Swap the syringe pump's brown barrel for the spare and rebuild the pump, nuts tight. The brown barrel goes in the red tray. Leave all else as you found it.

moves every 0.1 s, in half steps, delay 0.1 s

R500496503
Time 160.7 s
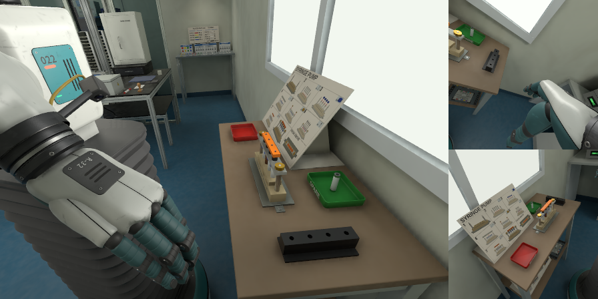C532 R473561288500600500597500475096t515488623i521606624m504606625r487607622l472604602e397557256

R500490503
R500476503e494476497
R500458503e494460500
R501444504e494446500
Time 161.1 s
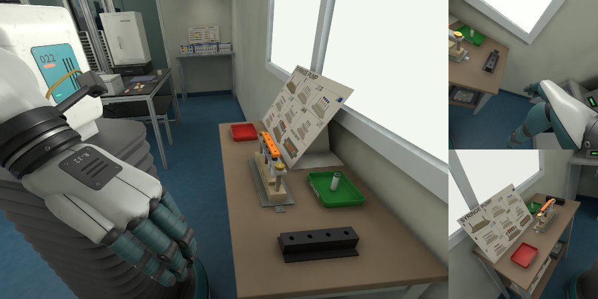C532 R473558288500600500597500475096t515488623i521606624m504606625r487607622l472604602e398556256

R501448504e493448501
R501456504e489452500
R500470503e486462500
R500488503
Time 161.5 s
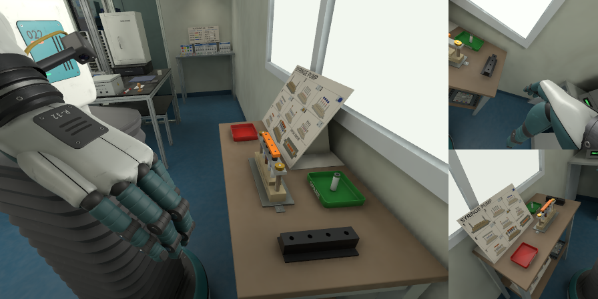C532 R473548288500600500597500475096t515488623i521606624m504606625r487607622l472604602e398547257

hold
hold
hold
hold
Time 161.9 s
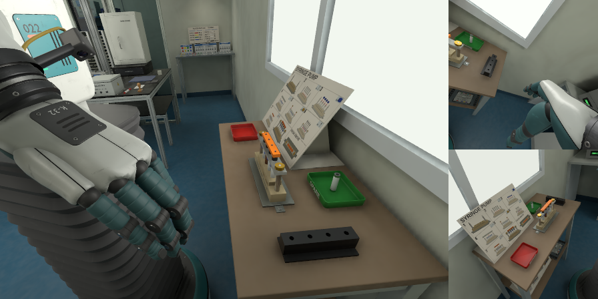C532 R473548288500600500597500475096t515488623i521606624m504606625r487607622l472604602e397545257

hold
B499500504
B497501512
B495502523
B493502534
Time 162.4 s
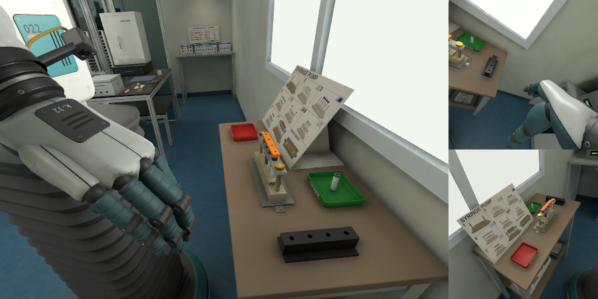C532 R475548290500600500597500477096t515488623i521606624m504606625r487607622l472604602e400545258

B491503545
B489504554
B487504562
B485504569
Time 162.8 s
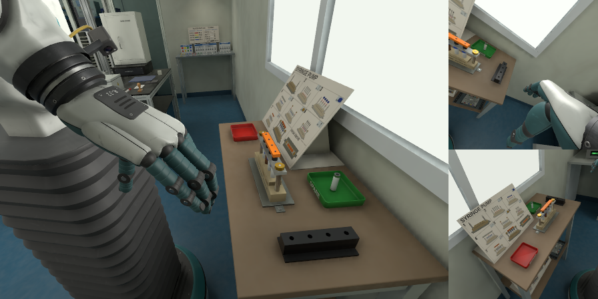C532 R480548302500600500599500488096t515488623i521606624m504606625r487607622l472604602e408545261

B484504575
B483505580
B482505583
B482505584
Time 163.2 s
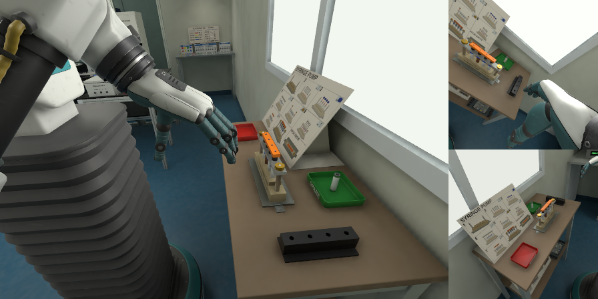C532 R487548327500600500599500512096t515488623i521606624m504606625r487607622l472604602e429545272

B482505584
B483505584
B483505580
B484504577
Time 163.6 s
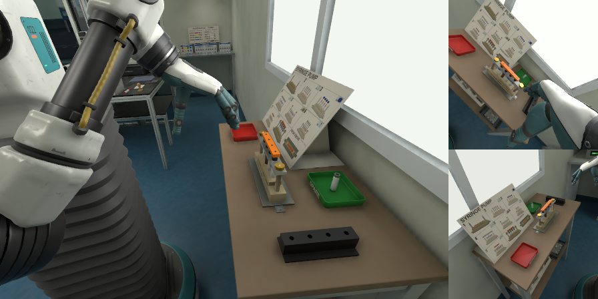C532 R487548354500600500594500535096t515488623i521606624m504606625r487607622l472604602e444545286

B485504570
B487504563
B488504554
B490503546
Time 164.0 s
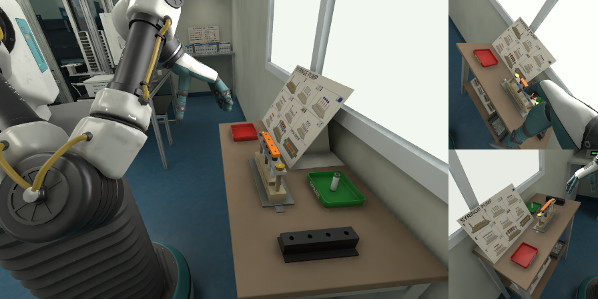C532 R483548375500600500585500552096t515488623i521606624m504606625r487607622l472604602e453545300

B493502536
B495502526
B497501515
hold
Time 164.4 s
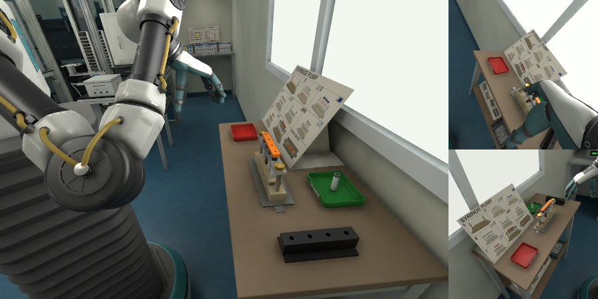C532 R479548384500600500580500560096t515488623i521606624m504606625r487607622l472604602e456545305

hold
hold
hold
hold
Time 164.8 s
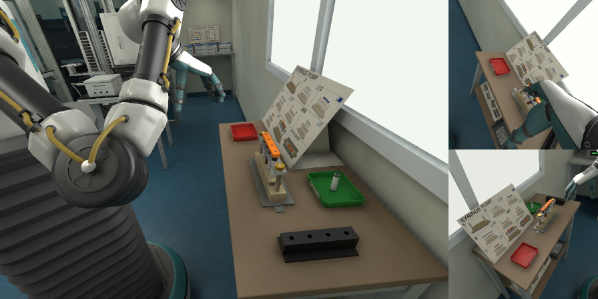C532 R479548385500600500579500561096t515488623i521606624m504606625r487607622l472604602e457545306

hold
Ri501500500r500494501l500499500
Ri502500500m501500500r500467498l502482507
Rm502500500r502438474l505451500
Ri502500500m502500500r502445453l507438474
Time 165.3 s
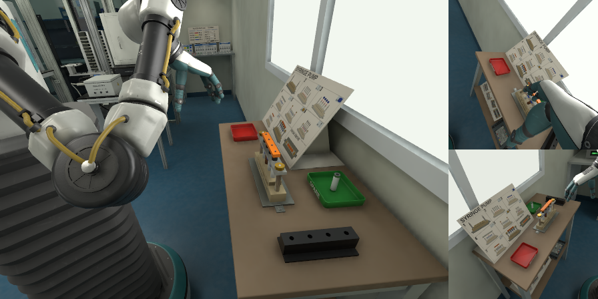C532 R479548385500600500579500561096t515488623i522605624m504606625r487584622l473593607e457545306

Rr503470452l505457455
Rl503484459
Rl500499480
hold
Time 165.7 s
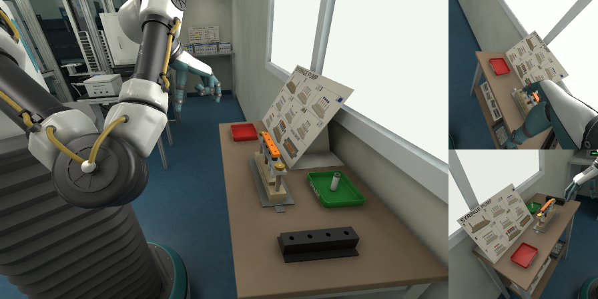C532 R479548385500600500579500561096t515488623i524605624m506606625r490540571l478538564e457545306

Rr500500498l501500498
R496498504501500501500l501501499
R493498510506502503500r500500498
R490500515510504507500r500500498
R484500521515504513500
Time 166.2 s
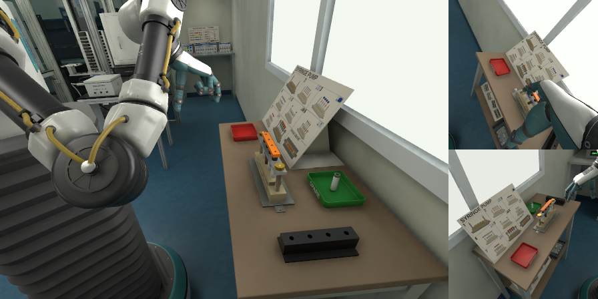C532 R478548386499600503580500560096t515488623i524605624m506606625r490540568l479539560e456545306

R480500525521506516500
R477498531525508520500
R472496535529510525500
R468494539532512530500
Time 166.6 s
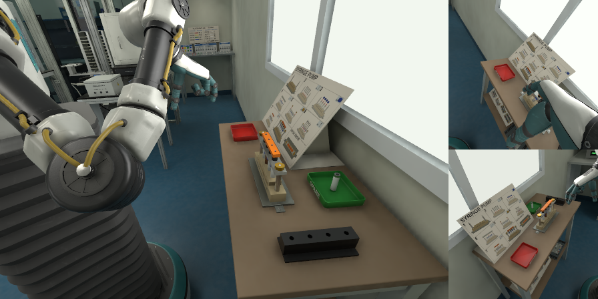C532 R474548392487598517582501557096t515488623i524605624m506606625r490540567l479539560e455546304

R465490542536514537500
R464484543539516543500
R462478545543520550500
R464472543544524555500
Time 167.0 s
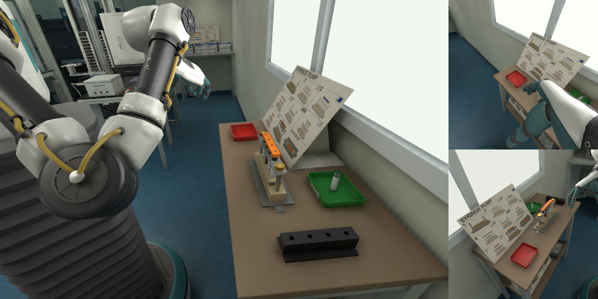C532 R468546399469587539586508550096t515488623i524605624m506606625r490540567l479539560e453547303

R467464540547526563500
R474456536547528572500
R482450531547530577500
R494446525545532584500
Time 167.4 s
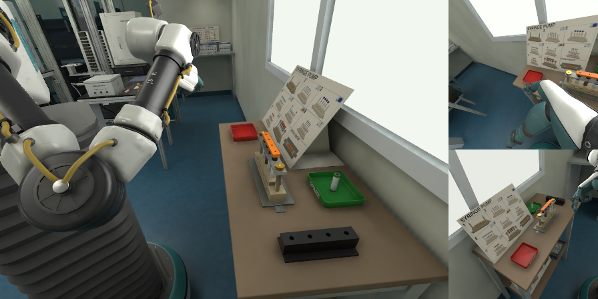C532 R460537409447545572584535540096t515488623i524605624m506606625r490540567l479539560e448548298

R507442519545532590500
R521442513545534596500
R537446504545536598500
R551452495545536601500
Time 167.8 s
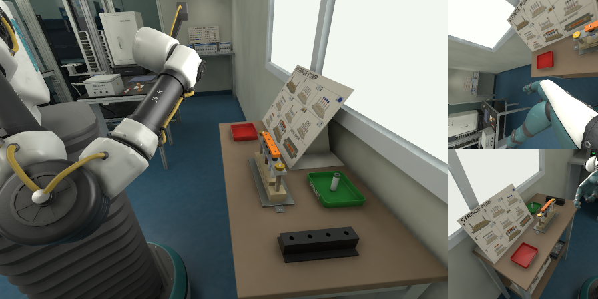C532 R463524412455488589560570539096t515488623i524605624m506606625r490540567l479539560e444549294

R565460484545536607500
R578472475545536610500
R587488466545536607500
R593502458545538604500
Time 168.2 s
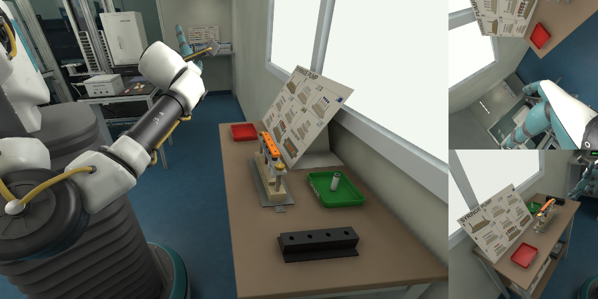C532 R476516409496448585519584552096t515488623i524605624m506606625r490540567l479539560e441549290

R596518449545538604500
R596532444545538601500
R592546439545538596500
R585556435545540590500
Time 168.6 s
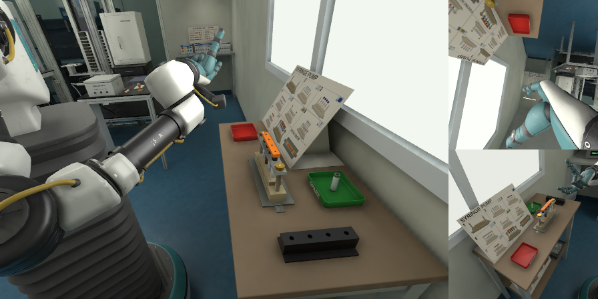C532 R498519398556445561481563575096t515488623i524605624m506606625r490540567l479539560e437547286

R573564432545540584500
R565568432544540577500
R555572433543538570500
R547574433540538564500
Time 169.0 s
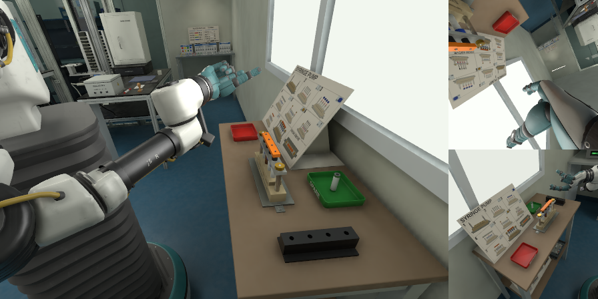C532 R515533382593477528477523595096t515488623i524605624m506606625r490540567l479539560e433546282

R537572434536538557500
R528566440532536550500
R519560445527534543500
R512554452525530537500
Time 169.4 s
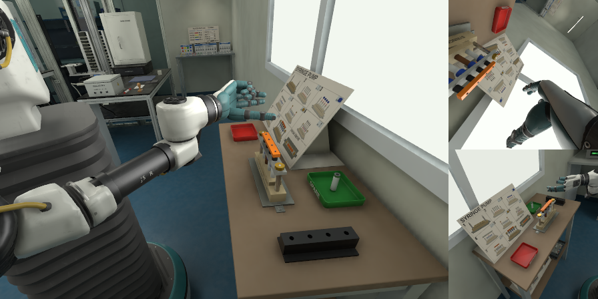C532 R524549367599513502499493600096t515488623i524605624m506606625r490540567l479539560e430546280

R509546458521526530500
R506538466517522523500
R503528475512518519500
R502520484508512511500
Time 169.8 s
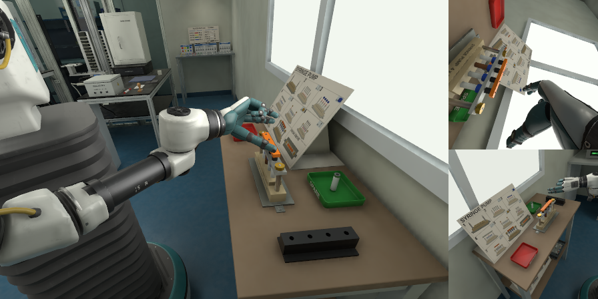C532 R526561357592537487522479595096t515488623i524605624m506606625r490540567l479539560e427545278

R502508493504508507500
hold
hold
R499498504
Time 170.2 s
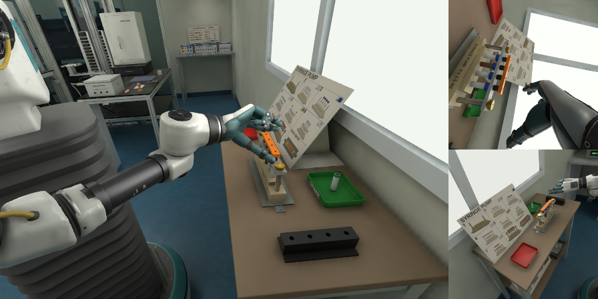C532 R526563354589542484528477593096t515488623i524605624m506606625r490540567l479539560e427546278

hold
hold
R506496500503504500500
R514492495508510500500t500501500i500499500m500499500
R521490490511516503500t500512501i500485501m500488500
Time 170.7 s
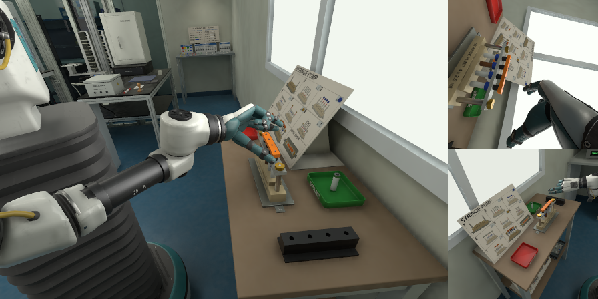C532 R526563354589542483529476593096t515488623i524605624m506606625r490540567l479539560e427546278

R524488488513520502500
R527486488515524505500t500514501i500487500m500488500
R533482488521526505500t500511500i500489500m500488500
R536478488525530506500t500512500i500488500m500488500
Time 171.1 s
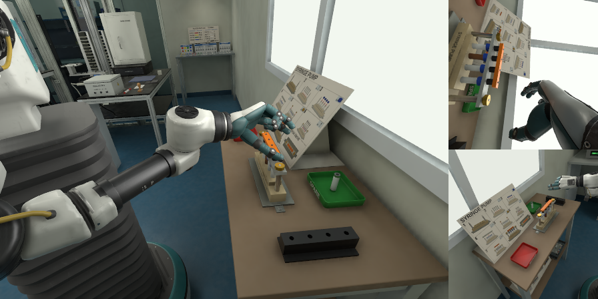C532 R532561350584547474545466583070t515504625i524587625m506591625r490540567l479539560e428552285

R537478487527532508500t500513500i500488500m500488500
R536478491527530508500t500512500i500488500m500488500
R531480498527528508500t500510500i500495500m500488500
R527480502527526508500t500509500i500495500m500495500
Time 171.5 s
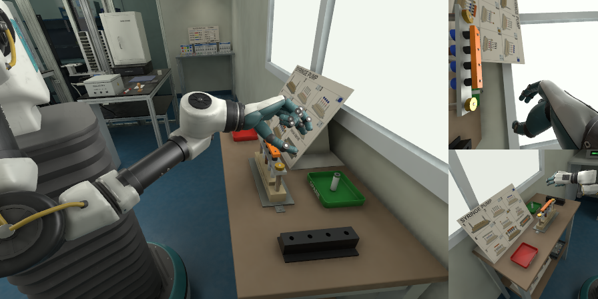C532 R539558347576556468560457567043t515517624i524574625m506577625r490540567l479539560e431557292

R524478505528524509500t500502500i500496500m500495500
R522480509528522512500t500503500m500497500
R518484516528520515500t500505499i499497499m500496499r500501499l500500499
R515488521528520515500t501518496i499492498m500491497r500500497l500500498
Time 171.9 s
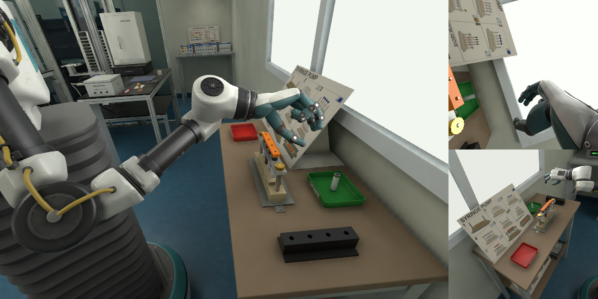C532 R543555348566568468573450547032t515522625i524569625m506570625r490540567l479539560e435562303

R514488523528518515500t500505499i500497500m500497499r500500499l500500499
R509492527527518516500t500496501i501503501m500502501l500500501
R502494534527514519500
R498500541525512520500
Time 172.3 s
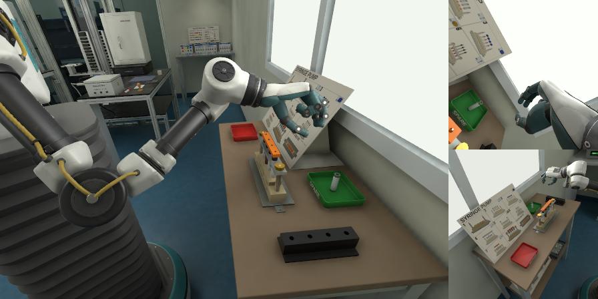C532 R545555354553582476584453526027t515526624i524568625m506569625r490540566l478539559e442564319

R496502542524510522500i500501500
R492506541522508523500
R487510541519506523500
R482516539515506521500
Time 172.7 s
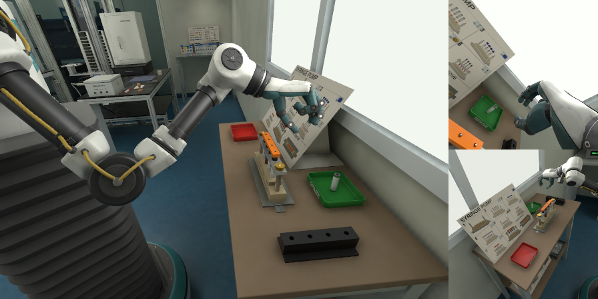C532 R544557362540591486591462515030t515525624i524569625m506569625r490540566l478539560e445564328

R481518541514504523500
R474526545515504527500
R462538553515502533500
R454548553512502536500
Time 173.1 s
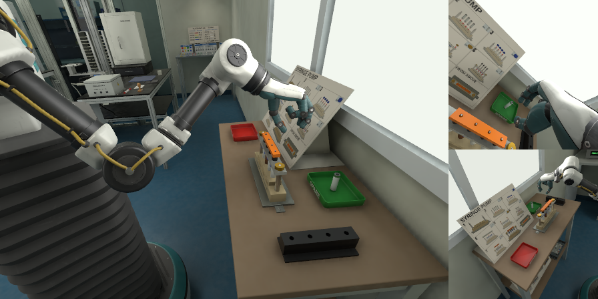C532 R538564372520598496598480509030t515525624i524569625m506569625r490540566l478539560e446564340

R454546544508500531500
R461538529505500526500
R470526518503500517500
R481512510501500510500
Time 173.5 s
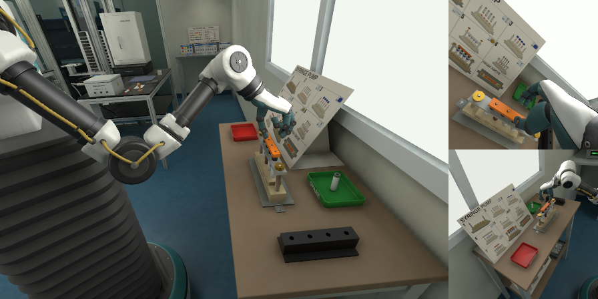C532 R531571379503600500600497508030t515525624i524569625m506569625r490540566l478539560e444565345

hold
hold
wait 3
R496494501
hold
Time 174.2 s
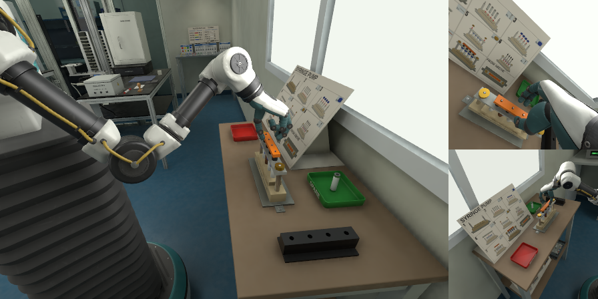C532 R529573379500600500600500508030t515525624i524569625m506569625r490540566l478539560e444565346

R496494501
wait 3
R499506499
R501516496t500505500i500495500m500495500
R500524497500500503500
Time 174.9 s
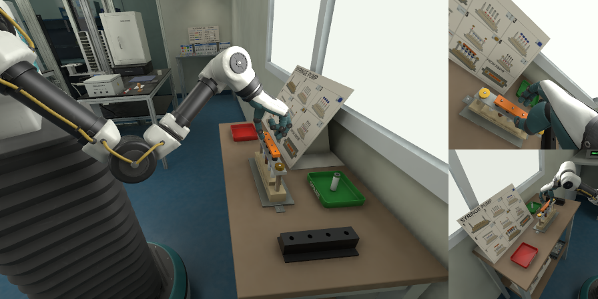C532 R529573379500600500600500508029t515525624i524569625m506569625r490540566l478539560e443566345

R499522499t500505500i500495500m500495500
R497514500t500504500i500495500m500495500
Rt500504500i500495500m500495500
Rt500499500i500497500m500498500
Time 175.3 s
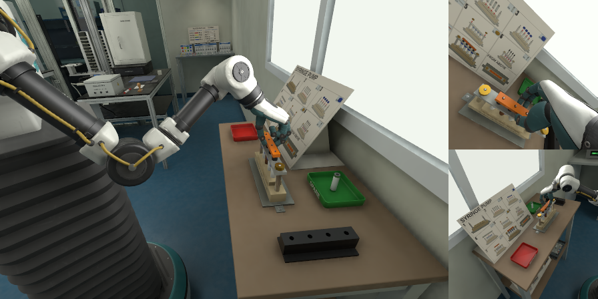C532 R530578379499600500600501508018t515530625i524563626m506563626r490540566l478539560e442566345

Rt500507498i499497499m500498499l501500499
Rt501516495i498494498m500495497r500500497l501500497
Rt502522493i498492497m500492496
Rt502520493i499491497r500500497
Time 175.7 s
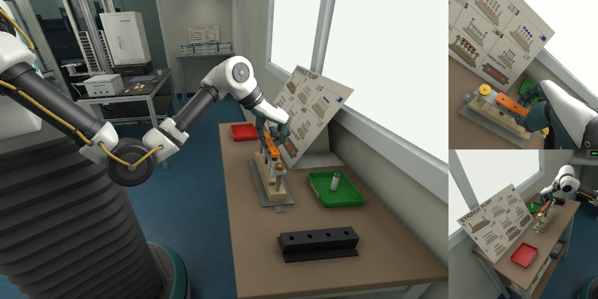C532 R530578379499600500600501508016t515531624i524562626m506562625r490540565l479539559e442566344

R497492500i499490496m499490496r500500497l501500498
R497484500l501500498
R499472501500498497500r500500497l500500498
R497466503i498490497r500500497l500500498
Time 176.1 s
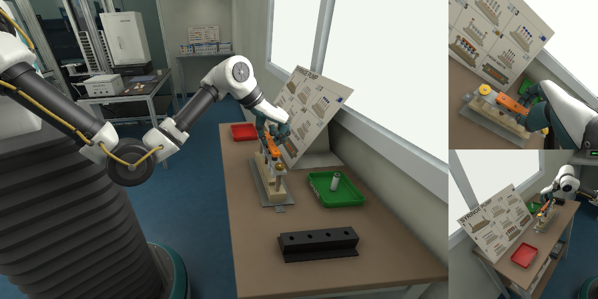C532 R530577379499600500600501508015t515532624i524562625m506562625r490540561l479539556e443566345

R496466504500494500500
R494468508499490501500r500501498l500501498
R494474520500486500500
R491484534500484500500
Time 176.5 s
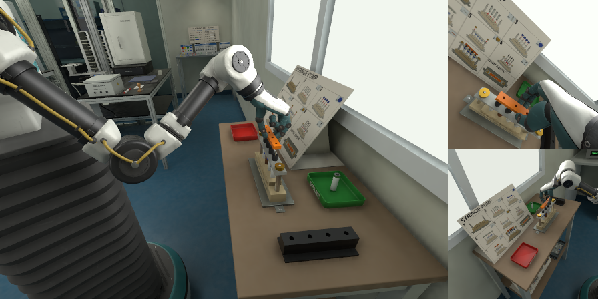C532 R530571380500600500599500512015t515532624i523562625m506562625r490539559l479540553e445564345

R485494556500478500500r500501499l500501498
R479496579500472500500
R477496597500466500500
R475496604500462500500r500501499
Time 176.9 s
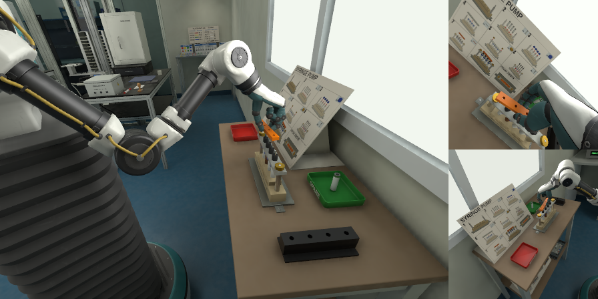C532 R527570392500600500596500529015t515532624i523562625m506562625r490541557l478541551e443563357

R476498599500460500500
R477502586501462499500
R479514576500464500500r499501499
R482530573500464500500
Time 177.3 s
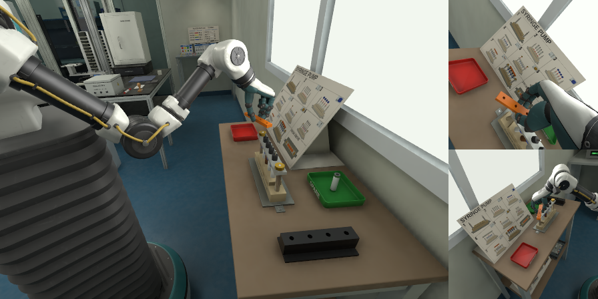C532 R523570409500600499586501550015t515532624i523562625m506562625r490542556l478541551e441561366

R483552569501464501500
R485574559503464500500
R486588546501464499500
R488600534501462499500
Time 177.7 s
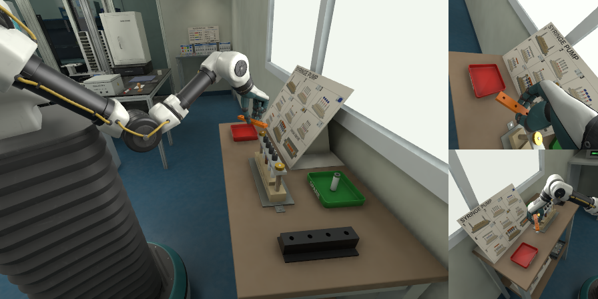C532 R520580422499600499571501570014t515532624i523562625m506562625r490542556l478541551e439560371

R493600521500462500500
R496598507500464500500
R497580500501472499500
R497558497501480499500
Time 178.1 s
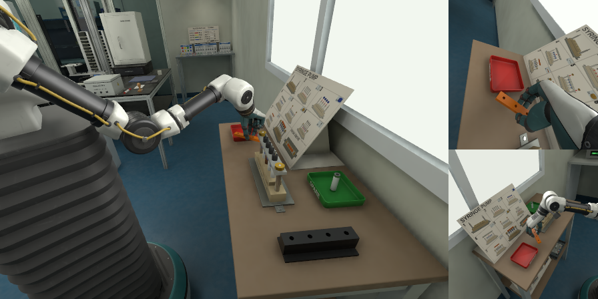C532 R519600428499600499551502586014t515532624i523562625m506562625r490542556l478541551e439561370

R499532499501490499500
R497516500
R497508500t501509497i499495498m500495498
Rt500499500i500499500m500499500
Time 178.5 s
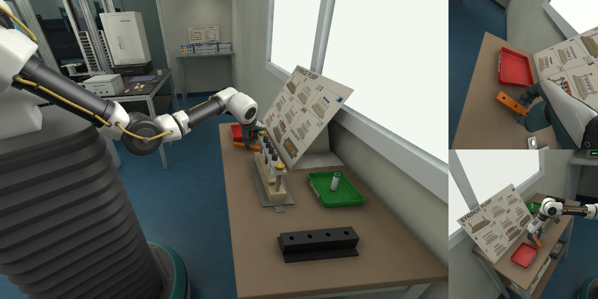C532 R519609427500600500543501590014t515532624i523562625m506562625r490542556l478541551e441561369

R497498500t500498500i500502500m500502500
Rt500497500i500505500m500505500
Rt500495500i500507500m500507500r500499502l500499501
Rt500494500i500507500r501497503l501498505
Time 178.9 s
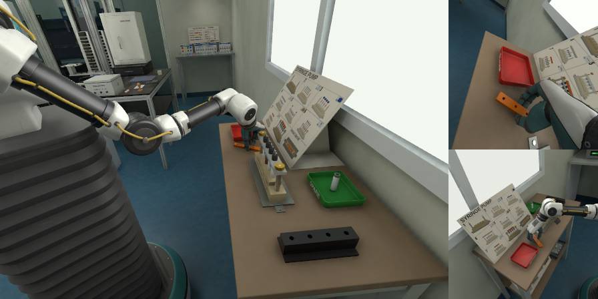C532 R519609427500600500543500590019t515529624i523564625m506564625r490542556l478541551e440561369

Rt500493500i500506500r500499506l500499504
Ri501505500r500499504
Rt500496501m501500500r500500503l501499504
Rt500500501r500500505l501499505
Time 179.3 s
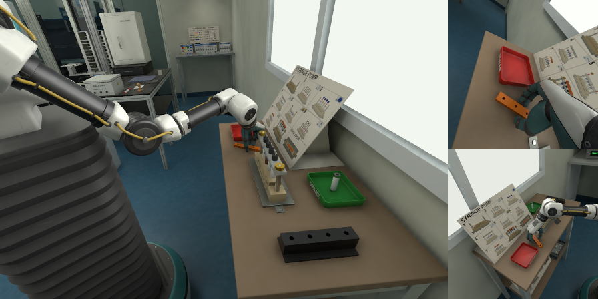C532 R519609427500600500543500590032t515523624i523571625m506569625r490540561l478540555e440561369

Rt501510499i499496500m500496499r500500503l501500503
Rt502518496i499492499m500492498r500501499l500501498
R497498500t502521494i499490498m499491497r500500497l501500497
R497494500t499494501i500501501m500504501r500500502l500500501
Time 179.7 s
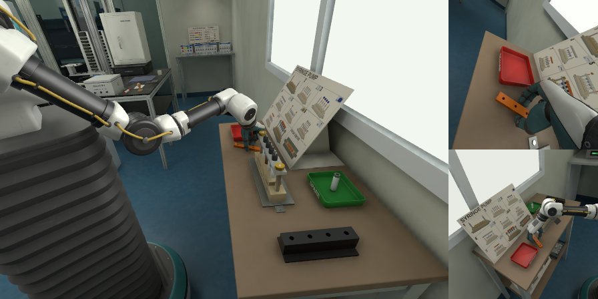C532 R519609427500600500543501590021t516530623i523569625m506565624r490540564l479539558e440561369

R497484500t498488502m500506501r500500502l500499502
R499472499t498487502i501504501m501506501r500500502
R497456497500502500500t500495501i500501500m500502501r500500501l500500501
R500446494500506500500t501500500
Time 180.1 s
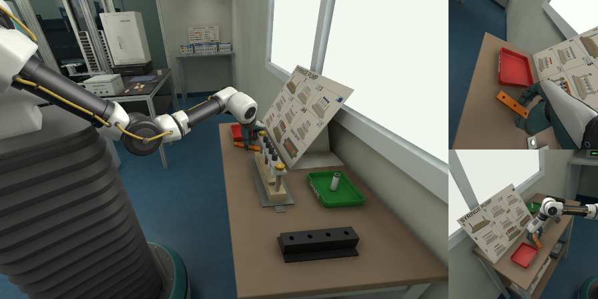C532 R519607427500600500543501590031t515524624i523569626m506570625r490540565l478539559e440561368

R500450489500508500500m500499500
R502460482500510500500t500502500i500499500
R503456466500512500500t500506499i500497499m500497499
R507442452501516499500t500504500i500497500m500497500
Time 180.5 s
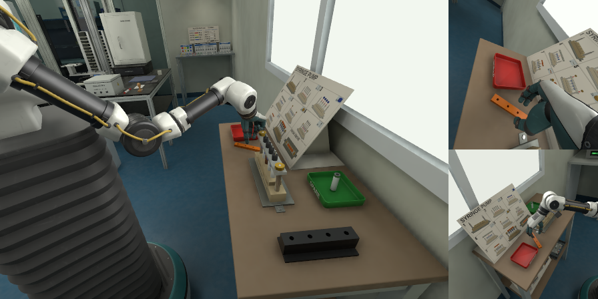C532 R520598424500600500548500588030t515524624i523569625m506570625r490540566l478539559e440562366

R510424435501522499500t500505499m500497499
R508416428501524499500t500500501m500499500
R511412422501526499500t500504499i500498499m500497499
R511416422501528499500t500498501i500499500m500501501
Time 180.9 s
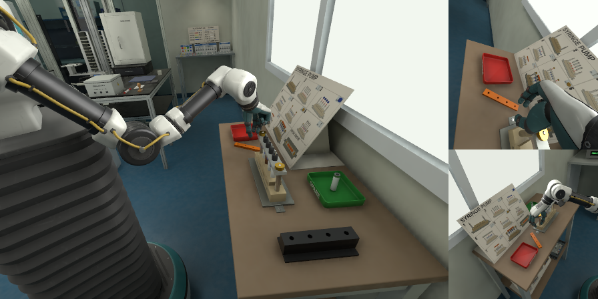C532 R522586413501600501559499581023t515529624i523567625m506566625r490540566l478539559e441564360

R514424417501530499500t500499500m500500501
R514434408500530500500i500501501
R515452400500526500500
R518464394501524499500
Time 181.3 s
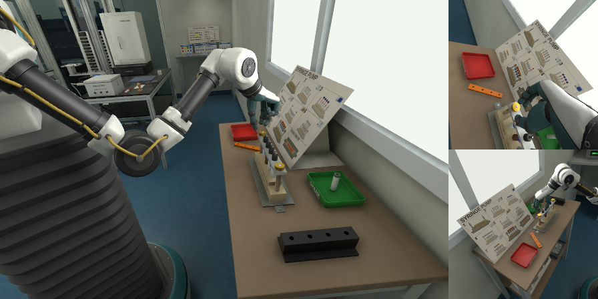C532 R525571397502600502574497568023t515528624i523566626m506566626r490540566l478539559e446563347

R518480394501522499500
R516490398501522499500
R510496418500518500500
R507498441500514500500
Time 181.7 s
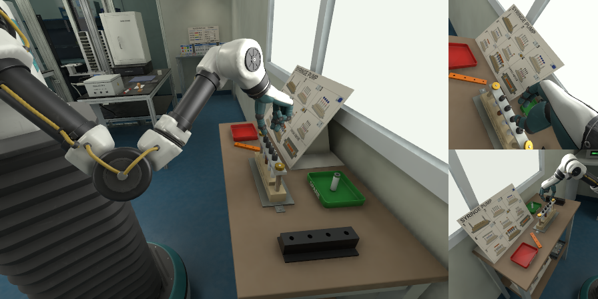C532 R529567376503600502584496555023t515528624i523566626m506566626r490540566l478539559e449560324

R504506463500512500500
R503516477500510497500
R502524490
R499524496499504499500
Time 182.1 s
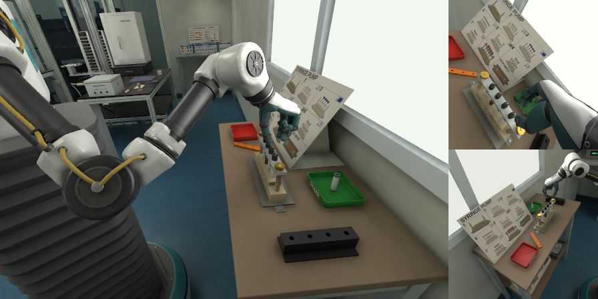C532 R530568367504600502588495547023t515528624i523566626m506566626r490540566l478539559e448557312

R499516501
hold
hold
hold
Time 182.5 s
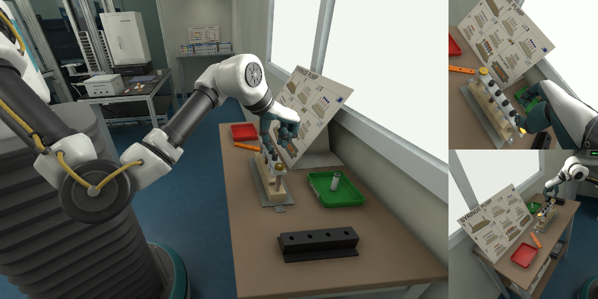C532 R531572366505600502589495546023t515528624i523566626m506566626r490540566l478539559e447558312

R496504501501500501500
R494514500
R494526500
R496532501t500504500i500493499m500494499
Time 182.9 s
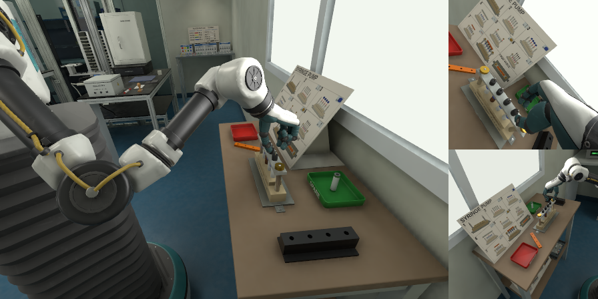C532 R530575366504600502589496546023t515528624i523566626m506566626r490540566l478539559e446558312

R497530503
R497522503t500504500i500494500m500494500
R499510501t500504500i500496500m500496500
Ri500496500m500495500
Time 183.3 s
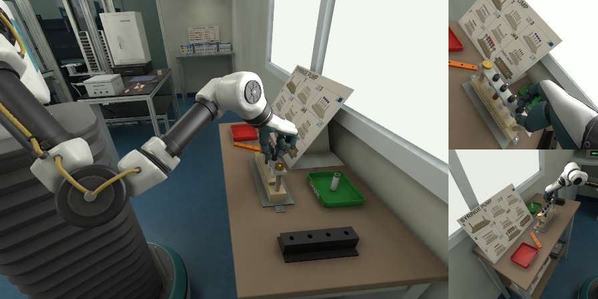C532 R530580366504600502589496546013t515532624i523560625m506560625r490540566l478539559e444560312

Rt500504500i500494500m500500499
Rt500502499i500499499m500499499
Rt500508497i499496498m500496498r500500499l501500499
Rt501514495i498494497m499492497r500500497l501500497
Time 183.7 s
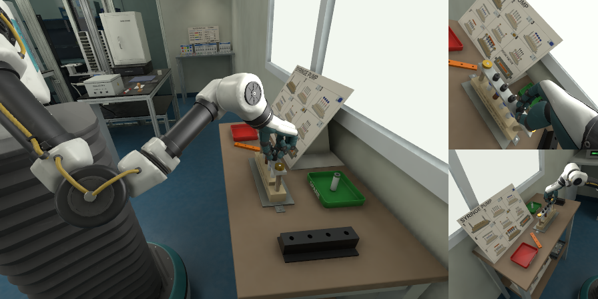C532 R530581366504600502589496546010t515534624i524558626m506559625r490540566l478539559e443561312

Rt501510497i499495498m499494498
R499490501t501510497i499494498r500500497l501500497
R499478501r500500497l501500498
R499464501m500494498l500500498
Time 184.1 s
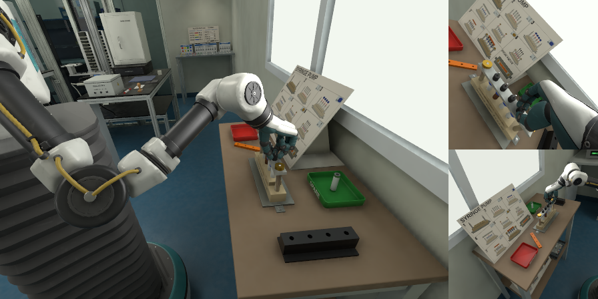C532 R530579366504600502589495546007t515535624i524557625m505558625r490540562l479539556e444560312

R497452500t501511497r500500497l500500498
R497446500l500500498
R499444501t501512496r500501497l500501498
R499444501m500494497l500501498
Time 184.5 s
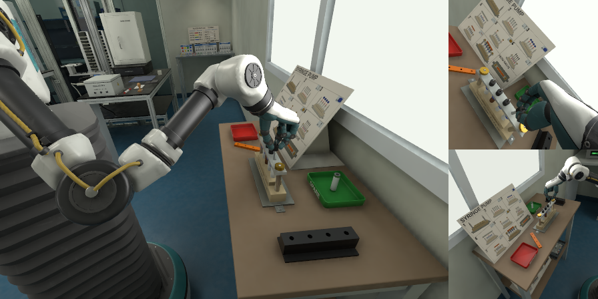C532 R530571366504600502589495546007t516535624i524557625m506558625r490540559l479539553e447558311

R497442503i499494498
R500442497500504500500t500512496r500501499l500501499
R503446492500506500500m500493497
R515466475500510500500t500513496i498493498r499501499l500501499
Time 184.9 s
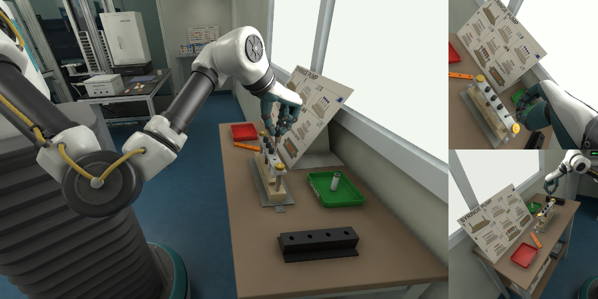C532 R530561365504600502590495544007t516535624i524557625m506558625r490541557l478541552e451554311

R529494455500514500500r499501499l500501499
R542518434500518500500i498493497
R552530419500518500500t500514495r500501499
R558534411500520500500
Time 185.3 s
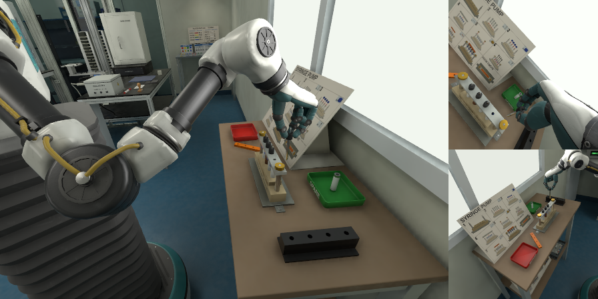C532 R539562353504600502594496534007t515535624i524556625m506558625r490542556l478542551e453547302

R560534409500520500500
R558534411499520499500
R558534411499518499500
R557534412499518499500
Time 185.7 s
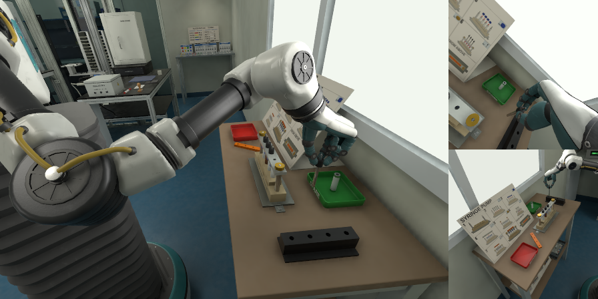C532 R549568337504600501597496523006t515535624i524556625m506558625r490543556l478542551e453542297

R552530419499518499500
R542530434499516499500
R528530454499512499500
R513532476499508499500
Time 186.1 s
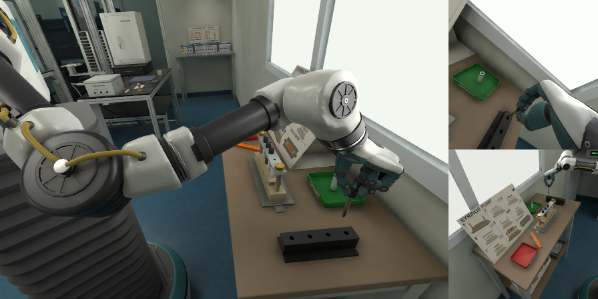C532 R560575322504600501599496511006t515535624i524556625m506558625r490543556l478542551e456541299

R503528492
R499522501
R496510501499502499500
hold
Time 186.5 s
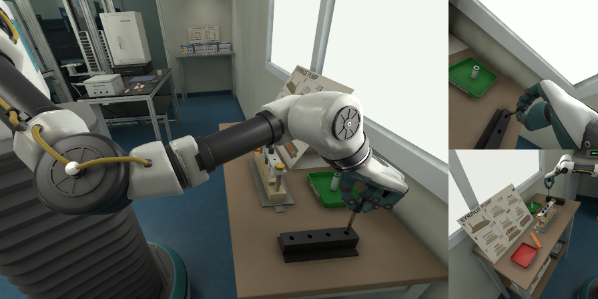C532 R561581320504600500600496509006t515535624i524556625m506558625r490543556l478542551e456543302

hold
hold
R499496501497500500500
R497498503496500499500
R497502503
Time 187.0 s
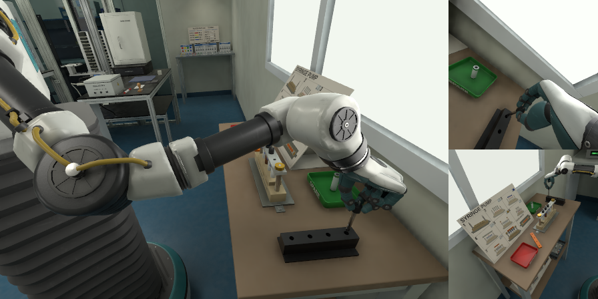C532 R561581320505600499600496508006t515535624i524556625m506558625r490543556l478542551e455543302

R497506503
R499510501
R497510503
R496506501
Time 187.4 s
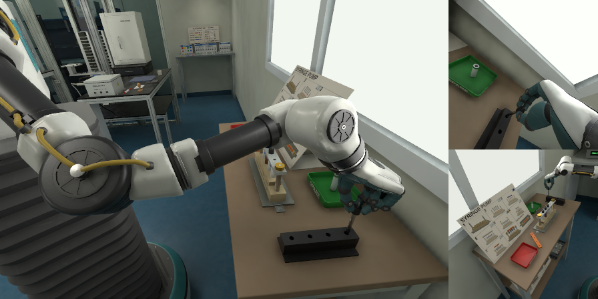C532 R561583320505600498600495508006t515535624i524556625m506558625r490543556l478542551e455545303

hold
Rm500492496
R497496500
hold
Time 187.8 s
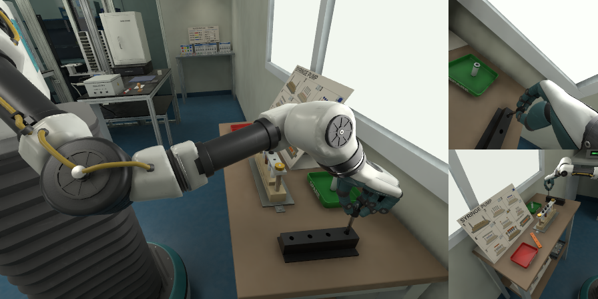C532 R561584320505600498600495508006t515535624i524556625m506558625r490543556l478542551e455545303

R497500500
R497508500
R496520501
R497528503
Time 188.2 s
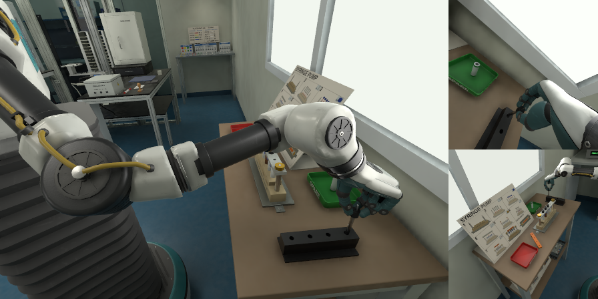C532 R561585320505600498600495508006t515535624i524556625m506558625r490543556l478542551e455545303

R497528503
R499520501
R497508500t500507498i499497499m500496498
Rt499500500i500499500m500499500
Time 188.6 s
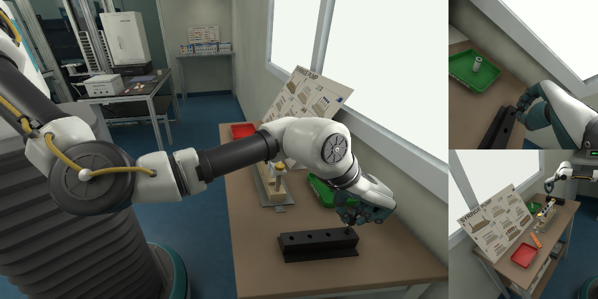C532 R561591320505600498600495508006t515535624i524556625m506558625r490543556l478542551e454547306

Rt500498500i500502500m500502500
Rt500496500i500504500m500504500
Rt500494500i500508500m500508500r500499502l500499501
Rt500493500i500508500m500507500r500498506l501498505
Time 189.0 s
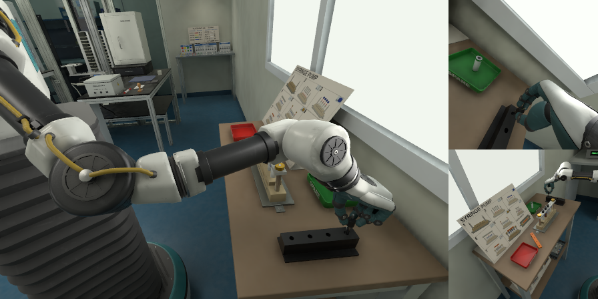C532 R561591320505600498600495508013t515532624i524560625m506561625r490543556l478542551e454548306

Rt500496500i500505500m500504500r500499505l500499504
Rt500499500r500499503l501498504
Rr500500502l500499504
Rr500500502l501499504
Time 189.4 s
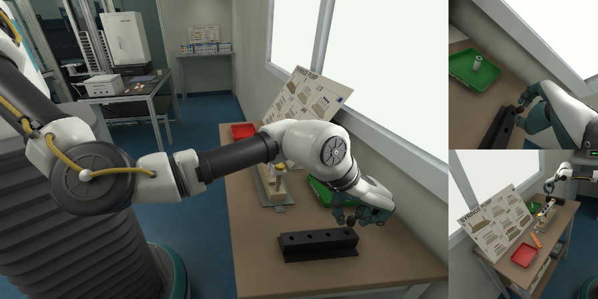C532 R561591320505600498600495508024t515527624i524566625m506566625r490541561l478540555e454548306

Rr500500502
Rr500500502
Rr500500502l500500501
R499494501r500500502
R499484501
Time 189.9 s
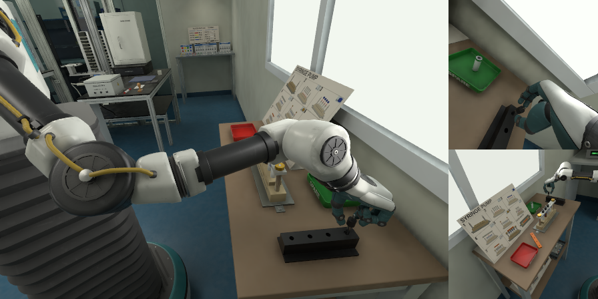C532 R561591320505600498600495508024t515527624i524566625m506566625r490541564l479539559e454548306

R497470503r500500501
R496450501
R494438503
R487444518
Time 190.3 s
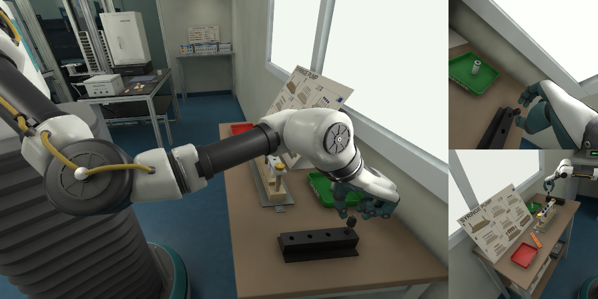C532 R561584320505600498600495508024t515527624i524566625m506566625r490541566l478539560e455545303

R477460539
R459472567
R449474585501500501500
R443474599
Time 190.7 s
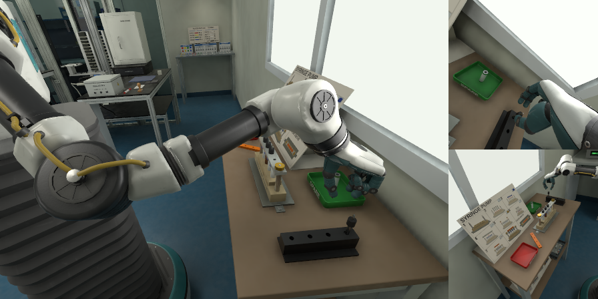C532 R554577331505600498600495508024t515527624i524566625m506566625r490541566l478539560e453547303

R442472601
R440472602
R440472602501500501500
R440472605
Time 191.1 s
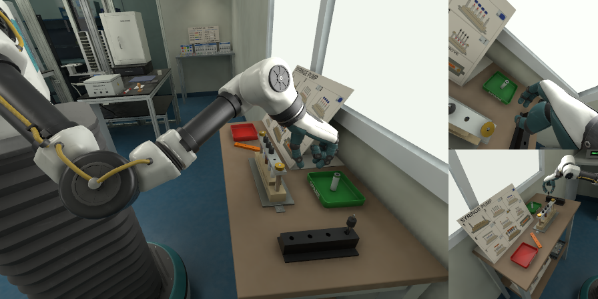C532 R544573349505600499600495508024t515527624i524566625m506566625r490541566l478539560e451553310

R442472601
R447474592
R452478583
R464492560501500501500
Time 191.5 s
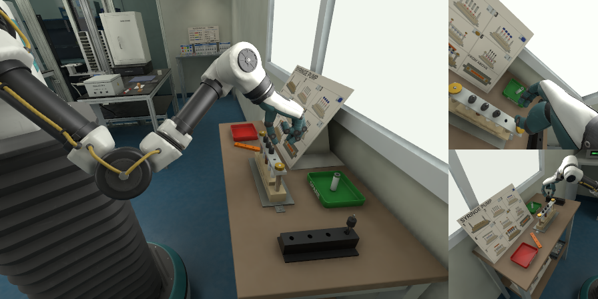C532 R532568370505600499600495508024t515527624i524566625m506566625r490541566l478539560e447563334

R475506538
R488520514
R496524504
R497516500
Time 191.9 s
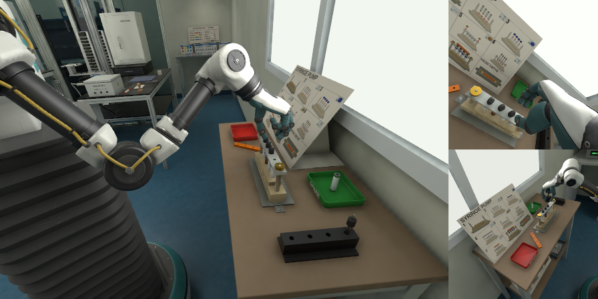C532 R530570375504600500600496508024t515527624i524566625m506566625r490541566l478539560e444565340

hold
hold
hold
R497504503
R497514503500500497500
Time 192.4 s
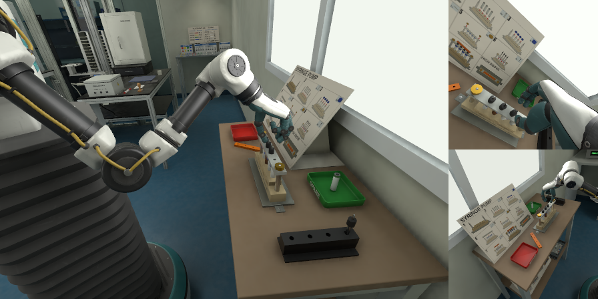C532 R530572375504600500600496508024t515527624i524566625m506566625r490541566l478539560e443566340

R496528501
R497534500t500504500i500496500m500495500
R497530500
R497520500t500504500i500496500m500495500
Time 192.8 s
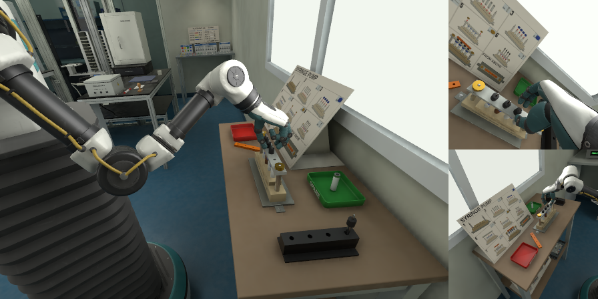C532 R530579375505600500600495508018t515530624i524563625m506563625r490541566l478539560e440568339

R497510500t500503500i500496500m500495500
Rt500503500i500496500m501495500
Rt500503500i500496500m501495500
R497496503500498500500t500504500i500496500m500500499
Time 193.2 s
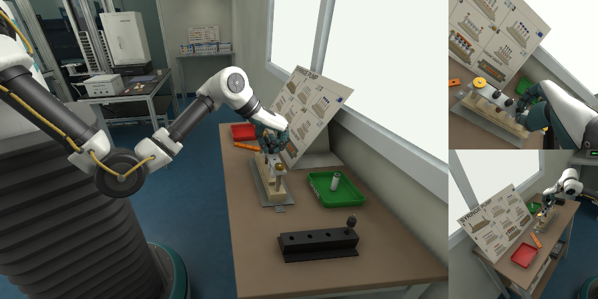C532 R530581375505600500600495508011t515533624i524559625m506559626r490541566l478539560e439568338

Rt500502500i500499500m500498499
Rt501508498i499497499m499495498r500500499l500500499
Rt501511496i499496498m499493497r500500497l501500497
R497490500
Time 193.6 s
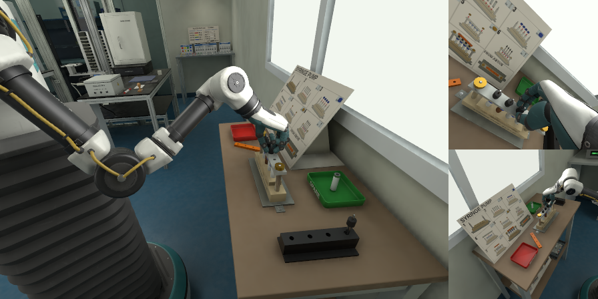C532 R530581375505600500600495508009t515534624i524558625m506558625r490541565l478539559e439568338

R497478500t501511496i499494498m500492497r500500497l501501497
R497464500t501511497m500493498r500500497l501501497
R497452500
R499446501r500500497l500500498
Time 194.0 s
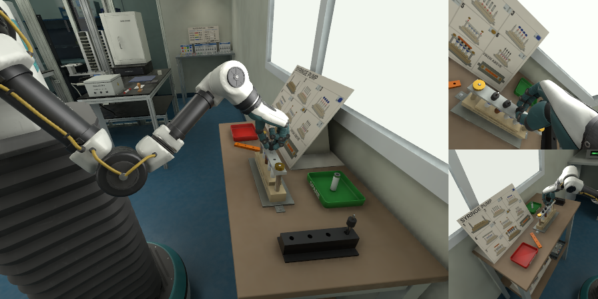C532 R529577375505600500600495509007t516535624i524558625m506557625r490541561l479540555e440568338

R499442501
R497444500500502500500r500501497l500500498
R497442500500504500500
R497450497500508500500
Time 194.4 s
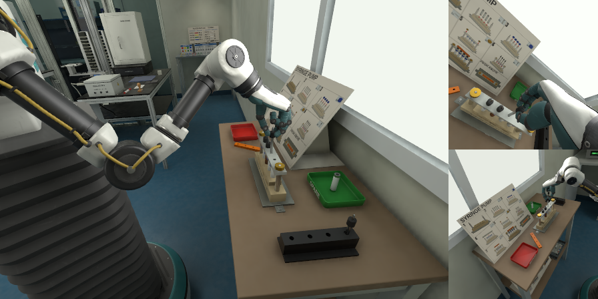C532 R530566375505600500600495508007t516535624i524558625m506557626r490541558l479540553e445565340

R500464492500510500500t500511496r499501499l500501499
R506478480500514500500
R512490466500518500500
R518496447500522500500r500501499l500501499
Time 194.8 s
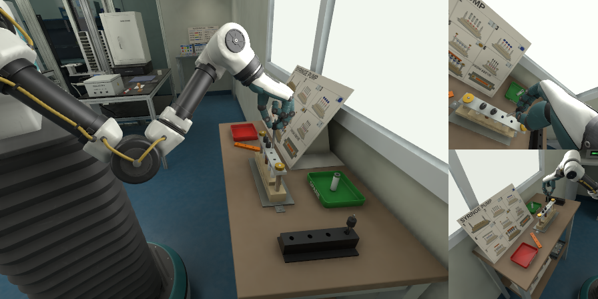C532 R531560372505600500600495500007t516535624i524558625m506557626r490542557l478541552e448562342

R525498426500530500500
R533500410500536500500
R534502406500538500500
R534508406499538499500
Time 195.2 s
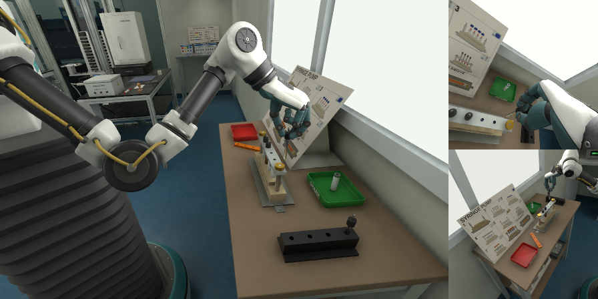C532 R537561357505600499598495479007t516535624i524558625m506557626r490543556l478542551e451559332

R533516410499538499500
R531524414500538500500
R530530419500538500500
R528534420499538499500t499512496
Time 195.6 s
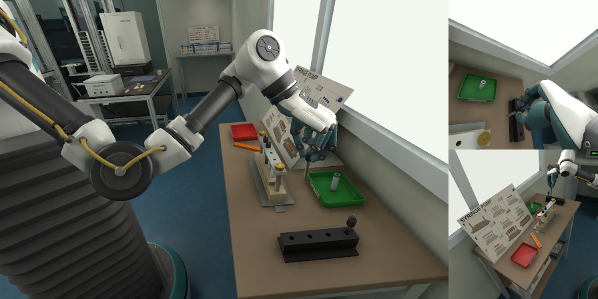C532 R544565339504600498589496455007t516535624i524558625m506557626r490543556l478542551e454555321

R528538420499538499500
R525534428499534499500t500514496i499493498m500493497
R519526445500526500500t500515495i498492497m500492496
R513520462500520500500t501516495m500491496
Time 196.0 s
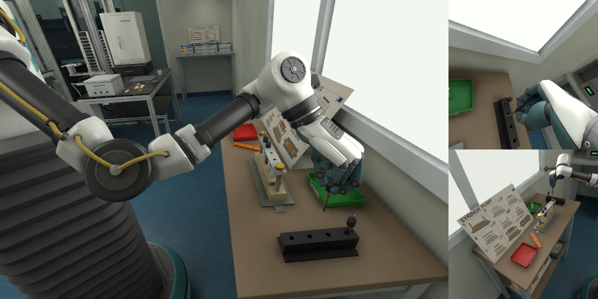C532 R550574323503600497574496433007t515535624i524557625m506557626r490543556l478542551e456552317

R508522476499516499500t500514496i498494498m500492497
R503526489499512499500t500511496i499495498m500494497
R499528499499508499500
R497520500t500511496
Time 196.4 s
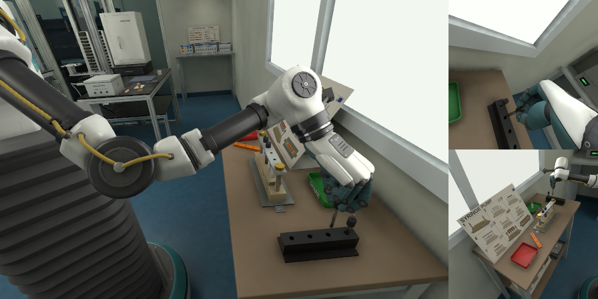C532 R552579319503600496568495427007t515534624i524557625m506557626r490543556l478542551e456552319

hold
R497498500500500500500
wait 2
R494498500499500501500
R493498498
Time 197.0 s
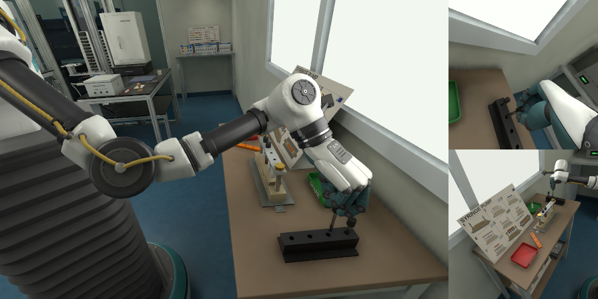C532 R551581319503600496567495426007t515534624i524557625m506557625r490543556l478542551e456552320

R494504500499500501500
R497508500
R497512500
R497512500
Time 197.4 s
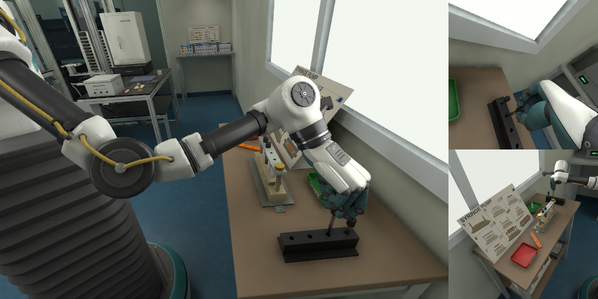C532 R551582319502600495567495426007t515534624i524557625m506557625r490543556l478542551e456553320

hold
hold
R497496500
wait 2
R497504500
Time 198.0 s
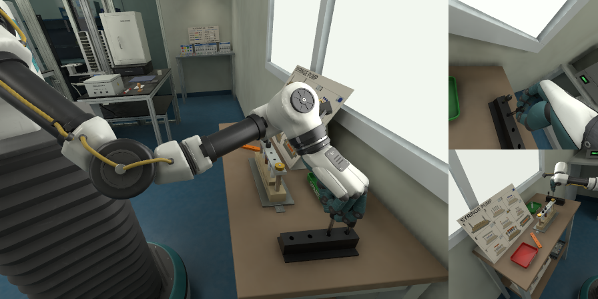C532 R551584319502600495567495426007t515534624i524557625m506557625r490543556l478542551e455553320

R497514500
R496526501
R496530501
R497524503
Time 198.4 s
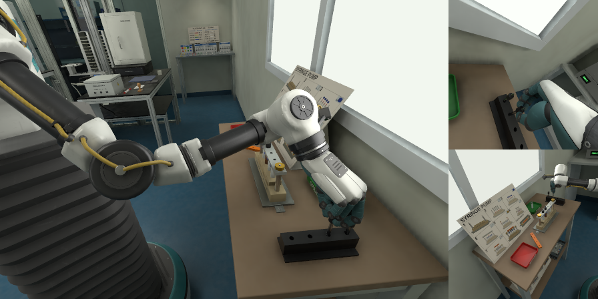C532 R551588319502600495567495426007t515534624i524557625m506557625r490543556l478542551e455554321

R499514501t500509498i499496499m500495498
R497504500t500503499i500499499m500498499
R497498500t500499500i500501500m500501500
Rt500497500i500503500m500503500
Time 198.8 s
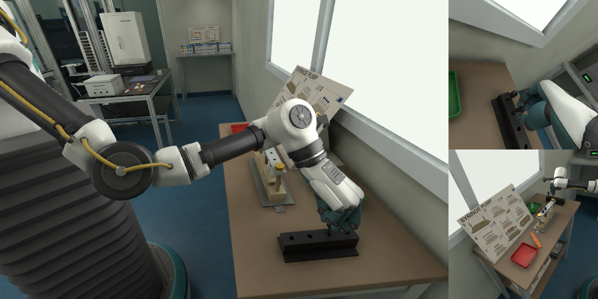C532 R551592319502600495567495426009t515534624i524558625m507557626r490543556l478542551e454555322

Rt500495500i500505500m500505500
Rt500493500i500508500m500510500r500500503l500499504
Rt500496500i500506500m500508500r500499504l500499503
Rm500504500r500498507l501498506
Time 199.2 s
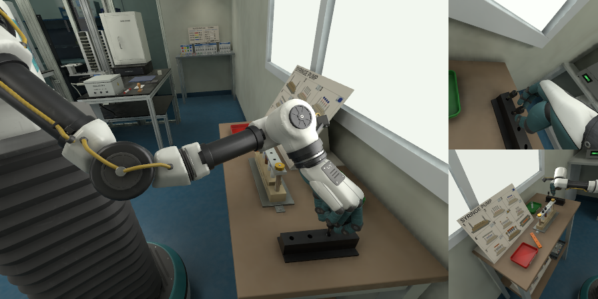C532 R551592319502600495567495426024t515527624i524565625m507566626r490542559l478541554e454555322

Rr500499504l500499503
Rr500501503l500500503
Rr500500502l500500502
Rr500500502
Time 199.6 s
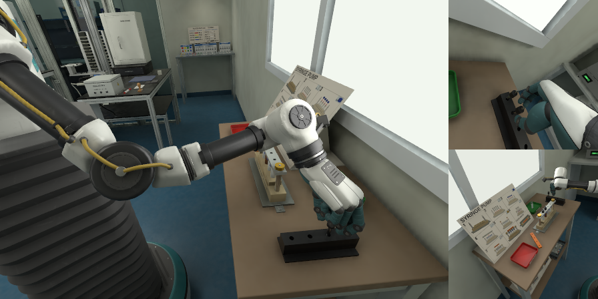C532 R551592319502600495567495426024t515527624i524566625m507567625r490542563l478540557e454555322

hold
Rr500499501l501500501
R497488500r500499501
R497478500
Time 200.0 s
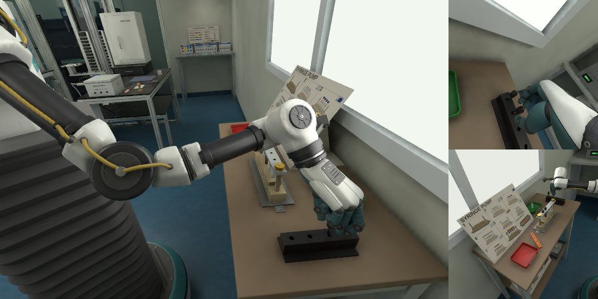C532 R551592319502600495567495426024t515527624i524566625m507567625r490541565l479539559e454555322

R497460500r500500501
R497442503500498500500
R494440511500496500500
R490454524500494500500
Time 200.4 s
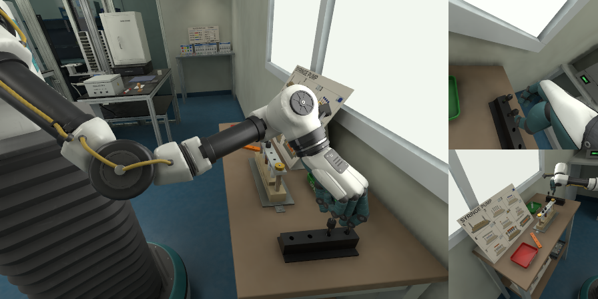C532 R551584319502600495568495427024t515527624i524566625m507567625r490540566l479540559e455554320

R481472543500492500500
R475476569500488500500
R467478590500486500500
R463476603500484500500
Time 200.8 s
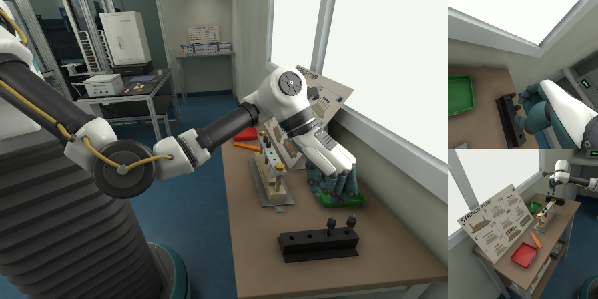C532 R547578332503600496573495432024t515527624i524566625m507567625r490541566l479540559e454556325

R461476607500484500500
R461474607500484500500
R461474607500484500500
R461474607500482500500
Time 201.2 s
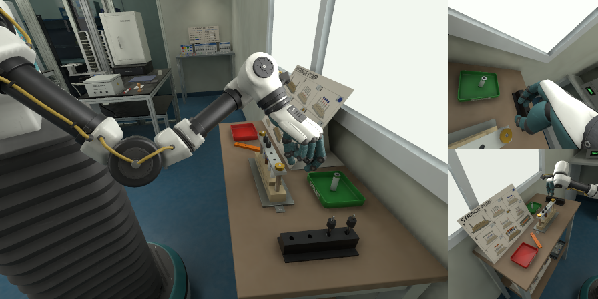C532 R540574350504600496580494440024t515527624i524566625m507567625r490541566l479540559e451560336

R463474608501482501500
R461474607501482501500
R463474600501484499500
R467478587501486499500
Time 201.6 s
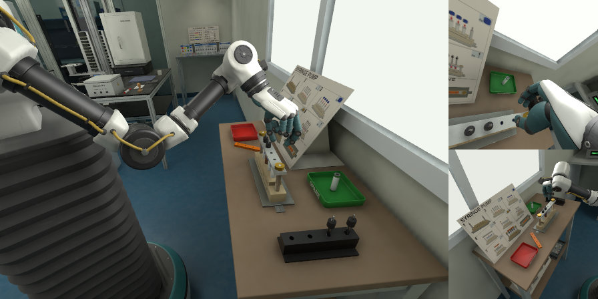C532 R533569371504600497586495450024t515527624i524566625m507567625r490541566l479540559e447561353

R475488563500490500500
R484502541501492501500
R491516520500494500500
R496524507
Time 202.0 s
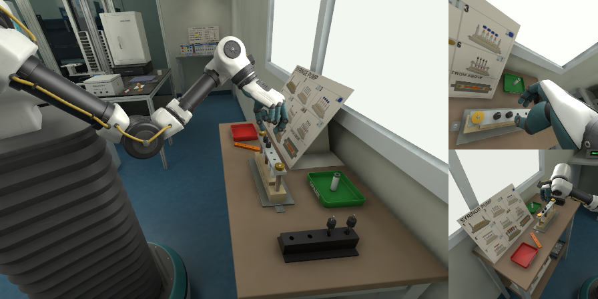C532 R529568383504600497590495456024t515527624i524566625m507567625r490541566l479540559e443561364

R496522501500498500500
hold
hold
hold
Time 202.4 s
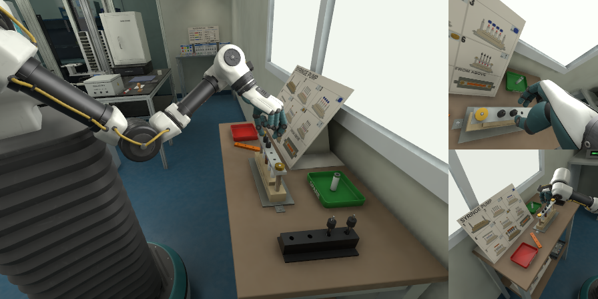C532 R529572383504600497590495457024t515527624i524566625m507567625r490541566l479540559e441563364

hold
R497504500501500499500
R497514500
R497528500
R497532500t500505500i500497500m500494500
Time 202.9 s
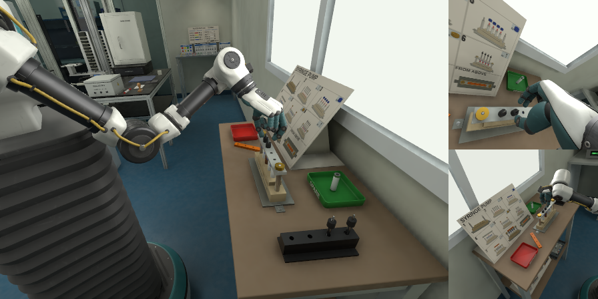C532 R529575383504600498590495457024t515527624i524566625m507567625r490541566l479540559e440563363

R497530500
R497522500i500496500m500494499
Rt500504500i500496500m500494499
Rt500504500i500496500m500495500
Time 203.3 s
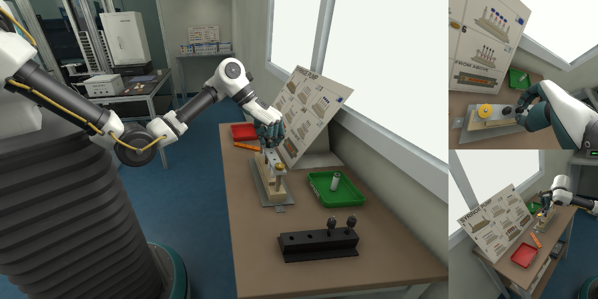C532 R529581383504600498590495457015t515532624i524563625m507560625r490541566l479540559e438565362

R497496503i500496500m500496500
Rt500499500i500496500m500501500
Ri500496501
Rt500502499i500501500m500498499
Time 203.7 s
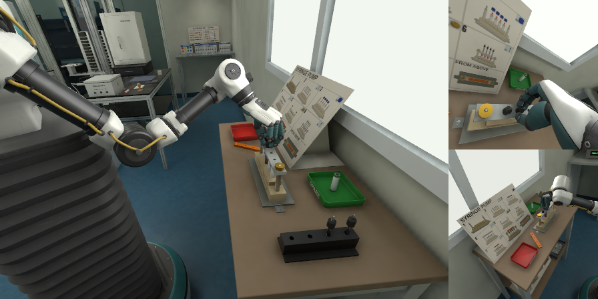C532 R529581383505600498590495457011t515533625i524558625m507559626r490541566l479540559e438565362

Rt501509498i499498499m499494499r500500499l500500499
Rt501514496i499495497m499492497r500500497l500500497
R497494500
R497484500i499495498r500500497
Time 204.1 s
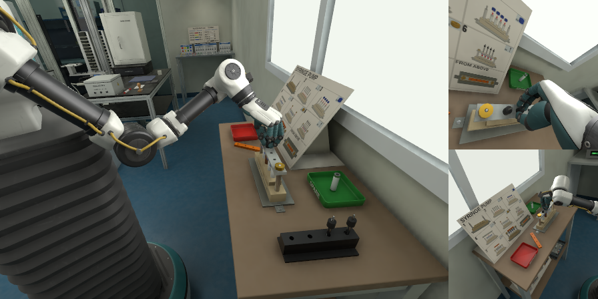C532 R529581383504600498590495457008t515535624i524558625m506557626r490540564l479540557e438565362

R497472500m500493497r500500497l501501498
R497458500l501501498
R497448500r500500497l501501498
R497442500l500500498
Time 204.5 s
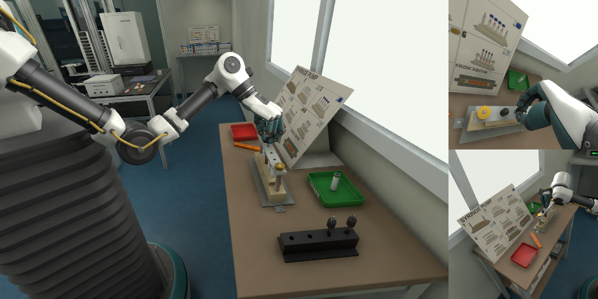C532 R529575383505600498590495457007t515535624i524557625m506557625r490540561l479540555e439564363

R497442500r500501497l500500498
R497442500
R499444499500502500500i499496499r500501498l500501498
R504458487500504500500
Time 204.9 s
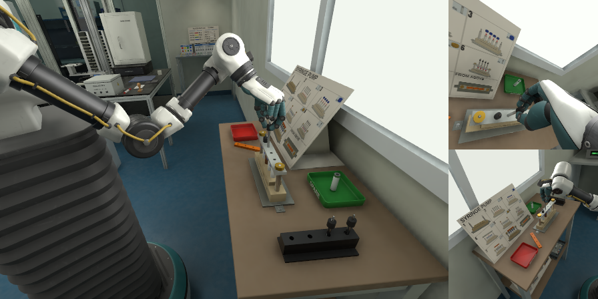C532 R529565383505600498590495457007t515535624i524557625m506557625r490541558l479541553e443561365

R513474471500508500500t500512497r499501498
R528488445500510500500
R540494426500512500500
R547496408500514500500
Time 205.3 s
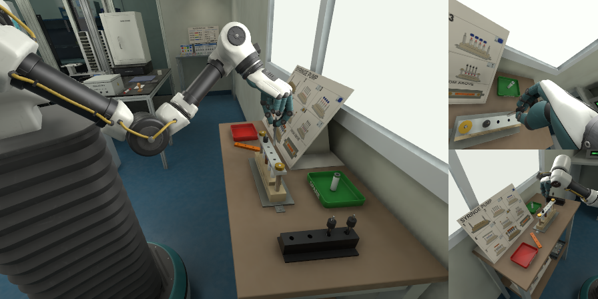C532 R533561376504600498588495452007t515535624i524558625m506557626r490542556l478542551e448558362

R546498400500516500500
R540506395500518500500
R530512393500518500500
R516522390500518500500
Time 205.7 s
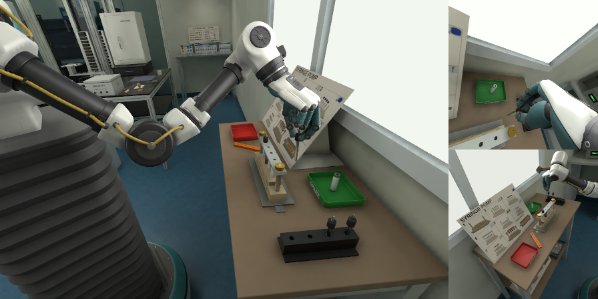C532 R542562356503600498582496443007t515535625i524558625m506557626r490542556l478542551e455555347

R503528391500518500500
R492536391500518500500t499511496r500501500
R485538395500516500500
R483536405499514499500
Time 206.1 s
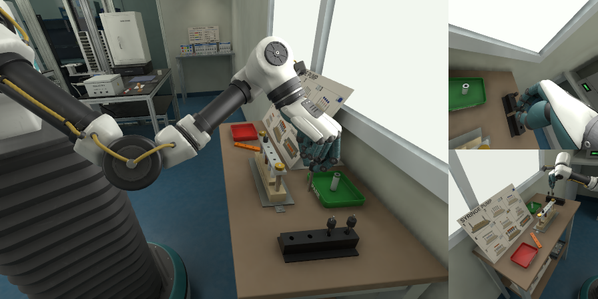C532 R543569334503600497574496433007t515535624i524558625m506557626r490542556l478542551e456555327

R484532421499514499500
R488530445500512500500
R494530467500508500500t499512496m500492496
R496530484500504500500t499513496
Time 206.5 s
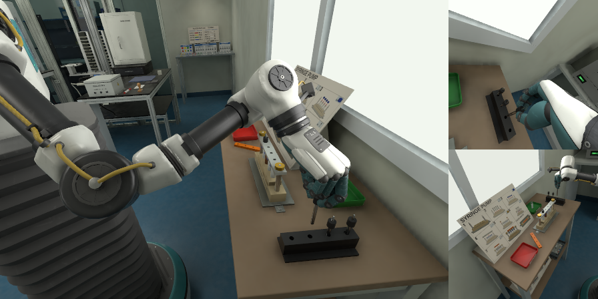C532 R541577319503600497568496427007t515535624i524558625m506557626r490543556l478542551e451553309

R497526497m499491496
R497516500500502500500t499513495
Rt499514495
Rt500514495m500491495
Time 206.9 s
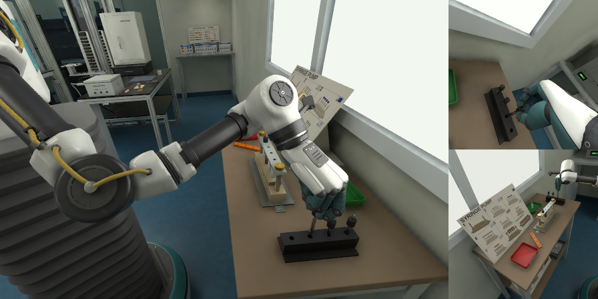C532 R541581318503600497567496426007t515535624i524558625m506557626r490543556l478542551e450554309

Rm500490495
hold
R497496503t500515495i499495498
R497498506497500497500
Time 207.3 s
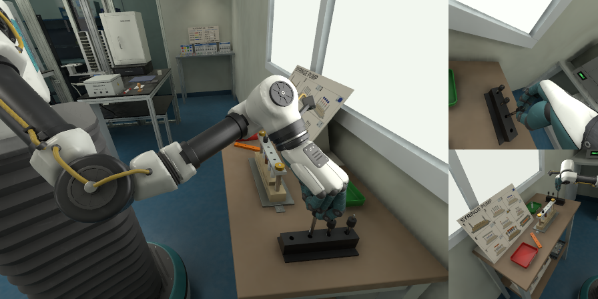C532 R541581318503600497567496426007t515535624i524558625m506557625r490543556l478542551e450554309

R497500506
R497506503t500516494
R497508500
R497512500
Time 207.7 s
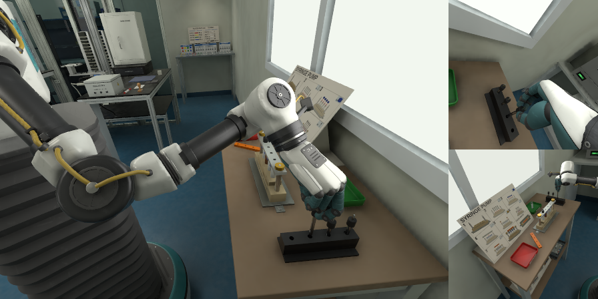C532 R541582319504600496567494426007t515536624i524558625m506557625r490543556l478542551e449555310

R499508501
R499504501
hold
hold
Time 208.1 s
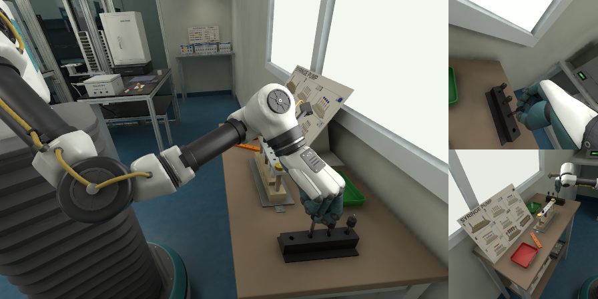C532 R541584319504600496567494426007t515536624i524558625m506558625r490543556l478542551e448556311

R497504500m500489494
R497514500
R496526501
R497530503
R497526503
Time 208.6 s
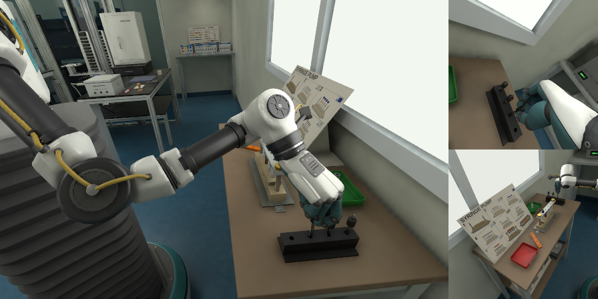C532 R541587319504600496567494426007t515536624i524558625m507558625r490543556l478542551e448557311

R499516501t500512496i499497499m499491496
Rt500504499i500499500m500497499
Rt500499500i500501500m500501500
Rt500497500i500503500m500503500
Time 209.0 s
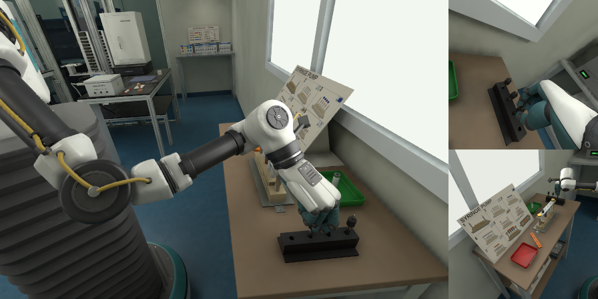C532 R541592319504600496567494426008t515535624i524558625m507558625r490543556l478542551e447558312

Rt500495500i500505500m500505500
Rt500493500i500508500m500508500r500499502l500499501
Rt500495500i500505500r500498506l501498505
Rm499503500r500499504l500499504
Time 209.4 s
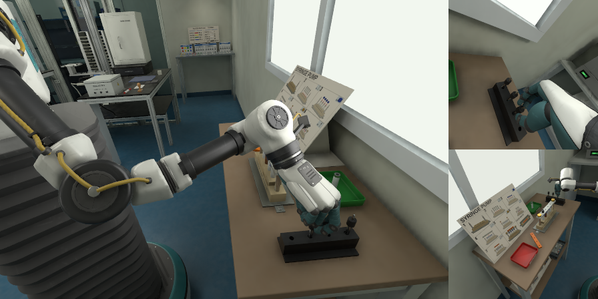C532 R541591319504600496567494426018t515530624i524563625m507564626r490542557l478541551e447558312

Rl500499503
Rr500500502l500500502
hold
Rr500500502
Rr500500502l500500502
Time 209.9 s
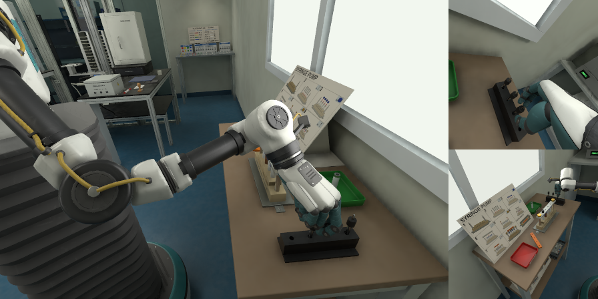C532 R541591319504600496567494426024t515527624i524566625m506567626r490541563l478540557e447558312

Rr500500502
R497490500r500500502
R497476500l501500501
R497458500r500499501
R497440503500498500500r500499501
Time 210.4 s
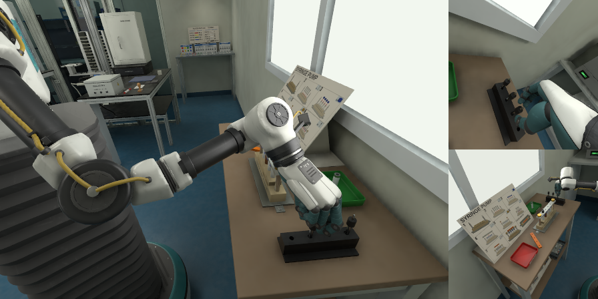C532 R541589319504600496567494426024t515527624i524566625m506567626r490541565l478540559e447558312

R496440513500496500500
R494456528500492500500
R489472555500490500500
R484478582500488500500
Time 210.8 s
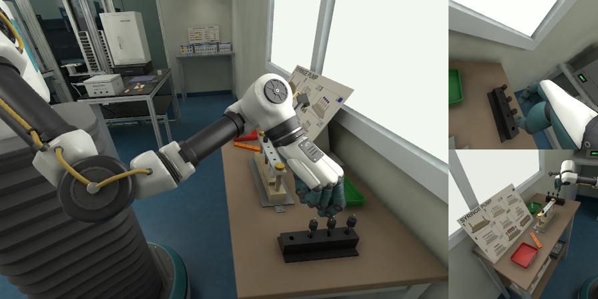C532 R540579324504600496570494429024t515527624i524566625m506567626r490540566l479540559e449556313

R480478606500486500500
R478476616500484500500
R478474618500482500500
R477474620500482500500
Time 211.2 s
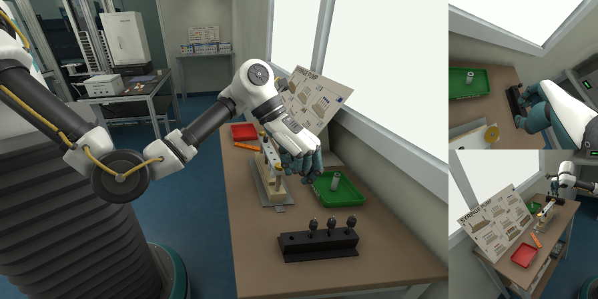C532 R537576342505600497576494435024t515527624i524566625m506567626r490540566l479540559e448561326

R477476617500482500500
R475476618501484501500
R477476617501484501500
R477474620500482500500
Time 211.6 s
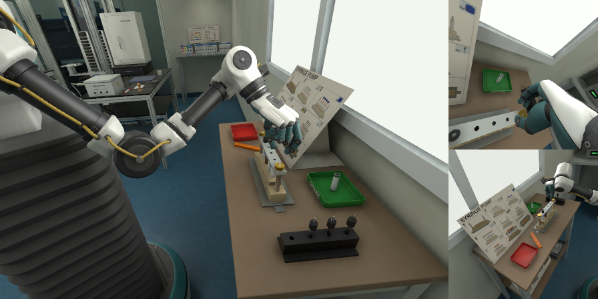C532 R533572366504600497583495444024t515527624i524566625m506567626r490540566l479540559e446563348

R478476613500484500500
R480478597500486500500
R483486575501488499500
R488500548501490499500
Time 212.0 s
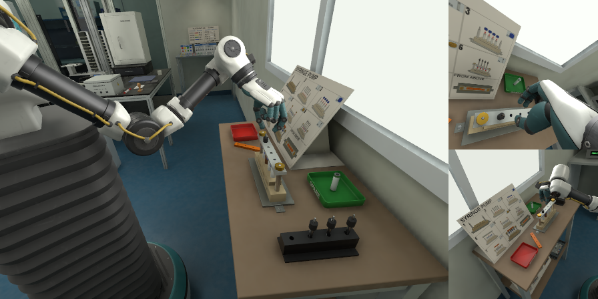C532 R529568387504600497589495454024t515527624i524566625m506567626r490540566l479540559e443560367

R492514527
R496524510500496500500
R497522503
R497512500
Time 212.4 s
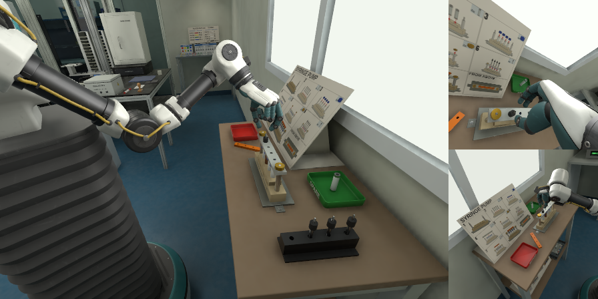C532 R528571392505600498590495457024t515527624i524566625m506567626r490540566l479540559e440560371

hold
hold
hold
R497504500
R499514501501500501500
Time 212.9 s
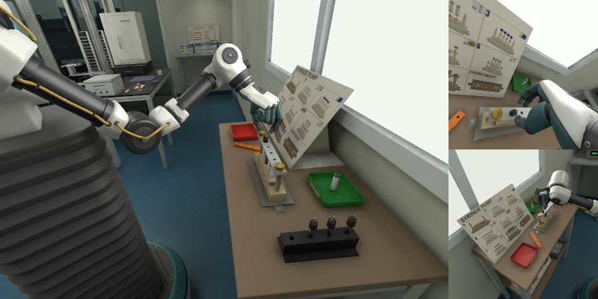C532 R528572392505600498590495458024t515527624i524566625m506567626r490540566l479540559e439561370

R499526501
R499532501t500504500i500496500m500494499
R496530501
R496522501t500504500i500496500m500495500
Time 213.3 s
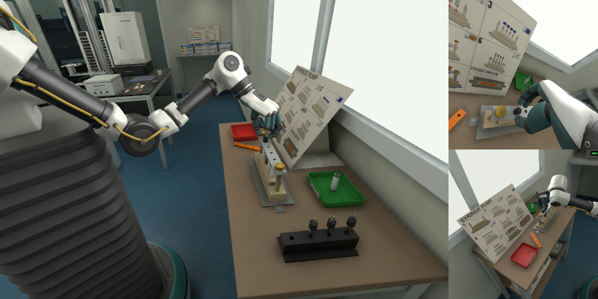C532 R528579392504600499590496458018t515530624i524563625m506562625r490540566l479540559e438562369

R496510501t500504500i500496500m500496500
R497502500i500496500m500496500
Rt500504500i500496500m500495500
Rt500504500i500495500m500501500
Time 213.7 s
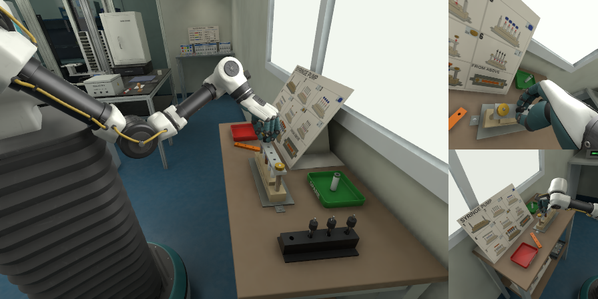C532 R528581392504600499590496458011t515533624i524559625m506559625r490540566l479540559e437563369

Rt500502499i499499499m500499499
Rt501508497i499496498m500496497r500500498l500500499
Rt501511496i498495498m500493497r500500497l500500497
Rm500494498
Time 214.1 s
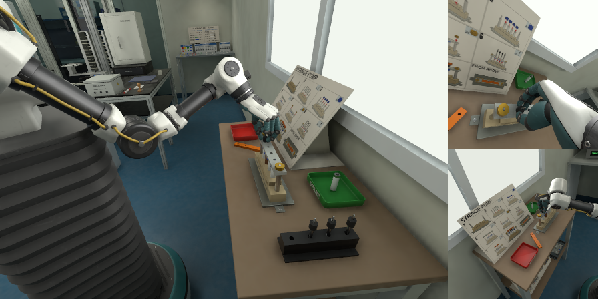C532 R528581392504600499590496458008t515535624i524559625m506558625r490540565l479540559e437563369

R497488500r500500497
R497476500t501509497r500500497l501501498
R497460500l501501498
R496450501r500500497l501501498
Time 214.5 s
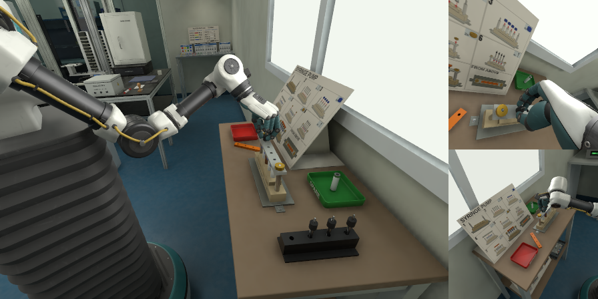C532 R528577392504600499590496458008t515535624i523558625m506558625r490540561l479540555e438562369

R496442501l500500498
R497440500r500501497l500500498
R497440500
R499442499500502500500r500501498l500501498
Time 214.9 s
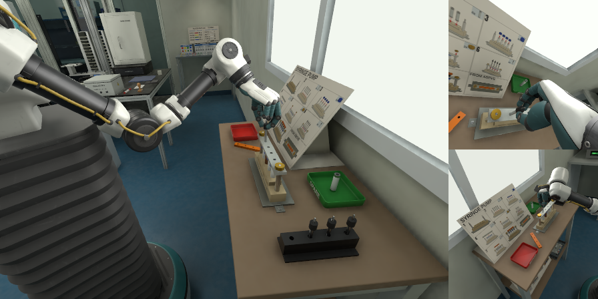C532 R528568392504600499590496458008t515535624i523558625m506558625r490541558l479541553e440560371

R502452487500504500500
R508470470500506500500
R517486442499510501500r500501499
R527494416500512500500
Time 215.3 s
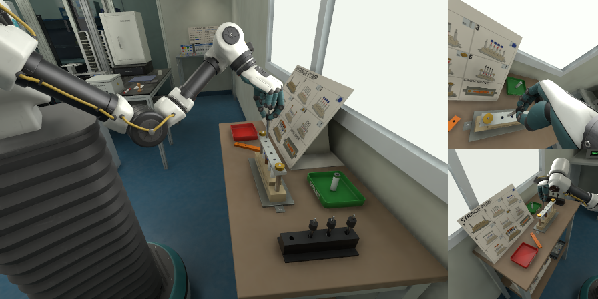C532 R529561388504600499589496455008t515535624i523558625m506558625r490541557l478542551e444557371

R533496396500514500500
R533498387500516500500r499502499
R528502385499516499500
R518508383499516499500
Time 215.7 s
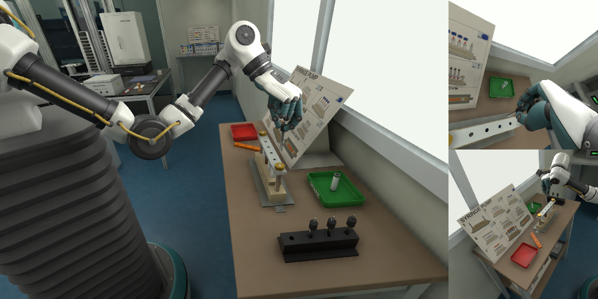C532 R536561368503600498584496446008t515535624i523558625m506558625r490543556l478542551e451557357

R505518381500518500500
R494524381500518500500
R482532384500518500500
R474536386500516500500
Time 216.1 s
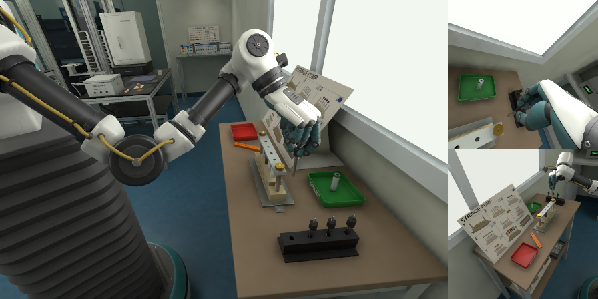C532 R537565344503600498577496437008t515535624i523558625m506558625r490543556l478542551e453558334

R471536395499516501500
R472534405499514501500
R477532425500512500500
R483530447500510500500
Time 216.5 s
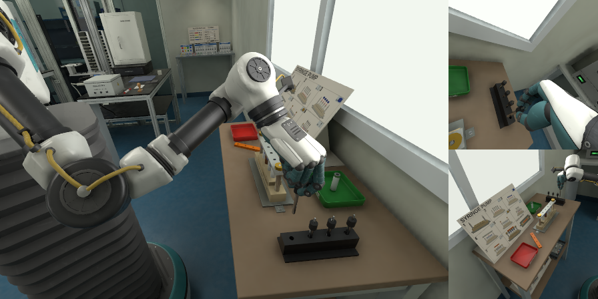C532 R532574322503600497570496428008t515535624i523558625m506558625r490543556l478542551e447553302

R489530472t500509497
R496530490500504500500
R497524500
hold
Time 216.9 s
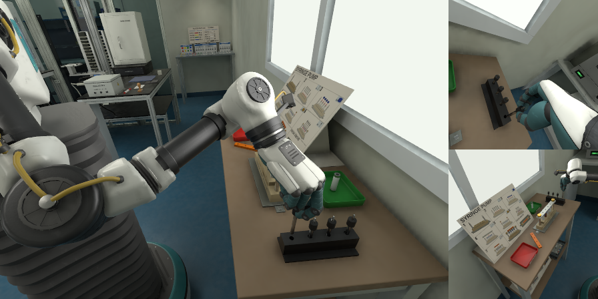C532 R531580318503600497567496426008t515535624i523558625m506558625r490543556l478542551e444552297

R499500501
hold
hold
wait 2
R499498504
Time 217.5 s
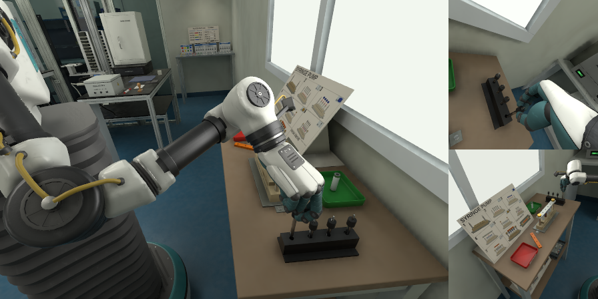C532 R531581318503600497567496426008t515535624i523558625m506558625r490543556l478542551e444552298

hold
hold
hold
R499498501500500497500
R499498499499500496500
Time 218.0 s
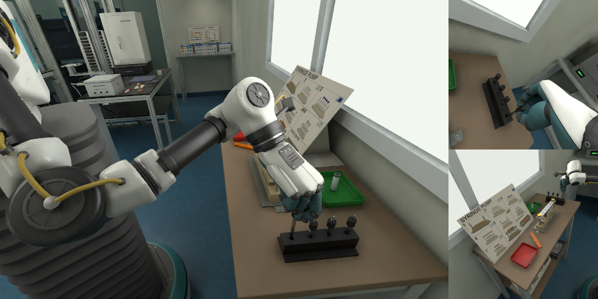C532 R531581318503600497567496426008t515535624i523558625m506558625r490543556l478542551e444553299

R497502500499500496500
R497506500
R499510501
R499512501
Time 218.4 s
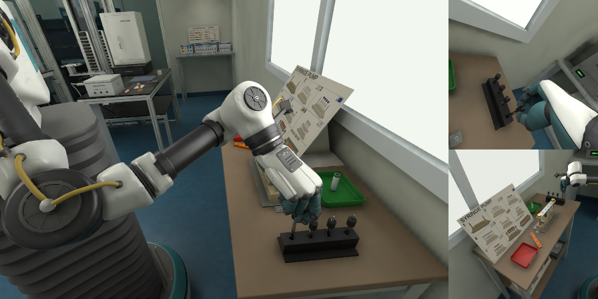C532 R531583318505600497567494426008t515535624i523558625m506558625r490543556l478542551e442554298

hold
hold
hold
R499506501
R499516501
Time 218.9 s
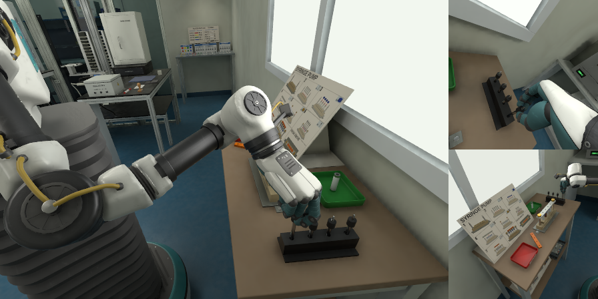C532 R531584318505600497567494426008t515535624i523558625m506558625r490543556l478542551e442554299

R499526501
R499530501
R499526501
R497516503t500507498i500496498m500497498
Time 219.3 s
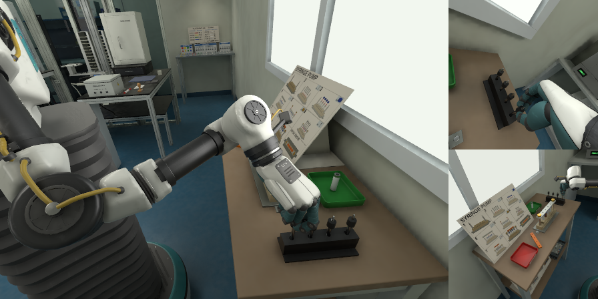C532 R531590318505600497567494426008t515535624i523558625m506558625r490543556l478542551e440557301

R499504501t500502500i500499500m500499500
Rt500499500i500501500m500501500
Rt500497500i499504500m500503500
Rt500495500i500505500m500505500
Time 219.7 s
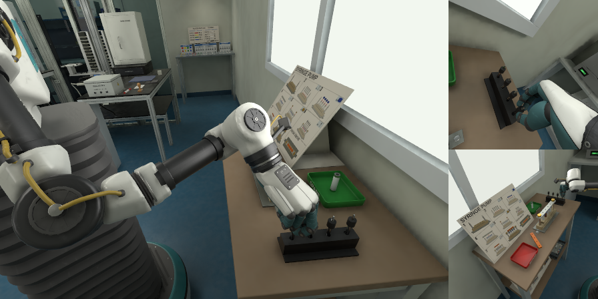C532 R531592318505600497567494426009t515534624i524559625m506558625r490543556l478542551e440558301

Rt500493500i500508500m500508500r500498504l501498502
Rt500496500i500505500m500506500l501498505
Rm500503500r500498507l500499504
Rr500500504l500499503
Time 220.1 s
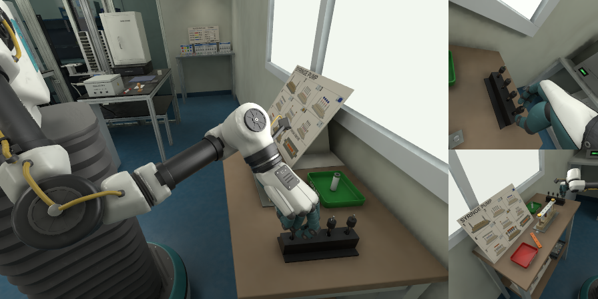C532 R531592318505600497567494426023t514528624i524566625m506566625r490542559l479540553e440558301

Rr500500502l500500502
Rr500500502
Rr500500502l500500502
Rr500500502
Rr500500502l501500502
R499490501t501495500i500505500m500505500
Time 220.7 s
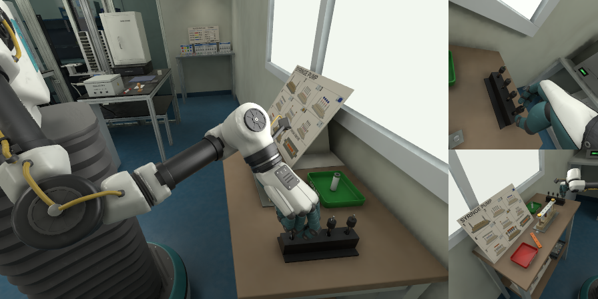C532 R531592318505600497567494426024t514528624i523567625m506566625r490541564l478539558e440558301

R499478501r500499501
R499460501
R499442501
R498438513
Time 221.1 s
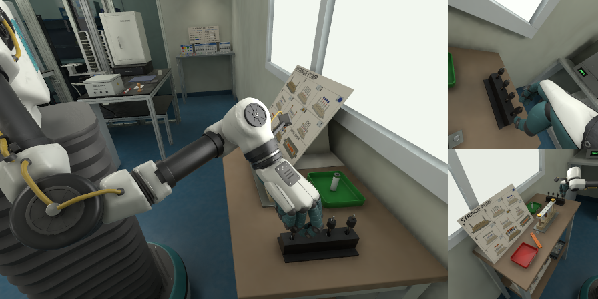C532 R531588318505600497567494426033t515523624i523571625m506571625r490540566l479539559e441556300

R499450531501500501500
R499466559503500503500
R500470586501500504500
R501468605501500504500
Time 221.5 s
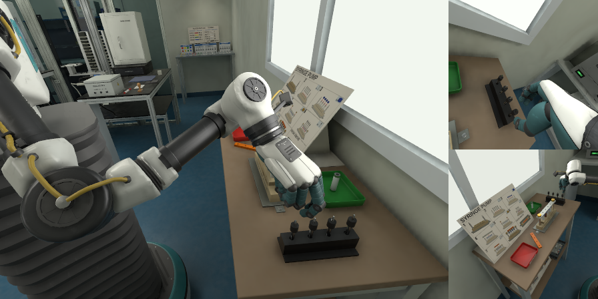C532 R531579323504600498567495426033t515523624i523572625m506571625r490540566l479539559e445556304

R501466613501500504500
R501468608
R500472598503500503500
R500482578
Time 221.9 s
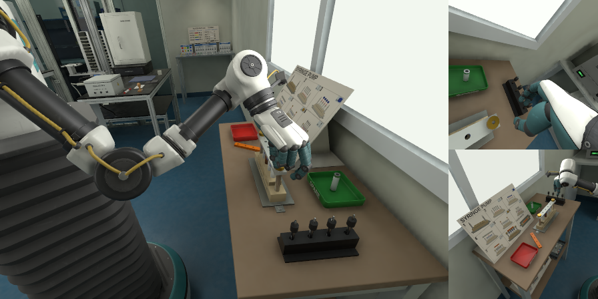C532 R531572346502600499567498426033t515523624i523572625m506571625r490540566l479539559e449561337

R498496549501500501500
R498512524
R497522508
R499520501
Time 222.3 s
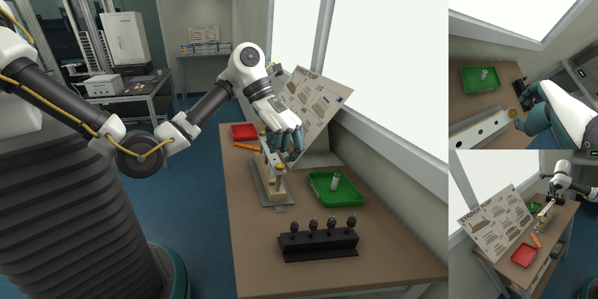C532 R532572355500600500567500426033t515523624i523572625m506571625r490540566l479539559e449561345

R497510500501500501500
hold
hold
hold
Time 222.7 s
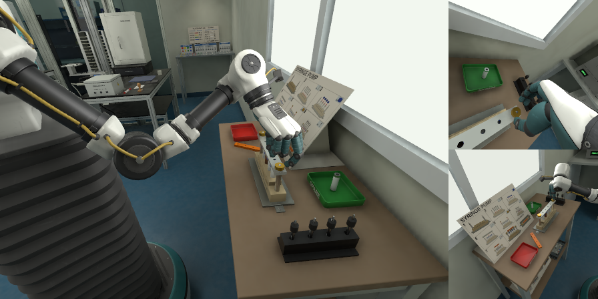C532 R532575355500600500567501426033t515523624i523572625m506571625r490540566l479539559e448562345

hold
hold
R496496499
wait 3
R496506501499500499500
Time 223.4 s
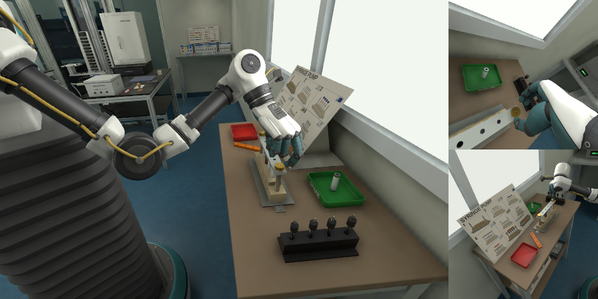C532 R532575355500600500567501426033t515523624i523572625m506571625r490540566l479539559e448562344

R496518501t500503500i500496500m500496500
R496526501
R499522501t500503500i500496500m500496500
R499512501t500503500i500496500m500496500
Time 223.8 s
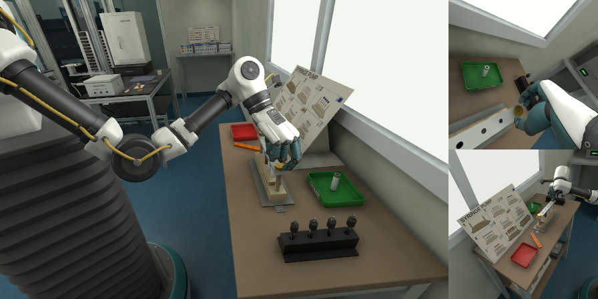C532 R531579355500600500567500426028t515525624i523568625m506568625r490540566l479539559e447563344

Ri500496500m500496500
Rt499502500i500496500m500496500
Rt499503500i500496500m500495500
Ri500496500m500495500
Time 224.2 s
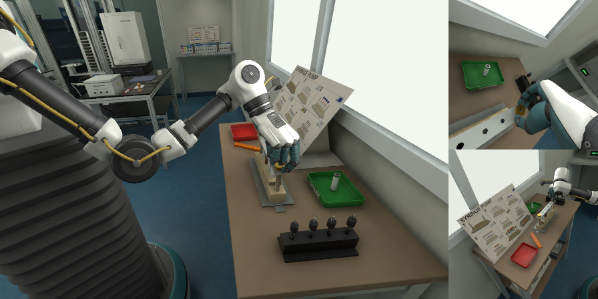C532 R532581355500600500567500426021t515528624i523563625m506564625r490540566l479539559e446563344

Rt500500501i500495500m500501500
Rt500503500i500499500m500498499
R496498501500480500500t501511497i499496498m499494497r500500498l500500499
R496498501500446500500t501514496i499495498m499492497r500500497l500500497
R497496500500414500500i499494498
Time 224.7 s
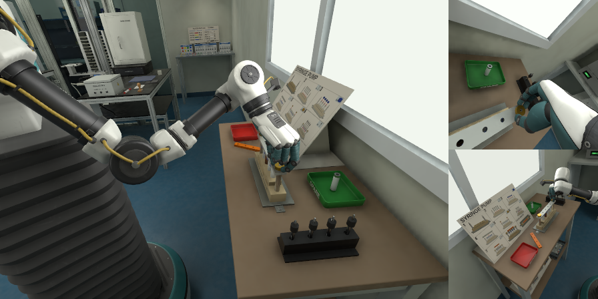C532 R532581355500600500573500432017t516530624i523562625m506562625r490540565l479539559e446564343

R496496499500398500500t500513496i499493498m500492497r500500497l501501497
R497496500500390500500t500515495i499492497m500491497r500500497
R497496500500388500500t500517494i499491497m500491496l501501498
R497494500500386500500r500500497l500500498
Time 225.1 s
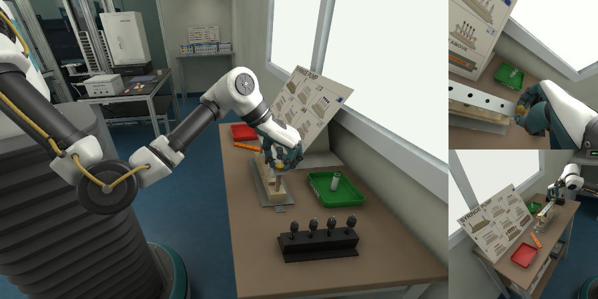C532 R532581355500600499600500494016t516530624i524561625m506561625r490540561l479540555e443564323

R497494500501388499500l500500498
R497494500503392500500r500501497l500500498
R497494500501398501500
R497494500501404501500r500501498l500501498
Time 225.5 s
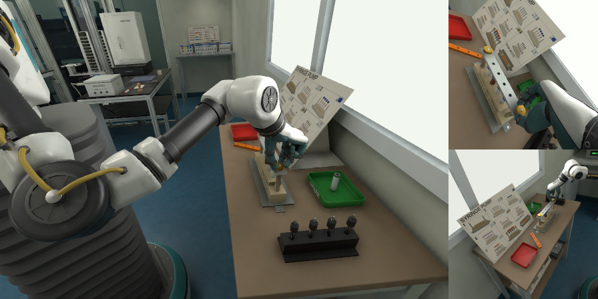C532 R531581355500600499571501570016t516531623i524561625m506562625r490541558l479541552e448547297

R499494501501406501500
R500496500500408500500
R500496500500404500500t499516495r500502499
R500496500500398500500
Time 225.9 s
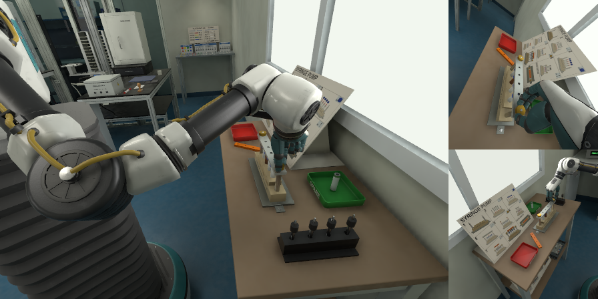C532 R531581355500600499523501597016t516530624i524561625m506562625r490541557l478541551e454544300

R500496500500398500500
R500496500500402500500i498492497m500492497
R499494501499430501500t499508498i499496499m500496499
Rt500499500i500499500m499500500
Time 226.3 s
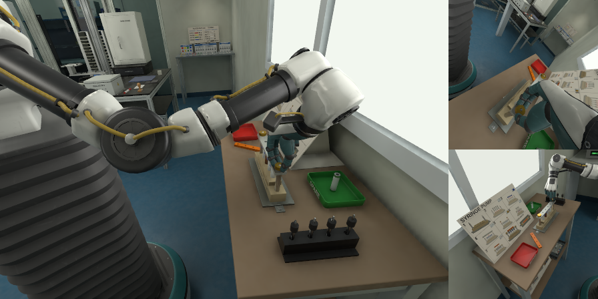C532 R531581355501600501458500591016t516530624i524561625m506562625r490543556l478541551e465541320

R497496500499514501500t500498500i500502500m500502500
R499496499500554500500t499496500i500504500m500504500
R497494497499582499500t499494500i500508500m500508500r500498502l500499501
R496492499500596500500t499495500i500508500m500506500r500499504l500499503
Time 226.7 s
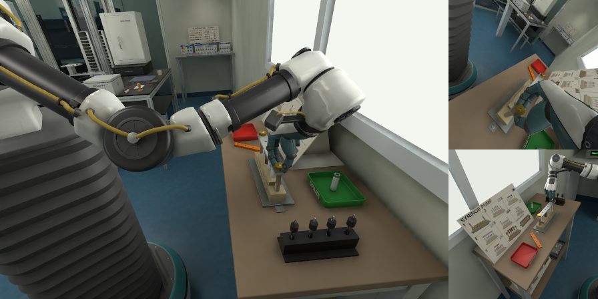C532 R532581355501600499479501598025t516526624i524566625m506566625r490542556l478541551e463542316

R493492501500602500500t499498500i499507500r500497505l501497504
R494494503503598500500i500502500r500499506l501499505
R496496504501594499500i500499500
R499496504501594499500r500501503l500500503
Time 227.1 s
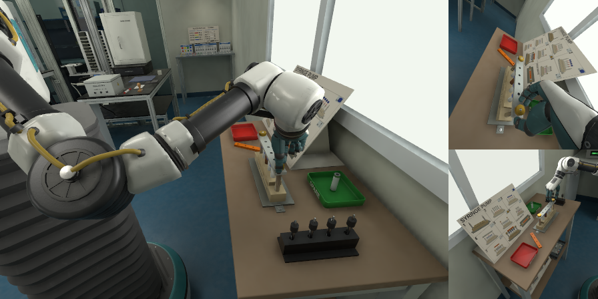C532 R531580355500600499544501590032t515523624i524571625m506570625r490540563l479539556e452544298

R499496504501592499500r500500502
R500496503501596499500r500500502l500500502
R499498501501604499500
R499498501500610500500
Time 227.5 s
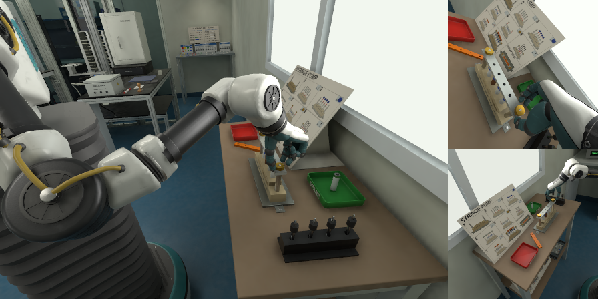C532 R531580355500600500585500553031t515523624i524570625m506570625r490540565l479539559e447549297

R500498503500616500500l500500501
R500498503499616501500
R497498503497616500500
R497498503496614501500
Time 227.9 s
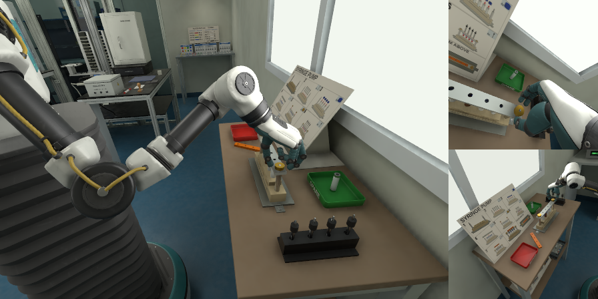C532 R532580355501600501598500478031t515523624i524570625m506570625r490540566l478539560e443564320

R497500503499616501500
R497500503499606501500t500504500i500495500m500496500
R496500501499584501500
R496498501497558503500i500495500m500496500
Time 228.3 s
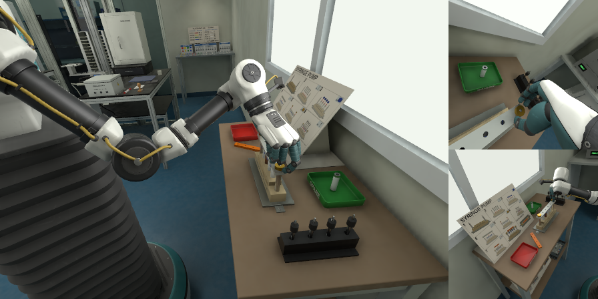C532 R532580355501600501552500414025t515526624i524567625m506567625r490540566l478539560e448561348

R497498500499528501500t500503500i500495500m500495500
Rt500503500i500495500
Ri500495500m500495500
Rt500498500i500495500m501500500
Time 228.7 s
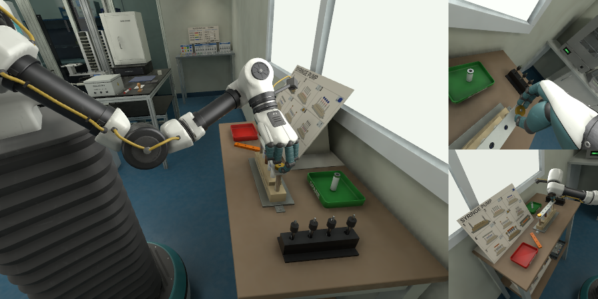C532 R532581355501600500541500409019t515528624i524562625m506563625r490540566l478539560e450559351

R496496501t500503499i499498499m500499499
Rt500511497i499496498m500495498r500500498l501500498
R494498503500484500500t501518495i498493497m499492497r500500497
R494498503500452500500t501513497i499494498m500493498l501500497
R496498501500420500500i499493498m500493497r500500497
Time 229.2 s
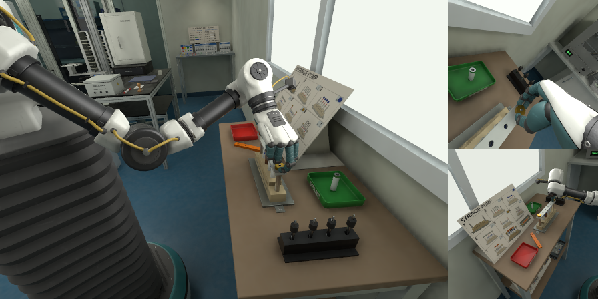C532 R532581355500600500552500415016t516531624i524561625m506563625r491540563l479539557e448561348

R496498501500400500500t500513496i499491497m500492497r500500497l500500497
R496498501500392500500t500515495i498490497m499491496
R496498501500388500500t500517495m499490496r499500497l500500498
R496496501500388500500l500501498
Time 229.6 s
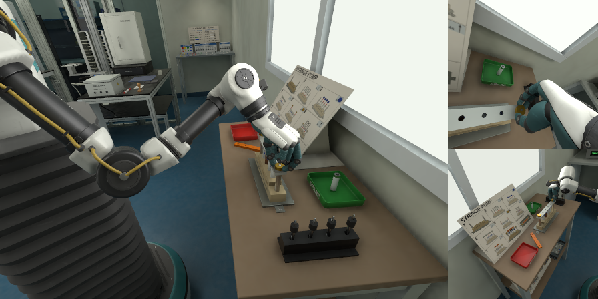C532 R532581355500600500595500469015t516531624i524561625m506562625r490540560l479539555e443565328

R496496501500390500500r500501497l500501498
R496498501500390500500m500491497r500501498l500501498
R496498501501390501500
R496498501501392501500r500501499l500501499
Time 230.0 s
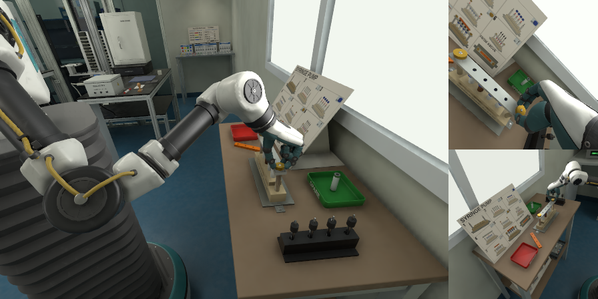C532 R531581355500600499594500534015t516531624i523561625m506562625r490541557l478540552e444559308

R497498500501400501500
R497498500501404501500
R499498501501406501500t500517495m500491496r499501499l500501499
R499498501501406501500
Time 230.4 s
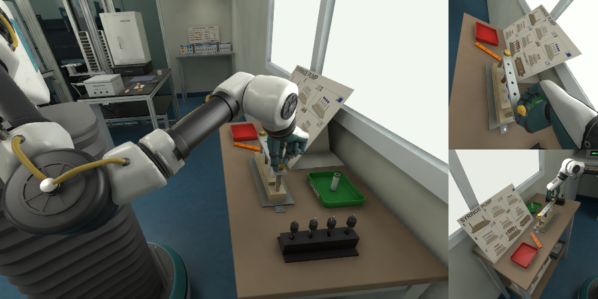C532 R531581355500600499552501586015t516531624i523561625m506562625r490542557l478541552e450546297

R500498500501402501500
R500498500500398500500
R500498500500400500500
R499498501500406500500t499516495r500501500
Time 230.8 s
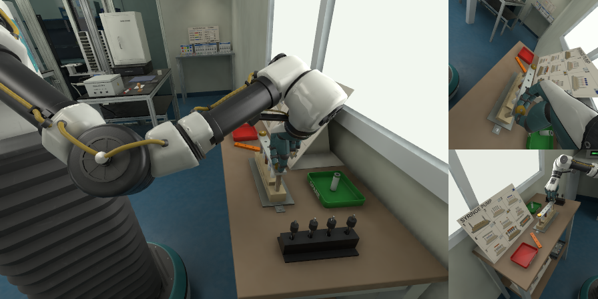C532 R531581355501600499487501599015t516531624i523560625m506562625r490542556l478542551e460543310

R497498503500432500500t499508498i499496499m500496499
Rt500499500i500501500m500501500r500499500
R499498501497514500500t500498500i500503500m500503500r500499500
R499496501497554500500t500497500i500505500m500505500
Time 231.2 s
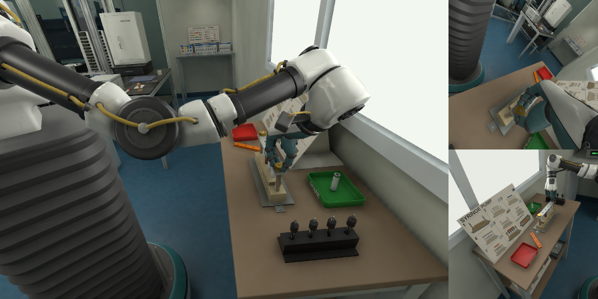C532 R531581355500600500451500587018t516528624i523561625m506562625r490542556l478542551e468538326

R499496499499584499500t499494500i500509500m500507500r500499502l501499502
R496494499501598499500t499494500r500499503l500499503
R494492500501602499500t499497500r500499507l500499504
R494492503501598499500t499500500i500501500r500499506l501497504
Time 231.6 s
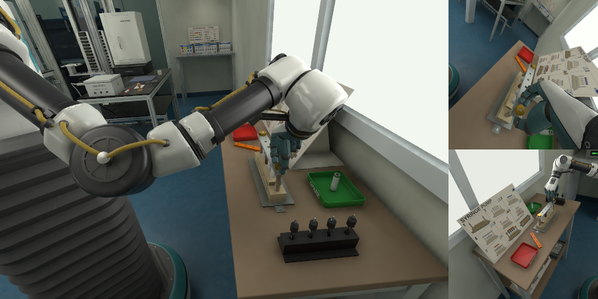C532 R531581355500600499505501600032t516522624i523570625m506569625r490541558l478541553e460543310

R497494503501594499500m500501500l501498504
R499496504501590499500r500500502l501499504
R499496504501590499500r500500502
R499498504501594499500r500500502
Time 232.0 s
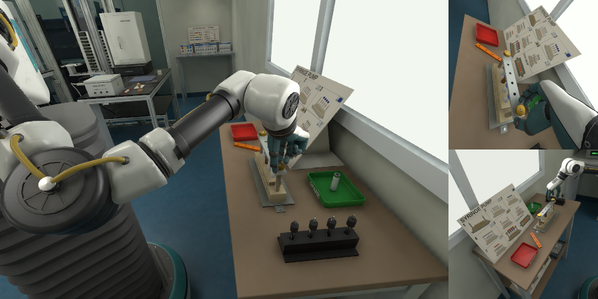C532 R531580355500600499564501577032t515523624i523570625m506570625r490540564l479539558e450545296

R499498501501604499500l500500501
R499498501500612500500
R499496501499616499500
R500498503497616500500
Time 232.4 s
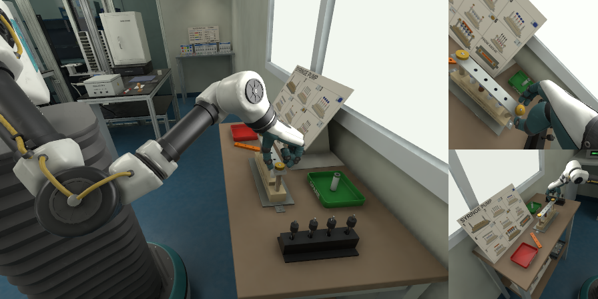C532 R531580355500600501600500507032t515523624i523570625m506570625r490540566l478539560e443561313

R499498504497616500500
R497498503499616501500
R497500503499616501500
R497500500499606501500t500505500i500495500m500496500
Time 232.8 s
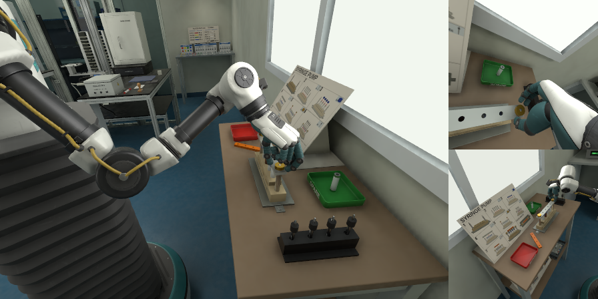C532 R531580355501600501582500442032t515523624i523570625m506570625r490540566l478539560e444565334

R497500503497584500500
R496498501497556500500t500505500i500495500m500496500
R496498501499528501500t500505500i500495500m500496500
Rt500504500i500495500m500496500
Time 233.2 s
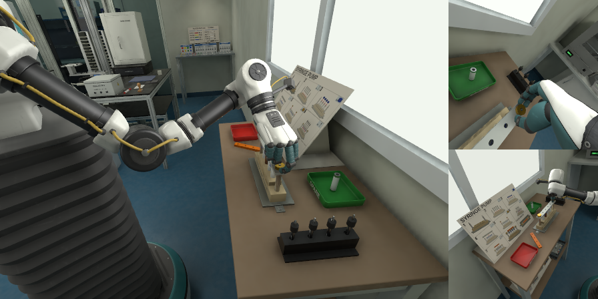C532 R531581356501600500542499409022t515528624i523565625m506566625r490540566l478539560e449560350

Rt500504500i500494500m500496500
Rt500503499i500498499m500499499
R497496500500496500500t501511497i499495498m500496498r500500498l501500498
R497496500500468500500t502518494i498492497m500493497r500500497
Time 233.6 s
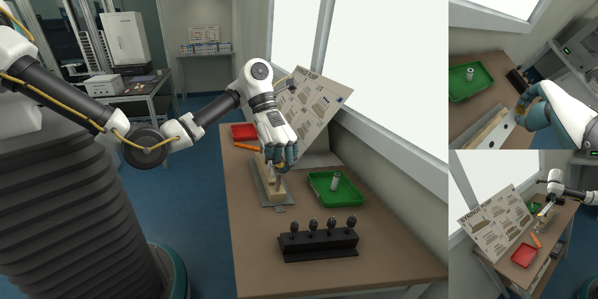C532 R531581355500600500541500409018t515530625i524563626m506564625r490540566l478539560e450560351

R497496500500434500500t502520493i498490497m500491497l501500497
R497496500500408500500i499489497r500500497
R499494499500396500500r500500497l501500497
R499494499500390500500t501519494
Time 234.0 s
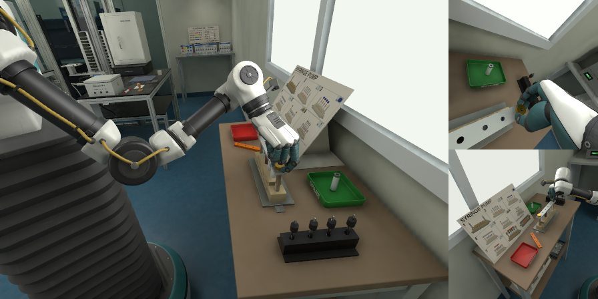C532 R531581355500600500583500444016t516532624i524562625m506563625r490540562l479539556e444565337

R497496500500390500500r500500497l500500498
R497496500501390499500i498491497l500500498
R499494501501390499500
R499496501500390500500t500520493r500501498l500501498
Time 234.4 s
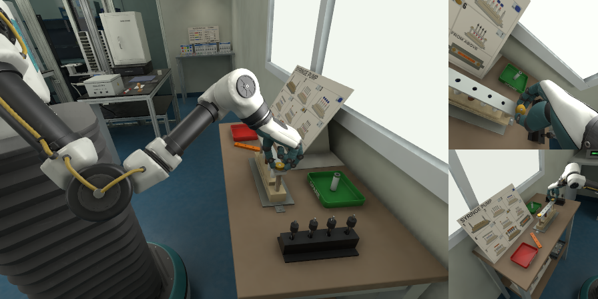C532 R531581355500600499600500506016t516531624i524561625m506563625r490540559l479539553e443563318

R499496501501390501500
R499496501501396501500
R499494501503404500500r500501499l500501499
R499496501503408500500
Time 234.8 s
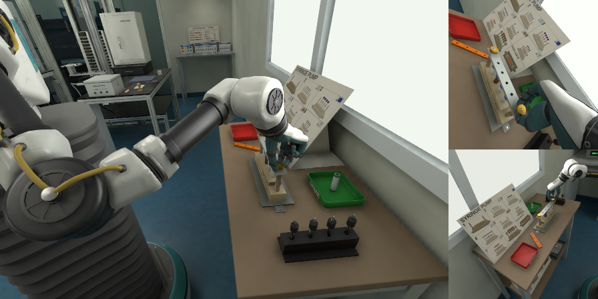C532 R531581355500600499564501577016t515532624i524561625m506563625r490541557l479540552e449546296

R499496501501408501500
R500496500500404500500r499501499l500501499
R501496501500400500500
R501496501500398500500
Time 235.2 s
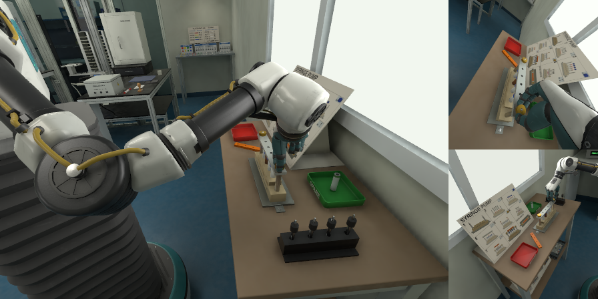C532 R531581355501600500514500599016t515532624i524561625m506563625r490542556l478541551e455544302

R499496501499402501500
R497496503499414501500t501514496i498493498m500494498r500501500
R497496503499450501500t500504499i500498499m500498499r500501500
R497496503499490499500t500499500i500501500m500501500r500499500
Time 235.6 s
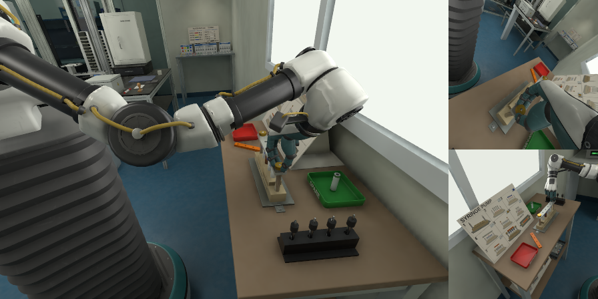C532 R532581355500600501454500589016t516531624i524562626m507563625r490542556l478542551e467540323

R496496501499536499500t499497500i500503500m500504500r500499500
R496494499499570499500t499496499i500506500m500506500l500500501
R496494499500592500500t498494499i500509499m500506500r500499502l500499501
R496494499500600500500t499495500i500506500r500499506l501498505
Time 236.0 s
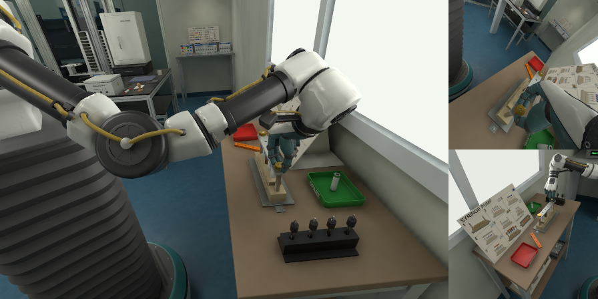C532 R532580355501600499479501598025t516527624i524566625m507568625r490541556l478542551e464542318

R496496501500600500500t499497500r500499505l501497505
R497494503501594499500l501499505
R497496503501592499500r500500502l500500504
R497496503501592499500r500500502
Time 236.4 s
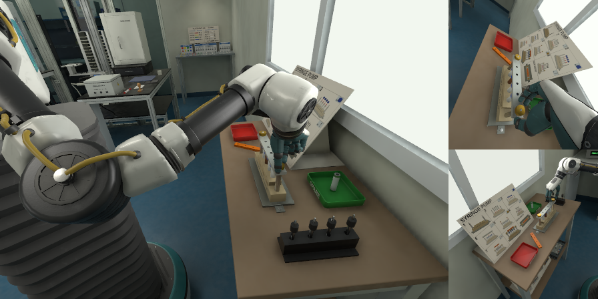C532 R531580355500600499551501586033t515523624i524571625m507570625r490540562l478539557e451544297

R497498503501592499500i500499500r500500502
R499498504501598499500r500500502l501500501
R500498503500608500500r500500502
R500498503500614500500r500500502
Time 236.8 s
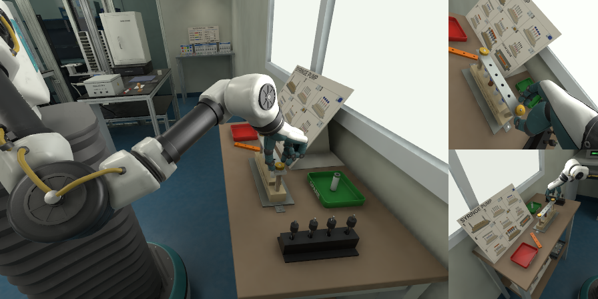C532 R531580355500600500589500545032t515523624i524570625m507570625r490540564l479539559e446551298

R499496501499616499500
R499498501497618500500
R499498501499616501500
R497500503499616501500
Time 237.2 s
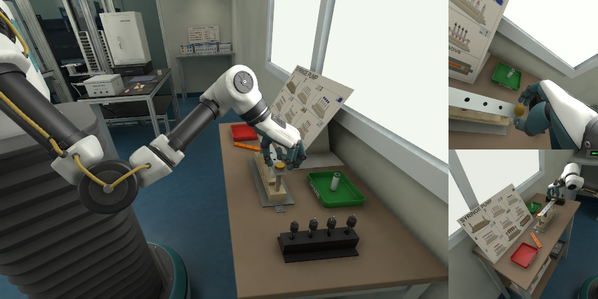C532 R532580355501600501591500459032t515523624i524570625m507570625r490540566l479539559e443565331

R497500503499612501500t500504500i500495500m500496500
R497500503497596503500
R496500501497574503500i499494500m500496500
R496498501499542501500t500503500i499494500m500496500
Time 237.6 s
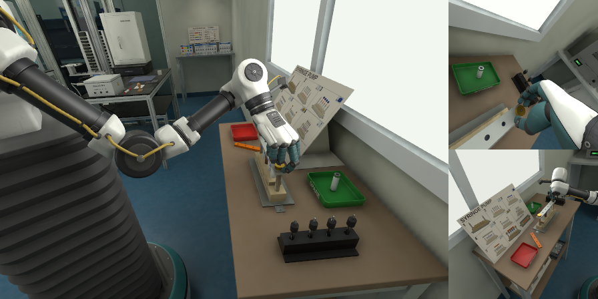C532 R532580355501600500552500414025t515526624i524566626m507567625r490540566l479539559e448562346

Rt500503500i500494500m500496500
Rt500503500i500494499m500496500
Rt500503500i500499499m500498500
R496498501i499497499
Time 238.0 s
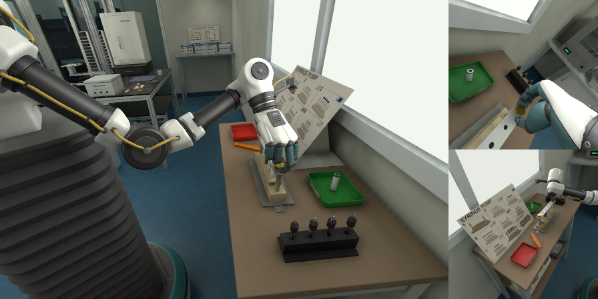C532 R532580355501600500541500409019t515528624i524561626m507563625r490540566l479539559e450560351

R496498501499484501500t501510497i499493498m499496498r500500498l500500499
R496498501500452500500t501517495i498489497m499492497r500500497l500500497
R496498501500420500500t501518494i498488496m499491496
R494498500500400500500t501518494i498488496m500490496r500500497
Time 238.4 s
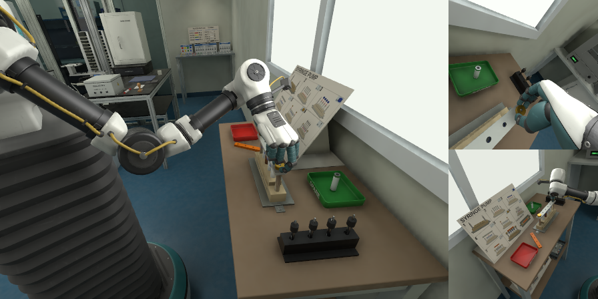C532 R532581355500600500558500419016t516531624i524561626m506563625r490540563l479539557e448561348

R494498500500392500500r500500497l501501498
R494496500500390500500l501501498
R496496501500390500500r500500497l501501498
R496496501500388500500t500517494l500500498
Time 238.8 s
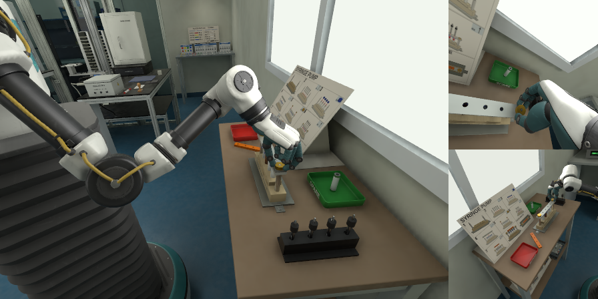C532 R531581355500600499598500478015t516531624i524560626m506562625r490540560l479540555e443565328

R496496501500388500500r500501497l500500498
R496496501501390501500
R496496501501394501500l500501498
R497496500501400501500
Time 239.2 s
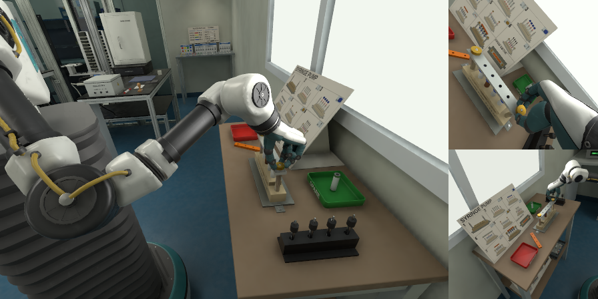C532 R531581355500600499586501551015t515531624i524560625m506562625r490541558l479540553e445554303

R497496500501406501500r500501499
R497496500501408501500
R497496500501408501500
R499498499501406501500r499501499
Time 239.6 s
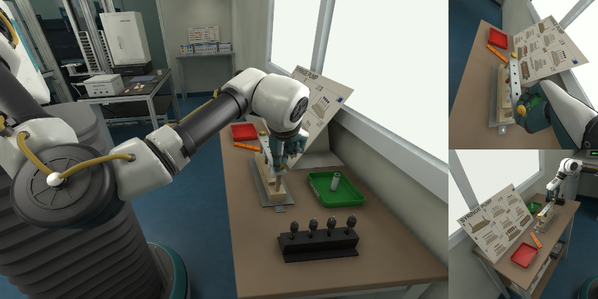C532 R531581355500600499538501592015t515531624i524560625m506562625r490542557l478541551e452544298

R499498499500402500500
R500498500500400500500
R500498500500404500500
R499496501499426501500t500509498i499495499m500496499
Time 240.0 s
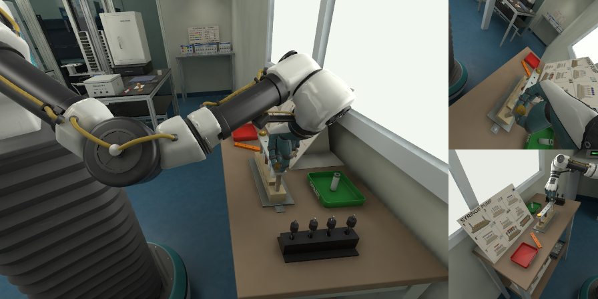C532 R531581355501600500473500596015t515530624i524560625m506562625r490542556l478541551e462543314

Rt499500500i500499500m500501500
R497496500497508500500t499498500i500502500m500503500
R497496500499550499500t499497500i500504500m500505500
R496496499499578499500t499494499i500510499m500507500r500499502l500499502
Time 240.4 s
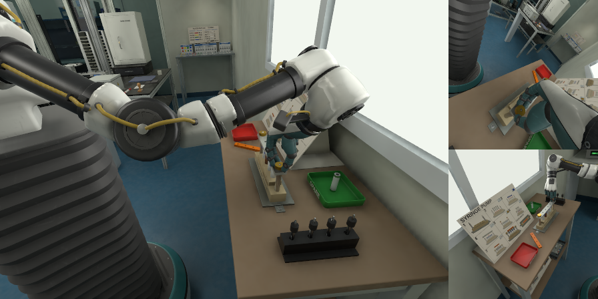C532 R531581355500600500458500591020t516528624i525561626m507564625r490542556l478541551e468539325

R496494499500594500500t500494500i500511499r501497503l500499504
R496494501501600499500t500497500i499507499r500499506l500499503
R497494503501602499500i499502501r500499504l501499505
R496496504503598497500i499499501r500500503l501499504
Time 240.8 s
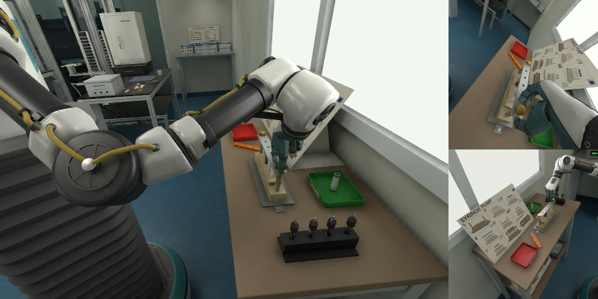C532 R531580355500600499519501598033t515522624i524572625m507570625r490540561l478540555e457544306

R497496503503594497500r500500502l501499504
R497496503501594499500r500500502
R500496503501596499500r500500502
R500498503500604500500r500500502
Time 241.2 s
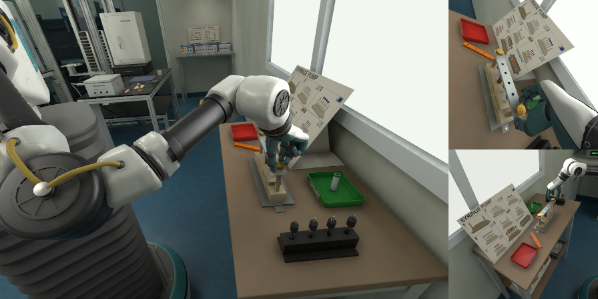C532 R531580355500600500580500561032t515523624i523571626m507570625r490540564l479539559e447549297

R500498503500610500500r500500502
R500496503500612500500
R499496501499612499500
R497498503497610500500
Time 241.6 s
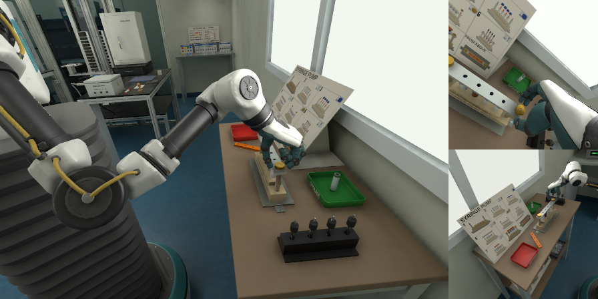C532 R531580355500600501600500500032t515523624i523571626m507570625r490540566l479539559e443561312

R497500503499610501500
R497500503499610501500t500501501i500497500m500498501
R499498501497606503500t500504501i500494500m500496501
R497498503497600503500t500504500m500495500
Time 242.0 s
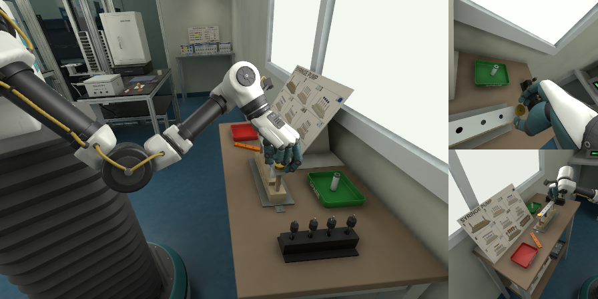C532 R531580355501600501574500432031t515523624i523569626m507569625r490540566l479539559e444565338

R496498501499570501500t500506500i500494500m500494500
R496498501497534500500t500506500i500494500m500494500
Ri500494500m500495500
Rt500501499i500498499m500498499
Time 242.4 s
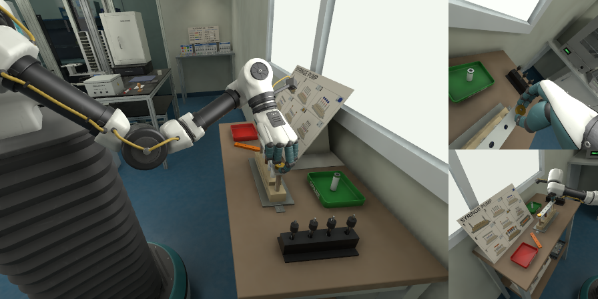C532 R532581355501600500541499409019t515529625i524562626m507564626r490540566l479539559e450560350

Rt501508497i499495498m499495497r500500499l500500499
R496498501501490501500t501516495i499492497m499492496r500500497l500500497
R494496503501458501500t501520494i498489497m499490496l501500497
R496496501500424500500i498489496m500490496r500500497
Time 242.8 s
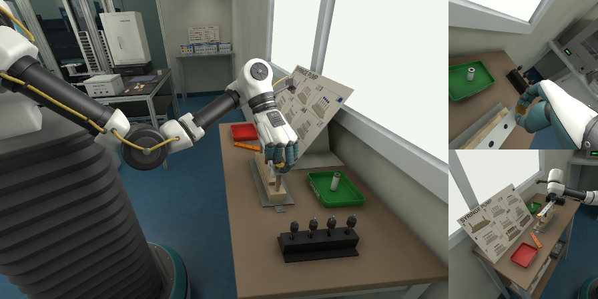C532 R532581355500600500545500411016t516531624i524562626m506563625r490540564l479539558e450560350

R496496501500402500500m500489496r500500497l501501497
R496496501500394500500
R496496501500390500500r500500497
R496494501500388500500r500501497l500500498
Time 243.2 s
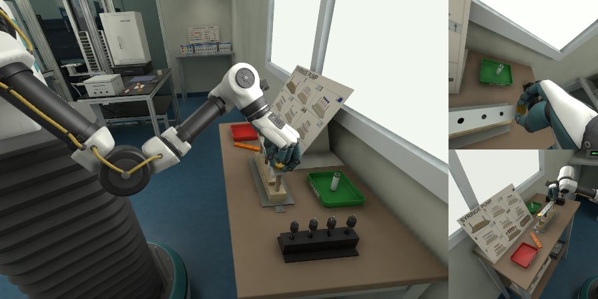C532 R531581355500600500590500456016t516531624i523561625m507563625r490540561l479540554e444565336

R496494501500388500500
R496496501501390499500
R496496501503390500500m499490496r500501498l500501498
R496494501501392501500
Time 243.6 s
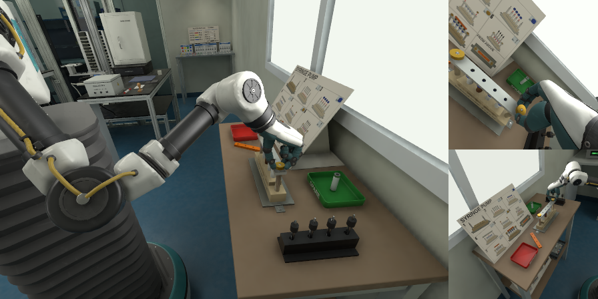C532 R531581355501600499595500530015t516531624i523561625m506563625r490541558l479540553e443559309

R496494501501398501500
R497496503501404501500t500518494r499501499l500501499
R499496501503406500500
R499496501503406500500
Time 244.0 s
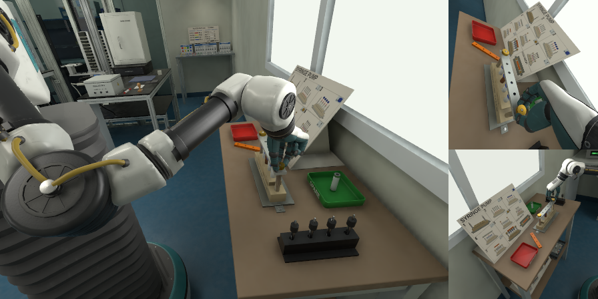C532 R531581355500600499548501588015t515531624i523561625m506562625r490542556l478542551e451545297

R499496501500402500500
R499496501500400500500
R499496501500398500500
R499496501500404500500
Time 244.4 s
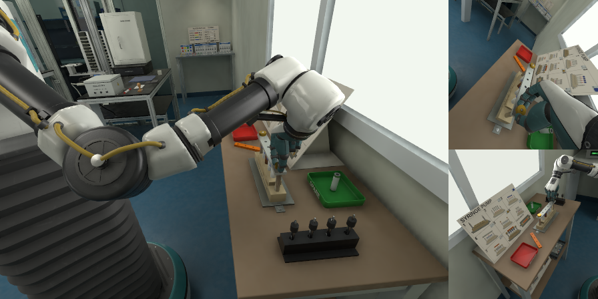C532 R531581355501600500483500599015t516531624i523561625m506562625r490542556l478542551e462543314

R497494503499424501500t500510497i499495499m500495498r500501500
Rt500501500i500499500m500499500r500501500
R497496503499504499500t499498500i500502500m500502500r500499500
R497496500499546499500t499497500i500504500m500505500r500499500
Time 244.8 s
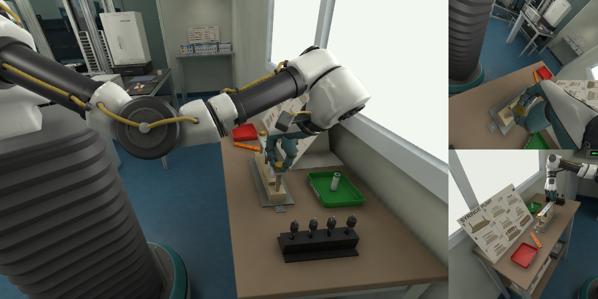C532 R531581355500600500452500588018t517529625i523561625m506562625r490543556l478542551e468538326

R497494497499576499500t498495500i500508500m500508500r500499502l500499501
R497494497500596500500t498495499i500508500r500500504l501497503
R496496499500602500500t499497500i500505500r500499504l501498505
R496496501501600499500r500499506
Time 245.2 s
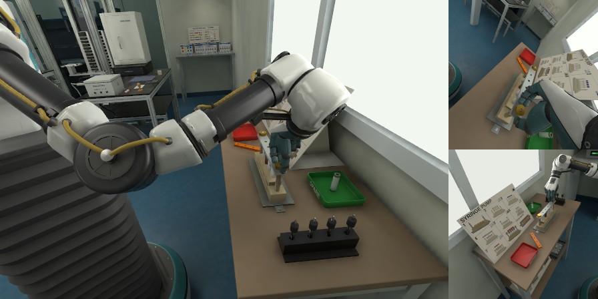C532 R531580355500600499501501600031t515523624i523569625m506570625r490541559l478540553e461543311

R496496504501596499500l500500502
R496496504503594497500r500500504l500501503
R499496504501594499500r500500502l500500503
R500496503501598499500r500500502
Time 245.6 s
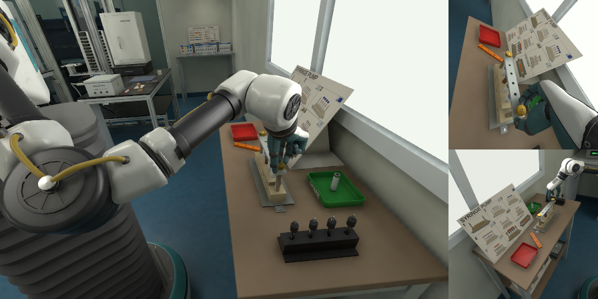C532 R531580355500600500568500573032t515523625i523570625m506570625r490540565l478540557e448546296

R500498503500604500500l500500502
R499498501499610499500r500500501
R499498501499614499500l501500501
R499496501499616499500
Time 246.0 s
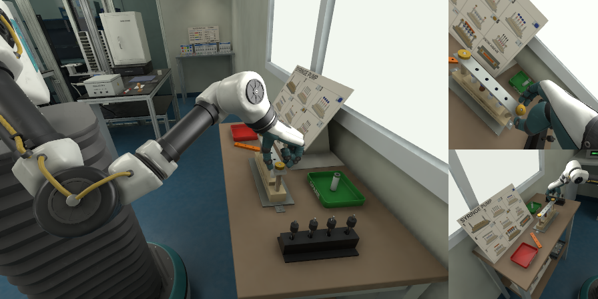C532 R531580355500600501598500519032t515523625i523570625m506570625r490540566l478540559e444557305

R499498501499616501500
R497498503499612501500t500506500i500495500m501495500
R497500503497604503500
R497500503496584501500t500506500i500495500m500495500
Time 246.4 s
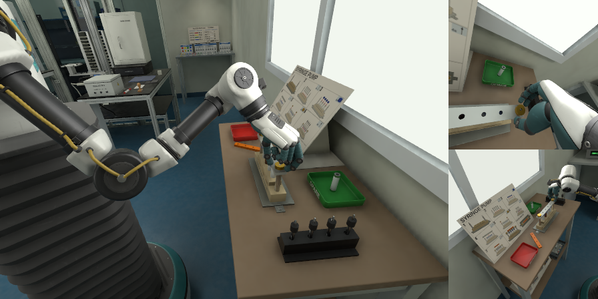C532 R531580355501600501584500446027t515525625i523568625m506568626r490540566l479539560e444565333

R497498503496548501500t500505500i500495500m500494500
Rt500505500i500495500
Rt500501500i500499500m500499500
Rt501508498i500497499m500496498r500500499l500500499
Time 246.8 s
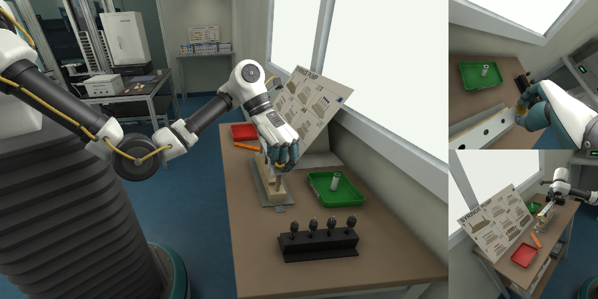C532 R531580356500600500564499424019t515530625i524563626m507564626r490540566l479539560e447563345

R496496501500496500500t502515495i499493497m499493496r500500497l500500497
R497496500500466500500t502520492i498490496m499490495
R499496499500432500500t502518493r500500497l501500497
R497496497500404500500t502519494i498489497m500489496r500500497l501501498
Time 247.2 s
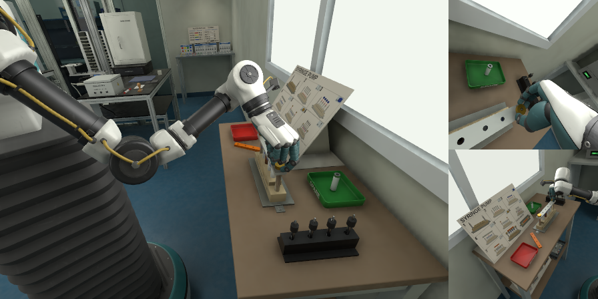C532 R531581356500600499574500433016t515532624i523563625m506563625r490540563l479539557e446564343

R497494500500392500500t501519494i499489497m500491497l501501498
R497494500500386500500r500500497l500500498
R499496501500386500500
R497496503503386500500r500501497l500500498
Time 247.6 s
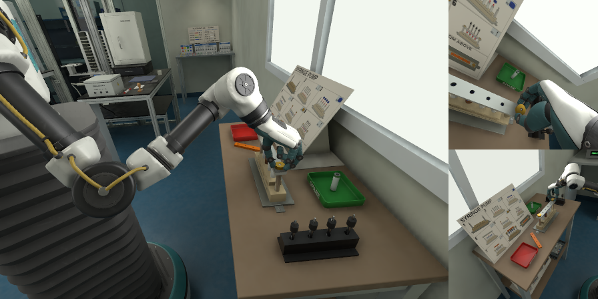C532 R531581355500600499600500510016t516531624i524563625m506562625r490540560l479540554e443561313

R497496503503388500500
R497496503501392501500
R497496503501398501500r500501498l500501498
R497496503501404501500
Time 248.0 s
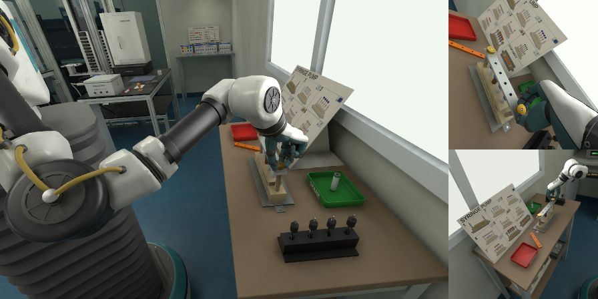C532 R531581355500600499573501568016t516531624i524563625m506562625r490541558l479540553e447550298

R497496503501408501500
R499496501500406500500t500520494r499501499l500501500
R499496501500402500500
R499496501500398500500
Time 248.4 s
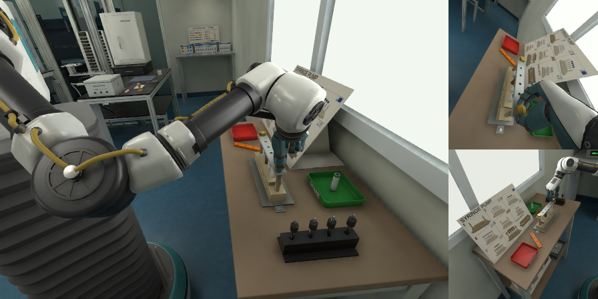C532 R531581355500600499518501598016t516531624i524563625m506562625r490542556l478542551e455544301

R497496503500400500500
R497496503500408500500t500516495i499492498m500493498r500501500
R494496503500442500500t500506498i499497499m500497499
R494496503499480501500t500499500i500501500m500501500r500499500
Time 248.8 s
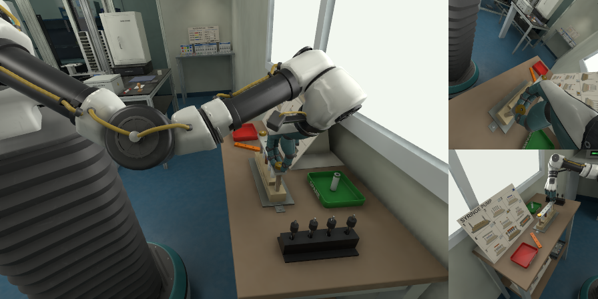C532 R532580355501600500455500589016t516531625i524563625m506562625r490543556l478542551e466540322

R496496499497528500500t500498500i500504500m500504500r500499500
R496496499499566499500t500497500i500506500m500506500
R496496496499590499500t499495499i500506500m500508500r500499504l500499501
R496496499500602500500t499494499l501497503
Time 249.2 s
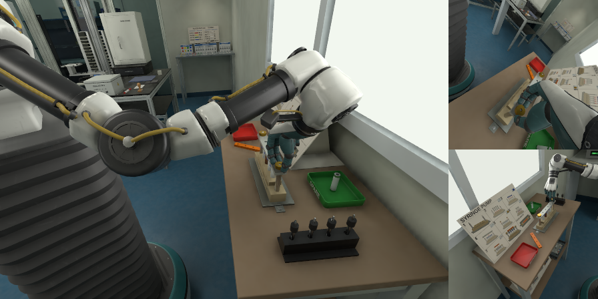C532 R531580355500600499477501597025t516526625i524567625m506566625r490542556l478542551e464541319

R497496500501602499500t499497499i500502500l501498506
R497496503501600499500r500499505
R499496504501594499500t500501500m501500500l500500503
R499496504501594499500r500500504l500500502
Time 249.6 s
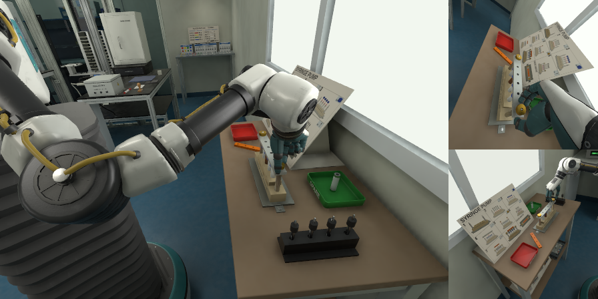C532 R531580355500600499543501590032t515523624i524570625m506571625r490540562l479540557e453544299

R499496504501594499500r500500502l500500502
R497496503500598497500r500500502
R499498501500606497500
R499498501499614499500
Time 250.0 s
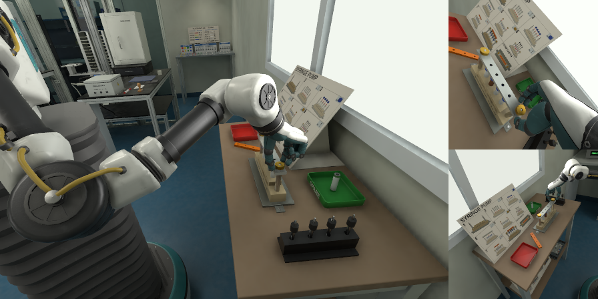C532 R531580355500600500593500536032t515523624i524570625m507570625r490540566l478540559e445555302

R500498503500618500500
R500498503499620501500
R499498501497620500500
R497498503497618500500t500504500i500496500m500495500
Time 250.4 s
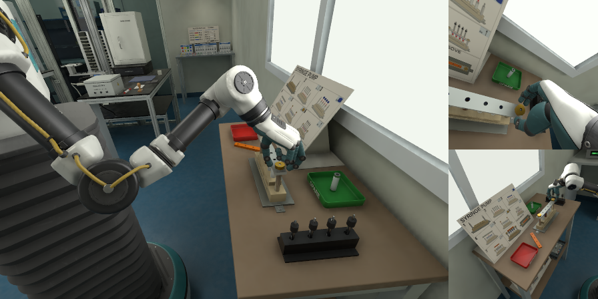C532 R531580355500600501591500458032t515523624i524570625m507570625r490540566l478540559e443565331

R497498503497612500500
R496496501499588501500i500496500m500495500
R497496500497548503500t500503500i500496500m500495500
Rt500503500i500496500m500495500
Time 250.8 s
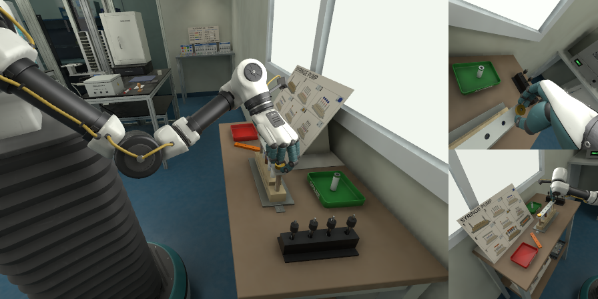C532 R531580355501600501554500416023t515527624i524566625m507565625r490540566l478540559e448562346

Rt500503500i500495500m500495500
R496496501500500500500t500501500i500495500m500501500
Rt500503500i499499500m499498499
Rt501511497i499496498m499494497r500501498l501500498
R496498501500496500500t501514496i498494497m499492497r500500497
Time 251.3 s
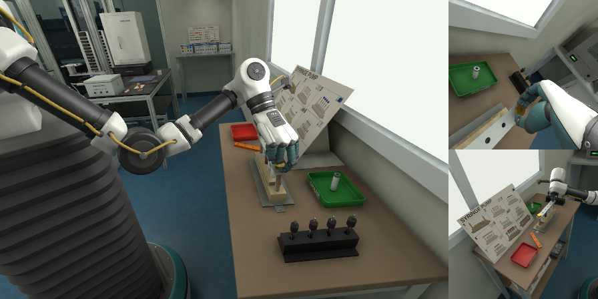C532 R531580355500600500551500414019t515528624i524563626m506563626r490540566l478540559e449561348

R496498501500472500500t501512496m500493497l501500497
R496496501500442500500t501512497i499492498m500492498r500500497
R496496501500416500500i499491498m500492497r500500497l500500498
R497496503500408500500r500500497l500500498
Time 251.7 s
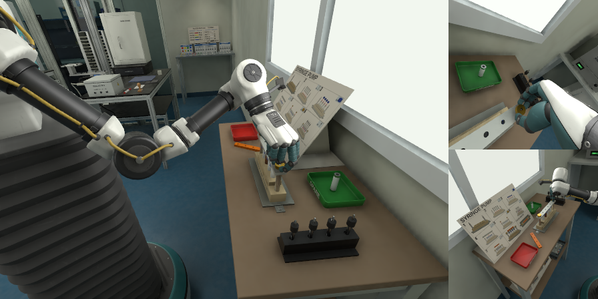C532 R531580355500600500566500425016t516531624i523563625m506562625r490540563l479540556e446563344

R497496503500402500500t500513496i498490497m500491496r500500497l500500498
R497496503500402500500t500516495l500501498
R496496504501402499500t500518494i498489496m500490496r500501497l500501498
R496496504501404499500l500501498
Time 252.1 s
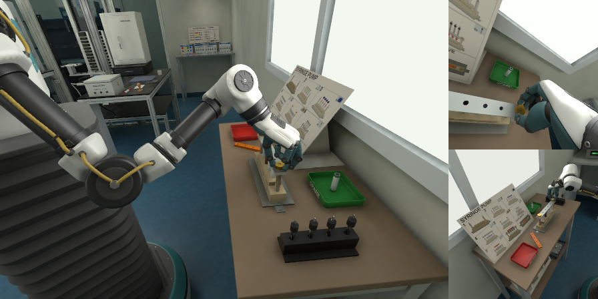C532 R531580355500600499598500480016t516531624i524562625m506561625r490540559l479540554e443565325

R496496501503408500500l500501498
R496496501501420501500i499490497r500501499
R497496503501448501500
R497496503503478500500
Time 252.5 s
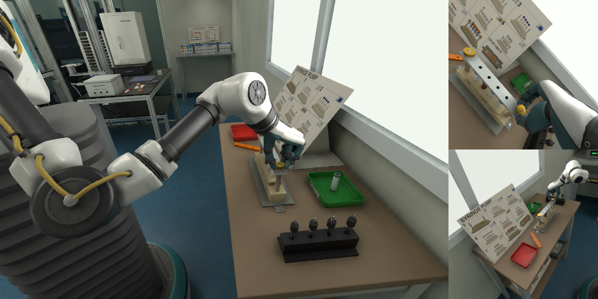C532 R531580355500600499591500541015t514531624i524562625m506561625r490541557l478541551e445555302

Rr499501499
hold
R497496503500502500500
hold
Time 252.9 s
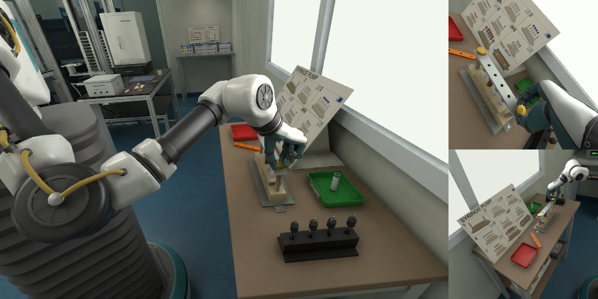C532 R531580355501600500587500550015t514531624i525561625m506562626r490542556l478542551e445552299

hold
R497488503
R497480503
R497468503t504518494r500501500
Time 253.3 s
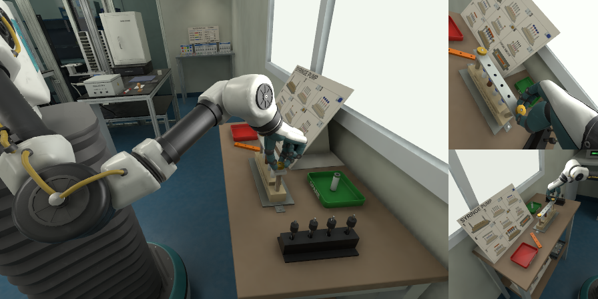C532 R531580355501600500587500550015t514531624i525561625m506562626r490542556l478542551e446552299

R499464501500504500500
R506466492500508500500
R516478479500510500500
R526502469500512500500t500512496i498493498m500493497
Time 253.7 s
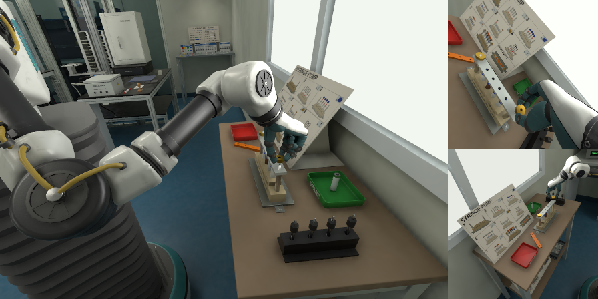C532 R531575355501600500588500548015t516531624i525561625m506561625r490543556l478542551e447549298

R529530464500514500500
R535558458500516500500
R538576453500518500500
R539588451500522500500
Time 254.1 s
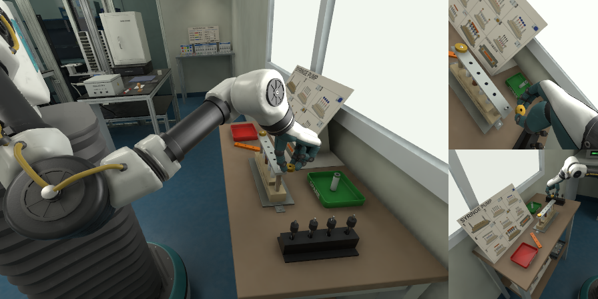C532 R537580348500600500592500540016t516530624i524561625m506561625r490543556l478542551e447549297

R536594457500524500500t501515496i498492497
R525592471499522499500t501517495i498491497m500492497
R512586486499516499500t501519494i498490497m500491496
R500562497499512499500
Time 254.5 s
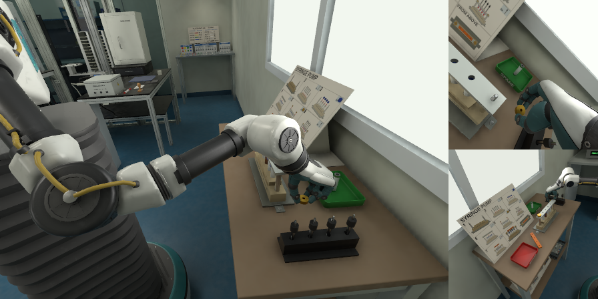C532 R545600339499600500597501525016t516530624i524561625m506561625r490543556l478542551e445557306

R497540500
R497520500
R499512501t500512497i498494498m500494498
Rt500504499i499498499m500498499
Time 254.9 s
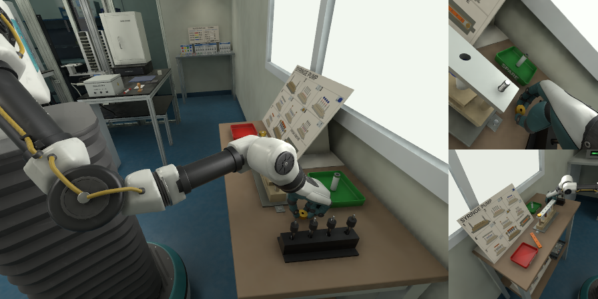C532 R545608339500600500598500521015t516530624i524561625m507561625r490543556l478542551e444559309

Rt500499500i500501500m500501500
Rt500497500i500503500m500503500
Rt500496500i500505500m500505500
Rt500492500i500510500m500511500r500499502l500499501
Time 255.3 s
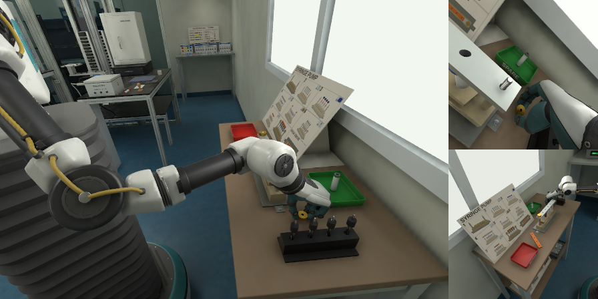C532 R545609339500600500598500521020t515528624i524563626m507562625r490543556l478542551e444559310

Rt500495500i500508500m500509500r500498506l501498505
Ri500504500m500505500r500499504l500499504
Rl500499503
R497488500m500499500r500500502l500500502
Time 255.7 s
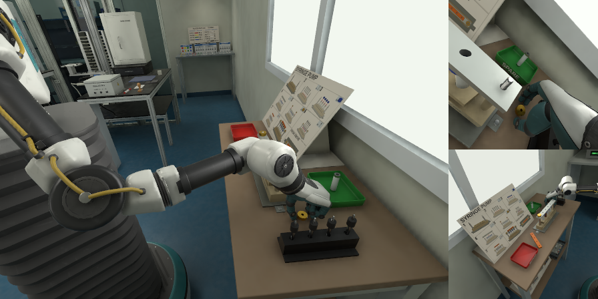C532 R545609339500600500598500521035t515522624i524572625m507572625r490541561l478540555e444559310

R497476500
R499454501501506499500t500501500r500500502l501500502
R499430501500518500500r500500502
R501416510500528500500r500500502l500500502
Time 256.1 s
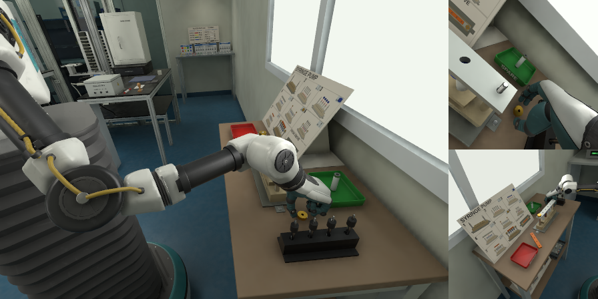C532 R545605339500600500598500520034t515522624i524572625m507571625r490541563l478540557e444558308

R509422524500532500500r500500502l500500502
R519440548500534500500
R528456573500534500500r500499501
R522466587500532500500r500499501
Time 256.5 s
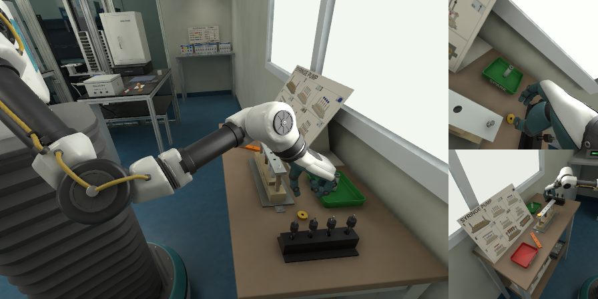C532 R548590345500600500600500496034t515522624i524572625m507571625r490541565l478539559e450559320

R510472585499528501500
R493474571497526500500
R483476558499530499500
R472476555501534499500
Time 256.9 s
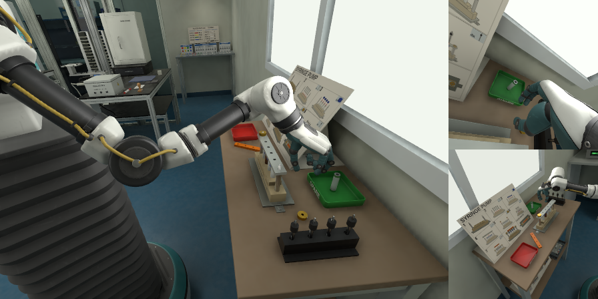C532 R550586359500600500598500479034t515523624i524572625m507571625r490540566l478539559e452559337

R466472566500536500500
R459468578500536500500
R455466588500536500500
R453466590500538500500
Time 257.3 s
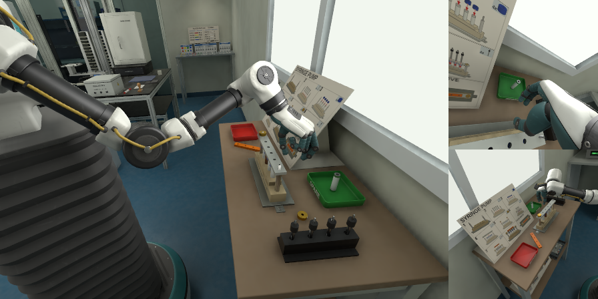C532 R543580374501600500588500453034t515523624i524572625m507571625r490540566l478539559e450558358

R452464591500538500500
R453464587500538500500
R455464585500538500500
R459468576499534501500
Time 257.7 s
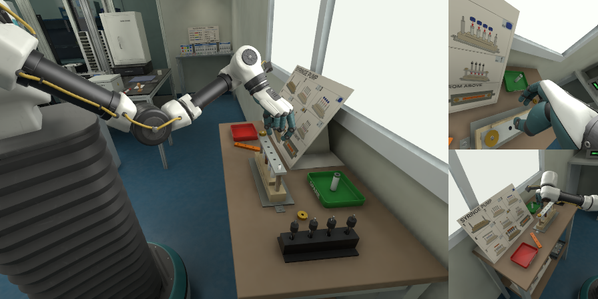C532 R534574391501600500573500432034t515523624i524572625m507571625r490540566l478539559e447552376

R468476556499528501500
R477488536501520501500
R485502522501514501500
R491514514500510500500
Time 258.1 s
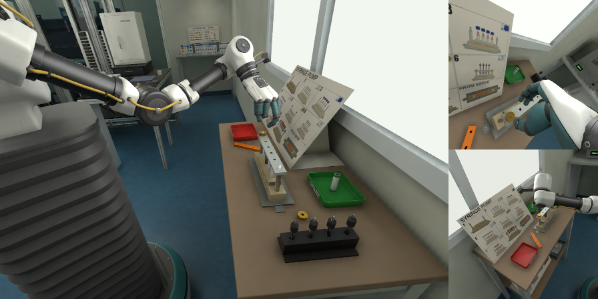C532 R529570401501600500561500420034t515523624i524572625m507571625r490540566l478539559e446547383

R494524506500506500500
R496522501500504500500
hold
hold
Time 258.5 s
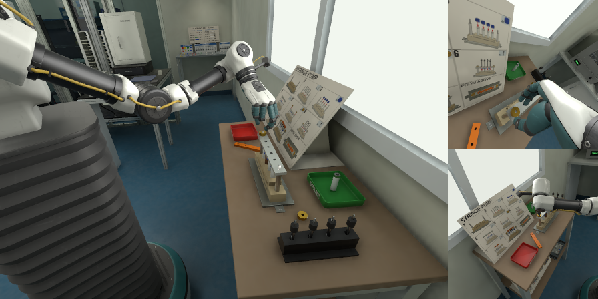C532 R528575403500600500556500417034t515523624i524572625m507571625r490540566l478539559e446546384

hold
hold
R499508501
R499518501501500499500t500504500i500495500m500495500
R497526500
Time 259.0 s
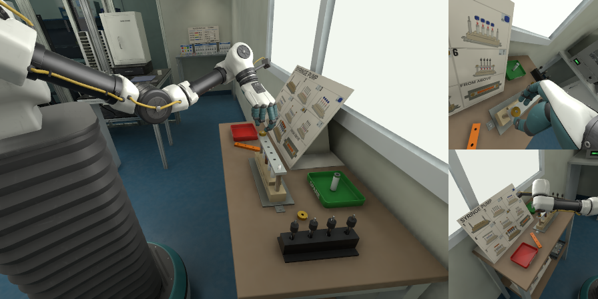C532 R528576403500600500556500417034t515523624i524572625m507571625r490540566l478539559e446546384

R497522500t500504500i500495500m500495500
R497512500t500504500i500494500m500495500
Ri500495500m500495500
Rt499503500i500494500m500497500
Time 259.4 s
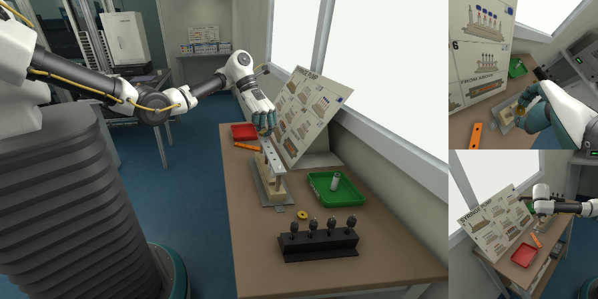C532 R528581403501600501556500417023t515527624i524565626m507565626r490540566l478539559e445547383

Rt499504500i500494500m500500499
Rt500499500i499494500
Rt501506498i499497498m499495498r500500499
Rt501512496i498495497m499491497r500500497l501500497
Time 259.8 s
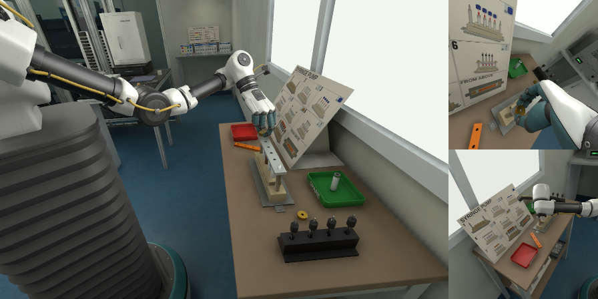C532 R528581403501600501556500417018t515529625i525560626m507565625r490540566l478539559e445547383

R496498501500478500500t501517495i498492497m499490497
R496496501500442500500t501513497i499493498m500492498r500500497
R494496500500410500500r500500497l501500498
R496496499499390499500t500514496i498491497m500491497l501500498
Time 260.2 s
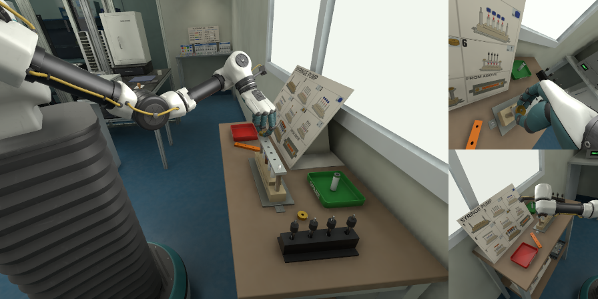C532 R528581403500600501569500427015t516531624i524561626m506563625r490540563l479540557e443551381

R497496500499384499500t500516494m500490496r500500497l500500498
R497496500499382499500t499517494i498490496l500500498
R497496500501382499500r500501497l500500498
R497496500501380499500l500501498
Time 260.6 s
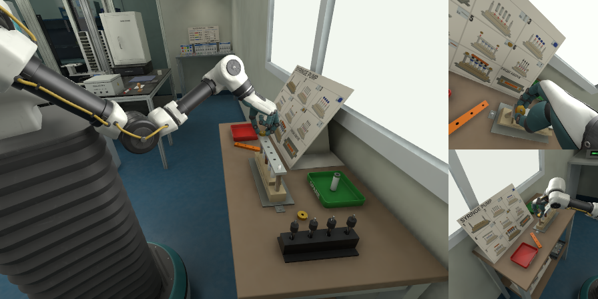C532 R528581403500600500600500495015t517531624i523560625m506562625r490540560l479540554e437562370

R497496500501380499500
R499496499500380500500t499518494i498491497r500501498l500501498
R499496499500382500500
R499496499500382500500
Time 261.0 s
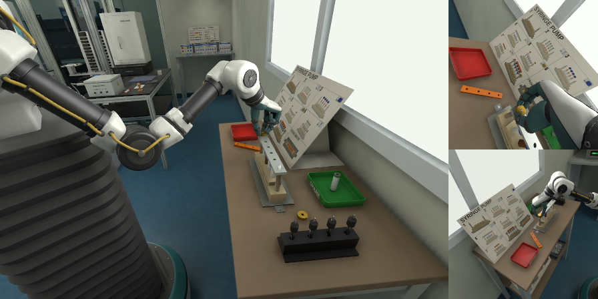C532 R528581403500600500572500570015t516531624i524560625m507562625r490541557l478541552e445563354

R500496500501382501500r499502499l500501499
R500496500501386501500
R500496500501396501500
R500496500500412500500
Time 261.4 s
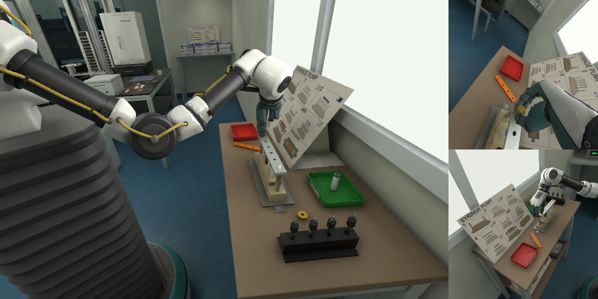C532 R528581403501600499501500600015t516530624i523560625m507562625r490543556l478542551e459551351

R501496501500426500500
R500496500500446500500t499510497i499495498m500495498
Rt499501500i500499500m500499500
R499496501500506500500t499498500i500502500m500502500
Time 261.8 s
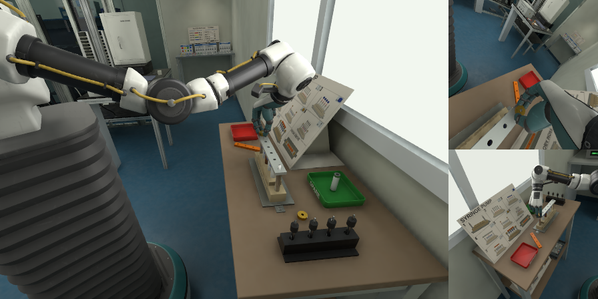C532 R528581402501600500451500587016t517530624i524560625m507562625r490543556l478542550e467536360

R499494501500538500500t499496500i500504500m500504500
R497494500501562501500t498494500i500509500m500508500r500499502l500499501
R496494499501582501500t498493500i500509500r500498504l500499503
R496494499501598501500t498497500i500506500r501497505l501498506
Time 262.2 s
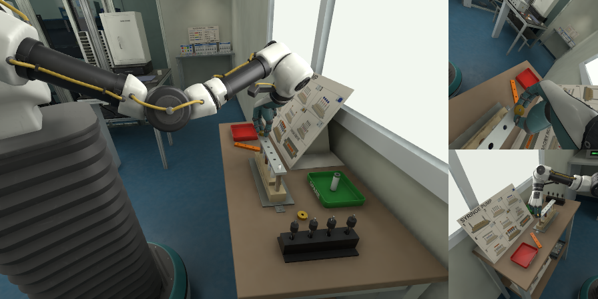C532 R528580403501600500468500595025t517526624i524565625m507566625r490543556l478542551e464542356

R494494500500606500500i500501500r500499506l501499504
R494494503500610500500
R496496504501612501500t500501500r500500504l500500502
R497496503501612501500r500500502
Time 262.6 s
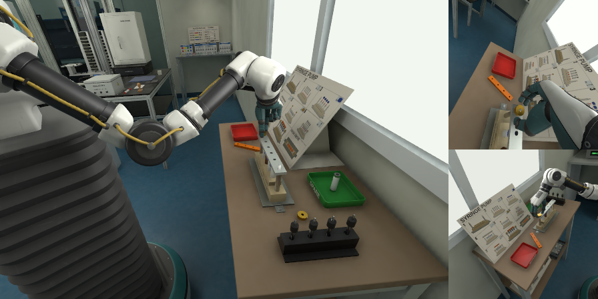C532 R528580402500600500536500593033t515523624i524570625m507571625r490541563l478540556e453558349

R499498501500612500500r500500502
R499498501499612499500l500500502
R499498501497612500500r500500501
R499496501499612501500
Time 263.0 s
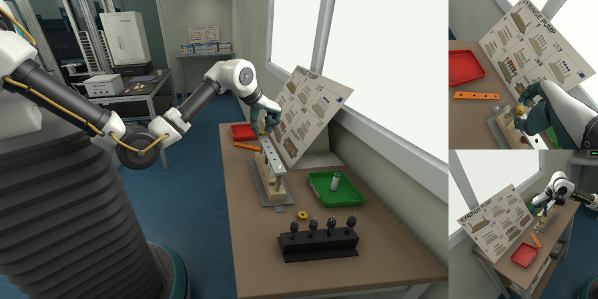C532 R528580403500600501591499542032t515523624i524570625m507571625r490541565l478540558e441564359

R497496503499614501500
R497496503499614501500l501499501
R497496503497612500500
R499496501497612500500
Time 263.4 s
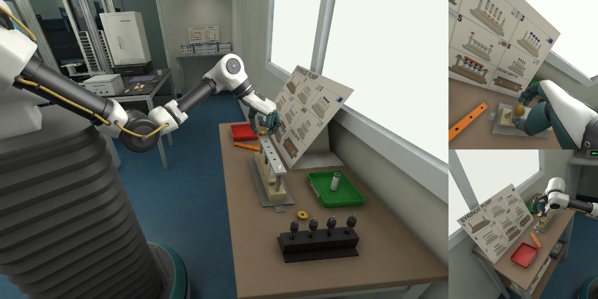C532 R528580403500600502595501467032t515523624i524570625m507571625r490540566l478540559e438560374

R497498500499606501500
R497496500499600501500
R497498500499588501500t500504500i500495500m500495500
R497496500499572501500
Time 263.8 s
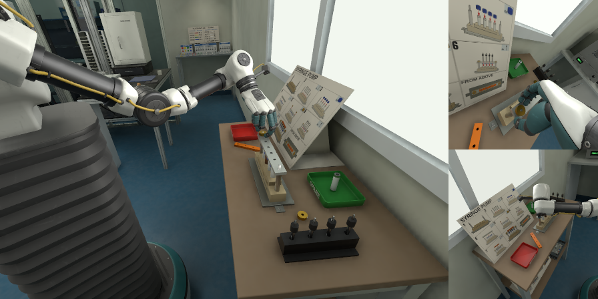C532 R528581403501600501542500409032t515523624i524570625m507570625r490540566l479539560e449541386

R496496499500550500500t500504500i500494500m500495500
Rt500504500i500494500m500495500
R494496500500508500500t500504500i500494500m499494500
Rt500504500i500494500m499499500
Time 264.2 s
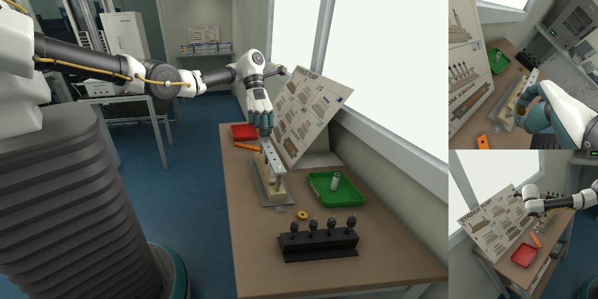C532 R528581403501600500514500401021t515528624i524564626m507565626r490540566l479539560e454532388

Rt500503499i499497499m500498499
R497498503501494501500t501511497i498494498m500495497r500500498l500501498
R497498503501474501500t501513496i498493497m500493497r500500497l501500497
R496498501501450499500t501513496i498492497m500493497l501500497
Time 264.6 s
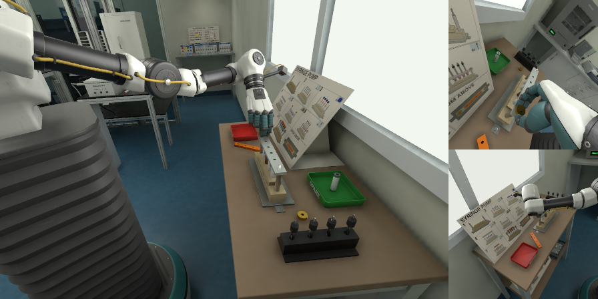C532 R528581403500600500515500401018t515530624i524562626m506563625r490540565l479539559e454531388

R493496501500432497500t501514496i499491497m500492497r500500497l501500497
R494496503499414499500t501516495i498490497m500491497r500500497
R494496503499400499500i498489496m500491496l500500498
R496496501499390499500r500500497l500500498
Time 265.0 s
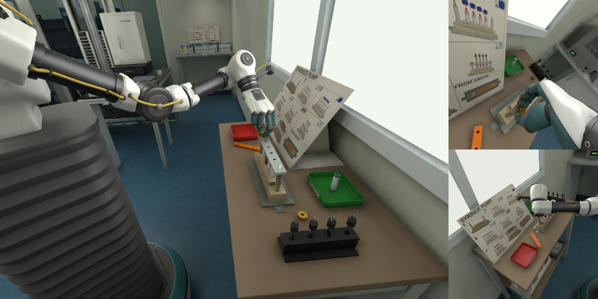C532 R528581403500600500561500421016t516531624i524562626m506563625r490540561l479539555e443551382

R496496501499382499500l500500498
R496496501499380499500
R496496501501378499500t500516495r500501498l500501498
R497496500501380499500
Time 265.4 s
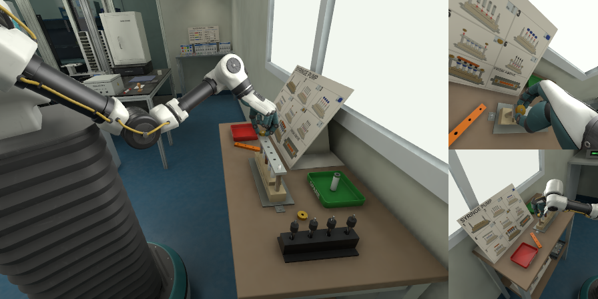C532 R528581403500600500598500478016t516531624i524561625m506563625r490540559l479539553e437561373

R497496500501380499500
R496496501499378499500t501517494i498490497r499501499l500501499
R497496503500378500500
R499496501500378500500
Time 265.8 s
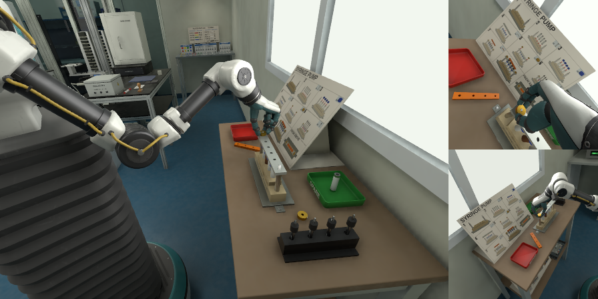C532 R528581403500600500583500556016t515531624i524561625m506563625r490541557l478541552e443564357

R497496500503378500500i499491497m499492497r500501499
R497496500503382500500
R499496501501388501500
R499496501500400500500
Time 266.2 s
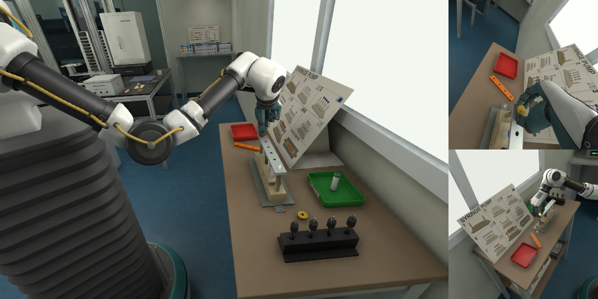C532 R528581403501600500515500599015t515530624i524560625m506562625r490542556l478541551e456554350

R497496503500416500500
R497496503500430500500t499516495i498492497m500494498r500501500
R497496503500454500500t499507498i499497499m500498499
R497496503500480500500t500499500i500501500m500501500r500499500
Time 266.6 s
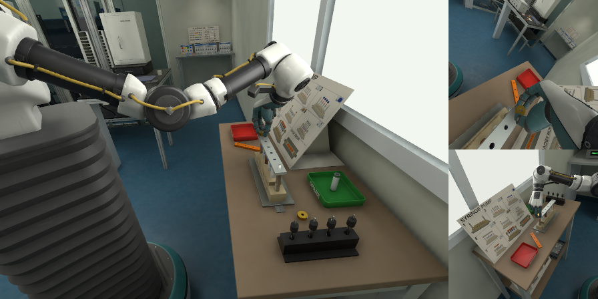C532 R528581403500600501452500588015t517530624i524560625m505561625r490543556l478541551e467535361

R497496503500516500500t499497500i500502500m500503500r500499500
R496496501499546501500t499496500i500504500m500505500
R496496499499570501500t498495500i500509500m500507500r500499502l500499502
R496494499500588500500t498495500r500499506l501498505
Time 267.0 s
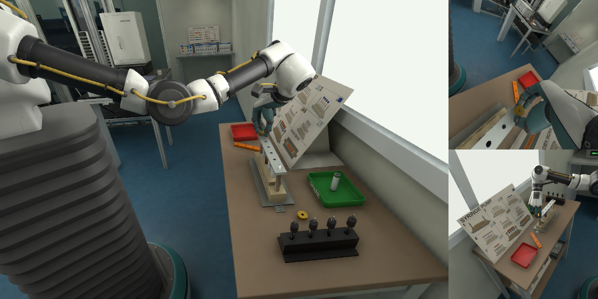C532 R528581403500600501460500592022t517526624i524563625m505564625r490542556l478541551e466540358

R494494500500600500500t499497500i499505500m501504501l500499504
R494496500500608500500t499500500
R494496503501610501500r500500502l500500502
R497496503501612499500r500500502
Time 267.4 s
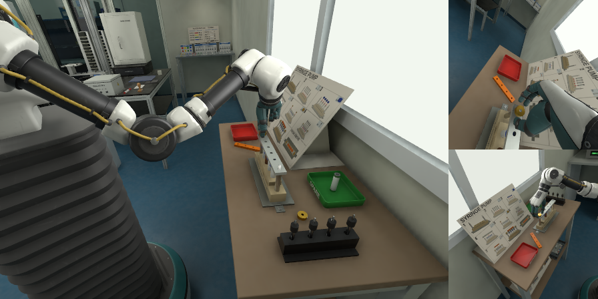C532 R528580403500600500533500595033t515523624i524571625m506570625r490541562l478540556e452559349

R497496503500612500500r500500502
R499498501500612500500r500500502l500500502
R499498501500612500500r500500502
R499498501497612500500
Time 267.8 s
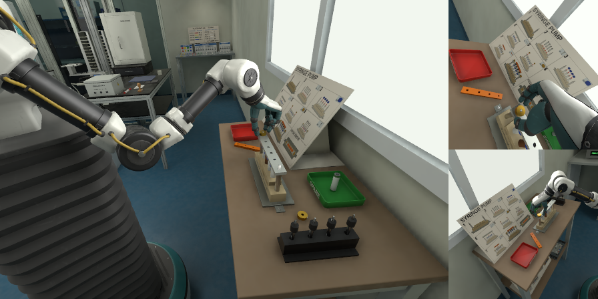C532 R528580403500600501584499554032t515523624i523571625m506570626r490541564l478539557e442564357

R497496503497614500500r500499501l501500501
R497496503499612501500
R497496503499612501500
R499496501499612501500
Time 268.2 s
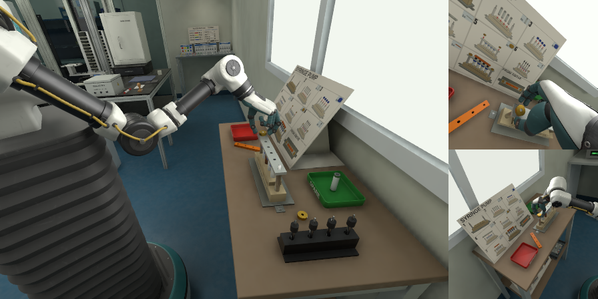C532 R528580403500600502598500480032t515523624i523571625m506570626r490540566l479539559e437561372

R497496500497610503500
R497496500499604501500
R497496500499598501500t500503500i500497500m500496500
R497498500499584501500t500504500i500495500m500494500
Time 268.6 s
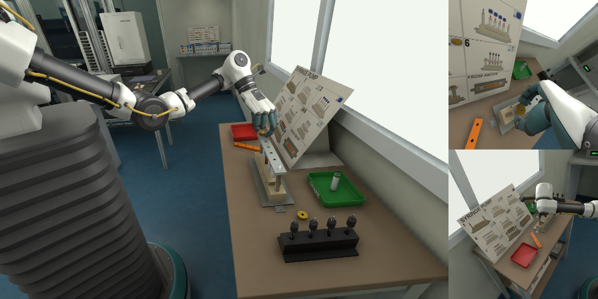C532 R528580403500600501559501419032t515523624i523571625m506570626r490540566l479539559e445548383

R499498499499566501500t500504500
R497496497500540500500t500504500i500495500m500494500
R496494499500518500500t500503500i500495500m500499499
R494496500t500503500i500495500m500500499
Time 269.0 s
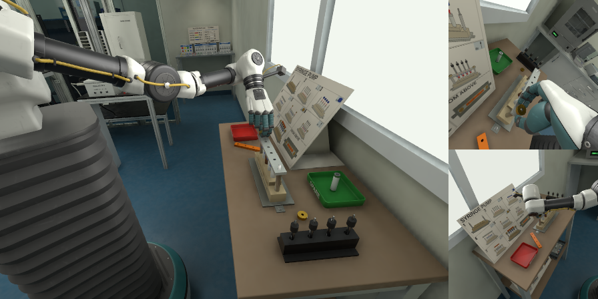C532 R528581403500600500516500401022t515528624i523565625m506565626r490540566l479539559e454532388

Rt500499500i500495500
Rt500504499i500497499m500496499
Rt501512497i499494498m499493498r500500498l500500498
R496496501500498500500t502519494i498491496m499490497r500500497
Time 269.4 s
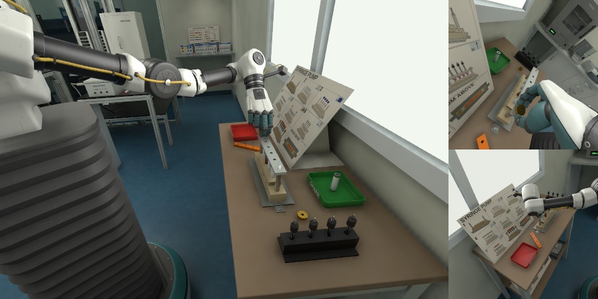C532 R528581403500600500514500401019t515529624i524562626m507563625r490540566l479539559e454531388

R496496501500478500500t502519494r500500497l501500497
R496498501500454500500i498490497m500491497r500500497
R494496500500436497500i499489497r500500497l501501498
R494496500500420497500t500517495r500500497l500500498
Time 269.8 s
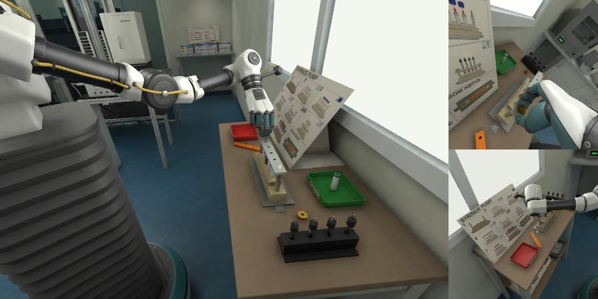C532 R528581403500600501533501406016t516531624i523562625m506562625r490540562l479539556e451537387

R496498501499404499500r500500497l500500498
R496498501499390499500
R496498501499384499500m500490496r500501497l500501498
R496498501500380500500
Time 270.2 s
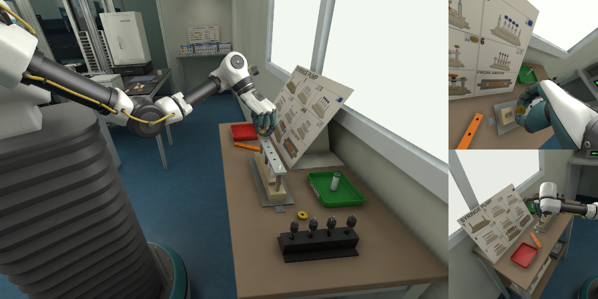C532 R528581403500600501584500446016t515531624i524562626m506563625r490540559l479540554e441554380

R496498501500378500500
R497498500501378499500r499501499l500501499
R496496501501378499500
R496496501501378499500
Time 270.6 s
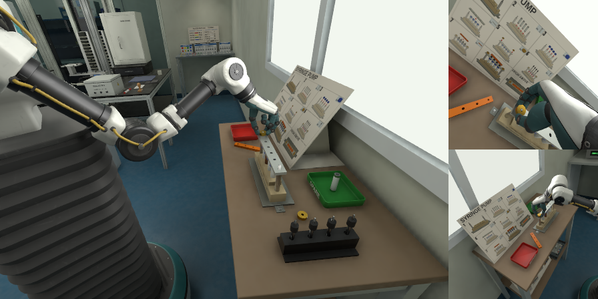C532 R528581403500600500597500525016t515531624i524561625m507562625r490541557l478541552e438564366

R497498500500378500500t502518494i498491497r500501499l500500499
R497498500500378500500
R497496500500380500500
R499496501501380501500
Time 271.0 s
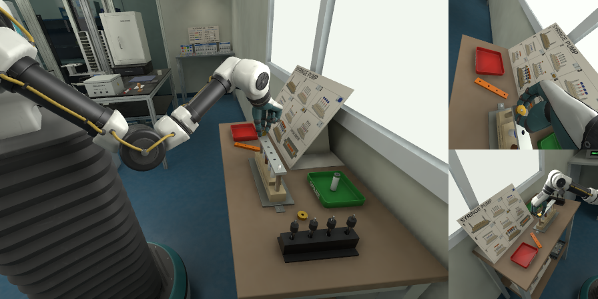C532 R528581403501600499548500588016t515530624i524561625m507562625r490542556l478541551e448561351

R499496501501386501500
R499496501501396501500
R499496501501412501500
R499496501501424501500i498492497m499492497r500501500
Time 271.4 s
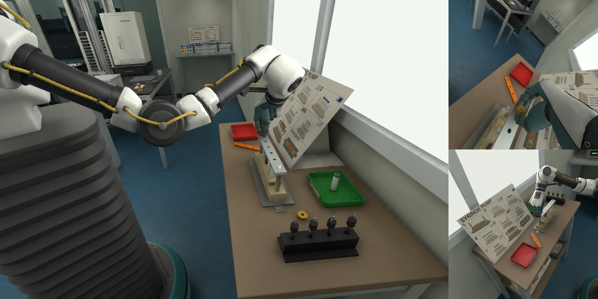C532 R528581403501600500475501597016t516530624i524560625m507561625r490542556l478541551e461547354

R496496501500448500500t500509498i499496499m500496499
Rt499500500i500499500m500501500r500499500
R496496501500512500500t499498500i500502500m500503500r500499500
R497496500500544500500t499497500i500504500m500505500
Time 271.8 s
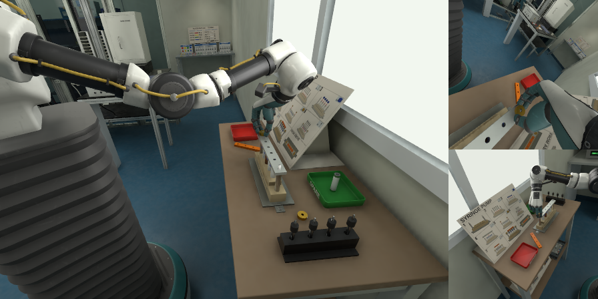C532 R528580403501600500448500586019t517528625i524561626m507562625r490542556l478541551e467534361

R496496499501566501500t499495499i500509499m500508500r500499502l500499501
R494496500501586501500t499494500i500508500r500499503l500499503
R496494499501600501500t499498500i500505500r500499507l501498506
R496496501500610500500
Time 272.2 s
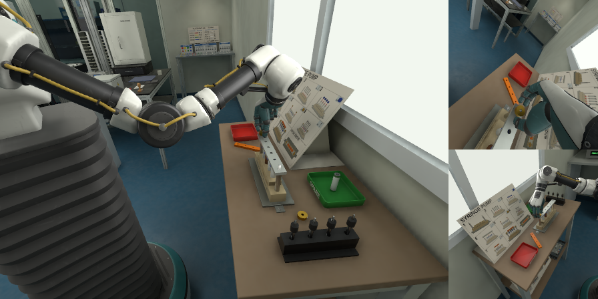C532 R528580403500600500494500600033t516522624i524570625m507570625r490540559l478540553e461548353

R497496503500616500500r500500504
R496498504500620500500r500500502l500500502
R497496503501620499500r500500502l500500502
R499496501500620500500r500500502
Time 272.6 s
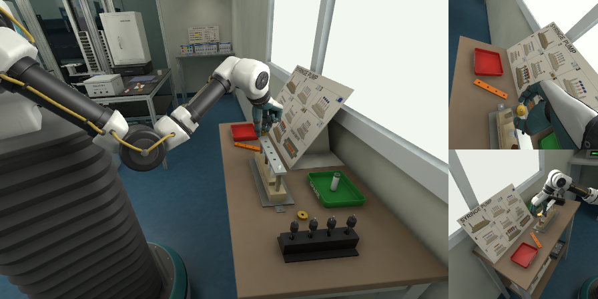C532 R528580403500600501574500567032t515523624i524570625m507570625r490540564l478539558e445563354

R497498500500622500500l500500502
R499498501499622501500r500500501
R497498503497622500500
R499496501497620500500
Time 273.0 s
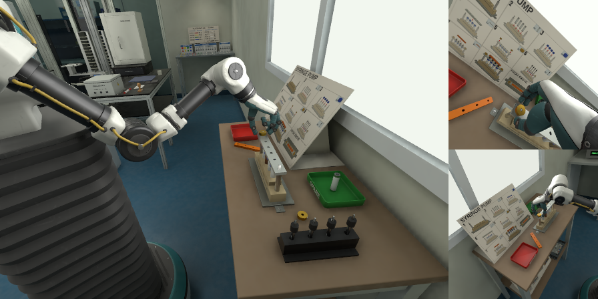C532 R528580403500600502600500502032t515523624i524570625m507570625r490540566l478539560e438564366

R497496503497620500500
R497496500499618501500
R496496501499614501500t500502500i500499500
R497496500499602501500t500505500i500495500m500496500
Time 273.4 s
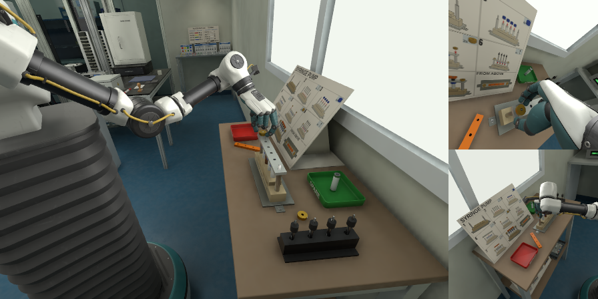C532 R528580403501600502570501429032t515523624i524570625m507570625r490540566l478539560e441554380

R497496500499584501500t500505500
R499498499499574501500t500505500i500495500m500496500
R497496497500554500500t500504500i500495500m500496500
R496494499500528500500t500504500i500495500m500496500
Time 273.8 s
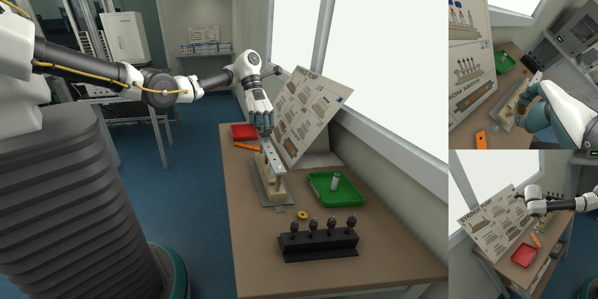C532 R528581403501600500520500402022t515529624i524565625m507566625r490540566l478539560e451537387

Rt500504500i500495500m500495500
Rt500504498i500498499m499499499
Rt501512496i499495498m499496498r500500498l501500498
R496498501500492500500t501519494i498492497m499492497r500500497
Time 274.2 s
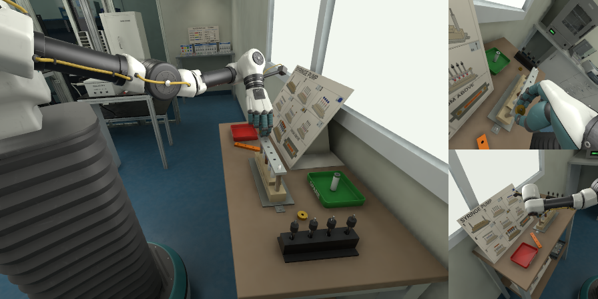C532 R528581403501600500514500401018t516531624i524562625m506564625r490540566l479539560e454532388

R496496501500470500500t501519494i498491497m500492497l501500497
R496496501500446500500i498490497m500491497r500500497l501500497
R494496500500428500500r500500497
R496496501500412500500r500500497l500500498
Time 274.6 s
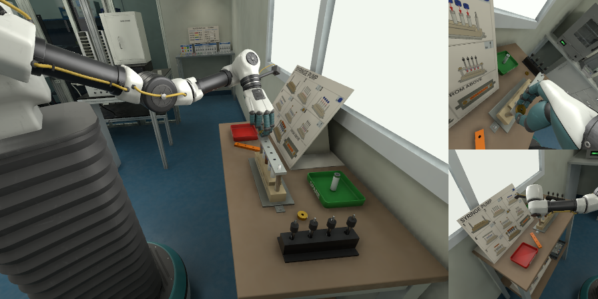C532 R528581403500600501544501410016t516532624i524562625m506564625r490540562l479539556e448543385

R496496501499398499500r500500497l500500498
R496496501500388497500
R496496499500384497500m500491496r500501497l500501498
R497496500499380499500
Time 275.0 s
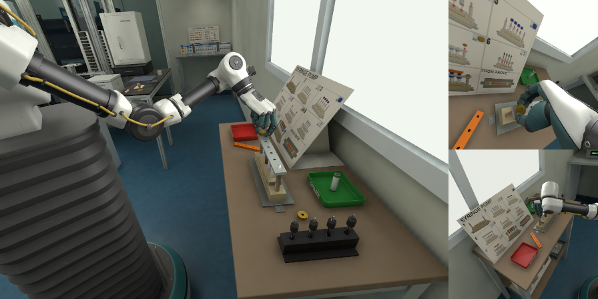C532 R528581403500600501588500453016t516532624i524562625m506564625r491540559l479539554e440556379

R497496500499380499500
R497496500500378500500r499501499l500501498
R497496500500378500500t500515495i499491497m500493497
R499496501500378500500t500517495m500492497
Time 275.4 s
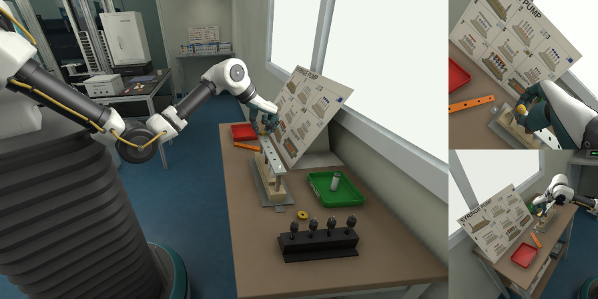C532 R528581403500600500591500542016t516532624i524562625m506564625r490541557l478541551e440564360

R497496503500380500500t500518494i498490497m500491497r500501499l500501499
R497496503500380500500t501518494
R497496503501380501500r500502499
R499496501501384501500
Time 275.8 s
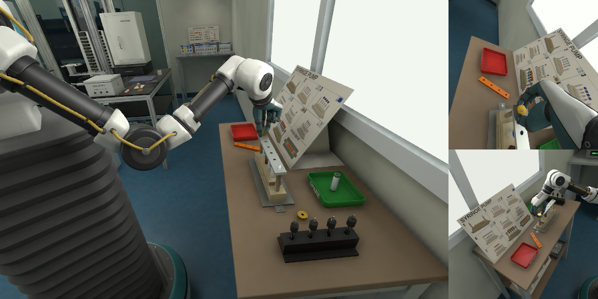C532 R528581403501600499540501592016t514531624i523561625m506563625r490542556l478542551e450560351

R499496501501388501500
R499496501500402500500
R497496503500418500500
R496496501500434500500t500515496i499494498m500495498
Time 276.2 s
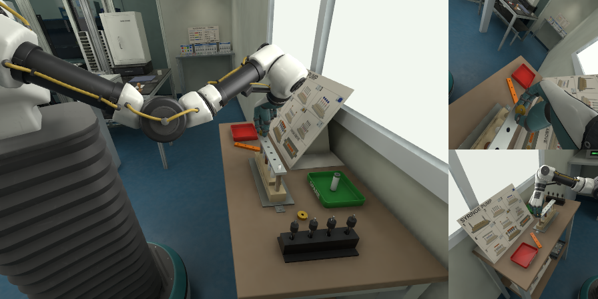C532 R528581403501600500470500595016t516531624i523561625m506562625r490543556l478542550e463545355

R496496501500460500500t499505498i500498499m500498499
R496496501500490500500t499499500i500501500m500501500
R496496501500526500500t499497500i500503500m500504500
R496494501500554500500t499496500i500505500m500506500
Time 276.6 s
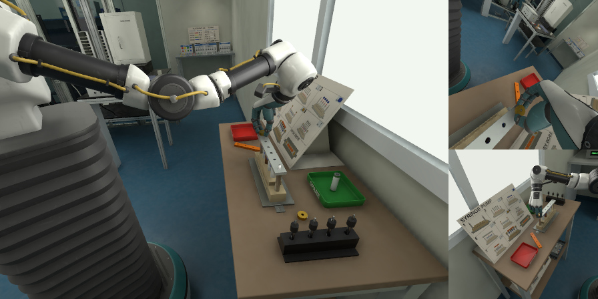C532 R528580403501600501454500589020t516528625i524563625m506564625r490543556l478542550e466537359

R494494500499578501500t499494500i500509500m500507500r500498504l500498504
R494496500500594503500i500507500r500499503l500499503
R496498499501606501500t500498500i500504500r500498507l501498506
R497496500501614499500r500499504l501499503
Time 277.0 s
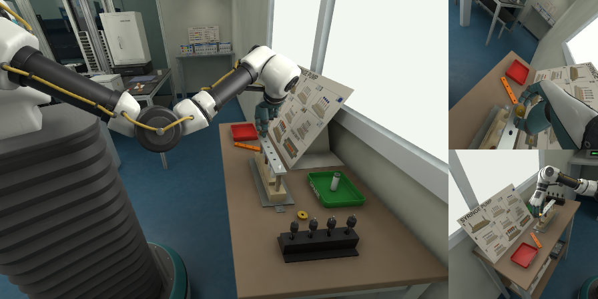C532 R528580403500600500503500600033t515523625i524570625m506570625r490542559l478540553e460550352

R496496501500620500500t500501500r500500504l500500502
R497496503500622500500r500500502l500500502
R497498503500620500500r500500502
R497498503500620500500r500500502
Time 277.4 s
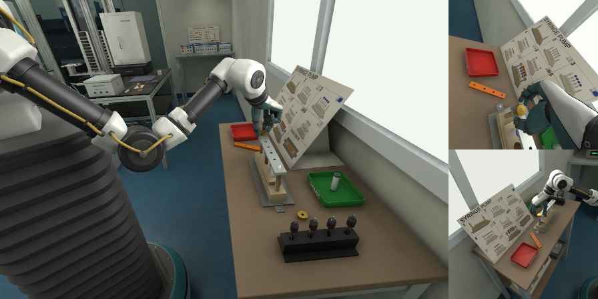C532 R528580403500600501574499567032t515523625i524571625m506570625r490541564l478540557e446562352

R497498500499620501500r500500502l501500502
R499496501497620500500r500499501
R499496501497620500500r500499501
R497498503497622500500
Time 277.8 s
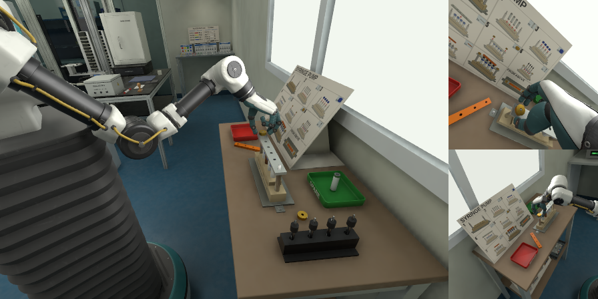C532 R528580403500600502598500481032t515523625i524571625m506570625r490540566l479539559e437561372

R497496503499620501500
R497496503499616501500
R497496500499608501500t500506500i500496500m500496500
R497496500499594501500
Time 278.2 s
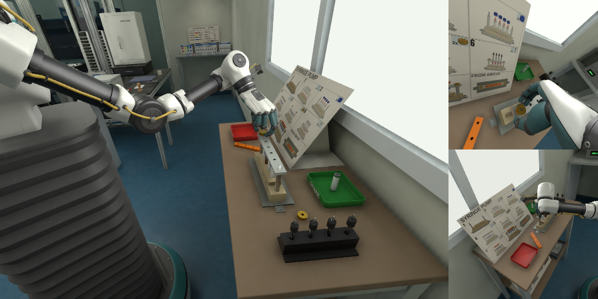C532 R528580403501600502563501422032t515524625i524571625m506570625r490540566l479539560e442552381

R499496499499580501500i500495500m500496500
R496496499499564501500t500505500i500495500m500496500
R496496499499538501500i500495500m500496500
Rt499500500i500495500m500496500
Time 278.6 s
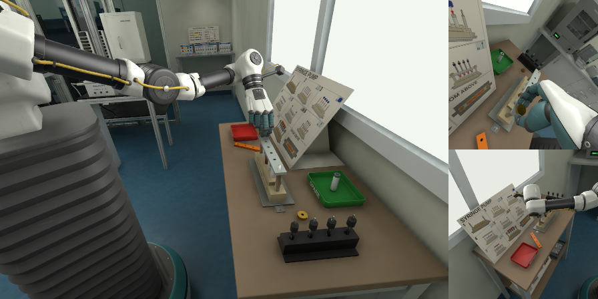C532 R528581403500600500515500401020t515530625i524564626m506565625r490540566l479539560e453532388

R496496499500502500500i500501500m500498500
Rt501508498i499497499m500498499r500500499
Rt502517495i499494498m500496498r500500497l500500497
Rt502520494i499492497m500494497
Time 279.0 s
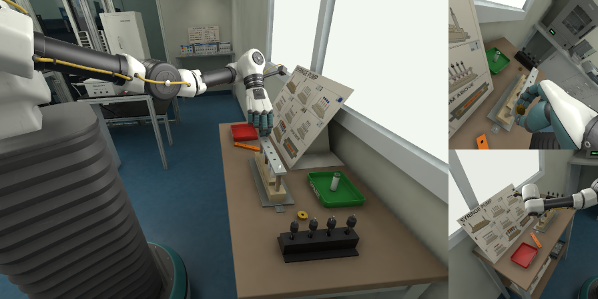C532 R528581403500600500514500401018t515530625i524564625m506563625r490540566l479539559e454532388

Rt502515495i499493498m500495498r500500497
R497494500501492499500r500500497l501501498
R499494499501468499500t502514496l501501498
R499494499500444500500i499492498r500500497l501501498
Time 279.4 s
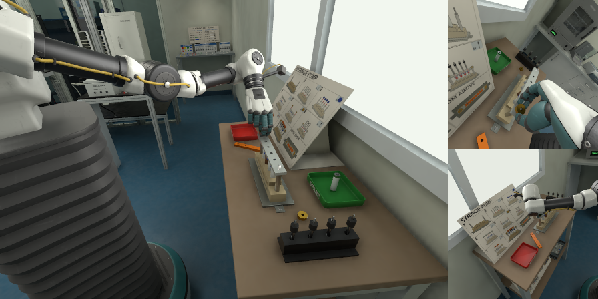C532 R528581403500600501518501402017t515532624i524564625m506563625r490540562l479540556e453533388

R499494499499426499500t502515496r500500497l500500498
R497494500499410499500t502517495i499491498m500495498l500500498
R497494500500398497500r500501497l500500498
R497494500499388499500t502518494i498491497m499494498l500501498
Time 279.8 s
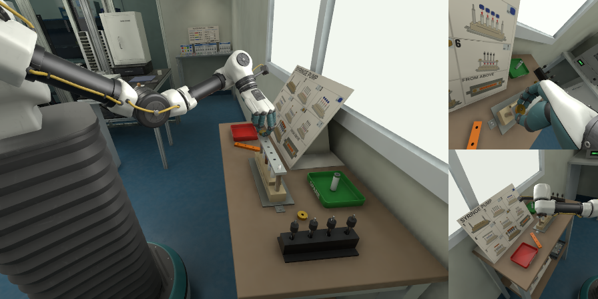C532 R528581403500600500566500424016t515531624i524563626m506563625r490540559l479540553e445548383

R500494500499382499500t502520493i498489496m499492497
R500494500499380499500r499501499l500501499
R499494501501378499500m500494497
R497494500501380499500i498490497r500501499
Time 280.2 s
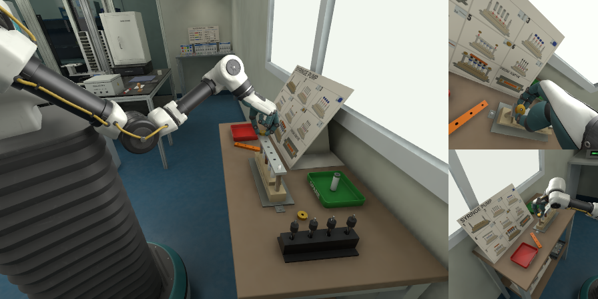C532 R528581402500600500600500494016t515531624i524563625m505562624r490541557l478542551e437561372

R499494501501380499500
R499494501500378500500
R497494503500378500500
R497494503500380500500
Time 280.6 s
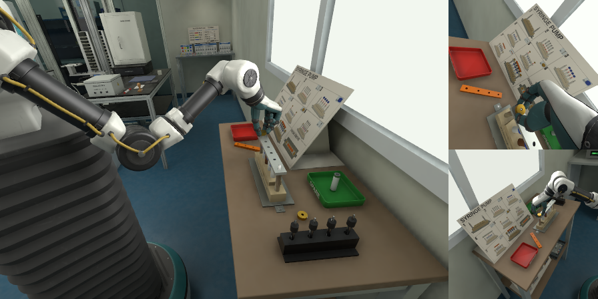C532 R528581402501600499572500570016t515531624i523563625m506562624r490542556l478542551e444563355

R497494503501380501500
R497494503501384501500
R497494503501388501500
R497494503501404501500
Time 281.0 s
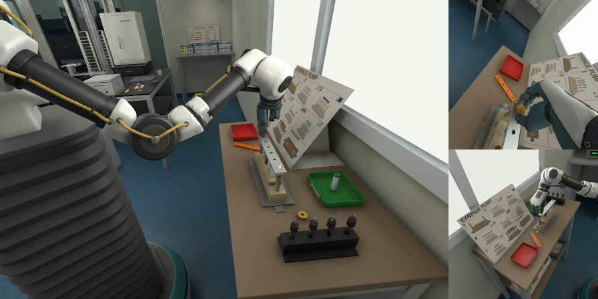C532 R528581402502600500501500600016t516531624i523563625m506562624r490542556l478542551e457553350

R496494501500416503500
R494494503500434503500t500514496i499492498m500496499r500501500
R493494501499462501500t500504499i500498499m500499500r500501500
R493494501499492501500t500499500i500501500m500501500r500499500
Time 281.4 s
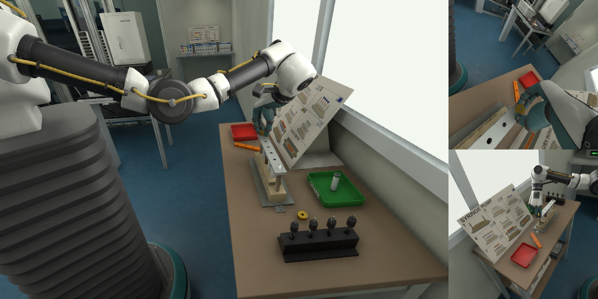C532 R528580402501600501450500587016t516531624i524564626m506562624r490542556l478542551e467537360

R494494500499530501500t499497500i500503500m500504500r500499500
R494492500501556501500t499495500i500505500m500506500
R493494498501578501500t499493500i500506500m500507501r500498503l500498504
R494496500501594501500i500504500r500499506l500499503
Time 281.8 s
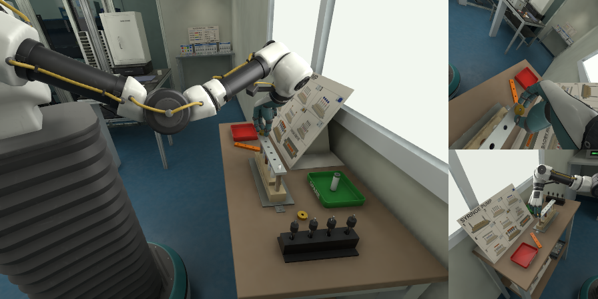C532 R528580403501600500471500596025t515526625i524568626m506567625r491541556l478542551e465542357

R496498501500608500500t500498500l501497504
R494496503500616500500r500500503l501499504
R496496504501620501500r500500502l500499504
R497496503503620500500r500500502
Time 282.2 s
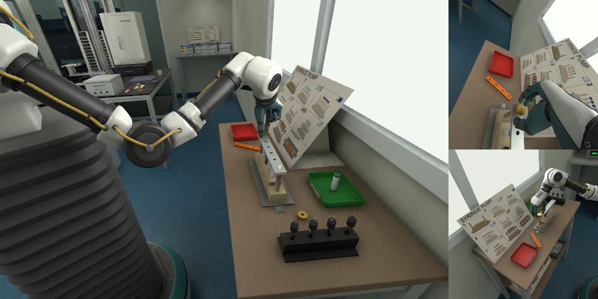C532 R528580402500600500543500590032t515523625i524570626m506570625r491540562l479539557e453557349

R499498501500620500500l500500502
R497496500497620500500r500500502
R499496501499620501500r499500502
R497496503497620500500
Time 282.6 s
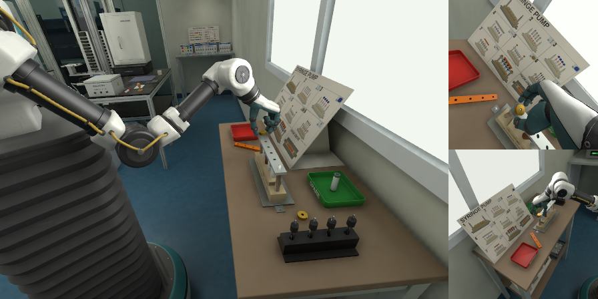C532 R528580402500600501595500530032t515523625i524570626m506570625r491540565l479539559e441564360

R497498503497622500500
R497496503497620500500
R499496501499620501500
R497496500499616501500
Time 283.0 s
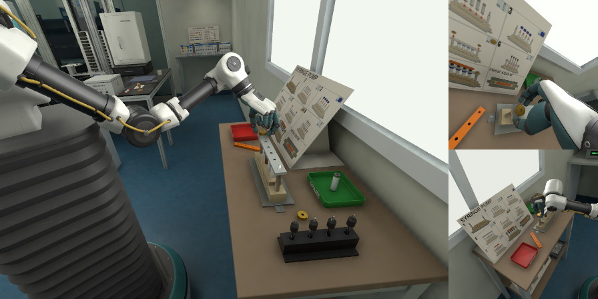C532 R528580403500600502582501443032t515523625i524571626m506570625r490540566l479539559e440555378

R496496501499608501500t500506500i500494500m501495500
R497496500499592501500
R497494500499580501500t500506500i500494500m500495500
R499494499499562501500t500505500i500494500m500495500
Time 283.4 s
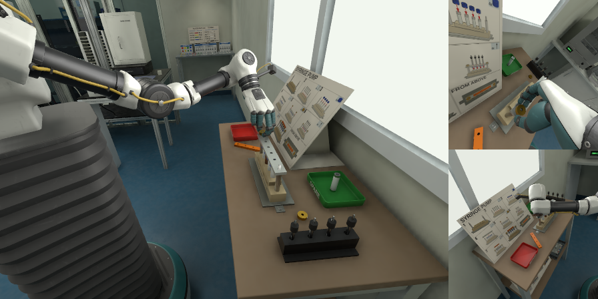C532 R528580403501600501536501407022t515528625i524565626m507566625r490540566l479539559e448543385

R496494499500536500500t500501500i500494500m500495500
R496496499i500494500m500499500
Rt500505499i500498499m500498499
R496496501500500500500t501514496i499496498m499495498r500500499l500500499
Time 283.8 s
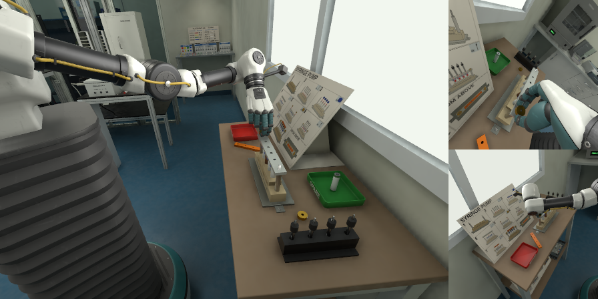C532 R528580402500600500514500401018t515528625i524560626m507563626r490540566l479539559e454532388

Rt502519494i498494497m499493497r500500497l501500497
Rt501517495i498493498
R496496499500498500500t501517495i498492498m500492497r500500497l501501497
R496496499500478500500r500500497l501501497
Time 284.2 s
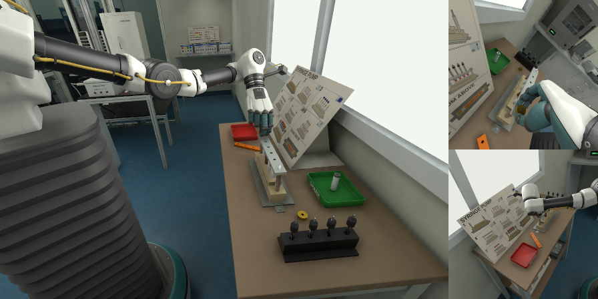C532 R528580403500600500514500401016t515531624i524561626m506563626r490540563l479539557e454531388

R494496500500454500500i499491497
R493496501500436500500t501518494m500492496r500501497l500500498
R493496501500418500500t501520493i499490496m500491496r500501497l500500498
R494498500499400499500t500521493i498489496m499490496l500500498
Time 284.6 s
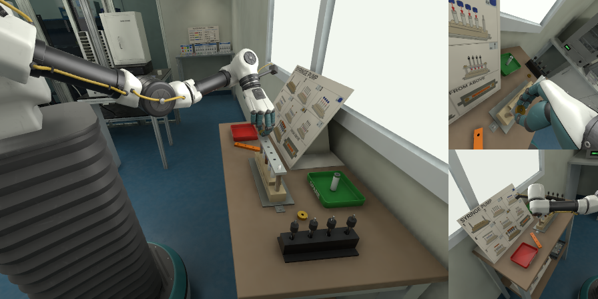C532 R528580403500600501544501410016t516531624i524561626m506563625r490541559l479540554e449542386

R494496500500388497500r500501498l500501498
R494496500500384497500r500501498
R496496499499382499500l500501499
R496496499499384499500
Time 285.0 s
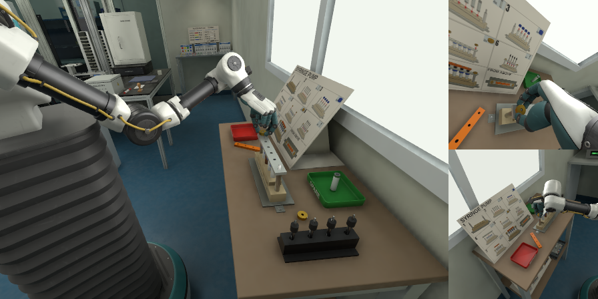C532 R528580403500600500597500475015t516532624i524561626m505563625r490542557l478541552e437560373

R496496499500384500500r500501499l500501499
R496496499500382500500
R499496499501380499500
R499496499501382499500
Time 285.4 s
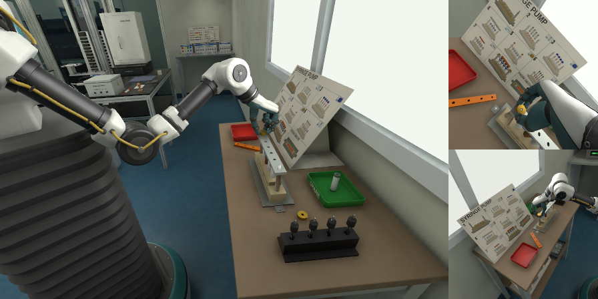C532 R527580403500600500591500543015t516532624i524561626m505563626r490542556l478542551e440564362

R497496500500382500500
R497498500500384500500
R499496501501388501500
R499496501501400501500
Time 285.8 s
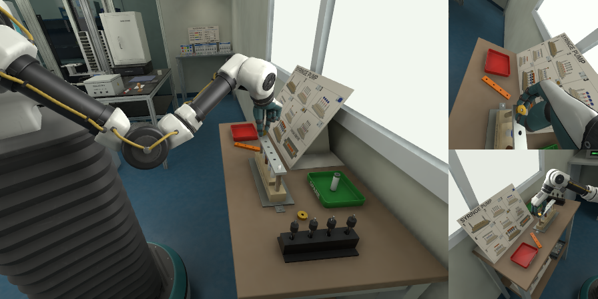C532 R527580402501600499533500594015t515532624i524560625m505563626r490542556l478542551e451559350

R499496501501432501500
R497496500501468501500
hold
R497496500501500501500
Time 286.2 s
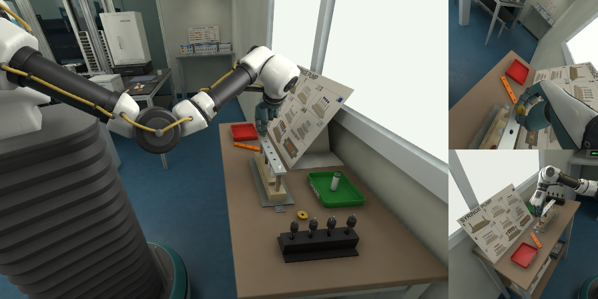C532 R527580402501600500494500600015t515531624i524560625m505563625r490542556l478542551e460550351

hold
hold
R499488501
R499480501
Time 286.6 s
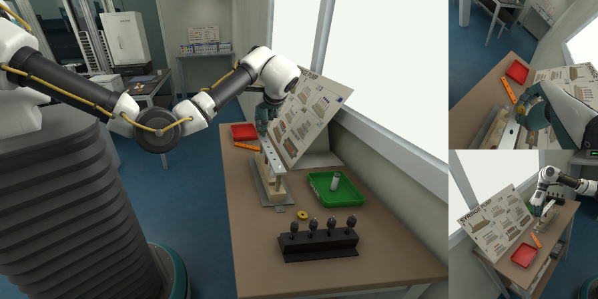C532 R527580402500600500494500600015t515531624i524560625m505563625r490542556l478542551e460550351

R499470501500502500500
R496468501500504500500
R492470500500508500500
R484480501500512500500
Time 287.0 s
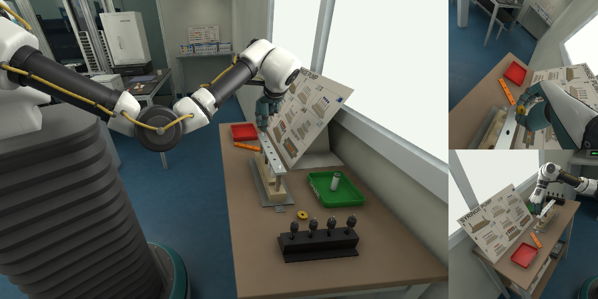C532 R528575403500600501496499600015t515531624i524560625m505563626r490542556l478542551e461549351

R473500501500516500500
R458520502500520500500
R439540503500528500500
R426552504500534500500
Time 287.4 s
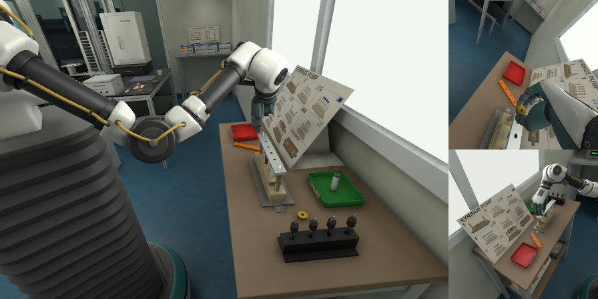C532 R522577403500600500508500600015t515531624i524560625m505563626r490542556l478542551e456554348

R422560503500536500500
R429564504500534500500
R450570503500534500500
R474574502500534500500
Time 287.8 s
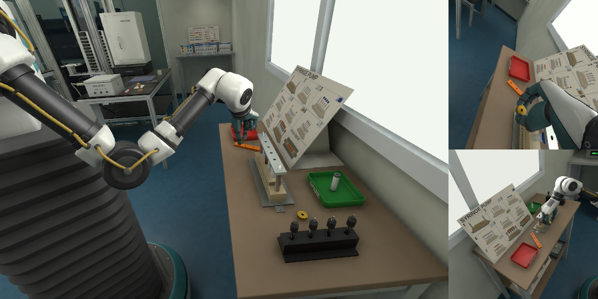C532 R508589403500600501532499595015t515531624i524560625m505563626r490542556l478542551e440568344

R490576501500532500500
R496572501500528500500
R497556500500522500500
R497536500499514499500
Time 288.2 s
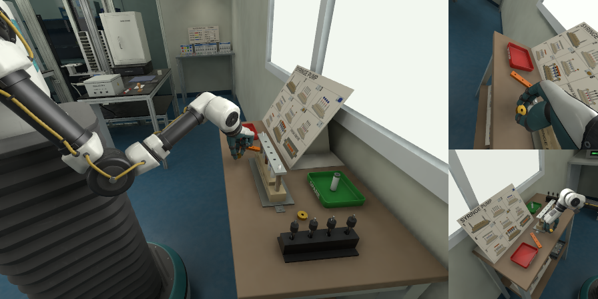C532 R506605403500600501551500586015t515531624i524560625m505563626r490542556l478542551e428573345

R499518501
R499512501t500515495i498492497m500492496
Rt500505499i499497499m500497499
R497498500t500499500i500501500m500501500
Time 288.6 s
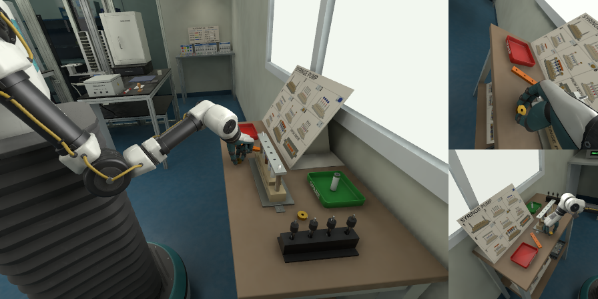C532 R506609404500600500554499584015t514531624i524560625m505563625r490542556l478542551e425574346

Rt500497500i500503500m500503500
Rt500496500i500505500m500505500
Rt501491500i500511500m500510500r500500503l501498504
Rt501493500i500509500m501506500r500499503l500499503
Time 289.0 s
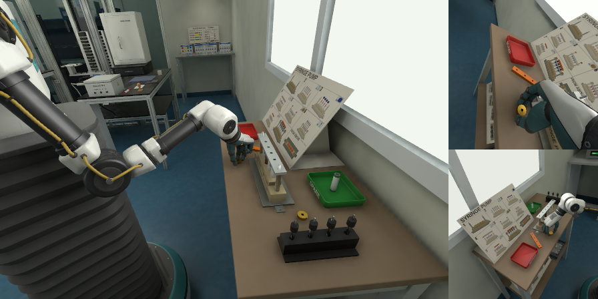C532 R506609403500600500554500584027t514526625i524566625m505569626r490542556l478541551e425574346

Rt501496500i500505500r500498507l501498506
Rr500499504l500499503
Rt500501500m500499500l500500503
Rr500500502l500500502
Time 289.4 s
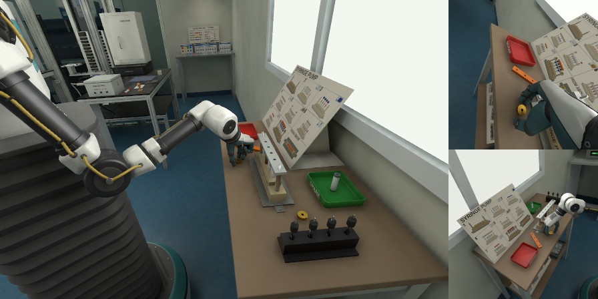C532 R506609403500600500554500584034t515522625i524571625m506571625r490541563l478540558e425574346

hold
Rr500500502
Rr500500502l501500501
hold
Rl500500501
R499490501t500497500i500503500m500503500r500500501
R499478501
R499456501500506500500
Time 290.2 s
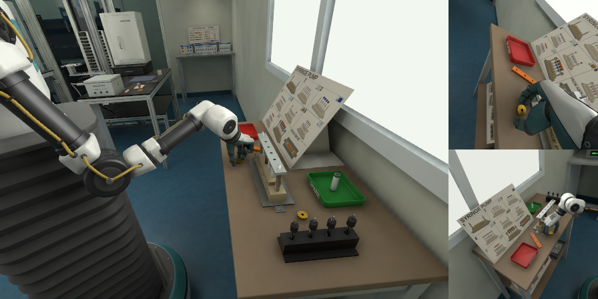C532 R506608403500600500554500584037t515521625i524573625m506573626r490541566l478539559e426574346

R497434500500518500500
R497418500500528500500
R500412497500534500500
R507412490500538500500
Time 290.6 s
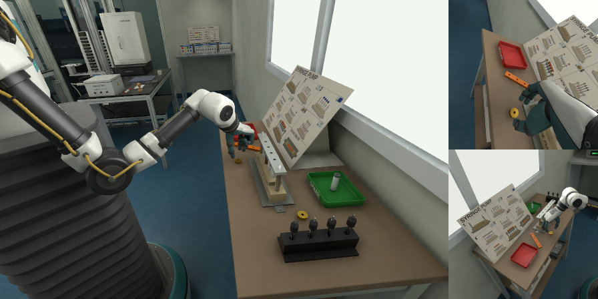C532 R506596403500600501565499576040t515520625i524574625m506574626r490541566l478539559e426574350

R517422481500538500500
R527432471500538500500
R537442461499538501500
R543448456499538501500
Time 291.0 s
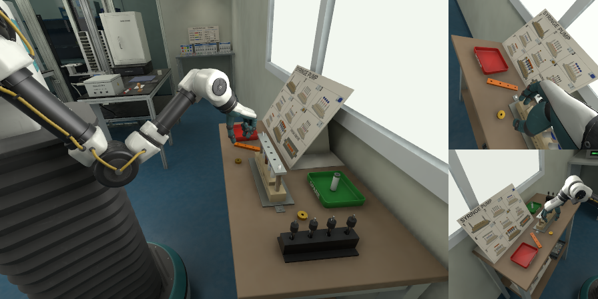C532 R510583400501600501581499559040t515520625i524574625m506574626r490541566l478539559e429572352

R546456450499538501500
R551468446499538499500
R555480442500538500500
R552488444500536500500
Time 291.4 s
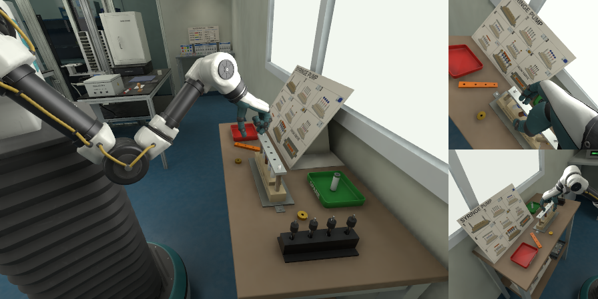C532 R519575390500600500593500536040t515520625i524574625m506574626r490541566l478539559e437569349

R543492453500530500500
R530500468499524499500
R517508481499518499500
R506520492499512499500
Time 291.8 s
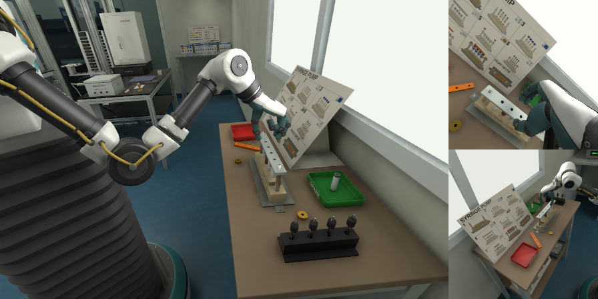C532 R529574380500600501599500515040t515520625i524574625m506574626r490541566l478539559e444565344

R500526497499508499500
R497522500500506500500
R497510500
hold
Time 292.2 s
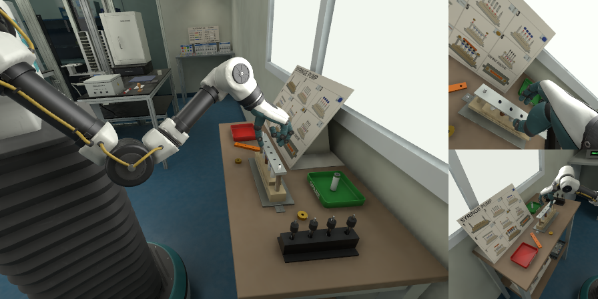C532 R530578379500600500600500508040t515520625i524574625m506574626r490541566l478539559e442566344

hold
hold
R496506501
R494516500499500499500t500507500i500495500m500495500
R494522500
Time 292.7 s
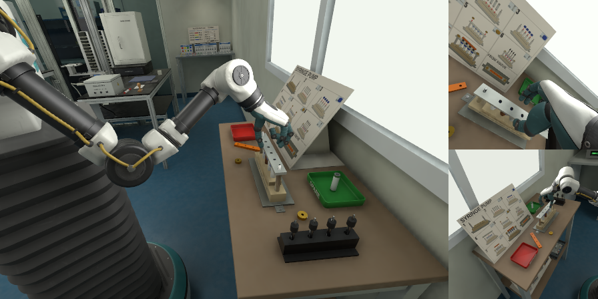C532 R530580379500600500600500508039t515520625i524574625m506574626r490541566l478539559e441567344

R496520499i500495500m500495500
R497512500t500505500i500495500m500494500
Rt500501500i500495500m500495500
Rt500502499i500499499m500499499
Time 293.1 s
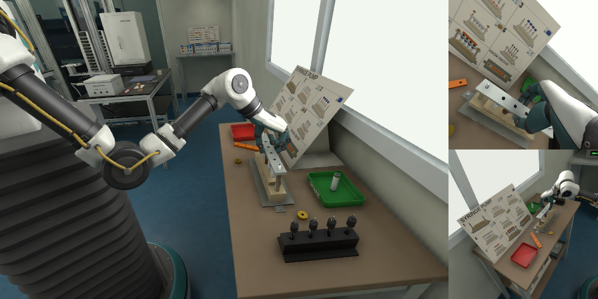C532 R530584379500600500600500508027t515526625i524568626m506568626r490541566l478539559e440568344

R497498500500498500500t501510497i499497499m500497498r500500499l501500499
Rt502518495i499494498m500494497r500500497l501500497
Rt502521494i499491498m500491497
Rr500500497
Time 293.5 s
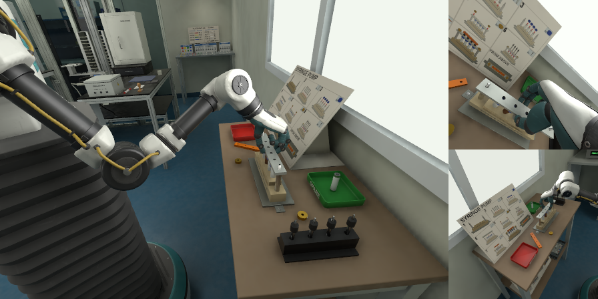C532 R530584379500600500600500509025t515527624i524568625m507568625r490541564l479540557e440568343

R499490501i499490498m499490497r500500497l500500498
R499482501l500500498
R499474501r500500497l500501498
R496468501r500500497l501501498
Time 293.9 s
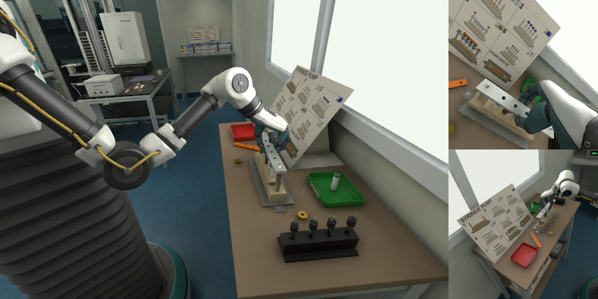C532 R530583379500600500600500509025t515528624i524567625m506567625r490540561l479540555e440568344

R496462501
R497460500r499501497l500501498
R492466497
R482482490
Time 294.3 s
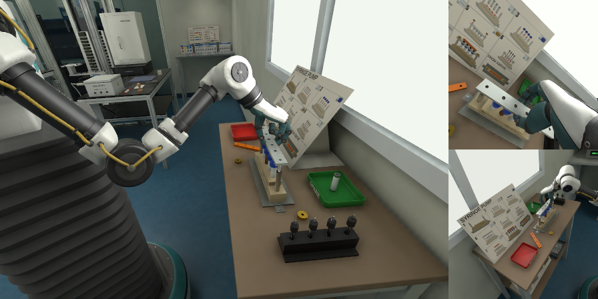C532 R530576379500600500600500509025t515528624i524567625m506567625r490541558l479541552e442566344

R464506477r500501499l500501499
R444528459
R430544442
R428552428
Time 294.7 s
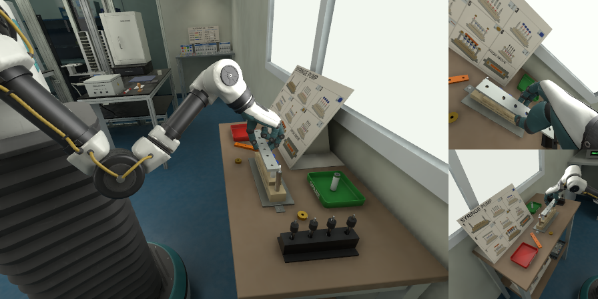C532 R520581372501600500600499509025t515528624i524567625m506567625r490542556l478542551e435570333

R441556418
R458558410
R476558403
R491554401
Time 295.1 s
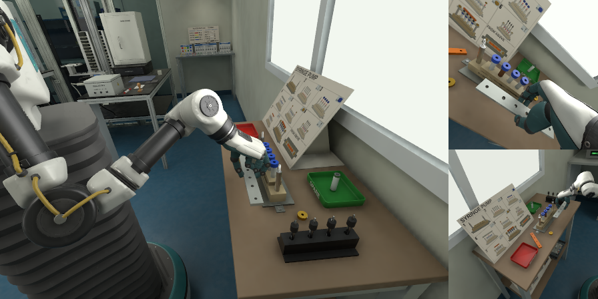C532 R511591356501600500600499509025t515528624i524567625m506567625r490542556l478542551e427569311

R500554414
R501558438
R502556468
R500544489500502500500
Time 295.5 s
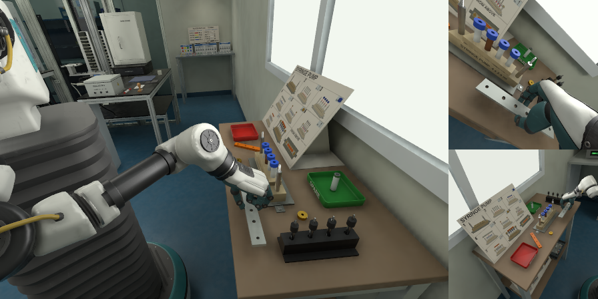C532 R511603340500600500600500509025t515528624i524567625m506567625r490542556l478542551e425555287

R500528500
R500516503
R500510503t500510498i499495499m500495499
R499502501t499500500i500499500m500499500
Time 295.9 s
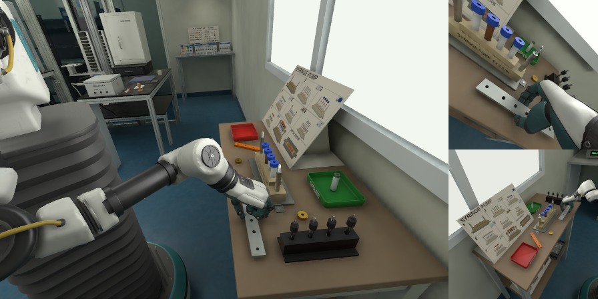C532 R512609340500600500600500508025t515527624i524568626m506567625r490542556l478542551e422559289

Rt500498500i500502500m500502500
Rt500496500i500504500m500504500
Rt501494500i500507500m500507500r500499502l500499501
Rt500493500l501497503
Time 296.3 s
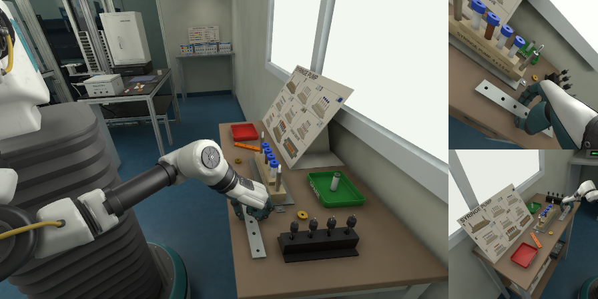C532 R511609340500600500600500508031t515524624i524571626m506570626r490542556l478542551e422559289

Rt500496500i500503500m500503500r500499506l500499503
Rr500499504l501498505
Rl500499504
R500498503r500500502l500499504
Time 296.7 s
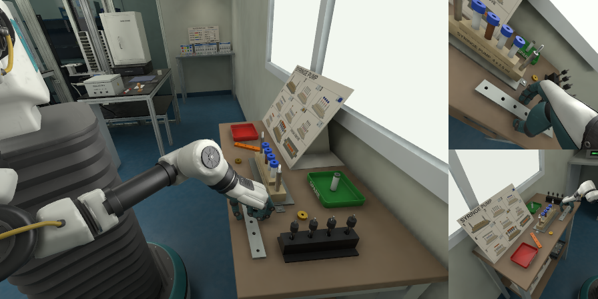C532 R511609340500600500600500508041t515519624i524575626m506575626r490540562l479540556e422559289

R501500504r500500502l500500502
Rr500500502l501500502
Rr500500502
Rr500500502
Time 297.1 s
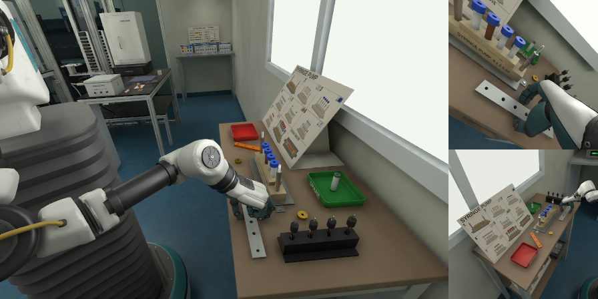C532 R512609340500600500600500508041t515519624i524575626m506574626r490540565l479539559e422559290

hold
R500498503t501501500m500500499
R500488503
R500472503
R499448504500496500500
R497432511500494500500m500500501
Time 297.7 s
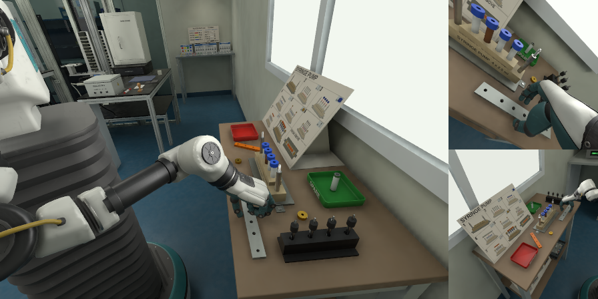C532 R512605340500600500600500509040t515519624i524575626m506574625r490540566l479539560e424556286

R498432535500492500500
R497444564500490500500t500503500i500496500m500496501
R497450592500488500500t500505499m500498499
R500452603499486501500t500503500m500497500
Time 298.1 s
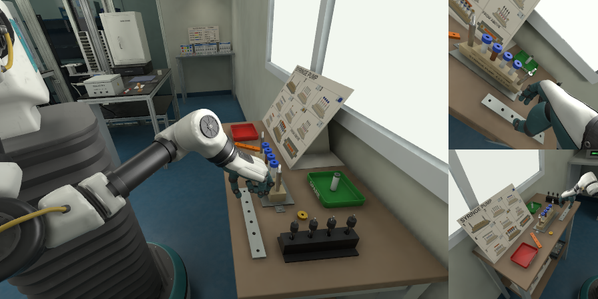C532 R511594348501600500599499514037t515521624i524573626m506573626r490540566l479539560e427555288

R512448608499486501500t500505499i499497499m500497499
R529448602499486501500t500499500i500499499m500501500
R549448594500486500500t499499500m501500500
R562452585500486500500i500501501m500501501
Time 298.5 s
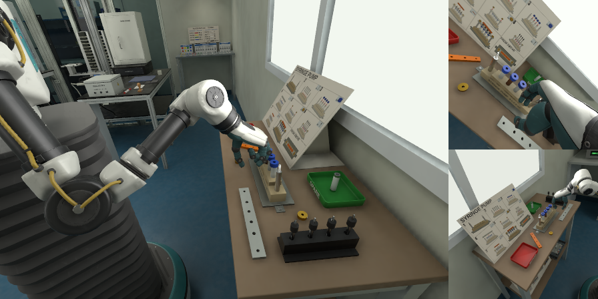C532 R516583370500600500597500525032t515523624i524570625m506571625r490540566l479539560e433570324

R565456571500488500500
R557462556500490500500
R540480539501492499500
R522500523501494499500
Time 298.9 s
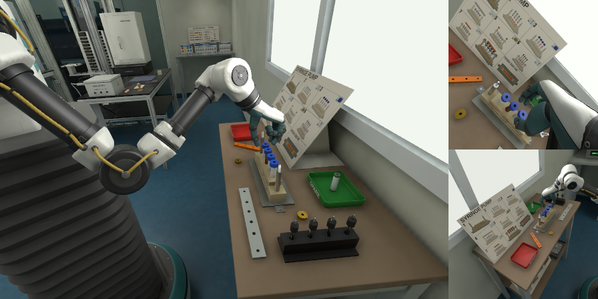C532 R527577381499600500595501531033t515523624i524571626m506571626r490540566l479539560e442567339

R507516510
R500520503500498497500
R497516500
hold
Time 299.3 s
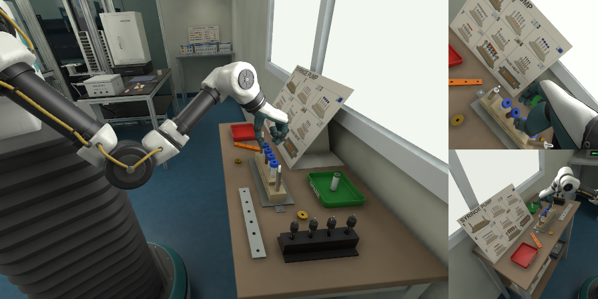C532 R529581383500600500594500534033t515523624i524571626m506571626r490540566l479539560e443566342

R497498500500500500500
hold
hold
R497504500
R496514499t500504500i500493499m500494499
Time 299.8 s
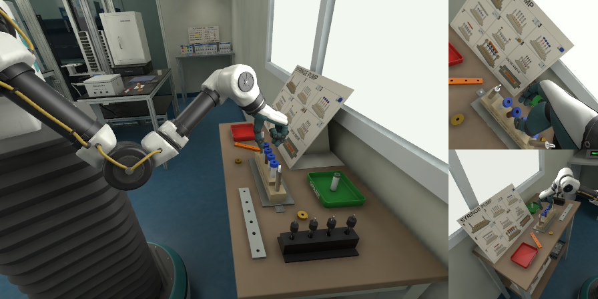C532 R529581383500600500594500534033t515523624i524571626m506571626r490540566l479539560e442566342

R494522500
R497520500i500494500m500494500
R497512500t500503500i500496500m500495500
R497504500t500503500i500496500m500495500
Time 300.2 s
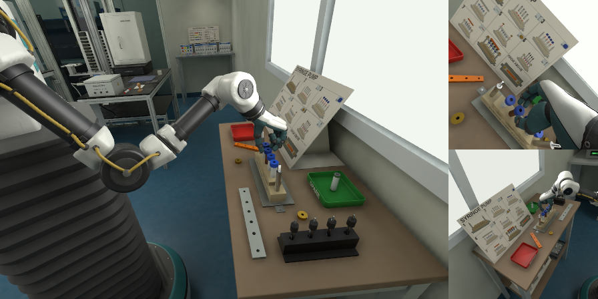C532 R529586383500600500594500534023t515527624i524564625m506565625r490540566l479539560e441567341

Rt500503500i500495500m500495500
Rt500499500i500495500m500495500
Rt500503499i500499499m500499499
Rt501510498i499498499m500498498r500500498l500500498
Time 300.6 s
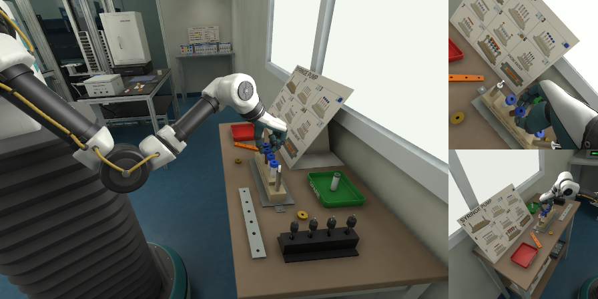C532 R529586383500600500594500534018t515526624i524559626m506560626r490540566l479539560e441568341

Rt502516496i499497498m500496497r500500497l500500497
Ri499495498
Ri499492497m500493497r500500497l501500497
R496494499t500512497i499492498r500500497
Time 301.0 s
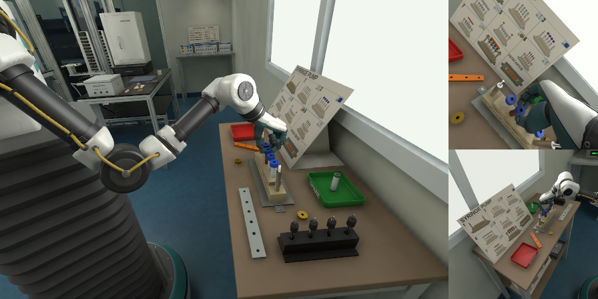C532 R529586383500600500594500534015t516530624i524561625m506561625r490540563l479539557e440568341

Rl501501498
Rr500500497l500500498
hold
Rr500501497l500500498
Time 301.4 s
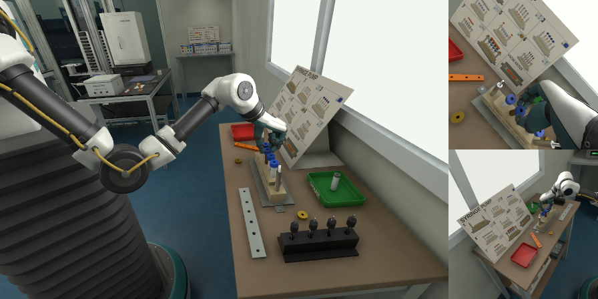C532 R529586383500600500594500534015t515530624i524560625m506561625r490540559l479539554e440568341

hold
R496492501
R496484501r499501499l500501499
R496472501
R494464500
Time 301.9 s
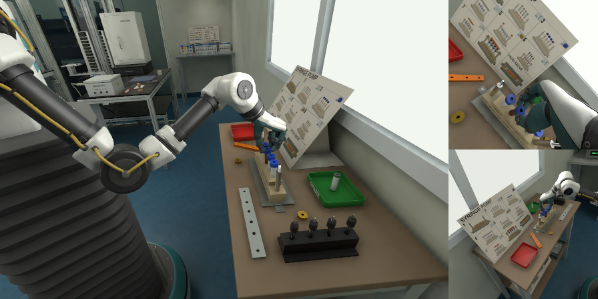C532 R529585383500600500594500534015t515530624i524560625m506561625r490541557l479540552e441568341

R483468497t501513496r500502499l500501499
R461484491
R438512485
R420540480
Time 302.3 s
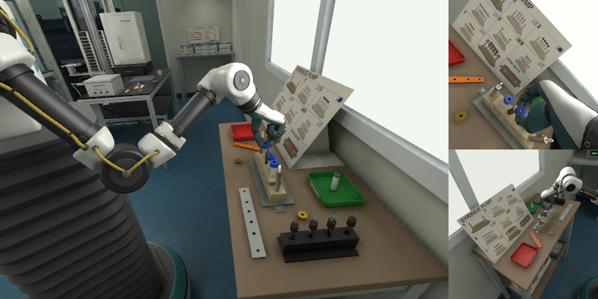C532 R524580382500600500594500534015t515530624i524560625m506561625r490543556l478541551e438569338

R411562480
R411574480
R428580483
R456586489
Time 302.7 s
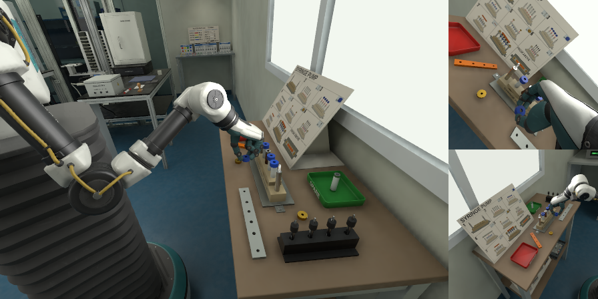C532 R510591378500600500594500534015t515530624i524560625m506561625r490543556l478541551e425575331

R480576497
R494556500
R500532503
R500518503
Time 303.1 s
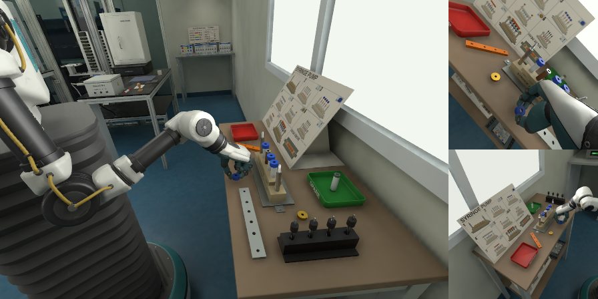C532 R504606376500600500594500534015t515530624i524560625m506561625r490543556l478541551e415577329

R499508501t501507499i499496499m500497499
Rt500499500i500499500m500499500
R499496501t500498500i500502500m500502500
Rt500496500i500504500m500504500
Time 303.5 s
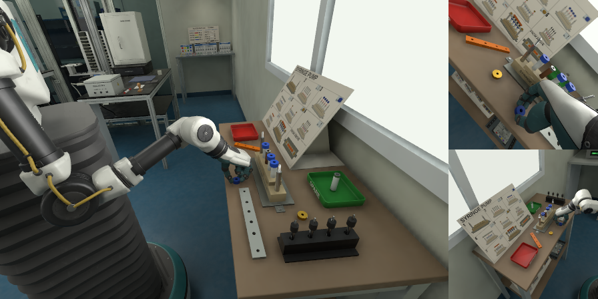C532 R504609377500600500594500534017t515529624i524560626m506561625r490543556l478541551e414578329

Rt500494500i500511500m500509500r500499502l500499501
Rt500494500i500510500m500509500r500497503l501497503
Rt500498500i500506500m500505500r500499505l501498505
Rr500499504
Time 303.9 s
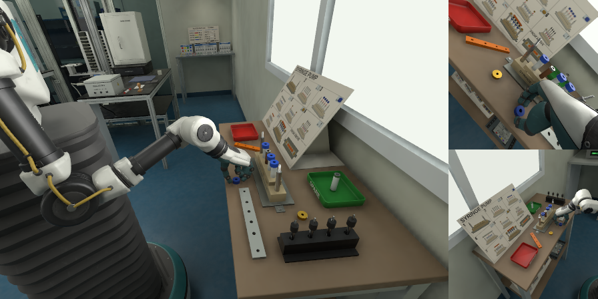C532 R504609377500600500594500534031t515523624i524569626m506569625r490542558l478540552e414578329

Rl500500502
R499498501r500500502l500501503
R500498503r500500502
Rr500500502l500500503
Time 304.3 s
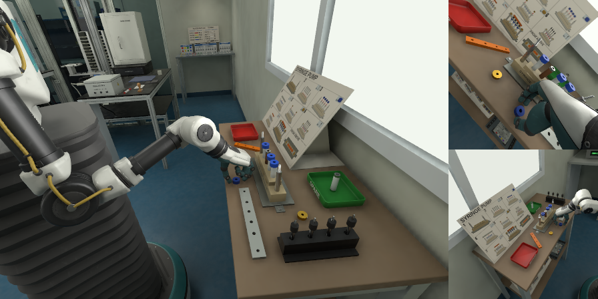C532 R504609377500600500594500534032t515523624i524571626m506571625r490541562l478539557e414578329

Rr500500502
Ri499500500r500500502
Rr500500502
R499496501
R499486501r500499501
R499470501
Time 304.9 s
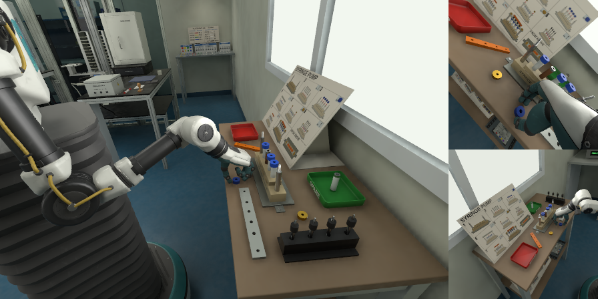C532 R504609377500600500594500534032t515523624i523571626m506571625r490541566l478539559e414578329

R499440501501502499500
R501418501501506499500
R523408506500508497500
R545412512500510497500t500504500i500496500m500496500
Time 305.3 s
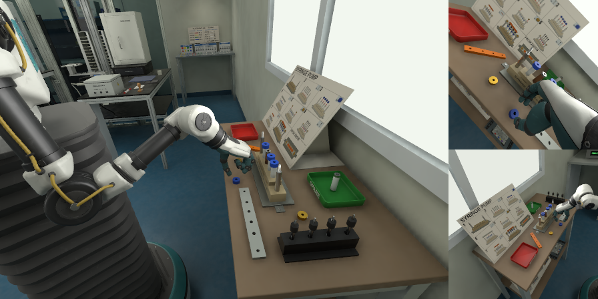C532 R504599377500600501595499532032t515523624i523571626m506571625r490540566l478539559e417577329

R572422520501510496500i500497500m500498500
R584434524501510496500t500503500i500497500m500497500
R584444524500508497500t500504499i500497499
R572452520500508497500t500499500i500499500m500501500
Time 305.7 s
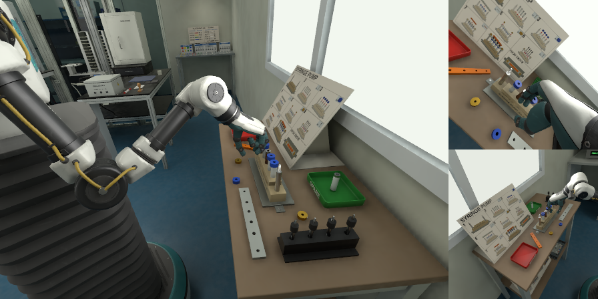C532 R517584380503600502597497526026t515527624i523568626m506568625r490540566l478539559e431573337

R549472514500506497500t500499500m500499500
R527496508500504497500
R510514504500502497500m500499500
R501522501
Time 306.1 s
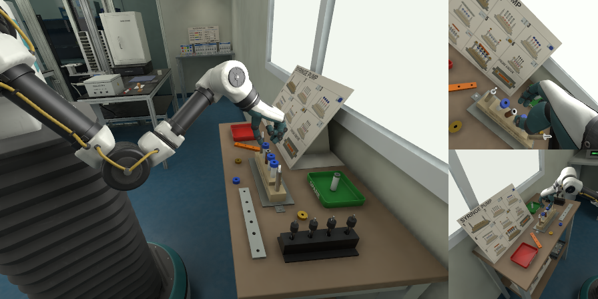C532 R528578383504600501598496522025t515527624i523567626m506567625r490540566l478539559e440568343

R497516500
hold
hold
hold
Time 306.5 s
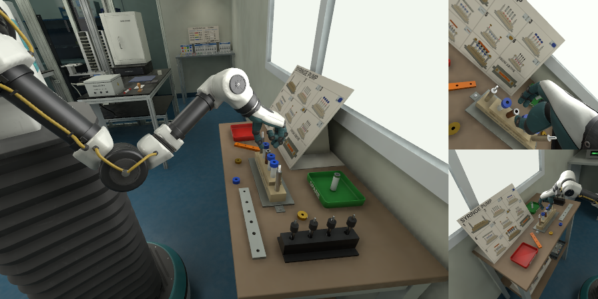C532 R529582383505600501598495521025t515526624i523567626m506567625r490540566l478539559e439569343

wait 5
R496502501
R496510501
R496522501
R497528500t500504500i500495500m500495500
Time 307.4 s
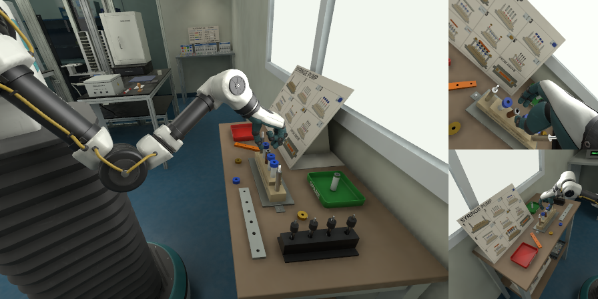C532 R529584383505600501598495521025t515526624i523567626m506567625r490540566l478539559e438569343

R497526500
R497520500i500494500m500495500
Rt500503500i500494500m500495500
Rt500503500i500494500m500495500
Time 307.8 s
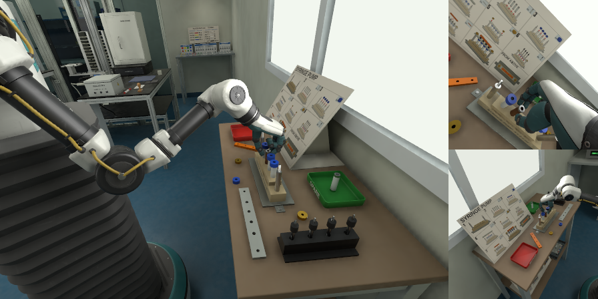C532 R529589383505600501598495521017t515530624i523562626m506562625r490540566l478539559e436570342

R499496501t500503500i500494499m500495500
Rt500504500i500494499m500495500
Rt500503499i500498499m500499499
Rt501509498i499496499m500497498r500501498l501500499
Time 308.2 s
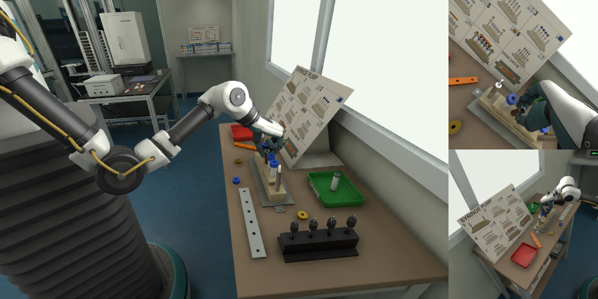C532 R529589383505600501598495521010t515532625i524556626m507557626r490540566l478539559e436570343

Rt501514496i498494498m499495497r500500497l501500497
R496492501t501514495i498493497r500500497
R497484500t501514496i498491497m499492497r500500497l501500497
R497474500r500500497l501501498
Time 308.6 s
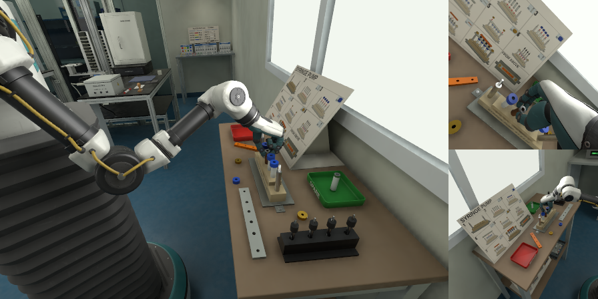C532 R529589383505600501598495521007t515534624i523556626m506557625r490540563l479539557e436570343

R497468500m500493497r500500497l501501498
R494468503500498500500r500500497l500500498
R490466504499494501500
R481472507500488500500t502514495r500501497l500500498
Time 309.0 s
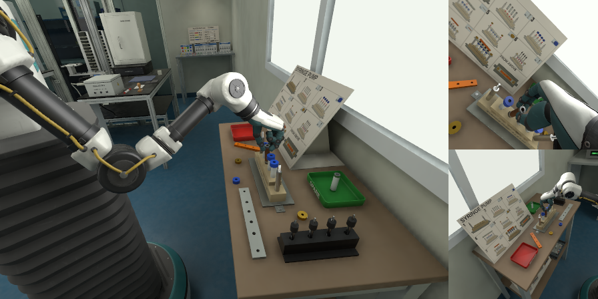C532 R528583383505600501597495523007t515533624i523556626m506556625r491540559l479540554e438569343

R473482509500486500500
R453496518500480500500
R429500527500474500500r499501499l500501499
R412504541500470500500
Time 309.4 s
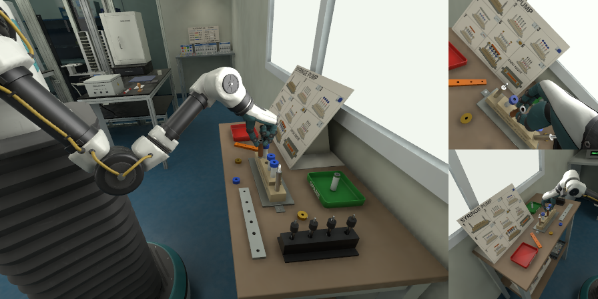C532 R522581386505600502594495533007t515534624i524556626m506556625r491541557l479540552e436570342

R407504556500468500500
R421506568500468500500r500501499l500501499
R449504571500470500500
R478504569501470501500
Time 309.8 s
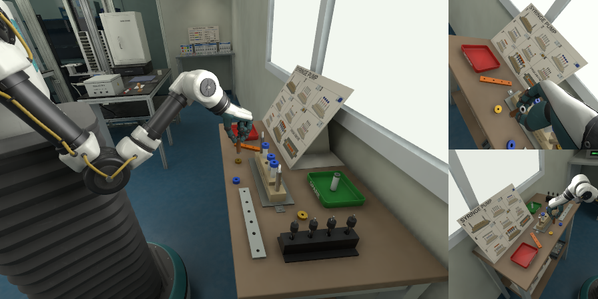C532 R506583397505600503585495552007t515534624i524556626m506556625r490542556l478541551e423575349

R496504568501466501500
R507506574500462500500
R514506587500464500500
R518506602500464500500
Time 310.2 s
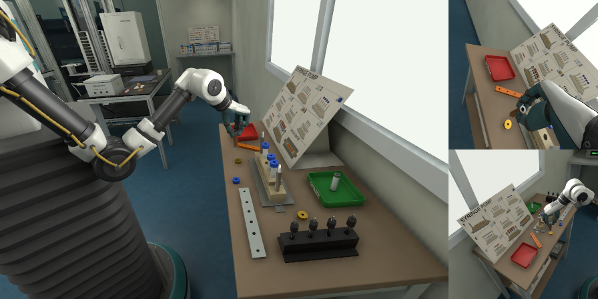C532 R505584411503600504570495571007t515534624i524556626m506556625r490542556l478542551e424573358

R521506614500464500500
R522508615500462500500
R525508615501462499500
R523508611501462499500
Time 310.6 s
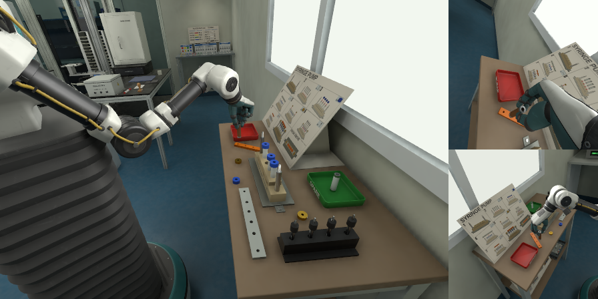C532 R510587433501600504550496586007t515534624i524556626m506556625r490542556l478542551e431565372

R521506605501464499500
R518504594501468499500
R514502572501476499500
R509504550501482499500
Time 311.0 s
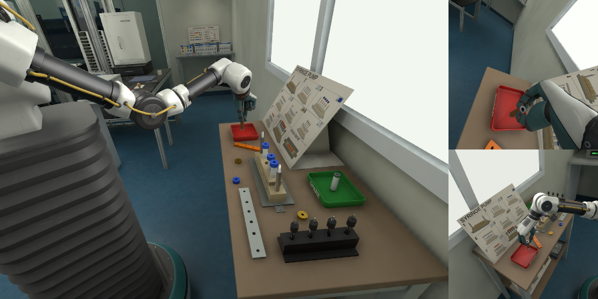C532 R514589453500600504528496596007t515534624i524556626m506556625r490542556l478542551e441550384

R505512531501486499500
R501520516501490499500
R500524506501494499500
R497522500
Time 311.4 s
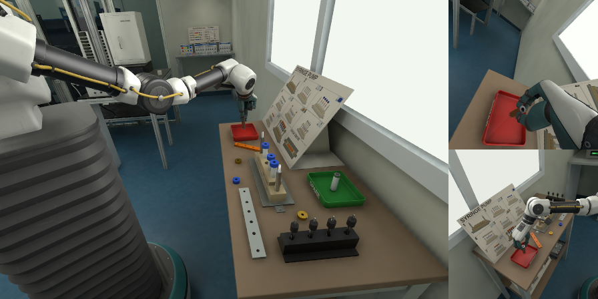C532 R516592459500600505519495598007t515534624i524556626m506556625r490542556l478542551e447540388

R497510500500498500500
hold
hold
hold
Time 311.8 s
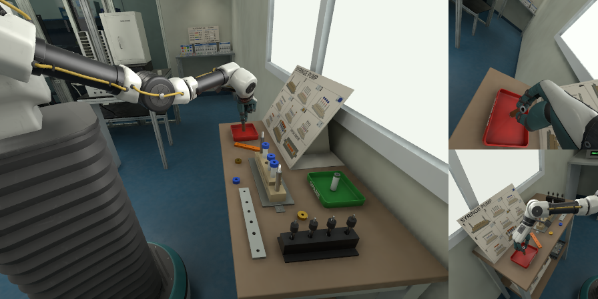C532 R516594459500600505518495598007t515534624i524556626m506556625r490542556l478542551e448539389

hold
Ri498491497m500495498r500501500
R497500500
R499508501499500504500
R500512503498500507500
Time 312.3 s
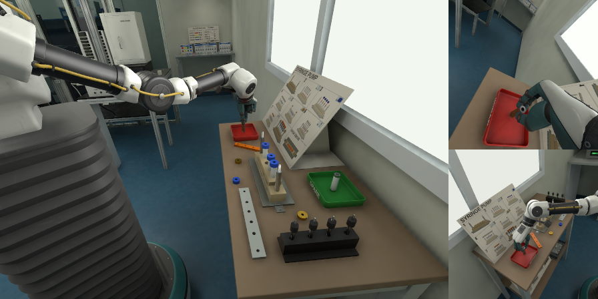C532 R516595459500600505518495598007t515534624i523556626m506556625r490543556l478542551e448539389

R501510501
R499508501500500503500
R496508499
Rt501508498i499495498m500497499
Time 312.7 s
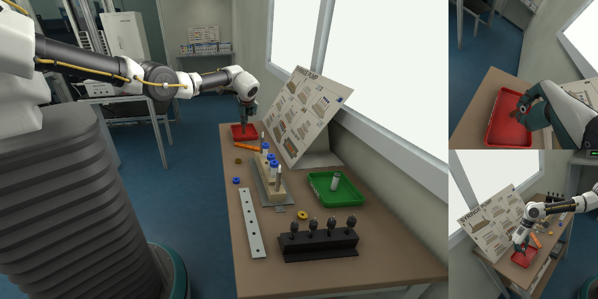C532 R516598459496600504518497598007t515534624i523556626m506556625r490543556l478542551e451533390

Rt500501500i500499500m500499500
Rt500498500i500502500m500502500
Rt500496500i500504500m500504500
Rt500492500i501513500m500510500r500499502l500499501
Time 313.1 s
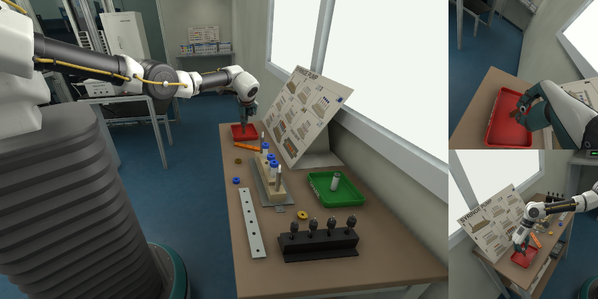C532 R516598459496600504518497598011t515532624i524557626m506558625r490543556l478542551e452532390

Rt500492500i500512499m500510500r500497503l500499504
Rt500498500i500507499m500506500r500498506l500499503
Ri499500500r500500504l501499505
Rr500500503l500500503
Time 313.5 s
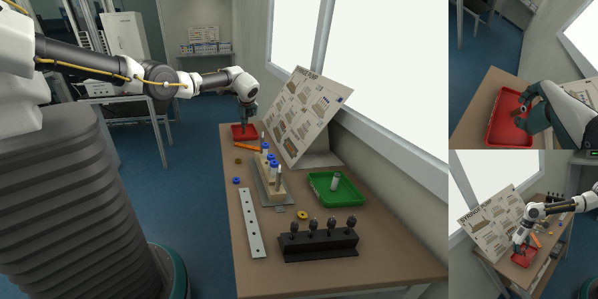C532 R516599459496600504518497598027t515525624i524568625m506567625r490540561l478540554e452532390

Ri500499500r500500502l500500503
Rr500500502l500500502
Rr500500502
Rr500500502
Rr500500502l500500501
hold
Rl501499501
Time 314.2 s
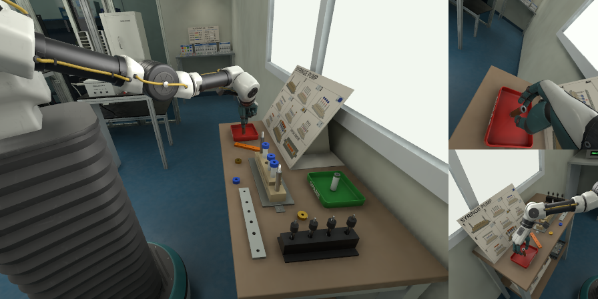C532 R516599459496600504518497598025t515527624i524567625m506567625r490541566l478540559e452532390

hold
Rr500499500
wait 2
R496484499
R496468499
R496450499500502500500
R496442496500506500500
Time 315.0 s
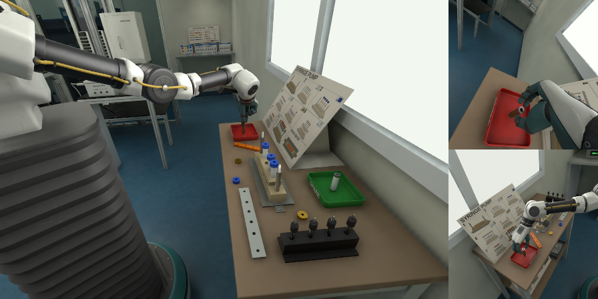C532 R516595459496600504518497598025t515527624i524567625m506567625r490540566l479539559e451534389

R499454490500508500500
R503474480500510500500
R513488465500514500500
R522492448500518500500
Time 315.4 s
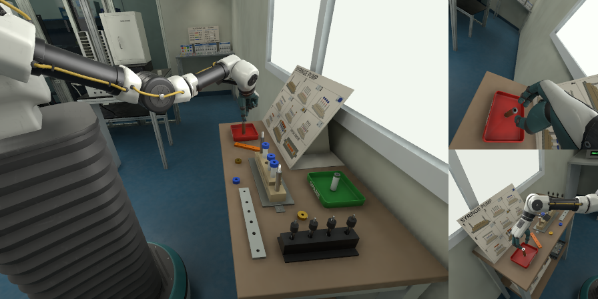C532 R517588456497600505524496597025t515527624i524567625m506567625r490540566l479539559e448540388

R533490424500524500500
R540488406500530500500
R543488395500534500500
R543488395500534500500
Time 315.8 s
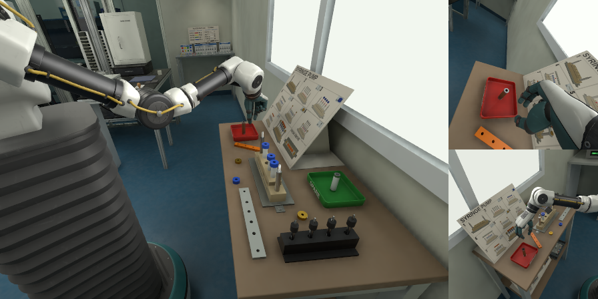C532 R524586441498600505541496591025t515527624i524567625m506567625r490540566l479539559e448548379

R544488396500534500500
R544488396499534501500
R546488395499534501500
R544488393499534499500
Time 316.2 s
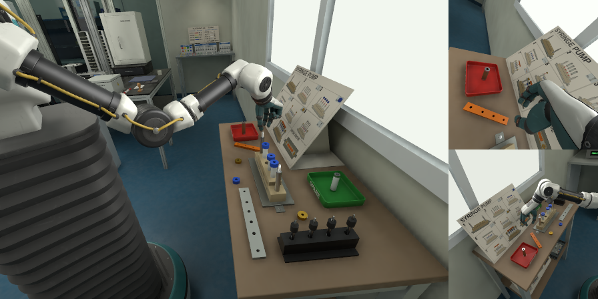C532 R533585420498600506561497579025t515527624i524567625m506567625r490540566l479539559e450554367

R544488396499534499500
R540488403500532500500
R534488420500530500500
R530490433500530500500
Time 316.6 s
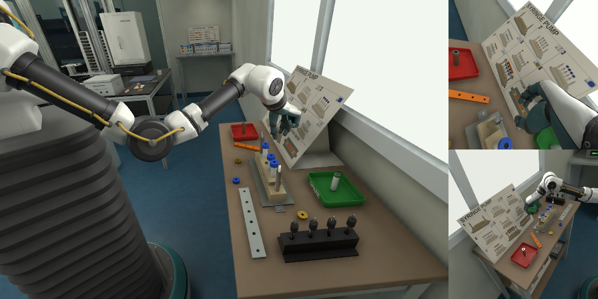C532 R542583400500600506577497563025t515527624i524567625m506567625r490540566l479539559e453556354

R531490443499528499500
R538490441499526499500
R558488439499522499500
R576488435500522500500
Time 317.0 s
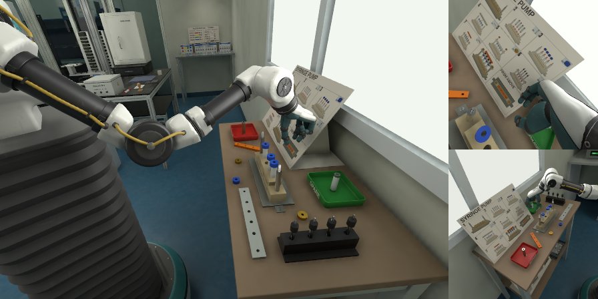C532 R550582388501600506588496548025t515527624i524567625m506567625r490540566l479539559e455555347

R580488442500524500500
R573494455500526500500
R553508471499524499500
R531524484499520499500
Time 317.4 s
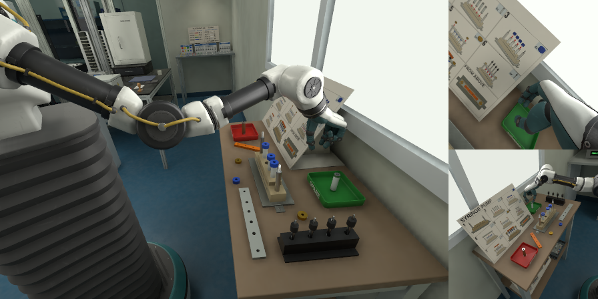C532 R567582376501600506595497531025t515527624i524567625m506567625r490540566l479539559e465543349

R511532492499516499500
R501528499500512497500
R497514500
R496504501
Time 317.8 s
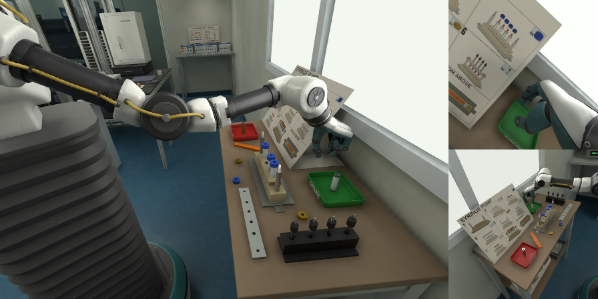C532 R569587375502600505597497523025t515527624i524567625m506567625r490540566l479539559e466542351

R497496500
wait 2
B503502496
B511508484
B522515468
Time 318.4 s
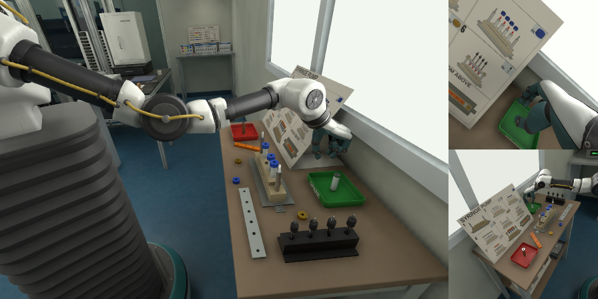C532 R569588375503600505597496522025t515527624i524567625m506567625r490540566l479539559e465543351

B530519457
R500498511499500501500 B530519456
B524516465
B513509481
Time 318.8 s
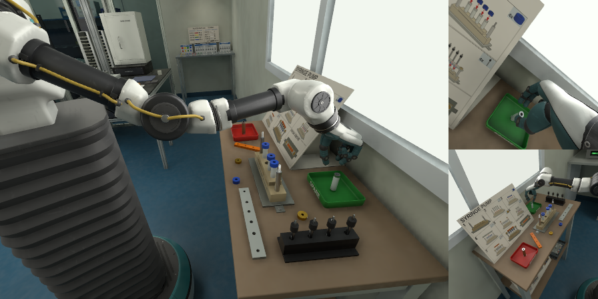C532 R572588366503600505599496512025t515527624i524567625m506567625r490540566l479539559e467543353

R493494490
hold
hold
hold
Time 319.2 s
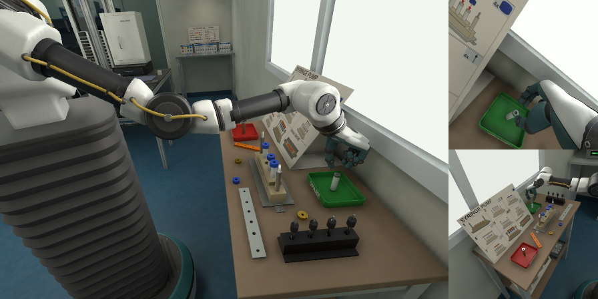C532 R573588361503600505600497509025t515527624i524567625m506567625r490540566l479539559e467543352

hold
hold
hold
hold
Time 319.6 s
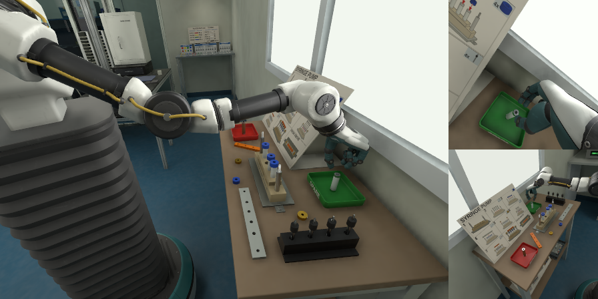C532 R573588363503600505600497509025t515527624i524567625m506567625r490540566l479539559e468542353

hold
hold
R499498501494500497500
R501500504490502496500
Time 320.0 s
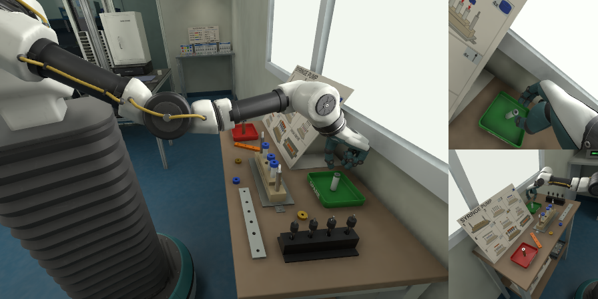C532 R573588362503600505600497509025t515527624i524567625m506567625r490540566l479539559e467542353

R500508506
R497512503
hold
hold
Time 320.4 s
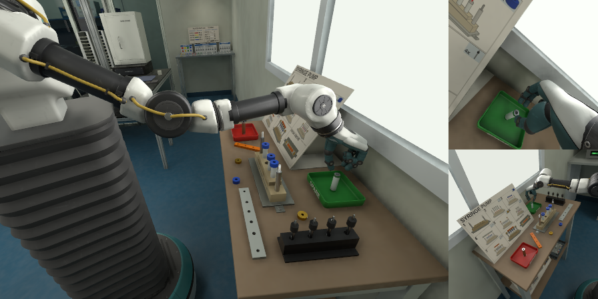C532 R574590363505600501600495508025t515527624i524567625m506567625r490540566l479539559e467542355

hold
hold
hold
R497504500
R496512499
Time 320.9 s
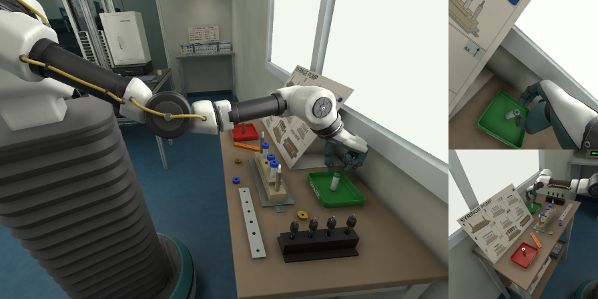C532 R574590362505600501600495508025t515527624i524567625m506567625r490540566l479539559e467543355

R496522499
R496528499t500505500i500495500m500495500
R496528501
R496518501499500499500i500495500m500495500
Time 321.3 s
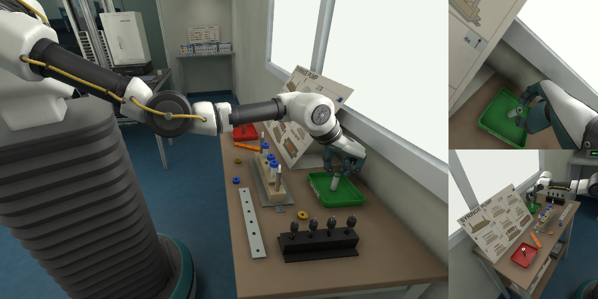C532 R574595362505600501600495508023t515528624i524566625m506566626r490540566l479539559e467542355

R496506501t500504500i500495500m500495500
Rt500504500i500495500m500495500
Rt500504500i500494500m500494500
Rt500499500i500494500m500499500
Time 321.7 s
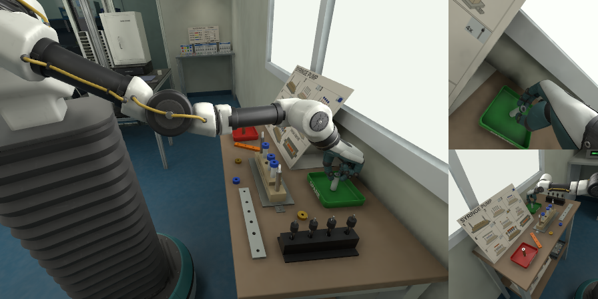C532 R574598362505600500600495508011t515533624i524559626m506559626r490540566l479539559e467542356

Rt500504499i500498499m500498499
Rt501510497i499497498m500496498r500501498l500500498
Rt502515495i499497498m500495497r500500497
R497492500t501511497l501500497
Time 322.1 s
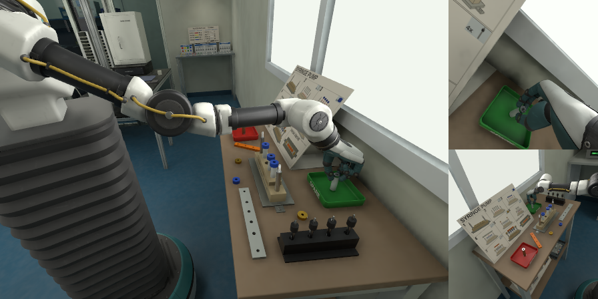C532 R574598362505600500600495508009t515533624i524557625m506558626r490540565l479539559e467542356

R496484501i499495498r500500497
R496472501i498494498m500494498r500500497l501501497
R491464503500498500500t501510497r500500497
R480462508
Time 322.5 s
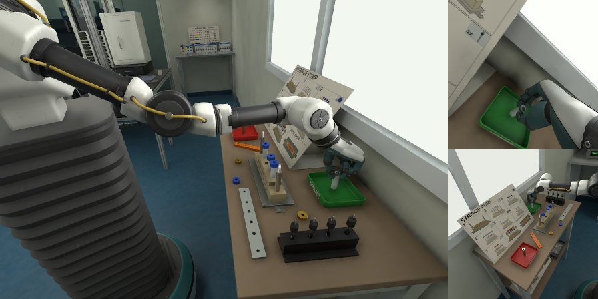C532 R574596362505600500600495508008t515535624i524557625m506558625r491540562l479539556e467543355

R459466518500496500500t501511497i499494498r500500497l500500498
R434470530500494500500l500500498
R416470539500492500500t501513496i499493498m499494497r499501498l500500498
R406468544500492500500t501514496m499493497r499501498l500501499
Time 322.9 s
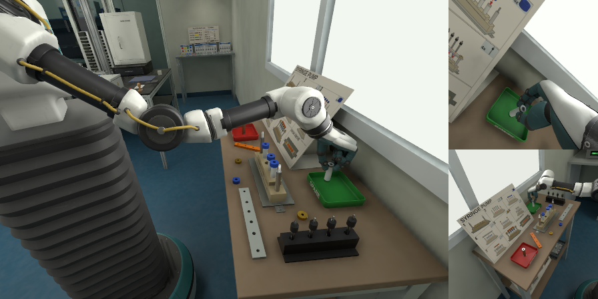C532 R567590365505600500599495511008t515535624i524558625m507557625r491540558l479540553e461551352

R400468546500492503500l500501499
R399468548500494503500t501514495i498492497r500501499l500501499
R400468549501494501500r500502499
R404468548501492501500
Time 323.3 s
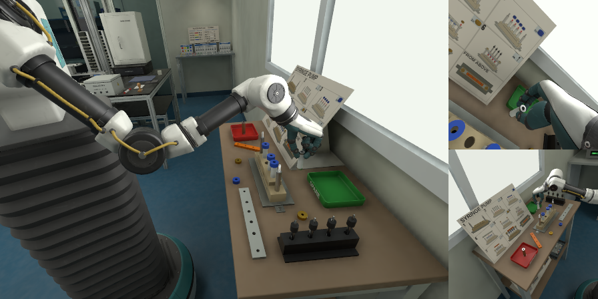C532 R548584374505600500599495515007t515535624i524558626m506557625r490541557l479541551e449562349

R413470542
R432480533499494501500
R454500522
R474514514500496503500
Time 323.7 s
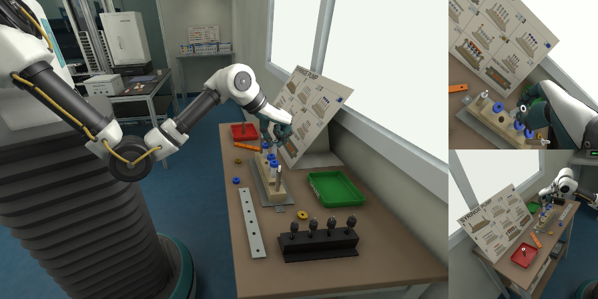C532 R532579381505600501598495519007t515535624i524557626m506557625r490542556l478541551e439569352

R489522505
R497520503500498500500
hold
hold
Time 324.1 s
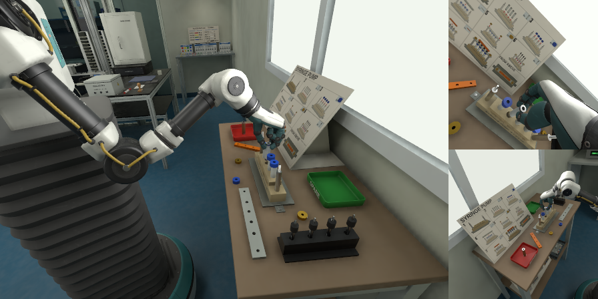C532 R529583383504600501598496521007t515535624i524557626m506557625r490542556l478541551e436571353

hold
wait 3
R500496503
hold
R499496501
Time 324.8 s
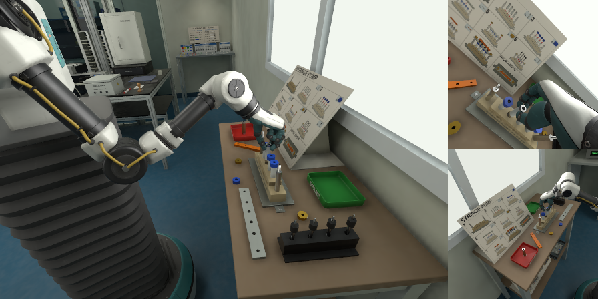C532 R529584383505600500598495521007t515535624i524557626m506557625r490542556l478541551e435571353

R497498500
hold
hold
R501498501500500506500
R504498501498500513500
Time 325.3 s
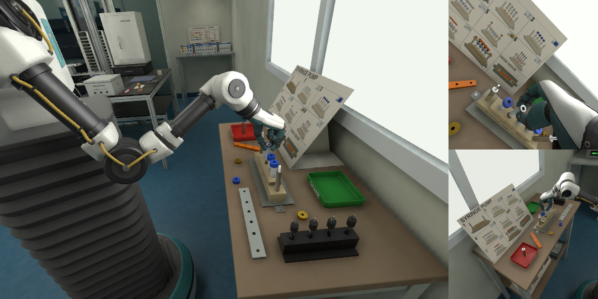C532 R529584383504600501598496521007t515535624i524557626m506557625r490542556l478541551e436571353

R508498503497500520500
R508500503495500521500
R508502503497500520500
R506502500497500517500
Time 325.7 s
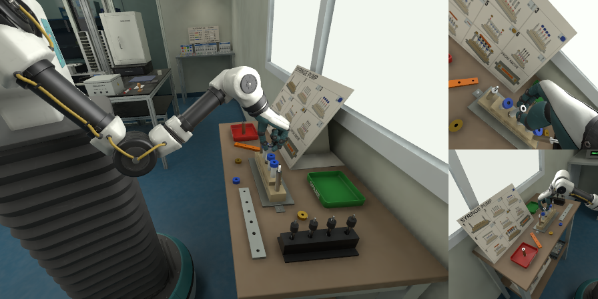C532 R531585383491600498597509521007t515535624i524557626m506557625r490542556l478541551e441567355

R503502500
R500504500
R499506501500500500500
R500502503
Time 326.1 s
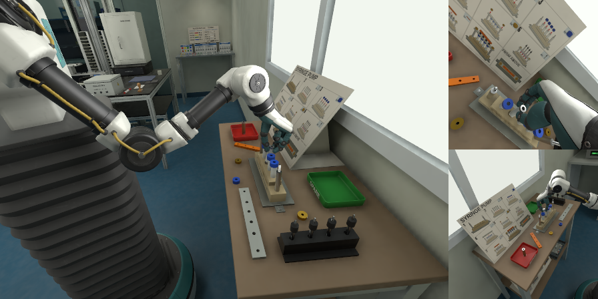C532 R531586383486599497597515521007t515535624i524557626m506557625r490542556l478541551e445565357

R503498503
R503496503500500497500
R499496501502500493500
R492496500503500489500
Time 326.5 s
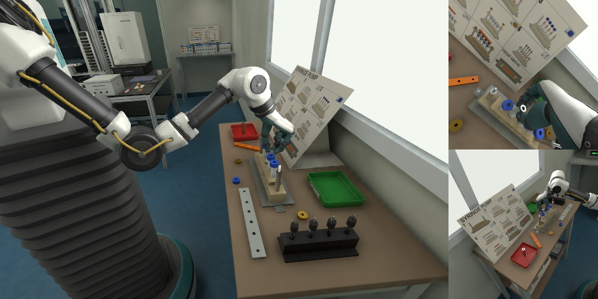C532 R532587384487599498597513521007t515535624i524558626m506557625r490542556l478541551e445565357

R487498498503500486500
R487498498502500484500
R487498498502500484500
R489496500505500485500
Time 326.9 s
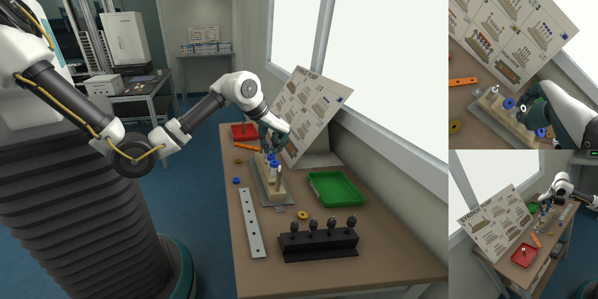C532 R531587383496600499598504521007t515535624i524558626m506557625r490542556l478541551e441568355

R489498500505500485500
R489498497503500486500
R490502498t500513496m500494497
R492504500
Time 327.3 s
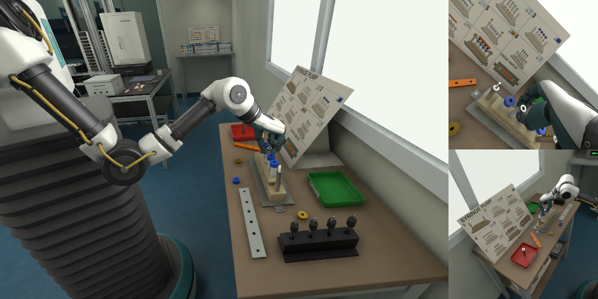C532 R529587383505600502598495521007t515535624i524558626m506557625r490542556l478541551e435571352

hold
R496502501
hold
hold
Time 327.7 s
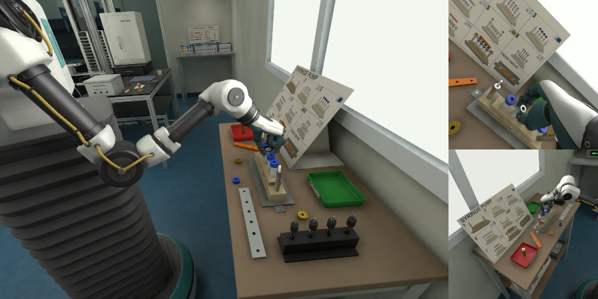C532 R529588383506600502598494521007t514535624i523557625m506557625r490542556l478541551e433572351

hold
R499498501
R499502501
R499504501
R497504500t501510497i499494498m500496498
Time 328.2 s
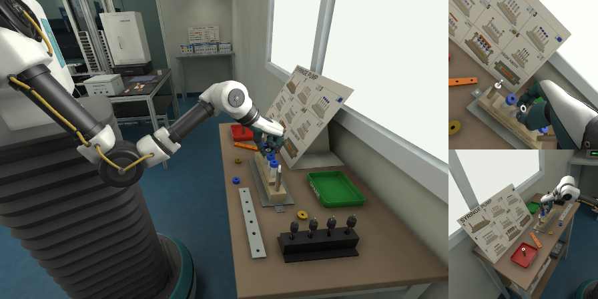C532 R529589383505600502598494521007t514535624i523557625m506557625r490542556l478541551e433572351

Rt500503499i500498499m500498499
Rt500499500i500501500m500501500
Rt500497500i500503500m500503500
Rt500495500i500505500m500505500
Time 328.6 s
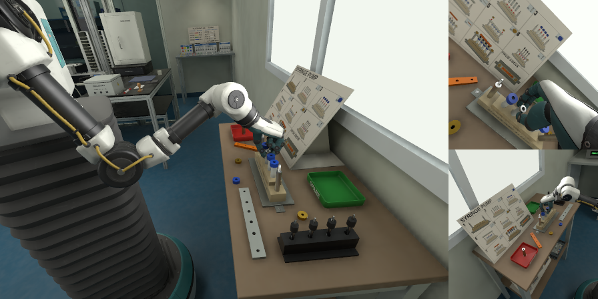C532 R529590383505600502598494521011t514533624i524559626m506559625r490542556l478541551e433572351

Rt500492500i500509500m500509500r500500503l500500503
Rt501495500i500507500r500499504l500499503
Ri500504500m500504500r500500505l501498506
R497496503r500500504
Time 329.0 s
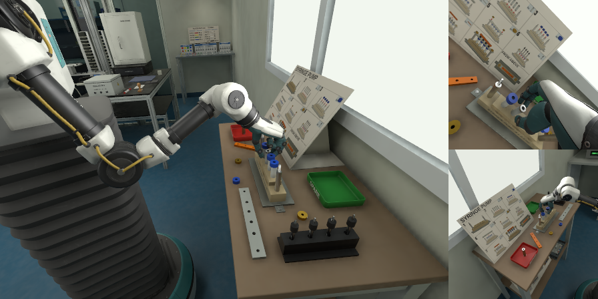C532 R529590383505600502598494521025t515527624i524567625m506567625r490542559l478541554e433572351

Rr500500504l500500503
Rr500500502l500500502
Rr500500502l500500502
hold
Rr500499501
Rr500499501
hold
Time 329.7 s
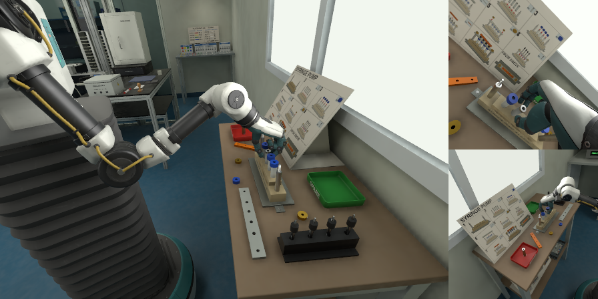C532 R529590383505600502598494521025t515527624i524567625m506567625r490541565l479539559e433572351

R497490500t500496500i500504500m501504500r500499501
R497478500
R497460500i500503500
R496444501500498500500m500501500
R484448498500494500500
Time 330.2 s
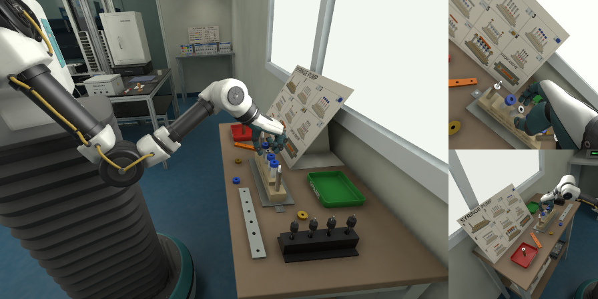C532 R529586383505600502598494521032t515523624i524571625m507571625r490540566l479539559e434572351

R462472492499492501500
R441504485497488503500
R427530482499484504500
R420548480499480504500
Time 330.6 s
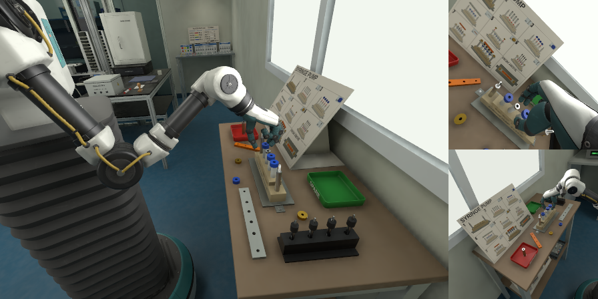C532 R523581381505600501596495526033t515523624i524571625m507571625r490540566l479539559e432572348

R413560479499478504500
R423566483499478504500
R445572489499482504500
R472566497499486504500
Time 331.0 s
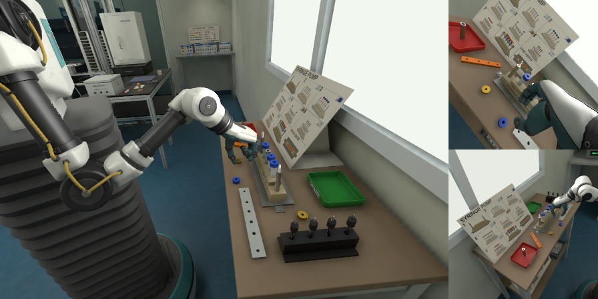C532 R507592377502600501592498540033t515523624i524571625m507571625r490540566l479539559e418576336

R489552500
R499530501
hold
hold
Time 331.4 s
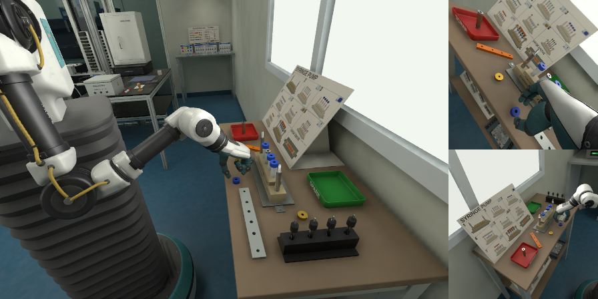C532 R503603376500600500589500545033t515523624i524571625m507571625r490540566l479539559e412577333

hold
R500506503
R500518503t500505500i500495500m500495500
R500526503
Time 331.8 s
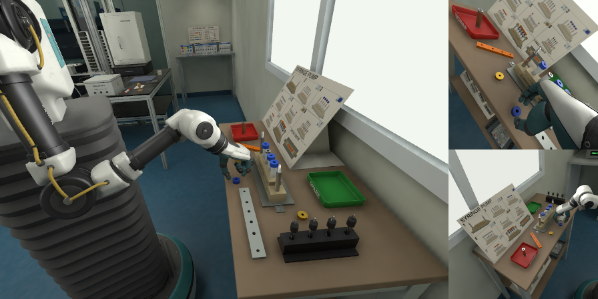C532 R503605376500600500589500545033t515523624i524571625m507571625r490540566l479539559e412577333

R500522503i500495500m500494500
R500514503499498501500t500504500i500495500m500494500
R499504501i500495500m500494500
Rt500504500i500494500m500494500
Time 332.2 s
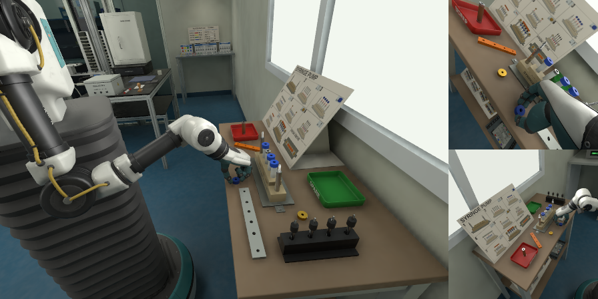C532 R504609377500600500589500546020t515529624i524564626m507563626r490540566l479539559e411577334

Rt500499500i500494500m500500499
Ri500494500
Rt501506498i499498499m500496498
Rt501513497i499498498m499493498r500500497l500500498
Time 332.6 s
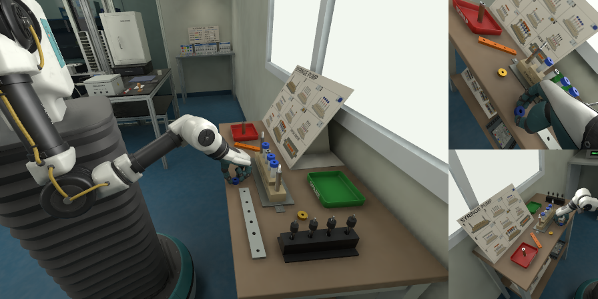C532 R504609376500600500589501546019t515527625i524559626m507562625r490540566l479539559e411577334

Rt501510498i499499499m500495499
Rt501509498i499497499r500500497l501500497
R500500503t501510498i499495499m500495499r500500497
Ri499494498m499494498r500500497l501501498
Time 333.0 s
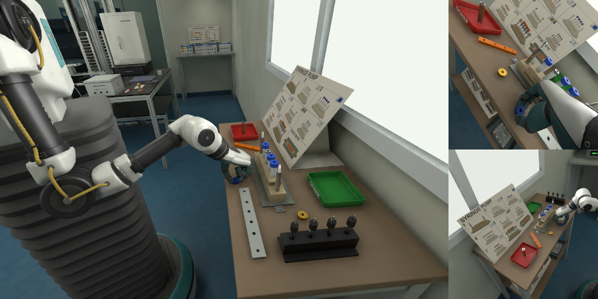C532 R504609376500600500589501546016t515529624i524560626m507561625r490540563l479539557e411577334

Rt501511497r500500497l500500498
Rt501513497m500494498r500500497l500500498
Rt501514496i499494498m500494497l500500498
Rt501515496m500493497r500501497l500501498
R500494500l500501498
R500488500l500501498
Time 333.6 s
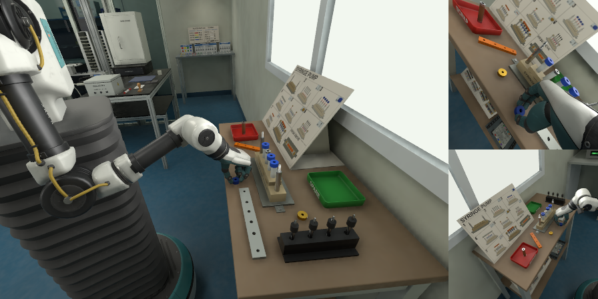C532 R504609376500600500589500546015t515529624i524559625m506560625r490540558l479540553e411577334

R500474503500502500500r499501499
R500462503501506499500
R504444504500512497500
R510426504500516500500r500502499l500501499
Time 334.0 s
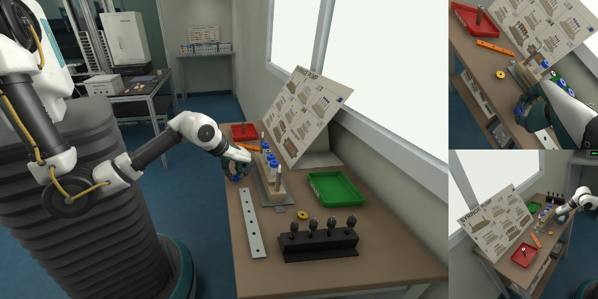C532 R504605376500600500590500544015t515530624i524559625m506560625r490541556l478541551e412577334

R528416512500522500500
R555422517500524500500
R576432524499526501500
R586436526499526501500
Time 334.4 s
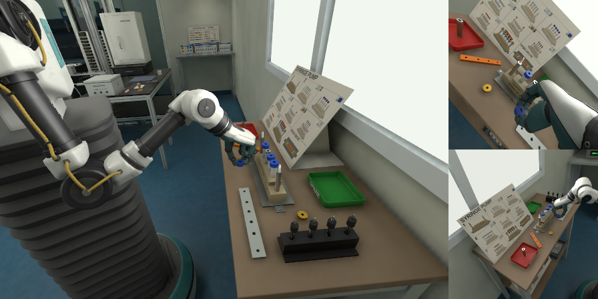C532 R509591378500600501595499532015t515530624i524559625m506560625r490543556l478542550e420576341

R580442526500524500500
R566450520499520499500
R546468514499516499500
R528490509499514499500
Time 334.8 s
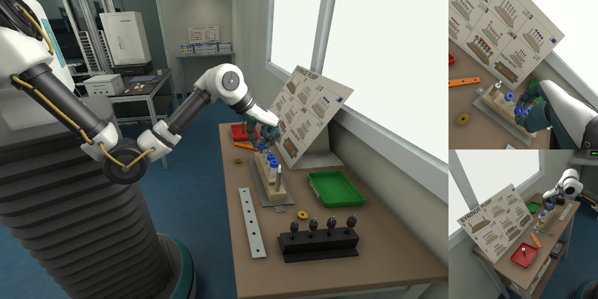C532 R525580382499600500599500516015t515530624i524559625m506560625r490543556l478542550e436570354

R513512504
R501522501500506500500
R497520500
hold
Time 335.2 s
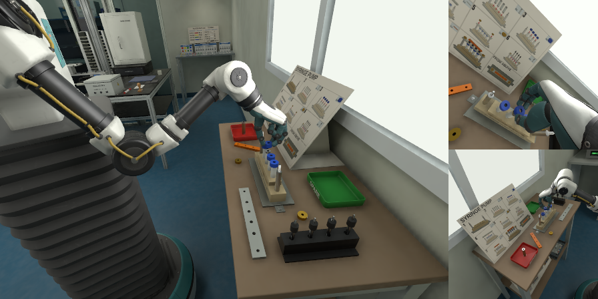C532 R529582383499600500600501509015t515530624i524559625m506560625r490543556l478542550e438569358

hold
hold
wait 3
R496494501
hold
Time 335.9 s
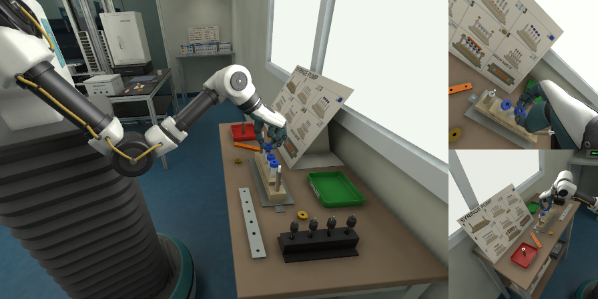C532 R529582383499600500600501508015t515530624i524559625m506560625r490543556l478542550e438569358

hold
Rt500514496
hold
hold
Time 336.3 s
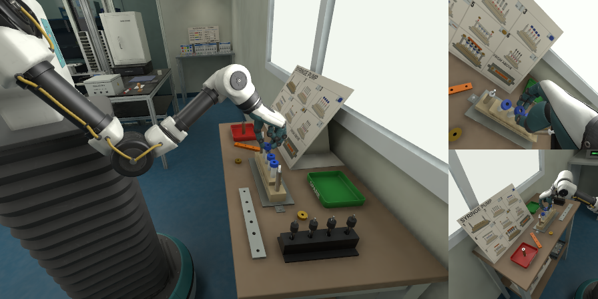C532 R529582383499600500600501508015t514530624i524559625m506560625r490543556l478542550e438569358

R500498500500500506500
R503500500498500513500
R507500499498500518500
R508500500498500521500
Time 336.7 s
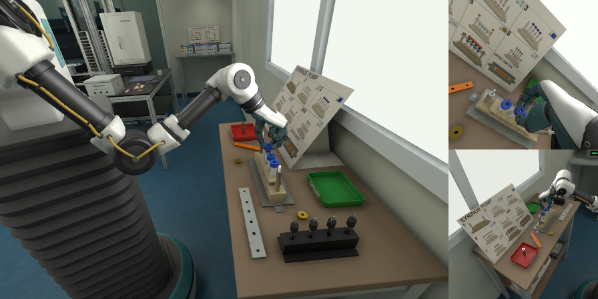C532 R530583383494600499599506509015t514530624i524559625m506560625r490543556l478542550e440568358

R507498502500500520500
R504498501500500517500
R500502500
R497506500
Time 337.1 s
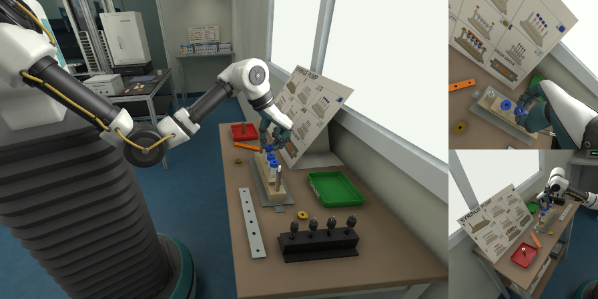C532 R531583383481598499598519508015t514530624i524559625m506560625r490543556l478542550e446564359

R496504501
R493502501
R492498500
R492498500500500497500m500492496
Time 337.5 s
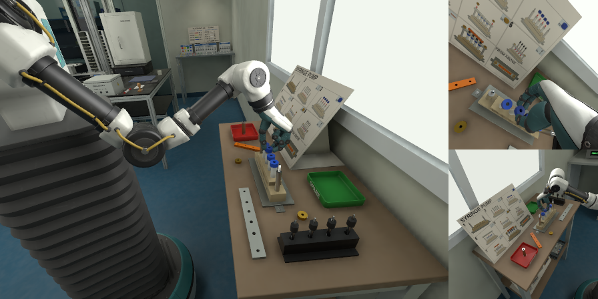C532 R530585383481598499598519508015t514530624i524559625m506560625r490543556l478542550e446564359

R493496501500500492500
R493498501500500489500
R493498501500500486500
R494496500502500484500
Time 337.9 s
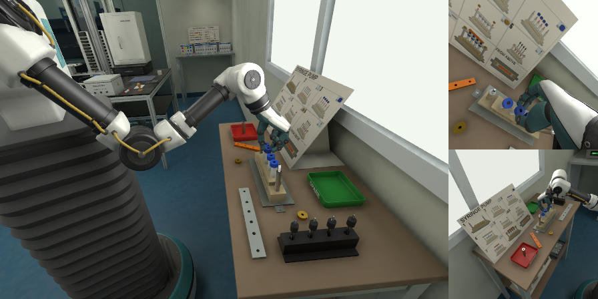C532 R530585383486599499599514508015t514530624i524559625m506560625r490543556l478542550e444566359

R493498501502500484500
R494496500502500484500
R493498501500500486500
R494498500502500487500
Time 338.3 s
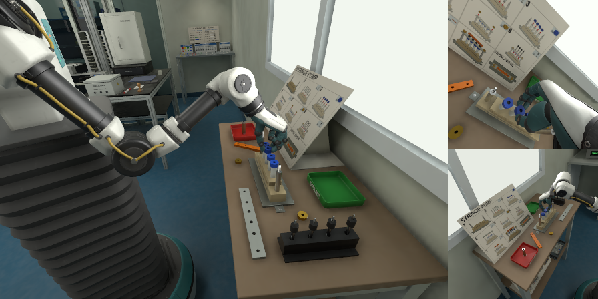C532 R529585383497600500600503509015t514530624i524559625m506560625r490543556l478542550e439569357

R496502501500500492500
R500504500
R501504501
hold
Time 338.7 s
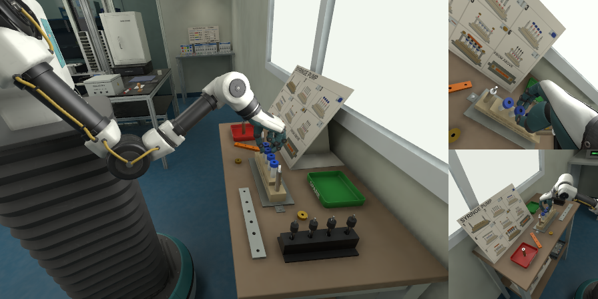C532 R530586383501600500600499509015t514530624i524559625m506560625r490543556l478542550e436570357

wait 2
Rt501507498i499497499m500496498
Rt500501500i500499500m500499500
Rt500498500i500502500m500502500
Rt500496500i500505500m500504500
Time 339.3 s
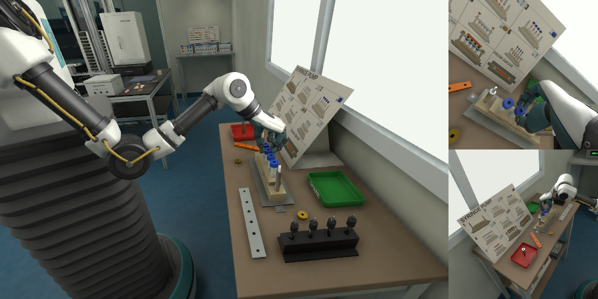C532 R530586383501600500600499509016t514529624i524560625m506560625r490543556l478542550e436570357

Rt500492500i500512500m500510500r500499502l500499501
Rt501493500m500510500r500496504l501498505
Rt501498500i500506500m500506500r500499505l500498504
Rr500499503l501498506
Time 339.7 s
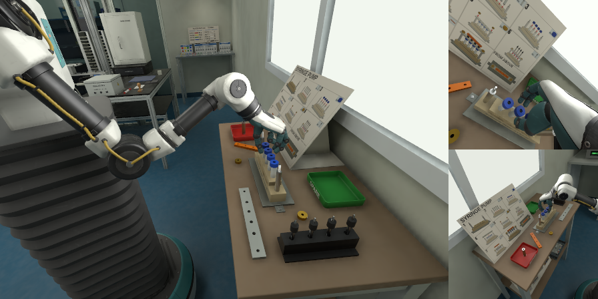C532 R530586383501600500600499509034t515521625i524571626m506571625r490541559l478540553e436570357

Rr500501505
Rl501499504
hold
Rr500500502
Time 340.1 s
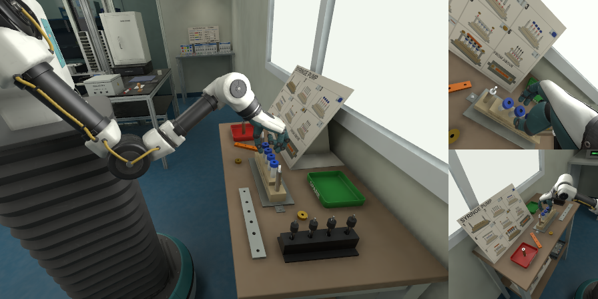C532 R530586383501600500600499509033t515522625i524571625m506571625r490541563l479539558e436570357

hold
R496494501r500499501
R496486501r500499501
R496478501
R499472501
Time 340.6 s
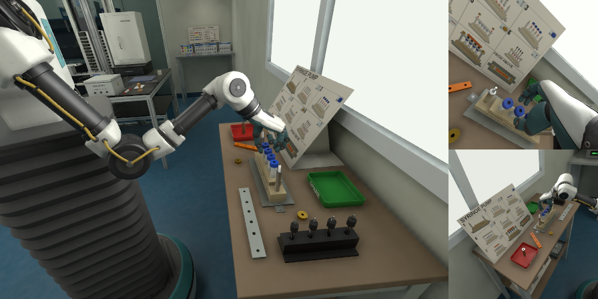C532 R529584383501600500600499509033t515523625i524571625m506571625r490540566l479539559e436570357

R497474500
R497482500
hold
hold
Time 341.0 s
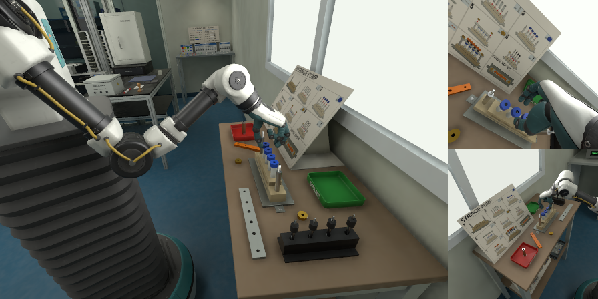C532 R529581383501600500600499508033t515523625i524571625m506571625r490540566l479539559e437570357

hold
Rt500499500i499501500m500499500
Rt500492501i498510502m499492496
Rt500480502i496523502m499478479
Rt500471499i495529499m500474459
Rt500474497i494523496m500482460
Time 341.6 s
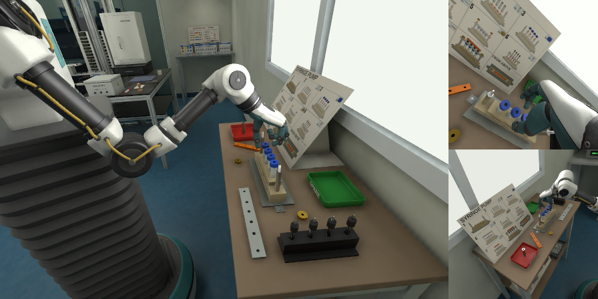C532 R530581383501600500600499509047t515509626i521589628m506554611r490540566l479539559e438569357

Ri497512497m501495476
Ri497505498m501499491
Rm500500495
Rt500499500m500500496
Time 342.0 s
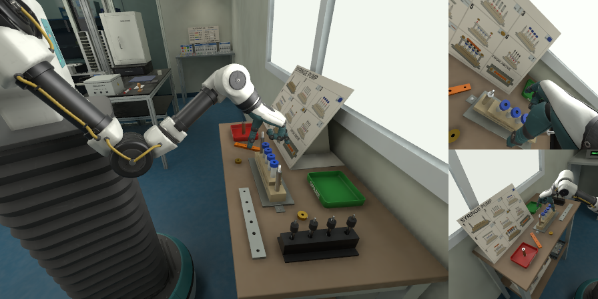C532 R530581383501600500600499509070t515489623i516605624m506543578r490540566l479539559e438569357

Ri499500500
R497496494t500515501i499488502
R496496484t500514501
R494496462t500512500i500487500
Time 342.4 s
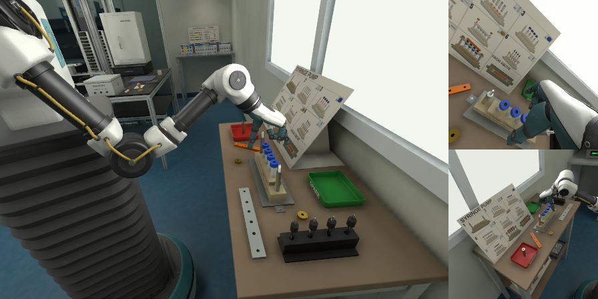C532 R529581382501600500600499509055t515499625i515596626m506543575r490540566l479539559e438570356

R491498436t500507496i500489492
R489498411t501511489i500489487
R488496395t501512484i501489484
R485498392t500509486i501491489
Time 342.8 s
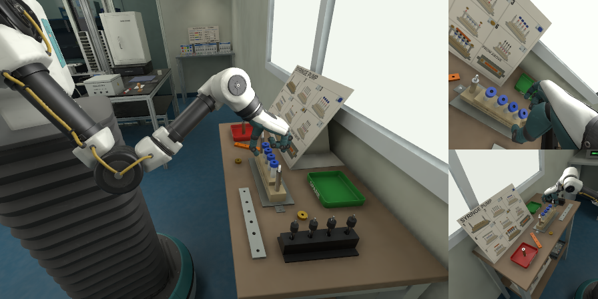C532 R528582369501600500600499508037t516510618i515582615m506543575r490540566l479539559e437570342

R482504389t500504492i501497495
R472520402501500501500t500503497i500498499
R461542416i500499500
R449564441t500502500
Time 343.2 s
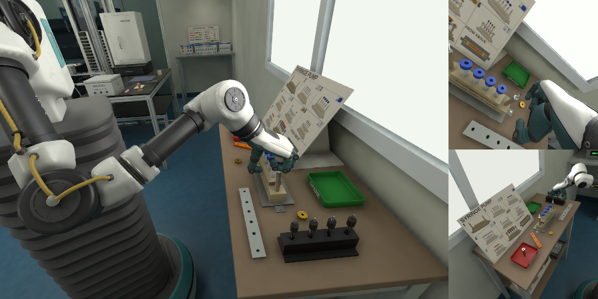C532 R524584348501600500600499508027t516517607i516576608m506543575r490540566l479539559e433560309

R441580462
R447584479
R458576488499498501500
R475562494
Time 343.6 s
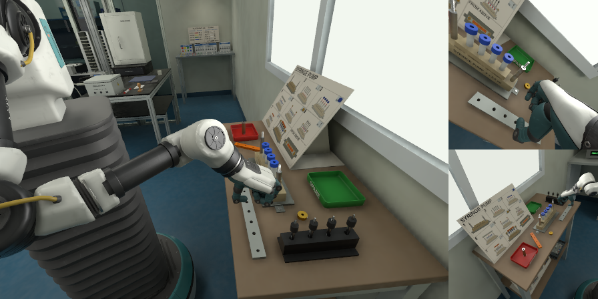C532 R514600340501600501600499509025t516519607i516575608m506543575r490540566l479539559e422553294

R489546497
R499528501
hold
R500500503
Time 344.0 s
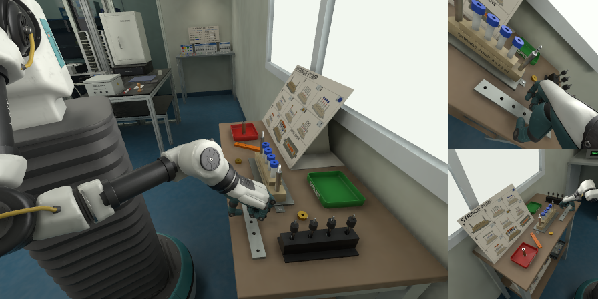C532 R512609339500600500600500509025t516519607i516575608m506543575r490540566l479539559e417558297

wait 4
R500498503
hold
hold
R500506503500502500500
R500514503
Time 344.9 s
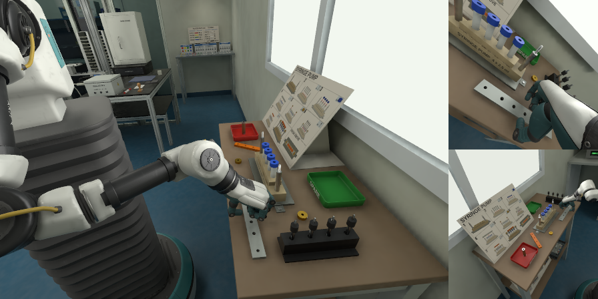C532 R512609339500600500600500509025t516519607i516575608m506543575r490540566l479539559e416559298

R500520503
R500518503
R499516501
R499510501t501504500i501495500
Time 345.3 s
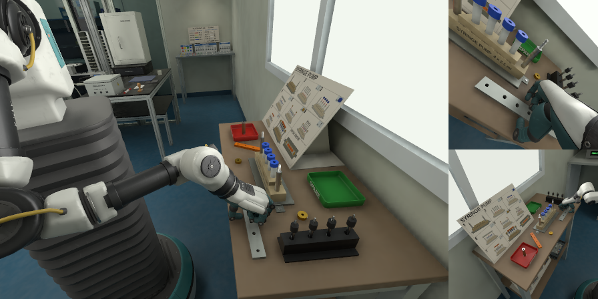C532 R512613339500600500600500508025t516519607i516575608m506543575r490540566l479539559e415561300

hold
Ri501495500
Rt500502500i500495500
Ri500495500
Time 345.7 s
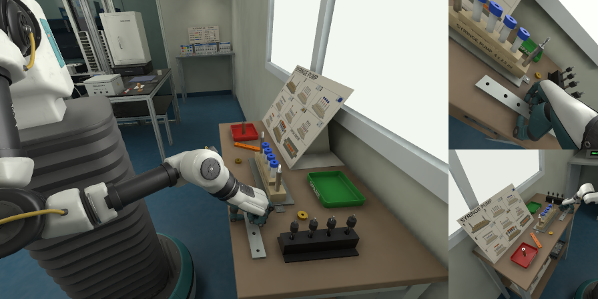C532 R512614339500600500600500509018t517523607i517569607m506543575r490540566l479539559e415562301

Rt500503500i500495500
Rt500503500i500501500
Rt500500499i500499500
Rt500502499i500497499m500500498r500500499l500501499
Rt500504498i501494498m500500497r500500497l500500498
R500494503t500505499i501494498m500500497l501500497
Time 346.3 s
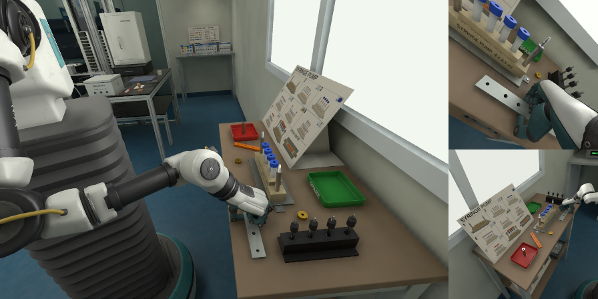C532 R512614339500600500600500508015t517525606i517566607m506543574r490540565l479539559e415562301

R500486503t500506498i501493498m500500497r500500497l501501497
R501472504m500500497r500500497l501501497
R500458506m500500497r500500497
R500448523i501492497m500500497r500500497l500500498
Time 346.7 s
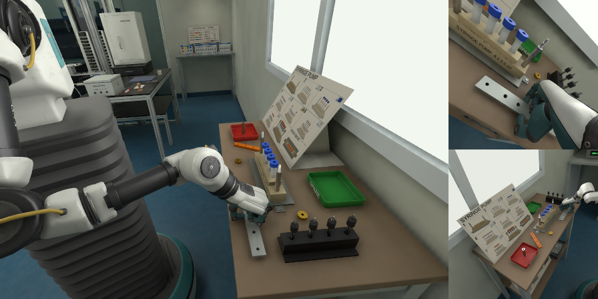C532 R512612339500600500600500508014t517526607i517566608m506543570r490540562l479540555e415561300

R498444549
R499438576m500500497r500501497l500500498
R501432593
R509426599m500500497l500501498
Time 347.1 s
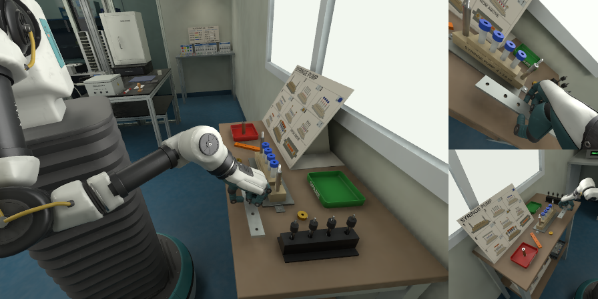C532 R511602347500600500600500508014t517526607i517566608m506543567r490540559l479540553e418564305

R524424597m500501498r499501499
R542422587
R558424577
R565428565m500501499r500501499l500501499
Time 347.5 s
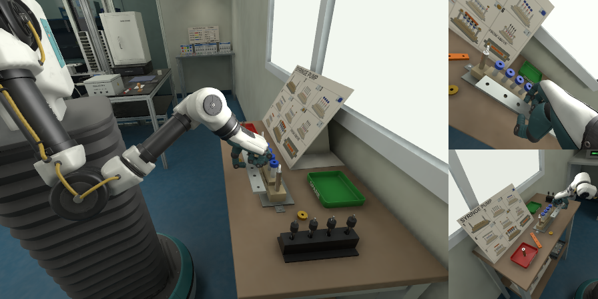C532 R516588366500600500600500508014t517526607i517566608m506544564r490541557l478541551e426573331

R564436555
R550454541500502500500
R532478527
R514502514
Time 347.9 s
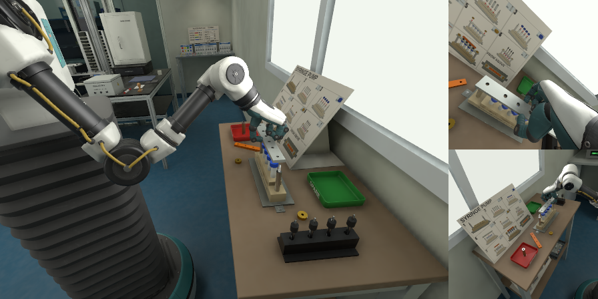C532 R529576377499600500600501508015t517526607i517566608m506545563r490542556l478542551e441568352

R503516506
R496520501
hold
R499500501
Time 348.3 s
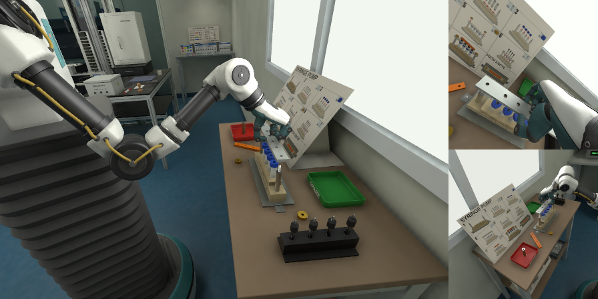C532 R530579378499600500600500508015t517526607i517566608m506545563r490542556l478542551e440568353

hold
hold
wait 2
R494494500
hold
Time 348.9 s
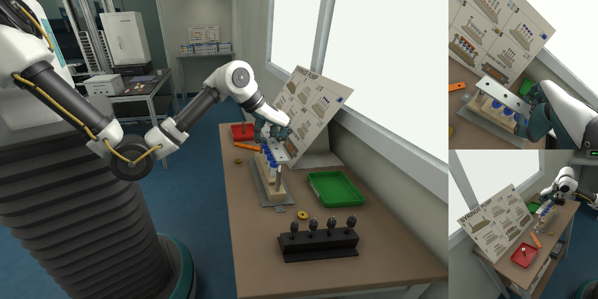C532 R530579379500600500600500508015t517526607i517566608m506545563r490542556l478542551e440568353

R496494499
hold
hold
hold
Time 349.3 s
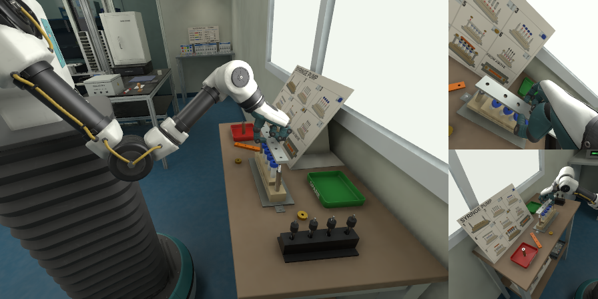C532 R530579378500600500600500508015t517526607i517566608m506545563r490542556l478542551e440569352

R494498503501498499500
R494500503503498497500
R494506503
R497512503
R499516501
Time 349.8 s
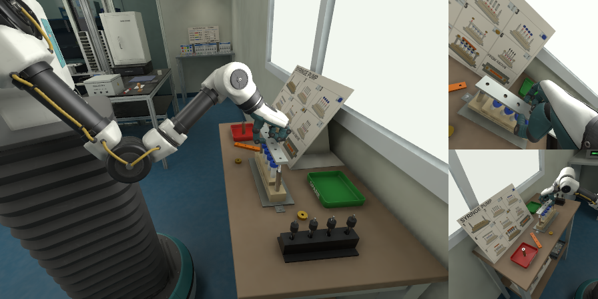C532 R530580379501600502600499509015t517526607i517566608m506545563r490542556l478542551e439569351

R499514501
R497508500
hold
hold
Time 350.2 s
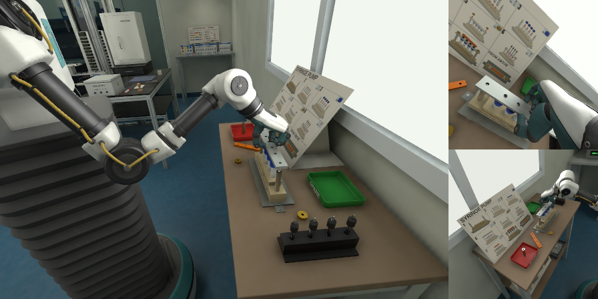C532 R530584379501600502600499508015t517526607i517566608m506545563r490542556l478542551e437570351

hold
R497500503
R497506503
R499512501
R497514500
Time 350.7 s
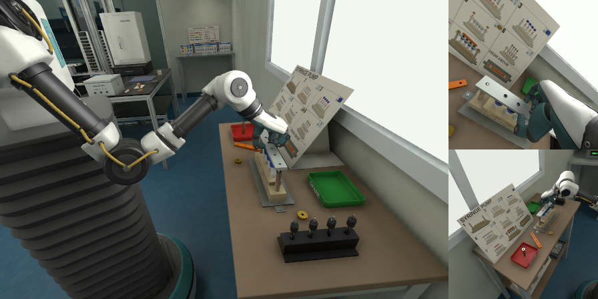C532 R530585379501600502600499509015t517526607i517566608m506545563r490542556l478542551e437570351

R497512500
R496508501t500504499i501494498r500501500
Rt500501499i500498499r500501500
Rt500499500i500501500r500499500
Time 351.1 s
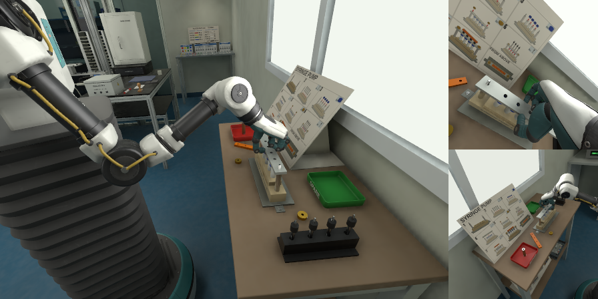C532 R530588379501600502600499509015t517526607i517566608m506545563r490543556l478542551e436571351

Rt500496500i500503500r500499500
Rt499494501i499505500
Rt499492500i499509499m500499505r500499504l501498502
Rt499496499i499506499m500500506l501498505
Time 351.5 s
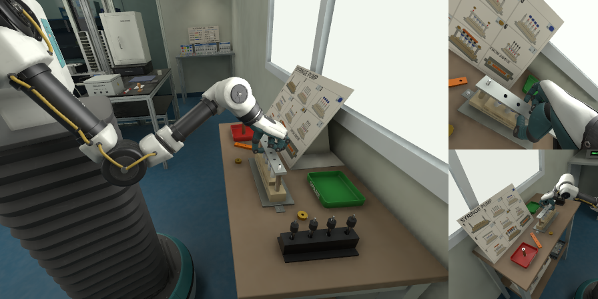C532 R530588379501600502600499508020t517522607i517570608m506545563r490542556l478542550e436571351

Rt500499499m500500506r500499507l500499504
Rm500500506l499501504
Rm500499505r500500504l500499504
Rm500499504r500500502l501499504
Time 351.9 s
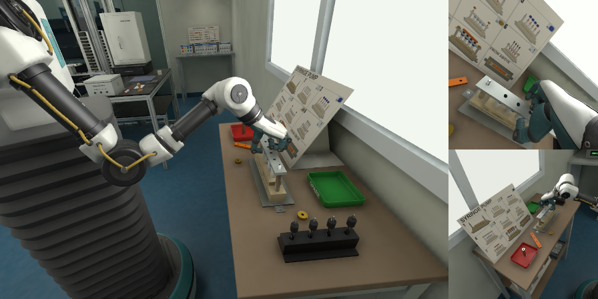C532 R530588379501600502600499508026t516518606i516575607m506544571r490540563l478540556e436571351

Rr500500502
hold
hold
R499484501
R499472501
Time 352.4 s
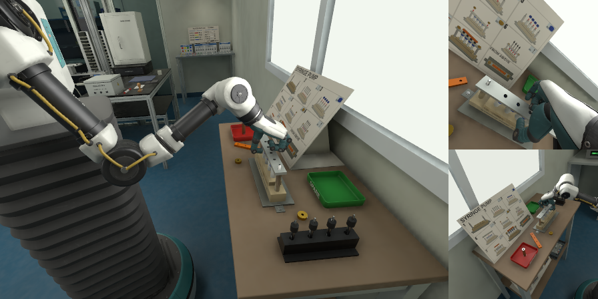C532 R530588379501600502600499508026t516518606i516575607m506543574r490541566l479539559e436571351

R499462501
R497464500i500499500
R497476500
R497488500
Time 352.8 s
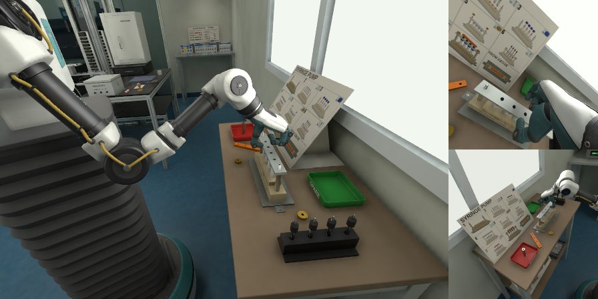C532 R530582379501600502600499508026t516518606i516575607m506543574r490541566l479539559e438570351

hold
hold
Rt500500501i500501502m500500501
Rt501496508i500508510m499501511
Rt502486516i501519517m499513534
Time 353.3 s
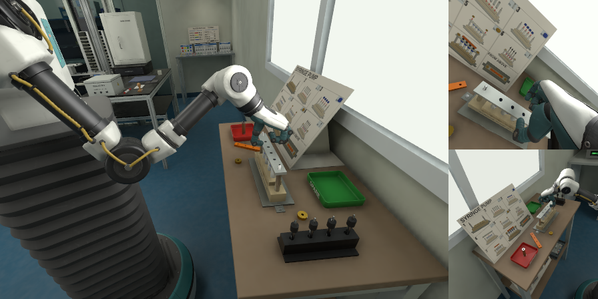C532 R530581378501600502600499509026t516518607i516576609m506543575r490541566l479539559e438569351

Rt502476516i505526514m499542547
Rt499475508i507520506m501554538
Ri504507500m501548516
Rt497492498i503503499m501527502
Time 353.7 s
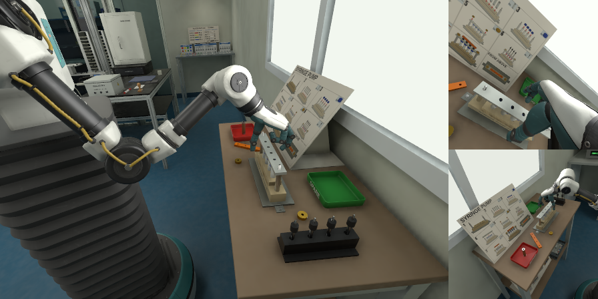C532 R530581378501600502600499508088t517492624i522604625m505588626r490541566l479539559e438569351

hold
hold
hold
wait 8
R493484504500496500500t500515502i500487501m500491500
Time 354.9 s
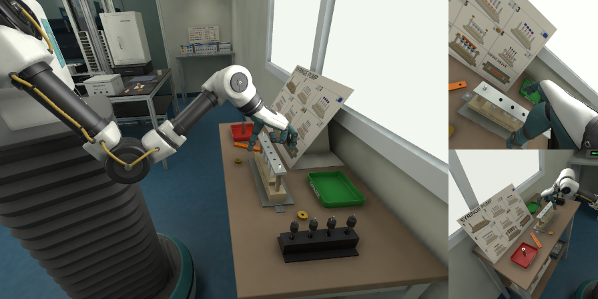C532 R530581378501600502600499508096t515487623i523606624m506606625r490541566l479539559e438569351

R489474505500492500500t500518502i500484501m500488500
R483474508500486500500i500486501m500488500
R476486509500482500500t500510500i500488500m500488500
R464494515500478500500t500511500i500488500m500488500
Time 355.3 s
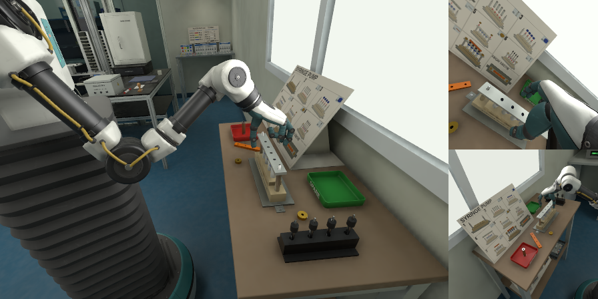C532 R528578380501600502599499515071t515505625i523589626m506593625r490541566l479539559e439569351

R453496520500476500500t500512500i500489500m500488500
R436496529500470500500t500511500i500488500m500488500
R424498537500464500500t500509500i500495500m500488500
R424504540500460500500t500502500i500495500m500495500
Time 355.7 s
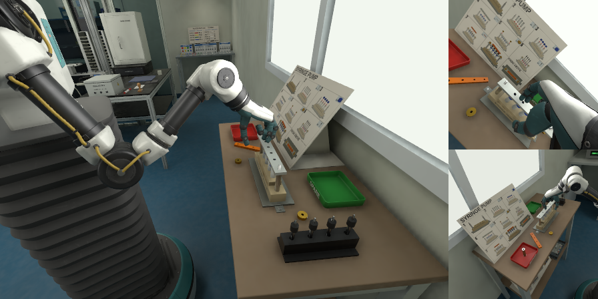C532 R518578384501600502594499533043t515518625i523574626m506578626r490541566l479539559e434572350

R434512538499460501500t500503500m500495500
R450526540499460501500t500503499i500497499m500498499
R465540542500460500500t501510498i500494499m500495499r500500498l500500499
R481556543500460500500t500501500i501500500m500499500r500500501l500500501
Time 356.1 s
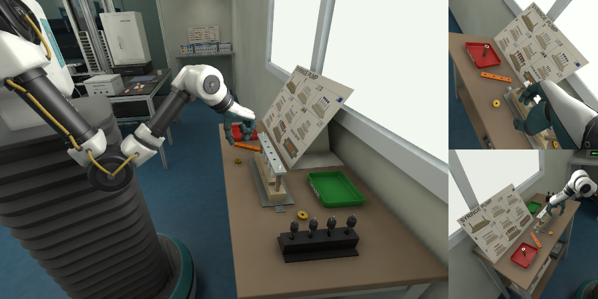C532 R505583393500600501580499560031t515524624i523570625m506571625r490541565l479539559e424576352

R494564545500460500500r500500501l500500501
R503568544500462500500l500500501
R508566540500464500500i500501500
R505548528500474500500
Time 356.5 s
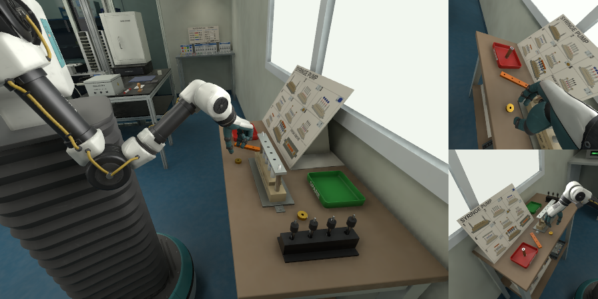C532 R506596401500600500561500579033t515523625i524571625m506571625r490541566l479539560e423576355

R503528517501482499500
R500520511
R500520506499496499500
R499514504
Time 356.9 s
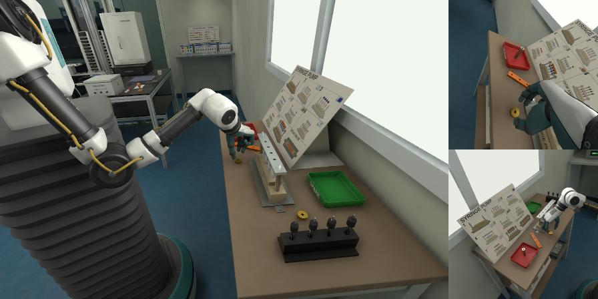C532 R506602403500600501555499584033t515523625i524571625m506571625r490541566l479539560e424575355

hold
R499498501
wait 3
R499508501
R500518500t500506500i500496500m500495500
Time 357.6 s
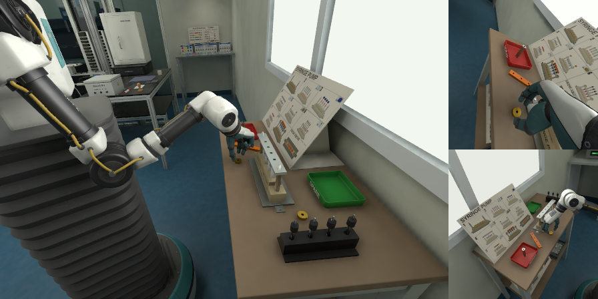C532 R506603403500600500554500584033t515523625i524571625m506571625r490541566l479539560e423576356

R497526500
R497524500t500506500i500495500m500495500
R499514501t500505500i500495500m500495500
Rt500505500i500495500m500495500
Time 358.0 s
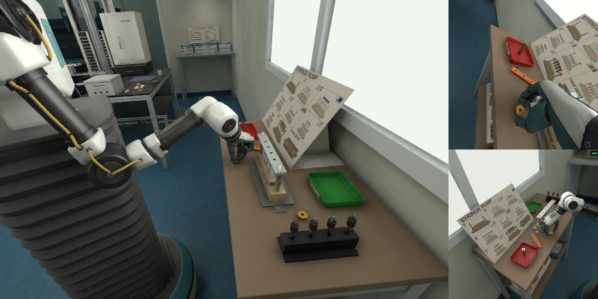C532 R506608403500600500554500584023t515528625i524567625m506566625r490541566l479539560e423576355

Rt500505500i500495500m500499500
R499498501t500500499i500495500
Rt500503499i499500500m500498499
Rt500511497i499497499m500494498r500500499l500500499
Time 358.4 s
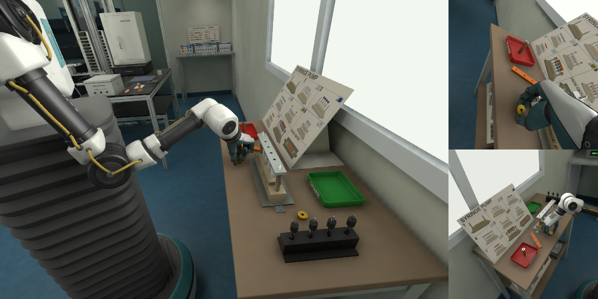C532 R507609403500600500554500584018t515530625i524562626m506565626r490541566l479539560e422576355

Rt501518495i499494498m500491497r500500497l501500497
Rt502520494i499492497m500490496
Rr500500497l501501497
R499498501i498492497r500500497l501500497
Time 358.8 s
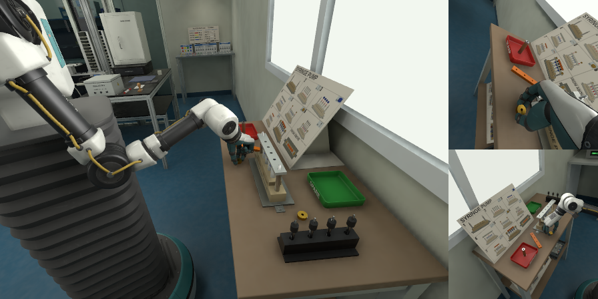C532 R507609403500600500554500584016t515532625i524562625m506564625r490541564l479539557e422576355

Rt501519494
Rt501520493m499489496r500500497l500500498
Rr500500497l500500498
Rl500500498
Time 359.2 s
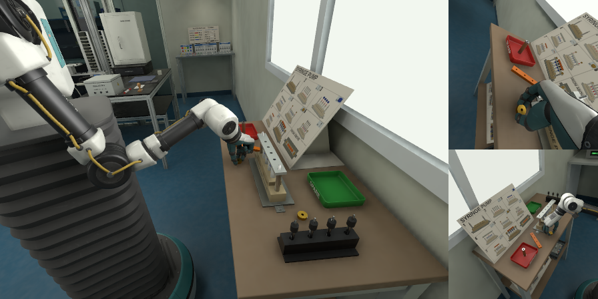C532 R507609403500600500554500584015t515532625i524561625m506564625r490540561l479539555e422576355

Rt502520493i499491497r500501497l500501498
R499494501
R499486501
R499474501500496500500t501520493r499501499l500501499
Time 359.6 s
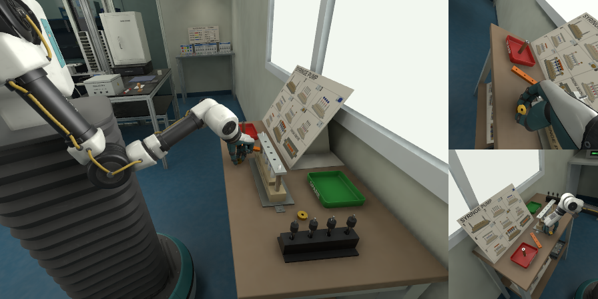C532 R507609403500600500554500584015t516532624i524561625m506564626r491541557l479540552e422576355

R499460501501490499500
R499444501500482500500
R499424501500474500500r500502499
R506414500500468500500
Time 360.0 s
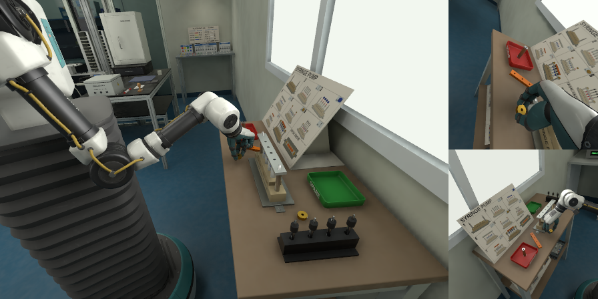C532 R507600403500600500547500588015t515532624i524561625m506564626r490542556l478541551e428574354

R514416500500466500500
R533420499500466500500
R551424498500464500500
R565428498500464500500
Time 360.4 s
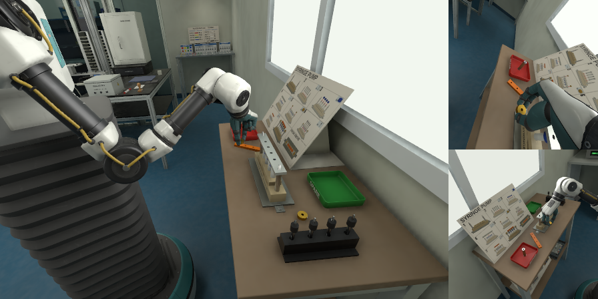C532 R510587403501600500528500596015t515532624i524561625m506564626r490543556l478541551e438570353

R571432498500464500500
R561444500500470500500
R544454499500476500500
R525474500500480500500
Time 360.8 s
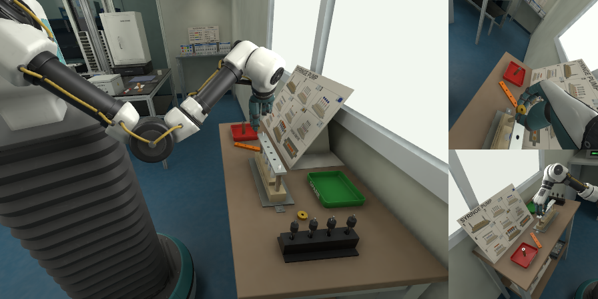C532 R524573403500600500503500600015t515532624i524561625m506564626r490543556l478541551e458554357

R514494500500486500500
R506512500500490500500
R501522501500494500500
R499518501
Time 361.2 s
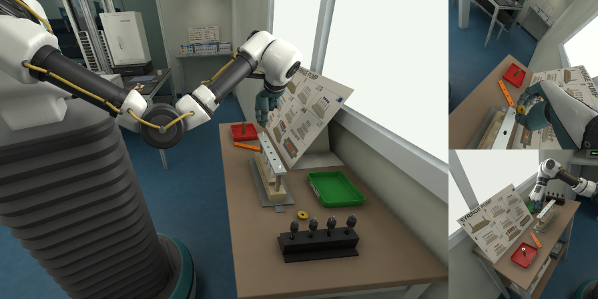C532 R527572403500600500494500600015t515532624i524561625m506564626r490543556l478541551e461551358

R497508500
R497500500
hold
hold
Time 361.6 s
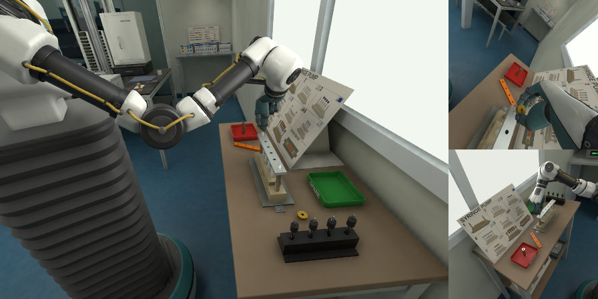C532 R528575402500600500493500600015t515532624i524561625m506564626r490543556l478541551e460551358

R494496500500500494500
R493498498503500492500
R494504497
R496506499
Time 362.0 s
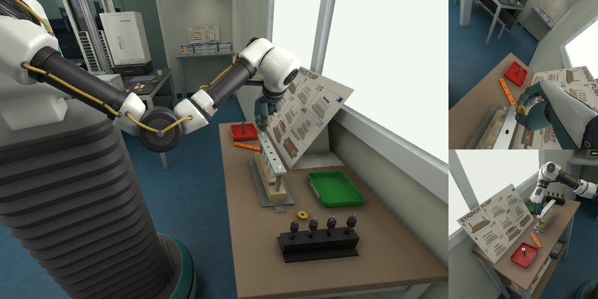C532 R527576402503600502493499600015t515532624i524561625m506564626r490543556l478541551e459553357

R497512500
R499512501499500499500
R499508501
hold
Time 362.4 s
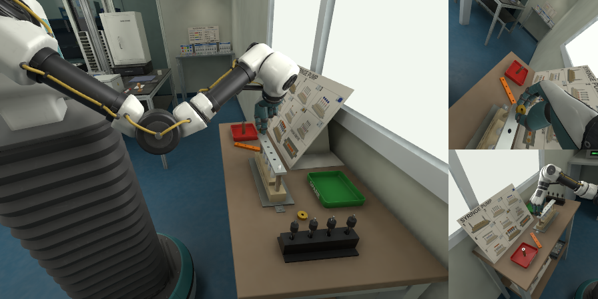C532 R528579402504600501493499600015t515532624i524561625m506564626r490543556l478541551e458554357

hold
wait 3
R496494501
hold
hold
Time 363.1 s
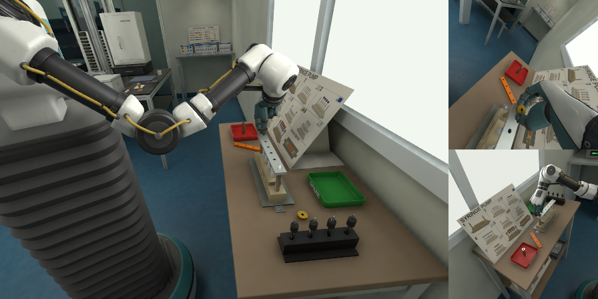C532 R527579402504600501493499600015t515532624i524561625m506564626r490543556l478541551e458554357

hold
R497500500
R497502500
R497504500
R499504501500502500500
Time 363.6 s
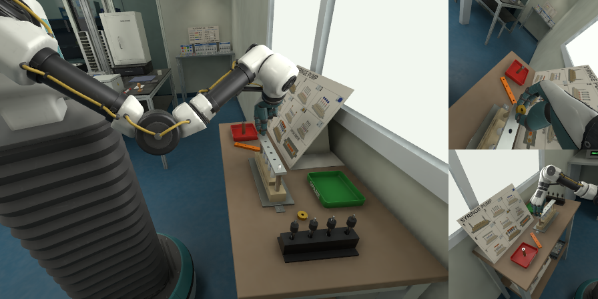C532 R527579402504600501493499600015t515532624i524561625m506564626r490543556l478541551e458554357

R497502503500512500500
R497500503500524503500
R499496501500530503500
R499496501500532503500t501520493m500488495
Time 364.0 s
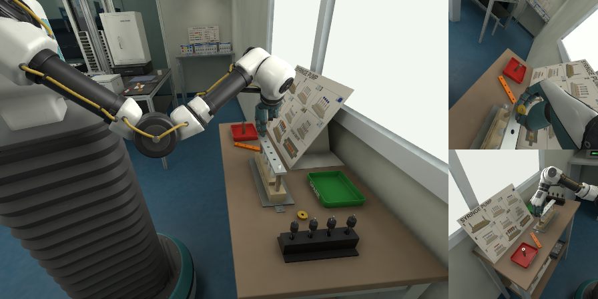C532 R527580402503600501503499600015t515532624i524561625m506564626r490543556l478541551e456556356

R499496501500532503500
R499498501500538503500
R499498501499564501500
R499498501499594501500
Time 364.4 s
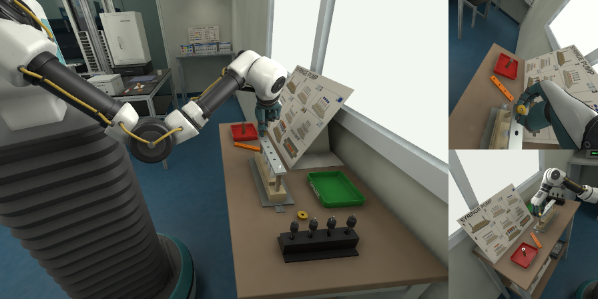C532 R527580402501600501528499596015t515532624i524561625m506564626r490543556l478541551e453559356

R499498501500612500500
R499498501500616500500
R499498499500616500500
R499498499499616499500
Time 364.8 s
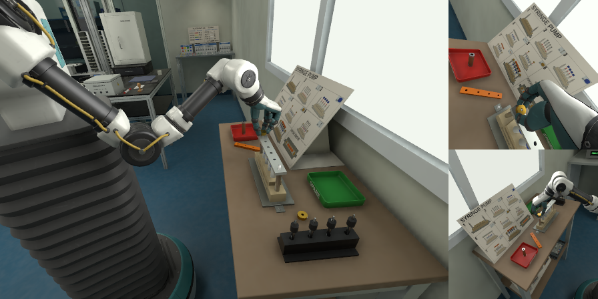C532 R527580403500600501586500552015t515532624i524561625m506564626r490543556l478541551e441566364

R499498499497616500500
R499496499497618500500
R499496499499618501500
R497496497499616499500
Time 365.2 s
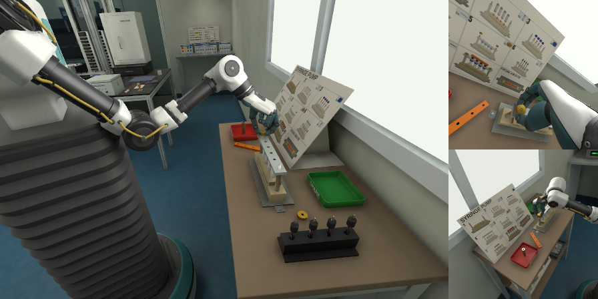C532 R528580403500600501597500475015t515532624i524561625m506564626r490543556l478541551e435564381

R497496497499616499500
R497496497499614499500
R497496497500608500500
R496496496500594500500t500515495i498494498m499491496
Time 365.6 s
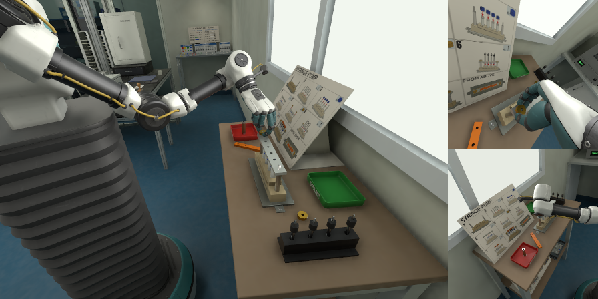C532 R528580403501600500551500414015t516532625i524561625m506563625r490543556l478541551e442554391

R494496497500558503500t500505499i499498500m500497499
R494496497500516503500t500499500i500501500m500501500
R494496497501468501500t500498500i501503500m500504500
R494496500500430500500t500496500i501505500m500506500
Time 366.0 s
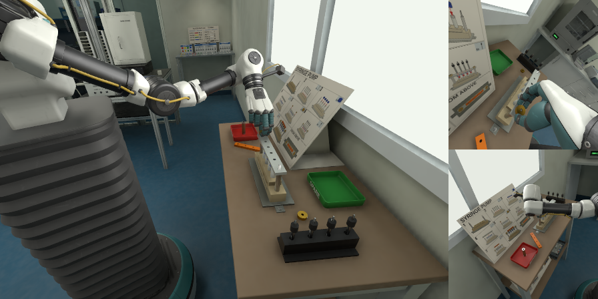C532 R528580402500600500522499402019t516529625i524562625m506564625r490543556l478541551e450544394

R494496500500402500500t499493499i500508500m500507500r500498503l500500503
R496496501500386500500t498494499m500504500r500499503l500499503
R497498500500380500500t499497499r500498506l501498506
R500498500499380499500r500499503l500499504
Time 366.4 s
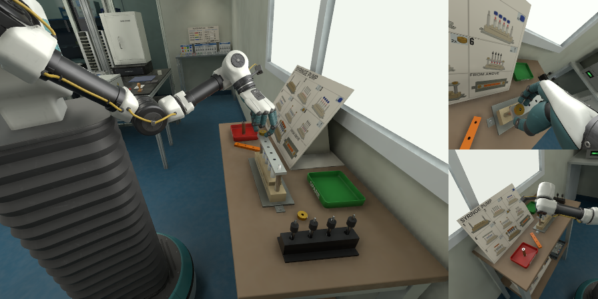C532 R527580402500600500577500437033t515522624i524570625m506570625r490542559l478541554e440557389

R500496500500380497500t500501500l500500503
R497496500501382499500r500500502l500500502
R496496501500380500500
R496496501500380500500r500500502
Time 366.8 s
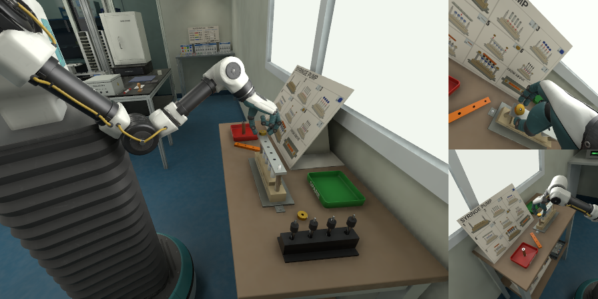C532 R528580402500600500599500513033t515523624i524570625m506570625r490541562l478540558e435566378

R497494503501380499500r500500502l500500501
R497496500501380501500r500500502
R497494500501380501500
R497496500501380501500r500499501
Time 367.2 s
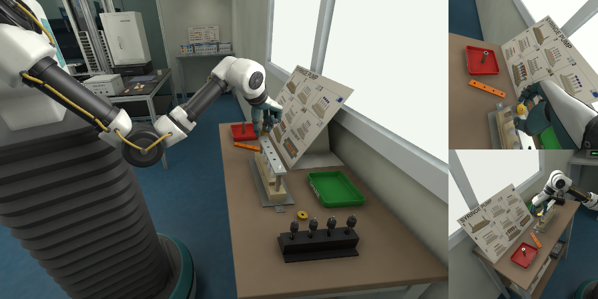C532 R528580402501600499550501587032t515523624i524570625m506570625r490541565l478540559e448563358

R497496503501380501500r500499501
R499494501501382501500t500504500i500496500m500495500
R499494501501390501500
R497496500501402501500t500504500i500496500m500495500
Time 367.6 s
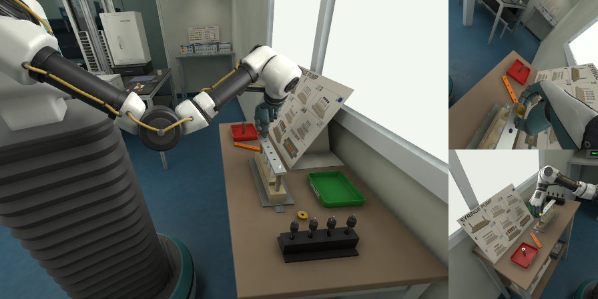C532 R528580402501600500473501596026t515526624i524567625m506567625r490540566l478540559e462548361

R494496500501436501500t500504500i500496500m500495500
R494494500500470500500i500496500m500495500
Rt500504500i500496500m500495500
Rt500499500i499496500m500500499
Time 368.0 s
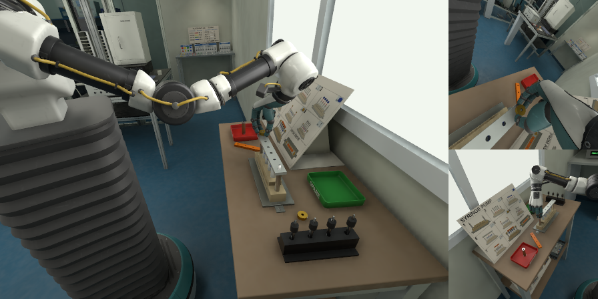C532 R528580402500600500446500584020t515528624i524564625m506563626r490540566l478540559e467540366

Ri499498500m500501499
R497498500500514500500t500507498i499497499m500495498r500500499l501500500
R497498500500546500500t501514497i499494498m500491498r500500497l501500498
R496498499500578500500t501510498i499496499m500494499
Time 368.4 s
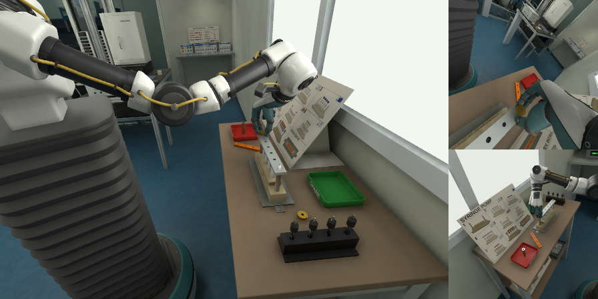C532 R528581402500600500457500590018t515529624i524562625m506562625r490540565l479540559e465544364

R496498499500600500500t501510498i499495499m500494498r500500497l501500497
R496498499500614500500t502512497i499494498m500492497r500500497
R497498500500618500500t502513496i499492497m499491496r500500497l500500498
R497498500501620499500t502515495i499491497m499489495r500500497l500500498
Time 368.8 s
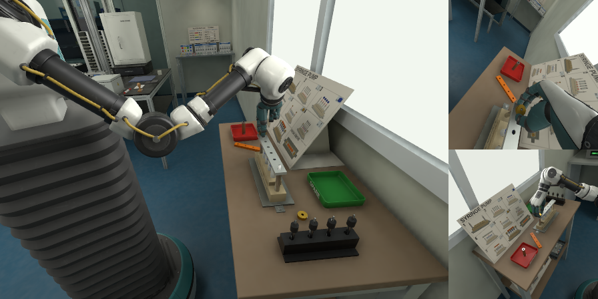C532 R528580402500600500518500598017t515531624i524563625m507563626r490540562l479540556e456556357

R497498500501620499500t503517495i498491497m499488495r500500497l500500498
R497498500500620500500t502517494i498490496l500501498
R497498500500620500500r500501498l500501498
R497496500499620499500l500501498
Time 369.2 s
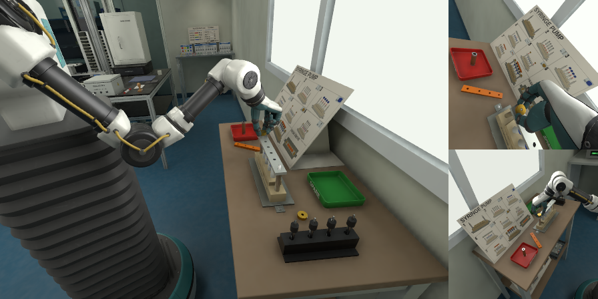C532 R528581402500600501589500546016t516531624i524563625m506562625r491540558l479540553e439567367

R496496499497620500500
R496496499497620500500i498490497r499501499l500501499
R497496500497622500500
R497498500497620500500
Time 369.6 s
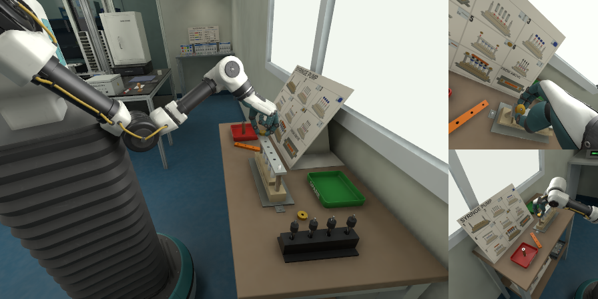C532 R528581402500600501597500476016t516531624i524563625m506561625r490541557l478541551e435565380

R497496500500620500500m500491496r500501499
R497496500500616500500
R497496500500608500500
R496496499500594500500t500513496i499493498m500494497
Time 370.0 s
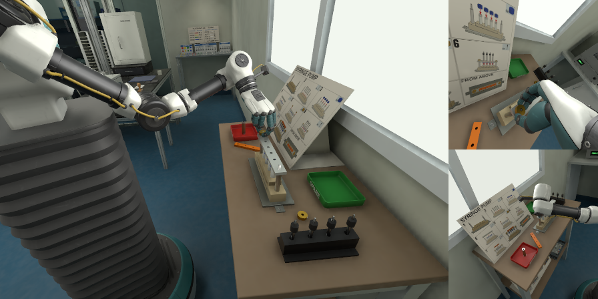C532 R528581402500600501550500413016t516530624i523562625m506560625r490542556l478542551e442554391

R496496499500554500500t500504499i500498499m500498499
R496496499500512500500t500499500i500502500m500502500
R497496500500464500500t500498500i500504500m500504500
R496494501500428500500t500496500i500506500m500507500r500500501
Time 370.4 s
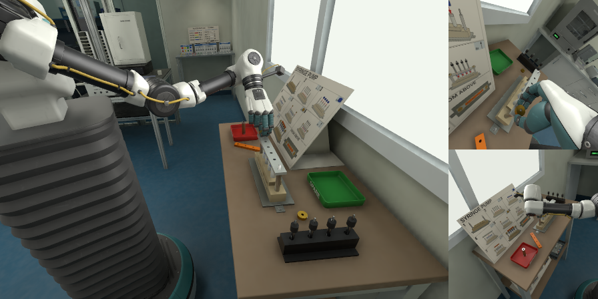C532 R528581402500600500523500403020t516527624i523563625m506562625r490542556l478542551e450545394

R496496501500400500500t499495500i500506501m500508501r500498503l500500503
R496496501499386499500t499497500r500498506l501498505
R497496500499380499500m500503500l500499503
R497496500499380499500i500501500l501497504
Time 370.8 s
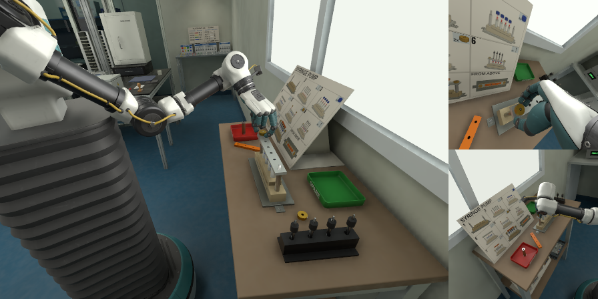C532 R527581402500600500579500439031t516523624i523569626m506570626r490540561l479540555e439557389

R500496500499382499500r500500502l500499504
R499496501500382497500r500500502l501499503
R499496501501382499500r500500502
R496496501500380500500r500500502l500500501
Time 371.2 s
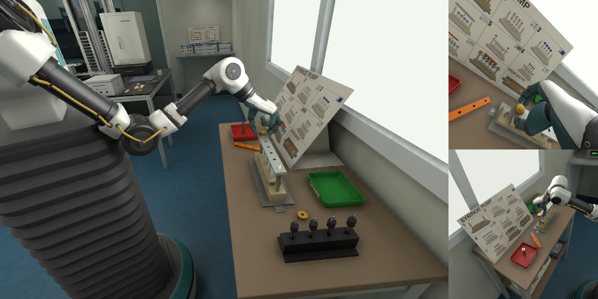C532 R528580402501600500599499515032t515523624i523570626m506570625r490540564l479539559e435566377

R497496500500380500500r500500502l500500501
R497496500501380501500
R497496500501382501500
R497494500501380501500
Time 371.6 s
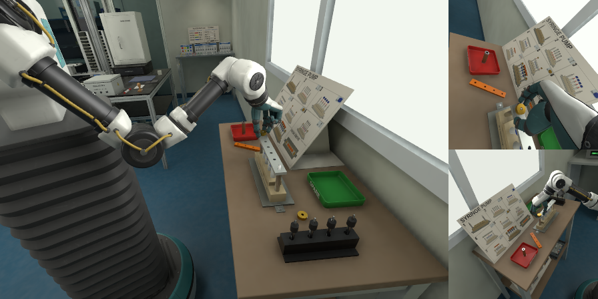C532 R528581402501600499557500582032t515523624i523570626m506570625r490540566l479539560e445565360

R499496501500380503500
R499496501500382503500t500504500i500495500m500495500
R499496501501392501500
R497496500501404501500t500504500i500494500
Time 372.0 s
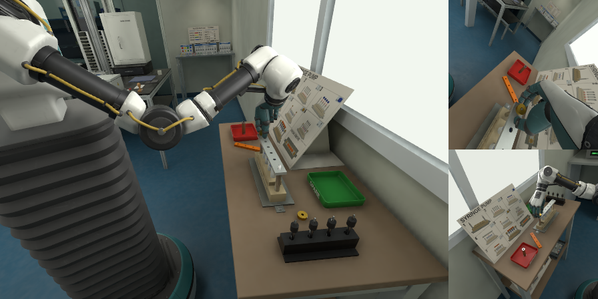C532 R528581402501600499481501598028t515525624i524568626m506568625r490540566l479539560e459552359

R497496500500436500500t500504500i500494500m500495500
R494494500i500494500m500500501
Rt500503500i500499499m500501500
Rt500501500i500497499m500498499
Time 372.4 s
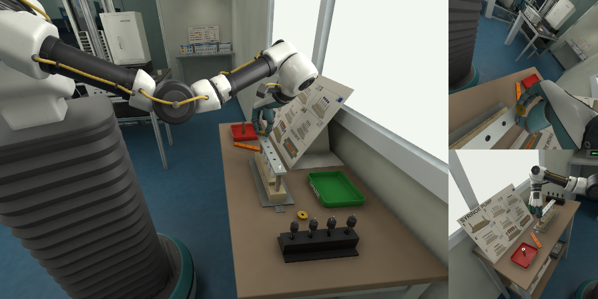C532 R528581402500600500446500584020t515529624i524562626m506565626r490540566l479539560e467540367

Rt500508498i499494498m500494498r500501498l500500498
R499498501500500500500t501513496i499492498m500491497r500500497l501500497
R499498501500504500500t501514496i499492498m500491497r500500497
R499496501500534500500t501515495i498491497m499491496r500500497l501501497
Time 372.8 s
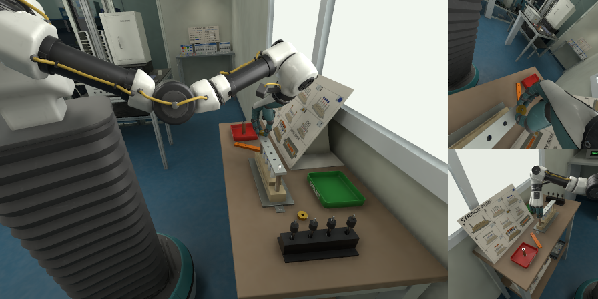C532 R528581402500600500446500584016t516531624i524561625m507564625r490540564l479539558e467540366

R499496501500568500500t501517494i498491497m499490496r500500497
R499496501501598499500r500500497l500500498
R499496501501612499500t501516495r500500497l500500498
R499496501501620499500l500500498
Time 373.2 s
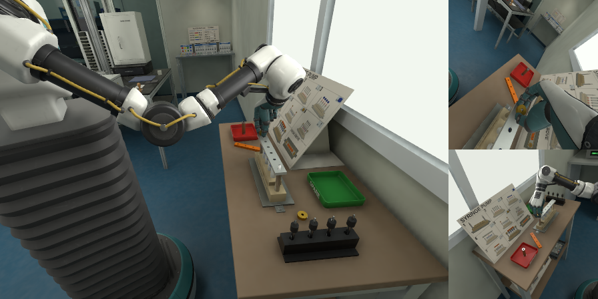C532 R527581402500600500492500600015t516532623i524561625m506564625r490540560l479539555e461550360

R500496503500620500500i498490497r500501497l500501498
R500496500501620499500
R500496500501620499500
R499498499499620499500t499516495m500491497r499501499l500501499
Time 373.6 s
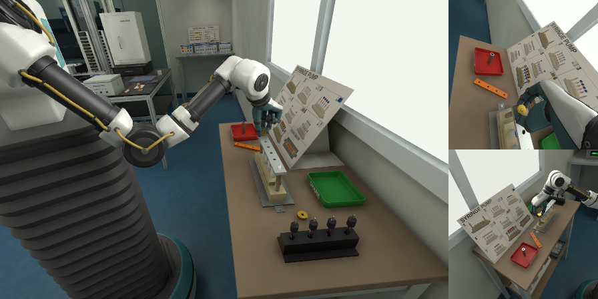C532 R528581403500600501567500574015t517531624i524561625m506563625r490541557l479540552e446564359

R499496499497620500500
R499498499497620500500
R500498497499618499500t500516494m499491496r500502499l500501499
R499498496499618499500
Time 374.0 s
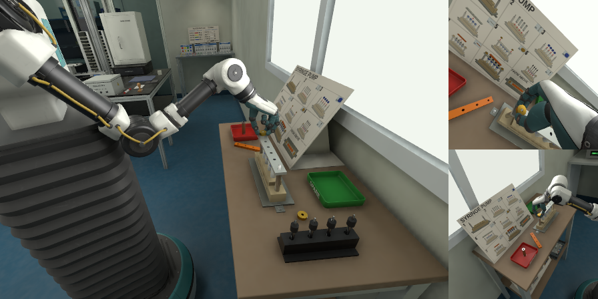C532 R528581403500600501600500502015t516531624i523560625m507563625r490542557l478541552e436566376

R497498497497620500500
R497496497499620501500
R497496497499620501500
R496496496500612500500
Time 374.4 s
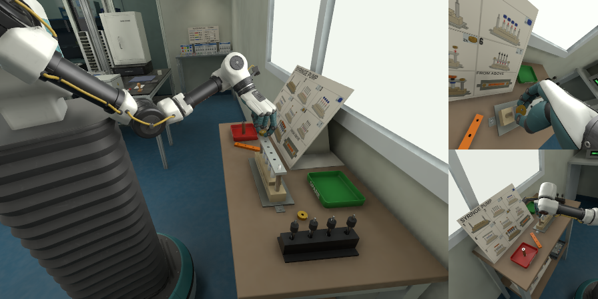C532 R528581403500600501570501429015t516531623i523560625m506563625r490543556l478542551e439558388

R494496497499602501500t499515496i499493498m500493498
R494496497499568501500t500506498i500497499m500497499
R493496498499526501500t500499500i500501500m500501500
R494496500500478500500t500498500i500503500m500503500
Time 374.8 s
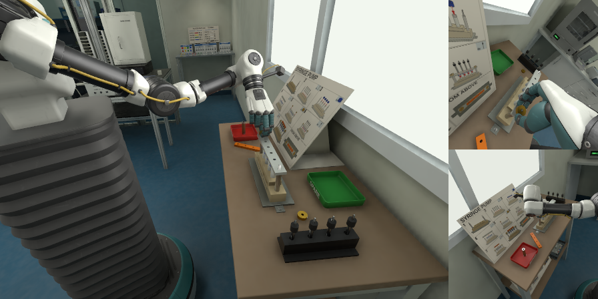C532 R528581402501600499519499402016t516530624i524560625m506563625r490543556l478542551e450544394

R494496500501442501500t500496500i500505500m500505500
R496496501501414501500t499494500i500510500m500506500r500498504l501498502
R496494501500396500500t499494500i500508500r500499503l500499503
R497494500500390497500t499497500m500503500r500498507l501498506
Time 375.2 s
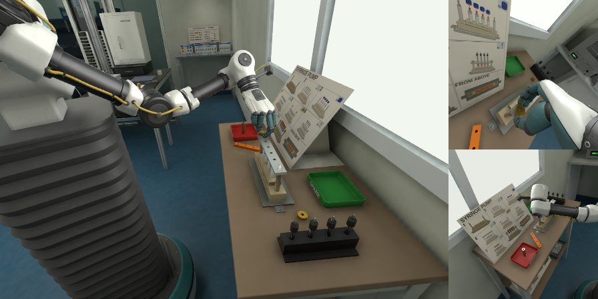C532 R528581402500600500565500424031t516523624i524569625m506569625r490542558l478541553e441555390

R497496500500388497500t499500500i500501500r500500504l500499504
R499496499499388499500r500500504
R497496500500390500500r500500502l500500502
R497496500500390500500r500500502
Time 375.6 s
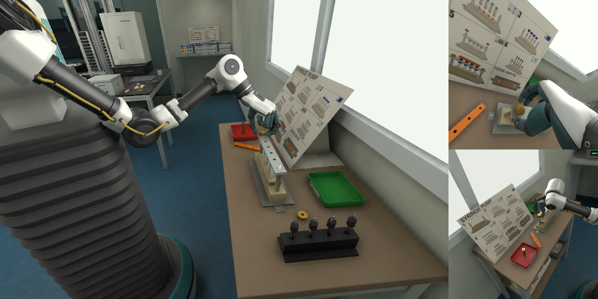C532 R528580402500600500598500480032t515523624i524570625m506570625r490541563l478540557e435563383

R499496501500388500500
R499496501500388500500r500499501l501500501
R497496500500388500500r500499501
R496498501500390500500l500500501
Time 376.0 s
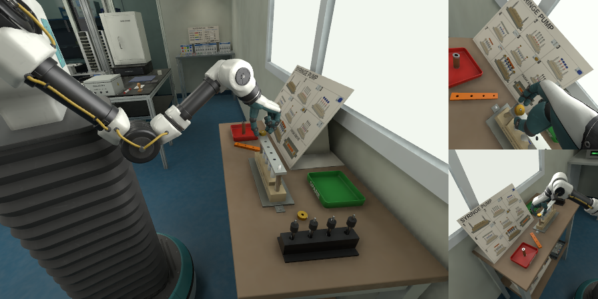C532 R528581402500600499579500561032t515523624i524570625m506570625r490541565l479540559e442566364

R497496500501390501500r500500501l500499501
R497496500501388501500
R497494500501390501500
R497496500501390501500
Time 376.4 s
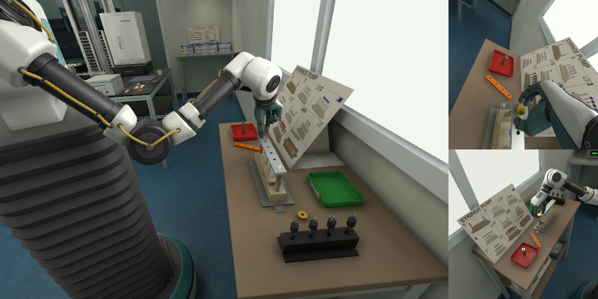C532 R528581402501600499525500597032t515523624i524570625m506570625r490540566l479539560e451560357

R497496500500390503500t500502500i500496500m500497500
R497498500500406503500t500504500i500495500m500495500
R497496503500426500500i500495500
R497498500500458500500t500503500i500495500m500495500
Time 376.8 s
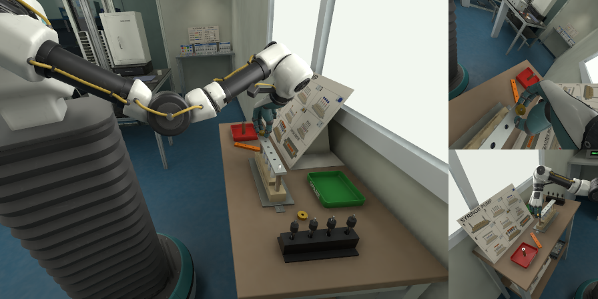C532 R528581402500600500458500591026t515526624i524566625m506567625r490540566l479539560e464545363

R494496500500482500500t500503500i500495500m500495500
R496496499i500495500m500495500
Rt500503501i500500499m500495500
Rt500502500i499498499m500499499
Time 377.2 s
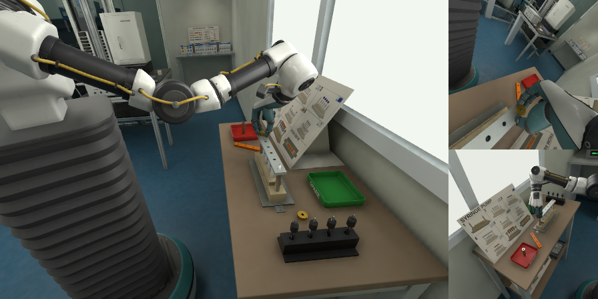C532 R528581402500600500446500584019t515528624i524563626m506562626r490540566l479539560e467539367

R497496497499512499500t501509498i499494498m500496498r500500498l500501498
R497496497500544500500t501513496i499491498m500494497r500500497l501500497
R497496497500574500500l501501497
R496496499501598499500t502513496i498491497m500492496r500500497l501501497
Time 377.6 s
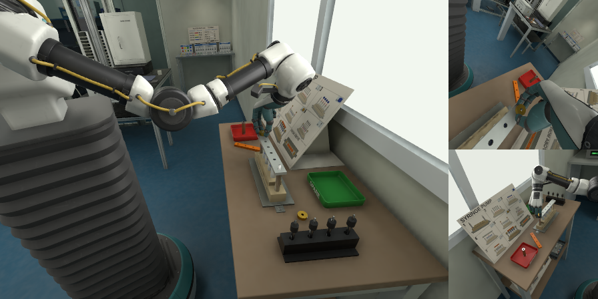C532 R528581402500600500463500593017t514530624i524562625m506563625r490540564l479539557e465543364

R496496499501612499500t503514495i498490497m499491496r500500497
R496496499501620499500t503516495i498489497m499490496l500500498
R497496500500622500500r500500497l500500498
R497494500500620500500t503515495i498488496l500500498
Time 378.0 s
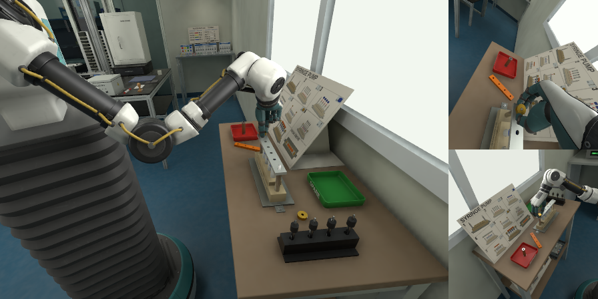C532 R528581402500600500535500594016t514531623i524563626m506562625r490540561l479540555e453559356

R497496500501620499500r500501497l500501498
R497496500501622499500
R496494499499620499500
R496496499497620500500m500492496r499501498l500501499
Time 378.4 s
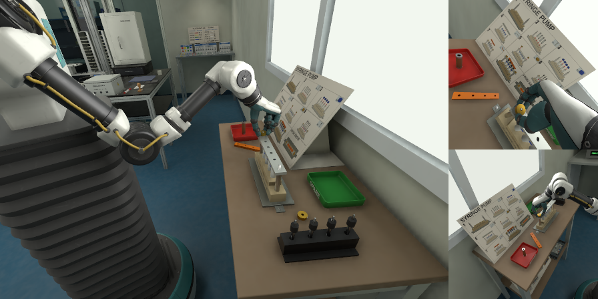C532 R528581402500600501593500538016t515531624i525562626m506561625r490541558l479541552e439567367

R497496500497620500500
R497496500499620499500
R497496500499620499500
R497494500500620500500
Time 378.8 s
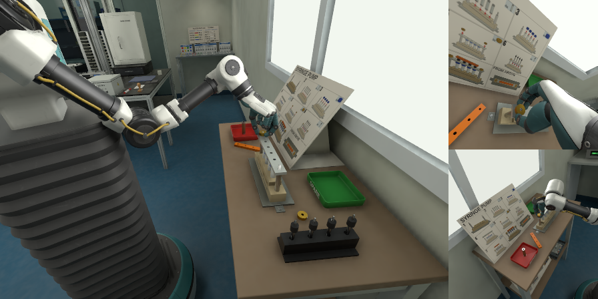C532 R528581402500600501591500458016t516530624i525562625m506560624r490542556l478542551e435563383

R497494500500618500500
R499494499500610500500
R499494499500594500500t501513496i498493498m500495498r500501500
R499494499500558500500t501505499i499498500m500499500
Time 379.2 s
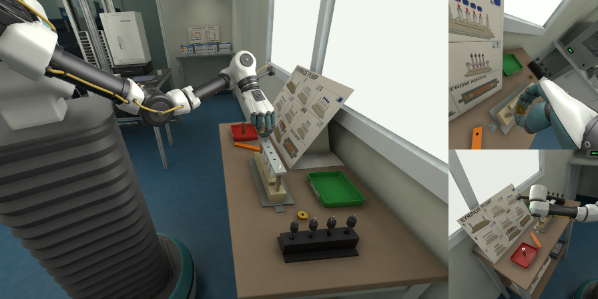C532 R528581402500600501536500407016t515529624i524561625m506560624r490542556l478542551e445551392

R497494500500516500500t501500500i500502500m500501500r500499500
R497494500500470500500t501498500i501504500m500503500r500499500
R497494500500436500500t501496500i501506500m500505500
R496494501500410500500t500495500i500508500m500508500r500500502l501498502
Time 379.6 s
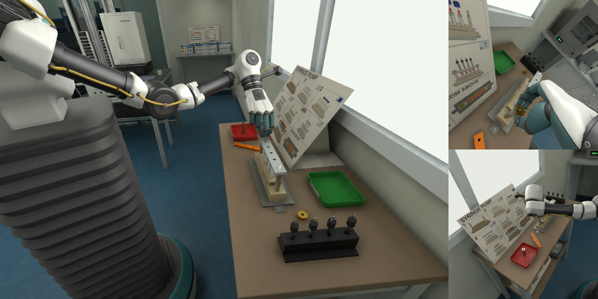C532 R528581402500600500532500405021t515526624i525563625m506562624r490541556l478542551e449546393

R496494501500396500500m500507501r500499506l500499503
R496496501499390499500t500499500i499503500r500499505l501498506
R497496500499388499500
R497496500499388499500r500500502l500500503
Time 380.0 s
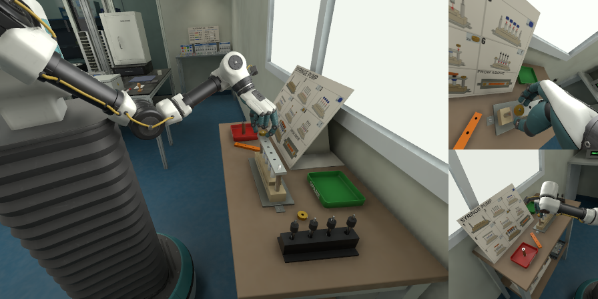C532 R528580402500600500586500448032t515522624i524570625m506570625r490540562l479540556e438559388

R499496499500390500500r500500502l500500502
R497498500500388500500r500500502l500500502
R497496500501388499500r500500502
R496496501501388499500r500500502
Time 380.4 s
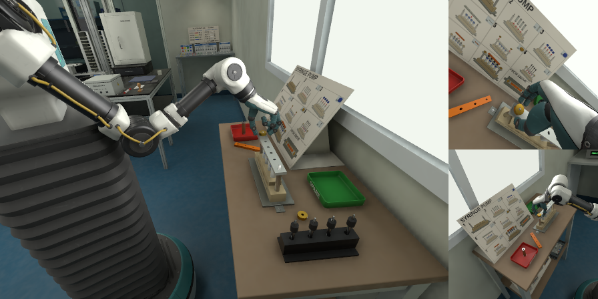C532 R528580402500600500595500531032t515523624i524570625m506570625r490540564l478539559e437567371

R497496500500390500500
R499498501499388501500
R499498501500388503500
R497496500501388501500
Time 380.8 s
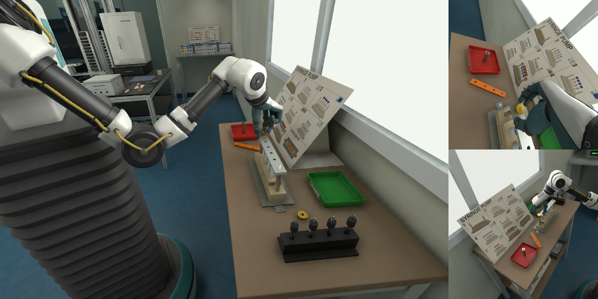C532 R528581402501600499556500583032t515523624i524570625m506570625r490540566l478539559e445565360

R497496500501390501500
R497496500501390501500
R497496500500392503500t500504500i500495500m500495500
R497496500501410501500
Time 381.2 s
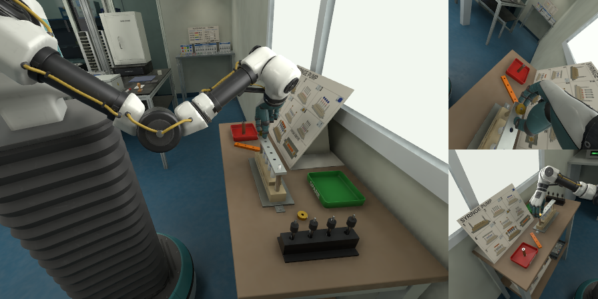C532 R528581402501600500475500597030t515524624i524569625m506569625r490540566l478539559e462549360

R497498503500432500500t500504500i500495500m500495500
R497498500500462500500t500504500i500495500m500495500
Ri500499500m501500500
Rt500503500
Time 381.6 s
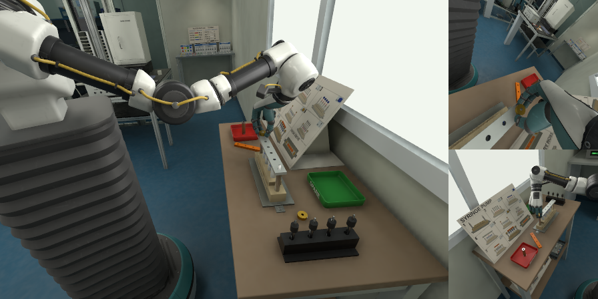C532 R528581402500600501446500584020t515528624i524564626m506564626r490540566l478539559e467540366

Rt500504500
hold
Rt500504500
R496496501499506499500t500503499i499496499m499496499
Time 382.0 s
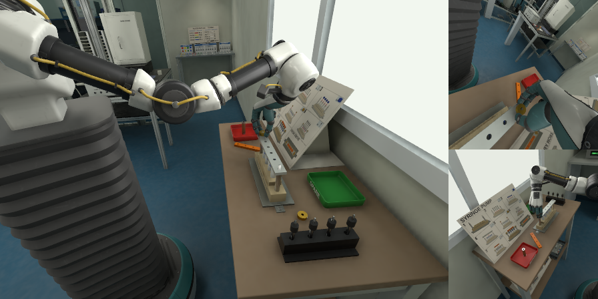C532 R528581402500600501446500584019t515531624i524565626m507566626r490540566l478539559e467539366

R496496501499534499500t501510497i499492498m499492497r500500498l501500498
R494496503500564500500t501516494i498490497m499490496r500500497
R493496501500592500500t501513496i499493498m500493497l501500497
R494496503501608499500t502513496i499493498r500500497
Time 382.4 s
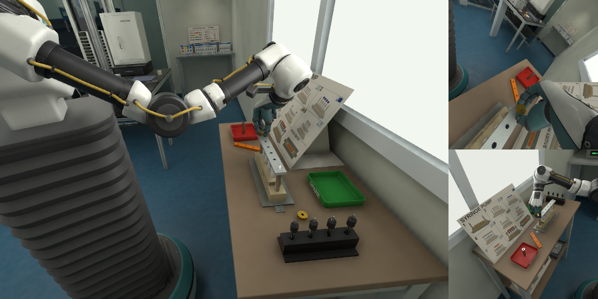C532 R528581402500600499481501598016t515533624i524563625m506564625r490540563l479539557e461550360

R494496503501616499500r500500497l500500498
R496496504503618500500t503515495m500493497l500500498
R497496503503618500500t503517494i498492497m500492497r500500497l500500498
R497496503500620500500t503518494i498491497m500491497l500501498
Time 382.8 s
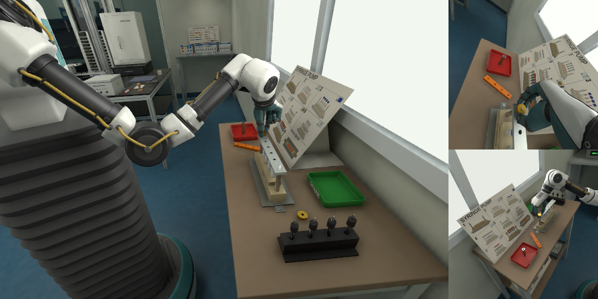C532 R527581402500600500557500582016t515533624i524563625m506564625r490540560l479540555e446564358

R497496503500620500500r500501497l500501498
R499496501500620500500l500501498
R499496501499620499500r500501498l500501498
R499496501497620500500
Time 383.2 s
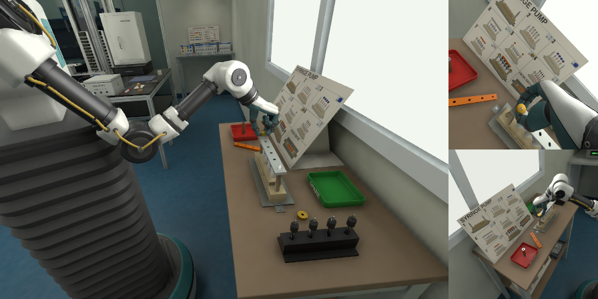C532 R527581402500600502597500524016t515533624i524563625m506564625r490541557l478541552e437567370

R499496501497620500500
R499496499499620501500r500502499
R499496499499620501500
R499496499500620500500
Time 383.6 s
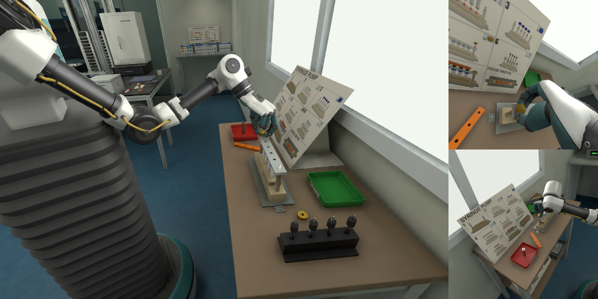C532 R527581403500600501578501438016t516532624i524563625m506563625r490543556l478541551e438559388

R499496499499612499500
R497496497500604500500t501517494i498492497m500494497
R497496497499570501500t500508498i499496499m500497499
Rt500499500i500501500m500501500
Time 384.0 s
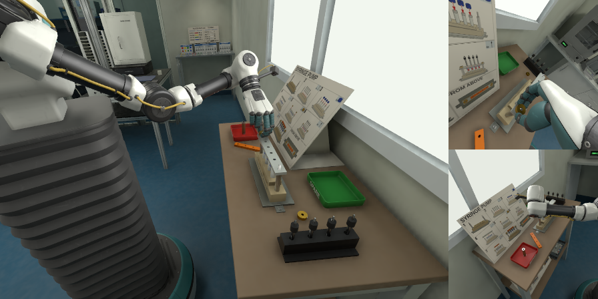C532 R528581403501600500523500403016t516532624i524563625m506563625r490543556l478541551e449545394

R494494497500484500500t501498500i500503500m500503500
R494494497500446500500t501497500i500505500m500505500
R494494500500416500500t500495499i500507500m500506500r500499502l500499502
R496494501500398500500t499494499i500505500r500498506l500499503
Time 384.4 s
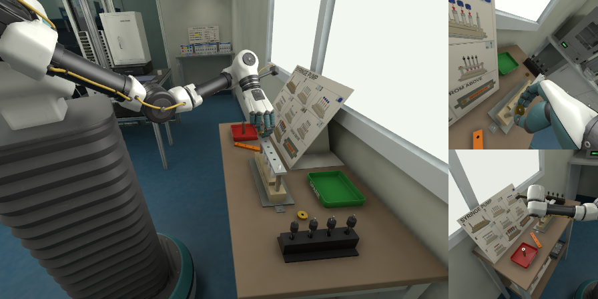C532 R528581402501600500541500409024t517527625i524566625m506567625r490543556l478541551e447549393

R497496500500390500500r500499505l501497504
R497496500499390499500t499498500r500499503l501499505
R499496501499388499500r500500502
R499496501499388499500l500501503
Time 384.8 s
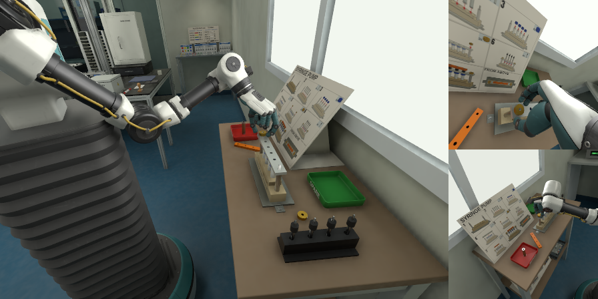C532 R527580402500600500592500460033t515522624i524570625m506570625r490541561l479539557e436561386

R497496500500388500500r500500502l500500502
R497496500500388500500r500500502
R497498500500390500500
R497498500500388500500r499500502
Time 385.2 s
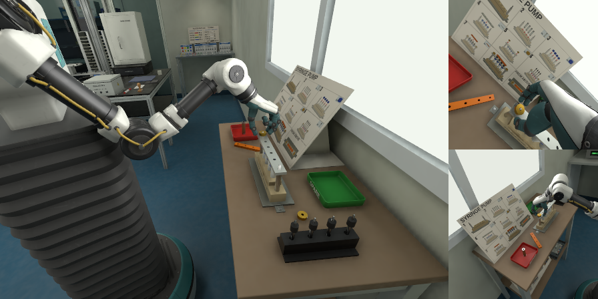C532 R528580402501600500594500534033t515523624i524570625m506570625r490541564l479539559e436567373

R496498501501388501500
R496496501501388501500
R497494500501388501500r500499501
R497496500500390503500
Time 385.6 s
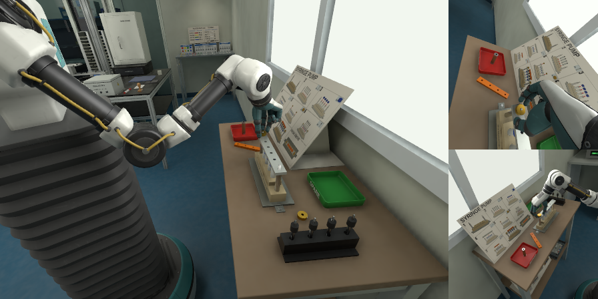C532 R527581402501600499544500590033t515523624i524570625m506570625r490541565l478539559e447563358

R497496500500390503500
R499498501501390501500t500501500m500498500
R499496501500404500500t500504500i500497500m500495500
R497498500500426500500
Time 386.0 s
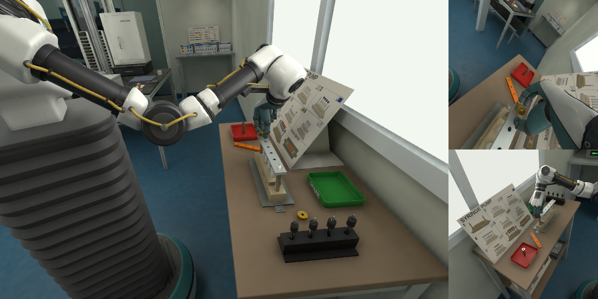C532 R528581402500600500471500596032t515523624i524570625m506569625r490540566l478539559e461550360

R496498499500454500500i500497500m500495500
Rt500503500i500497500m500495500
Ri500497500m500495500
Rt500503501i500497501m500501500
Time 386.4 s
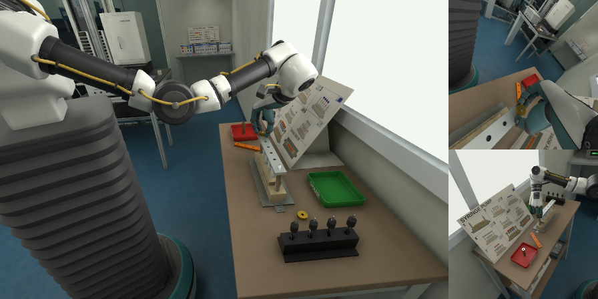C532 R528581402500600500446500584023t515527624i524566625m506564626r490540566l478539559e467540366

R497496500t500503501i500497501m500501500
Rt500504500i500496500
Rt500506500i500494500
R496496501500512500500t500503499i500498499m500498499
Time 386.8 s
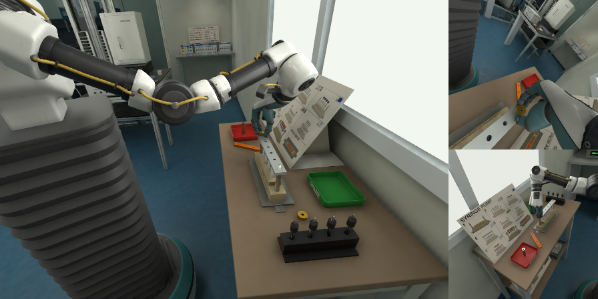C532 R528581402500600500447500585019t516530625i524563626m506565626r490540566l478539559e467540366

R496496501500544500500t500510497i499495498m500494498r500500499l500500499
R497496500500576500500t501517494i498492497m500492497r500500497l501500497
R497496500500598500500t501515495i498493498
R497496500501608499500t502516495i498492498m499492497r500500497
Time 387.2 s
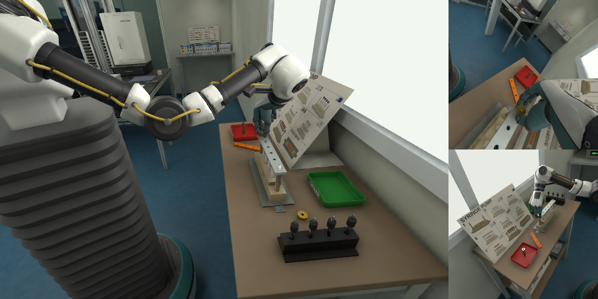C532 R528581402500600500479500598016t515532624i524562625m507564625r490540564l479539557e463548361

R497496503501612499500t502516495i498491497m499491496r500500497l501501498
R497496503501614499500t502518494i498489496m499490496l501501498
R499494501500614500500r500500497l500500498
R500494500500614500500t502519493r500501497l500500498
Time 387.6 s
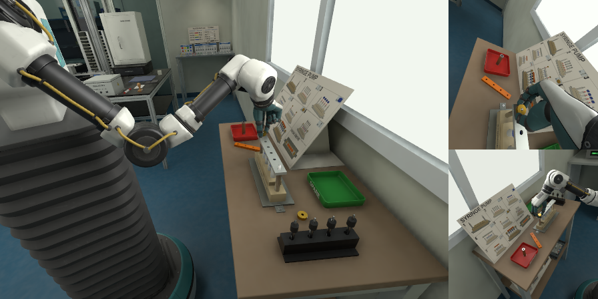C532 R527581402500600500552500585015t515532624i524562625m506564625r490540561l479540555e449562357

R500494500500614500500l500500498
R499494499499614499500
R499494499499616499500r500501498l500501498
R500494497497614500500
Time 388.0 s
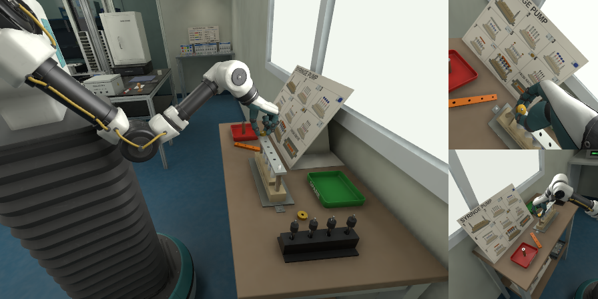C532 R527581403500600501597500524015t516532624i524562625m506564625r490541558l479540553e437567370

R499494496497614500500
R499494496497612500500r500501499l500501499
R499494496499604499500
R497494494499590499500t501514496i499493498m500494498
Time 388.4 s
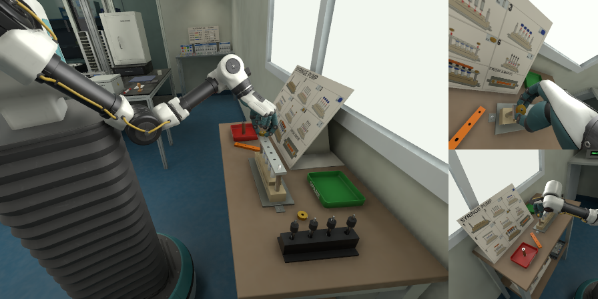C532 R528581403500600501587500450015t516532624i524561625m506563625r490542557l478541551e436562385

R496494496497556500500t501504499i500498499m500498499
Rt501499500i500502500m500501500r500499501l500499501
R496494496t501497500i500504500m500503500
R496494496500500500500t501496500i500507500m500506500
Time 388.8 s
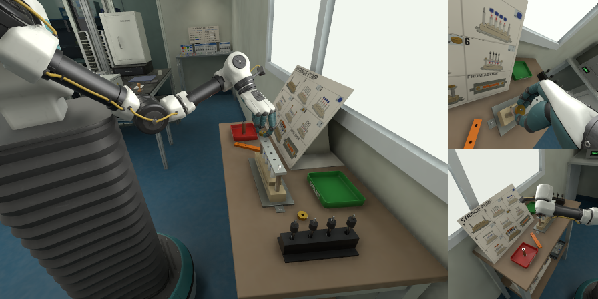C532 R528581402501600500566499425021t515528625i524563625m506565625r490541557l478541551e440556390

R497496500t500493499i499509500m500507500r500499504l501499504
Rt500493499l501499503
Rt500496500i500503500m500502500
Rt500499500r500501504l501498503
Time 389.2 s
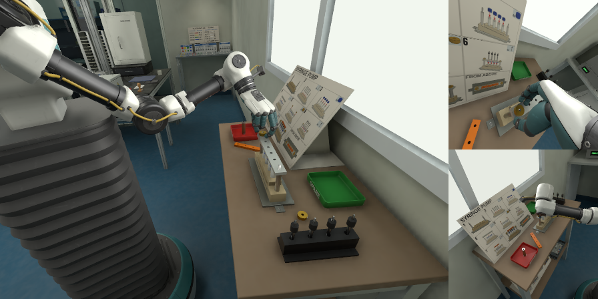C532 R528581402501600500566499425035t516522624i523572625m506571625r490540561l479540555e440556390

hold
Rr500500504
Rl500500502
hold
hold
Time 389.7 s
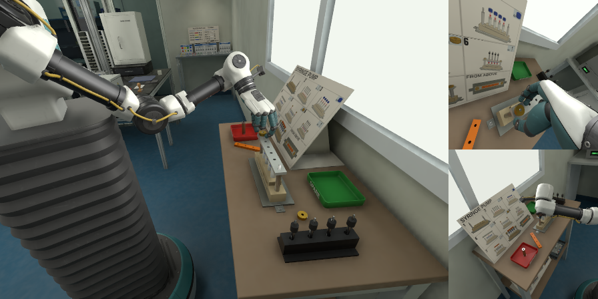C532 R528581402501600500566499425035t516522624i524571625m506571625r491540565l479538558e440556390

R497488500l500501501
R497476500
R499460499500498500500
R500454494500492500500
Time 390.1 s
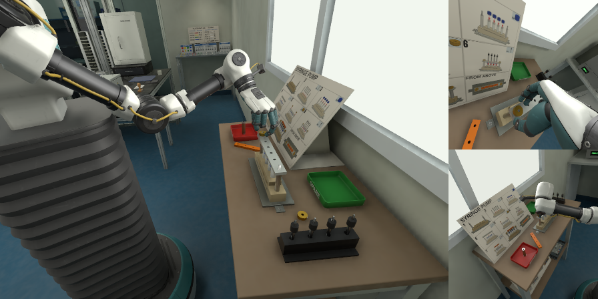C532 R528578402501600500566499425035t516522624i524571625m506571625r490540566l479539559e441556390

R502460487500488500500
R502478479500486500500
R506492461500480500500
R512498438500472500500
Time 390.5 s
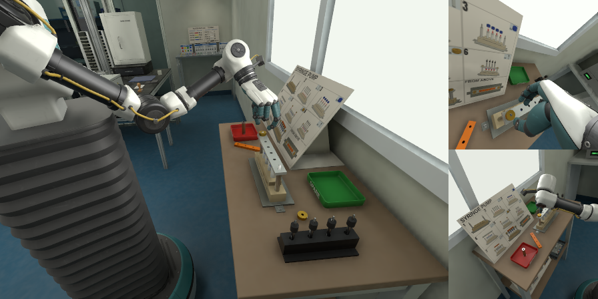C532 R529573399500600500572500431035t516522624i524571625m506571625r490540566l479539559e442555389

R520496417500466500500
R524496404500462500500
R524496401500460500500
R524496401500460500500
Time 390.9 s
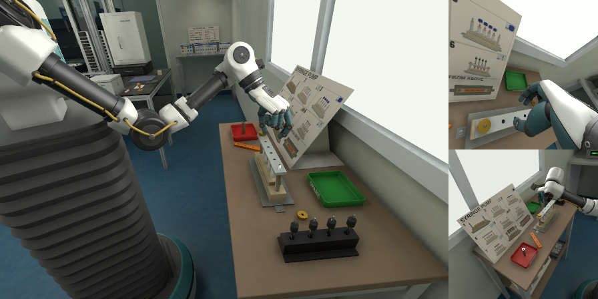C532 R533573382500600500586500450035t516522624i524571625m506571625r490540566l479539559e444561375

R523496406500462500500
R521496413500464500500
R518498424501462499500
R514502434501462499500
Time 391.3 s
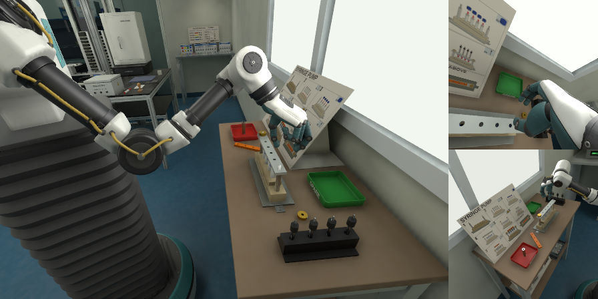C532 R538573364499600500597501474035t516522624i524571625m506571625r490540566l479539559e448563351

R513516435500464500500
R514534431500466500500
R515554430500466500500
R515572435501464499500
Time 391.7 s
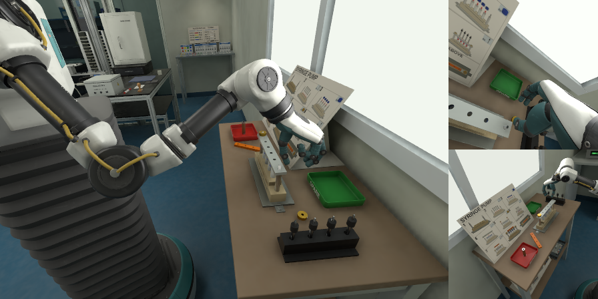C532 R542578350499600500600501499035t516522624i524571625m506571625r490540566l479539559e447560329

R512572446501466499500
R508562459501468499500
R506556475500472497500
R503564486499476499500
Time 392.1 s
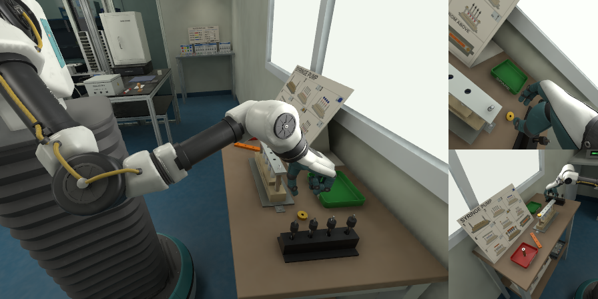C532 R545593340500600500597500524035t516522624i524571625m506571625r490540566l479539559e444556314

R500560494500482500500
R499546499500488500500
R499526501
hold
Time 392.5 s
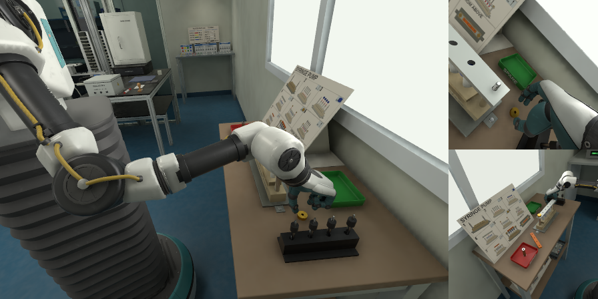C532 R545603339499600500594500533035t516522624i524571625m506571625r490540566l479539559e444557315

hold
R497496500
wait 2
R499498501
R497506503
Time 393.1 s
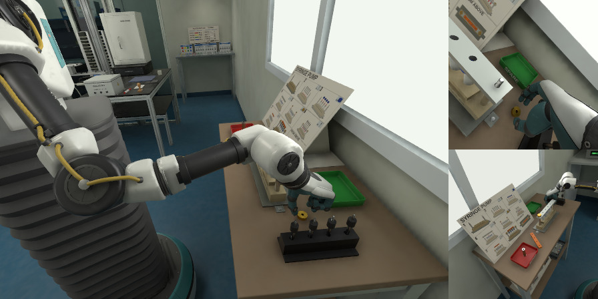C532 R545604339500600500594500533035t516522624i524571625m506571625r490540566l479539559e443558316

R496516501t499504500i500496500m500495500
R496522501
R496522501i500496500m500495500
R497512503t500503500i500496500m500495500
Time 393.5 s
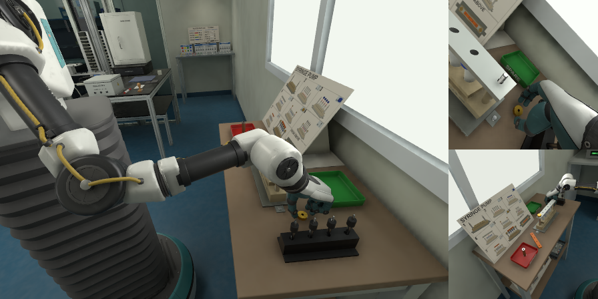C532 R545607339500600500594500533029t515524624i524568625m506568625r490540566l479539559e443558317

R499504501t500503500i500496500m500495500
Ri500496500m500495500
Rt500503500i500496500m500495500
Rt500500501i500496501m500499500
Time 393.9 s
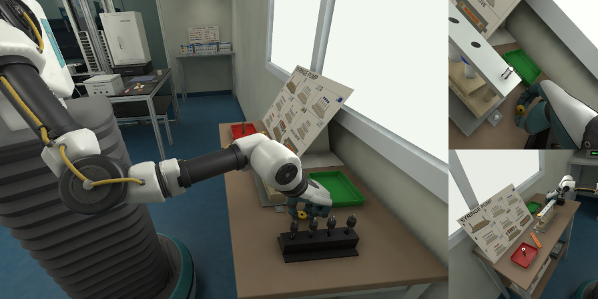C532 R545609339500600500594500533021t515527624i524564625m506562625r490540566l479539559e443559318

Rt500499500i499496500
Rt500503500i499499500m500497499
R496492501t501511497i499497498m500494498r500500498l500500499
R497484503t501513497i499497498m500494498r500500497l501500497
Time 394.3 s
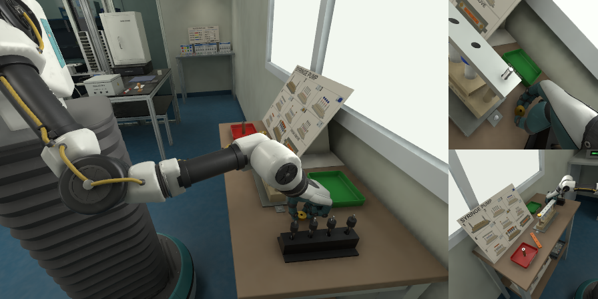C532 R545609339500600500594500533020t515526625i524561626m506561626r490540566l479539559e443559318

R499472501500496500500t501514496i499495498m500493497
R499458501500490500500i499494498r500500497l501501497
R499442501500482500500m499493497r499500497
R499424501500472500500l500500498
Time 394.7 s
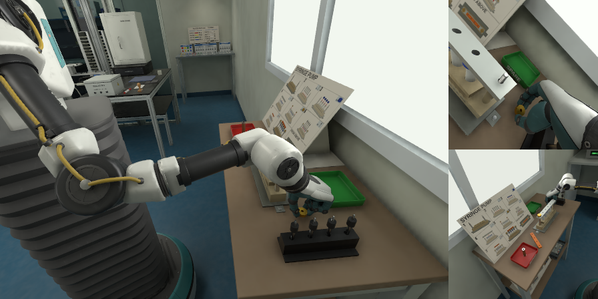C532 R545605339500600500593500536017t515529624i524561625m507560625r491540562l479539556e443558316

R494414506500466500500t501514496i499493498m499492497r500500497l500500498
R487414512500464500500l500500498
R475420526500466500500t501515496i499492498r500501497l500501498
R465424542500466500500t501517495i498492497m500491496l500501498
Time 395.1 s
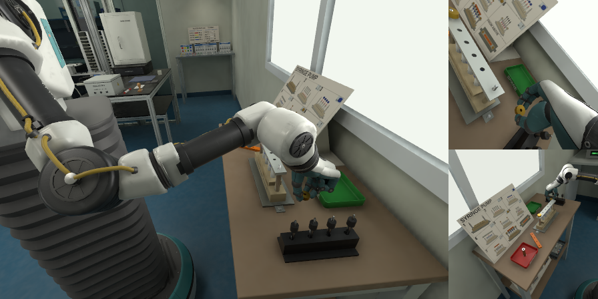C532 R544590340500600500584500554016t515529624i524561625m506560625r490540559l479540554e446550309

R457428553500464500500t501516496i498493498m500492497
R454434556501464501500t501517494i498492497m500491496r500501499l500501499
R458444549501468501500t501518494l500501499
R468456539501474501500i499491497r500501499
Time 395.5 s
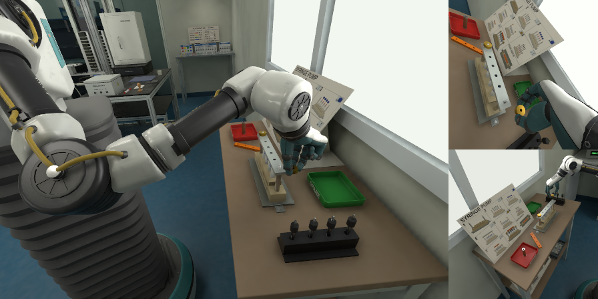C532 R535575350500600499566500575016t515530624i524561625m506560625r490541557l478541552e448545304

R478474526501480501500r499501499
R488494517500484500500t501515496i499493498m500492497
R493512510500490500500t500512497i498494498m500493497r500501499
R496522504501494501500
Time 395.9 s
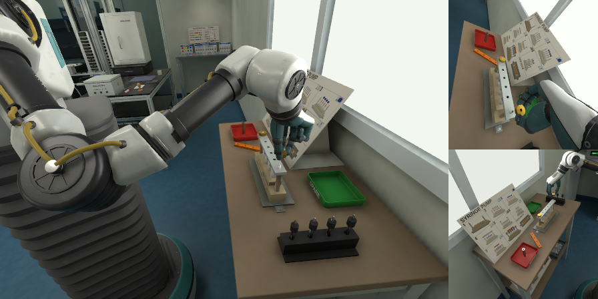C532 R532571354500600500557500582015t515530624i524561625m506560625r490542556l478542551e449544304

R496520501r500501500
Ri499494498
hold
hold
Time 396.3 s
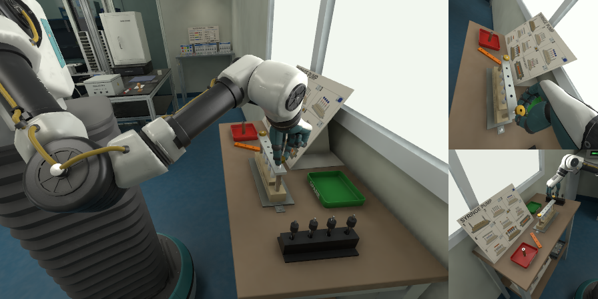C532 R531575355499600500554500584016t514529624i524561625m506560625r490543556l478542551e448546305

R499498504497500494500
R498500507496500490500
R498504507
R499508504
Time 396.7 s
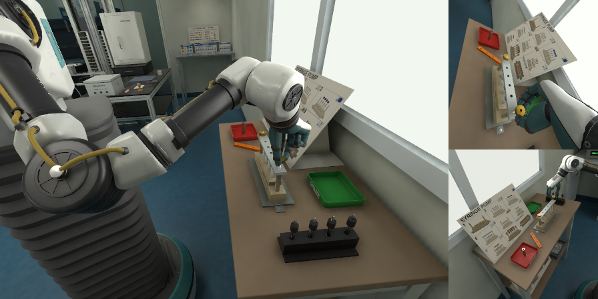C532 R532576355502600499554500584016t514529624i524561625m506560625r490543556l478542551e447547305

R500512500
R499514501
hold
hold
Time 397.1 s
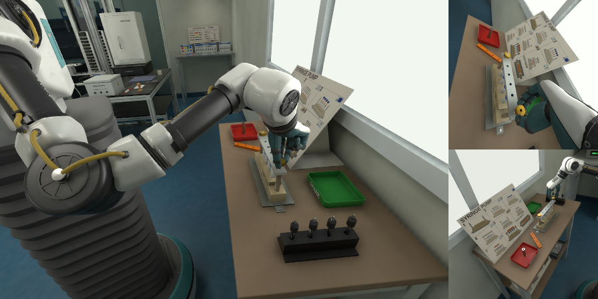C532 R532578355504600498554499584016t514529624i524561625m506560625r490543556l478542551e447548306

R499496501
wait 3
R499500501
R499502501
R499504501
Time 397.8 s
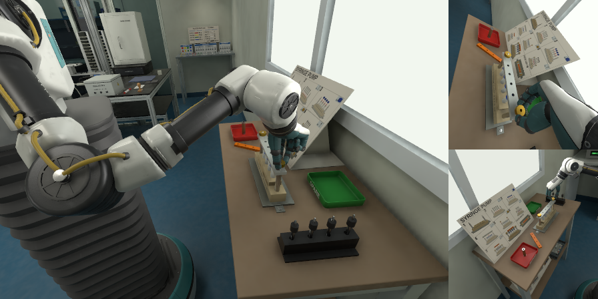C532 R532579355504600499554499584016t514529624i524561625m506560625r490543556l478542551e446548306

R499504501500502500500t502513496
R499502501500512500500
R497500500501524501500
R497496500501532501500t501515496
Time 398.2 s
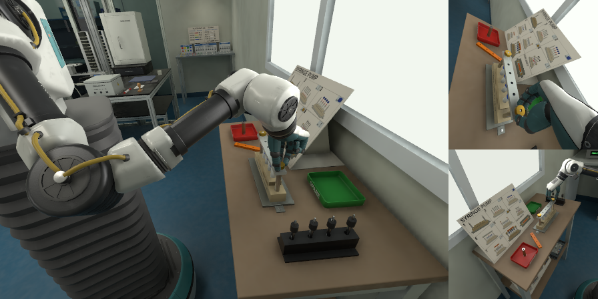C532 R532580355503600499557499582016t515529624i524561625m506560625r490543556l478542551e446549307

R497496500501532501500t501513496m499494497
R497496503501532501500
R496496501503538503500
R496496501501562501500
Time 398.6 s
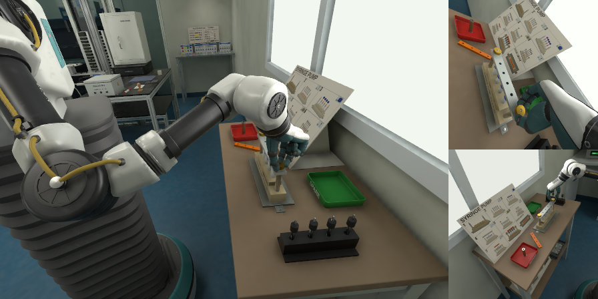C532 R532580355502600499575499566016t514529624i524561625m505560625r490543556l478542551e443552307

R496496501501590501500
R496496501500608500500t502514496i499493498m500492497
R497496500500614500500t502516496i499492498m500491497
R497496503500616500500t503518495i498491497m500490496
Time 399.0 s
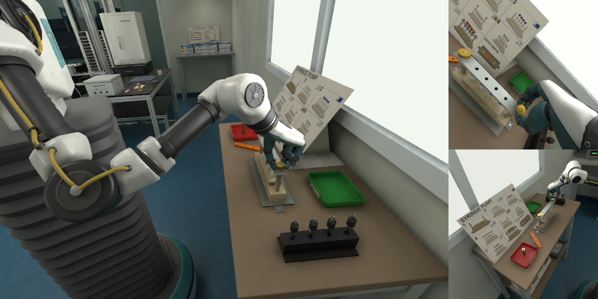C532 R532581355501600500598499521016t514530623i524561625m505560625r490543556l478542551e440561317

R497496503499616501500
R497496503499616501500
R499496501499614501500
R499496501499608501500
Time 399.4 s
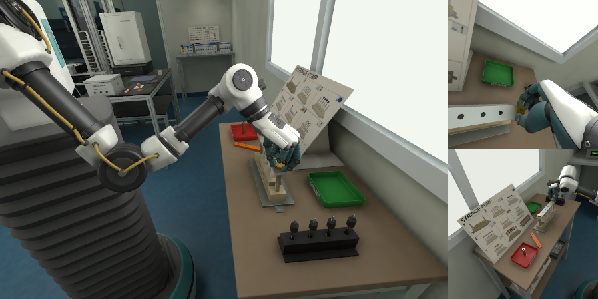C532 R531581355501600501578500437015t515530624i524561625m505560625r490543556l478542551e444566350

R497496503499596501500t502514496i499493498m500493497
R497496503497562500500t501506499i500497499m500497499
R497496503500520500500t500499500i500501500m500501500
R499494501500474500500t500497500i500503500m500503500
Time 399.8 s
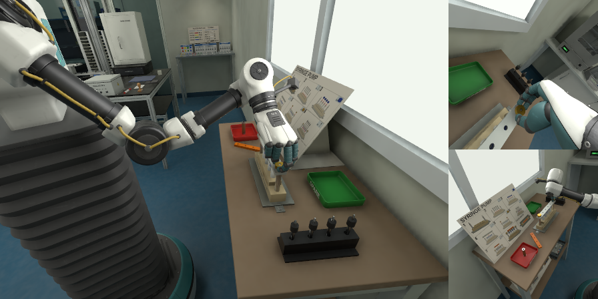C532 R532580355501600499534499406016t514529624i524561625m505561626r490543556l478542551e450561359

R497494500500440500500t501495500i499505500m500504500
R497496500499414501500t501493500i499508500m500510500r500500503l500499501
R496496501499398501500t501496500i500506500m501509499r500500504l501498505
R497496500500392500500m501505499r500499504l500499504
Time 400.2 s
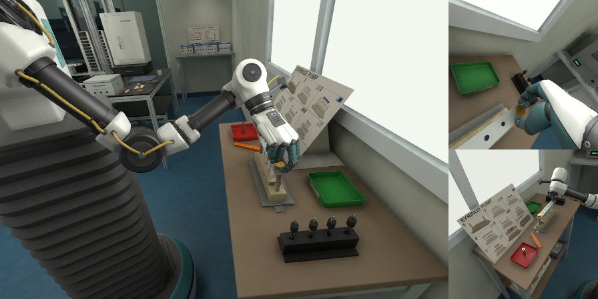C532 R532580355500600500570499429030t515523624i523568625m505568626r490543557l478541552e443567349

R497496500500392500500r500498506l501498504
R497496500500392500500m500499500r500497504l501498503
R497496503500392500500r500498503l501499503
R497496503500392500500r500500502
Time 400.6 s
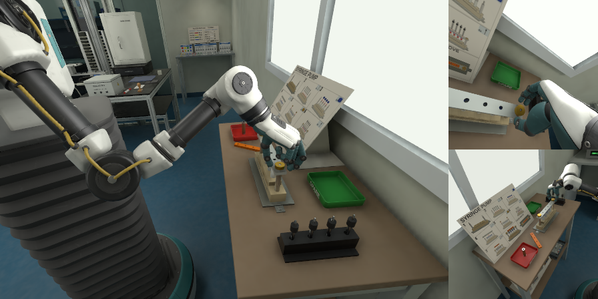C532 R532580355500600499599499485033t515523624i524570625m506571625r490541563l479539557e440566331

R497496503500390500500r500500502
R497496500501394501500l500500501
R497496500501398501500l500500501
R500496500501400501500
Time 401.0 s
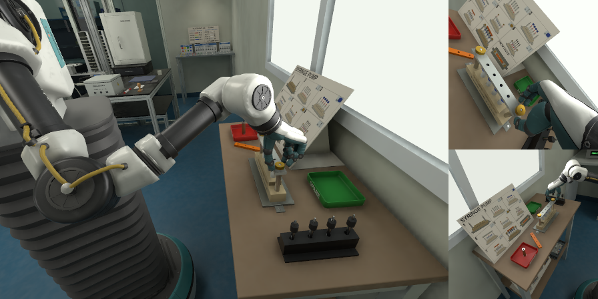C532 R531580355501600498578501562032t515523624i524570625m506571625r490540566l479539559e444551307

R500496500501402501500
R501496501501400501500
R499496501501396501500
R500496503500396500500t500504500i500495500m500496500
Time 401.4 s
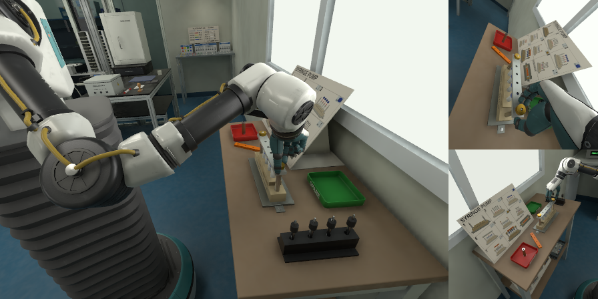C532 R531580355501600499530501595032t515523624i524570625m506571625r490540566l479539559e451547311

R499496501500400500500
R497496503499422501500t500504500m500496500
R494496503499458501500t500503500i500495500m500496500
Rt500503500m500496500
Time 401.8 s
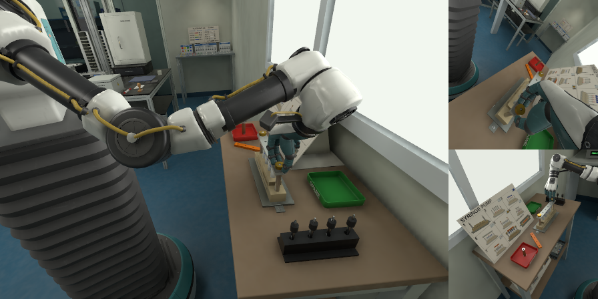C532 R532580355501600500466500594025t515526624i524566625m506567625r490540566l479539559e465542329

Rt500503500i500495500m500496500
Rt500499500i499500500m500496500
Rt500499500i499499500m500501500
Rt501507499i499495499m500497499r500500499
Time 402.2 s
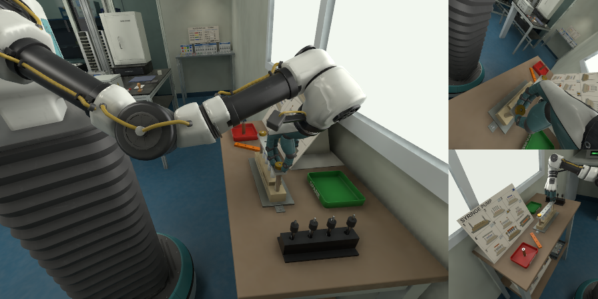C532 R531580355501600500461500592019t515528624i524563626m506563625r490540566l479539559e466541331

R497498500500518500500t501512497i499493498m500495498r500500497l501500497
R497498497500552500500t501509498i499495498m500496498
R497498497501584499500t501510497i499494498m500496498r500500497
R496496499501600499500t501511497i499492498m500495498r500500497l501501497
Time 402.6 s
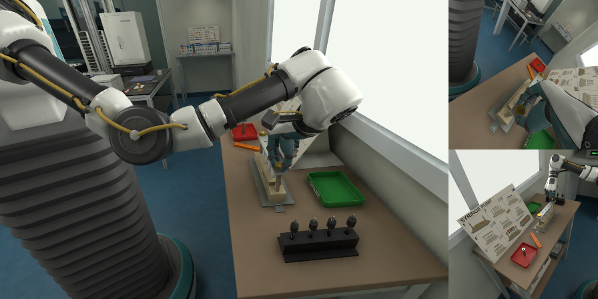C532 R532581355501600499474501597017t515530624i524562626m506562625r490540563l479539557e463543326

R494496500501606499500t501512497m500493498
R496498501501604499500t502513496i498490497m500492497r500500497
R496498501501600499500t503516495i497488496m499490496r500501497l500500498
R497498503501600499500l500500498
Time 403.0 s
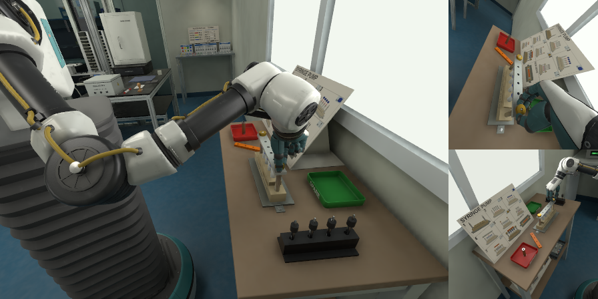C532 R531581355500600499549501587016t514532624i524562626m506563625r490540560l479540554e446549306

R499498501501600499500r500501498
R499496501501604499500r500501498l500501499
R497496500501608499500
R499498501500608500500
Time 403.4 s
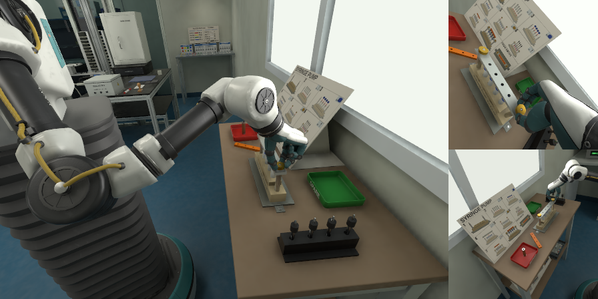C532 R531581355500600500593500536015t515532624i524562626m505562625r490541557l479540552e440559315

R499496501499610499500m500492497r499501499l500501499
R497496500497610500500
R497498500497608500500
R499498499499608501500
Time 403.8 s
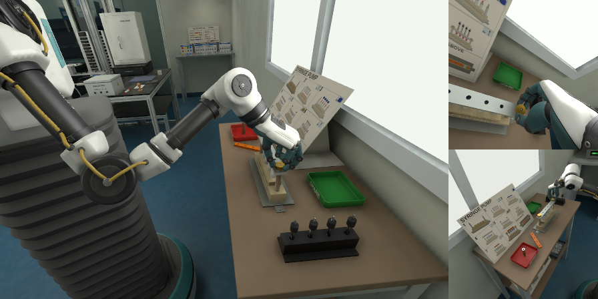C532 R531581355501600501596499471015t516531624i524562626m505561625r490542556l478541551e440567335

R497496500500606500500
R497496500500600500500
R497496500499584499500t500512496i499492497m500495498
R497496500497550500500t500503499i500498499m500499499
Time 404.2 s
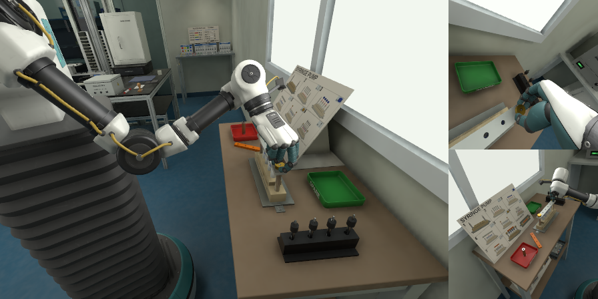C532 R531581355501600501553500415015t516531624i524562626m505561625r490542556l478541551e446564355

R497496500499510501500t500499500i500502500m500501500
R496496499500466500500t501497500i500504500m500503500
R496494499500434500500t501495500i499507500m500505500
R497494500500410500500t500493500i500508500m500508500r500498503l501498503
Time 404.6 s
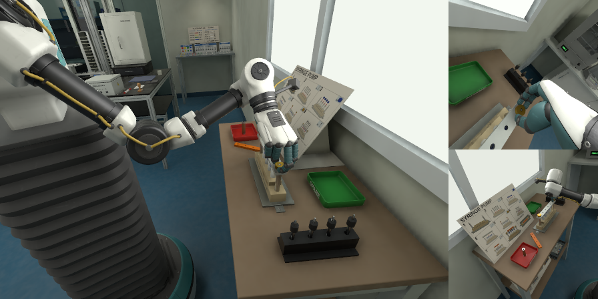C532 R531581355500600500541500409020t516528624i524564625m505563625r490542556l478541551e448562358

R499494501500398500500i500505500m501506500r500498506l500498505
R499496501499392499500t499498500r500498505l500499504
R496496501499390499500l500500502
R496496501500390500500r500500502l500500502
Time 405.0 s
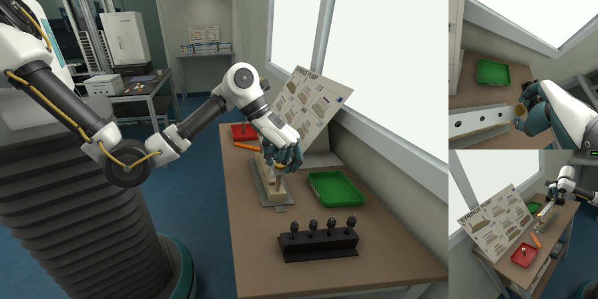C532 R531581355500600499592499462033t515522624i524571625m506570625r490540562l478540555e440567336

R497496503501390501500r500500502
R497496503503392500500r500500502
R497494503503392500500m500500501r500500502l501500502
R497494503503396500500r500500502
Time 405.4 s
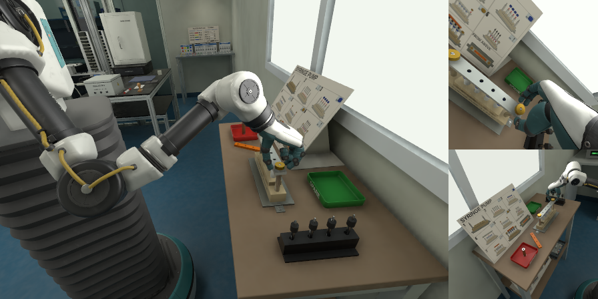C532 R531581355500600498597500526033t515523624i524571625m506570625r490540563l478539557e440560316

R500494503501400501500r500500502
R501496501501402501500l500500501
R501496501501400501500
R500494500501398499500
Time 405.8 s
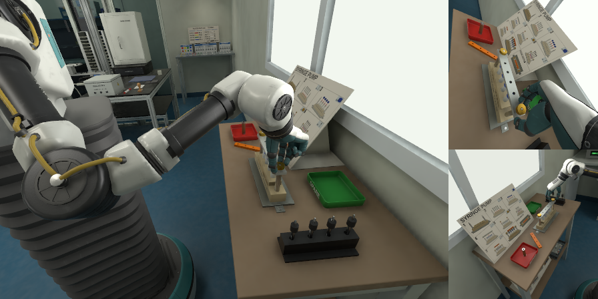C532 R531581355500600498558501582033t515523624i524571625m506570626r490540566l479539559e446549306

R499494501500394500500t500501501i500498500m500497500
R499496501500396500500t500504501i500495500m500494500
R499498504499402501500
R497498503499430501500t500506500i500495500m500494500
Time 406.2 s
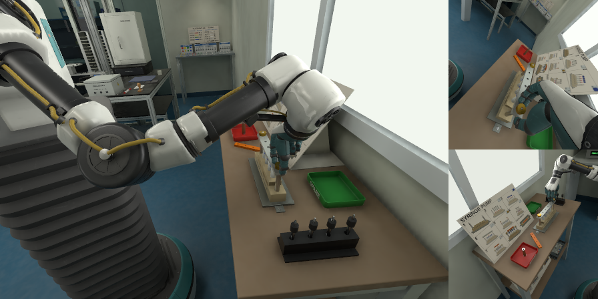C532 R531581354501600499491501600029t515524625i524569625m506568626r490540566l478539559e459545320

R496496504499466501500t500506500i500499500m500499500
Rt500506500i500501500
R494496497500500500500t500502499i500499500m500498499
Rt501508497i499495499m500494498r500500499l501500499
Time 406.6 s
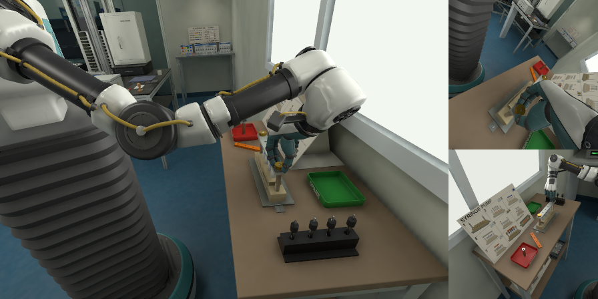C532 R532581355501600500461501592020t515529625i524566625m506564626r490540566l478539559e465541331

Rt501511496i499493498m500492497r500500497l501500497
R496496501500510500500t501513496i499493498m500491497
R496496501499542499500t501513496r500500497
R494494500500576500500i499495499r500500497l501500498
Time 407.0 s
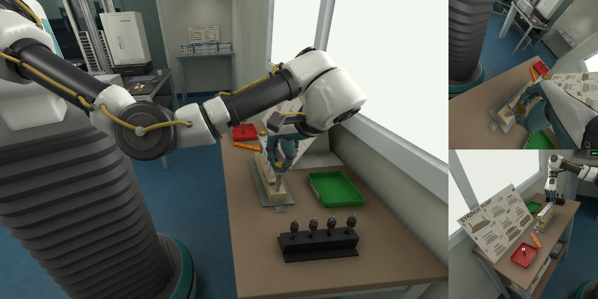C532 R531581355501600500463500593017t515531624i524563625m506563625r490540563l479539557e465542330

R494494500501598499500l501501498
R494494500503604500500t502515495i499494498m499490496r500500497l500500498
R496496501501602499500t503517495i499492498r500501497l500500498
R497496503501602499500t504518494i499492497m499488495l500500498
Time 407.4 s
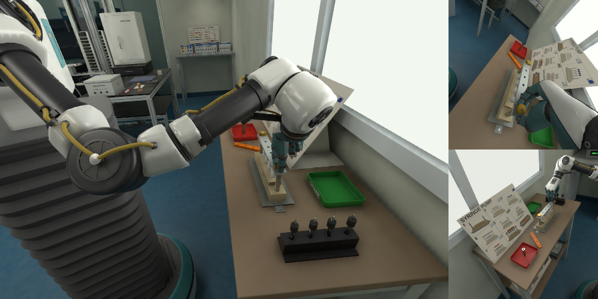C532 R531581355501600499520501598016t514532624i524563625m506564626r490540561l479540554e453547312

R497494503501600499500r500501498l500501498
R497494503501600499500i498492497r500501498
R497496503501602499500l500501499
R497494503500606497500
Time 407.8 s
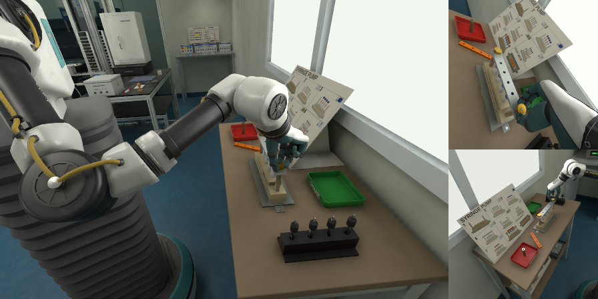C532 R531581355500600500583500556015t515533624i524563625m505563626r490541557l479541552e441555309

R499494501499608499500t502517494r500501499l500501499
R499494501500610500500
R499494501500612500500
R499496501499612499500i498490497r499501499
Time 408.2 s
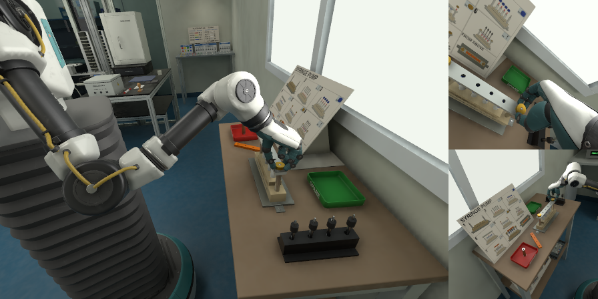C532 R531581355500600501600500496015t516533624i524563625m505562625r490542556l478542551e439565325

R499494501497610500500
R497494500499610501500
R497494500499602501500t500516495i499492498m501492496r500501500
R497494500499592499500t499513496i499493498m500493497
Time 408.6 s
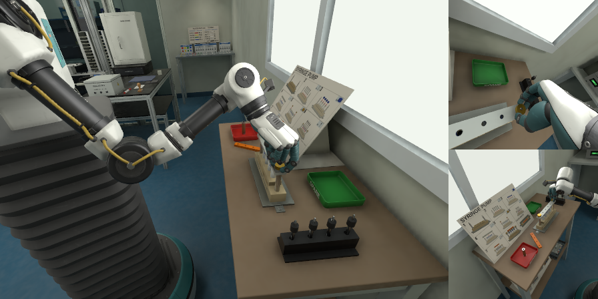C532 R531581355501600501571500429015t516532624i524563625m505561625r490543556l478542551e443566350

R497494500499560499500t500506498i499497499m500497499
R496494499500524500500t501500500i500501500m499500500r500499500
R496494499499478501500t501498500i500504500m500503500
R496492499499442501500t501496500i500505500m500505500
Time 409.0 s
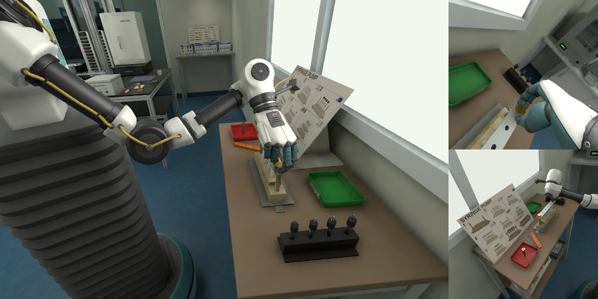C532 R531581355501600500534500406017t516530624i524563625m505562625r490543556l478542551e449562359

R496494501500414500500t499495500i500507500m500508500r500498502l500499503
R496494501500400500500t499494500i500504500r500498506
R499496501500394500500t499496500m501503500r500499506l501498506
R499496501499392499500t499499500m501501500r500500504l500499503
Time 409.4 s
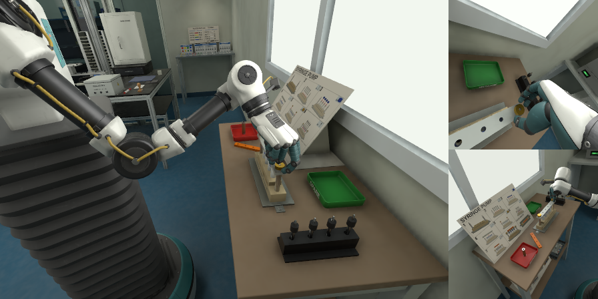C532 R531580355500600499581499441031t516524624i524570625m505570625r490540560l478541554e441567344

R497496503500390500500r500500502l500500503
R497496503500390500500r500500502l500500502
R497496503501390501500r500500502
R497496503503390500500r500500502
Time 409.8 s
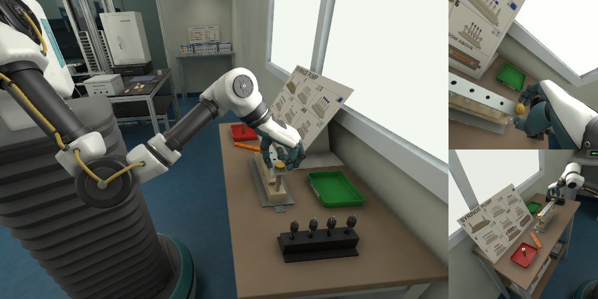C532 R531580355500600498600500501032t515523624i524570625m506570625r490540563l478540557e439564325

R497496503503394500500r500500502l501500501
R497496503503398500500
R500496503501402501500
R500494503501400501500l500499501
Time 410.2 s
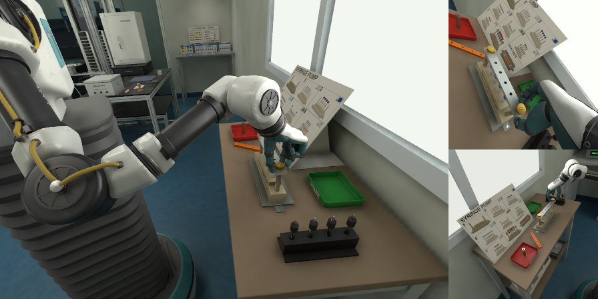C532 R531581355501600499574501567032t515523624i524570625m506570625r490540566l479540559e443551306

R500496503501398501500
R499496501501396501500
R499498501500396500500t500505500i500496500m500495500
R499498501500398500500
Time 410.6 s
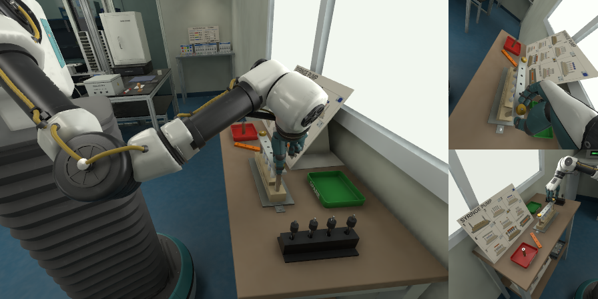C532 R531581355501600499515501599032t515523624i524570625m506570625r490540566l479539560e454546314

R497498503500420500500t500505500m500495500
R496496504499456501500t500504500i500496500
R494496500499484501500t500504500m500501500
Rt500499500i500496500m500501500
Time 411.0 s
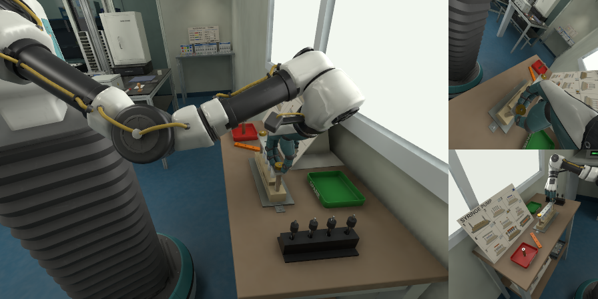C532 R531581355501600500462500592021t515529624i524566625m506565625r490540566l478539560e465542330

Ri500496501
R497496503499504499500
R499498501499532499500
R499498501500568500500t500508498i499497498m500496498l500500499
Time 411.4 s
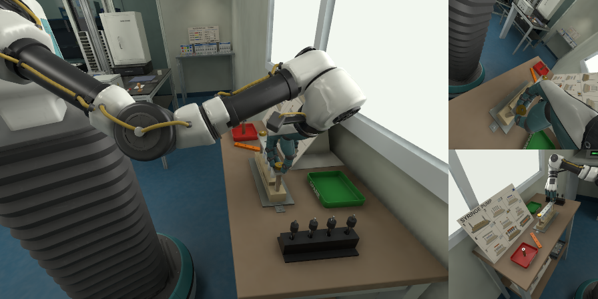C532 R531581355501600500461500592021t515528624i524562626m506566625r490540566l478539560e465542330

R496496499500594500500t501516496i498494497m500493497r500500497l501500498
R497496500501604499500t502521493i498491496m499491496l501501497
R499494501503604497500t502518494i498490496r500500497
R497494503503602497500m500491497r500500497l501500497
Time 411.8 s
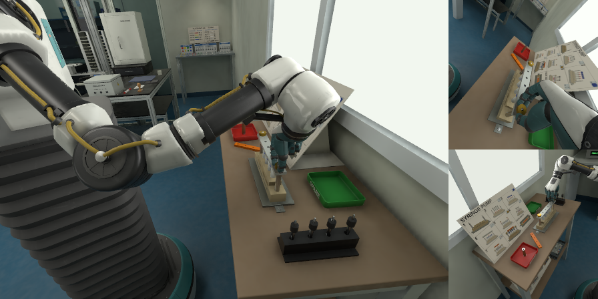C532 R531581355500600498515501599016t514532624i524562625m506565625r490540564l479539558e454547314

R499494504501600499500t502515495i498489496r500500497l500500498
R500494503501598499500r500500497l500500498
R500494503501600499500r500500497l500500498
R499496501501604499500
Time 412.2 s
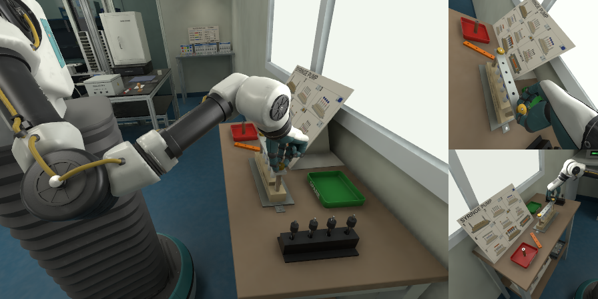C532 R531581355500600499574500567015t515532624i525561625m506564625r490540560l479539555e443551306

R499496501500608497500t502516495i497490497r500501497l500501498
R500494500499610499500
R500494500499610499500
R499496499499610501500r500501499l500501499
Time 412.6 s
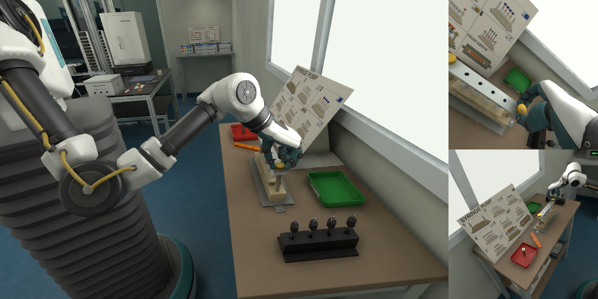C532 R531581355501600501600499501015t515532624i524562625m506564625r490541557l478540552e439564324

R499496499499608501500t501515495i498491497m499493497
R497496497499608501500t501513496m500494498r499501499l500501499
R497494497499604499500t501511497i498493498m500495499r499501499
R497494497499596499500r499502499
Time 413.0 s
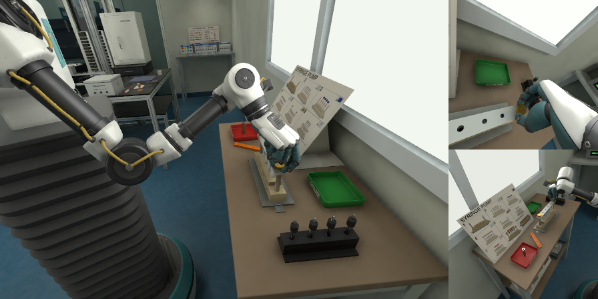C532 R531581356500600501574501433016t516532624i524562625m506564624r490542556l478541551e443567349

R496494499497572500500t500506498i499496499m500498499r500501500
Rt500501500i501500500m500500499r501499501
R494494497500490500500t500499500i500502500m500502500
R494494497500450500500t500497500i500504500m500504500r500499500
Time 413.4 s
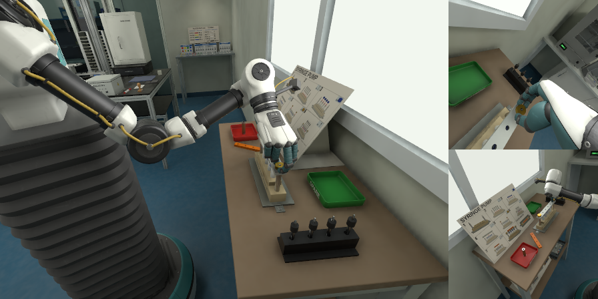C532 R532581355500600500533499406017t516531624i524562626m506564625r490542556l478542551e450561360

R496494499500418500500t499494500i500508500m500507500r500499502l500499502
R497494500499396499500t499494499i499507499m500504500r500499504l501498503
R499494501499388499500t499495500i499504500m500502500l501498505
R499496501499386499500t499498500r500500506l500499503
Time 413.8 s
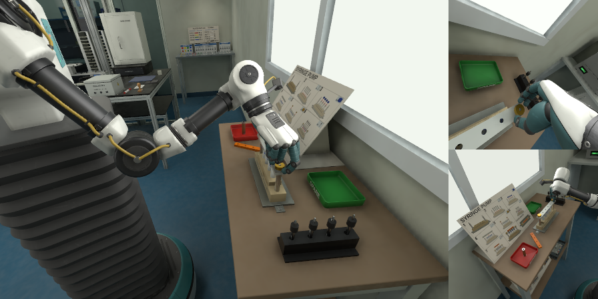C532 R531581355500600500572500431030t516525624i524569625m506570625r490541558l478541553e443566350

R497496503500384500500l500500502
R496494504500384500500t500501500r500500504l500500502
R496494504500382500500
R496494504503384500500r500500502l500500502
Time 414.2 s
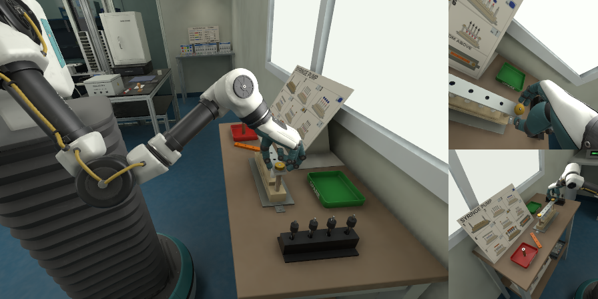C532 R531581355500600498600500510032t515523624i523570626m506570625r491540565l478539557e440561318

R496494504503388500500l500500502
R497494506503394500500
R499494504503398500500
R499494504503400500500l501500501
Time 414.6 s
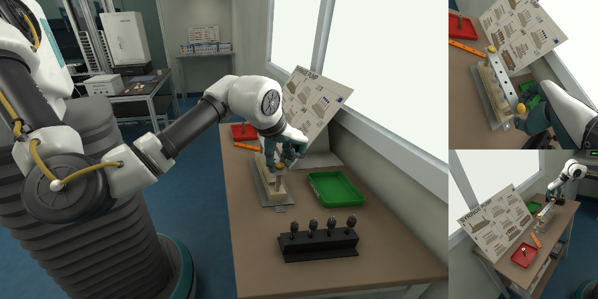C532 R531581354500600498573501569032t515523624i523570626m506570625r491540566l478539559e444551306

R500494503501398499500
R500496503500394500500
R500498503500392500500t500504500i500495499m500496500
R497498506501406501500i500494499
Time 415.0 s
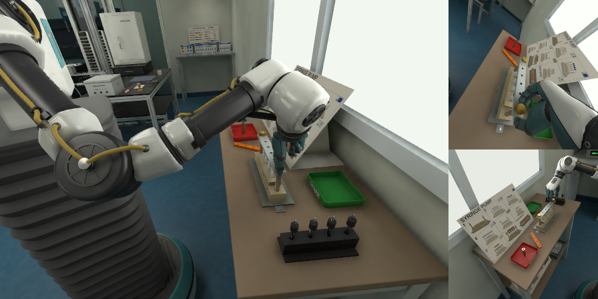C532 R531581354501600499513501599032t515523624i523570626m506570625r491540566l479539560e454546314

R496498504500428500500t500504500i500495500m500496500
R496496501500458500500t500504500i500497500m500496500
Ri500497500m500496500
Rt500504500i500496500m500496500
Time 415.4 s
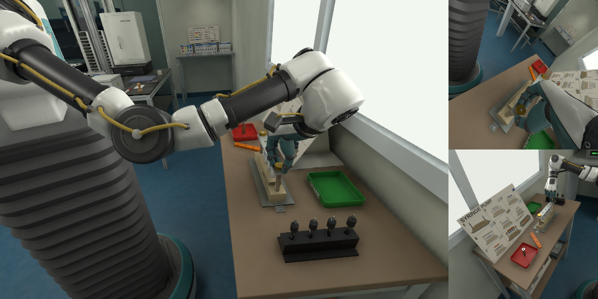C532 R531581355501600500462500593022t515528624i523565625m506565625r491540566l479539560e465542330

Rt500499500i500496500m500501500
Rt500505499i500498500m500497499r500500499l500500499
R497498500497516500500t501513496i499495498m500493497r500500497l500500497
R496498499499548499500t501514496
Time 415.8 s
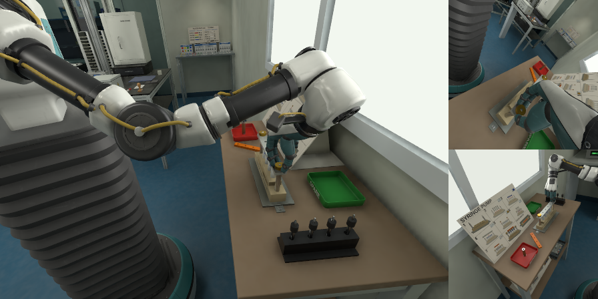C532 R531581355501600500461500592018t515530624i524563626m506564625r491540566l479539559e465542330

R496496499500580500500t501512497i499495498r499500497l501500497
R494496500501598499500t501514496i499492497m499492497r499500497l501500498
R496496501503606500500t502515495i498491497m499490496l500500498
R496496501501604499500t503517494i498490497m500489496r500500497l500500498
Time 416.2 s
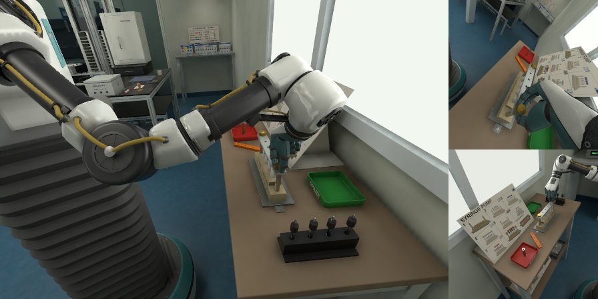C532 R531581355500600499505501600016t514532624i524563625m506564625r490540562l479539556e456546317

R496496501501602499500m500489496l500500498
R497496503501600499500t503516495r500501497l500501498
R497496503501600499500r500501497l500501498
R499496501501602499500
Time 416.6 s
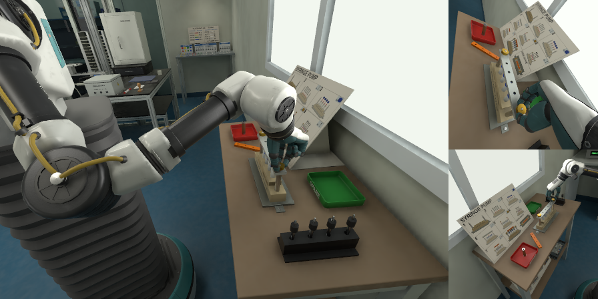C532 R531581355500600499568501573015t515533623i524563625m506564625r490540559l479540553e444550306

R499496501500608497500
R497496500500610497500r500501499l500501499
R497496500499610499500
R499496499499608501500
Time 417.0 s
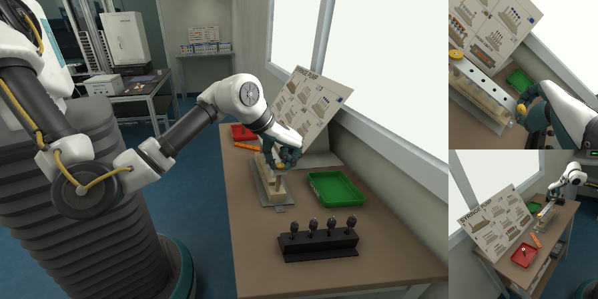C532 R531581355501600501599499510015t516532624i524563625m506563625r490541557l478541552e439563320

R499496499499610501500t500514496i498491497m500492497r500501499
R499496499499610499500t499512496i498492497m500493497
R497496500499608499500i498493498m500494498
R496496499497600500500t499512496
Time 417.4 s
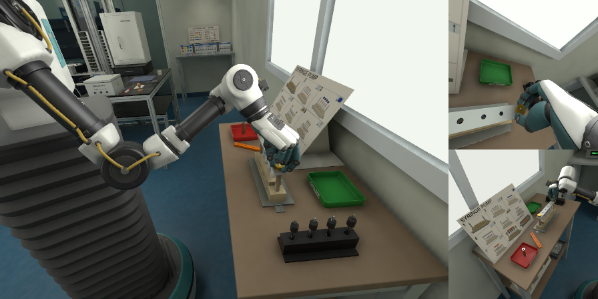C532 R531581355501600501580500440016t516531624i524562625m506562625r490542556l478542551e442567346

R496496499499586501500t500509498i499495499m500496499
R496496499499552501500t500503499i500498499m500499499
R496496499500512500500t500499500i500501500m500501500
R496494499500468500500t500497500i500503500m500503500
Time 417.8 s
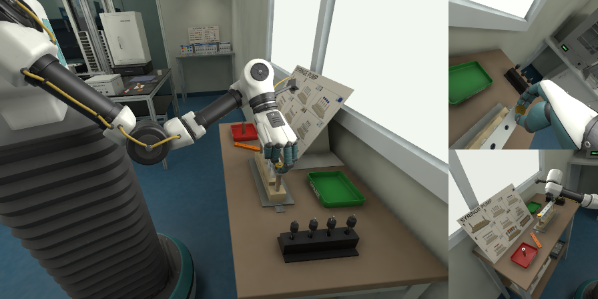C532 R531581355500600500535500406017t516530624i524562625m506562625r490542556l478542551e449561359

R496494499500434500500t500496500i500505500m500505500
R496494499499408499500t499494500i500507500m500507500r500500503l500499501
R497494500499394499500t499495500i500505500m500505500r500499504l501498505
R499494501500386500500t499497500r500498507l500499504
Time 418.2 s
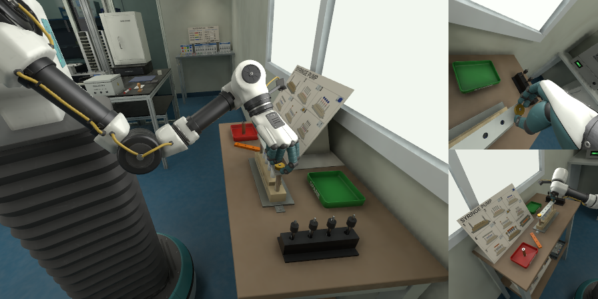C532 R531581355500600500566500425027t516526624i524568625m506568625r490542557l478541551e444566352

R499494501500384500500r500499504l500499503
R497494503500384500500r500500503l500500502
R497494503501384499500r500500502
R496494504501386499500r500499503l501500502
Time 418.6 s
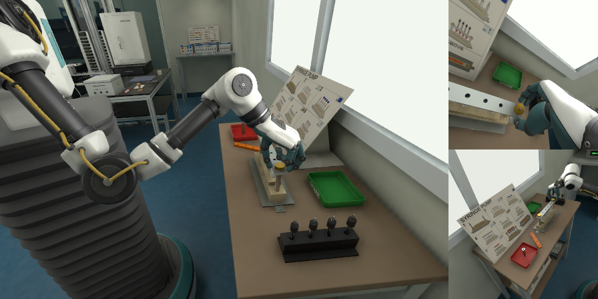C532 R531581354500600499600500491032t515523624i524570625m506570625r490541563l478540556e439566328

R496496504503388500500r500500502
R497494503501390501500r500500502l500500502
R500494503501396501500
R500494503503402500500
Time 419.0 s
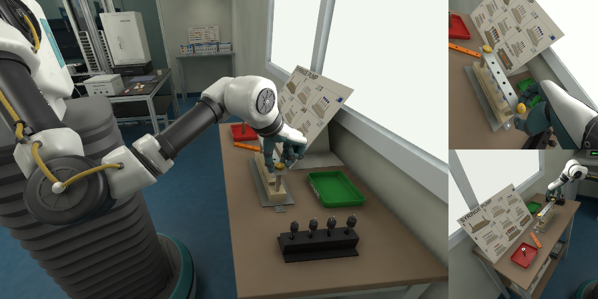C532 R531581354500600498578501563032t515523624i524570625m506570625r490541566l479540558e442552307

R500496503503402500500
R500494500500398500500l501499501
R500496503500394500500
R499498504500398500500t500505500i500496500m500495500
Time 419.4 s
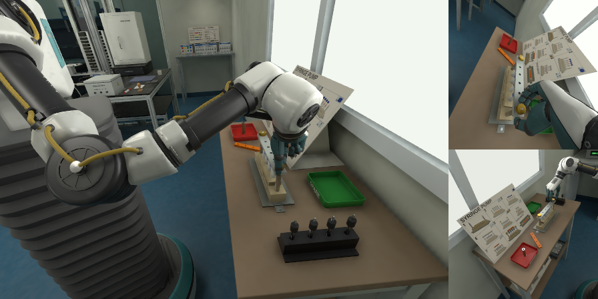C532 R531581354501600499513501599032t515523624i524570625m506570625r490541566l479539560e456546317

R497498506501416501500
R496498504499442501500i500496500m500495500
R496496501499472501500t500504500i500496500m500495500
Rt500504500i500496500m500495500
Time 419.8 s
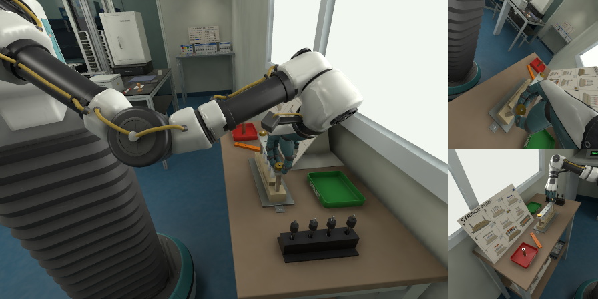C532 R531581355501600500465500594024t515527624i524567625m506566625r490540566l479539560e464542329

Rt500504500i500495500m500495500
Rt500499500i500495500m500500499
R496496499499504499500i500495500
R497498497499532499500t501505499i499499500m500496499
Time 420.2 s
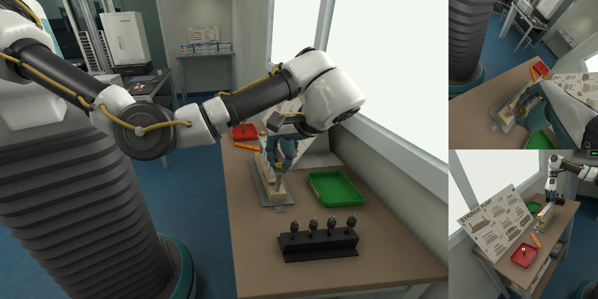C532 R531581355500600500461500592019t515529625i524562626m506564626r490540566l479539560e465541331

R497496497500566500500t501513497i499496498m500492498r500500497l500500498
R497496497501592499500t502520494i498492497m500488496
R496496499501604499500t502519494i498490496m500487495l501500497
R496496501501604499500t502517494r500500497l501501497
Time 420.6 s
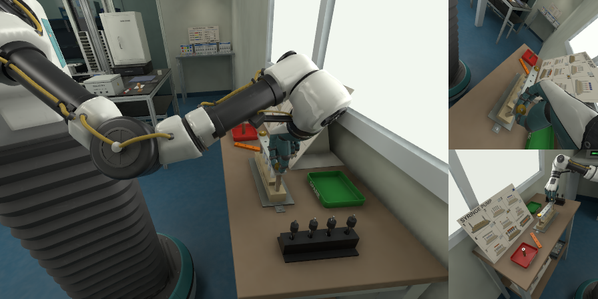C532 R531581355500600499497501600016t515532624i524562625m506564626r490540564l479539558e458546319

R497496503501602499500i498489496m499486494
R499496501501600499500r500500497l500500498
R497496500501602499500r500500497l500500498
R497496500501602499500
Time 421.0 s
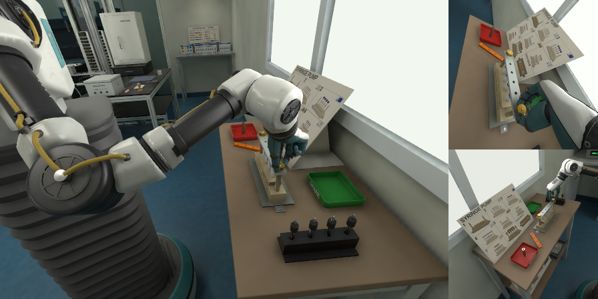C532 R531581355500600499561501579015t515533624i525562625m505564626r491540561l479539555e445549306

R499496501500606497500m500488495r499500497l500501498
R499496499500608497500
R499496499500608497500
R499496499500610500500t500517494r500501498l500501498
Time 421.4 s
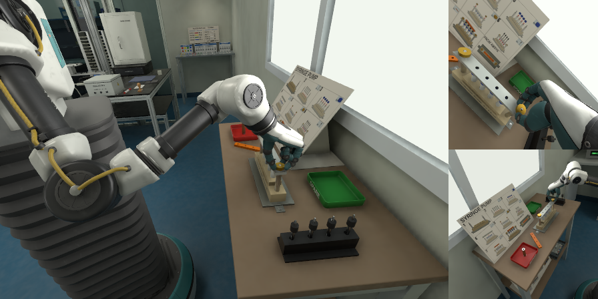C532 R531581355500600500598500520014t516532624i525562625m505563625r490540558l479540553e439561317

R499496499499610501500t498511497i498493498m501492497
R499496499497610500500
R497496497497610500500r500502499l500501500
R496496499499604499500t499513496m500493497l500501500
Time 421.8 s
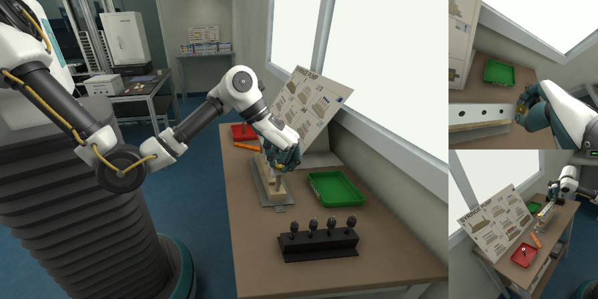C532 R531581355500600501585500448015t516531624i525561625m506562625r490541556l478541551e441567343

R497496497499596499500
R496496499499570499500t499507498i499497499m500496499
Rt500501500i500501500m500500501r500499500l500499500
R494494497499490501500t500498500i500503500m500502500
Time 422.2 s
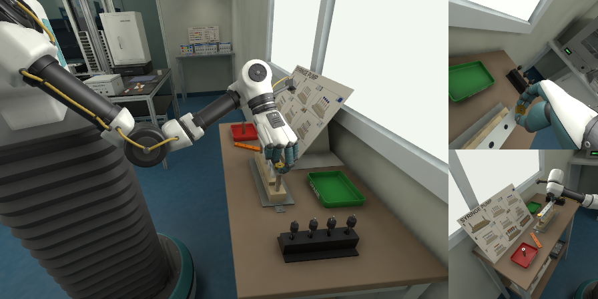C532 R531581355501600500538500407016t516530624i525561625m507562625r490543556l478542551e449562358

R496494499499450501500t500496500i500504500m500504499
R497494497500418500500t499493500i500508500m500508499r500499502l500500501
R497494500500398500500t499493500i499507500r500499506l501498503
R497492500500388500500t499497500i499504500m500504500r500499505l501498505
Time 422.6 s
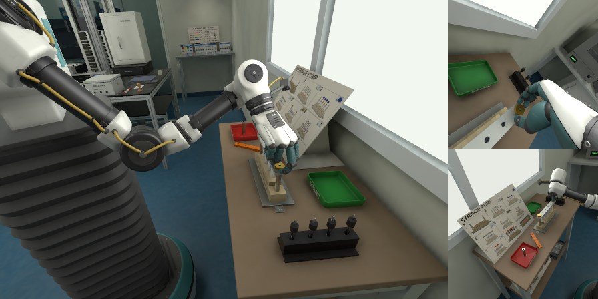C532 R531581355500600500559500419025t516526625i525566625m507567625r490541556l478541551e445565354

R499494501499386499500l501499503
R499494501500386497500t500501500r500500502l500500502
R499494504501386499500r500500502l500500502
R496494504501384501500
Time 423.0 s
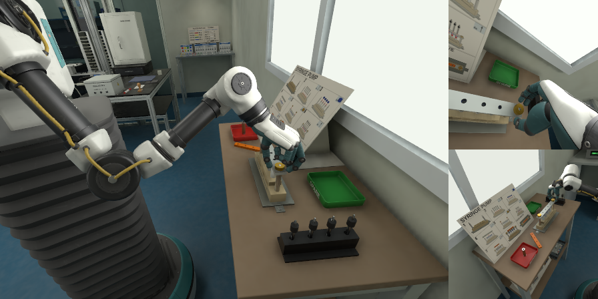C532 R531581354501600499600499491032t515523625i524570625m507571625r490540562l478539556e439564324

R496494504501384501500r500500502
R497494503503388500500r500500502l501500502
R499494504503396500500r500500502
R500494503503400500500r500500502
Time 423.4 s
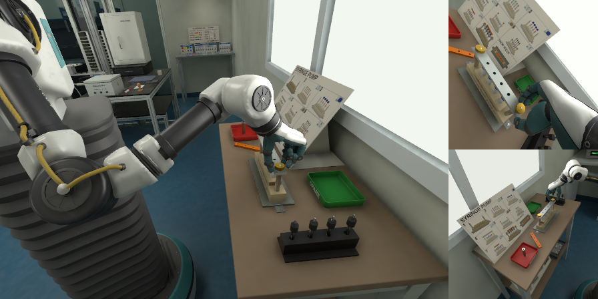C532 R531581354500600498583501556032t515523625i524570625m507571625r490540564l478539557e442553308

R500494503501400499500l500500501
R500494503501398499500
R500496503501396501500
R500498503501394501500t500506500i500495500m500495500
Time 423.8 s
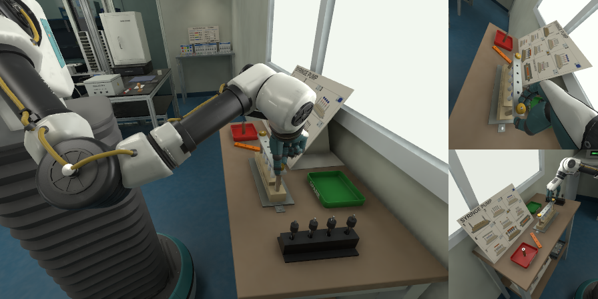C532 R531581354501600499530501595032t515523625i524570625m507571625r490540566l479539559e451547310

R499498504500408500500
R497498506500428500500t500506500i500495500m500495500
R496496501499458501500t500505500i500495500m500495500
R494496500499482501500t500505500i500495500m500501500
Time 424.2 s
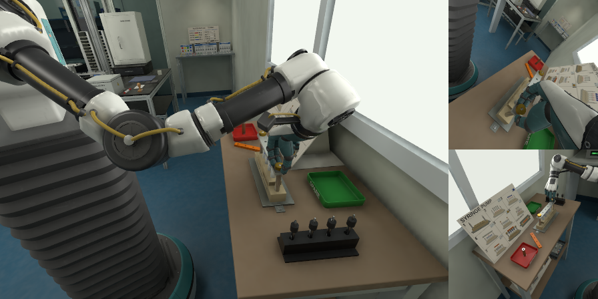C532 R531581355501600500464500593021t515529625i524565625m507565625r490540566l479539559e465542330

Rt500500499i500495500
Rt500504499i499498499m500497499
Rt501511496i499496498m500492498r500500498l500500498
R499496501499516499500t501510497m500493498r500500497l501500497
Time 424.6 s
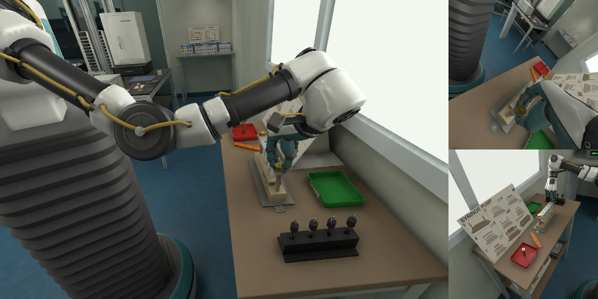C532 R531581355500600500461500592019t515530624i524562626m507566625r490540566l479539559e465541331

R499494501499548499500t501511497i499496499
R497492500501578499500t501513497i499495499m499493498r500500497l501501497
R496494501501598499500t501514496i499493498m499492497r500500497
R497494503501604499500t501515495i498492497m499490496l500500498
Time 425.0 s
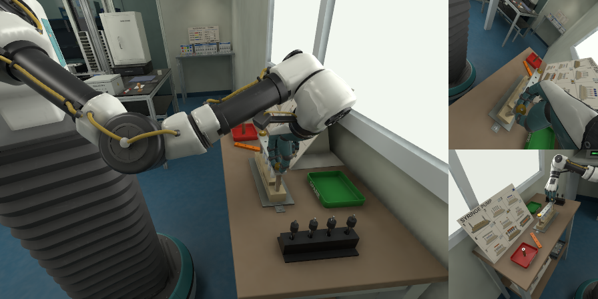C532 R531581355501600499487501599016t516532624i524562625m507565625r490540563l479539556e460545322

R497494503501604499500t501517495i498491497m500489496r500500497l500500498
R497494503503602497500t501518494i498491497m500489496l500500498
R499494501503602497500r500501497l500501498
R499494501503602497500l500501498
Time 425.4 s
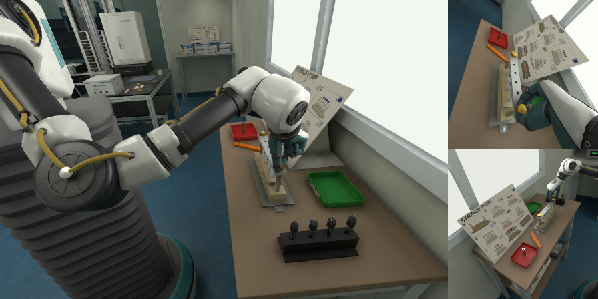C532 R531581355500600499560501580016t515533624i524562625m507565626r491540559l479540553e444550306

R500494503501604499500
R500494500500602500500t501517494m499488495r499501499l500501499
R500494500499596499500
R500492500499580499500t501511496i499494498m499492497
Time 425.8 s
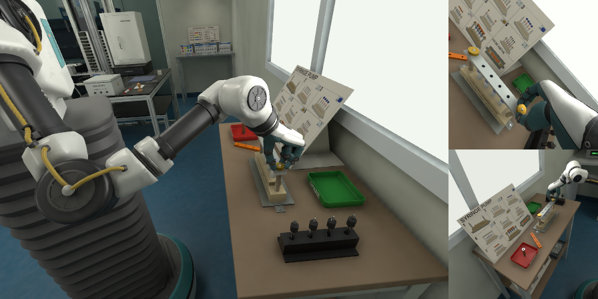C532 R531581355500600501595500531016t515533624i524562625m507565626r490541557l479541551e440559314

R499492499499548499500t501503500i499499500m500499500r501500500
R499492496499520499500t502499500i500502500m501502500l500499500
R499494496t502497500i500504500m501504500
Rt502493500i500506500m500507500r500499501l500499501
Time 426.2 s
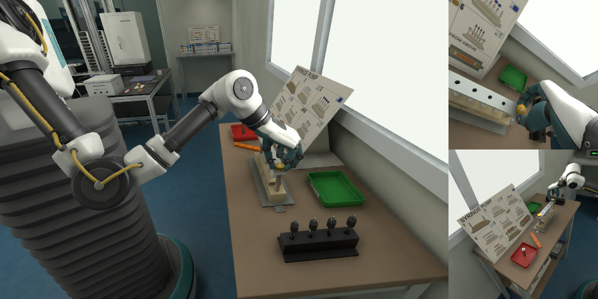C532 R531581355501600500600499494018t514531625i525564626m506565626r491542557l478541551e439565326

Rt501491500i499508500r499499502l500500503
Rt500493500i499506500m500503500r499499506l500499503
Rt500497500i499502500l501499506
Rr500500503
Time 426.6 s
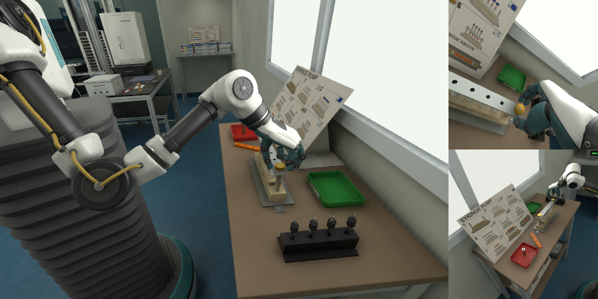C532 R531581355501600500600499494034t515523625i524572625m506572626r490541560l478540554e439565327

Rr500500502
Rr500500502l500500502
Rr500500502
Rr500500502
hold
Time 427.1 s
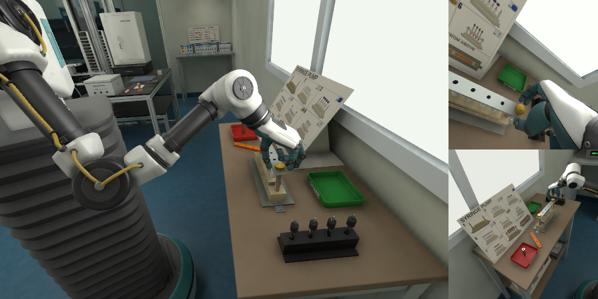C532 R531581355501600500600499494034t515522625i523571625m507572626r490540565l479539559e439565327

hold
R499484501
R497472500
R499458499500506500500
R497456494500512500500
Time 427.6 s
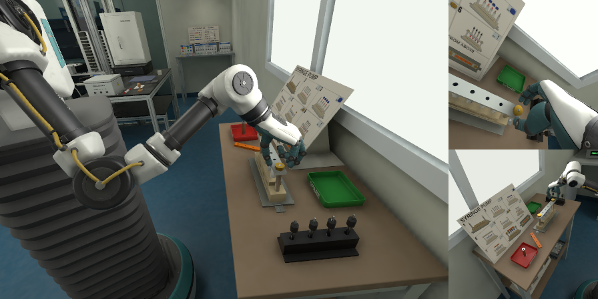C532 R531578355501600500600499494034t515522625i523571625m507572626r490540566l479539559e440565326

R499466490499514499500
R498484480499516499500t500505500i500495500m500495500
R498500463500524500500t500505499i500498499m499497499
R498506443500530500500t500504500i500496500m499495500
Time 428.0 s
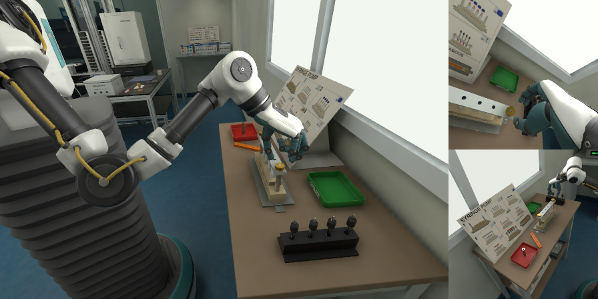C532 R531573351502600500598498480028t515525624i523568625m507569625r490540566l479539559e442563325

R500506431499534499500t500505499i500497500m500497499
R497506425499538499500t500501500i500498500m500498500
R497506425499538499500t500505499i500498499m500497499
R497508425499538499500t500499500i500501500m500500501
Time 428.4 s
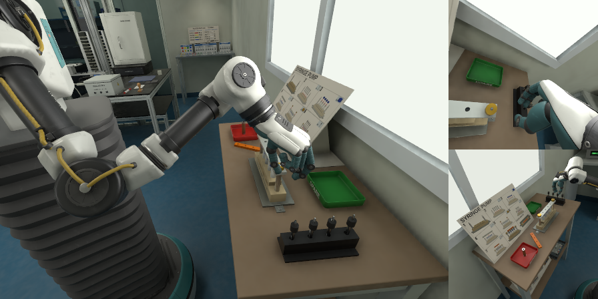C532 R531575338502600499592498460022t515529624i523566625m506566625r490540566l479539559e441560318

R499508426497538497500
R498508429497538497500i500501501
R498504441499532499500m500501500
R499504456499526499500
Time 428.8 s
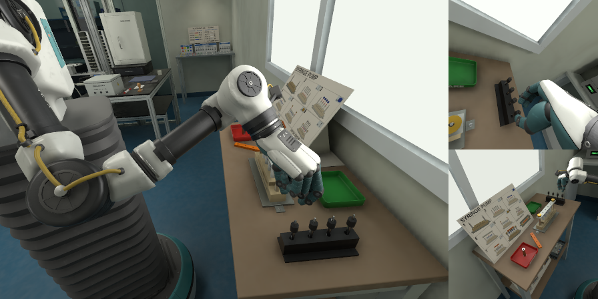C532 R531577323503600497578496438023t515528624i523567625m506566626r490540566l479539559e440556309

R499510473499520499500
R499518484499516499500
R499524493500512500500
R499524499500508500500
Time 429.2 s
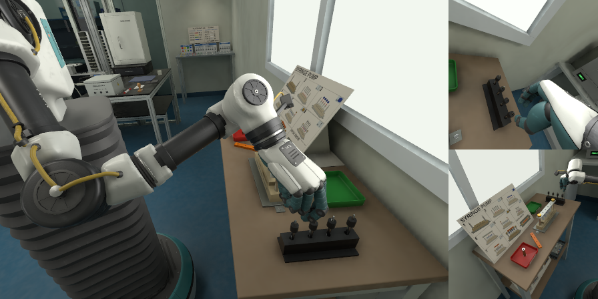C532 R531580317503600497569495428024t515528624i523566626m506567626r490540566l479539559e440555308

R499516501
hold
hold
hold
R497506503
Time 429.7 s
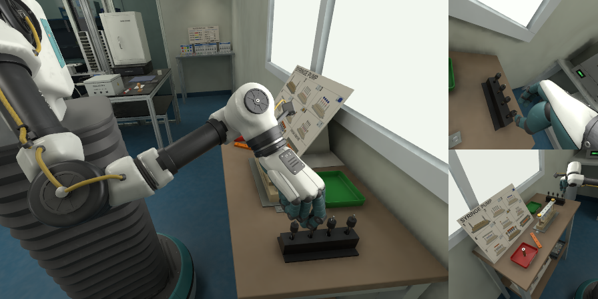C532 R531583317503600497567495426024t515528624i523566626m506567626r490540566l479539559e439557310

R497516506499500501500
R497528503
R500532503t500503501i500494500m500494500
R499530501
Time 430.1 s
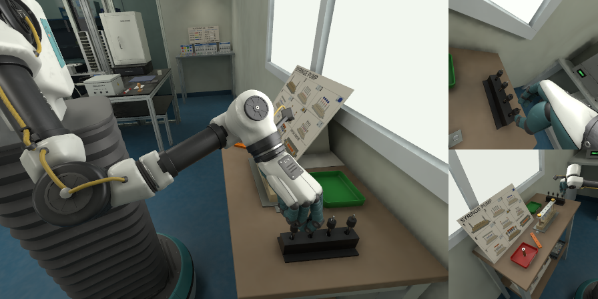C532 R531587317502600496567495426023t515528624i523566626m506567626r490540566l479539559e438558311

R499524501t500504501i500494500m500494500
Rt500505500i500494500m500494500
Rt500506500i500494500m500494500
Rt500506499i500493499m500494499
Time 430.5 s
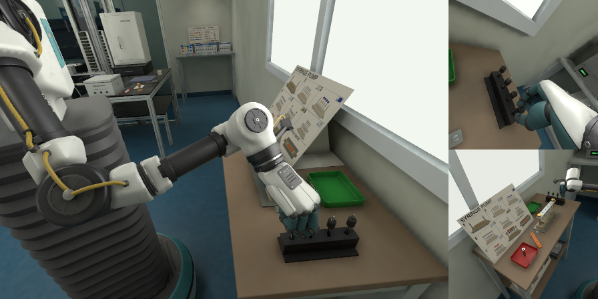C532 R531592317502600496567495426011t515532625i524559626m506559626r490540566l479539559e437560313

Ri500497499m500498499
Rt501512496i499495498m500496497r500500498l500500499
Rt501518494i498493497m499493496r500500497l501500497
Rt501519493i498491496m499491495
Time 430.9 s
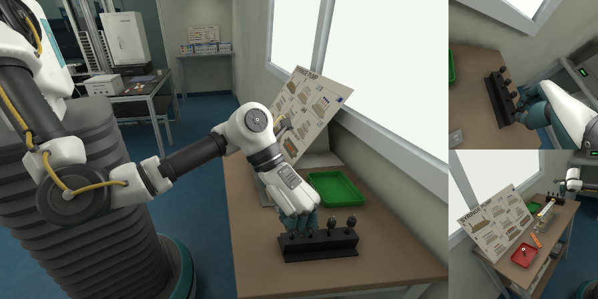C532 R531592317503600496567495426008t516534625i524557626m506557626r490540565l478539559e437560313

Ri498490496m499490496r500500497
Rt502518494r500500497l500500498
R497484503l500500498
R497470503r500500497l500501498
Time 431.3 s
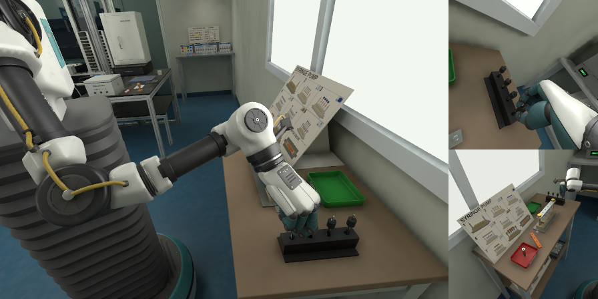C532 R531592317503600496567495426006t515535624i524556625m506557626r490540561l479539555e437560313

R499456501
R499448501r500501497l500501498
R497444506500496500500
R496448510500492500500
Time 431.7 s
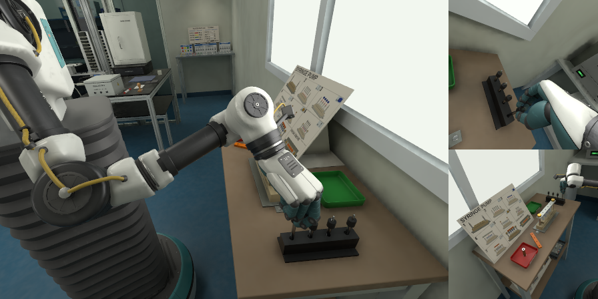C532 R531584318503600496568495426006t516535625i524556625m506557626r490541558l479541553e439558311

R493462518500488500500r499501499l500501498
R488476528500486500500
R481482552500482500500
R473478576500476500500r500501499
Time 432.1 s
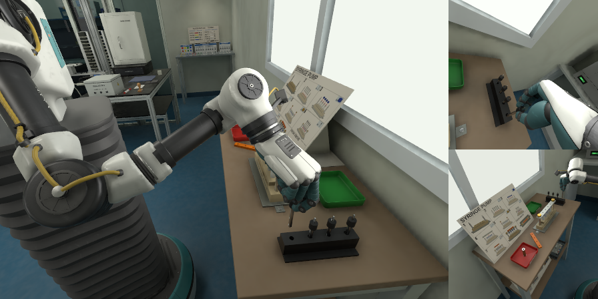C532 R530577321503600496573495432006t516535624i524556625m506557626r490542557l478542551e440555308

R466470597500470500500
R464466610500464500500
R468466614500462500500
R475464616500462500500
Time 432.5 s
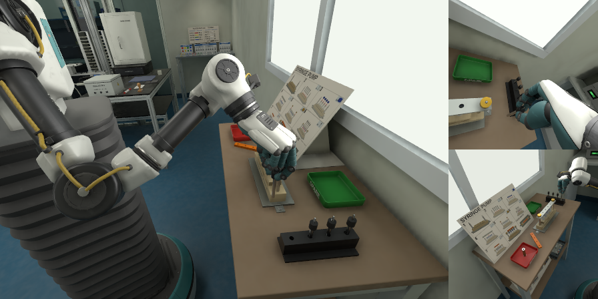C532 R523571343504600497588495453006t516535625i524556625m506557626r490542556l478542551e438565324

R487466616500462500500
R498466619500462500500
R511466618500462500500
R519464615501464501500
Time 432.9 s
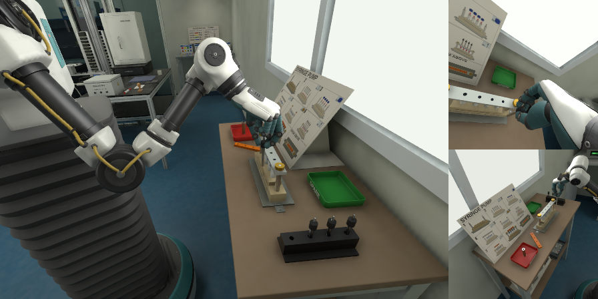C532 R521566363505600498596495473006t516535625i524556625m506557626r490542556l478542551e438569343

R523466611501464501500
R524468602501466499500
R518476582501472499500
R512482558501480499500
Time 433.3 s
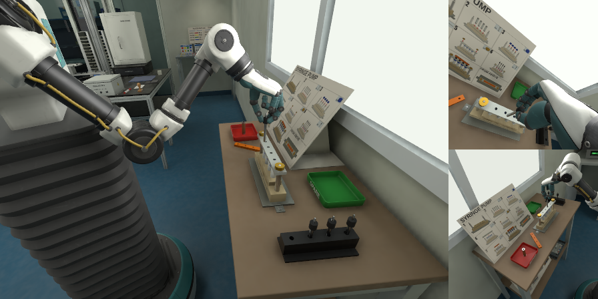C532 R527560385505600499600495497006t516535625i524556625m506557626r490542556l478542551e443565365

R506494535500486500500
R502506523501490499500
R498520510500492500500
R497526503
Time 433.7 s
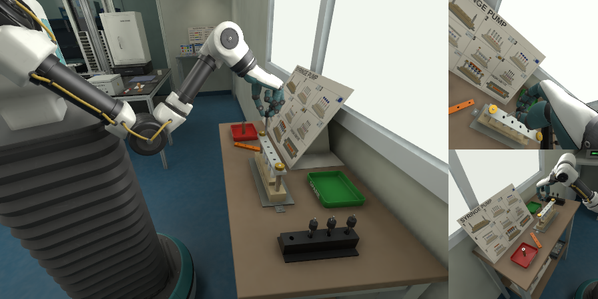C532 R528560392505600500600495506006t516535625i524556625m506557626r490542556l478542551e444563371

R497518500
R497506500501500499500
hold
hold
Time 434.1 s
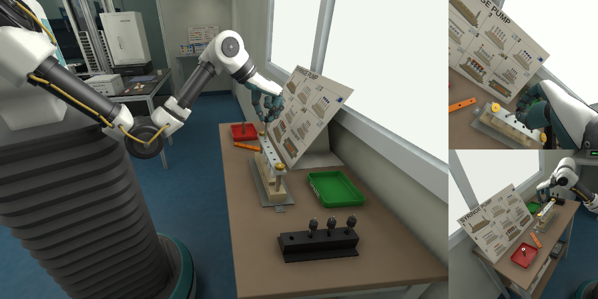C532 R528564392505600500600495508006t516535625i524556625m506557626r490542556l478542551e442564370

R497496503497500500500
R497498503496500499500
R497502503
R496506501
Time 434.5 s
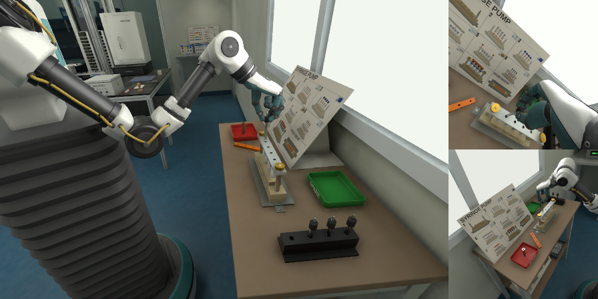C532 R528564392505600499600495508006t516535625i524556625m506557626r490542556l478542551e442564371

R497510500t500518493r500501500
R497512500
hold
hold
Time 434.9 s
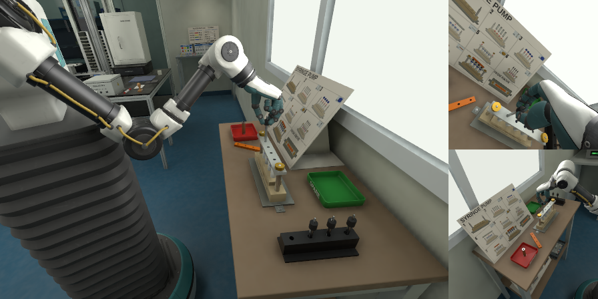C532 R528566392505600499600495508006t515535624i524556625m506557626r490543556l478542551e440565370

hold
R497502503
R497510503
R497518500
R497520500
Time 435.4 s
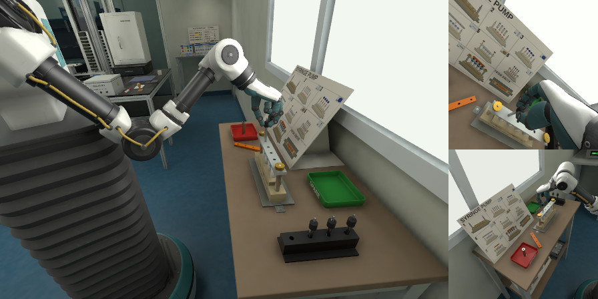C532 R528568392505600499600495508006t515535624i524556625m505557626r490543556l478542551e440566370

R497528500
R496538501
R496544501
R499538501
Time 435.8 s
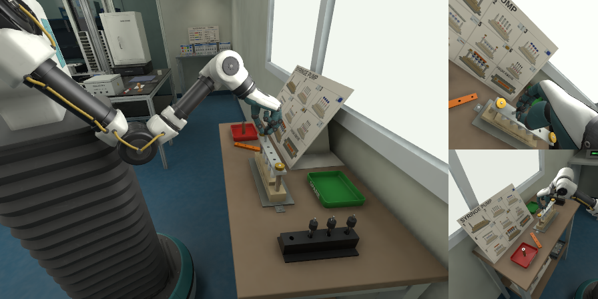C532 R528576392505600499600495508006t515535624i524556625m505557626r490543556l478542551e436568368

R497528500
R497516500t501513496i498492498m500492497
Rt500504499i499497499m500497499
Rt500499500i500501500m500501500
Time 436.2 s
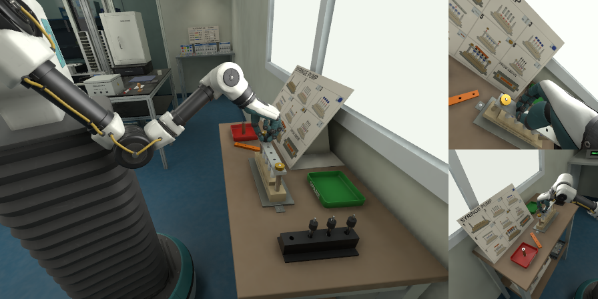C532 R528581392505600499600495508006t515535624i524556626m506557626r490543556l478542551e434570367

Rt500497500i500504500m500503500
Rt500496500i500505500m500505500
Rt500492499i500510499m500510499r500498503l500499504
Rt500495499i500508499m500507499r500499503l500499503
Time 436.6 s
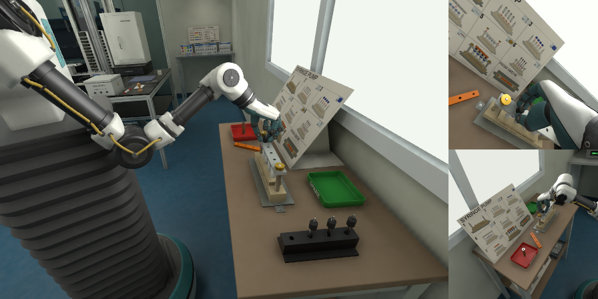C532 R528581392505600499600495508015t515531625i524560626m506561626r490543556l478542551e434570367

Rt500498500i500505500r500498507l501498506
Rm501500500r500500504l500499503
Rr500500504l500500503
Rr500500502l500500502
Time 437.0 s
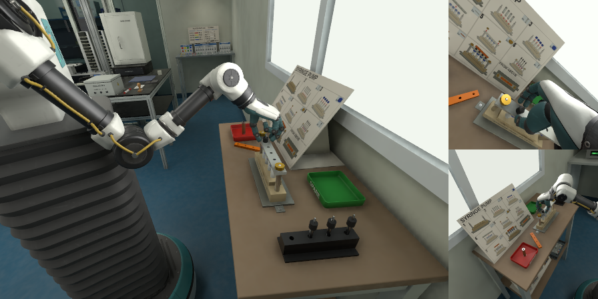C532 R528581392505600499600495508024t515527624i524567625m506567625r490541563l478540557e434570367

Rr500500502
hold
Rr500499501l501500501
R499490501r500499501
R499478501
R497460503r500500501
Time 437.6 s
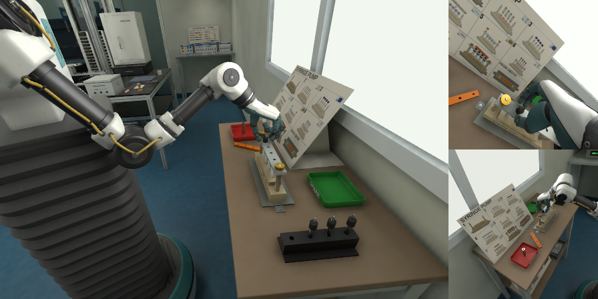C532 R528580392505600499600495508024t515527624i524567625m507566625r490540565l479539559e434569367

R496444501500504500500
R497444497500508500500
R499460490500512500500
R502480476499514501500
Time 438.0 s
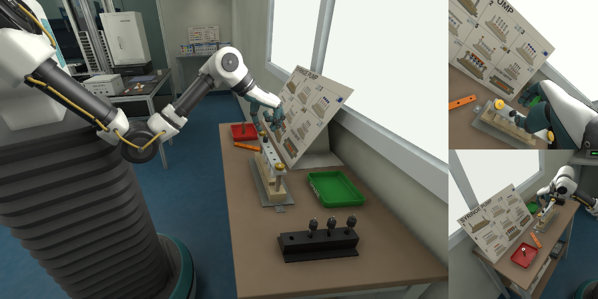C532 R528571391505600499600495505024t515527624i524567625m507566625r490540566l479540559e438567369

R506494461499516501500
R511502439500522500500
R511508420500530500500
R513508404500536500500
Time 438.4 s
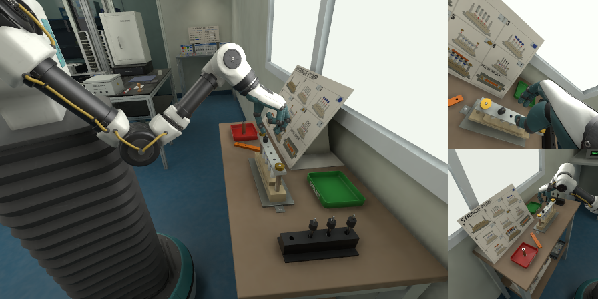C532 R530571382505600498600495492024t515527624i524567625m507566625r490540566l479540559e440567365

R515506400499538499500
R516506398499540499500
R516508398500540500500
R516506398501540499500
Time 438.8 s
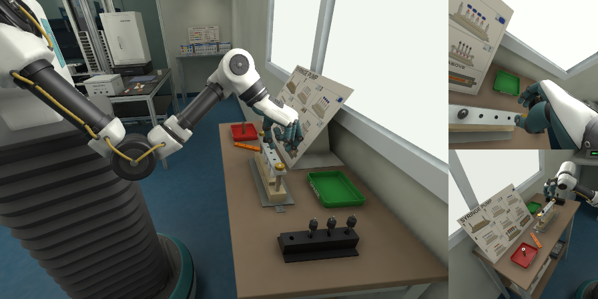C532 R534573362504600497594495466024t515527624i524567625m507566625r490540566l479540559e443567351

R516506398500538500500
R517506400500538500500
R517506400500538500500
R516508401499538499500
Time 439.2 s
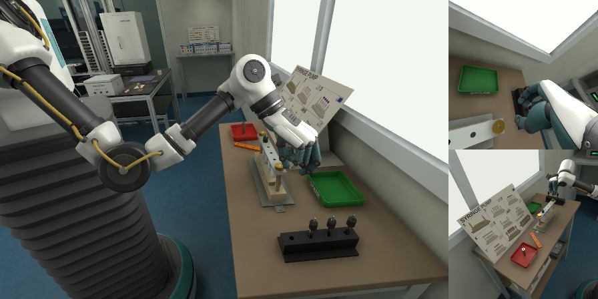C532 R538575342503600497582496442024t515527624i524567625m507566625r490540566l479540559e446563336

R513506404499538499500
R511504417499534499500
R510502438500526500500
R506506461500518500500
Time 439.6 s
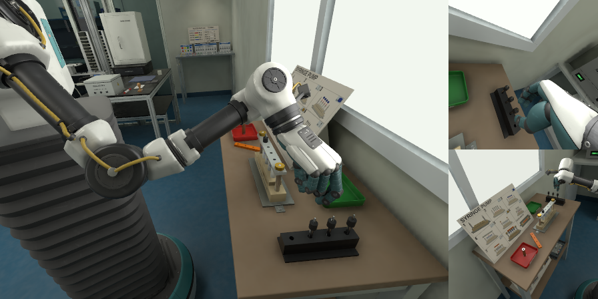C532 R541577324503600496565495424024t515527624i524567625m507566625r490540566l479540559e449558326

R502512476500514500500
R499520487499510499500
R499524496499508499500
R497522500
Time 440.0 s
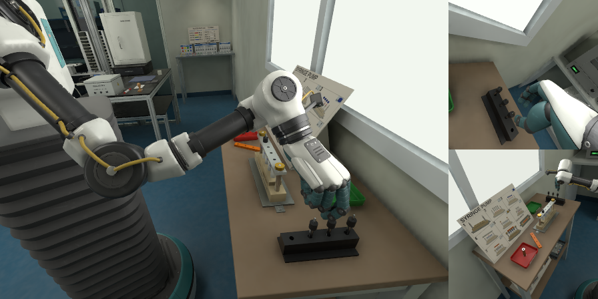C532 R542580319502600496558495419024t515527624i524567625m507566625r490540566l479540559e450557325

hold
hold
hold
R496504501501500499500
R494514503
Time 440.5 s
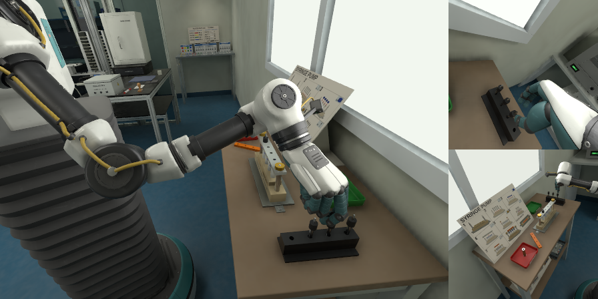C532 R542583319502600495557495418024t515527624i524567625m507566625r490540566l479540559e449558326

R496528501
R496534501t500505500i500495500m500495500
R497532500
R499522501t500505500i500495500m500495500
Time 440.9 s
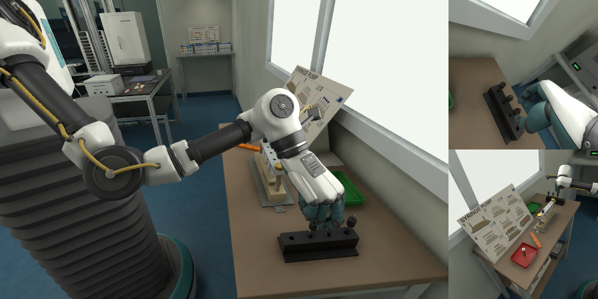C532 R541589319503600496557495418019t515530625i524565626m507564625r490540566l479540559e447559326

R499510501t500505500i500494500m500495500
Rt500505500m500495500
Rt500505500i499494500m500495500
Rt500500499i499494500m500500499
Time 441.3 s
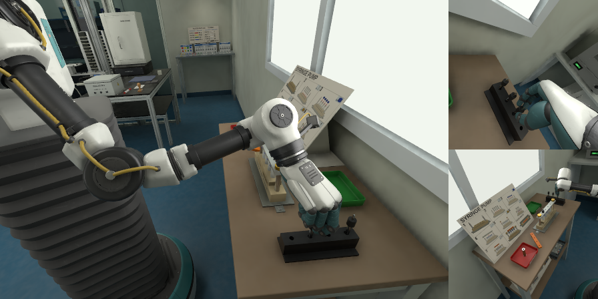C532 R541592319503600496557495418010t515534625i524559626m507559626r490540566l479540559e447560326

Rt500506498i499497499m500497498
Rt501513495i499496497m499494497r500500497l500500498
Rt501516496
R497490503t501514496i499495498r500500497l501500497
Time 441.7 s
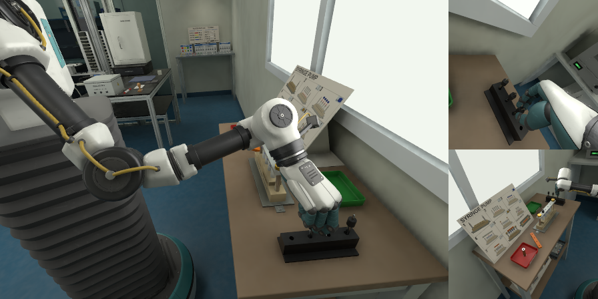C532 R541592319503600496557495418008t515534624i524557626m507558625r490540566l479540559e447560326

R497478503r500500497
R499462501m500493497r500500497l501500498
R497450500r500500497l500500498
R497442503500498500500
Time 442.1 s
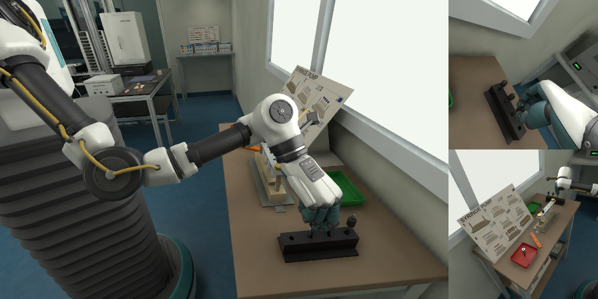C532 R541589319503600496557495418007t515536624i524558625m506559625r490540561l479540556e447559326

R497442506500496500500t501512496r500500497l500500498
R495450515500492500500
R492462524500490500500r500501498l500501498
R489464541500486500500
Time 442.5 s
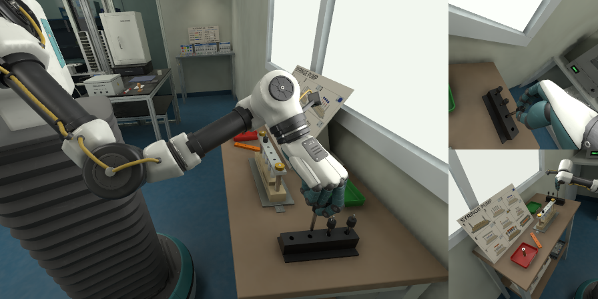C532 R541578320503600496559495420007t515536624i524557625m506559625r490540558l479540553e449557324

R486456563500480500500
R483444583500476500500r499501499l500501499
R480436594500472500500
R478436604500470500500
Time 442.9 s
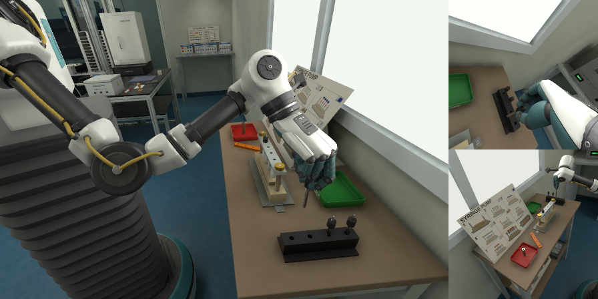C532 R539570331504600497569495428007t515536624i524557625m506559625r490541557l479541552e450558330

R477442608500468500500r500501499
R477454614500470500500t501513496i498493498m500492497
R477468614500470500500t501514495r500501499
R475480618500472500500t500511496i499494498m500493497r500501499
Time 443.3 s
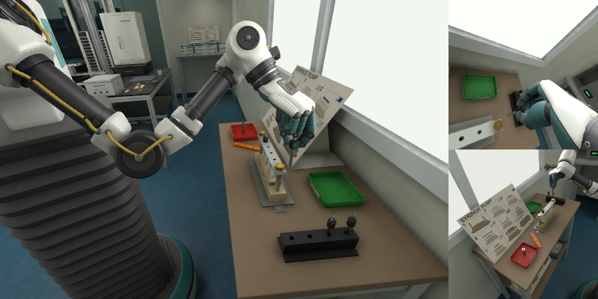C532 R535560352505600497582495443007t515536624i524557625m506559625r490542556l478541551e451560346

R475488616500472500500
R477494606500476500500
R481496585500480500500t501512496
R486500558500486500500
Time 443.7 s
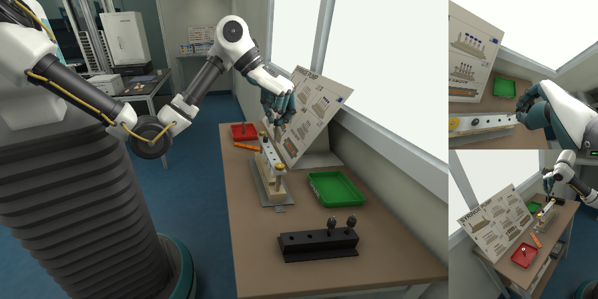C532 R531557375505600498591495460007t515535624i524557625m507558625r490543556l478541551e447561367

R492508535503488500500
R493520518503490500500
R496528507
R497522503
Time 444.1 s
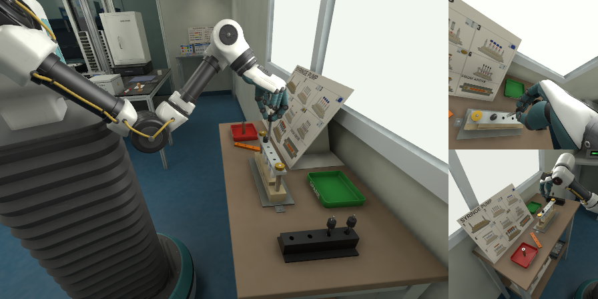C532 R529560383505600499595495468007t515535624i524557625m507558625r490543556l478541551e444562373

R497510503500498500500
R497500503
hold
hold
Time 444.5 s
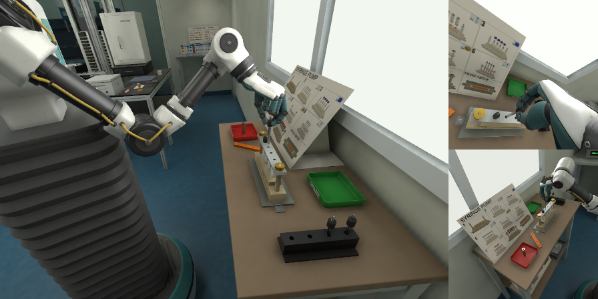C532 R529563383505600499595495470007t515535624i524557625m507558625r490543556l478541551e442564372

R497496500496502499500
R496498501494500497500
R494504503496500499500
R496508501
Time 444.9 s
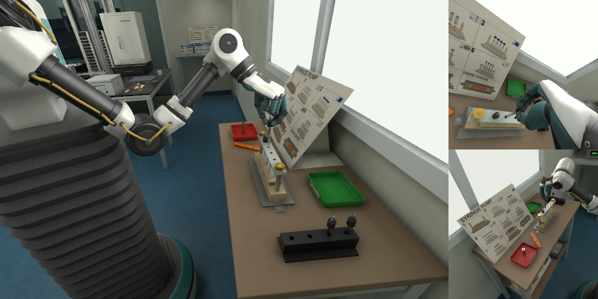C532 R529563383506600497595494470007t515535624i524557625m507558625r490543556l478541551e442564373

R497512500
R497512500
R497508500
hold
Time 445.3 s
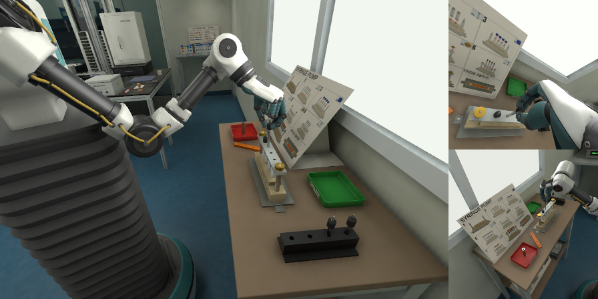C532 R529566383506600496595494470007t515535624i524557625m507558625r490543556l478541551e441565372

hold
hold
R497502500
R497508500
R497516500
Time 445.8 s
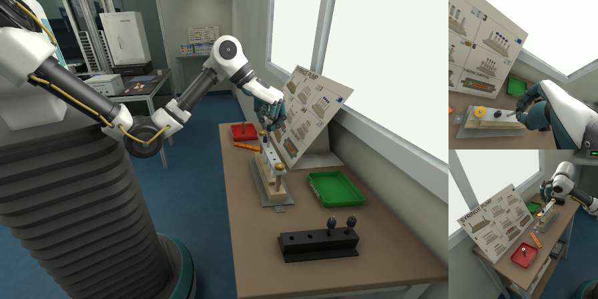C532 R529567383506600497595494470007t515535624i524557625m507558625r490543556l478541551e440565372

R497520500
R496532501
R496540501
R499542501
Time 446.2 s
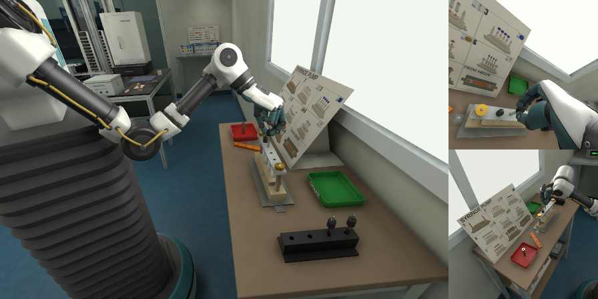C532 R529573383506600496595494470007t515535624i524557625m507558625r490543556l478541551e437567370

R499536501
R497526500t502512496
R497516500t502509498i499496499m499495498
R497506500t500503499i500499499m500498499
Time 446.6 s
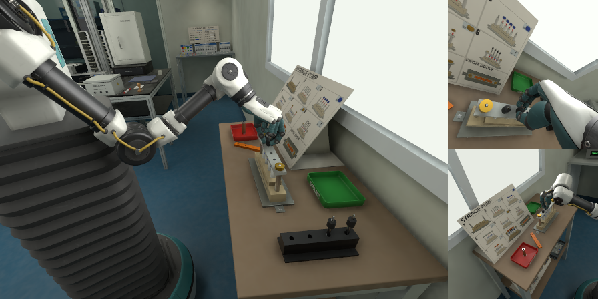C532 R529580383506600496595494470007t515535624i524557625m507558625r490543556l478541551e435569369

Rt499499500i500501500m500501500
Rt499497500i500503500m501503500
Rt500495500i500505500m500505500
Rt500492500i500509500m500508500r500498504l500499502
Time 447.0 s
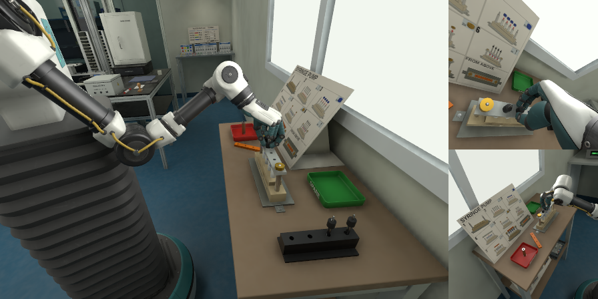C532 R529581383506600497595494470011t515533625i525558625m507560626r490543556l478541551e435569369

Rt500495500i499507500m500506500r500499504l500498505
Rm500503500r500498507l500499504
hold
Rr500500504l500500502
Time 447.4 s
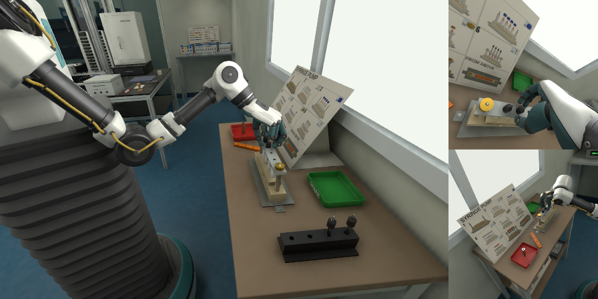C532 R529581383506600497595494470025t515527625i524567625m507567626r490541562l478540555e435569369

Rr500500502
Rr500500502
Rl501500502
Rr500500502
hold
Rl500499501
R497488503
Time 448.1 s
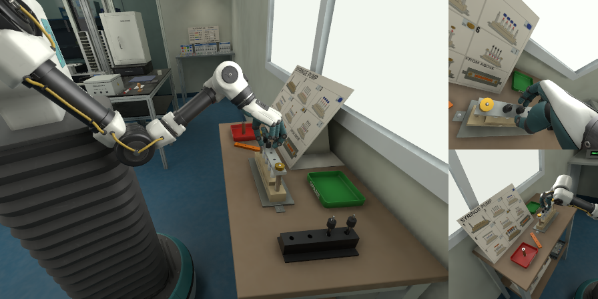C532 R529581383506600497595494470025t515527625i523567625m507567626r490541566l479540559e435569369

R497476503
R497458500
R497442500500502500500
R500444494500506500500
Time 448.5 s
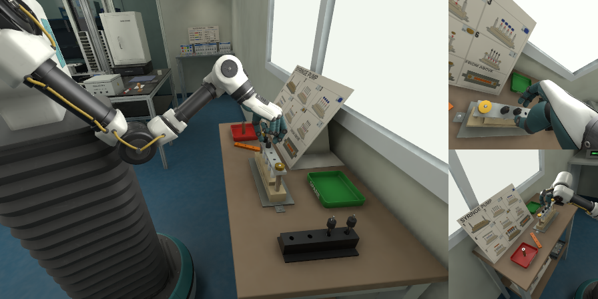C532 R529576383506600497595493469025t515527625i523567625m507567626r490540566l478539559e436568370

R503462486500508500500
R509486463500510500500
R517498442500512500500
R524506418500518500500
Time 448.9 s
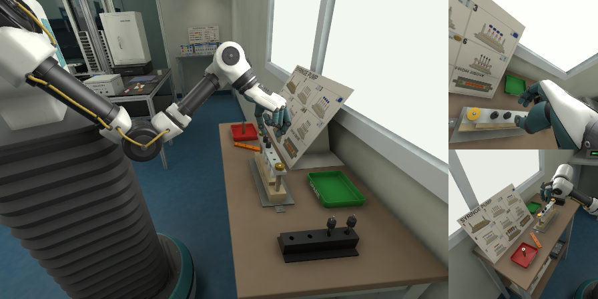C532 R531570377505600496593494463025t515527625i523567625m507567626r490540566l478539559e441566366

R533510402500522500500
R536510390500524500500
R536510388500524500500
R535510389501524499500
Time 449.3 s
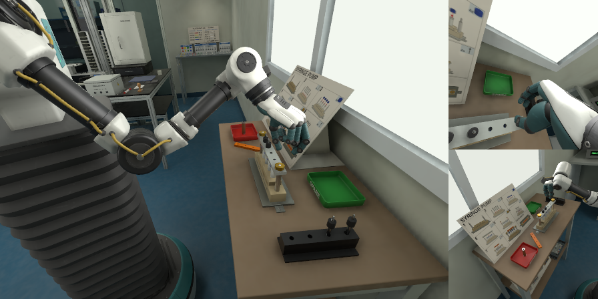C532 R538572359504600496587494451025t515527625i523567625m507567626r490540566l478539559e446565353

R536510390501524499500
R537510389501524499500
R536510390500524500500
R532508400500522500500
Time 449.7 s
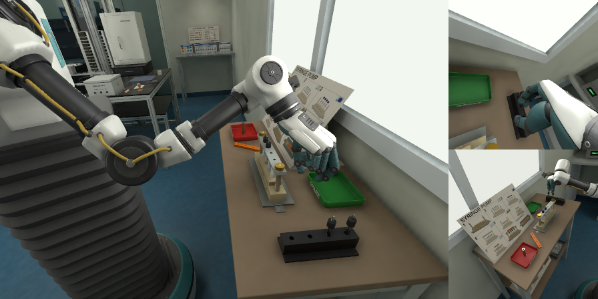C532 R545576336504600497578495437025t515527625i523567625m507567626r490540566l478539559e451560337

R526504417500518500500
R517506442500514500500
R511512465499510499500
R503520483499508499500
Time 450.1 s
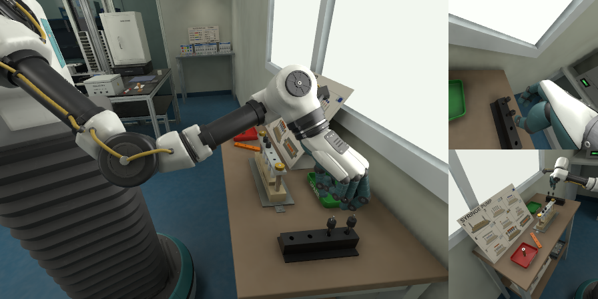C532 R551578320503600496569495428025t515527625i523567625m507567626r490540566l478539559e455554329

R500526494
R497522500500502500500
R496510501
R497500500
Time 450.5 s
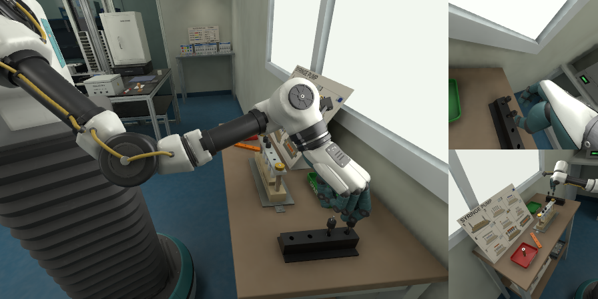C532 R551583320503600496567495426025t515527625i523567625m507567626r490540566l478539559e454554329

hold
hold
R496504501
R494514500501500499500
R494528500
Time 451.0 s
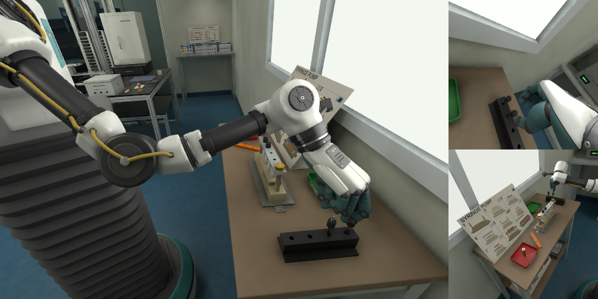C532 R551583319503600496567495426025t515527625i523567625m507567626r490540566l478539559e454555329

R496532501t500506500i500495500m500494500
R497530503
R497522503i500495500m500494500
Rt500505500i500495500m500494500
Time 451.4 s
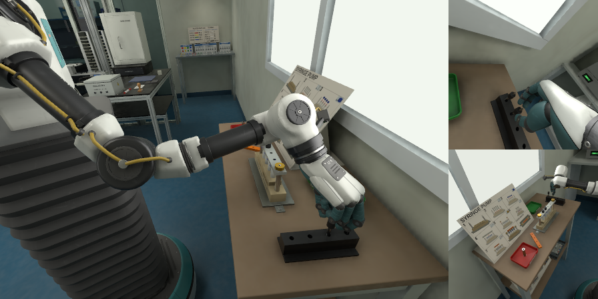C532 R551590319503600497567495426017t515531625i524563626m507563626r490540566l478539559e452556330

R497502500t500505500i500495500m500494500
Rt500505500i500494500m500497500
R497496500t500502499i500499499
Rt501509497i499497498m499495497r500500499
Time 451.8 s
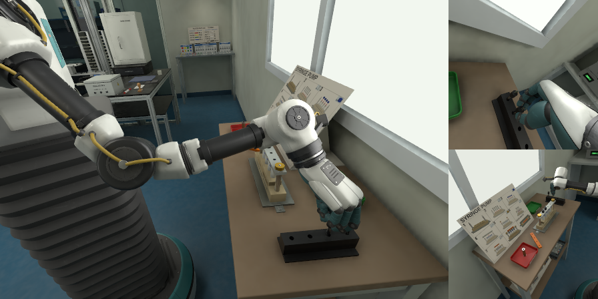C532 R551592319504600497567495426010t515534625i524559626m507558626r490540566l478539559e452557330

Rt501515494i499494497m499492496r500500497l501500497
Rt501514495i499494498
R499490501t501512496m500494497r500500497
R496478501r500500497l501501497
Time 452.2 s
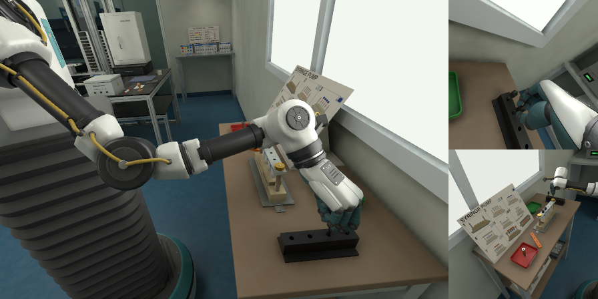C532 R551592319503600497567495426007t515536624i524558625m506557625r490540564l479539557e452557330

R497462500r500500497
R497450500
R497444503500498500500r500500497l500500498
R494440506500494500500
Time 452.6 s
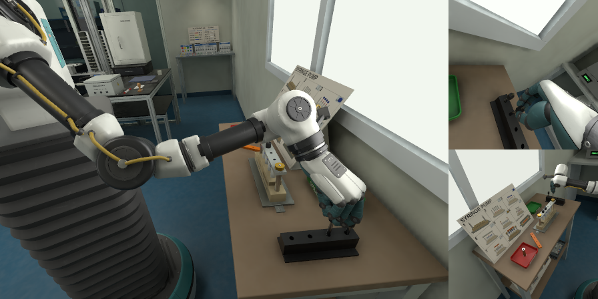C532 R551585319504600497567495426007t516535624i524559625m506557625r490540561l479540554e453555329

R493448510500492500500
R491462517500488500500r500501498l500501498
R485468531500484500500
R478460549500478500500
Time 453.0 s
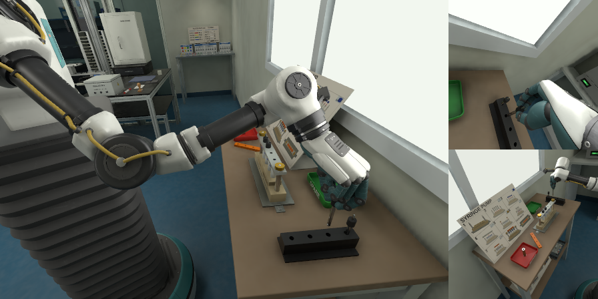C532 R550577321504600497571495430007t516535624i524559625m506557625r490540558l479540552e454554327

R472446569500474500500t500512496i498493498r499501499l500501499
R467436581500468500500
R466434591500464500500r499501499
R464440593500462500500t500514495i499492497m499493497r500501499
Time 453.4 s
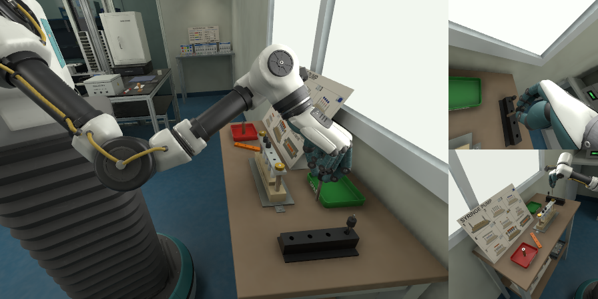C532 R545568333504600498582495443007t515535624i524559625m506557625r490542557l478541551e453556329

R461452598501462501500t500516495i499491497m499492497
R460464603501464501500t501517494r500501499
R458476607500464500500m500492496
R458486607500466500500
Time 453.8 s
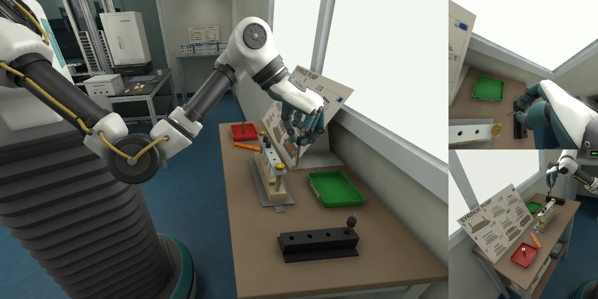C532 R537558355505600499595495469006t515536624i524558625m506557626r490543556l478542550e451560343

R461492595500470500500
R469496574500476500500
R478502549500482500500
R487510529501486501500
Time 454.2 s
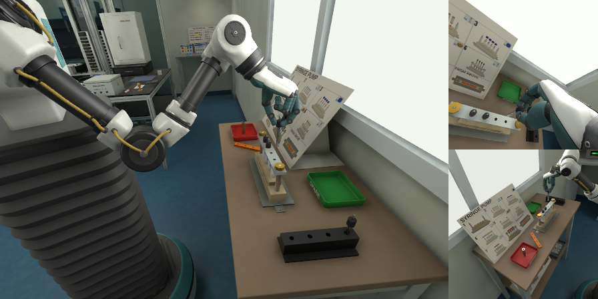C532 R531557371505600499599495486006t515536624i524558625m506557625r490543556l478542550e448563354

R493520515501490501500
R496524507500492500500
R497522503
hold
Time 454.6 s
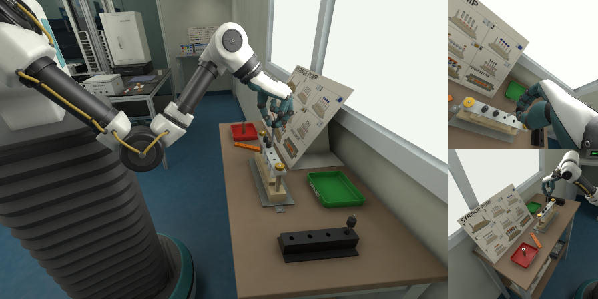C532 R530561375504600500600496494006t515536624i524558625m506557625r490543556l478542550e446565355

R496500501
hold
hold
R494498500501500499500
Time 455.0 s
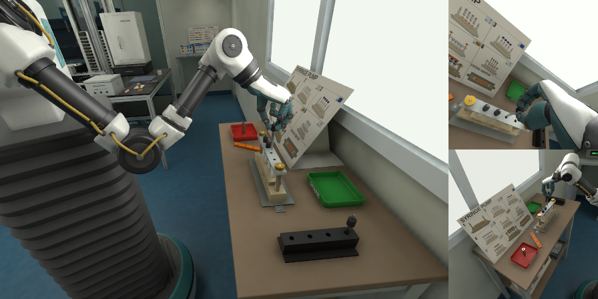C532 R530563375505600500600495495006t515536624i524558625m506557625r490543556l478542550e445565355

R493502498
R493506498
R497508500
R499512501
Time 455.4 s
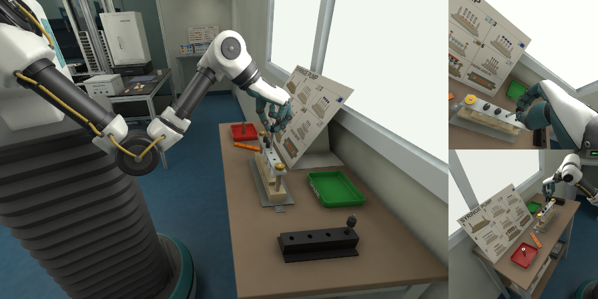C532 R529564375505600501600495495006t515536624i524558625m506557625r490543556l478542550e444566354

R497514503
R496508501i497491496
hold
hold
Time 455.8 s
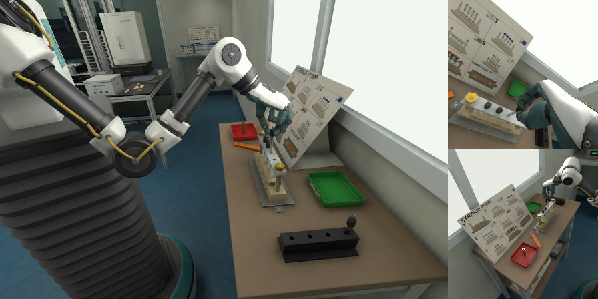C532 R529567375505600500600495495006t515536624i524558625m506557625r490543556l478542550e442567353

hold
R499502501
R499508501
R496516501
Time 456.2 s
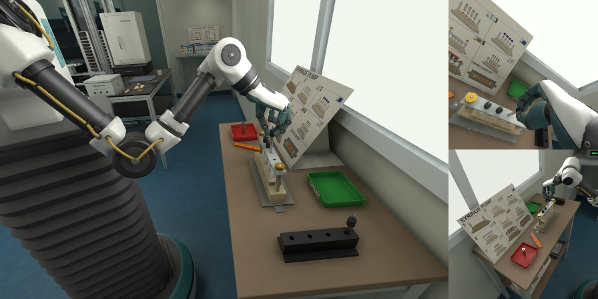C532 R529567375505600501600495495007t515536624i523558625m506557625r490543556l478542550e442567353

R496522501
R496532501
R497540500
R497542500
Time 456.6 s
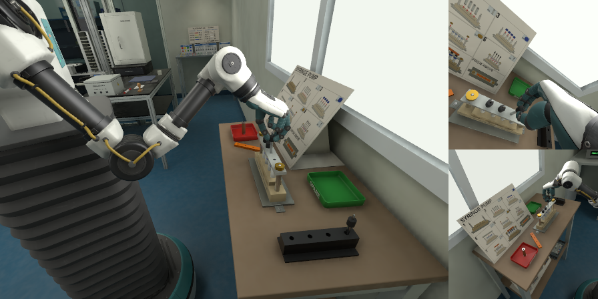C532 R529572375505600500600495495007t515536624i523558625m506557625r490543556l478542550e440569352

R496538501
R497526503
R497516503t501512496i499493498m500494497
Rt500504499i500498499m500498499
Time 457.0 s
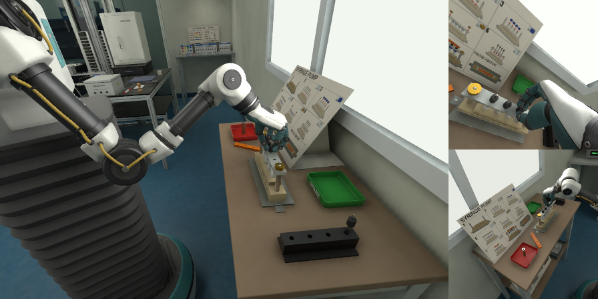C532 R529580375505600500600495495007t515536624i523558625m506557625r490543556l478542550e436571351

Rt500499500i500501500m500501500
R497496500t500497500i500503500m500503500
Rt500495500i499505500m500505500
Rt500492500i500508500m500509500r500498504l501498502
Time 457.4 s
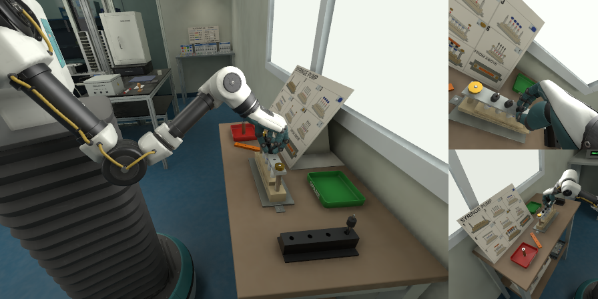C532 R529581375505600501600495495010t515534624i524560625m506559625r490543556l478542550e436571351

Rt500494500m500507500r500499504l500498505
R499496501499500499500t500497500i500502500m500503500r500498507l500499504
Rl500499506
Ri500499500r500500504
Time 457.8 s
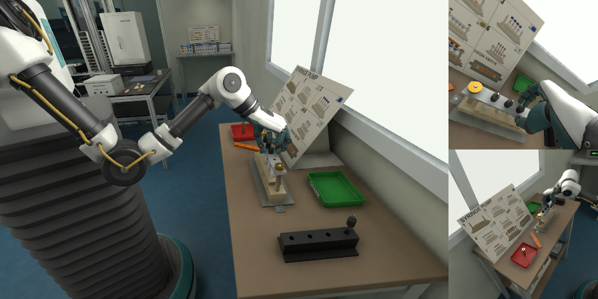C532 R529581375506600500600494495025t515527624i524567625m506567625r490541562l478540555e435571351

Rr500500502l501500504
Rr500500502
hold
Rr500500501
R497490500
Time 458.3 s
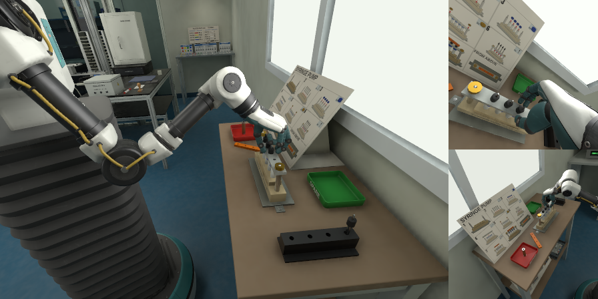C532 R529581375506600500600494495024t515527624i524566625m506566625r490541565l479539559e435571351

R497478500
R499460501
R497442503
R502444493
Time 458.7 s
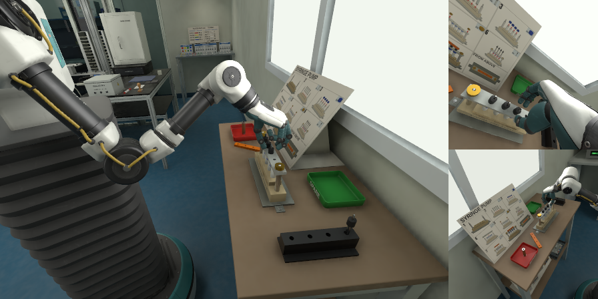C532 R529575375506600500600494495024t515527624i524566625m506566625r490541566l479539560e438569352

R510462479
R523488455
R539502431
R548508412
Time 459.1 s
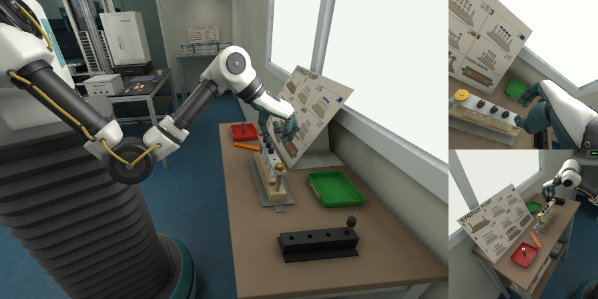C532 R533571369506600500600494495024t515527624i524566625m506566625r490541566l479539560e442567347

R554510403
R554512401
R556510402500500500500
R556510402
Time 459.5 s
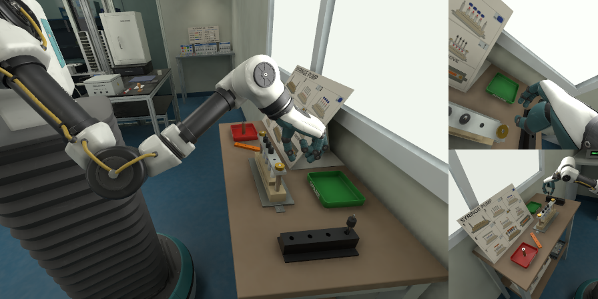C532 R544574349505600500600495495024t515527624i524566625m506566625r490541566l479539560e447560328

R557510401
R556510402
R551510406
R542512423
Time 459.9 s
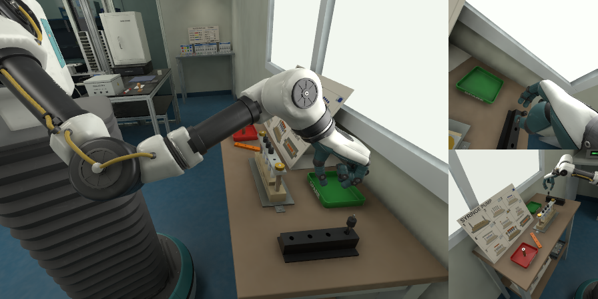C532 R557577328504600500600496495024t515527624i524566625m506566625r490541566l479539560e453549316

R528518448
R515522472
R504526490
R499520499
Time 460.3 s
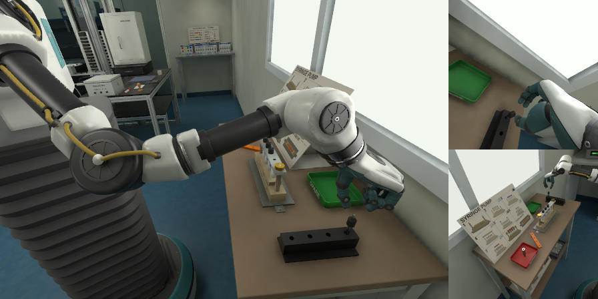C532 R561581320505600500600495495024t515527624i524566625m506566625r490541566l479539560e455547316

R497510503
hold
hold
hold
R496504501
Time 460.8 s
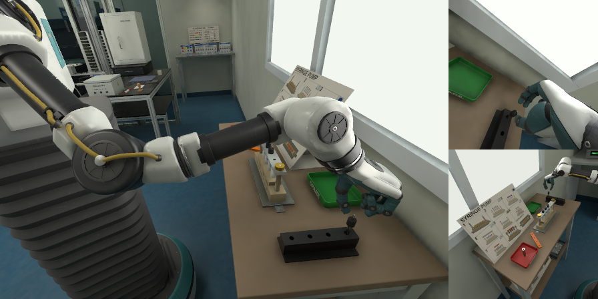C532 R561583320505600500600495495024t515527624i524566625m506566625r490541566l479539560e455548317

R494514500
R494528500
R496532501499500501500t500505500i500496500m500495500
R496530501
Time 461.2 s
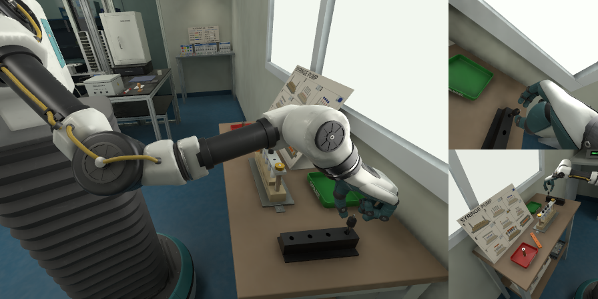C532 R561587320505600500600495495024t515527624i524566625m506566625r490541566l479539560e454549317

R499520501i500496500m500495500
R497510500t500504500i500496500m500495500
Rt500504500i500496500m500495500
R496496501t500504500i500495500m500495500
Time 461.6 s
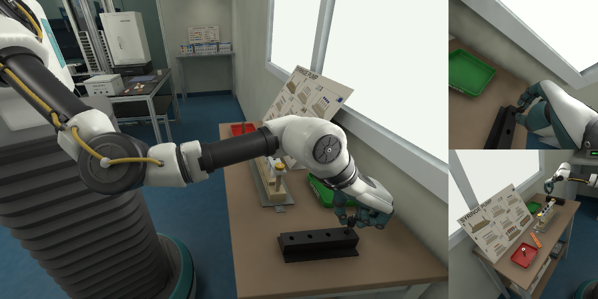C532 R561592320504600500600496495012t515533624i524561625m506559626r490541566l479539560e454550319

Rt500499500i500495500m500499499
Rt500501500i500499500m500498499
Rt501509498i499498499m500496498l500500499
Rt501515496i499497499m500494498r500500497l500500497
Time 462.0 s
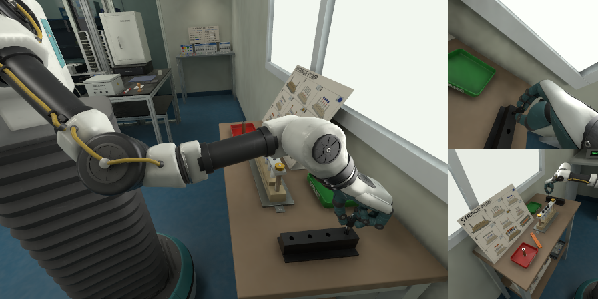C532 R561592320504600499600496495010t515532625i524558626m506558625r490541566l479539560e454550319

R497490500i499495498
R497476500t501513496i499494498m500493497r500500497
R497462500i499493498m499492497r500500497l501501498
R497450503l501501498
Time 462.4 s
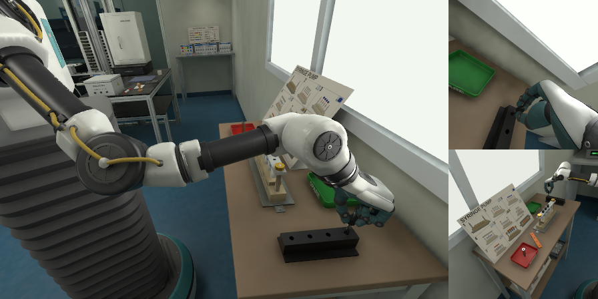C532 R561590320504600499600496495007t515535625i524558625m507557626r490540562l479539557e454550319

R496444504r500500497l501501498
R493440507r500500497l500500498
R483444522
R468450545m500494498r500501497l500500498
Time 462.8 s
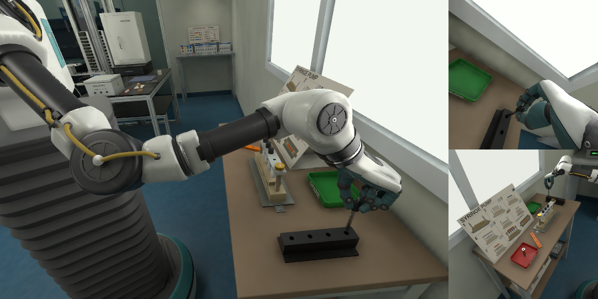C532 R560580321505600499600495495007t515535625i524558626m506556626r490540559l479540554e455547316

R452452568
R443450585t501514495i498493497m500494497l500501498
R439446592t501516494i498492497m500493496r499501499
R437446594t501518494i498491497m500492496
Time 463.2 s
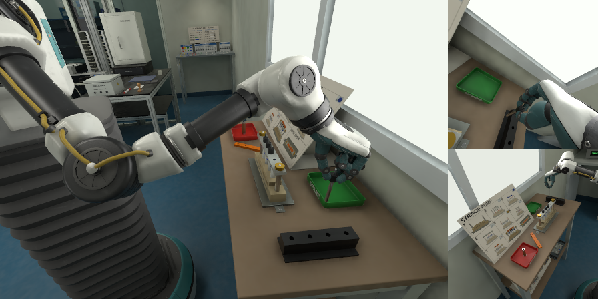C532 R550569336505600499600495495006t515535624i524558625m506556626r490542557l478541551e451551316

R437446594t501517494r500502499
R437446594
R437452594i498491496
R440468591
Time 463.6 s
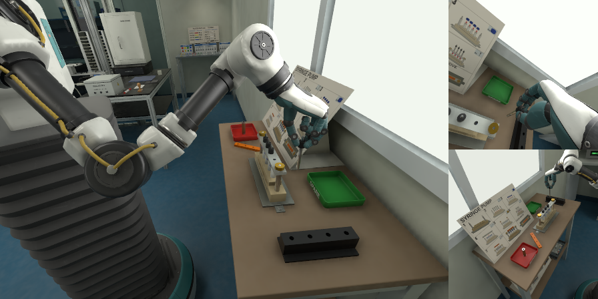C532 R539560352505600499600495495006t515536624i524558626m506556626r490543556l478541551e450556324

R448486578
R464502557
R478516532
R490528513t500512496i498494498m500494498
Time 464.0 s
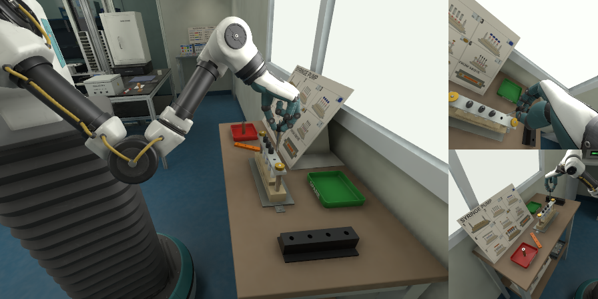C532 R531559366505600499600495495006t515536624i524558625m506556626r490543556l478541551e448562342

R494524503
R497512500
Rm500494497
R497496503
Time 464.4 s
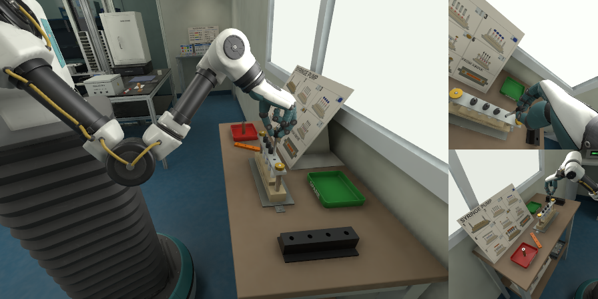C532 R530563366504600499600496495007t515535624i523558625m506557626r490543556l478541551e445565343

hold
hold
hold
R499498501497500497500
R499500501494500497500
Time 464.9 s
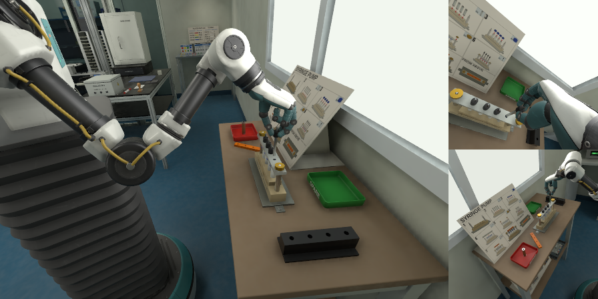C532 R530563366504600499600496495007t515535624i523558625m506557626r490543556l478541551e445565343

R497506503
R497508503
R497512500
R497512500
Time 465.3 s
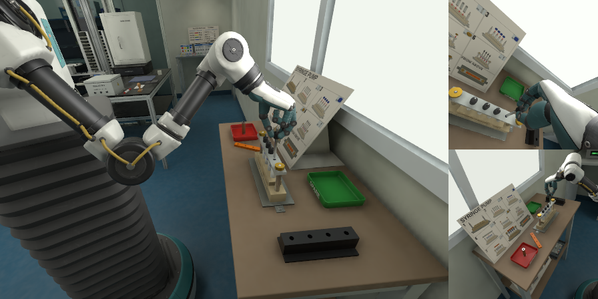C532 R530564366505600497600494495007t515535624i523558625m506557626r490543556l478541551e444566345

Rt499512496
hold
R499496501
hold
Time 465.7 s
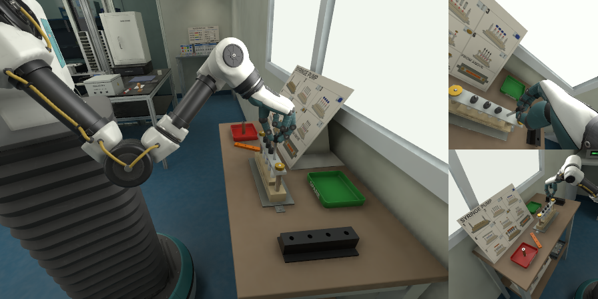C532 R530567366505600497600494495007t515535624i523558625m506557626r490543556l478541551e443566344

hold
hold
R497502500
R496510501
R496518501t499513496i499492498m500493497
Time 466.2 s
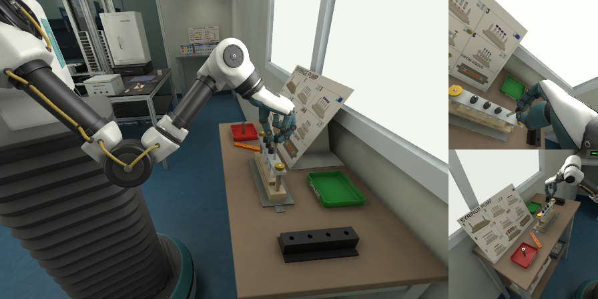C532 R530567366506600497600494495007t515535624i523558625m506557626r490543556l478541551e443566344

R497522503
R499530501t499514495i499492497
R499538501
R497542500
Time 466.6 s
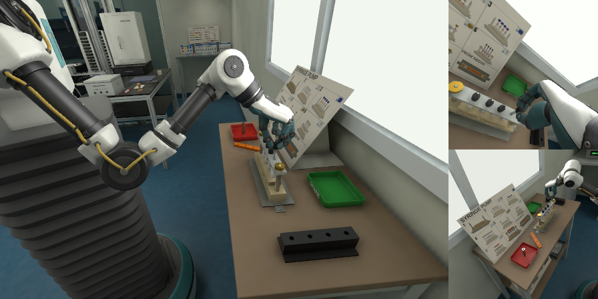C532 R530573366505600497600494495007t514535624i524557625m507557626r490543556l478541551e441568343

R496538501t501515495
R497526503m499492496
R497516503t501512496i499495498m499494497
R499506501t500504499i499498499m500498499
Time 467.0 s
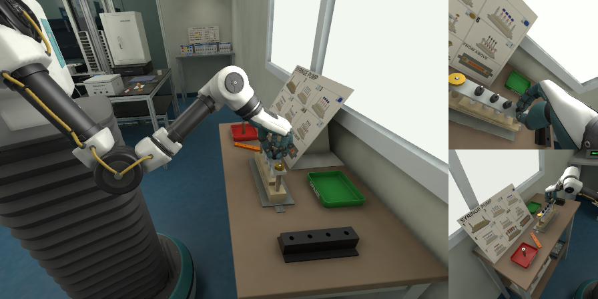C532 R530580366505600497600494495007t514535624i524557625m506556626r490543556l478541551e437570343

Rt500499500i500501500m501501500
Rt500497500i500503500m501503500
Rt500495500i500505500m500505500
Rt500492500i500509500m500511500r500498504l500500503
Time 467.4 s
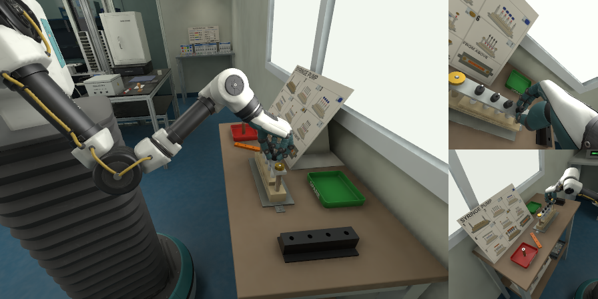C532 R530581366506600497600494495012t514533625i524560625m507559626r490543556l478541551e436570343

Rt500495500i500506500m499509499l500499503
Rt501498500m500504499r500498507l501498506
Ri499500500r500500504
Rr500500504l500500503
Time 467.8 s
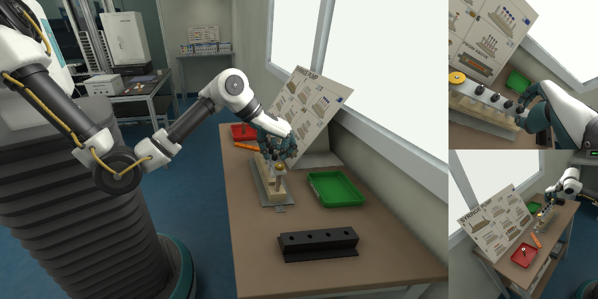C532 R530581366506600497600494495025t515527625i524567625m506568625r490541562l479540556e436570343

Rl500500502
Rr499500502l500500502
hold
Rr500499501
R499490501t500497500i500503500m500502500r500499501
R499478501
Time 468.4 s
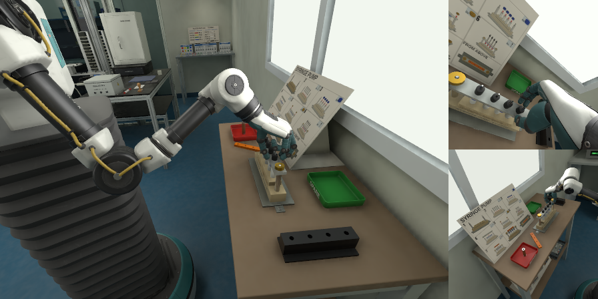C532 R530581366506600497600494495024t515527625i523566625m507567625r490541565l479539559e436570343

R499460501499498499500
R496442501499494499500
R494444506500490500500
R491460511501488501500
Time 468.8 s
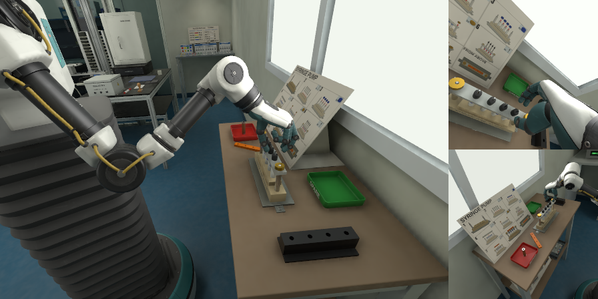C532 R530573366506600497600494497029t515524625i523569625m507569625r490540566l479539559e439569343

R485480522501486501500
R478490535500482500500
R467496552500476500500
R456498567500468503500
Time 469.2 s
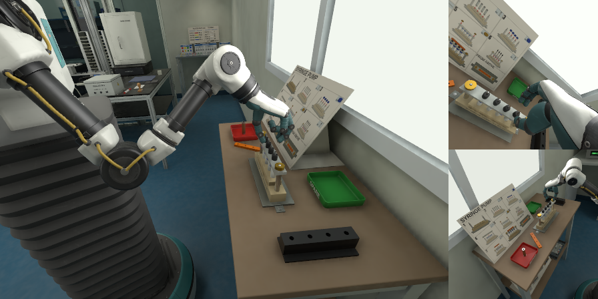C532 R527570371506600498599494508030t515524625i523569625m507569625r490540566l479539559e440568344

R452500580500464503500
R453502587500462503500
R460512588500462503500
R467520584500462503500
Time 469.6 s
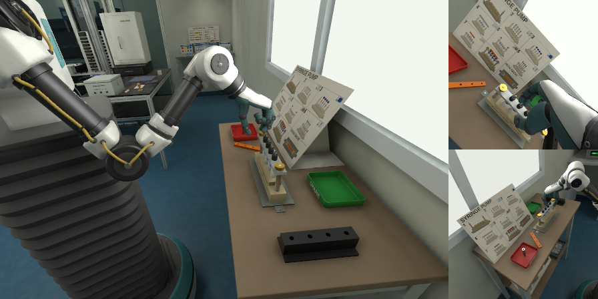C532 R519571387505600499595496532030t515524625i523569625m507569625r490540566l479539559e435571356

R479528576501462501500
R489532569501462501500
R496538565500464503500
R502544565500462503500
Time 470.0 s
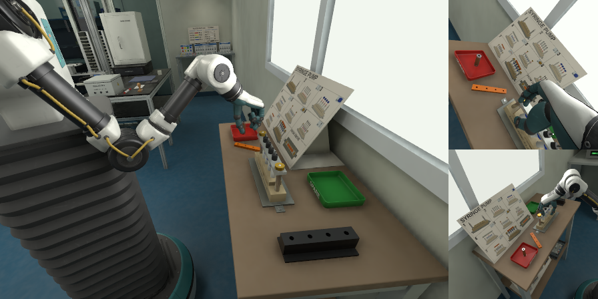C532 R515577402503600500583497556030t515524625i523569625m507569625r490540566l479539559e431571366

R504550565499462501500
R507554568500462500500
R509558569500462500500
R510558568501464501500
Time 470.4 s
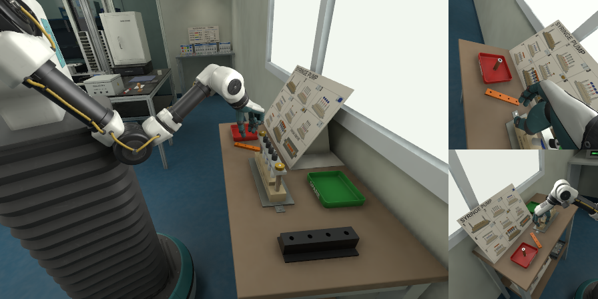C532 R517587415502600500566499575030t515524625i523569625m507569625r490540566l479539559e432569372

R509548561501468501500
R505534545500474500500
R502526528500480500500
R501526518500484500500
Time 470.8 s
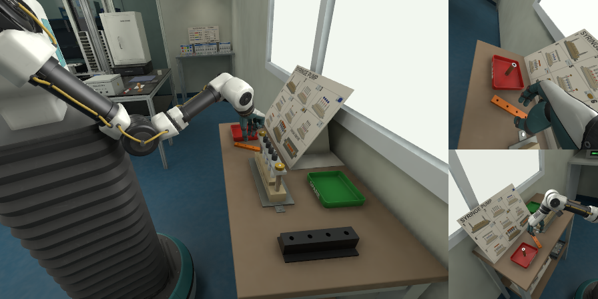C532 R518597426501600500549500587030t515524625i523569625m507569625r490540566l479539559e436566376

R498530510500490500500
R499530504500494500500
R497522500500496500500
hold
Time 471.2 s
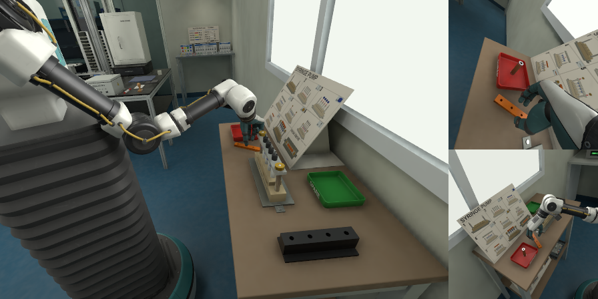C532 R519603427500600500542500591030t515524625i523569625m507569625r490540566l479539559e437565377

hold
hold
R500502503501506499500
R501506504501510499500
R501514504500510500500
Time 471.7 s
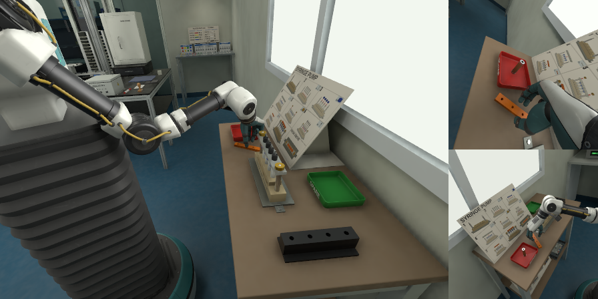C532 R519604427500600500543500590030t515524625i523569625m507569625r490540566l479539559e437565377

R500518503500506500500t500506500i500496500m500496500
R499518501500504500500
R496514501t500506500i500496500m500496500
R496508501t500505500i500496500m500496500
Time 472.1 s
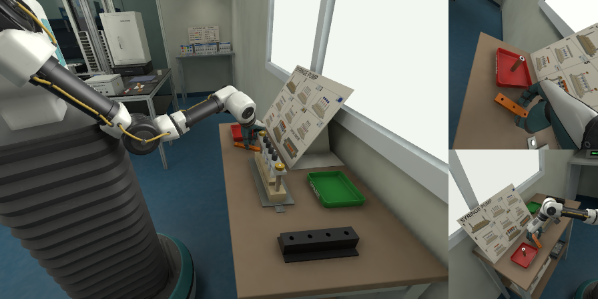C532 R519608428500600500547500588023t515528625i523566625m507566625r490540566l479539559e436565377

Rt500505500i500496500m500496500
Rt500503500i500496500m500495500
R499500501t500504499i500499500m500499500
Rt501512496i499496498m499496498r500500498l500500498
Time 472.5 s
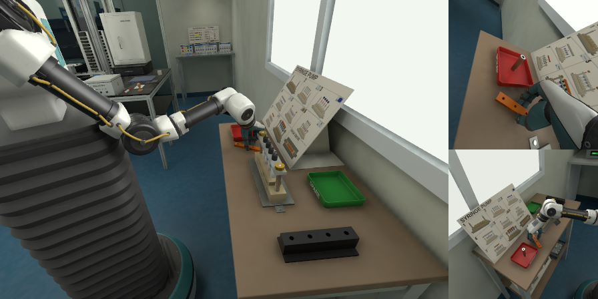C532 R519609428500600500548500588017t515531625i524563626m507563626r490540566l479539559e436565377

Rt502520493i499493497m499493496r500500497
R497500500t502521492i499491497m499491496l501500497
R497494500t502520493i499490497r500500497
R497486500r500500497l501501498
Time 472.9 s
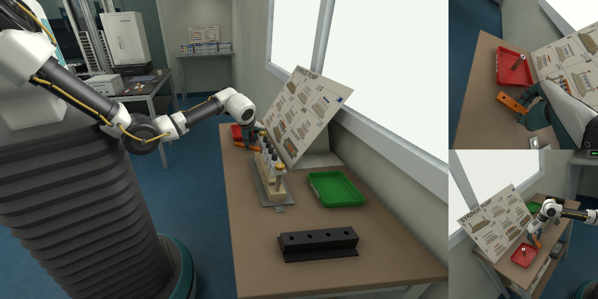C532 R519609428500600500548500588015t515533624i524563625m506563625r490540563l479539557e436565377

R497470500500504500500m500490496l501501498
R497450500500510500500r500500497l500500498
R496428501500520500500l500500498
R496404501500530500500
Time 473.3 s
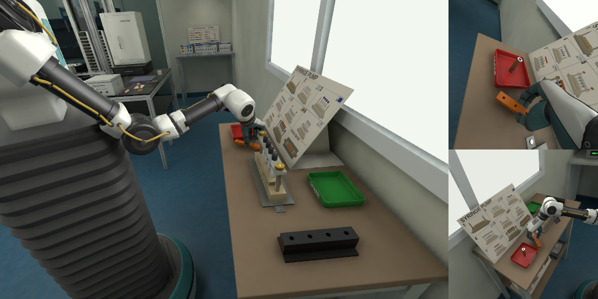C532 R519605428500600500550500586015t515533624i524563625m507563625r490540560l479540555e436565377

R497390500500538500500r500501498l500501498
R500392494500538500500
R503404477499540499500
R508420453500538500500r500501499l500501499
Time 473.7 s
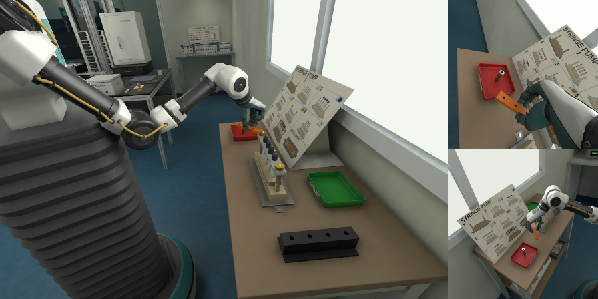C532 R519583427500600501571499571015t515533624i524563625m507563625r490541557l478541552e434563384

R513438424500540500500
R519458401499540501500
R520470389499540501500t501519493r500501499
R521474386500540500500
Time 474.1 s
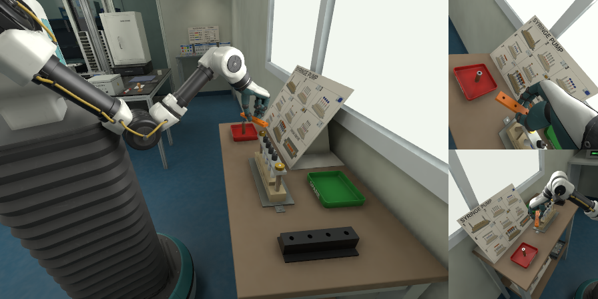C532 R522573414501600501586499551015t515533624i524563625m507563625r490542557l478542551e437564379

R520474389500538500500
R520476391500538500500
R519478404497534500500
R513482427497528500500
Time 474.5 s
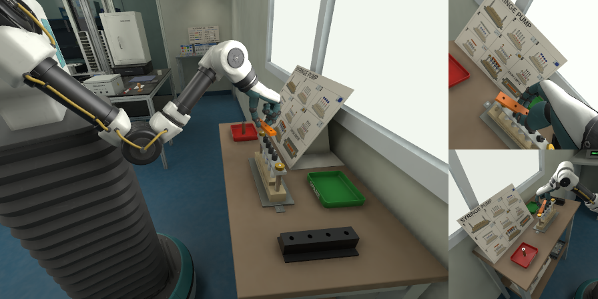C532 R527568389501600501597499524014t515533624i524563625m507563625r490542556l478542551e443566360

R507490452500520500500
R503502469500514500500
R502514484500510500500
R499524496497508500500
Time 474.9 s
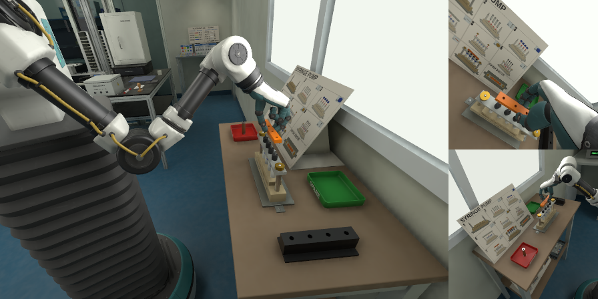C532 R529567380500600501599500512014t515533624i524563625m507563625r490542556l478542551e444566355

R497522500
hold
hold
hold
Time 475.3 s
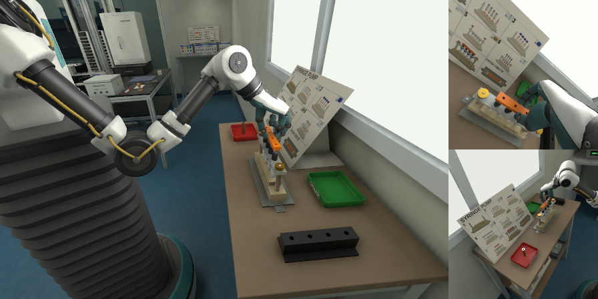C532 R529572379500600500600500508014t515533624i524563625m507563625r490542556l478542551e442567354

R496498501500500497500
R496500501
R496504501500500497500
R496508501
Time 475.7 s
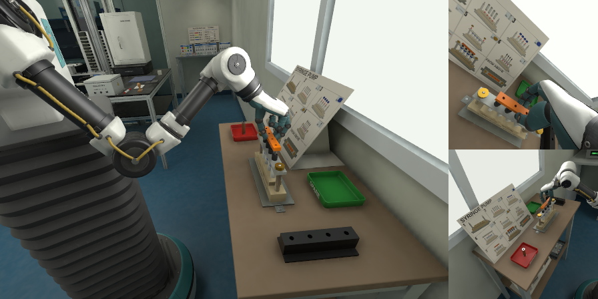C532 R529572379501600500600499508014t515533624i524563625m507563625r490542556l478542551e441567354

R496512501
R499512501
R499508501
Rt503519494r499501500
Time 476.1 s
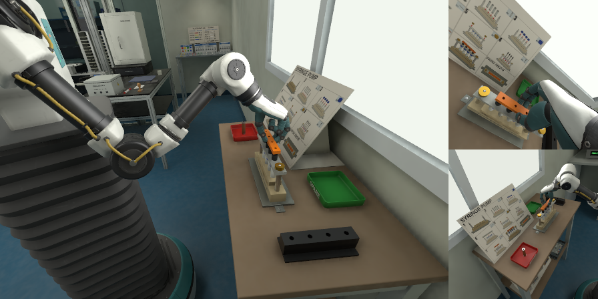C532 R529575379502600500600498508014t515533624i524563625m507563625r490542556l478542551e440568354

hold
hold
R497500500
R497504500
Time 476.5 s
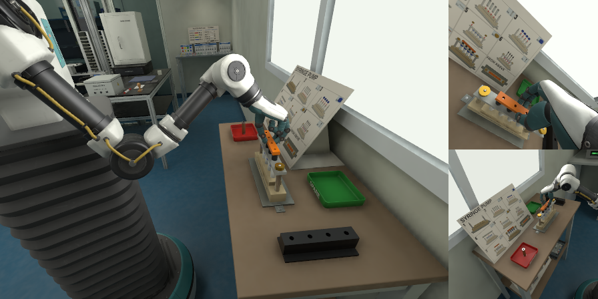C532 R529576379502600500600498508015t516533624i524563625m507563625r489543556l478542551e440568354

R497506500
R497506503t501514495i499493498m499493497
Rt500505499i500498499m500497499
Rt500499500i500501500m500501500
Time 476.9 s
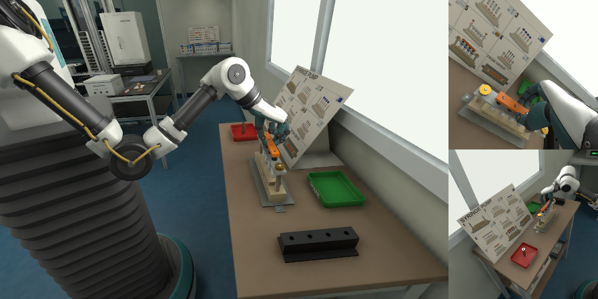C532 R529577379502600500600498508015t515533624i524563625m506563625r489543556l478542551e439569354

Rt500497500i500503500m500503500
R497498500t500495500i500505500m500505500
Rt500492500i500507500m500507500r500498503l501498502
Rt500494500i500504500m500504500r501497504l500499503
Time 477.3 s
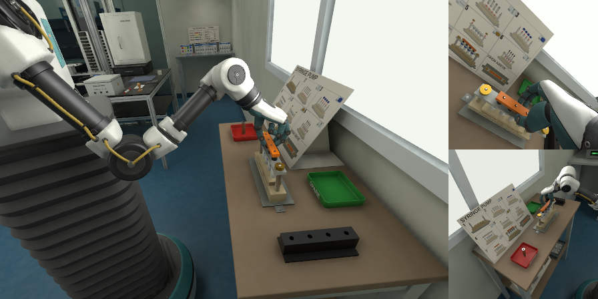C532 R529578379502600500600498508023t515529625i524567625m507567625r489543556l478542551e439569354

Rt500497500i500501500r500498506l501498505
Rl500499503
Rr500500503l500500502
Rr500500502l500500502
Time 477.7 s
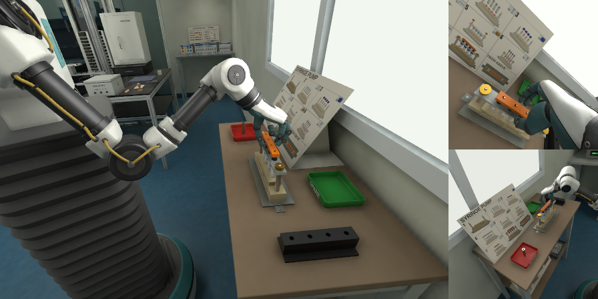C532 R529578379502600500600498508031t515524625i524570625m507570625r490540563l478540556e439569353

Rr500500502
Rr500500502
Rr500500502l501500502
R497490500
R497480500
R499464501t500488500i500512500m500512500
R497446503t500480500i500520500m500519500
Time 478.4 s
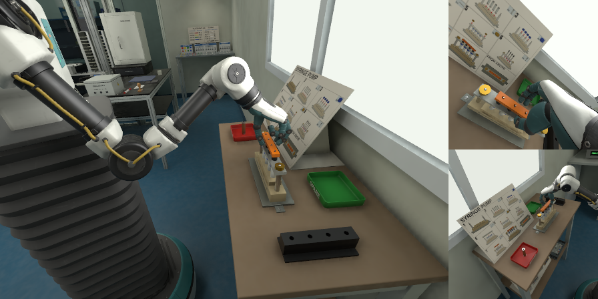C532 R529576379502600500600498508031t515524625i524570625m507570625r490540566l479540559e439569353

R489436503
R474438502
R452448502
R428456503
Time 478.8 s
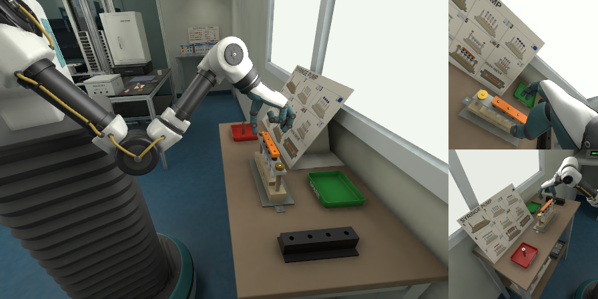C532 R527566379502600500600498508068t515505625i524589625m507588625r490540566l479540559e443566355

R415462504
R416468506
R433474503
R452482502
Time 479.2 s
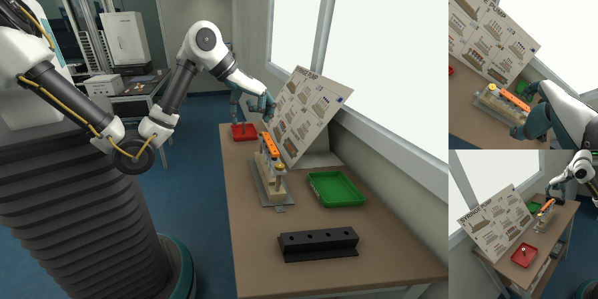C532 R513558380503600500600497508070t515504625i524589625m507589625r490540566l479540559e438569360

R473488501
hold
hold
hold
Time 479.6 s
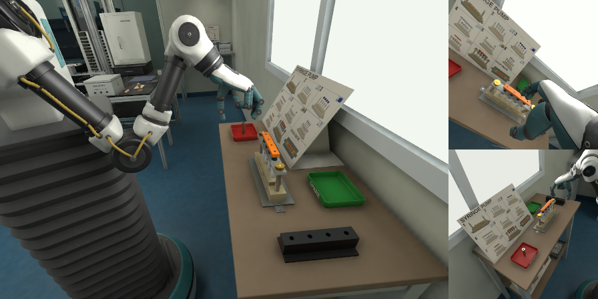C532 R507556380502600500600498508070t515504625i524589625m507589625r490540566l479540559e435570363

hold
hold
hold
hold
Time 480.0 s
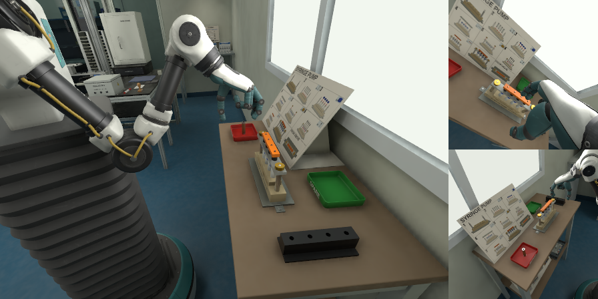C532 R507556380502600500600498508070t515504625i524589625m507589625r490540566l479540559e435570363

hold
hold
hold
hold
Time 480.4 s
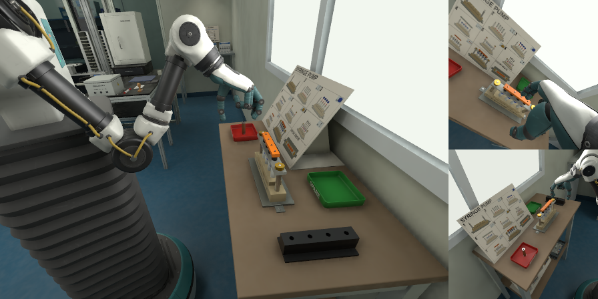C532 R507556380502600500600498508070t515504625i524589625m507589625r490540566l479540559e435570363

done
